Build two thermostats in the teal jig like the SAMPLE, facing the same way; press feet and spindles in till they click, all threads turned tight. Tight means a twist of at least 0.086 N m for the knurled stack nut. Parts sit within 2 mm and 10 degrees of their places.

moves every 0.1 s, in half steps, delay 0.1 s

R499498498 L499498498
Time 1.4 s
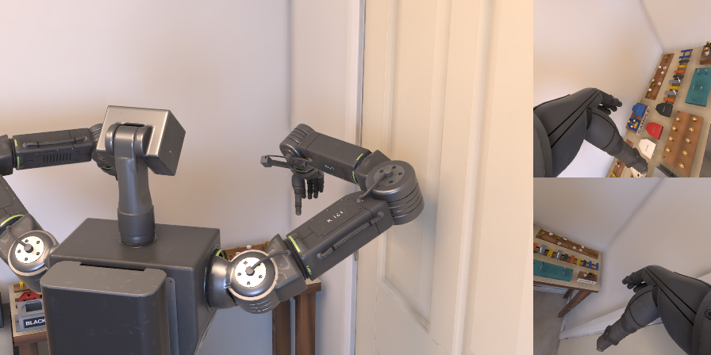C521 R519686694500600500523500597080t513490603i518589604m503590605r489590602l476588586e557646609 L415693719500600500477500403081t513510603i518411604m503410605r489410602l476412586e342649662

R499496498 L499496498
R499488498e499488503 L499488498e503490501
R499476496e499476503 L499476498e503476501
R499462496e499462503 L499462496e503462501
R499448496e499454503 L499450496e503454501
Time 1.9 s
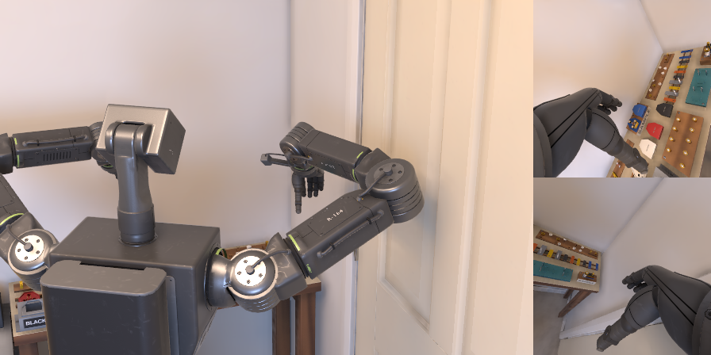C521 R519684694500600500523500597080t513490603i518589604m503590605r489590602l476588586e557642609 L415691719500600500477500403081t513510603i518411604m503410605r489410602l476412586e342646661

R499438498e499448503 L499438496e503448501
R499436498e499446503 L499436498e503446501
R499440498e499446503 L499440498e503446501
R499446498e499448503 L501444497e503448501
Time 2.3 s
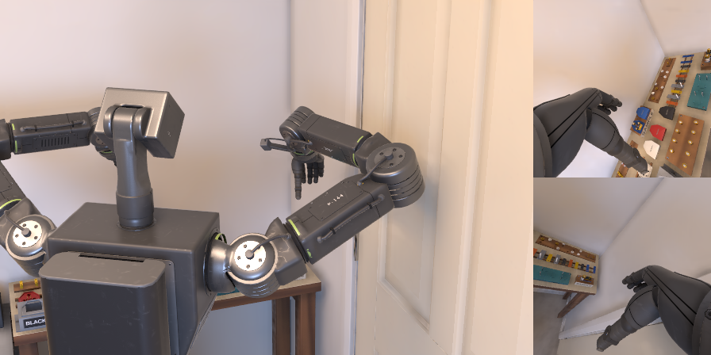C521 R519675694500600500523500597080t513490603i518589604m503590605r489590602l476588586e556636609 L415682719500600500477500403081t513510603i518411604m503410605r489410602l476412586e342639661

R499450498e499450503 L501448497e503450501
R499452498e499452503 L499450498e503452503
R499452498e501452502 L499452498e501452502
R499448496e501450502 L499450498e501450502
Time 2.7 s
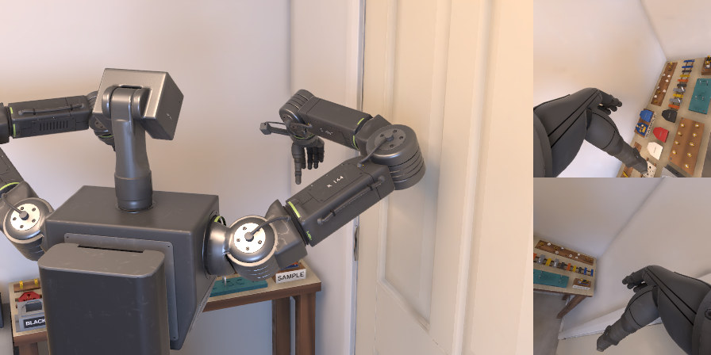C521 R519666694500600500523500597080t513490603i518589604m503590605r489590602l476588586e556625609 L415672719500600500477500403081t513510603i518411604m503410605r489410602l476412586e342629661

R499450496e501448502 L499450496e501448502
R501444496e499446503 L499444496e503446501
R501446497e499448503 L499446496e503448501
R499448498e499450503 L499450498e503450503
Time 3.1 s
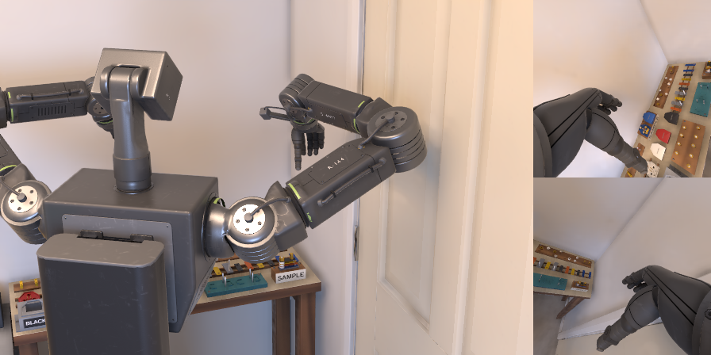C521 R519657694500600500523500597080t513490603i518589604m503590605r489590602l476588586e556616608 L415663719500600500477500403081t513510603i518411604m503410605r489410602l476412586e342620661

R499450498e499450504 L499452498e503450503
R499448498e499448504 L499448498e503448503
R499444498e499446503 L499444498e503446501
R499446496e499448503 L499444496e503448501
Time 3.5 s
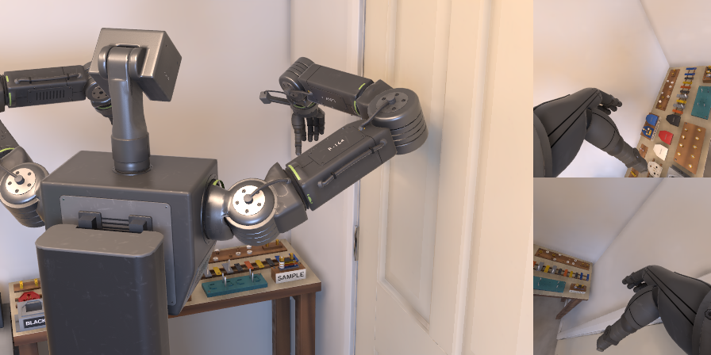C521 R519648695500600500523500597080t513490603i518589604m503590605r489590602l476588586e556608609 L415655719500600500477500403081t513510603i518411604m503410605r489410602l476412586e342611661

R499448496e499450503 L499448496e503450501
R499452496e499452503 L499450496e503452503
R499456498e501454504 L499456498e501454504
R499466498e501458504 L499466498e501458504
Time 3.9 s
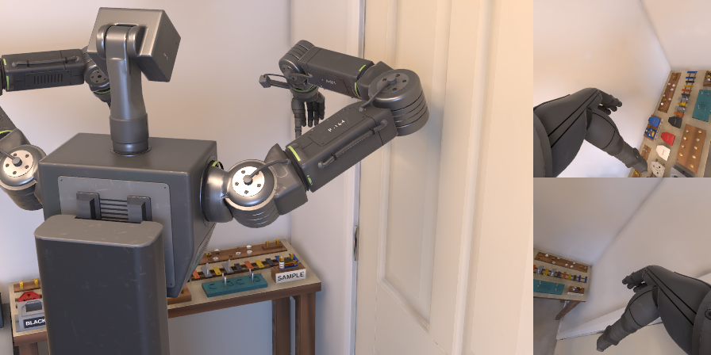C521 R519640694500600500523500597080t513490603i518589604m503590605r489590602l476588586e556599609 L415646719500600500477500403081t513510603i518411604m503410605r489410602l476412586e342603661

R499480498e501472504 L499480498e501472504
hold
hold
hold
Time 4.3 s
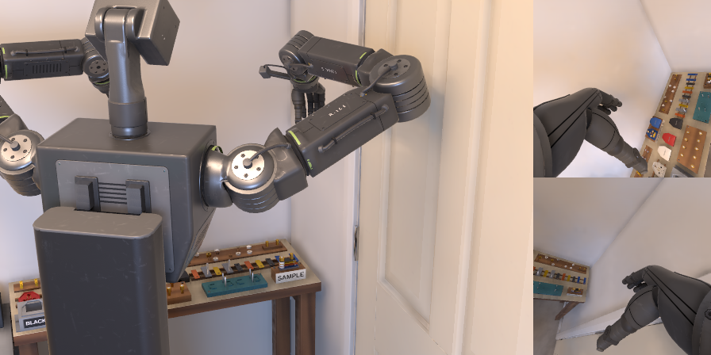C521 R519637695500600500523500597080t513490603i518589604m503590605r489590602l476588586e557596609 L415643719500600500477500403081t513510603i518411604m503410605r489410602l476412586e341599662

hold
R499496496 Lm500502500
Li498500500m500517498r500511501l500503502
Li496500500m500540486r500539494l501520506
Li496500500m501547466r501552474l505547495
Li497500500m502534461r502541458l506551471
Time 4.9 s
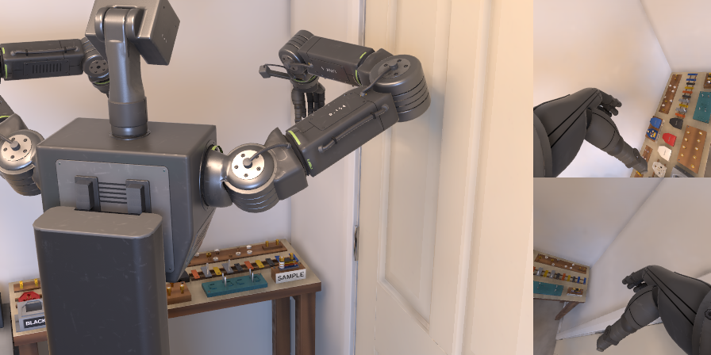C521 R519637694500600500523500597080t513490603i518589604m503590605r489590602l476588586e557596609 L415643719500600500477500403077t513510603i516411604m503430602r489425603l477418589e341599662

Lm502514472r502519461l504533461
Lm501503488r500504478l501509472
Lr501500492l500500487
Lt500499500i500501500r500500497l500499495
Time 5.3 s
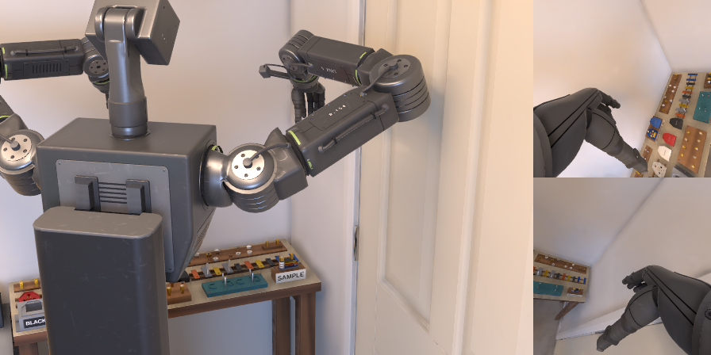C521 R519637694500600500523500597080t513490603i518589604m503590605r489590602l476588586e557596609 L415643719500600500477500403061t513511603i513411604m505463563r491466557l482468554e341599662

R491492497501498497500 L496510495501500497500t500494501i500506501m500500499
R478480497502494493500 L489526493503502497500t500488501i500511501
R455462498501488485500 L478556490506504492500t500485501i500515501
R432446499503484478500e457446529 L467582488507504489500t500487500i500514500
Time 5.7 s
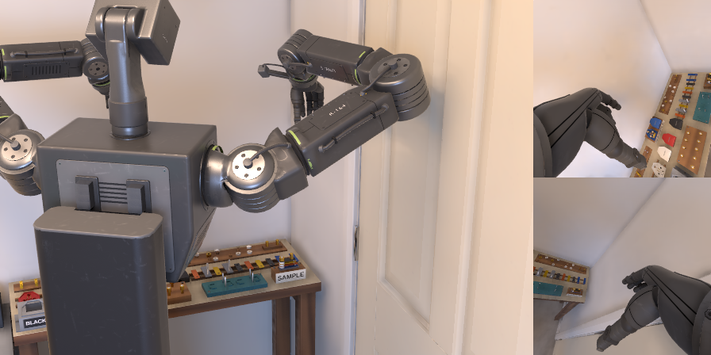C521 R517635694502600501521499598080t513490603i518589604m503590605r489590602l476588586e555594610 L415646719501600501477501403048t513502604i513420605m505463562r491466556l482467551e339602661

R406428497505478469500e431416528 L458612480508506485500t500488500i500513500
R384412491507474464500e406390520 L450632470509506482500t500487500i500512500
R372404476506474467500e401394511 L445642459508506480500t500487500i500512500
R369402460507474475500e407408498 L439642448509504482500t500490500i500505500
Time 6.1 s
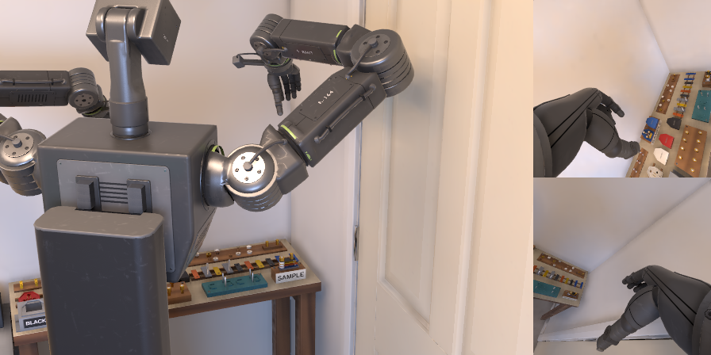C521 R502623694519598505508494599080t513490603i518589604m503590605r489590602l476588586e542578613 L408665716510599505474508404024t513486605i513437605m505463562r491466556l482467551e329615655

R385402445504476501500e445440480 L436638439508504485500t500498500i500505500
R411400434503476528500e490474463 L432632434507506489500t500497500
R444392424505476553500e534506449 L430624426507508496500t500494498i500508498l501500499
R469380416508476565500e560526439 L428618420508510499500t499500500i499500500
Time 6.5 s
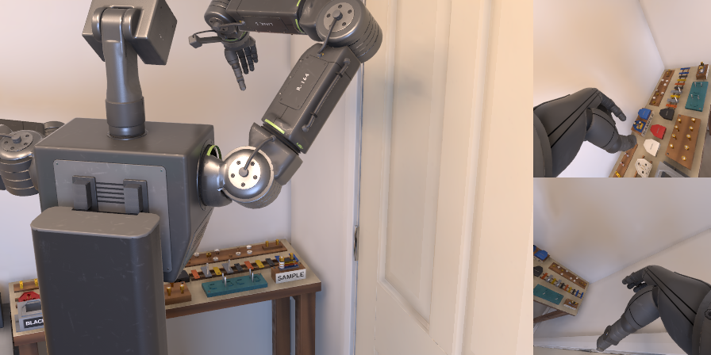C521 R482606686517598510494491599080t513490603i518589604m503590605r489590602l476588586e537571608 L397688707518598510472514405014t513480605i513443605m505463562r491466556l482467551e319627641

R483370407515476560500e561530434 L426612413506514506500t500494499i500506499
R485366400520478548500e550526433 L423606405505520509500t502483495i503516495m500500498r500500498l500500498e472518412
R477370390525478532500e534516435 L419600398502526514500t500501500i500498500m499500500r501500500l500500501e479502421
R470380380529478518500e523510442 L417594392499532517500m500500501r500500501l500500501
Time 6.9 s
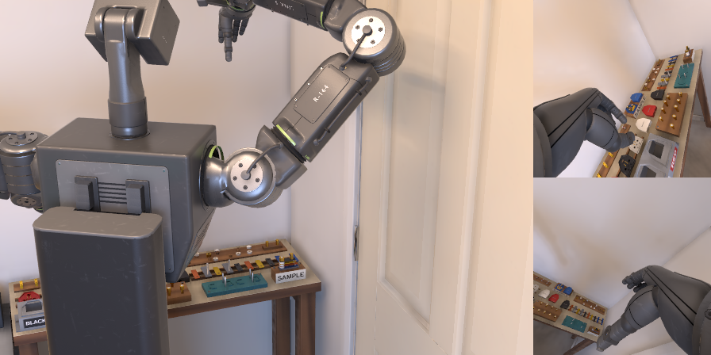C521 R477585671484597519485479597080t513490603i518589604m503590605r489590602l476588586e545574597 L384707693517598512463517409000t514468602i515455602m505463561r492466555l482467549e314632626

R470394369532476509500e521514449 L418588390495536518500t499510503i498489503m500500501r500500501l500500501
R479408357535478503500e523518448 L425582390492536520500
R507428353536480507500e540542449 L433570398489534518500
R542446350534484514500e557568442 L443556407489530518500
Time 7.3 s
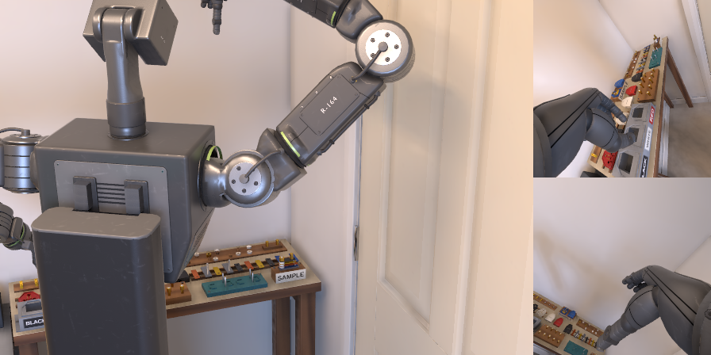C521 R471567650476591534474460588080t513490603i518589604m503590605r489590602l476588586e549577588 L370722675508599507444511418012t513478605i513444605m505463562r492466556l482467550e312630616

R583472360529486526500e575608440 L455540426490524514500
R614494373523490539500e582646436 L468528445493518511500
R636518389518496549500e575676427 L481516468494512506500
R645536403516502556500 L493508483
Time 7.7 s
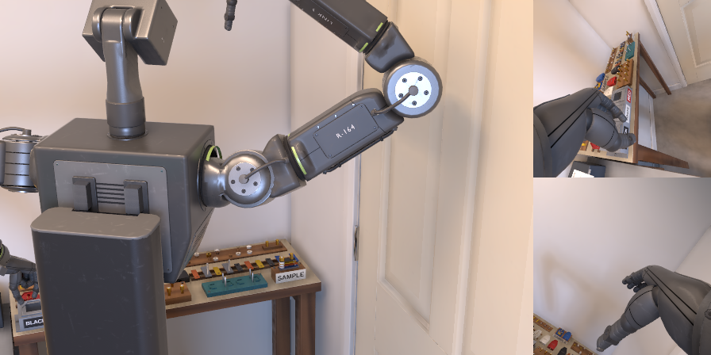C521 R483562627459579547476441577080t513490603i518589604m503590605r489590602l476588586e562598577 L362729662501600501433502426012t513478605i513444605m505463562r492466556l482467550e312627613

R641554415512508557500 L498504494
R628566421510514556500e495702386
R603568429508516550500
R582562440505516542500
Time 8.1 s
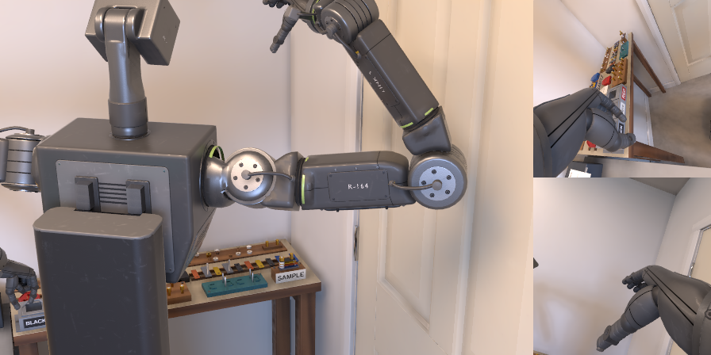C521 R506570613439557555500431573080t513490603i518589604m503590605r489590602l476588586e564632559 L362730661500600500432500427012t513478605i513444605m505463562r492466556l482467550e312627614

R559550456504514532500e449610426
R543536469503510522500e454576443
R526522483502506512500e470546466
R512510492500504506500
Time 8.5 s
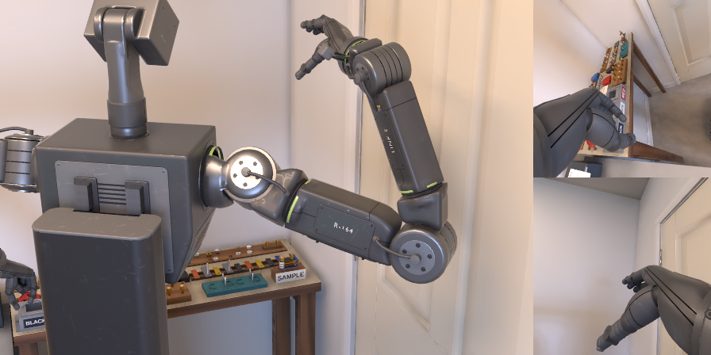C521 R516578605434543561519431570080t513490603i518589604m503590605r489590602l476588586e556649549 L361730661500600500432500427012t513478605i513444605m505463562r492466556l482467550e312627614

hold
hold
hold
R500500500
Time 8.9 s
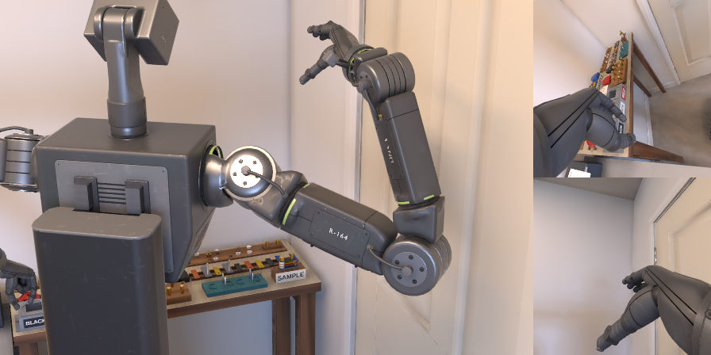C521 R517579605434542562521431570080t513490603i518589604m503590605r489590602l476588586e556649548 L361730661500600500432500427012t513478605i513444605m505463562r492466556l482467550e312627614

B503500495
B511501484
B521501469
B530501454
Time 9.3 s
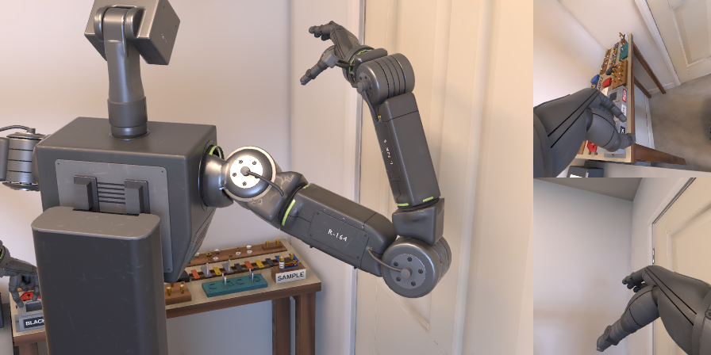C521 R517579603436542564523431569080t513490603i518589604m503590605r489590602l476588586e556649548 L364729665500600500430501429012t513478605i513444605m505463562r492466556l482467550e313627618

B538501442
B544502434
B548501428
B550501425
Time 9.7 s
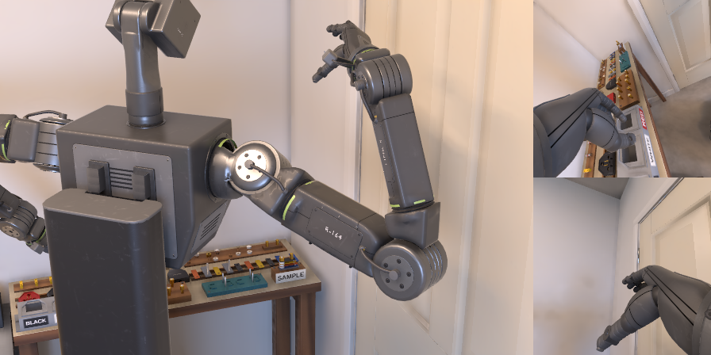C521 R525579607448543574534431564080t513490603i518589604m503590605r489590602l476588586e552649544 L384730693500600500418500442012t513478605i513444605m505463562r492466556l482467550e324627652

B549501425
B546501430
B542500437
B535501447
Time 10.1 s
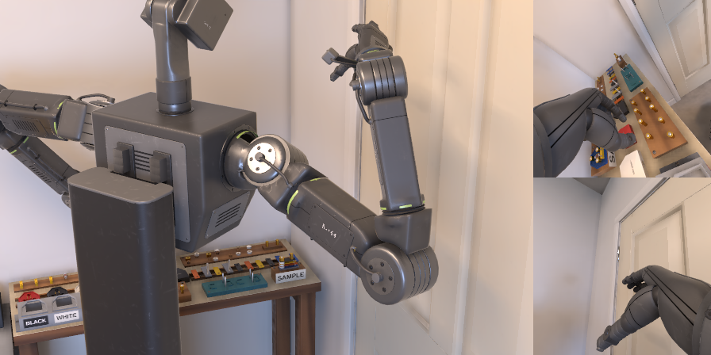C521 R535579608466543584548431554080t513490603i518589604m503590605r489590602l476588586e546649539 L418730724500600500407500463012t513478605i513444605m505463562r492466556l482467550e353627702

B527501460
B517501474
hold
hold
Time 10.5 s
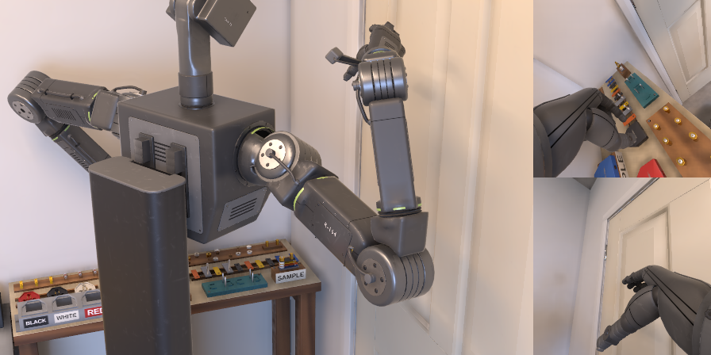C521 R539579607473543586553432550080t513490603i518589604m503590605r489590602l476588586e544649537 L433730733500600499404500471012t513478605i513444605m505463562r492466556l482467550e366627716

hold
hold
hold
hold
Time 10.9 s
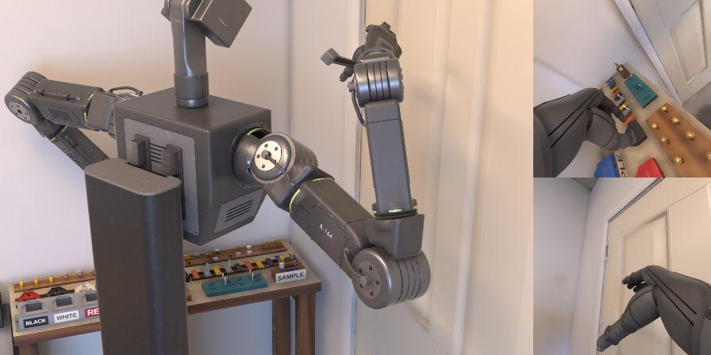C521 R538579606473542587553431550080t513490603i518589604m503590605r489590602l476588586e544649537 L431729731500600500404500471012t513478605i513444605m505463562r492466556l482467550e365627716

L513508509t500499500i500501500
L522516515
L542530528501500499500
L561544542
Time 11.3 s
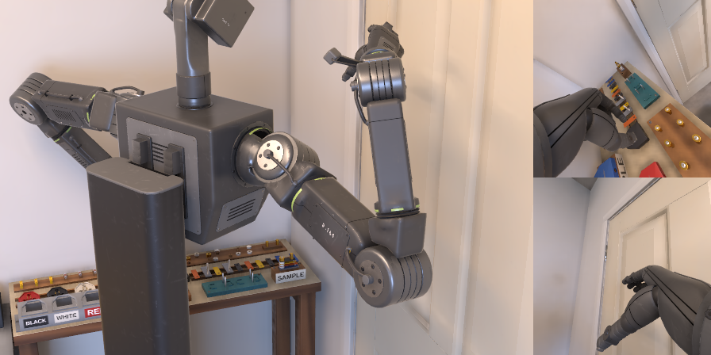C521 R538579606473543586553431550080t513490603i518589604m503590605r489590602l476588586e544649537 L435732734500600500404500470011t513477605i513444605m505463562r492466556l482467550e368630719

L582556558503500497500e594542593
L594562569e611544595
L596568563501498496500e610558578
L589570551e593566552
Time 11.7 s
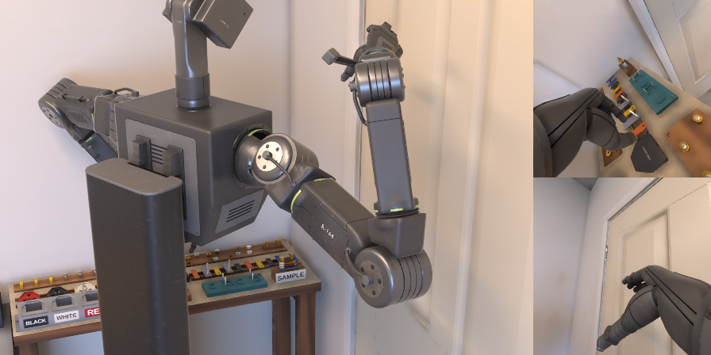C521 R538579606473543586553431550080t513490603i518589604m503590605r489590602l476588586e544649537 L447741743501600501404501471011t513477605i513444605m505463562r492466556l482467550e379635731

L564562534
L539550519
L516530509
hold
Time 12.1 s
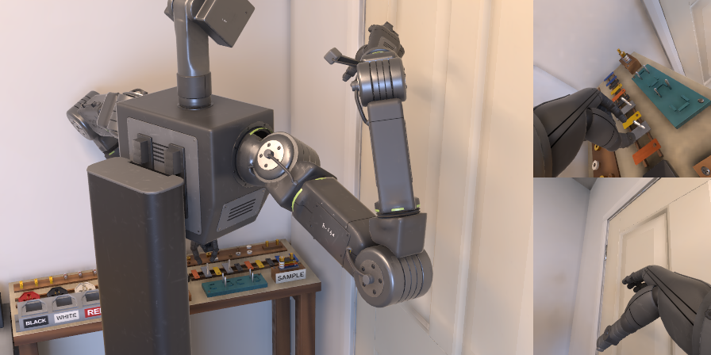C521 R539579606473543586553431550080t513490603i518589604m503590605r489590602l476588586e544649537 L458751749503600500405503470011t513477605i513444605m505463562r492466556l482467550e394647738

hold
L500500500501500499500
hold
hold
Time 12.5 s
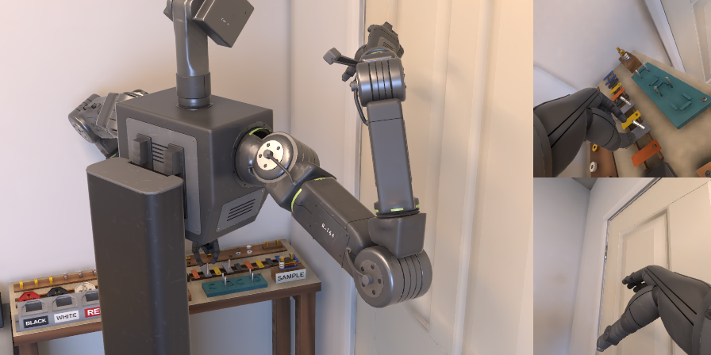C521 R539579606473543586553431550080t513490603i518589604m503590605r489590602l476588586e544649537 L458752750503600501405503470011t513477605i513444605m505463562r492466556l482467550e394647738

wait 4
L497498497
hold
hold
hold
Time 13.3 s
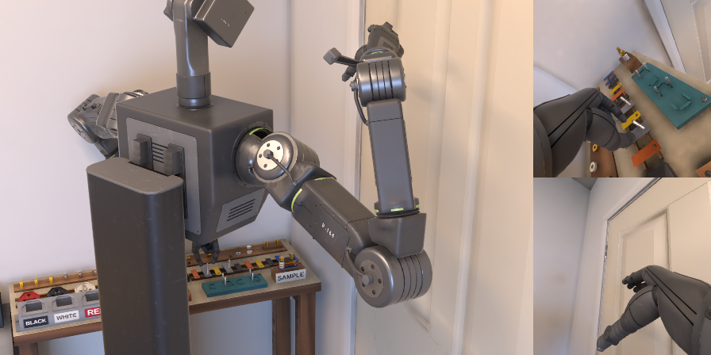C521 R539579606473543586553431550080t513490603i518589604m503590605r489590602l476588586e544649537 L458752750503600501405503470011t513477605i513444605m505463562r492466556l482467550e393647737

L496516499
L494532497
L494540497
L494534497
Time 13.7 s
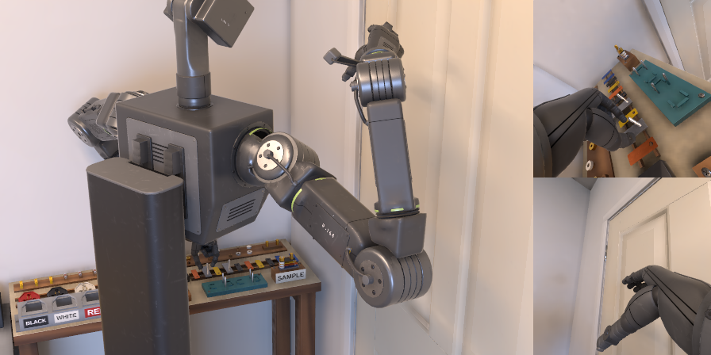C521 R539579606473543586553431550080t513490603i518589604m503590605r489590602l476588586e544649537 L457756749503600501405503470011t513477605i513445605m505463562r492466556l482467550e394651736

L496522499503500500500
hold
hold
hold
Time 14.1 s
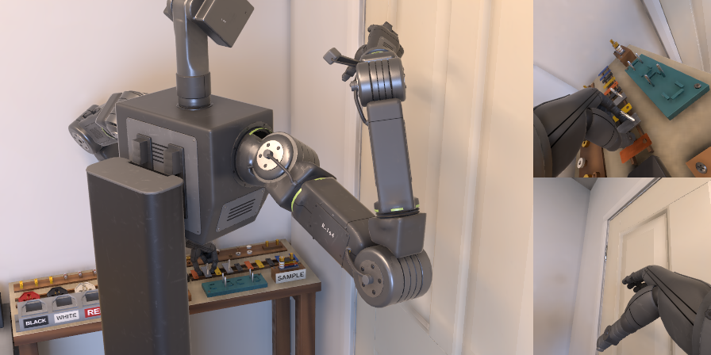C521 R539579606473543586553431550080t513490603i518589604m503590605r489590602l476588586e544649537 L457759749503600502405504470011t513477605i513444605m505463562r492466556l482467550e394653736

Lt500496500i500503500
Lt500494500i500505500
hold
Lt500498499i500502499
Lt501494498i501506498m500500499r500500499l500500499
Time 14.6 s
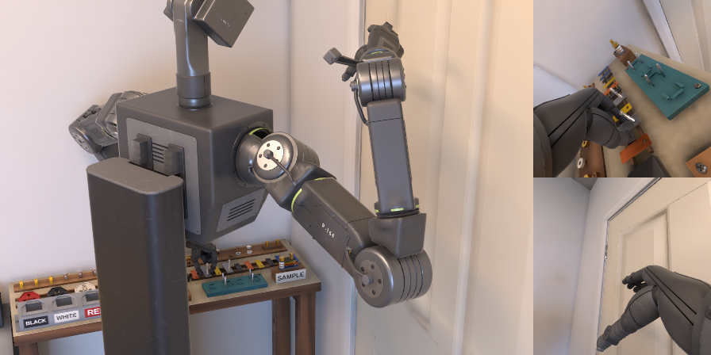C521 R539579606473543586553431550080t513490603i518589604m503590605r489590602l476588586e544649537 L457759749503600502405504470007t513474605i513446606m505463562r492466556l482467550e394653736

Lt501490497i502510497m500500497r500500497l501500498
Li501509497
Lm500500497l501500498
Lm500500497r500500498l501500498
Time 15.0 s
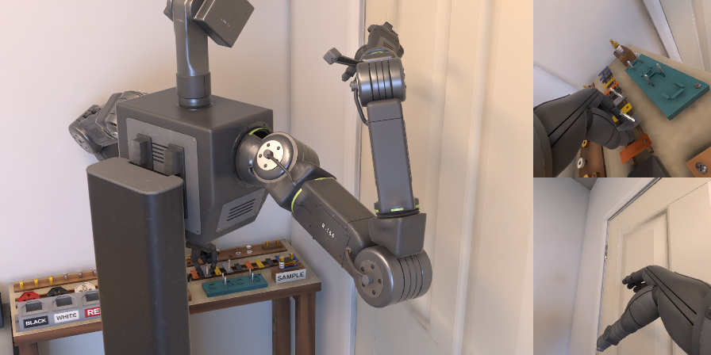C521 R539579606473543586553431550080t513490603i518589604m503590605r489590602l476588586e544649537 L457759749503600502405504470006t513474605i513448605m505463560r492466553l483467548e394653736

Li501508498r500500498
Lm500500497r500500498l500500498
hold
Lm500500498r500500498l500500498
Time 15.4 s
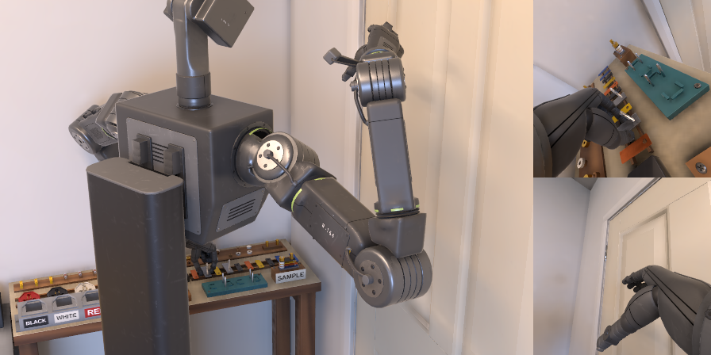C521 R539579606473543586553431550080t513490603i518589604m503590605r489590602l476588586e544649537 L457759749503600502405504470006t513473605i513447605m505463556r492467551l482467546e394653736

L499492499m500500498r500500498
L500482497500504500500
L503472494500514500500
L508464485499532501500m500499498r500499499l500499499
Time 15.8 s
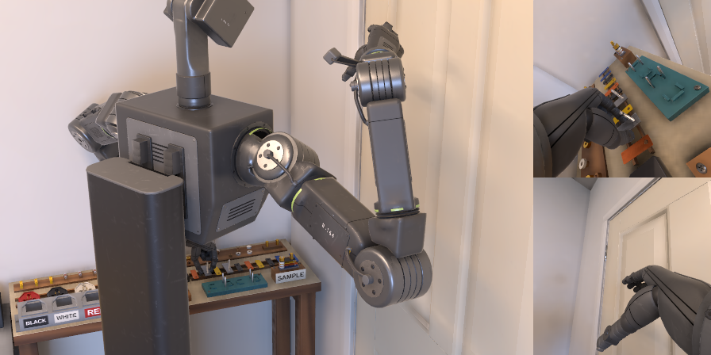C521 R539579606473543586553431550080t513490603i518589604m503590605r489590602l476588586e544649537 L457757749503600502404504472006t513473605i513447605m506463554r492467549l482467544e393652736

L512464478499550501500
L514468472499564501500
L513476468500572500500
L515480465500580500500t500491497r499499499l500499499
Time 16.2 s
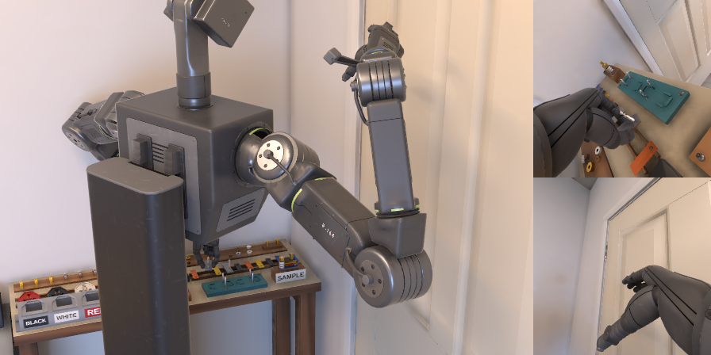C521 R539579606473543586553431550080t513490603i518589604m503590605r489590602l476588586e544649537 L459751745502600501400502505006t513473605i513447605m506462552r492466548l482466544e389652733

L518482462499588499500
L521484459499594499500
L522484458499596499500
L521486459500596500500
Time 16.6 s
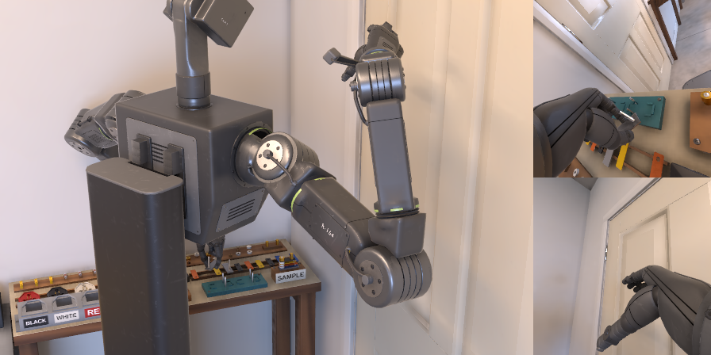C521 R539579606473543586553431550080t513490603i518589604m503590605r489590602l476588586e544649537 L463749738503600499416503555006t512473604i513447605m506462552r491465547l482465543e393656734

L521486459500594500500i502509497r500499499
L518492462500586500500
L517500467500576500500
L512510475501556501500
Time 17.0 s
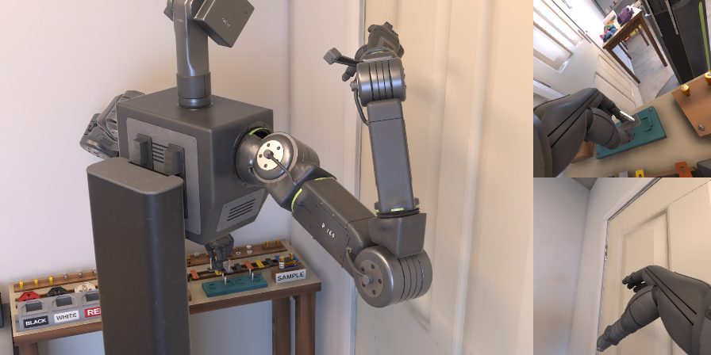C521 R539579606473543586553431550080t513490603i518589604m503590605r489590602l476588586e544649537 L466747732503600498454503589006t512473604i514447605m506462552r491464547l482465543e401660736

L506516484501538501500
L502514491
L501508496500508500500
hold
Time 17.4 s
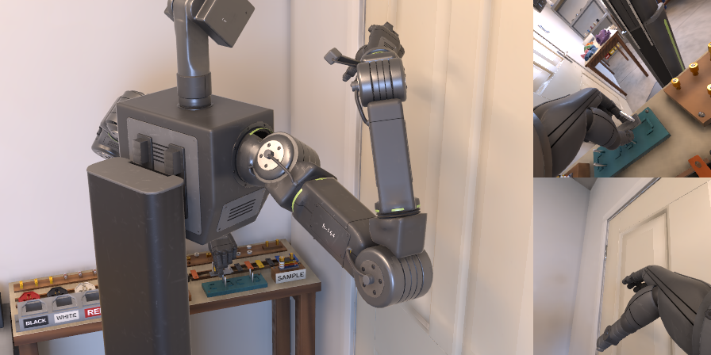C521 R539579606473543586553431550080t513490603i518589604m503590605r489590602l476588586e544649537 L467750730502600498470503595006t512473604i514447605m506462552r491464547l482465543e406662737

L499500499
hold
Lt502491498
hold
hold
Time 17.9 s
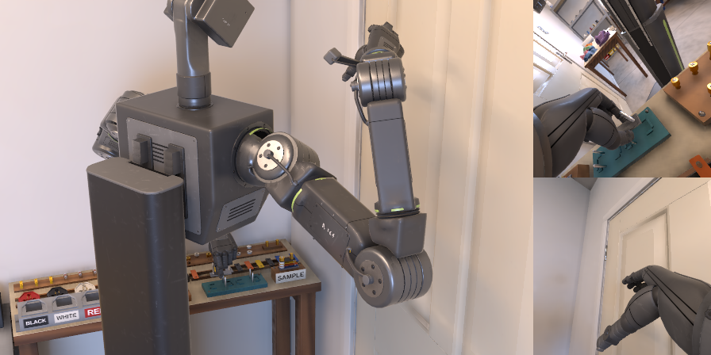C521 R539579606473543586553431550080t513490603i518589604m503590605r489590602l476588586e544649537 L467750730502600498470503595006t513474605i514447605m506462552r491464547l482465543e406662737

L499500499499492499500
L497500500499486499500
L497504500
L499508499
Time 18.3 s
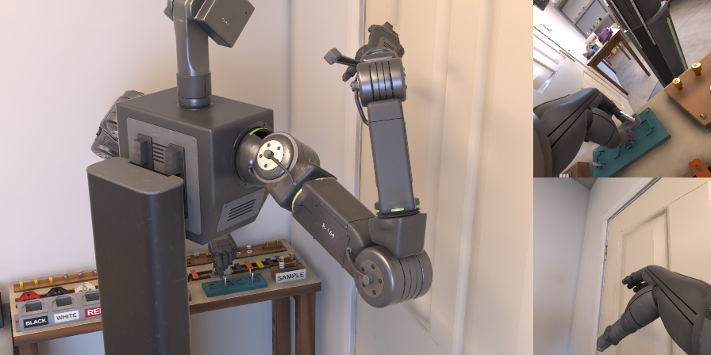C521 R539579606473543586553431550080t513490603i518589604m503590605r489590602l476588586e544649537 L467750730502600497465504594006t513474605i514447605m506462552r491464547l482465543e405662737

L499512499
L499512499
hold
hold
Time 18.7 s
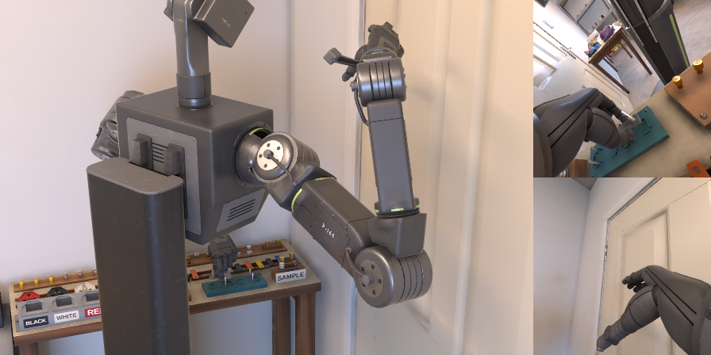C521 R539579606473543586553431550080t513490603i518589604m503590605r489590602l476588586e544649537 L467752730503600497464504593006t513474605i514447605m506462552r491464547l482465543e406663736

hold
hold
L499506499503502497500
L499514499504506498500
L499522499504506498500
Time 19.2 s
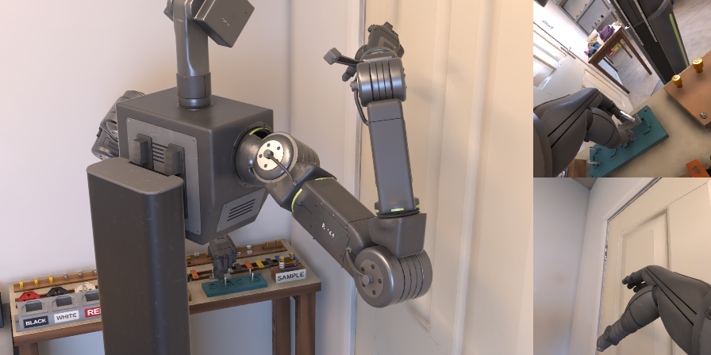C521 R539579606473543586553431550080t513490603i518589604m503590605r489590602l476588586e544649537 L467753730503600498465503594006t513474605i514447605m506462552r491464547l482465543e406664736

L500524500
hold
L499508499
hold
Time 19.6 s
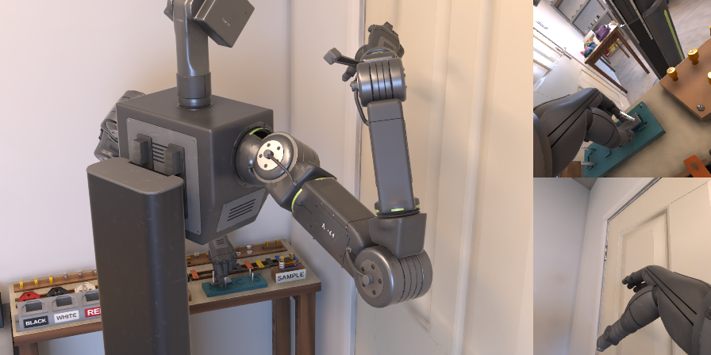C521 R539579606473543586553431550080t513490603i518589604m503590605r489590602l476588586e544649537 L467756730503600499467502594006t513474605i514447605m506462552r491464547l482465543e408666736

hold
hold
Lt501493498i500506499
Lt500497499i500502499
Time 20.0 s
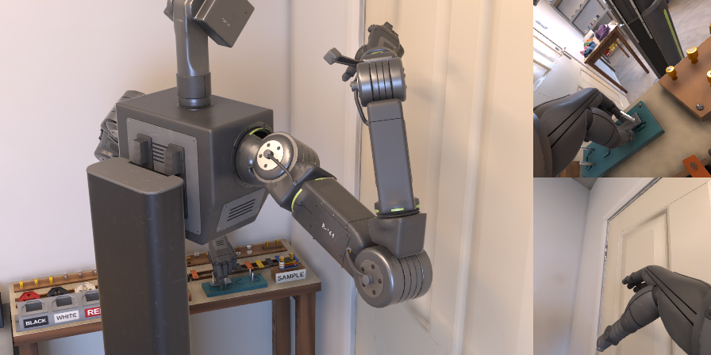C521 R539579606473543586553431550080t513490603i518589604m503590605r489590602l476588586e544649537 L467756730504600499467502594006t513474605i514447605m506462552r491464547l482465543e408666736

Lt500501500i500499500
Lt500502500
Lt500502500i500499500
Lt500502500i500498500
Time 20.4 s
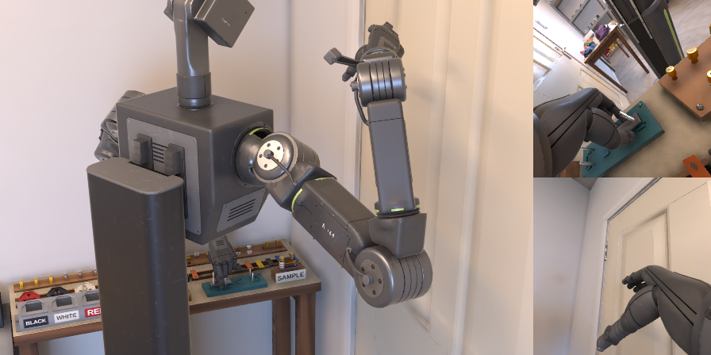C521 R539579606473543586553431550080t513490603i518589604m503590605r489590602l476588586e544649537 L467756730503600499467502594009t513476605i513446605m506462552r491464547l482465543e408666736

Lt500502500
Lt500502500i500499500m500501504r500502502l501502502
Lm500500505r500502505l500502505
Lm500500505r500501504l500501503
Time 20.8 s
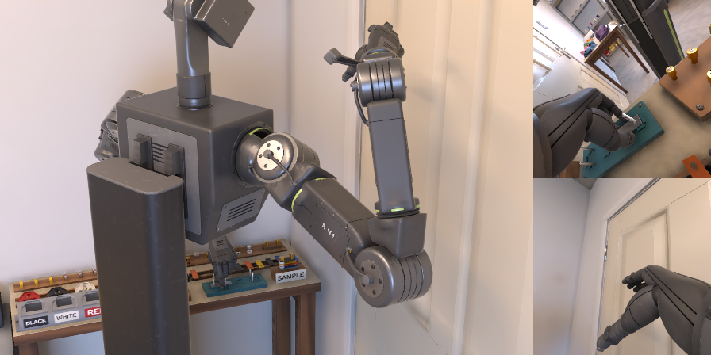C521 R539579606473543586553431550080t513490603i518589604m503590605r489590602l476588586e544649537 L467756730504600499467502594012t513478605i513444605m506463556r492466549l482467545e408666736

L500498500i499499500m500500505r500500503l500500502
L501490499502504504500m500499503r500499503l500500501
L501484499505506507500m500500502
L501484499m500500502r500500503l500500501
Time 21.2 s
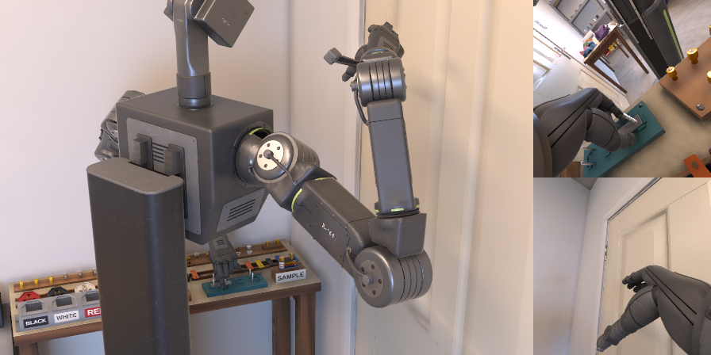C521 R539579606473543586553431550080t513490603i518589604m503590605r489590602l476588586e544649537 L467755730502600500468501595013t513478605i513443605m506462560r492466553l482467547e408665736

Ll501500501
Ll501500501
Lr500500501l500500501
Lm500501501l500500502
hold
Lt500495500i500505500
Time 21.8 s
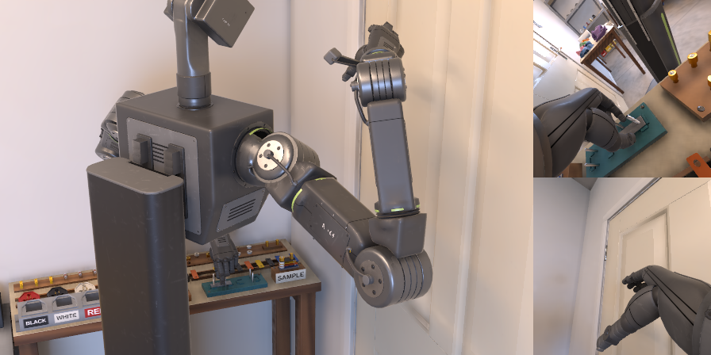C521 R539579606473543586553431550080t513490603i518589604m503590605r489590602l476588586e544649537 L467754730500600501469499595012t513478605i512443605m506463562r492466555l482467550e408664736

hold
Lt500495500i501505500
Lt500495500i501505500
Lt500499500i500502500
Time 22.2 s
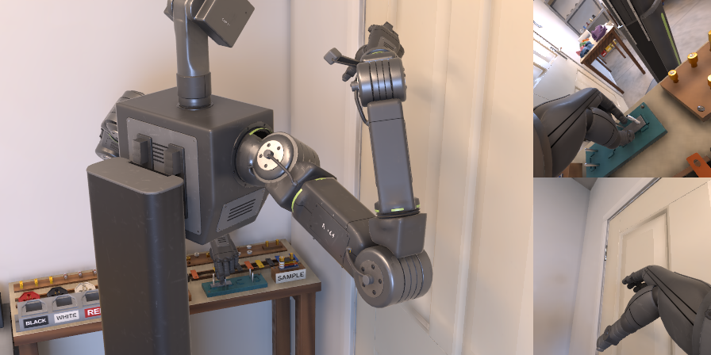C521 R539579606473543586553431550080t513490603i518589604m503590605r489590602l476588586e544649537 L468754730500600501469499595005t513473605i513448605m506464562r492466555l482467550e408664736

Lt500494498i500506498m500500499r500500499
L499502499t500498500i500502500m499500500r500501500
L499506499t500495499i501504499
L499512499t501491497i502509497m500500498r500500498l500500498
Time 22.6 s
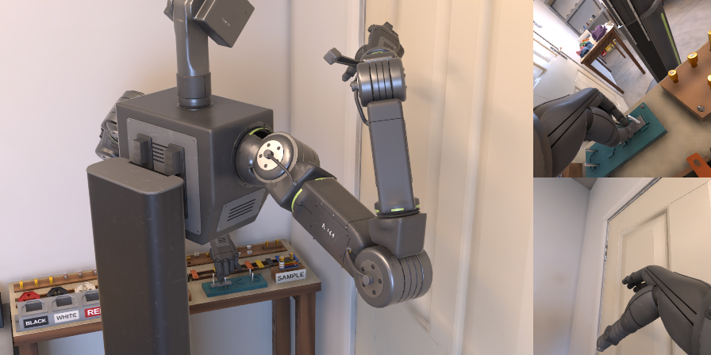C521 R539579606473543586553431550080t513490603i518589604m503590605r489590602l476588586e544649537 L468754730500600501469499595000t513468604i514453605m505464562r492467555l482467550e408664736

L497514500t500501500i500500501m500500501r500499500l501500500
L497516500t500497499i500502499m501500500
L497516500t500499500i499500500m500500499r500500499l500500499
L499520501t500503501i499495501m500500501r500500501l500500501
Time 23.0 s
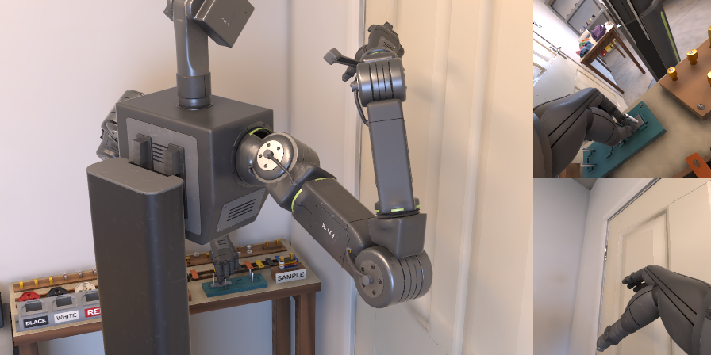C521 R539579606473542587553431550080t513490603i518589604m503590605r489590602l476588586e544649537 L467756730501600501469499595000t513466603i514456604m506464562r492466555l482467549e409665736

L500522500t500503501i499496501m500500501
L499522501t501495499i501503499m500499500r499500500l501500500
L500522500t501489496i501510496m500500497r500500497l500500498
L500524500t501486495i502513495
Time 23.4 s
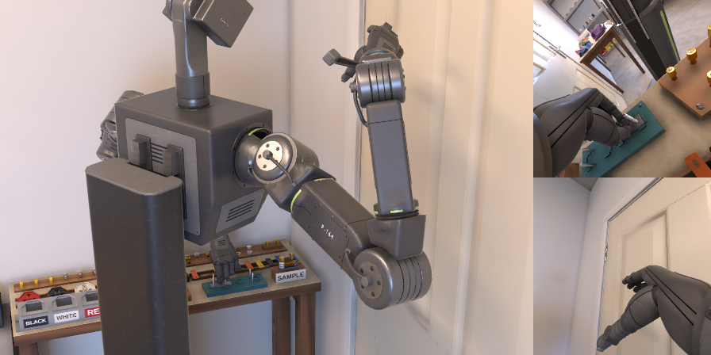C521 R538579605473542587553431550080t513490603i518589604m503590605r489590602l476588586e544649537 L467756730500600501469499595000t513466603i514456604m505463562r491466555l482467550e409665736

Lm500500497l500500498
L499524499t501487495m500500497r500500498l501500498
Li502510495r500500498
Lt501489496i502508496m500500497r500500498l501499498
Lt500491497i501507497r500500498l500500498
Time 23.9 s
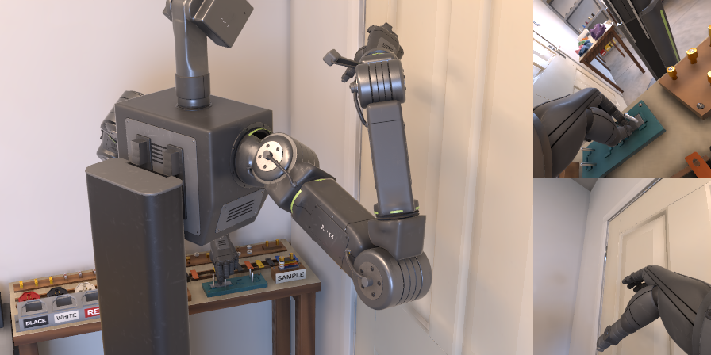C521 R538579605473542587553431550080t513490603i518589604m503590605r489590602l476588586e544649537 L468756730500600502469499595000t514466603i514458603m505463557r492466551l483467546e409666736

Li501507497m500500497r500500498l500500498
Lt500489496i501509496r500500498l500500498
Lt501488496i502510496m500500498r500499498
Lm500499498l500499499
hold
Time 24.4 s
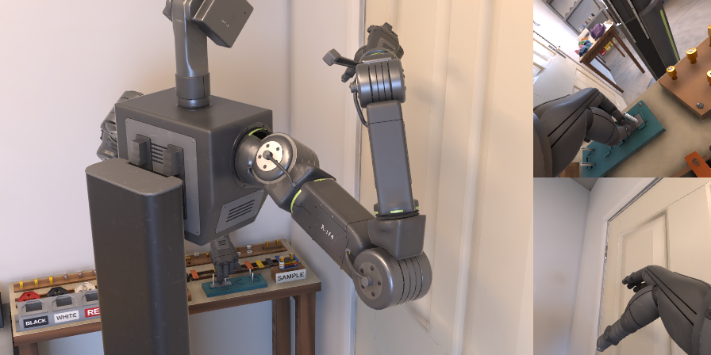C521 R538579605473542587553431550080t513490603i518589604m503590605r489590602l476588586e544649537 L468756730500600502469499595000t514465603i515457604m505463554r492466548l482467544e409666736

hold
L497502500t499490496i500508496r500499499
L496498499t499495498i500503498m500500502r500500501l500500501
L496484499t499504501i499494501m500500505r500500503l500501503
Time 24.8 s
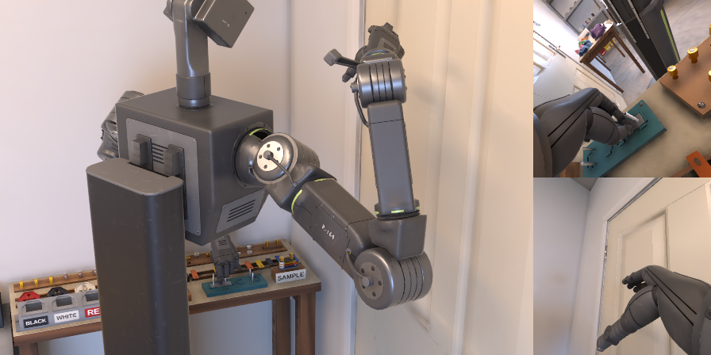C521 R539579606473542587553431550080t513490603i518589604m503590605r489590602l476588586e544649537 L468756730500600502469499595000t514465603i515458604m505462552r492465547l482466543e409665736

L499462501499496499500t499511502i498488502m500502507r500501507l500501506
L497432506499486499500t499512501i498488501m500501507
L499410510499474499500i498492501m500501504
L499408516497464500500t500504500
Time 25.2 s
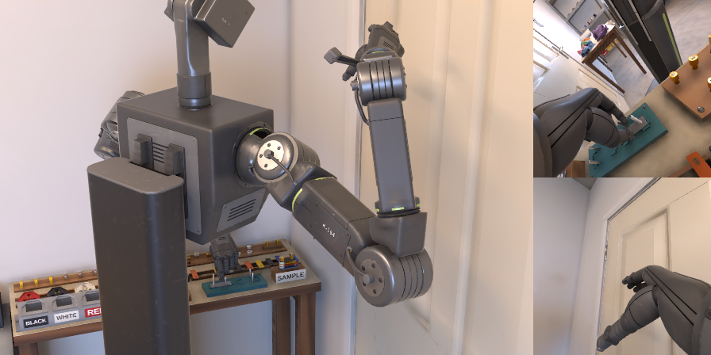C521 R539579607473543586553431550080t513490603i518589604m503590605r489590602l476588586e544649537 L468749731501600501465499594008t513475604i513446605m506464560r492466554l482467549e404660737

L501418523497456500500m500500502r500500501l500500501
L504444531496442499500
L503470538497428497500
L505490542497418497500
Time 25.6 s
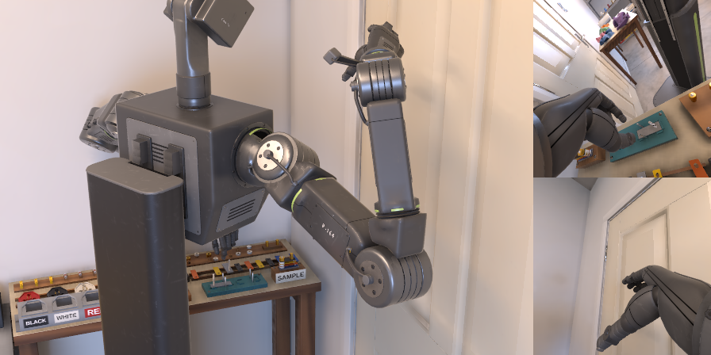C521 R539579606473542586553431550080t513490603i518589604m503590605r489590602l476588586e544649537 L468736735501600500441501581011t513478605i512444606m506464562r492466555l482467550e396653737

L506496544499414499500
L506500544499414499500
L506500544499414499500
L506500544500414497500
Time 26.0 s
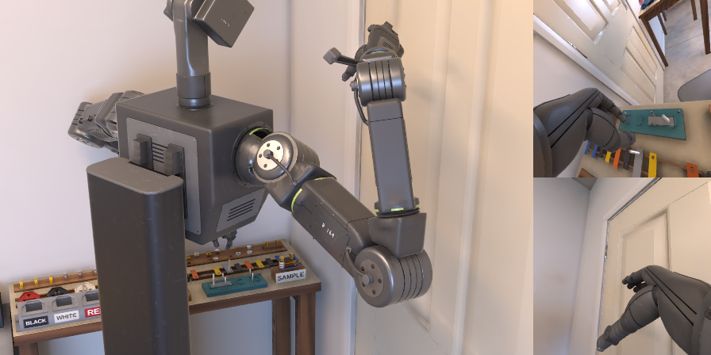C521 R539579606473543586553431550080t513490603i518589604m503590605r489590602l476588586e544649537 L469736743501600499410501543011t513478605i512444606m506464563r492466555l482467550e391650735

L506502541500420497500
L506508532501434496500
L504514522500452497500
L505520513500466497500e501522493
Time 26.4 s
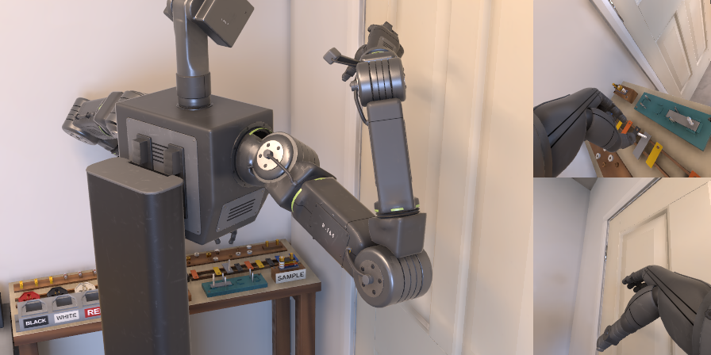C521 R539579606473543586553431550080t513490603i518589604m503590605r489590602l476588586e544649537 L470736749502600500400502500011t513478605i512444606m506464563r492466555l482467550e390648735

L506526511501472499500e490554472
L503544514501472499500e483590447
L498562517500468500500e487616428
L492570515500470500500e494610427
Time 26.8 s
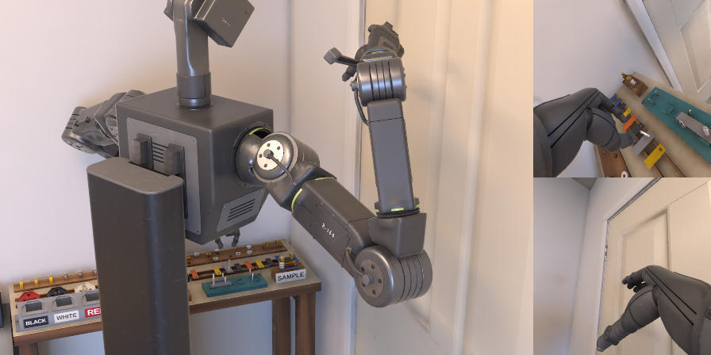C521 R539579606473543586553431550080t513490603i518589604m503590605r489590602l476588586e544649537 L472742752504600500401504483011t513478605i512444606m506464563r492466555l482467550e389660729

L492564512501476501500e503588438
L493546507e505558459
L497526503
hold
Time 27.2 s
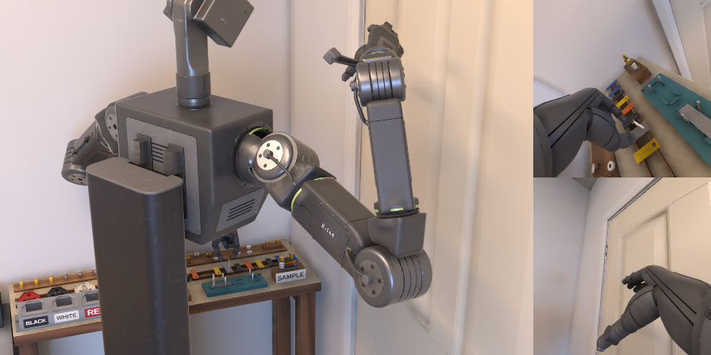C521 R538579606473543586553431550080t513490603i518589604m503590605r489590602l476588586e544649537 L471751754503600501404503471011t513478605i512444606m506464563r492466555l482467550e389672721

L499502499500498500500
hold
hold
hold
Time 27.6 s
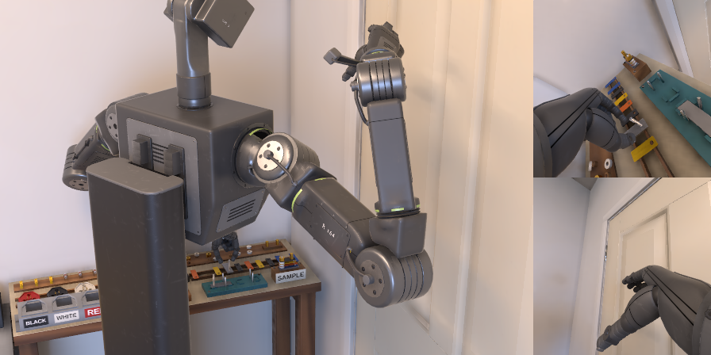C521 R539579606473543586553431550080t513490603i518589604m503590605r489590602l476588586e544649537 L471752754503600501405503470011t513478605i512444606m506464563r492466555l482467550e389673720

L501516501501500499500
L503532500e513530480
L501538501e517536475
L501532499501500499500
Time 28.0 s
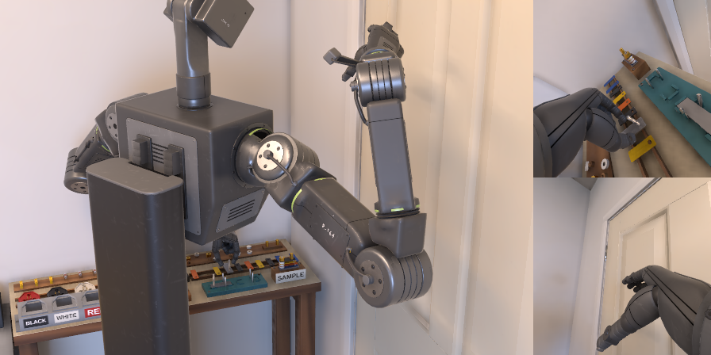C521 R539579606473543586553431550080t513490603i518589604m503590605r489590602l476588586e544649537 L472756754504600501405504470011t513478605i512444606m506464563r492466555l482467550e391676718

L500520500
hold
hold
hold
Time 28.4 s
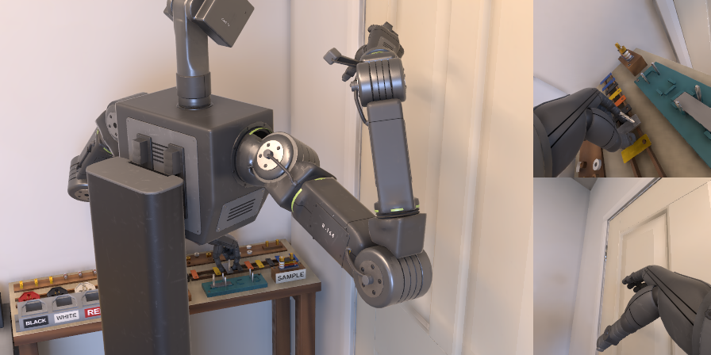C521 R539579606473543586553431550080t513490603i518589604m503590605r489590602l476588586e544649537 L472759754504600502405504470011t513478605i512444606m506464563r492466555l482467550e392678717

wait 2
Lt500494500i501506500
hold
Li501506500
Lt500497499i500504499
Lt501493498i501508497m500500498r500500499l501500499
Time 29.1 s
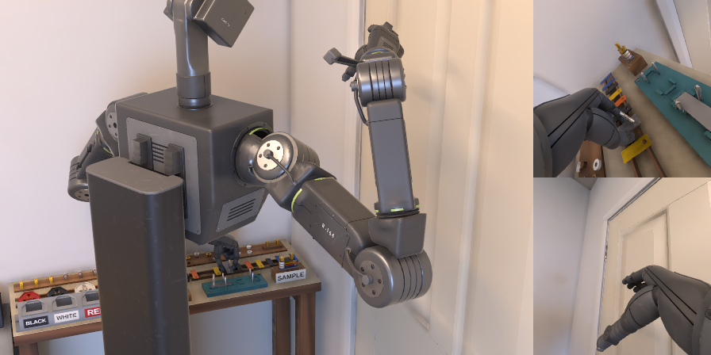C521 R539579606473543586553431550080t513490603i518589604m503590605r489590602l476588586e544649537 L472759754504600502405504470007t513475605i513447606m506464563r492466555l482467550e392678717

Lt501490497i501510496m500500497r500500497l501500498
hold
L499500499t501489497i502510497m500500497l501500498
Lm500500497r500500498l500500498
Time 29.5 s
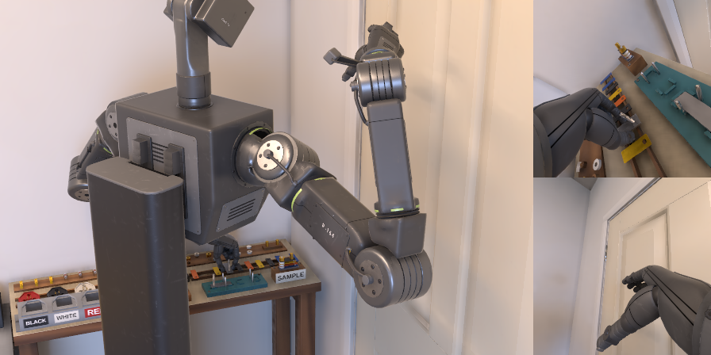C521 R539579606473543586553431550080t513490603i518589604m503590605r489590602l476588586e544649537 L472759754504600502405504470006t513474605i513448605m506464560r492466553l483467548e392678717

Lt501490497r500500498l500500498
Li501510497m500500497r500500498l500500498
hold
L499498499m500500497r499500498l500500498
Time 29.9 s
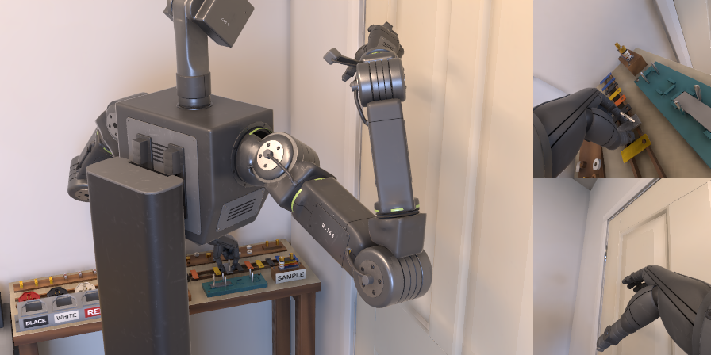C521 R539579606473543586553431550080t513490603i518589604m503590605r489590602l476588586e544649537 L472759754504600502405504470006t513474604i513448605m506464556r492466550l482467546e392678717

L500490497500502500500
L501482496500508500500e494496500
L508478491500524500500m500499498r500499498l500499499
L513480482499544501500
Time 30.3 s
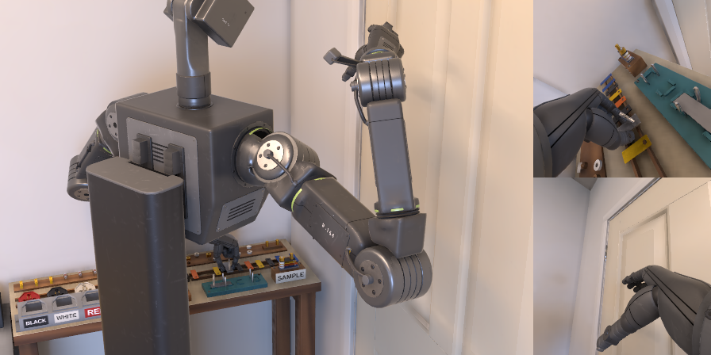C521 R539579606473543586553431550080t513490603i518589604m503590605r489590602l476588586e544649537 L472757753504600502404504472006t513474604i513448605m506463554r491466549l482467544e391677717

L520482472499566501500
L524480468499582501500
L525476463500592500500
L528474460500596500500
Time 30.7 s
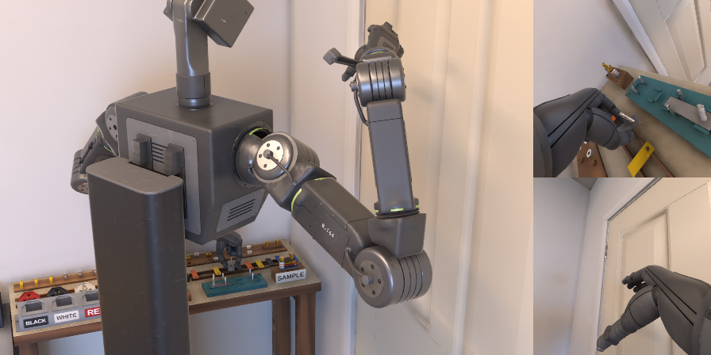C521 R539579606473543586553431550080t513490603i518589604m503590605r489590602l476588586e544649537 L475755750503600500400503503006t513474604i513448605m506463553r492465547l482466544e394675721

L526474459500596500500
L526474459497596500500
L527474462497596500500
L527476462497594500500
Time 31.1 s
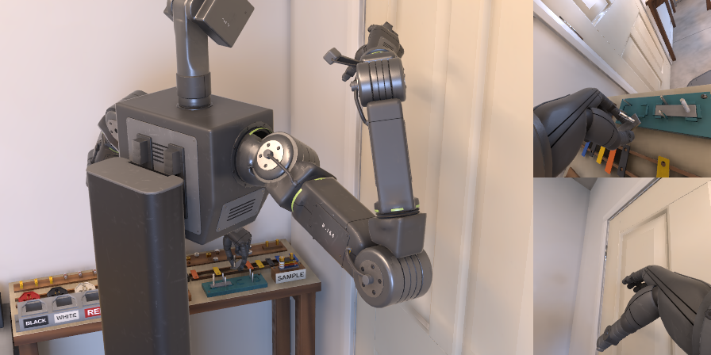C521 R539579606473543586553431550080t513490603i518589604m503590605r489590602l476588586e544649537 L480750742502600499420503561006t513474604i513448605m506463553r492465547l482466544e405676727

L525484463500588500500e575494530
L521494468500576500500e571486532
L513506477501558501500e561486525
L508514485499538501500e546492515
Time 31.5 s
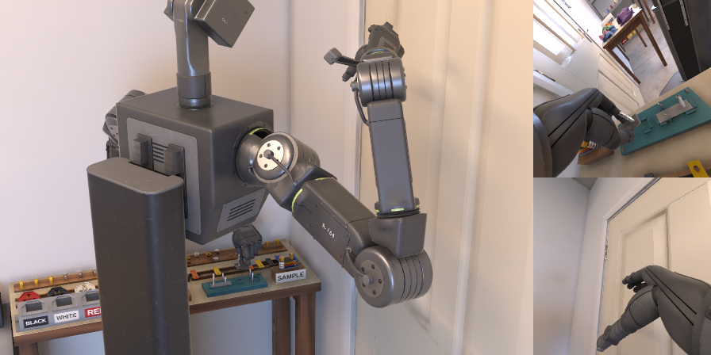C521 R539579606473543586553431550080t513490603i518589604m503590605r489590602l476588586e544649537 L484748737502600497458503591006t513474604i513448605m506463553r492465547l482466544e417675731

L502514491
hold
L499502499500502500500
hold
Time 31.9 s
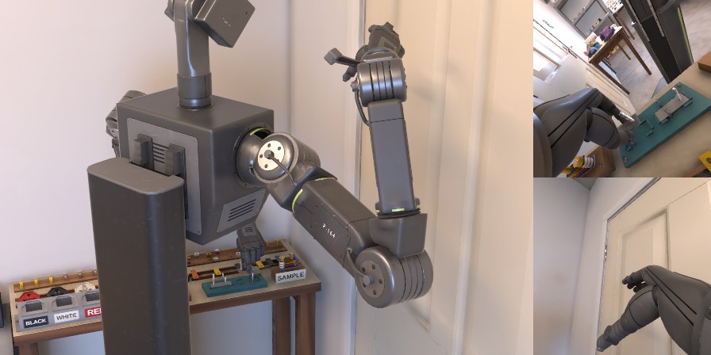C521 R539579606473543586553431550080t513490603i518589604m503590605r489590602l476588586e544649537 L485750735501600497470503595006t513474604i513448605m506463553r492465547l482466544e421675732

hold
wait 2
L496498499501500499500
L494500500503500497500e492492503
L494506500e496492504
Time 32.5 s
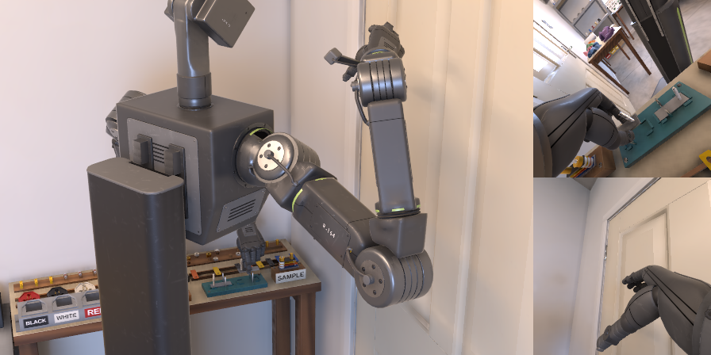C521 R539579606473543586553431550080t513490603i518589604m503590605r489590602l476588586e544649537 L485750735501600497470503595006t513474604i513448605m506463553r492465547l482466544e420675732

L496512499e502494504
L499512499500500497500e504498501
hold
hold
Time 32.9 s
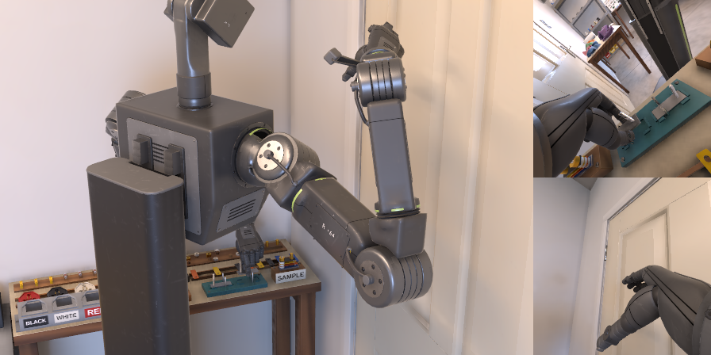C521 R539579606473543586553431550080t513490603i518589604m503590605r489590602l476588586e544649537 L485752735503600498470503595006t513474604i513448605m506463553r492465547l482466544e421674733

hold
hold
L497508500501500501500
L497516500500500503500
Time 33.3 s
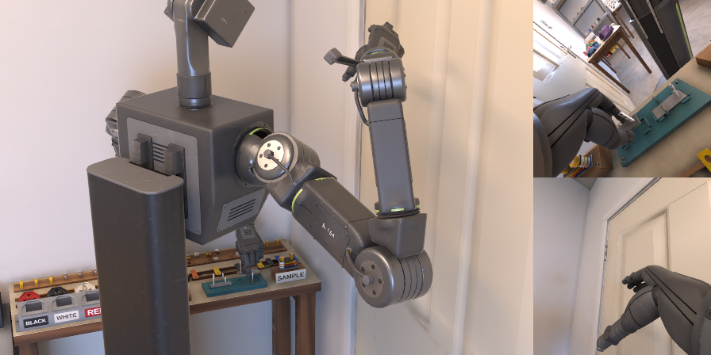C521 R539579606473543586553431550080t513490603i518589604m503590605r489590602l476588586e544649537 L485752735503600498470503595006t513474604i513448605m506463553r492465547l482466544e421674733

L497522500
L499522499
L499516499
hold
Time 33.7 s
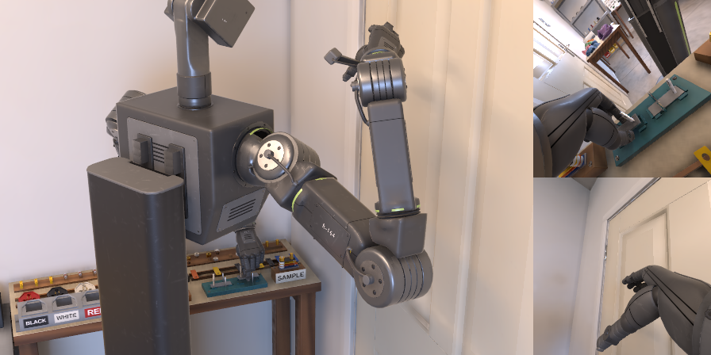C521 R539579606473543586553431550080t513490603i518589604m503590605r489590602l476588586e544649537 L485756736502600497470503595006t513474604i513448605m506463553r492465547l482466544e423676732

hold
hold
Lt500492498i501508498r500499500l500499499
Lt500497499i500503499l500499500
Lt500501500i500499500r500501500l500500501
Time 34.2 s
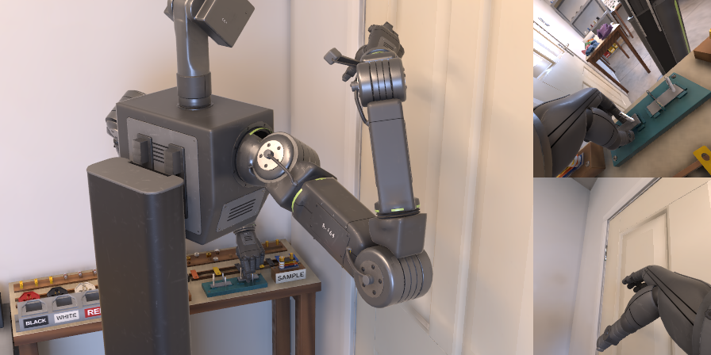C521 R539579606473543586553431550080t513490603i518589604m503590605r489590602l476588586e544649537 L485756736502600498470503595006t513474604i513448605m506463553r492465547l482466543e423676732

Lt500502500i500499500r500501500l500501501
Lt500502500i500498500l500501500
Lt500502500i500498500
Lt500502500i500497500m500500501r500500501l501500500
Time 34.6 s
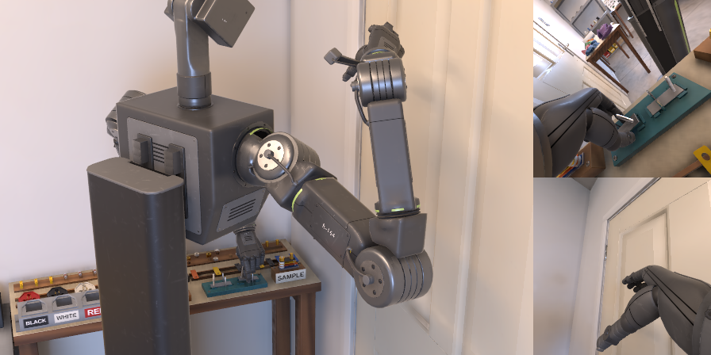C521 R539579606473543586553431550080t513490603i518589604m503590605r489590602l476588586e544649537 L485756736502600498470503595010t513476605i513446606m506463553r492466548l481466544e423676732

Lm500501505r500500503l501501503
Lm500502506
Lm500501506r500500505
Lm500501503l500500501
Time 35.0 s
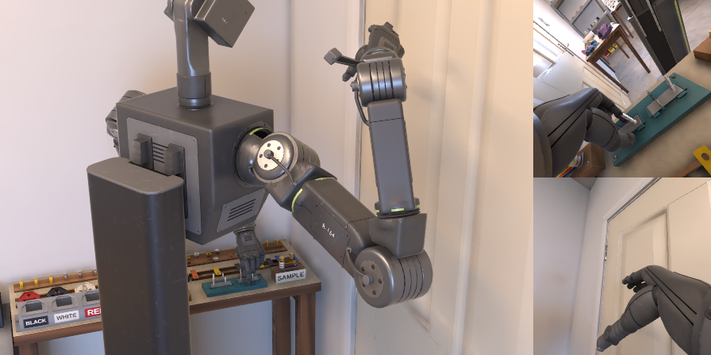C521 R539579606473543586553431550080t513490603i518589604m503590605r489590602l476588586e544649537 L485756736502600498470503595012t512478605i513443606m506464558r492466550l482467546e423676732

Lr500500504l500500501
Lm499500502r500500502l500500501
L500492500504498501500m499499503r500500502l500500501
L503484500506498503500l500500501
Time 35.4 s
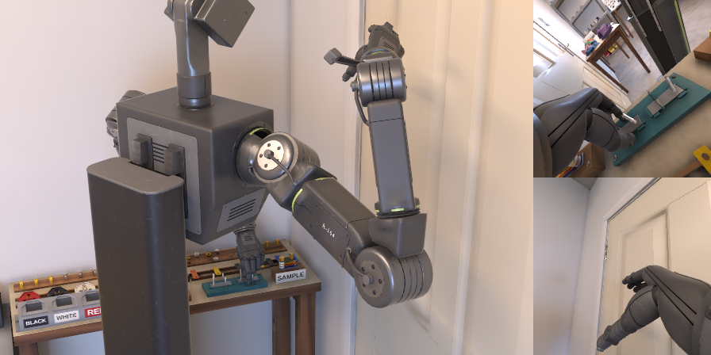C521 R539579606473543586553431550080t513490603i518589604m503590605r489590602l476588586e544649537 L485756736502600498470503595012t512478605i513443606m506465560r492466554l482467547e423676732

Lm500499501l500500501
L499490499503500503500l500500501
Ll500500502
hold
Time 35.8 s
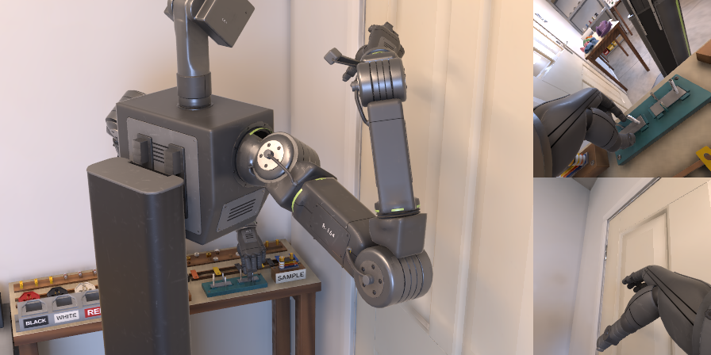C521 R539579606473543586553431550080t513490603i518589604m503590605r489590602l476588586e544649537 L485754736500600501469500595012t512478605i513443606m505464562r492466555l482467549e422675733

hold
Lt500497500i500504500
Lt500495500i500506500
Lt500495500i500507500
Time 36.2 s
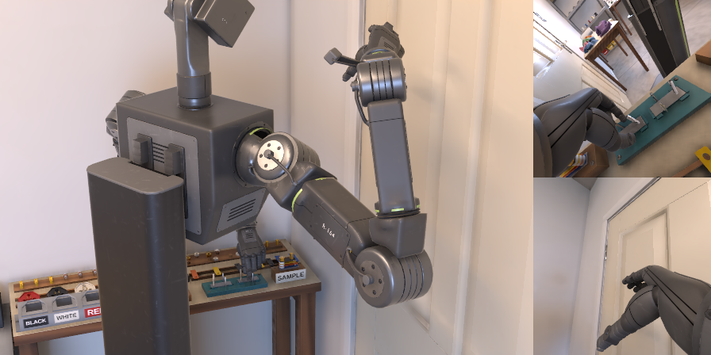C521 R539579606473543586553431550080t513490603i518589604m503590605r489590602l476588586e544649537 L485754736500600501469499595009t512476605i513446606m505464562r492466555l482467550e422675733

Lt500495500i500507500
Lt500495500
L499500499t500497499i501505498
L499504499t501492498i502509497m500500499r500500499l501500499
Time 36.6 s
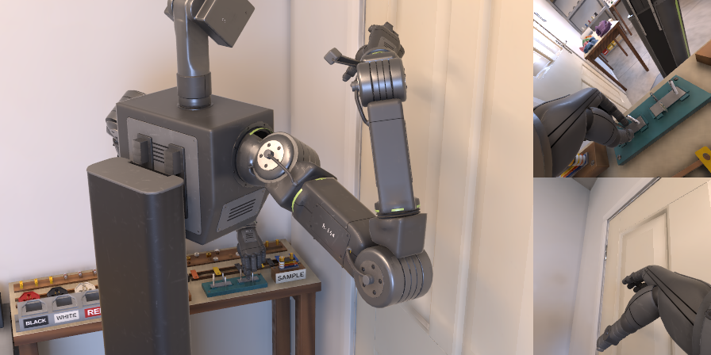C521 R539579606473543586553431550080t513490603i518589604m503590605r489590602l476588586e544649537 L485754736500600501469499595000t513470604i513453606m505464562r492466555l482467550e422675733

L499510499t500499500i500499500m500500501r499500500l501500500
L499514499m500500501
L499516499i499496501m500500501
L497518500
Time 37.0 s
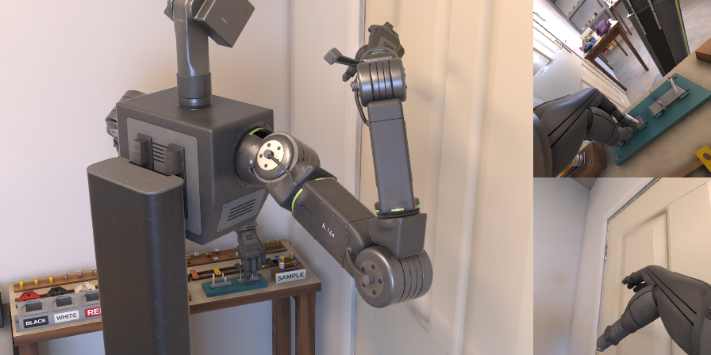C521 R539579606473542586553431550080t513490603i518589604m503590605r489590602l476588586e544649537 L485756736500600500469500595000t513469604i514455605m505464563r491466555l482467550e423675732

L497520500i499497501r501500500
L497522503i499496501
L497522503i499495502
L496524504i499494502
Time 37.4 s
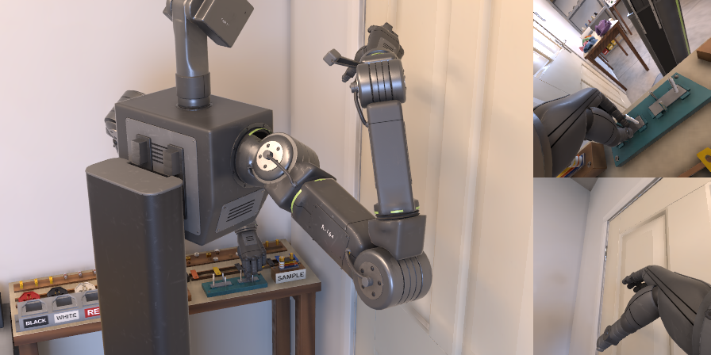C521 R538579605473542587553431550080t513490603i518589604m503590605r489590602l476588586e544649537 L485756735500600501469499595000t512470604i514456604m505464563r492466555l482467550e424676732

L497526503t500499500i499493502
hold
Li498492502
Li498491503
hold
Lt501495499i500498501
Lt501492498i500502499m500500498r500500498l500500498
Lm500500497
Lr500500497l500500498
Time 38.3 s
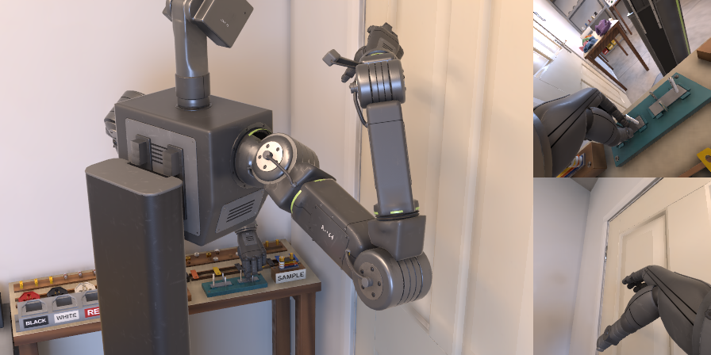C521 R538579605473542587553431550080t513490603i518589604m503590605r489590602l476588586e544649537 L485756735500600501469499595000t512469605i514456604m505463562r492466555l482467549e424676732

Lm500500497l500500498
L500502506t501494498i500502499m500500499
L499502504t501500499i500496500m500500501r500500501l500500501
L497492503t500506500i499490501
L497474500499498499500t499510501i498488502m500500502l500500503
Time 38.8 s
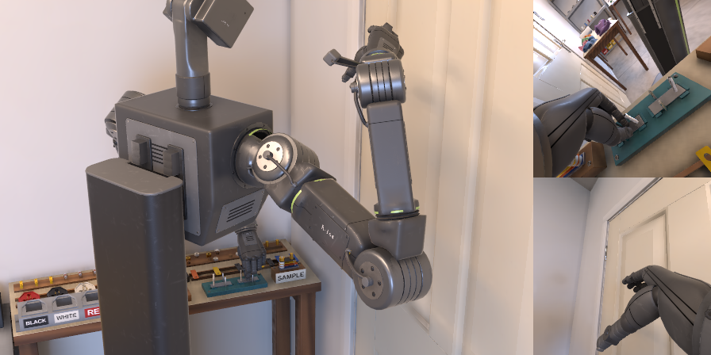C521 R539579606473542586553431550080t513490603i518589604m503590605r489590602l476588586e544649537 L485756736500600501469499595000t513468604i514455603m505463560r492466553l482467548e423675732

L494458500500492500500i498488502m500500502r499500502
L494452503500486500500t500505500i499495501
L492458509500474500500
L492470517499460499500r500500501
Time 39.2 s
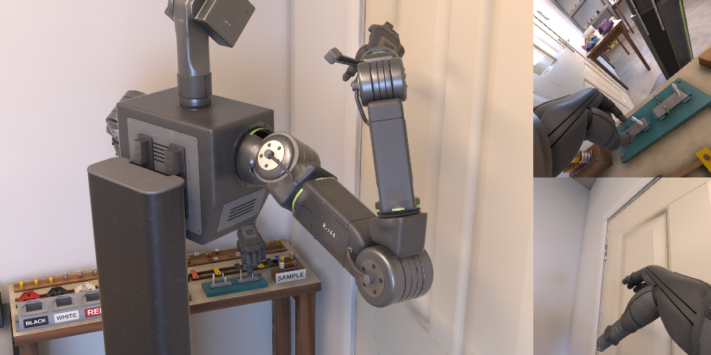C521 R539579606473542586553431550080t513490603i518589604m503590605r489590602l476588586e544649537 L485750736500600501465499594012t512477605i512443606m505463562r491466555l482467550e418672734

L492480520499454499500i500501500
L492486517499458499500
L493490510500470500500
hold
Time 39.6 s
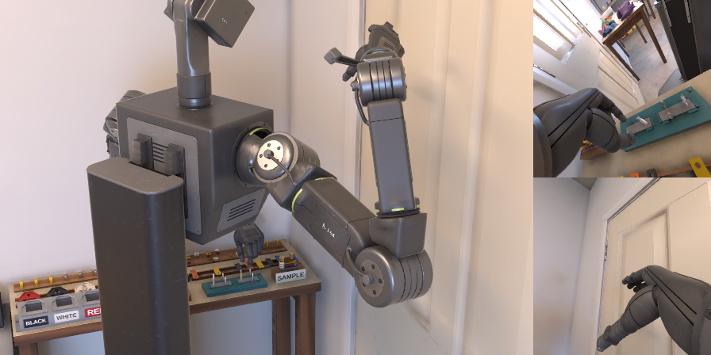C521 R539579607473543586553431550080t513490603i518589604m503590605r489590602l476588586e544649537 L484746739500600500445500584012t513478604i512443606m505463562r491466556l482467550e413670734

hold
hold
hold
hold
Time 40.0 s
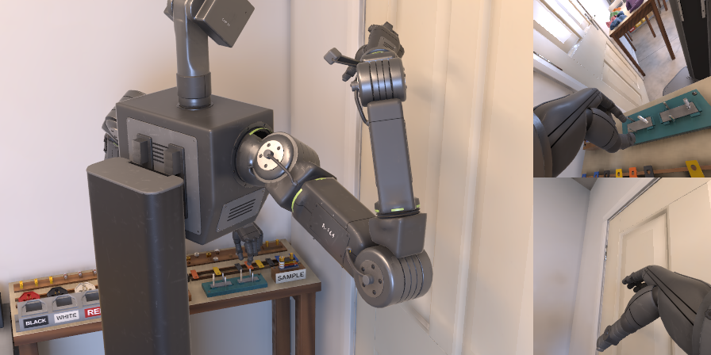C521 R539579606473543586553431550080t513490603i518589604m503590605r489590602l476588586e544649537 L484746740500600500439499580012t513478604i512444606m505463562r491466556l482467550e411670734

hold
Lt500503501i500495501
Lt500513502i500484501
Lt500524501i500474500
Lt500528498i500474497
Lt500521497i500483497
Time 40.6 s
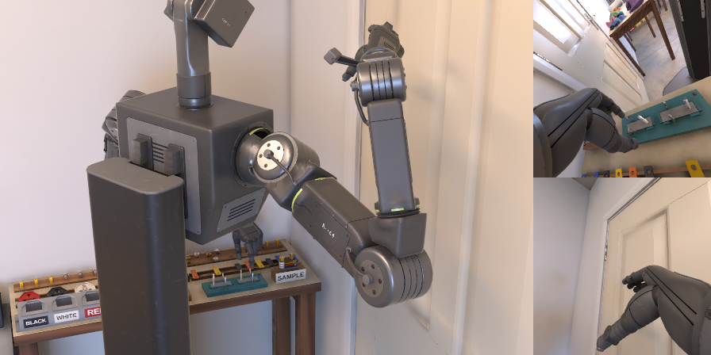C521 R539579606473543586553431550080t513490603i518589604m503590605r489590602l476588586e544649537 L484746740500600500439499580039t512494606i512423607m505463562r491466556l482467550e411670734

hold
hold
hold
L503498506499490499500t500498501i500503501
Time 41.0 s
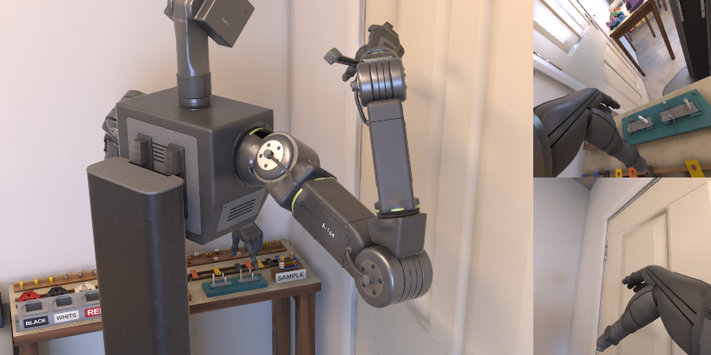C521 R539579606473543586553431550080t513490603i518589604m503590605r489590602l476588586e544649537 L484746740500600500439499580060t512510603i512412604m505463562r491466556l482467550e411670734

L512498514500480497500t500493501i500508500
L522500526500462497500t500490498i500512495
L533504535500448497500t500489494i500512490
L543510548498432496500i501511487
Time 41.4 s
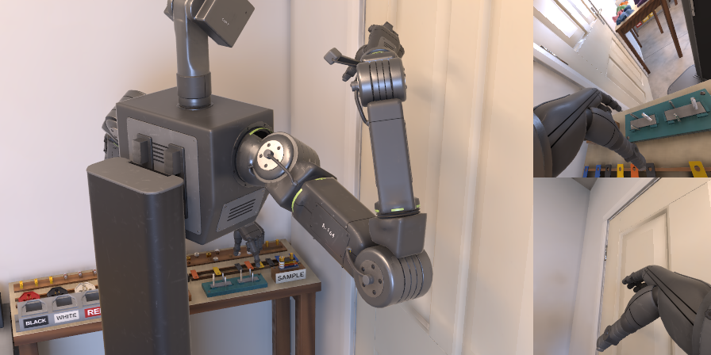C521 R539579606473543586553431550080t513490603i518589604m503590605r489590602l476588586e544649537 L486746742500600500432500573051t512505604i512421604m505463562r491466556l482467550e411670734

L551516554498422496500t501496495i501510491
L557518560498414496500i501510496
L558518561500412497500t499504490i501509499
L558518561501412496500t499500488i501510500
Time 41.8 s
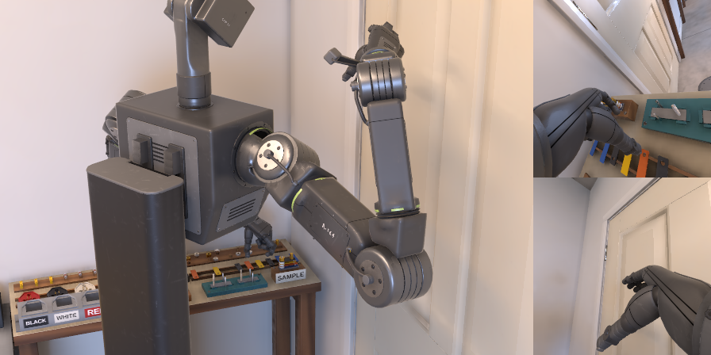C521 R539579606473543586553431550080t513490603i518589604m503590605r489590602l476588586e544649537 L495749752502600499406502533031t514494601i513436592m505463562r491466556l482467550e415673733

L556516557501416496500t500492491i501505500
L549514550501426496500t501489494i501504500
L542512541501438496500t501489497i500502500e533522487
L530512530503456497500t501490499e527528482
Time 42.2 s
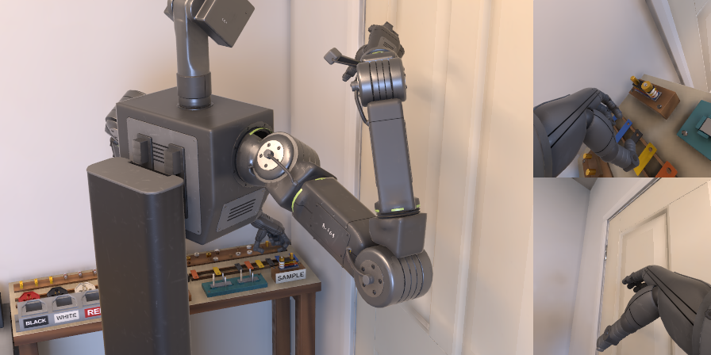C521 R539579606473543586553431550080t513490603i518589604m503590605r489590602l476588586e544649537 L503751760503600500400503491022t513488591i515443592m505463562r491466556l482467550e419674732

L518514519503472497500t500497500e522528479
L508512510503484500500t500499499i501505498m500500499r500500499l500500499
Lt500499500i500501500m500500501r501500500l501500500
Lt501497500m500500501r501500500
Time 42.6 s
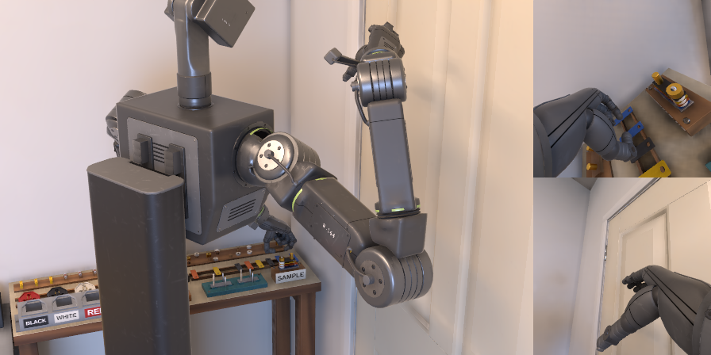C521 R539579606473543586553431550080t513490603i518589604m503590605r489590602l476588586e544649537 L508754764504600501405504470013t514481590i515447591m505463562r492466555l482467550e423679729

Lt501496501m500500501r500500501
Lt500498499i500502499r499500500
Lt500498500i500499500
hold
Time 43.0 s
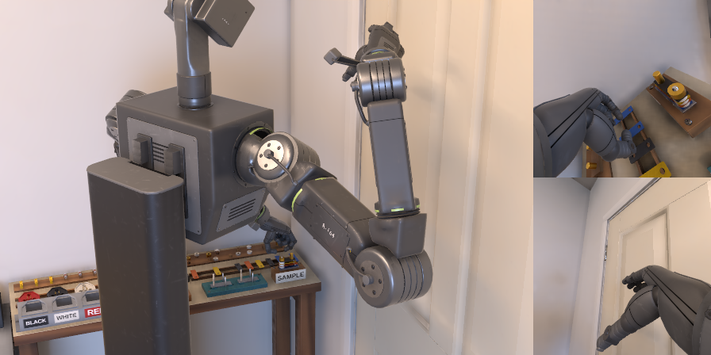C521 R539579606473543586553431550080t513490603i518589604m503590605r489590602l476588586e544649537 L508754764504600502405504470009t514477590i515447591m505464563r492466556l483467550e423679729

hold
hold
L497516500e509512490
L497534500e519522482
L497542500e525524479
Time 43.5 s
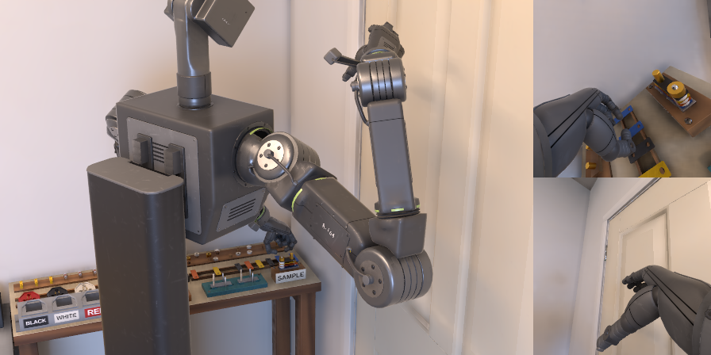C521 R539579606473543586553431550080t513490603i518589604m503590605r489590602l476588586e544649537 L508756764504600502405504470009t514476591i515445591m505464563r491466556l483467550e425680728

L499536501
hold
L497510500
hold
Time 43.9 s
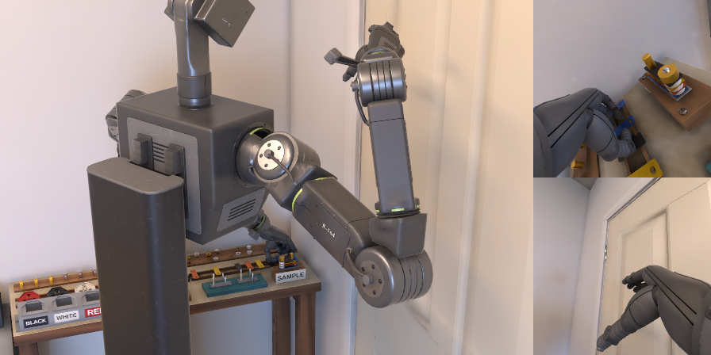C521 R539579606473542586553431550080t513490603i518589604m503590605r489590602l476588586e544649537 L508761765504600502405504470009t514476590i515445591m505464563r491466556l483467550e427682726

hold
hold
Lt500499501i500503500
Lt500497500i500505500
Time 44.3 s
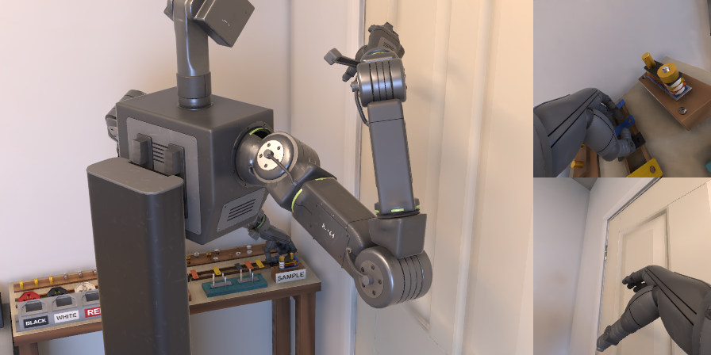C521 R539579606473542586553431550080t513490603i518589604m503590605r489590602l476588586e544649537 L508761765503600502405504470009t514475590i515445592m505464563r491466556l483467550e427682726

hold
Lt500497500i501505500
Li501505500
L499500499t500503501i500501500
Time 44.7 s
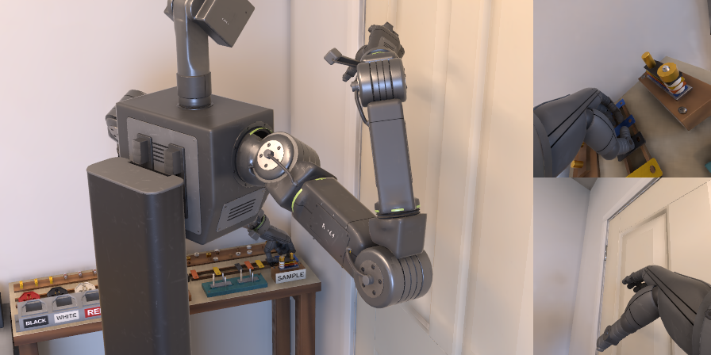C521 R539579606473542586553431550080t513490603i518589604m503590605r489590602l476588586e544649537 L508761765503600502405504470003t515473590i515450592m505464563r491466556l483467550e427682726

Lt500500499i500503498m500500499r500500499l500500499
Lt500498499m500500497r500500497l500500498
Lt501496499i501503498
Lt501497499m500500497l500500498
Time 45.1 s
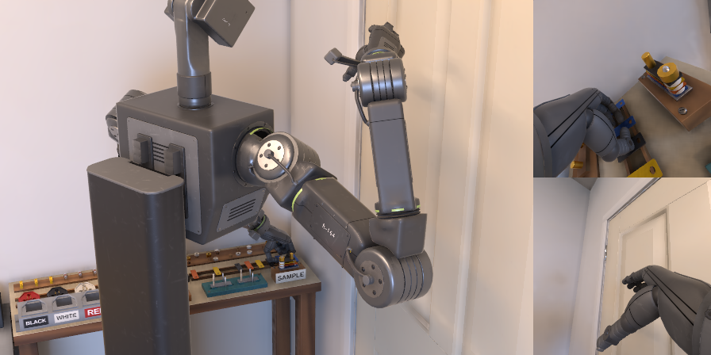C521 R539579606473542586553431550080t513490603i518589604m503590605r489590602l476588586e544649537 L508761765503600502405504470004t514474590i515451592m505463561r491466554l482467549e428682726

Lm500500497r500500498l500500498
Li500504499r500500498
Lm500500498l500500498
hold
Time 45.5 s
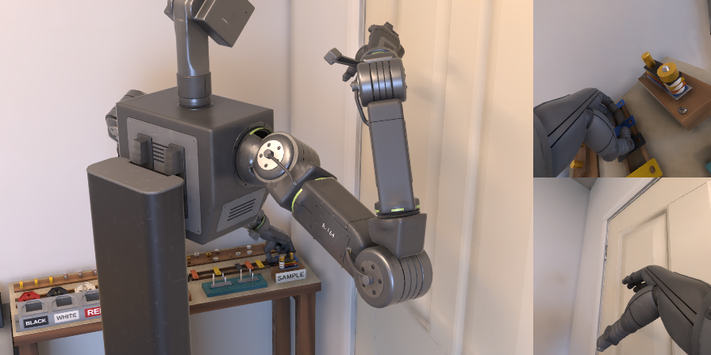C521 R539579606473543586553431550080t513490603i518589604m503590605r489590602l476588586e544649537 L508761765503600502405504470004t514474590i515451592m505463557r492467551l482467546e428682726

Lm500500498r500499499l500499499
hold
L496494499
L496486496500502500500
L490474491500510500500
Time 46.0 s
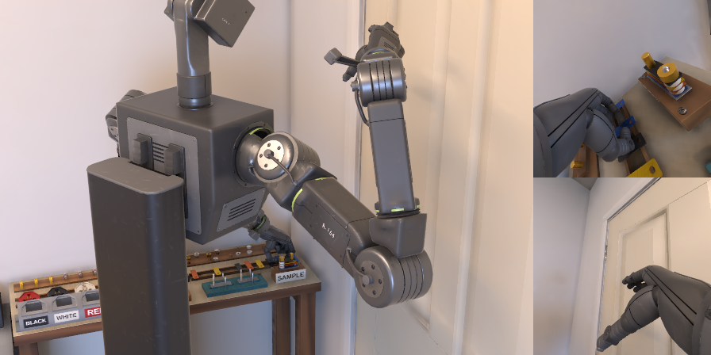C521 R539579606473543586553431550080t513490603i518589604m503590605r489590602l476588586e544649537 L507761765503600502405504470004t515474590i515451592m505463555r492466550l482466545e427682726

L479466481500522500500
L463464469499540501500
L447466454497558500500
L434470442497572500500
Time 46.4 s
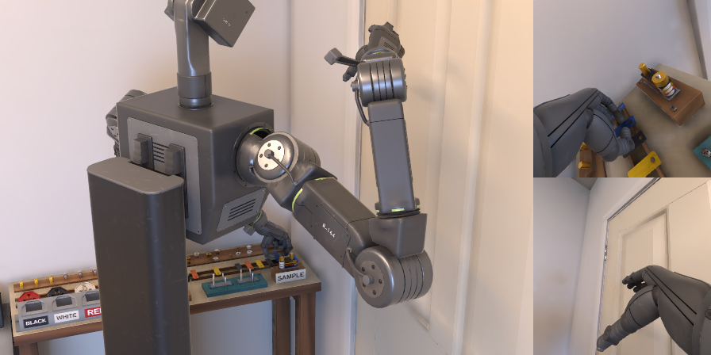C521 R539579606473542586553431550080t513490603i518589604m503590605r489590602l476588586e544649537 L504756761503600501401503484004t515474590i515451592m505463555r492466550l482466545e419679729

L425474434499582499500
L420476433499588499500
L417480430499590499500
L417480430499590499500
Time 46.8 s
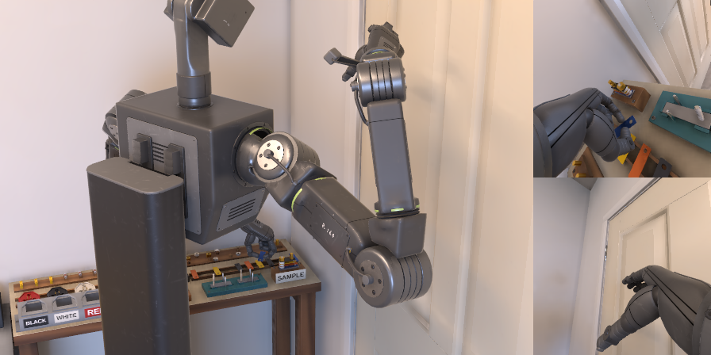C521 R539579606473542586553431550080t513490603i518589604m503590605r489590602l476588586e544649537 L492752751503600500405503530004t515474590i515451592m505463555r492466550l482466545e410675730

L416482429499590501500
L417482430499590501500
L419484432499588501500
L426488438497580500500
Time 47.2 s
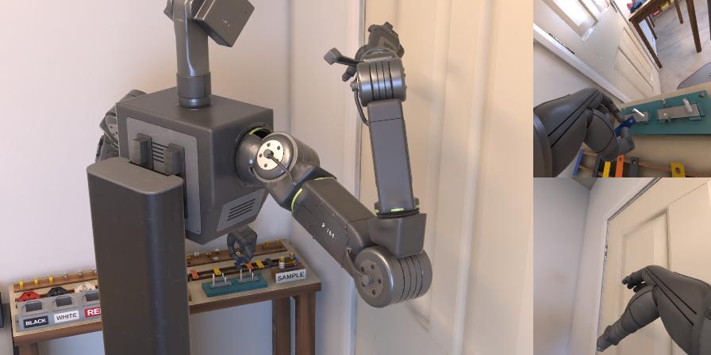C521 R539579606473543586553431550080t513490603i518589604m503590605r489590602l476588586e544649537 L478748739503600499432503573004t515474590i515451592m505463555r492466550l482466545e404671730

L437498448497568500500
L453506460499552501500
L466516472499536501500
L479516484499522501500
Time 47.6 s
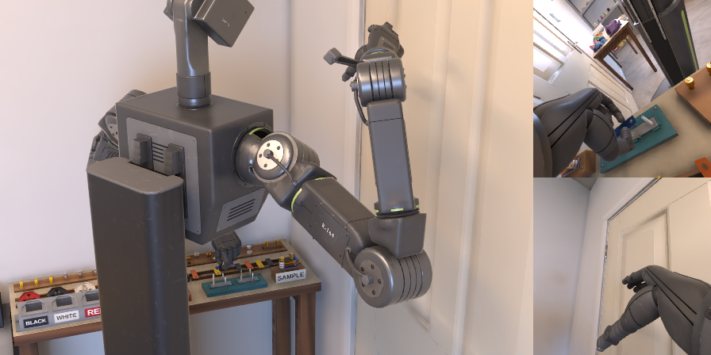C521 R539579606473543586553431550080t513490603i518589604m503590605r489590602l476588586e544649537 L468748731502600498464503593004t515474590i515451592m505463555r492466550l482466545e402670731

hold
hold
hold
hold
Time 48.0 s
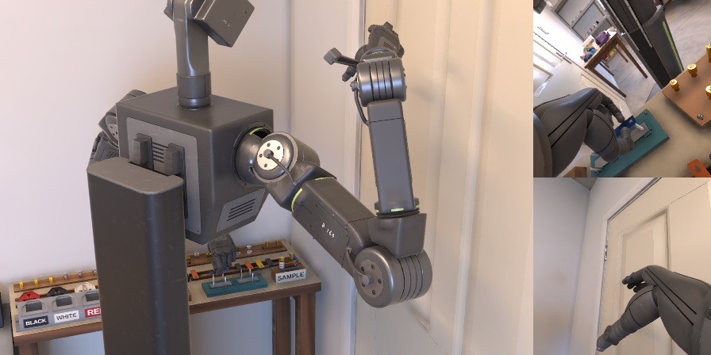C521 R539579606473543586553431550080t513490603i518589604m503590605r489590602l476588586e544649537 L466750729501600497470503595004t515474590i515451592m505463555r492466550l482466545e403670730

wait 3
L501500499499500504500
L503502500496500507500
L503506500496500507500
L500510500
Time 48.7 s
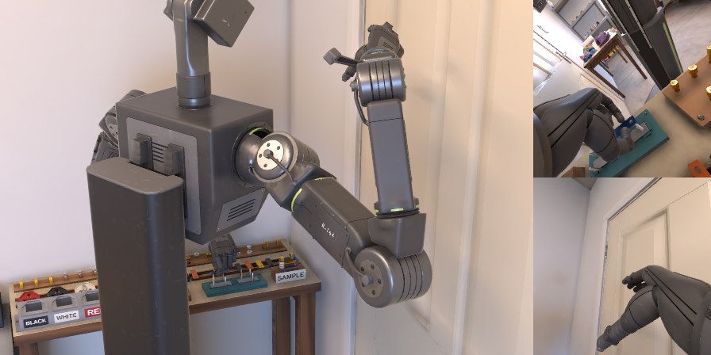C521 R539579606473543586553431550080t513490603i518589604m503590605r489590602l476588586e544649537 L467751729498600495470504595004t515474590i515451592m505463555r492466550l482466545e405671731

L499510499
L499506499
hold
hold
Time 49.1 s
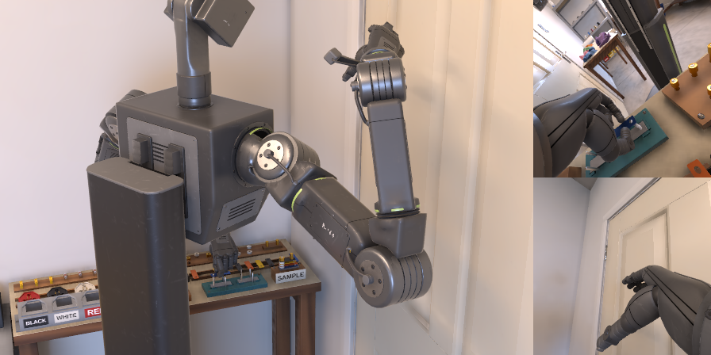C521 R539579606473543586553431550080t513490603i518589604m503590605r489590602l476588586e544649537 L467752729497600495470504595004t515474590i515451592m505463555r492466550l482466545e406672730

hold
L497506500504498490500
L497514500506498478500
L496520499509498470500
L494522497510500468500
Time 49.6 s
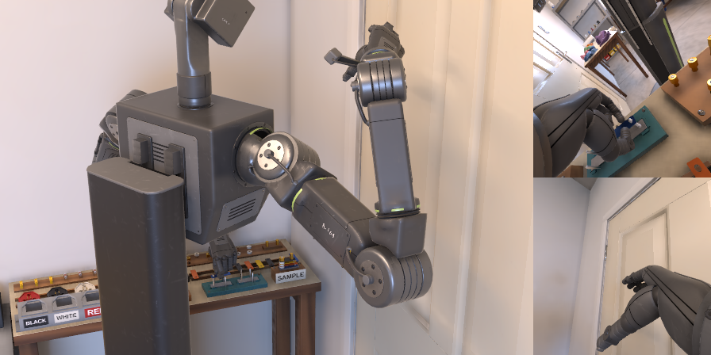C521 R539579606473543586553431550080t513490603i518589604m503590605r489590602l476588586e544649537 L467754729507600497470505595004t515474590i515451592m505463555r492466550l482466545e403672729

L494524497507500477500
L497522500
L499516499
L499508499501500499500
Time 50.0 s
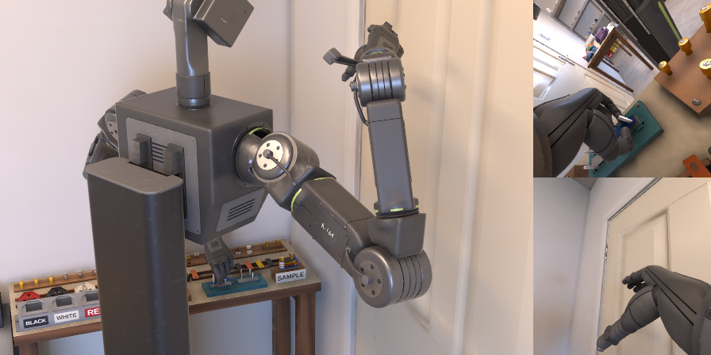C521 R538579606473543586553431550080t513490603i518589604m503590605r489590602l476588586e544649537 L467757729517599500470505595004t515474590i515451592m505463555r492466550l482466545e401673727

L499502499
hold
hold
Lt500498499i501502499
Lt500501500i500501500
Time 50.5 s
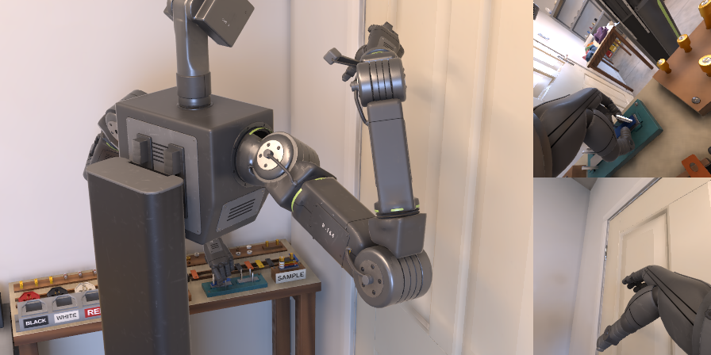C521 R539579606473543586553431550080t513490603i518589604m503590605r489590602l476588586e544649537 L467758729517599501470504595004t515474590i515451592m505463555r492466550l482466545e401673727

Li500499500
Lt500502500i499498500
Lt500504500i499494500m500500501r500500501l500500501
Lt499505500i499492499m500500504r500500502
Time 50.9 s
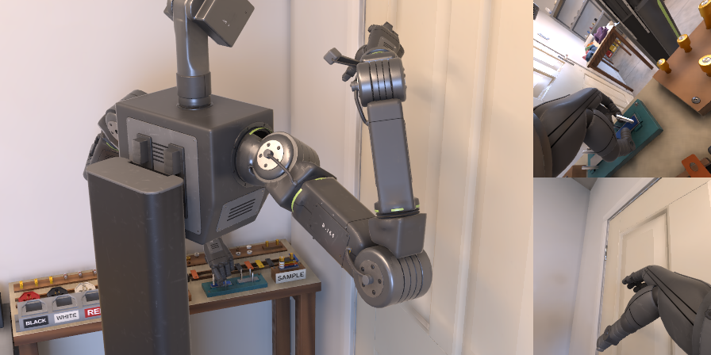C521 R539579606473543586553431550080t513490603i518589604m503590605r489590602l476588586e544649537 L467758729517599501470504595007t515476590i515449592m505463556r492466550l482466546e401673727

Lt499502500m500500505r500501504l500500502
Lm500500505
Li500499500r500500502
L499498499m500500502r500500502l500500501
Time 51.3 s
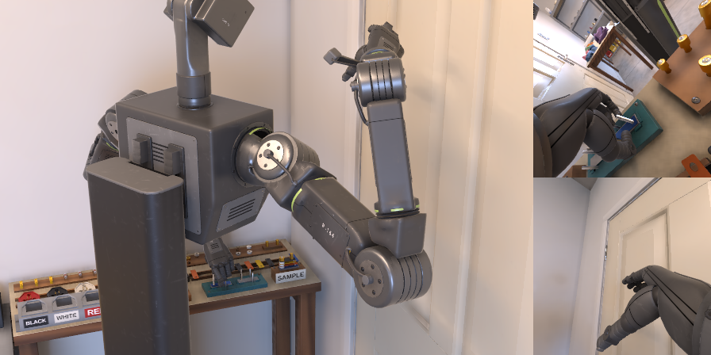C521 R539579606473543586553431550080t513490603i518589604m503590605r489590602l476588586e544649537 L467758729517599501470504595012t514478590i514443591m505464561r492467554l481466547e401673727

L499490501500496500500l501501502
L497474506500490500500r500500501l501501502
L496460516499476501500
L496450529497456503500
L492458541496436502500
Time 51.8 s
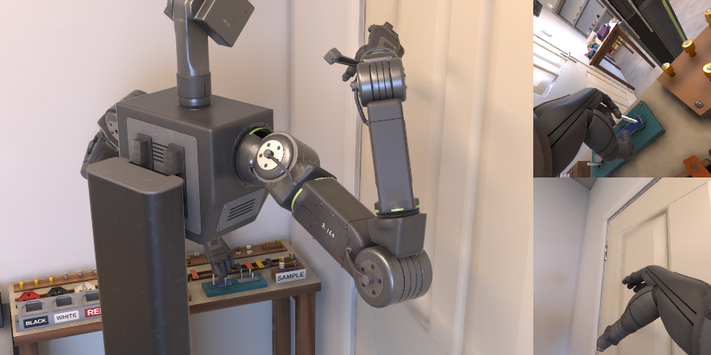C521 R539579606473543586553431550080t513490603i518589604m503590605r489590602l476588586e544649537 L467754731516599502462504593012t514478590i514443591m505464562r492466556l482467549e397670728

L491474551494420503500
L491492557494412503500
L494502560496408504500
L494506563496406504500
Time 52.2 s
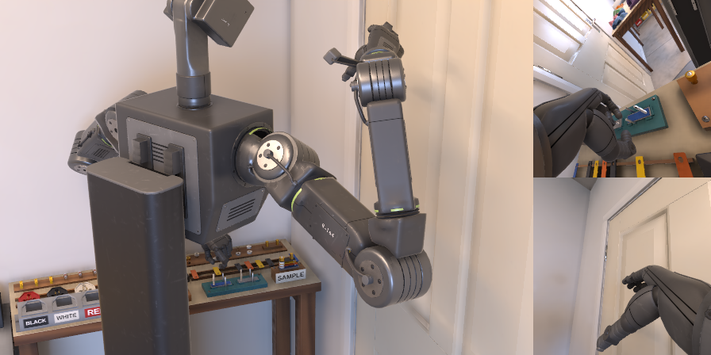C521 R539579606473542586553431550080t513490603i518589604m503590605r489590602l476588586e544649537 L466749738513599505430505571012t514478590i514443591m505464562r492466556l482467549e392666727

L494508563494404503500
L494510563494404500500
L493510561496406502500
L494508557494414500500e496494502
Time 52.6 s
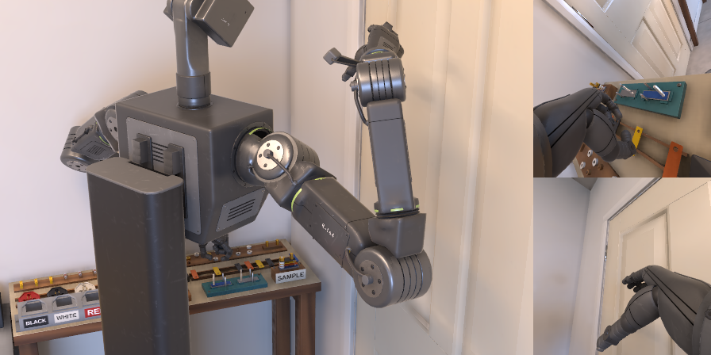C521 R539579606473543586553431550080t513490603i518589604m503590605r489590602l476588586e544649537 L464751750506600507401504517012t514478590i514443591m505464562r492466556l482467549e388662727

L497506548496426499500e494510489
L502506540497436497500e490542464
L505504537498442496500e489582425
L502504542497438497500e503628378
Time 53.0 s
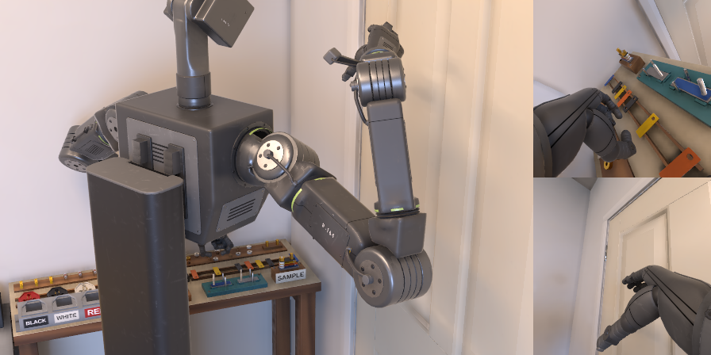C521 R539579606473543586553431550080t513490603i518589604m503590605r489590602l476588586e544649537 L465752758503600505404505474012t514478590i514443591m505464562r492466556l482467549e387667723

L490506550499430499500e532654346
L477508552497424500500e569654338
L474510549496424502500e605634352
L478512536496436502500e611598387
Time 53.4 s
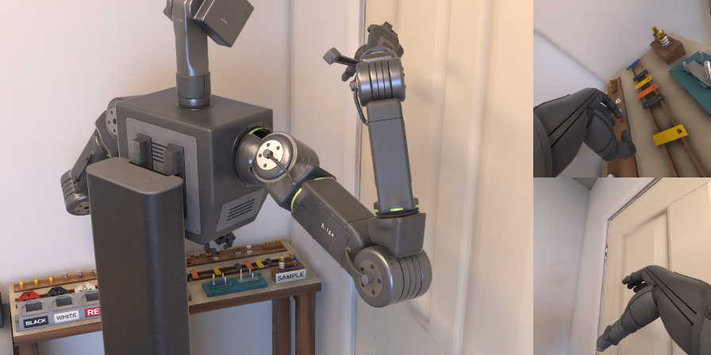C521 R538579606473543586553431550080t513490603i518589604m503590605r489590602l476588586e544649537 L465752767504600505420506440012t514478590i514443591m505464562r492466556l482467549e396691699

L486518525497454503500e594562426
L492518512499474501500e562532459
hold
hold
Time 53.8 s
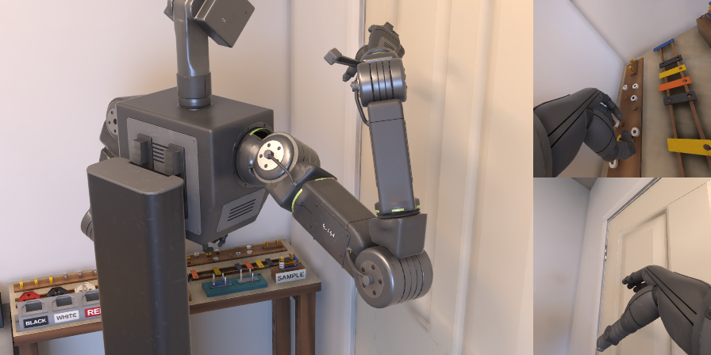C521 R539579606473543586553431550080t513490603i518589604m503590605r489590602l476588586e544649537 L463754771503600504438504422012t514478590i514443591m505464562r492466556l482467549e406699691

hold
hold
hold
hold
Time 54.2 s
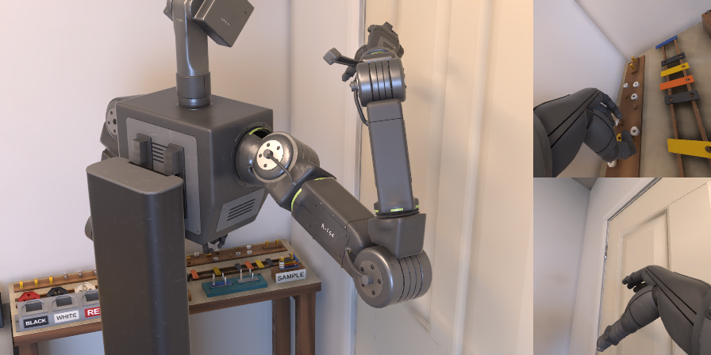C521 R539579606473542586553431550080t513490603i518589604m503590605r489590602l476588586e544649537 L463755771503600504439505421012t514478590i514443591m505464562r492466556l482467549e408699690

L499518499499498501500e517506494
L497536500e531512490
L497544500e536512490
L500536500e531510493
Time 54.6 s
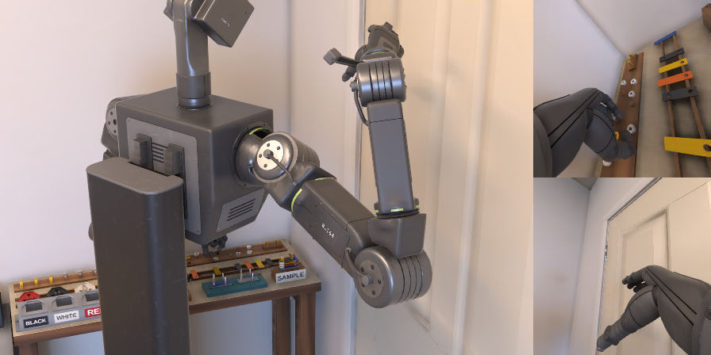C521 R539579606473542586553431550080t513490603i518589604m503590605r489590602l476588586e544649537 L462759771502600503440504420012t514478590i514443591m505464562r492466556l482467549e412701689

L499522499
hold
hold
hold
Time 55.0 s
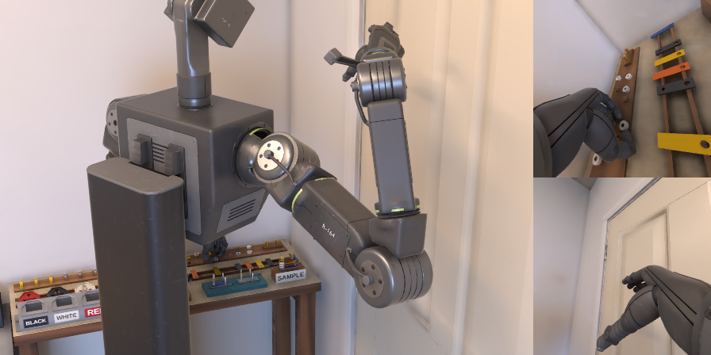C521 R539579606473542586553431550080t513490603i518589604m503590605r489590602l476588586e544649537 L462762771502600503440504420012t514478590i514443591m505464562r492466556l482467549e414701688

Lt500498500i500503500
Lt500496500i500505500
hold
Lt500497500i500505500
Li500505500
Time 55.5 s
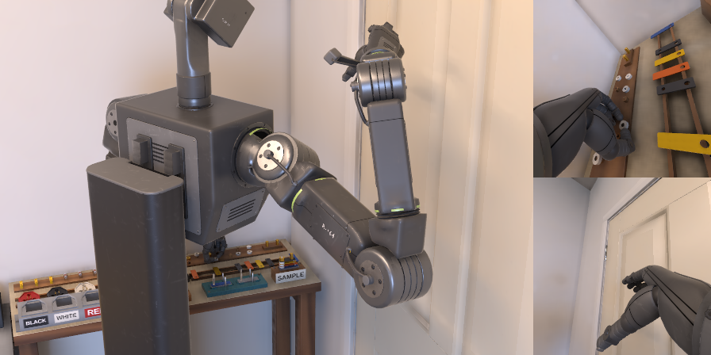C521 R539579606473542586553431550080t513490603i518589604m503590605r489590602l476588586e544649537 L462762771502600503440504420006t514474590i515448592m505464562r492466556l482467549e414701688

Lt500498500
Lt500498500i500505500
Lt500501500i500501499
Lt501498499i501503498m500500498r500500498l500500499
L499502501t501496498i501505497m500500497l500500498
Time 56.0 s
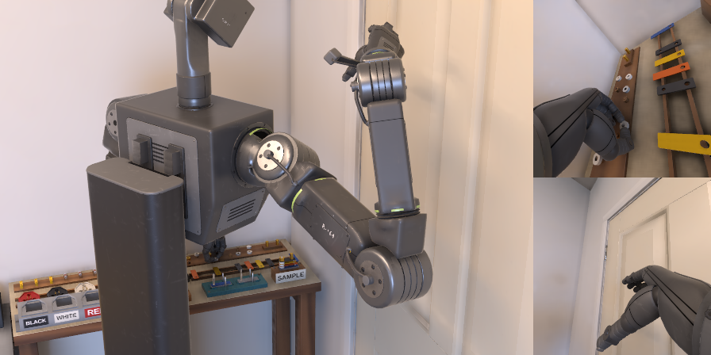C521 R539579606473542586553431550080t513490603i518589604m503590605r489590602l476588586e544649537 L462762771502600503440504420004t514474590i515451592m505464562r492466556l482467549e414701688

Li501504498r500500497
Lt501494498i501505498m500500497l501500498
Lm500500497r500500498l501500498
Lr500500498
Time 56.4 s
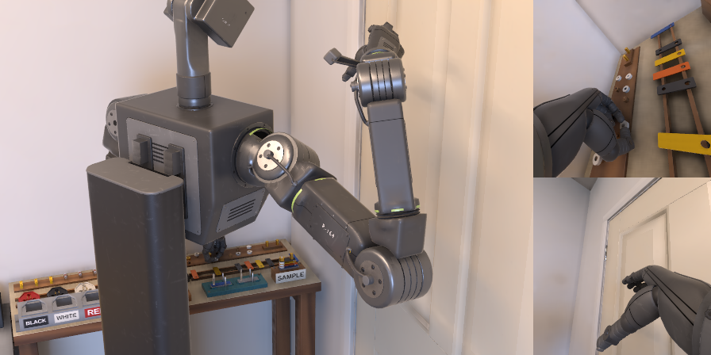C521 R539579606473542586553431550080t513490603i518589604m503590605r489590602l476588586e544649537 L462762771502600503440504420003t515473590i516452591m506464558r492467553l482467547e414701688

Lt500494498m500500497r500500498l500500498
hold
Lm500500498r500500498l500500498
L499496499500502500500
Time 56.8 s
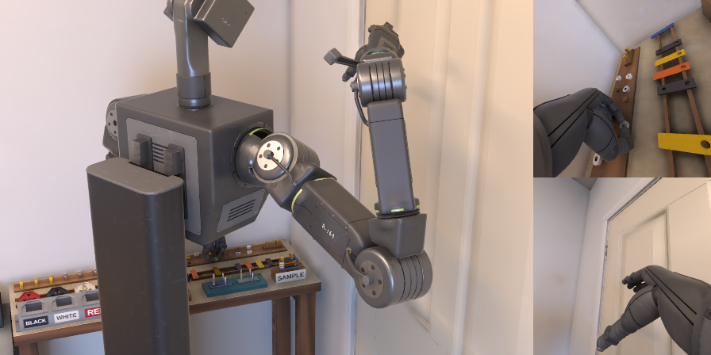C521 R539579606473542586553431550080t513490603i518589604m503590605r489590602l476588586e544649537 L462762771502600503440504420003t514473590i516452591m506463555r492467551l482467545e414701688

L500488497500504500500i501506498m500499498r500499498l500499499e502502491
L501482487500512500500e499502489
L502484474500526500500e484498491
L501486457499546501500t501493497i500507496r500499499l500499499e456488501
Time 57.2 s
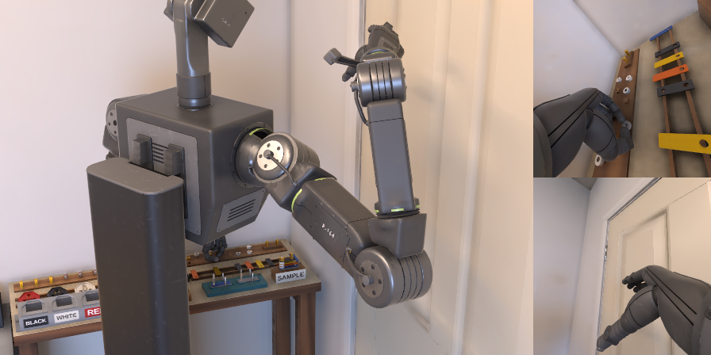C521 R539579606473542586553431550080t513490603i518589604m503590605r489590602l476588586e544649537 L463761770502600503438504422003t514473590i516452592m506463553r492466549l482466544e414702687

L500486443499564501500
L500480432500578500500
L501478425500584500500e417462532
L499476421499588499500i501507497r499499499e422458538
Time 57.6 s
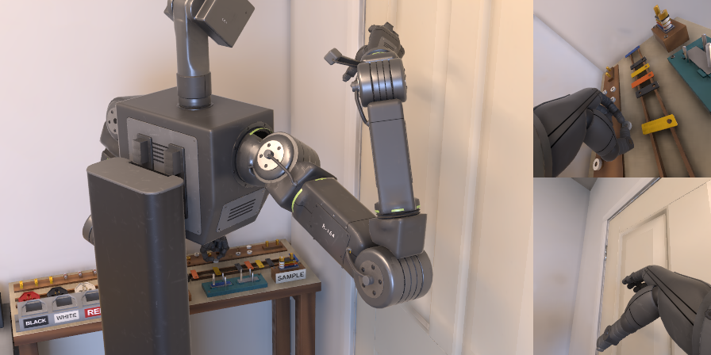C521 R539579606473542586553431550080t513490603i518589604m503590605r489590602l476588586e544649537 L463757760502600503413503451003t514473590i515452592m506463553r492465548l482465543e402697689

L500476419499590499500
L500476419497590500500
L500474419497590500500
L502474421497590500500
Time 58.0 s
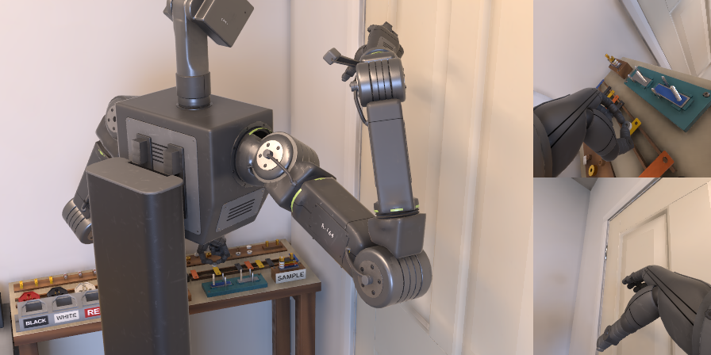C521 R538579606473542586553431550080t513490603i518589604m503590605r489590602l476588586e544649537 L464753747502600502400502500003t514473590i515452593m506463553r491464547l482465543e393691695

L502474421499588499500
L502478429499580499500e485468549
L500482438499570499500e486464554
L499490453497554500500e492470550
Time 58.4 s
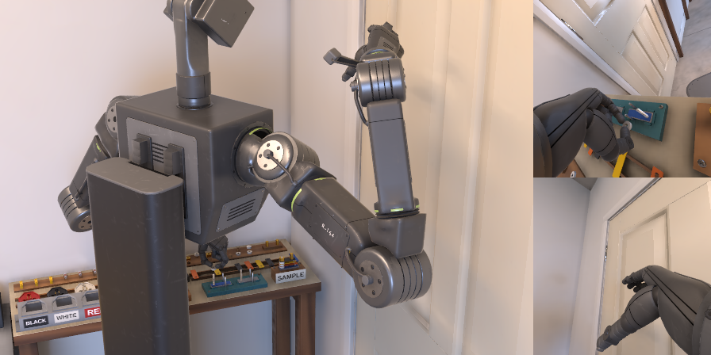C521 R539579606473542586553431550080t513490603i518589604m503590605r489590602l476588586e544649537 L464749734503600501412502547003t514473590i515452593m506463553r491464547l482465543e390686702

L499500469497536500500e499480534
L499506483497520500500e502490521
Lt501494497i501506496r500499500
Lt501496498i501504497
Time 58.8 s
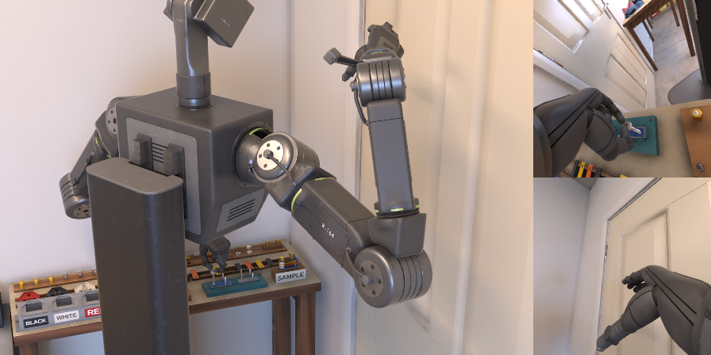C521 R539579606473543586553431550080t513490603i518589604m503590605r489590602l476588586e544649537 L464749729503600499423503564003t514473590i515452593m506463553r491464547l482465543e389684707

Lt501497499m500500502r500500502l500501501
Lm500500503r500501502l500501502
Li501503498r500501502
Lr500501502l501500502
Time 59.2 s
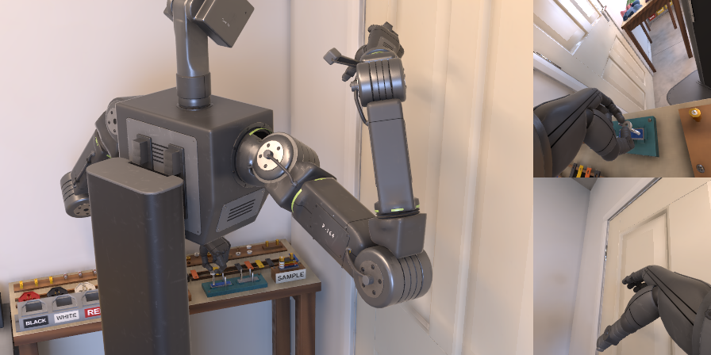C521 R539579606473542586553431550080t513490603i518589604m503590605r489590602l476588586e544649537 L464749729503600499424503565003t515473591i515453592m506463555r491465549l482466544e390684707

hold
L499500499
hold
hold
L500500503500500508500e506492517
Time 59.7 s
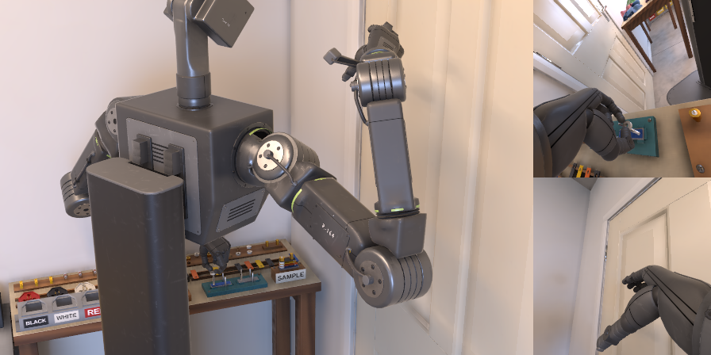C521 R539579606473543586553431550080t513490603i518589604m503590605r489590602l476588586e544649537 L464749729503600498424503565003t515473591i516453592m506463556r491465551l482466546e389684707

L503502506499502516500e514486532
L503506506499502516500
L502510504
L500508500
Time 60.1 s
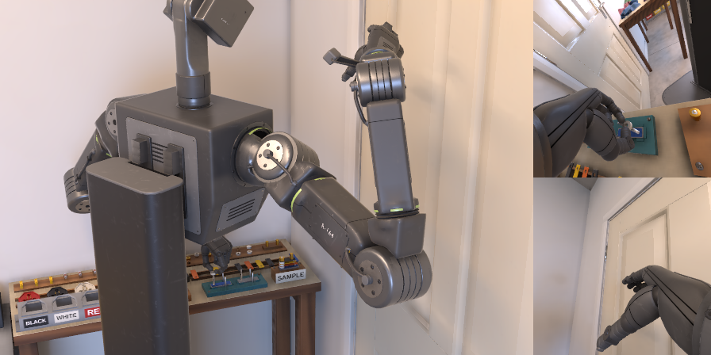C521 R539579606473542586553431550080t513490603i518589604m503590605r489590602l476588586e544649537 L464750729496600498424498565003t515473591i516453592m506463556r491465551l482466546e392682711

hold
hold
hold
hold
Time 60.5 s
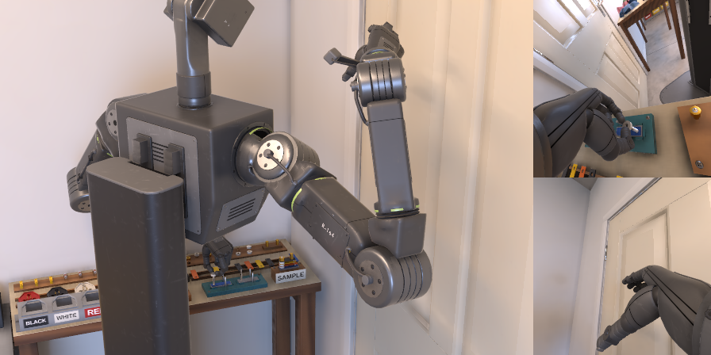C521 R539579606473542586553431550080t513490603i518589604m503590605r489590602l476588586e544649537 L465751729495600498424497565003t515473591i516453592m506463556r491465551l482466546e392682711

hold
L501506499500528500500e517490532
L500514497500558500500e538480556
L500518497500582500500e556474572
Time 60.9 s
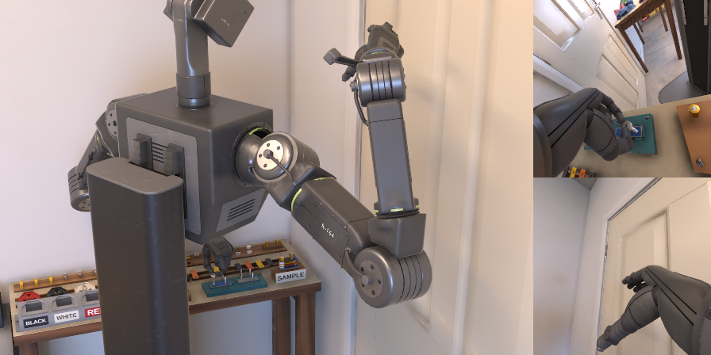C521 R538579606473542586553431550080t513490603i518589604m503590605r489590602l476588586e544649537 L465752729495600499434497575003t515473591i516453592m506463556r491465551l482466546e394681715

L497520497500588500500t500495498i500503499m500501501e564474569
L497520497500590500500e569478563
L497518497500590500500t500494497i500504498m500500499r500500499l500500499e572478555
L496518496499588501500t501494497i501505498r500499498e574478549
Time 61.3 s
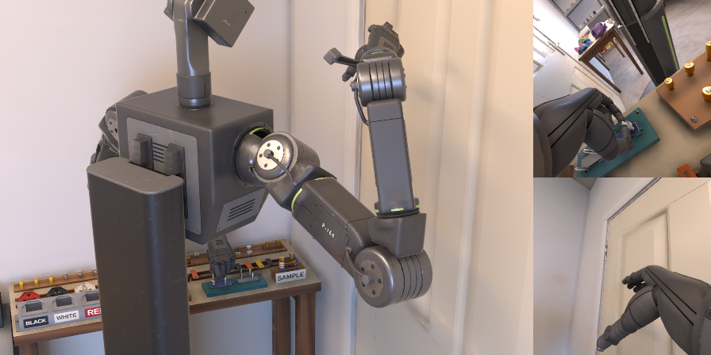C521 R539579606473543586553431550080t513490603i518589604m503590605r489590602l476588586e544649537 L465756729495600502480497598002t514473591i515452592m506463556r491465550l482466545e405677726

L496516496499582501500i501506497m500500498l500500498e570478542
L496512499499558501500t501493497m500500498r500499498l500499498e549484529
Lr500499498
L499500499500510500500t501494497m500499498
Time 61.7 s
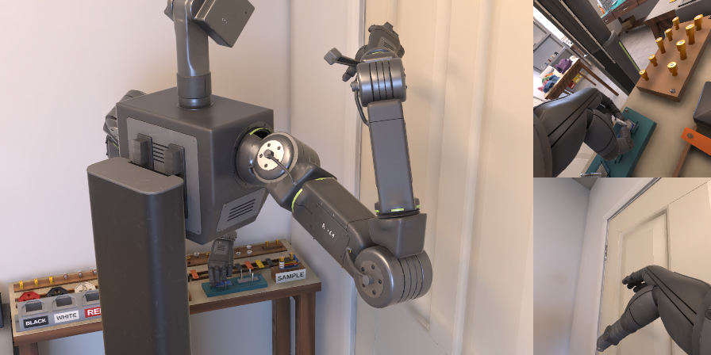C521 R539579606473542586553431550080t513490603i518589604m503590605r489590602l476588586e544649537 L464758728495600503517498598002t515472591i515452592m506463554r491464548l482465543e414674731

Lt501495497i501505497m500499499
hold
Lm500500501
Lt500497499i500503499
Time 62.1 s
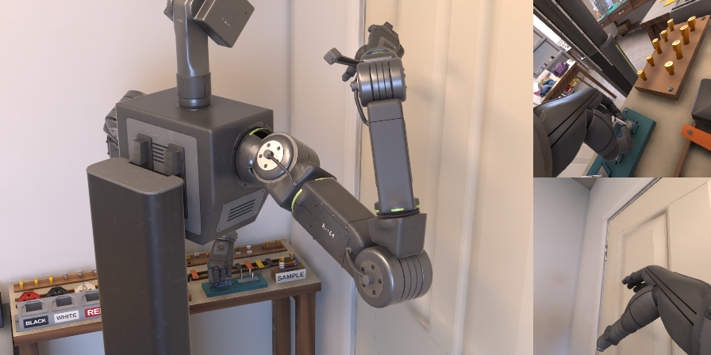C521 R539579606473543586553431550080t513490603i518589604m503590605r489590602l476588586e544649537 L464758728496600503518498598003t515472590i515452592m506462553r491464547l482465543e415674732

Lt500500501i500500501m500500499
Lt500501500i500499500m500500499e502494504
Lt500502500i500498500
Lt500503500i500497500
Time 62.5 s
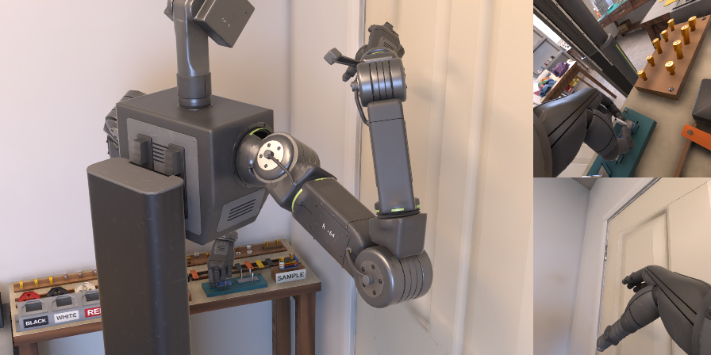C521 R539579606473542586553431550080t513490603i518589604m503590605r489590602l476588586e544649537 L465758728496600503518498598004t515473591i515451593m506462553r491464547l482465543e415674732

Lt499507501i499491499m500501504r500500502l500500502
Lt499505500m500500505r500502505l501502504
Lt499502499m500500506r500501503l500501503
Lt500500499i500498500m500500505r500502505l501501504
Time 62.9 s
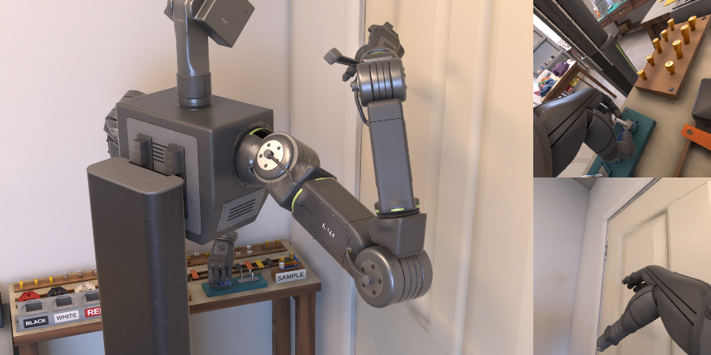C521 R539579606473543586553431550080t513490603i518589604m503590605r489590602l476588586e544649537 L464758728496600503518498598013t514479591i514443592m506463557r492465551l482466546e415674732

Lm500501504r500501504l500501503
Lm500501503r500501503
Lr500500502
L499488501500498500500l500500501e498484511
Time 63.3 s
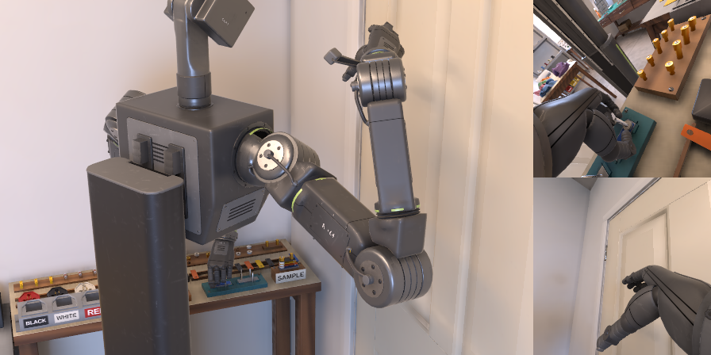C521 R539579606473543586553431550080t513490603i518589604m503590605r489590602l476588586e544649537 L464758728496600503518498598013t514478590i515442592m506464562r492466555l482467549e415674732

L500470503500494500500e492472517
L505444510499482499500
L508424515497468497500
L514424523497452497500
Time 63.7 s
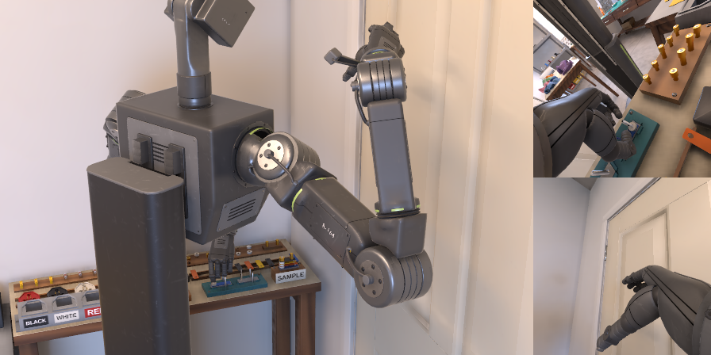C521 R539579606473542586553431550080t513490603i518589604m503590605r489590602l476588586e544649537 L465750730496600502509498600013t514478590i515442592m506464562r492466555l482467550e412668735

L518442530497440497500
L523470537497428497500
L527496541498418496500
L530512544498410496500
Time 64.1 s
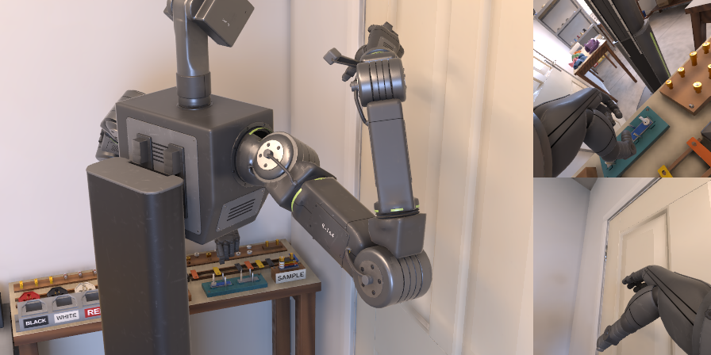C521 R539579606473542586553431550080t513490603i518589604m503590605r489590602l476588586e544649537 L469743735497600499471500596013t514478590i515442592m506464562r492466555l482467550e407665736

L533520547498406496500
L533524547500404494500
L532524548501404496500
L532524548501404496500
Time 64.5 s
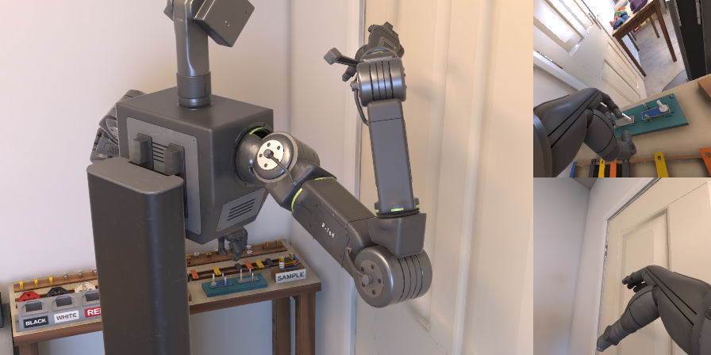C521 R539579606473543586553431550080t513490603i518589604m503590605r489590602l476588586e544649537 L475747743499600498425501566013t514478590i515442592m506464562r492466555l482467550e403666734

L532524548501404496500
L532524548504404496500
L532524548506404497500
L530520541504412496500
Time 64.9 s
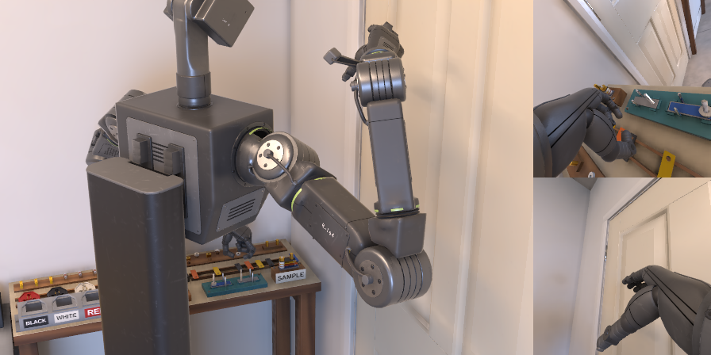C521 R539579606473543586553431550080t513490603i518589604m503590605r489590602l476588586e544649537 L480751750501600499403501523013t514478590i515442592m506464562r492466555l482467550e402667732

L528510531503426494500
L529502524503440494500e497544468
L521504519504456496500e493568445
L509510517503466497500e493578434
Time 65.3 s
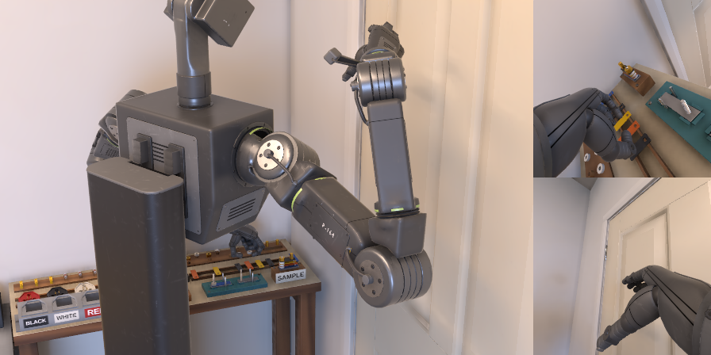C521 R539579607473543586553431550080t513490603i518589604m503590605r489590602l476588586e544649537 L486753756504600501402504479013t514478590i515442592m506464562r492466555l482467550e402672729

L498510511503478500500e496554451
hold
hold
hold
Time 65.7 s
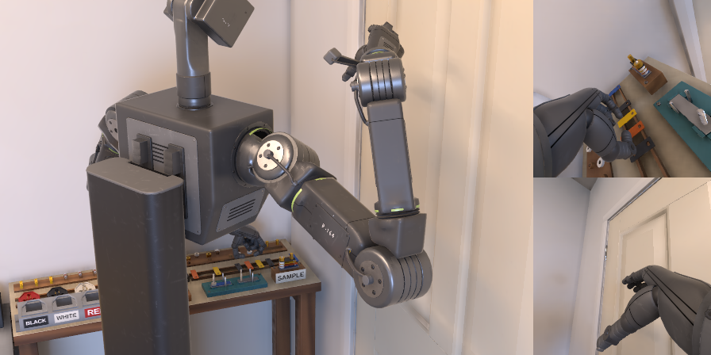C521 R539579606473543586553431550080t513490603i518589604m503590605r489590602l476588586e544649537 L486754758503600502405504469013t514478590i515442592m506464562r492466555l482467550e402678723

hold
L499500499
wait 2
L499518499i500501499e508514491
L499534499t500497499i500504498m500500499r500500499l501500499e516524482
L500542497t500498500i500502500m500500501r500501500l501500500e520530478
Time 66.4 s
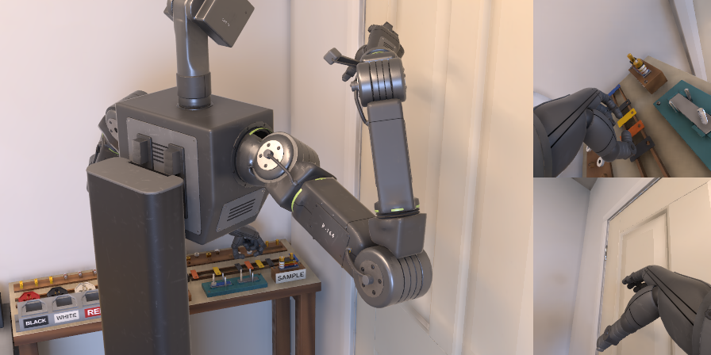C521 R539579606473543586553431550080t513490603i518589604m503590605r489590602l476588586e544649537 L486756758503600502405504470012t514478590i515443591m506464562r492466555l482467550e403680722

L499534499i500501500m499500500r500500499e518524481
L499522499t500496499i500503499m500500499r500500499l500500499e511516488
Lt500501500i500501500m500499500r500500501l500500501e505508494
Lt500499500i500503500r500499500l500499500
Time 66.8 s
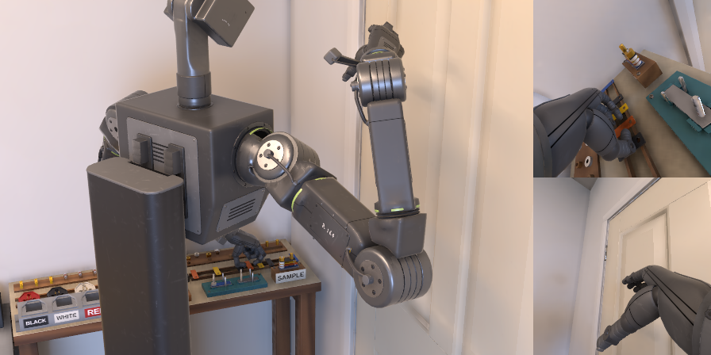C521 R539579606473543586553431550080t513490603i518589604m503590605r489590602l476588586e544649537 L486761758504600502405504470009t514476590i515445591m505464562r492466555l482467549e405683719

Lt501497499i501504499m500500498r500500498l500500498
Lt500501501i500499501m500500501r500500501l500500501
Lr500500501l500500501
Lt500503502
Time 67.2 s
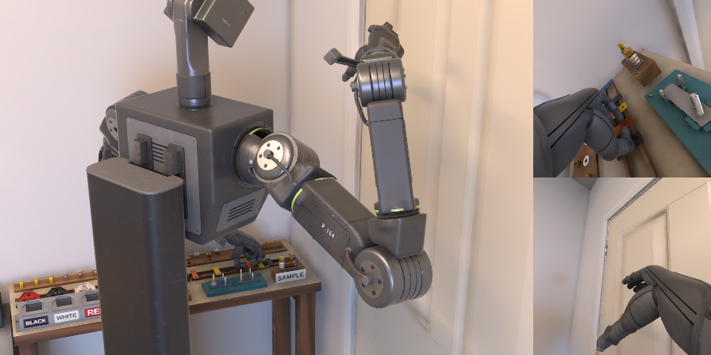C521 R539579606473542586553431550080t513490603i518589604m503590605r489590602l476588586e544649537 L486761758503600502405504470005t515473589i515449590m505463561r492466554l482467548e405683719

Lt500503502
Lt500497502i500505500
Lt500497501
Li500505500
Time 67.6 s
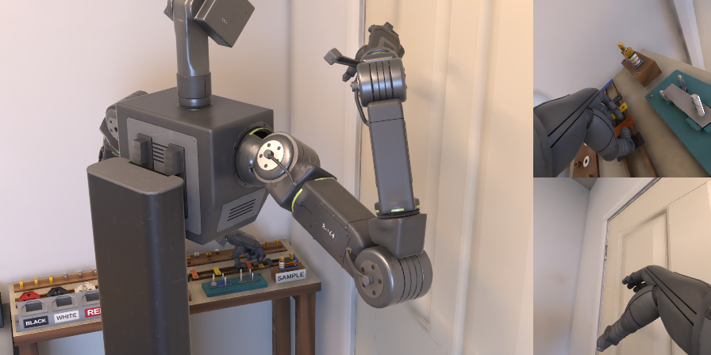C521 R539579606473542586553431550080t513490603i518589604m503590605r489590602l476588586e544649537 L486761758503600502405504470005t514473590i515448592m505463562r492466556l482467550e405683719

Lt500498500i501505500
Lt500501499i500503498m500500499r500500499
Lt501499498i501504497m500500497r500500497l500500498
hold
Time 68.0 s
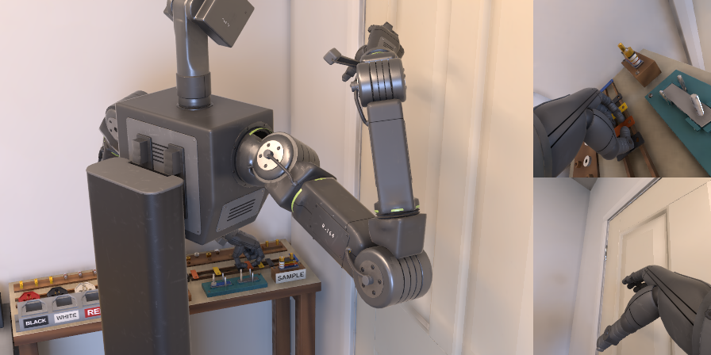C521 R539579606473542586553431550080t513490603i518589604m503590605r489590602l476588586e544649537 L486761758503600502405504469004t514473590i515450592m505463562r492466555l482467550e405683719

Lt501496499i501504498m500500497
Lm500500497r500500498l501500498
hold
hold
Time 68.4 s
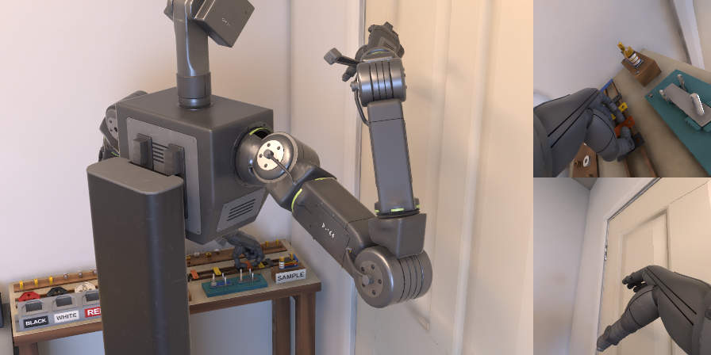C521 R539579606473542586553431550080t513490603i518589604m503590605r489590602l476588586e544649537 L486761758503600502405504470004t515473590i516451592m506463558r492466552l482467547e405683719

L499490499500502500500i500504499m500500498r500499498l500500498
L496480496499506499500e490496499
L491468489499518499500
L486464479499532499500
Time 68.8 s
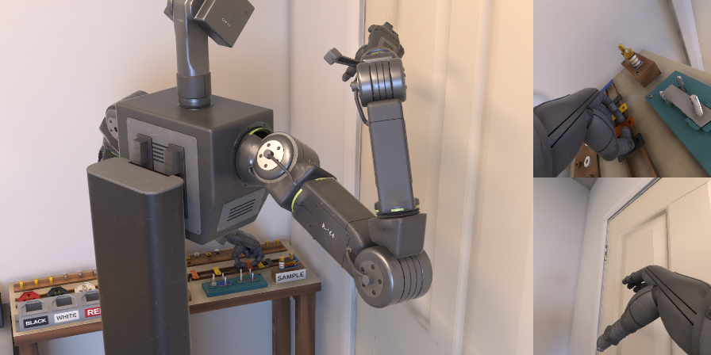C521 R539579606473543586553431550080t513490603i518589604m503590605r489590602l476588586e544649537 L486759757503600502404504471004t515473590i515451592m506463556r492465550l482467545e404683719

L479464467499552501500
L471466457499568501500
L465472452499578501500
L462476449499584499500
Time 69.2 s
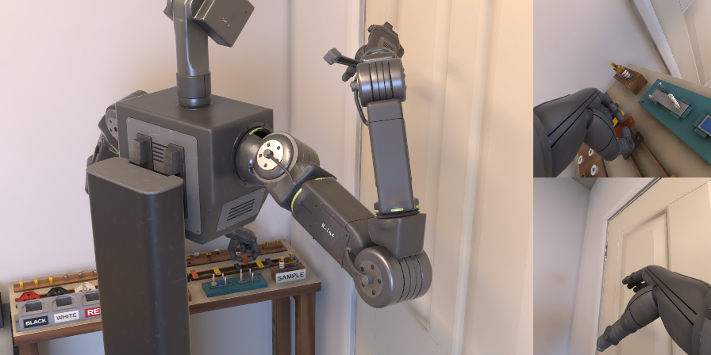C521 R539579606473542586553431550080t513490603i518589604m503590605r489590602l476588586e544649537 L482754752503600500400503501004t515473590i515451592m506463556r492465550l482467545e399676723

L462480447499586499500
L461480445499588499500
L461480445499588499500
L461480445499586499500
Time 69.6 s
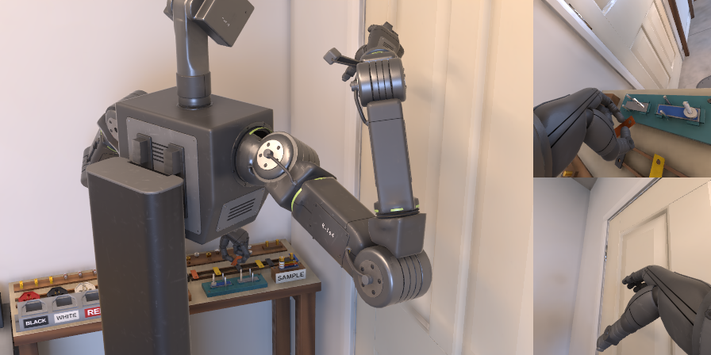C521 R539579606473543586553431550080t513490603i518589604m503590605r489590602l476588586e544649537 L476750743503600499412503548004t515473590i515451592m506463556r492465550l482467545e398674725

L462482447499586501500
L464486448499584501500
L467494453499576501500
L471502460499564501500e516494515
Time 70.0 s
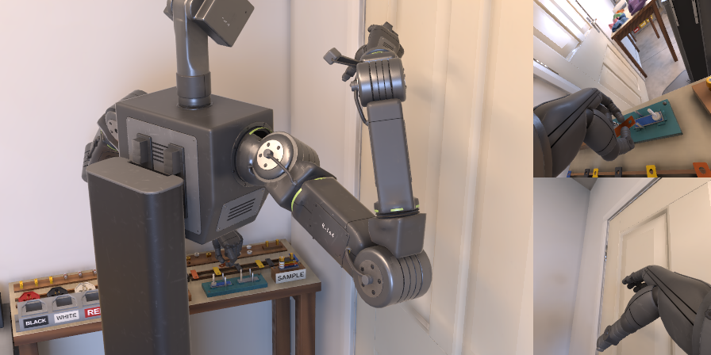C521 R539579606473543586553431550080t513490603i518589604m503590605r489590602l476588586e544649537 L470748734502600498446503584004t515473590i515451592m506463556r492465550l482467545e400672727

L479512473499544501500e518494513
L486516482500528500500e516496512
L492514490
L496508496500506500500
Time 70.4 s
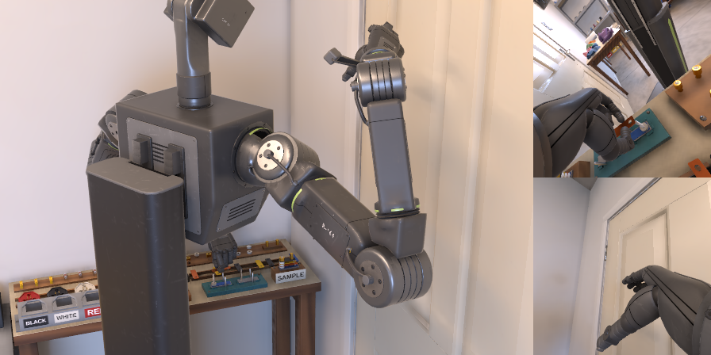C521 R539579606473543586553431550080t513490603i518589604m503590605r489590602l476588586e544649537 L467750730501600497469503595004t515473590i515451592m506463556r492465550l482467545e402672729

L497502497
hold
hold
hold
hold
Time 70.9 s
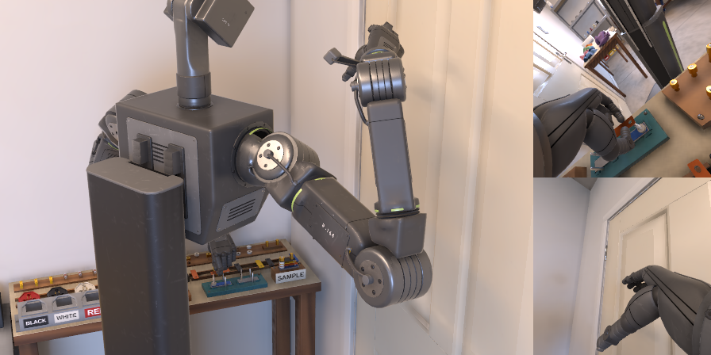C521 R539579606473543586553431550080t513490603i518589604m503590605r489590602l476588586e544649537 L466750729501600497470503595004t515473590i515451592m506463556r492465550l482467545e403672729

L500500500499500504500
L500502500500500508500e513496509
L500506500
L499510499
L499510499499500501500e507498504
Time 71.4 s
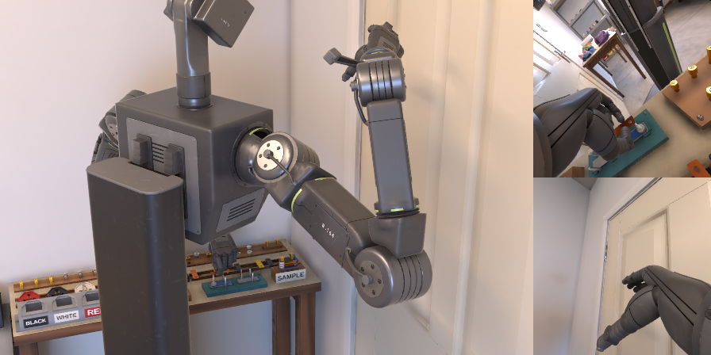C521 R539579606473543586553431550080t513490603i518589604m503590605r489590602l476588586e544649537 L467751729497600497470502595004t515473590i515451592m506463556r492465550l482467545e404672730

hold
hold
hold
hold
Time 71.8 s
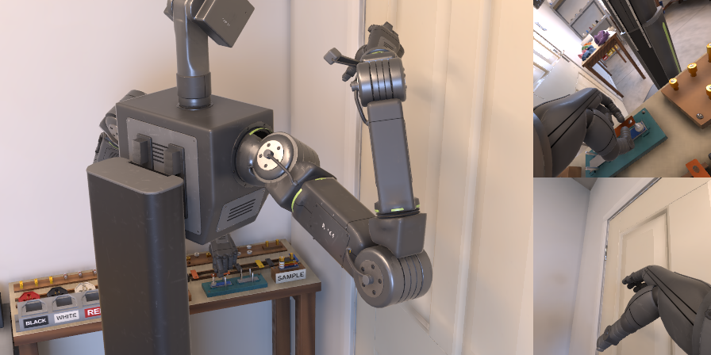C521 R539579606473543586553431550080t513490603i518589604m503590605r489590602l476588586e544649537 L467752729497600496470503595004t515473590i515451592m506463556r492465550l482467545e405671731

L497510500501500496500
L497520500504500493500
L496528499504500490500
L499530499504500490500
L499522499
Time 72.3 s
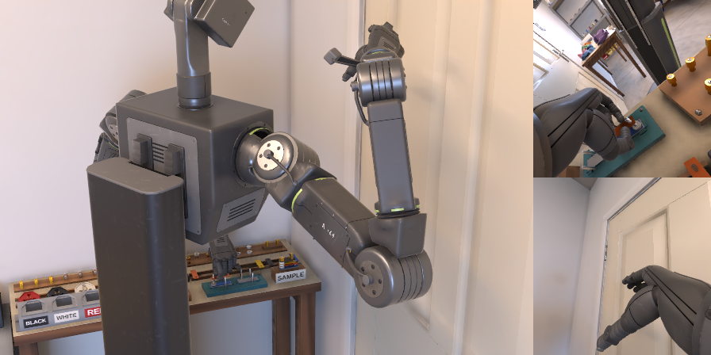C521 R539579606473543586553431550080t513490603i518589604m503590605r489590602l476588586e544649537 L466755729501600498470502595004t515473590i515451592m506463556r492465550l482467545e405673729

hold
hold
hold
hold
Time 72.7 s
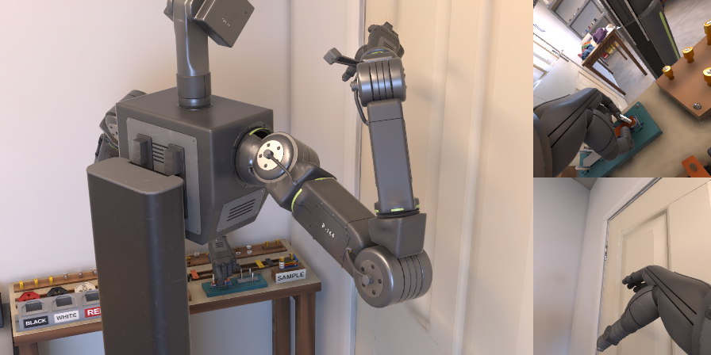C521 R539579606473543586553431550080t513490603i518589604m503590605r489590602l476588586e544649537 L467757729503600498470502595004t515473590i515451592m506463556r492465550l482467545e405674729

Lt500498500i501502499
Lt501500500i500501500
Lt500501500i500499500
Lt500502500i499498500
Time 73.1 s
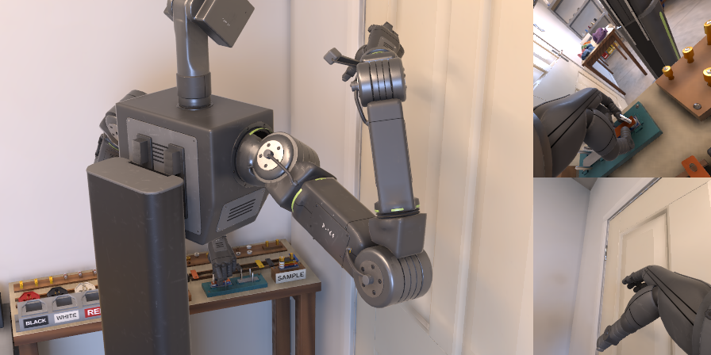C521 R539579606473543586553431550080t513490603i518589604m503590605r489590602l476588586e544649537 L467757729503600498470502595004t515473591i515451592m506463556r492465550l482467545e405674729

Lt500503500i500497500
Lt499506500i499493499m500500503r500500502l500500501
Lt499503500m500500505r500501504l500501502
hold
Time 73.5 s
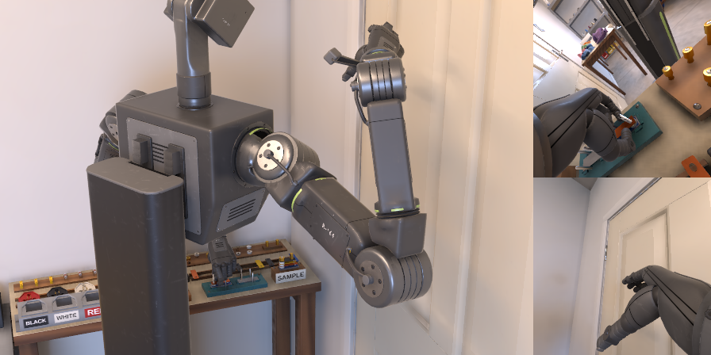C521 R539579606473543586553431550080t513490603i518589604m503590605r489590602l476588586e544649537 L467757729503600498470502595010t515477591i515446592m506463557r492465551l482467546e405673729

Lm500500504r500501503l501501502
hold
L499498499r500500502l500500501
Ll500500501
L499488501500498500500
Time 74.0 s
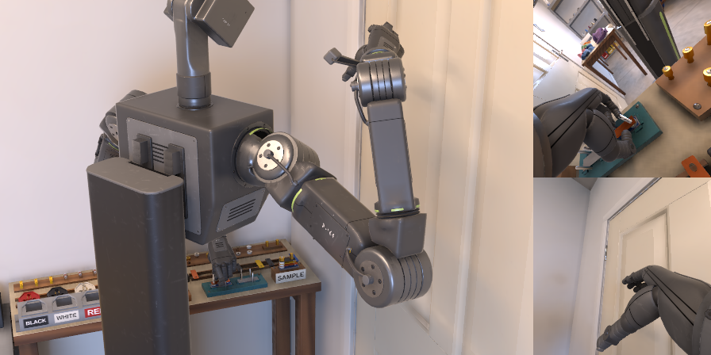C521 R539579606473543586553431550080t513490603i518589604m503590605r489590602l476588586e544649537 L467757729503600498470502595012t514478591i514443591m506463562r492466555l482468548e405673729

L500472506500494500500l500500501
L505454515501482499500
L510438528500468497500
L515442543498450496500l500499501
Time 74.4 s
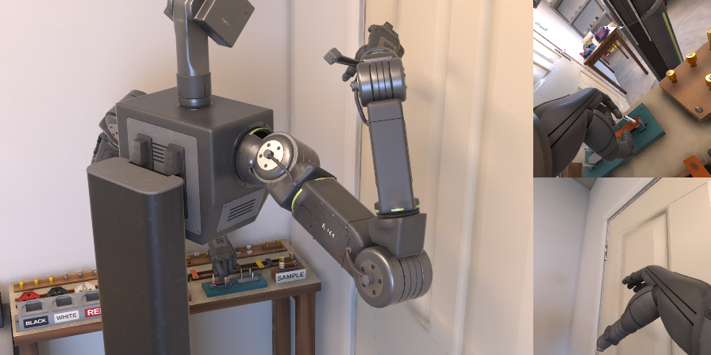C521 R539579606473543586553431550080t513490603i518589604m503590605r489590602l476588586e544649537 L467752731503600499464502593012t514478591i514443591m506463562r492466556l482468549e402670730

L518458557498436496500
L523480567501424496500
L526500572503416497500
L528512577504410496500
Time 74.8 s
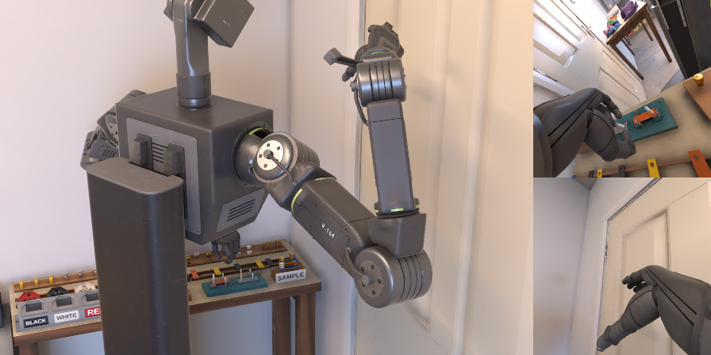C521 R539579606473542586553431550080t513490603i518589604m503590605r489590602l476588586e544649537 L470746739505600500437503578012t514478591i514443591m506463562r492466556l482467550e398667731

L531516579504408496500
L531518579504406496500
L531518579506406497500
L529520581506406500500
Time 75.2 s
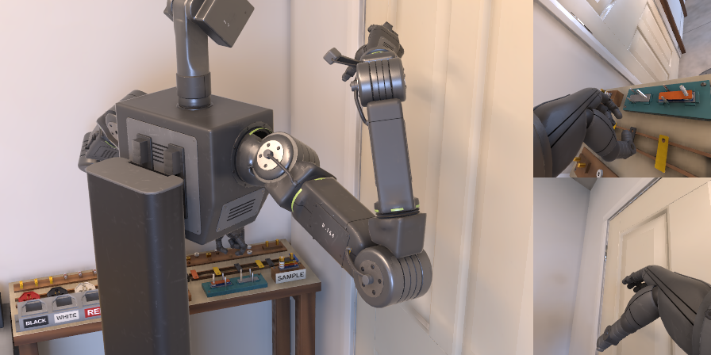C521 R539579606473543586553431550080t513490603i518589604m503590605r489590602l476588586e544649537 L475748752505600504407503536012t514478591i514443591m506463562r492466556l482467550e397668730

L532518581506408500500
L536516576506412497500e530544482
L540512569507420495500e537592439
L533510565507426498500e556630397
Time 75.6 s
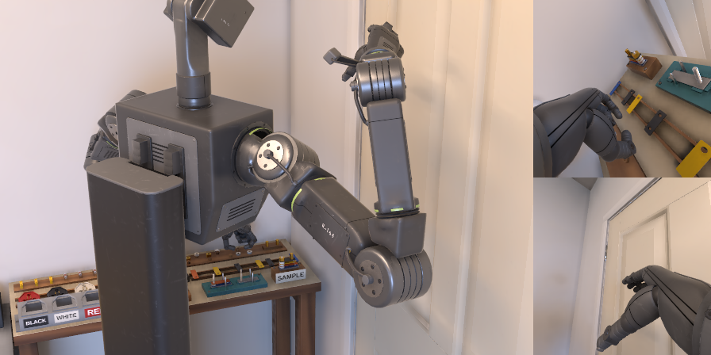C521 R539579607473543586553431550080t513490603i518589604m503590605r489590602l476588586e544649537 L482752767501600509403503478012t514478591i514443591m506463562r492466556l482467550e403674728

L517508562507430501500e579636377
L505510556504432504500e602616382
L499516540502446504500e595580411
L500520524502462504500e578548441
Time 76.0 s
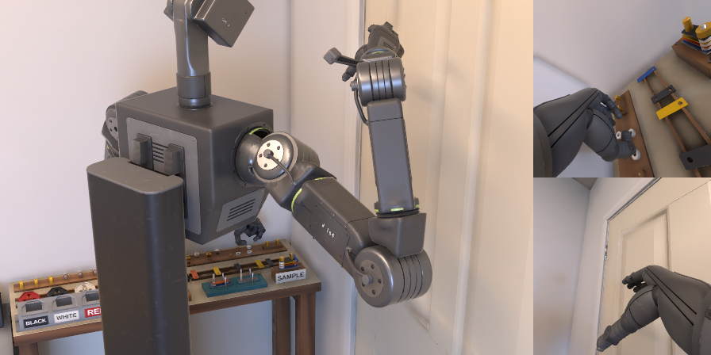C521 R539579606473543586553431550080t513490603i518589604m503590605r489590602l476588586e544649537 L486752778498599511418505442012t514478591i514443591m506463562r492466556l482467550e417693710

Le545522468
L499510504
L497504500
hold
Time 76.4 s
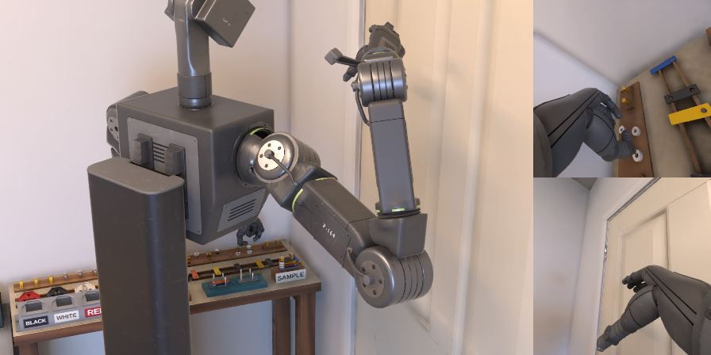C521 R539579606473543586553431550080t513490603i518589604m503590605r489590602l476588586e544649537 L486755781496599511426504433012t514478591i514443591m506463562r492466556l482467550e423696706

hold
hold
hold
L497518500499498499500e514506494
L497534500e526508489
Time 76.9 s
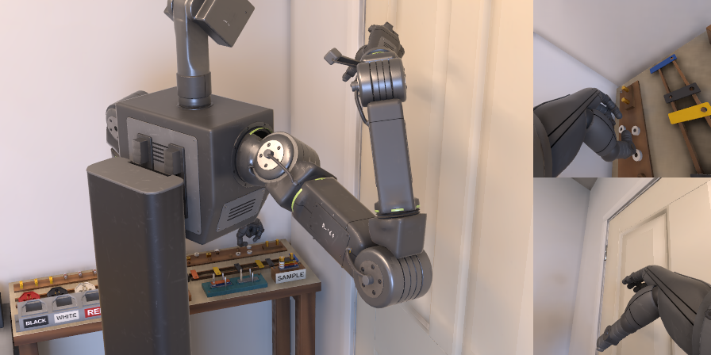C521 R539579606473542586553431550080t513490603i518589604m503590605r489590602l476588586e544649537 L486755780495599511426504433012t514478591i514443591m506463562r492466556l482467550e423696706

L497542500e533508487
L499536499e528506490
L499522499e518502495
Le508502497
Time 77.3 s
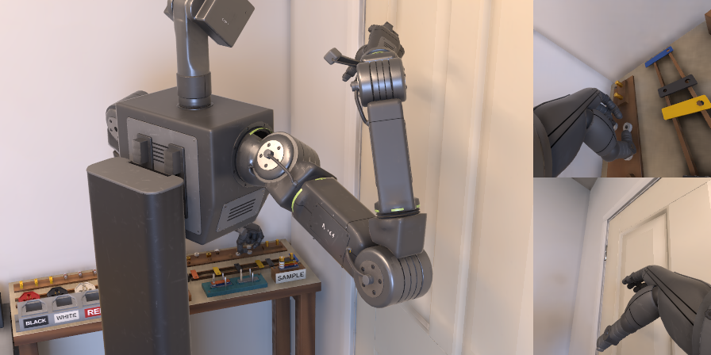C521 R539579606473543586553431550080t513490603i518589604m503590605r489590602l476588586e544649537 L486761780496599510427504432012t514478591i514443591m506463562r492466556l482467550e428697704

L497502500
hold
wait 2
Lt500496500i500505500
hold
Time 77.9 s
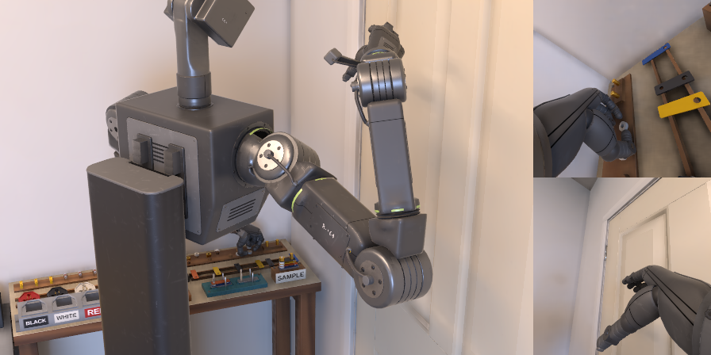C521 R539579606473542586553431550080t513490603i518589604m503590605r489590602l476588586e544649537 L486762780496599511427504432012t514477590i514443591m506463562r492466556l482467550e428697704

hold
Lt500498500i500505500
Lt500498500
Li500505500
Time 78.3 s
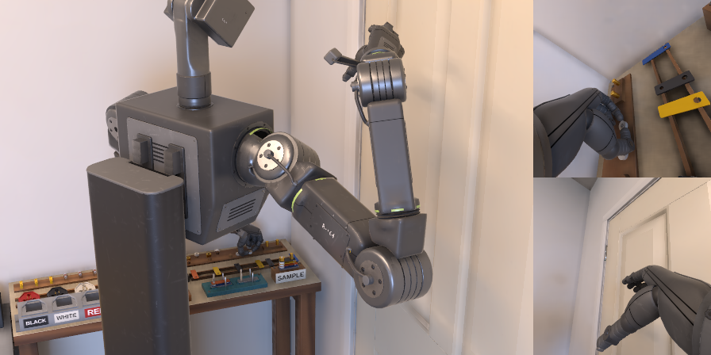C521 R539579606473542586553431550080t513490603i518589604m503590605r489590602l476588586e544649537 L486762780496599511427504432005t514474590i515449591m506463562r492466556l482467550e428697704

Lt500502500i500501500
Lt500499499i500502499r500500499l500500499
Lt501496498i501504498m500500497r500500497l500500498
Lt501495498i501504498l501500498
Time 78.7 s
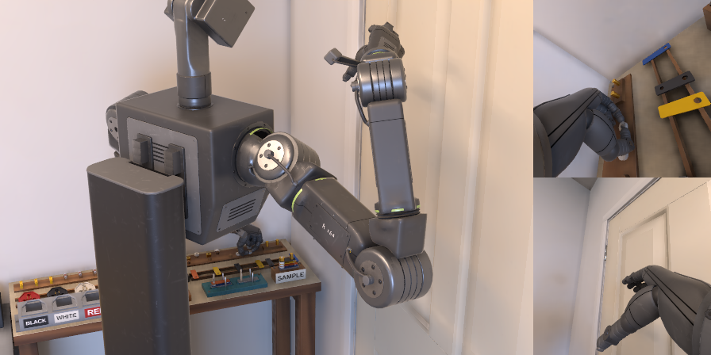C521 R539579606473542586553431550080t513490603i518589604m503590605r489590602l476588586e544649537 L486762780496599511427504432004t514474590i515451591m506463562r492466555l482467550e428697704

Lt501494498i501506498l501500498
Lm500500497r500500498l501500498
Lr500500498
Lm500500497r500500498l500500498
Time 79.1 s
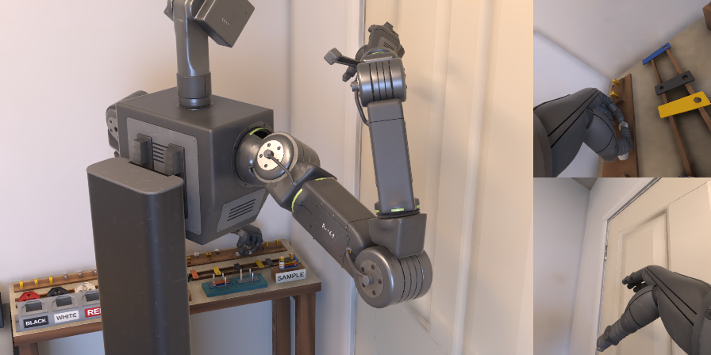C521 R539579606473542586553431550080t513490603i518589604m503590605r489590602l476588586e544649537 L486762780496599511427504432004t514473590i515451592m506463558r492466552l483467547e428697704

Lm500500497r500500498l500500498
hold
L499500499m500500498r500500498l500500498
L497490497500502500500
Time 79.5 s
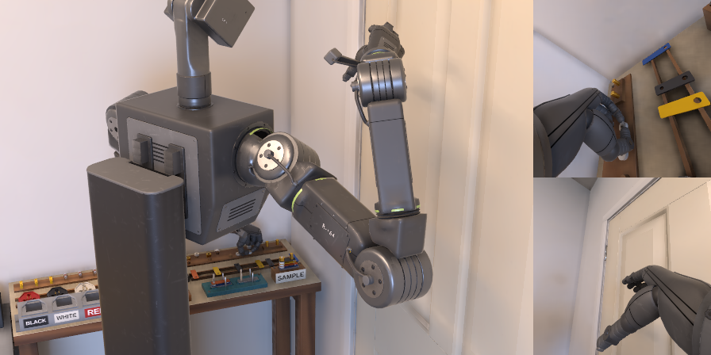C521 R539579606473542586553431550080t513490603i518589604m503590605r489590602l476588586e544649537 L486762780496599511427504432004t514473590i515451592m506463555r492466550l482467545e428697704

L495482490500508500500m500499498r500499498l500499499e494504489
L488476475500522500500e475508483
L479476454499538501500
L467476429499556501500
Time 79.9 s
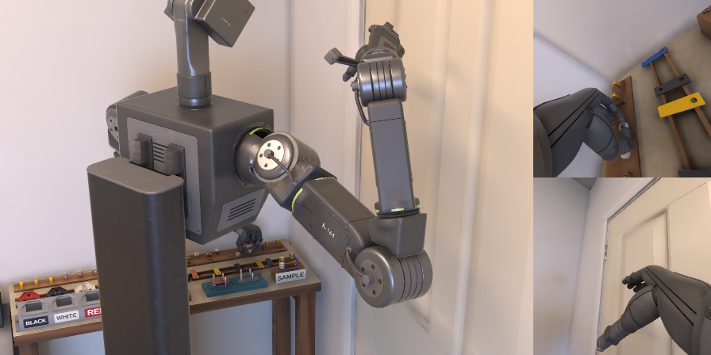C521 R539579606473543586553431550080t513490603i518589604m503590605r489590602l476588586e544649537 L486759778496599511422504438004t514473591i515451592m506462553r492466548l482466544e424698702

L457474407499574501500r499499499l500499499
L450472392499586499500e370466509
L446470384499594499500e372452516
L445468379499596499500
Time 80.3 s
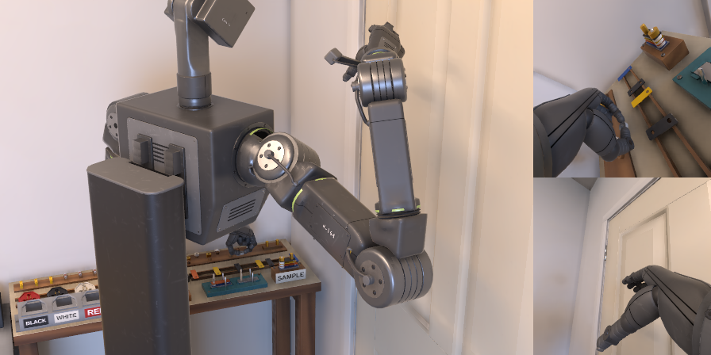C521 R539579606473542586553431550080t513490603i518589604m503590605r489590602l476588586e544649537 L479755763500599512403503474004t514473591i515451592m506462553r491465547l482465543e405694702

L445468379497596500500
L448470382496596499500
L451472388496592499500
L456480403496582499500
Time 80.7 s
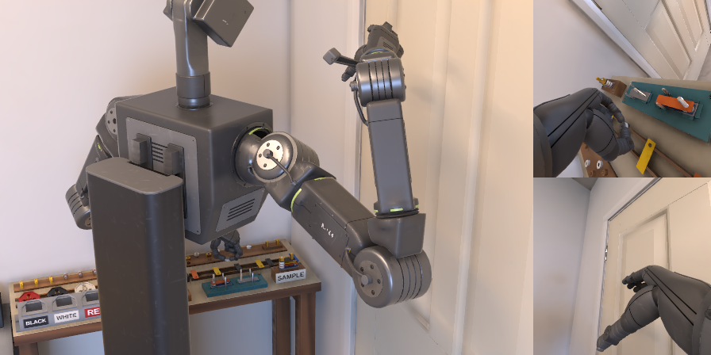C521 R538579606473542586553431550080t513490603i518589604m503590605r489590602l476588586e544649537 L471750746505599511403502522004t514473591i515451592m506462553r491465547l482465543e393688703

L462488420497566500500
L472500445497548500500
L481510464497530500500
L491512481497516500500
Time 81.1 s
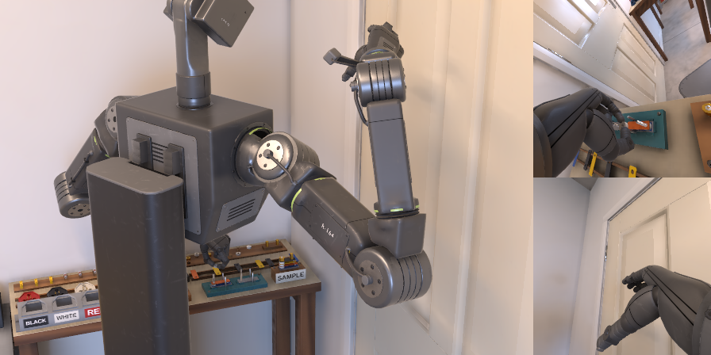C521 R538579606473542586553431550080t513490603i518589604m503590605r489590602l476588586e544649537 L465748730509599507421503561004t514473591i515451592m506462553r491465547l482465543e386682705

hold
hold
hold
hold
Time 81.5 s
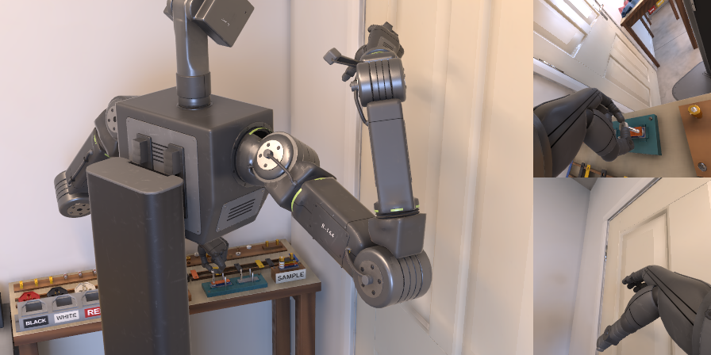C521 R539579606473543586553431550080t513490603i518589604m503590605r489590602l476588586e544649537 L464749729509599505424504565004t514473591i515451592m506462553r491465547l482465543e386683705

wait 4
L500500503
hold
hold
hold
L497500497503500497500
L497502497504500496500
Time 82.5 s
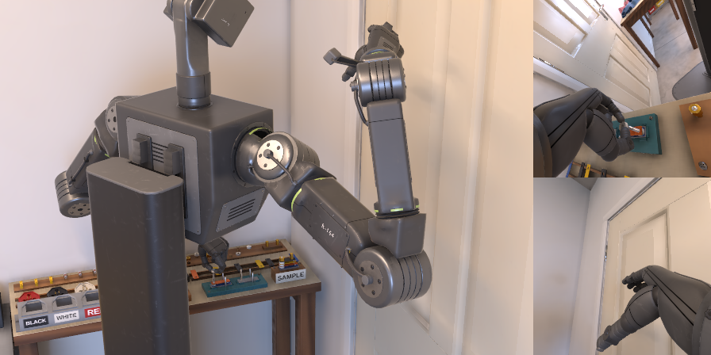C521 R539579606473543586553431550080t513490603i518589604m503590605r489590602l476588586e544649537 L464749729510599506424504565004t514473591i515451592m506462553r491465547l482465543e387683705

L497506497
L499510499
L499512499
L497512500
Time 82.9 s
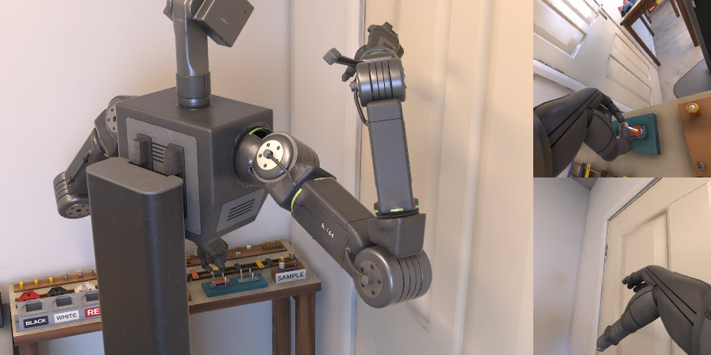C521 R538579606473542586553431550080t513490603i518589604m503590605r489590602l476588586e544649537 L464751729511599507424504565004t514473591i515451592m506462553r491465547l482465543e386683704

hold
hold
L500500500
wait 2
L500508500494500503500
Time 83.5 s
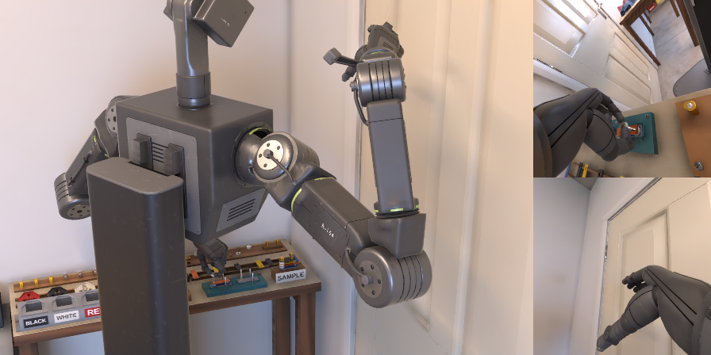C521 R539579606473542586553431550080t513490603i518589604m503590605r489590602l476588586e544649537 L464752729511599507424504565004t514473591i515451592m506462553r491465547l482465543e387683704

L499516501488502508500
L499522501484502512500
L500522503486502512500
L500516500489500509500
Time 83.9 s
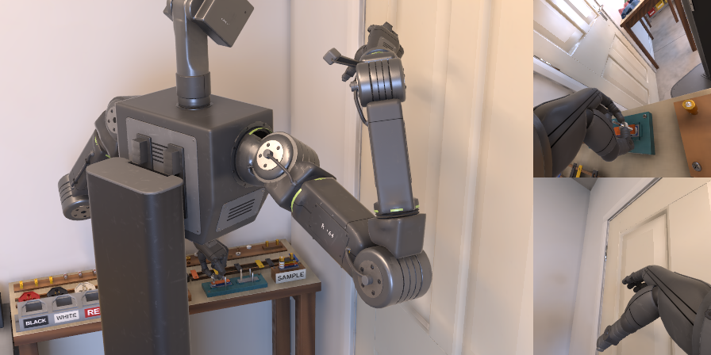C521 R538579606473542586553431550080t513490603i518589604m503590605r489590602l476588586e544649537 L464754729507600500425505565004t514473591i515451592m506462553r491465547l482465543e391685706

hold
hold
hold
Lt501495498i501505497r500499500
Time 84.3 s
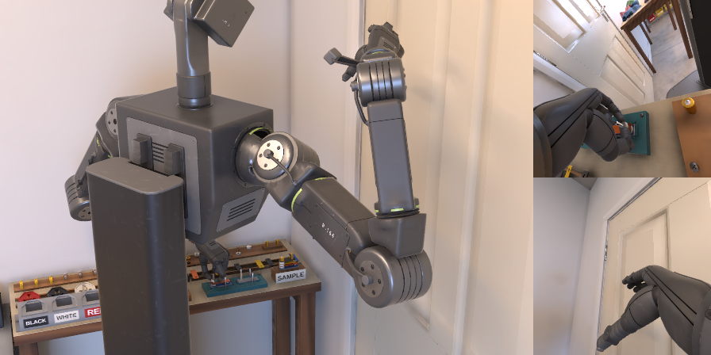C521 R539579606473543586553431550080t513490603i518589604m503590605r489590602l476588586e544649537 L464756729504600497424505565004t515473591i515451592m506462553r491465547l482465543e392685707

Lt500498499i500502499r500499500
L500498500t500501500i500499500r500501500
Lt500502500i500498500r500501500
Lt500503500i500497500
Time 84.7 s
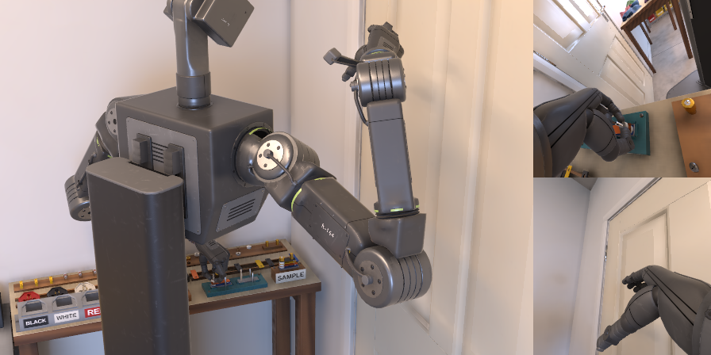C521 R539579606473543586553431550080t513490603i518589604m503590605r489590602l476588586e544649537 L464756728504600497424505565005t515474590i515451592m506462553r492465547l482465543e392685707

Lt500504500i499494500m500501502r500500501l500500501
L499500501t500504500i499494500m500501505r500500503l500501503
Lt500502500r500501503
Lm500500505r500501506l500502504
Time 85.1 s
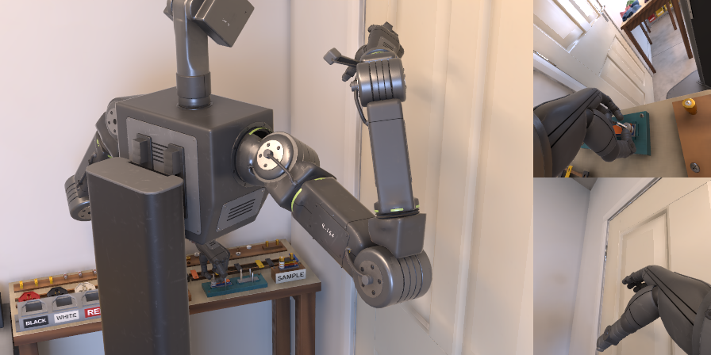C521 R539579606473542586553431550080t513490603i518589604m503590605r489590602l476588586e544649537 L464756729504600497424505565011t514478590i514445592m506463556r492465549l482466544e392685707

Lm500500505l500500503
hold
Lr500500502l501500501
L499496499l500500501
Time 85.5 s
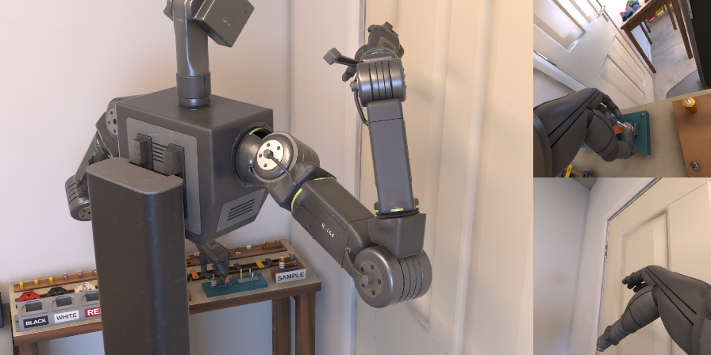C521 R539579606473543586553431550080t513490603i518589604m503590605r489590602l476588586e544649537 L464756729504600497424505565012t515478590i514444592m506463561r492466554l482466548e392685707

L497480503501496499500m500500501l500500501
L498464509501488499500l500500501
L500458521501472499500
L499464534500454500500l501501501e475492486
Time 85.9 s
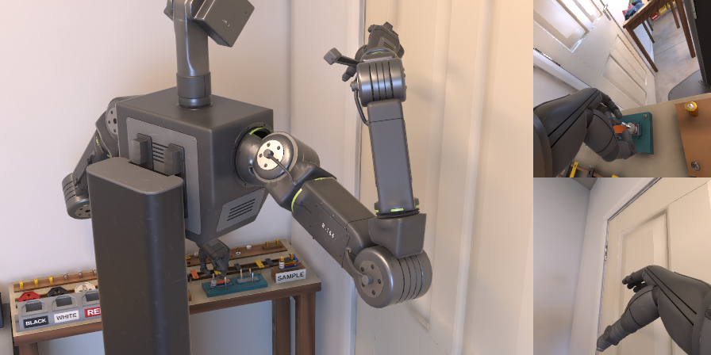C521 R539579606473542586553431550080t513490603i518589604m503590605r489590602l476588586e544649537 L464752730504600498422505562012t515478590i514444592m506463562r492466555l482467549e390684707

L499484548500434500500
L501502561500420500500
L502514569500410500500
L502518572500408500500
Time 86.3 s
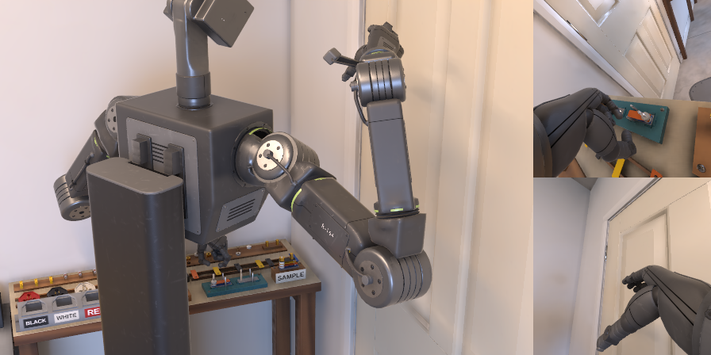C521 R538579606473542586553431550080t513490603i518589604m503590605r489590602l476588586e544649537 L464750739505600499403505522012t515478590i514444592m506463562r492466555l482467550e387685702

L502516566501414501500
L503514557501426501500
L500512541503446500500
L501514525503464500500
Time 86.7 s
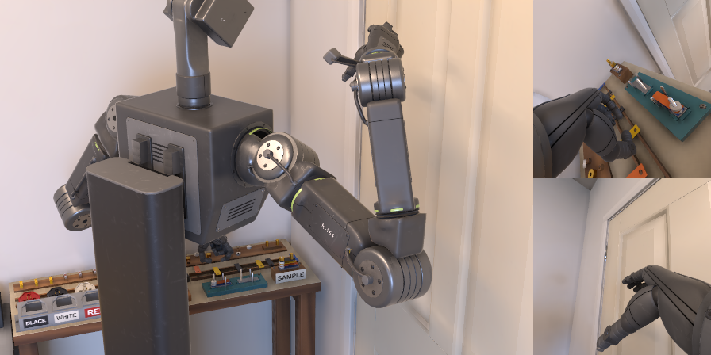C521 R539579606473543586553431550080t513490603i518589604m503590605r489590602l476588586e544649537 L464753750504600501403504478012t515478590i514444592m506463562r492466555l482467550e389689697

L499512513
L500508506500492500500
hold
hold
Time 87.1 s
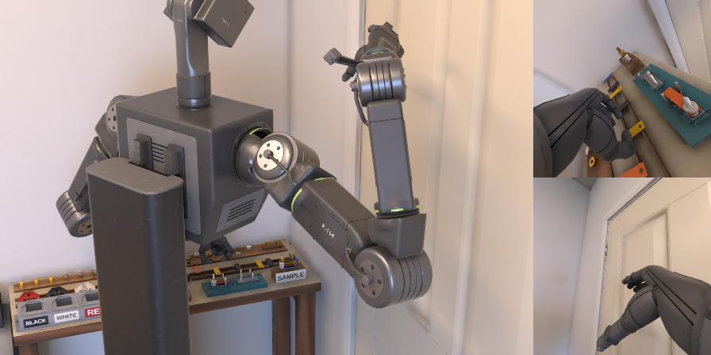C521 R539579606473542586553431550080t513490603i518589604m503590605r489590602l476588586e544649537 L465754751504600502405504470012t515478590i514444592m506463562r492466555l482467550e391690695

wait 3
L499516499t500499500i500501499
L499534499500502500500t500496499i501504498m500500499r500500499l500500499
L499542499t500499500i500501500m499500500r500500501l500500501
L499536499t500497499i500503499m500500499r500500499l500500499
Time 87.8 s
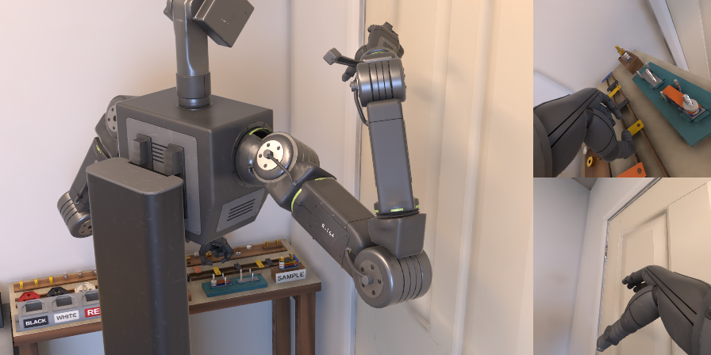C521 R539579606473542586553431550080t513490603i518589604m503590605r489590602l476588586e544649537 L465757751504600502405504470009t515476590i515446591m506463562r492466555l482467549e392691695

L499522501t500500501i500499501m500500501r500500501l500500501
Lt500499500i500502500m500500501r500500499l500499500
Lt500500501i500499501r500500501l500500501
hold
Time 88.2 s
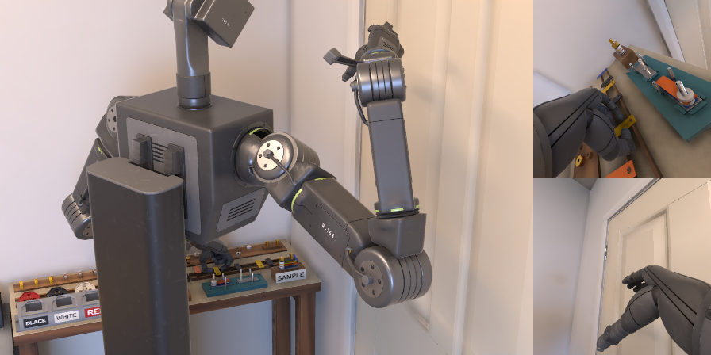C521 R539579606473542586553431550080t513490603i518589604m503590605r489590602l476588586e544649537 L465761751504600502404504471008t515475591i515446592m505464563r492467556l482467550e394692695

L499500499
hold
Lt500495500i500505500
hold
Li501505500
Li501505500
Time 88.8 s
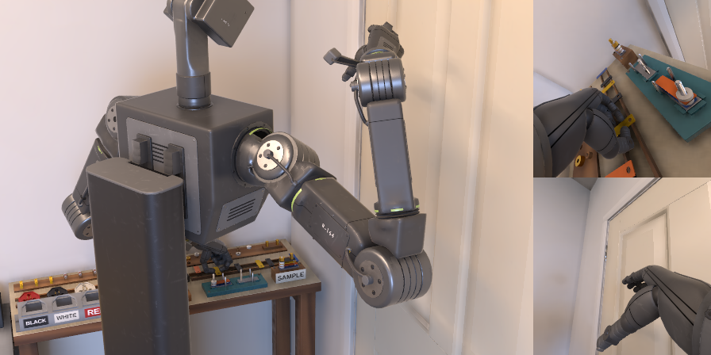C521 R539579606473542586553431550080t513490603i518589604m503590605r489590602l476588586e544649537 L465761751504600502404504471003t515471591i515449592m505464563r492466556l482467550e394692695

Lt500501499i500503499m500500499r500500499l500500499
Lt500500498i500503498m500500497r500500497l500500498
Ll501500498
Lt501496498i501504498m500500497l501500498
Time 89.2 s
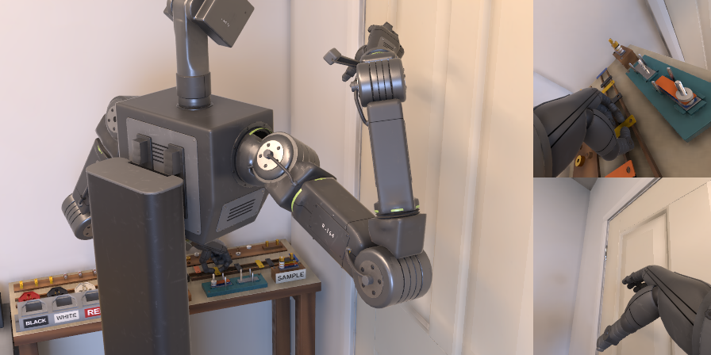C521 R539579606473542586553431550080t513490603i518589604m503590605r489590602l476588586e544649537 L464761751504600502404504471003t514473590i515451592m505463560r492466554l482467549e394692695

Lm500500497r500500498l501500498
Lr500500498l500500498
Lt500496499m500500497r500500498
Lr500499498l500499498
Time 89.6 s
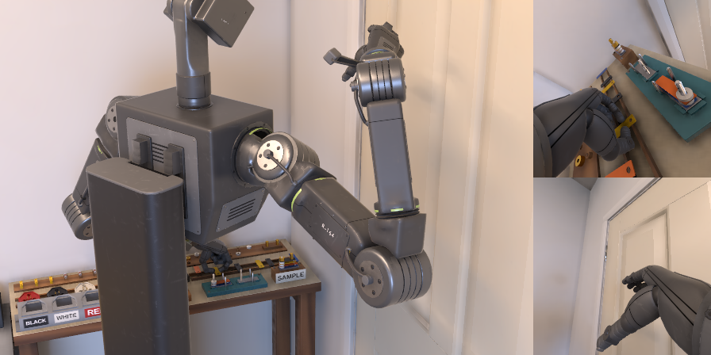C521 R539579606473542586553431550080t513490603i518589604m503590605r489590602l476588586e544649537 L464761751504600502404504471003t515473590i516451592m505463557r492467551l482467547e394692695

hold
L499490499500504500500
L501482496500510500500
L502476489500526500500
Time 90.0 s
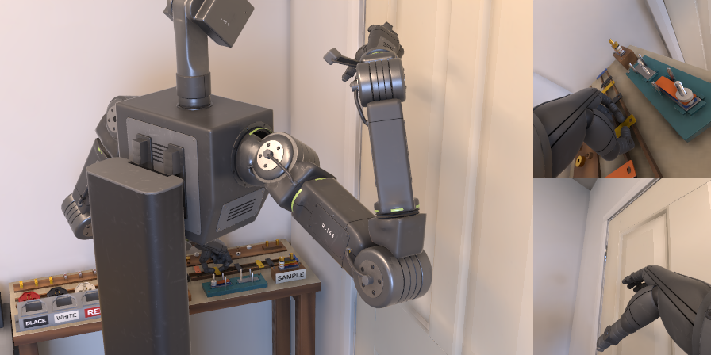C521 R539579606473542586553431550080t513490603i518589604m503590605r489590602l476588586e544649537 L464760751504600502404504472003t515473591i515451592m505463556r492466550l482466545e393692695

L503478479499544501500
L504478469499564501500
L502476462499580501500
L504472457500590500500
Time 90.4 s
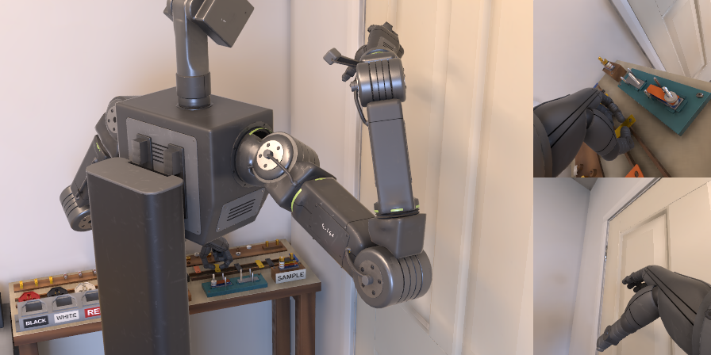C521 R539579606473542586553431550080t513490603i518589604m503590605r489590602l476588586e544649537 L465756746503600501400503504003t515473591i516451592m505463556r492466550l482466545e391688702

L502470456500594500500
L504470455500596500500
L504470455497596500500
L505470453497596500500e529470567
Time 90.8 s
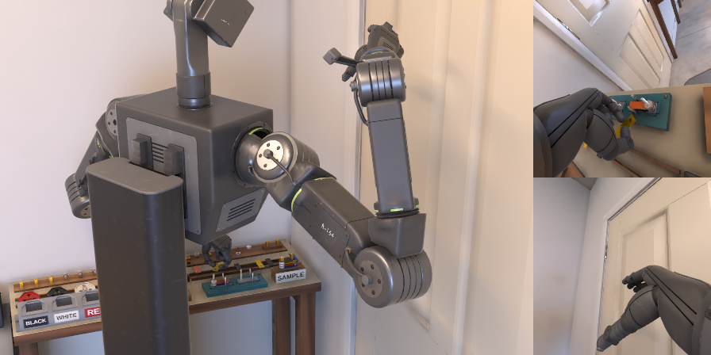C521 R539579606473542586553431550080t513490603i518589604m503590605r489590602l476588586e544649537 L466751739503600500417502556003t515473591i516451592m505463556r492466550l482466545e394684710

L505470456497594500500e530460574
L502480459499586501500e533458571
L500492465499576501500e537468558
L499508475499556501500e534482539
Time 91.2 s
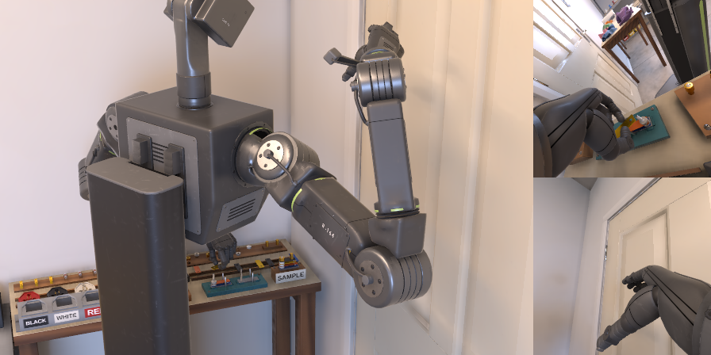C521 R539579606473543586553431550080t513490603i518589604m503590605r489590602l476588586e544649537 L467748732501600498455502589003t515472591i516451592m505463556r492466550l482466545e399678722

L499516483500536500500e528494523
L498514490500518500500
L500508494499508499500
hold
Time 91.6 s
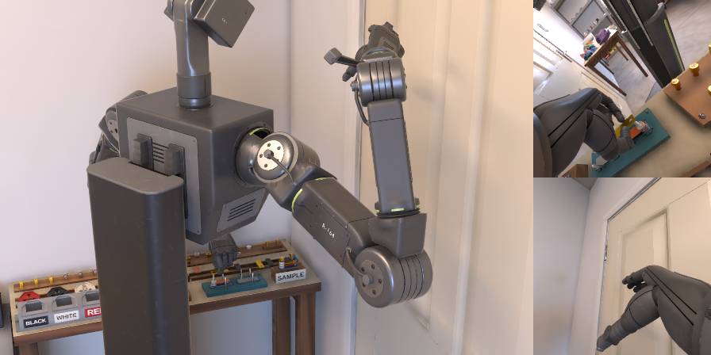C521 R539579606473543586553431550080t513490603i518589604m503590605r489590602l476588586e544649537 L467750730501600498470503595003t515472591i515451592m505463556r492466550l482466545e402677724

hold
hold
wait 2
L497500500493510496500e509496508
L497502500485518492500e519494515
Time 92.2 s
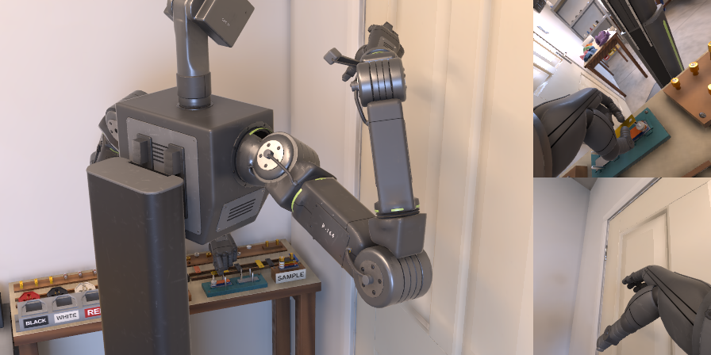C521 R539579606473543586553431550080t513490603i518589604m503590605r489590602l476588586e544649537 L467750729502600496471504596003t515472591i515451592m505463556r492466550l482466545e403677725

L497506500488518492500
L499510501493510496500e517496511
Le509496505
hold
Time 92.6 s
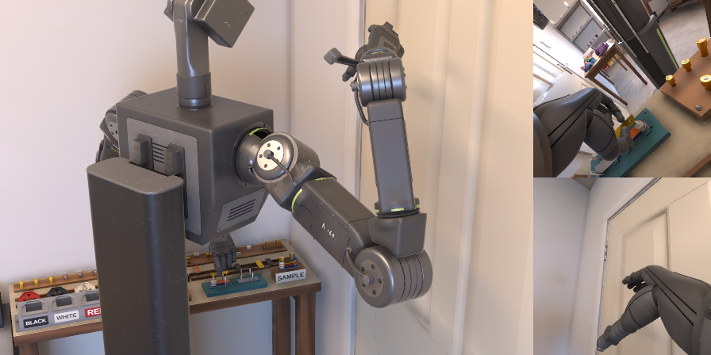C521 R539579606473543586553431550080t513490603i518589604m503590605r489590602l476588586e544649537 L467752730504599490479510597003t515472591i515451592m505463556r492466550l482466545e406677727

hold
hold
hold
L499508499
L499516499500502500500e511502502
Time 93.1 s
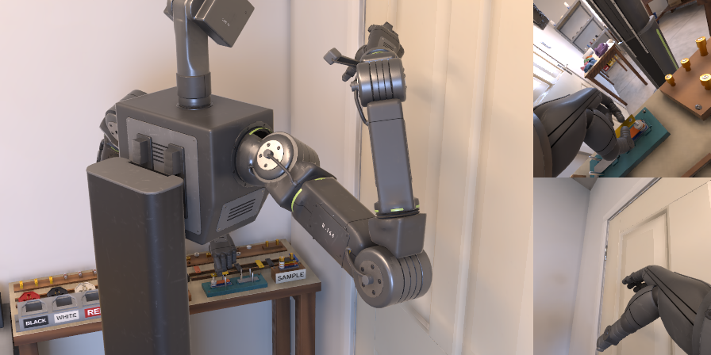C521 R539579606473543586553431550080t513490603i518589604m503590605r489590602l476588586e544649537 L467752730504599490479510597003t515472591i516451592m505463556r492466550l482466545e406676727

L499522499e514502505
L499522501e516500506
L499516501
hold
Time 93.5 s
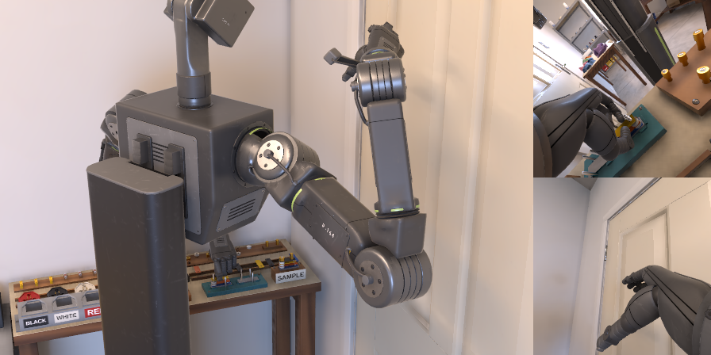C521 R539579606473543586553431550080t513490603i518589604m503590605r489590602l476588586e544649537 L467756730504599490480511597003t515472591i516451592m505463556r492466550l482466545e408677727

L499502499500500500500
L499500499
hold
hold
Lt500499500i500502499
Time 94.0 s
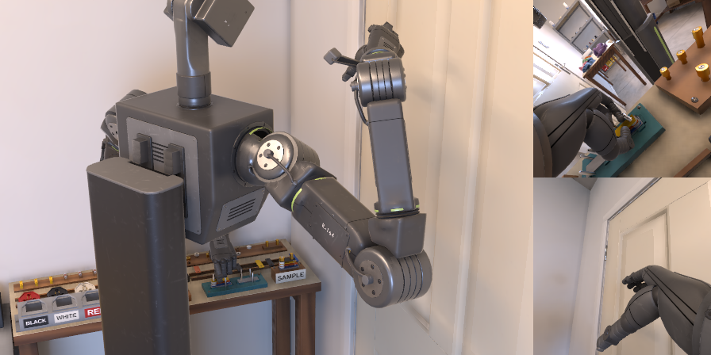C521 R539579606473543586553431550080t513490603i518589604m503590605r489590602l476588586e544649537 L467756730504599490480511597003t515472591i515451592m505463556r492466550l482466545e409677727

Lt499500500i500501500
Lt500501500i500499500e502494507
L500498500t500502500i500498500
Lt500503500i500497500
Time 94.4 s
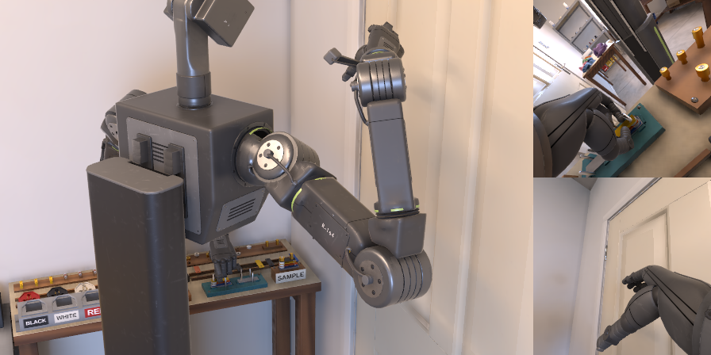C521 R539579606473543586553431550080t513490603i518589604m503590605r489590602l476588586e544649537 L467756729504599490480511597004t515473591i515451592m505463556r492466550l482466545e409676728

Lt500506500i499493500m500500502r500500502l500500501
Lt500504500m500500504l500501502
Lm500500505
Lm500500504r500500502l500501502
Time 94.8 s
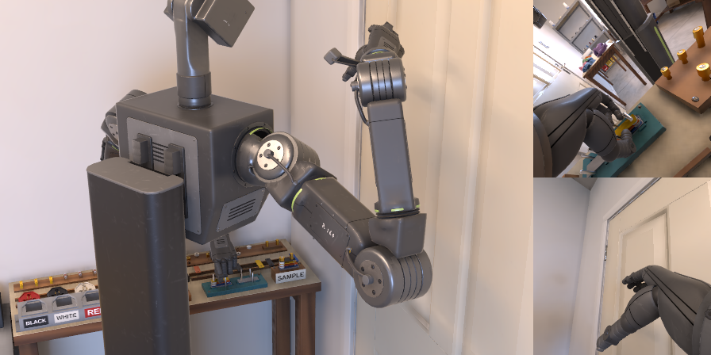C521 R539579606473543586553431550080t513490603i518589604m503590605r489590602l476588586e544649537 L467756730504599490479511597012t515478591i515444592m505464559r492466552l482467547e409676728

Ll500501502
Lr500500502l500500501
Lm500500501l500500501
L496488502499498499500r500500502l500500501e493486510
L495470506500496497500e482468519
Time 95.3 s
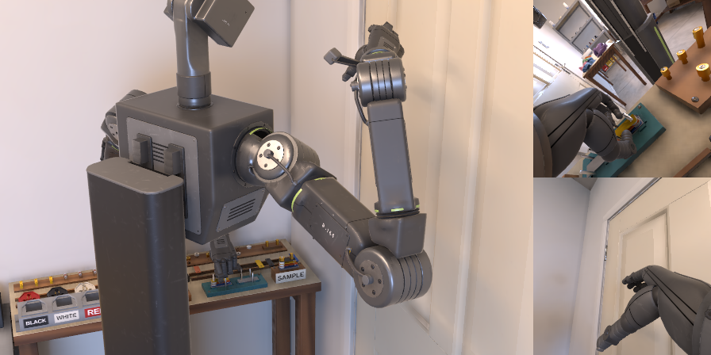C521 R539579606473543586553431550080t513490603i518589604m503590605r489590602l476588586e544649537 L467756730504599490479511597012t515478591i514443592m505464562r492466554l482468549e409676729

L489446515501488496500e464452524
L487426526502478491500
L479428541505466486500
L474448555508456483500
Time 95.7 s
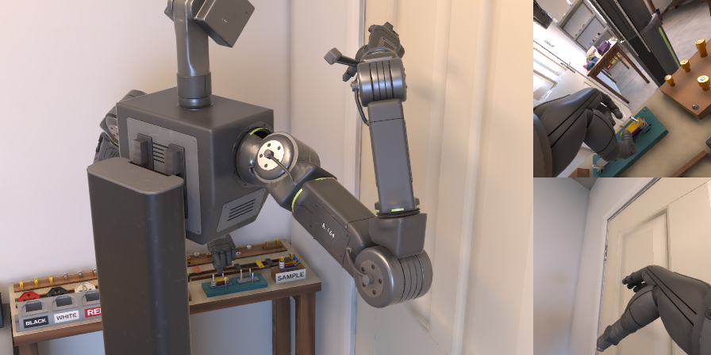C521 R539579606473542586553431550080t513490603i518589604m503590605r489590602l476588586e544649537 L466747733508599491472510595012t515478591i514443592m505464562r492466555l482468549e401667732

L468482571513442480500
L463510585517430478500
L458528600524420476500
L457536607529414477500
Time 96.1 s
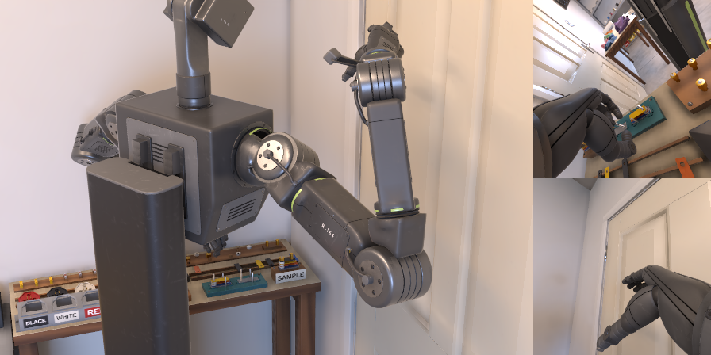C521 R539579606473542586553431550080t513490603i518589604m503590605r489590602l476588586e544649537 L461744745520598504443509581012t515478591i514443592m505464562r492466555l482468549e390661729

L455538608532412480500
L457538607533412484500
L459534598534418490500
L467524584529428494500
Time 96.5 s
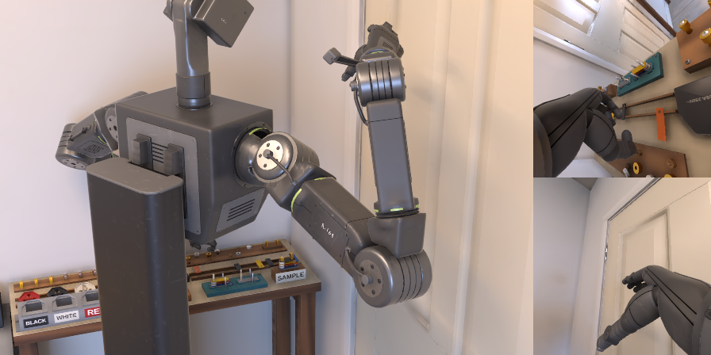C521 R538579606473543586553431550080t513490603i518589604m503590605r489590602l476588586e544649537 L455750764522592531411506545012t515478591i514443592m505464562r492466555l482468549e384662724

L475516563524444497500
L482514543517462499500
L490514523510478501500
L495510509
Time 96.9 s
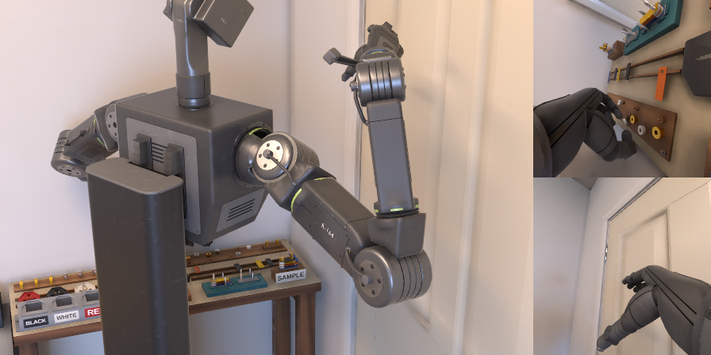C521 R538579606473543586553431550080t513490603i518589604m503590605r489590602l476588586e544649537 L450753775511587548401504516012t515478591i514443592m505464562r492466555l482468549e384665722

hold
hold
hold
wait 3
L501508499508506497500
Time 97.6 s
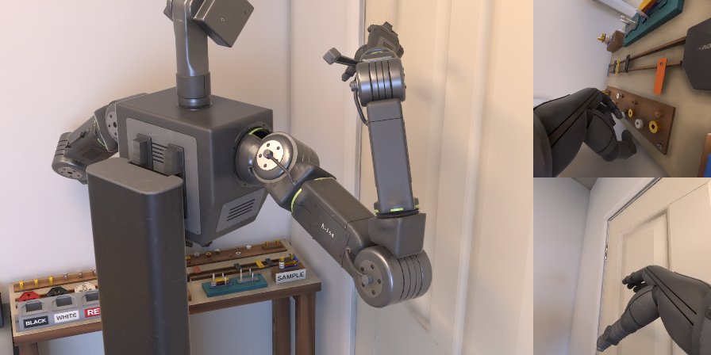C521 R538579606473543586553431550080t513490603i518589604m503590605r489590602l476588586e544649537 L450753776509587549401503514012t515478591i514443592m505464562r492466555l482468549e384665722

L501518499515512495500
L500528500518514495500
L499532499517512496500
L499530499511508497500
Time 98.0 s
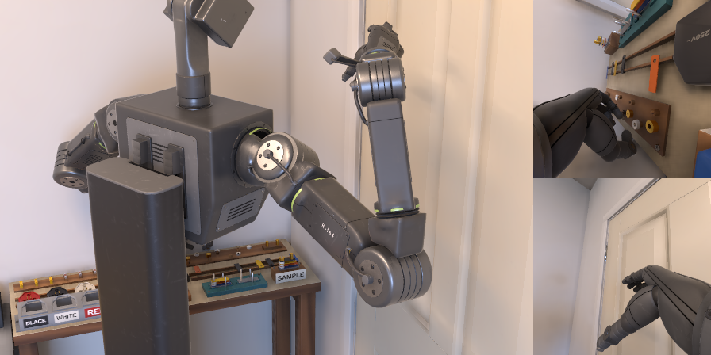C521 R538579606473543586553431550080t513490603i518589604m503590605r489590602l476588586e544649537 L450756776515582555402504520012t515478591i514443592m505464562r492466555l482468549e385673716

L499524499
L499514499
hold
hold
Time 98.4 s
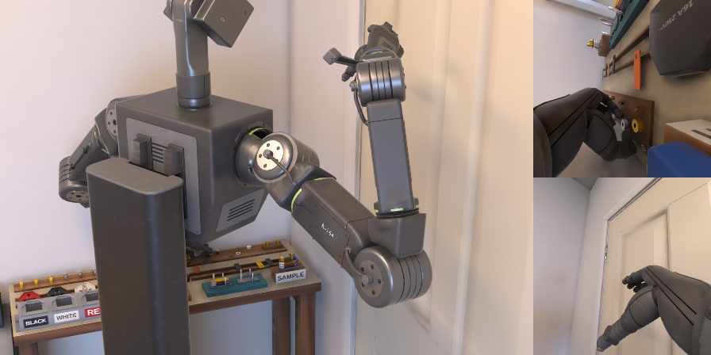C521 R539579606473543586553431550080t513490603i518589604m503590605r489590602l476588586e544649537 L450760776517580557403504523012t515478591i514443592m505464562r492466555l482468549e387677713

hold
Lt500497500i500503500
Lt500495500i501505500
Li501505500
Li501506500
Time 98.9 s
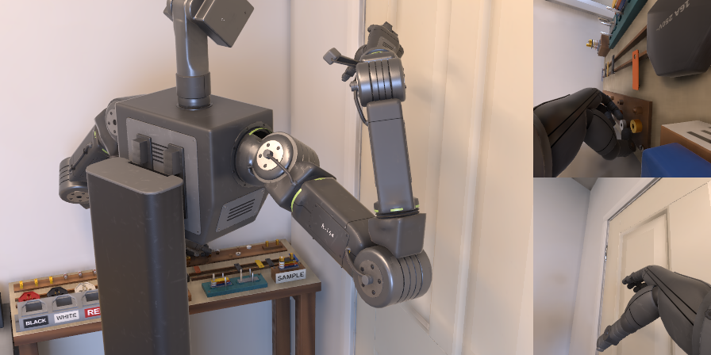C521 R538579606473543586553431550080t513490603i518589604m503590605r489590602l476588586e544649537 L450760776517580557403504523006t515474591i515447592m505464562r492466555l482468549e387677713

Lt500498500i500505500
Lt499503500i500505500
Lt500501499i500502499
Lt500498498i500503497m500500499r500500499l501499500
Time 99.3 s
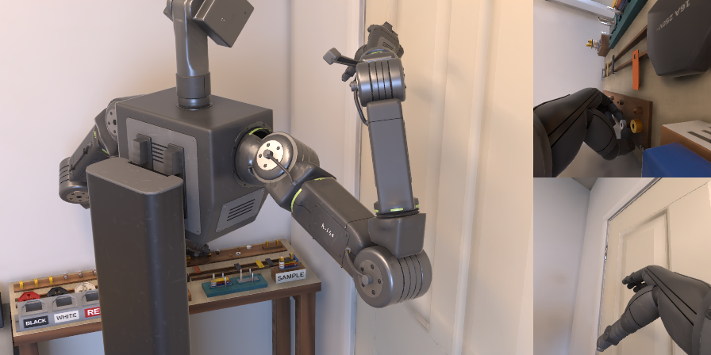C521 R538579606473543586553431550080t513490603i518589604m503590605r489590602l476588586e544649537 L450760776517580557403504523006t514476591i515452592m505464562r492466555l482468549e387677713

Lt501493497i501504497m500500497r500500497l501499498
Lt501494498
Lt501494498i501505498m500500497
Lm500500497r500500498l500500498
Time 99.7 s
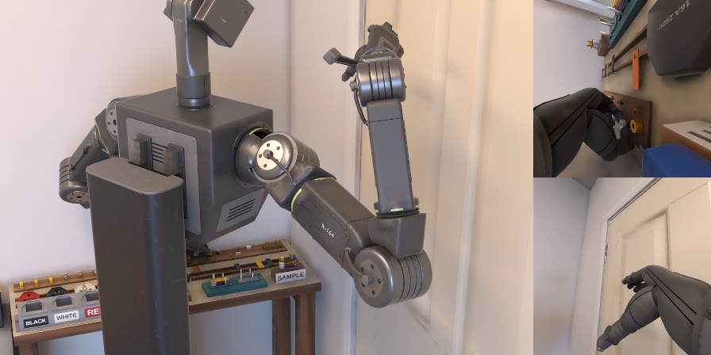C521 R538579606473543586553431550080t513490603i518589604m503590605r489590602l476588586e544649537 L450760776517580557403504523003t515473590i516452591m505464559r492466553l483467548e387677713

Li501506498r500500498
Lm500500497r500500498l500500498
Lr499500498l500500498
hold
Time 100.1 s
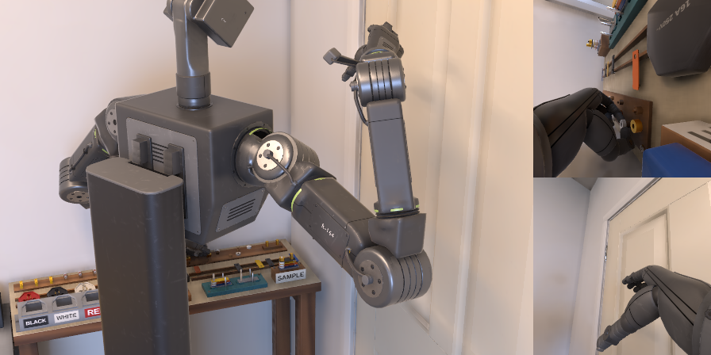C521 R538579606473543586553431550080t513490603i518589604m503590605r489590602l476588586e544649537 L450760776517580557403504523003t515473590i516452592m505463556r492466551l482467546e387677713

Lm500500498r500500498l500499498
L500494500
L501486499
L504474487500498500500m500499499r500499499l500499499
L509464470500494500500
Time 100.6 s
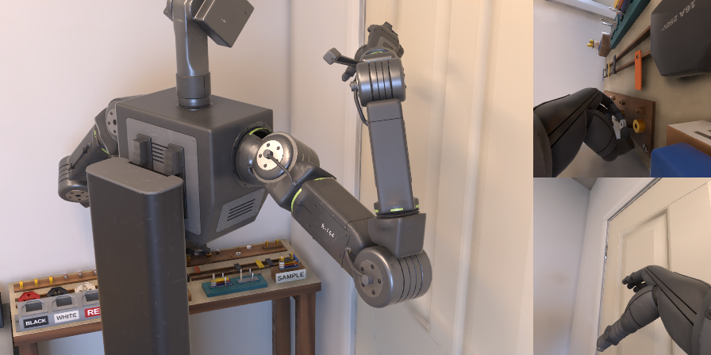C521 R539579606473543586553431550080t513490603i518589604m503590605r489590602l476588586e544649537 L451758776517580557403504523003t515473590i516452592m505463554r492466548l482466543e386676714

L517460443500490500500
L527464414500486500500
L535472391500484500500i501506497r499499499
L538480375500480500500
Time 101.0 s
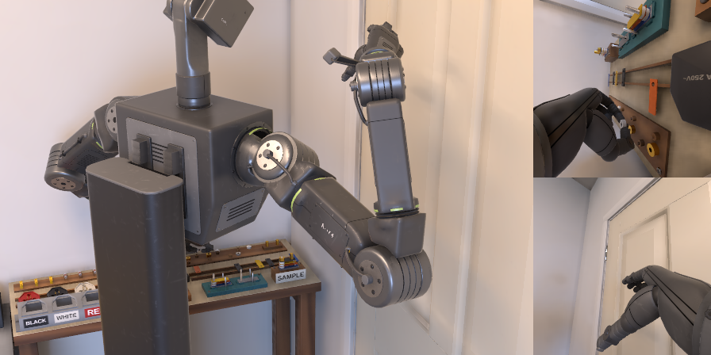C521 R538579606473543586553431550080t513490603i518589604m503590605r489590602l476588586e544649537 L454752764512580559401504515003t515473590i516452592m505463553r492465548l482465543e379668715

L538484369500480500500
L538484369500480500500
L534486379500482500500e499520477
L529486397499484499500
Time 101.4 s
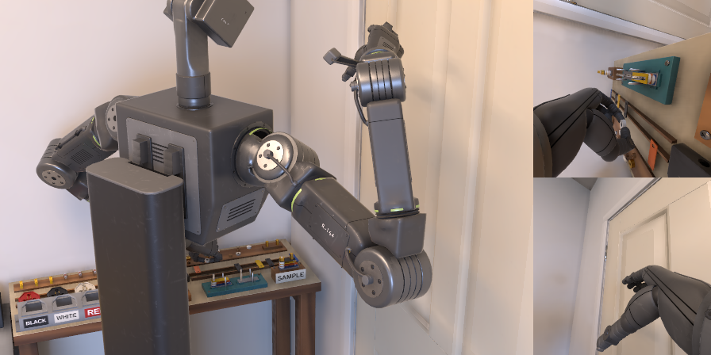C521 R539579606473542586553431550080t513490603i518589604m503590605r489590602l476588586e544649537 L461750742505580560400504504003t515473590i516453592m505463553r491464547l482465543e377668712

L522492423500488500500
L515502448500492500500
L509508473500494500500
L504508487
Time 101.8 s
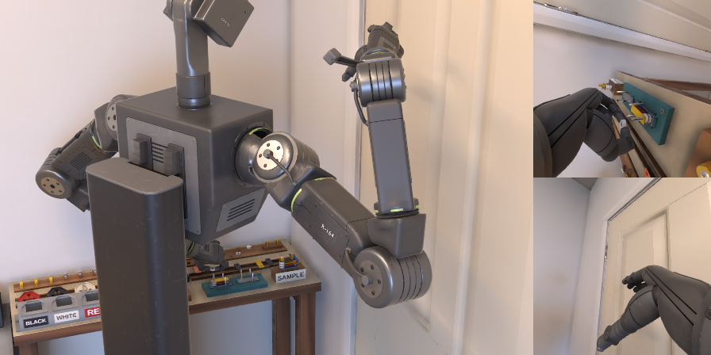C521 R539579606473542586553431550080t513490603i518589604m503590605r489590602l476588586e544649537 L464749731502580560400504498003t515473590i516453592m505463553r491464547l482465543e378672708

hold
hold
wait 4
L499500501498502496500
L499502501497504492500
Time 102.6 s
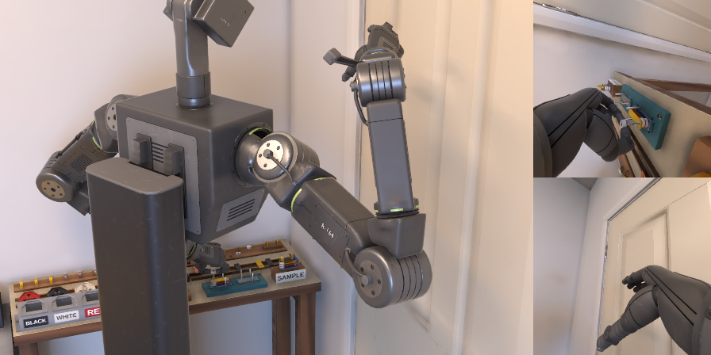C521 R538579606473542586553431550080t513490603i518589604m503590605r489590602l476588586e544649537 L464750731501580560400504497003t515473590i516453592m505463553r491464547l482465543e378673708

L499504501497504492500
L499508501
L499510501
L500512500
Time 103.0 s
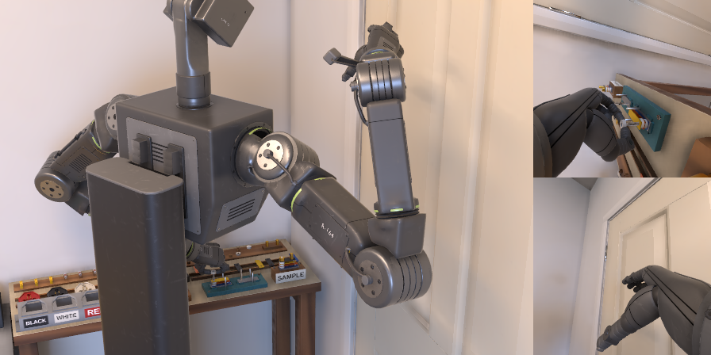C521 R538579606473542586553431550080t513490603i518589604m503590605r489590602l476588586e544649537 L464751731506581559400508499003t515473590i516453592m505463553r491464547l482465543e378673707

hold
hold
hold
hold
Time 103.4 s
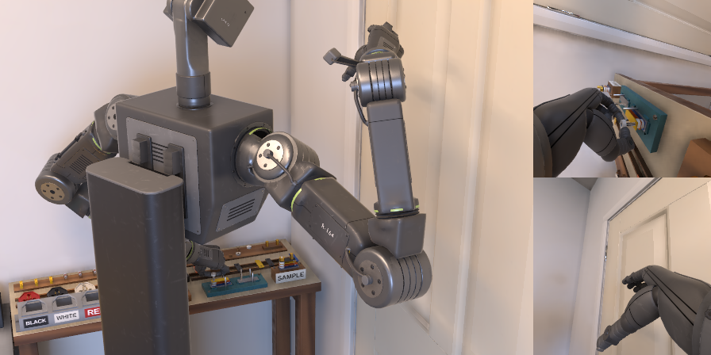C521 R539579606473542586553431550080t513490603i518589604m503590605r489590602l476588586e544649537 L464752731506581559400508499003t515473590i516453592m505463553r491464547l482465543e378674706

L500504500487530499500
L500508500475560501500
L500512500465584506500
L500510500464590510500
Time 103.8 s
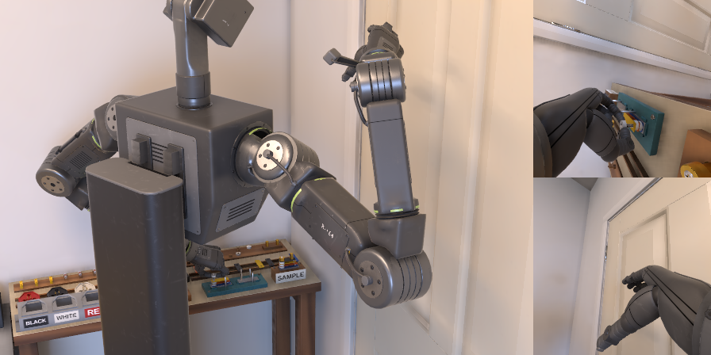C521 R538579606473542587553431550080t513490603i518589604m503590605r489590602l476588586e544649537 L465754730519587546403508524004t514474590i516453592m505463553r491464547l482465543e379668715

L499508501467590513500e567438610
L496506504472582515500e572458587
L494506503481560515500
hold
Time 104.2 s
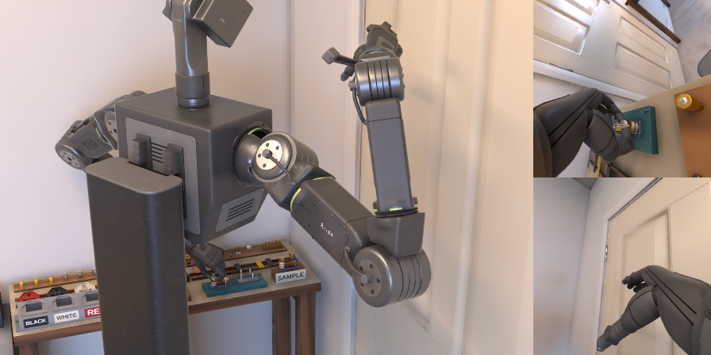C521 R538579607473543586553431550080t513490603i518589604m503590605r489590602l476588586e544649537 L465755729529594520424510564004t515474590i516453592m505463553r491464547l482465543e389660730

hold
hold
L497500500
hold
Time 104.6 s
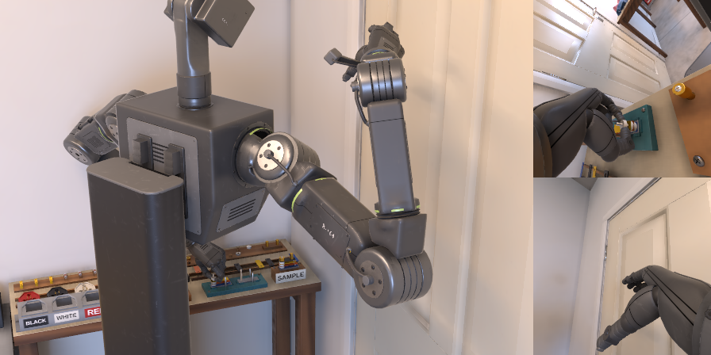C521 R539579606473542586553431550080t513490603i518589604m503590605r489590602l476588586e544649537 L465755729527595517427509568003t515474590i516453592m505463553r491464547l482465543e391659731

hold
hold
hold
hold
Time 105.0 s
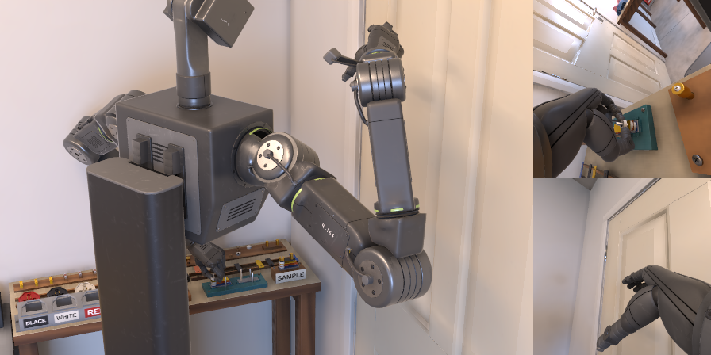C521 R539579606473543586553431550080t513490603i518589604m503590605r489590602l476588586e544649537 L465755729527595517427509568003t515474590i516453592m505463553r491464547l482465543e391659731

hold
hold
hold
hold
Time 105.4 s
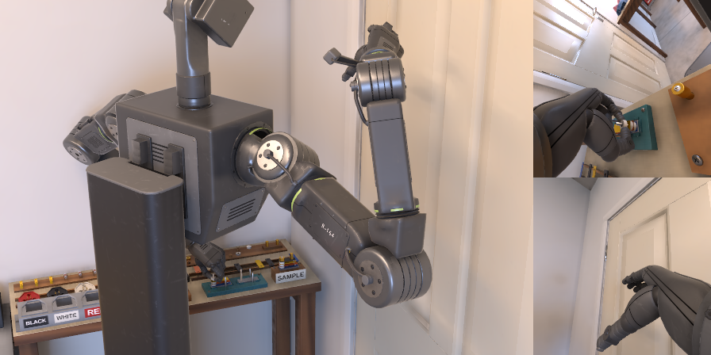C521 R539579606473543586553431550080t513490603i518589604m503590605r489590602l476588586e544649537 L465755729527595517427509568003t515474590i516453592m505463553r491464547l482465543e391659731

hold
hold
hold
hold
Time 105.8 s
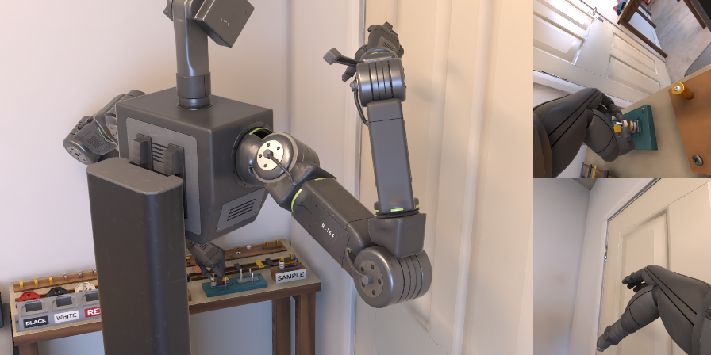C521 R539579606473543586553431550080t513490603i518589604m503590605r489590602l476588586e544649537 L465755729527595517427509568003t515474590i516453592m505463553r491464547l482465543e391659731

hold
hold
hold
hold
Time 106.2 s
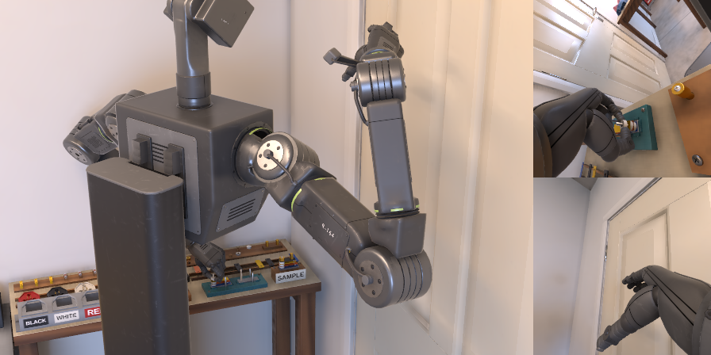C521 R539579606473543586553431550080t513490603i518589604m503590605r489590602l476588586e544649537 L465755729527595517427509568003t515474590i516453592m505463553r491464547l482465543e391659731

Lt501496499i501504497
Lt500499500i500501500
Lt500501500i500499500
Lt500502500i500499500
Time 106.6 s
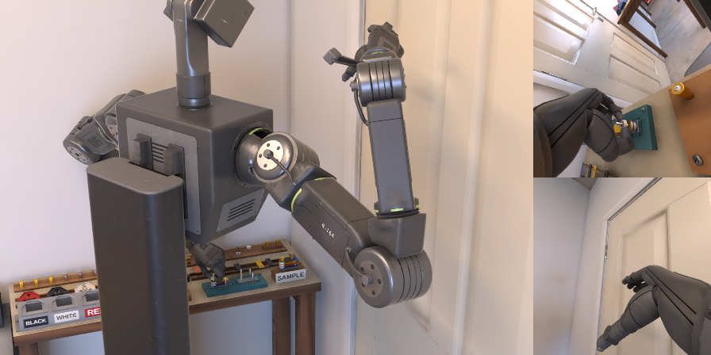C521 R539579606473543586553431550080t513490603i518589604m503590605r489590602l476588586e544649537 L465755729527595517427509568004t515474590i516452592m505463553r491464547l482465543e391659731

Lt500503500i500499499
Lt500503500i500498499
L500498500t499506500i499492499m500500502r500500501l500500501
Lt499506501i499493500m500501505r500500503l500501503
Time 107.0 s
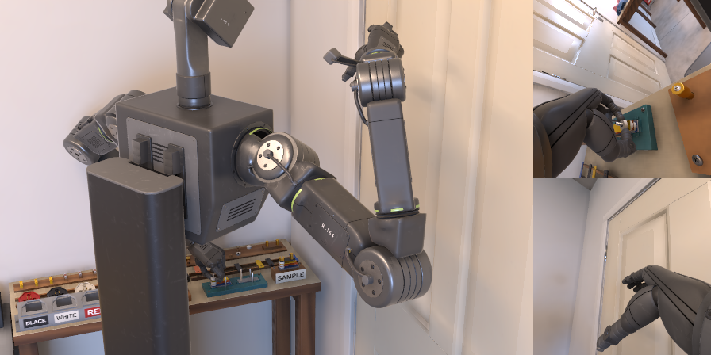C521 R539579606473543586553431550080t513490603i518589604m503590605r489590602l476588586e544649537 L465755729527595517427509568010t515478590i515449591m505463554r491464547l482465543e391659731

Lt499503501m500500505r500501503l501503504
Lt500499501m500500505r500501505l500501503
L499500499t500497500m500500504
Lm500501504r500500503l500500501
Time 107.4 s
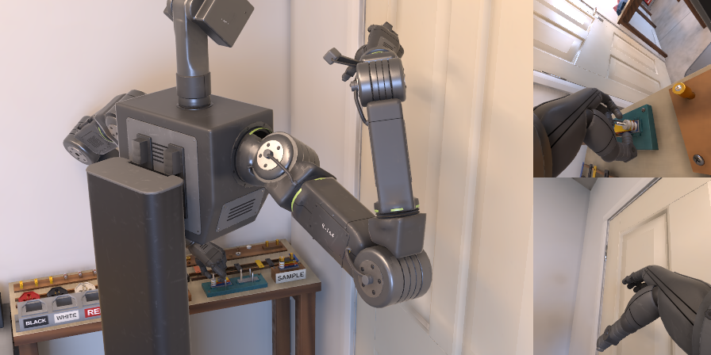C521 R539579606473543586553431550080t513490603i518589604m503590605r489590602l476588586e544649537 L465755729527595517427509568014t514480591i515444591m505463560r491466552l481467547e391659731

L499496499l501500501
L500484503499496501500t500499500m500500501r500500502l501500501
L505472510497488503500l501500501
L512468525493472505500l500500501
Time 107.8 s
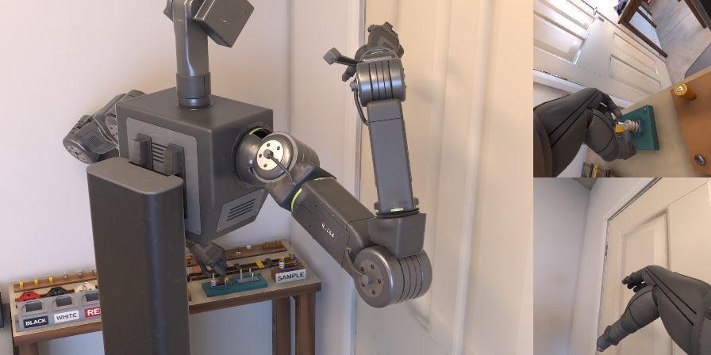C521 R539579606473543586553431550080t513490603i518589604m503590605r489590602l476588586e544649537 L465753730526595517426509566012t514478591i515444591m505464562r491466554l482467548e390657732

L522472539490456508500l500500501
L529486554485440511500r500501501l500500501
L535498562484430512500
L539506568481424512500l500500501
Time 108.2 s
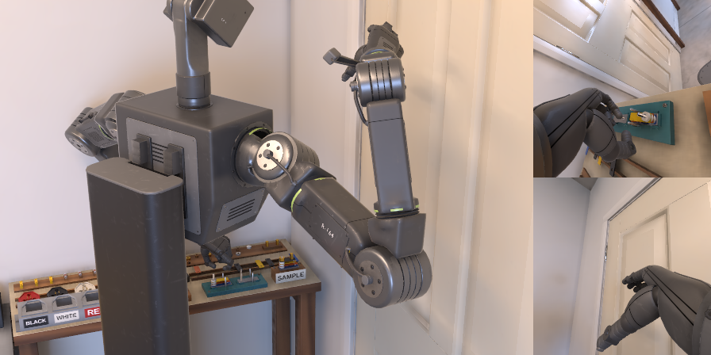C521 R538579606473542586553431550080t513490603i518589604m503590605r489590602l476588586e544649537 L469751738516597516409508540012t514478591i515444591m505464562r491466556l482467549e394654735

L540508569479422511500
L537510572479424508500
L533510568479428505500
L528506558482436502500
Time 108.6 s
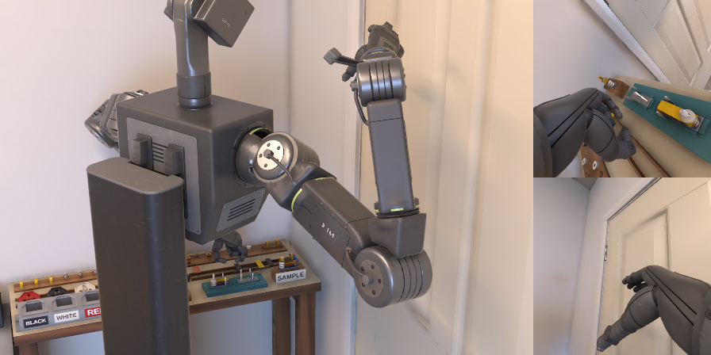C521 R539579606473543586553431550080t513490603i518589604m503590605r489590602l476588586e544649537 L476752749505600508400505496012t514478591i515444591m505464562r491467556l482467550e405651741

L522504547486448501500
L516506530492464500500
L509510517494478500500
L503510508
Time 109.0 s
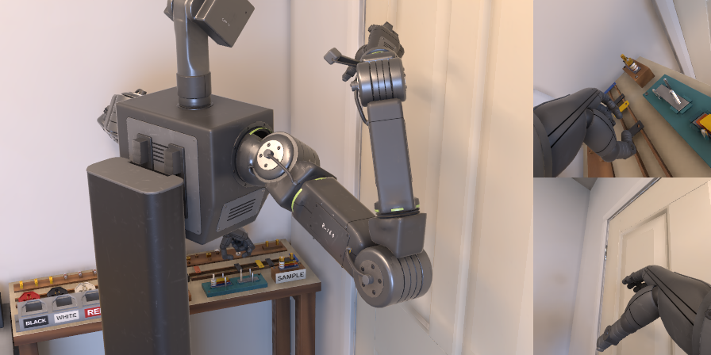C521 R539579606473543586553431550080t513490603i518589604m503590605r489590602l476588586e544649537 L479754756503600501404503471012t514478591i515444591m505464562r491467556l482467550e411651743

hold
hold
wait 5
L499502499t500499500
L497516497i500501500
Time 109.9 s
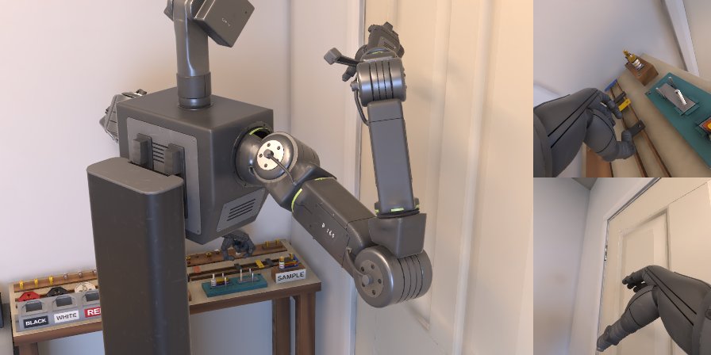C521 R539579606473543586553431550080t513490603i518589604m503590605r489590602l476588586e544649537 L479755756503600501405503470012t514478591i515444591m505464562r491467556l482467550e411652743

L497530497503500500500t500496499i500504499m500500499r500499498l501500499
L496538496t500499500i500501500m500500501r500499500l501500500
L497532497t500497499i500503499m500500499r500500499
L497520497t500501500i500500501m500500501r500500501
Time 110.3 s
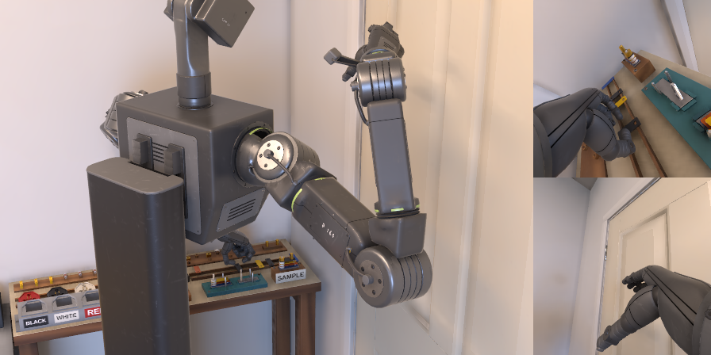C521 R539579606473543586553431550080t513490603i518589604m503590605r489590602l476588586e544649537 L479759756503600502405503470009t514476590i515446591m505464562r491466555l482467549e411658741

Lt500498499i500503499m500500499r500500499
Lt500501501i500499501m500500501r500500501
hold
hold
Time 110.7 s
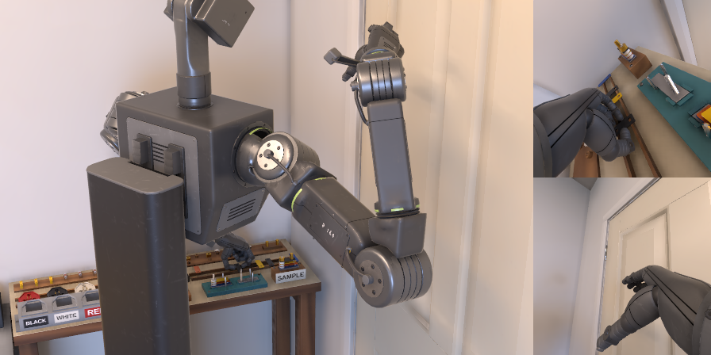C521 R539579606473543586553431550080t513490603i518589604m503590605r489590602l476588586e544649537 L479761756503600502405504470008t514475591i515446592m505464562r491466556l482467550e411659740

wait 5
Lt500495500i500505500
hold
Li500505500
Lt501500500i500503500
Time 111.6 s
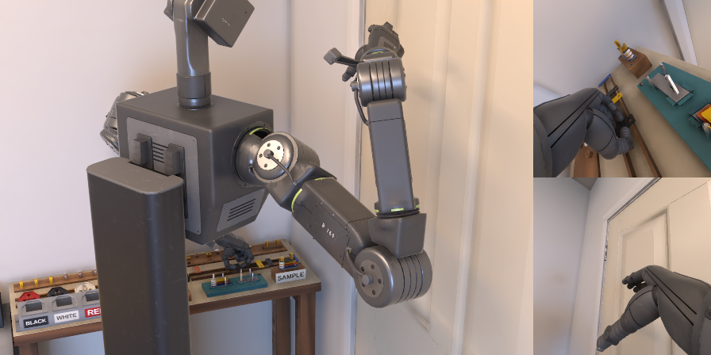C521 R539579606473543586553431550080t513490603i518589604m503590605r489590602l476588586e544649537 L479761756503600502405504470003t514472591i515449592m505464563r491466556l482467550e411659740

Lt501501498i501503498m500500499r500500499
Lt501499498i501503498m500500497r500500497l500500498
Lt500497498i501504498
Lm500500497l500500498
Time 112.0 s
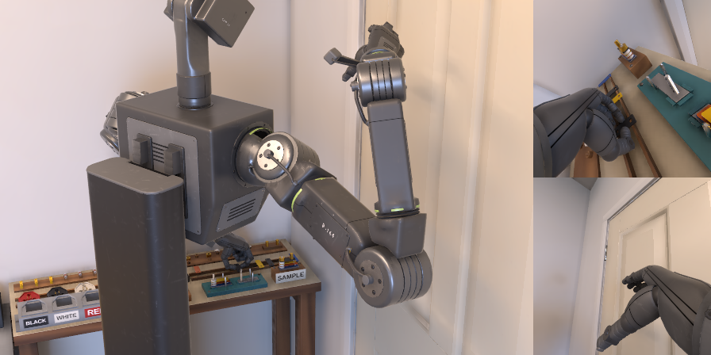C521 R539579606473543586553431550080t513490603i518589604m503590605r489590602l476588586e544649537 L479761756503600502405504470004t515473590i516451591m506464560r492466553l482467548e411659740

Lm500500497r500500498l500500498
Lr500500498
Lm500500498r500500498l500500498
hold
L499498499
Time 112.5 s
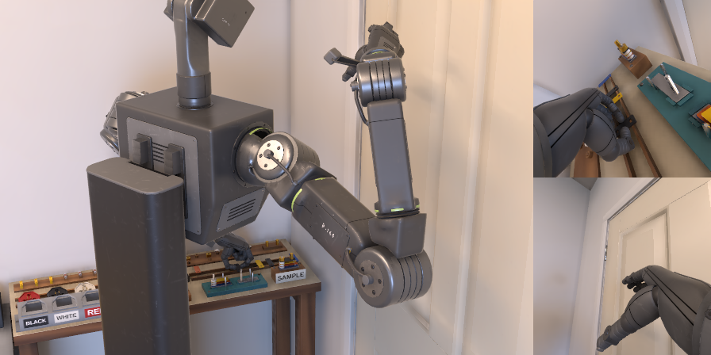C521 R539579606473543586553431550080t513490603i518589604m503590605r489590602l476588586e544649537 L479761756503600502405504470004t515473590i516451592m506463557r492466551l482467546e411659740

L498490496500502500500m500499499r500499499l500499499
L497480494500508500500
L492476485499524499500
L489478474497544500500
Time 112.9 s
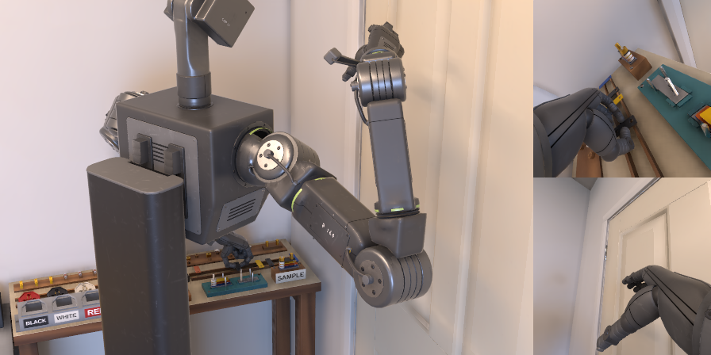C521 R539579606473543586553431550080t513490603i518589604m503590605r489590602l476588586e544649537 L479759755503600502403504474004t515473590i516451592m506463556r492466550l482466545e410657741

L481478461499566501500
L478474453500582500500e473494494
L473472446500590500500
L472470445500594500500
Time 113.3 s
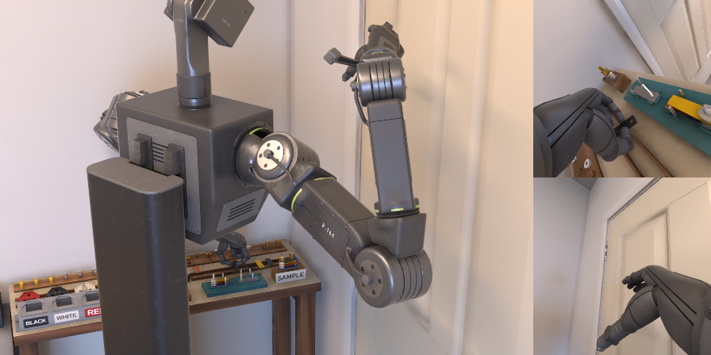C521 R539579606473543586553431550080t513490603i518589604m503590605r489590602l476588586e544649537 L476755748503600500401503516004t514473590i516451592m506463556r492466550l482466545e406655740

L472470442499596501500
L473468443497596500500
L473470443497596500500
L473472446499596501500
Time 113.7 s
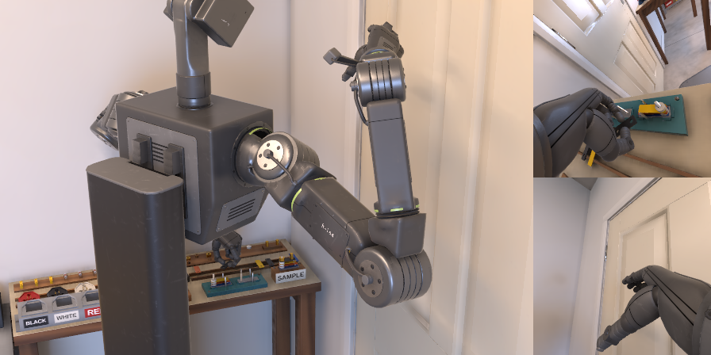C521 R539579606473543586553431550080t513490603i518589604m503590605r489590602l476588586e544649537 L471750738503600498425503566004t514473590i516451592m506463556r492466550l482466545e406653741

L475482450499588501500
L478492456500576500500
L484506467500556500500
L489516476499538501500
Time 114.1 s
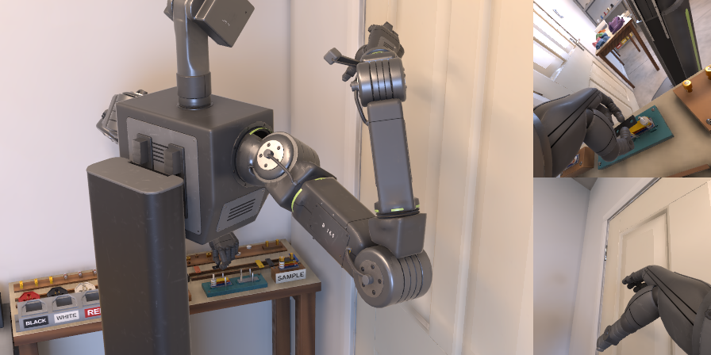C521 R539579606473543586553431550080t513490603i518589604m503590605r489590602l476588586e544649537 L468748731502600497462503592004t514473590i516451592m506463556r492466550l482466545e410653742

L492514488499520501500
hold
L497502497
hold
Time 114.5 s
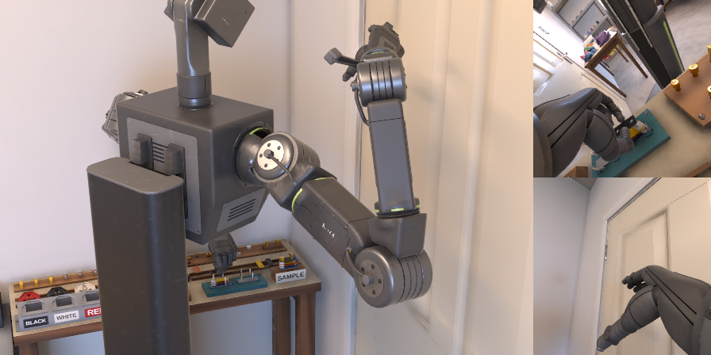C521 R539579606473543586553431550080t513490603i518589604m503590605r489590602l476588586e544649537 L467750729501600497470504595004t514473590i516451592m506463556r492466550l482466545e412654742

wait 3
L500500500502494504500
L500502500502490510500
L500506500
L499512499
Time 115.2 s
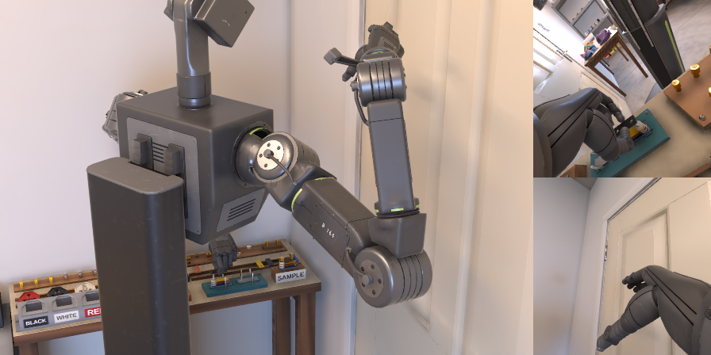C521 R539579606473543586553431550080t513490603i518589604m503590605r489590602l476588586e544649537 L467750729498600497467502594004t514473590i516451592m506463556r492466550l482466545e413654743

L499510499
hold
hold
hold
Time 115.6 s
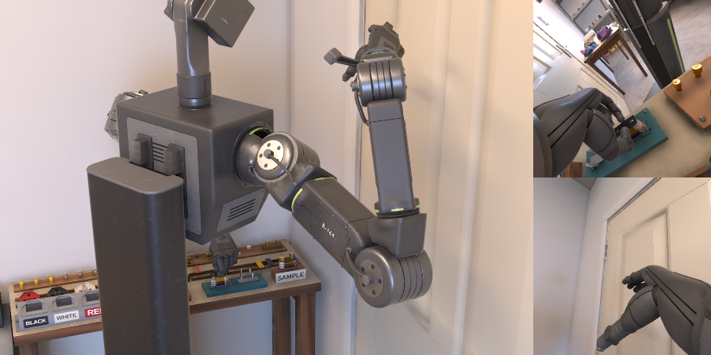C521 R539579606473543586553431550080t513490603i518589604m503590605r489590602l476588586e544649537 L467752729497600497466501594004t514473590i516451592m506463556r492466550l482466545e414655742

L499510499
L499518499499498501500
L499518499
hold
hold
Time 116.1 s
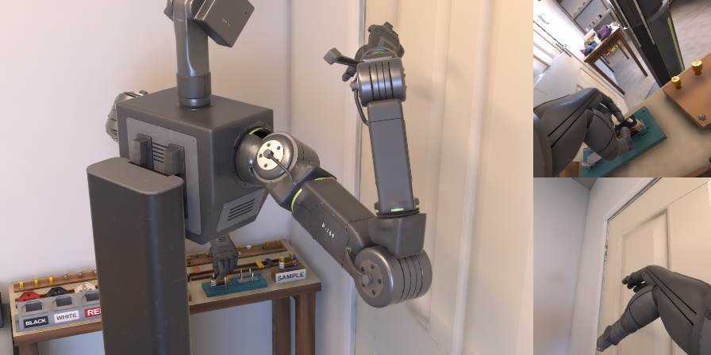C521 R539579606473543586553431550080t513490603i518589604m503590605r489590602l476588586e544649537 L467754729496600497465502594004t514473590i516451592m506463556r492466550l482466545e415657742

hold
hold
Lt500498499i500502499
Lt500501500i500501500
Li500499500
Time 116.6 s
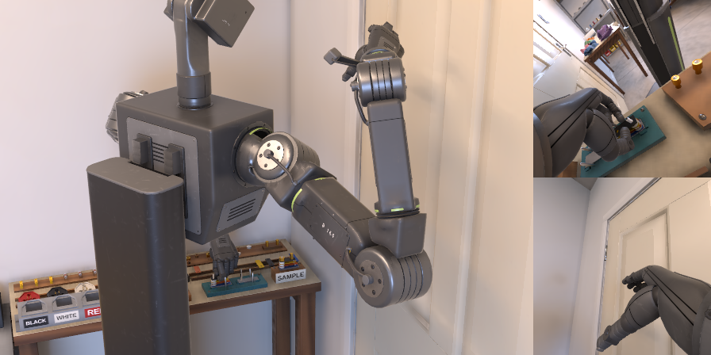C521 R539579606473543586553431550080t513490603i518589604m503590605r489590602l476588586e544649537 L467754729496600497465502594004t514474590i515451592m506463556r492466550l482466545e415657742

Lt500502500i500498500
Lt500503500i500495500m500500501r500500501l500500501
Lt500508501i499490500m500501503r500500502
Lt499512501i498486500m500501504r500501503
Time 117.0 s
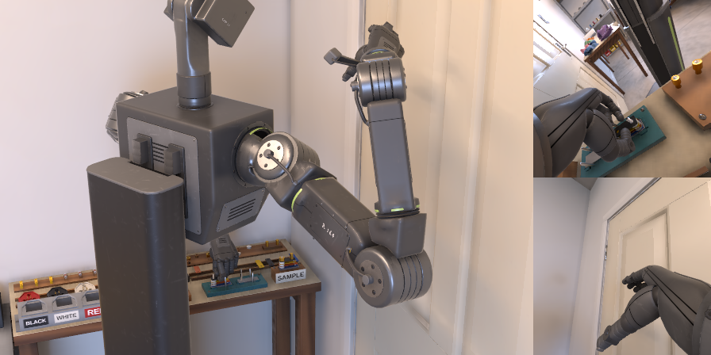C521 R539579606473543586553431550080t513490603i518589604m503590605r489590602l476588586e544649537 L467754729496600497465502594010t514477590i515446592m506463557r492466551l482466545e415657742

Lt498515503i497483501m500500504l501502503
Lt498514505i498485504m500500503r500501502
Lt499508503m500500502r500500502l500501503
Li500496502m500500502
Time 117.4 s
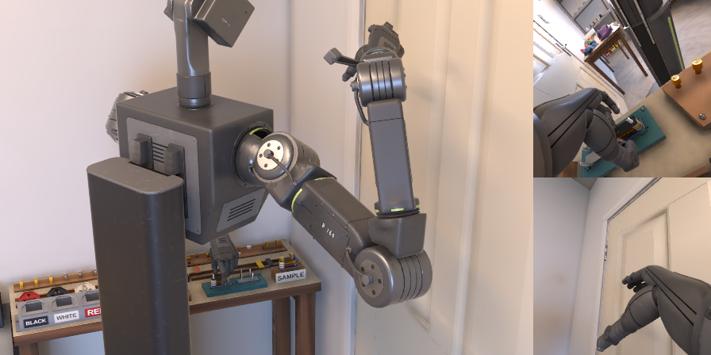C521 R539579606473543586553431550080t513490603i518589604m503590605r489590602l476588586e544649537 L467754729496600497465502594036t513493595i512427595m506463561r492467554l482467548e415657742

Lt500501500l500500501
Lr500500501l501500501
L499498499
L501490501
L503476506501494499500
L515464516503484500500
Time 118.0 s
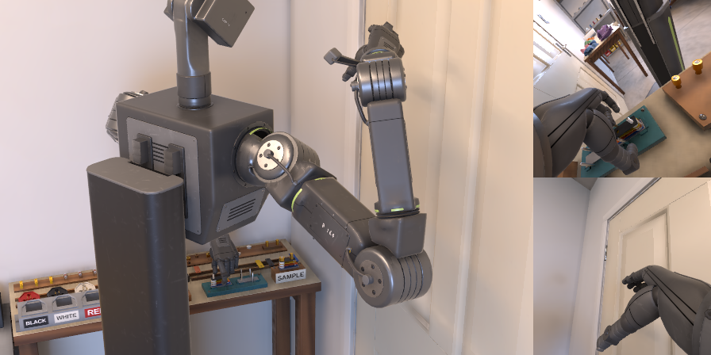C521 R539579606473543586553431550080t513490603i518589604m503590605r489590602l476588586e544649537 L467754729496600497465502594037t512494595i513427595m506463563r492467556l482467550e415656742

L531458531503468500500
L551464551504450498500
L568476565504434498500
L581488577506422500500
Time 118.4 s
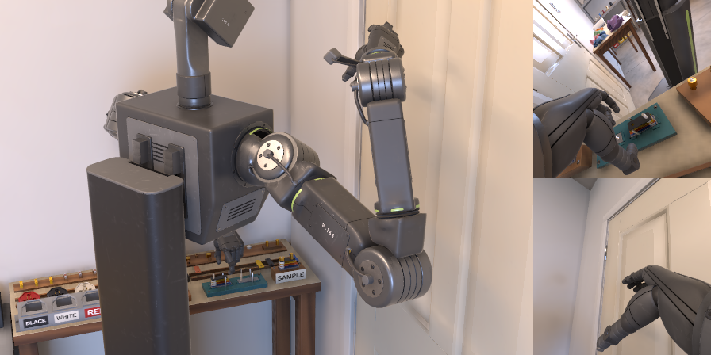C521 R539579606473543586553431550080t513490603i518589604m503590605r489590602l476588586e544649537 L473747736497600498447500585037t512494595i513427595m506463563r492467556l483467550e414653743

L590494582507416501500
L593496585509414502500
L595498586509414502500
L593498585507414504500
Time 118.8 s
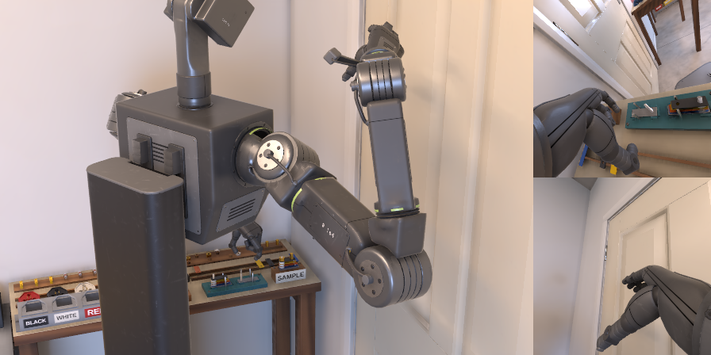C521 R539579607473543586553431550080t513490603i518589604m503590605r489590602l476588586e544649537 L488747749496600500414496551037t512494595i513427595m506463563r492467556l483467550e421653744

L589500581507416504500
L581504574507424504500
L568510562506438503500
L552516547504454501500
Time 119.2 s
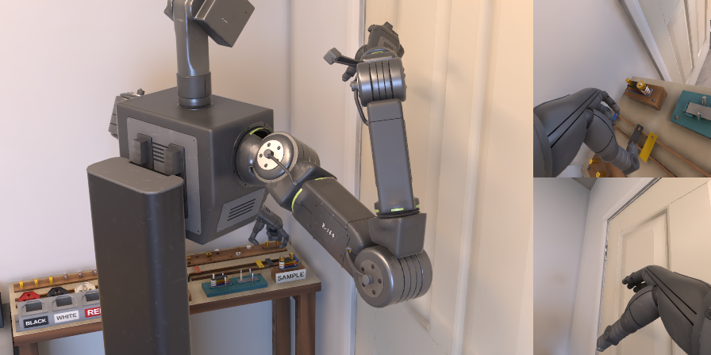C521 R539579606473543586553431550080t513490603i518589604m503590605r489590602l476588586e544649537 L503747763492600500400492506037t512494595i513427595m506463563r492467556l483467550e435651745

L534522531504468501500
L518520519503482500500
hold
hold
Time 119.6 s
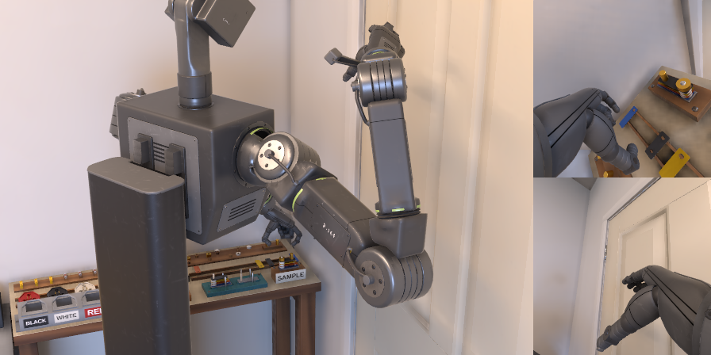C521 R539579606473543586553431550080t513490603i518589604m503590605r489590602l476588586e544649537 L509750768492600500401492488037t512494595i513427595m506463563r492467556l483467550e442653743

hold
hold
hold
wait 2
L499510499499498501500
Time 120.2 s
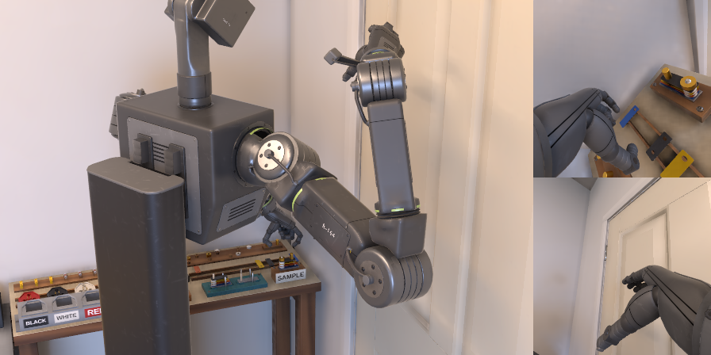C521 R539579606473542586553431550080t513490603i518589604m503590605r489590602l476588586e544649537 L509751768492600500401492487037t512494595i513427595m506463563r492467556l483467550e442653743

L497522497
L496534499
L496538499
L497534500
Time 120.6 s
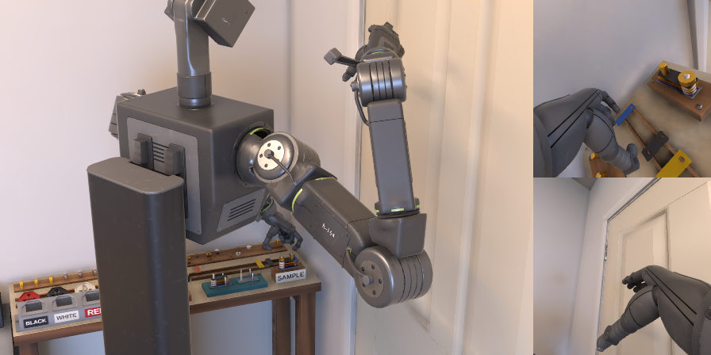C521 R539579606473543586553431550080t513490603i518589604m503590605r489590602l476588586e544649537 L509755768491600499401491487037t512494595i513427595m506463563r492467556l483467550e443656742

L497526500
L499516499
L496508499
L490502496
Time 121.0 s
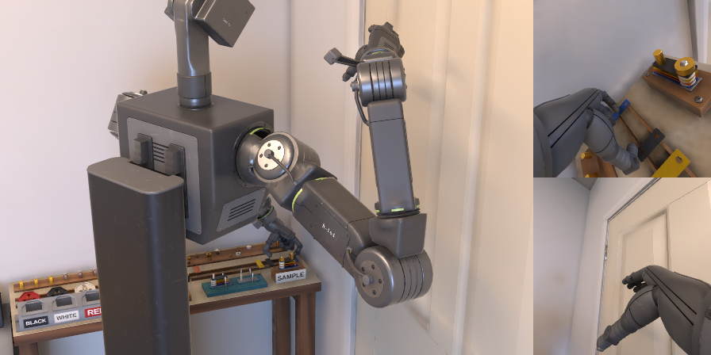C521 R539579606473542586553431550080t513490603i518589604m503590605r489590602l476588586e544649537 L509759768491600500401491487037t512494595i513427595m506463563r492467556l483467550e444662739

L484502494
L480502492i500500501
L480502492
L478500494
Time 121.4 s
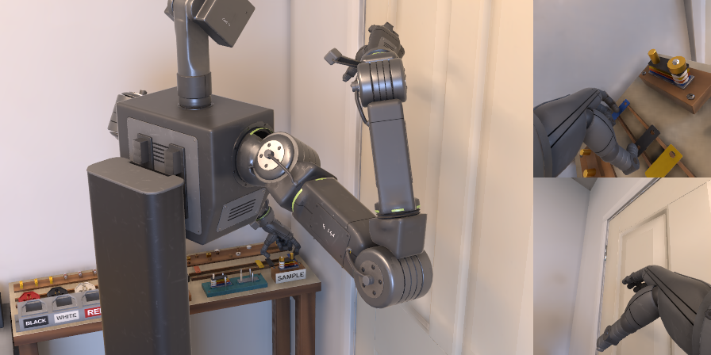C521 R539579606473542586553431550080t513490603i518589604m503590605r489590602l476588586e544649537 L506759767492600500401492486037t512494595i512426595m506463563r492467556l483467550e442661740

L478500494
L483502495
L490500496
L494488497
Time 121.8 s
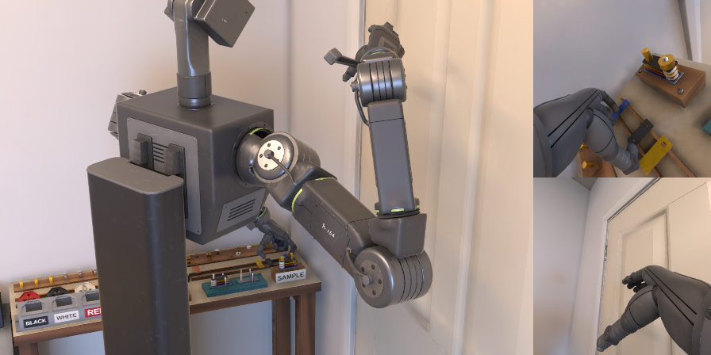C521 R539579606473542586553431550080t513490603i518589604m503590605r489590602l476588586e544649537 L504759767492600500401492487037t512494595i512426595m506463563r492467556l483467550e440660741

L497476500i501501501
L499476501
hold
hold
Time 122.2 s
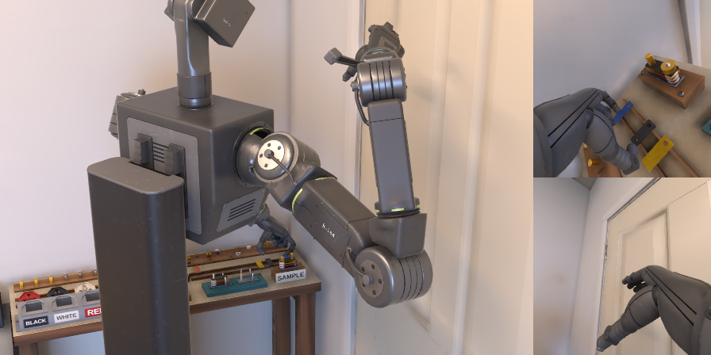C521 R539579606473543586553431550080t513490603i518589604m503590605r489590602l476588586e544649537 L504756767491600500401491487037t512494595i513427596m506463563r492467556l483467550e440656743

Li499500499
L499498499
hold
L500492500t500495496i500505496
L501482499500498500500t501489495i501510496
L507478498501494496500t501489496i501511497
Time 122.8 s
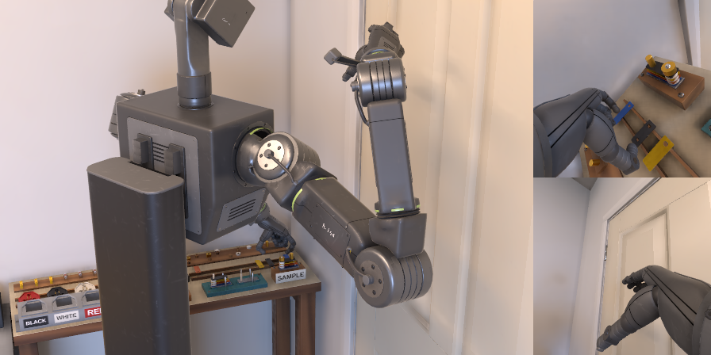C521 R539579606473543586553431550080t513490603i518589604m503590605r489590602l476588586e544649537 L504755767491600500401491487032t513492593i512430593m506463563r492467556l483467550e440655743

L515482498501490490500t501490498i501509499
L527490497502484486500t501490500
L537496495502480483500i501505500
L538502497502480483500t501496500
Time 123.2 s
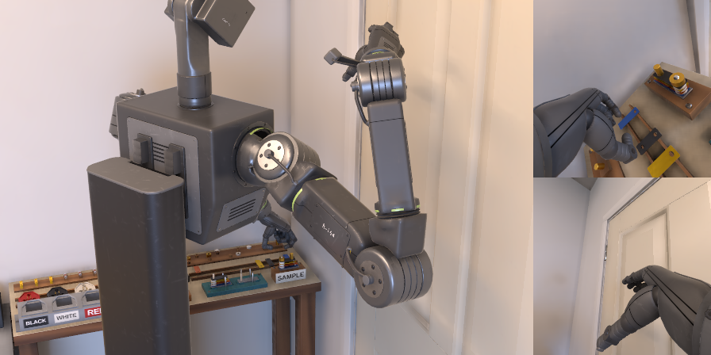C521 R539579606473542586553431550080t513490603i518589604m503590605r489590602l476588586e544649537 L507753767495600500402495482016t514480590i514440592m506463563r492467556l483467550e441653744

L527508497502484486500t500505499i501504499m500500499r500500499l500500499
L515510498502490491500t500505500i500502500m499500500r500499500l500500501
Lt500499500i500502500l500500501
Lt500497500l500500501
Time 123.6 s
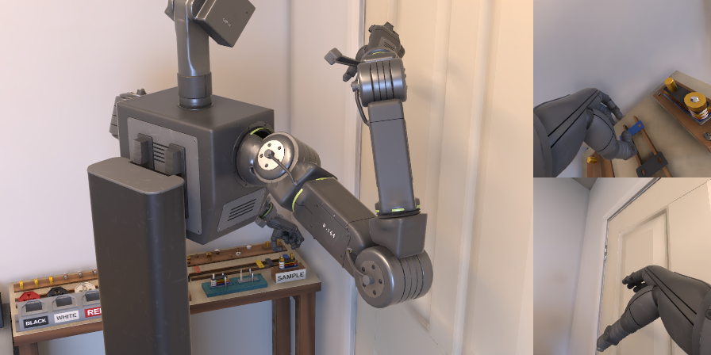C521 R539579606473543586553431550080t513490603i518589604m503590605r489590602l476588586e544649537 L513754766504600501404504472014t514480590i515445591m505463562r492466555l482467550e444654742

Li499500500
Li500503499m501500499r500500499l500500499
Lt500499500i500501500m501500500r500501500
Li500502500
Lt500499500i500499500m500500501
Li500499500
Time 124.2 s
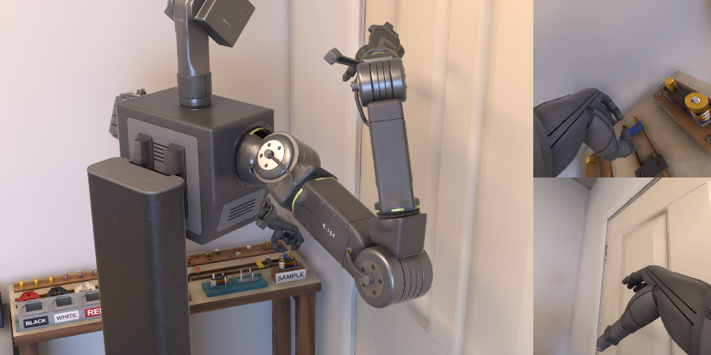C521 R539579606473542586553431550080t513490603i518589604m503590605r489590602l476588586e544649537 L513754766504600502404504471009t514476590i515446591m506463562r492467556l482467550e444654742

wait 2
L501516499499504499500
L503534500500506497500
L499542501500506497500
L494536503
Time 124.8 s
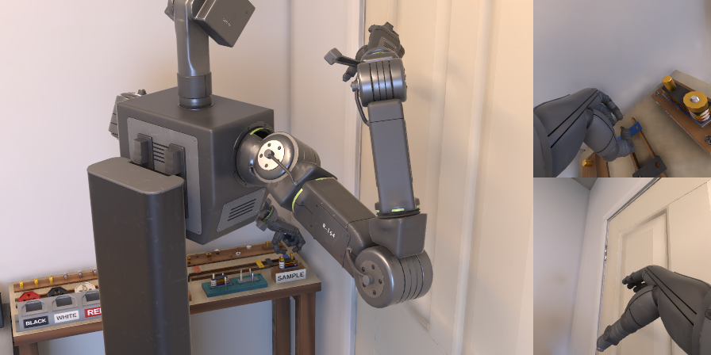C521 R539579606473542586553431550080t513490603i518589604m503590605r489590602l476588586e544649537 L514757766505600501404505474009t514476590i515446591m505463563r492467556l482467550e442663739

L493522502
hold
hold
L499500499
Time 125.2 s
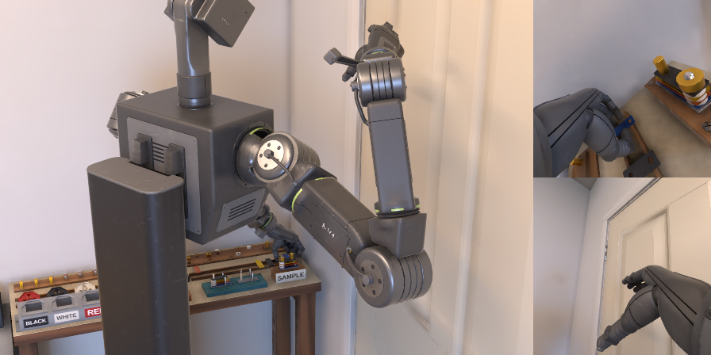C521 R539579606473543586553431550080t513490603i518589604m503590605r489590602l476588586e544649537 L513761766505600501403505474009t514476590i515446591m505463563r492467556l482467550e441667737

hold
hold
Lt500495500i500505500
hold
hold
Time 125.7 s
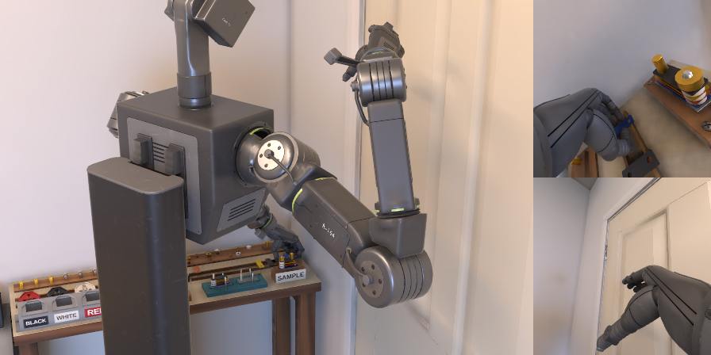C521 R539579606473543586553431550080t513490603i518589604m503590605r489590602l476588586e544649537 L513761766505600501403505474004t514473590i515449592m505463563r492467556l482467550e441668737

Lt500501500i500503500
Lt500501499i500502499m500500499r500500499
Lt501500498i501503498m500500497r500500498l500500498
Lt501497498i501504498r500500497
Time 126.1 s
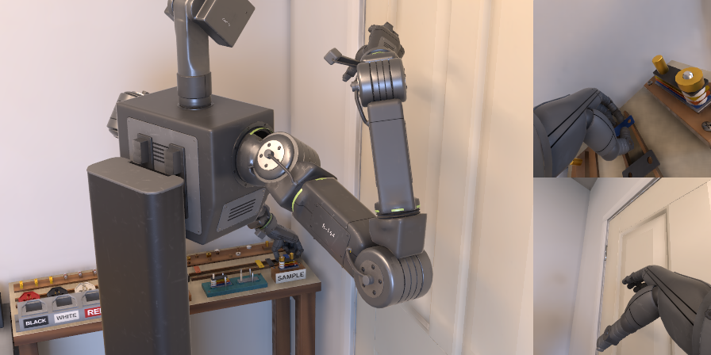C521 R539579606473542586553431550080t513490603i518589604m503590605r489590602l476588586e544649537 L513761766505600501403505474004t514473590i515451591m505463561r492467555l482467549e441668737

Li500503499m500500497
Lt500497500m500500497r500500498l501500498
Lr500500498
Lm500500498
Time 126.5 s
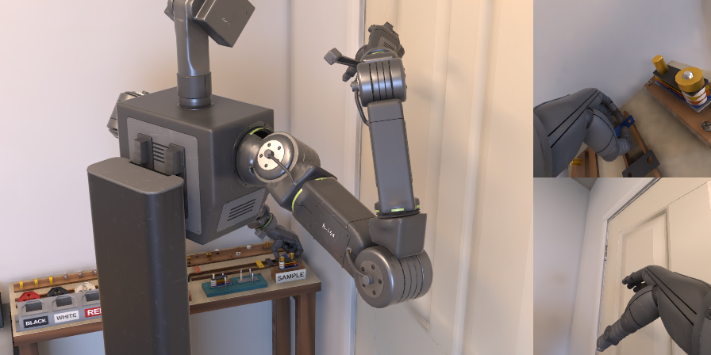C521 R539579606473542586553431550080t513490603i518589604m503590605r489590602l476588586e544649537 L513761766505600501403505474003t515473590i515451591m506463557r492467552l483467546e441667737

Lm500500498r500499498l500499499
L499498499
L499488499500502500500
L496476496500504500500
L491460489500512500500
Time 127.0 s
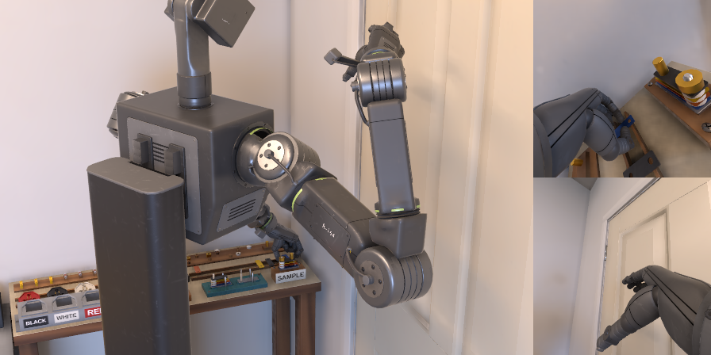C521 R539579606473542586553431550080t513490603i518589604m503590605r489590602l476588586e544649537 L513761766505600501403505475003t515473590i515451591m506463556r492466550l482466546e441667737

L483448480499524501500
L470444467499540501500
L460446458499556501500
L449458449499572501500
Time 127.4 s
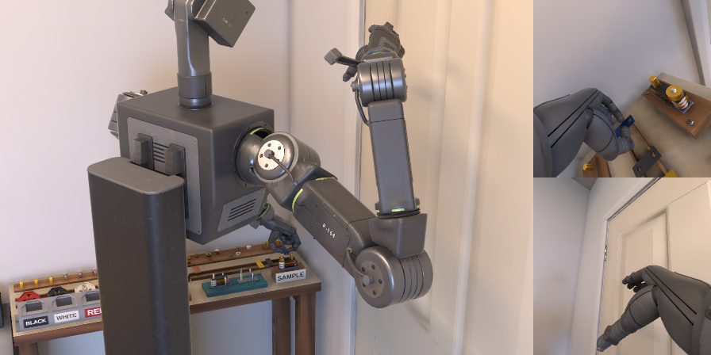C521 R539579606473542586553431550080t513490603i518589604m503590605r489590602l476588586e544649537 L509752762504600500400504494003t515473590i515451591m506463556r492466550l482466546e433659742

L445470442499582501500
L442480439500588500500
L440486438500588500500
L440488438500590500500
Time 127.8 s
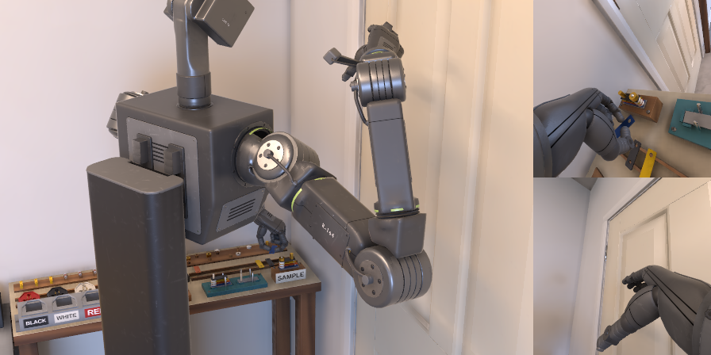C521 R539579606473542586553431550080t513490603i518589604m503590605r489590602l476588586e544649537 L500748752503600499409503541003t515473590i515451591m506463556r492466550l482466546e424660741

L439488436499590501500
L439490436499588501500
L440492438499586501500
L447502446500576500500
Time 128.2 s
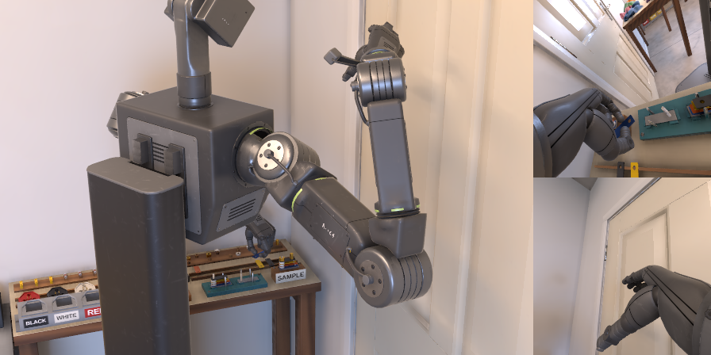C521 R539579606473543586553431550080t513490603i518589604m503590605r489590602l476588586e544649537 L490746741502600498440503580003t515473590i515451591m506463556r492466550l482466546e422660742

L457512455500564500500
L469522469499546501500
L479524478499528501500
L488518489499514501500
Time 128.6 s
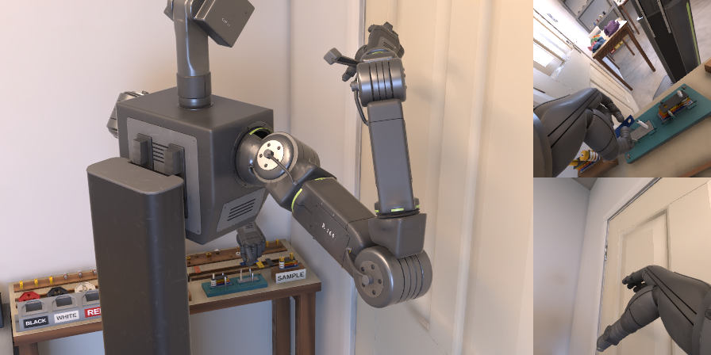C521 R539579606473543586553431550080t513490603i518589604m503590605r489590602l476588586e544649537 L485749735501600498467503594003t515473590i515451591m506463556r492466550l482466546e424661741

hold
hold
hold
hold
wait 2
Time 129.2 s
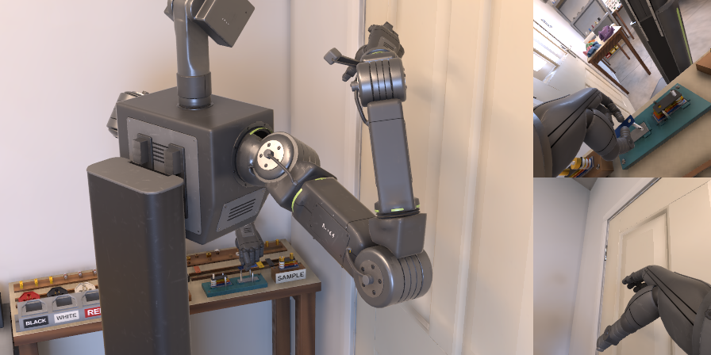C521 R539579606473543586553431550080t513490603i518589604m503590605r489590602l476588586e544649537 L484750735500600497470503595003t515473590i515451591m506463556r492466550l482466546e425662741

L499500499498510496500
L499502499498518493500
L499506499500518494500
L499512499
L499510499501504499500
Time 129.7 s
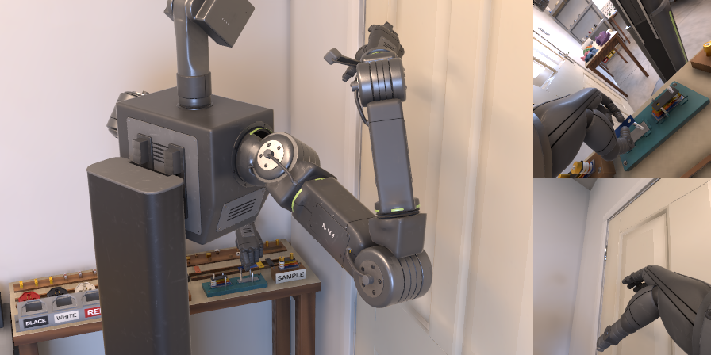C521 R539579606473543586553431550080t513490603i518589604m503590605r489590602l476588586e544649537 L484751735503600496478504597003t515473590i515451591m506463556r492466550l482466546e426663740

hold
hold
L497500500
hold
hold
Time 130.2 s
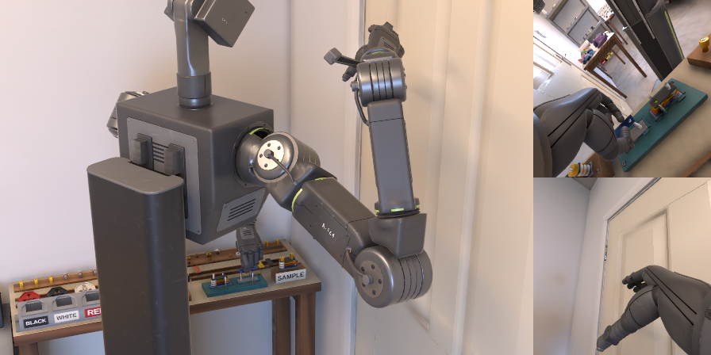C521 R539579606473543586553431550080t513490603i518589604m503590605r489590602l476588586e544649537 L484752735503600497479504598003t515473590i515451591m506463556r492466550l482466546e427663740

hold
L499508499500500497500
L499516499501500496500
L496524499502500491500
L497524500504500490500
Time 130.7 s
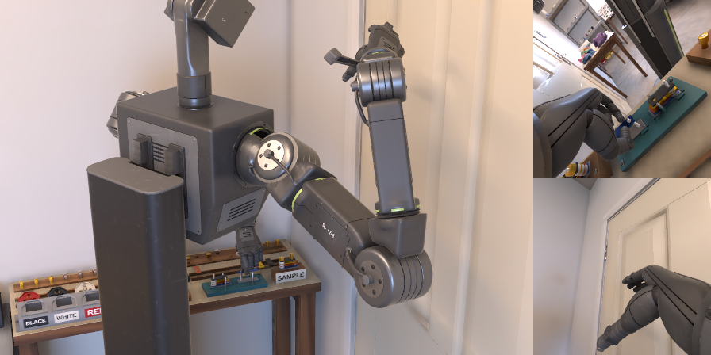C521 R539579606473543586553431550080t513490603i518589604m503590605r489590602l476588586e544649537 L484754735506600497479504598003t515473590i515451591m506463556r492466550l482466546e427665739

L496526499
L499524499
L499516499
hold
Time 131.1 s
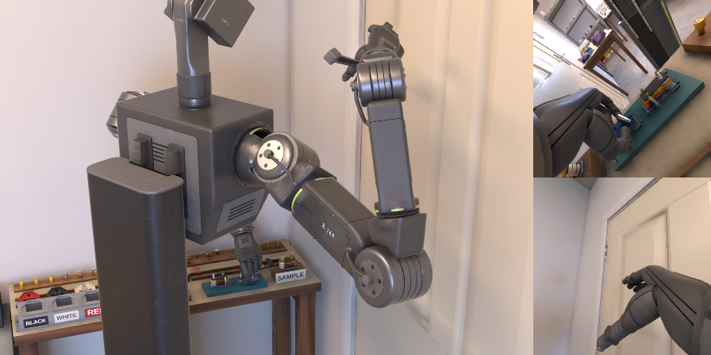C521 R539579606473543586553431550080t513490603i518589604m503590605r489590602l476588586e544649537 L484758735509600498479504598003t515473590i515451591m506463556r492466550l482466546e427667738

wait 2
Lr500499499l500500499
Lt500499500i500501500r500499500l500500499
Lt500501500i500499500r500501500l500500501
Lt500502500i500498500r500501501l500500501
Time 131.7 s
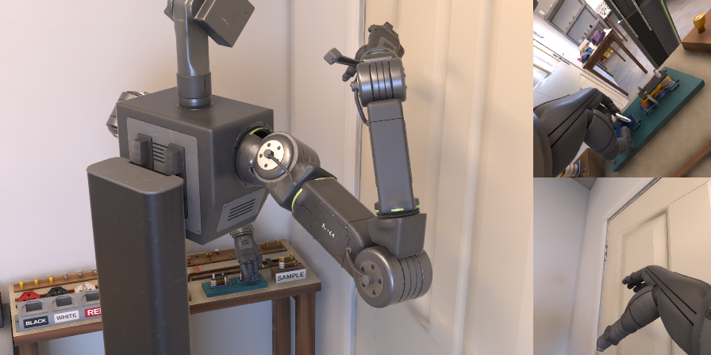C521 R539579606473543586553431550080t513490603i518589604m503590605r489590602l476588586e544649537 L484758735509600498479503598003t515473590i515451592m506463556r492465550l482466545e427667738

L499498499t500503500i500497500
Lt499506500i499494500m500500502r500500501l500500501
Lt500504500i499494500m500500504r500500502l500501502
Lm500500505l500501503
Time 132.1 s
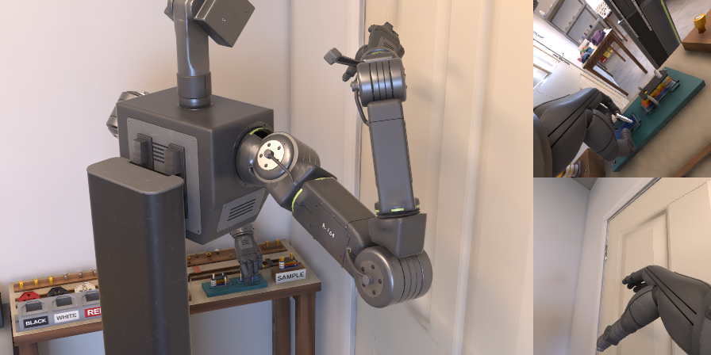C521 R539579606473543586553431550080t513490603i518589604m503590605r489590602l476588586e544649537 L484758735509600498479503598011t514478590i515445592m506463558r492466551l482467547e427667738

Lm500500504r500500502l501501502
hold
L497496500m500500502r500500502l500500501
L497480503500496497500l500500501
L496462507500490497500r500500502
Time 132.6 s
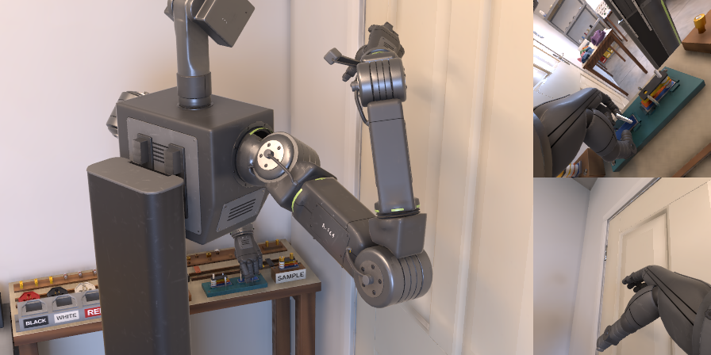C521 R539579606473543586553431550080t513490603i518589604m503590605r489590602l476588586e544649537 L484758735509600498479503598012t515478590i514443592m506464562r492466554l482468549e427666738

L494442516498474496500
L493434526500458494500
L490442537500442494500
L489458544501430493500
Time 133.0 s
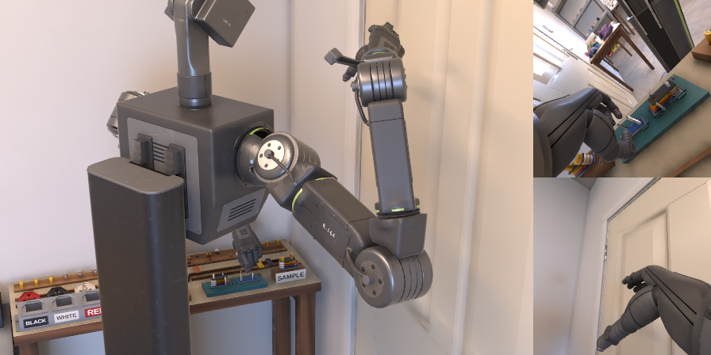C521 R539579606473542586553431550080t513490603i518589604m503590605r489590602l476588586e544649537 L484749738511599500463504593012t515478590i514443592m506464563r492466555l482468550e417660741

L490482550504420493500
L490500553505414491500
L490512556507410493500
L491516557508410494500
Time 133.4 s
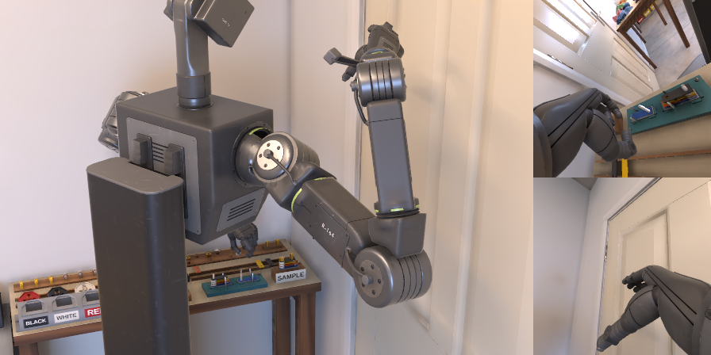C521 R539579606473543586553431550080t513490603i518589604m503590605r489590602l476588586e544649537 L482746747513599508426504567012t515478590i514443592m506464563r492466555l482468550e407657739

L491516551507416495500
L495514547508424497500
L496514540507430495500
L499512540507434495500e573434542
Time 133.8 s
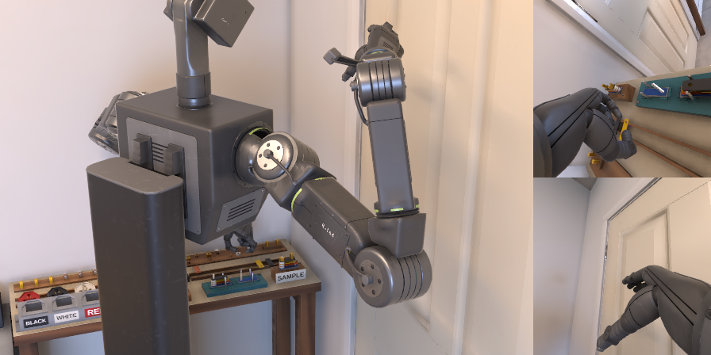C521 R538579606473543586553431550080t513490603i518589604m503590605r489590602l476588586e544649537 L481749756508598518403504524012t515478590i514443592m506464563r492466555l482468550e407653741

L495508544507434498500e580442537
L490510553509428502500e568466524
L487514559512420505500e553492510
L487516559510414507500e541514502
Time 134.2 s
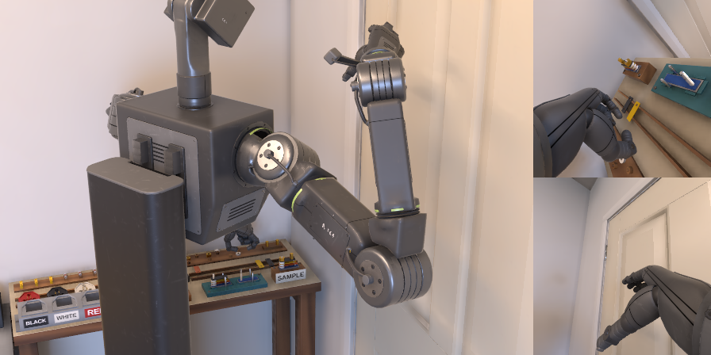C521 R539579607473543586553431550080t513490603i518589604m503590605r489590602l476588586e544649537 L481751764502597523401506485012t515478590i514443592m506464563r492466555l482468550e418646746

L488516557510410507500e534530496
L490514553507414507500e527538492
L492510547506422508500e524538489
L495508536503438506500
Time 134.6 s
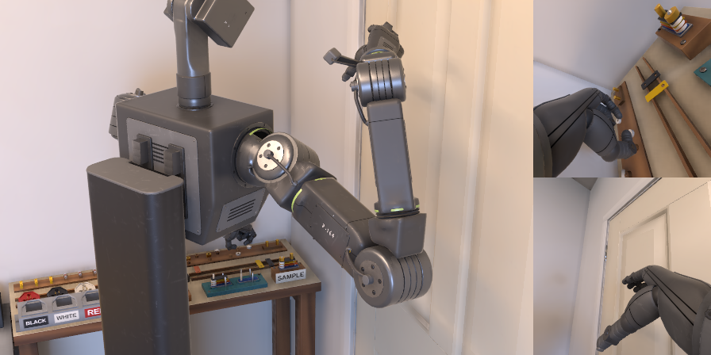C521 R539579606473543586553431550080t513490603i518589604m503590605r489590602l476588586e544649537 L479753773489596526417505444012t515478590i514443592m506464563r492466555l482468550e422650745

L495510523502458504500
L496510513501476501500
L497506506501488501500
hold
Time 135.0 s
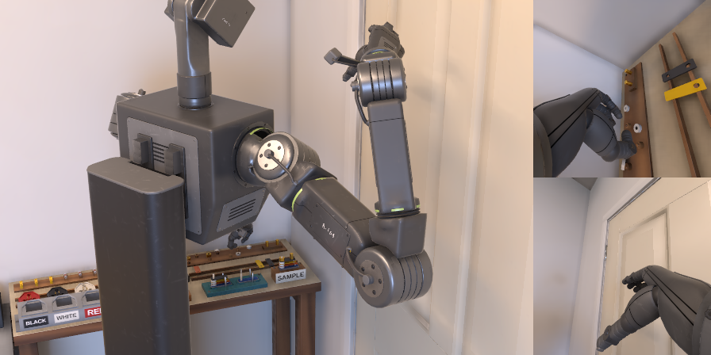C521 R539579606473543586553431550080t513490603i518589604m503590605r489590602l476588586e544649537 L478754778479595522438504422012t515478590i514443592m506464563r492466555l482468550e426655744

hold
hold
L499500499
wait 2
L497518500
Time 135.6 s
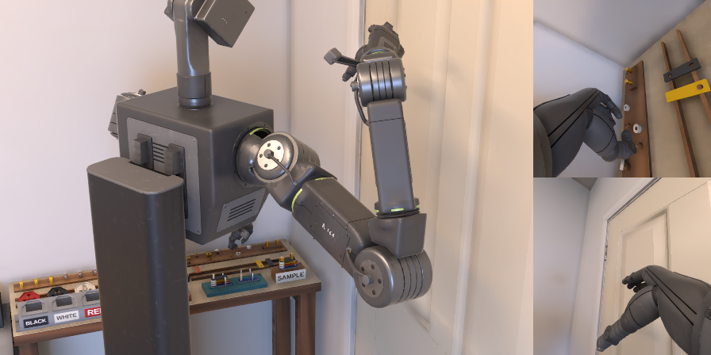C521 R539579606473543586553431550080t513490603i518589604m503590605r489590602l476588586e544649537 L478755778478595522439504421012t515478590i514443592m506464563r492466555l482468550e426655744

L499534501
L499542499
L501534499
L499520499
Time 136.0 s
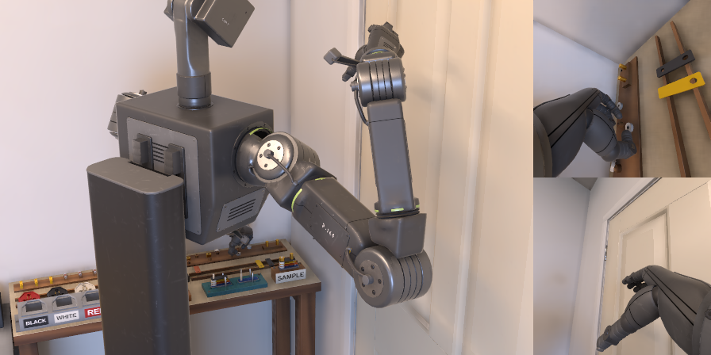C521 R539579606473543586553431550080t513490603i518589604m503590605r489590602l476588586e544649537 L478761778478595522439504421012t515478590i514443592m506464563r492466555l482468550e429659742

L499510499
hold
hold
Lt499500501
hold
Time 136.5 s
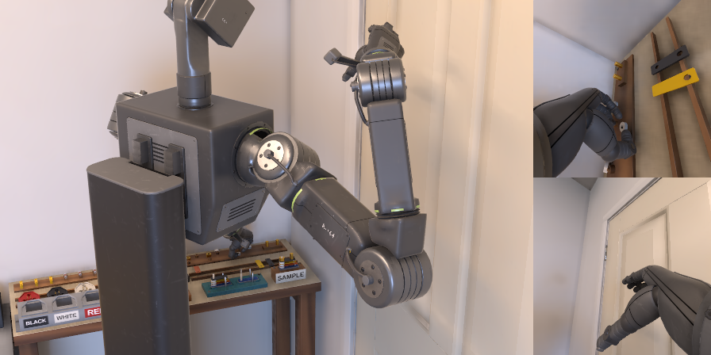C521 R539579606473542586553431550080t513490603i518589604m503590605r489590602l476588586e544649537 L478762778478595522439504421012t514478590i514443592m506464563r492466555l482468550e429660742

Lt500496501i501505500
hold
Lt501496500i501505500
Li501505500
Li500505500
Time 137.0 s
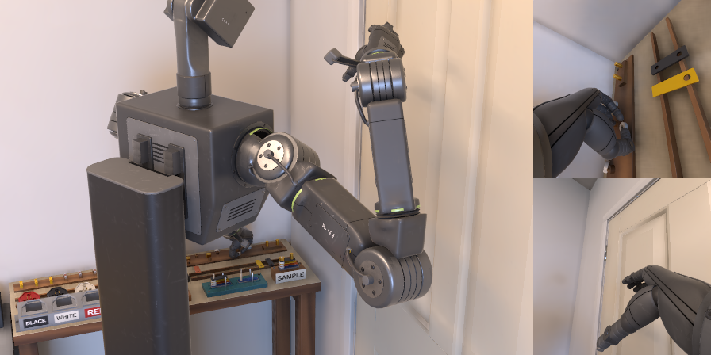C521 R539579606473542586553431550080t513490603i518589604m503590605r489590602l476588586e544649537 L478762778478595522439504421005t514474590i515449591m506464563r492466555l482468550e429660742

Lt500498500
Lt500501500i500501500
Lt500499499i500502499m500500499
Lt501497498i501504498m500500497r500500498l500499498
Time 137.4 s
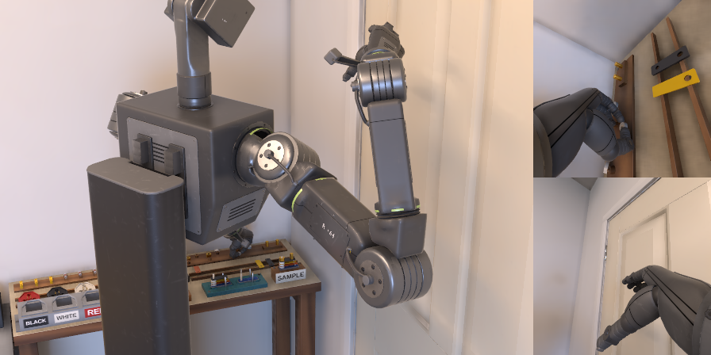C521 R539579606473542586553431550080t513490603i518589604m503590605r489590602l476588586e544649537 L479762778478595522439504421004t514474590i515451591m506464562r492466555l482468550e429660742

Lt501496498i501505498l501500498
Lt501494498i501506498m500500497r500500497l501500498
Lm500500497l501500498
Lr499500498l500500498
Lm500500497r499500498l500500498
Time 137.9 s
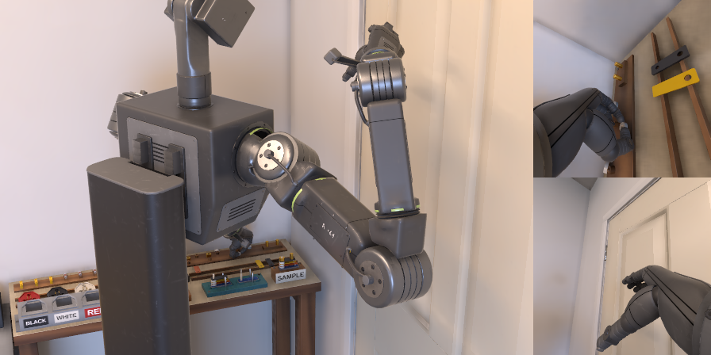C521 R539579606473542586553431550080t513490603i518589604m503590605r489590602l476588586e544649537 L479762778478595522439504421004t514474590i515451591m506463557r492466552l483467546e429660742

hold
Lm500500497r500500498l500500498
L497500500
L497492497501502501500m500500498r500499498l500499498
L498482493501508501500
L501476482499520501500
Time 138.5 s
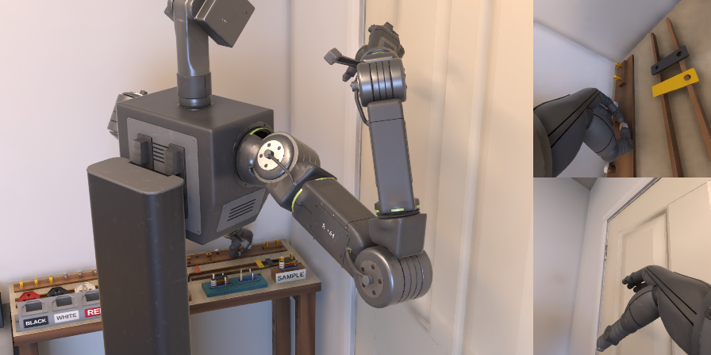C521 R539579606473542586553431550080t513490603i518589604m503590605r489590602l476588586e544649537 L478761778478595522438504421004t514474590i515451592m506463554r492466549l482467544e429660742

L503478464499536501500t501496499i501504498m500499499r500499499l500499500e476474511
L502480445499554501500t500497499i500503498m500499501e458476508
L503478432500570500500m500500502r500499501l500500501e443480503
L499476424500580500500
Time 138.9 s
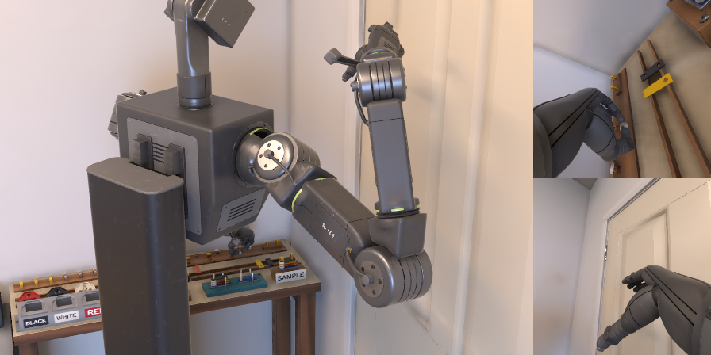C521 R539579606473542586553431550080t513490603i518589604m503590605r489590602l476588586e544649537 L479758772482595527422503437004t514474591i515452592m506463554r492465548l482466543e425656743

L501474419499586499500t501496498i501504498
L499474415497588500500t501495498
L499474415497590500500i501505498m500499499r500500499l500499500
L499474415499590501500t500494497i501505497m500499498r500500498l500499499
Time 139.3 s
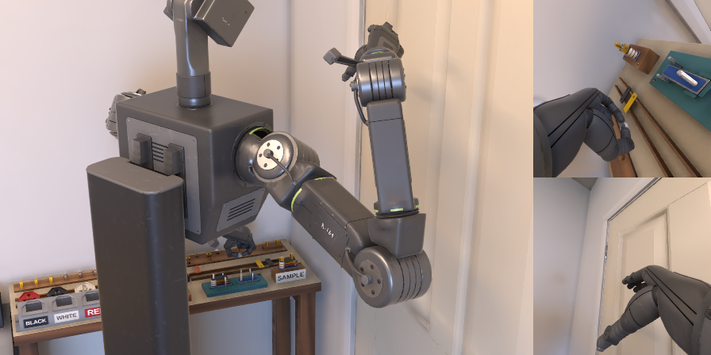C521 R539579606473542586553431550080t513490603i518589604m503590605r489590602l476588586e544649537 L480753757499595531401503488004t515474590i516452592m506463555r492465549l482466544e413652743

L500474416499590499500i501506497r500499498
L502474418499588499500t500493497
L501478422499584499500
L501484431500576500500
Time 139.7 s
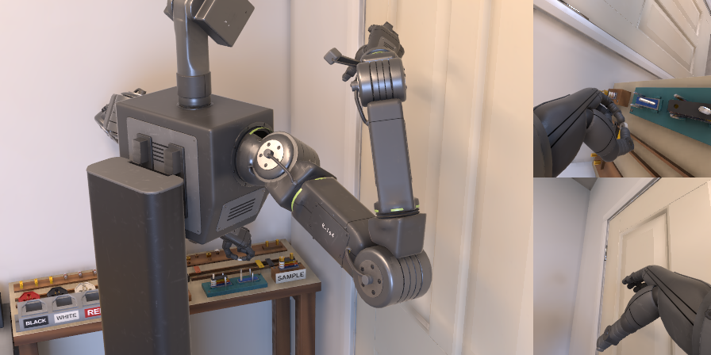C521 R539579606473543586553431550080t513490603i518589604m503590605r489590602l476588586e544649537 L481749745513595529405503532004t514474590i516452592m506462553r492464547l481465543e408650743

L499492442499562501500
L500502459499546501500e495516493
L499510475497528500500e492522490
L498510487t502494498m500500499
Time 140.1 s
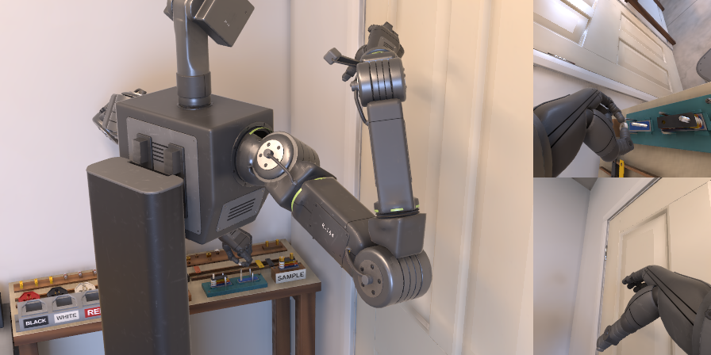C521 R539579606473543586553431550080t513490603i518589604m503590605r489590602l476588586e544649537 L482748735521595522423503564004t514474590i516452592m506462553r492464547l481465543e407651742

L497506494499506499500i501505498
Lt501497499i500503499m500500501r500501501
Lm500501503l501501501
Lr500501502l501501502
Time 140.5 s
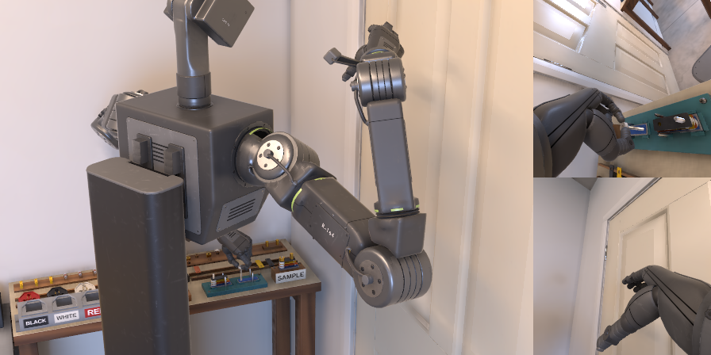C521 R539579606473543586553431550080t513490603i518589604m503590605r489590602l476588586e544649537 L481749734523595521425503566004t515474591i515452592m506462553r492464548l481465543e406653741

Lm500501502
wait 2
L500500497503498503500
L500500497504498504500
L500504497
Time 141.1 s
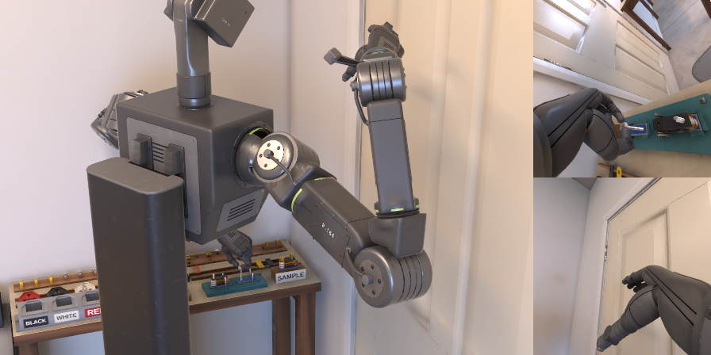C521 R539579606473543586553431550080t513490603i518589604m503590605r489590602l476588586e544649537 L481749734522595522424502565004t515474591i515451592m506464556r492465550l482466545e408652742

L499508499
L499510499
L499510499
L499506499
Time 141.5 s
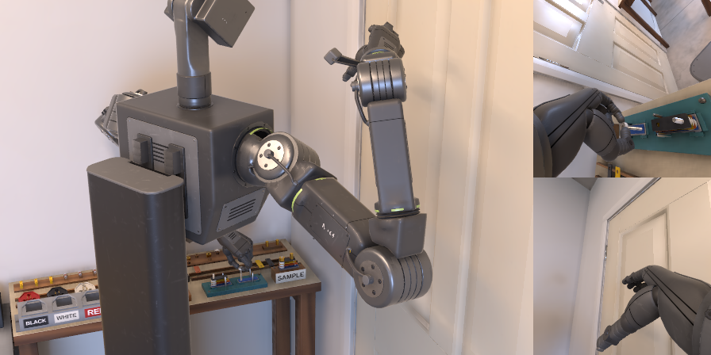C521 R539579606473543586553431550080t513490603i518589604m503590605r489590602l476588586e544649537 L482751734520595523424501565004t515474591i515451592m506464556r492465550l482466545e409652742

hold
hold
hold
L499508501481500518500
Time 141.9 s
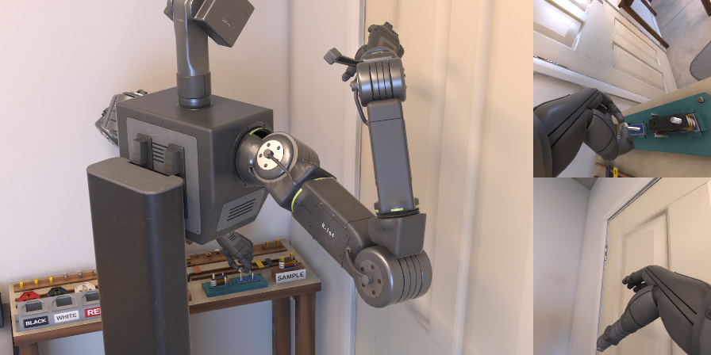C521 R539579606473543586553431550080t513490603i518589604m503590605r489590602l476588586e544649537 L482751734521595523424501565004t515474591i515452592m506464556r492465550l482466545e409653742

L500516503463502531500
L502522504459500536500
L503522503467500527500t500496498i501504498m500500501r500500501l500500501
L501514501482500516500
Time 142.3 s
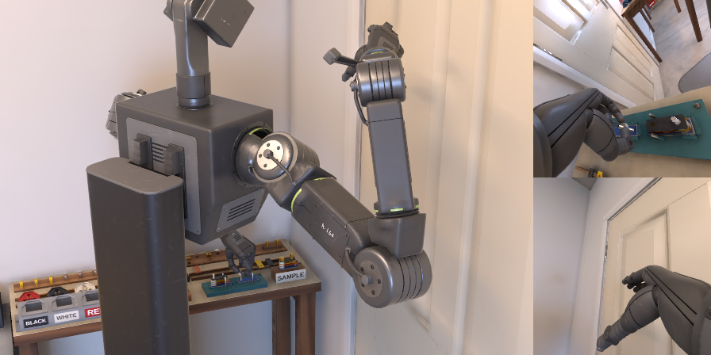C521 R539579606473543586553431550080t513490603i518589604m503590605r489590602l476588586e544649537 L481755734504600503424501565003t515473591i515452592m506464556r492465550l482466545e417654743

hold
hold
hold
hold
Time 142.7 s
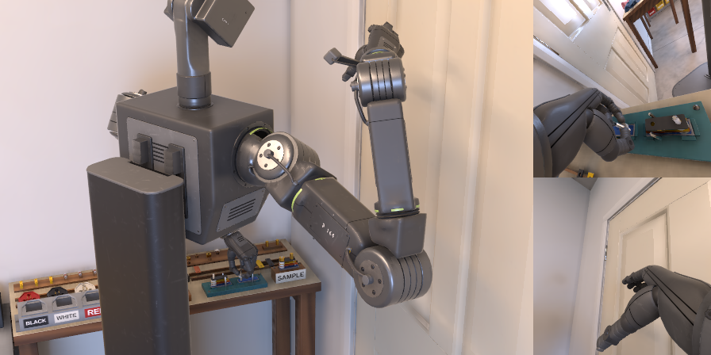C521 R539579606473542586553431550080t513490603i518589604m503590605r489590602l476588586e544649537 L481756734501600500424500565003t514474591i516452592m506464557r492465551l482466546e419655743

hold
Lt500498499i500502499
Lt500501500i500501500
Li500499500
L496494499t500502500i500498500
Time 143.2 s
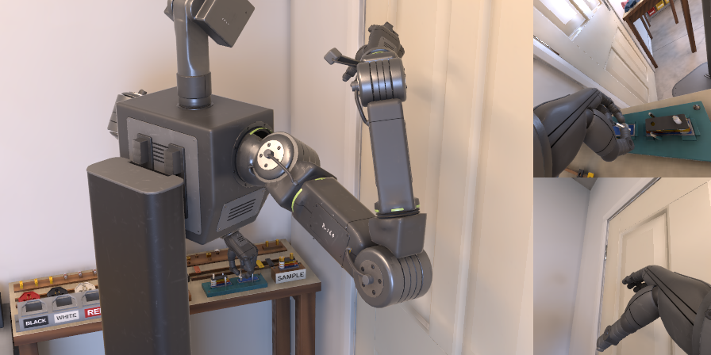C521 R539579606473543586553431550080t513490603i518589604m503590605r489590602l476588586e544649537 L481756734501600500424500565004t514474591i516452592m506464557r492465551l482466546e419655743

L494480500500498500500t500504500i499494500m500500501r500500501l500500501
L489462503500494500500t500508501i499489500m500500503r500500502l500501502
L475448510501484501500t499512501i498485500m500500504
L458444516503476503500t498515502i498483500m500500504r500500502l501501502
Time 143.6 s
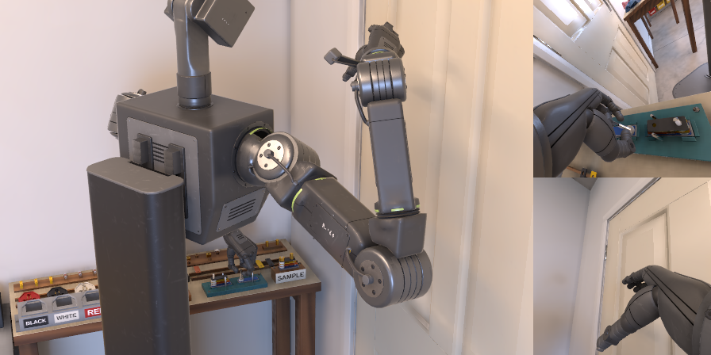C521 R539579606473543586553431550080t513490603i518589604m503590605r489590602l476588586e544649537 L481752734501600500423500564013t514480591i515444592m506464558r492465552l482467547e416651744

L440458527503464506500t498514505i498485504l500500501
L427478536503454506500t499508503r500500502l500500501
L409500547505442510500l500500501
L394514554505434513500r500501501
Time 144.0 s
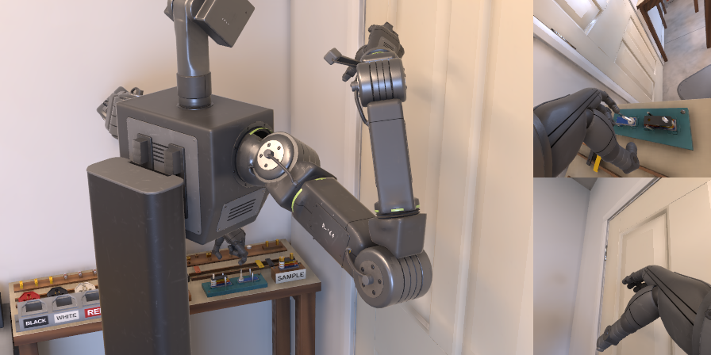C521 R539579606473542586553431550080t513490603i518589604m503590605r489590602l476588586e544649537 L472746738498600502413497549036t512494595i512428595m506464562r492465554l482467549e408644744

L387520559503430514500m500500501
L388520558502432513500r500501501l500500501
L403514550501440511500
L423510540502450510500
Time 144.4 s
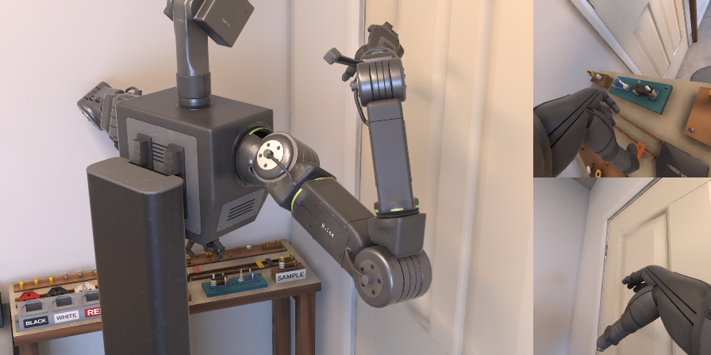C521 R539579606473543586553431550080t513490603i518589604m503590605r489590602l476588586e544649537 L452749749489599501401489507037t512495595i512426596m506464562r492466555l482467550e396640740

L447510528500466508500
L465512517500480506500
L482510508500490503500
hold
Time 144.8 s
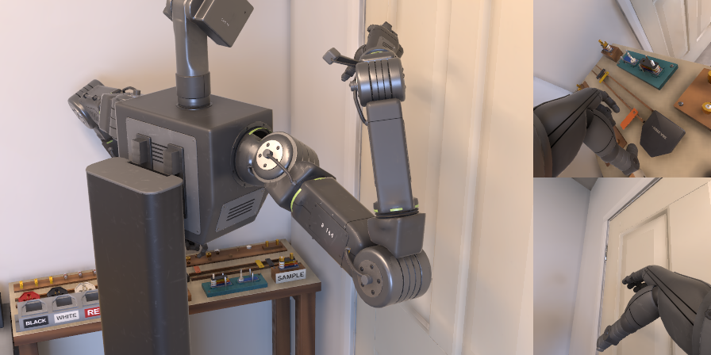C521 R538579606473543586553431550080t513490603i518589604m503590605r489590602l476588586e544649537 L443750753485599499402485489037t512495595i512426596m506464562r492466555l482467550e394639740

hold
hold
hold
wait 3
L500510500
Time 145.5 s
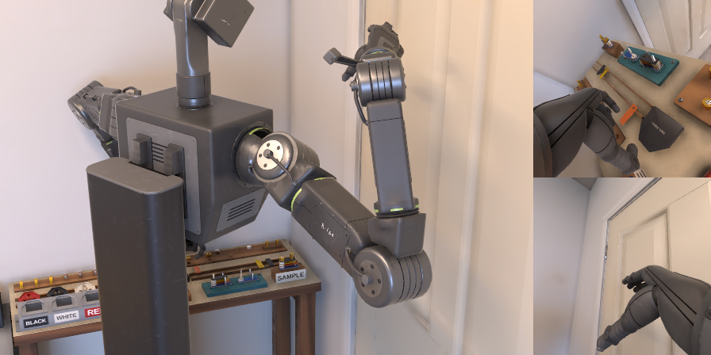C521 R539579606473543586553431550080t513490603i518589604m503590605r489590602l476588586e544649537 L443751754485599499402485487037t512495595i512426596m506464562r492466555l482467550e394639740

L497522500
L497534500
L497538500
L499532499
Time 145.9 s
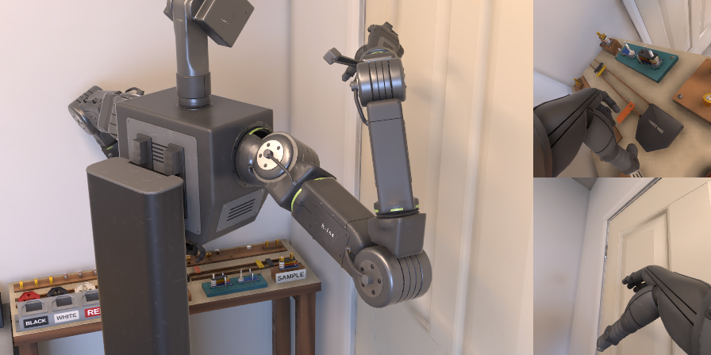C521 R539579606473543586553431550080t513490603i518589604m503590605r489590602l476588586e544649537 L442756754485599498402485487037t512495595i512426596m506464562r492466555l482467550e394644739

L499524499500500500500
L499514499
hold
L503504500
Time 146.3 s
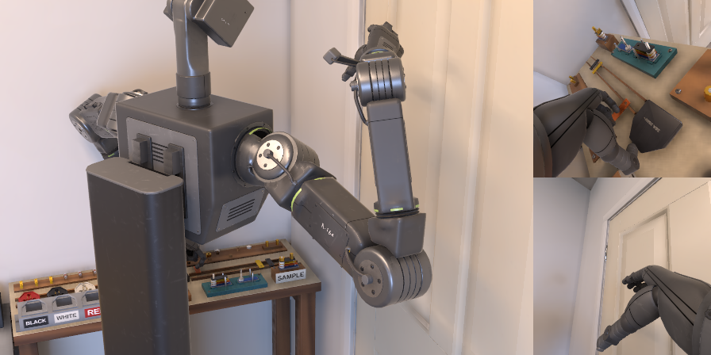C521 R539579606473543586553431550080t513490603i518589604m503590605r489590602l476588586e544649537 L442759754485599498402485487037t512495595i512427595m506464562r492466555l482467550e394647738

L507502501
L511502502
L511502502
Li500497501
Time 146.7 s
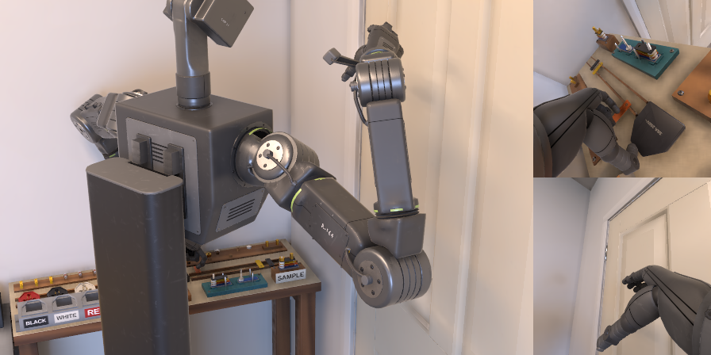C521 R538579606473543586553431550080t513490603i518589604m503590605r489590602l476588586e544649537 L444759754485599498402485487036t512495595i512429595m506464562r492466555l482467550e395647738

L504500501
L500488500i500496501
L499478499i500495501
L496478499
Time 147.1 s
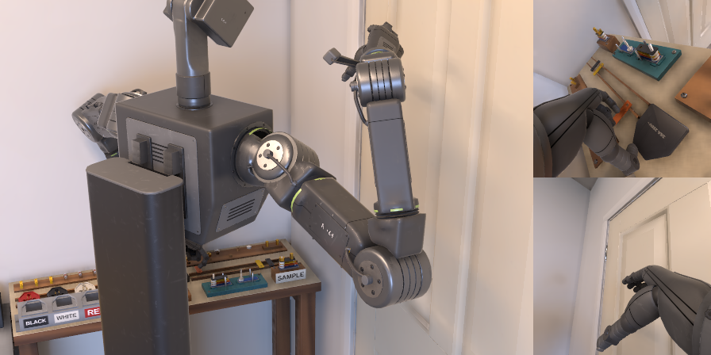C521 R538579606473543586553431550080t513490603i518589604m503590605r489590602l476588586e544649537 L444757755485599499402485487038t512495595i513426596m506464562r492466555l482467550e396646739

Li500501500
L499494499
hold
hold
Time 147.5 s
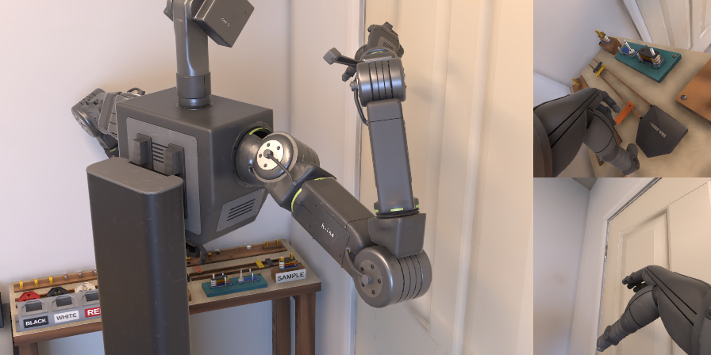C521 R539579606473543586553431550080t513490603i518589604m503590605r489590602l476588586e544649537 L444756754485599498402485487037t513495595i513427596m506464562r492466555l482467550e396644739

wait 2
L500488500t500498498i500503497
L504478498498498496500t501492495i501508495
L514480499497496489500t501489496i501511496
L525490499492492482500t501489497i501510498
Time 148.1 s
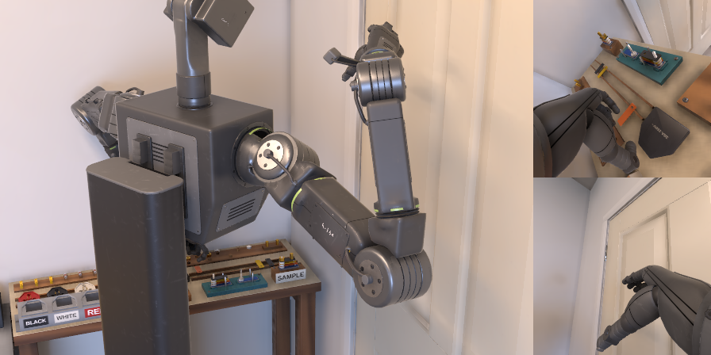C521 R539579607473543586553431550080t513490603i518589604m503590605r489590602l476588586e544649537 L445754755486599498402486487029t513490592i513432592m506464562r492466555l482467550e395643740

L534498501490488475500t501489499i501510499
L538502502490486469500t500498500i500501499
L530506503493488472500t500499500i501502499m500500498r500500498l501500498
L520510502495492479500t500503500i501504500m499500500r499500500l501500500
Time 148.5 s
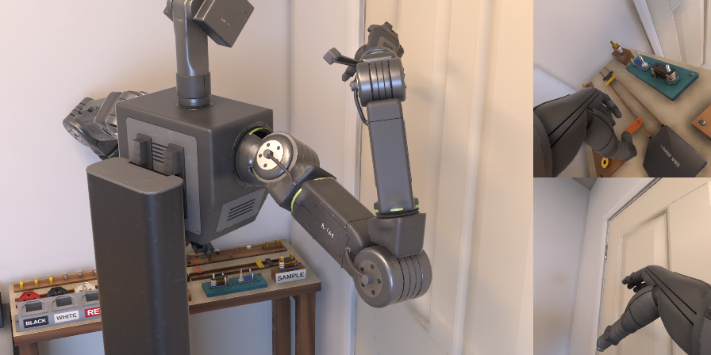C521 R538579606473543586553431550080t513490603i518589604m503590605r489590602l476588586e544649537 L452754755502600491402500480016t514481591i514440591m506464562r492466555l482467550e390651734

L510508501t500498500i500504501
Lt501496500i500503501m500500501r500500501l500500501
hold
Lt500496500i500501500
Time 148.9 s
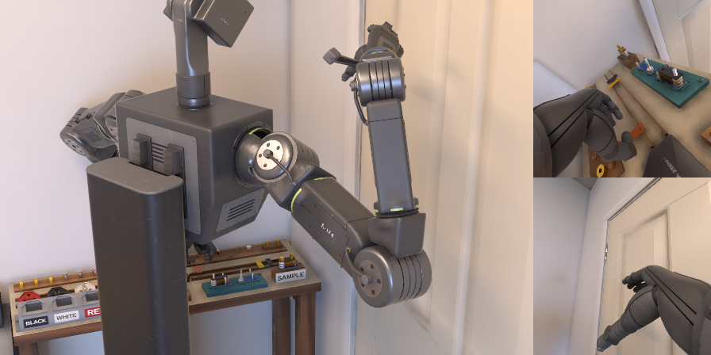C521 R538579606473543586553431550080t513490603i518589604m503590605r489590602l476588586e544649537 L453755755507599490402505479011t514478591i515445592m505464562r492466555l482467550e389654732

Lt500500499i501503499
Lt500501500i500501500
Lt500501500i500502500
Lt500497499i500503499m500500498r500500499l500500499
Lt500499500i500500499m499500500r500501500l501500500
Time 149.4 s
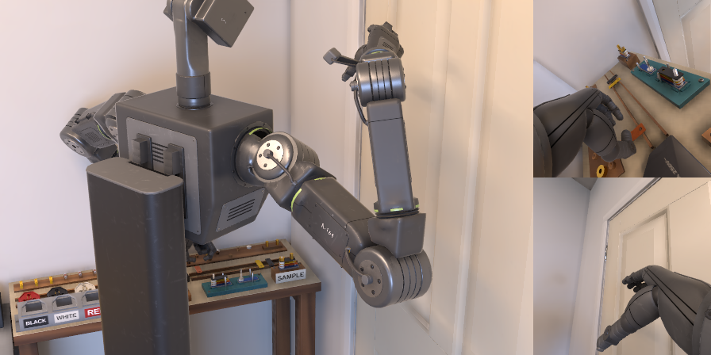C521 R538579606473543586553431550080t513490603i518589604m503590605r489590602l476588586e544649537 L453755755507599490402505478010t514478590i515447592m505464562r492466555l482467550e389654732

Lt500499500i500498500r500500501l501500500
Lm500500501r500500501l500500501
hold
L496498499500500503500t500506500i499494500
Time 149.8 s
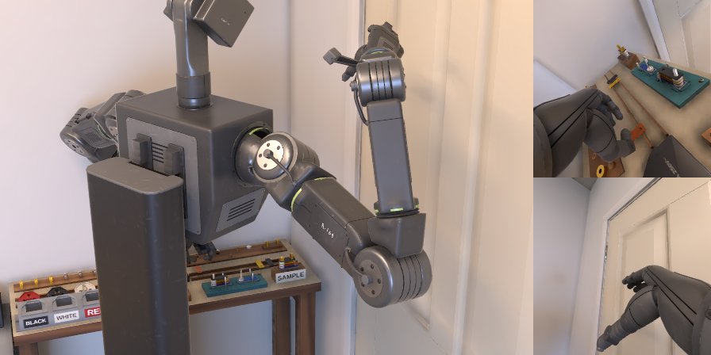C521 R539579606473543586553431550080t513490603i518589604m503590605r489590602l476588586e544649537 L453755755507599490402505478009t514476590i515445591m505464562r492466556l482467550e389654732

L489494498503504508500t499511500i498489500
L477488495506508517500t498514502i498484502
L463482493508512527500t499514505i499486505l500500499
L457480493510512531500t499509504
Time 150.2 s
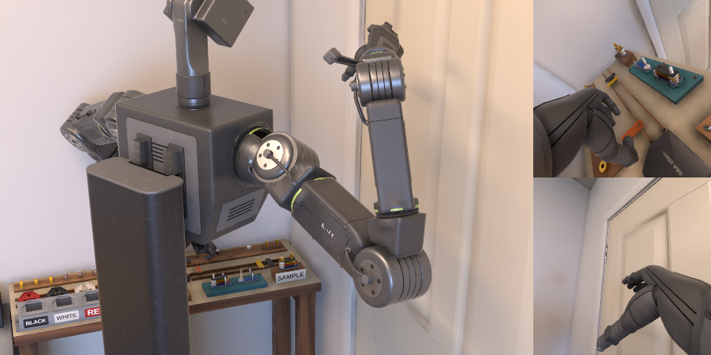C521 R538579606473543586553431550080t513490603i518589604m503590605r489590602l476588586e544649537 L450753754499600493402497482031t513490592i513430594m505464562r492466556l482467550e390649735

L457482496510510528500i500497502
L466486499508508521500
L479490500
hold
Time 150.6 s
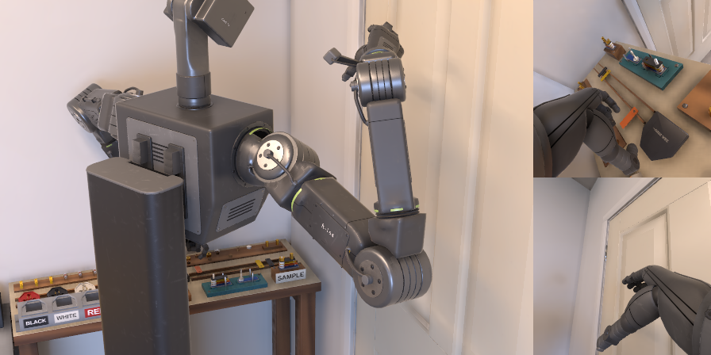C521 R539579606473542586553431550080t513490603i518589604m503590605r489590602l476588586e544649537 L444751754486599498402485487037t513494595i513427596m505464562r492466556l482467550e394640740

hold
hold
hold
hold
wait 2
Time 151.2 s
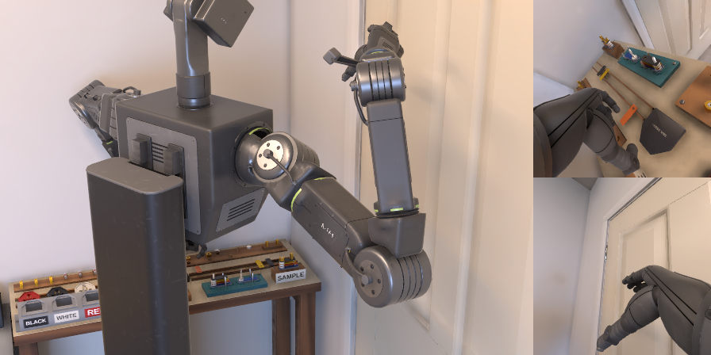C521 R539579606473543586553431550080t513490603i518589604m503590605r489590602l476588586e544649537 L443751754485599498402485487037t513494595i513427596m505464562r492466556l482467550e394639740

L500512500
L499524499
L497534500
L496536499
L496534499
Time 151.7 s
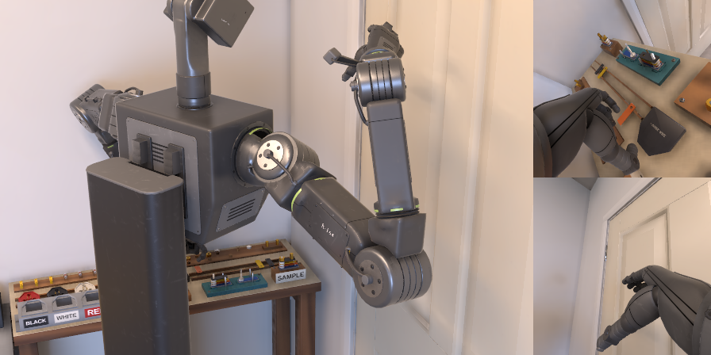C521 R539579606473543586553431550080t513490603i518589604m503590605r489590602l476588586e544649537 L443755754485599498402485487037t513494595i513427596m505464562r492466556l482467550e395644739

L499526499
L499516499
hold
L503502500
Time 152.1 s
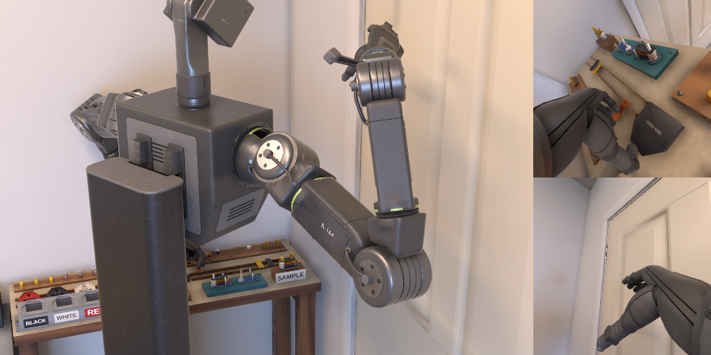C521 R539579606473543586553431550080t513490603i518589604m503590605r489590602l476588586e544649537 L443759754485599498402485487036t513494595i513427595m505464562r492466556l482467550e395647738

L507502501
L511502502
L511502502i500497500
Li500496501
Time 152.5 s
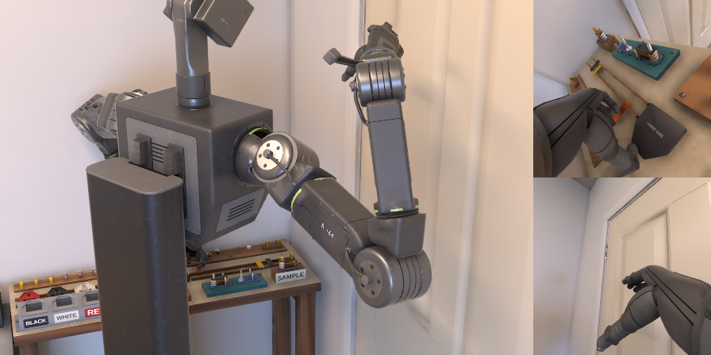C521 R538579606473543586553431550080t513490603i518589604m503590605r489590602l476588586e544649537 L445759754485599498402485487036t513494595i513429595m505464562r492466556l482467550e396647739

L504498501
L500488500
L499478499i499495501
L497478500i500498500
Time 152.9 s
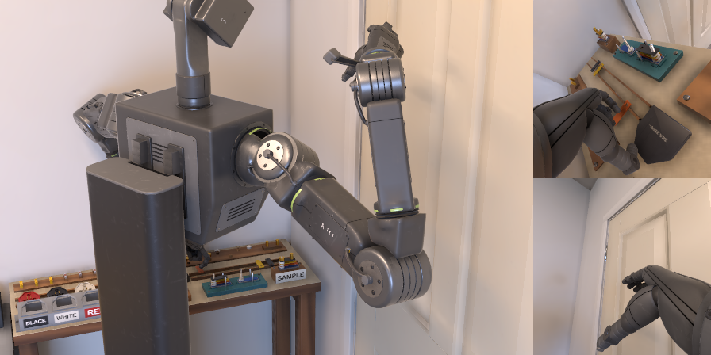C521 R538579606473543586553431550080t513490603i518589604m503590605r489590602l476588586e544649537 L445758755485599498402485487037t513494595i513426596m505464562r492466556l482467550e396646739

Li500501499
hold
hold
L499498499i500501500
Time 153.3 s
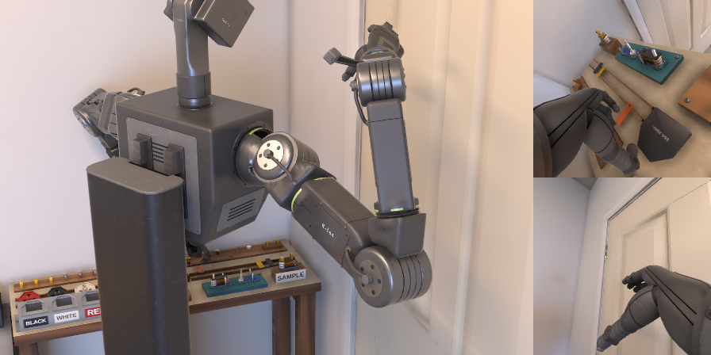C521 R539579606473543586553431550080t513490603i518589604m503590605r489590602l476588586e544649537 L445756755485599498402485487037t513494595i513426595m505464562r492466556l482467550e396644740

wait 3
L500488500501498499500t500495496i500506496
L504478498500498497500t501489496i501511496
L514480499497494489500t501489497i501511497
L524490497493490480500t501490498i501509499
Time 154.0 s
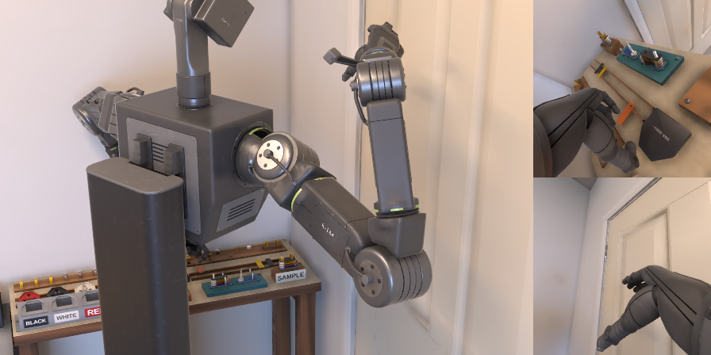C521 R539579606473543586553431550080t513490603i518589604m503590605r489590602l476588586e544649537 L446754755486599498402486486026t513488592i513435592m505464562r492466556l482467550e395642740

L533498500490484472500t501490499
L536500503490480469500i501505500
L530506503492484473500t500497500i500501500
L520510502495488482500t500505500i501504499m500500499r500500499
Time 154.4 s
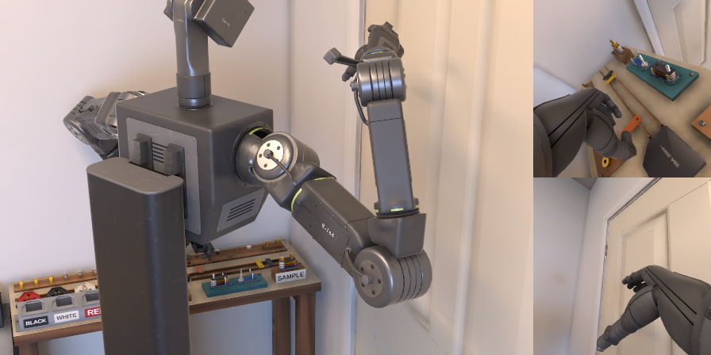C521 R539579606473543586553431550080t513490603i518589604m503590605r489590602l476588586e544649537 L451753754498600493402497480012t514477590i514442592m505464562r492466556l482467550e390649735

Lt500504500i500502500m500499500
L504504498500496494500t500499500i500503500
Lm500500501
L500500500t500499500i500501500
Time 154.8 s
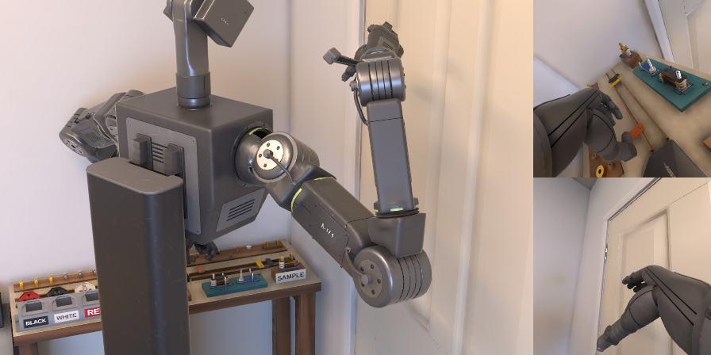C521 R539579606473543586553431550080t513490603i518589604m503590605r489590602l476588586e544649537 L454755755507599491403505474012t514479591i514445592m505463562r492466555l482467550e388654732

Lt500498499i500504499m500500499
Lt500499500i500500501m499500500
Lt500498499i500501499m499500500
Lt501499500i500498500m500500501
Li500499500
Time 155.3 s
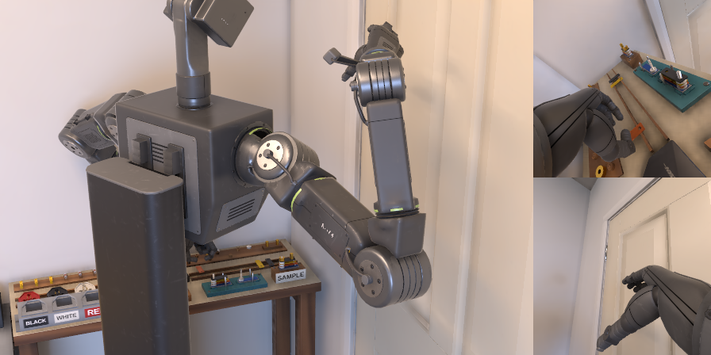C521 R539579606473543586553431550080t513490603i518589604m503590605r489590602l476588586e544649537 L454755755508599491404505474009t514476590i515446591m505463562r492466555l482467550e388655732

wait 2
L494508500500496500500
L492518500500492503500
L490528502500492503500
L493532502500494503500
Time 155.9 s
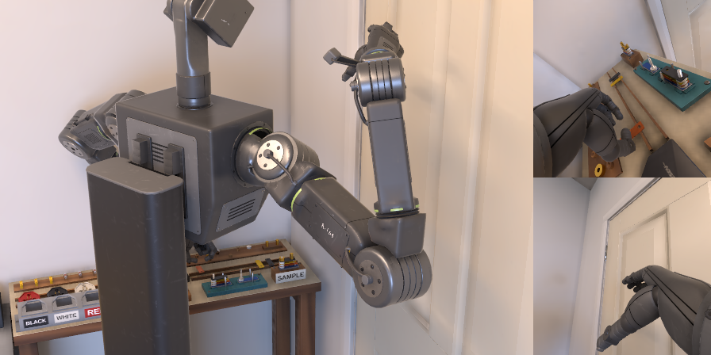C521 R539579606473543586553431550080t513490603i518589604m503590605r489590602l476588586e544649537 L453756755507599491404504471009t515476590i515445592m505463563r492466555l482467550e389656731

L496528502499496501500
L496522499
L499514499
hold
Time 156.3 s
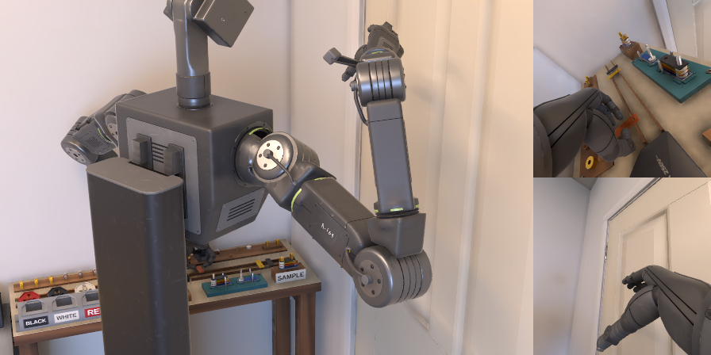C521 R539579606473543586553431550080t513490603i518589604m503590605r489590602l476588586e544649537 L452761755506599490405503469009t515476590i515445592m505463563r492466555l482467550e390660730

L499502499
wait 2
Lt500496500i501505500
hold
Li500505500
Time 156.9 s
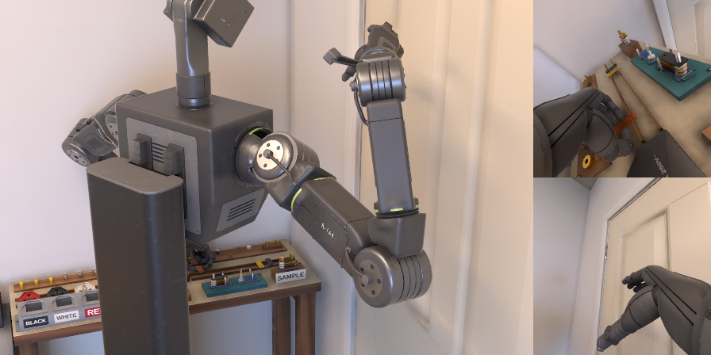C521 R539579606473543586553431550080t513490603i518589604m503590605r489590602l476588586e544649537 L452762755506599490405503469006t515474590i515448592m505463563r492466555l482467550e390660730

Lt500498500i500505500
Lt500503500i500501499
Lt500500499i501503498m500500498r500500499
Lt500499499m500500497r500500498l501500498
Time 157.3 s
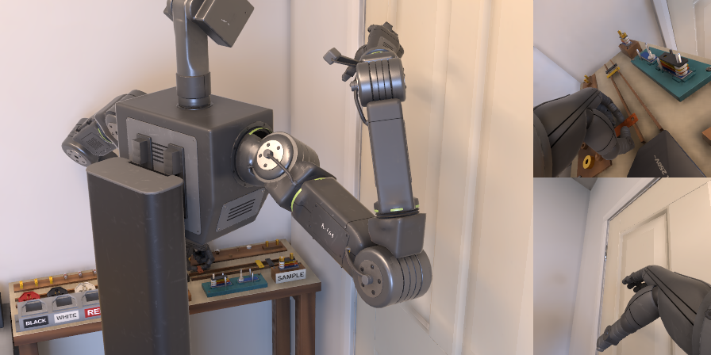C521 R539579606473543586553431550080t513490603i518589604m503590605r489590602l476588586e544649537 L452762755506599491405503469004t515474590i515451592m505463563r492466555l482467550e390660730

Lt500497499i500503499r500500497
Lm500500497
Lt500497499r500500498l500500498
Li501504499m500500497r500500498
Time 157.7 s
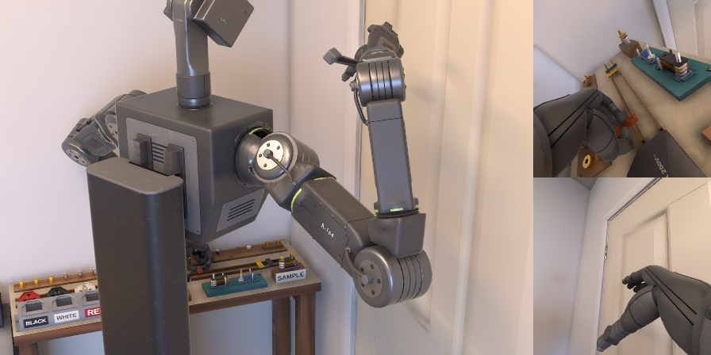C521 R538579606473543586553431550080t513490603i518589604m503590605r489590602l476588586e544649537 L452762755506599491405503469004t515474590i515451591m505463559r492466552l483467548e390660730

hold
L500498500m500500498r500499499l500499499
L501490499500502500500
L504482496500506500500
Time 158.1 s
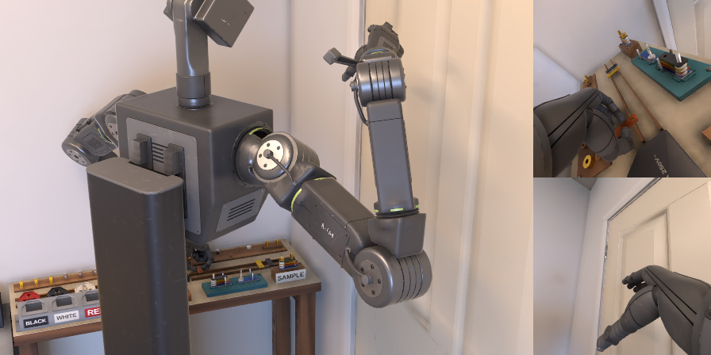C521 R539579606473543586553431550080t513490603i518589604m503590605r489590602l476588586e544649537 L452761755506599491405503469004t515474590i516452592m505463556r492466551l482467546e390660730

L514480491501518501500r500499499l500499499
L526480483501534501500
L540480477504552501500
L551478471504568501500
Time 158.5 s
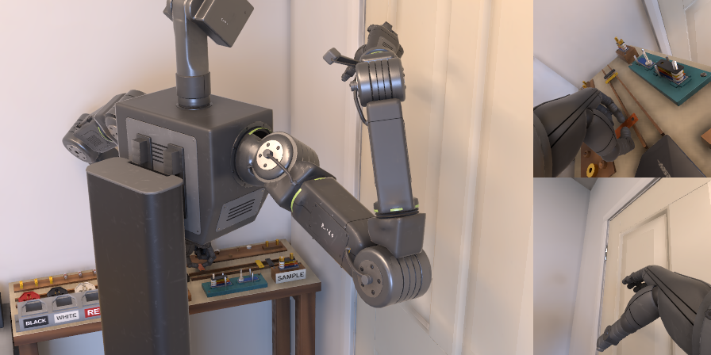C521 R538579606473543586553431550080t513490603i518589604m503590605r489590602l476588586e544649537 L455758753505599491402503481004t515474590i516452592m505463556r492465550l482466545e392657733

L558476466506578500500
L561472463506584500500
L560472460504586498500
L560470460504586498500
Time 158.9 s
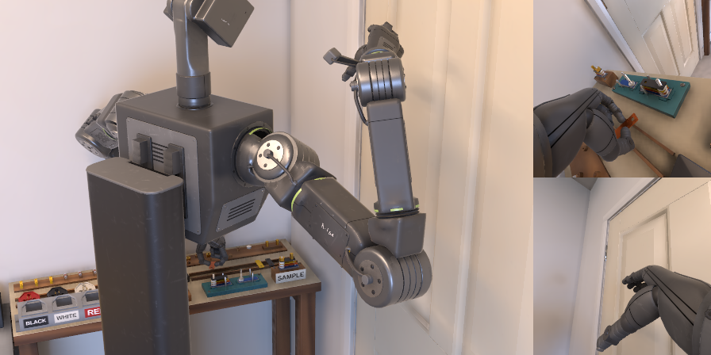C521 R539579606473543586553431550080t513490603i518589604m503590605r489590602l476588586e544649537 L465754748501600493403503526004t515474590i516452592m505463556r492465550l482466545e401656738

L560472460506584497500
L561470463506584497500
L561472463504584496500
L558476463504582496500
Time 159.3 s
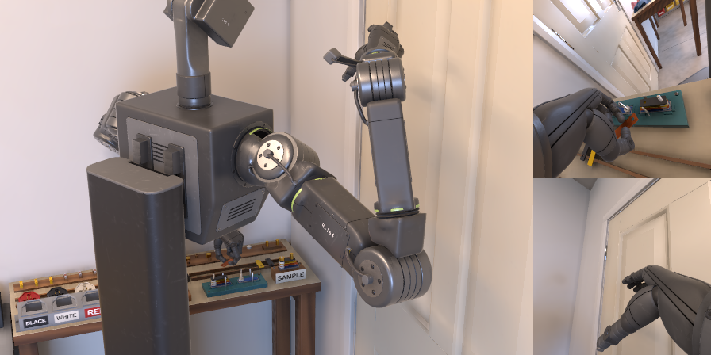C521 R539579606473543586553431550080t513490603i518589604m503590605r489590602l476588586e544649537 L475750742500600496428503569004t515474590i516452592m505463556r492465550l482466545e412657741

L551486468501572496500
L541498473503560497500
L529510480501542499500
L518516486501528499500
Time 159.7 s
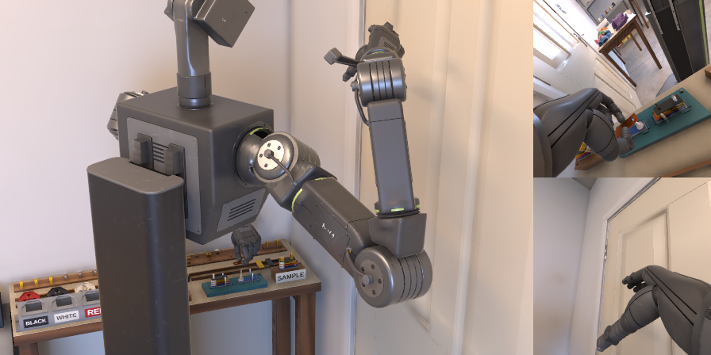C521 R539579606473543586553431550080t513490603i518589604m503590605r489590602l476588586e544649537 L484748737501600497462503592004t515474590i516452592m505463556r492465550l482466545e424659742

hold
hold
hold
L499500499
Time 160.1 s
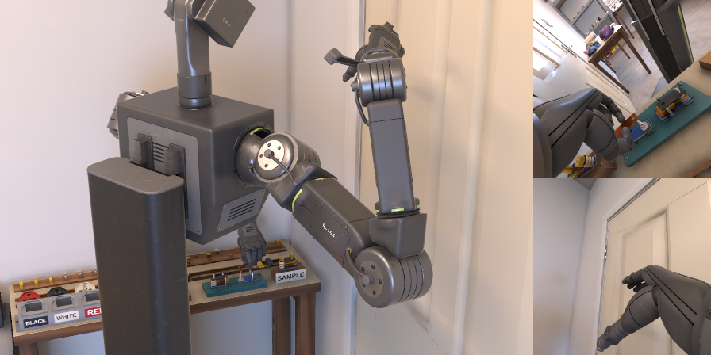C521 R539579606473543586553431550080t513490603i518589604m503590605r489590602l476588586e544649537 L486750735501600498470503595004t515474590i516452592m505463556r492465550l482466545e427660742

hold
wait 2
L497500500496506496500
L496502499493510493500
L496506499493510493500
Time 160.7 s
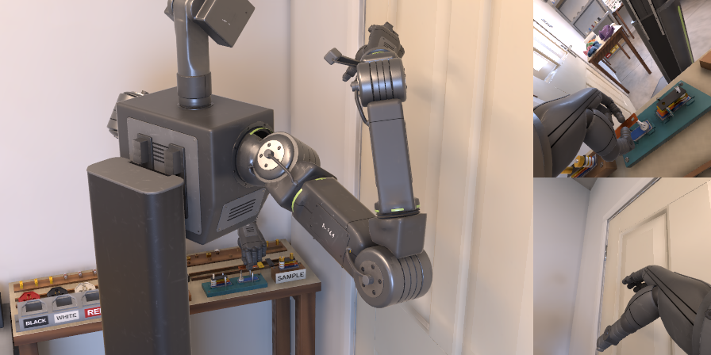C521 R539579606473543586553431550080t513490603i518589604m503590605r489590602l476588586e544649537 L486750735502600496471504596004t515474590i516452592m505463556r492465550l482466545e427661741

L496512499
hold
L499506499
hold
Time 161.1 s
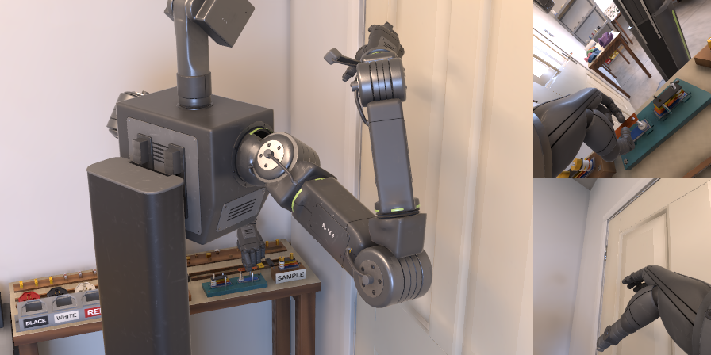C521 R539579606473543586553431550080t513490603i518589604m503590605r489590602l476588586e544649537 L485752735504600494475507596004t515474590i516452592m505463556r492465550l482466545e428663740

hold
hold
L497508500504500490500
L497518500506500478500
L496526499507498477500
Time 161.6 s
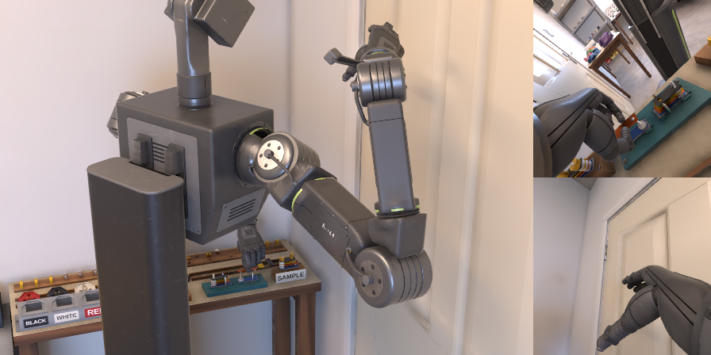C521 R539579606473543586553431550080t513490603i518589604m503590605r489590602l476588586e544649537 L486752735505600494475507597004t515474590i516452592m505463556r492465550l482466545e428663740

L494526497506498481500t500497499i500504497
L496518499
L497510500503500494500
hold
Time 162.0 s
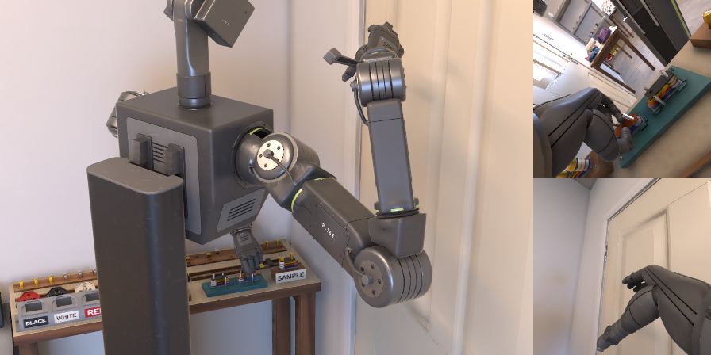C521 R539579606473543586553431550080t513490603i518589604m503590605r489590602l476588586e544649537 L486756735517599498475506597004t515474591i515452591m505463556r492465550l482466545e425666739

L499500499
hold
hold
Lt500498499i500502499
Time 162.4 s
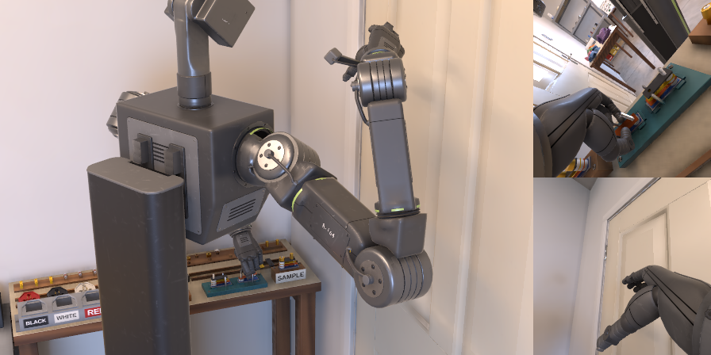C521 R539579606473543586553431550080t513490603i518589604m503590605r489590602l476588586e544649537 L486757735517598498475506597004t515474591i515452591m505463556r492465550l482466545e424666739

Lt500500499i500500501
Lt500501500i500499500
Lt500502500i500498500
Lt500503500i500497499
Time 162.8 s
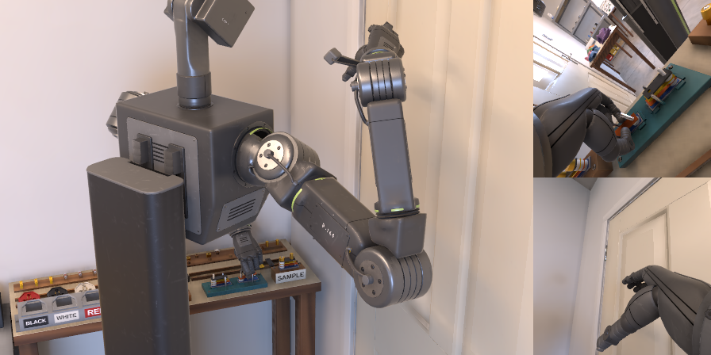C521 R539579606473543586553431550080t513490603i518589604m503590605r489590602l476588586e544649537 L486757735517598498475506597004t515474590i515452591m505463556r492465550l482466545e424666739

Lt500506500i499492500m500500502r500500502l500500501
Lt500503500m500500504r500501504l500502502
Lm500500505l500501503
Lm500500504r500501503l500500501
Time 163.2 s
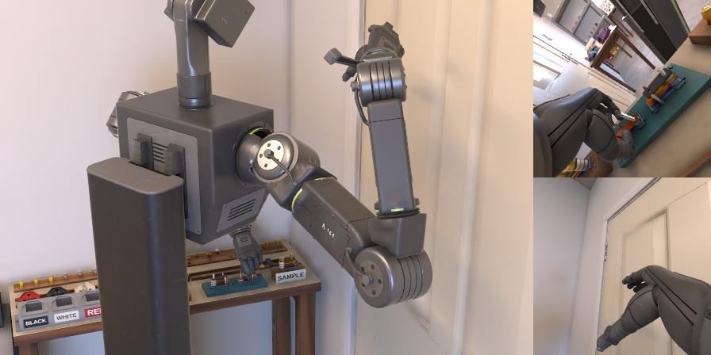C521 R539579606473543586553431550080t513490603i518589604m503590605r489590602l476588586e544649537 L486757735517598498475506597013t515479590i515444591m505463559r492466552l482467546e424666739

Ll500500501
Lm500500502r500500502l501501503
Lm500500501
L497490503499498499500
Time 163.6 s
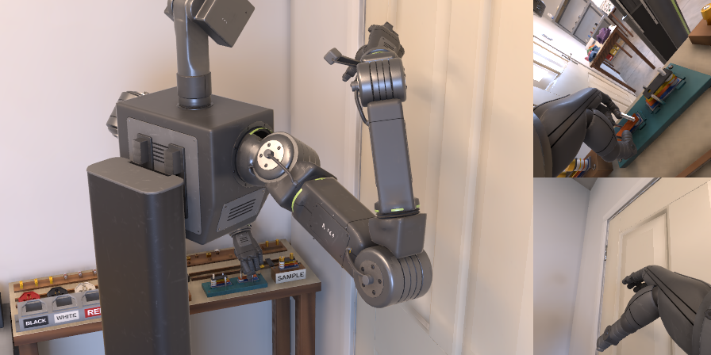C521 R539579606473543586553431550080t513490603i518589604m503590605r489590602l476588586e544649537 L486757735517598498475506597013t515479590i514443591m505464562r492466555l482468550e424666739

L499474507500492497500
L498460520501478496500
L496454534502458491500
L495460550505440486500
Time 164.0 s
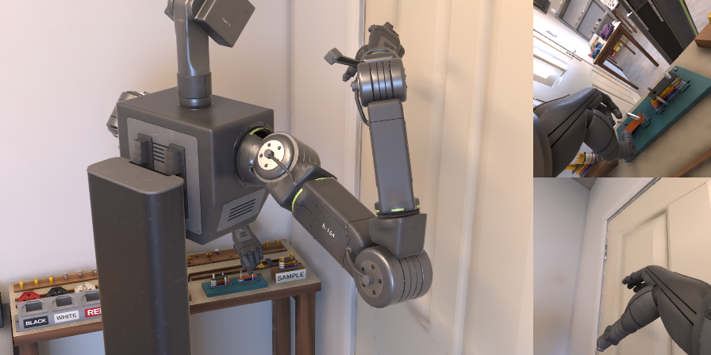C521 R539579606473542586553431550080t513490603i518589604m503590605r489590602l476588586e544649537 L486752738519598501465506593013t515479590i514443591m505464562r492466556l482468550e419662740

L494476563509424484500
L496492572512416484500
L498502577515410487500
L499508578516408488500
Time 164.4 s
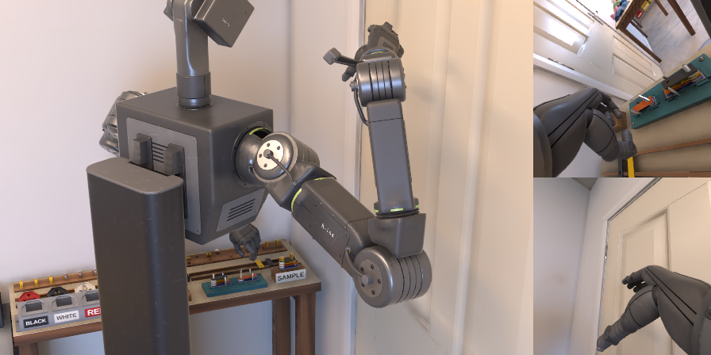C521 R538579606473542586553431550080t513490603i518589604m503590605r489590602l476588586e544649537 L485749748524596514432506573013t515479590i514443591m505464562r492466556l482468550e410660739

L499510575518408489500
L503512573519408491500
L505510575522408493500
L505510578524408497500
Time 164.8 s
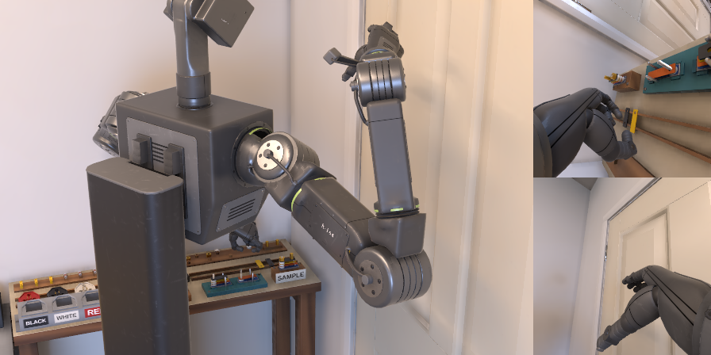C521 R538579606473543586553431550080t513490603i518589604m503590605r489590602l476588586e544649537 L486751763514592536403506522013t515479590i514443591m505464562r492466556l482468550e410657741

L501510582523408502500
L500510584523408507500
L501510582523408510500
L502508575520414510500
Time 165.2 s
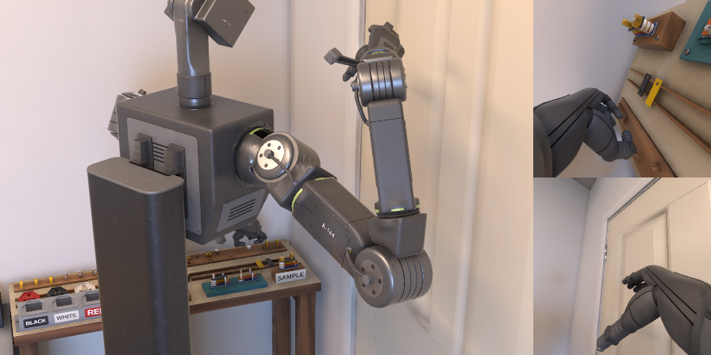C521 R539579607473543586553431550080t513490603i518589604m503590605r489590602l476588586e544649537 L486753778489587549405505470013t515479590i514443591m505464562r492466556l482468550e424655744

L503504565516424512500
L504504549512440511500e574522487
L503508532509458508500e562520486
L502510518506476505500
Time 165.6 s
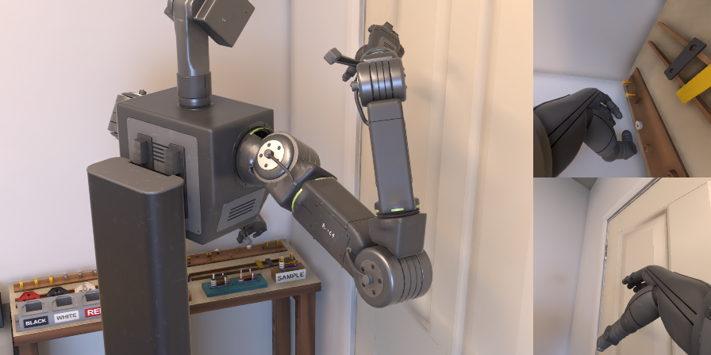C521 R539579606473543586553431550080t513490603i518589604m503590605r489590602l476588586e544649537 L486754787466582546422503437013t515479590i514443591m505464562r492466556l482468550e436659742

hold
L500502503501496501500
hold
hold
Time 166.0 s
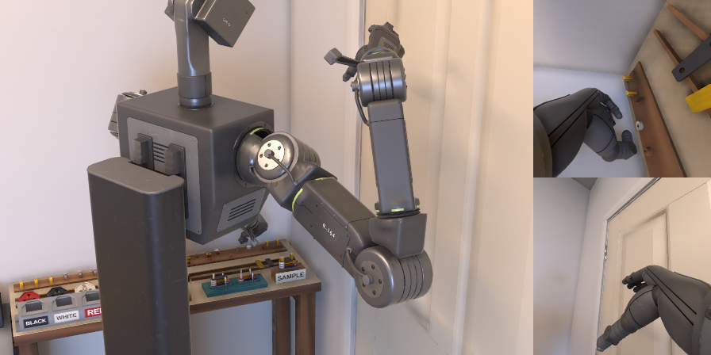C521 R539579606473543586553431550080t513490603i518589604m503590605r489590602l476588586e544649537 L486755788463581546425503433013t515479590i514443591m505464562r492466556l482468550e439660741

hold
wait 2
L497516500
L497532500
L497540500
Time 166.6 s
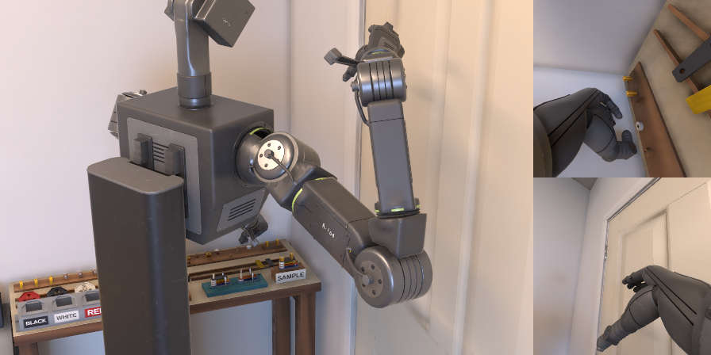C521 R539579606473543586553431550080t513490603i518589604m503590605r489590602l476588586e544649537 L486756788463581546426503433013t515479590i514443591m505464562r492466556l482468550e440662740

L499534499
L499520499
hold
L499502499501500499500t500499500
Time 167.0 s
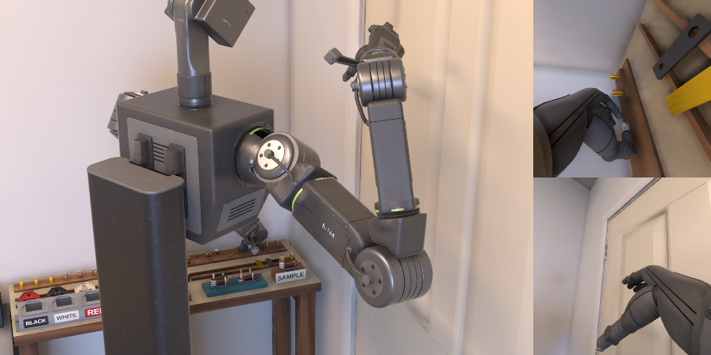C521 R539579606473543586553431550080t513490603i518589604m503590605r489590602l476588586e544649537 L486761788463581546426503433013t514479590i514443591m505464562r492466556l482468550e442666737

hold
hold
hold
Lt501495500i500505500
hold
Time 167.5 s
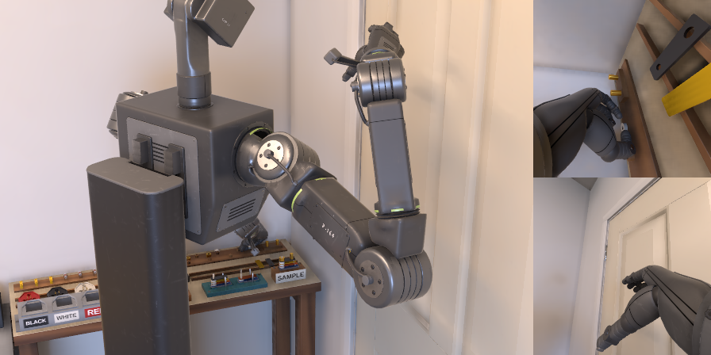C521 R539579606473542586553431550080t513490603i518589604m503590605r489590602l476588586e544649537 L486761788463581546426504433012t514478590i514444591m505464562r492466556l482468550e442666737

hold
Li501505500
hold
Lt500499500i500505500
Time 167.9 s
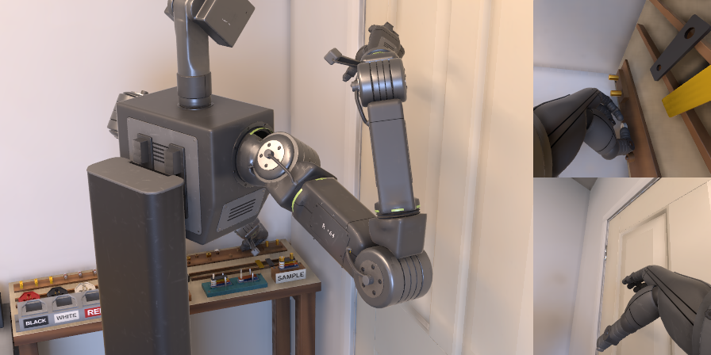C521 R539579606473542586553431550080t513490603i518589604m503590605r489590602l476588586e544649537 L486761788463581546426504433004t514473590i515449592m505464562r492466556l482468550e442666737

Lt500498500i500505500
Li500505500
Lt501500500i500502499
Lt501497498i501504497m500500498r500500498l500499498
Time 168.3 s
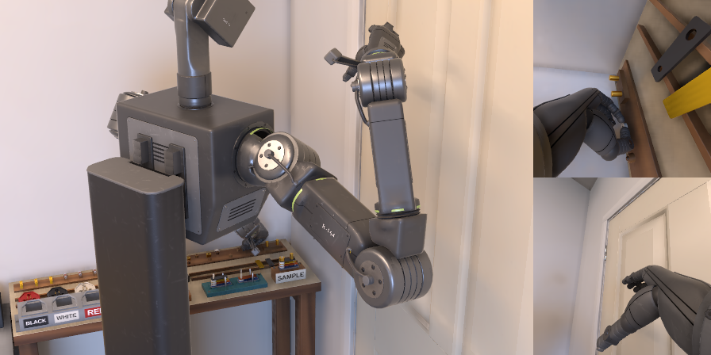C521 R539579606473542586553431550080t513490603i518589604m503590605r489590602l476588586e544649537 L487761788463581546426504433003t514473591i515452592m505464562r492466556l482468550e442666737

Lt501495497i501505496m500500497l500500498
Li501505497r500500497
Lt501494498i501507497m500500497l501500498
Lm500500497r500500498
Lr500500498l501500498
Lm500500497r499500498l500500498
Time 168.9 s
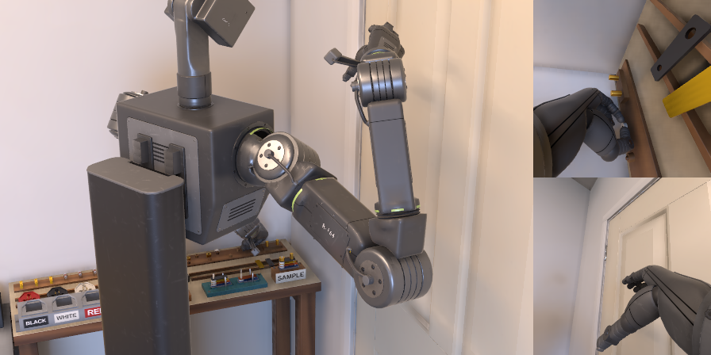C521 R539579606473542586553431550080t513490603i518589604m503590605r489590602l476588586e544649537 L486761788463581546426504433003t514473590i515451592m505463557r492466552l483467547e442666737

hold
Lm500500498r500500498l500500498
L496500499m500500498r500499498
L496490499
L493480496500502500500
L485472489500508500500t501495498i501505498m500499499r500499498l500499499
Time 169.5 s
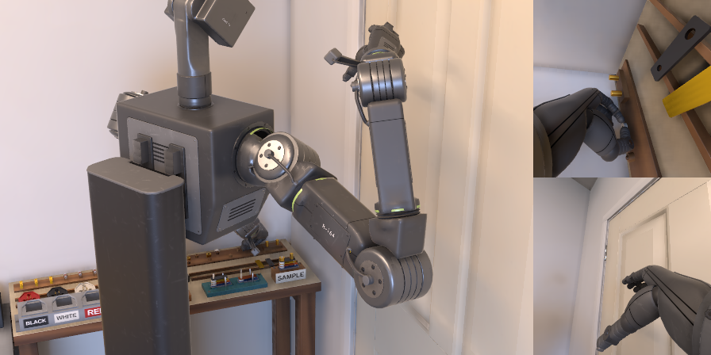C521 R539579606473542586553431550080t513490603i518589604m503590605r489590602l476588586e544649537 L486761788463581546426504433003t515473590i515452592m505463554r492465549l483467544e441665738

L475470477500518500500t500496498i500503498m500499500r500499499
L462478465500526500500t500497499m500500501r500499500l500499500
L454488455500532500500t500496498i501504498m500500502l500499501
L448496450500536500500
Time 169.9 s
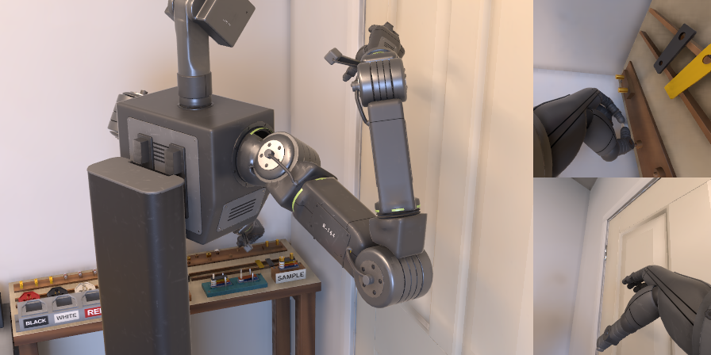C521 R539579606473542586553431550080t513490603i518589604m503590605r489590602l476588586e544649537 L482756784468581550419504442003t515473590i515452592m505463554r492465548l482466544e431660742

L448502450500536500500t500495498i501505498l500499500
L456508457500532500500t501494497m500500499r500500499
L466512466499524499500i501506497l500500499
L478512480m500500498l500500499
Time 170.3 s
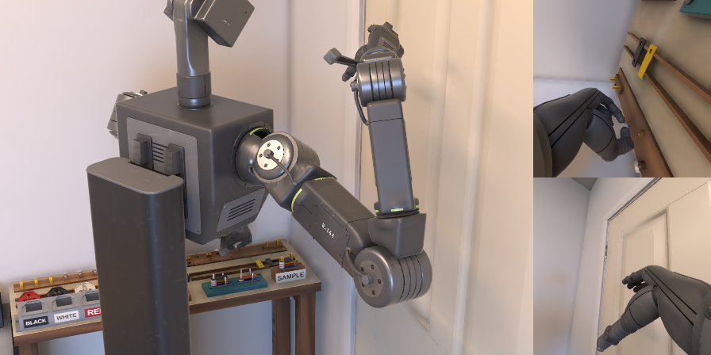C521 R539579606473542586553431550080t513490603i518589604m503590605r489590602l476588586e544649537 L475756778477580555410504457003t515473590i516452592m505463555r492464548l482465544e422659742

L488506489500506500500t500496498i501504497
L496502496500502500500t499497499i500503498m500500501
Lt500497499m500500502r500500501l501500501
Lm500500503r500501502l501501502
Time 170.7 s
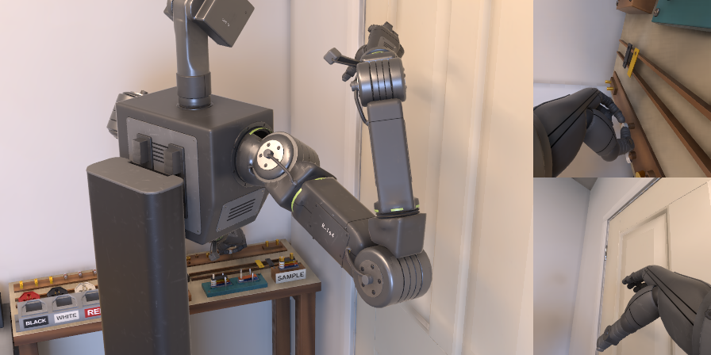C521 R539579606473543586553431550080t513490603i518589604m503590605r489590602l476588586e544649537 L473758775481581556407504463004t514473590i515452592m505463554r492464548l482465543e420659742

hold
hold
L500500500499500504500
L503500500498498509500
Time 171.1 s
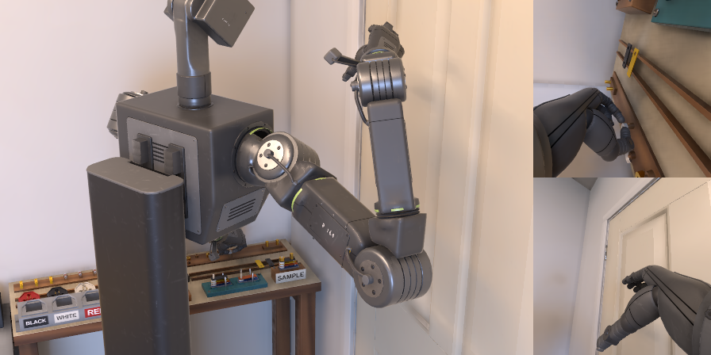C521 R539579606473543586553431550080t513490603i518589604m503590605r489590602l476588586e544649537 L473758775481581556407504463004t515473591i515452592m505463556r492465550l482466545e420659742

L504504498
L503508497
hold
hold
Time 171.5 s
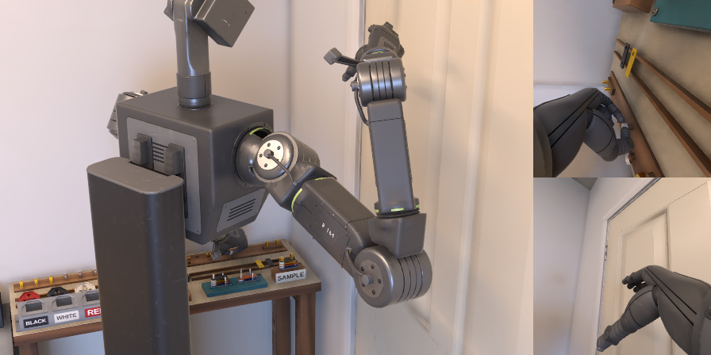C521 R539579606473543586553431550080t513490603i518589604m503590605r489590602l476588586e544649537 L474759775477581555408500462004t515473591i515452592m505463556r492465550l482466545e422659742

hold
hold
hold
Lt500498499i500502499m500500501r500500501l500500501
Lt500499500i500501500m500500501r500500501l500500501
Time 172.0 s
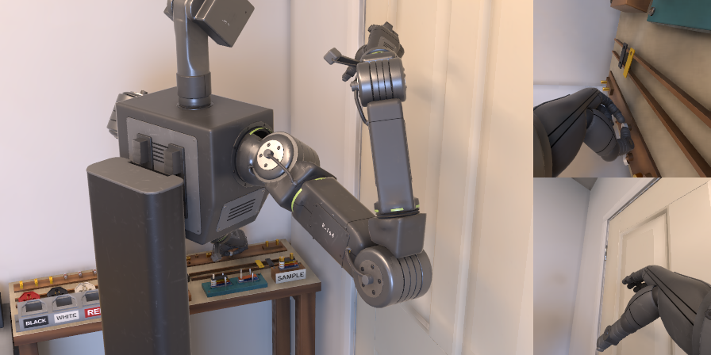C521 R539579606473543586553431550080t513490603i518589604m503590605r489590602l476588586e544649537 L474759775477581555408500462004t515473591i515452592m505463556r492465550l482466545e422660742

Lt500501500i500499500m500500499r500500499l500500499
Lt500502500i500498500m500500499r500500499l500500499
Lt500503500i500497500
Lt500505500i499493500m500500503r500500502l500500501
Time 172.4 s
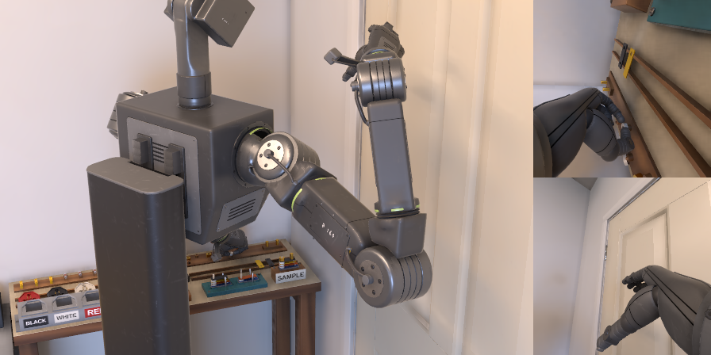C521 R539579606473543586553431550080t513490603i518589604m503590605r489590602l476588586e544649537 L474759775477581555408500462005t514474590i515451592m506463556r492465550l482466545e422660742

Lt500502500m500500505l500501503
Ll500500503
Lm500500503r500500502l500500503
Lm500500502
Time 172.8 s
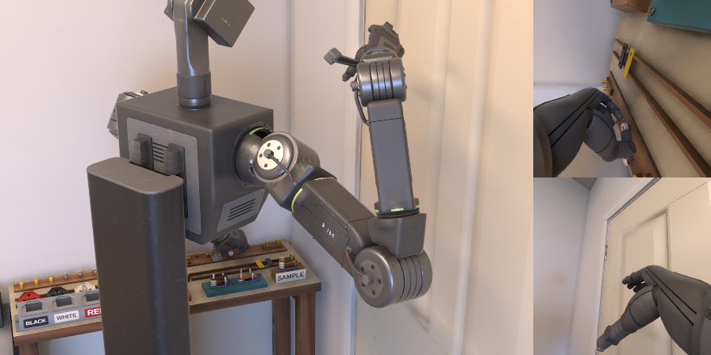C521 R539579606473543586553431550080t513490603i518589604m503590605r489590602l476588586e544649537 L474759775477581555408500462011t514477590i514444592m506463561r492465552l482467548e422660742

L497498500496500499500
L497498503480500490500r500500502l500500501
L495498506458500478500
L495500509441500470500
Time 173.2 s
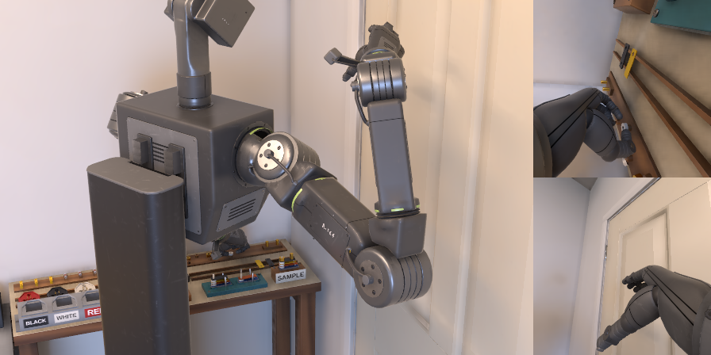C521 R539579606473543586553431550080t513490603i518589604m503590605r489590602l476588586e544649537 L474759775481587546408501462011t514477590i514444592m506463562r492466554l482467549e419658742

L492502509433502466500r500501502l501500501
L493504507433502466500
L490506508441502470500
L490504505458500481500
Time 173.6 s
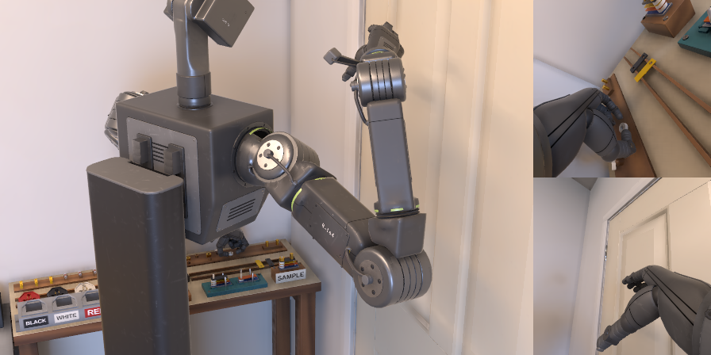C521 R539579606473543586553431550080t513490603i518589604m503590605r489590602l476588586e544649537 L474761775499599511408504462011t514477590i514444592m506463562r492466556l482467550e413660740

hold
hold
hold
hold
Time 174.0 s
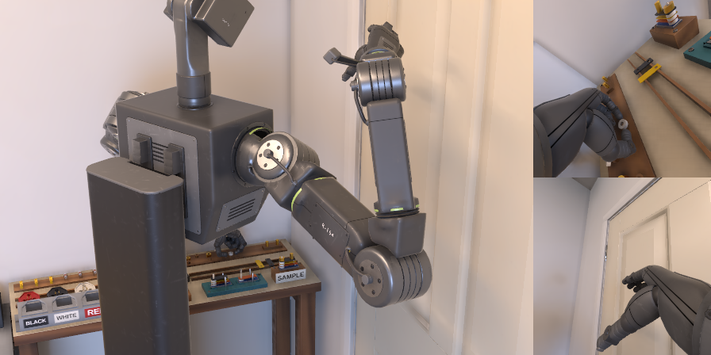C521 R539579607473543586553431550080t513490603i518589604m503590605r489590602l476588586e544649537 L473761775503600501408504461011t514477590i514444592m506463562r492467556l483467550e412662739

Lt500497500i500503500
Lt500495500i501505500
Li501505500
Li501505500
Lt500503500i500505500
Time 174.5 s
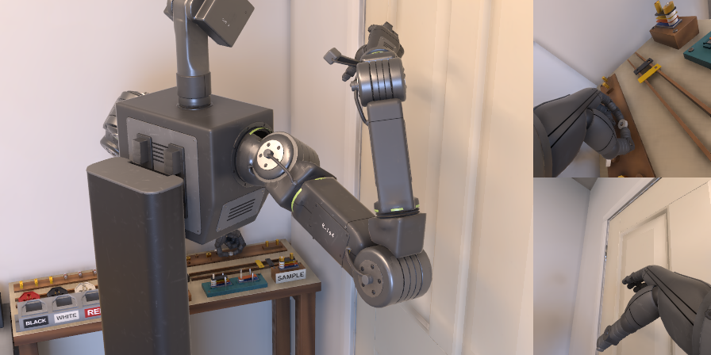C521 R539579606473543586553431550080t513490603i518589604m503590605r489590602l476588586e544649537 L473761775503600501408504461004t514473591i515449592m506463562r492467556l483467550e411662739

Li500503500
Lt500499499i500502499r500500499
Lt501494497i501503497m500500498r500500498l500500498
Li501504497m500500497r500500497
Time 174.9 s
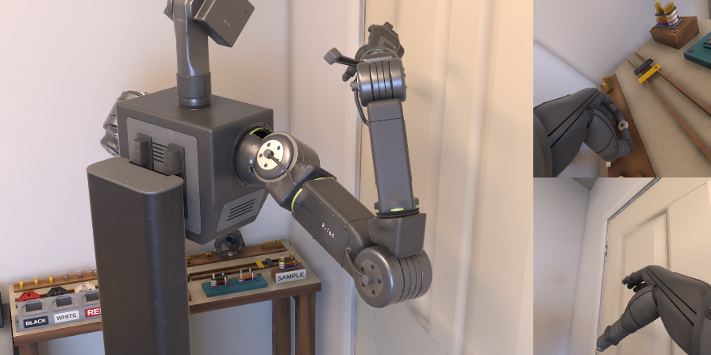C521 R539579606473543586553431550080t513490603i518589604m503590605r489590602l476588586e544649537 L473761775503600502408504461004t514474590i515452592m506463561r492467555l482467550e411662739

Lt501494498i501506497l500500498
Lm500500497r500500497l500500498
hold
Lm500500497r500500498l500500498
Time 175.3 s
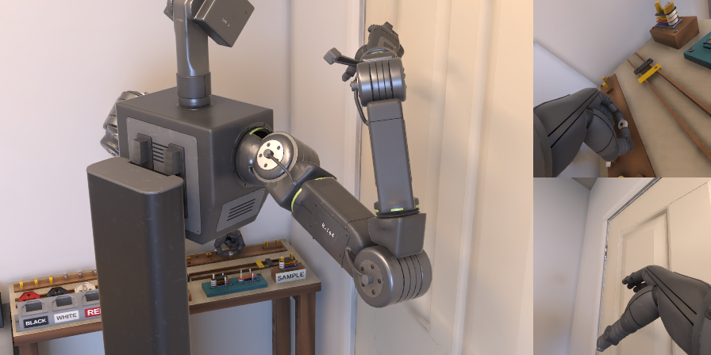C521 R539579606473543586553431550080t513490603i518589604m503590605r489590602l476588586e544649537 L473761775503600502408504461003t515473590i515452591m506463558r492467552l482467547e411662739

Lt500495498r500500498l500500498
hold
L499494499500502500500m500500498r499500498l500499498
L501484496500504500500
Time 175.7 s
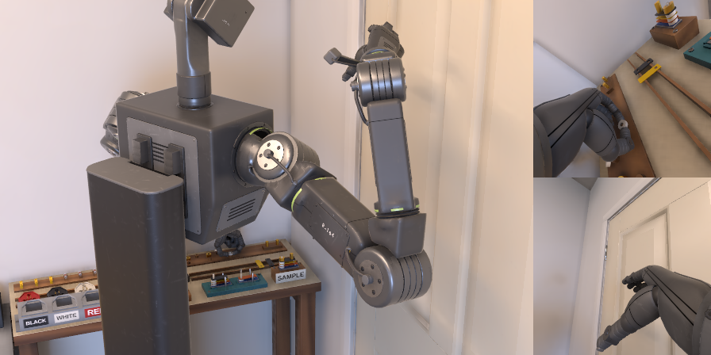C521 R539579606473543586553431550080t513490603i518589604m503590605r489590602l476588586e544649537 L473761775503600502408504462003t514473590i515452591m506463555r492467550l482466545e411662739

L504478484500512500500
L504476466500526500500m500499498r500499499l500499499
L510476441500544500500
L515476419500562500500
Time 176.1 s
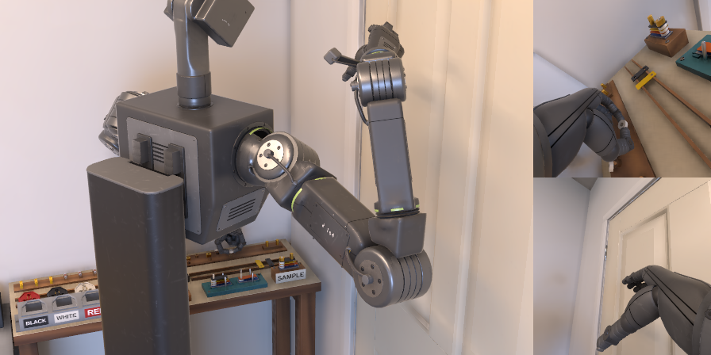C521 R539579607473543586553431550080t513490603i518589604m503590605r489590602l476588586e544649537 L474758771503600501404503474004t514473590i515452591m506462553r492466548l482465544e410658740

L519472401500576500500
L522470390500586500500r500499499l500500499
L523468383500590500500
L522468384499590501500
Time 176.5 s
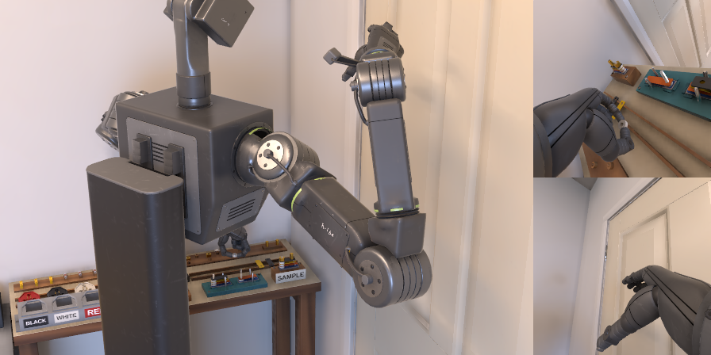C521 R539579606473543586553431550080t513490603i518589604m503590605r489590602l476588586e544649537 L478753754504600501402503519004t514473590i515452591m506462553r492465547l482465543e409654741

L519472393499582501500
L516480411499570501500
L512492433499552499500
L506504454499534499500
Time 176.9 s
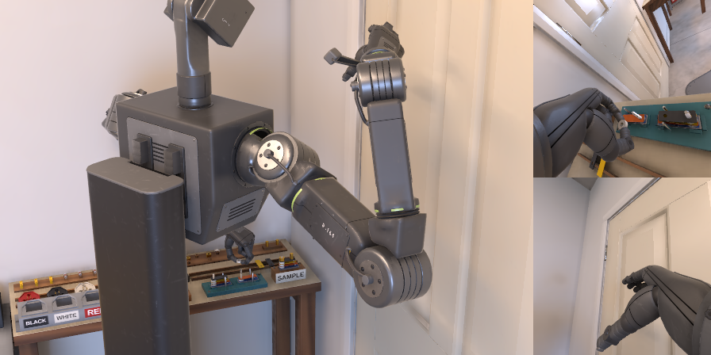C521 R539579606473542586553431550080t513490603i518589604m503590605r489590602l476588586e544649537 L481749738503600499419503558004t514473590i515452591m506462553r492465547l482465543e413652743

L503510473499520499500
L501508487
L500504494499504501500
hold
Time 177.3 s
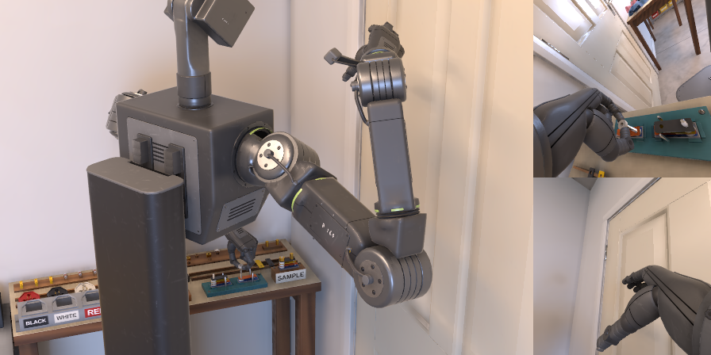C521 R539579606473543586553431550080t513490603i518589604m503590605r489590602l476588586e544649537 L482751735503600498424504565004t514473590i515452591m506462553r492465547l482465543e415653743

hold
hold
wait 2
L499504499501500499500
L499508499503500500500
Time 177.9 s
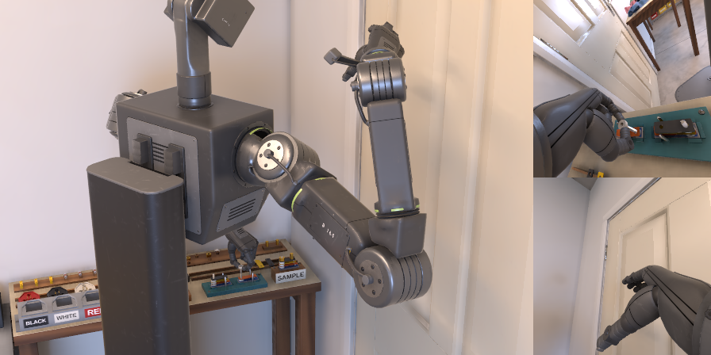C521 R539579606473543586553431550080t513490603i518589604m503590605r489590602l476588586e544649537 L482751735503600498424503565004t514473590i515452591m506462553r492465547l482465543e416654743

L499512499
L499512499503498500500
hold
hold
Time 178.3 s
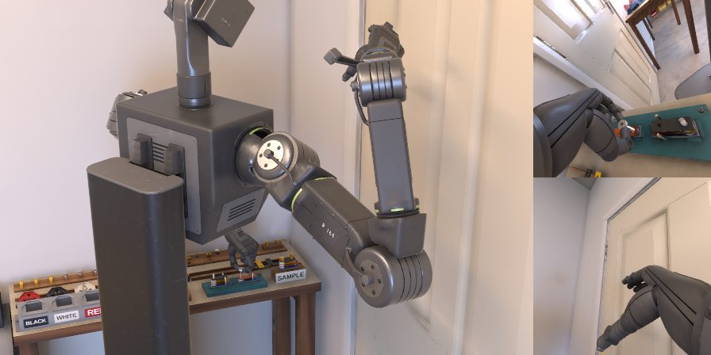C521 R539579606473543586553431550080t513490603i518589604m503590605r489590602l476588586e544649537 L482753734503600499424502565004t514473590i515453591m506462553r492465547l482465543e416655743

hold
hold
L499510499501528501500
L499518499501556501500
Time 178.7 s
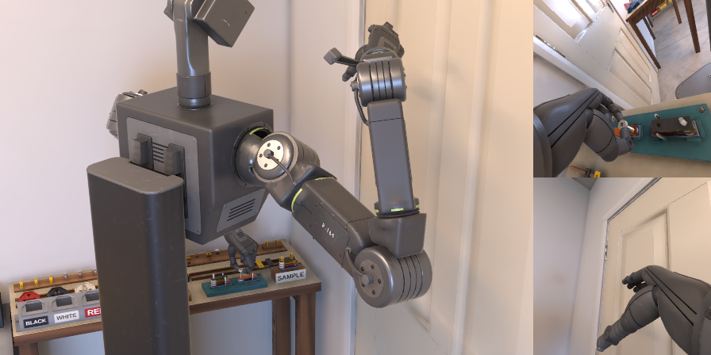C521 R539579606473543586553431550080t513490603i518589604m503590605r489590602l476588586e544649537 L482753735503600500426502567004t514473590i515452591m506462553r492465547l482465543e417655743

L499526499501576501500
L499526499500576500500
L498518496499554501500
L500508497
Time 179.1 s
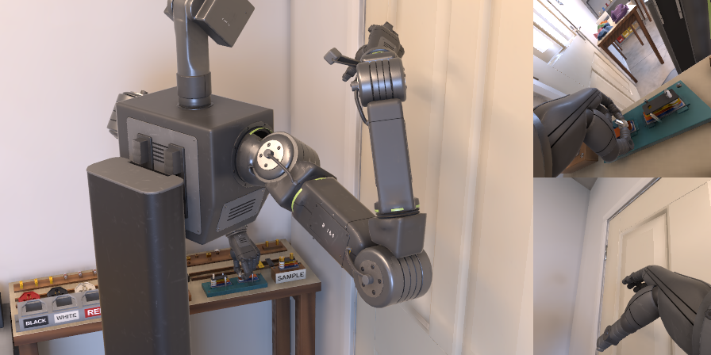C521 R539579606473543586553431550080t513490603i518589604m503590605r489590602l476588586e544649537 L482758734502600499459502591004t514473590i515452591m506462553r492465547l482465543e427660742

Lt501494498i501504499r500499500
hold
hold
Lt501495498i501505497
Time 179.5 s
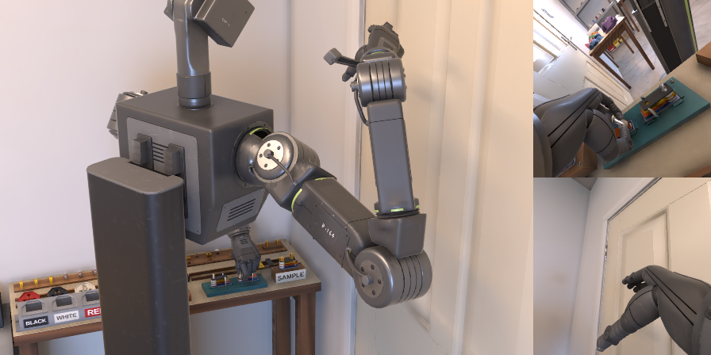C521 R539579606473542586553431550080t513490603i518589604m503590605r489590602l476588586e544649537 L482758734502600499463502593003t514473589i516452592m506462553r492464547l482465543e428660742

hold
L499500499t500498499i500503498
L499498499t500500501i500500501
L499498499501500499500t500501500i500499500
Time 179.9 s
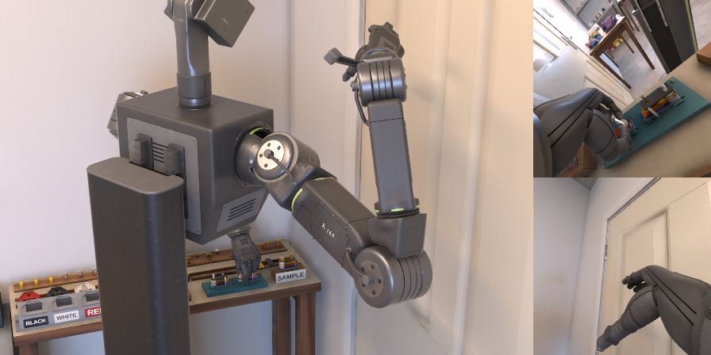C521 R539579606473543586553431550080t513490603i518589604m503590605r489590602l476588586e544649537 L482758734502600499462502593004t514473589i516452592m506462553r492464547l482465543e428660742

L499498499t500502500i500498500
L497490500500498500500t500502500i500498500
L497474503500492500500t500503500i500497500
L501462511500478500500t499505501i499493500m500501504r500500501l500501503
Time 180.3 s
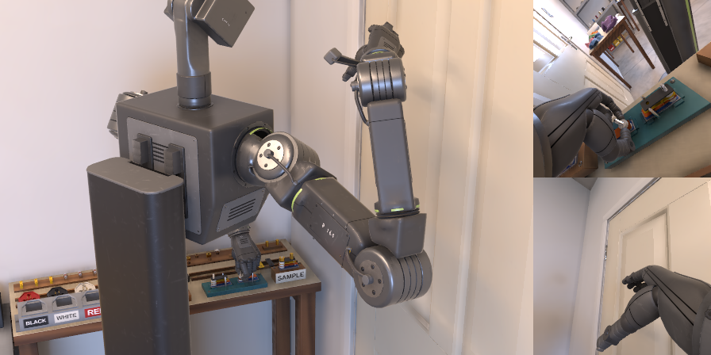C521 R539579606473543586553431550080t513490603i518589604m503590605r489590602l476588586e544649537 L482757734502600499462502592007t514475590i516450592m506462553r492464547l482465543e428660742

L505458524499458499500t500503500m500502506r500502505
L512466538499440499500t500501501m500502506r500501504l501502505
L515482546499424499500i499499499m500500505l500500503
L519496550500416497500m500500504r500500502l500500502
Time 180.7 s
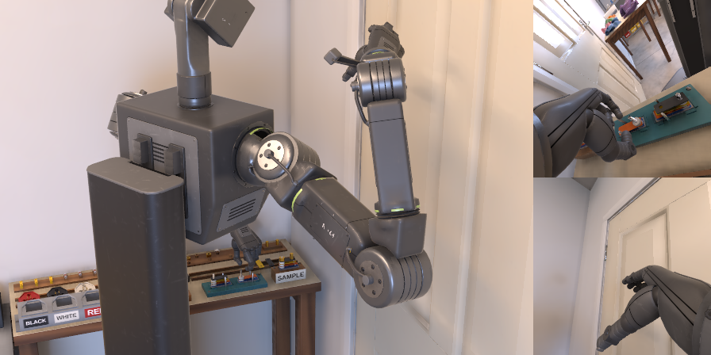C521 R539579606473542586553431550080t513490603i518589604m503590605r489590602l476588586e544649537 L484751740502600499436502577013t514479590i515443592m506464559r492465551l482467547e421655743

L521504551500412497500l500500501
L522506553500412497500r500500502l500500501
L522506553500412497500l500500501
L522508553500412497500r500500502
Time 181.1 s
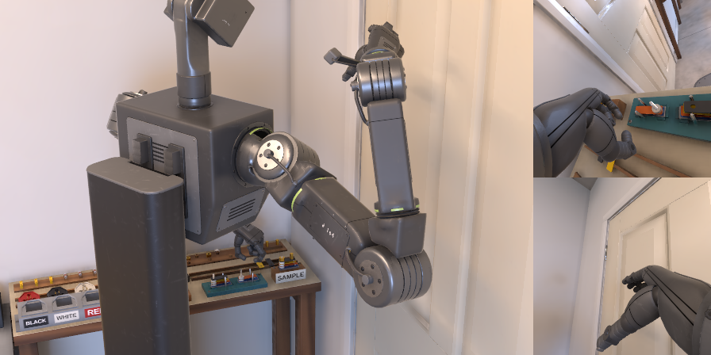C521 R539579606473543586553431550080t513490603i518589604m503590605r489590602l476588586e544649537 L488751749503600500406503535012t514478591i514443591m506464562r492465553l481466548e417655743

L522508553500412497500r500501502l501501502
L521506549500416497500
L518502543501426499500
L513504533500442500500
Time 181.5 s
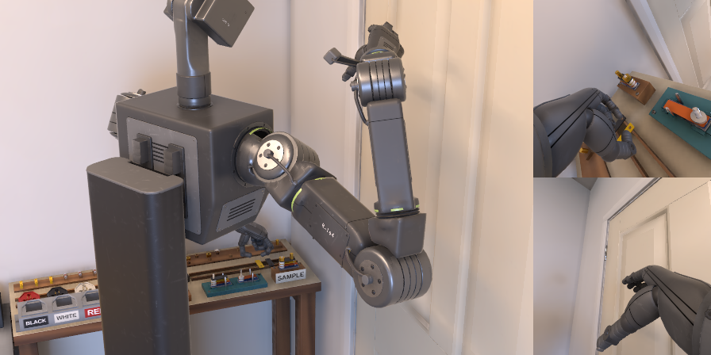C521 R539579606473543586553431550080t513490603i518589604m503590605r489590602l476588586e544649537 L491753756504600501400504492012t514478591i514443591m506464562r492466555l482467550e420653744

L508508524501462501500
L502510513501478501500
hold
L499502501
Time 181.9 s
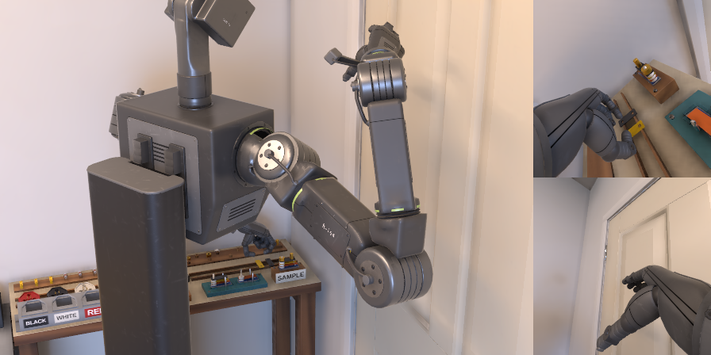C521 R539579606473543586553431550080t513490603i518589604m503590605r489590602l476588586e544649537 L493754760503600502405504470012t514478591i514443591m506464562r492466555l482467550e426651745

hold
L500498500501500499500
hold
hold
hold
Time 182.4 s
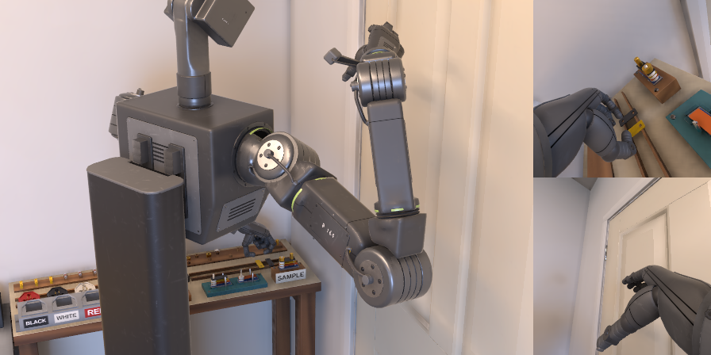C521 R539579606473543586553431550080t513490603i518589604m503590605r489590602l476588586e544649537 L493754760504600502405504469012t514478591i514443591m506464562r492466555l482467550e426651745

L499518499t500497500i500502500
L499534499499500501500t500497499l500500499
L497542497t500498500l500500499
L499534499t500499499i500502499
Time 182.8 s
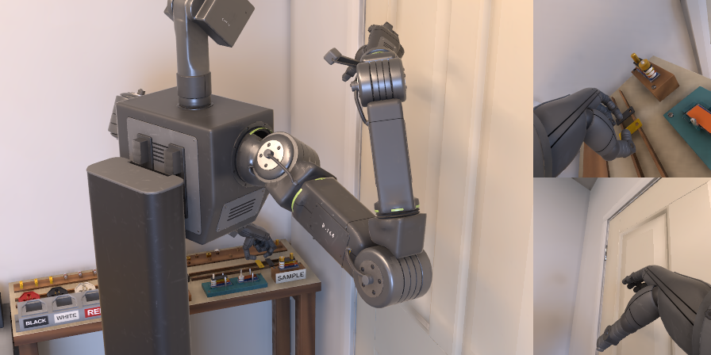C521 R539579606473543586553431550080t513490603i518589604m503590605r489590602l476588586e544649537 L493758760503600502405503469009t514476590i515445591m506464562r492466555l482467550e427655744

L499522499t500500501i500501500l500500501
Lt500499500i500502500l500500501
Lt500500501i500499501
hold
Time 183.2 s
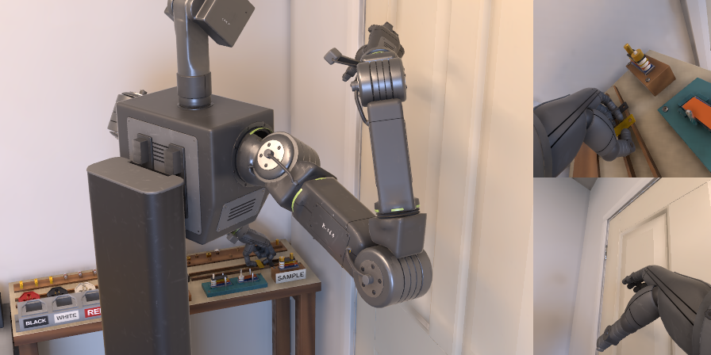C521 R539579606473543586553431550080t513490603i518589604m503590605r489590602l476588586e544649537 L493761760503600502405503469008t514475591i515446591m506464562r492466555l482467550e427658742

hold
Lt500496499i500505500
hold
hold
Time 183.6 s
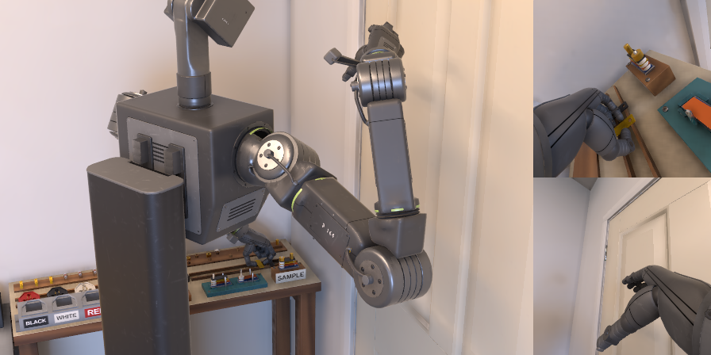C521 R539579606473543586553431550080t513490603i518589604m503590605r489590602l476588586e544649537 L493761760503600502405503469004t514473590i515449592m506464562r492466555l482467550e427658742

Lt500498500i500505500
Lt500502500i500501500
Lt501499499i501503498m500500498r500500498l500500498
Lm500500497l501500498
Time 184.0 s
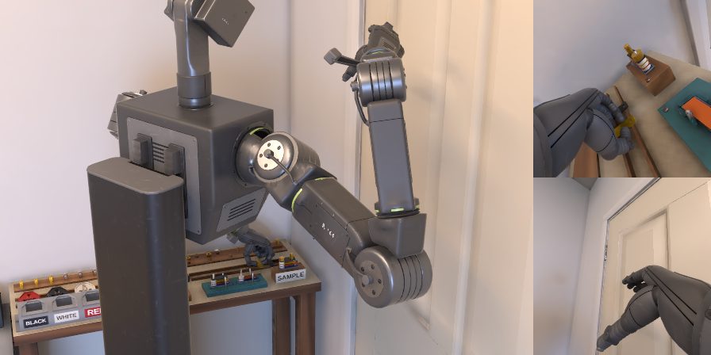C521 R539579606473543586553431550080t513490603i518589604m503590605r489590602l476588586e544649537 L493761760503600502405503469003t514473591i515451592m506464562r492466555l482467550e427658742

Lt501496498i501504498r500500497
Lm500500497l501500498
Lr500500498l500500498
Lt499497499m500500498r500500498l500500498
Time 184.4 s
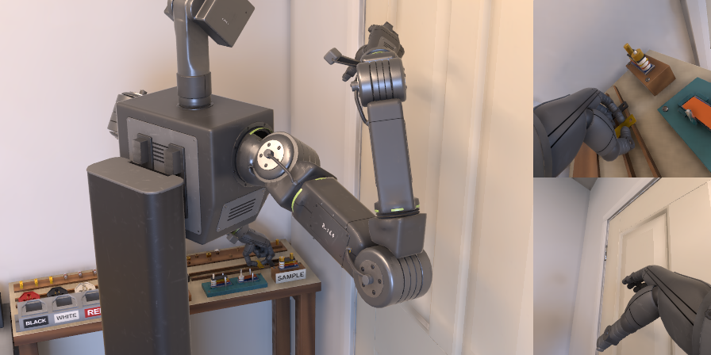C521 R539579606473543586553431550080t513490603i518589604m503590605r489590602l476588586e544649537 L493761760503600502405503469003t515473590i516451591m506464558r492467552l483467547e427658742

Lm500499498
L499498499
L497490497499504499500
L497480494499510499500
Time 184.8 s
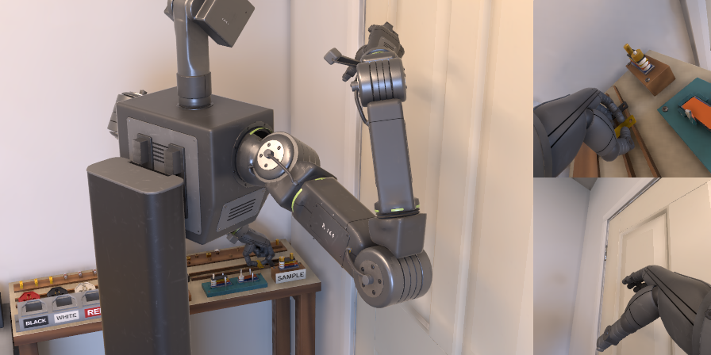C521 R539579606473543586553431550080t513490603i518589604m503590605r489590602l476588586e544649537 L493761760503600502405503470004t515473590i516451592m506463556r492467551l482467546e427658743

L495476485500526500500
L493478475500544500500i500503499r500499499l500499499
L488478462500564500500
L482474454500580500500
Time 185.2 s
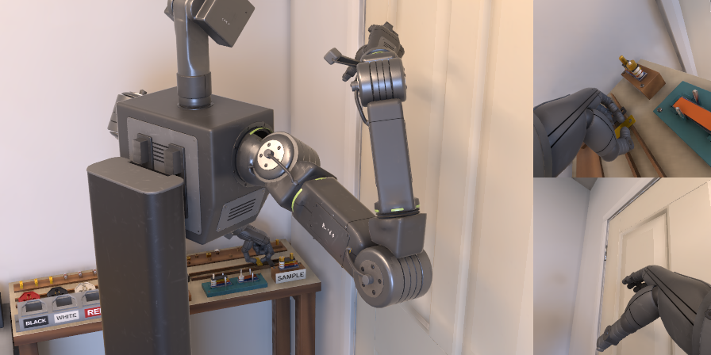C521 R539579606473543586553431550080t513490603i518589604m503590605r489590602l476588586e544649537 L493757757503600501400503491004t514473590i515451592m506463556r492466550l482467545e423657743

L478472450500590500500
L478470447500594500500
L478468447499596499500
L479468446497596500500
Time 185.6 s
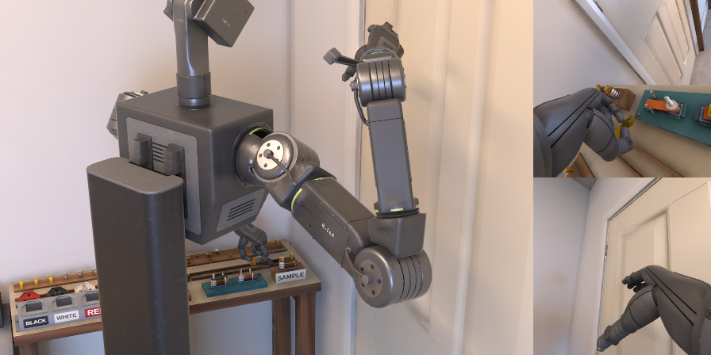C521 R539579606473542586553431550080t513490603i518589604m503590605r489590602l476588586e544649537 L490753749503600500407503536004t514473590i515451592m506463556r492466550l482466545e419658742

L479470446499598501500
L481472447500596500500
L482480451500588500500
L482492457500576500500
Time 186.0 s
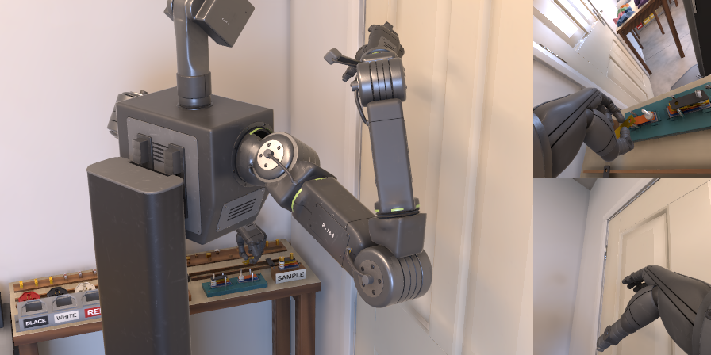C521 R539579606473543586553431550080t513490603i518589604m503590605r489590602l476588586e544649537 L486748739503600498445503583004t514473590i515451592m506463556r492466550l482466545e423656743

L487506467499556501500
L490516478499538501500
L495514487
hold
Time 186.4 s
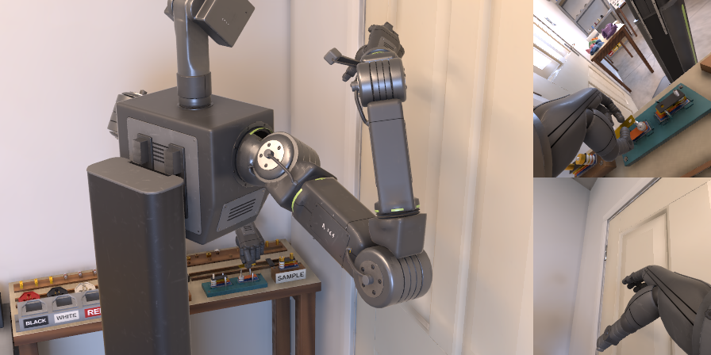C521 R539579606473543586553431550080t513490603i518589604m503590605r489590602l476588586e544649537 L484749735502600497468503595004t514473590i515451592m506463556r492466550l482466545e427657743

hold
hold
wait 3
L497500500494510497500
L497502500490518493500
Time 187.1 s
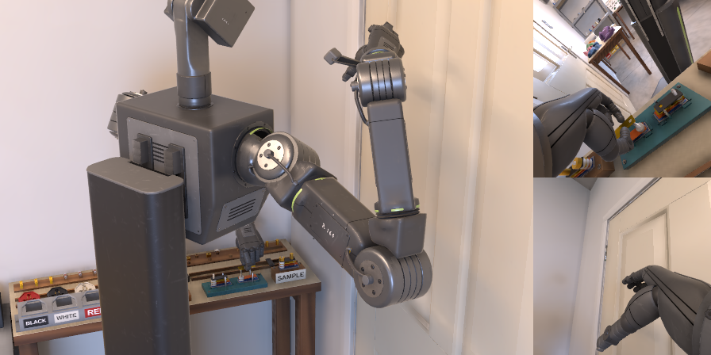C521 R539579606473543586553431550080t513490603i518589604m503590605r489590602l476588586e544649537 L484750735501600497470503595004t514473590i515451592m506463556r492466550l482466545e428658743

L497506500490518493500
L497510500
L499510499
hold
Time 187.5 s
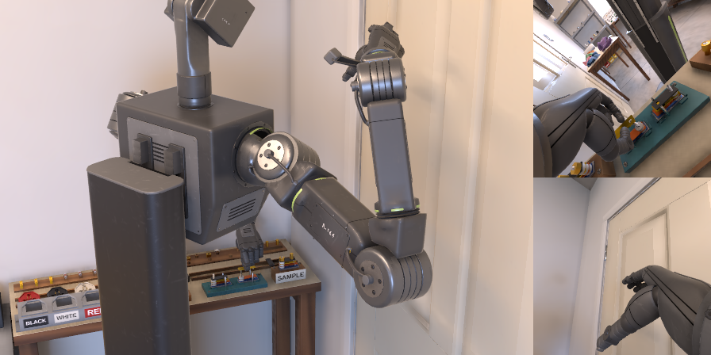C521 R539579606473543586553431550080t513490603i518589604m503590605r489590602l476588586e544649537 L484751735504600492478509597004t514473590i515451592m506463556r492466550l482466545e430660742

hold
hold
L497508500500500503500
L497516500
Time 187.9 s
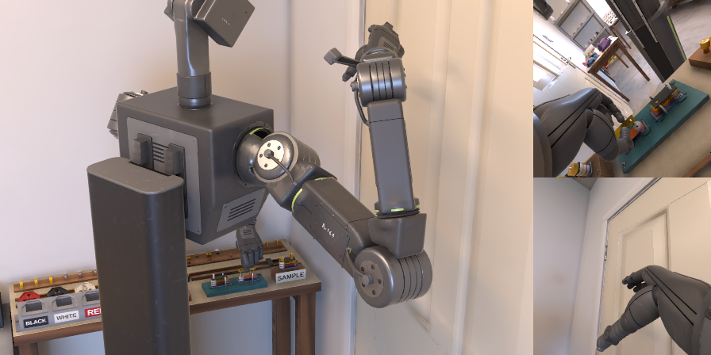C521 R539579606473543586553431550080t513490603i518589604m503590605r489590602l476588586e544649537 L484752735504600492479509597004t514473590i515451592m506463556r492466550l482466545e431661741

L497522500
L499522499
L499516499
L499508499500500500500
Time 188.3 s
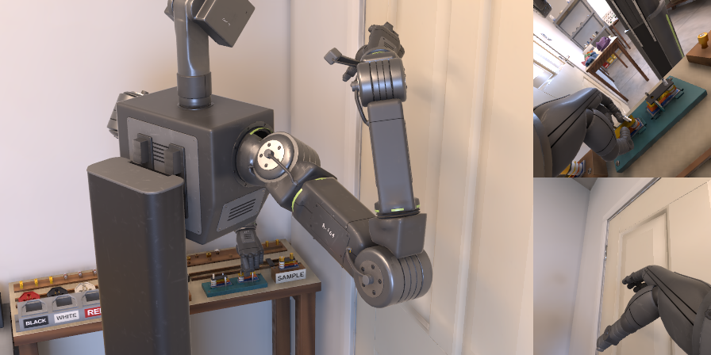C521 R539579606473543586553431550080t513490603i518589604m503590605r489590602l476588586e544649537 L484755735503600491478509597004t514473590i515451592m506463556r492466550l482466545e432663740

hold
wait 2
Lt500498499i500502499
Lt500501500i500501500
Li500499500
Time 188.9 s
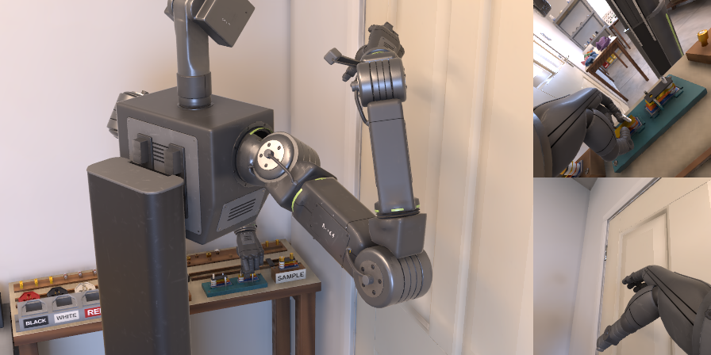C521 R539579606473543586553431550080t513490603i518589604m503590605r489590602l476588586e544649537 L484756735503600491478509597004t514473590i515451592m506463556r492466550l482466545e433664740

Lt500502500i500498500
Lt500503500i500497500
Lt500506500i499492500m500500502r500500502l500500501
Lt499511501i498488499m500501504r500501502l500501503
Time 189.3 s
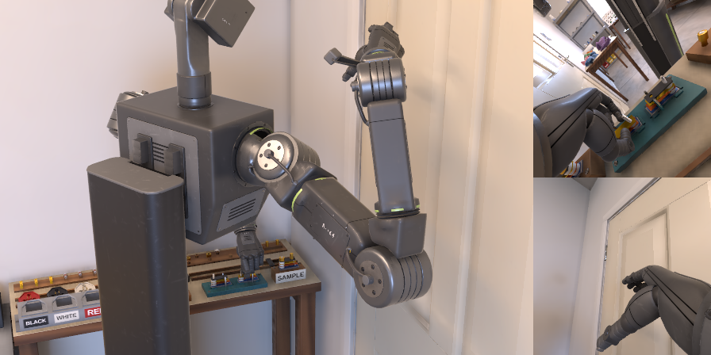C521 R539579606473543586553431550080t513490603i518589604m503590605r489590602l476588586e544649537 L484756735503600491478509597009t514477590i515448592m506463556r492466550l482466545e433664740

Lt498513501i498484499m500500505r500501503
Lt498516506i498483504l500501503
Lt499515509i499486508m499500503r500500502
Lt500510507i500490508
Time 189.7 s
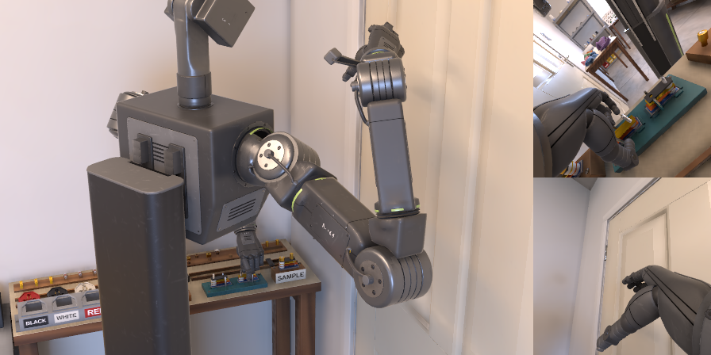C521 R539579606473543586553431550080t513490603i518589604m503590605r489590602l476588586e544649537 L484756735503600491478509597036t512494596i512428596m506463561r492467553l482468549e433664740

Lr500500502l500500501
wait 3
L497498500
L496488502500498500500
L493472505501492499500
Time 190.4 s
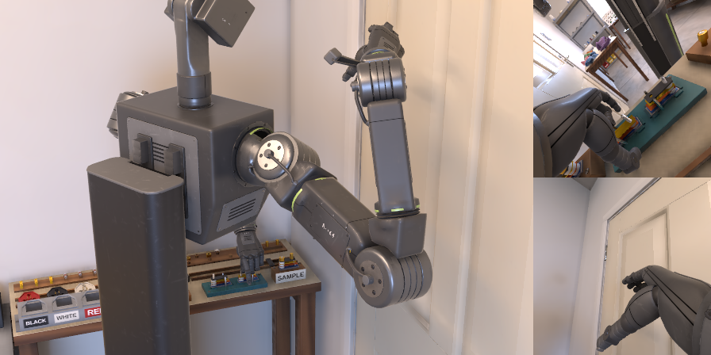C521 R539579606473543586553431550080t513490603i518589604m503590605r489590602l476588586e544649537 L484756735503600491478509597043t513499600i513423600m505464562r492467555l482468550e433663740

L485458513503476497500
L473448524504456493500
L462454536507434493500
L457470544511420491500
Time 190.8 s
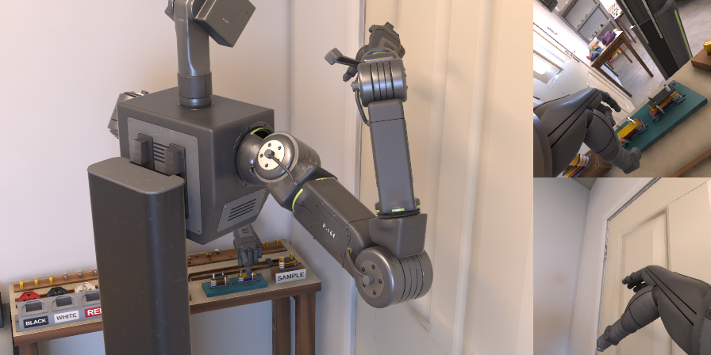C521 R539579606473542586553431550080t513490603i518589604m503590605r489590602l476588586e544649537 L482749738506600494463508593043t513499600i513423600m505464562r492467555l482468550e421657743

L453486549512410492500
L453498552515406492500
L452504553515404495500
L454506553518404498500
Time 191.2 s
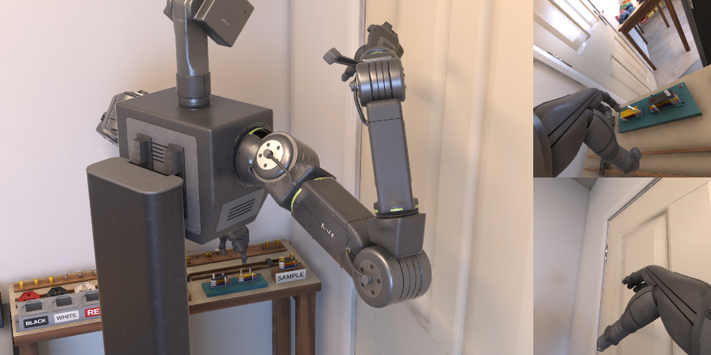C521 R538579606473542586553431550080t513490603i518589604m503590605r489590602l476588586e544649537 L475747747510599506422504563043t513499600i513423600m505464562r492467555l482468550e404652741

L456506552517406502500
L461506549516412501500
L463504547514414502500e527448524
L461504551516412506500e534460523
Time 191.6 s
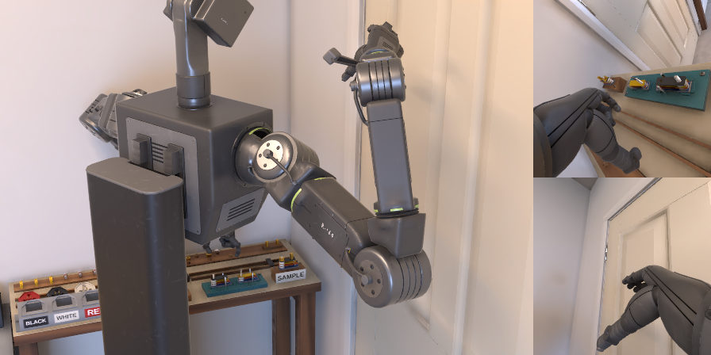C521 R538579606473543586553431550080t513490603i518589604m503590605r489590602l476588586e544649537 L467748755502598519401500514043t513499600i513423600m505464562r492467555l482468550e401645742

L455506559516408512500e523480513
L452508559515406516500e507506501
L453508555512408516500e500522494
L457504547508416515500e498528493
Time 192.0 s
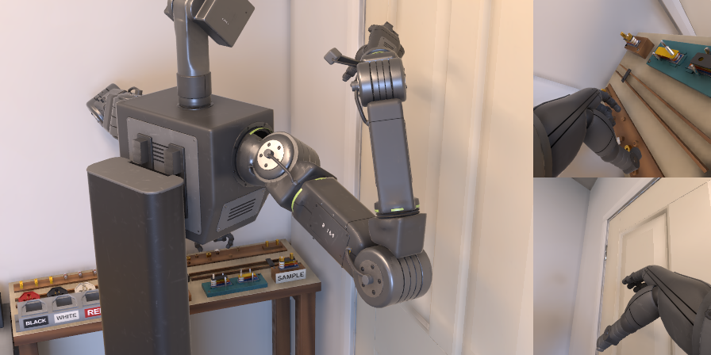C521 R539579606473543586553431550080t513490603i518589604m503590605r489590602l476588586e544649537 L460749765486596524408496461043t513499600i513423600m505464562r492467555l482468550e403644743

L464502540506430514500
L476506529505450510500
L487510518505468507500
L495508509503484503500
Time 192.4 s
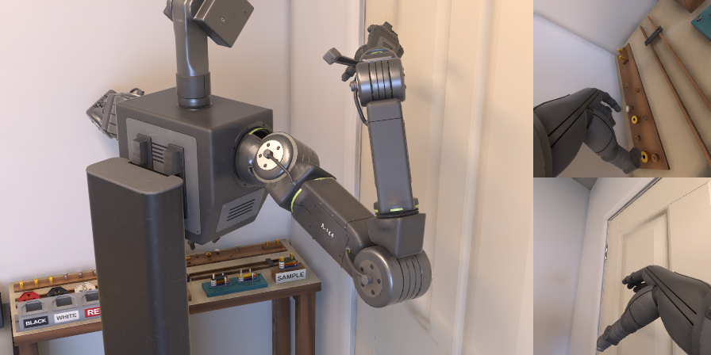C521 R539579606473543586553431550080t513490603i518589604m503590605r489590602l476588586e544649537 L454750772471594518430492429043t513499600i513423600m505464562r492467555l482468550e405647743

hold
hold
L499498499500500500500
hold
hold
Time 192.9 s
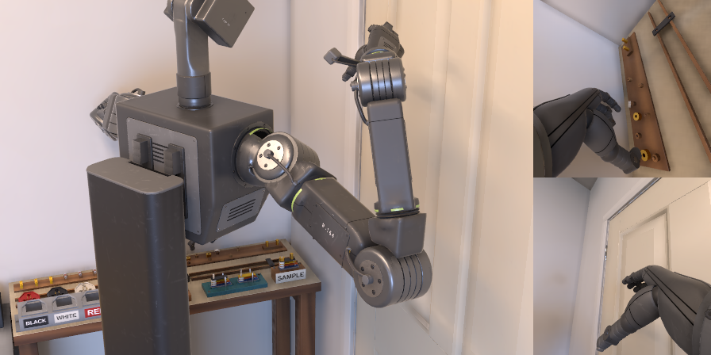C521 R539579606473543586553431550080t513490603i518589604m503590605r489590602l476588586e544649537 L454750772469594517433492426043t513499600i513423600m505464562r492467555l482468550e406648743

hold
L499516499
L499532499
L499540499500498500500
L499536499
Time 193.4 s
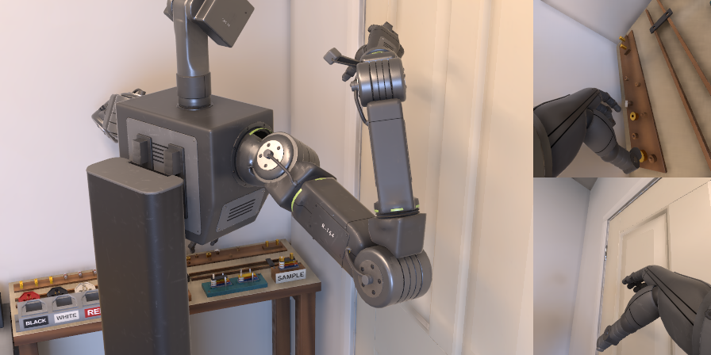C521 R539579606473543586553431550080t513490603i518589604m503590605r489590602l476588586e544649537 L454755773469593517434492426043t513499600i513423600m505464562r492467555l482468550e408650743

L499522499
L500510497
L503502500
L507500504
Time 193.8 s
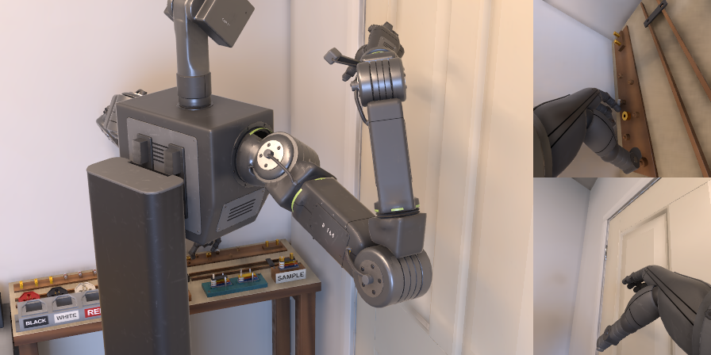C521 R539579607473543586553431550080t513490603i518589604m503590605r489590602l476588586e544649537 L454757772469593517434492425043t513499600i513423600m505464562r492467555l482468550e409652742

L512500505
L513498506
L515498508
L513498506
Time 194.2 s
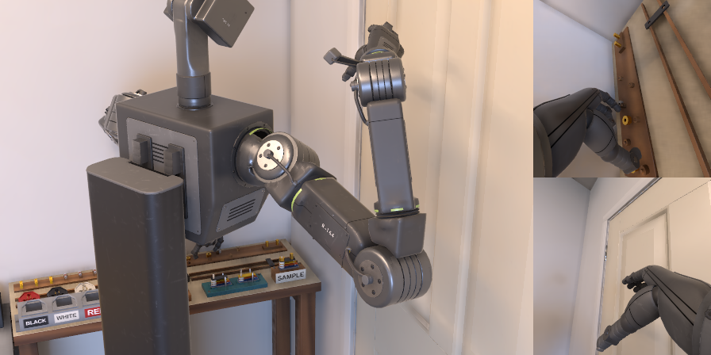C521 R539579606473543586553431550080t513490603i518589604m503590605r489590602l476588586e544649537 L456758774469593517434492425043t513499600i513423600m505464562r492467555l482468550e411653743

L509500505
L504496501
L499486499
L497474497
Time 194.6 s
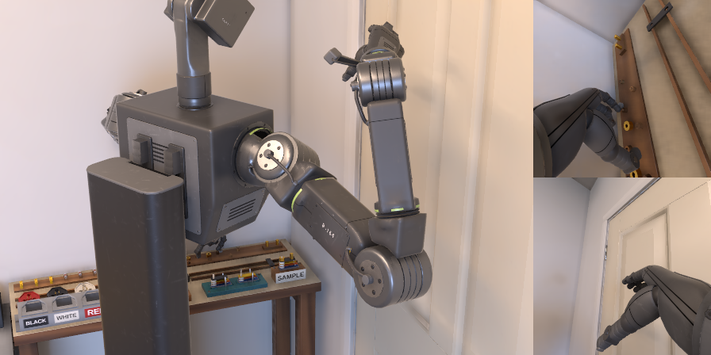C521 R539579606473543586553431550080t513490603i518589604m503590605r489590602l476588586e544649537 L458757774469593517434492425043t513499600i513423600m505464562r492467555l482468550e412653743

L494476497
hold
hold
hold
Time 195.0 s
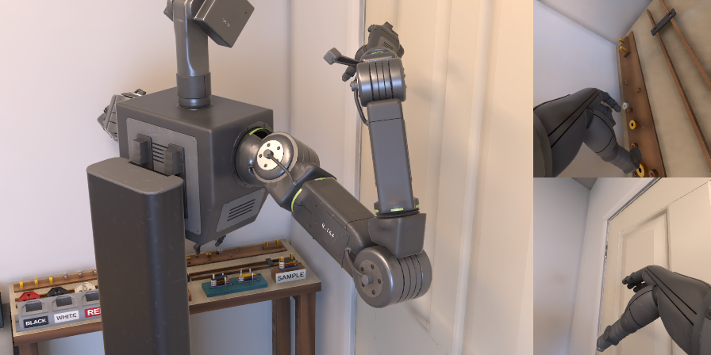C521 R539579606473543586553431550080t513490603i518589604m503590605r489590602l476588586e544649537 L457754774469594517434492425043t513499600i513423600m505464562r492467555l482468550e410651743

hold
L501488501501506501500t500495494i500505493
L503478503504514501500t500489491i500511491e496482504
L507478507509532502500t500488492i500511492
L515488511513550504500t501490496i501510497
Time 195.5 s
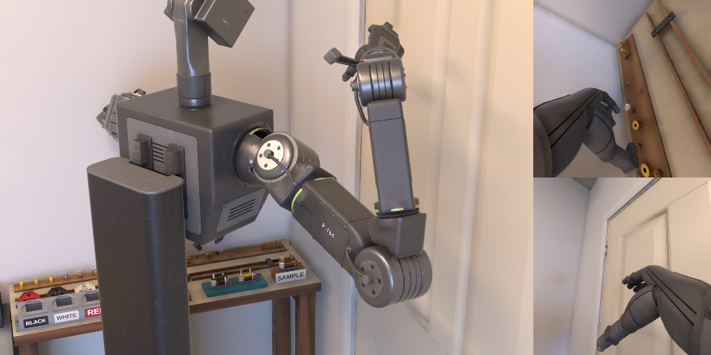C521 R539579606473543586553431550080t513490603i518589604m503590605r489590602l476588586e544649537 L458752775470593521429493430029t513489592i513433592m505464562r492467555l482468550e409649743

L521498516520568505500t502490498
L524502519524580503500t501496500i501505500
L525504520528586499500i500505500
L524506522527586495500i500504500
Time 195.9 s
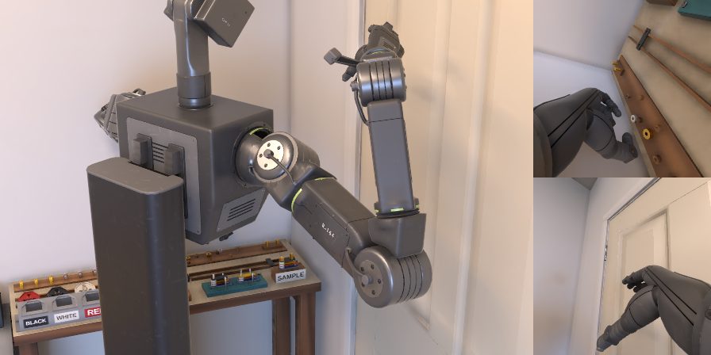C521 R539579606473543586553431550080t513490603i518589604m503590605r489590602l476588586e544649537 L462751778479589541409497460018t514482591i514439592m505464562r492467555l482468550e408649743

L518506519524576495500t500499500e474534479
L512504516518566495500t500497500e476534478
L505506513514550497500t500499499i500502499e488528484
L500512508510534498500t500497499i501504499m501500498r499499498l500499498e497526489
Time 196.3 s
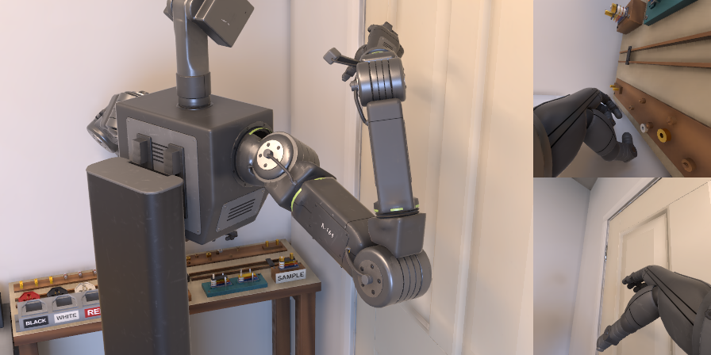C521 R539579606473543586553431550080t513490603i518589604m503590605r489590602l476588586e544649537 L466752783505582557400503505015t514480591i514443592m505464562r492467555l482468550e403656739

L500512503507520498500t500500499i500501500m501500500r499499500l501500500e505518494
Lt500497499i500503499m500500499r500500499l501500499e503512497
L501502499t500499500i499498500m500500501r500500501l500500501
Li500498500r500500501l500500501
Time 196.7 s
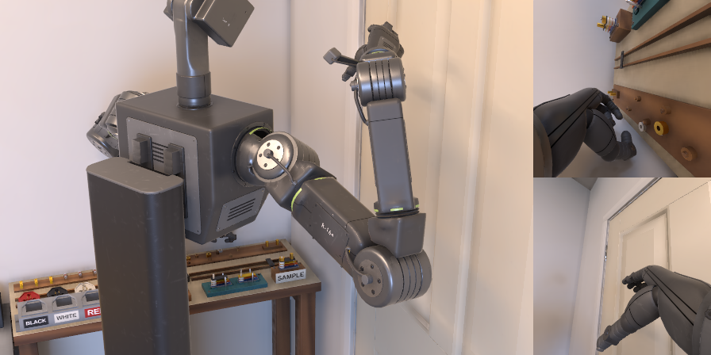C521 R539579607473543586553431550080t513490603i518589604m503590605r489590602l476588586e544649537 L467754783511581558401503514011t514478590i515445591m505464561r492466554l482467549e404658738

hold
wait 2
L494510497500502500500
L493520496
L491528495
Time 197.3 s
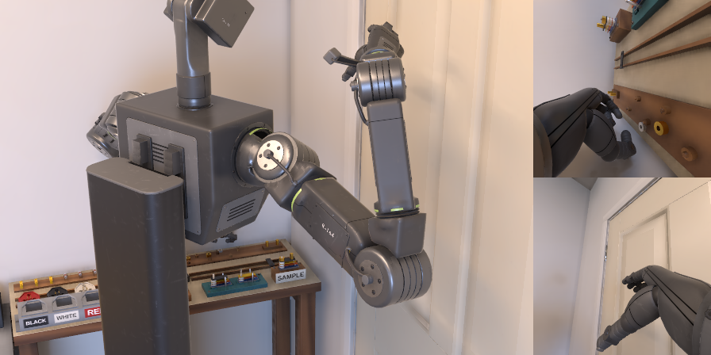C521 R539579606473543586553431550080t513490603i518589604m503590605r489590602l476588586e544649537 L466755783511581558401503514012t514478590i514443591m505464562r492466555l482467550e404659738

L491532495
L494528497
L496522499
L499512499
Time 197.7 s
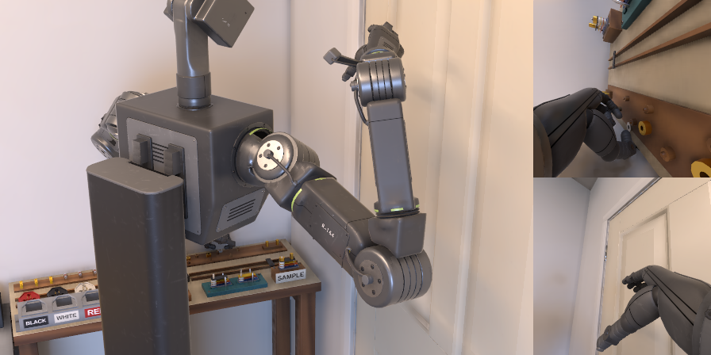C521 R539579606473543586553431550080t513490603i518589604m503590605r489590602l476588586e544649537 L465760783511581558401503515012t514478590i514443591m505464562r492466555l482467550e407662738

hold
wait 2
Lt501498500i500502500
Lt500496500i500504500
Li500504500
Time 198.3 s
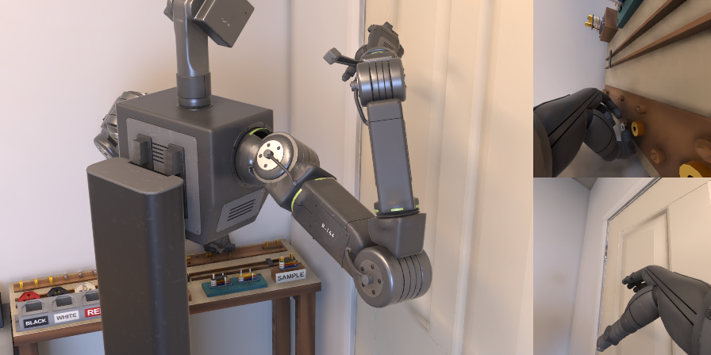C521 R539579606473543586553431550080t513490603i518589604m503590605r489590602l476588586e544649537 L465761783511581558401503515010t514477590i514445591m505464562r492466555l482467550e408662737

Lt500497500i500505500
Lt500498500i500505500
Lt500498500
Lt500498500i500505500
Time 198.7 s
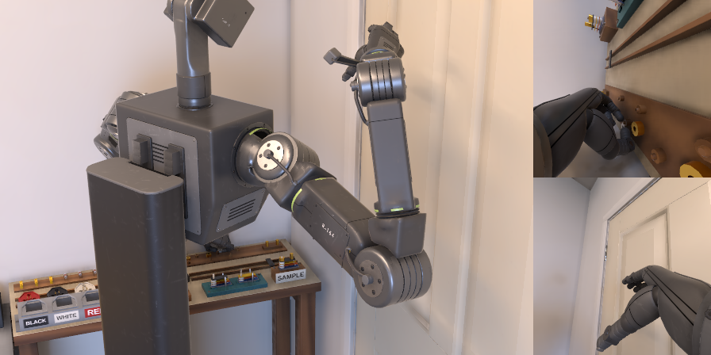C521 R539579606473543586553431550080t513490603i518589604m503590605r489590602l476588586e544649537 L465761783511581558401503515004t514473590i515450591m505464562r492466555l482467550e408662737

Lt500498500i500505500
Lt500498500
L499500499t500500499i500501499
Lt501498498i501502498m500500499r500500499l500500499
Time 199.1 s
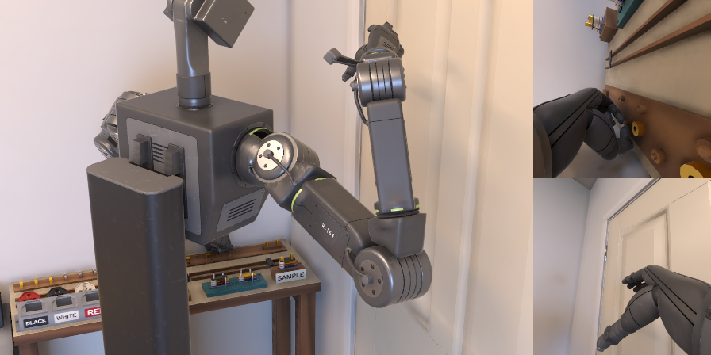C521 R539579606473543586553431550080t513490603i518589604m503590605r489590602l476588586e544649537 L465761783511581558401503515001t514472590i516454592m506464562r492466555l482467550e408662737

Lt501495498i501505498m500500497r500500497l500500498
Li501505498l501500498
Lt501495498i501504498m500500497l501500498
Li500503499m500500497r500500498l501499498
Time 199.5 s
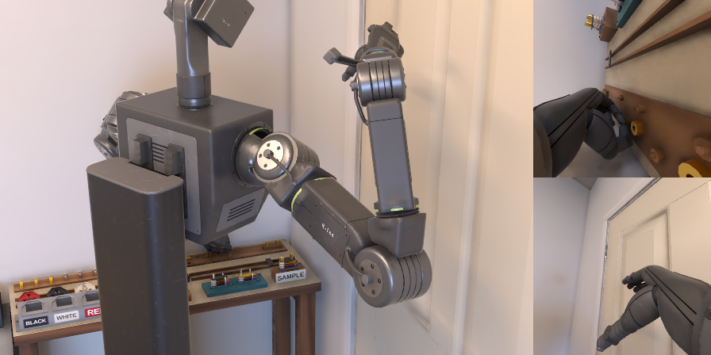C521 R539579607473543586553431550080t513490603i518589604m503590605r489590602l476588586e544649537 L465761783511581558401503515000t514468589i517458589m506464558r492466552l483467547e408662737

Lt501497499i500502500r500500498
L499498499m500500497r500500498l500500498
L499492499t501496499i501502499r500500498l500500498
L499486499m500500497r500500498
L500484497t501496499i500503499r500500498l500500498
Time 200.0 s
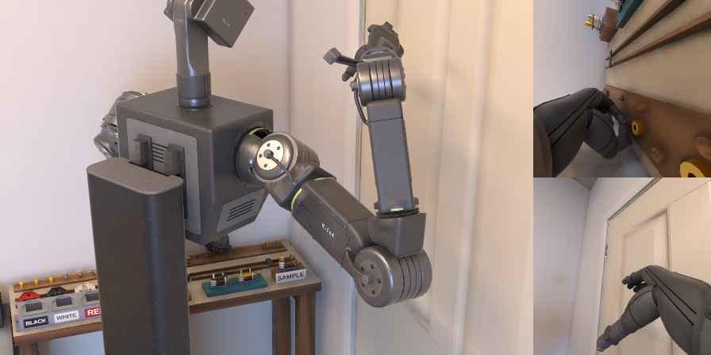C521 R539579607473543586553431550080t513490603i518589604m503590605r489590602l476588586e544649537 L465760783511581558401503515000t515467589i517458590m506463555r492466550l482467545e407662738

Lt500499500i499501500m500499499r500499499l500499499
Lt500498500m500499501
Lt500497499i500503499
Lt501496498i501503498r500499500
Lt501496498i501504497m500500499r500499499
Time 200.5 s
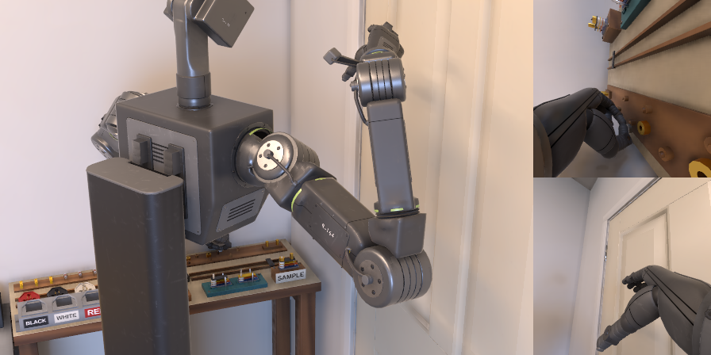C521 R539579606473543586553431550080t513490603i518589604m503590605r489590602l476588586e544649537 L465759783511581558401503515000t514467589i517459590m506463554r492465548l482466544e406661738

Lt501495498i501505497l500499499
L499494499t501496498i501503498
L499482499t500501500i499496500m500501503r500500502l500500501
L499472499t500508502i498488501m500501506r500501503l501502505
L499464499t500511501i497485501m500500508r500502507l501502506
L497470497i498489501r500501505
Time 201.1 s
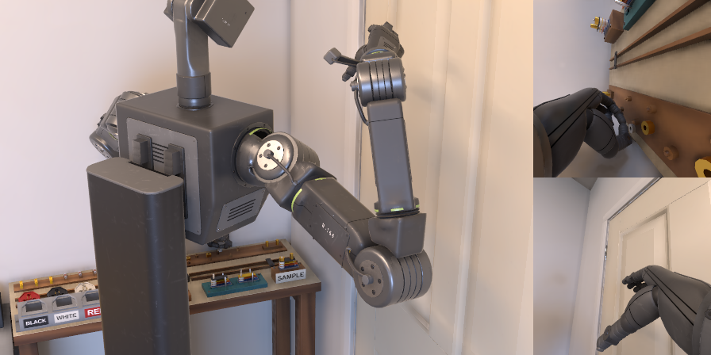C521 R539579606473543586553431550080t513490603i518589604m503590605r489590602l476588586e544649537 L465756783511581558401503515001t514471590i516451591m506464558r492465551l482466546e404659738

L497484497r500500504l500501502
L499498499l500500501
hold
hold
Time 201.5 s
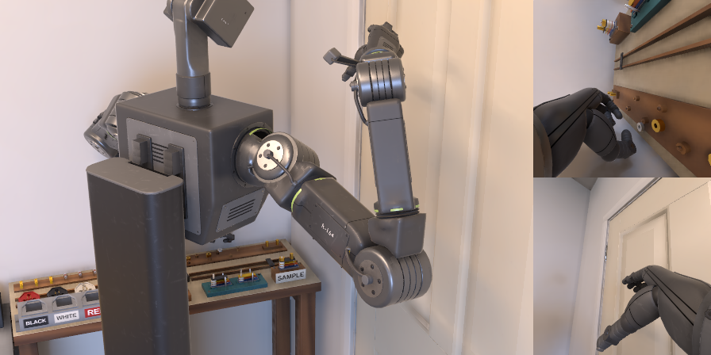C521 R539579606473543586553431550080t513490603i518589604m503590605r489590602l476588586e544649537 L465754783511581558401503515012t514478590i514443592m506463562r492466555l482467550e402658738

L499500499501498499500
hold
hold
L499498499500500500500
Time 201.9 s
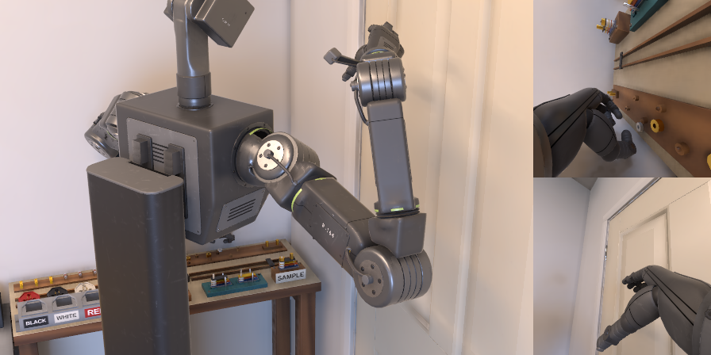C521 R539579606473543586553431550080t513490603i518589604m503590605r489590602l476588586e544649537 L465754783511580559401504514012t514478590i514443592m506463562r492466556l482467550e402658738

hold
hold
hold
L501516501500492500500
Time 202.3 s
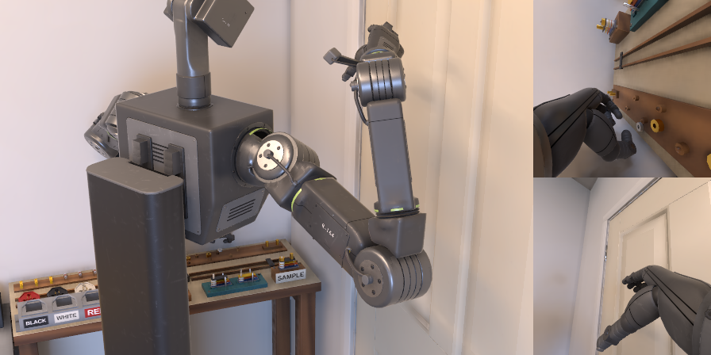C521 R539579606473543586553431550080t513490603i518589604m503590605r489590602l476588586e544649537 L465754783511580558401503514012t514478590i514443592m506463562r492466556l482467550e402658738

L502534504500484500500
L500542503500484500500
L499536501
L499522499
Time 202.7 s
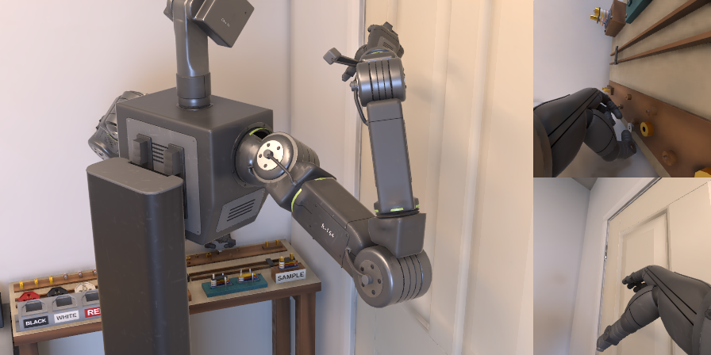C521 R539579606473543586553431550080t513490603i518589604m503590605r489590602l476588586e544649537 L465760783507581559400503507012t514478590i514443592m506463562r492466556l482467550e405663736

L499510499500498500500
hold
hold
hold
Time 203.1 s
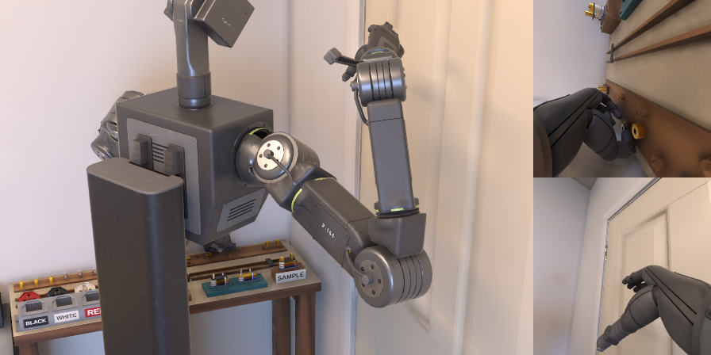C521 R539579606473543586553431550080t513490603i518589604m503590605r489590602l476588586e544649537 L465761783506581559400503506012t514478590i514443592m506463562r492466556l482467550e406664736

Lt500498500i500503500
Lt500495500i500505500
hold
Li501505500
Li501505500
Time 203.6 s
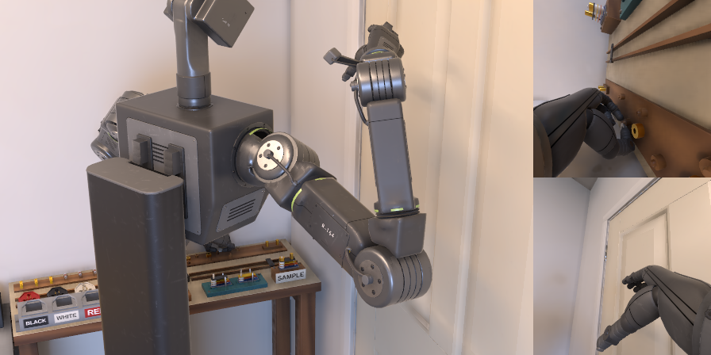C521 R539579606473543586553431550080t513490603i518589604m503590605r489590602l476588586e544649537 L465761783506581559400503506005t514473590i515448592m506463562r492466556l482467550e406664736

Lt500499500i500505500
Lt500498500i500505500
Lt500498500i500505500
Lt500496500i501505499
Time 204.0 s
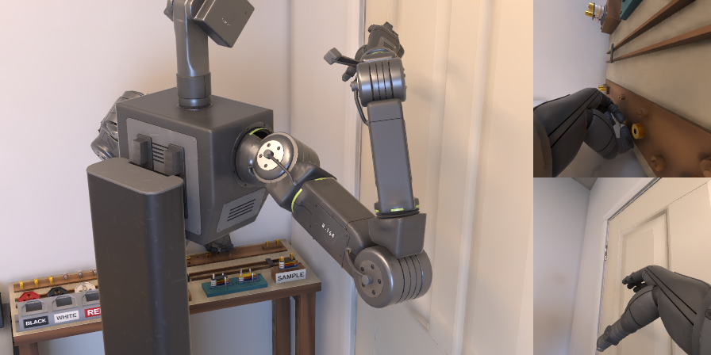C521 R539579606473543586553431550080t513490603i518589604m503590605r489590602l476588586e544649537 L465761783506581559400503506000t514471590i516454592m506463562r492466556l482467550e406664736

Lt500496500
Lt500496500
Lt500496500i500501500
Lt501496500
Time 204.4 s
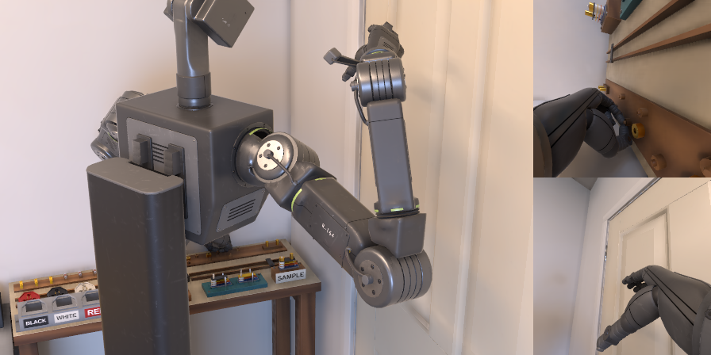C521 R539579606473543586553431550080t513490603i518589604m503590605r489590602l476588586e544649537 L465761783506581559400503506000t514467591i516457591m506463562r492466556l482467550e406664736

Lt501495500
Lt501498498i500503499r500500499
Lt501497497i501504498m500500497r500500497l500500498
L500500500t501496497i501505497
hold
Lm500500497r500500498l501500498
Lr500500498
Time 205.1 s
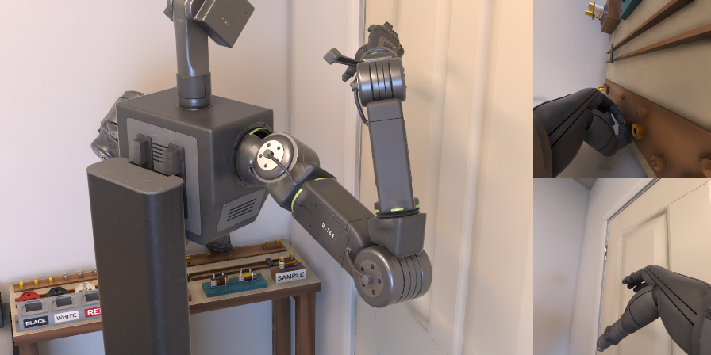C521 R539579606473543586553431550080t513490603i518589604m503590605r489590602l476588586e544649537 L465761783506581559400503506000t514466590i516458591m506463559r492466553l482467548e406664736

Lm500500497r500500498l501500498
Lm500500497r500500498l500500498
Lr499500498
Lt501495498m500500498r499500498l500500498
Li501505498m500500498r500499498l500499499
Ll500499499
Lr500499499l500499499
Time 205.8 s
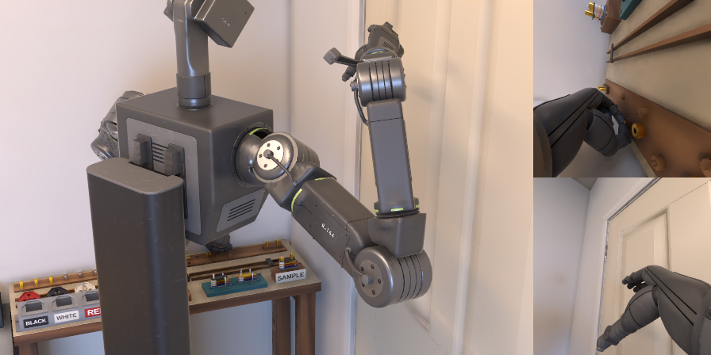C521 R539579606473543586553431550080t513490603i518589604m503590605r489590602l476588586e544649537 L465761783506581559400503506000t514466591i517458591m506463553r492465548l482466544e406664736

Lt501494497
Lr499499499l500499499
L499496499i500505497
L499488499
L500484500
Lm500499499
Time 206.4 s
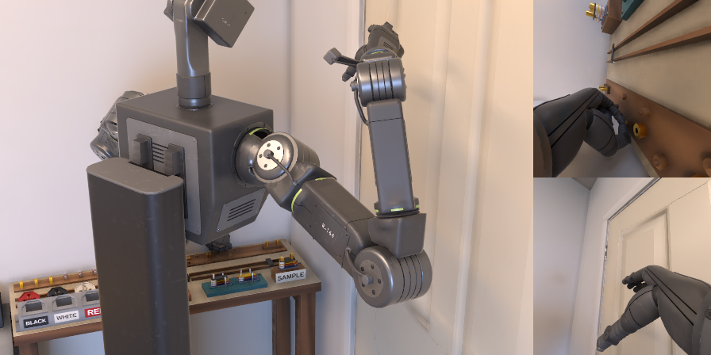C521 R539579607473543586553431550080t513490603i518589604m503590605r489590602l476588586e544649537 L465760783506581559400503506000t514466591i516458591m506463553r491464547l482465543e405663736

hold
hold
hold
L499488499
L499476499t501498498i500500498m500501502r500500501l500500501
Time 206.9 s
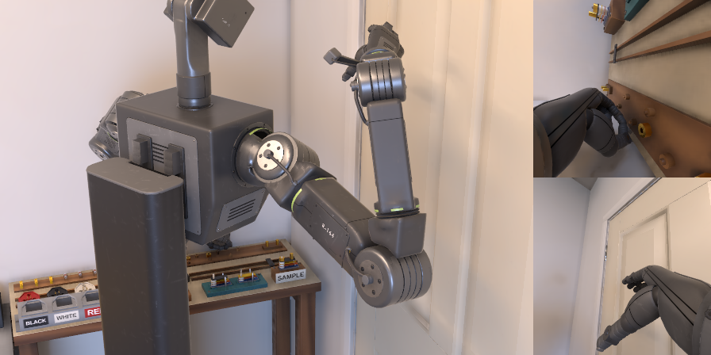C521 R539579606473543586553431550080t513490603i518589604m503590605r489590602l476588586e544649537 L466759783506581559400503506000t514466591i516458591m506462552r491464547l482465543e405662736

L497466500t501506501i499492500m500503504r501503503l501502503
L497466500t500512501i498485500m499501506r500501504l501502506
L499478499501500501500m499500508r500501504
L497494497m500500505
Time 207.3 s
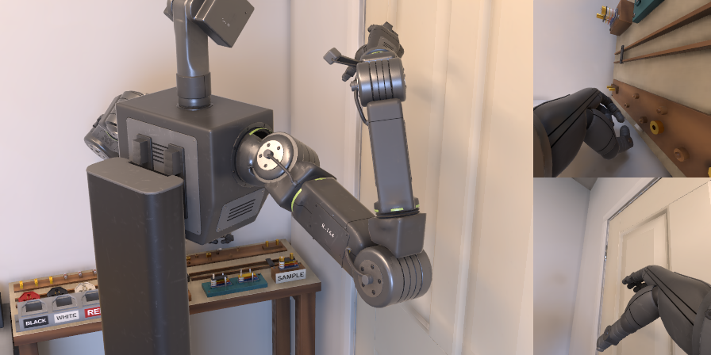C521 R539579606473543586553431550080t513490603i518589604m503590605r489590602l476588586e544649537 L465754784506581559400503506008t514475591i515446591m505464559r491466551l482467548e402659737

Lt500503499m500500504r500500502
L499502499r500500502l500500501
hold
Lr500500502l500500501
hold
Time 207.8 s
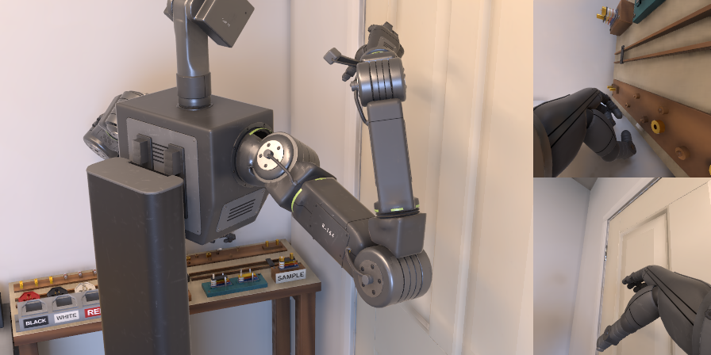C521 R539579606473543586553431550080t513490603i518589604m503590605r489590602l476588586e544649537 L465754783506580559400503506012t514478590i514443591m505464562r492466555l482467550e402659737

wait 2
L497494492496496499500
L495490479490494499500
L491482459482488499500
L486474438470484500500
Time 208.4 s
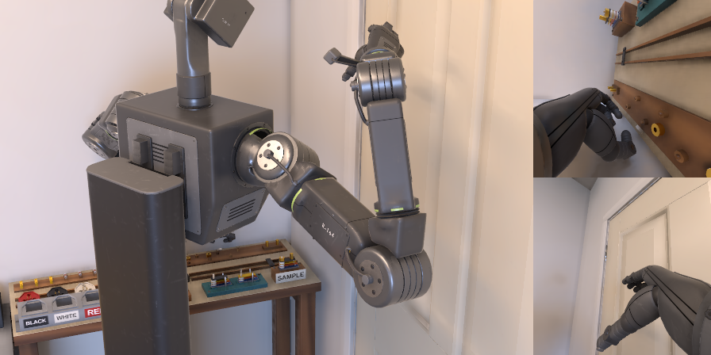C521 R539579607473543586553431550080t513490603i518589604m503590605r489590602l476588586e544649537 L465753781504583556400503502012t514478590i514443591m505464562r492466555l482467550e400657737

L480462415459478500500
L473454397450474498500
L469448385446472497500
L469448383445470496500
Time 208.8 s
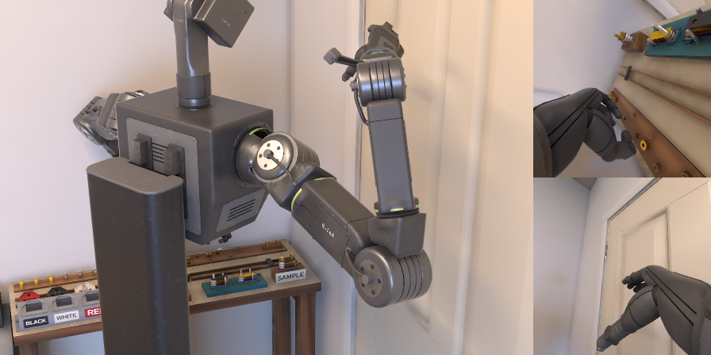C521 R539579607473543586553431550080t513490603i518589604m503590605r489590602l476588586e544649537 L461746764498594533401503488012t514478590i514443591m505464562r492466555l482467550e394646738

L472452391449472494500
L476458405456476492500
L481470429466482493500
L486480450476488494500
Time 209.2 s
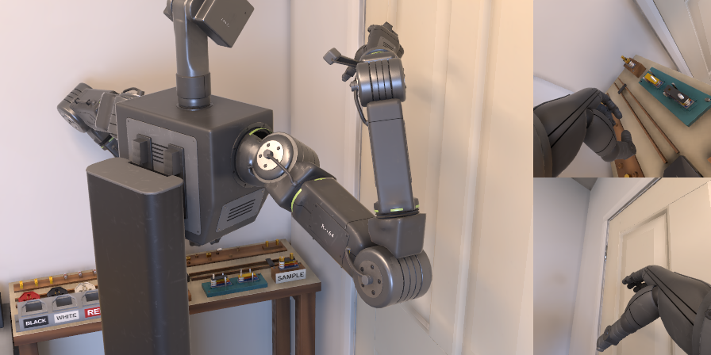C521 R539579606473542586553431550080t513490603i518589604m503590605r489590602l476588586e544649537 L457740749499600510404501474012t514478590i514443591m505464562r492466555l482467550e388640736

L492490473484494496500
L497496486
hold
hold
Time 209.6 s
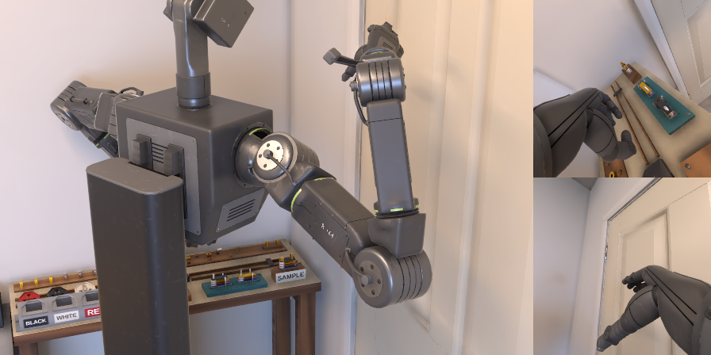C521 R538579606473543586553431550080t513490603i518589604m503590605r489590602l476588586e544649537 L456738743501600500405501470012t514478590i514443591m505464562r492466555l482467550e385638734

hold
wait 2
L499500510506494503500t499506500i499494500
L501500523512488508500t497512501i498489500
L505508539520480513500t499515505i499484505
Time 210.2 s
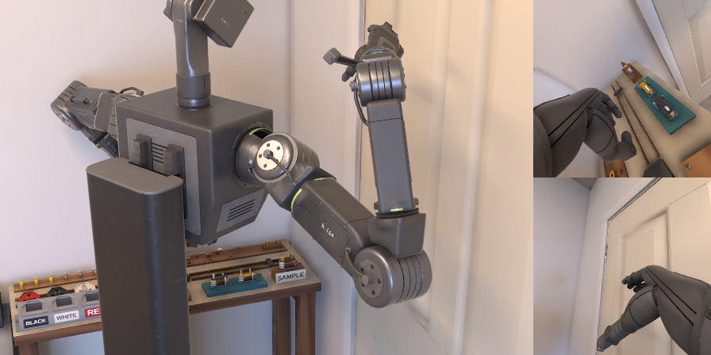C521 R538579606473543586553431550080t513490603i518589604m503590605r489590602l476588586e544649537 L456738745499600503405500467020t513483591i514438592m505464562r492466555l482467550e385638735

L507516558528474520500t500513506i499487507
L512530579537464531500i500492505
L514540597543456539500t500504503
L518546605544452543500
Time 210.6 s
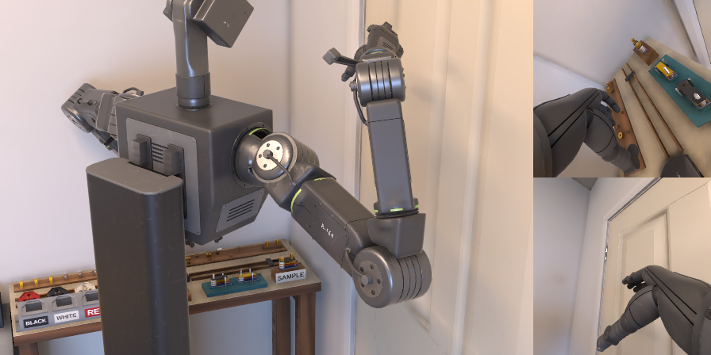C521 R538579606473543586553431550080t513490603i518589604m503590605r489590602l476588586e544649537 L457742758482596519414494450040t513496597i513425598m505464562r492466555l482467550e395642739

L519544604542454546500
L516538590535460542500
L513532572529466537500
L508526551520476526500
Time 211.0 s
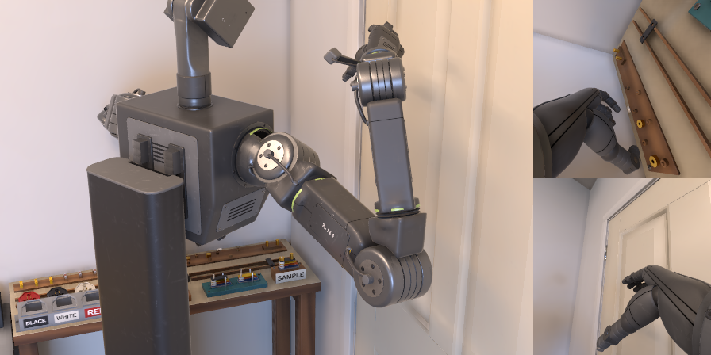C521 R539579607473543586553432550080t513490603i518589604m503590605r489590602l476588586e544649537 L459749774454583530431487429040t513497598i513425598m505464562r492466555l482467550e414651744

L504522531514484518500
L501514514
L500508506
hold
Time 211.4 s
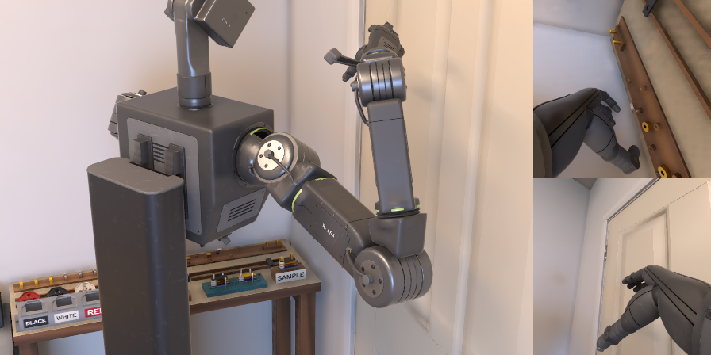C521 R539579606473543586553431550080t513490603i518589604m503590605r489590602l476588586e544649537 L459752778445578531437486423040t513497598i513425598m505464562r492466555l482467550e421655744

hold
hold
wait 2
L496508502499500501500
L494518503
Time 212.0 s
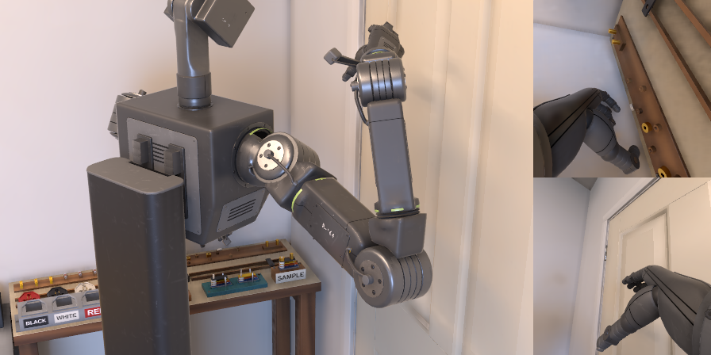C521 R539579606473543586553431550080t513490603i518589604m503590605r489590602l476588586e544649537 L459752778445577531437486423040t513497598i513425598m505464562r492466555l482467550e422655744

L493526505497500500500
L494528503
L496524502
L499518499
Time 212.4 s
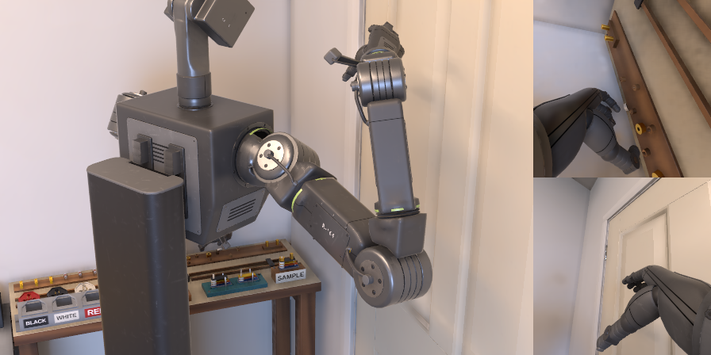C521 R539579606473543586553431550080t513490603i518589604m503590605r489590602l476588586e544649537 L459757779445578530437485424040t513497598i513425598m505464562r492466555l482467550e423658743

hold
hold
L500500497
L501500493
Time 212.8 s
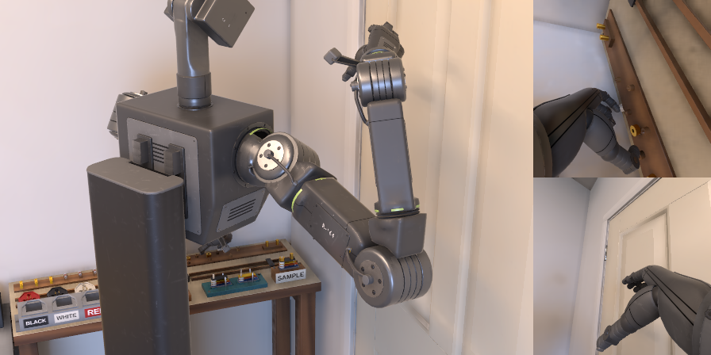C521 R539579606473543586553431550080t513490603i518589604m503590605r489590602l476588586e544649537 L459758779445578530437485424040t513497598i513425598m505464562r492466555l482467550e424659742

L501500490
L502498489
L504498487
L505500486
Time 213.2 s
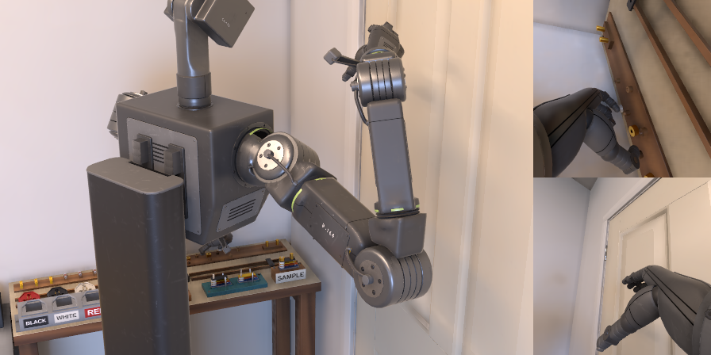C521 R539579606473543586553431550080t513490603i518589604m503590605r489590602l476588586e544649537 L459758778445578530437485424040t513497598i512424598m505464562r492466555l482467550e424659742

L506500484i500501501
L508500483
L509500481
L510500480i501501500
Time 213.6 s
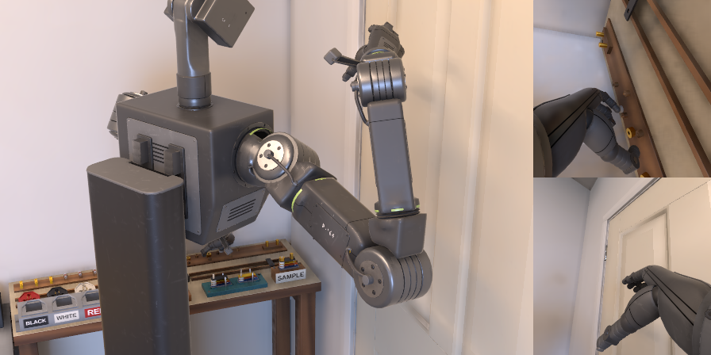C521 R539579606473543586553431550080t513490603i518589604m503590605r489590602l476588586e544649537 L461758775445578531437486424040t513497598i512425598m505464562r492466555l482467550e424660742

L510500480
L510500480
L510500480i501500500
L509500481
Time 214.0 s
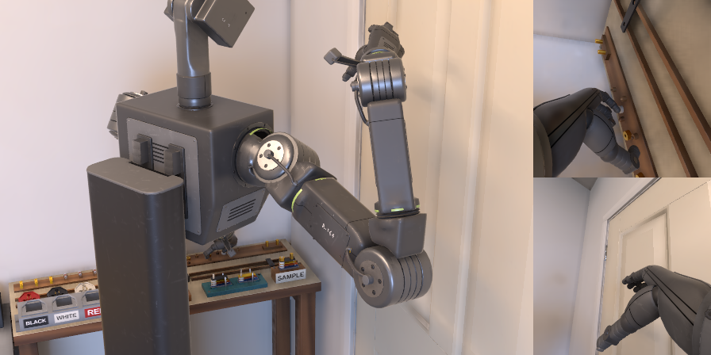C521 R539579606473543586553431550080t513490603i518589604m503590605r489590602l476588586e544649537 L463758772445578531437486424040t513497598i512425598m505464562r492466555l482467550e425660742

L505500486
Li501499500
L500496497
L499490499
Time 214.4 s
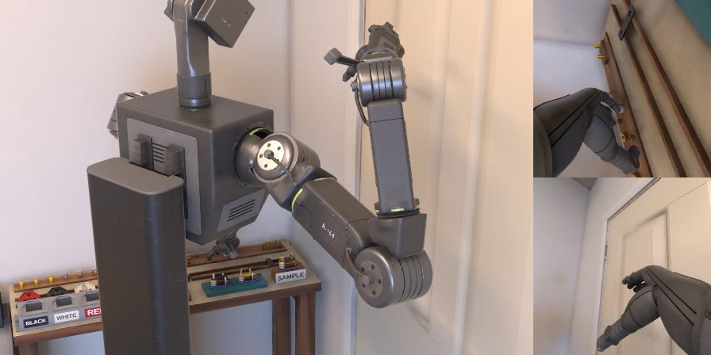C521 R539579606473542586553431550080t513490603i518589604m503590605r489590602l476588586e544649537 L464758770445578531437485424040t513497598i513425598m505464562r492466555l482467550e426661741

L497480500
L497472500
L497476500i499500500
hold
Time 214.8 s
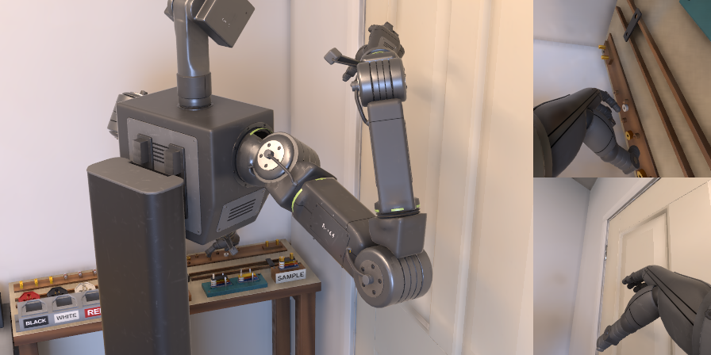C521 R539579606473543586553431550080t513490603i518589604m503590605r489590602l476588586e544649537 L464754770445578530437485424040t513497598i513424598m505464562r492466555l482467550e424659742

L500494500
hold
hold
hold
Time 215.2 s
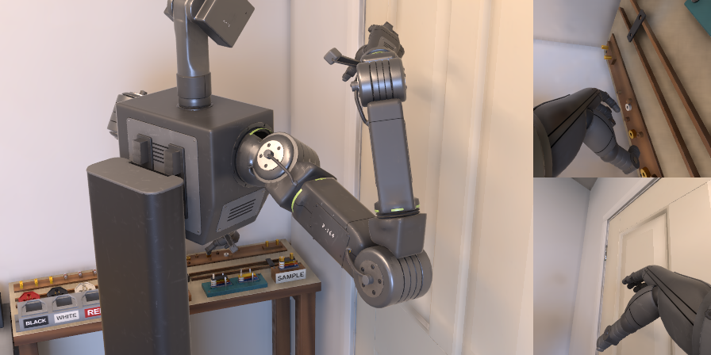C521 R539579606473543586553431550080t513490603i518589604m503590605r489590602l476588586e544649537 L464754770445578530437485424040t513497598i512424598m505464562r492466555l482467550e424658743

hold
L497486500500504497500t500498497i500503497e495486506
L500476503497508492500t500492493i500508493
L503478508491518481500t501489493i501512494
L506490517483528468500t501490496i502511497
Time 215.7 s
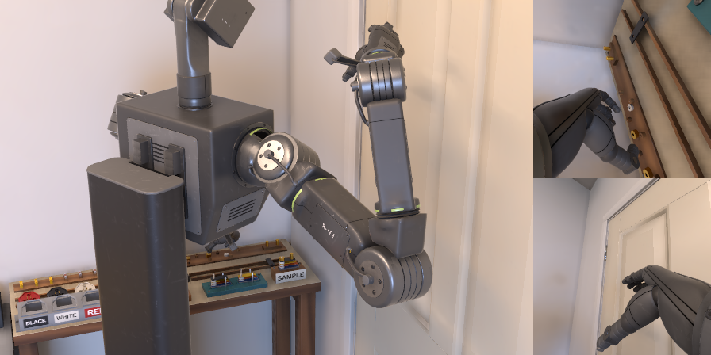C521 R539579606473542586553431550080t513490603i518589604m503590605r489590602l476588586e544649537 L465752770448579531435486426032t513491593i512431593m505464562r492466555l482467550e421655744

L511502524472540453500t501490498i501509499
L513506531465548446500t500496500
L511508529461550448500i500504500
L510508525463546455500
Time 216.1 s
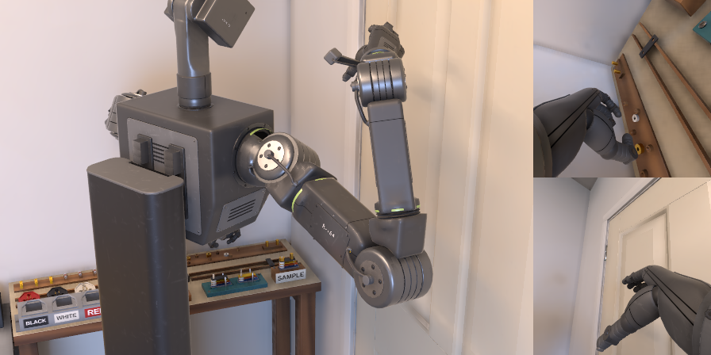C521 R539579606473542586553431550080t513490603i518589604m503590605r489590602l476588586e544649537 L468752774476594526417495444017t514482591i514441591m505464562r492466555l482467550e410652743

L507510520470534467500t500499500i500502500
L502512513479522478500t501497500
L500510506490512488500t500499500
Lt500498499i500504499m500500499r500500499l500500499
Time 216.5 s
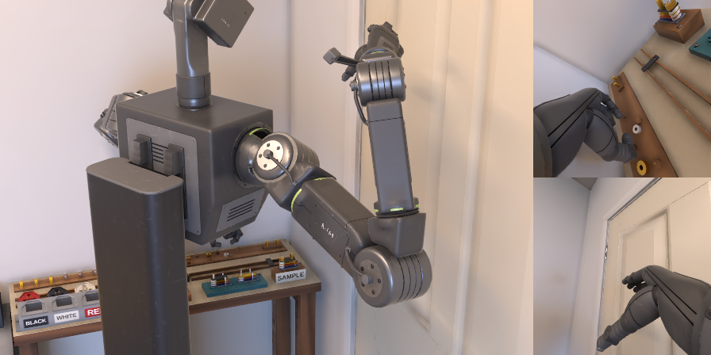C521 R539579607473543586553431550080t513490603i518589604m503590605r489590602l476588586e544649537 L470754777498599513408503461015t514480591i514443592m505464562r492466555l482467550e408654741

L499502499t500498500i500501500m500499500r500500501l501500500
L499500499500500500500t500498499i500502499m500499500r500500501
Lt501499500i500498500m500500501r500500501
hold
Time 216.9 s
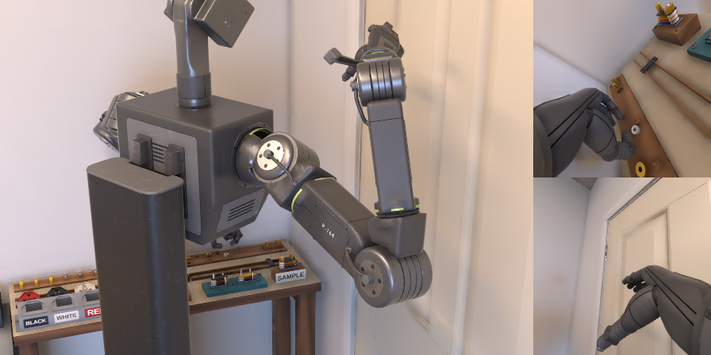C521 R539579606473543586553431550080t513490603i518589604m503590605r489590602l476588586e544649537 L470755777499599512408504462012t514478590i515445591m505463562r492466556l483467550e408655741

hold
L499516499500492500500
L497532497500484500500
L497538497500482500500
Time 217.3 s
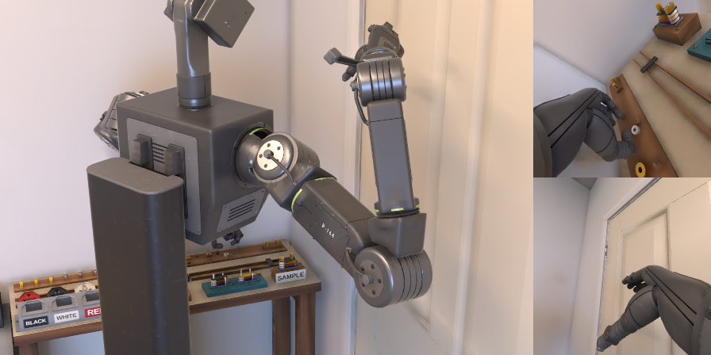C521 R539579606473543586553431550080t513490603i518589604m503590605r489590602l476588586e544649537 L470756777499599511408504460012t515478590i515443591m505463563r492466556l483467550e408657740

L497534497
L499520499
L499510499
hold
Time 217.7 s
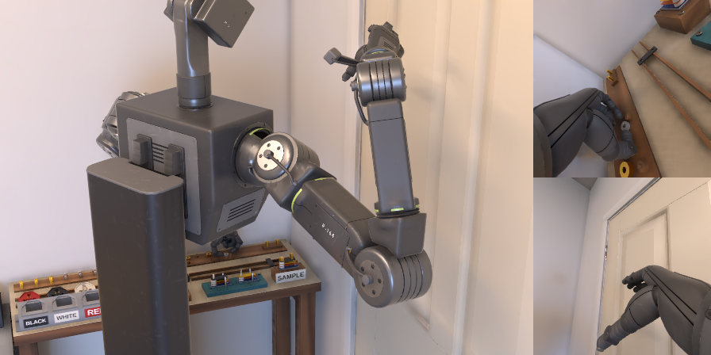C521 R539579606473543586553431550080t513490603i518589604m503590605r489590602l476588586e544649537 L470761777498599511411504454012t515478590i515443591m505463563r492466556l483467550e409661738

hold
hold
Lt500495500i500505500
hold
hold
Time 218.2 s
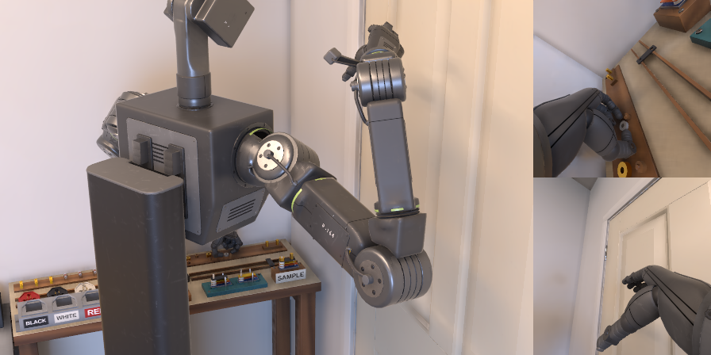C521 R539579606473543586553431550080t513490603i518589604m503590605r489590602l476588586e544649537 L470762777498599511411504454009t515476590i515445591m505464563r492466556l483467550e409662738

Li501505500
Lt500499500i501505500
Lt500499500
Lt500502500i500501500
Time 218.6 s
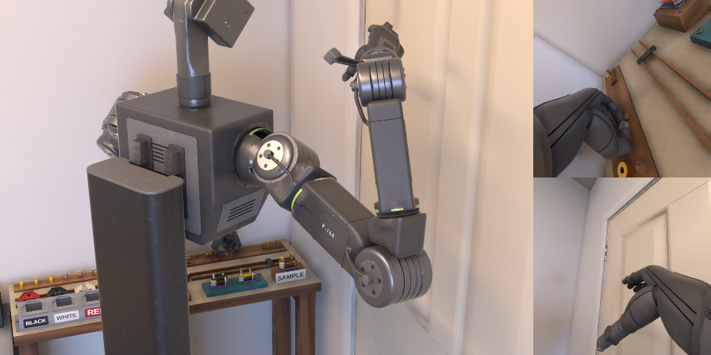C521 R539579606473543586553431550080t513490603i518589604m503590605r489590602l476588586e544649537 L470762777498599511411504454004t515473591i516451592m505464563r492466556l483467550e409662738

Lt500499498i500502498m500500498r500500498l500500499
Lt500498498m500500497l500500498
Lt500496499i500503499r500500497
Lt500497500i500502500m500500497l500500498
Lm500500497r500500498l500500498
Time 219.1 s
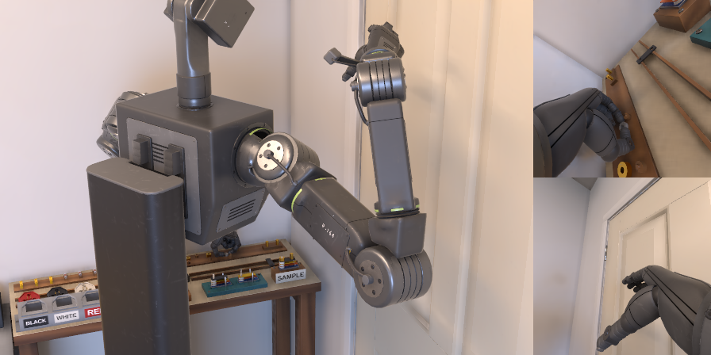C521 R539579606473543586553431550080t513490603i518589604m503590605r489590602l476588586e544649537 L470762777498599511411504454004t515474590i515451591m505463560r492466554l482467549e409662738

Lr500500498
Lr500499498l500499498
L499498499
L499490499
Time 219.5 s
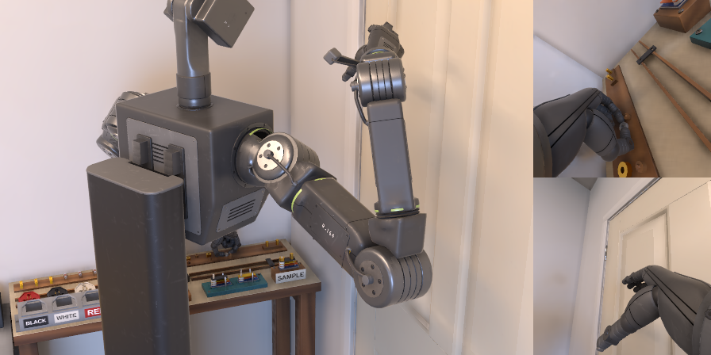C521 R539579606473543586553431550080t513490603i518589604m503590605r489590602l476588586e544649537 L470762777498599511411504454004t514473590i515451592m505463557r492466551l482466546e409662738

L500476494500504500500
L505458486500512500500
L509444473500522500500
L513446453500536500500
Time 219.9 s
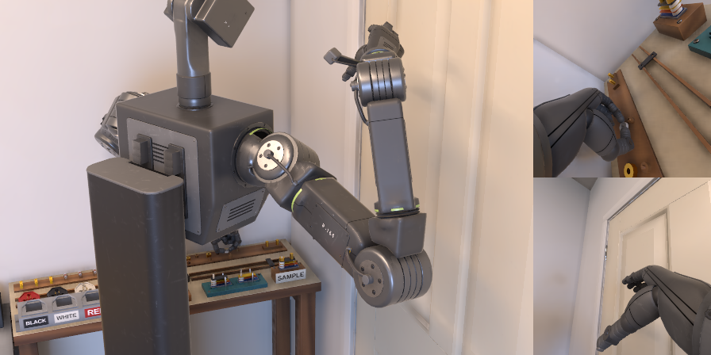C521 R539579607473543586553431550080t513490603i518589604m503590605r489590602l476588586e544649537 L471756775499599512409504459004t514473590i515451592m505463557r492465551l482466546e407656740

L515454436499550501500t501496498i501504498
L520470416499564501500i501505498m500499499r500500499
L524482403499576501500t501495498m500499498r500499498l500500499
L525492393500584500500t501494498i501506498m500500498l500499498
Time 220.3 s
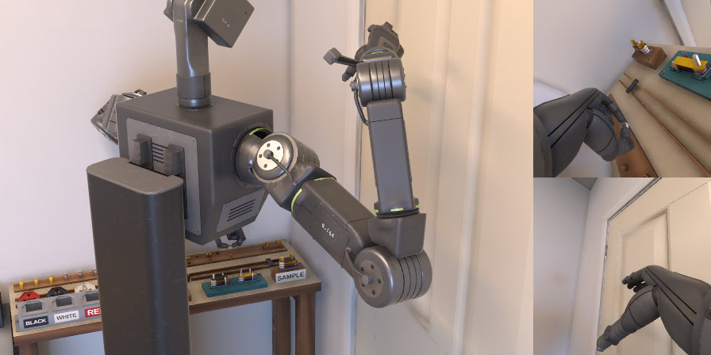C521 R539579606473543586553431550080t513490603i518589604m503590605r489590602l476588586e544649537 L474750763502599512400503491004t515473590i515451592m505463556r492465550l482466545e407649743

L526496388499588499500i501506497m500500498r500499498
L526496391499588499500t501493497m500500498e536492511
L525496398499584501500r500499498l500500499e543494512
L520494413499572501500m500499498e542494511
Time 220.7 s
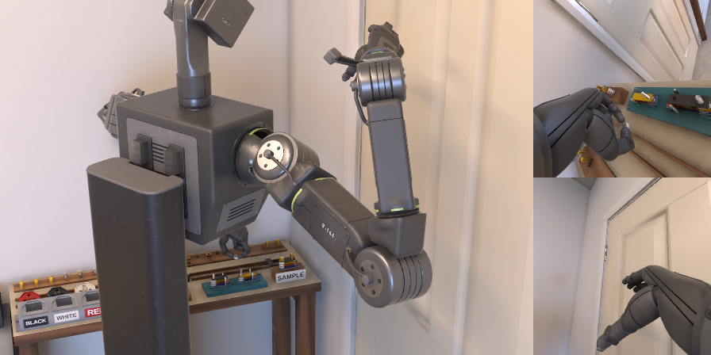C521 R539579606473543586553431550080t513490603i518589604m503590605r489590602l476588586e544649537 L479749745508599509408503540004t515473591i515451592m505463554r492464548l482465544e412647744

L515492430499556501500e537494510
L510498450499538501500e531496507
L507504469500524500500t501494497e524502503
L502508483t500496498i500504498m500501501r500500501
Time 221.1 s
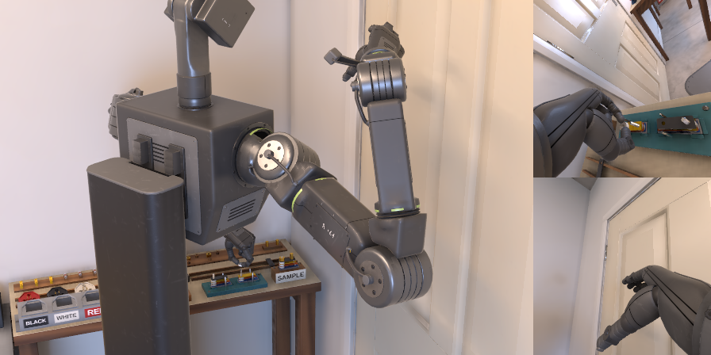C521 R539579606473543586553431550080t513490603i518589604m503590605r489590602l476588586e544649537 L482749735509599507422503563004t515473591i515452592m505462553r492464547l481465543e417647746

L500504492500506500500t500497498i500503498m500501502r500501502l501500501
L497502497m500501503l501501502
Lr500501502
Lm500500502
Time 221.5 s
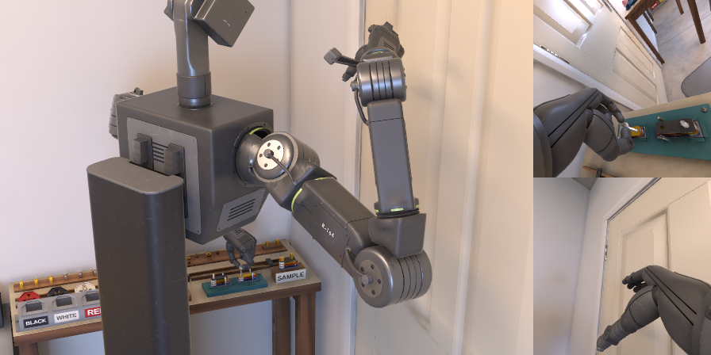C521 R539579606473543586553431550080t513490603i518589604m503590605r489590602l476588586e544649537 L482750734509599507424503565004t515474590i515451592m505463555r492465549l482466545e418647746

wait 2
L497500497500500497500
L496502499501500493500
L496506499
L496512499
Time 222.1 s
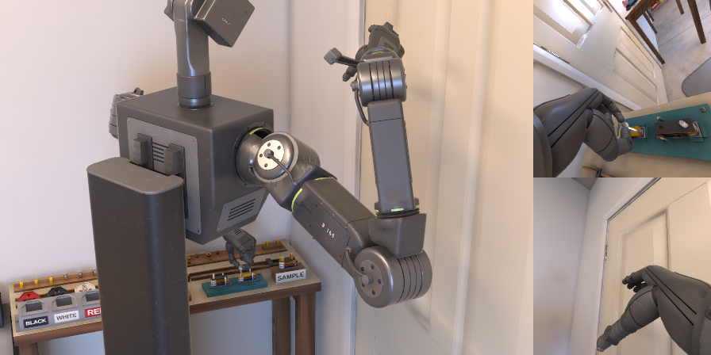C521 R539579606473543586553431550080t513490603i518589604m503590605r489590602l476588586e544649537 L482750734511599507424504565004t515474590i515451592m505463556r492465550l482466545e416648745

hold
hold
hold
hold
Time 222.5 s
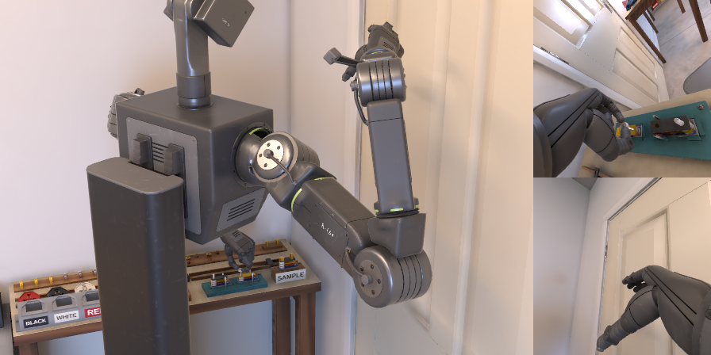C521 R539579606473543586553431550080t513490603i518589604m503590605r489590602l476588586e544649537 L482751734512599507424505565004t515474590i515451592m505463556r492465550l482466545e416650745

hold
L499506499
L499514499
L499520499
L497522500
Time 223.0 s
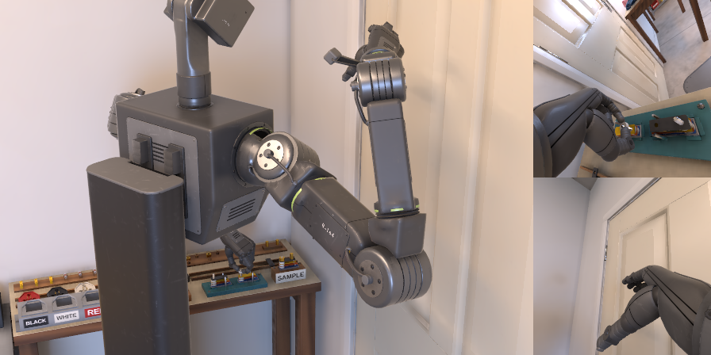C521 R539579606473543586553431550080t513490603i518589604m503590605r489590602l476588586e544649537 L482753734512599507424505565004t515474590i515451592m505463556r492465550l482466545e417652744

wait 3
L499500499
hold
hold
Lt500498499i500502499
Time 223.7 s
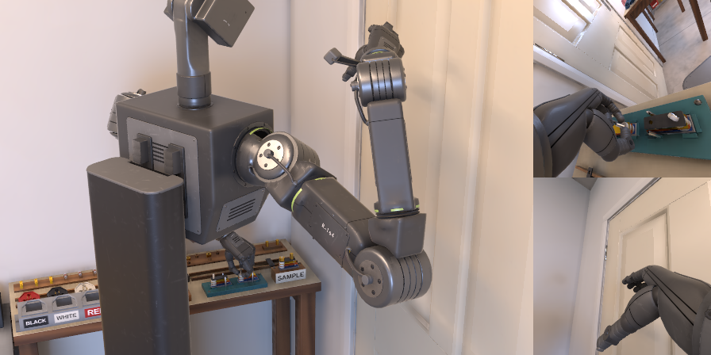C521 R539579606473543586553431550080t513490603i518589604m503590605r489590602l476588586e544649537 L482755734512599507424505565004t515474590i515451592m505463556r492465550l482466545e417653744

L499498499t500501500i500501500
Li500499500
Lt500502500i500498500
Lt500503500i500497500
Lt500505500i499492500m500500502r500500502l500500501
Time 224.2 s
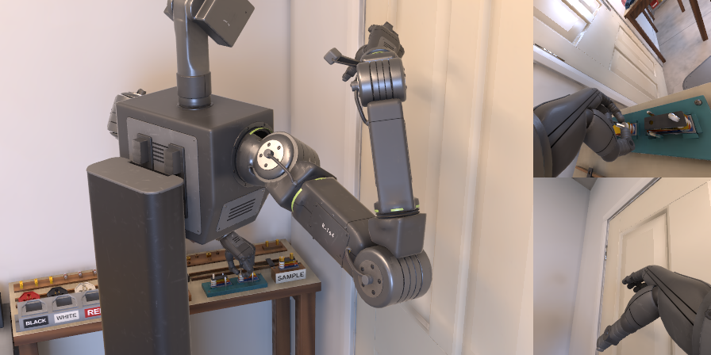C521 R539579606473543586553431550080t513490603i518589604m503590605r489590602l476588586e544649537 L482755734512599507424505565005t515475590i515451592m505463556r492465550l482466545e417653744

Lt500503500m500501504r500501504l500501503
Lm500500504l500501503
Lm500500504r500501503l500501503
hold
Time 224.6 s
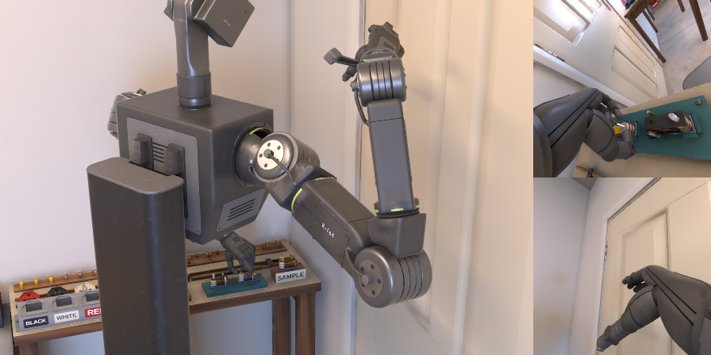C521 R539579606473543586553431550080t513490603i518589604m503590605r489590602l476588586e544649537 L482755734512599507424505565013t515479590i514443592m505463560r492466553l482467548e417653744

L497498500r500500502
Ll500500501
L500490503500498500500
L503474506500492500500
L512466522497478500500
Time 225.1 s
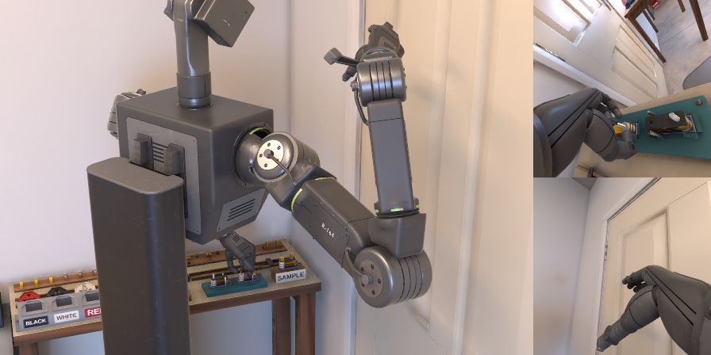C521 R539579606473543586553431550080t513490603i518589604m503590605r489590602l476588586e544649537 L482754735512599507424505565013t515479590i514443592m505463562r492466555l482467550e417653744

L523470540496458502500
L538484559493438505500
L550498576490422505500
L558506585489414503500
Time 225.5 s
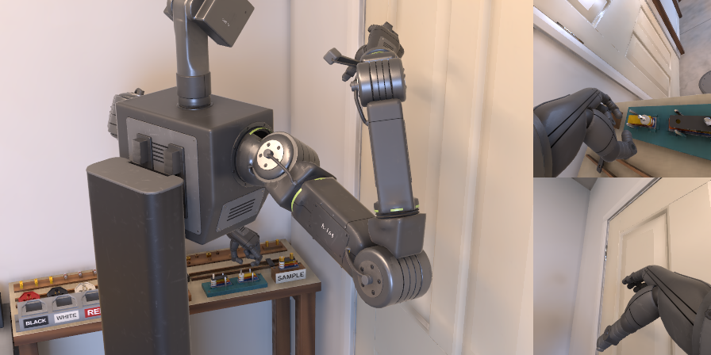C521 R539579606473543586553431550080t513490603i518589604m503590605r489590602l476588586e544649537 L487750743508599507408505538013t515479590i514443592m505463562r492466555l482467550e418650745

L559512589489410503500
L555512582490414502500
L547508570492426500500
L535508554496442499500
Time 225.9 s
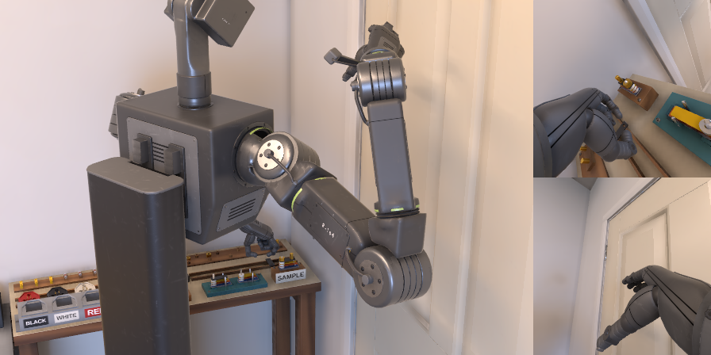C521 R539579607473543586553431550080t513490603i518589604m503590605r489590602l476588586e544649537 L497752757503600502401504489013t515479590i514443592m505463562r492466555l482467550e426652745

L523510537499462499500
L511510521499476499500
hold
L500504503
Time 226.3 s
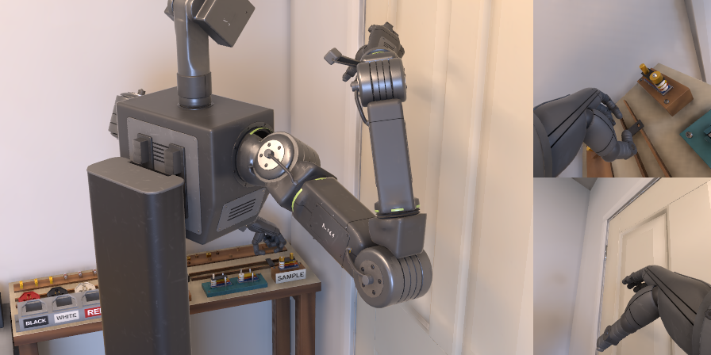C521 R539579606473543586553431550080t513490603i518589604m503590605r489590602l476588586e544649537 L500754762504600501404504471013t515479590i514443592m505463562r492466555l482467550e429654744

hold
hold
L499498499
hold
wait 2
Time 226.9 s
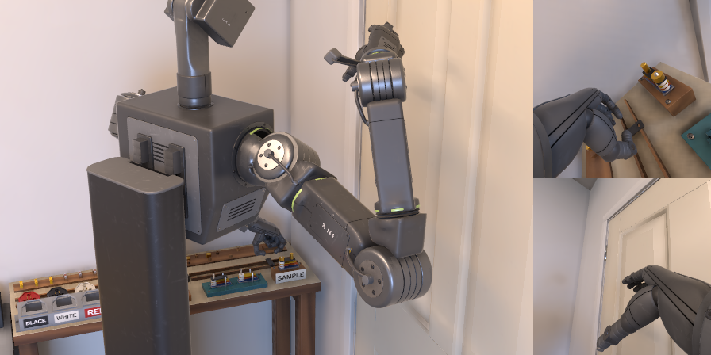C521 R539579606473543586553431550080t513490603i518589604m503590605r489590602l476588586e544649537 L500754762504600501404504471013t515479590i514443592m505463562r492466555l482467550e430655744

L499516499t499499500i500501499
L500532500t500497499i501504498m500500499r500500499
L500540500t500498500i500502500m500500501r499500500
L500534500t500499500i500501500m500500501
L499522499501500501500t500497499i500503499m500500499r500500499l500499499
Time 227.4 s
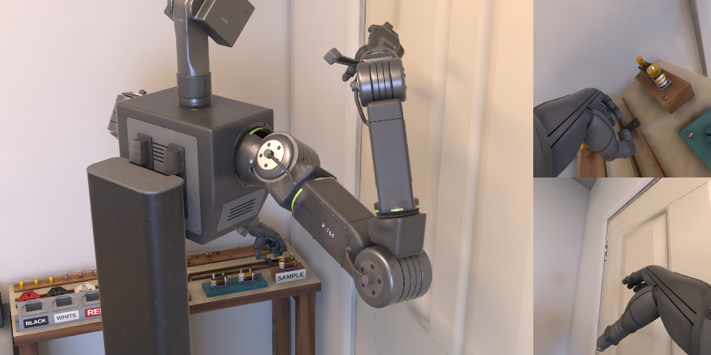C521 R539579606473543586553431550080t513490603i518589604m503590605r489590602l476588586e544649537 L500759763504600501404504471010t515477590i515445591m505463562r492466555l482467550e431660742

Lt500501500i500501500m499500500r500500501l501500500
Lt500498500i500503500m500500499r500500499
Lt500501501i500499501m500500501r500500501l500500501
Lt500500501
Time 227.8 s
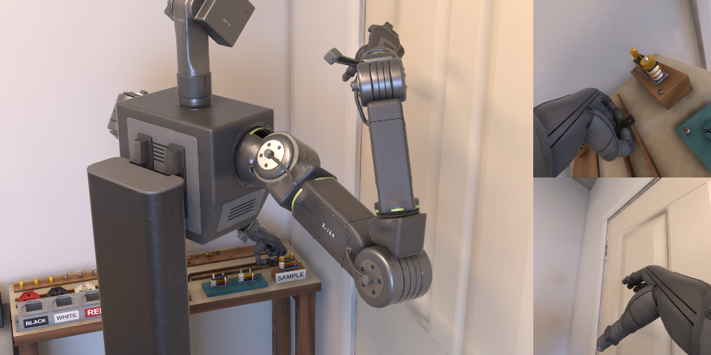C521 R539579606473543586553431550080t513490603i518589604m503590605r489590602l476588586e544649537 L500761762503600502404503471008t515476590i515446591m505463562r492466556l482467550e432661741

hold
Lt500496500i500505500
Lt500495500i500505500
hold
Lt500499500i500503500
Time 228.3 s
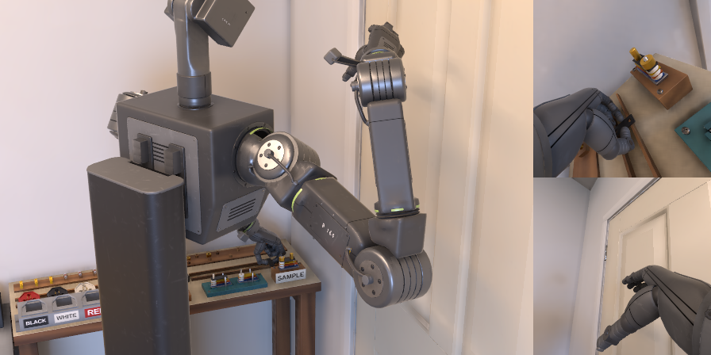C521 R539579606473543586553431550080t513490603i518589604m503590605r489590602l476588586e544649537 L500761762503600502404503471004t514472591i515449592m505463562r492466556l482467550e432661741

Lt500500499i500502499m500500499r500500499l501500499
Li501503498m500500497r500500497l501500498
Lt501497498i501504498
Lm500500497l500500498
Lm500500497r500500498l500500498
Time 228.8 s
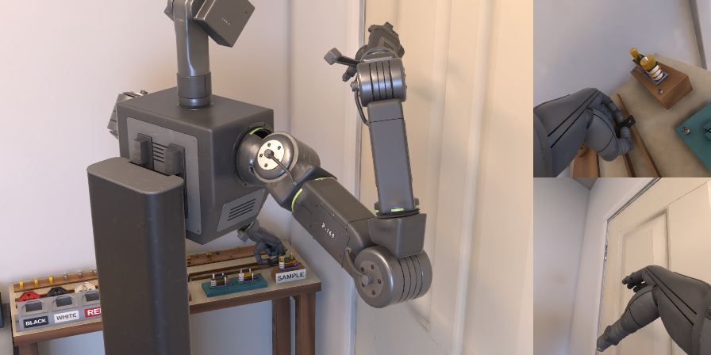C521 R539579606473543586553431550080t513490603i518589604m503590605r489590602l476588586e544649537 L500761762503600502404503471004t515473590i516451591m505463560r492466553l482467548e432661741

Lr500500498
Lm500500498r500500498l500500498
Lr500499498l500499498
L497498500
L497490497500502500500
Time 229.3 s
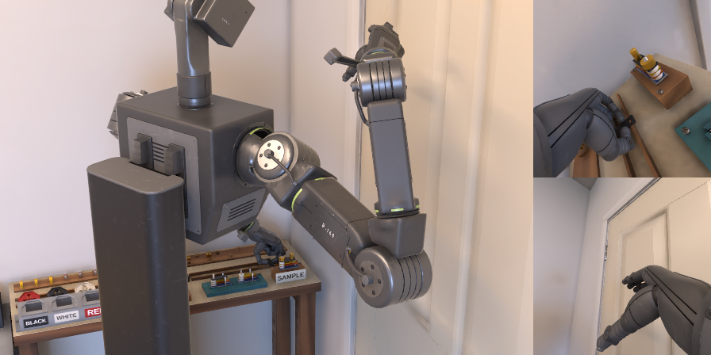C521 R539579606473542586553431550080t513490603i518589604m503590605r489590602l476588586e544649537 L500761762503600502404503471004t515473590i516451591m505463556r492466550l482466545e432661741

L497480494500508500500
L492476485500524500500
L486478474497542500500
L477478460497564500500
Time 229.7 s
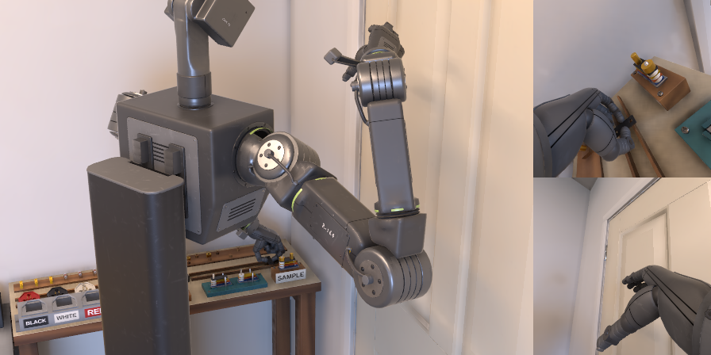C521 R539579606473543586553431550080t513490603i518589604m503590605r489590602l476588586e544649537 L500758761503600502402503479004t515473590i516451591m505463556r492465550l482466545e430658743

L469474450499580501500
L463470445500590500500
L463470442500594500500
L462470441499596501500
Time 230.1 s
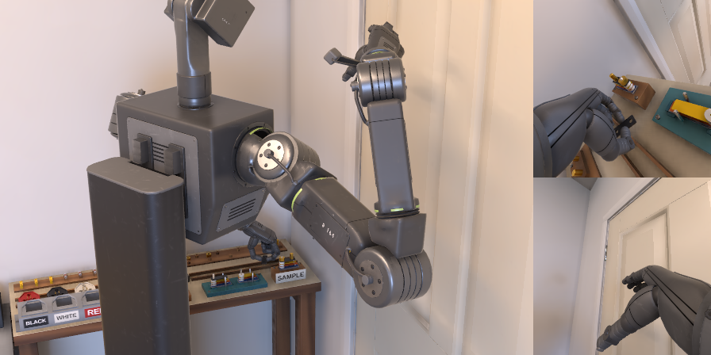C521 R539579606473542586553431550080t513490603i518589604m503590605r489590602l476588586e544649537 L495754753503600500403503523004t515473590i516451591m505463556r492465550l482466545e429653745

L462468441499596501500
L462468441499596501500e510480507
L463472442499594501500e510488504
L466482448499588501500
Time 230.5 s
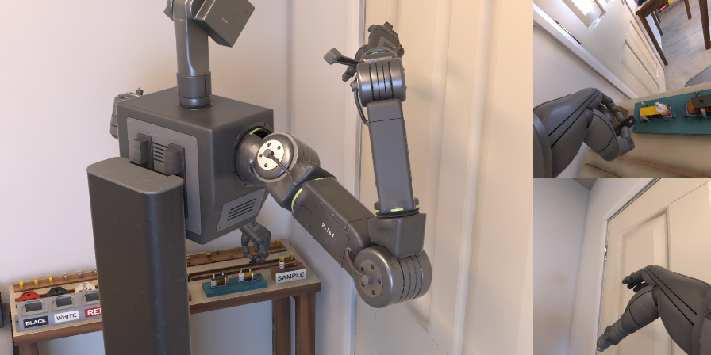C521 R539579606473542586553431550080t513490603i518589604m503590605r489590602l476588586e544649537 L489749743503600499430503571004t515473590i516451591m505463556r492465550l482466545e430649746

L471492455499576501500
L479506467499556501500e518516495
L486516477500536500500e512524492
L491516489500518500500
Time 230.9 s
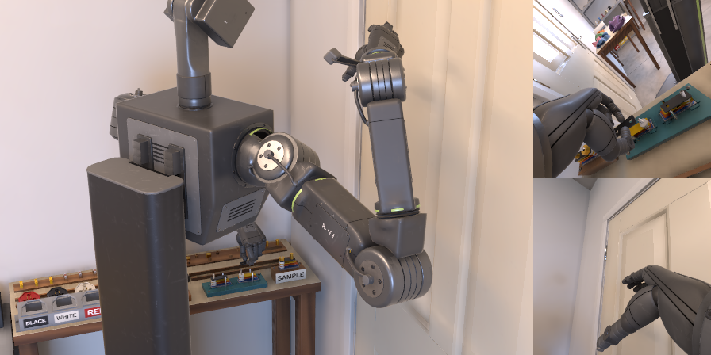C521 R539579606473543586553431550080t513490603i518589604m503590605r489590602l476588586e544649537 L485748736502600497462503592004t515473590i516451591m505463556r492465550l482466545e433649746

hold
hold
hold
hold
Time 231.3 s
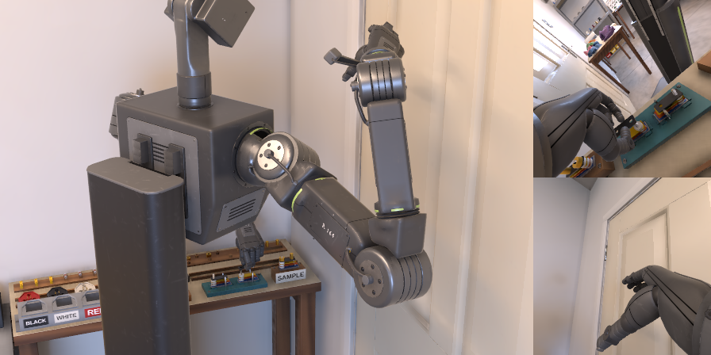C521 R539579606473542586553431550080t513490603i518589604m503590605r489590602l476588586e544649537 L484750735501600497469503595004t515473590i516451591m505463556r492465550l482466545e433651745

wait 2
L499500499500502506500
L499500499499502510500
L500506500499502510500
L500510500
L499510499
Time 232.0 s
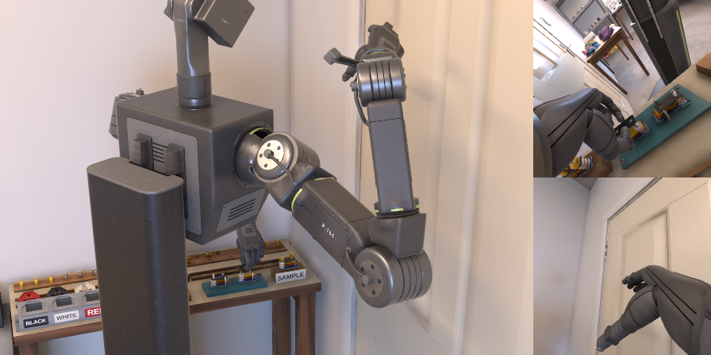C521 R539579606473543586553431550080t513490603i518589604m503590605r489590602l476588586e544649537 L484751735497600497470502595004t515473590i516451591m505463556r492465550l482466545e436652745

hold
hold
L497500500
hold
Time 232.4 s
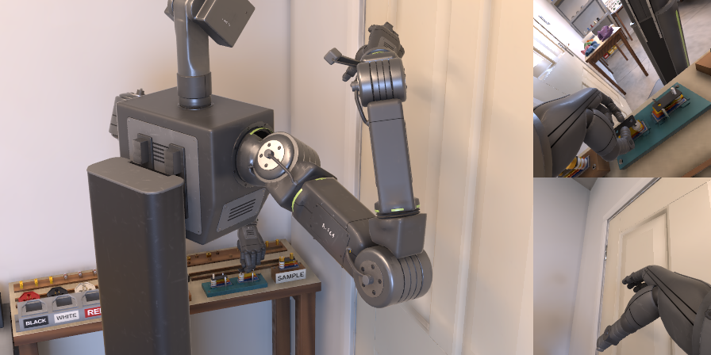C521 R539579606473543586553431550080t513490603i518589604m503590605r489590602l476588586e544649537 L484752735496600497470502595004t515473590i516451591m505463556r492465550l482466545e437653744

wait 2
L499510499
L499518499501500501500
L499518499
hold
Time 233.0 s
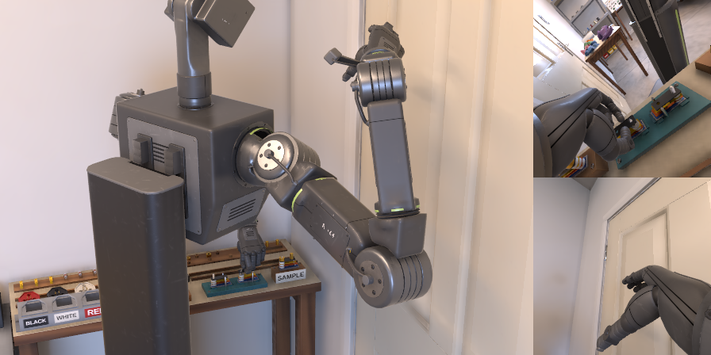C521 R539579606473543586553431550080t513490603i518589604m503590605r489590602l476588586e544649537 L484754735496600497470502595004t515473590i516451591m505463556r492465550l482466545e438654744

hold
hold
hold
Lt500498499i500502499
Lt499500500i500501500
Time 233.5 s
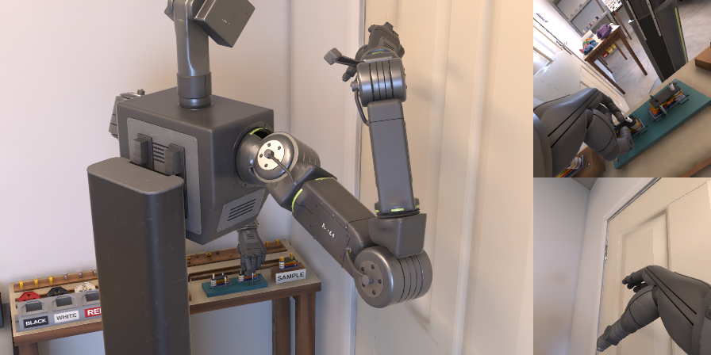C521 R539579606473543586553431550080t513490603i518589604m503590605r489590602l476588586e544649537 L484754735495600497470501595004t515473590i515451591m505463556r492465550l482466545e438655743

Lt500501500i500499500
Lt500502500i500498500
Lt500503500i500497500
Lt500505500i499493500m500500503r500500502l500501502
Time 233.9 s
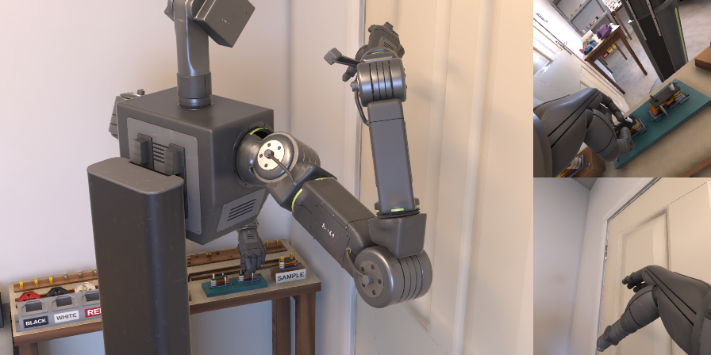C521 R539579606473543586553431550080t513490603i518589604m503590605r489590602l476588586e544649537 L484754735495600497470501595006t515475590i515449591m505463556r492465550l482466545e438655743

Lt500503500m500500504r500502503l500501503
Lm500500505l500501503
Lr500501502l500500503
Lr500500502
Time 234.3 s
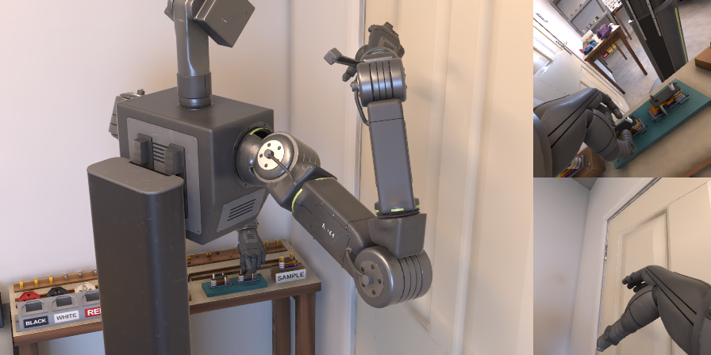C521 R539579606473543586553431550080t513490603i518589604m503590605r489590602l476588586e544649537 L484754735495600497470501595012t515478590i514443592m505464562r492467553l482467549e438655743

L499498499m500500501
hold
L497490503500496500500r500499501
L495478506500490497500
L487470515501474493500
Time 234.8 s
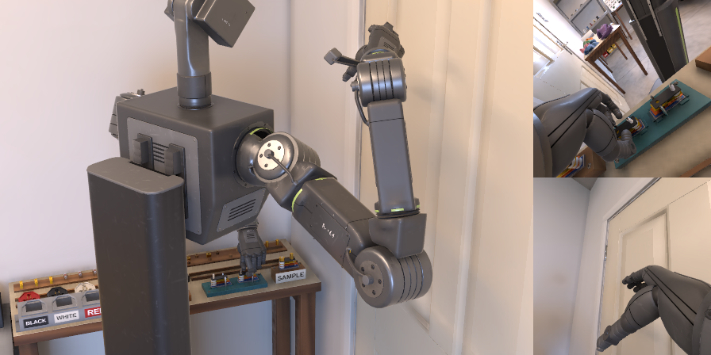C521 R539579606473542586553431550080t513490603i518589604m503590605r489590602l476588586e544649537 L484753735496600497468501595012t515478590i514443592m505464562r492466555l482467550e437654744

L477470525504456487500
L466476537508436483500
L458484546510422480500
L457492550515414481500
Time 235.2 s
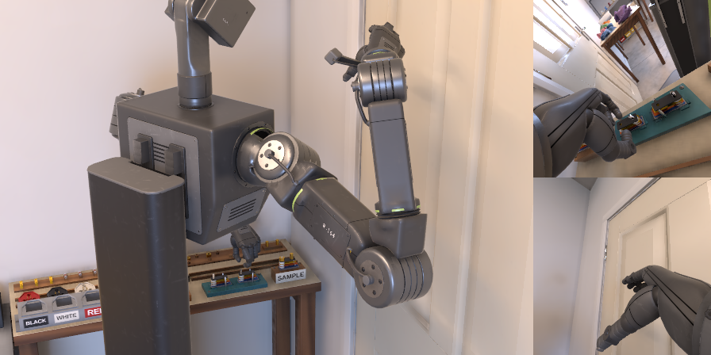C521 R539579606473542586553431550080t513490603i518589604m503590605r489590602l476588586e544649537 L480749741504600501440502580012t515478590i514443592m505464562r492466555l482467550e422649745

L459496551518412481500
L460498550520410483500
L460500550523410486500
L461500551525410490500
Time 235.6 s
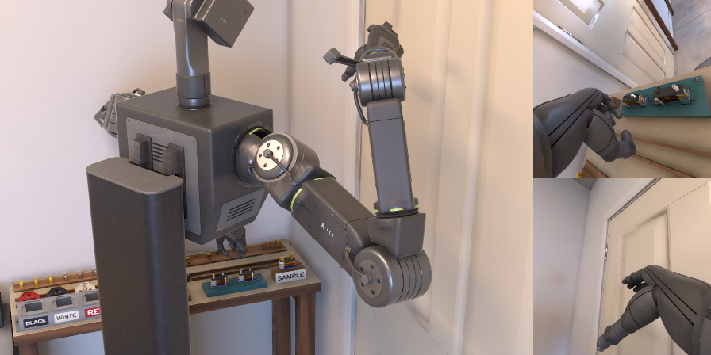C521 R539579606473543586553431550080t513490603i518589604m503590605r489590602l476588586e544649537 L474749750510598516408503540012t515478590i514443592m505464562r492466555l482467550e405648742

L460500553527410495500
L463500553528410499500
L464500551528410502500
L467500551529410504500
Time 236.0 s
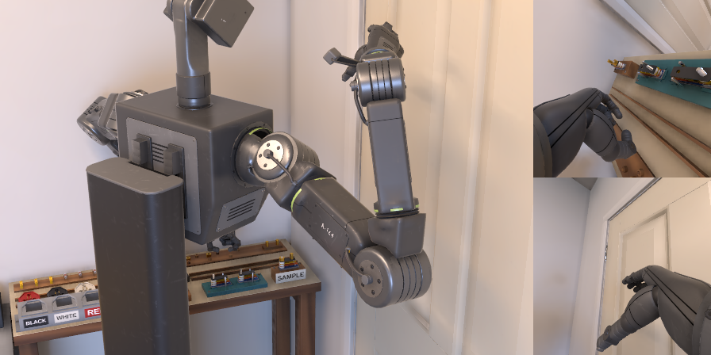C521 R538579606473543586553431550080t513490603i518589604m503590605r489590602l476588586e544649537 L468749760498594533401502489012t515478590i514443592m505464562r492466555l482467550e398650739

L467500551527410506500
L466504553526410510500
L467506554525408514500e554538506
L470512551521414516500e568540508
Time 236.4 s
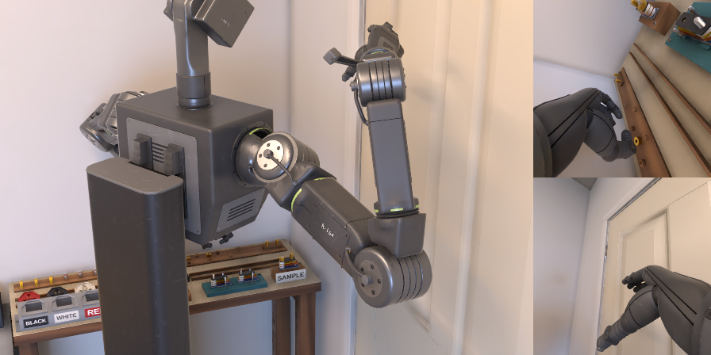C521 R539579606473543586553431550080t513490603i518589604m503590605r489590602l476588586e544649537 L461749769474588540420503441012t515478590i514443592m505464562r492466555l482467550e402655739

L474520547516422518500
L480526536512438516500
L487528526508456512500
L494522513506472508500
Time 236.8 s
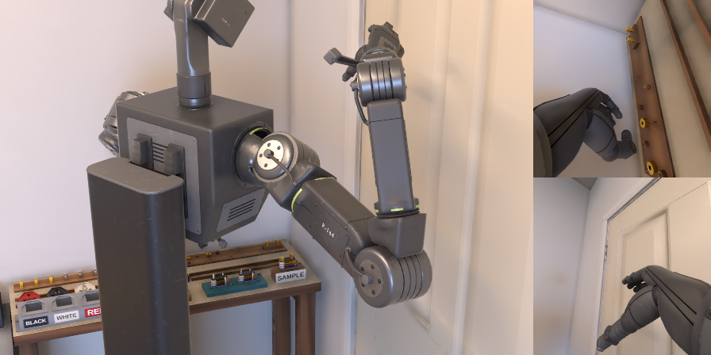C521 R539579607473543586553431550080t513490603i518589604m503590605r489590602l476588586e544649537 L456752776452582532448503414012t515478590i514443592m505464562r492466555l482467550e413661739

hold
hold
L499500499
hold
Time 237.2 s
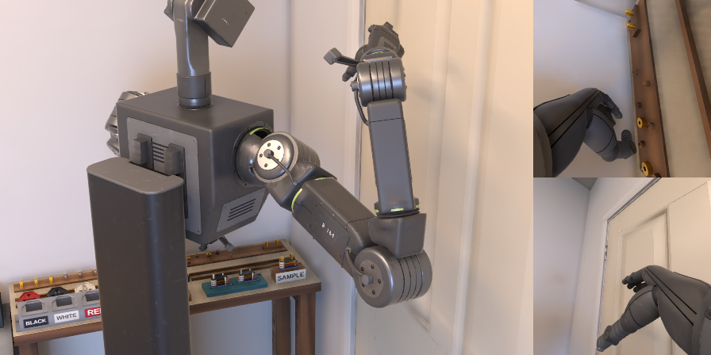C521 R539579606473543586553431550080t513490603i518589604m503590605r489590602l476588586e544649537 L456754777449581530453503412012t515478590i514443592m505464562r492466555l482467550e415663739

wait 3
L499518499
L500534500501502499500
L501540499
L501534499
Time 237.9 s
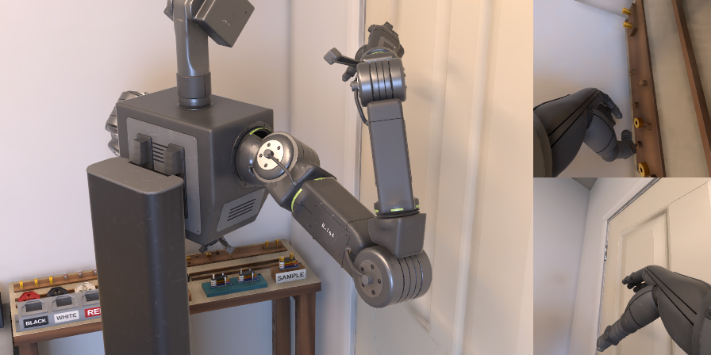C521 R539579606473543586553431550080t513490603i518589604m503590605r489590602l476588586e544649537 L456757777449581530453504412012t515478590i514443592m505464562r492466555l482467550e417666738

L499522499
hold
hold
hold
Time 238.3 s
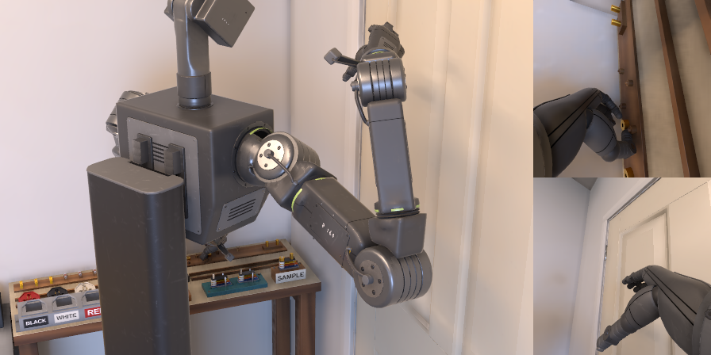C521 R539579606473543586553431550080t513490603i518589604m503590605r489590602l476588586e544649537 L456761777450581531453504412012t515478590i514443592m505464562r492466555l482467550e418668737

Lt500498500i500503500
Lt500495500i500505500
hold
Li501505500
Li501505500
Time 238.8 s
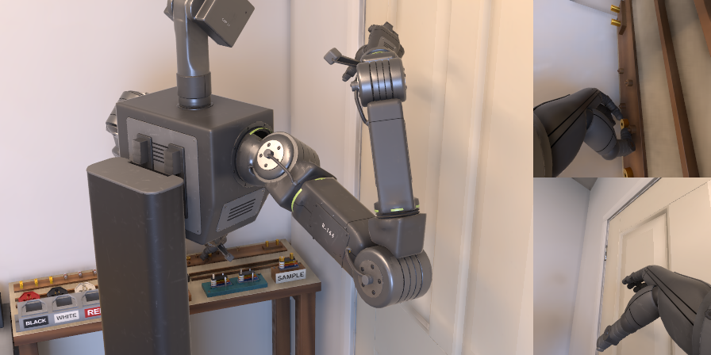C521 R539579606473543586553431550080t513490603i518589604m503590605r489590602l476588586e544649537 L456761777450581531453504412006t515474590i515447592m505464562r492466555l482467550e418668737

Lt500501500i500503500
Lt500501499i500501498
Lt501497498i501503497m500500498r500500498l501500499
Lt501494497i501505497m500500497l501500498
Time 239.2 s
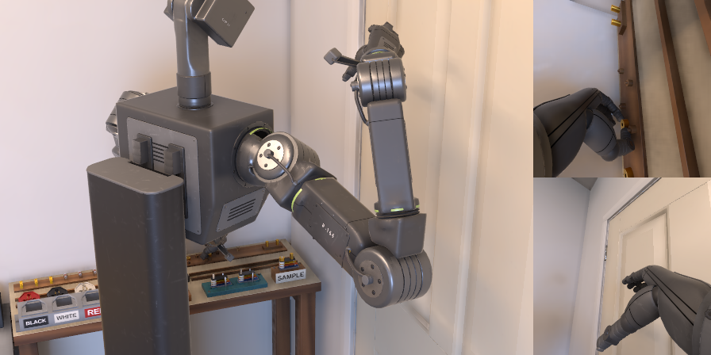C521 R539579606473543586553431550080t513490603i518589604m503590605r489590602l476588586e544649537 L456761777450581531453504412006t514475590i515450591m505464562r492466555l482467550e418668737

Li501504499r500500497
Lt500496499i500503500m500500497l500500498
Lt500498500i500501500m500500497r500500498l500500498
Lr500500498
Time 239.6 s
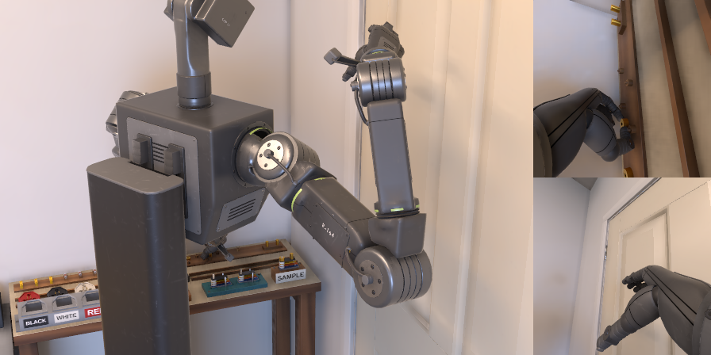C521 R539579606473543586553431550080t513490603i518589604m503590605r489590602l476588586e544649537 L456761777450581531453504412004t515473589i515450591m505463558r492466552l482467547e418668737

Li500502499m500500498l500499498
Li500503499r500499498
L500494497
L498482496500502500500
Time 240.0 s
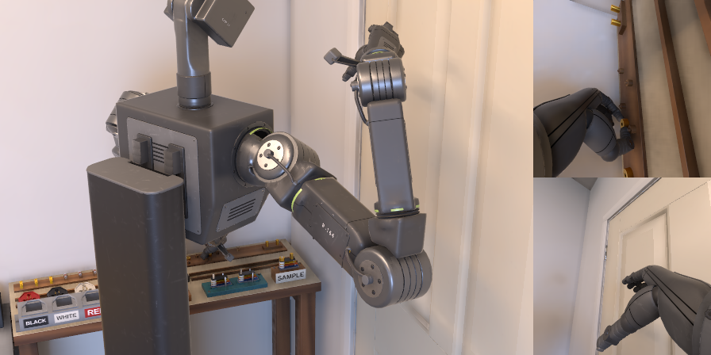C521 R539579606473543586553431550080t513490603i518589604m503590605r489590602l476588586e544649537 L456761777450581531453504412004t515473590i515450591m505463556r492466550l482466545e418668737

L501470484500510500500
L501460466500522500500
L507460436497538500500
L510464409500556500500t501496499i501504499e449468505
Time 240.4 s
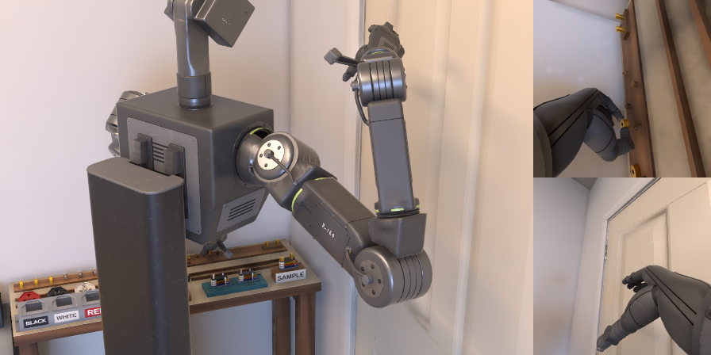C521 R539579607473543586553431550080t513490603i518589604m503590605r489590602l476588586e544649537 L457756774452581535446504416004t515474590i515450591m505463556r492465550l482466545e413664738

L512470383500572500500t501495498m500499499e448470501
L514476366500584500500i501505498m500499498r499499499l500500499e449474497
L515478359499588499500t501494498r499499498e452478494
L513480361499588499500i501506497m500500498l500499498
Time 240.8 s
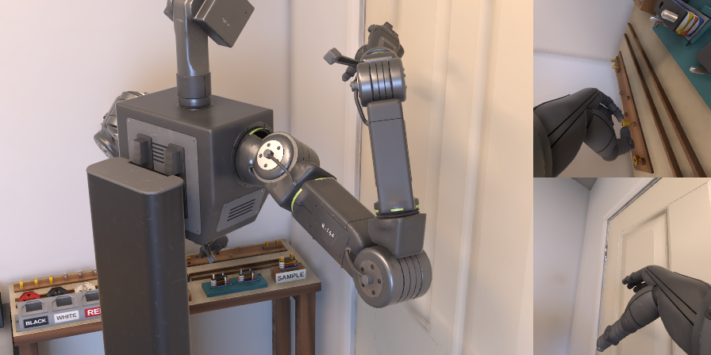C521 R539579606473542586553431550080t513490603i518589604m503590605r489590602l476588586e544649537 L460751755470580551417504445004t515473590i515451592m505463555r492465549l482466544e405660738

L511482375500580500500t501493497
L508484396500566500500i501507497r500499499
L506490422500550500500
L503500449497534500500
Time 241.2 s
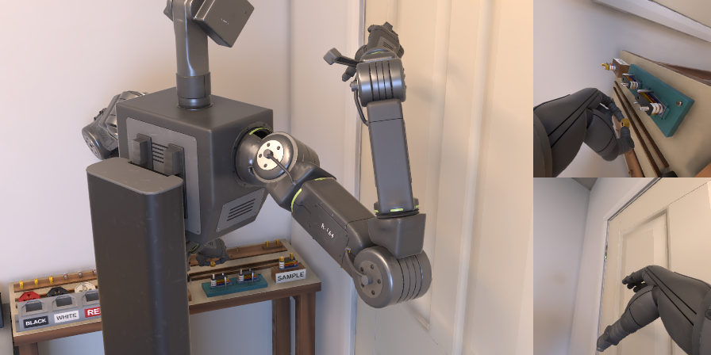C521 R539579606473542586553431550080t513490603i518589604m503590605r489590602l476588586e544649537 L463748736494580559401504485003t515473590i515451592m505463553r491464547l482465543e400658736

L502508472497520500500
hold
hold
hold
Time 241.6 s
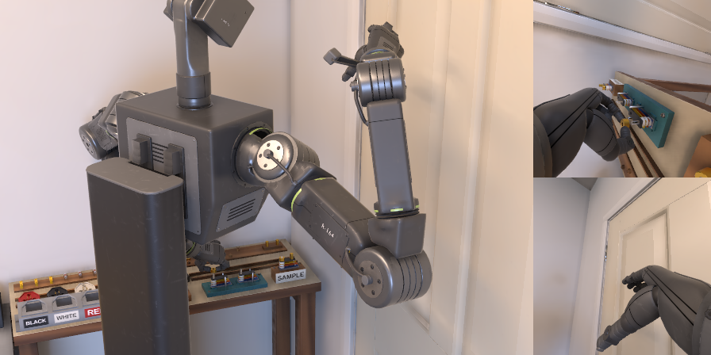C521 R539579606473543586553431550080t513490603i518589604m503590605r489590602l476588586e544649537 L464749731501581559400503497003t515473590i515451592m505463553r491464547l482465543e399658736

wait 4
L500500500503500500500
L500502500
L500506500
L499508501
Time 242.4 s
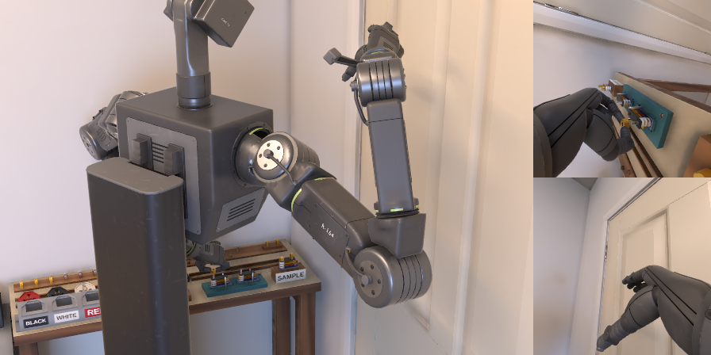C521 R539579606473543586553431550080t513490603i518589604m503590605r489590602l476588586e544649537 L464749731501581559400503497003t515473590i515451592m505463553r491464547l482465543e400658736

L499510501
L497510500
L499508499
hold
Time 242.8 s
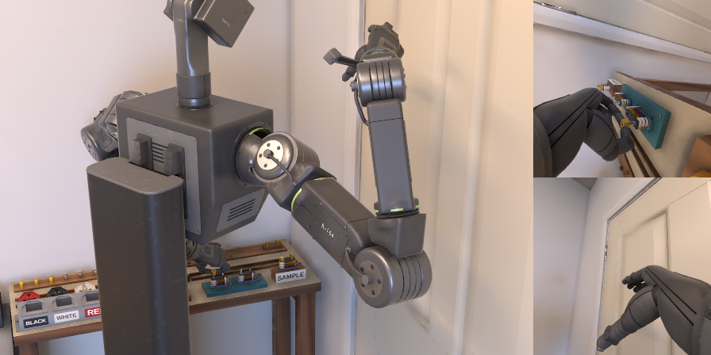C521 R539579606473543586553431550080t513490603i518589604m503590605r489590602l476588586e544649537 L464750731501580559400503497003t515473590i515451592m505463553r491464547l482465543e400659736

hold
hold
L500506500504500498500
L500510500508500497500
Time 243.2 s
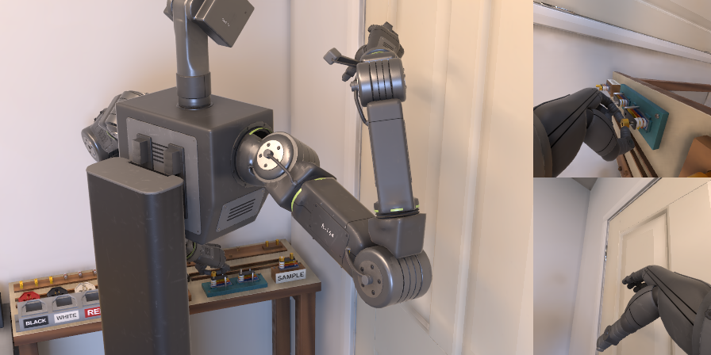C521 R539579606473543586553431550080t513490603i518589604m503590605r489590602l476588586e544649537 L464751731501580559400503497003t515473590i515451592m505463553r491464547l482465543e400660736

hold
L499504499506500500500
hold
hold
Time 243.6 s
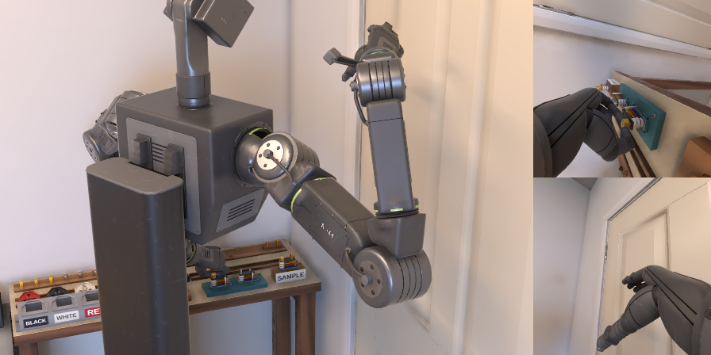C521 R538579606473543586553431550080t513490603i518589604m503590605r489590602l476588586e544649537 L464752731502578562400505497004t515473590i515451592m505463553r491464547l482465543e401662735

hold
Lt500496499i500503499
Lt501500500i500501500
Lt500501500i500499500
L499496499t500502500i500498500
L496488504499496499500t500502499i500498499
L492480515497490500500t500503500i500497500e493482507
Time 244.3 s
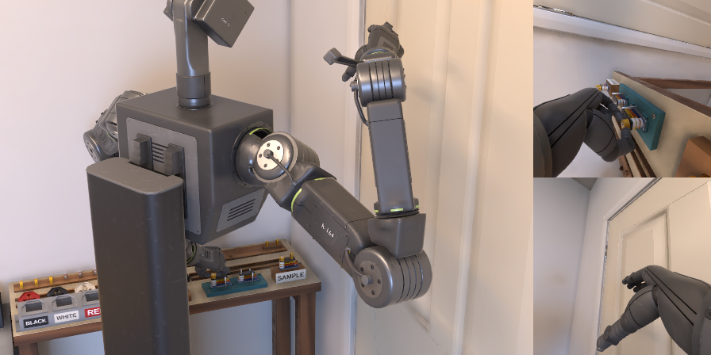C521 R539579606473543586553431550080t513490603i518589604m503590605r489590602l476588586e544649537 L464752731502578563400504497007t515475590i515450592m505463553r491464547l482465543e401661735

L483482533493478499500t499504500i499494500m500501503r500502502l500502502
L474490552487464499500t499502501m500501506r500501502l500501502
L464500575481446497500m500501506r500502505l500502505
L455504594477432493500m500500505r500500504l500500503
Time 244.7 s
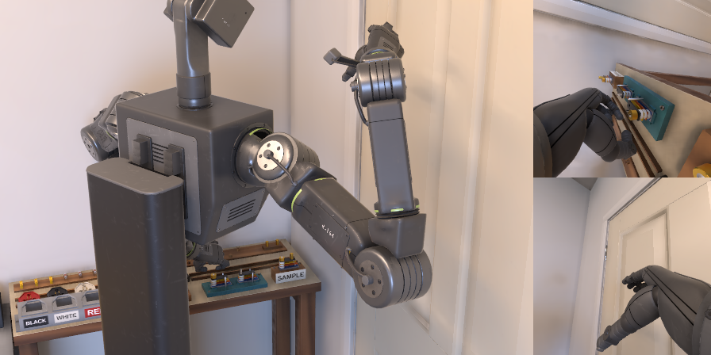C521 R539579606473542586553431550080t513490603i518589604m503590605r489590602l476588586e544649537 L461750737493581558402504483012t514479591i514444592m505464557r491465549l481466545e399658736

L448506607477422490500m500500504r500500503
L444508614477418487500r500500502l501500501e492476506
L444508612477420484500l501500501
L446508607481424482500r500500502l500500501
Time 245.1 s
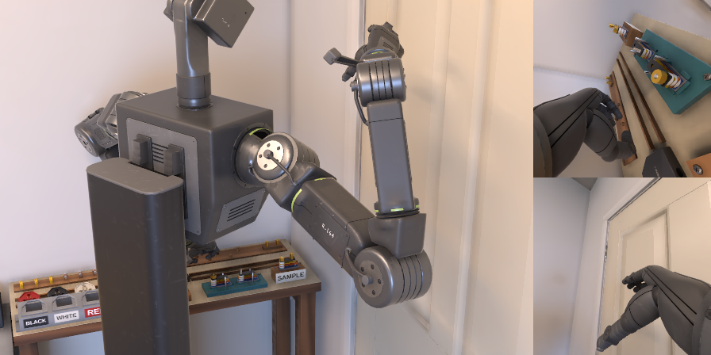C521 R539579606473543586553431550080t513490603i518589604m503590605r489590602l476588586e544649537 L452751754477589539419504442012t514478591i514443592m505464562r491466553l482467548e397654737

L455506591485434484500l500500501
L462506574489446485500l500500501
L473508551492462490500r500501501
L482512532495476493500
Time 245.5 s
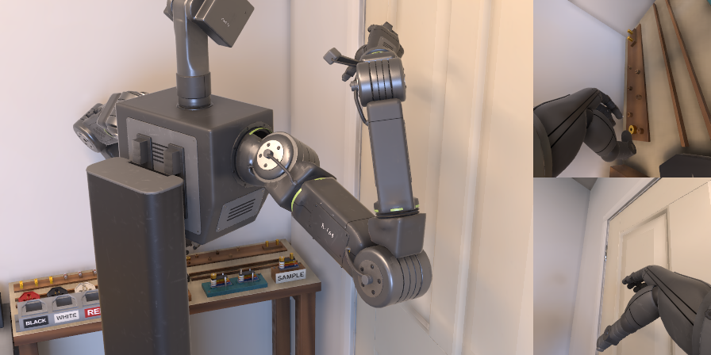C521 R539579606473543586553431550080t513490603i518589604m503590605r489590602l476588586e544649537 L444753769474594521446504416012t514478591i514443592m505464562r491465555l482467549e396653737

L491510516l501500501
hold
hold
Ll500501500
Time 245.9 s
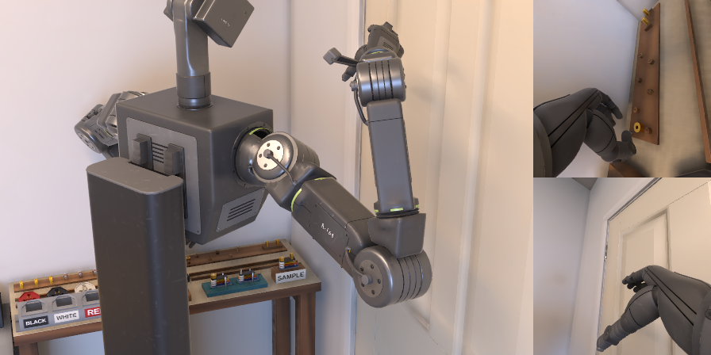C521 R539579606473543586553431550080t513490603i518589604m503590605r489590602l476588586e544649537 L443755772474595518453504412012t514478591i514443592m505464562r491467555l482467550e397654737

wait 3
L497516497500498500500
L497534497
L498542496
L499536499
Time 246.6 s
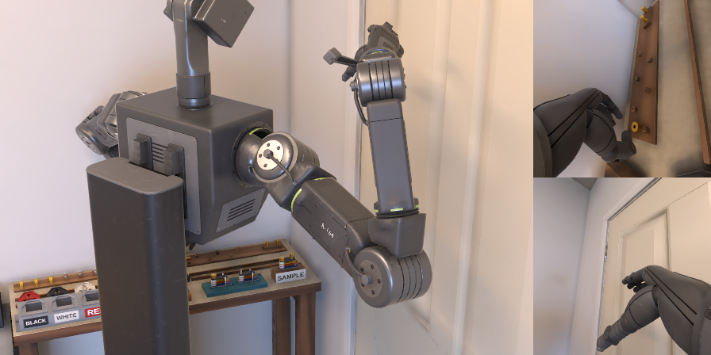C521 R539579606473543586553431550080t513490603i518589604m503590605r489590602l476588586e544649537 L442757771474595518454504412012t514478591i514443592m505464562r491467555l482468550e398655737

L499520499
hold
hold
L499500499
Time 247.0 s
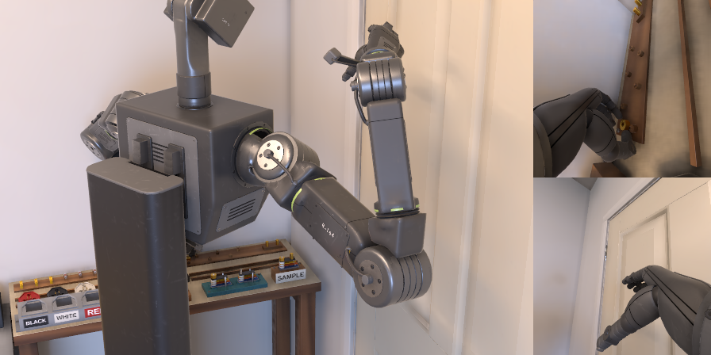C521 R539579606473543586553431550080t513490603i518589604m503590605r489590602l476588586e544649537 L442761771474595517454504411012t514478591i514443592m505464562r491467555l482468550e400658737

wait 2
Lt501495500i501506500
hold
Li501506500
Li501506500
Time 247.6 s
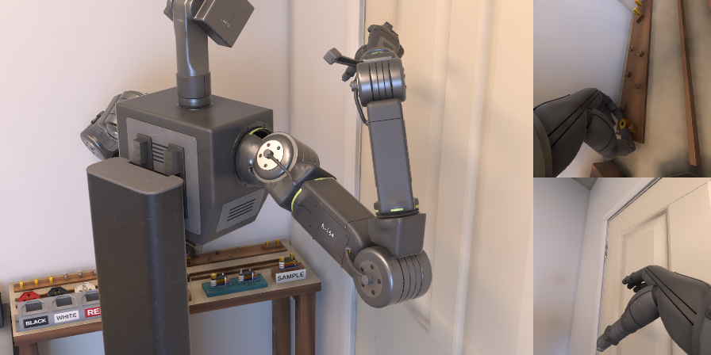C521 R539579606473543586553431550080t513490603i518589604m503590605r489590602l476588586e544649537 L442761771474595517454504411006t515474591i515448592m505464562r491467555l482468550e400658737

Lt499502500i500504500
Lt500501499i500502499
Lt500497497i500503497m500500498r500500498l500499498
Lt501494497i501505497m500500497l501500498
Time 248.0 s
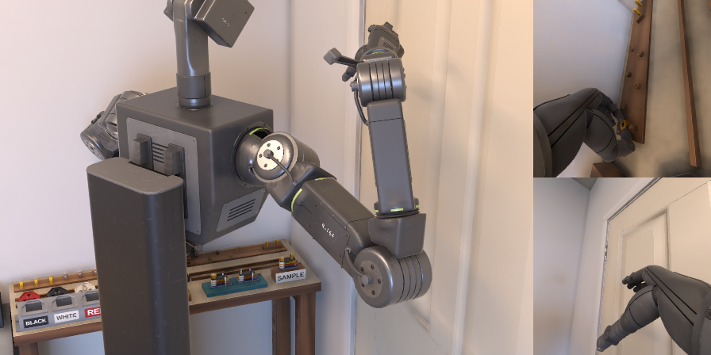C521 R539579606473543586553431550080t513490603i518589604m503590605r489590602l476588586e544649537 L442762771474595517454504411005t514475590i515451591m505464562r491467555l482467549e400658737

Lt501495498i501503498r500500497l501499498
Lt501497500i501503500m500500497l501499498
Lt500498500i500502500m500500497r500500498l500500498
Lr500500498l500500498
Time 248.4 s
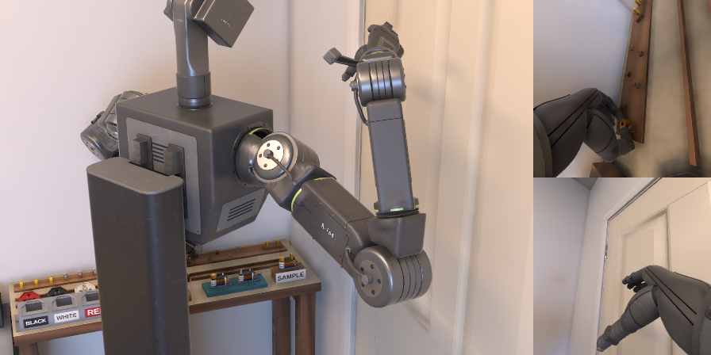C521 R539579606473543586553431550080t513490603i518589604m503590605r489590602l476588586e544649537 L442762771474595517454504411004t515474590i516451592m506464558r492467552l482466547e400658737

Lm500499498r500499498
Ll500499499
hold
L500490497500502500500
L501478496501504501500e495482506
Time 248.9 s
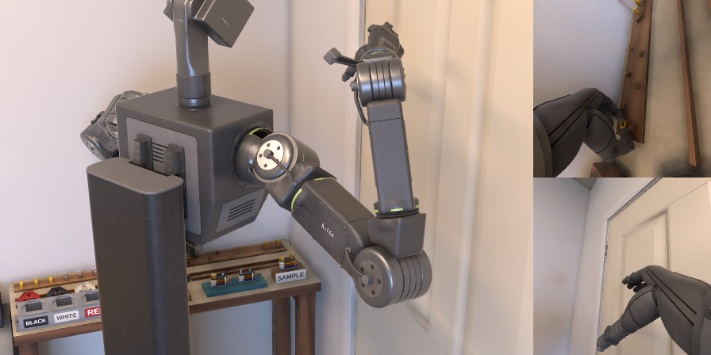C521 R539579606473543586553431550080t513490603i518589604m503590605r489590602l476588586e544649537 L442761771474595517454504411005t514474590i515451592m506463556r492466550l482466545e400658737

L511462488501514501500
L520452481500526500500
L532446467499544501500
L545446457499558501500t501497499i501503498r500499499
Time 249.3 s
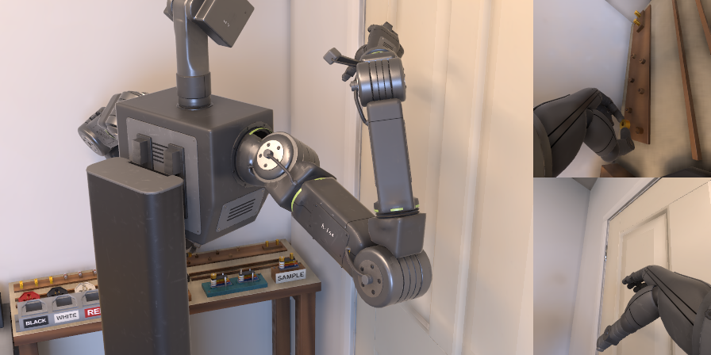C521 R539579607473543586553431550080t513490603i518589604m503590605r489590602l476588586e544649537 L445755769475595520445504416005t514474590i515451592m506463556r492466550l482466545e397653737

L554458447500572500500t501496499i501504498m500500499
L560472441500580500500t501495498r500499498l500500499
L561484436500586500500i501505498m500500498
L564488436499588499500t501494497i501506497r500499498l500499498
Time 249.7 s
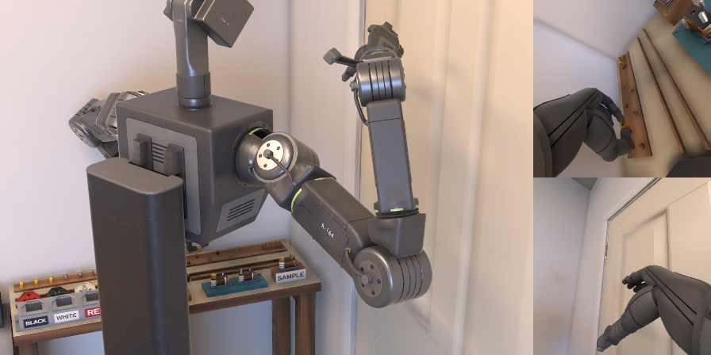C521 R538579606473542586553431550080t513490603i518589604m503590605r489590602l476588586e544649537 L454749761485595529416503445004t515474590i516451592m506463555r492465549l482466544e393649737

L564490436499590499500m500499498e509490508
L564490436499590499500t501493498i501507497
L562490438499590501500
L562490438499590501500
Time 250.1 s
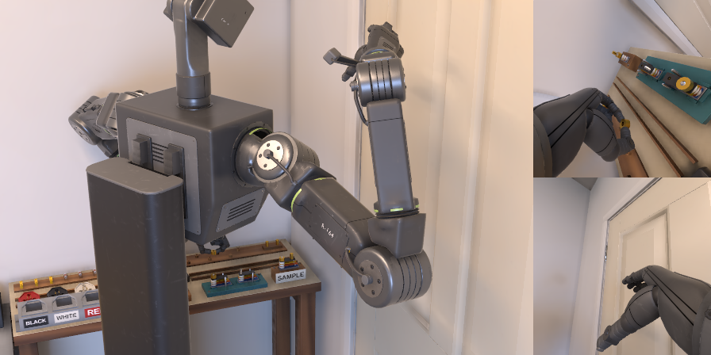C521 R539579606473543586553431550080t513490603i518589604m503590605r489590602l476588586e544649537 L465747750501595532400503494004t515474590i516452592m506462553r492464547l482465543e395648738

L564490439499588501500
L561494442499586499500
L554504449499576499500
L545514457499564501500
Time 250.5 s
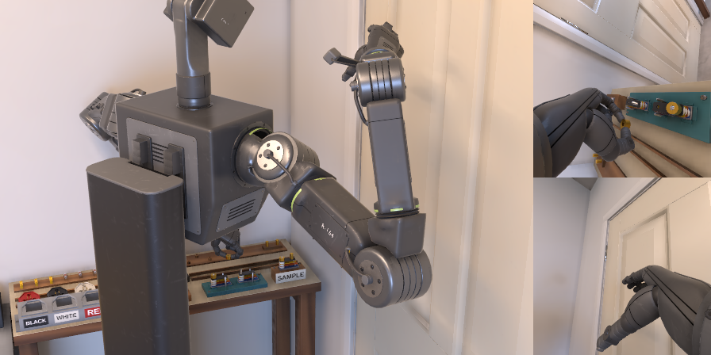C521 R539579606473543586553431550080t513490603i518589604m503590605r489590602l476588586e544649537 L475746741514595529407502537004t515474591i516452592m506462553r492464547l482465543e401647741

L531520469499544501500
L519522479500528500500t501494497i501506497
L508516488t500496498i500504498
L503508494t501497499i500503499m500501501r500500501l500501501
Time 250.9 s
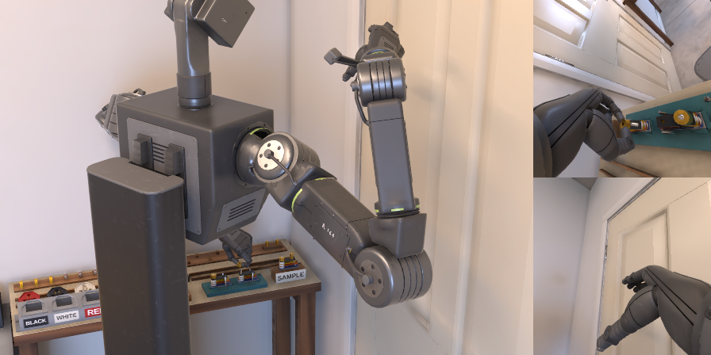C521 R539579606473543586553431550080t513490603i518589604m503590605r489590602l476588586e544649537 L482749735522595523424502564004t515474590i516452592m506462553r492464547l482465543e409651743

L499502499m500501502r500501502
Ll501501502
Lm500500502
hold
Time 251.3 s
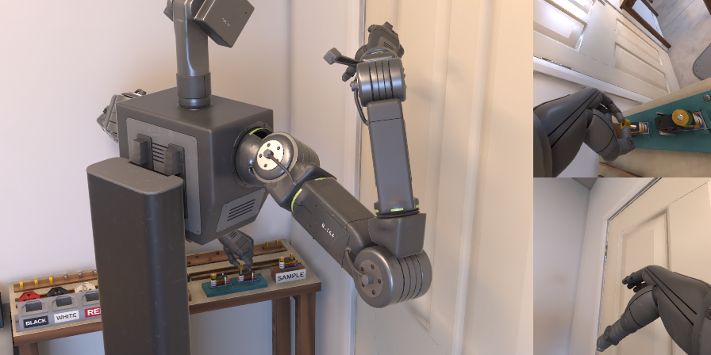C521 R539579606473543586553431550080t513490603i518589604m503590605r489590602l476588586e544649537 L482750735523595523424502565004t515474591i515452592m506463555r492465549l482466544e410651743

hold
L500500500497500500500
L500502503494502500500
L500506503
L500510500
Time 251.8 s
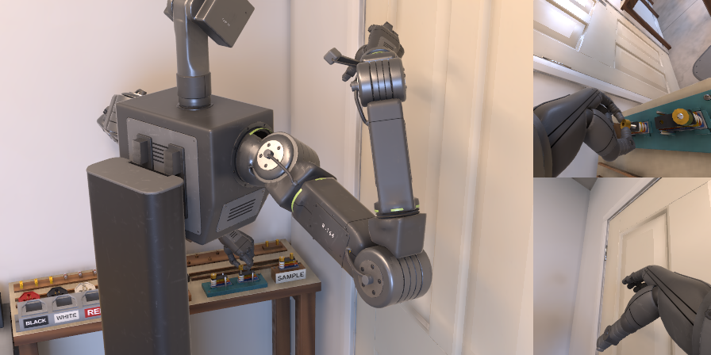C521 R539579606473543586553431550080t513490603i518589604m503590605r489590602l476588586e544649537 L483750735522595520425504566005t515474591i515452592m506463556r492465549l482466545e410652743

L499510499499500499500
hold
hold
L499500499
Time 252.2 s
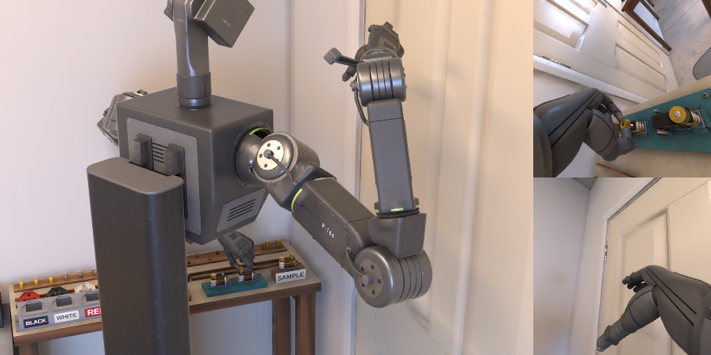C521 R539579606473543586553431550080t513490603i518589604m503590605r489590602l476588586e544649537 L483751735523595519425505566005t515474591i515452592m506463556r492465549l482466545e410653742

hold
hold
L499504499503500497500
L499510499505500494500
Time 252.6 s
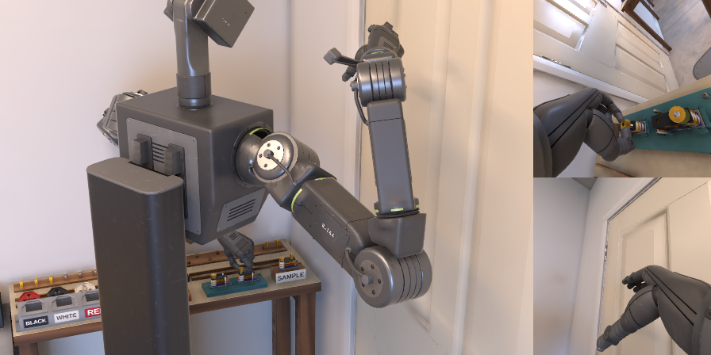C521 R539579606473543586553431550080t513490603i518589604m503590605r489590602l476588586e544649537 L483752735523595520425505566005t515474591i515452592m506463556r492465549l482466545e409654742

hold
hold
Lt500495498i501504498
Lt500496499
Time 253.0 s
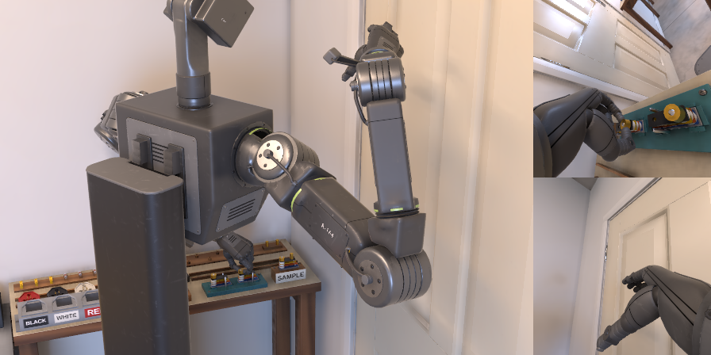C521 R539579606473543586553431550080t513490603i518589604m503590605r489590602l476588586e544649537 L483753735525594522425505566005t515475591i515452592m506463556r492465549l482466545e408656741

hold
Li500503498
Lt500498499i500502499
Lt500500499i500500501
Lt500501500i500499500
Lt500502500i500498500
Lt500502500i500497499
Lt500503500i500497500
Lt499504500i499494500m500500503r500500502l500500501
Lt499502500i499495500m500501504r500501504l500501503
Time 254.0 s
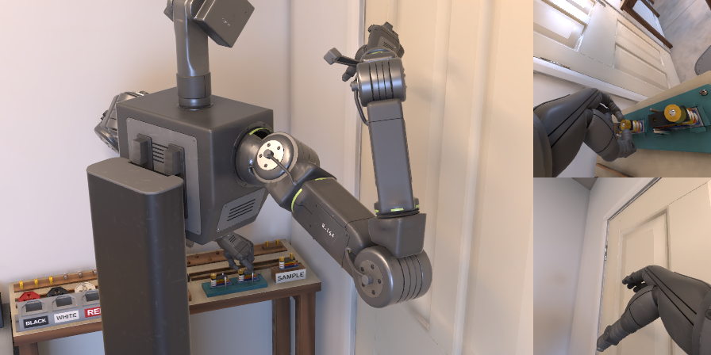C521 R539579606473543586553431550080t513490603i518589604m503590605r489590602l476588586e544649537 L483753735525594522425505566010t515478591i515448592m506463556r492465549l482466545e408656741

Lt499499500m500500505l500501503
Lm500500504r500501504l500501503
Lr500500502
Lr500500502
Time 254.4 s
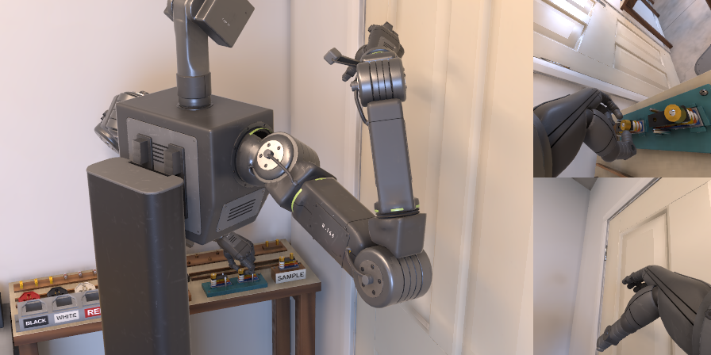C521 R539579606473543586553431550080t513490603i518589604m503590605r489590602l476588586e544649537 L483753735525594522425505566012t514478591i515444592m506463561r492466554l482467548e408656741

L499494499l500500501
L497482500
L497470500
L497460500
L499462499
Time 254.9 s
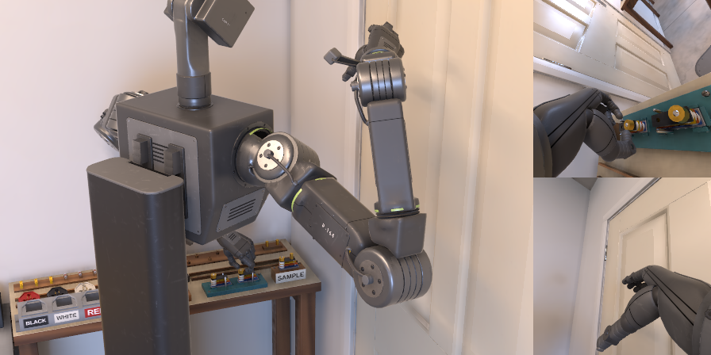C521 R539579606473543586553431550080t513490603i518589604m503590605r489590602l476588586e544649537 L483750735525594522425505566012t514478591i515444592m506463562r492466555l482467550e407652742

hold
hold
hold
hold
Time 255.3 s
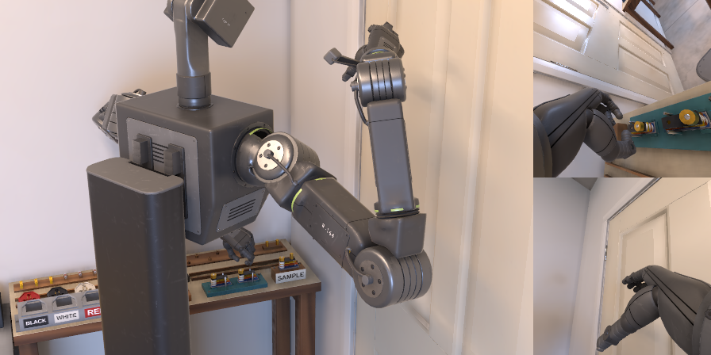C521 R539579606473543586553431550080t513490603i518589604m503590605r489590602l476588586e544649537 L483746735525594522425505566012t514478591i515444592m506463562r492466555l482467550e407649743

Lt500500501i499499501
Lt500505507i498492508
Lt500517513i498480513
Lt501526512i499474510
Lt499526506i500478504
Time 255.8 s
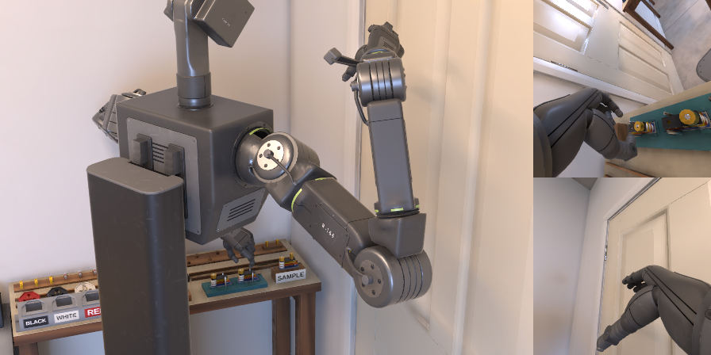C521 R539579606473543586553431550080t513490603i518589604m503590605r489590602l476588586e544649537 L483746735525594522425505566037t514493603i512424605m506463562r492466555l482467550e407649743

Li501487499
Lt498508498
hold
hold
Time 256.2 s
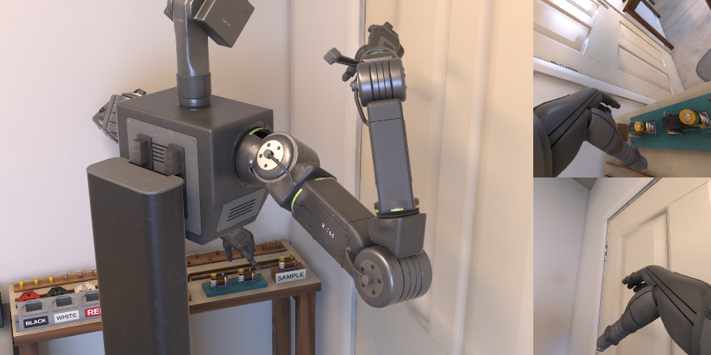C521 R539579606473543586553431550080t513490603i518589604m503590605r489590602l476588586e544649537 L483746735525594522425505566060t513509603i513412604m506463562r492466555l482467550e407649743

Lt500501500
hold
L499498499497506503500t500491501i500509501
L501500499491526513500t500485501i500514501
L504500501484548523500i500516501e566486520
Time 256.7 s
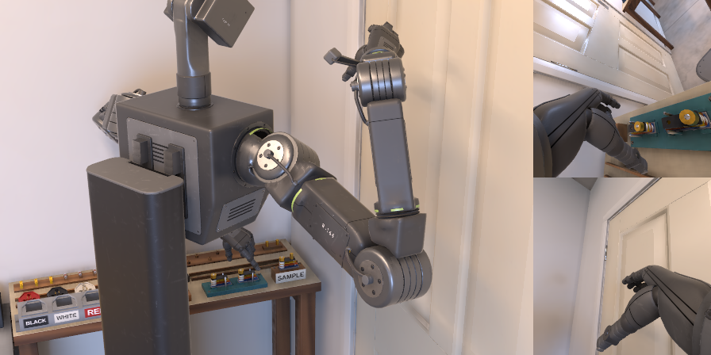C521 R539579606473543586553431550080t513490603i518589604m503590605r489590602l476588586e544649537 L483746735525595520426505567053t513506604i513417605m506463562r492466555l482467550e409649743

L504500504482562532500t500488500i500513500
L504500504483566536500t500487500i500513500
L504500504488562537500t500486500i500512500
L503500503492552533500t500488500i500512500
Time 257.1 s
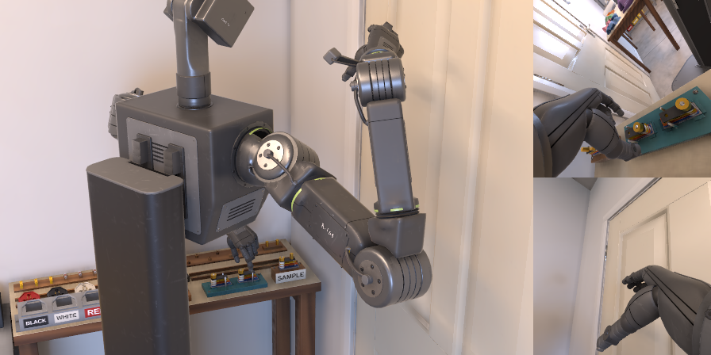C521 R539579607473543586553431550080t513490603i518589604m503590605r489590602l476588586e544649537 L483747735513599504452502588028t513489604i513435605m506463562r492466555l482467550e424647746

L501500501497534521500t500491500i500504500
Lt500493500i500505500
Lt500497500
Lt500501500i500501500
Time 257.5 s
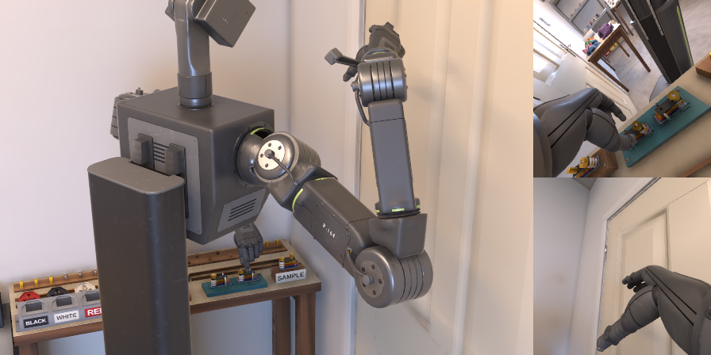C521 R539579606473543586553431550080t513490603i518589604m503590605r489590602l476588586e544649537 L483747735501600501469500595014t513479605i513442605m506463562r492466555l482467550e432647746

Lt500495499i500505499r500500499
Lt500501500i499500500r499500500
Lt500496499i500504499
Lt500501500i500499500r500500501
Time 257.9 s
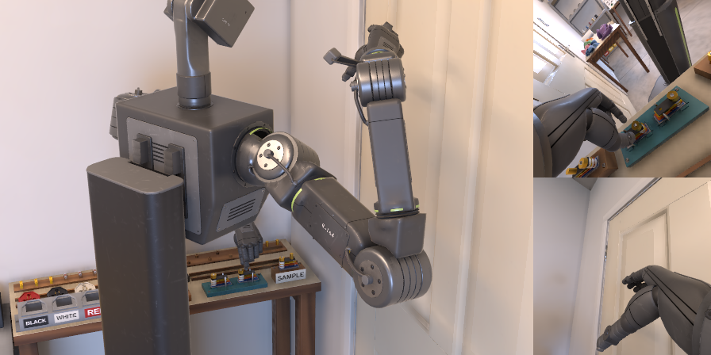C521 R539579606473543586553431550080t513490603i518589604m503590605r489590602l476588586e544649537 L483747735501600501470500595009t513476604i513446605m506463562r492466555l482467550e432647746

Lt500498500i500502500
Lt501494499i501505499m500500499r500500499l501500499
Lt501489497i502510497m500500497r500500497l501500498
L499498499t500502501i500498501m500500501r500501500l500500501
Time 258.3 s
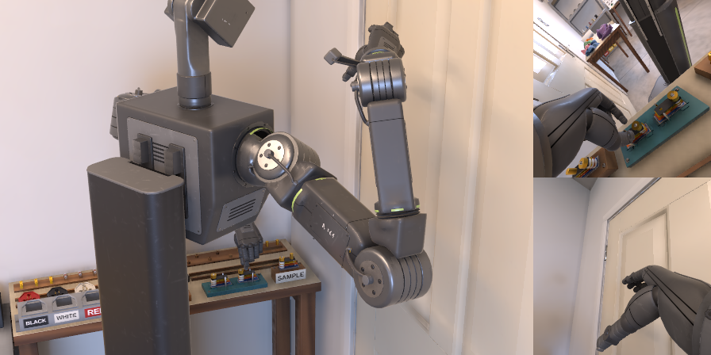C521 R539579606473543586553431550080t513490603i518589604m503590605r489590602l476588586e544649537 L483747735501600501470500595001t513471603i514451604m506463561r492466554l482467549e432647746

Lm500500501r500500501l500500501
Lt499507502
Lm500500501
hold
L500502500
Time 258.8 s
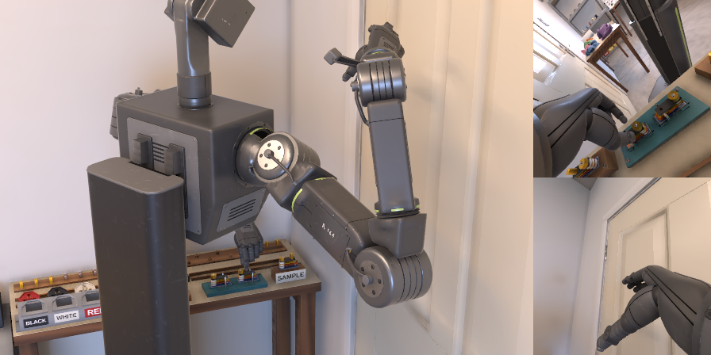C521 R539579606473543586553431550080t513490603i518589604m503590605r489590602l476588586e544649537 L483747735501600501470500595009t513476605i513446606m506463562r492466555l482467550e432647746

L504510501499500501500
L507520501
L507528501
L504528501
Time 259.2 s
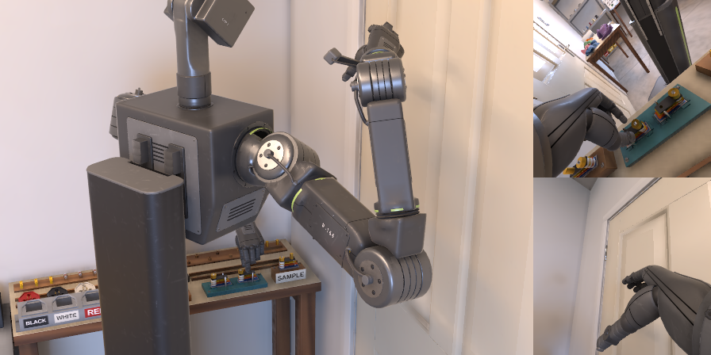C521 R539579606473543586553431550080t513490603i518589604m503590605r489590602l476588586e544649537 L485749735500600500470500595009t513476605i513446606m506463563r492466555l482467550e434650745

L500518503
L497508506
L496502507
L495500506
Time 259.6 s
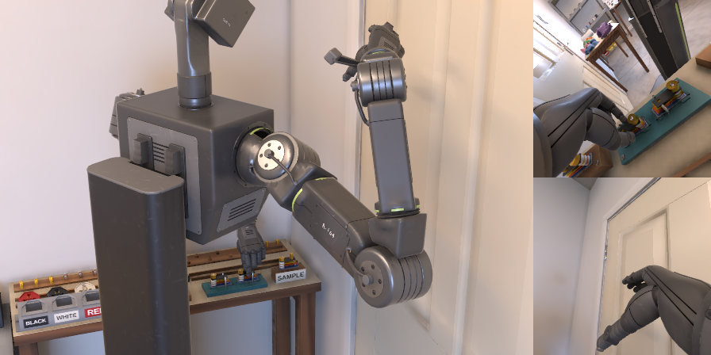C521 R539579606473543586553431550080t513490603i518589604m503590605r489590602l476588586e544649537 L485752736500600500470500595009t513476605i513446606m506463563r492466555l482467550e435652745

L496500504
L497498500
L500494497
L500490494
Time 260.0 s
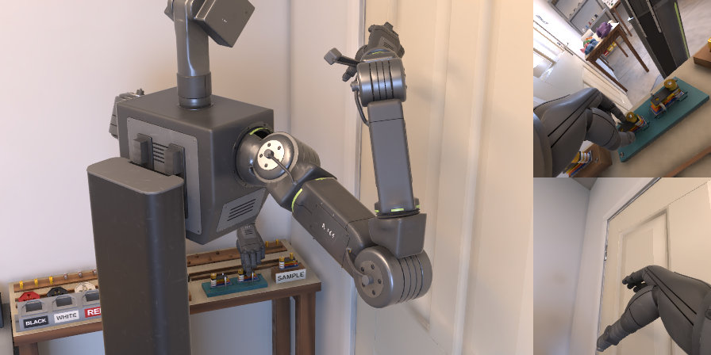C521 R539579606473542586553431550080t513490603i518589604m503590605r489590602l476588586e544649537 L485752737500600500470500595009t513476605i513445606m506463563r492466555l482467550e435652745

L500488494
L498486496
hold
hold
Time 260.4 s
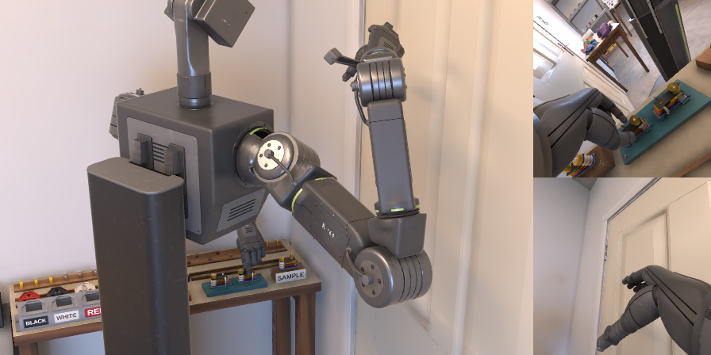C521 R539579606473542586553431550080t513490603i518589604m503590605r489590602l476588586e544649537 L485750736500600500470500595009t513476605i513446606m506463563r492466555l482467550e435650745

hold
L491500513
L484502523501500501500
L475502515
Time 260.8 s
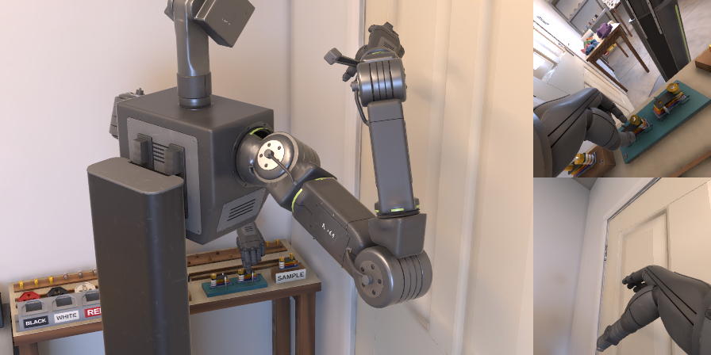C521 R539579606473542586553431550080t513490603i518589604m503590605r489590602l476588586e544649537 L484750738500600500470500595009t513476605i513446606m506463563r492466555l482467550e434650745

L469500496
L461500492
L456500489
L469500466i501505499
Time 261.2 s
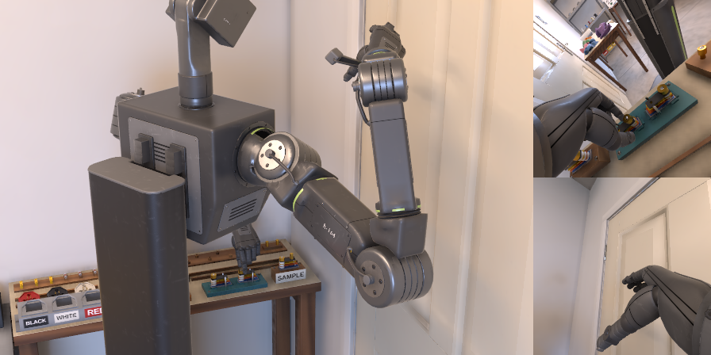C521 R540579606473542586553432550080t513490603i518589604m503590605r489590602l476588586e544649537 L480750737500600501470499595013t513476605i511437607m506463563r492466555l482467550e430649746

L493498445i502510498e484504499
L519500455i501507498e503512497
L532500483i500501500
L540500501
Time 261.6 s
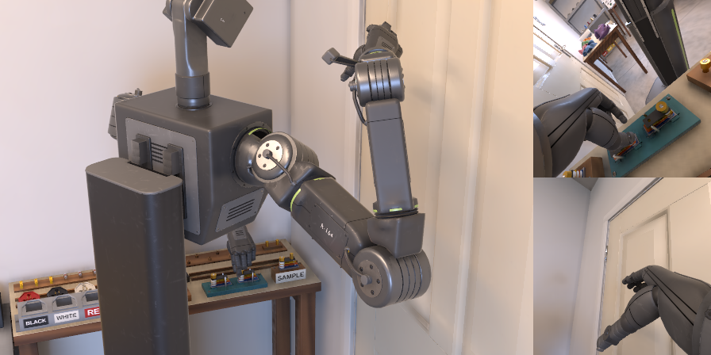C521 R538579606473543586553431550080t513490603i518589604m503590605r489590602l476588586e544649537 L480750731499600501470499595009t515477605i513447605m506463563r492466555l482467550e429650746

L541498505
L524498530t494498499
L502498554t494494499
L479498543t494492498
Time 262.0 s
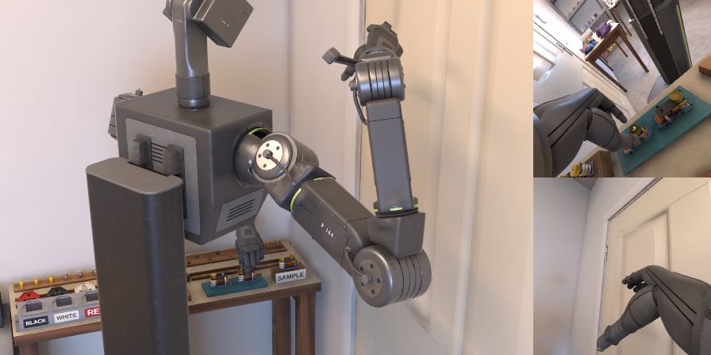C521 R538579607473543586553431550080t513490603i518589604m503590605r489590602l476588586e544649537 L484750734499600501470499595012t515479605i513446606m506463563r492466555l482467550e432651745

L465500514t498498500
L457498499
L454498494t501501500
L470500470i501505499
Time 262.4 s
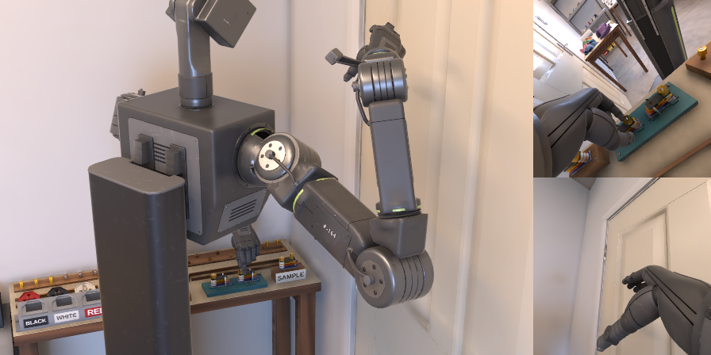C521 R539579606473542586553431550080t513490603i518589604m503590605r489590602l476588586e544649537 L479750737500600501470499595013t512476605i511437607m506463563r492466555l482467550e428651745

L496500445i502510498
L519500455i501507498
L532500483i500501499
L538500500i500499500
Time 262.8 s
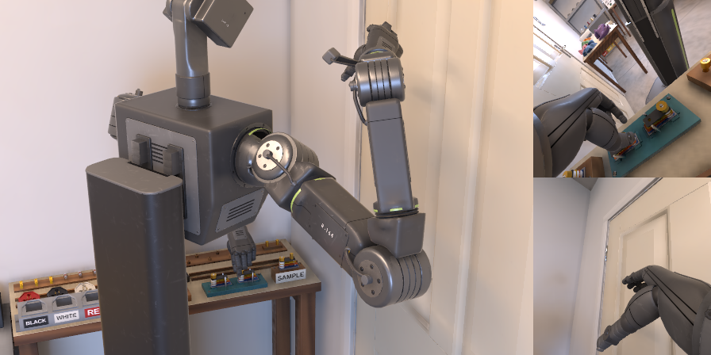C521 R538579607473543586553431550080t513490603i518589604m503590605r489590602l476588586e544649537 L480750731499600501470499595009t515477604i513447604m506463563r492466555l482467550e429651746

L540498504
L524498530t494498500
L502498554t494493500
L479500543t494492499
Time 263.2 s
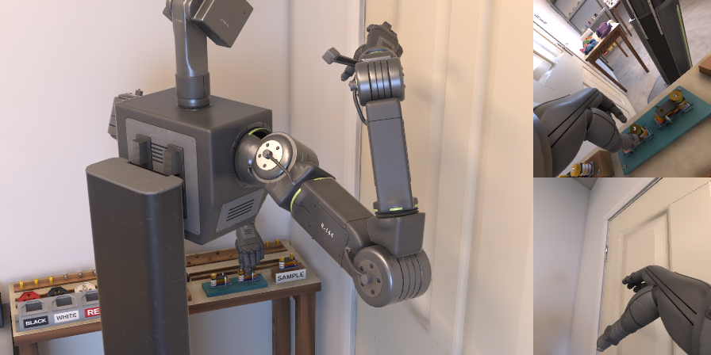C521 R538579607473543586553431550080t513490603i518589604m503590605r489590602l476588586e544649537 L484750734499600501470499595012t514479605i513446605m506463563r492466555l482467550e432652745

L467500516t498498500
L456500498t499500500
L456498492t501501500
L469500466i501505500
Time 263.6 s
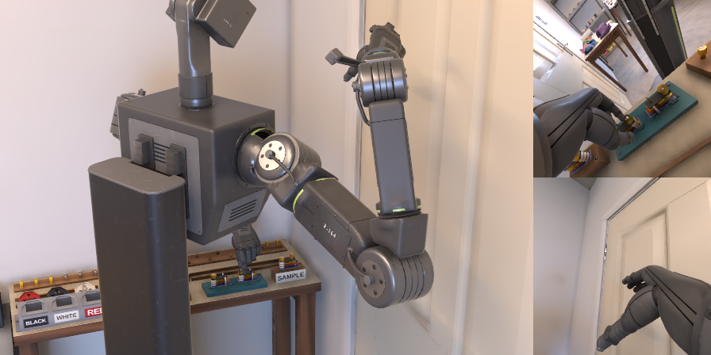C521 R539579606473542586553432550080t513490603i518589604m503590605r489590602l476588586e544649537 L479750737500600501470499595013t512476605i512437606m506463563r492466555l482467550e428651745

L496500445i501510500
L519500455i500507500
L532500483i500501500
L538500500
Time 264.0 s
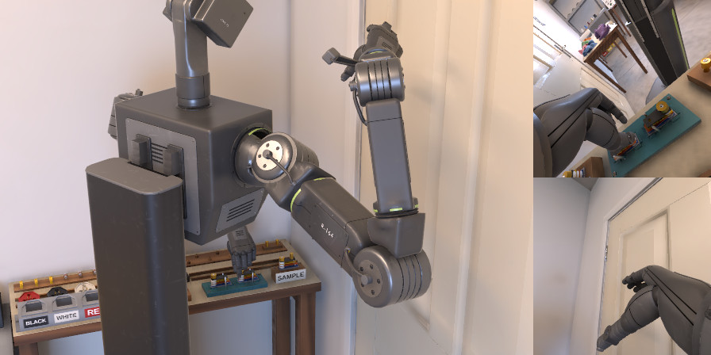C521 R538579607473543586553431550080t513490603i518589604m503590605r489590602l476588586e544649537 L480750731499600501470499595009t515477605i513447606m506463563r492466555l482467550e428651745

L540498504
L524498530
L501498555t493493499
L479498543t493491498
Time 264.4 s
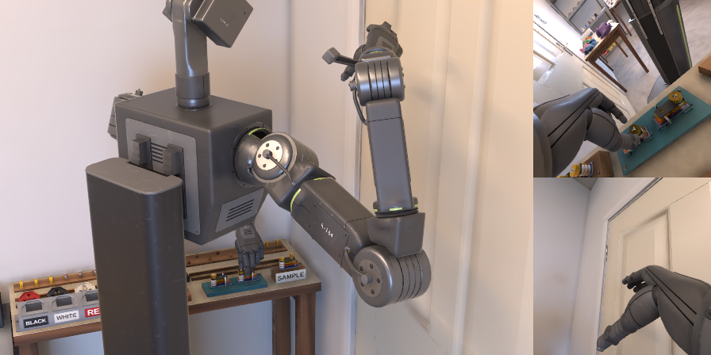C521 R539579607473543586553431550080t513490603i518589604m503590605r489590602l476588586e544649537 L484750735499600501470499595011t514478605i513446606m506463563r492466555l482467550e432652745

L467498516t498497499
L459498498t499500500
L456500492
L469500469i501505499e483488504
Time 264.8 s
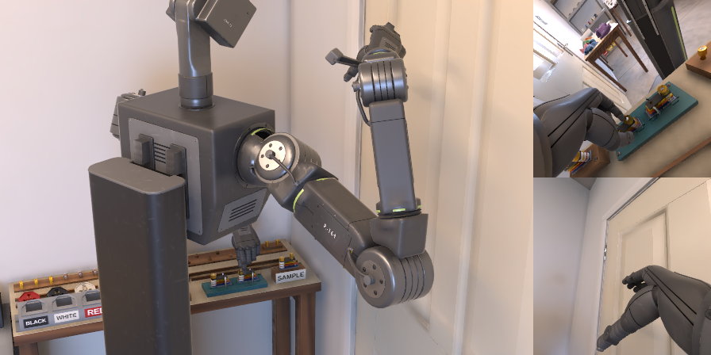C521 R539579606473542586553432550080t513490603i518589604m503590605r489590602l476588586e544649537 L480750737500600501470499595013t512475604i511437607m506463563r492466555l482467550e428651745

L493500445i502510498
L519500455t501500500i501507498
L532500483i500501500
L538500500
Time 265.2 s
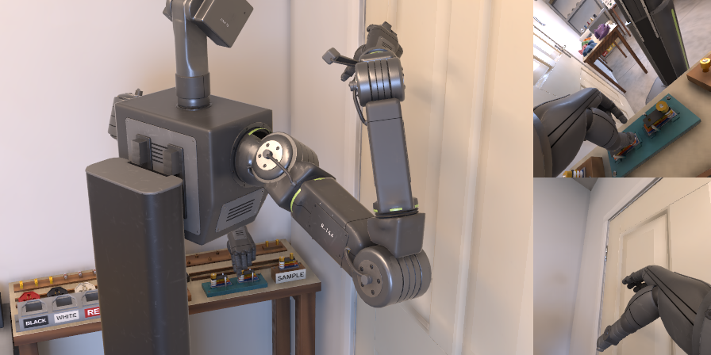C521 R538579607473543586553431550080t513490603i518589604m503590605r489590602l476588586e544649537 L480750731499600501470499595009t515477605i513447605m506463563r492466555l482467550e429650746

L540498504
L524498530
L502498554t491493499
L479500543t493492499
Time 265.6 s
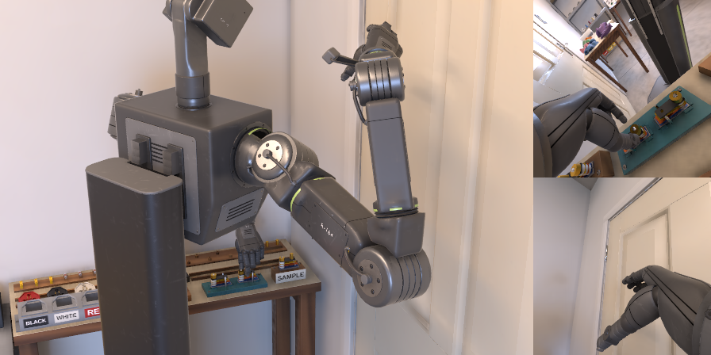C521 R539579607473543586553431550080t513490603i518589604m503590605r489590602l476588586e544649537 L484750735499600501470499595011t514478605i513446606m506463563r492466555l482467550e432652745

L467500516t498498500
L457500499
L456500492t501501500
L470500467t501501500i501505499
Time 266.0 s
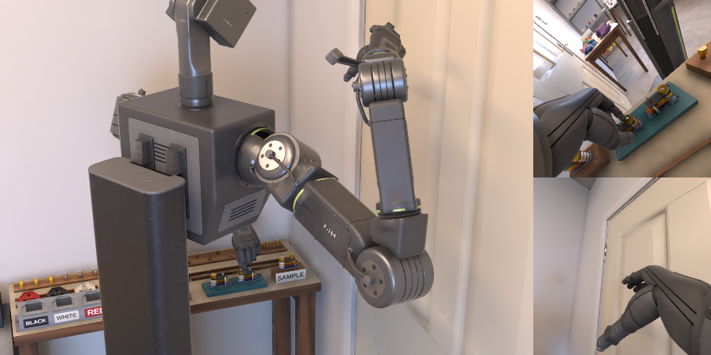C521 R539579606473542586553432550080t513490603i518589604m503590605r489590602l476588586e544649537 L480750737500600501470499595013t512475605i511437607m506463563r492466555l482467550e428651745

L496500445i502510498
L519500455i501507498
L530500484i500501500
L538498500
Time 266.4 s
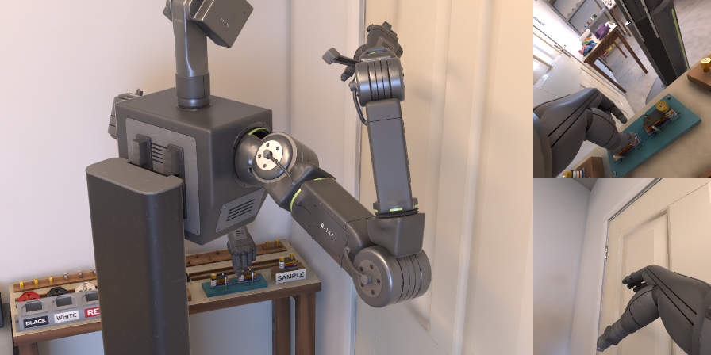C521 R538579607473543586553431550080t513490603i518589604m503590605r489590602l476588586e544649537 L480750731499600501470499595010t515477605i513447605m506463563r492466555l482467550e428651745

L540498501
L523498510i500499500
L500498521t494492499
L490498520t495490498
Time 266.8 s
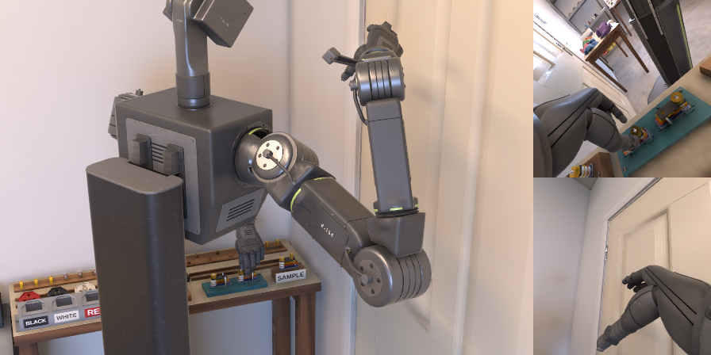C521 R539579607473543586553431550080t513490603i518589604m503590605r489590602l476588586e544649537 L484750733499600501470499595012t513479605i513445605m506463563r492466555l482467550e432652745

L489498515t499496499
L496500504t500499500
Lt501501500
hold
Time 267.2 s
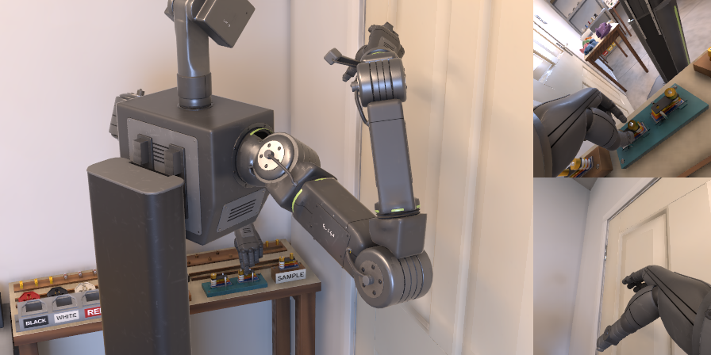C521 R539579606473542586553431550080t513490603i518589604m503590605r489590602l476588586e544649537 L483750735500600501470499595008t512475604i513445605m506463563r492466555l482467550e431652745

hold
hold
hold
L497498519
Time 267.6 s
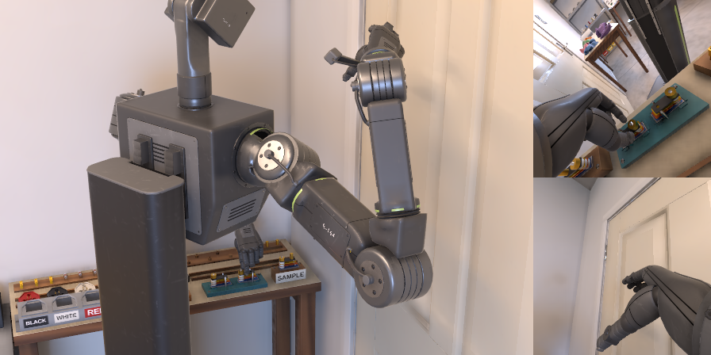C521 R539579606473543586553431550080t513490603i518589604m503590605r489590602l476588586e544649537 L483750735500600501470499595009t512476604i513445605m506463563r492466555l482467550e431652745

L494498533
L487500523
L476500500
L464500492
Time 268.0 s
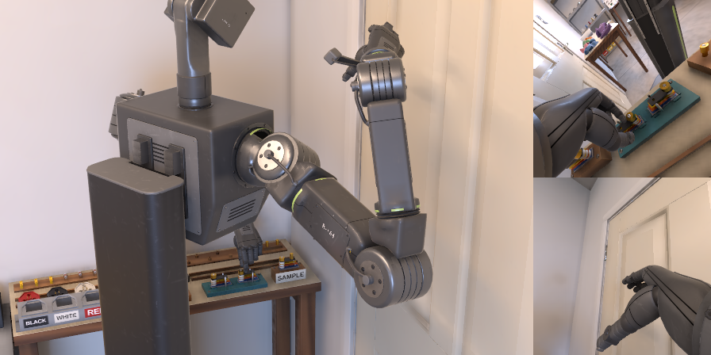C521 R539579606473543586553431550080t513490603i518589604m503590605r489590602l476588586e544649537 L482750738500600501470499595010t512476604i512444605m506463563r492466555l482467550e430652745

L457500491i500502500
L467500468500500500500
L492500444i501510498
L516500455i501508498
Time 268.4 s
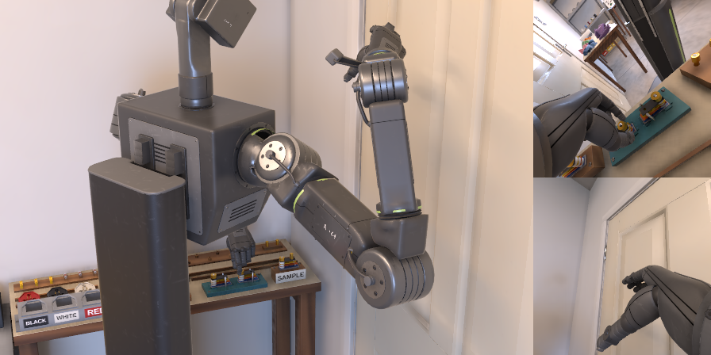C521 R538579606473542587553431550080t513490603i518589604m503590605r489590602l476588586e544649537 L478750734500600501470499595009t512476604i512445605m506463563r492466555l482467550e426651745

L532500483i500502500
L540500501i500499500
L541498505i500498501
L525498531t494499500i500499500
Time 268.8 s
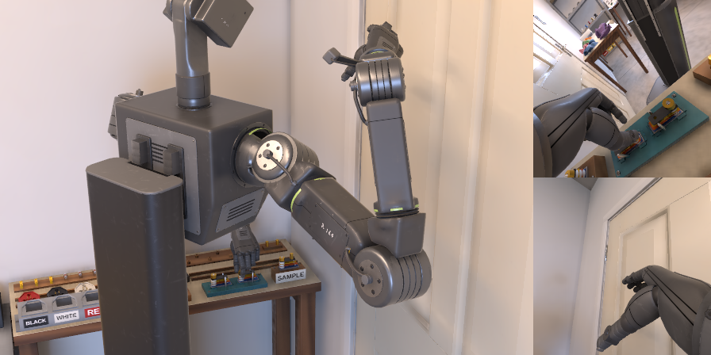C521 R538579606473543586553431550080t513490603i518589604m503590605r489590602l476588586e544649537 L482750731499600501469499595011t521478605i513446605m506463563r492466555l482467550e429652745

L503498557t489496500
L482500543t490492499
L467500516t497497499
L459500498t500499500
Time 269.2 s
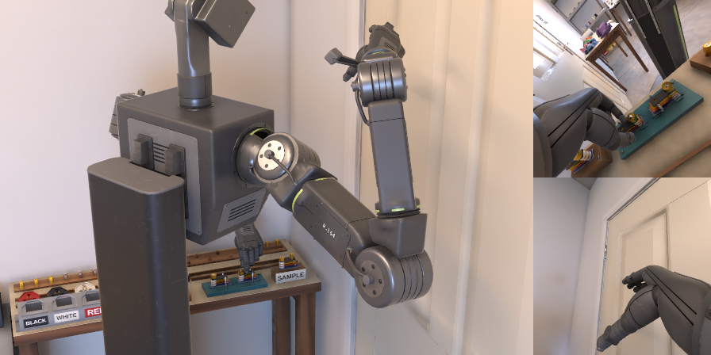C521 R539579607473543586553432550080t513490603i518589604m503590605r489590602l476588586e544649537 L483750738500600501470499595009t512476605i513446605m506463563r492466555l482467550e431653745

L454498494t501501500e472488504
L469500466e483488504
L492500444i502510499e500490503
L519500455i501508499
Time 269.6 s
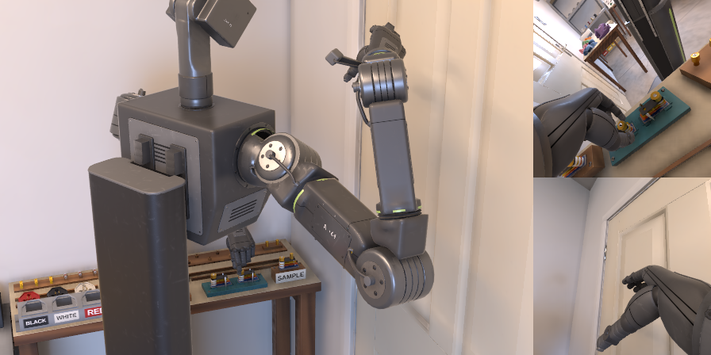C521 R538579606473542586553431550080t513490603i518589604m503590605r489590602l476588586e544649537 L478750734500600501469499595010t512476604i513444605m506463563r492466555l482467550e427651745

L532500483i500502500
L540498501i499499500
L540498501
L522498512t495498500i500499500
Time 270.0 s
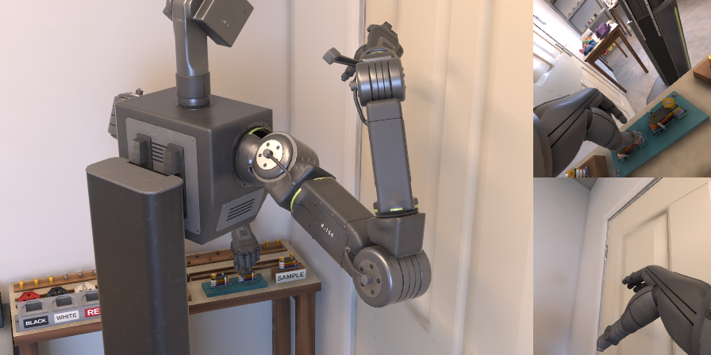C521 R538579607473543586553431550080t513490603i518589604m503590605r489590602l476588586e544649537 L482750731499600501469499595013t523480605i513446605m506463563r492466555l482467550e431651745

L503498524t489495499
L487494523
L482490511t487494499
L485482502t495497499
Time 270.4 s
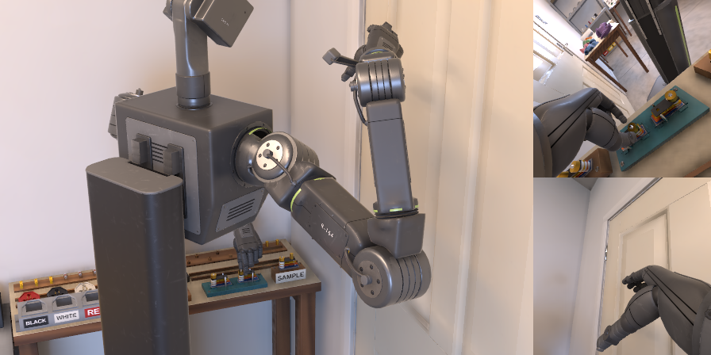C521 R539579606473543586553431550080t513490603i518589604m503590605r489590602l476588586e544649537 L483749734500600501470499595009t513476604i513446605m506463563r492466555l482467550e431651745

L489480498t499500500
Lt503501500
L496492499t503502501
hold
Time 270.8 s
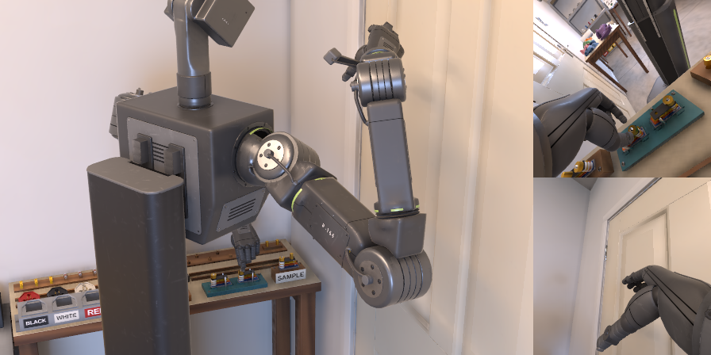C521 R538579606473542586553431550080t513490603i518589604m503590605r489590602l476588586e544649537 L481747734500600501470499595008t512475604i513446605m506463563r492466555l482467550e428649746

hold
hold
hold
L484498494
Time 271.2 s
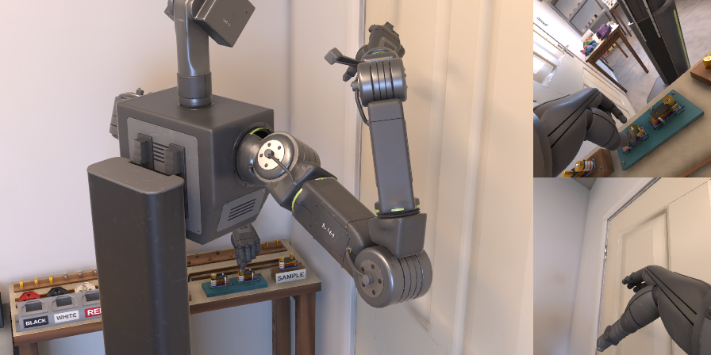C521 R539579606473543586553431550080t513490603i518589604m503590605r489590602l476588586e544649537 L481747734500600501470499595009t513476605i513446605m506463563r492466555l482467550e428649746

L467498489
L441498482
L422498475
L424498477
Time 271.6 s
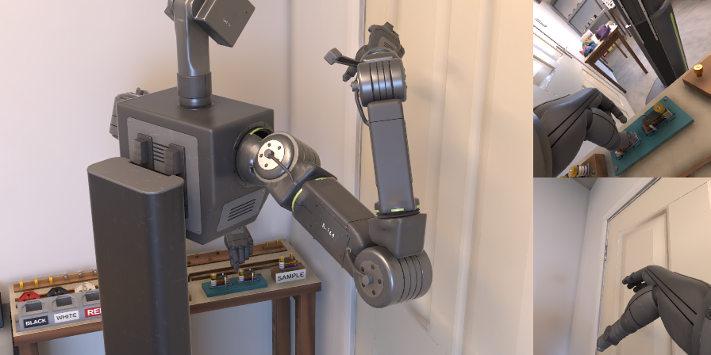C521 R539579606473542586553431550080t513490603i518589604m503590605r489590602l476588586e544649537 L474746732500600501470499595009t513476605i513446605m506463563r492466555l482467550e421647746

L440500480
L463500488
hold
hold
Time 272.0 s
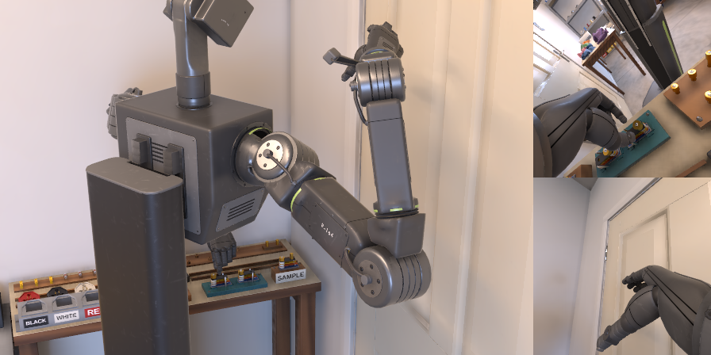C521 R538579606473543586553431550080t513490603i518589604m503590605r489590602l476588586e544649537 L466746730500600501470499595009t513476605i513446605m506463563r492466555l482467550e415646746

hold
hold
hold
L503508500499500499500
L510518501
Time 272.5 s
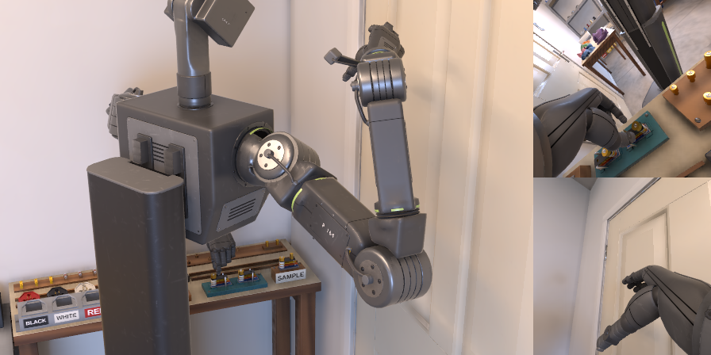C521 R539579606473543586553431550080t513490603i518589604m503590605r489590602l476588586e544649537 L466747730500600501470499595009t513476605i513446605m506463563r492466555l482467550e415646746

L510528501
L507530501
L501522501
L497510506
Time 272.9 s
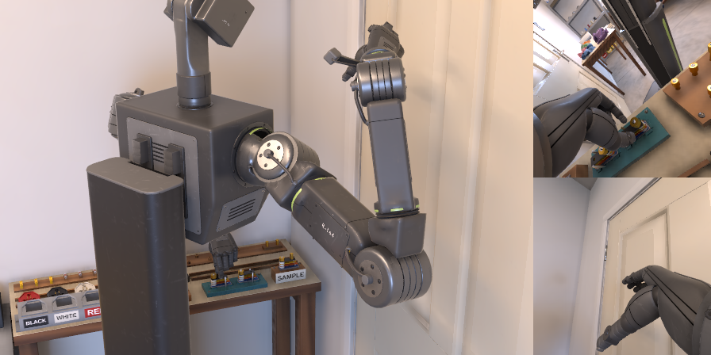C521 R539579606473543586553431550080t513490603i518589604m503590605r489590602l476588586e544649537 L467751730500600500470500595009t513476605i513446605m506463563r492466555l482467550e418650745

L496502507
L496500507
hold
L499498501
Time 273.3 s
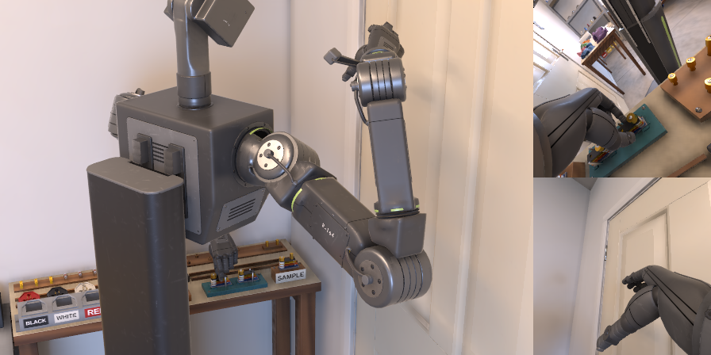C521 R539579606473543586553431550080t513490603i518589604m503590605r489590602l476588586e544649537 L467752731500600500470500595010t513476605i513446605m506463563r492466555l482467550e418650745

L499494499
L498490496
L500488494
L500486494
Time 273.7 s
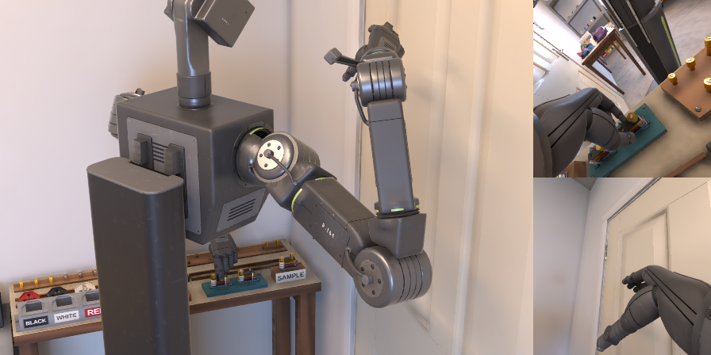C521 R539579606473543586553431550080t513490603i518589604m503590605r489590602l476588586e544649537 L467751731500600500470500595010t513476605i513445605m506463563r492466555l482467550e418649745

L498490496
hold
hold
hold
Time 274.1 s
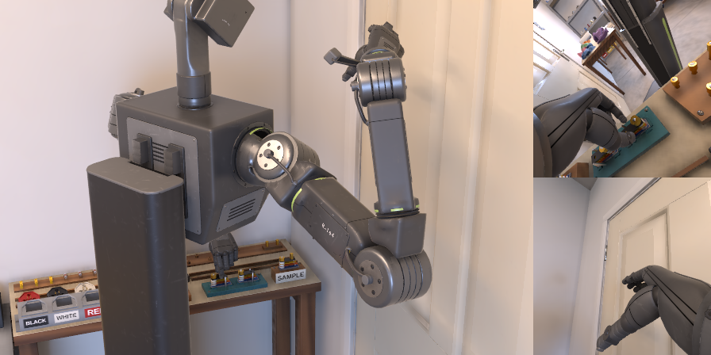C521 R539579606473543586553431550080t513490603i518589604m503590605r489590602l476588586e544649537 L467750730500600500470500595010t513476605i513446605m506463563r492466555l482467550e417649745

L492500515
L484500523501502501500
L477502514
L469502496
L463500490500500500500
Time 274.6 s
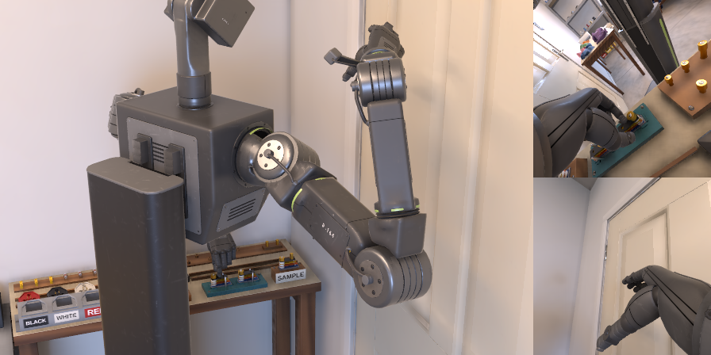C521 R539579606473543586553431550080t513490603i518589604m503590605r489590602l476588586e544649537 L465750733500600501470499595010t513476605i513445605m506463563r492466555l482467550e416648745

L456500489
L467500465
L492500444i502510499e487504496
L516500455i501509499e508508500
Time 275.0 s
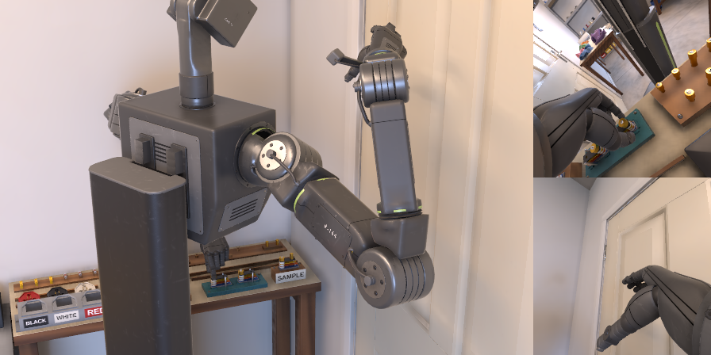C521 R539579606473542587553431550080t513490603i518589604m503590605r489590602l476588586e544649537 L460750729500600501470499595011t513476605i512443606m506463563r492466555l482467550e412648744

L532500483i500502500
L540500501i500499500
L541498505
L524498530t494498499
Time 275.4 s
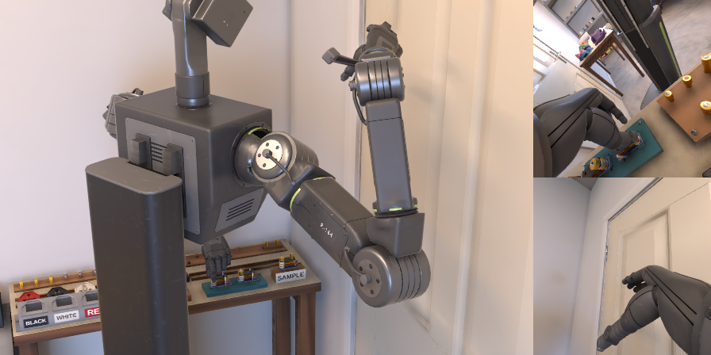C521 R538579607473543586553431550080t513490603i518589604m503590605r489590602l476588586e544649537 L464750726499600500470499595013t520480605i513446605m506463563r492466555l482467550e415649745

L502498554t493494499
L479500543t493491498
L468500514t498497499
L459500498t499500500
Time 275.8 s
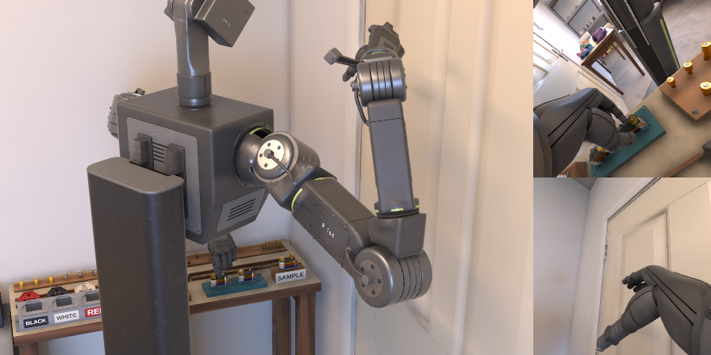C521 R539579606473543586553432550080t513490603i518589604m503590605r489590602l476588586e544649537 L465750732500600500470500595009t512475604i513445605m506463563r492466555l482467550e415649745

L456500492i500501500
L470500467
L495500446i502510498
L519500455
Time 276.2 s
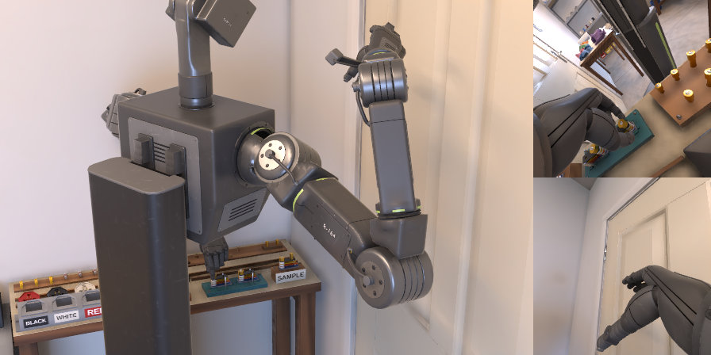C521 R539579606473542587553431550080t513490603i518589604m503590605r489590602l476588586e544649537 L460750729500600501470499595010t512476604i512443606m506463563r492466555l482467550e411648744

L532500483i500501500
L538498500
L541498505
L524498530t495496499
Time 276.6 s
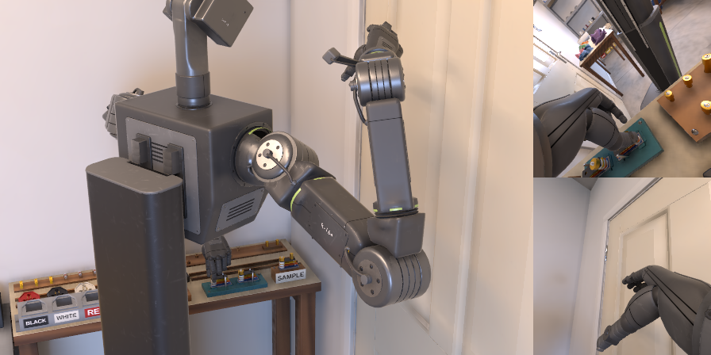C521 R538579607473543586553431550080t513490603i518589604m503590605r489590602l476588586e544649537 L464750726499600500470499595014t519481605i513446605m506463563r492466555l482467550e415649745

L502498554
L479498543t496492499
L467500516t499498500
L457500499
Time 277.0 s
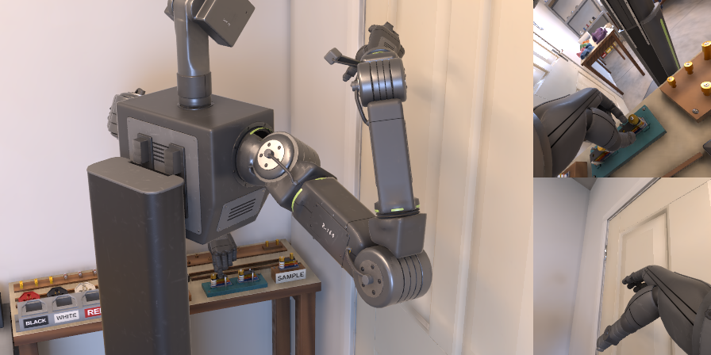C521 R539579606473543586553432550080t513490603i518589604m503590605r489590602l476588586e544649537 L465750732500600500470500595008t512475604i513446606m506463563r492466555l482467550e415650744

L456500492t500501500
L470500467
L495500444t500501500i502510498
L519500455i501508498
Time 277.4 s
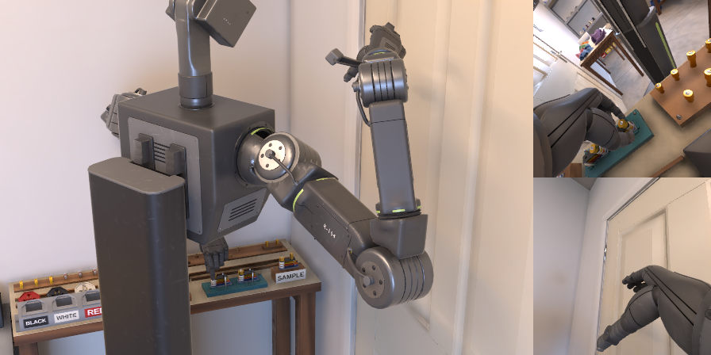C521 R539579606473542586553431550080t513490603i518589604m503590605r489590602l476588586e544649537 L460750729500600501470499595010t512476604i512443606m506463563r492466555l482467550e411649744

L532500483i500501500
L538500500
L541498505
L524498530t494498500
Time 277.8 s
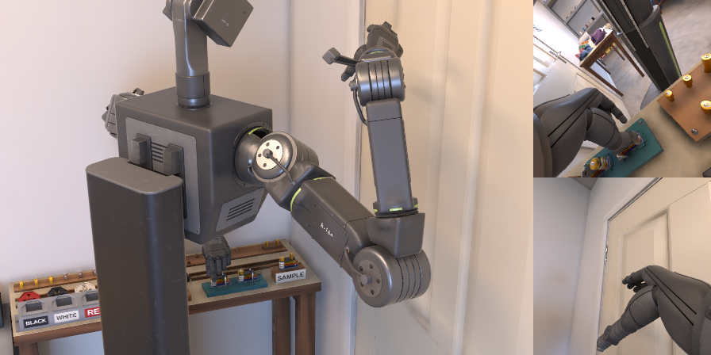C521 R538579607473543586553431550080t513490603i518589604m503590605r489590602l476588586e544649537 L464750726499600500470499595013t520480605i513446605m506463563r492466555l482467550e414650744

L504498555t491493499
L479500543t493491498
L468500514t498497499
L459500498t501500500
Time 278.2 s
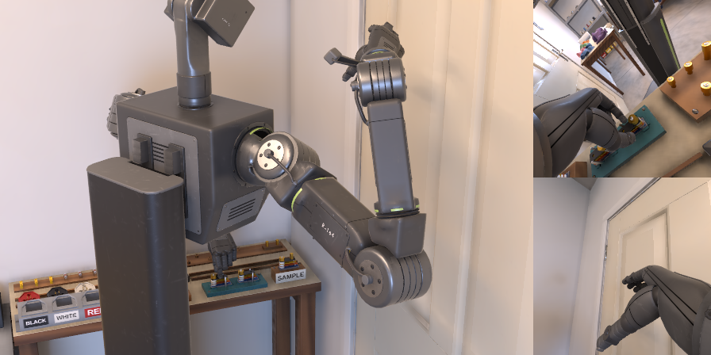C521 R539579606473543586553432550080t513490603i518589604m503590605r489590602l476588586e544649537 L465750732500600500470500595008t511475604i513445606m506463563r492466555l482467550e414650744

L456500492
L469500469i501505499e486490501
L496500445i501510498
L519500455i501507498
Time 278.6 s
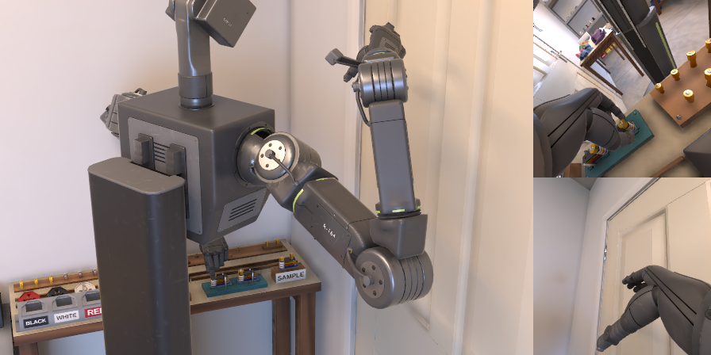C521 R539579606473542587553431550080t513490603i518589604m503590605r489590602l476588586e544649537 L460750729500600501470499595010t513475604i512443606m506463563r492466555l482467550e411648744

L532500483i500501500
L540498501
L541498505
L524498530i500499500
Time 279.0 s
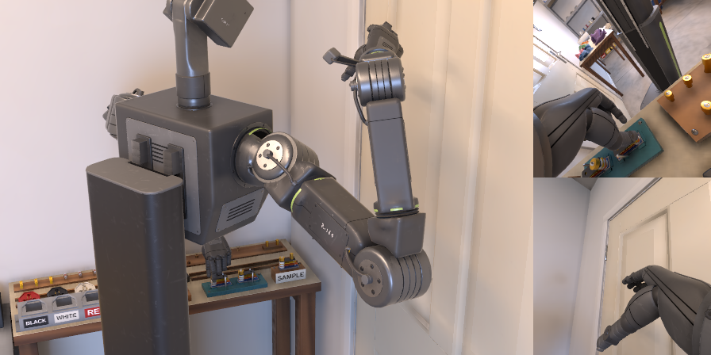C521 R538579607473543586553431550080t513490603i518589604m503590605r489590602l476588586e544649537 L463750726499600500470499595010t519477605i513446605m506463563r492466555l482467550e414649744

L503498557t489495499
L482500543t490492498
L470500516t497498499
L459500498t501500500
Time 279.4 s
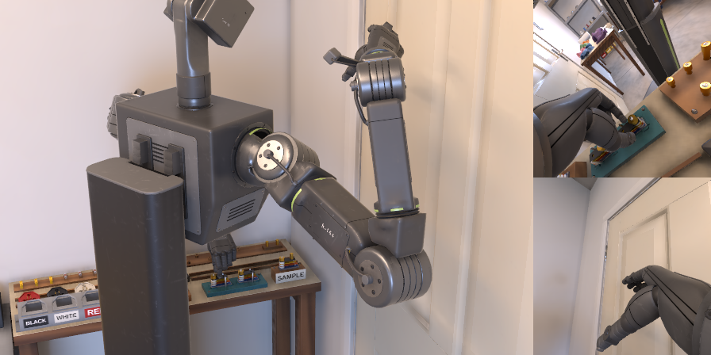C521 R539579607473543586553432550080t513490603i518589604m503590605r489590602l476588586e544649537 L465750733500600500470500595009t511476604i513445605m506463563r492466555l482467550e415650744

L456498492i500501500
L470500467i501506499
L495500444i501510499
L519500455i501508499
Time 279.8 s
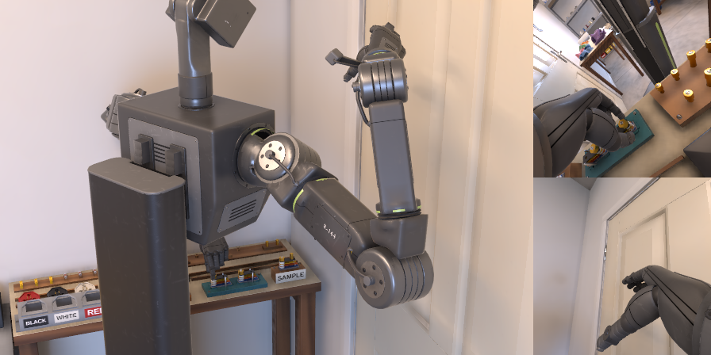C521 R539579606473542587553431550080t513490603i518589604m503590605r489590602l476588586e544649537 L460750729500600501470499595011t513476604i512443606m506463563r492466555l482467550e411649744

L532500483i500502500
L538500500i500499500
L540498501t497499500
L523498510t494498500
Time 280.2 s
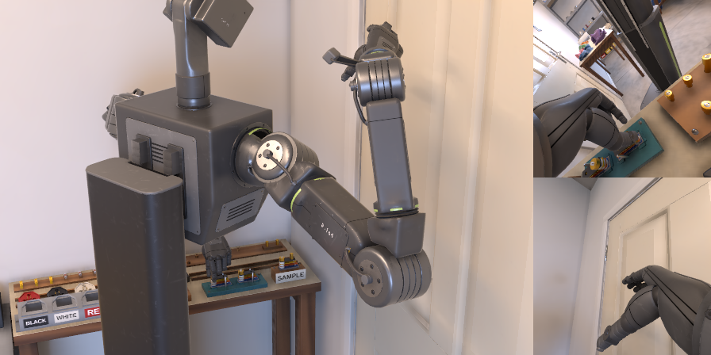C521 R538579606473543586553431550080t513490603i518589604m503590605r489590602l476588586e544649537 L464750726499600500470499595012t521480605i513446605m506463563r492466555l482467550e415649744

L503498524t490493499
L493500523t491489498
L494500516
Lt500499500
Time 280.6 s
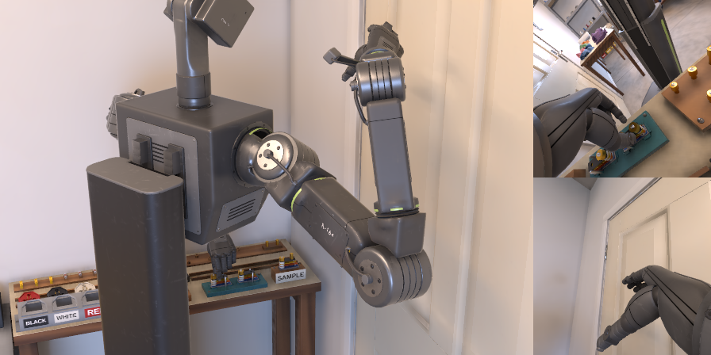C521 R539579607473543586553432550080t513490603i518589604m503590605r489590602l476588586e544649537 L466750729500600500470500595008t511475604i513446605m506463563r492466555l482467550e415650744

hold
hold
Lt501501500
hold
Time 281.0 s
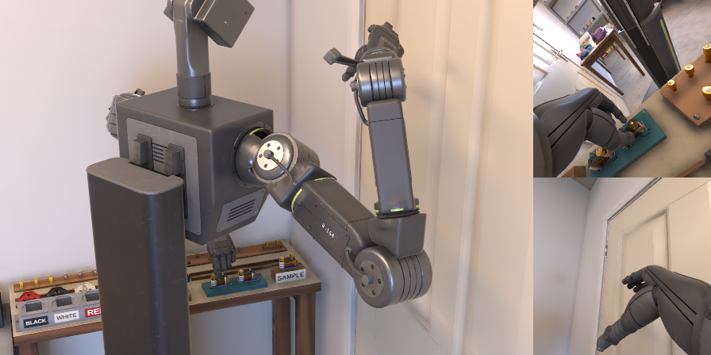C521 R539579606473543586553431550080t513490603i518589604m503590605r489590602l476588586e544649537 L466750730500600500470500595009t512475604i513446605m506463563r492466555l482467550e415650744

hold
L498498517
L494498530
L487500520
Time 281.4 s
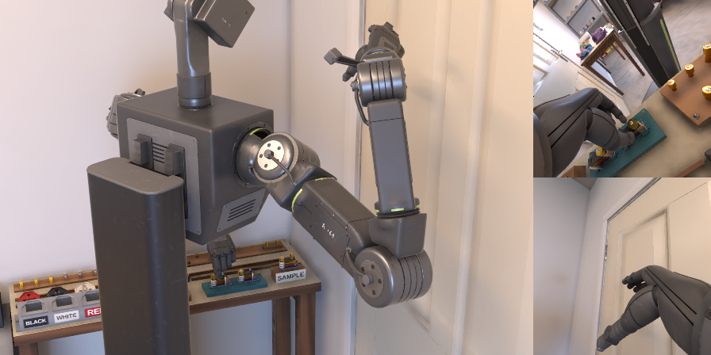C521 R539579606473543586553431550080t513490603i518589604m503590605r489590602l476588586e544649537 L466750731500600500470500595009t512476604i513446605m506463563r492466555l482467550e415650744

L476500500
L464500492
L456500489
L467500465i501505499
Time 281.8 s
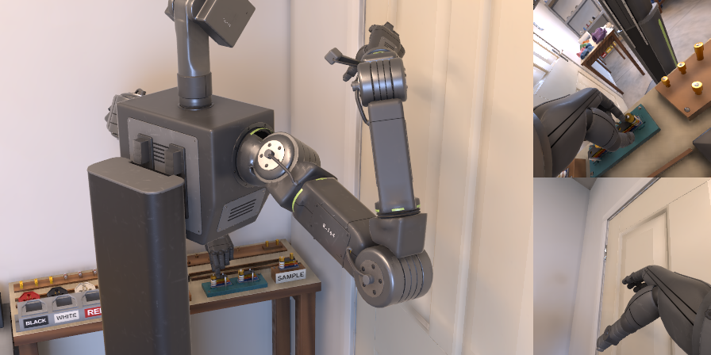C521 R540579607473543586553432550080t513490603i518589604m503590605r489590602l476588586e544649537 L463750732500600500470500595013t512476604i511438606m506463563r492466555l482467550e412649744

L495500444500500500500i502510498
L519500455i501508499
L533500484i500501500
L540498501
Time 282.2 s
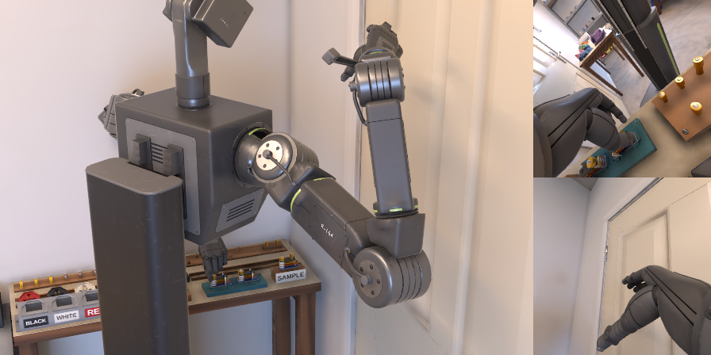C521 R538579606473543586553431550080t513490603i518589604m503590605r489590602l476588586e544649537 L462750725500600501470499595009t513476604i513447605m506463563r492466555l482467550e412649744

L541498505
L524498530t495498500
L502498554
L479500543t493491498
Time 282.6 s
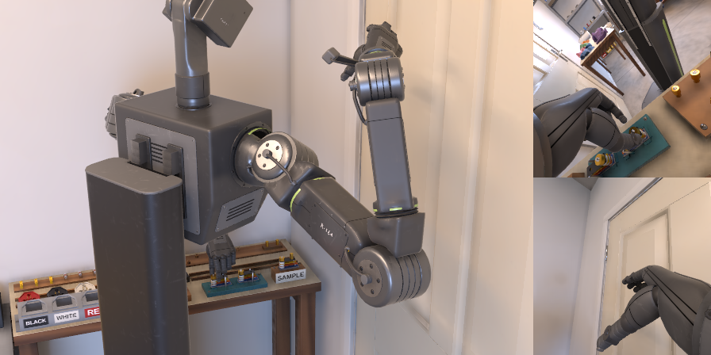C521 R538579607473543586553431550080t513490603i518589604m503590605r489590602l476588586e544649537 L467750728500600500470500595013t515480605i513446605m506463563r492466555l482467550e416650744

L467500516t497497499
L459500498t499500500
L456500492e473488497
L470500467e484488499
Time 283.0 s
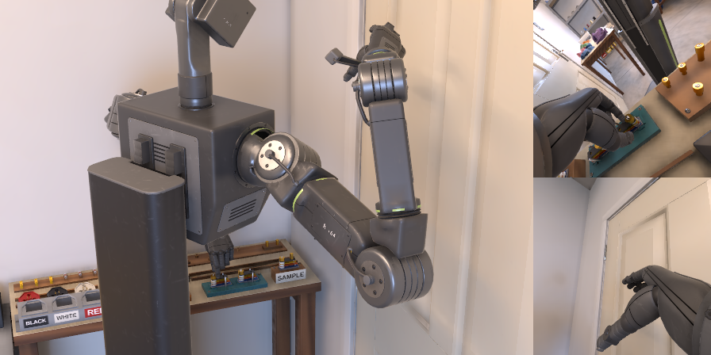C521 R539579606473542586553432550080t513490603i518589604m503590605r489590602l476588586e544649537 L463750732500600500470500595012t512475604i512438606m506463563r492466555l482467550e412650744

L496500445i502510499
L519500455i501507499
L532500483i500501500
L538498500
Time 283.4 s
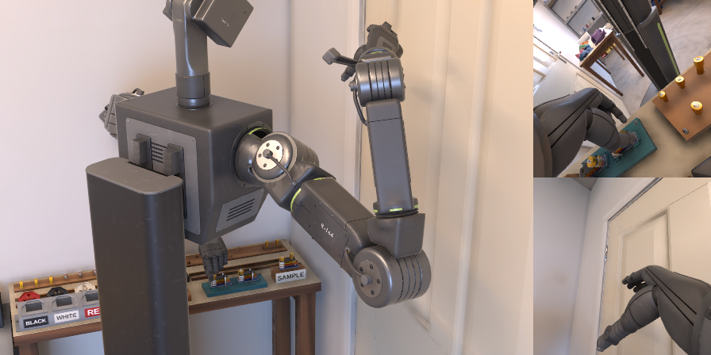C521 R538579606473543586553431550080t513490603i518589604m503590605r489590602l476588586e544649537 L462750725500600500470499595010t513477605i513447605m506463563r492466555l482467550e413649744

L540498501
L523498510t495496499
L501496523t492492499
L485490519t491488498
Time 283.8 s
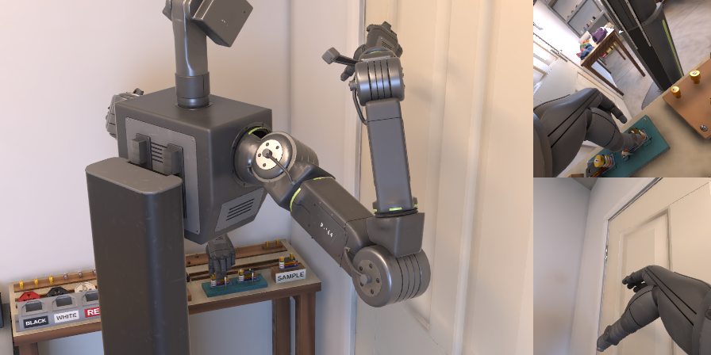C521 R538579607473543586553431550080t513490603i518589604m503590605r489590602l476588586e544649537 L466750727500600500470500595015t516482605i513446605m506463563r492466555l482467550e416650745

L478486510t496492498
L483482501t500499500
L489482498t501502500
L496486499
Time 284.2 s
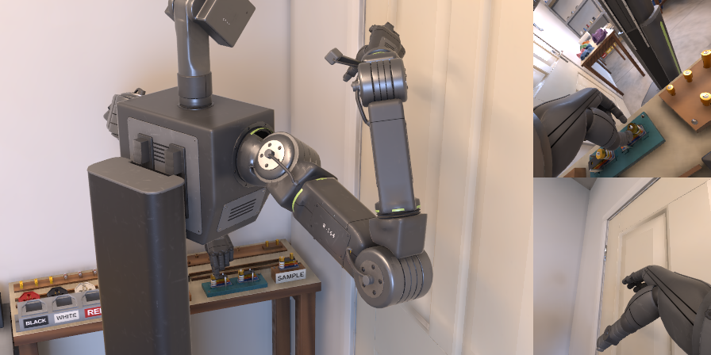C521 R539579606473542586553431550080t513490603i518589604m503590605r489590602l476588586e544649537 L464748729500600500470500595007t511474604i513446605m506463563r492466555l482467550e412648744

Lt501502500
hold
hold
hold
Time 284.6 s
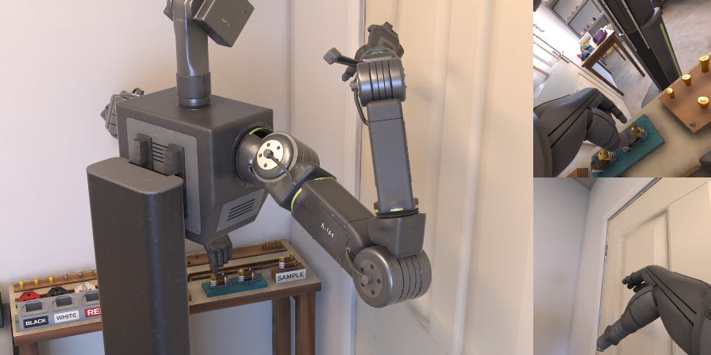C521 R539579606473543586553431550080t513490603i518589604m503590605r489590602l476588586e544649537 L464747729500600500470500595009t513476604i513446605m506463563r492466555l482467550e412647745

hold
Lt500501500i500498500
Lt500508502i499489502
Lt500517502i499477501
Lt500528500i499474499
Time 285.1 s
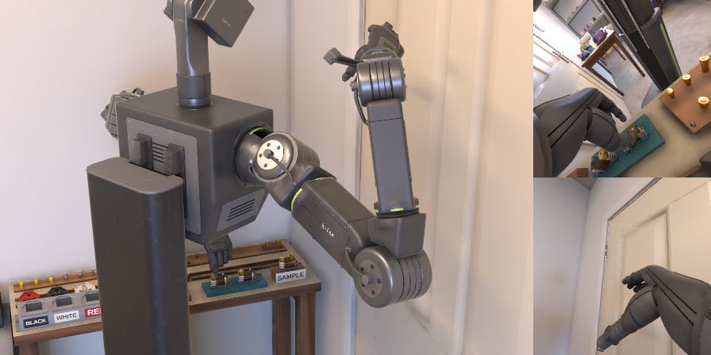C521 R539579606473543586553431550080t513490603i518589604m503590605r489590602l476588586e544649537 L464747729500600500470500595022t513483606i512435607m506463563r492466555l482467550e412647745

Lt500524498i500477497
Lt501516498i501486497
Lt500510498i501493498
hold
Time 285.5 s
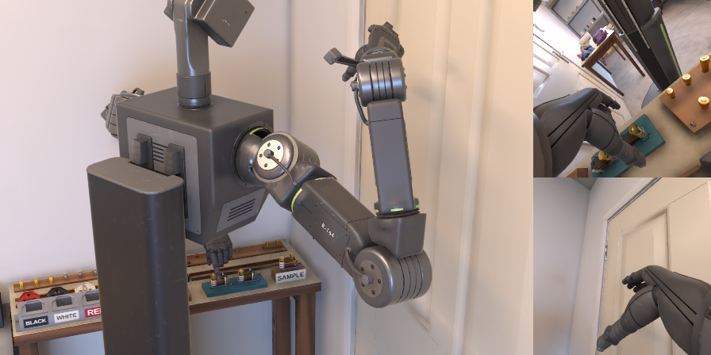C521 R539579606473543586553431550080t513490603i518589604m503590605r489590602l476588586e544649537 L464747729500600500470500595057t513508604i513413605m506463563r492466555l482467550e412647745

hold
hold
hold
L497500500500474500500t500492501i500504500
L499500499500448500500t500488497i500510493
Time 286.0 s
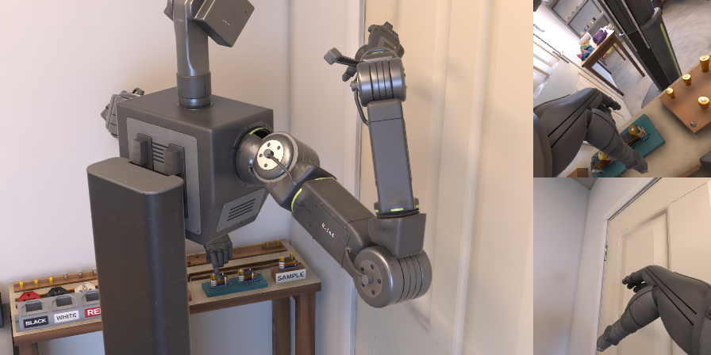C521 R539579606473543586553431550080t513490603i518589604m503590605r489590602l476588586e544649537 L464747729500600500470500595059t513511603i513415605m506463563r492466555l482467550e412647745

L497498500500428500500t500485491i500510490
L497498500501420499500t500487487i500508488
L497498500501420499500t500490489i500507490
L497498500500420497500t501489494i501510495
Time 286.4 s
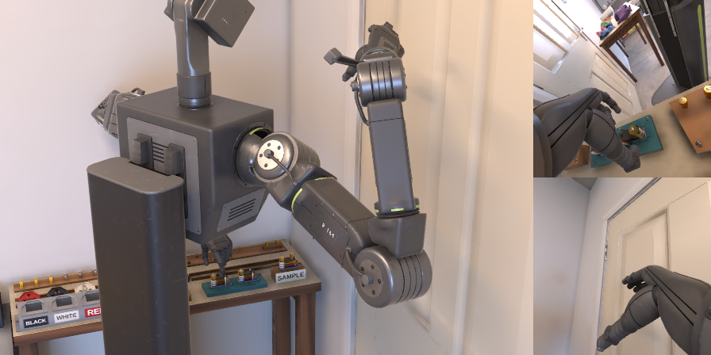C521 R539579606473543586553431550080t513490603i518589604m503590605r489590602l476588586e544649537 L464747729499600501435499576034t513492594i513428595m506463563r492466555l482467550e403646742

L497498500499420499500t501490498i501510497
L497498500499420499500t501489499i501510499
L500498500500420500500t501492500i501505500
L503498500501420499500i501505500e518474513
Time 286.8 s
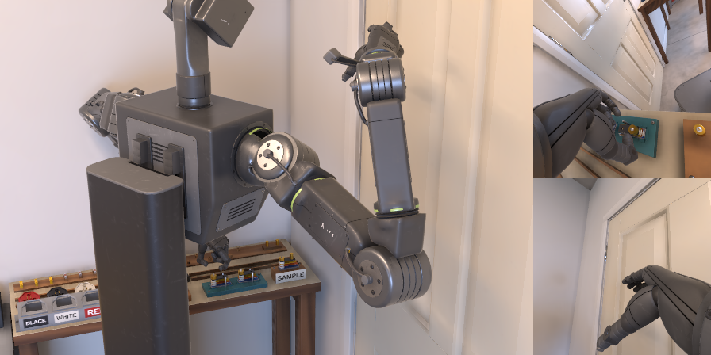C521 R539579606473543586553431550080t513490603i518589604m503590605r489590602l476588586e544649537 L463747729499600500407500538016t514480590i514441591m506463563r492466555l482467550e400643742

L501498501501420499500t499505500i500502500m500500499
L497502503500422500500t499506500i500502500m499500500e494504497
L494502503501430501500t500499500e481518488
L494504500501440501500t501497500
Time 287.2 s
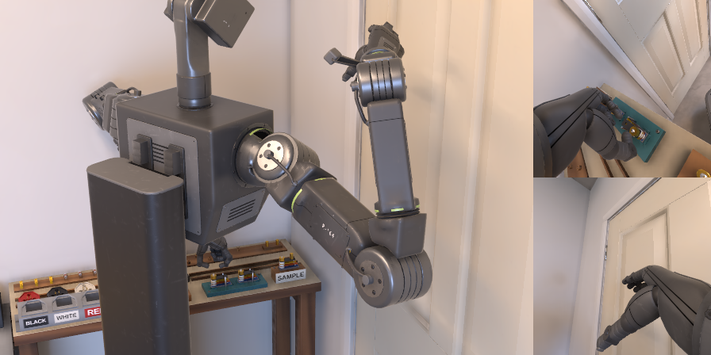C521 R539579606473543586553431550080t513490603i518589604m503590605r489590602l476588586e544649537 L464746729500600499400500498016t514481591i514443591m505463562r492466555l482467550e401641743

L496504499501456501500t501496500e478524485
L497504500500468500500t500499499i500503499
L497504500501480499500t500497498i501505498m501500498r500500498l500500499
L500504500501486499500t500501500i500501500m501500500r500501500l501500500
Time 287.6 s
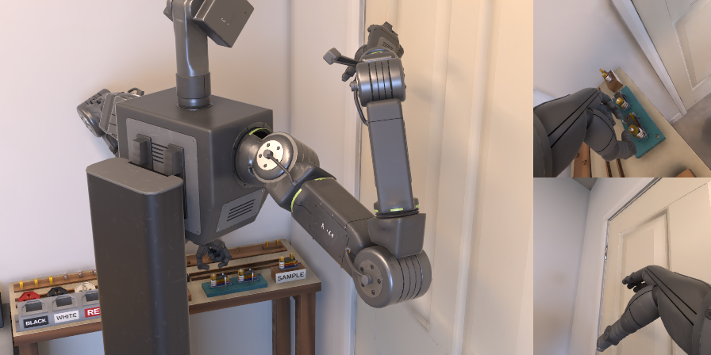C521 R538579606473543586553431550080t513490603i518589604m503590605r489590602l476588586e544649537 L463747729499600500406499467011t514478590i515445591m505463562r492466555l482467550e398646740

L500504500t500500501i500498501r500500501e494510495
L500504500500494500500t500500501m500500501r500500501l500500501e494510495
Le493510493
L499504499
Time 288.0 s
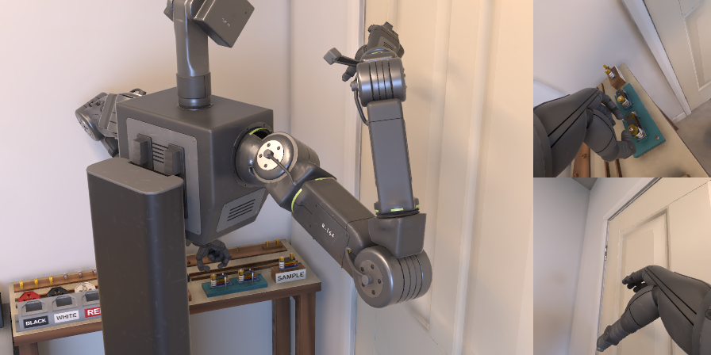C521 R539579606473543586553431550080t513490603i518589604m503590605r489590602l476588586e544649537 L464748730500600500408500462011t514477591i515444592m506463562r492466556l482467550e397647739

L499504499
L499504499
L500504500
hold
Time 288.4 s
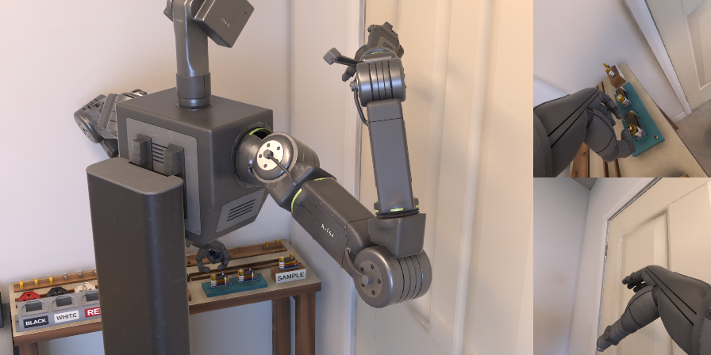C521 R539579606473543586553431550080t513490603i518589604m503590605r489590602l476588586e544649537 L463749729500600500408500461011t514477590i515444592m505463562r492466556l482467550e397648739

L499504499
L499504499
hold
hold
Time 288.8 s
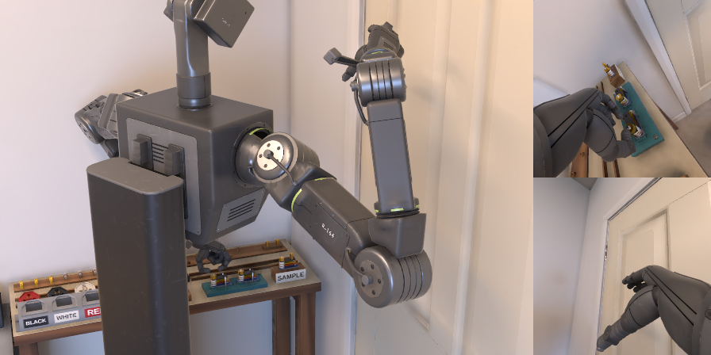C521 R539579606473543586553431550080t513490603i518589604m503590605r489590602l476588586e544649537 L463750729500600500408500461011t514477590i515444592m505463562r492466556l482467550e397649739

hold
L499506499
L499512499501502499500
L497518500
L497518500
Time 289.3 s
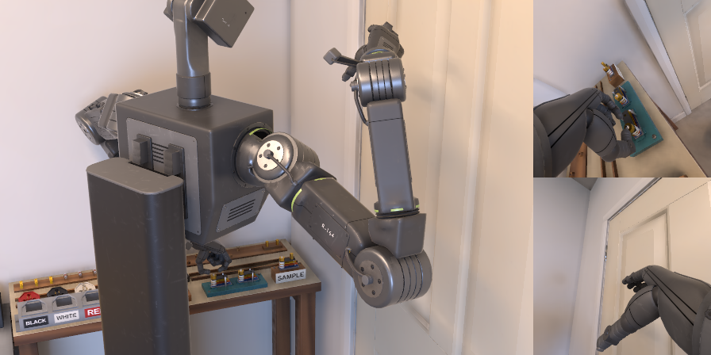C521 R539579606473543586553431550080t513490603i518589604m503590605r489590602l476588586e544649537 L464751729500600500408500461011t514477590i515444592m505463562r492466556l482467550e397649739

L497514500
hold
hold
hold
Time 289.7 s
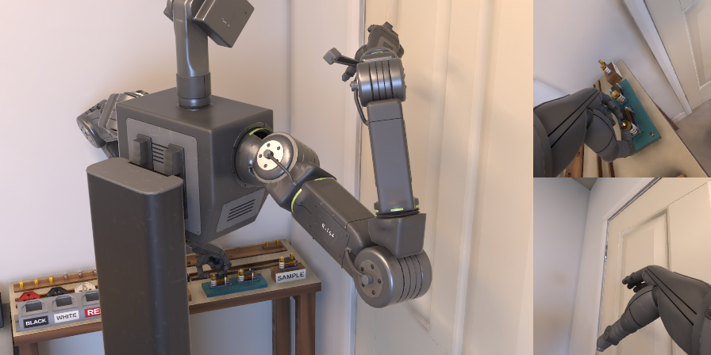C521 R539579606473543586553431550080t513490603i518589604m503590605r489590602l476588586e544649537 L463753730500600500407500462011t514477590i515444592m505463562r492466556l482467550e398651739

Lt500497500i500503500
Lt500495500i500505500
Li500505500
Lt500499500i500505500
Lt500503500i501505500
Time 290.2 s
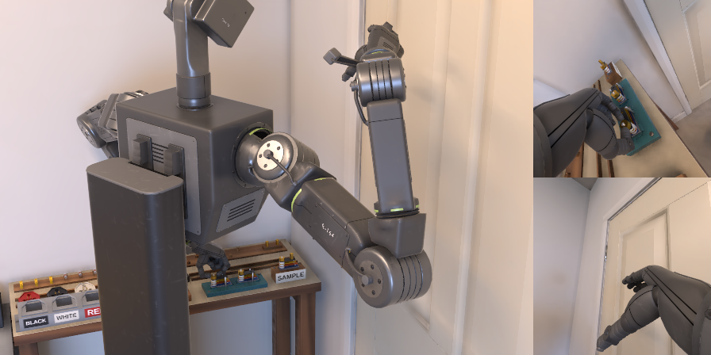C521 R538579606473543586553431550080t513490603i518589604m503590605r489590602l476588586e544649537 L463753730500600500407500462005t514473591i515449592m506463562r492466556l482467550e398651739

Lt500502499i500501499
Lt501493496i502507495m500500499r500500499l500500499
Lt502487494i503512492m500500497r500500497l501500498
Lt501491496i501509495
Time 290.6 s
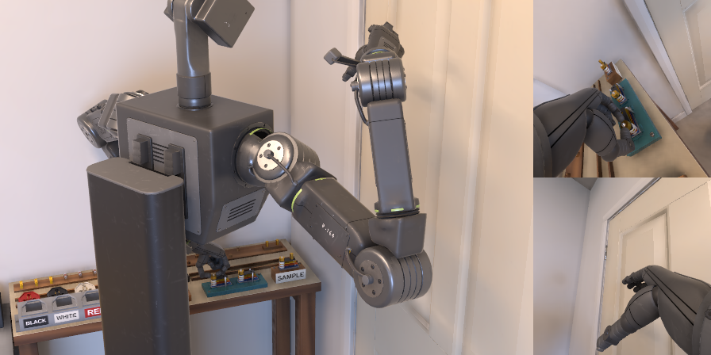C521 R539579606473543586553431550080t513490603i518589604m503590605r489590602l476588586e544649537 L463753730500600500407500462004t514474590i516451591m506463562r492466555l482467550e398651739

Lt501491497i502509496m500500497l501500498
Lt501491496i502510495m500500497r500500498l501500498
Lt501489495i502511494r500500498
Lt501488495i502512494m500500497r500500498l500500498
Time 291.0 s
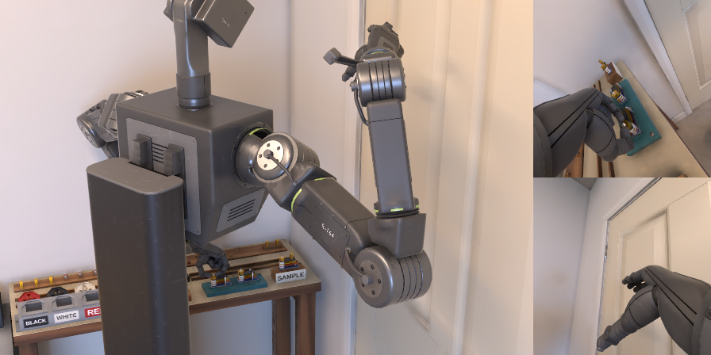C521 R539579606473543586553431550080t513490603i518589604m503590605r489590602l476588586e544649537 L463753730500600500407500462004t514473590i515451591m506463557r492467552l483467547e398651739

Lt502488494i503513493r500500498l500500498
Lt502487494m500500498r500500498
L499500499500514500500t502486493i502514491m500499498r500499498l500499499
L499500499500542500500m500499499
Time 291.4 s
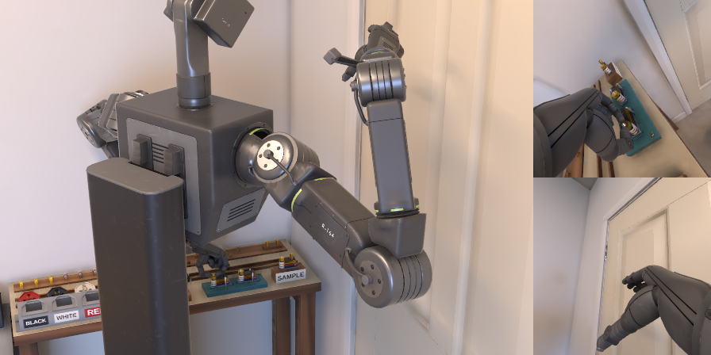C521 R539579606473543586553431550080t513490603i518589604m503590605r489590602l476588586e544649537 L463753730500600500407500463004t514473590i515451592m506463555r492467550l482467545e398651739

L501500499500566500500t502485492i503515491
L500500497501582501500t502484492i503516490m500500501r500499500
L500500497501586501500t503484491
L500500497501586501500
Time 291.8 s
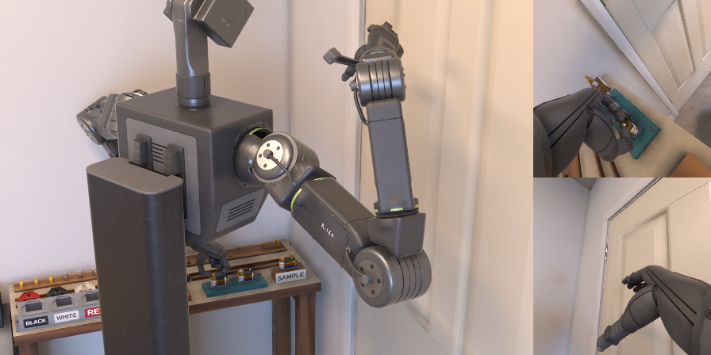C521 R538579607473543586553431550080t513490603i518589604m503590605r489590602l476588586e544649537 L464753730500600501400500505004t514473590i515451592m506462555r492465549l482466545e399648740

L500502497500586500500t503483490i504517488r499499499l500499499
L498502496500586500500
L498502496500586500500t502481489i504518487m500500499e529512507
L498502496501586501500
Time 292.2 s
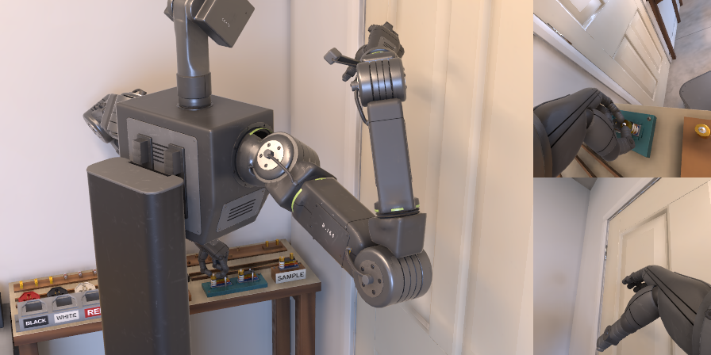C521 R539579607473543586553431550080t513490603i518589604m503590605r489590602l476588586e544649537 L464753729501600500415500552004t516473590i515451592m506462555r491464548l482465544e403649741

L497502494501586501500t501480488i504519486
L497502494501586501500
L497502494500586500500t501479487i505520485m500500499r500500499
L496502496500586500500
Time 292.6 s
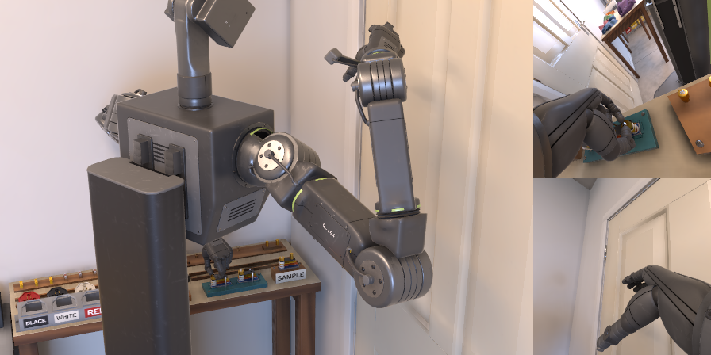C521 R539579606473543586553431550080t513490603i518589604m503590605r489590602l476588586e544649537 L464753729500600501451500587004t516473590i515451592m506462554r491464548l482465544e411651743

L496502496500586500500t501478486i505521484r500499499l500500499
L496502496501586501500
L493502496501586501500
L493502496501586501500
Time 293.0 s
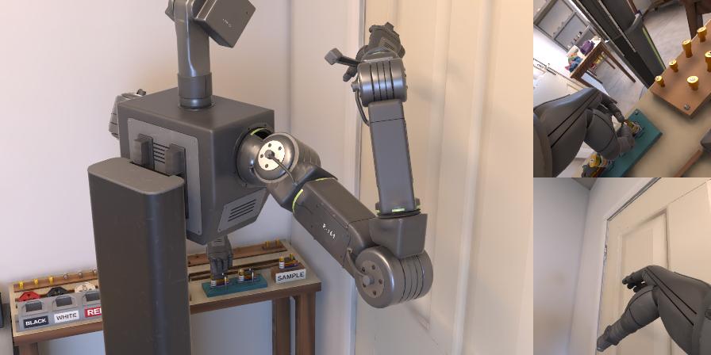C521 R539579606473542586553431550080t513490603i518589604m503590605r489590602l476588586e544649537 L464753729501600501498499600003t518472590i515451592m506462553r491464547l482465543e421652745

L494502497500572500500
L493502499500544500500
L494502500500520500500
hold
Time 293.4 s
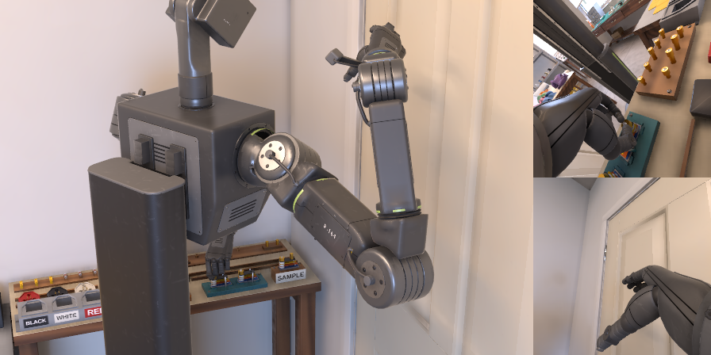C521 R539579606473542586553431550080t513490603i518589604m503590605r489590602l476588586e544649537 L464753728500600501530499595003t518472591i515451592m506462553r491464547l482465543e427652745

Lt498479486i505522483m500500499
hold
hold
L497500500
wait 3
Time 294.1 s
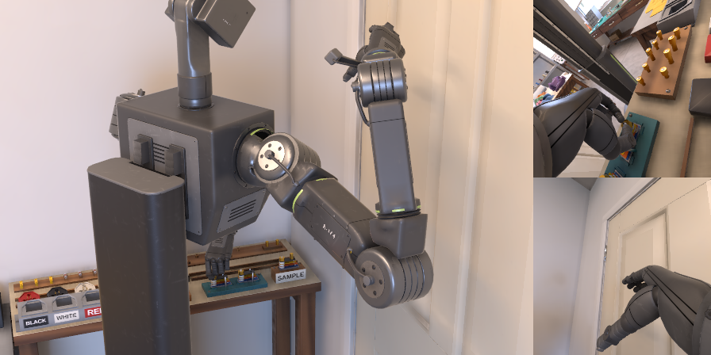C521 R539579606473542586553431550080t513490603i518589604m503590605r489590602l476588586e544649537 L464753728500600501531499595003t518472591i515451593m506462552r491464547l482465543e428652745

L497500500500500500500t497479485i505522481
hold
hold
hold
Lt498485491i504517488
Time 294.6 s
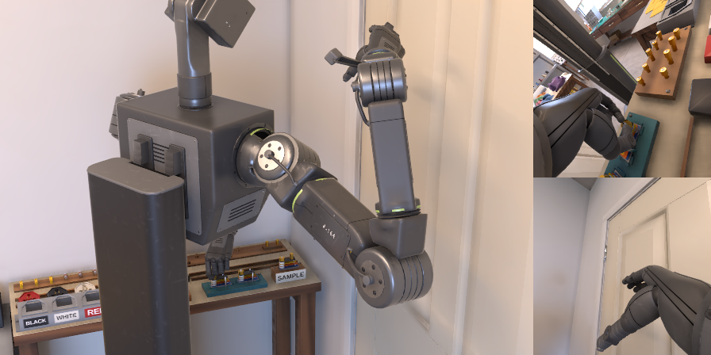C521 R539579606473542586553431550080t513490603i518589604m503590605r489590602l476588586e544649537 L464753728500600501531500595003t518472591i515451593m506462552r491464547l482465543e428652745

L496502499t499495498i501506497
L494502500t500501500i500499500
Lt500502500
Lt501502500i500497500
Lt501503500i500497500
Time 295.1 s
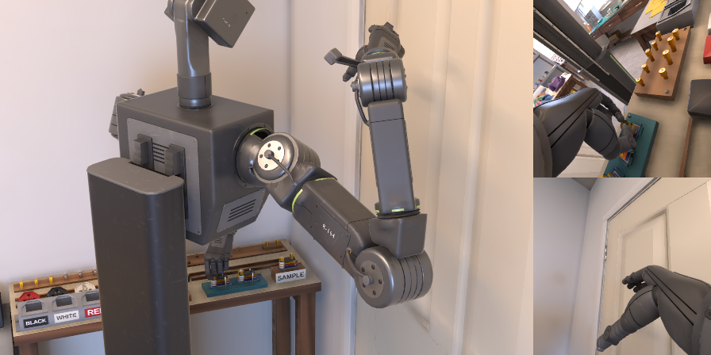C521 R539579606473542586553431550080t513490603i518589604m503590605r489590602l476588586e544649537 L464753729500600501531499595005t518473591i515449593m506462552r491464547l482465543e428652745

Lt499506500i499493500m500501502r500500501l500500501
Lt498504500i499495500m500501505r500502503l500500503
Lt497502500i499497499r500502506l500501502
Li500500499m500500505r500501503l501502504
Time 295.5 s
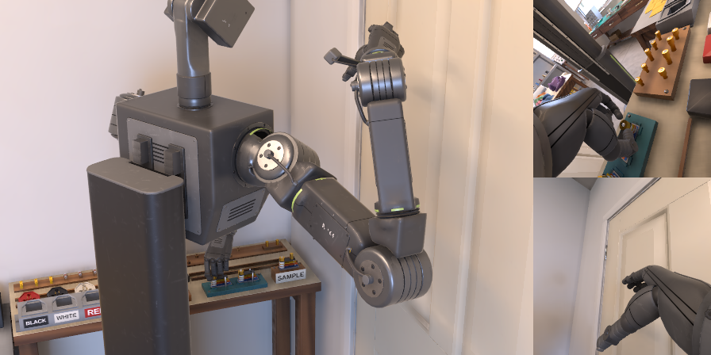C521 R539579606473543586553431550080t513490603i518589604m503590605r489590602l476588586e544649537 L464753728500600501531499595012t516478591i514443592m506464556r491465550l481465545e428652745

L499500499m500500505r500500502l501501502
Lt499499500m500500505r500500502
Ll500500501
hold
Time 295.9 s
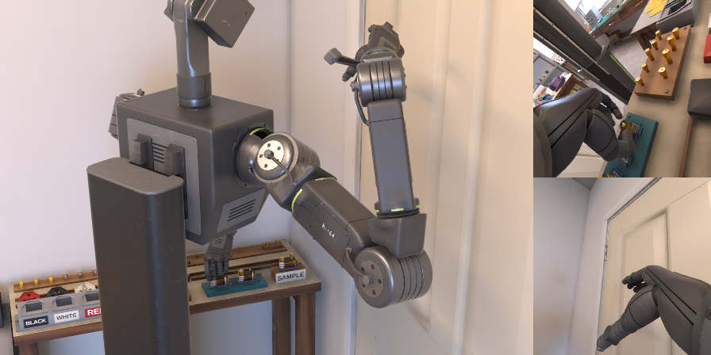C521 R539579606473543586553431550080t513490603i518589604m503590605r489590602l476588586e544649537 L464753728500600501531499595011t515477591i514444592m506464562r491466554l482467548e428652745

Lr500500502l500500501
Ll500500501
Ll500500501
Ll500500501
hold
L499498499l501500501
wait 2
L497498500500498500500
L499488499500494500500
L501476501499486499500
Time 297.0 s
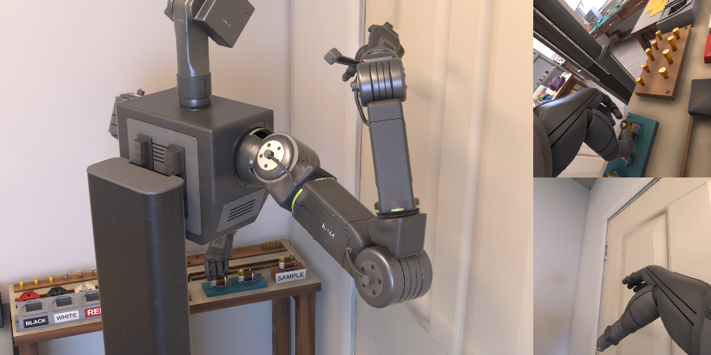C521 R539579606473543586553431550080t513490603i518589604m503590605r489590602l476588586e544649537 L464753728500600501530499595011t515477591i514444592m506464562r491466555l482467550e427652745

L506476503499466499500
L510484507499446499500
L515494508499426499500
L519496509499414499500
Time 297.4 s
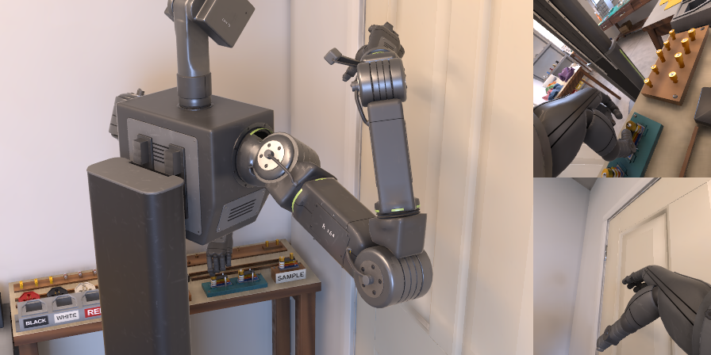C521 R539579606473542586553431550080t513490603i518589604m503590605r489590602l476588586e544649537 L465750729500600500514500599011t515477591i514444592m506464562r491466555l482467550e424650745

L522496509499408499500
L523496510501406499500
L523496510501404499500
L523496510501404499500
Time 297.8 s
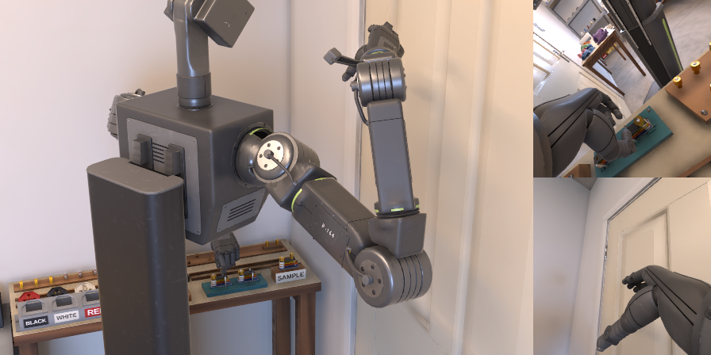C521 R539579606473543586553431550080t513490603i518589604m503590605r489590602l476588586e544649537 L469749731500600500458500591011t515477591i514444592m506464562r491466555l482467550e413650744

L524496509500404497500
L523496507499406499500
L523496507499406499500
L524496506500406497500
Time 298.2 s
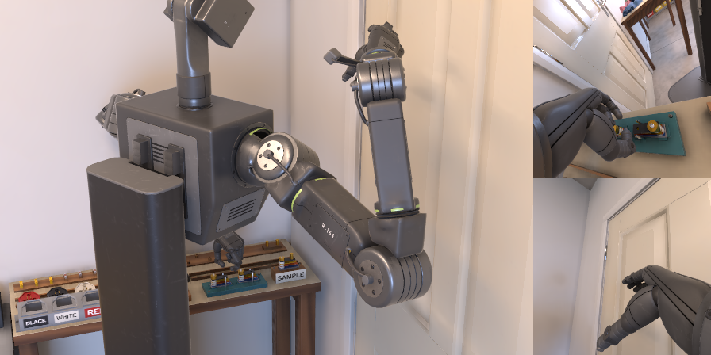C521 R539579606473543586553431550080t513490603i518589604m503590605r489590602l476588586e544649537 L473749732500600500416500555011t515477591i514444592m506464562r491466555l482467550e408648743

L526494507500404497500e546460521
L524494509500406497500e549472518
L520500513500408500500e533494508
L516506512501416501500e513520498
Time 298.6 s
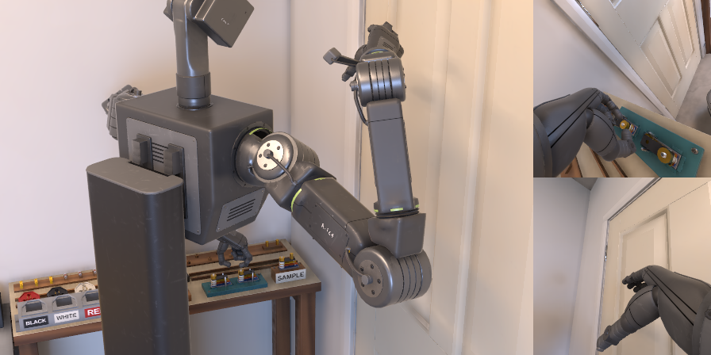C521 R539579606473543586553431550080t513490603i518589604m503590605r489590602l476588586e544649537 L478748734502600499400502502011t515477591i514444592m506464562r491466555l482467550e415643746

L510510507501432501500e501532493
L507508504501450501500e495534490
L504504501501472501500e495522493
hold
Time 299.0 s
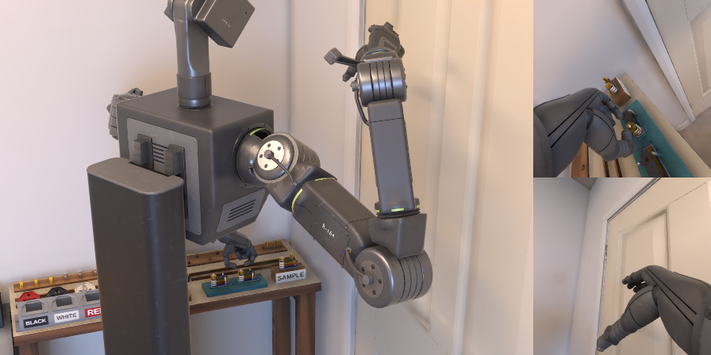C521 R539579606473543586553431550080t513490603i518589604m503590605r489590602l476588586e544649537 L481749735500600500407501464011t515477591i514444592m506464562r491466555l482467550e415648745

hold
L499500499
hold
hold
L499506499
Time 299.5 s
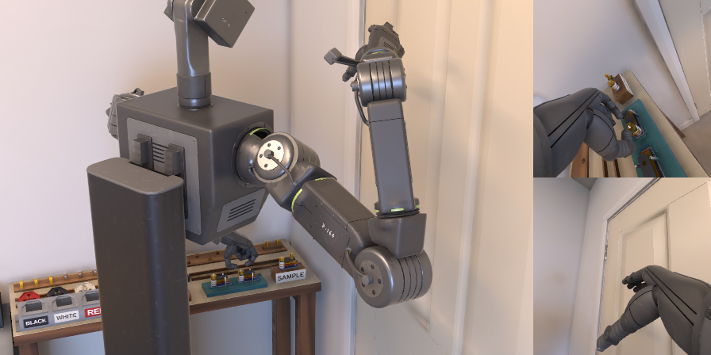C521 R539579606473543586553431550080t513490603i518589604m503590605r489590602l476588586e544649537 L481750735500600501408500462011t515477591i514444592m506464562r491466555l482467550e415648745

L499514499
L500520500e495522493
L500518500e492524490
L497514500e491518492
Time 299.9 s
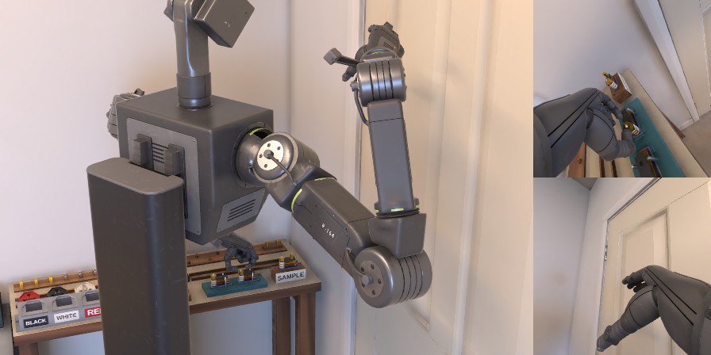C521 R539579606473543586553431550080t513490603i518589604m503590605r489590602l476588586e544649537 L481752735500600501408500462011t515477591i514444592m506464562r491466555l482467550e414651744

Le496508496
hold
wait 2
Lt500495500i501505500
hold
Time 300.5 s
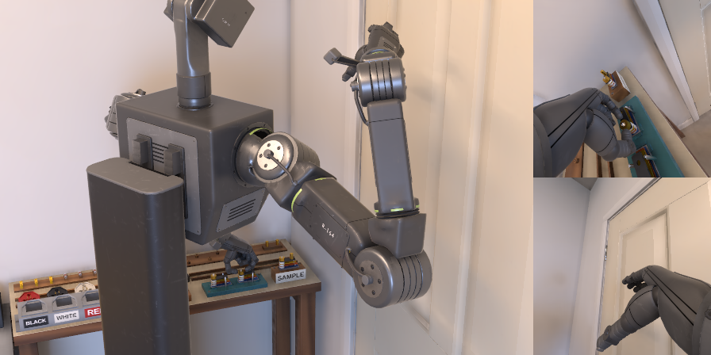C521 R539579606473543586553431550080t513490603i518589604m503590605r489590602l476588586e544649537 L481753735500600501408500462010t515477591i514444592m506464562r491466555l482467550e414652743

Li501505500
Lt500503499i500505500
Lt500503499i500505500
Lt500498498i500504498
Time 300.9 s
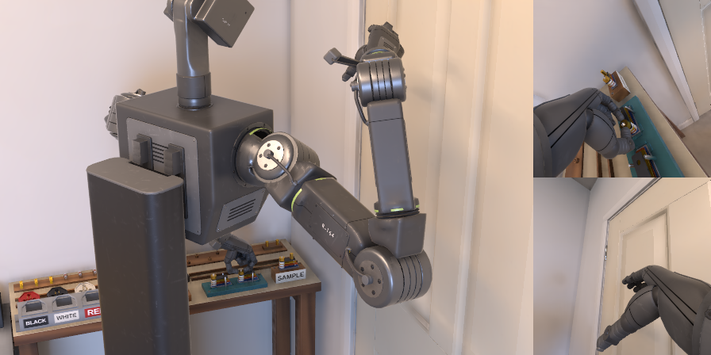C521 R539579606473543586553431550080t513490603i518589604m503590605r489590602l476588586e544649537 L481753735500600501408500462005t515475591i515450592m506464562r491466555l482467550e414652743

Lt501488495i502511493m500500498r500500498l500500498
Lt502480490i504517487m500500497
Lt503479488i505518486r500500498
Lt503478487i505520485m500500497r500500498l501500498
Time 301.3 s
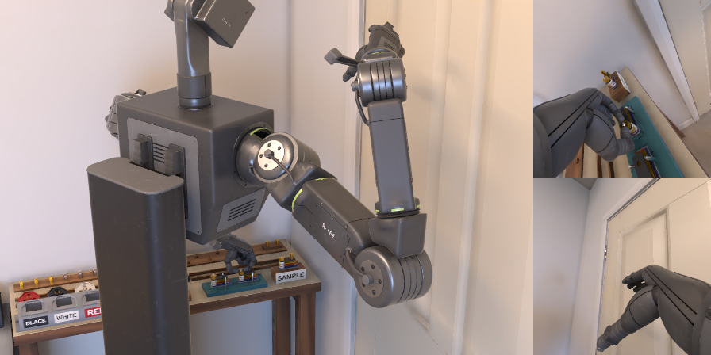C521 R539579606473543586553431550080t513490603i518589604m503590605r489590602l476588586e544649537 L481753735500600501408500462003t515473590i515451591m506463560r491466554l482467548e414652744

Lm500500497r500500498
Lr500500498l501500498
L499500499i505521484m500500497r500500498l500500498
hold
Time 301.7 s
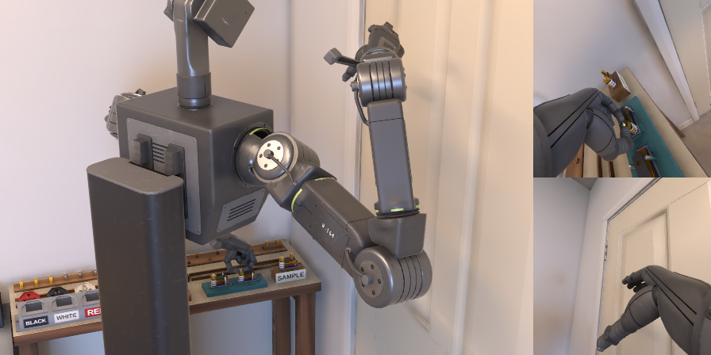C521 R539579606473543586553431550080t513490603i518589604m503590605r489590602l476588586e544649537 L481753735500600501408500462003t515473590i515451592m506463557r492466552l483467546e414652744

Lm500500497r500500498l500500498
hold
L499500499500504500500m500499498r500499498l500499499
L499500499500526500500e491502498
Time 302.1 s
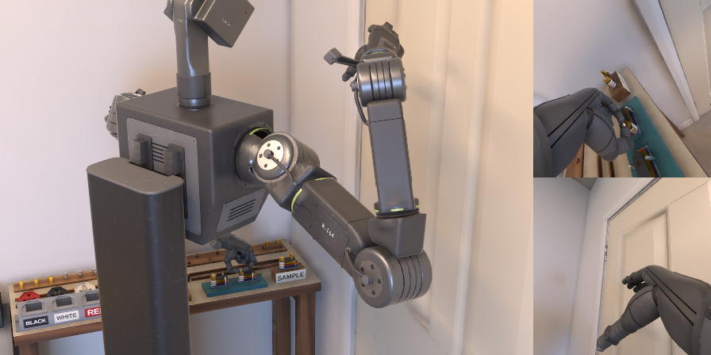C521 R539579606473543586553431550080t513490603i518589604m503590605r489590602l476588586e544649537 L481753735500600501407500462003t515473590i515451592m506463554r492466549l482467544e414652744

L499500499500554500500
L501500499501576499500t503478486r500499498l500499499
L500500497501584499500
L500500497500586500500
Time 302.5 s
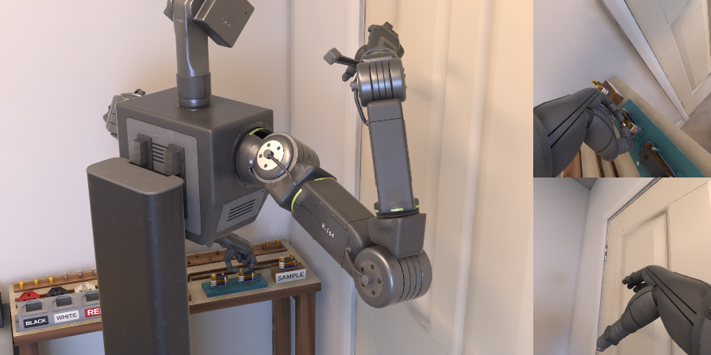C521 R539579606473543586553431550080t513490603i518589604m503590605r489590602l476588586e544649537 L481753735501600501400501497003t515473590i515451592m506462553r492465547l482465543e414650744

L500500497500586500500
L500500497501586501500e533502506
L500500497501586501500
L498500496501586501500
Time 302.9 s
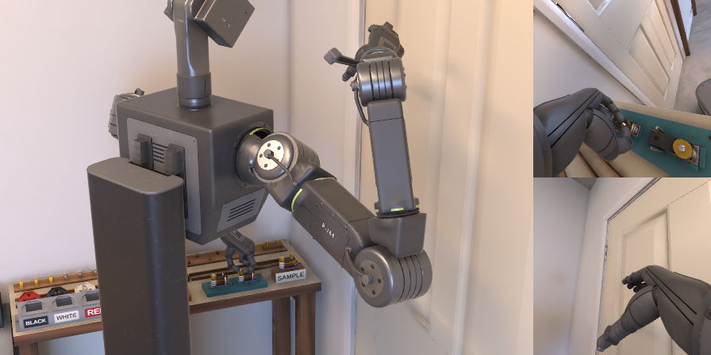C521 R539579607473543586553431550080t513490603i518589604m503590605r489590602l476588586e544649537 L482753735501600501411500546003t515473591i515451592m506462553r492464547l482465543e418649745

L498500496501586501500
L498500496500586500500
L498500496500586500500
L498500496500586500500
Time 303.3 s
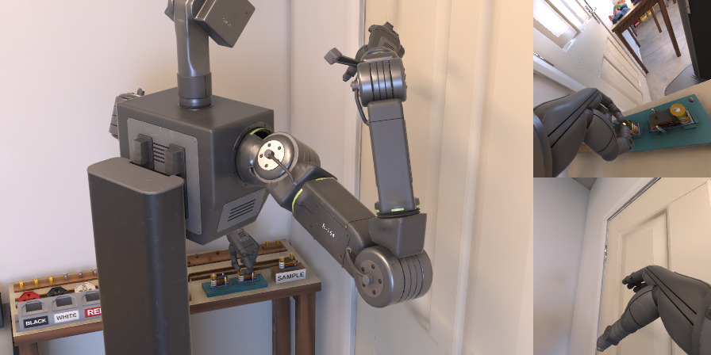C521 R539579606473543586553431550080t513490603i518589604m503590605r489590602l476588586e544649537 L482753735501600501439500579003t515473591i515451592m506462553r492464547l482465543e424651745

L498500496501586501500
L496500496501586501500
L496500496501586501500
L496500496500586500500
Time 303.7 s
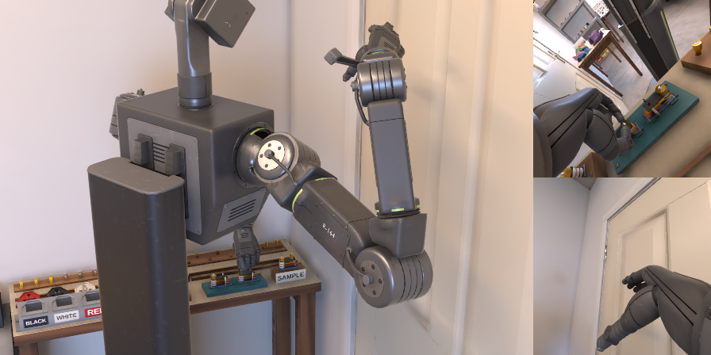C521 R539579606473543586553431550080t513490603i518589604m503590605r489590602l476588586e544649537 L482753734501600501485499599003t515473591i515451592m506462553r492464547l482465543e434652745

L494502497500582500500
L496502499500558500500
L496500499500532500500
hold
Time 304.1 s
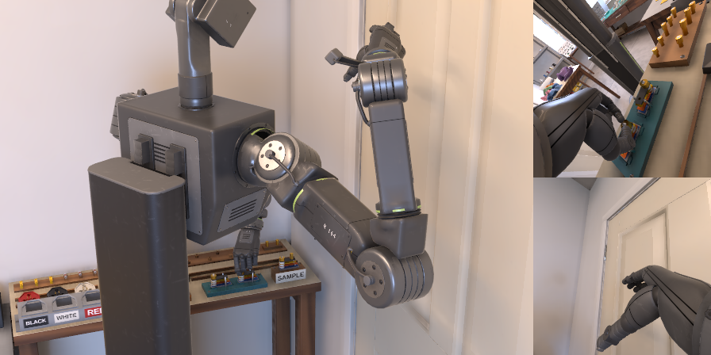C521 R539579606473542586553431550080t513490603i518589604m503590605r489590602l476588586e544649537 L482753734500600500527500596004t517473591i515451592m506462553r492464547l482465543e444653743

hold
hold
hold
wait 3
L497500500500500500500
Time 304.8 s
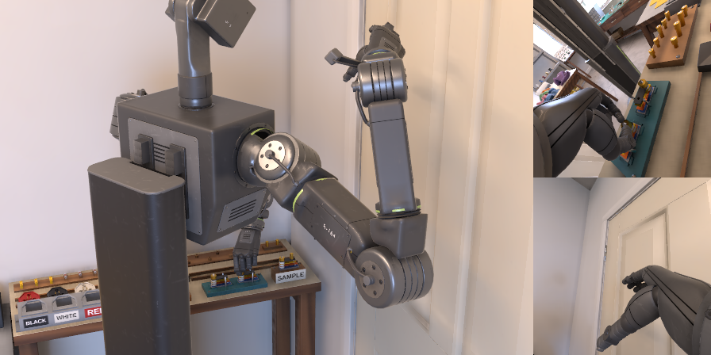C521 R539579606473542586553431550080t513490603i518589604m503590605r489590602l476588586e544649537 L482753734500600500530500595004t517473591i515451593m506462553r492464547l482465543e445653743

hold
Lt499478485i505521483r500499500
hold
L497500500500500500500
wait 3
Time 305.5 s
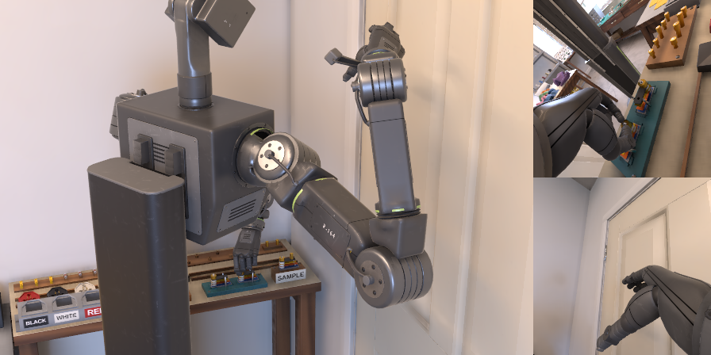C521 R539579606473542586553431550080t513490603i518589604m503590605r489590602l476588586e544649537 L482753734500600500530500595003t517472591i515451593m506462553r492464547l482465543e446654742

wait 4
Lt499482489i504519487
L496500499t499493497i502508496
L494500500501500499500t500501500i500499500
L494502500e492504500
Lt500502500i499498500e490506499
Lt500503500i499497500
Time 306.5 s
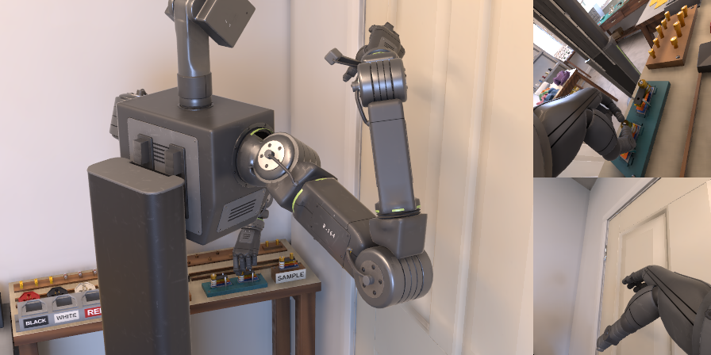C521 R539579606473542586553431550080t513490603i518589604m503590605r489590602l476588586e544649537 L482753734500600500530499595005t517474591i515449593m506462553r492464547l482465543e445654743

Lt500506500i499494499m500500501r500500501l500500501
Lt499504500m500501504r500502503l500501503
Lt498501500i500497499m500502506r500503504
L499498499m500501506r500501504l501502504
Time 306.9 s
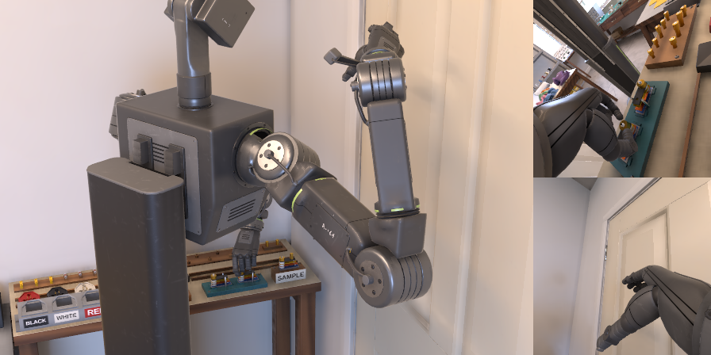C521 R539579606473543586553431550080t513490603i518589604m503590605r489590602l476588586e544649537 L481753734501600500530499595012t516478591i514444592m506463555r492465549l482466545e444654743

Lm499500505r500500503l500500503
Lr500500502
Lm500499502r500500502l500500501
Ll500500501
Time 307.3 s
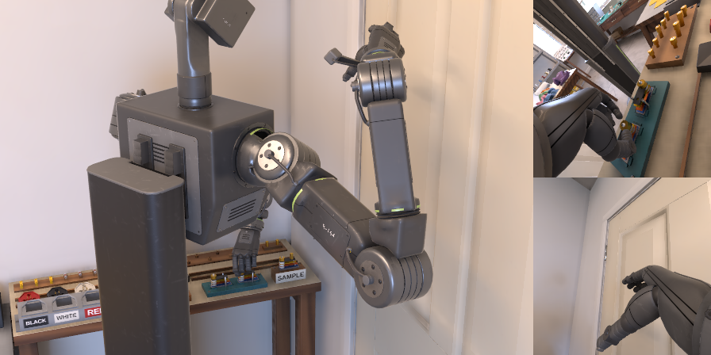C521 R539579606473542586553431550080t513490603i518589604m503590605r489590602l476588586e544649537 L481753734501600500530499595011t515477591i515444592m505463562r492466553l482466548e444654743

Lm500500501r500500502
Ll500500501
Ll501501501
Ll501501501
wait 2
L499480504500498500500t499499499i500502499
L502460513500496500500t500493497i501507497m500500499r500500499l500500499
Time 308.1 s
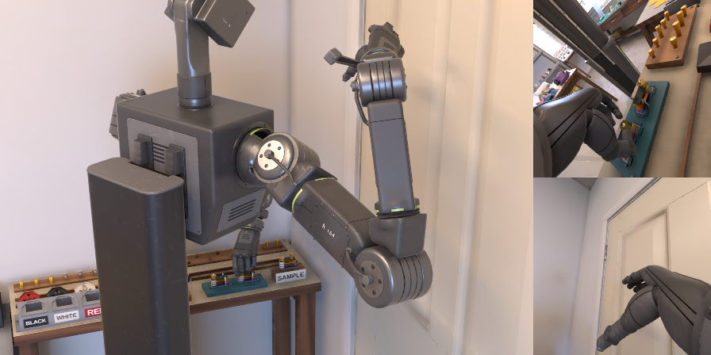C521 R539579606473542586553431550080t513490603i518589604m503590605r489590602l476588586e544649537 L481753734500600500530499595011t515477591i515444591m505464562r492466555l482467550e444654743

L507434534500488497500t500498499i500502499m501500500r500500501l500500501
L514418553498482496500t501493498i501506498m500500498r500500499l500500499
L519404568498478493500t500502502i500498502m500500501r500500501l500500501
L520402575497472492500
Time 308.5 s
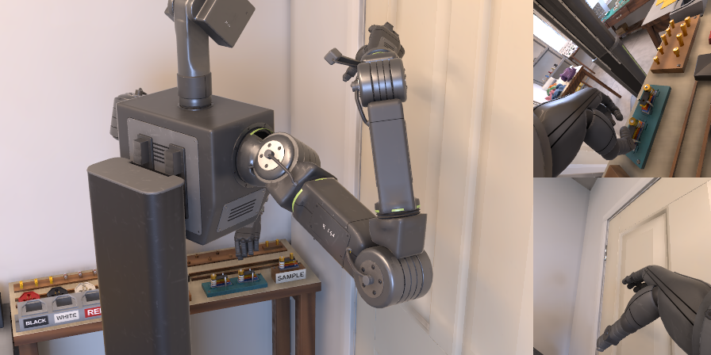C521 R539579606473542586553431550080t513490603i518589604m503590605r489590602l476588586e544649537 L484740742503600500522499598003t515472589i515449590m505464561r492466555l482467549e440646746

L519422571497460489500i499497502
L516448563497444486500
L514474553499430483500t500501500
L511488548501420482500
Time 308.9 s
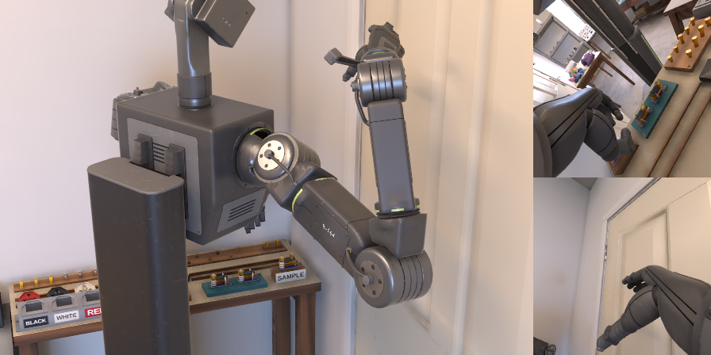C521 R539579606473542586553431550080t513490603i518589604m503590605r489590602l476588586e544649537 L488729753510600500493500600008t515475591i515446592m505464563r492466556l482467550e433642748

L511496545503416479500
L511498545506414478500
L510500542509412478500
L512500543512412481500
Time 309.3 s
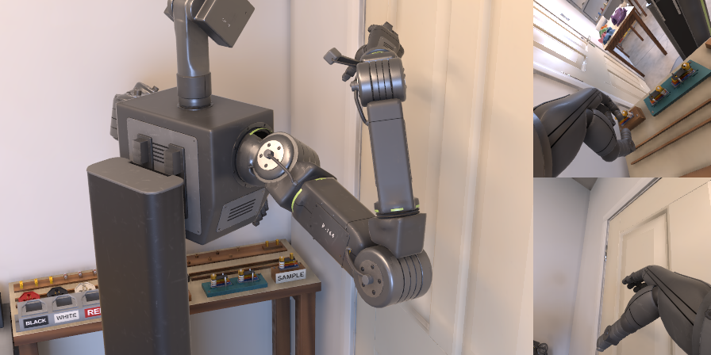C521 R539579606473543586553431550080t513490603i518589604m503590605r489590602l476588586e544649537 L490729761518598510446501584008t515476591i515446592m505464563r492466556l482467550e421642747

L513500542513412482500
L515500540515414484500
L514506538515422487500
L516516539515432489500
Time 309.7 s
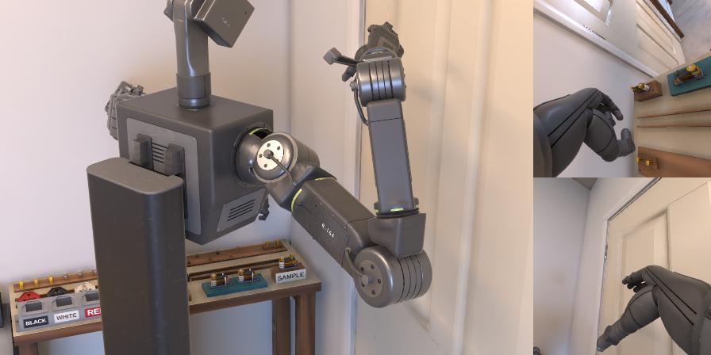C521 R539579606473543586553431550080t513490603i518589604m503590605r489590602l476588586e544649537 L492729769517595527413502549008t515476591i515446592m505464563r492466556l482467550e414641746

L521542551512446492500
L526568567511458494500
L526588575510466495500
L525592571508474497500
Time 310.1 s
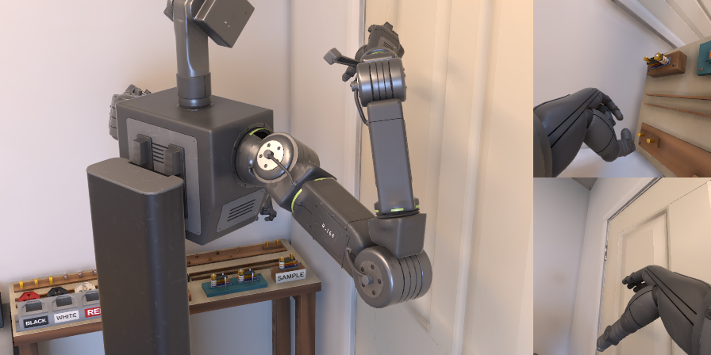C521 R539579606473543586553431550080t513490603i518589604m503590605r489590602l476588586e544649537 L496736778513592536403503525008t515476591i515446592m505464563r492466556l482467550e418644747

L517580553507480498500
L509562532506486500500
L502538515
hold
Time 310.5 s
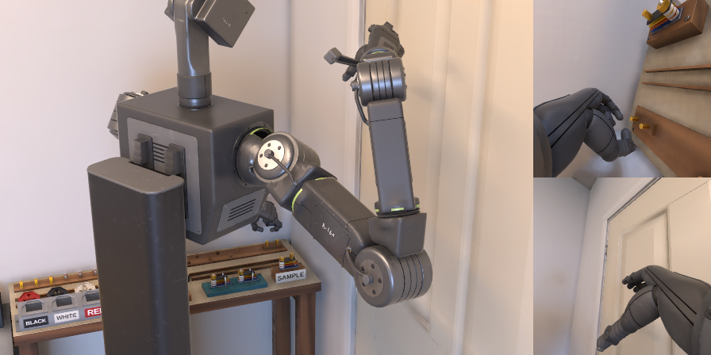C521 R539579607473543586553431550080t513490603i518589604m503590605r489590602l476588586e544649537 L499750787509591540401504513008t515476591i515446592m505464563r492466556l482467550e427661741

hold
hold
hold
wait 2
L500518497
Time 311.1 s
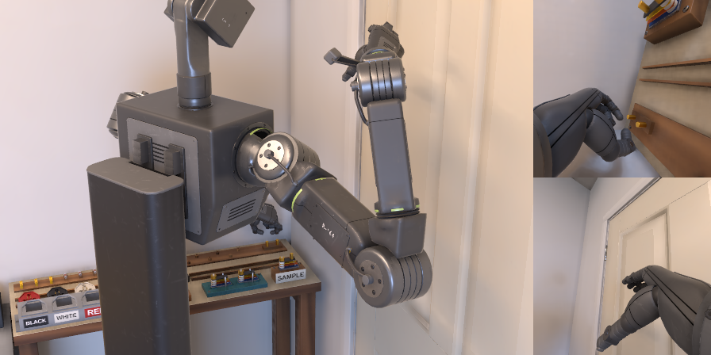C521 R539579606473543586553431550080t513490603i518589604m503590605r489590602l476588586e544649537 L499750787509591541401503513008t515476591i515446592m505464563r492466556l482467550e428662741

L501534499499502501500
L500542497
L499536499
L497522497
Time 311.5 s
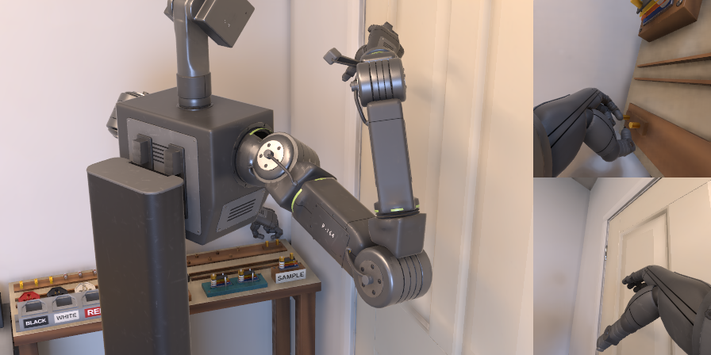C521 R539579606473543586553431550080t513490603i518589604m503590605r489590602l476588586e544649537 L499755787508591540401503514008t515476591i515446592m505464563r492466556l482467550e431666738

L499510499
hold
hold
hold
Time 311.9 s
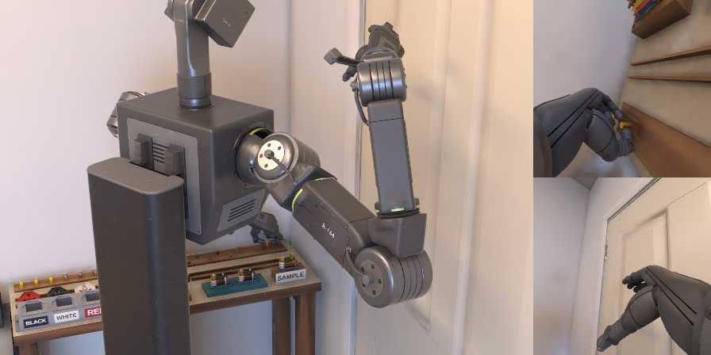C521 R539579606473543586553431550080t513490603i518589604m503590605r489590602l476588586e544649537 L499758787508591540401503514008t515476591i515446592m505464563r492466556l482467550e432669737

hold
Lt500495500i501505500
hold
Li501505500
Li501505500
Li500505500
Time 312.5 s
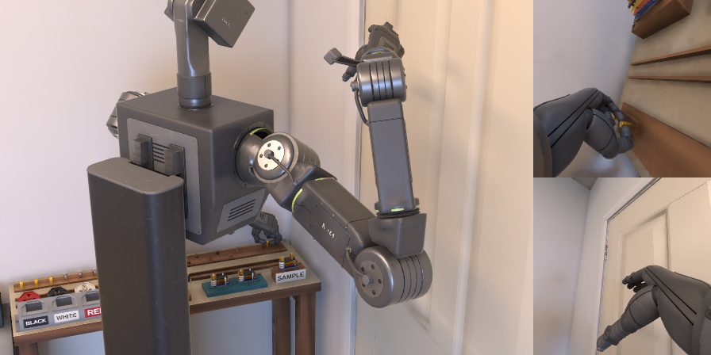C521 R539579606473543586553431550080t513490603i518589604m503590605r489590602l476588586e544649537 L499758787508591540401503514001t515471591i516451592m505464563r492466556l482467550e432669737

Lt500502499i500501499
Lt500498498i500502498m500500499r500500499l500500499
Lt501495497i501504497m500500497r500500497l500500498
Lt501494497i501505497l501500498
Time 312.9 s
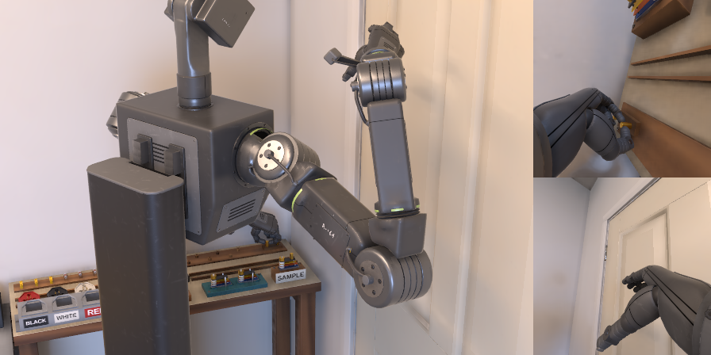C521 R539579606473543586553431550080t513490603i518589604m503590605r489590602l476588586e544649537 L499758787508591540401503514001t515472590i516453591m505464562r492466555l482467550e432669737

Lt501493497i501506497m500500497l501500498
Lm500500497r500500498l501500498
Lr500500498
Lm500500497r500500498l500500498
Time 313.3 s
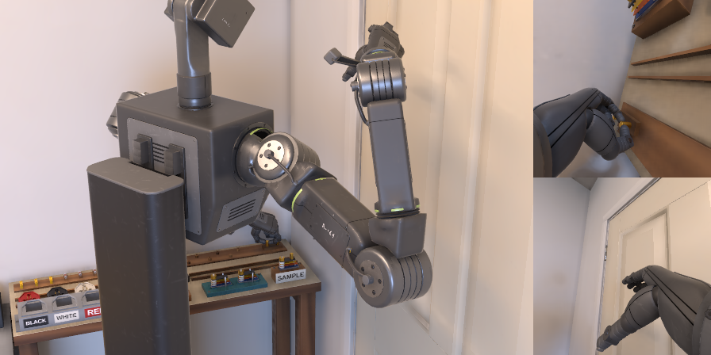C521 R539579606473543586553431550080t513490603i518589604m503590605r489590602l476588586e544649537 L499758787508591540401503514000t515471590i516454591m505464559r492466553l483467548e432669737

Lr500500498l500500498
L499498499
L499490499m500500498r499500498l500500498
L497480497
L494472492
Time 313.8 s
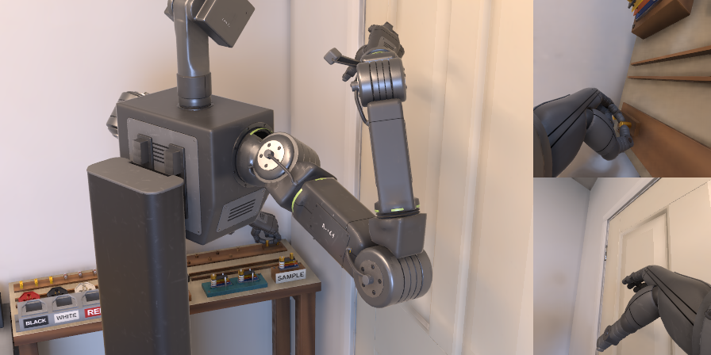C521 R539579606473543586553431550080t513490603i518589604m503590605r489590602l476588586e544649537 L500757787508591540401503514000t515471590i516454591m505463555r492466549l482467545e431668737

L488470478499498499500m500499498r500499499l500499499
L477474452499496499500
L460480423499494499500
L443482394499492499500
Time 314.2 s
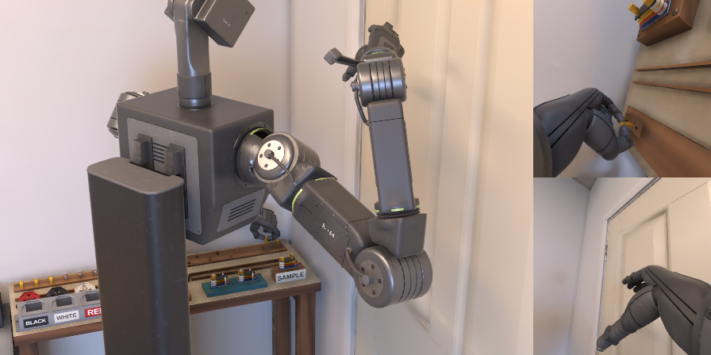C521 R539579606473542586553431550080t513490603i518589604m503590605r489590602l476588586e544649537 L498753784508591540401503513000t515471590i516454591m505463553r492466548l482466544e427663740

L431482377499488499500r500499499l500499499
L426480368499488499500
L424482363499488501500
L424482363499488501500e439478493
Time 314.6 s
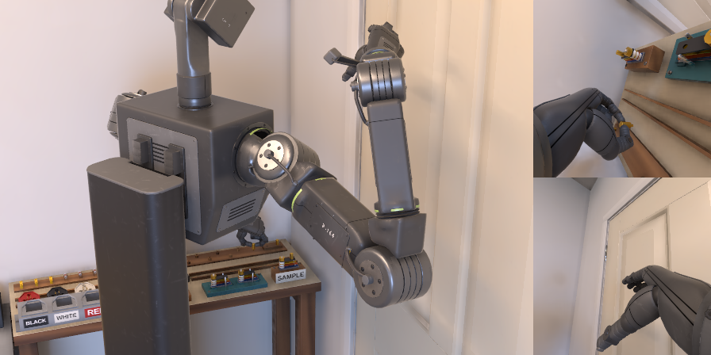C521 R539579606473542586553431550080t513490603i518589604m503590605r489590602l476588586e544649537 L487749763506591541400504506000t515471590i516454591m505462553r492465547l482465543e412652743

L427482366499488501500e440492486
L433488377500488500500e442506480
L443496394500490500500
L457508423
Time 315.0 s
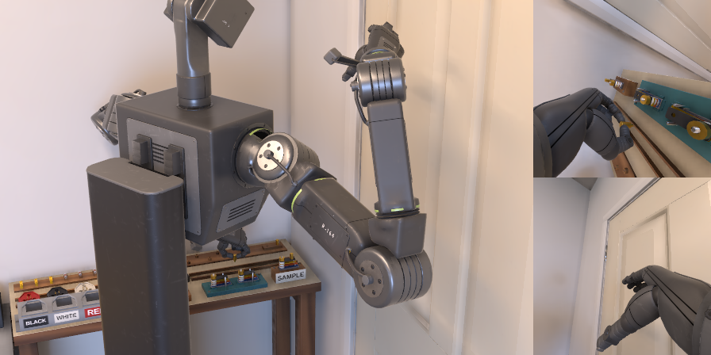C521 R539579606473542586553431550080t513490603i518589604m503590605r489590602l476588586e544649537 L475747741503591541400504499000t515471590i516454591m505462553r492465547l482465543e403651741

L472516450500496500500
L486516474
hold
hold
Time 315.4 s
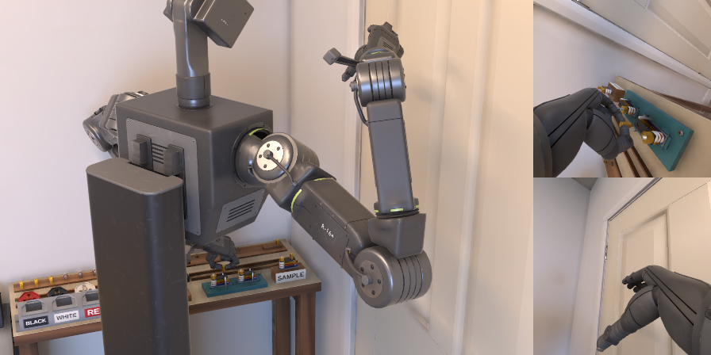C521 R539579606473543586553431550080t513490603i518589604m503590605r489590602l476588586e544649537 L470749732502591541400504496000t515471590i516454591m505462553r492465547l482465543e402654739

hold
hold
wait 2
L497500500493500499500
L497500500487500499500
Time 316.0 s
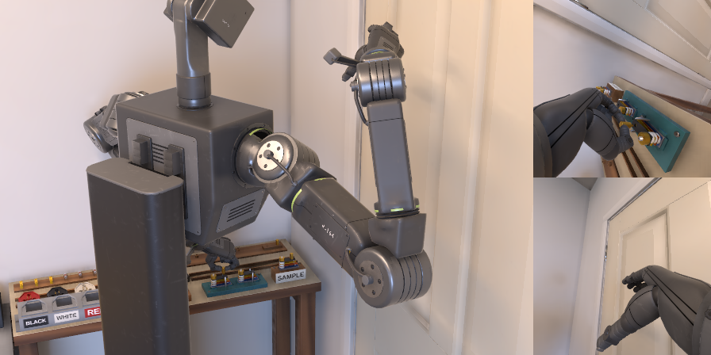C521 R539579606473543586553431550080t513490603i518589604m503590605r489590602l476588586e544649537 L470749732502591541400504496000t515471590i516454591m505462553r492465547l482465543e402654739

L499504501
L499508501
L499510501
L499512499
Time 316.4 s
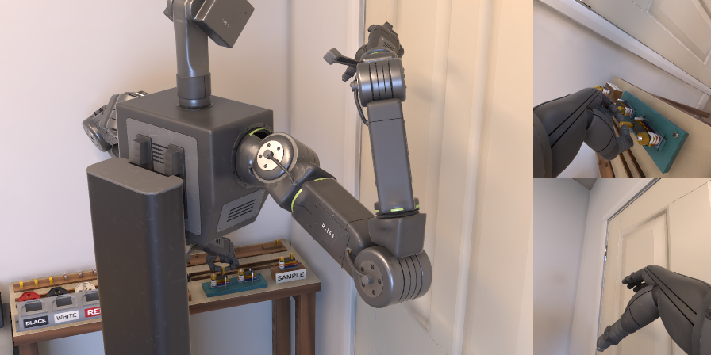C521 R539579606473543586553431550080t513490603i518589604m503590605r489590602l476588586e544649537 L470750732502593536400504496000t515471590i516454591m505462553r492465547l482465543e401654739

hold
hold
hold
hold
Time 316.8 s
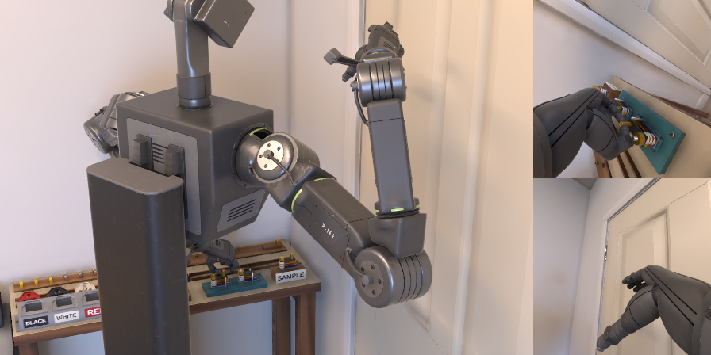C521 R539579606473543586553431550080t513490603i518589604m503590605r489590602l476588586e544649537 L470752732502593536400504496000t515471590i516454591m505462553r492465547l482465543e402655739

Lt501490496i502510495
L499500499t501486493i503513492
L499502499r500499500
L499506499t502485492i503515491
L497508500
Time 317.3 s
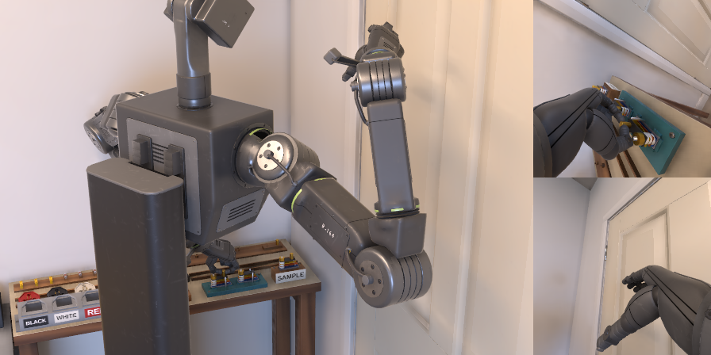C521 R539579606473543586553431550080t513490603i518589604m503590605r489590602l476588586e544649537 L470752732502593536400504496000t514470590i516454592m505462553r492464547l482465543e402655739

L497510500
L497512500
L497514500
hold
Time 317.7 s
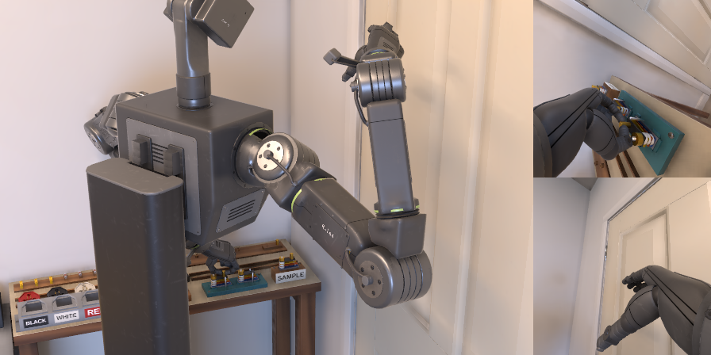C521 R538579606473542586553431550080t513490603i518589604m503590605r489590602l476588586e544649537 L470752732502593536400504496000t514470590i516454592m505462553r492464547l482465543e402655739

hold
hold
L499500501500500500500
hold
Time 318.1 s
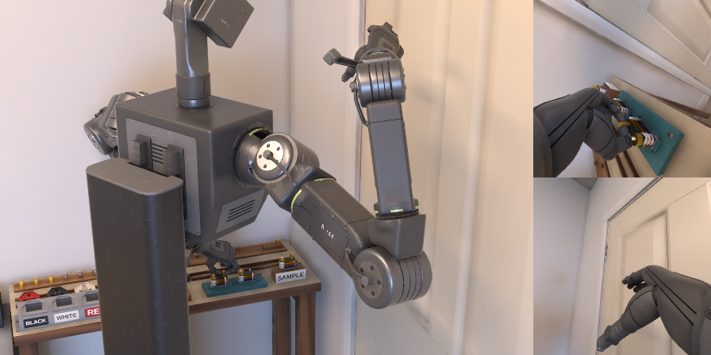C521 R538579606473542587553431550080t513490603i518589604m503590605r489590602l476588586e544649537 L470752732503593536400504496000t514470590i516454592m505462553r492464547l482465543e402655739

hold
hold
L500500500500500500500
hold
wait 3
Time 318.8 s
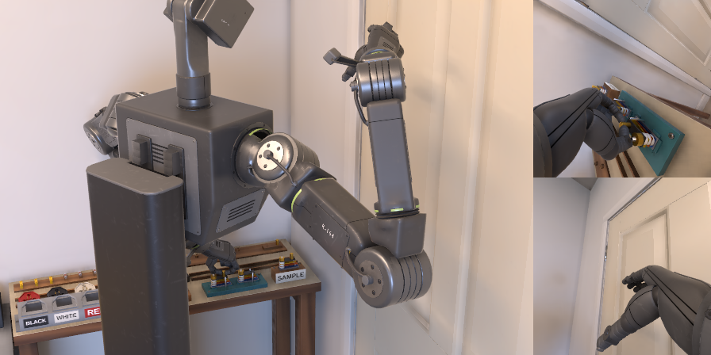C521 R538579606473542586553431550080t513490603i518589604m503590605r489590602l476588586e544649537 L470752732503593536400505496000t514470590i516454592m505462553r492464547l482465543e402655739

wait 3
Lt503488494i503512492
L497506500t501495498i501505497
L497510500t500501500i500499500
L497512500t500501500
Lt500502500i500498500
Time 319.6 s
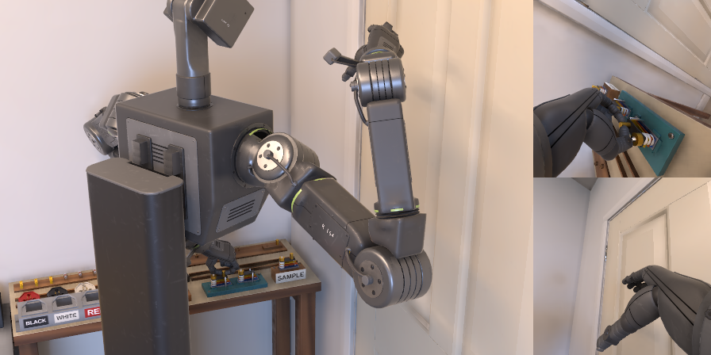C521 R539579606473542586553431550080t513490603i518589604m503590605r489590602l476588586e544649537 L470752732503593536400505496000t514471590i516454592m505462553r492464547l482465543e402656739

Lt501503500i500498500
Lt501506501i499494500m500500501r500500501l500500501
Lt502508502i499493500m500501505r500502503l500501502
Lt502508503m500502506r500501503l501502503
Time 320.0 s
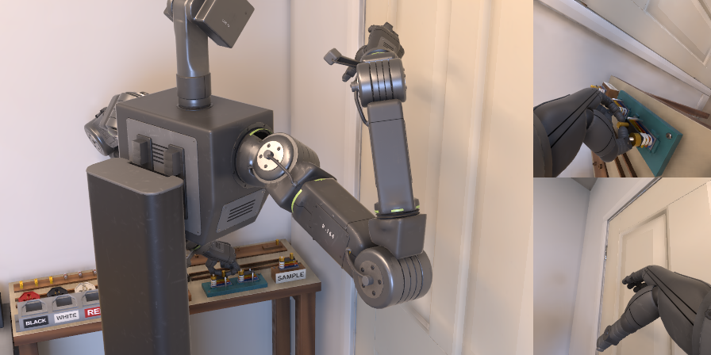C521 R539579606473542586553431550080t513490603i518589604m503590605r489590602l476588586e544649537 L470753732503593536400504496005t512473588i515449592m505463553r492464548l482465543e402656739

Lt503508503i500498500m500501506r500502505l501501504
Lt504508503m500500505r500500503
Lr500500503l500500502
Lr500500502l500500501
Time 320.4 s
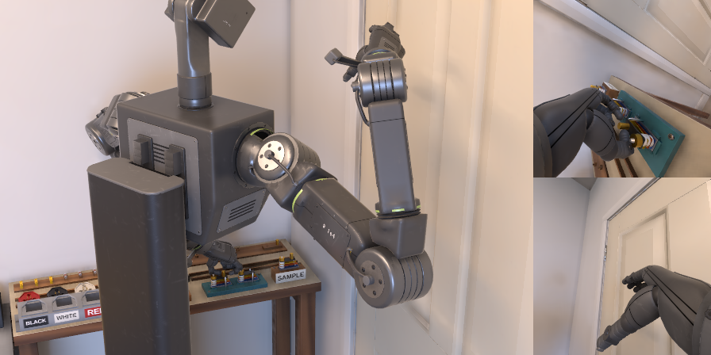C521 R539579606473542586553431550080t513490603i518589604m503590605r489590602l476588586e544649537 L471753732502593536400504496010t512477590i515446592m505464561r492466553l482467547e403656739

L493500496t505506502l500500501
L491494495t505506502m500500501l500500501
L496482499r500500501l500500501
L503468508499500499500t506506502l500500501
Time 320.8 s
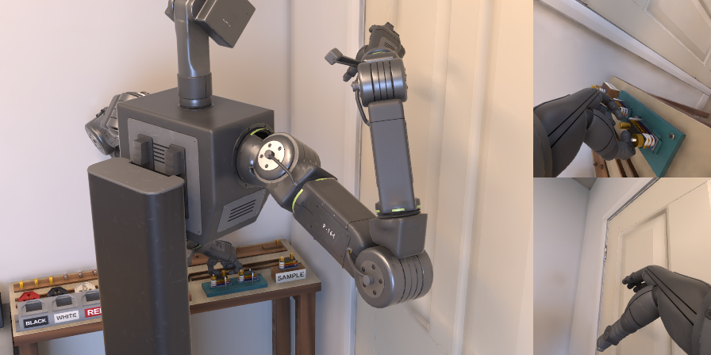C521 R539579607473543586553432550080t513490603i518589604m503590605r489590602l476588586e544649537 L471753732502593536400504496011t513479591i515446592m505464562r492466554l482467548e402656739

L520460534497496500500l500500501
L540460563494494500500t500498500
L556476589494492500500t497493499e536476522
L567492607493492499500e556484524
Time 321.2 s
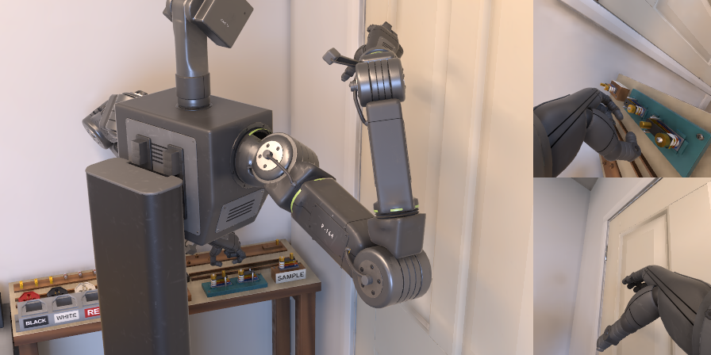C521 R538579606473542586553431550080t513490603i518589604m503590605r489590602l476588586e544649537 L475746741501594534400503494013t517480592i515446592m505464562r492466555l482467549e403651741

L575504617493490499500t498495499
L575508620490490499500t499498499
L575510617490490499500
L573510616491490498500
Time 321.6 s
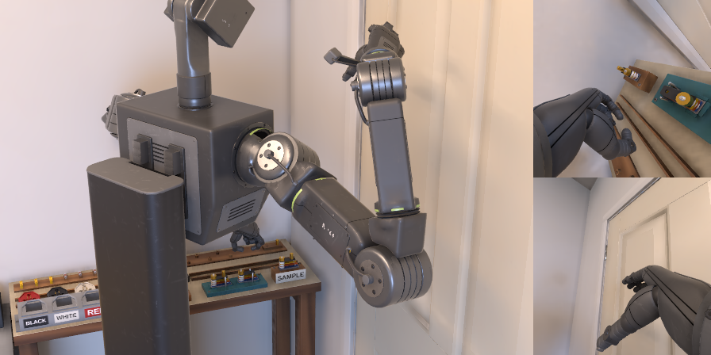C521 R539579607473543586553431550080t513490603i518589604m503590605r489590602l476588586e544649537 L488748761500596528401503488009t515476591i515446592m505464562r492466555l482467549e416650745

L573512616493488499500
L572510614493488499500
L567508604493490499500
L557504589494492497500
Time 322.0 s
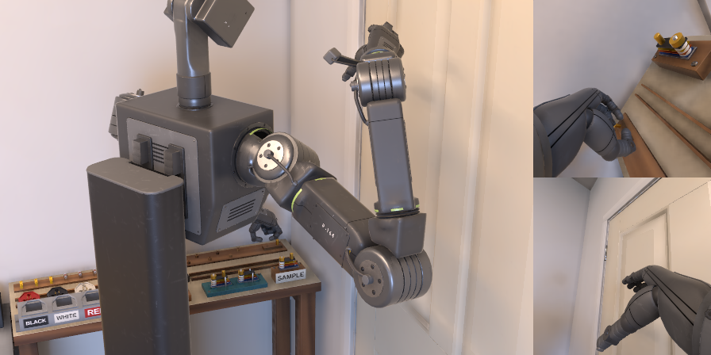C521 R539579606473543586553431550080t513490603i518589604m503590605r489590602l476588586e544649537 L500750780499597523402503482009t515476590i515446592m505464562r492466555l482467549e434652745

L541504565
L525508541
L509510519500498500500
hold
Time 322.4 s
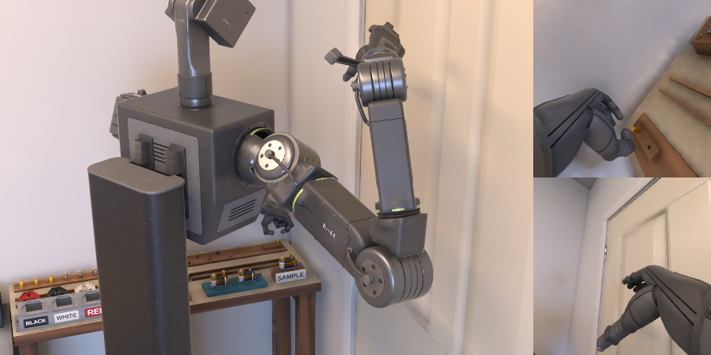C521 R539579606473543586553431550080t513490603i518589604m503590605r489590602l476588586e544649537 L507751789499598521402503480009t515476590i515446592m505464562r492466555l482467549e445656742

hold
L499500499
hold
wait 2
L497516500
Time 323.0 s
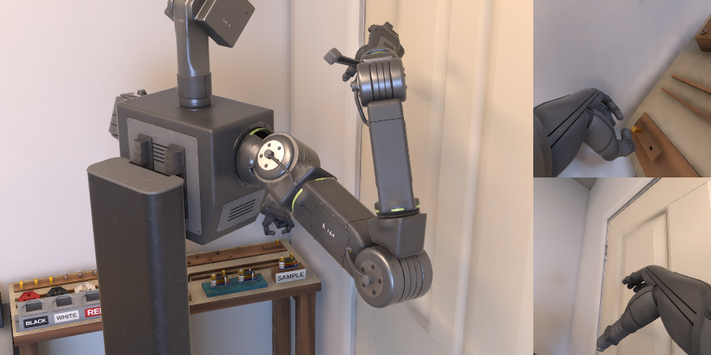C521 R539579606473543586553431550080t513490603i518589604m503590605r489590602l476588586e544649537 L507752789499598521402503479009t515476590i515446592m505464562r492466555l482467549e446657741

L494530503501498499500
L494536503
L496530502
L497518500
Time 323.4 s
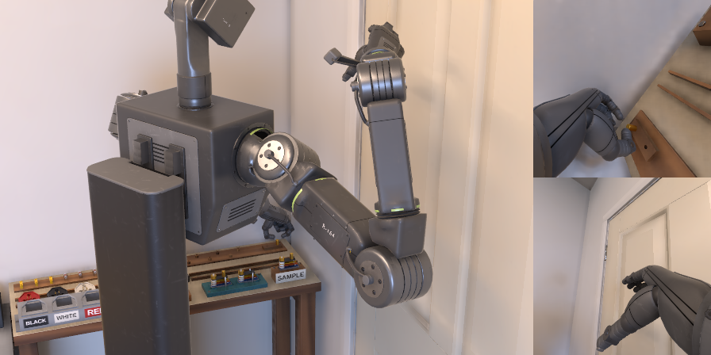C521 R539579606473543586553431550080t513490603i518589604m503590605r489590602l476588586e544649537 L506756789499598521402504479009t515476590i515446592m505464562r492466555l482467549e448663738

hold
hold
L497500497
hold
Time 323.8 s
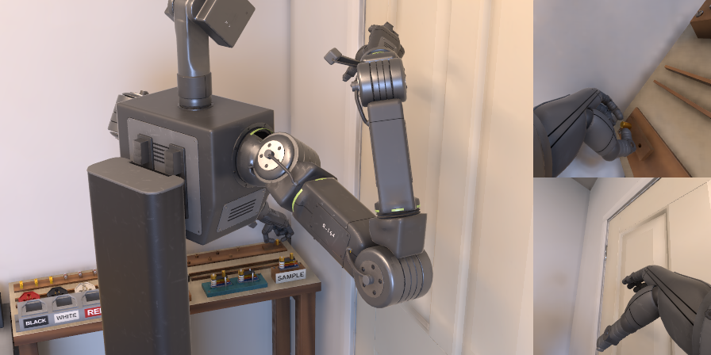C521 R539579606473543586553431550080t513490603i518589604m503590605r489590602l476588586e544649537 L506758790499598522402504478009t515476590i515446592m505464562r492466555l482467549e449665737

hold
hold
Lt499496500i500505500
hold
Lt500496500i501505500
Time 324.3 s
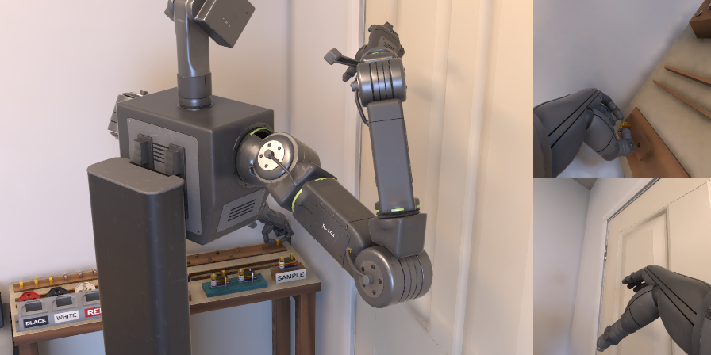C521 R539579606473542586553431550080t513490603i518589604m503590605r489590602l476588586e544649537 L506758789499598522402504478004t514473591i515449592m505464562r492466555l482467549e449665737

Li501506500
hold
Lt500498500i500506499
Lt500500499i500502498
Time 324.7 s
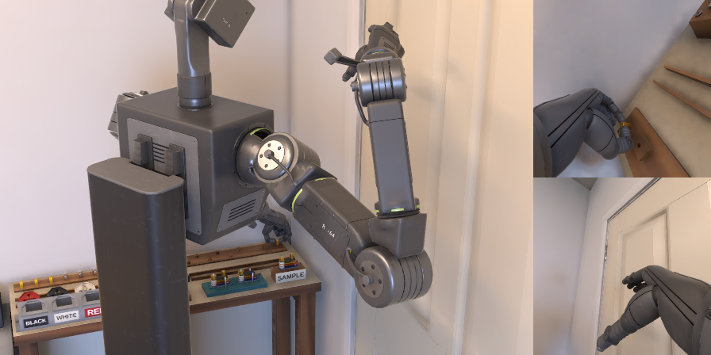C521 R539579606473542586553431550080t513490603i518589604m503590605r489590602l476588586e544649537 L506758789499598522402504478001t515472591i516453593m505464562r492466555l482467549e449665737

Lt501497498i501504497m500500498r500500499l501500499
Lt501494496i501505496m500500497r500500497l501500498
hold
Lt500493497i501506497m500500497l500500498
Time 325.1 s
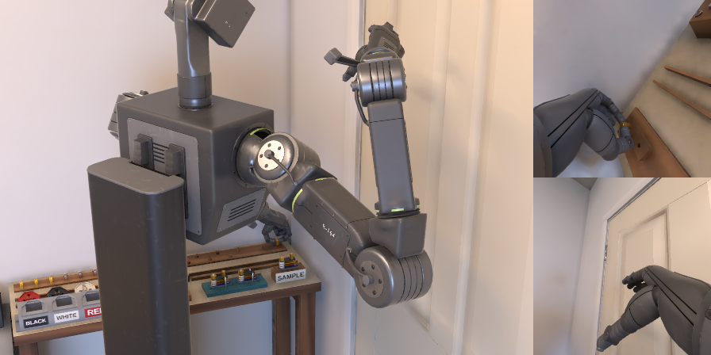C521 R539579606473543586553431550080t513490603i518589604m503590605r489590602l476588586e544649537 L506758789499598522402504478000t515472590i516454591m506464560r492466553l482467548e449665737

Lm500500497r500500498l500500498
Lr500500498
L497498500t501494498m500500497r500500498l500500498
hold
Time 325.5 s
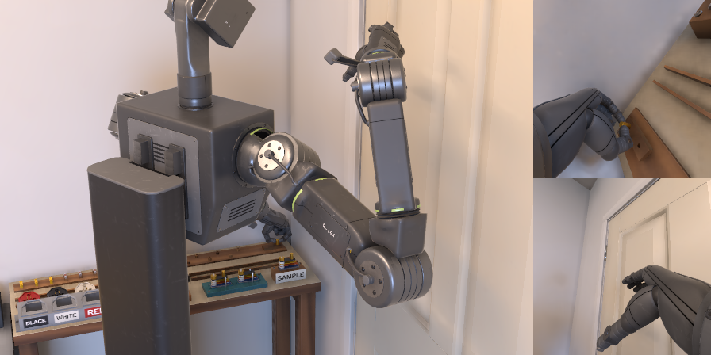C521 R539579606473542586553431550080t513490603i518589604m503590605r489590602l476588586e544649537 L506758789499598522402504478000t514471590i516454592m506464557r492466551l482467546e449665737

Li501507497m500500497r500500498l500499498
L499496499
L499490499
L497480497m500499499r499499498l500499499
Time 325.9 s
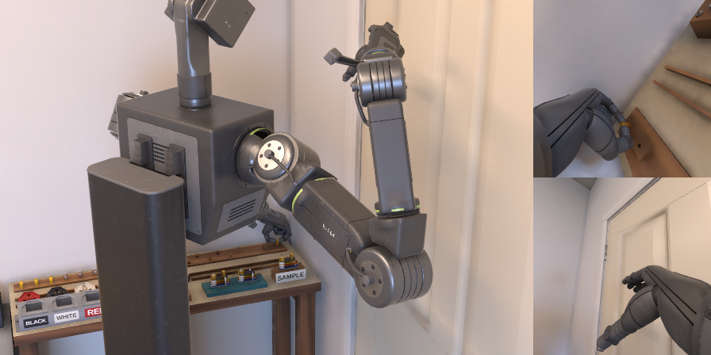C521 R539579606473542586553431550080t513490603i518589604m503590605r489590602l476588586e544649537 L506758789499598522402504478000t515471590i516454592m506464554r492466549l482466544e448664737

L495474493500504500500
L492472485500508500500
L485476460499518501500
L476480435499528501500
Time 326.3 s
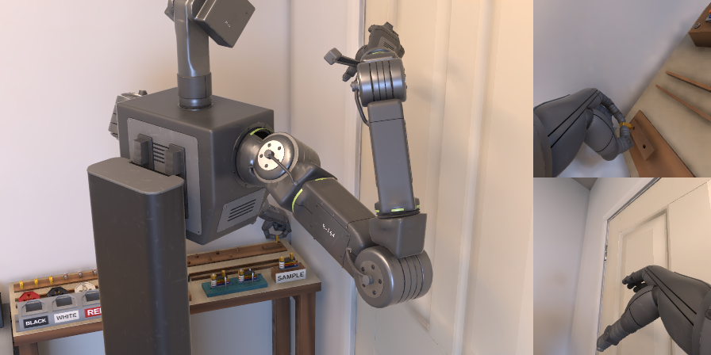C521 R539579606473542586553431550080t513490603i518589604m503590605r489590602l476588586e544649537 L506754787500598522402504482000t515471590i516454592m506463553r491465547l482465543e444658741

L464478405499540501500
L458476383500550500500
L451472369500558500500
L450472362499560499500
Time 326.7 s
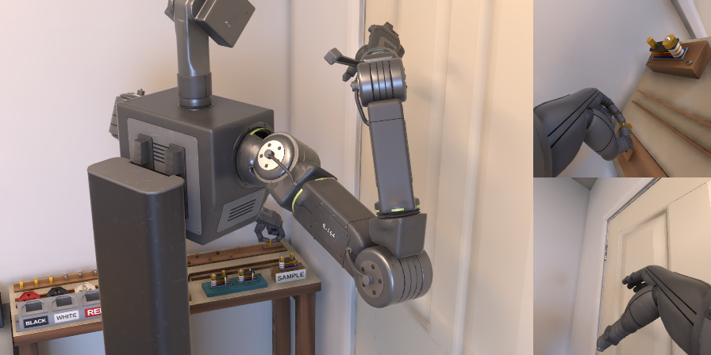C521 R539579606473542586553431550080t513490603i518589604m503590605r489590602l476588586e544649537 L501751772503598522400503504000t515471590i516455592m506463553r491465547l482465543e434653745

L450472362497560500500
L450476365497558500500
L455488380497554500500
L461502400497546500500
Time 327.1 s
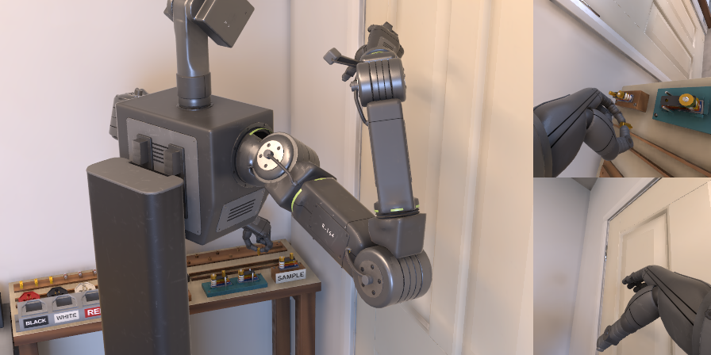C521 R539579606473542586553431550080t513490603i518589604m503590605r489590602l476588586e544649537 L492746747511597519409503540000t515471590i516455592m506463553r491465547l482465543e421646746

L473518429497532500500
L481524453499520501500
L490520475
hold
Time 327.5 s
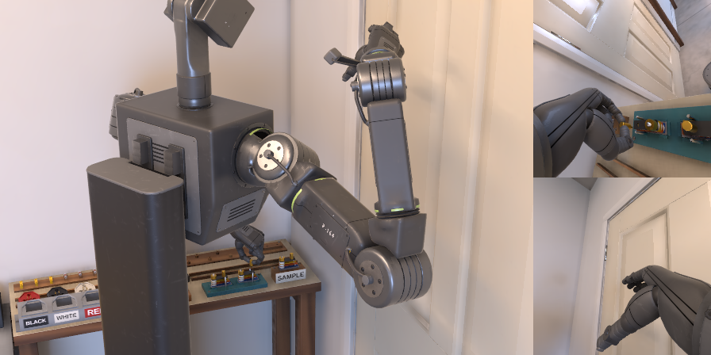C521 R539579606473543586553431550080t513490603i518589604m503590605r489590602l476588586e544649537 L489749738514598517416503553000t515471590i516455592m506463553r491465547l482465543e419648746

hold
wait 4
L499500499497502500500
L499502499493502502500
L499508499
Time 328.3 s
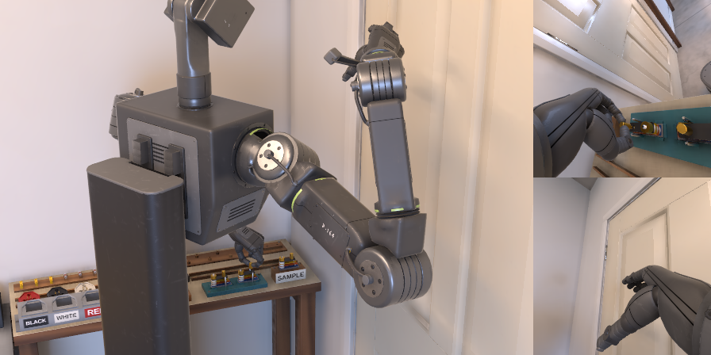C521 R539579606473543586553431550080t513490603i518589604m503590605r489590602l476588586e544649537 L489750737513598515416503554000t515471590i516455592m506463553r491465547l482465543e420648746

L497512497
L497512497
hold
L499502499
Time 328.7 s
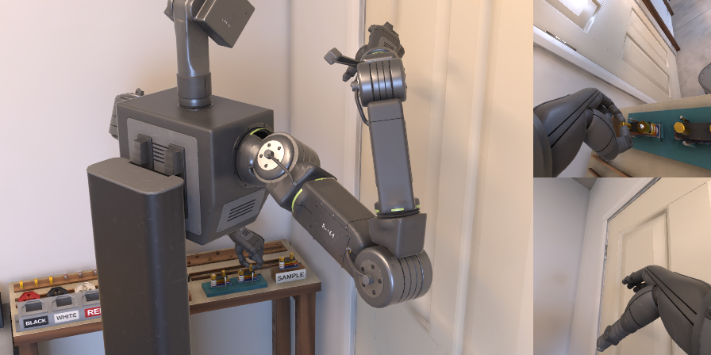C521 R539579606473543586553431550080t513490603i518589604m503590605r489590602l476588586e544649537 L488751737513598513416504554000t515471590i516455592m506463553r491465547l482465543e421649745

hold
hold
Lt501492497i502508495r500499500
Lt502487493i503512491
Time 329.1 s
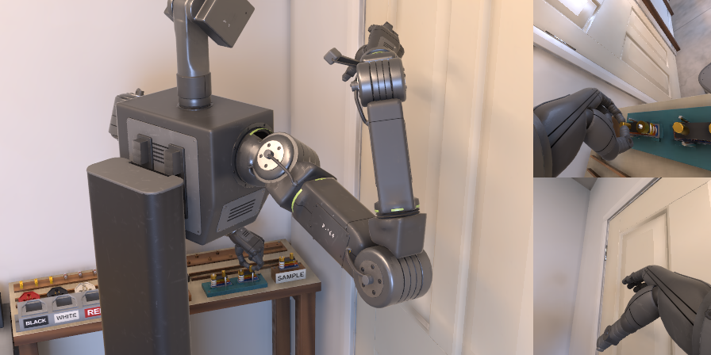C521 R539579606473543586553431550080t513490603i518589604m503590605r489590602l476588586e544649537 L488752737513598513416504554000t515471590i516455592m506463553r491465547l482465543e421650745

L497502500t502486492i503514490
L497504500t502485492i501515490
L497506500i503515490
L497510500
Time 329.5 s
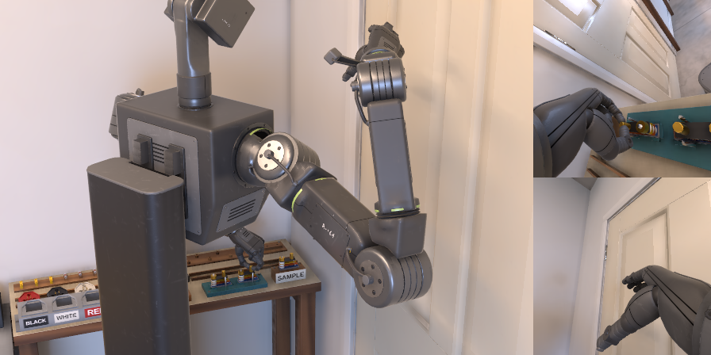C521 R539579606473543586553431550080t513490603i518589604m503590605r489590602l476588586e544649537 L488752737513598513416504554000t514471590i516454592m506463553r491464547l482465543e421650745

L499512499
L497512500
hold
L497512500
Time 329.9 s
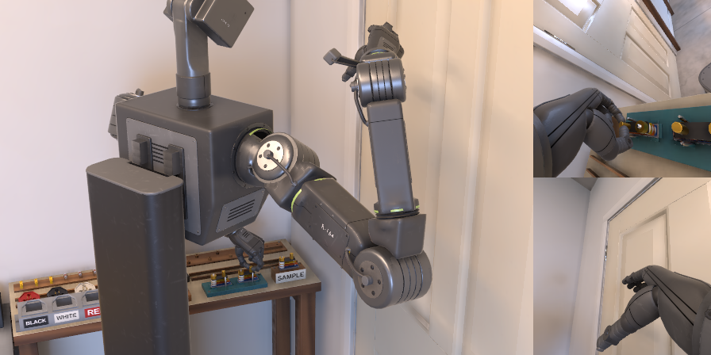C521 R538579606473542586553431550080t513490603i518589604m503590605r489590602l476588586e544649537 L488753737513598513416504554000t514471590i516455591m506463553r491464547l482465543e421651745

hold
hold
L499500501
hold
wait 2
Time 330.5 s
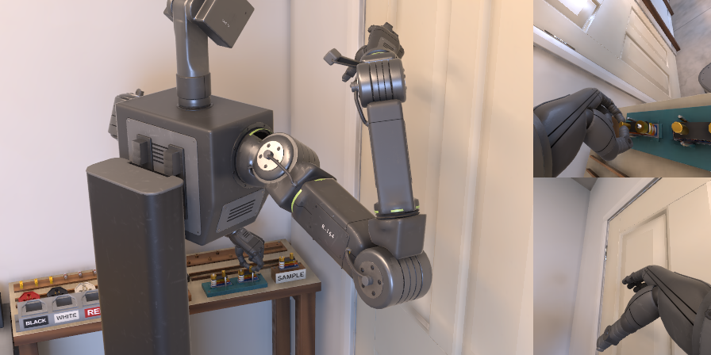C521 R539579606473542586553431550080t513490603i518589604m503590605r489590602l476588586e544649537 L489752737513598513416504554000t514471590i516455592m506463553r491464547l482465543e421650745

L497500500
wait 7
Lt503487494i503512492
L497504500t501495498i501505497
L497510500t500501500i500499500
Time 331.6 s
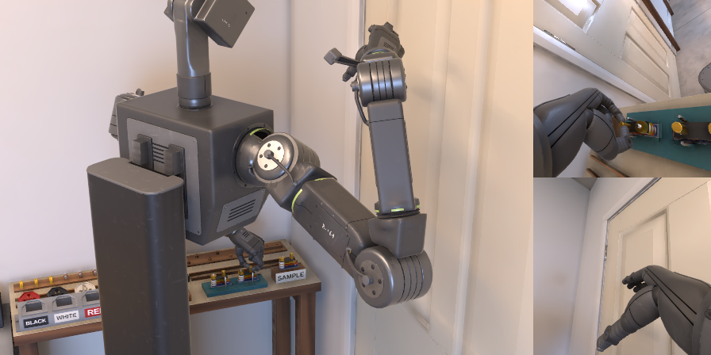C521 R539579606473542586553431550080t513490603i518589604m503590605r489590602l476588586e544649537 L488752737513598513416504554000t514471590i516455592m506463553r491464547l482465543e421650745

L499512499
Lt500502500i500498500
L499504499t500503500i500498500
Lt500506501i499494500m500500501r500500501l500500501
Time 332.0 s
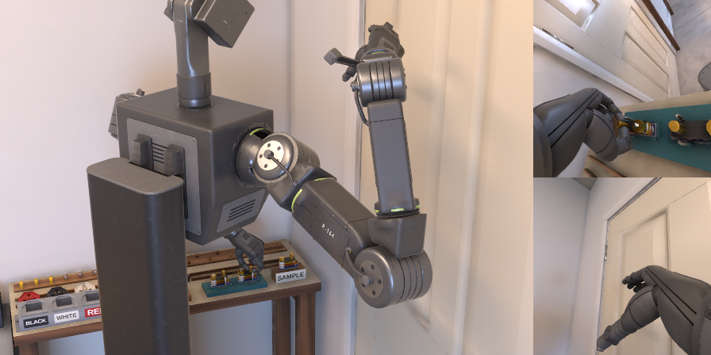C521 R539579606473543586553431550080t513490603i518589604m503590605r489590602l476588586e544649537 L488754737513598513416504554003t514473590i516453591m506463553r491464547l482465543e421652745

Lt500511501i498485500m500501505
Lt500508500i498483500m500501506r500502505l500502504
Lt500506500i499491500m500501506r500501504l500501503
Lt500500499i500499500m500500504r500501502l501502503
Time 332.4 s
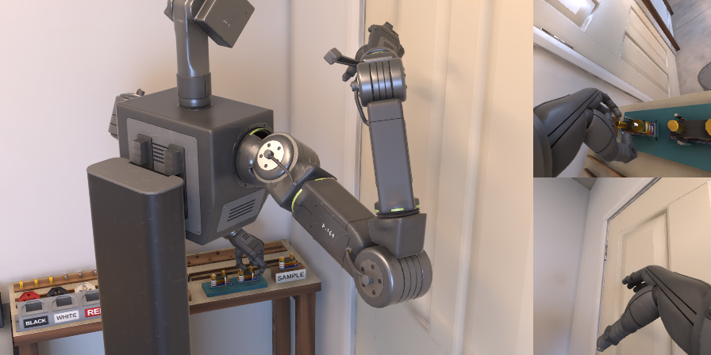C521 R539579606473543586553431550080t513490603i518589604m503590605r489590602l476588586e544649537 L488754737513598513416504554020t514483590i514437591m506464559r492466551l481466546e421652745

Lt500499500m500500503r500500502l501501503
L499498499
L499494499
L497488497r500500502l500500501
L494478497499498499500l500500501
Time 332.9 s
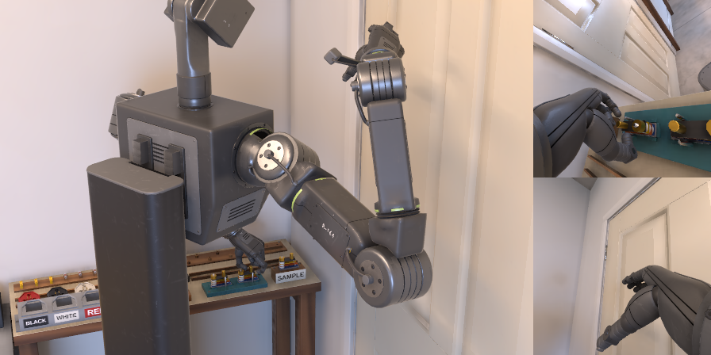C521 R539579606473543586553431550080t513490603i518589604m503590605r489590602l476588586e544649537 L488753737513598513416504554018t514482590i514439591m506464562r492466554l482467549e421651745

L487468496497496500500
L467466492497488503500r500500501
L446466486496480504500
L418458480492470506500
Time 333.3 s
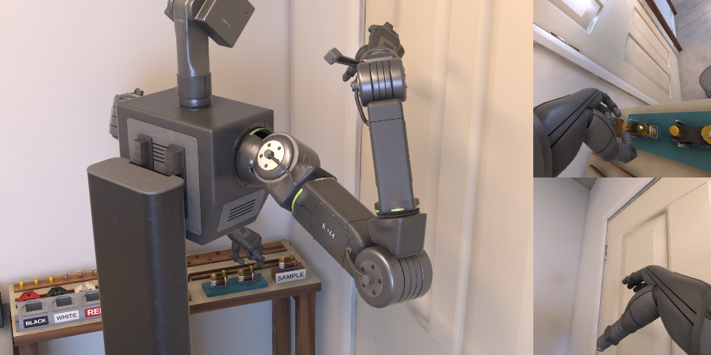C521 R539579606473542586553431550080t513490603i518589604m503590605r489590602l476588586e544649537 L484748736511599513413503549017t514482590i514439591m506464562r492466555l482467550e416646746

L400444476488462508500
L403444476488462508500
L417452478489468506500
L433460482492474506500
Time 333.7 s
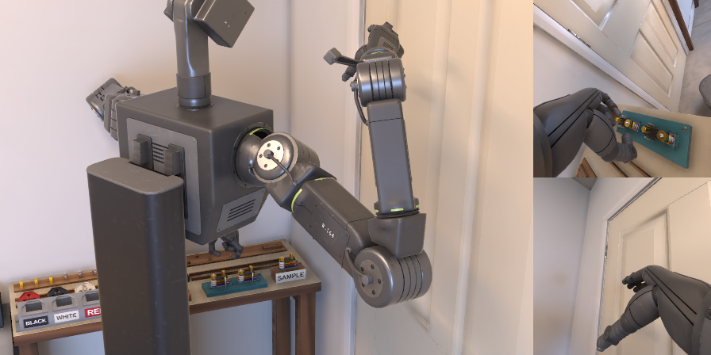C521 R538579606473542586553431550080t513490603i518589604m503590605r489590602l476588586e544649537 L468739732505600508405502530018t514482590i514439591m506464562r492466555l482467550e400637743

L441464484493476505500
L436462485493474505500
L424456482490470505500
L427458479489474503500
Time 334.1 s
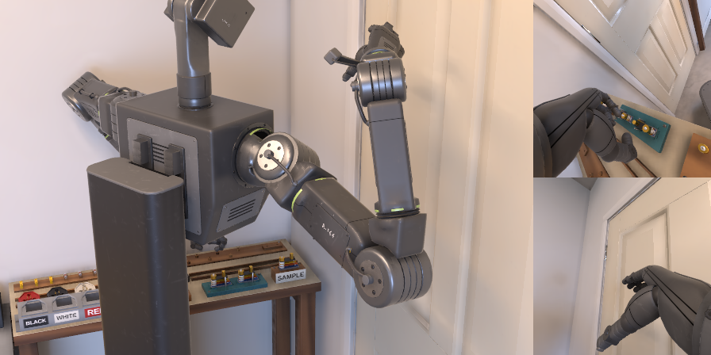C521 R539579607473543586553432550080t513490603i518589604m503590605r489590602l476588586e544649537 L458733730501600505401501514018t514482590i514439591m506464562r492466555l482467550e385633735

L438466479490480502500
L460480485493488502500
hold
hold
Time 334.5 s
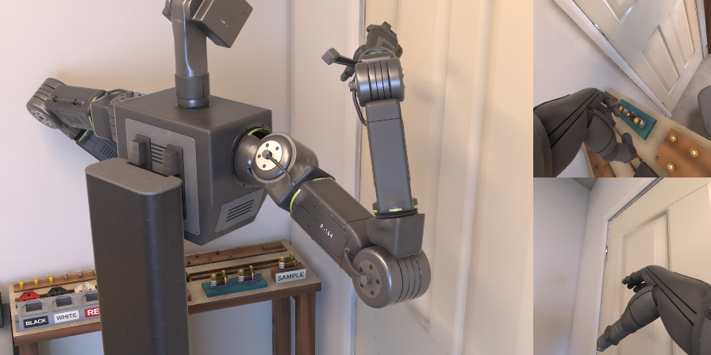C521 R538579606473542586553431550080t513490603i518589604m503590605r489590602l476588586e544649537 L449728727500600501400500505018t514482590i514439591m506464562r492466555l482467550e373634725

hold
hold
hold
L499498499
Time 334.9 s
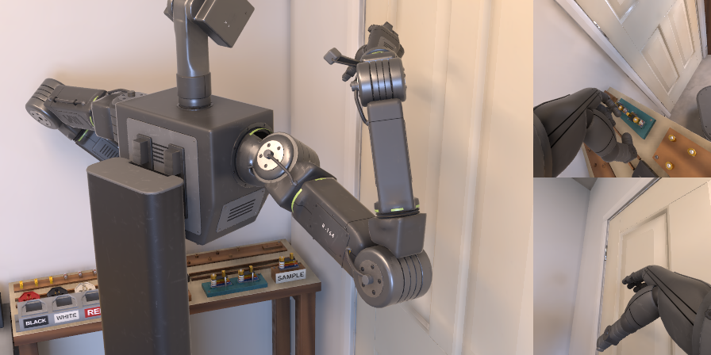C521 R539579606473543586553431550080t513490603i518589604m503590605r489590602l476588586e544649537 L449728727500600500400500505018t514482590i514439591m506464562r492466555l482467550e373634725

hold
hold
hold
hold
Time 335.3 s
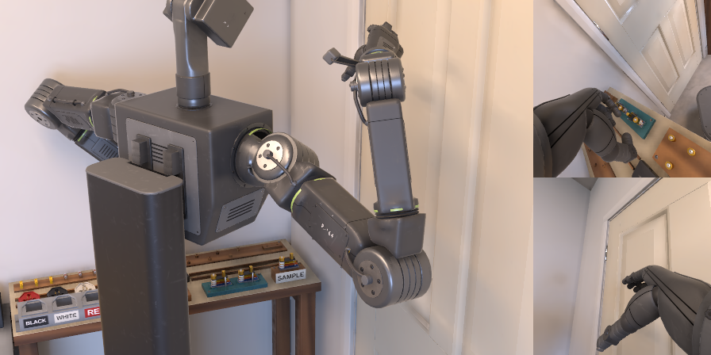C521 R538579606473543586553431550080t513490603i518589604m503590605r489590602l476588586e544649537 L449728727500600500400500505018t514482590i514439591m506464562r492466555l482467550e373634724

hold
L500500500
hold
hold
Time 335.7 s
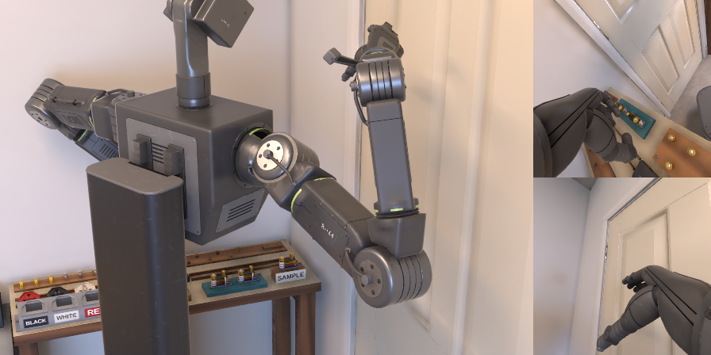C521 R538579606473543586553431550080t513490603i518589604m503590605r489590602l476588586e544649537 L449728727500600500400500505018t514482590i514439591m506464562r492466555l482467550e373634725

L500500500
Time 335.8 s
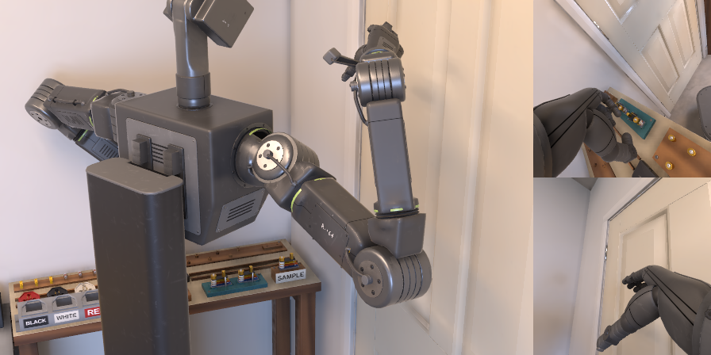C521 R538579606473543586553431550080t513490603i518589604m503590605r489590602l476588586e544649537 L449728727500600500400500505018t514482590i514439591m506464562r492466555l482467550e373634725

hold
hold
L500500500
done
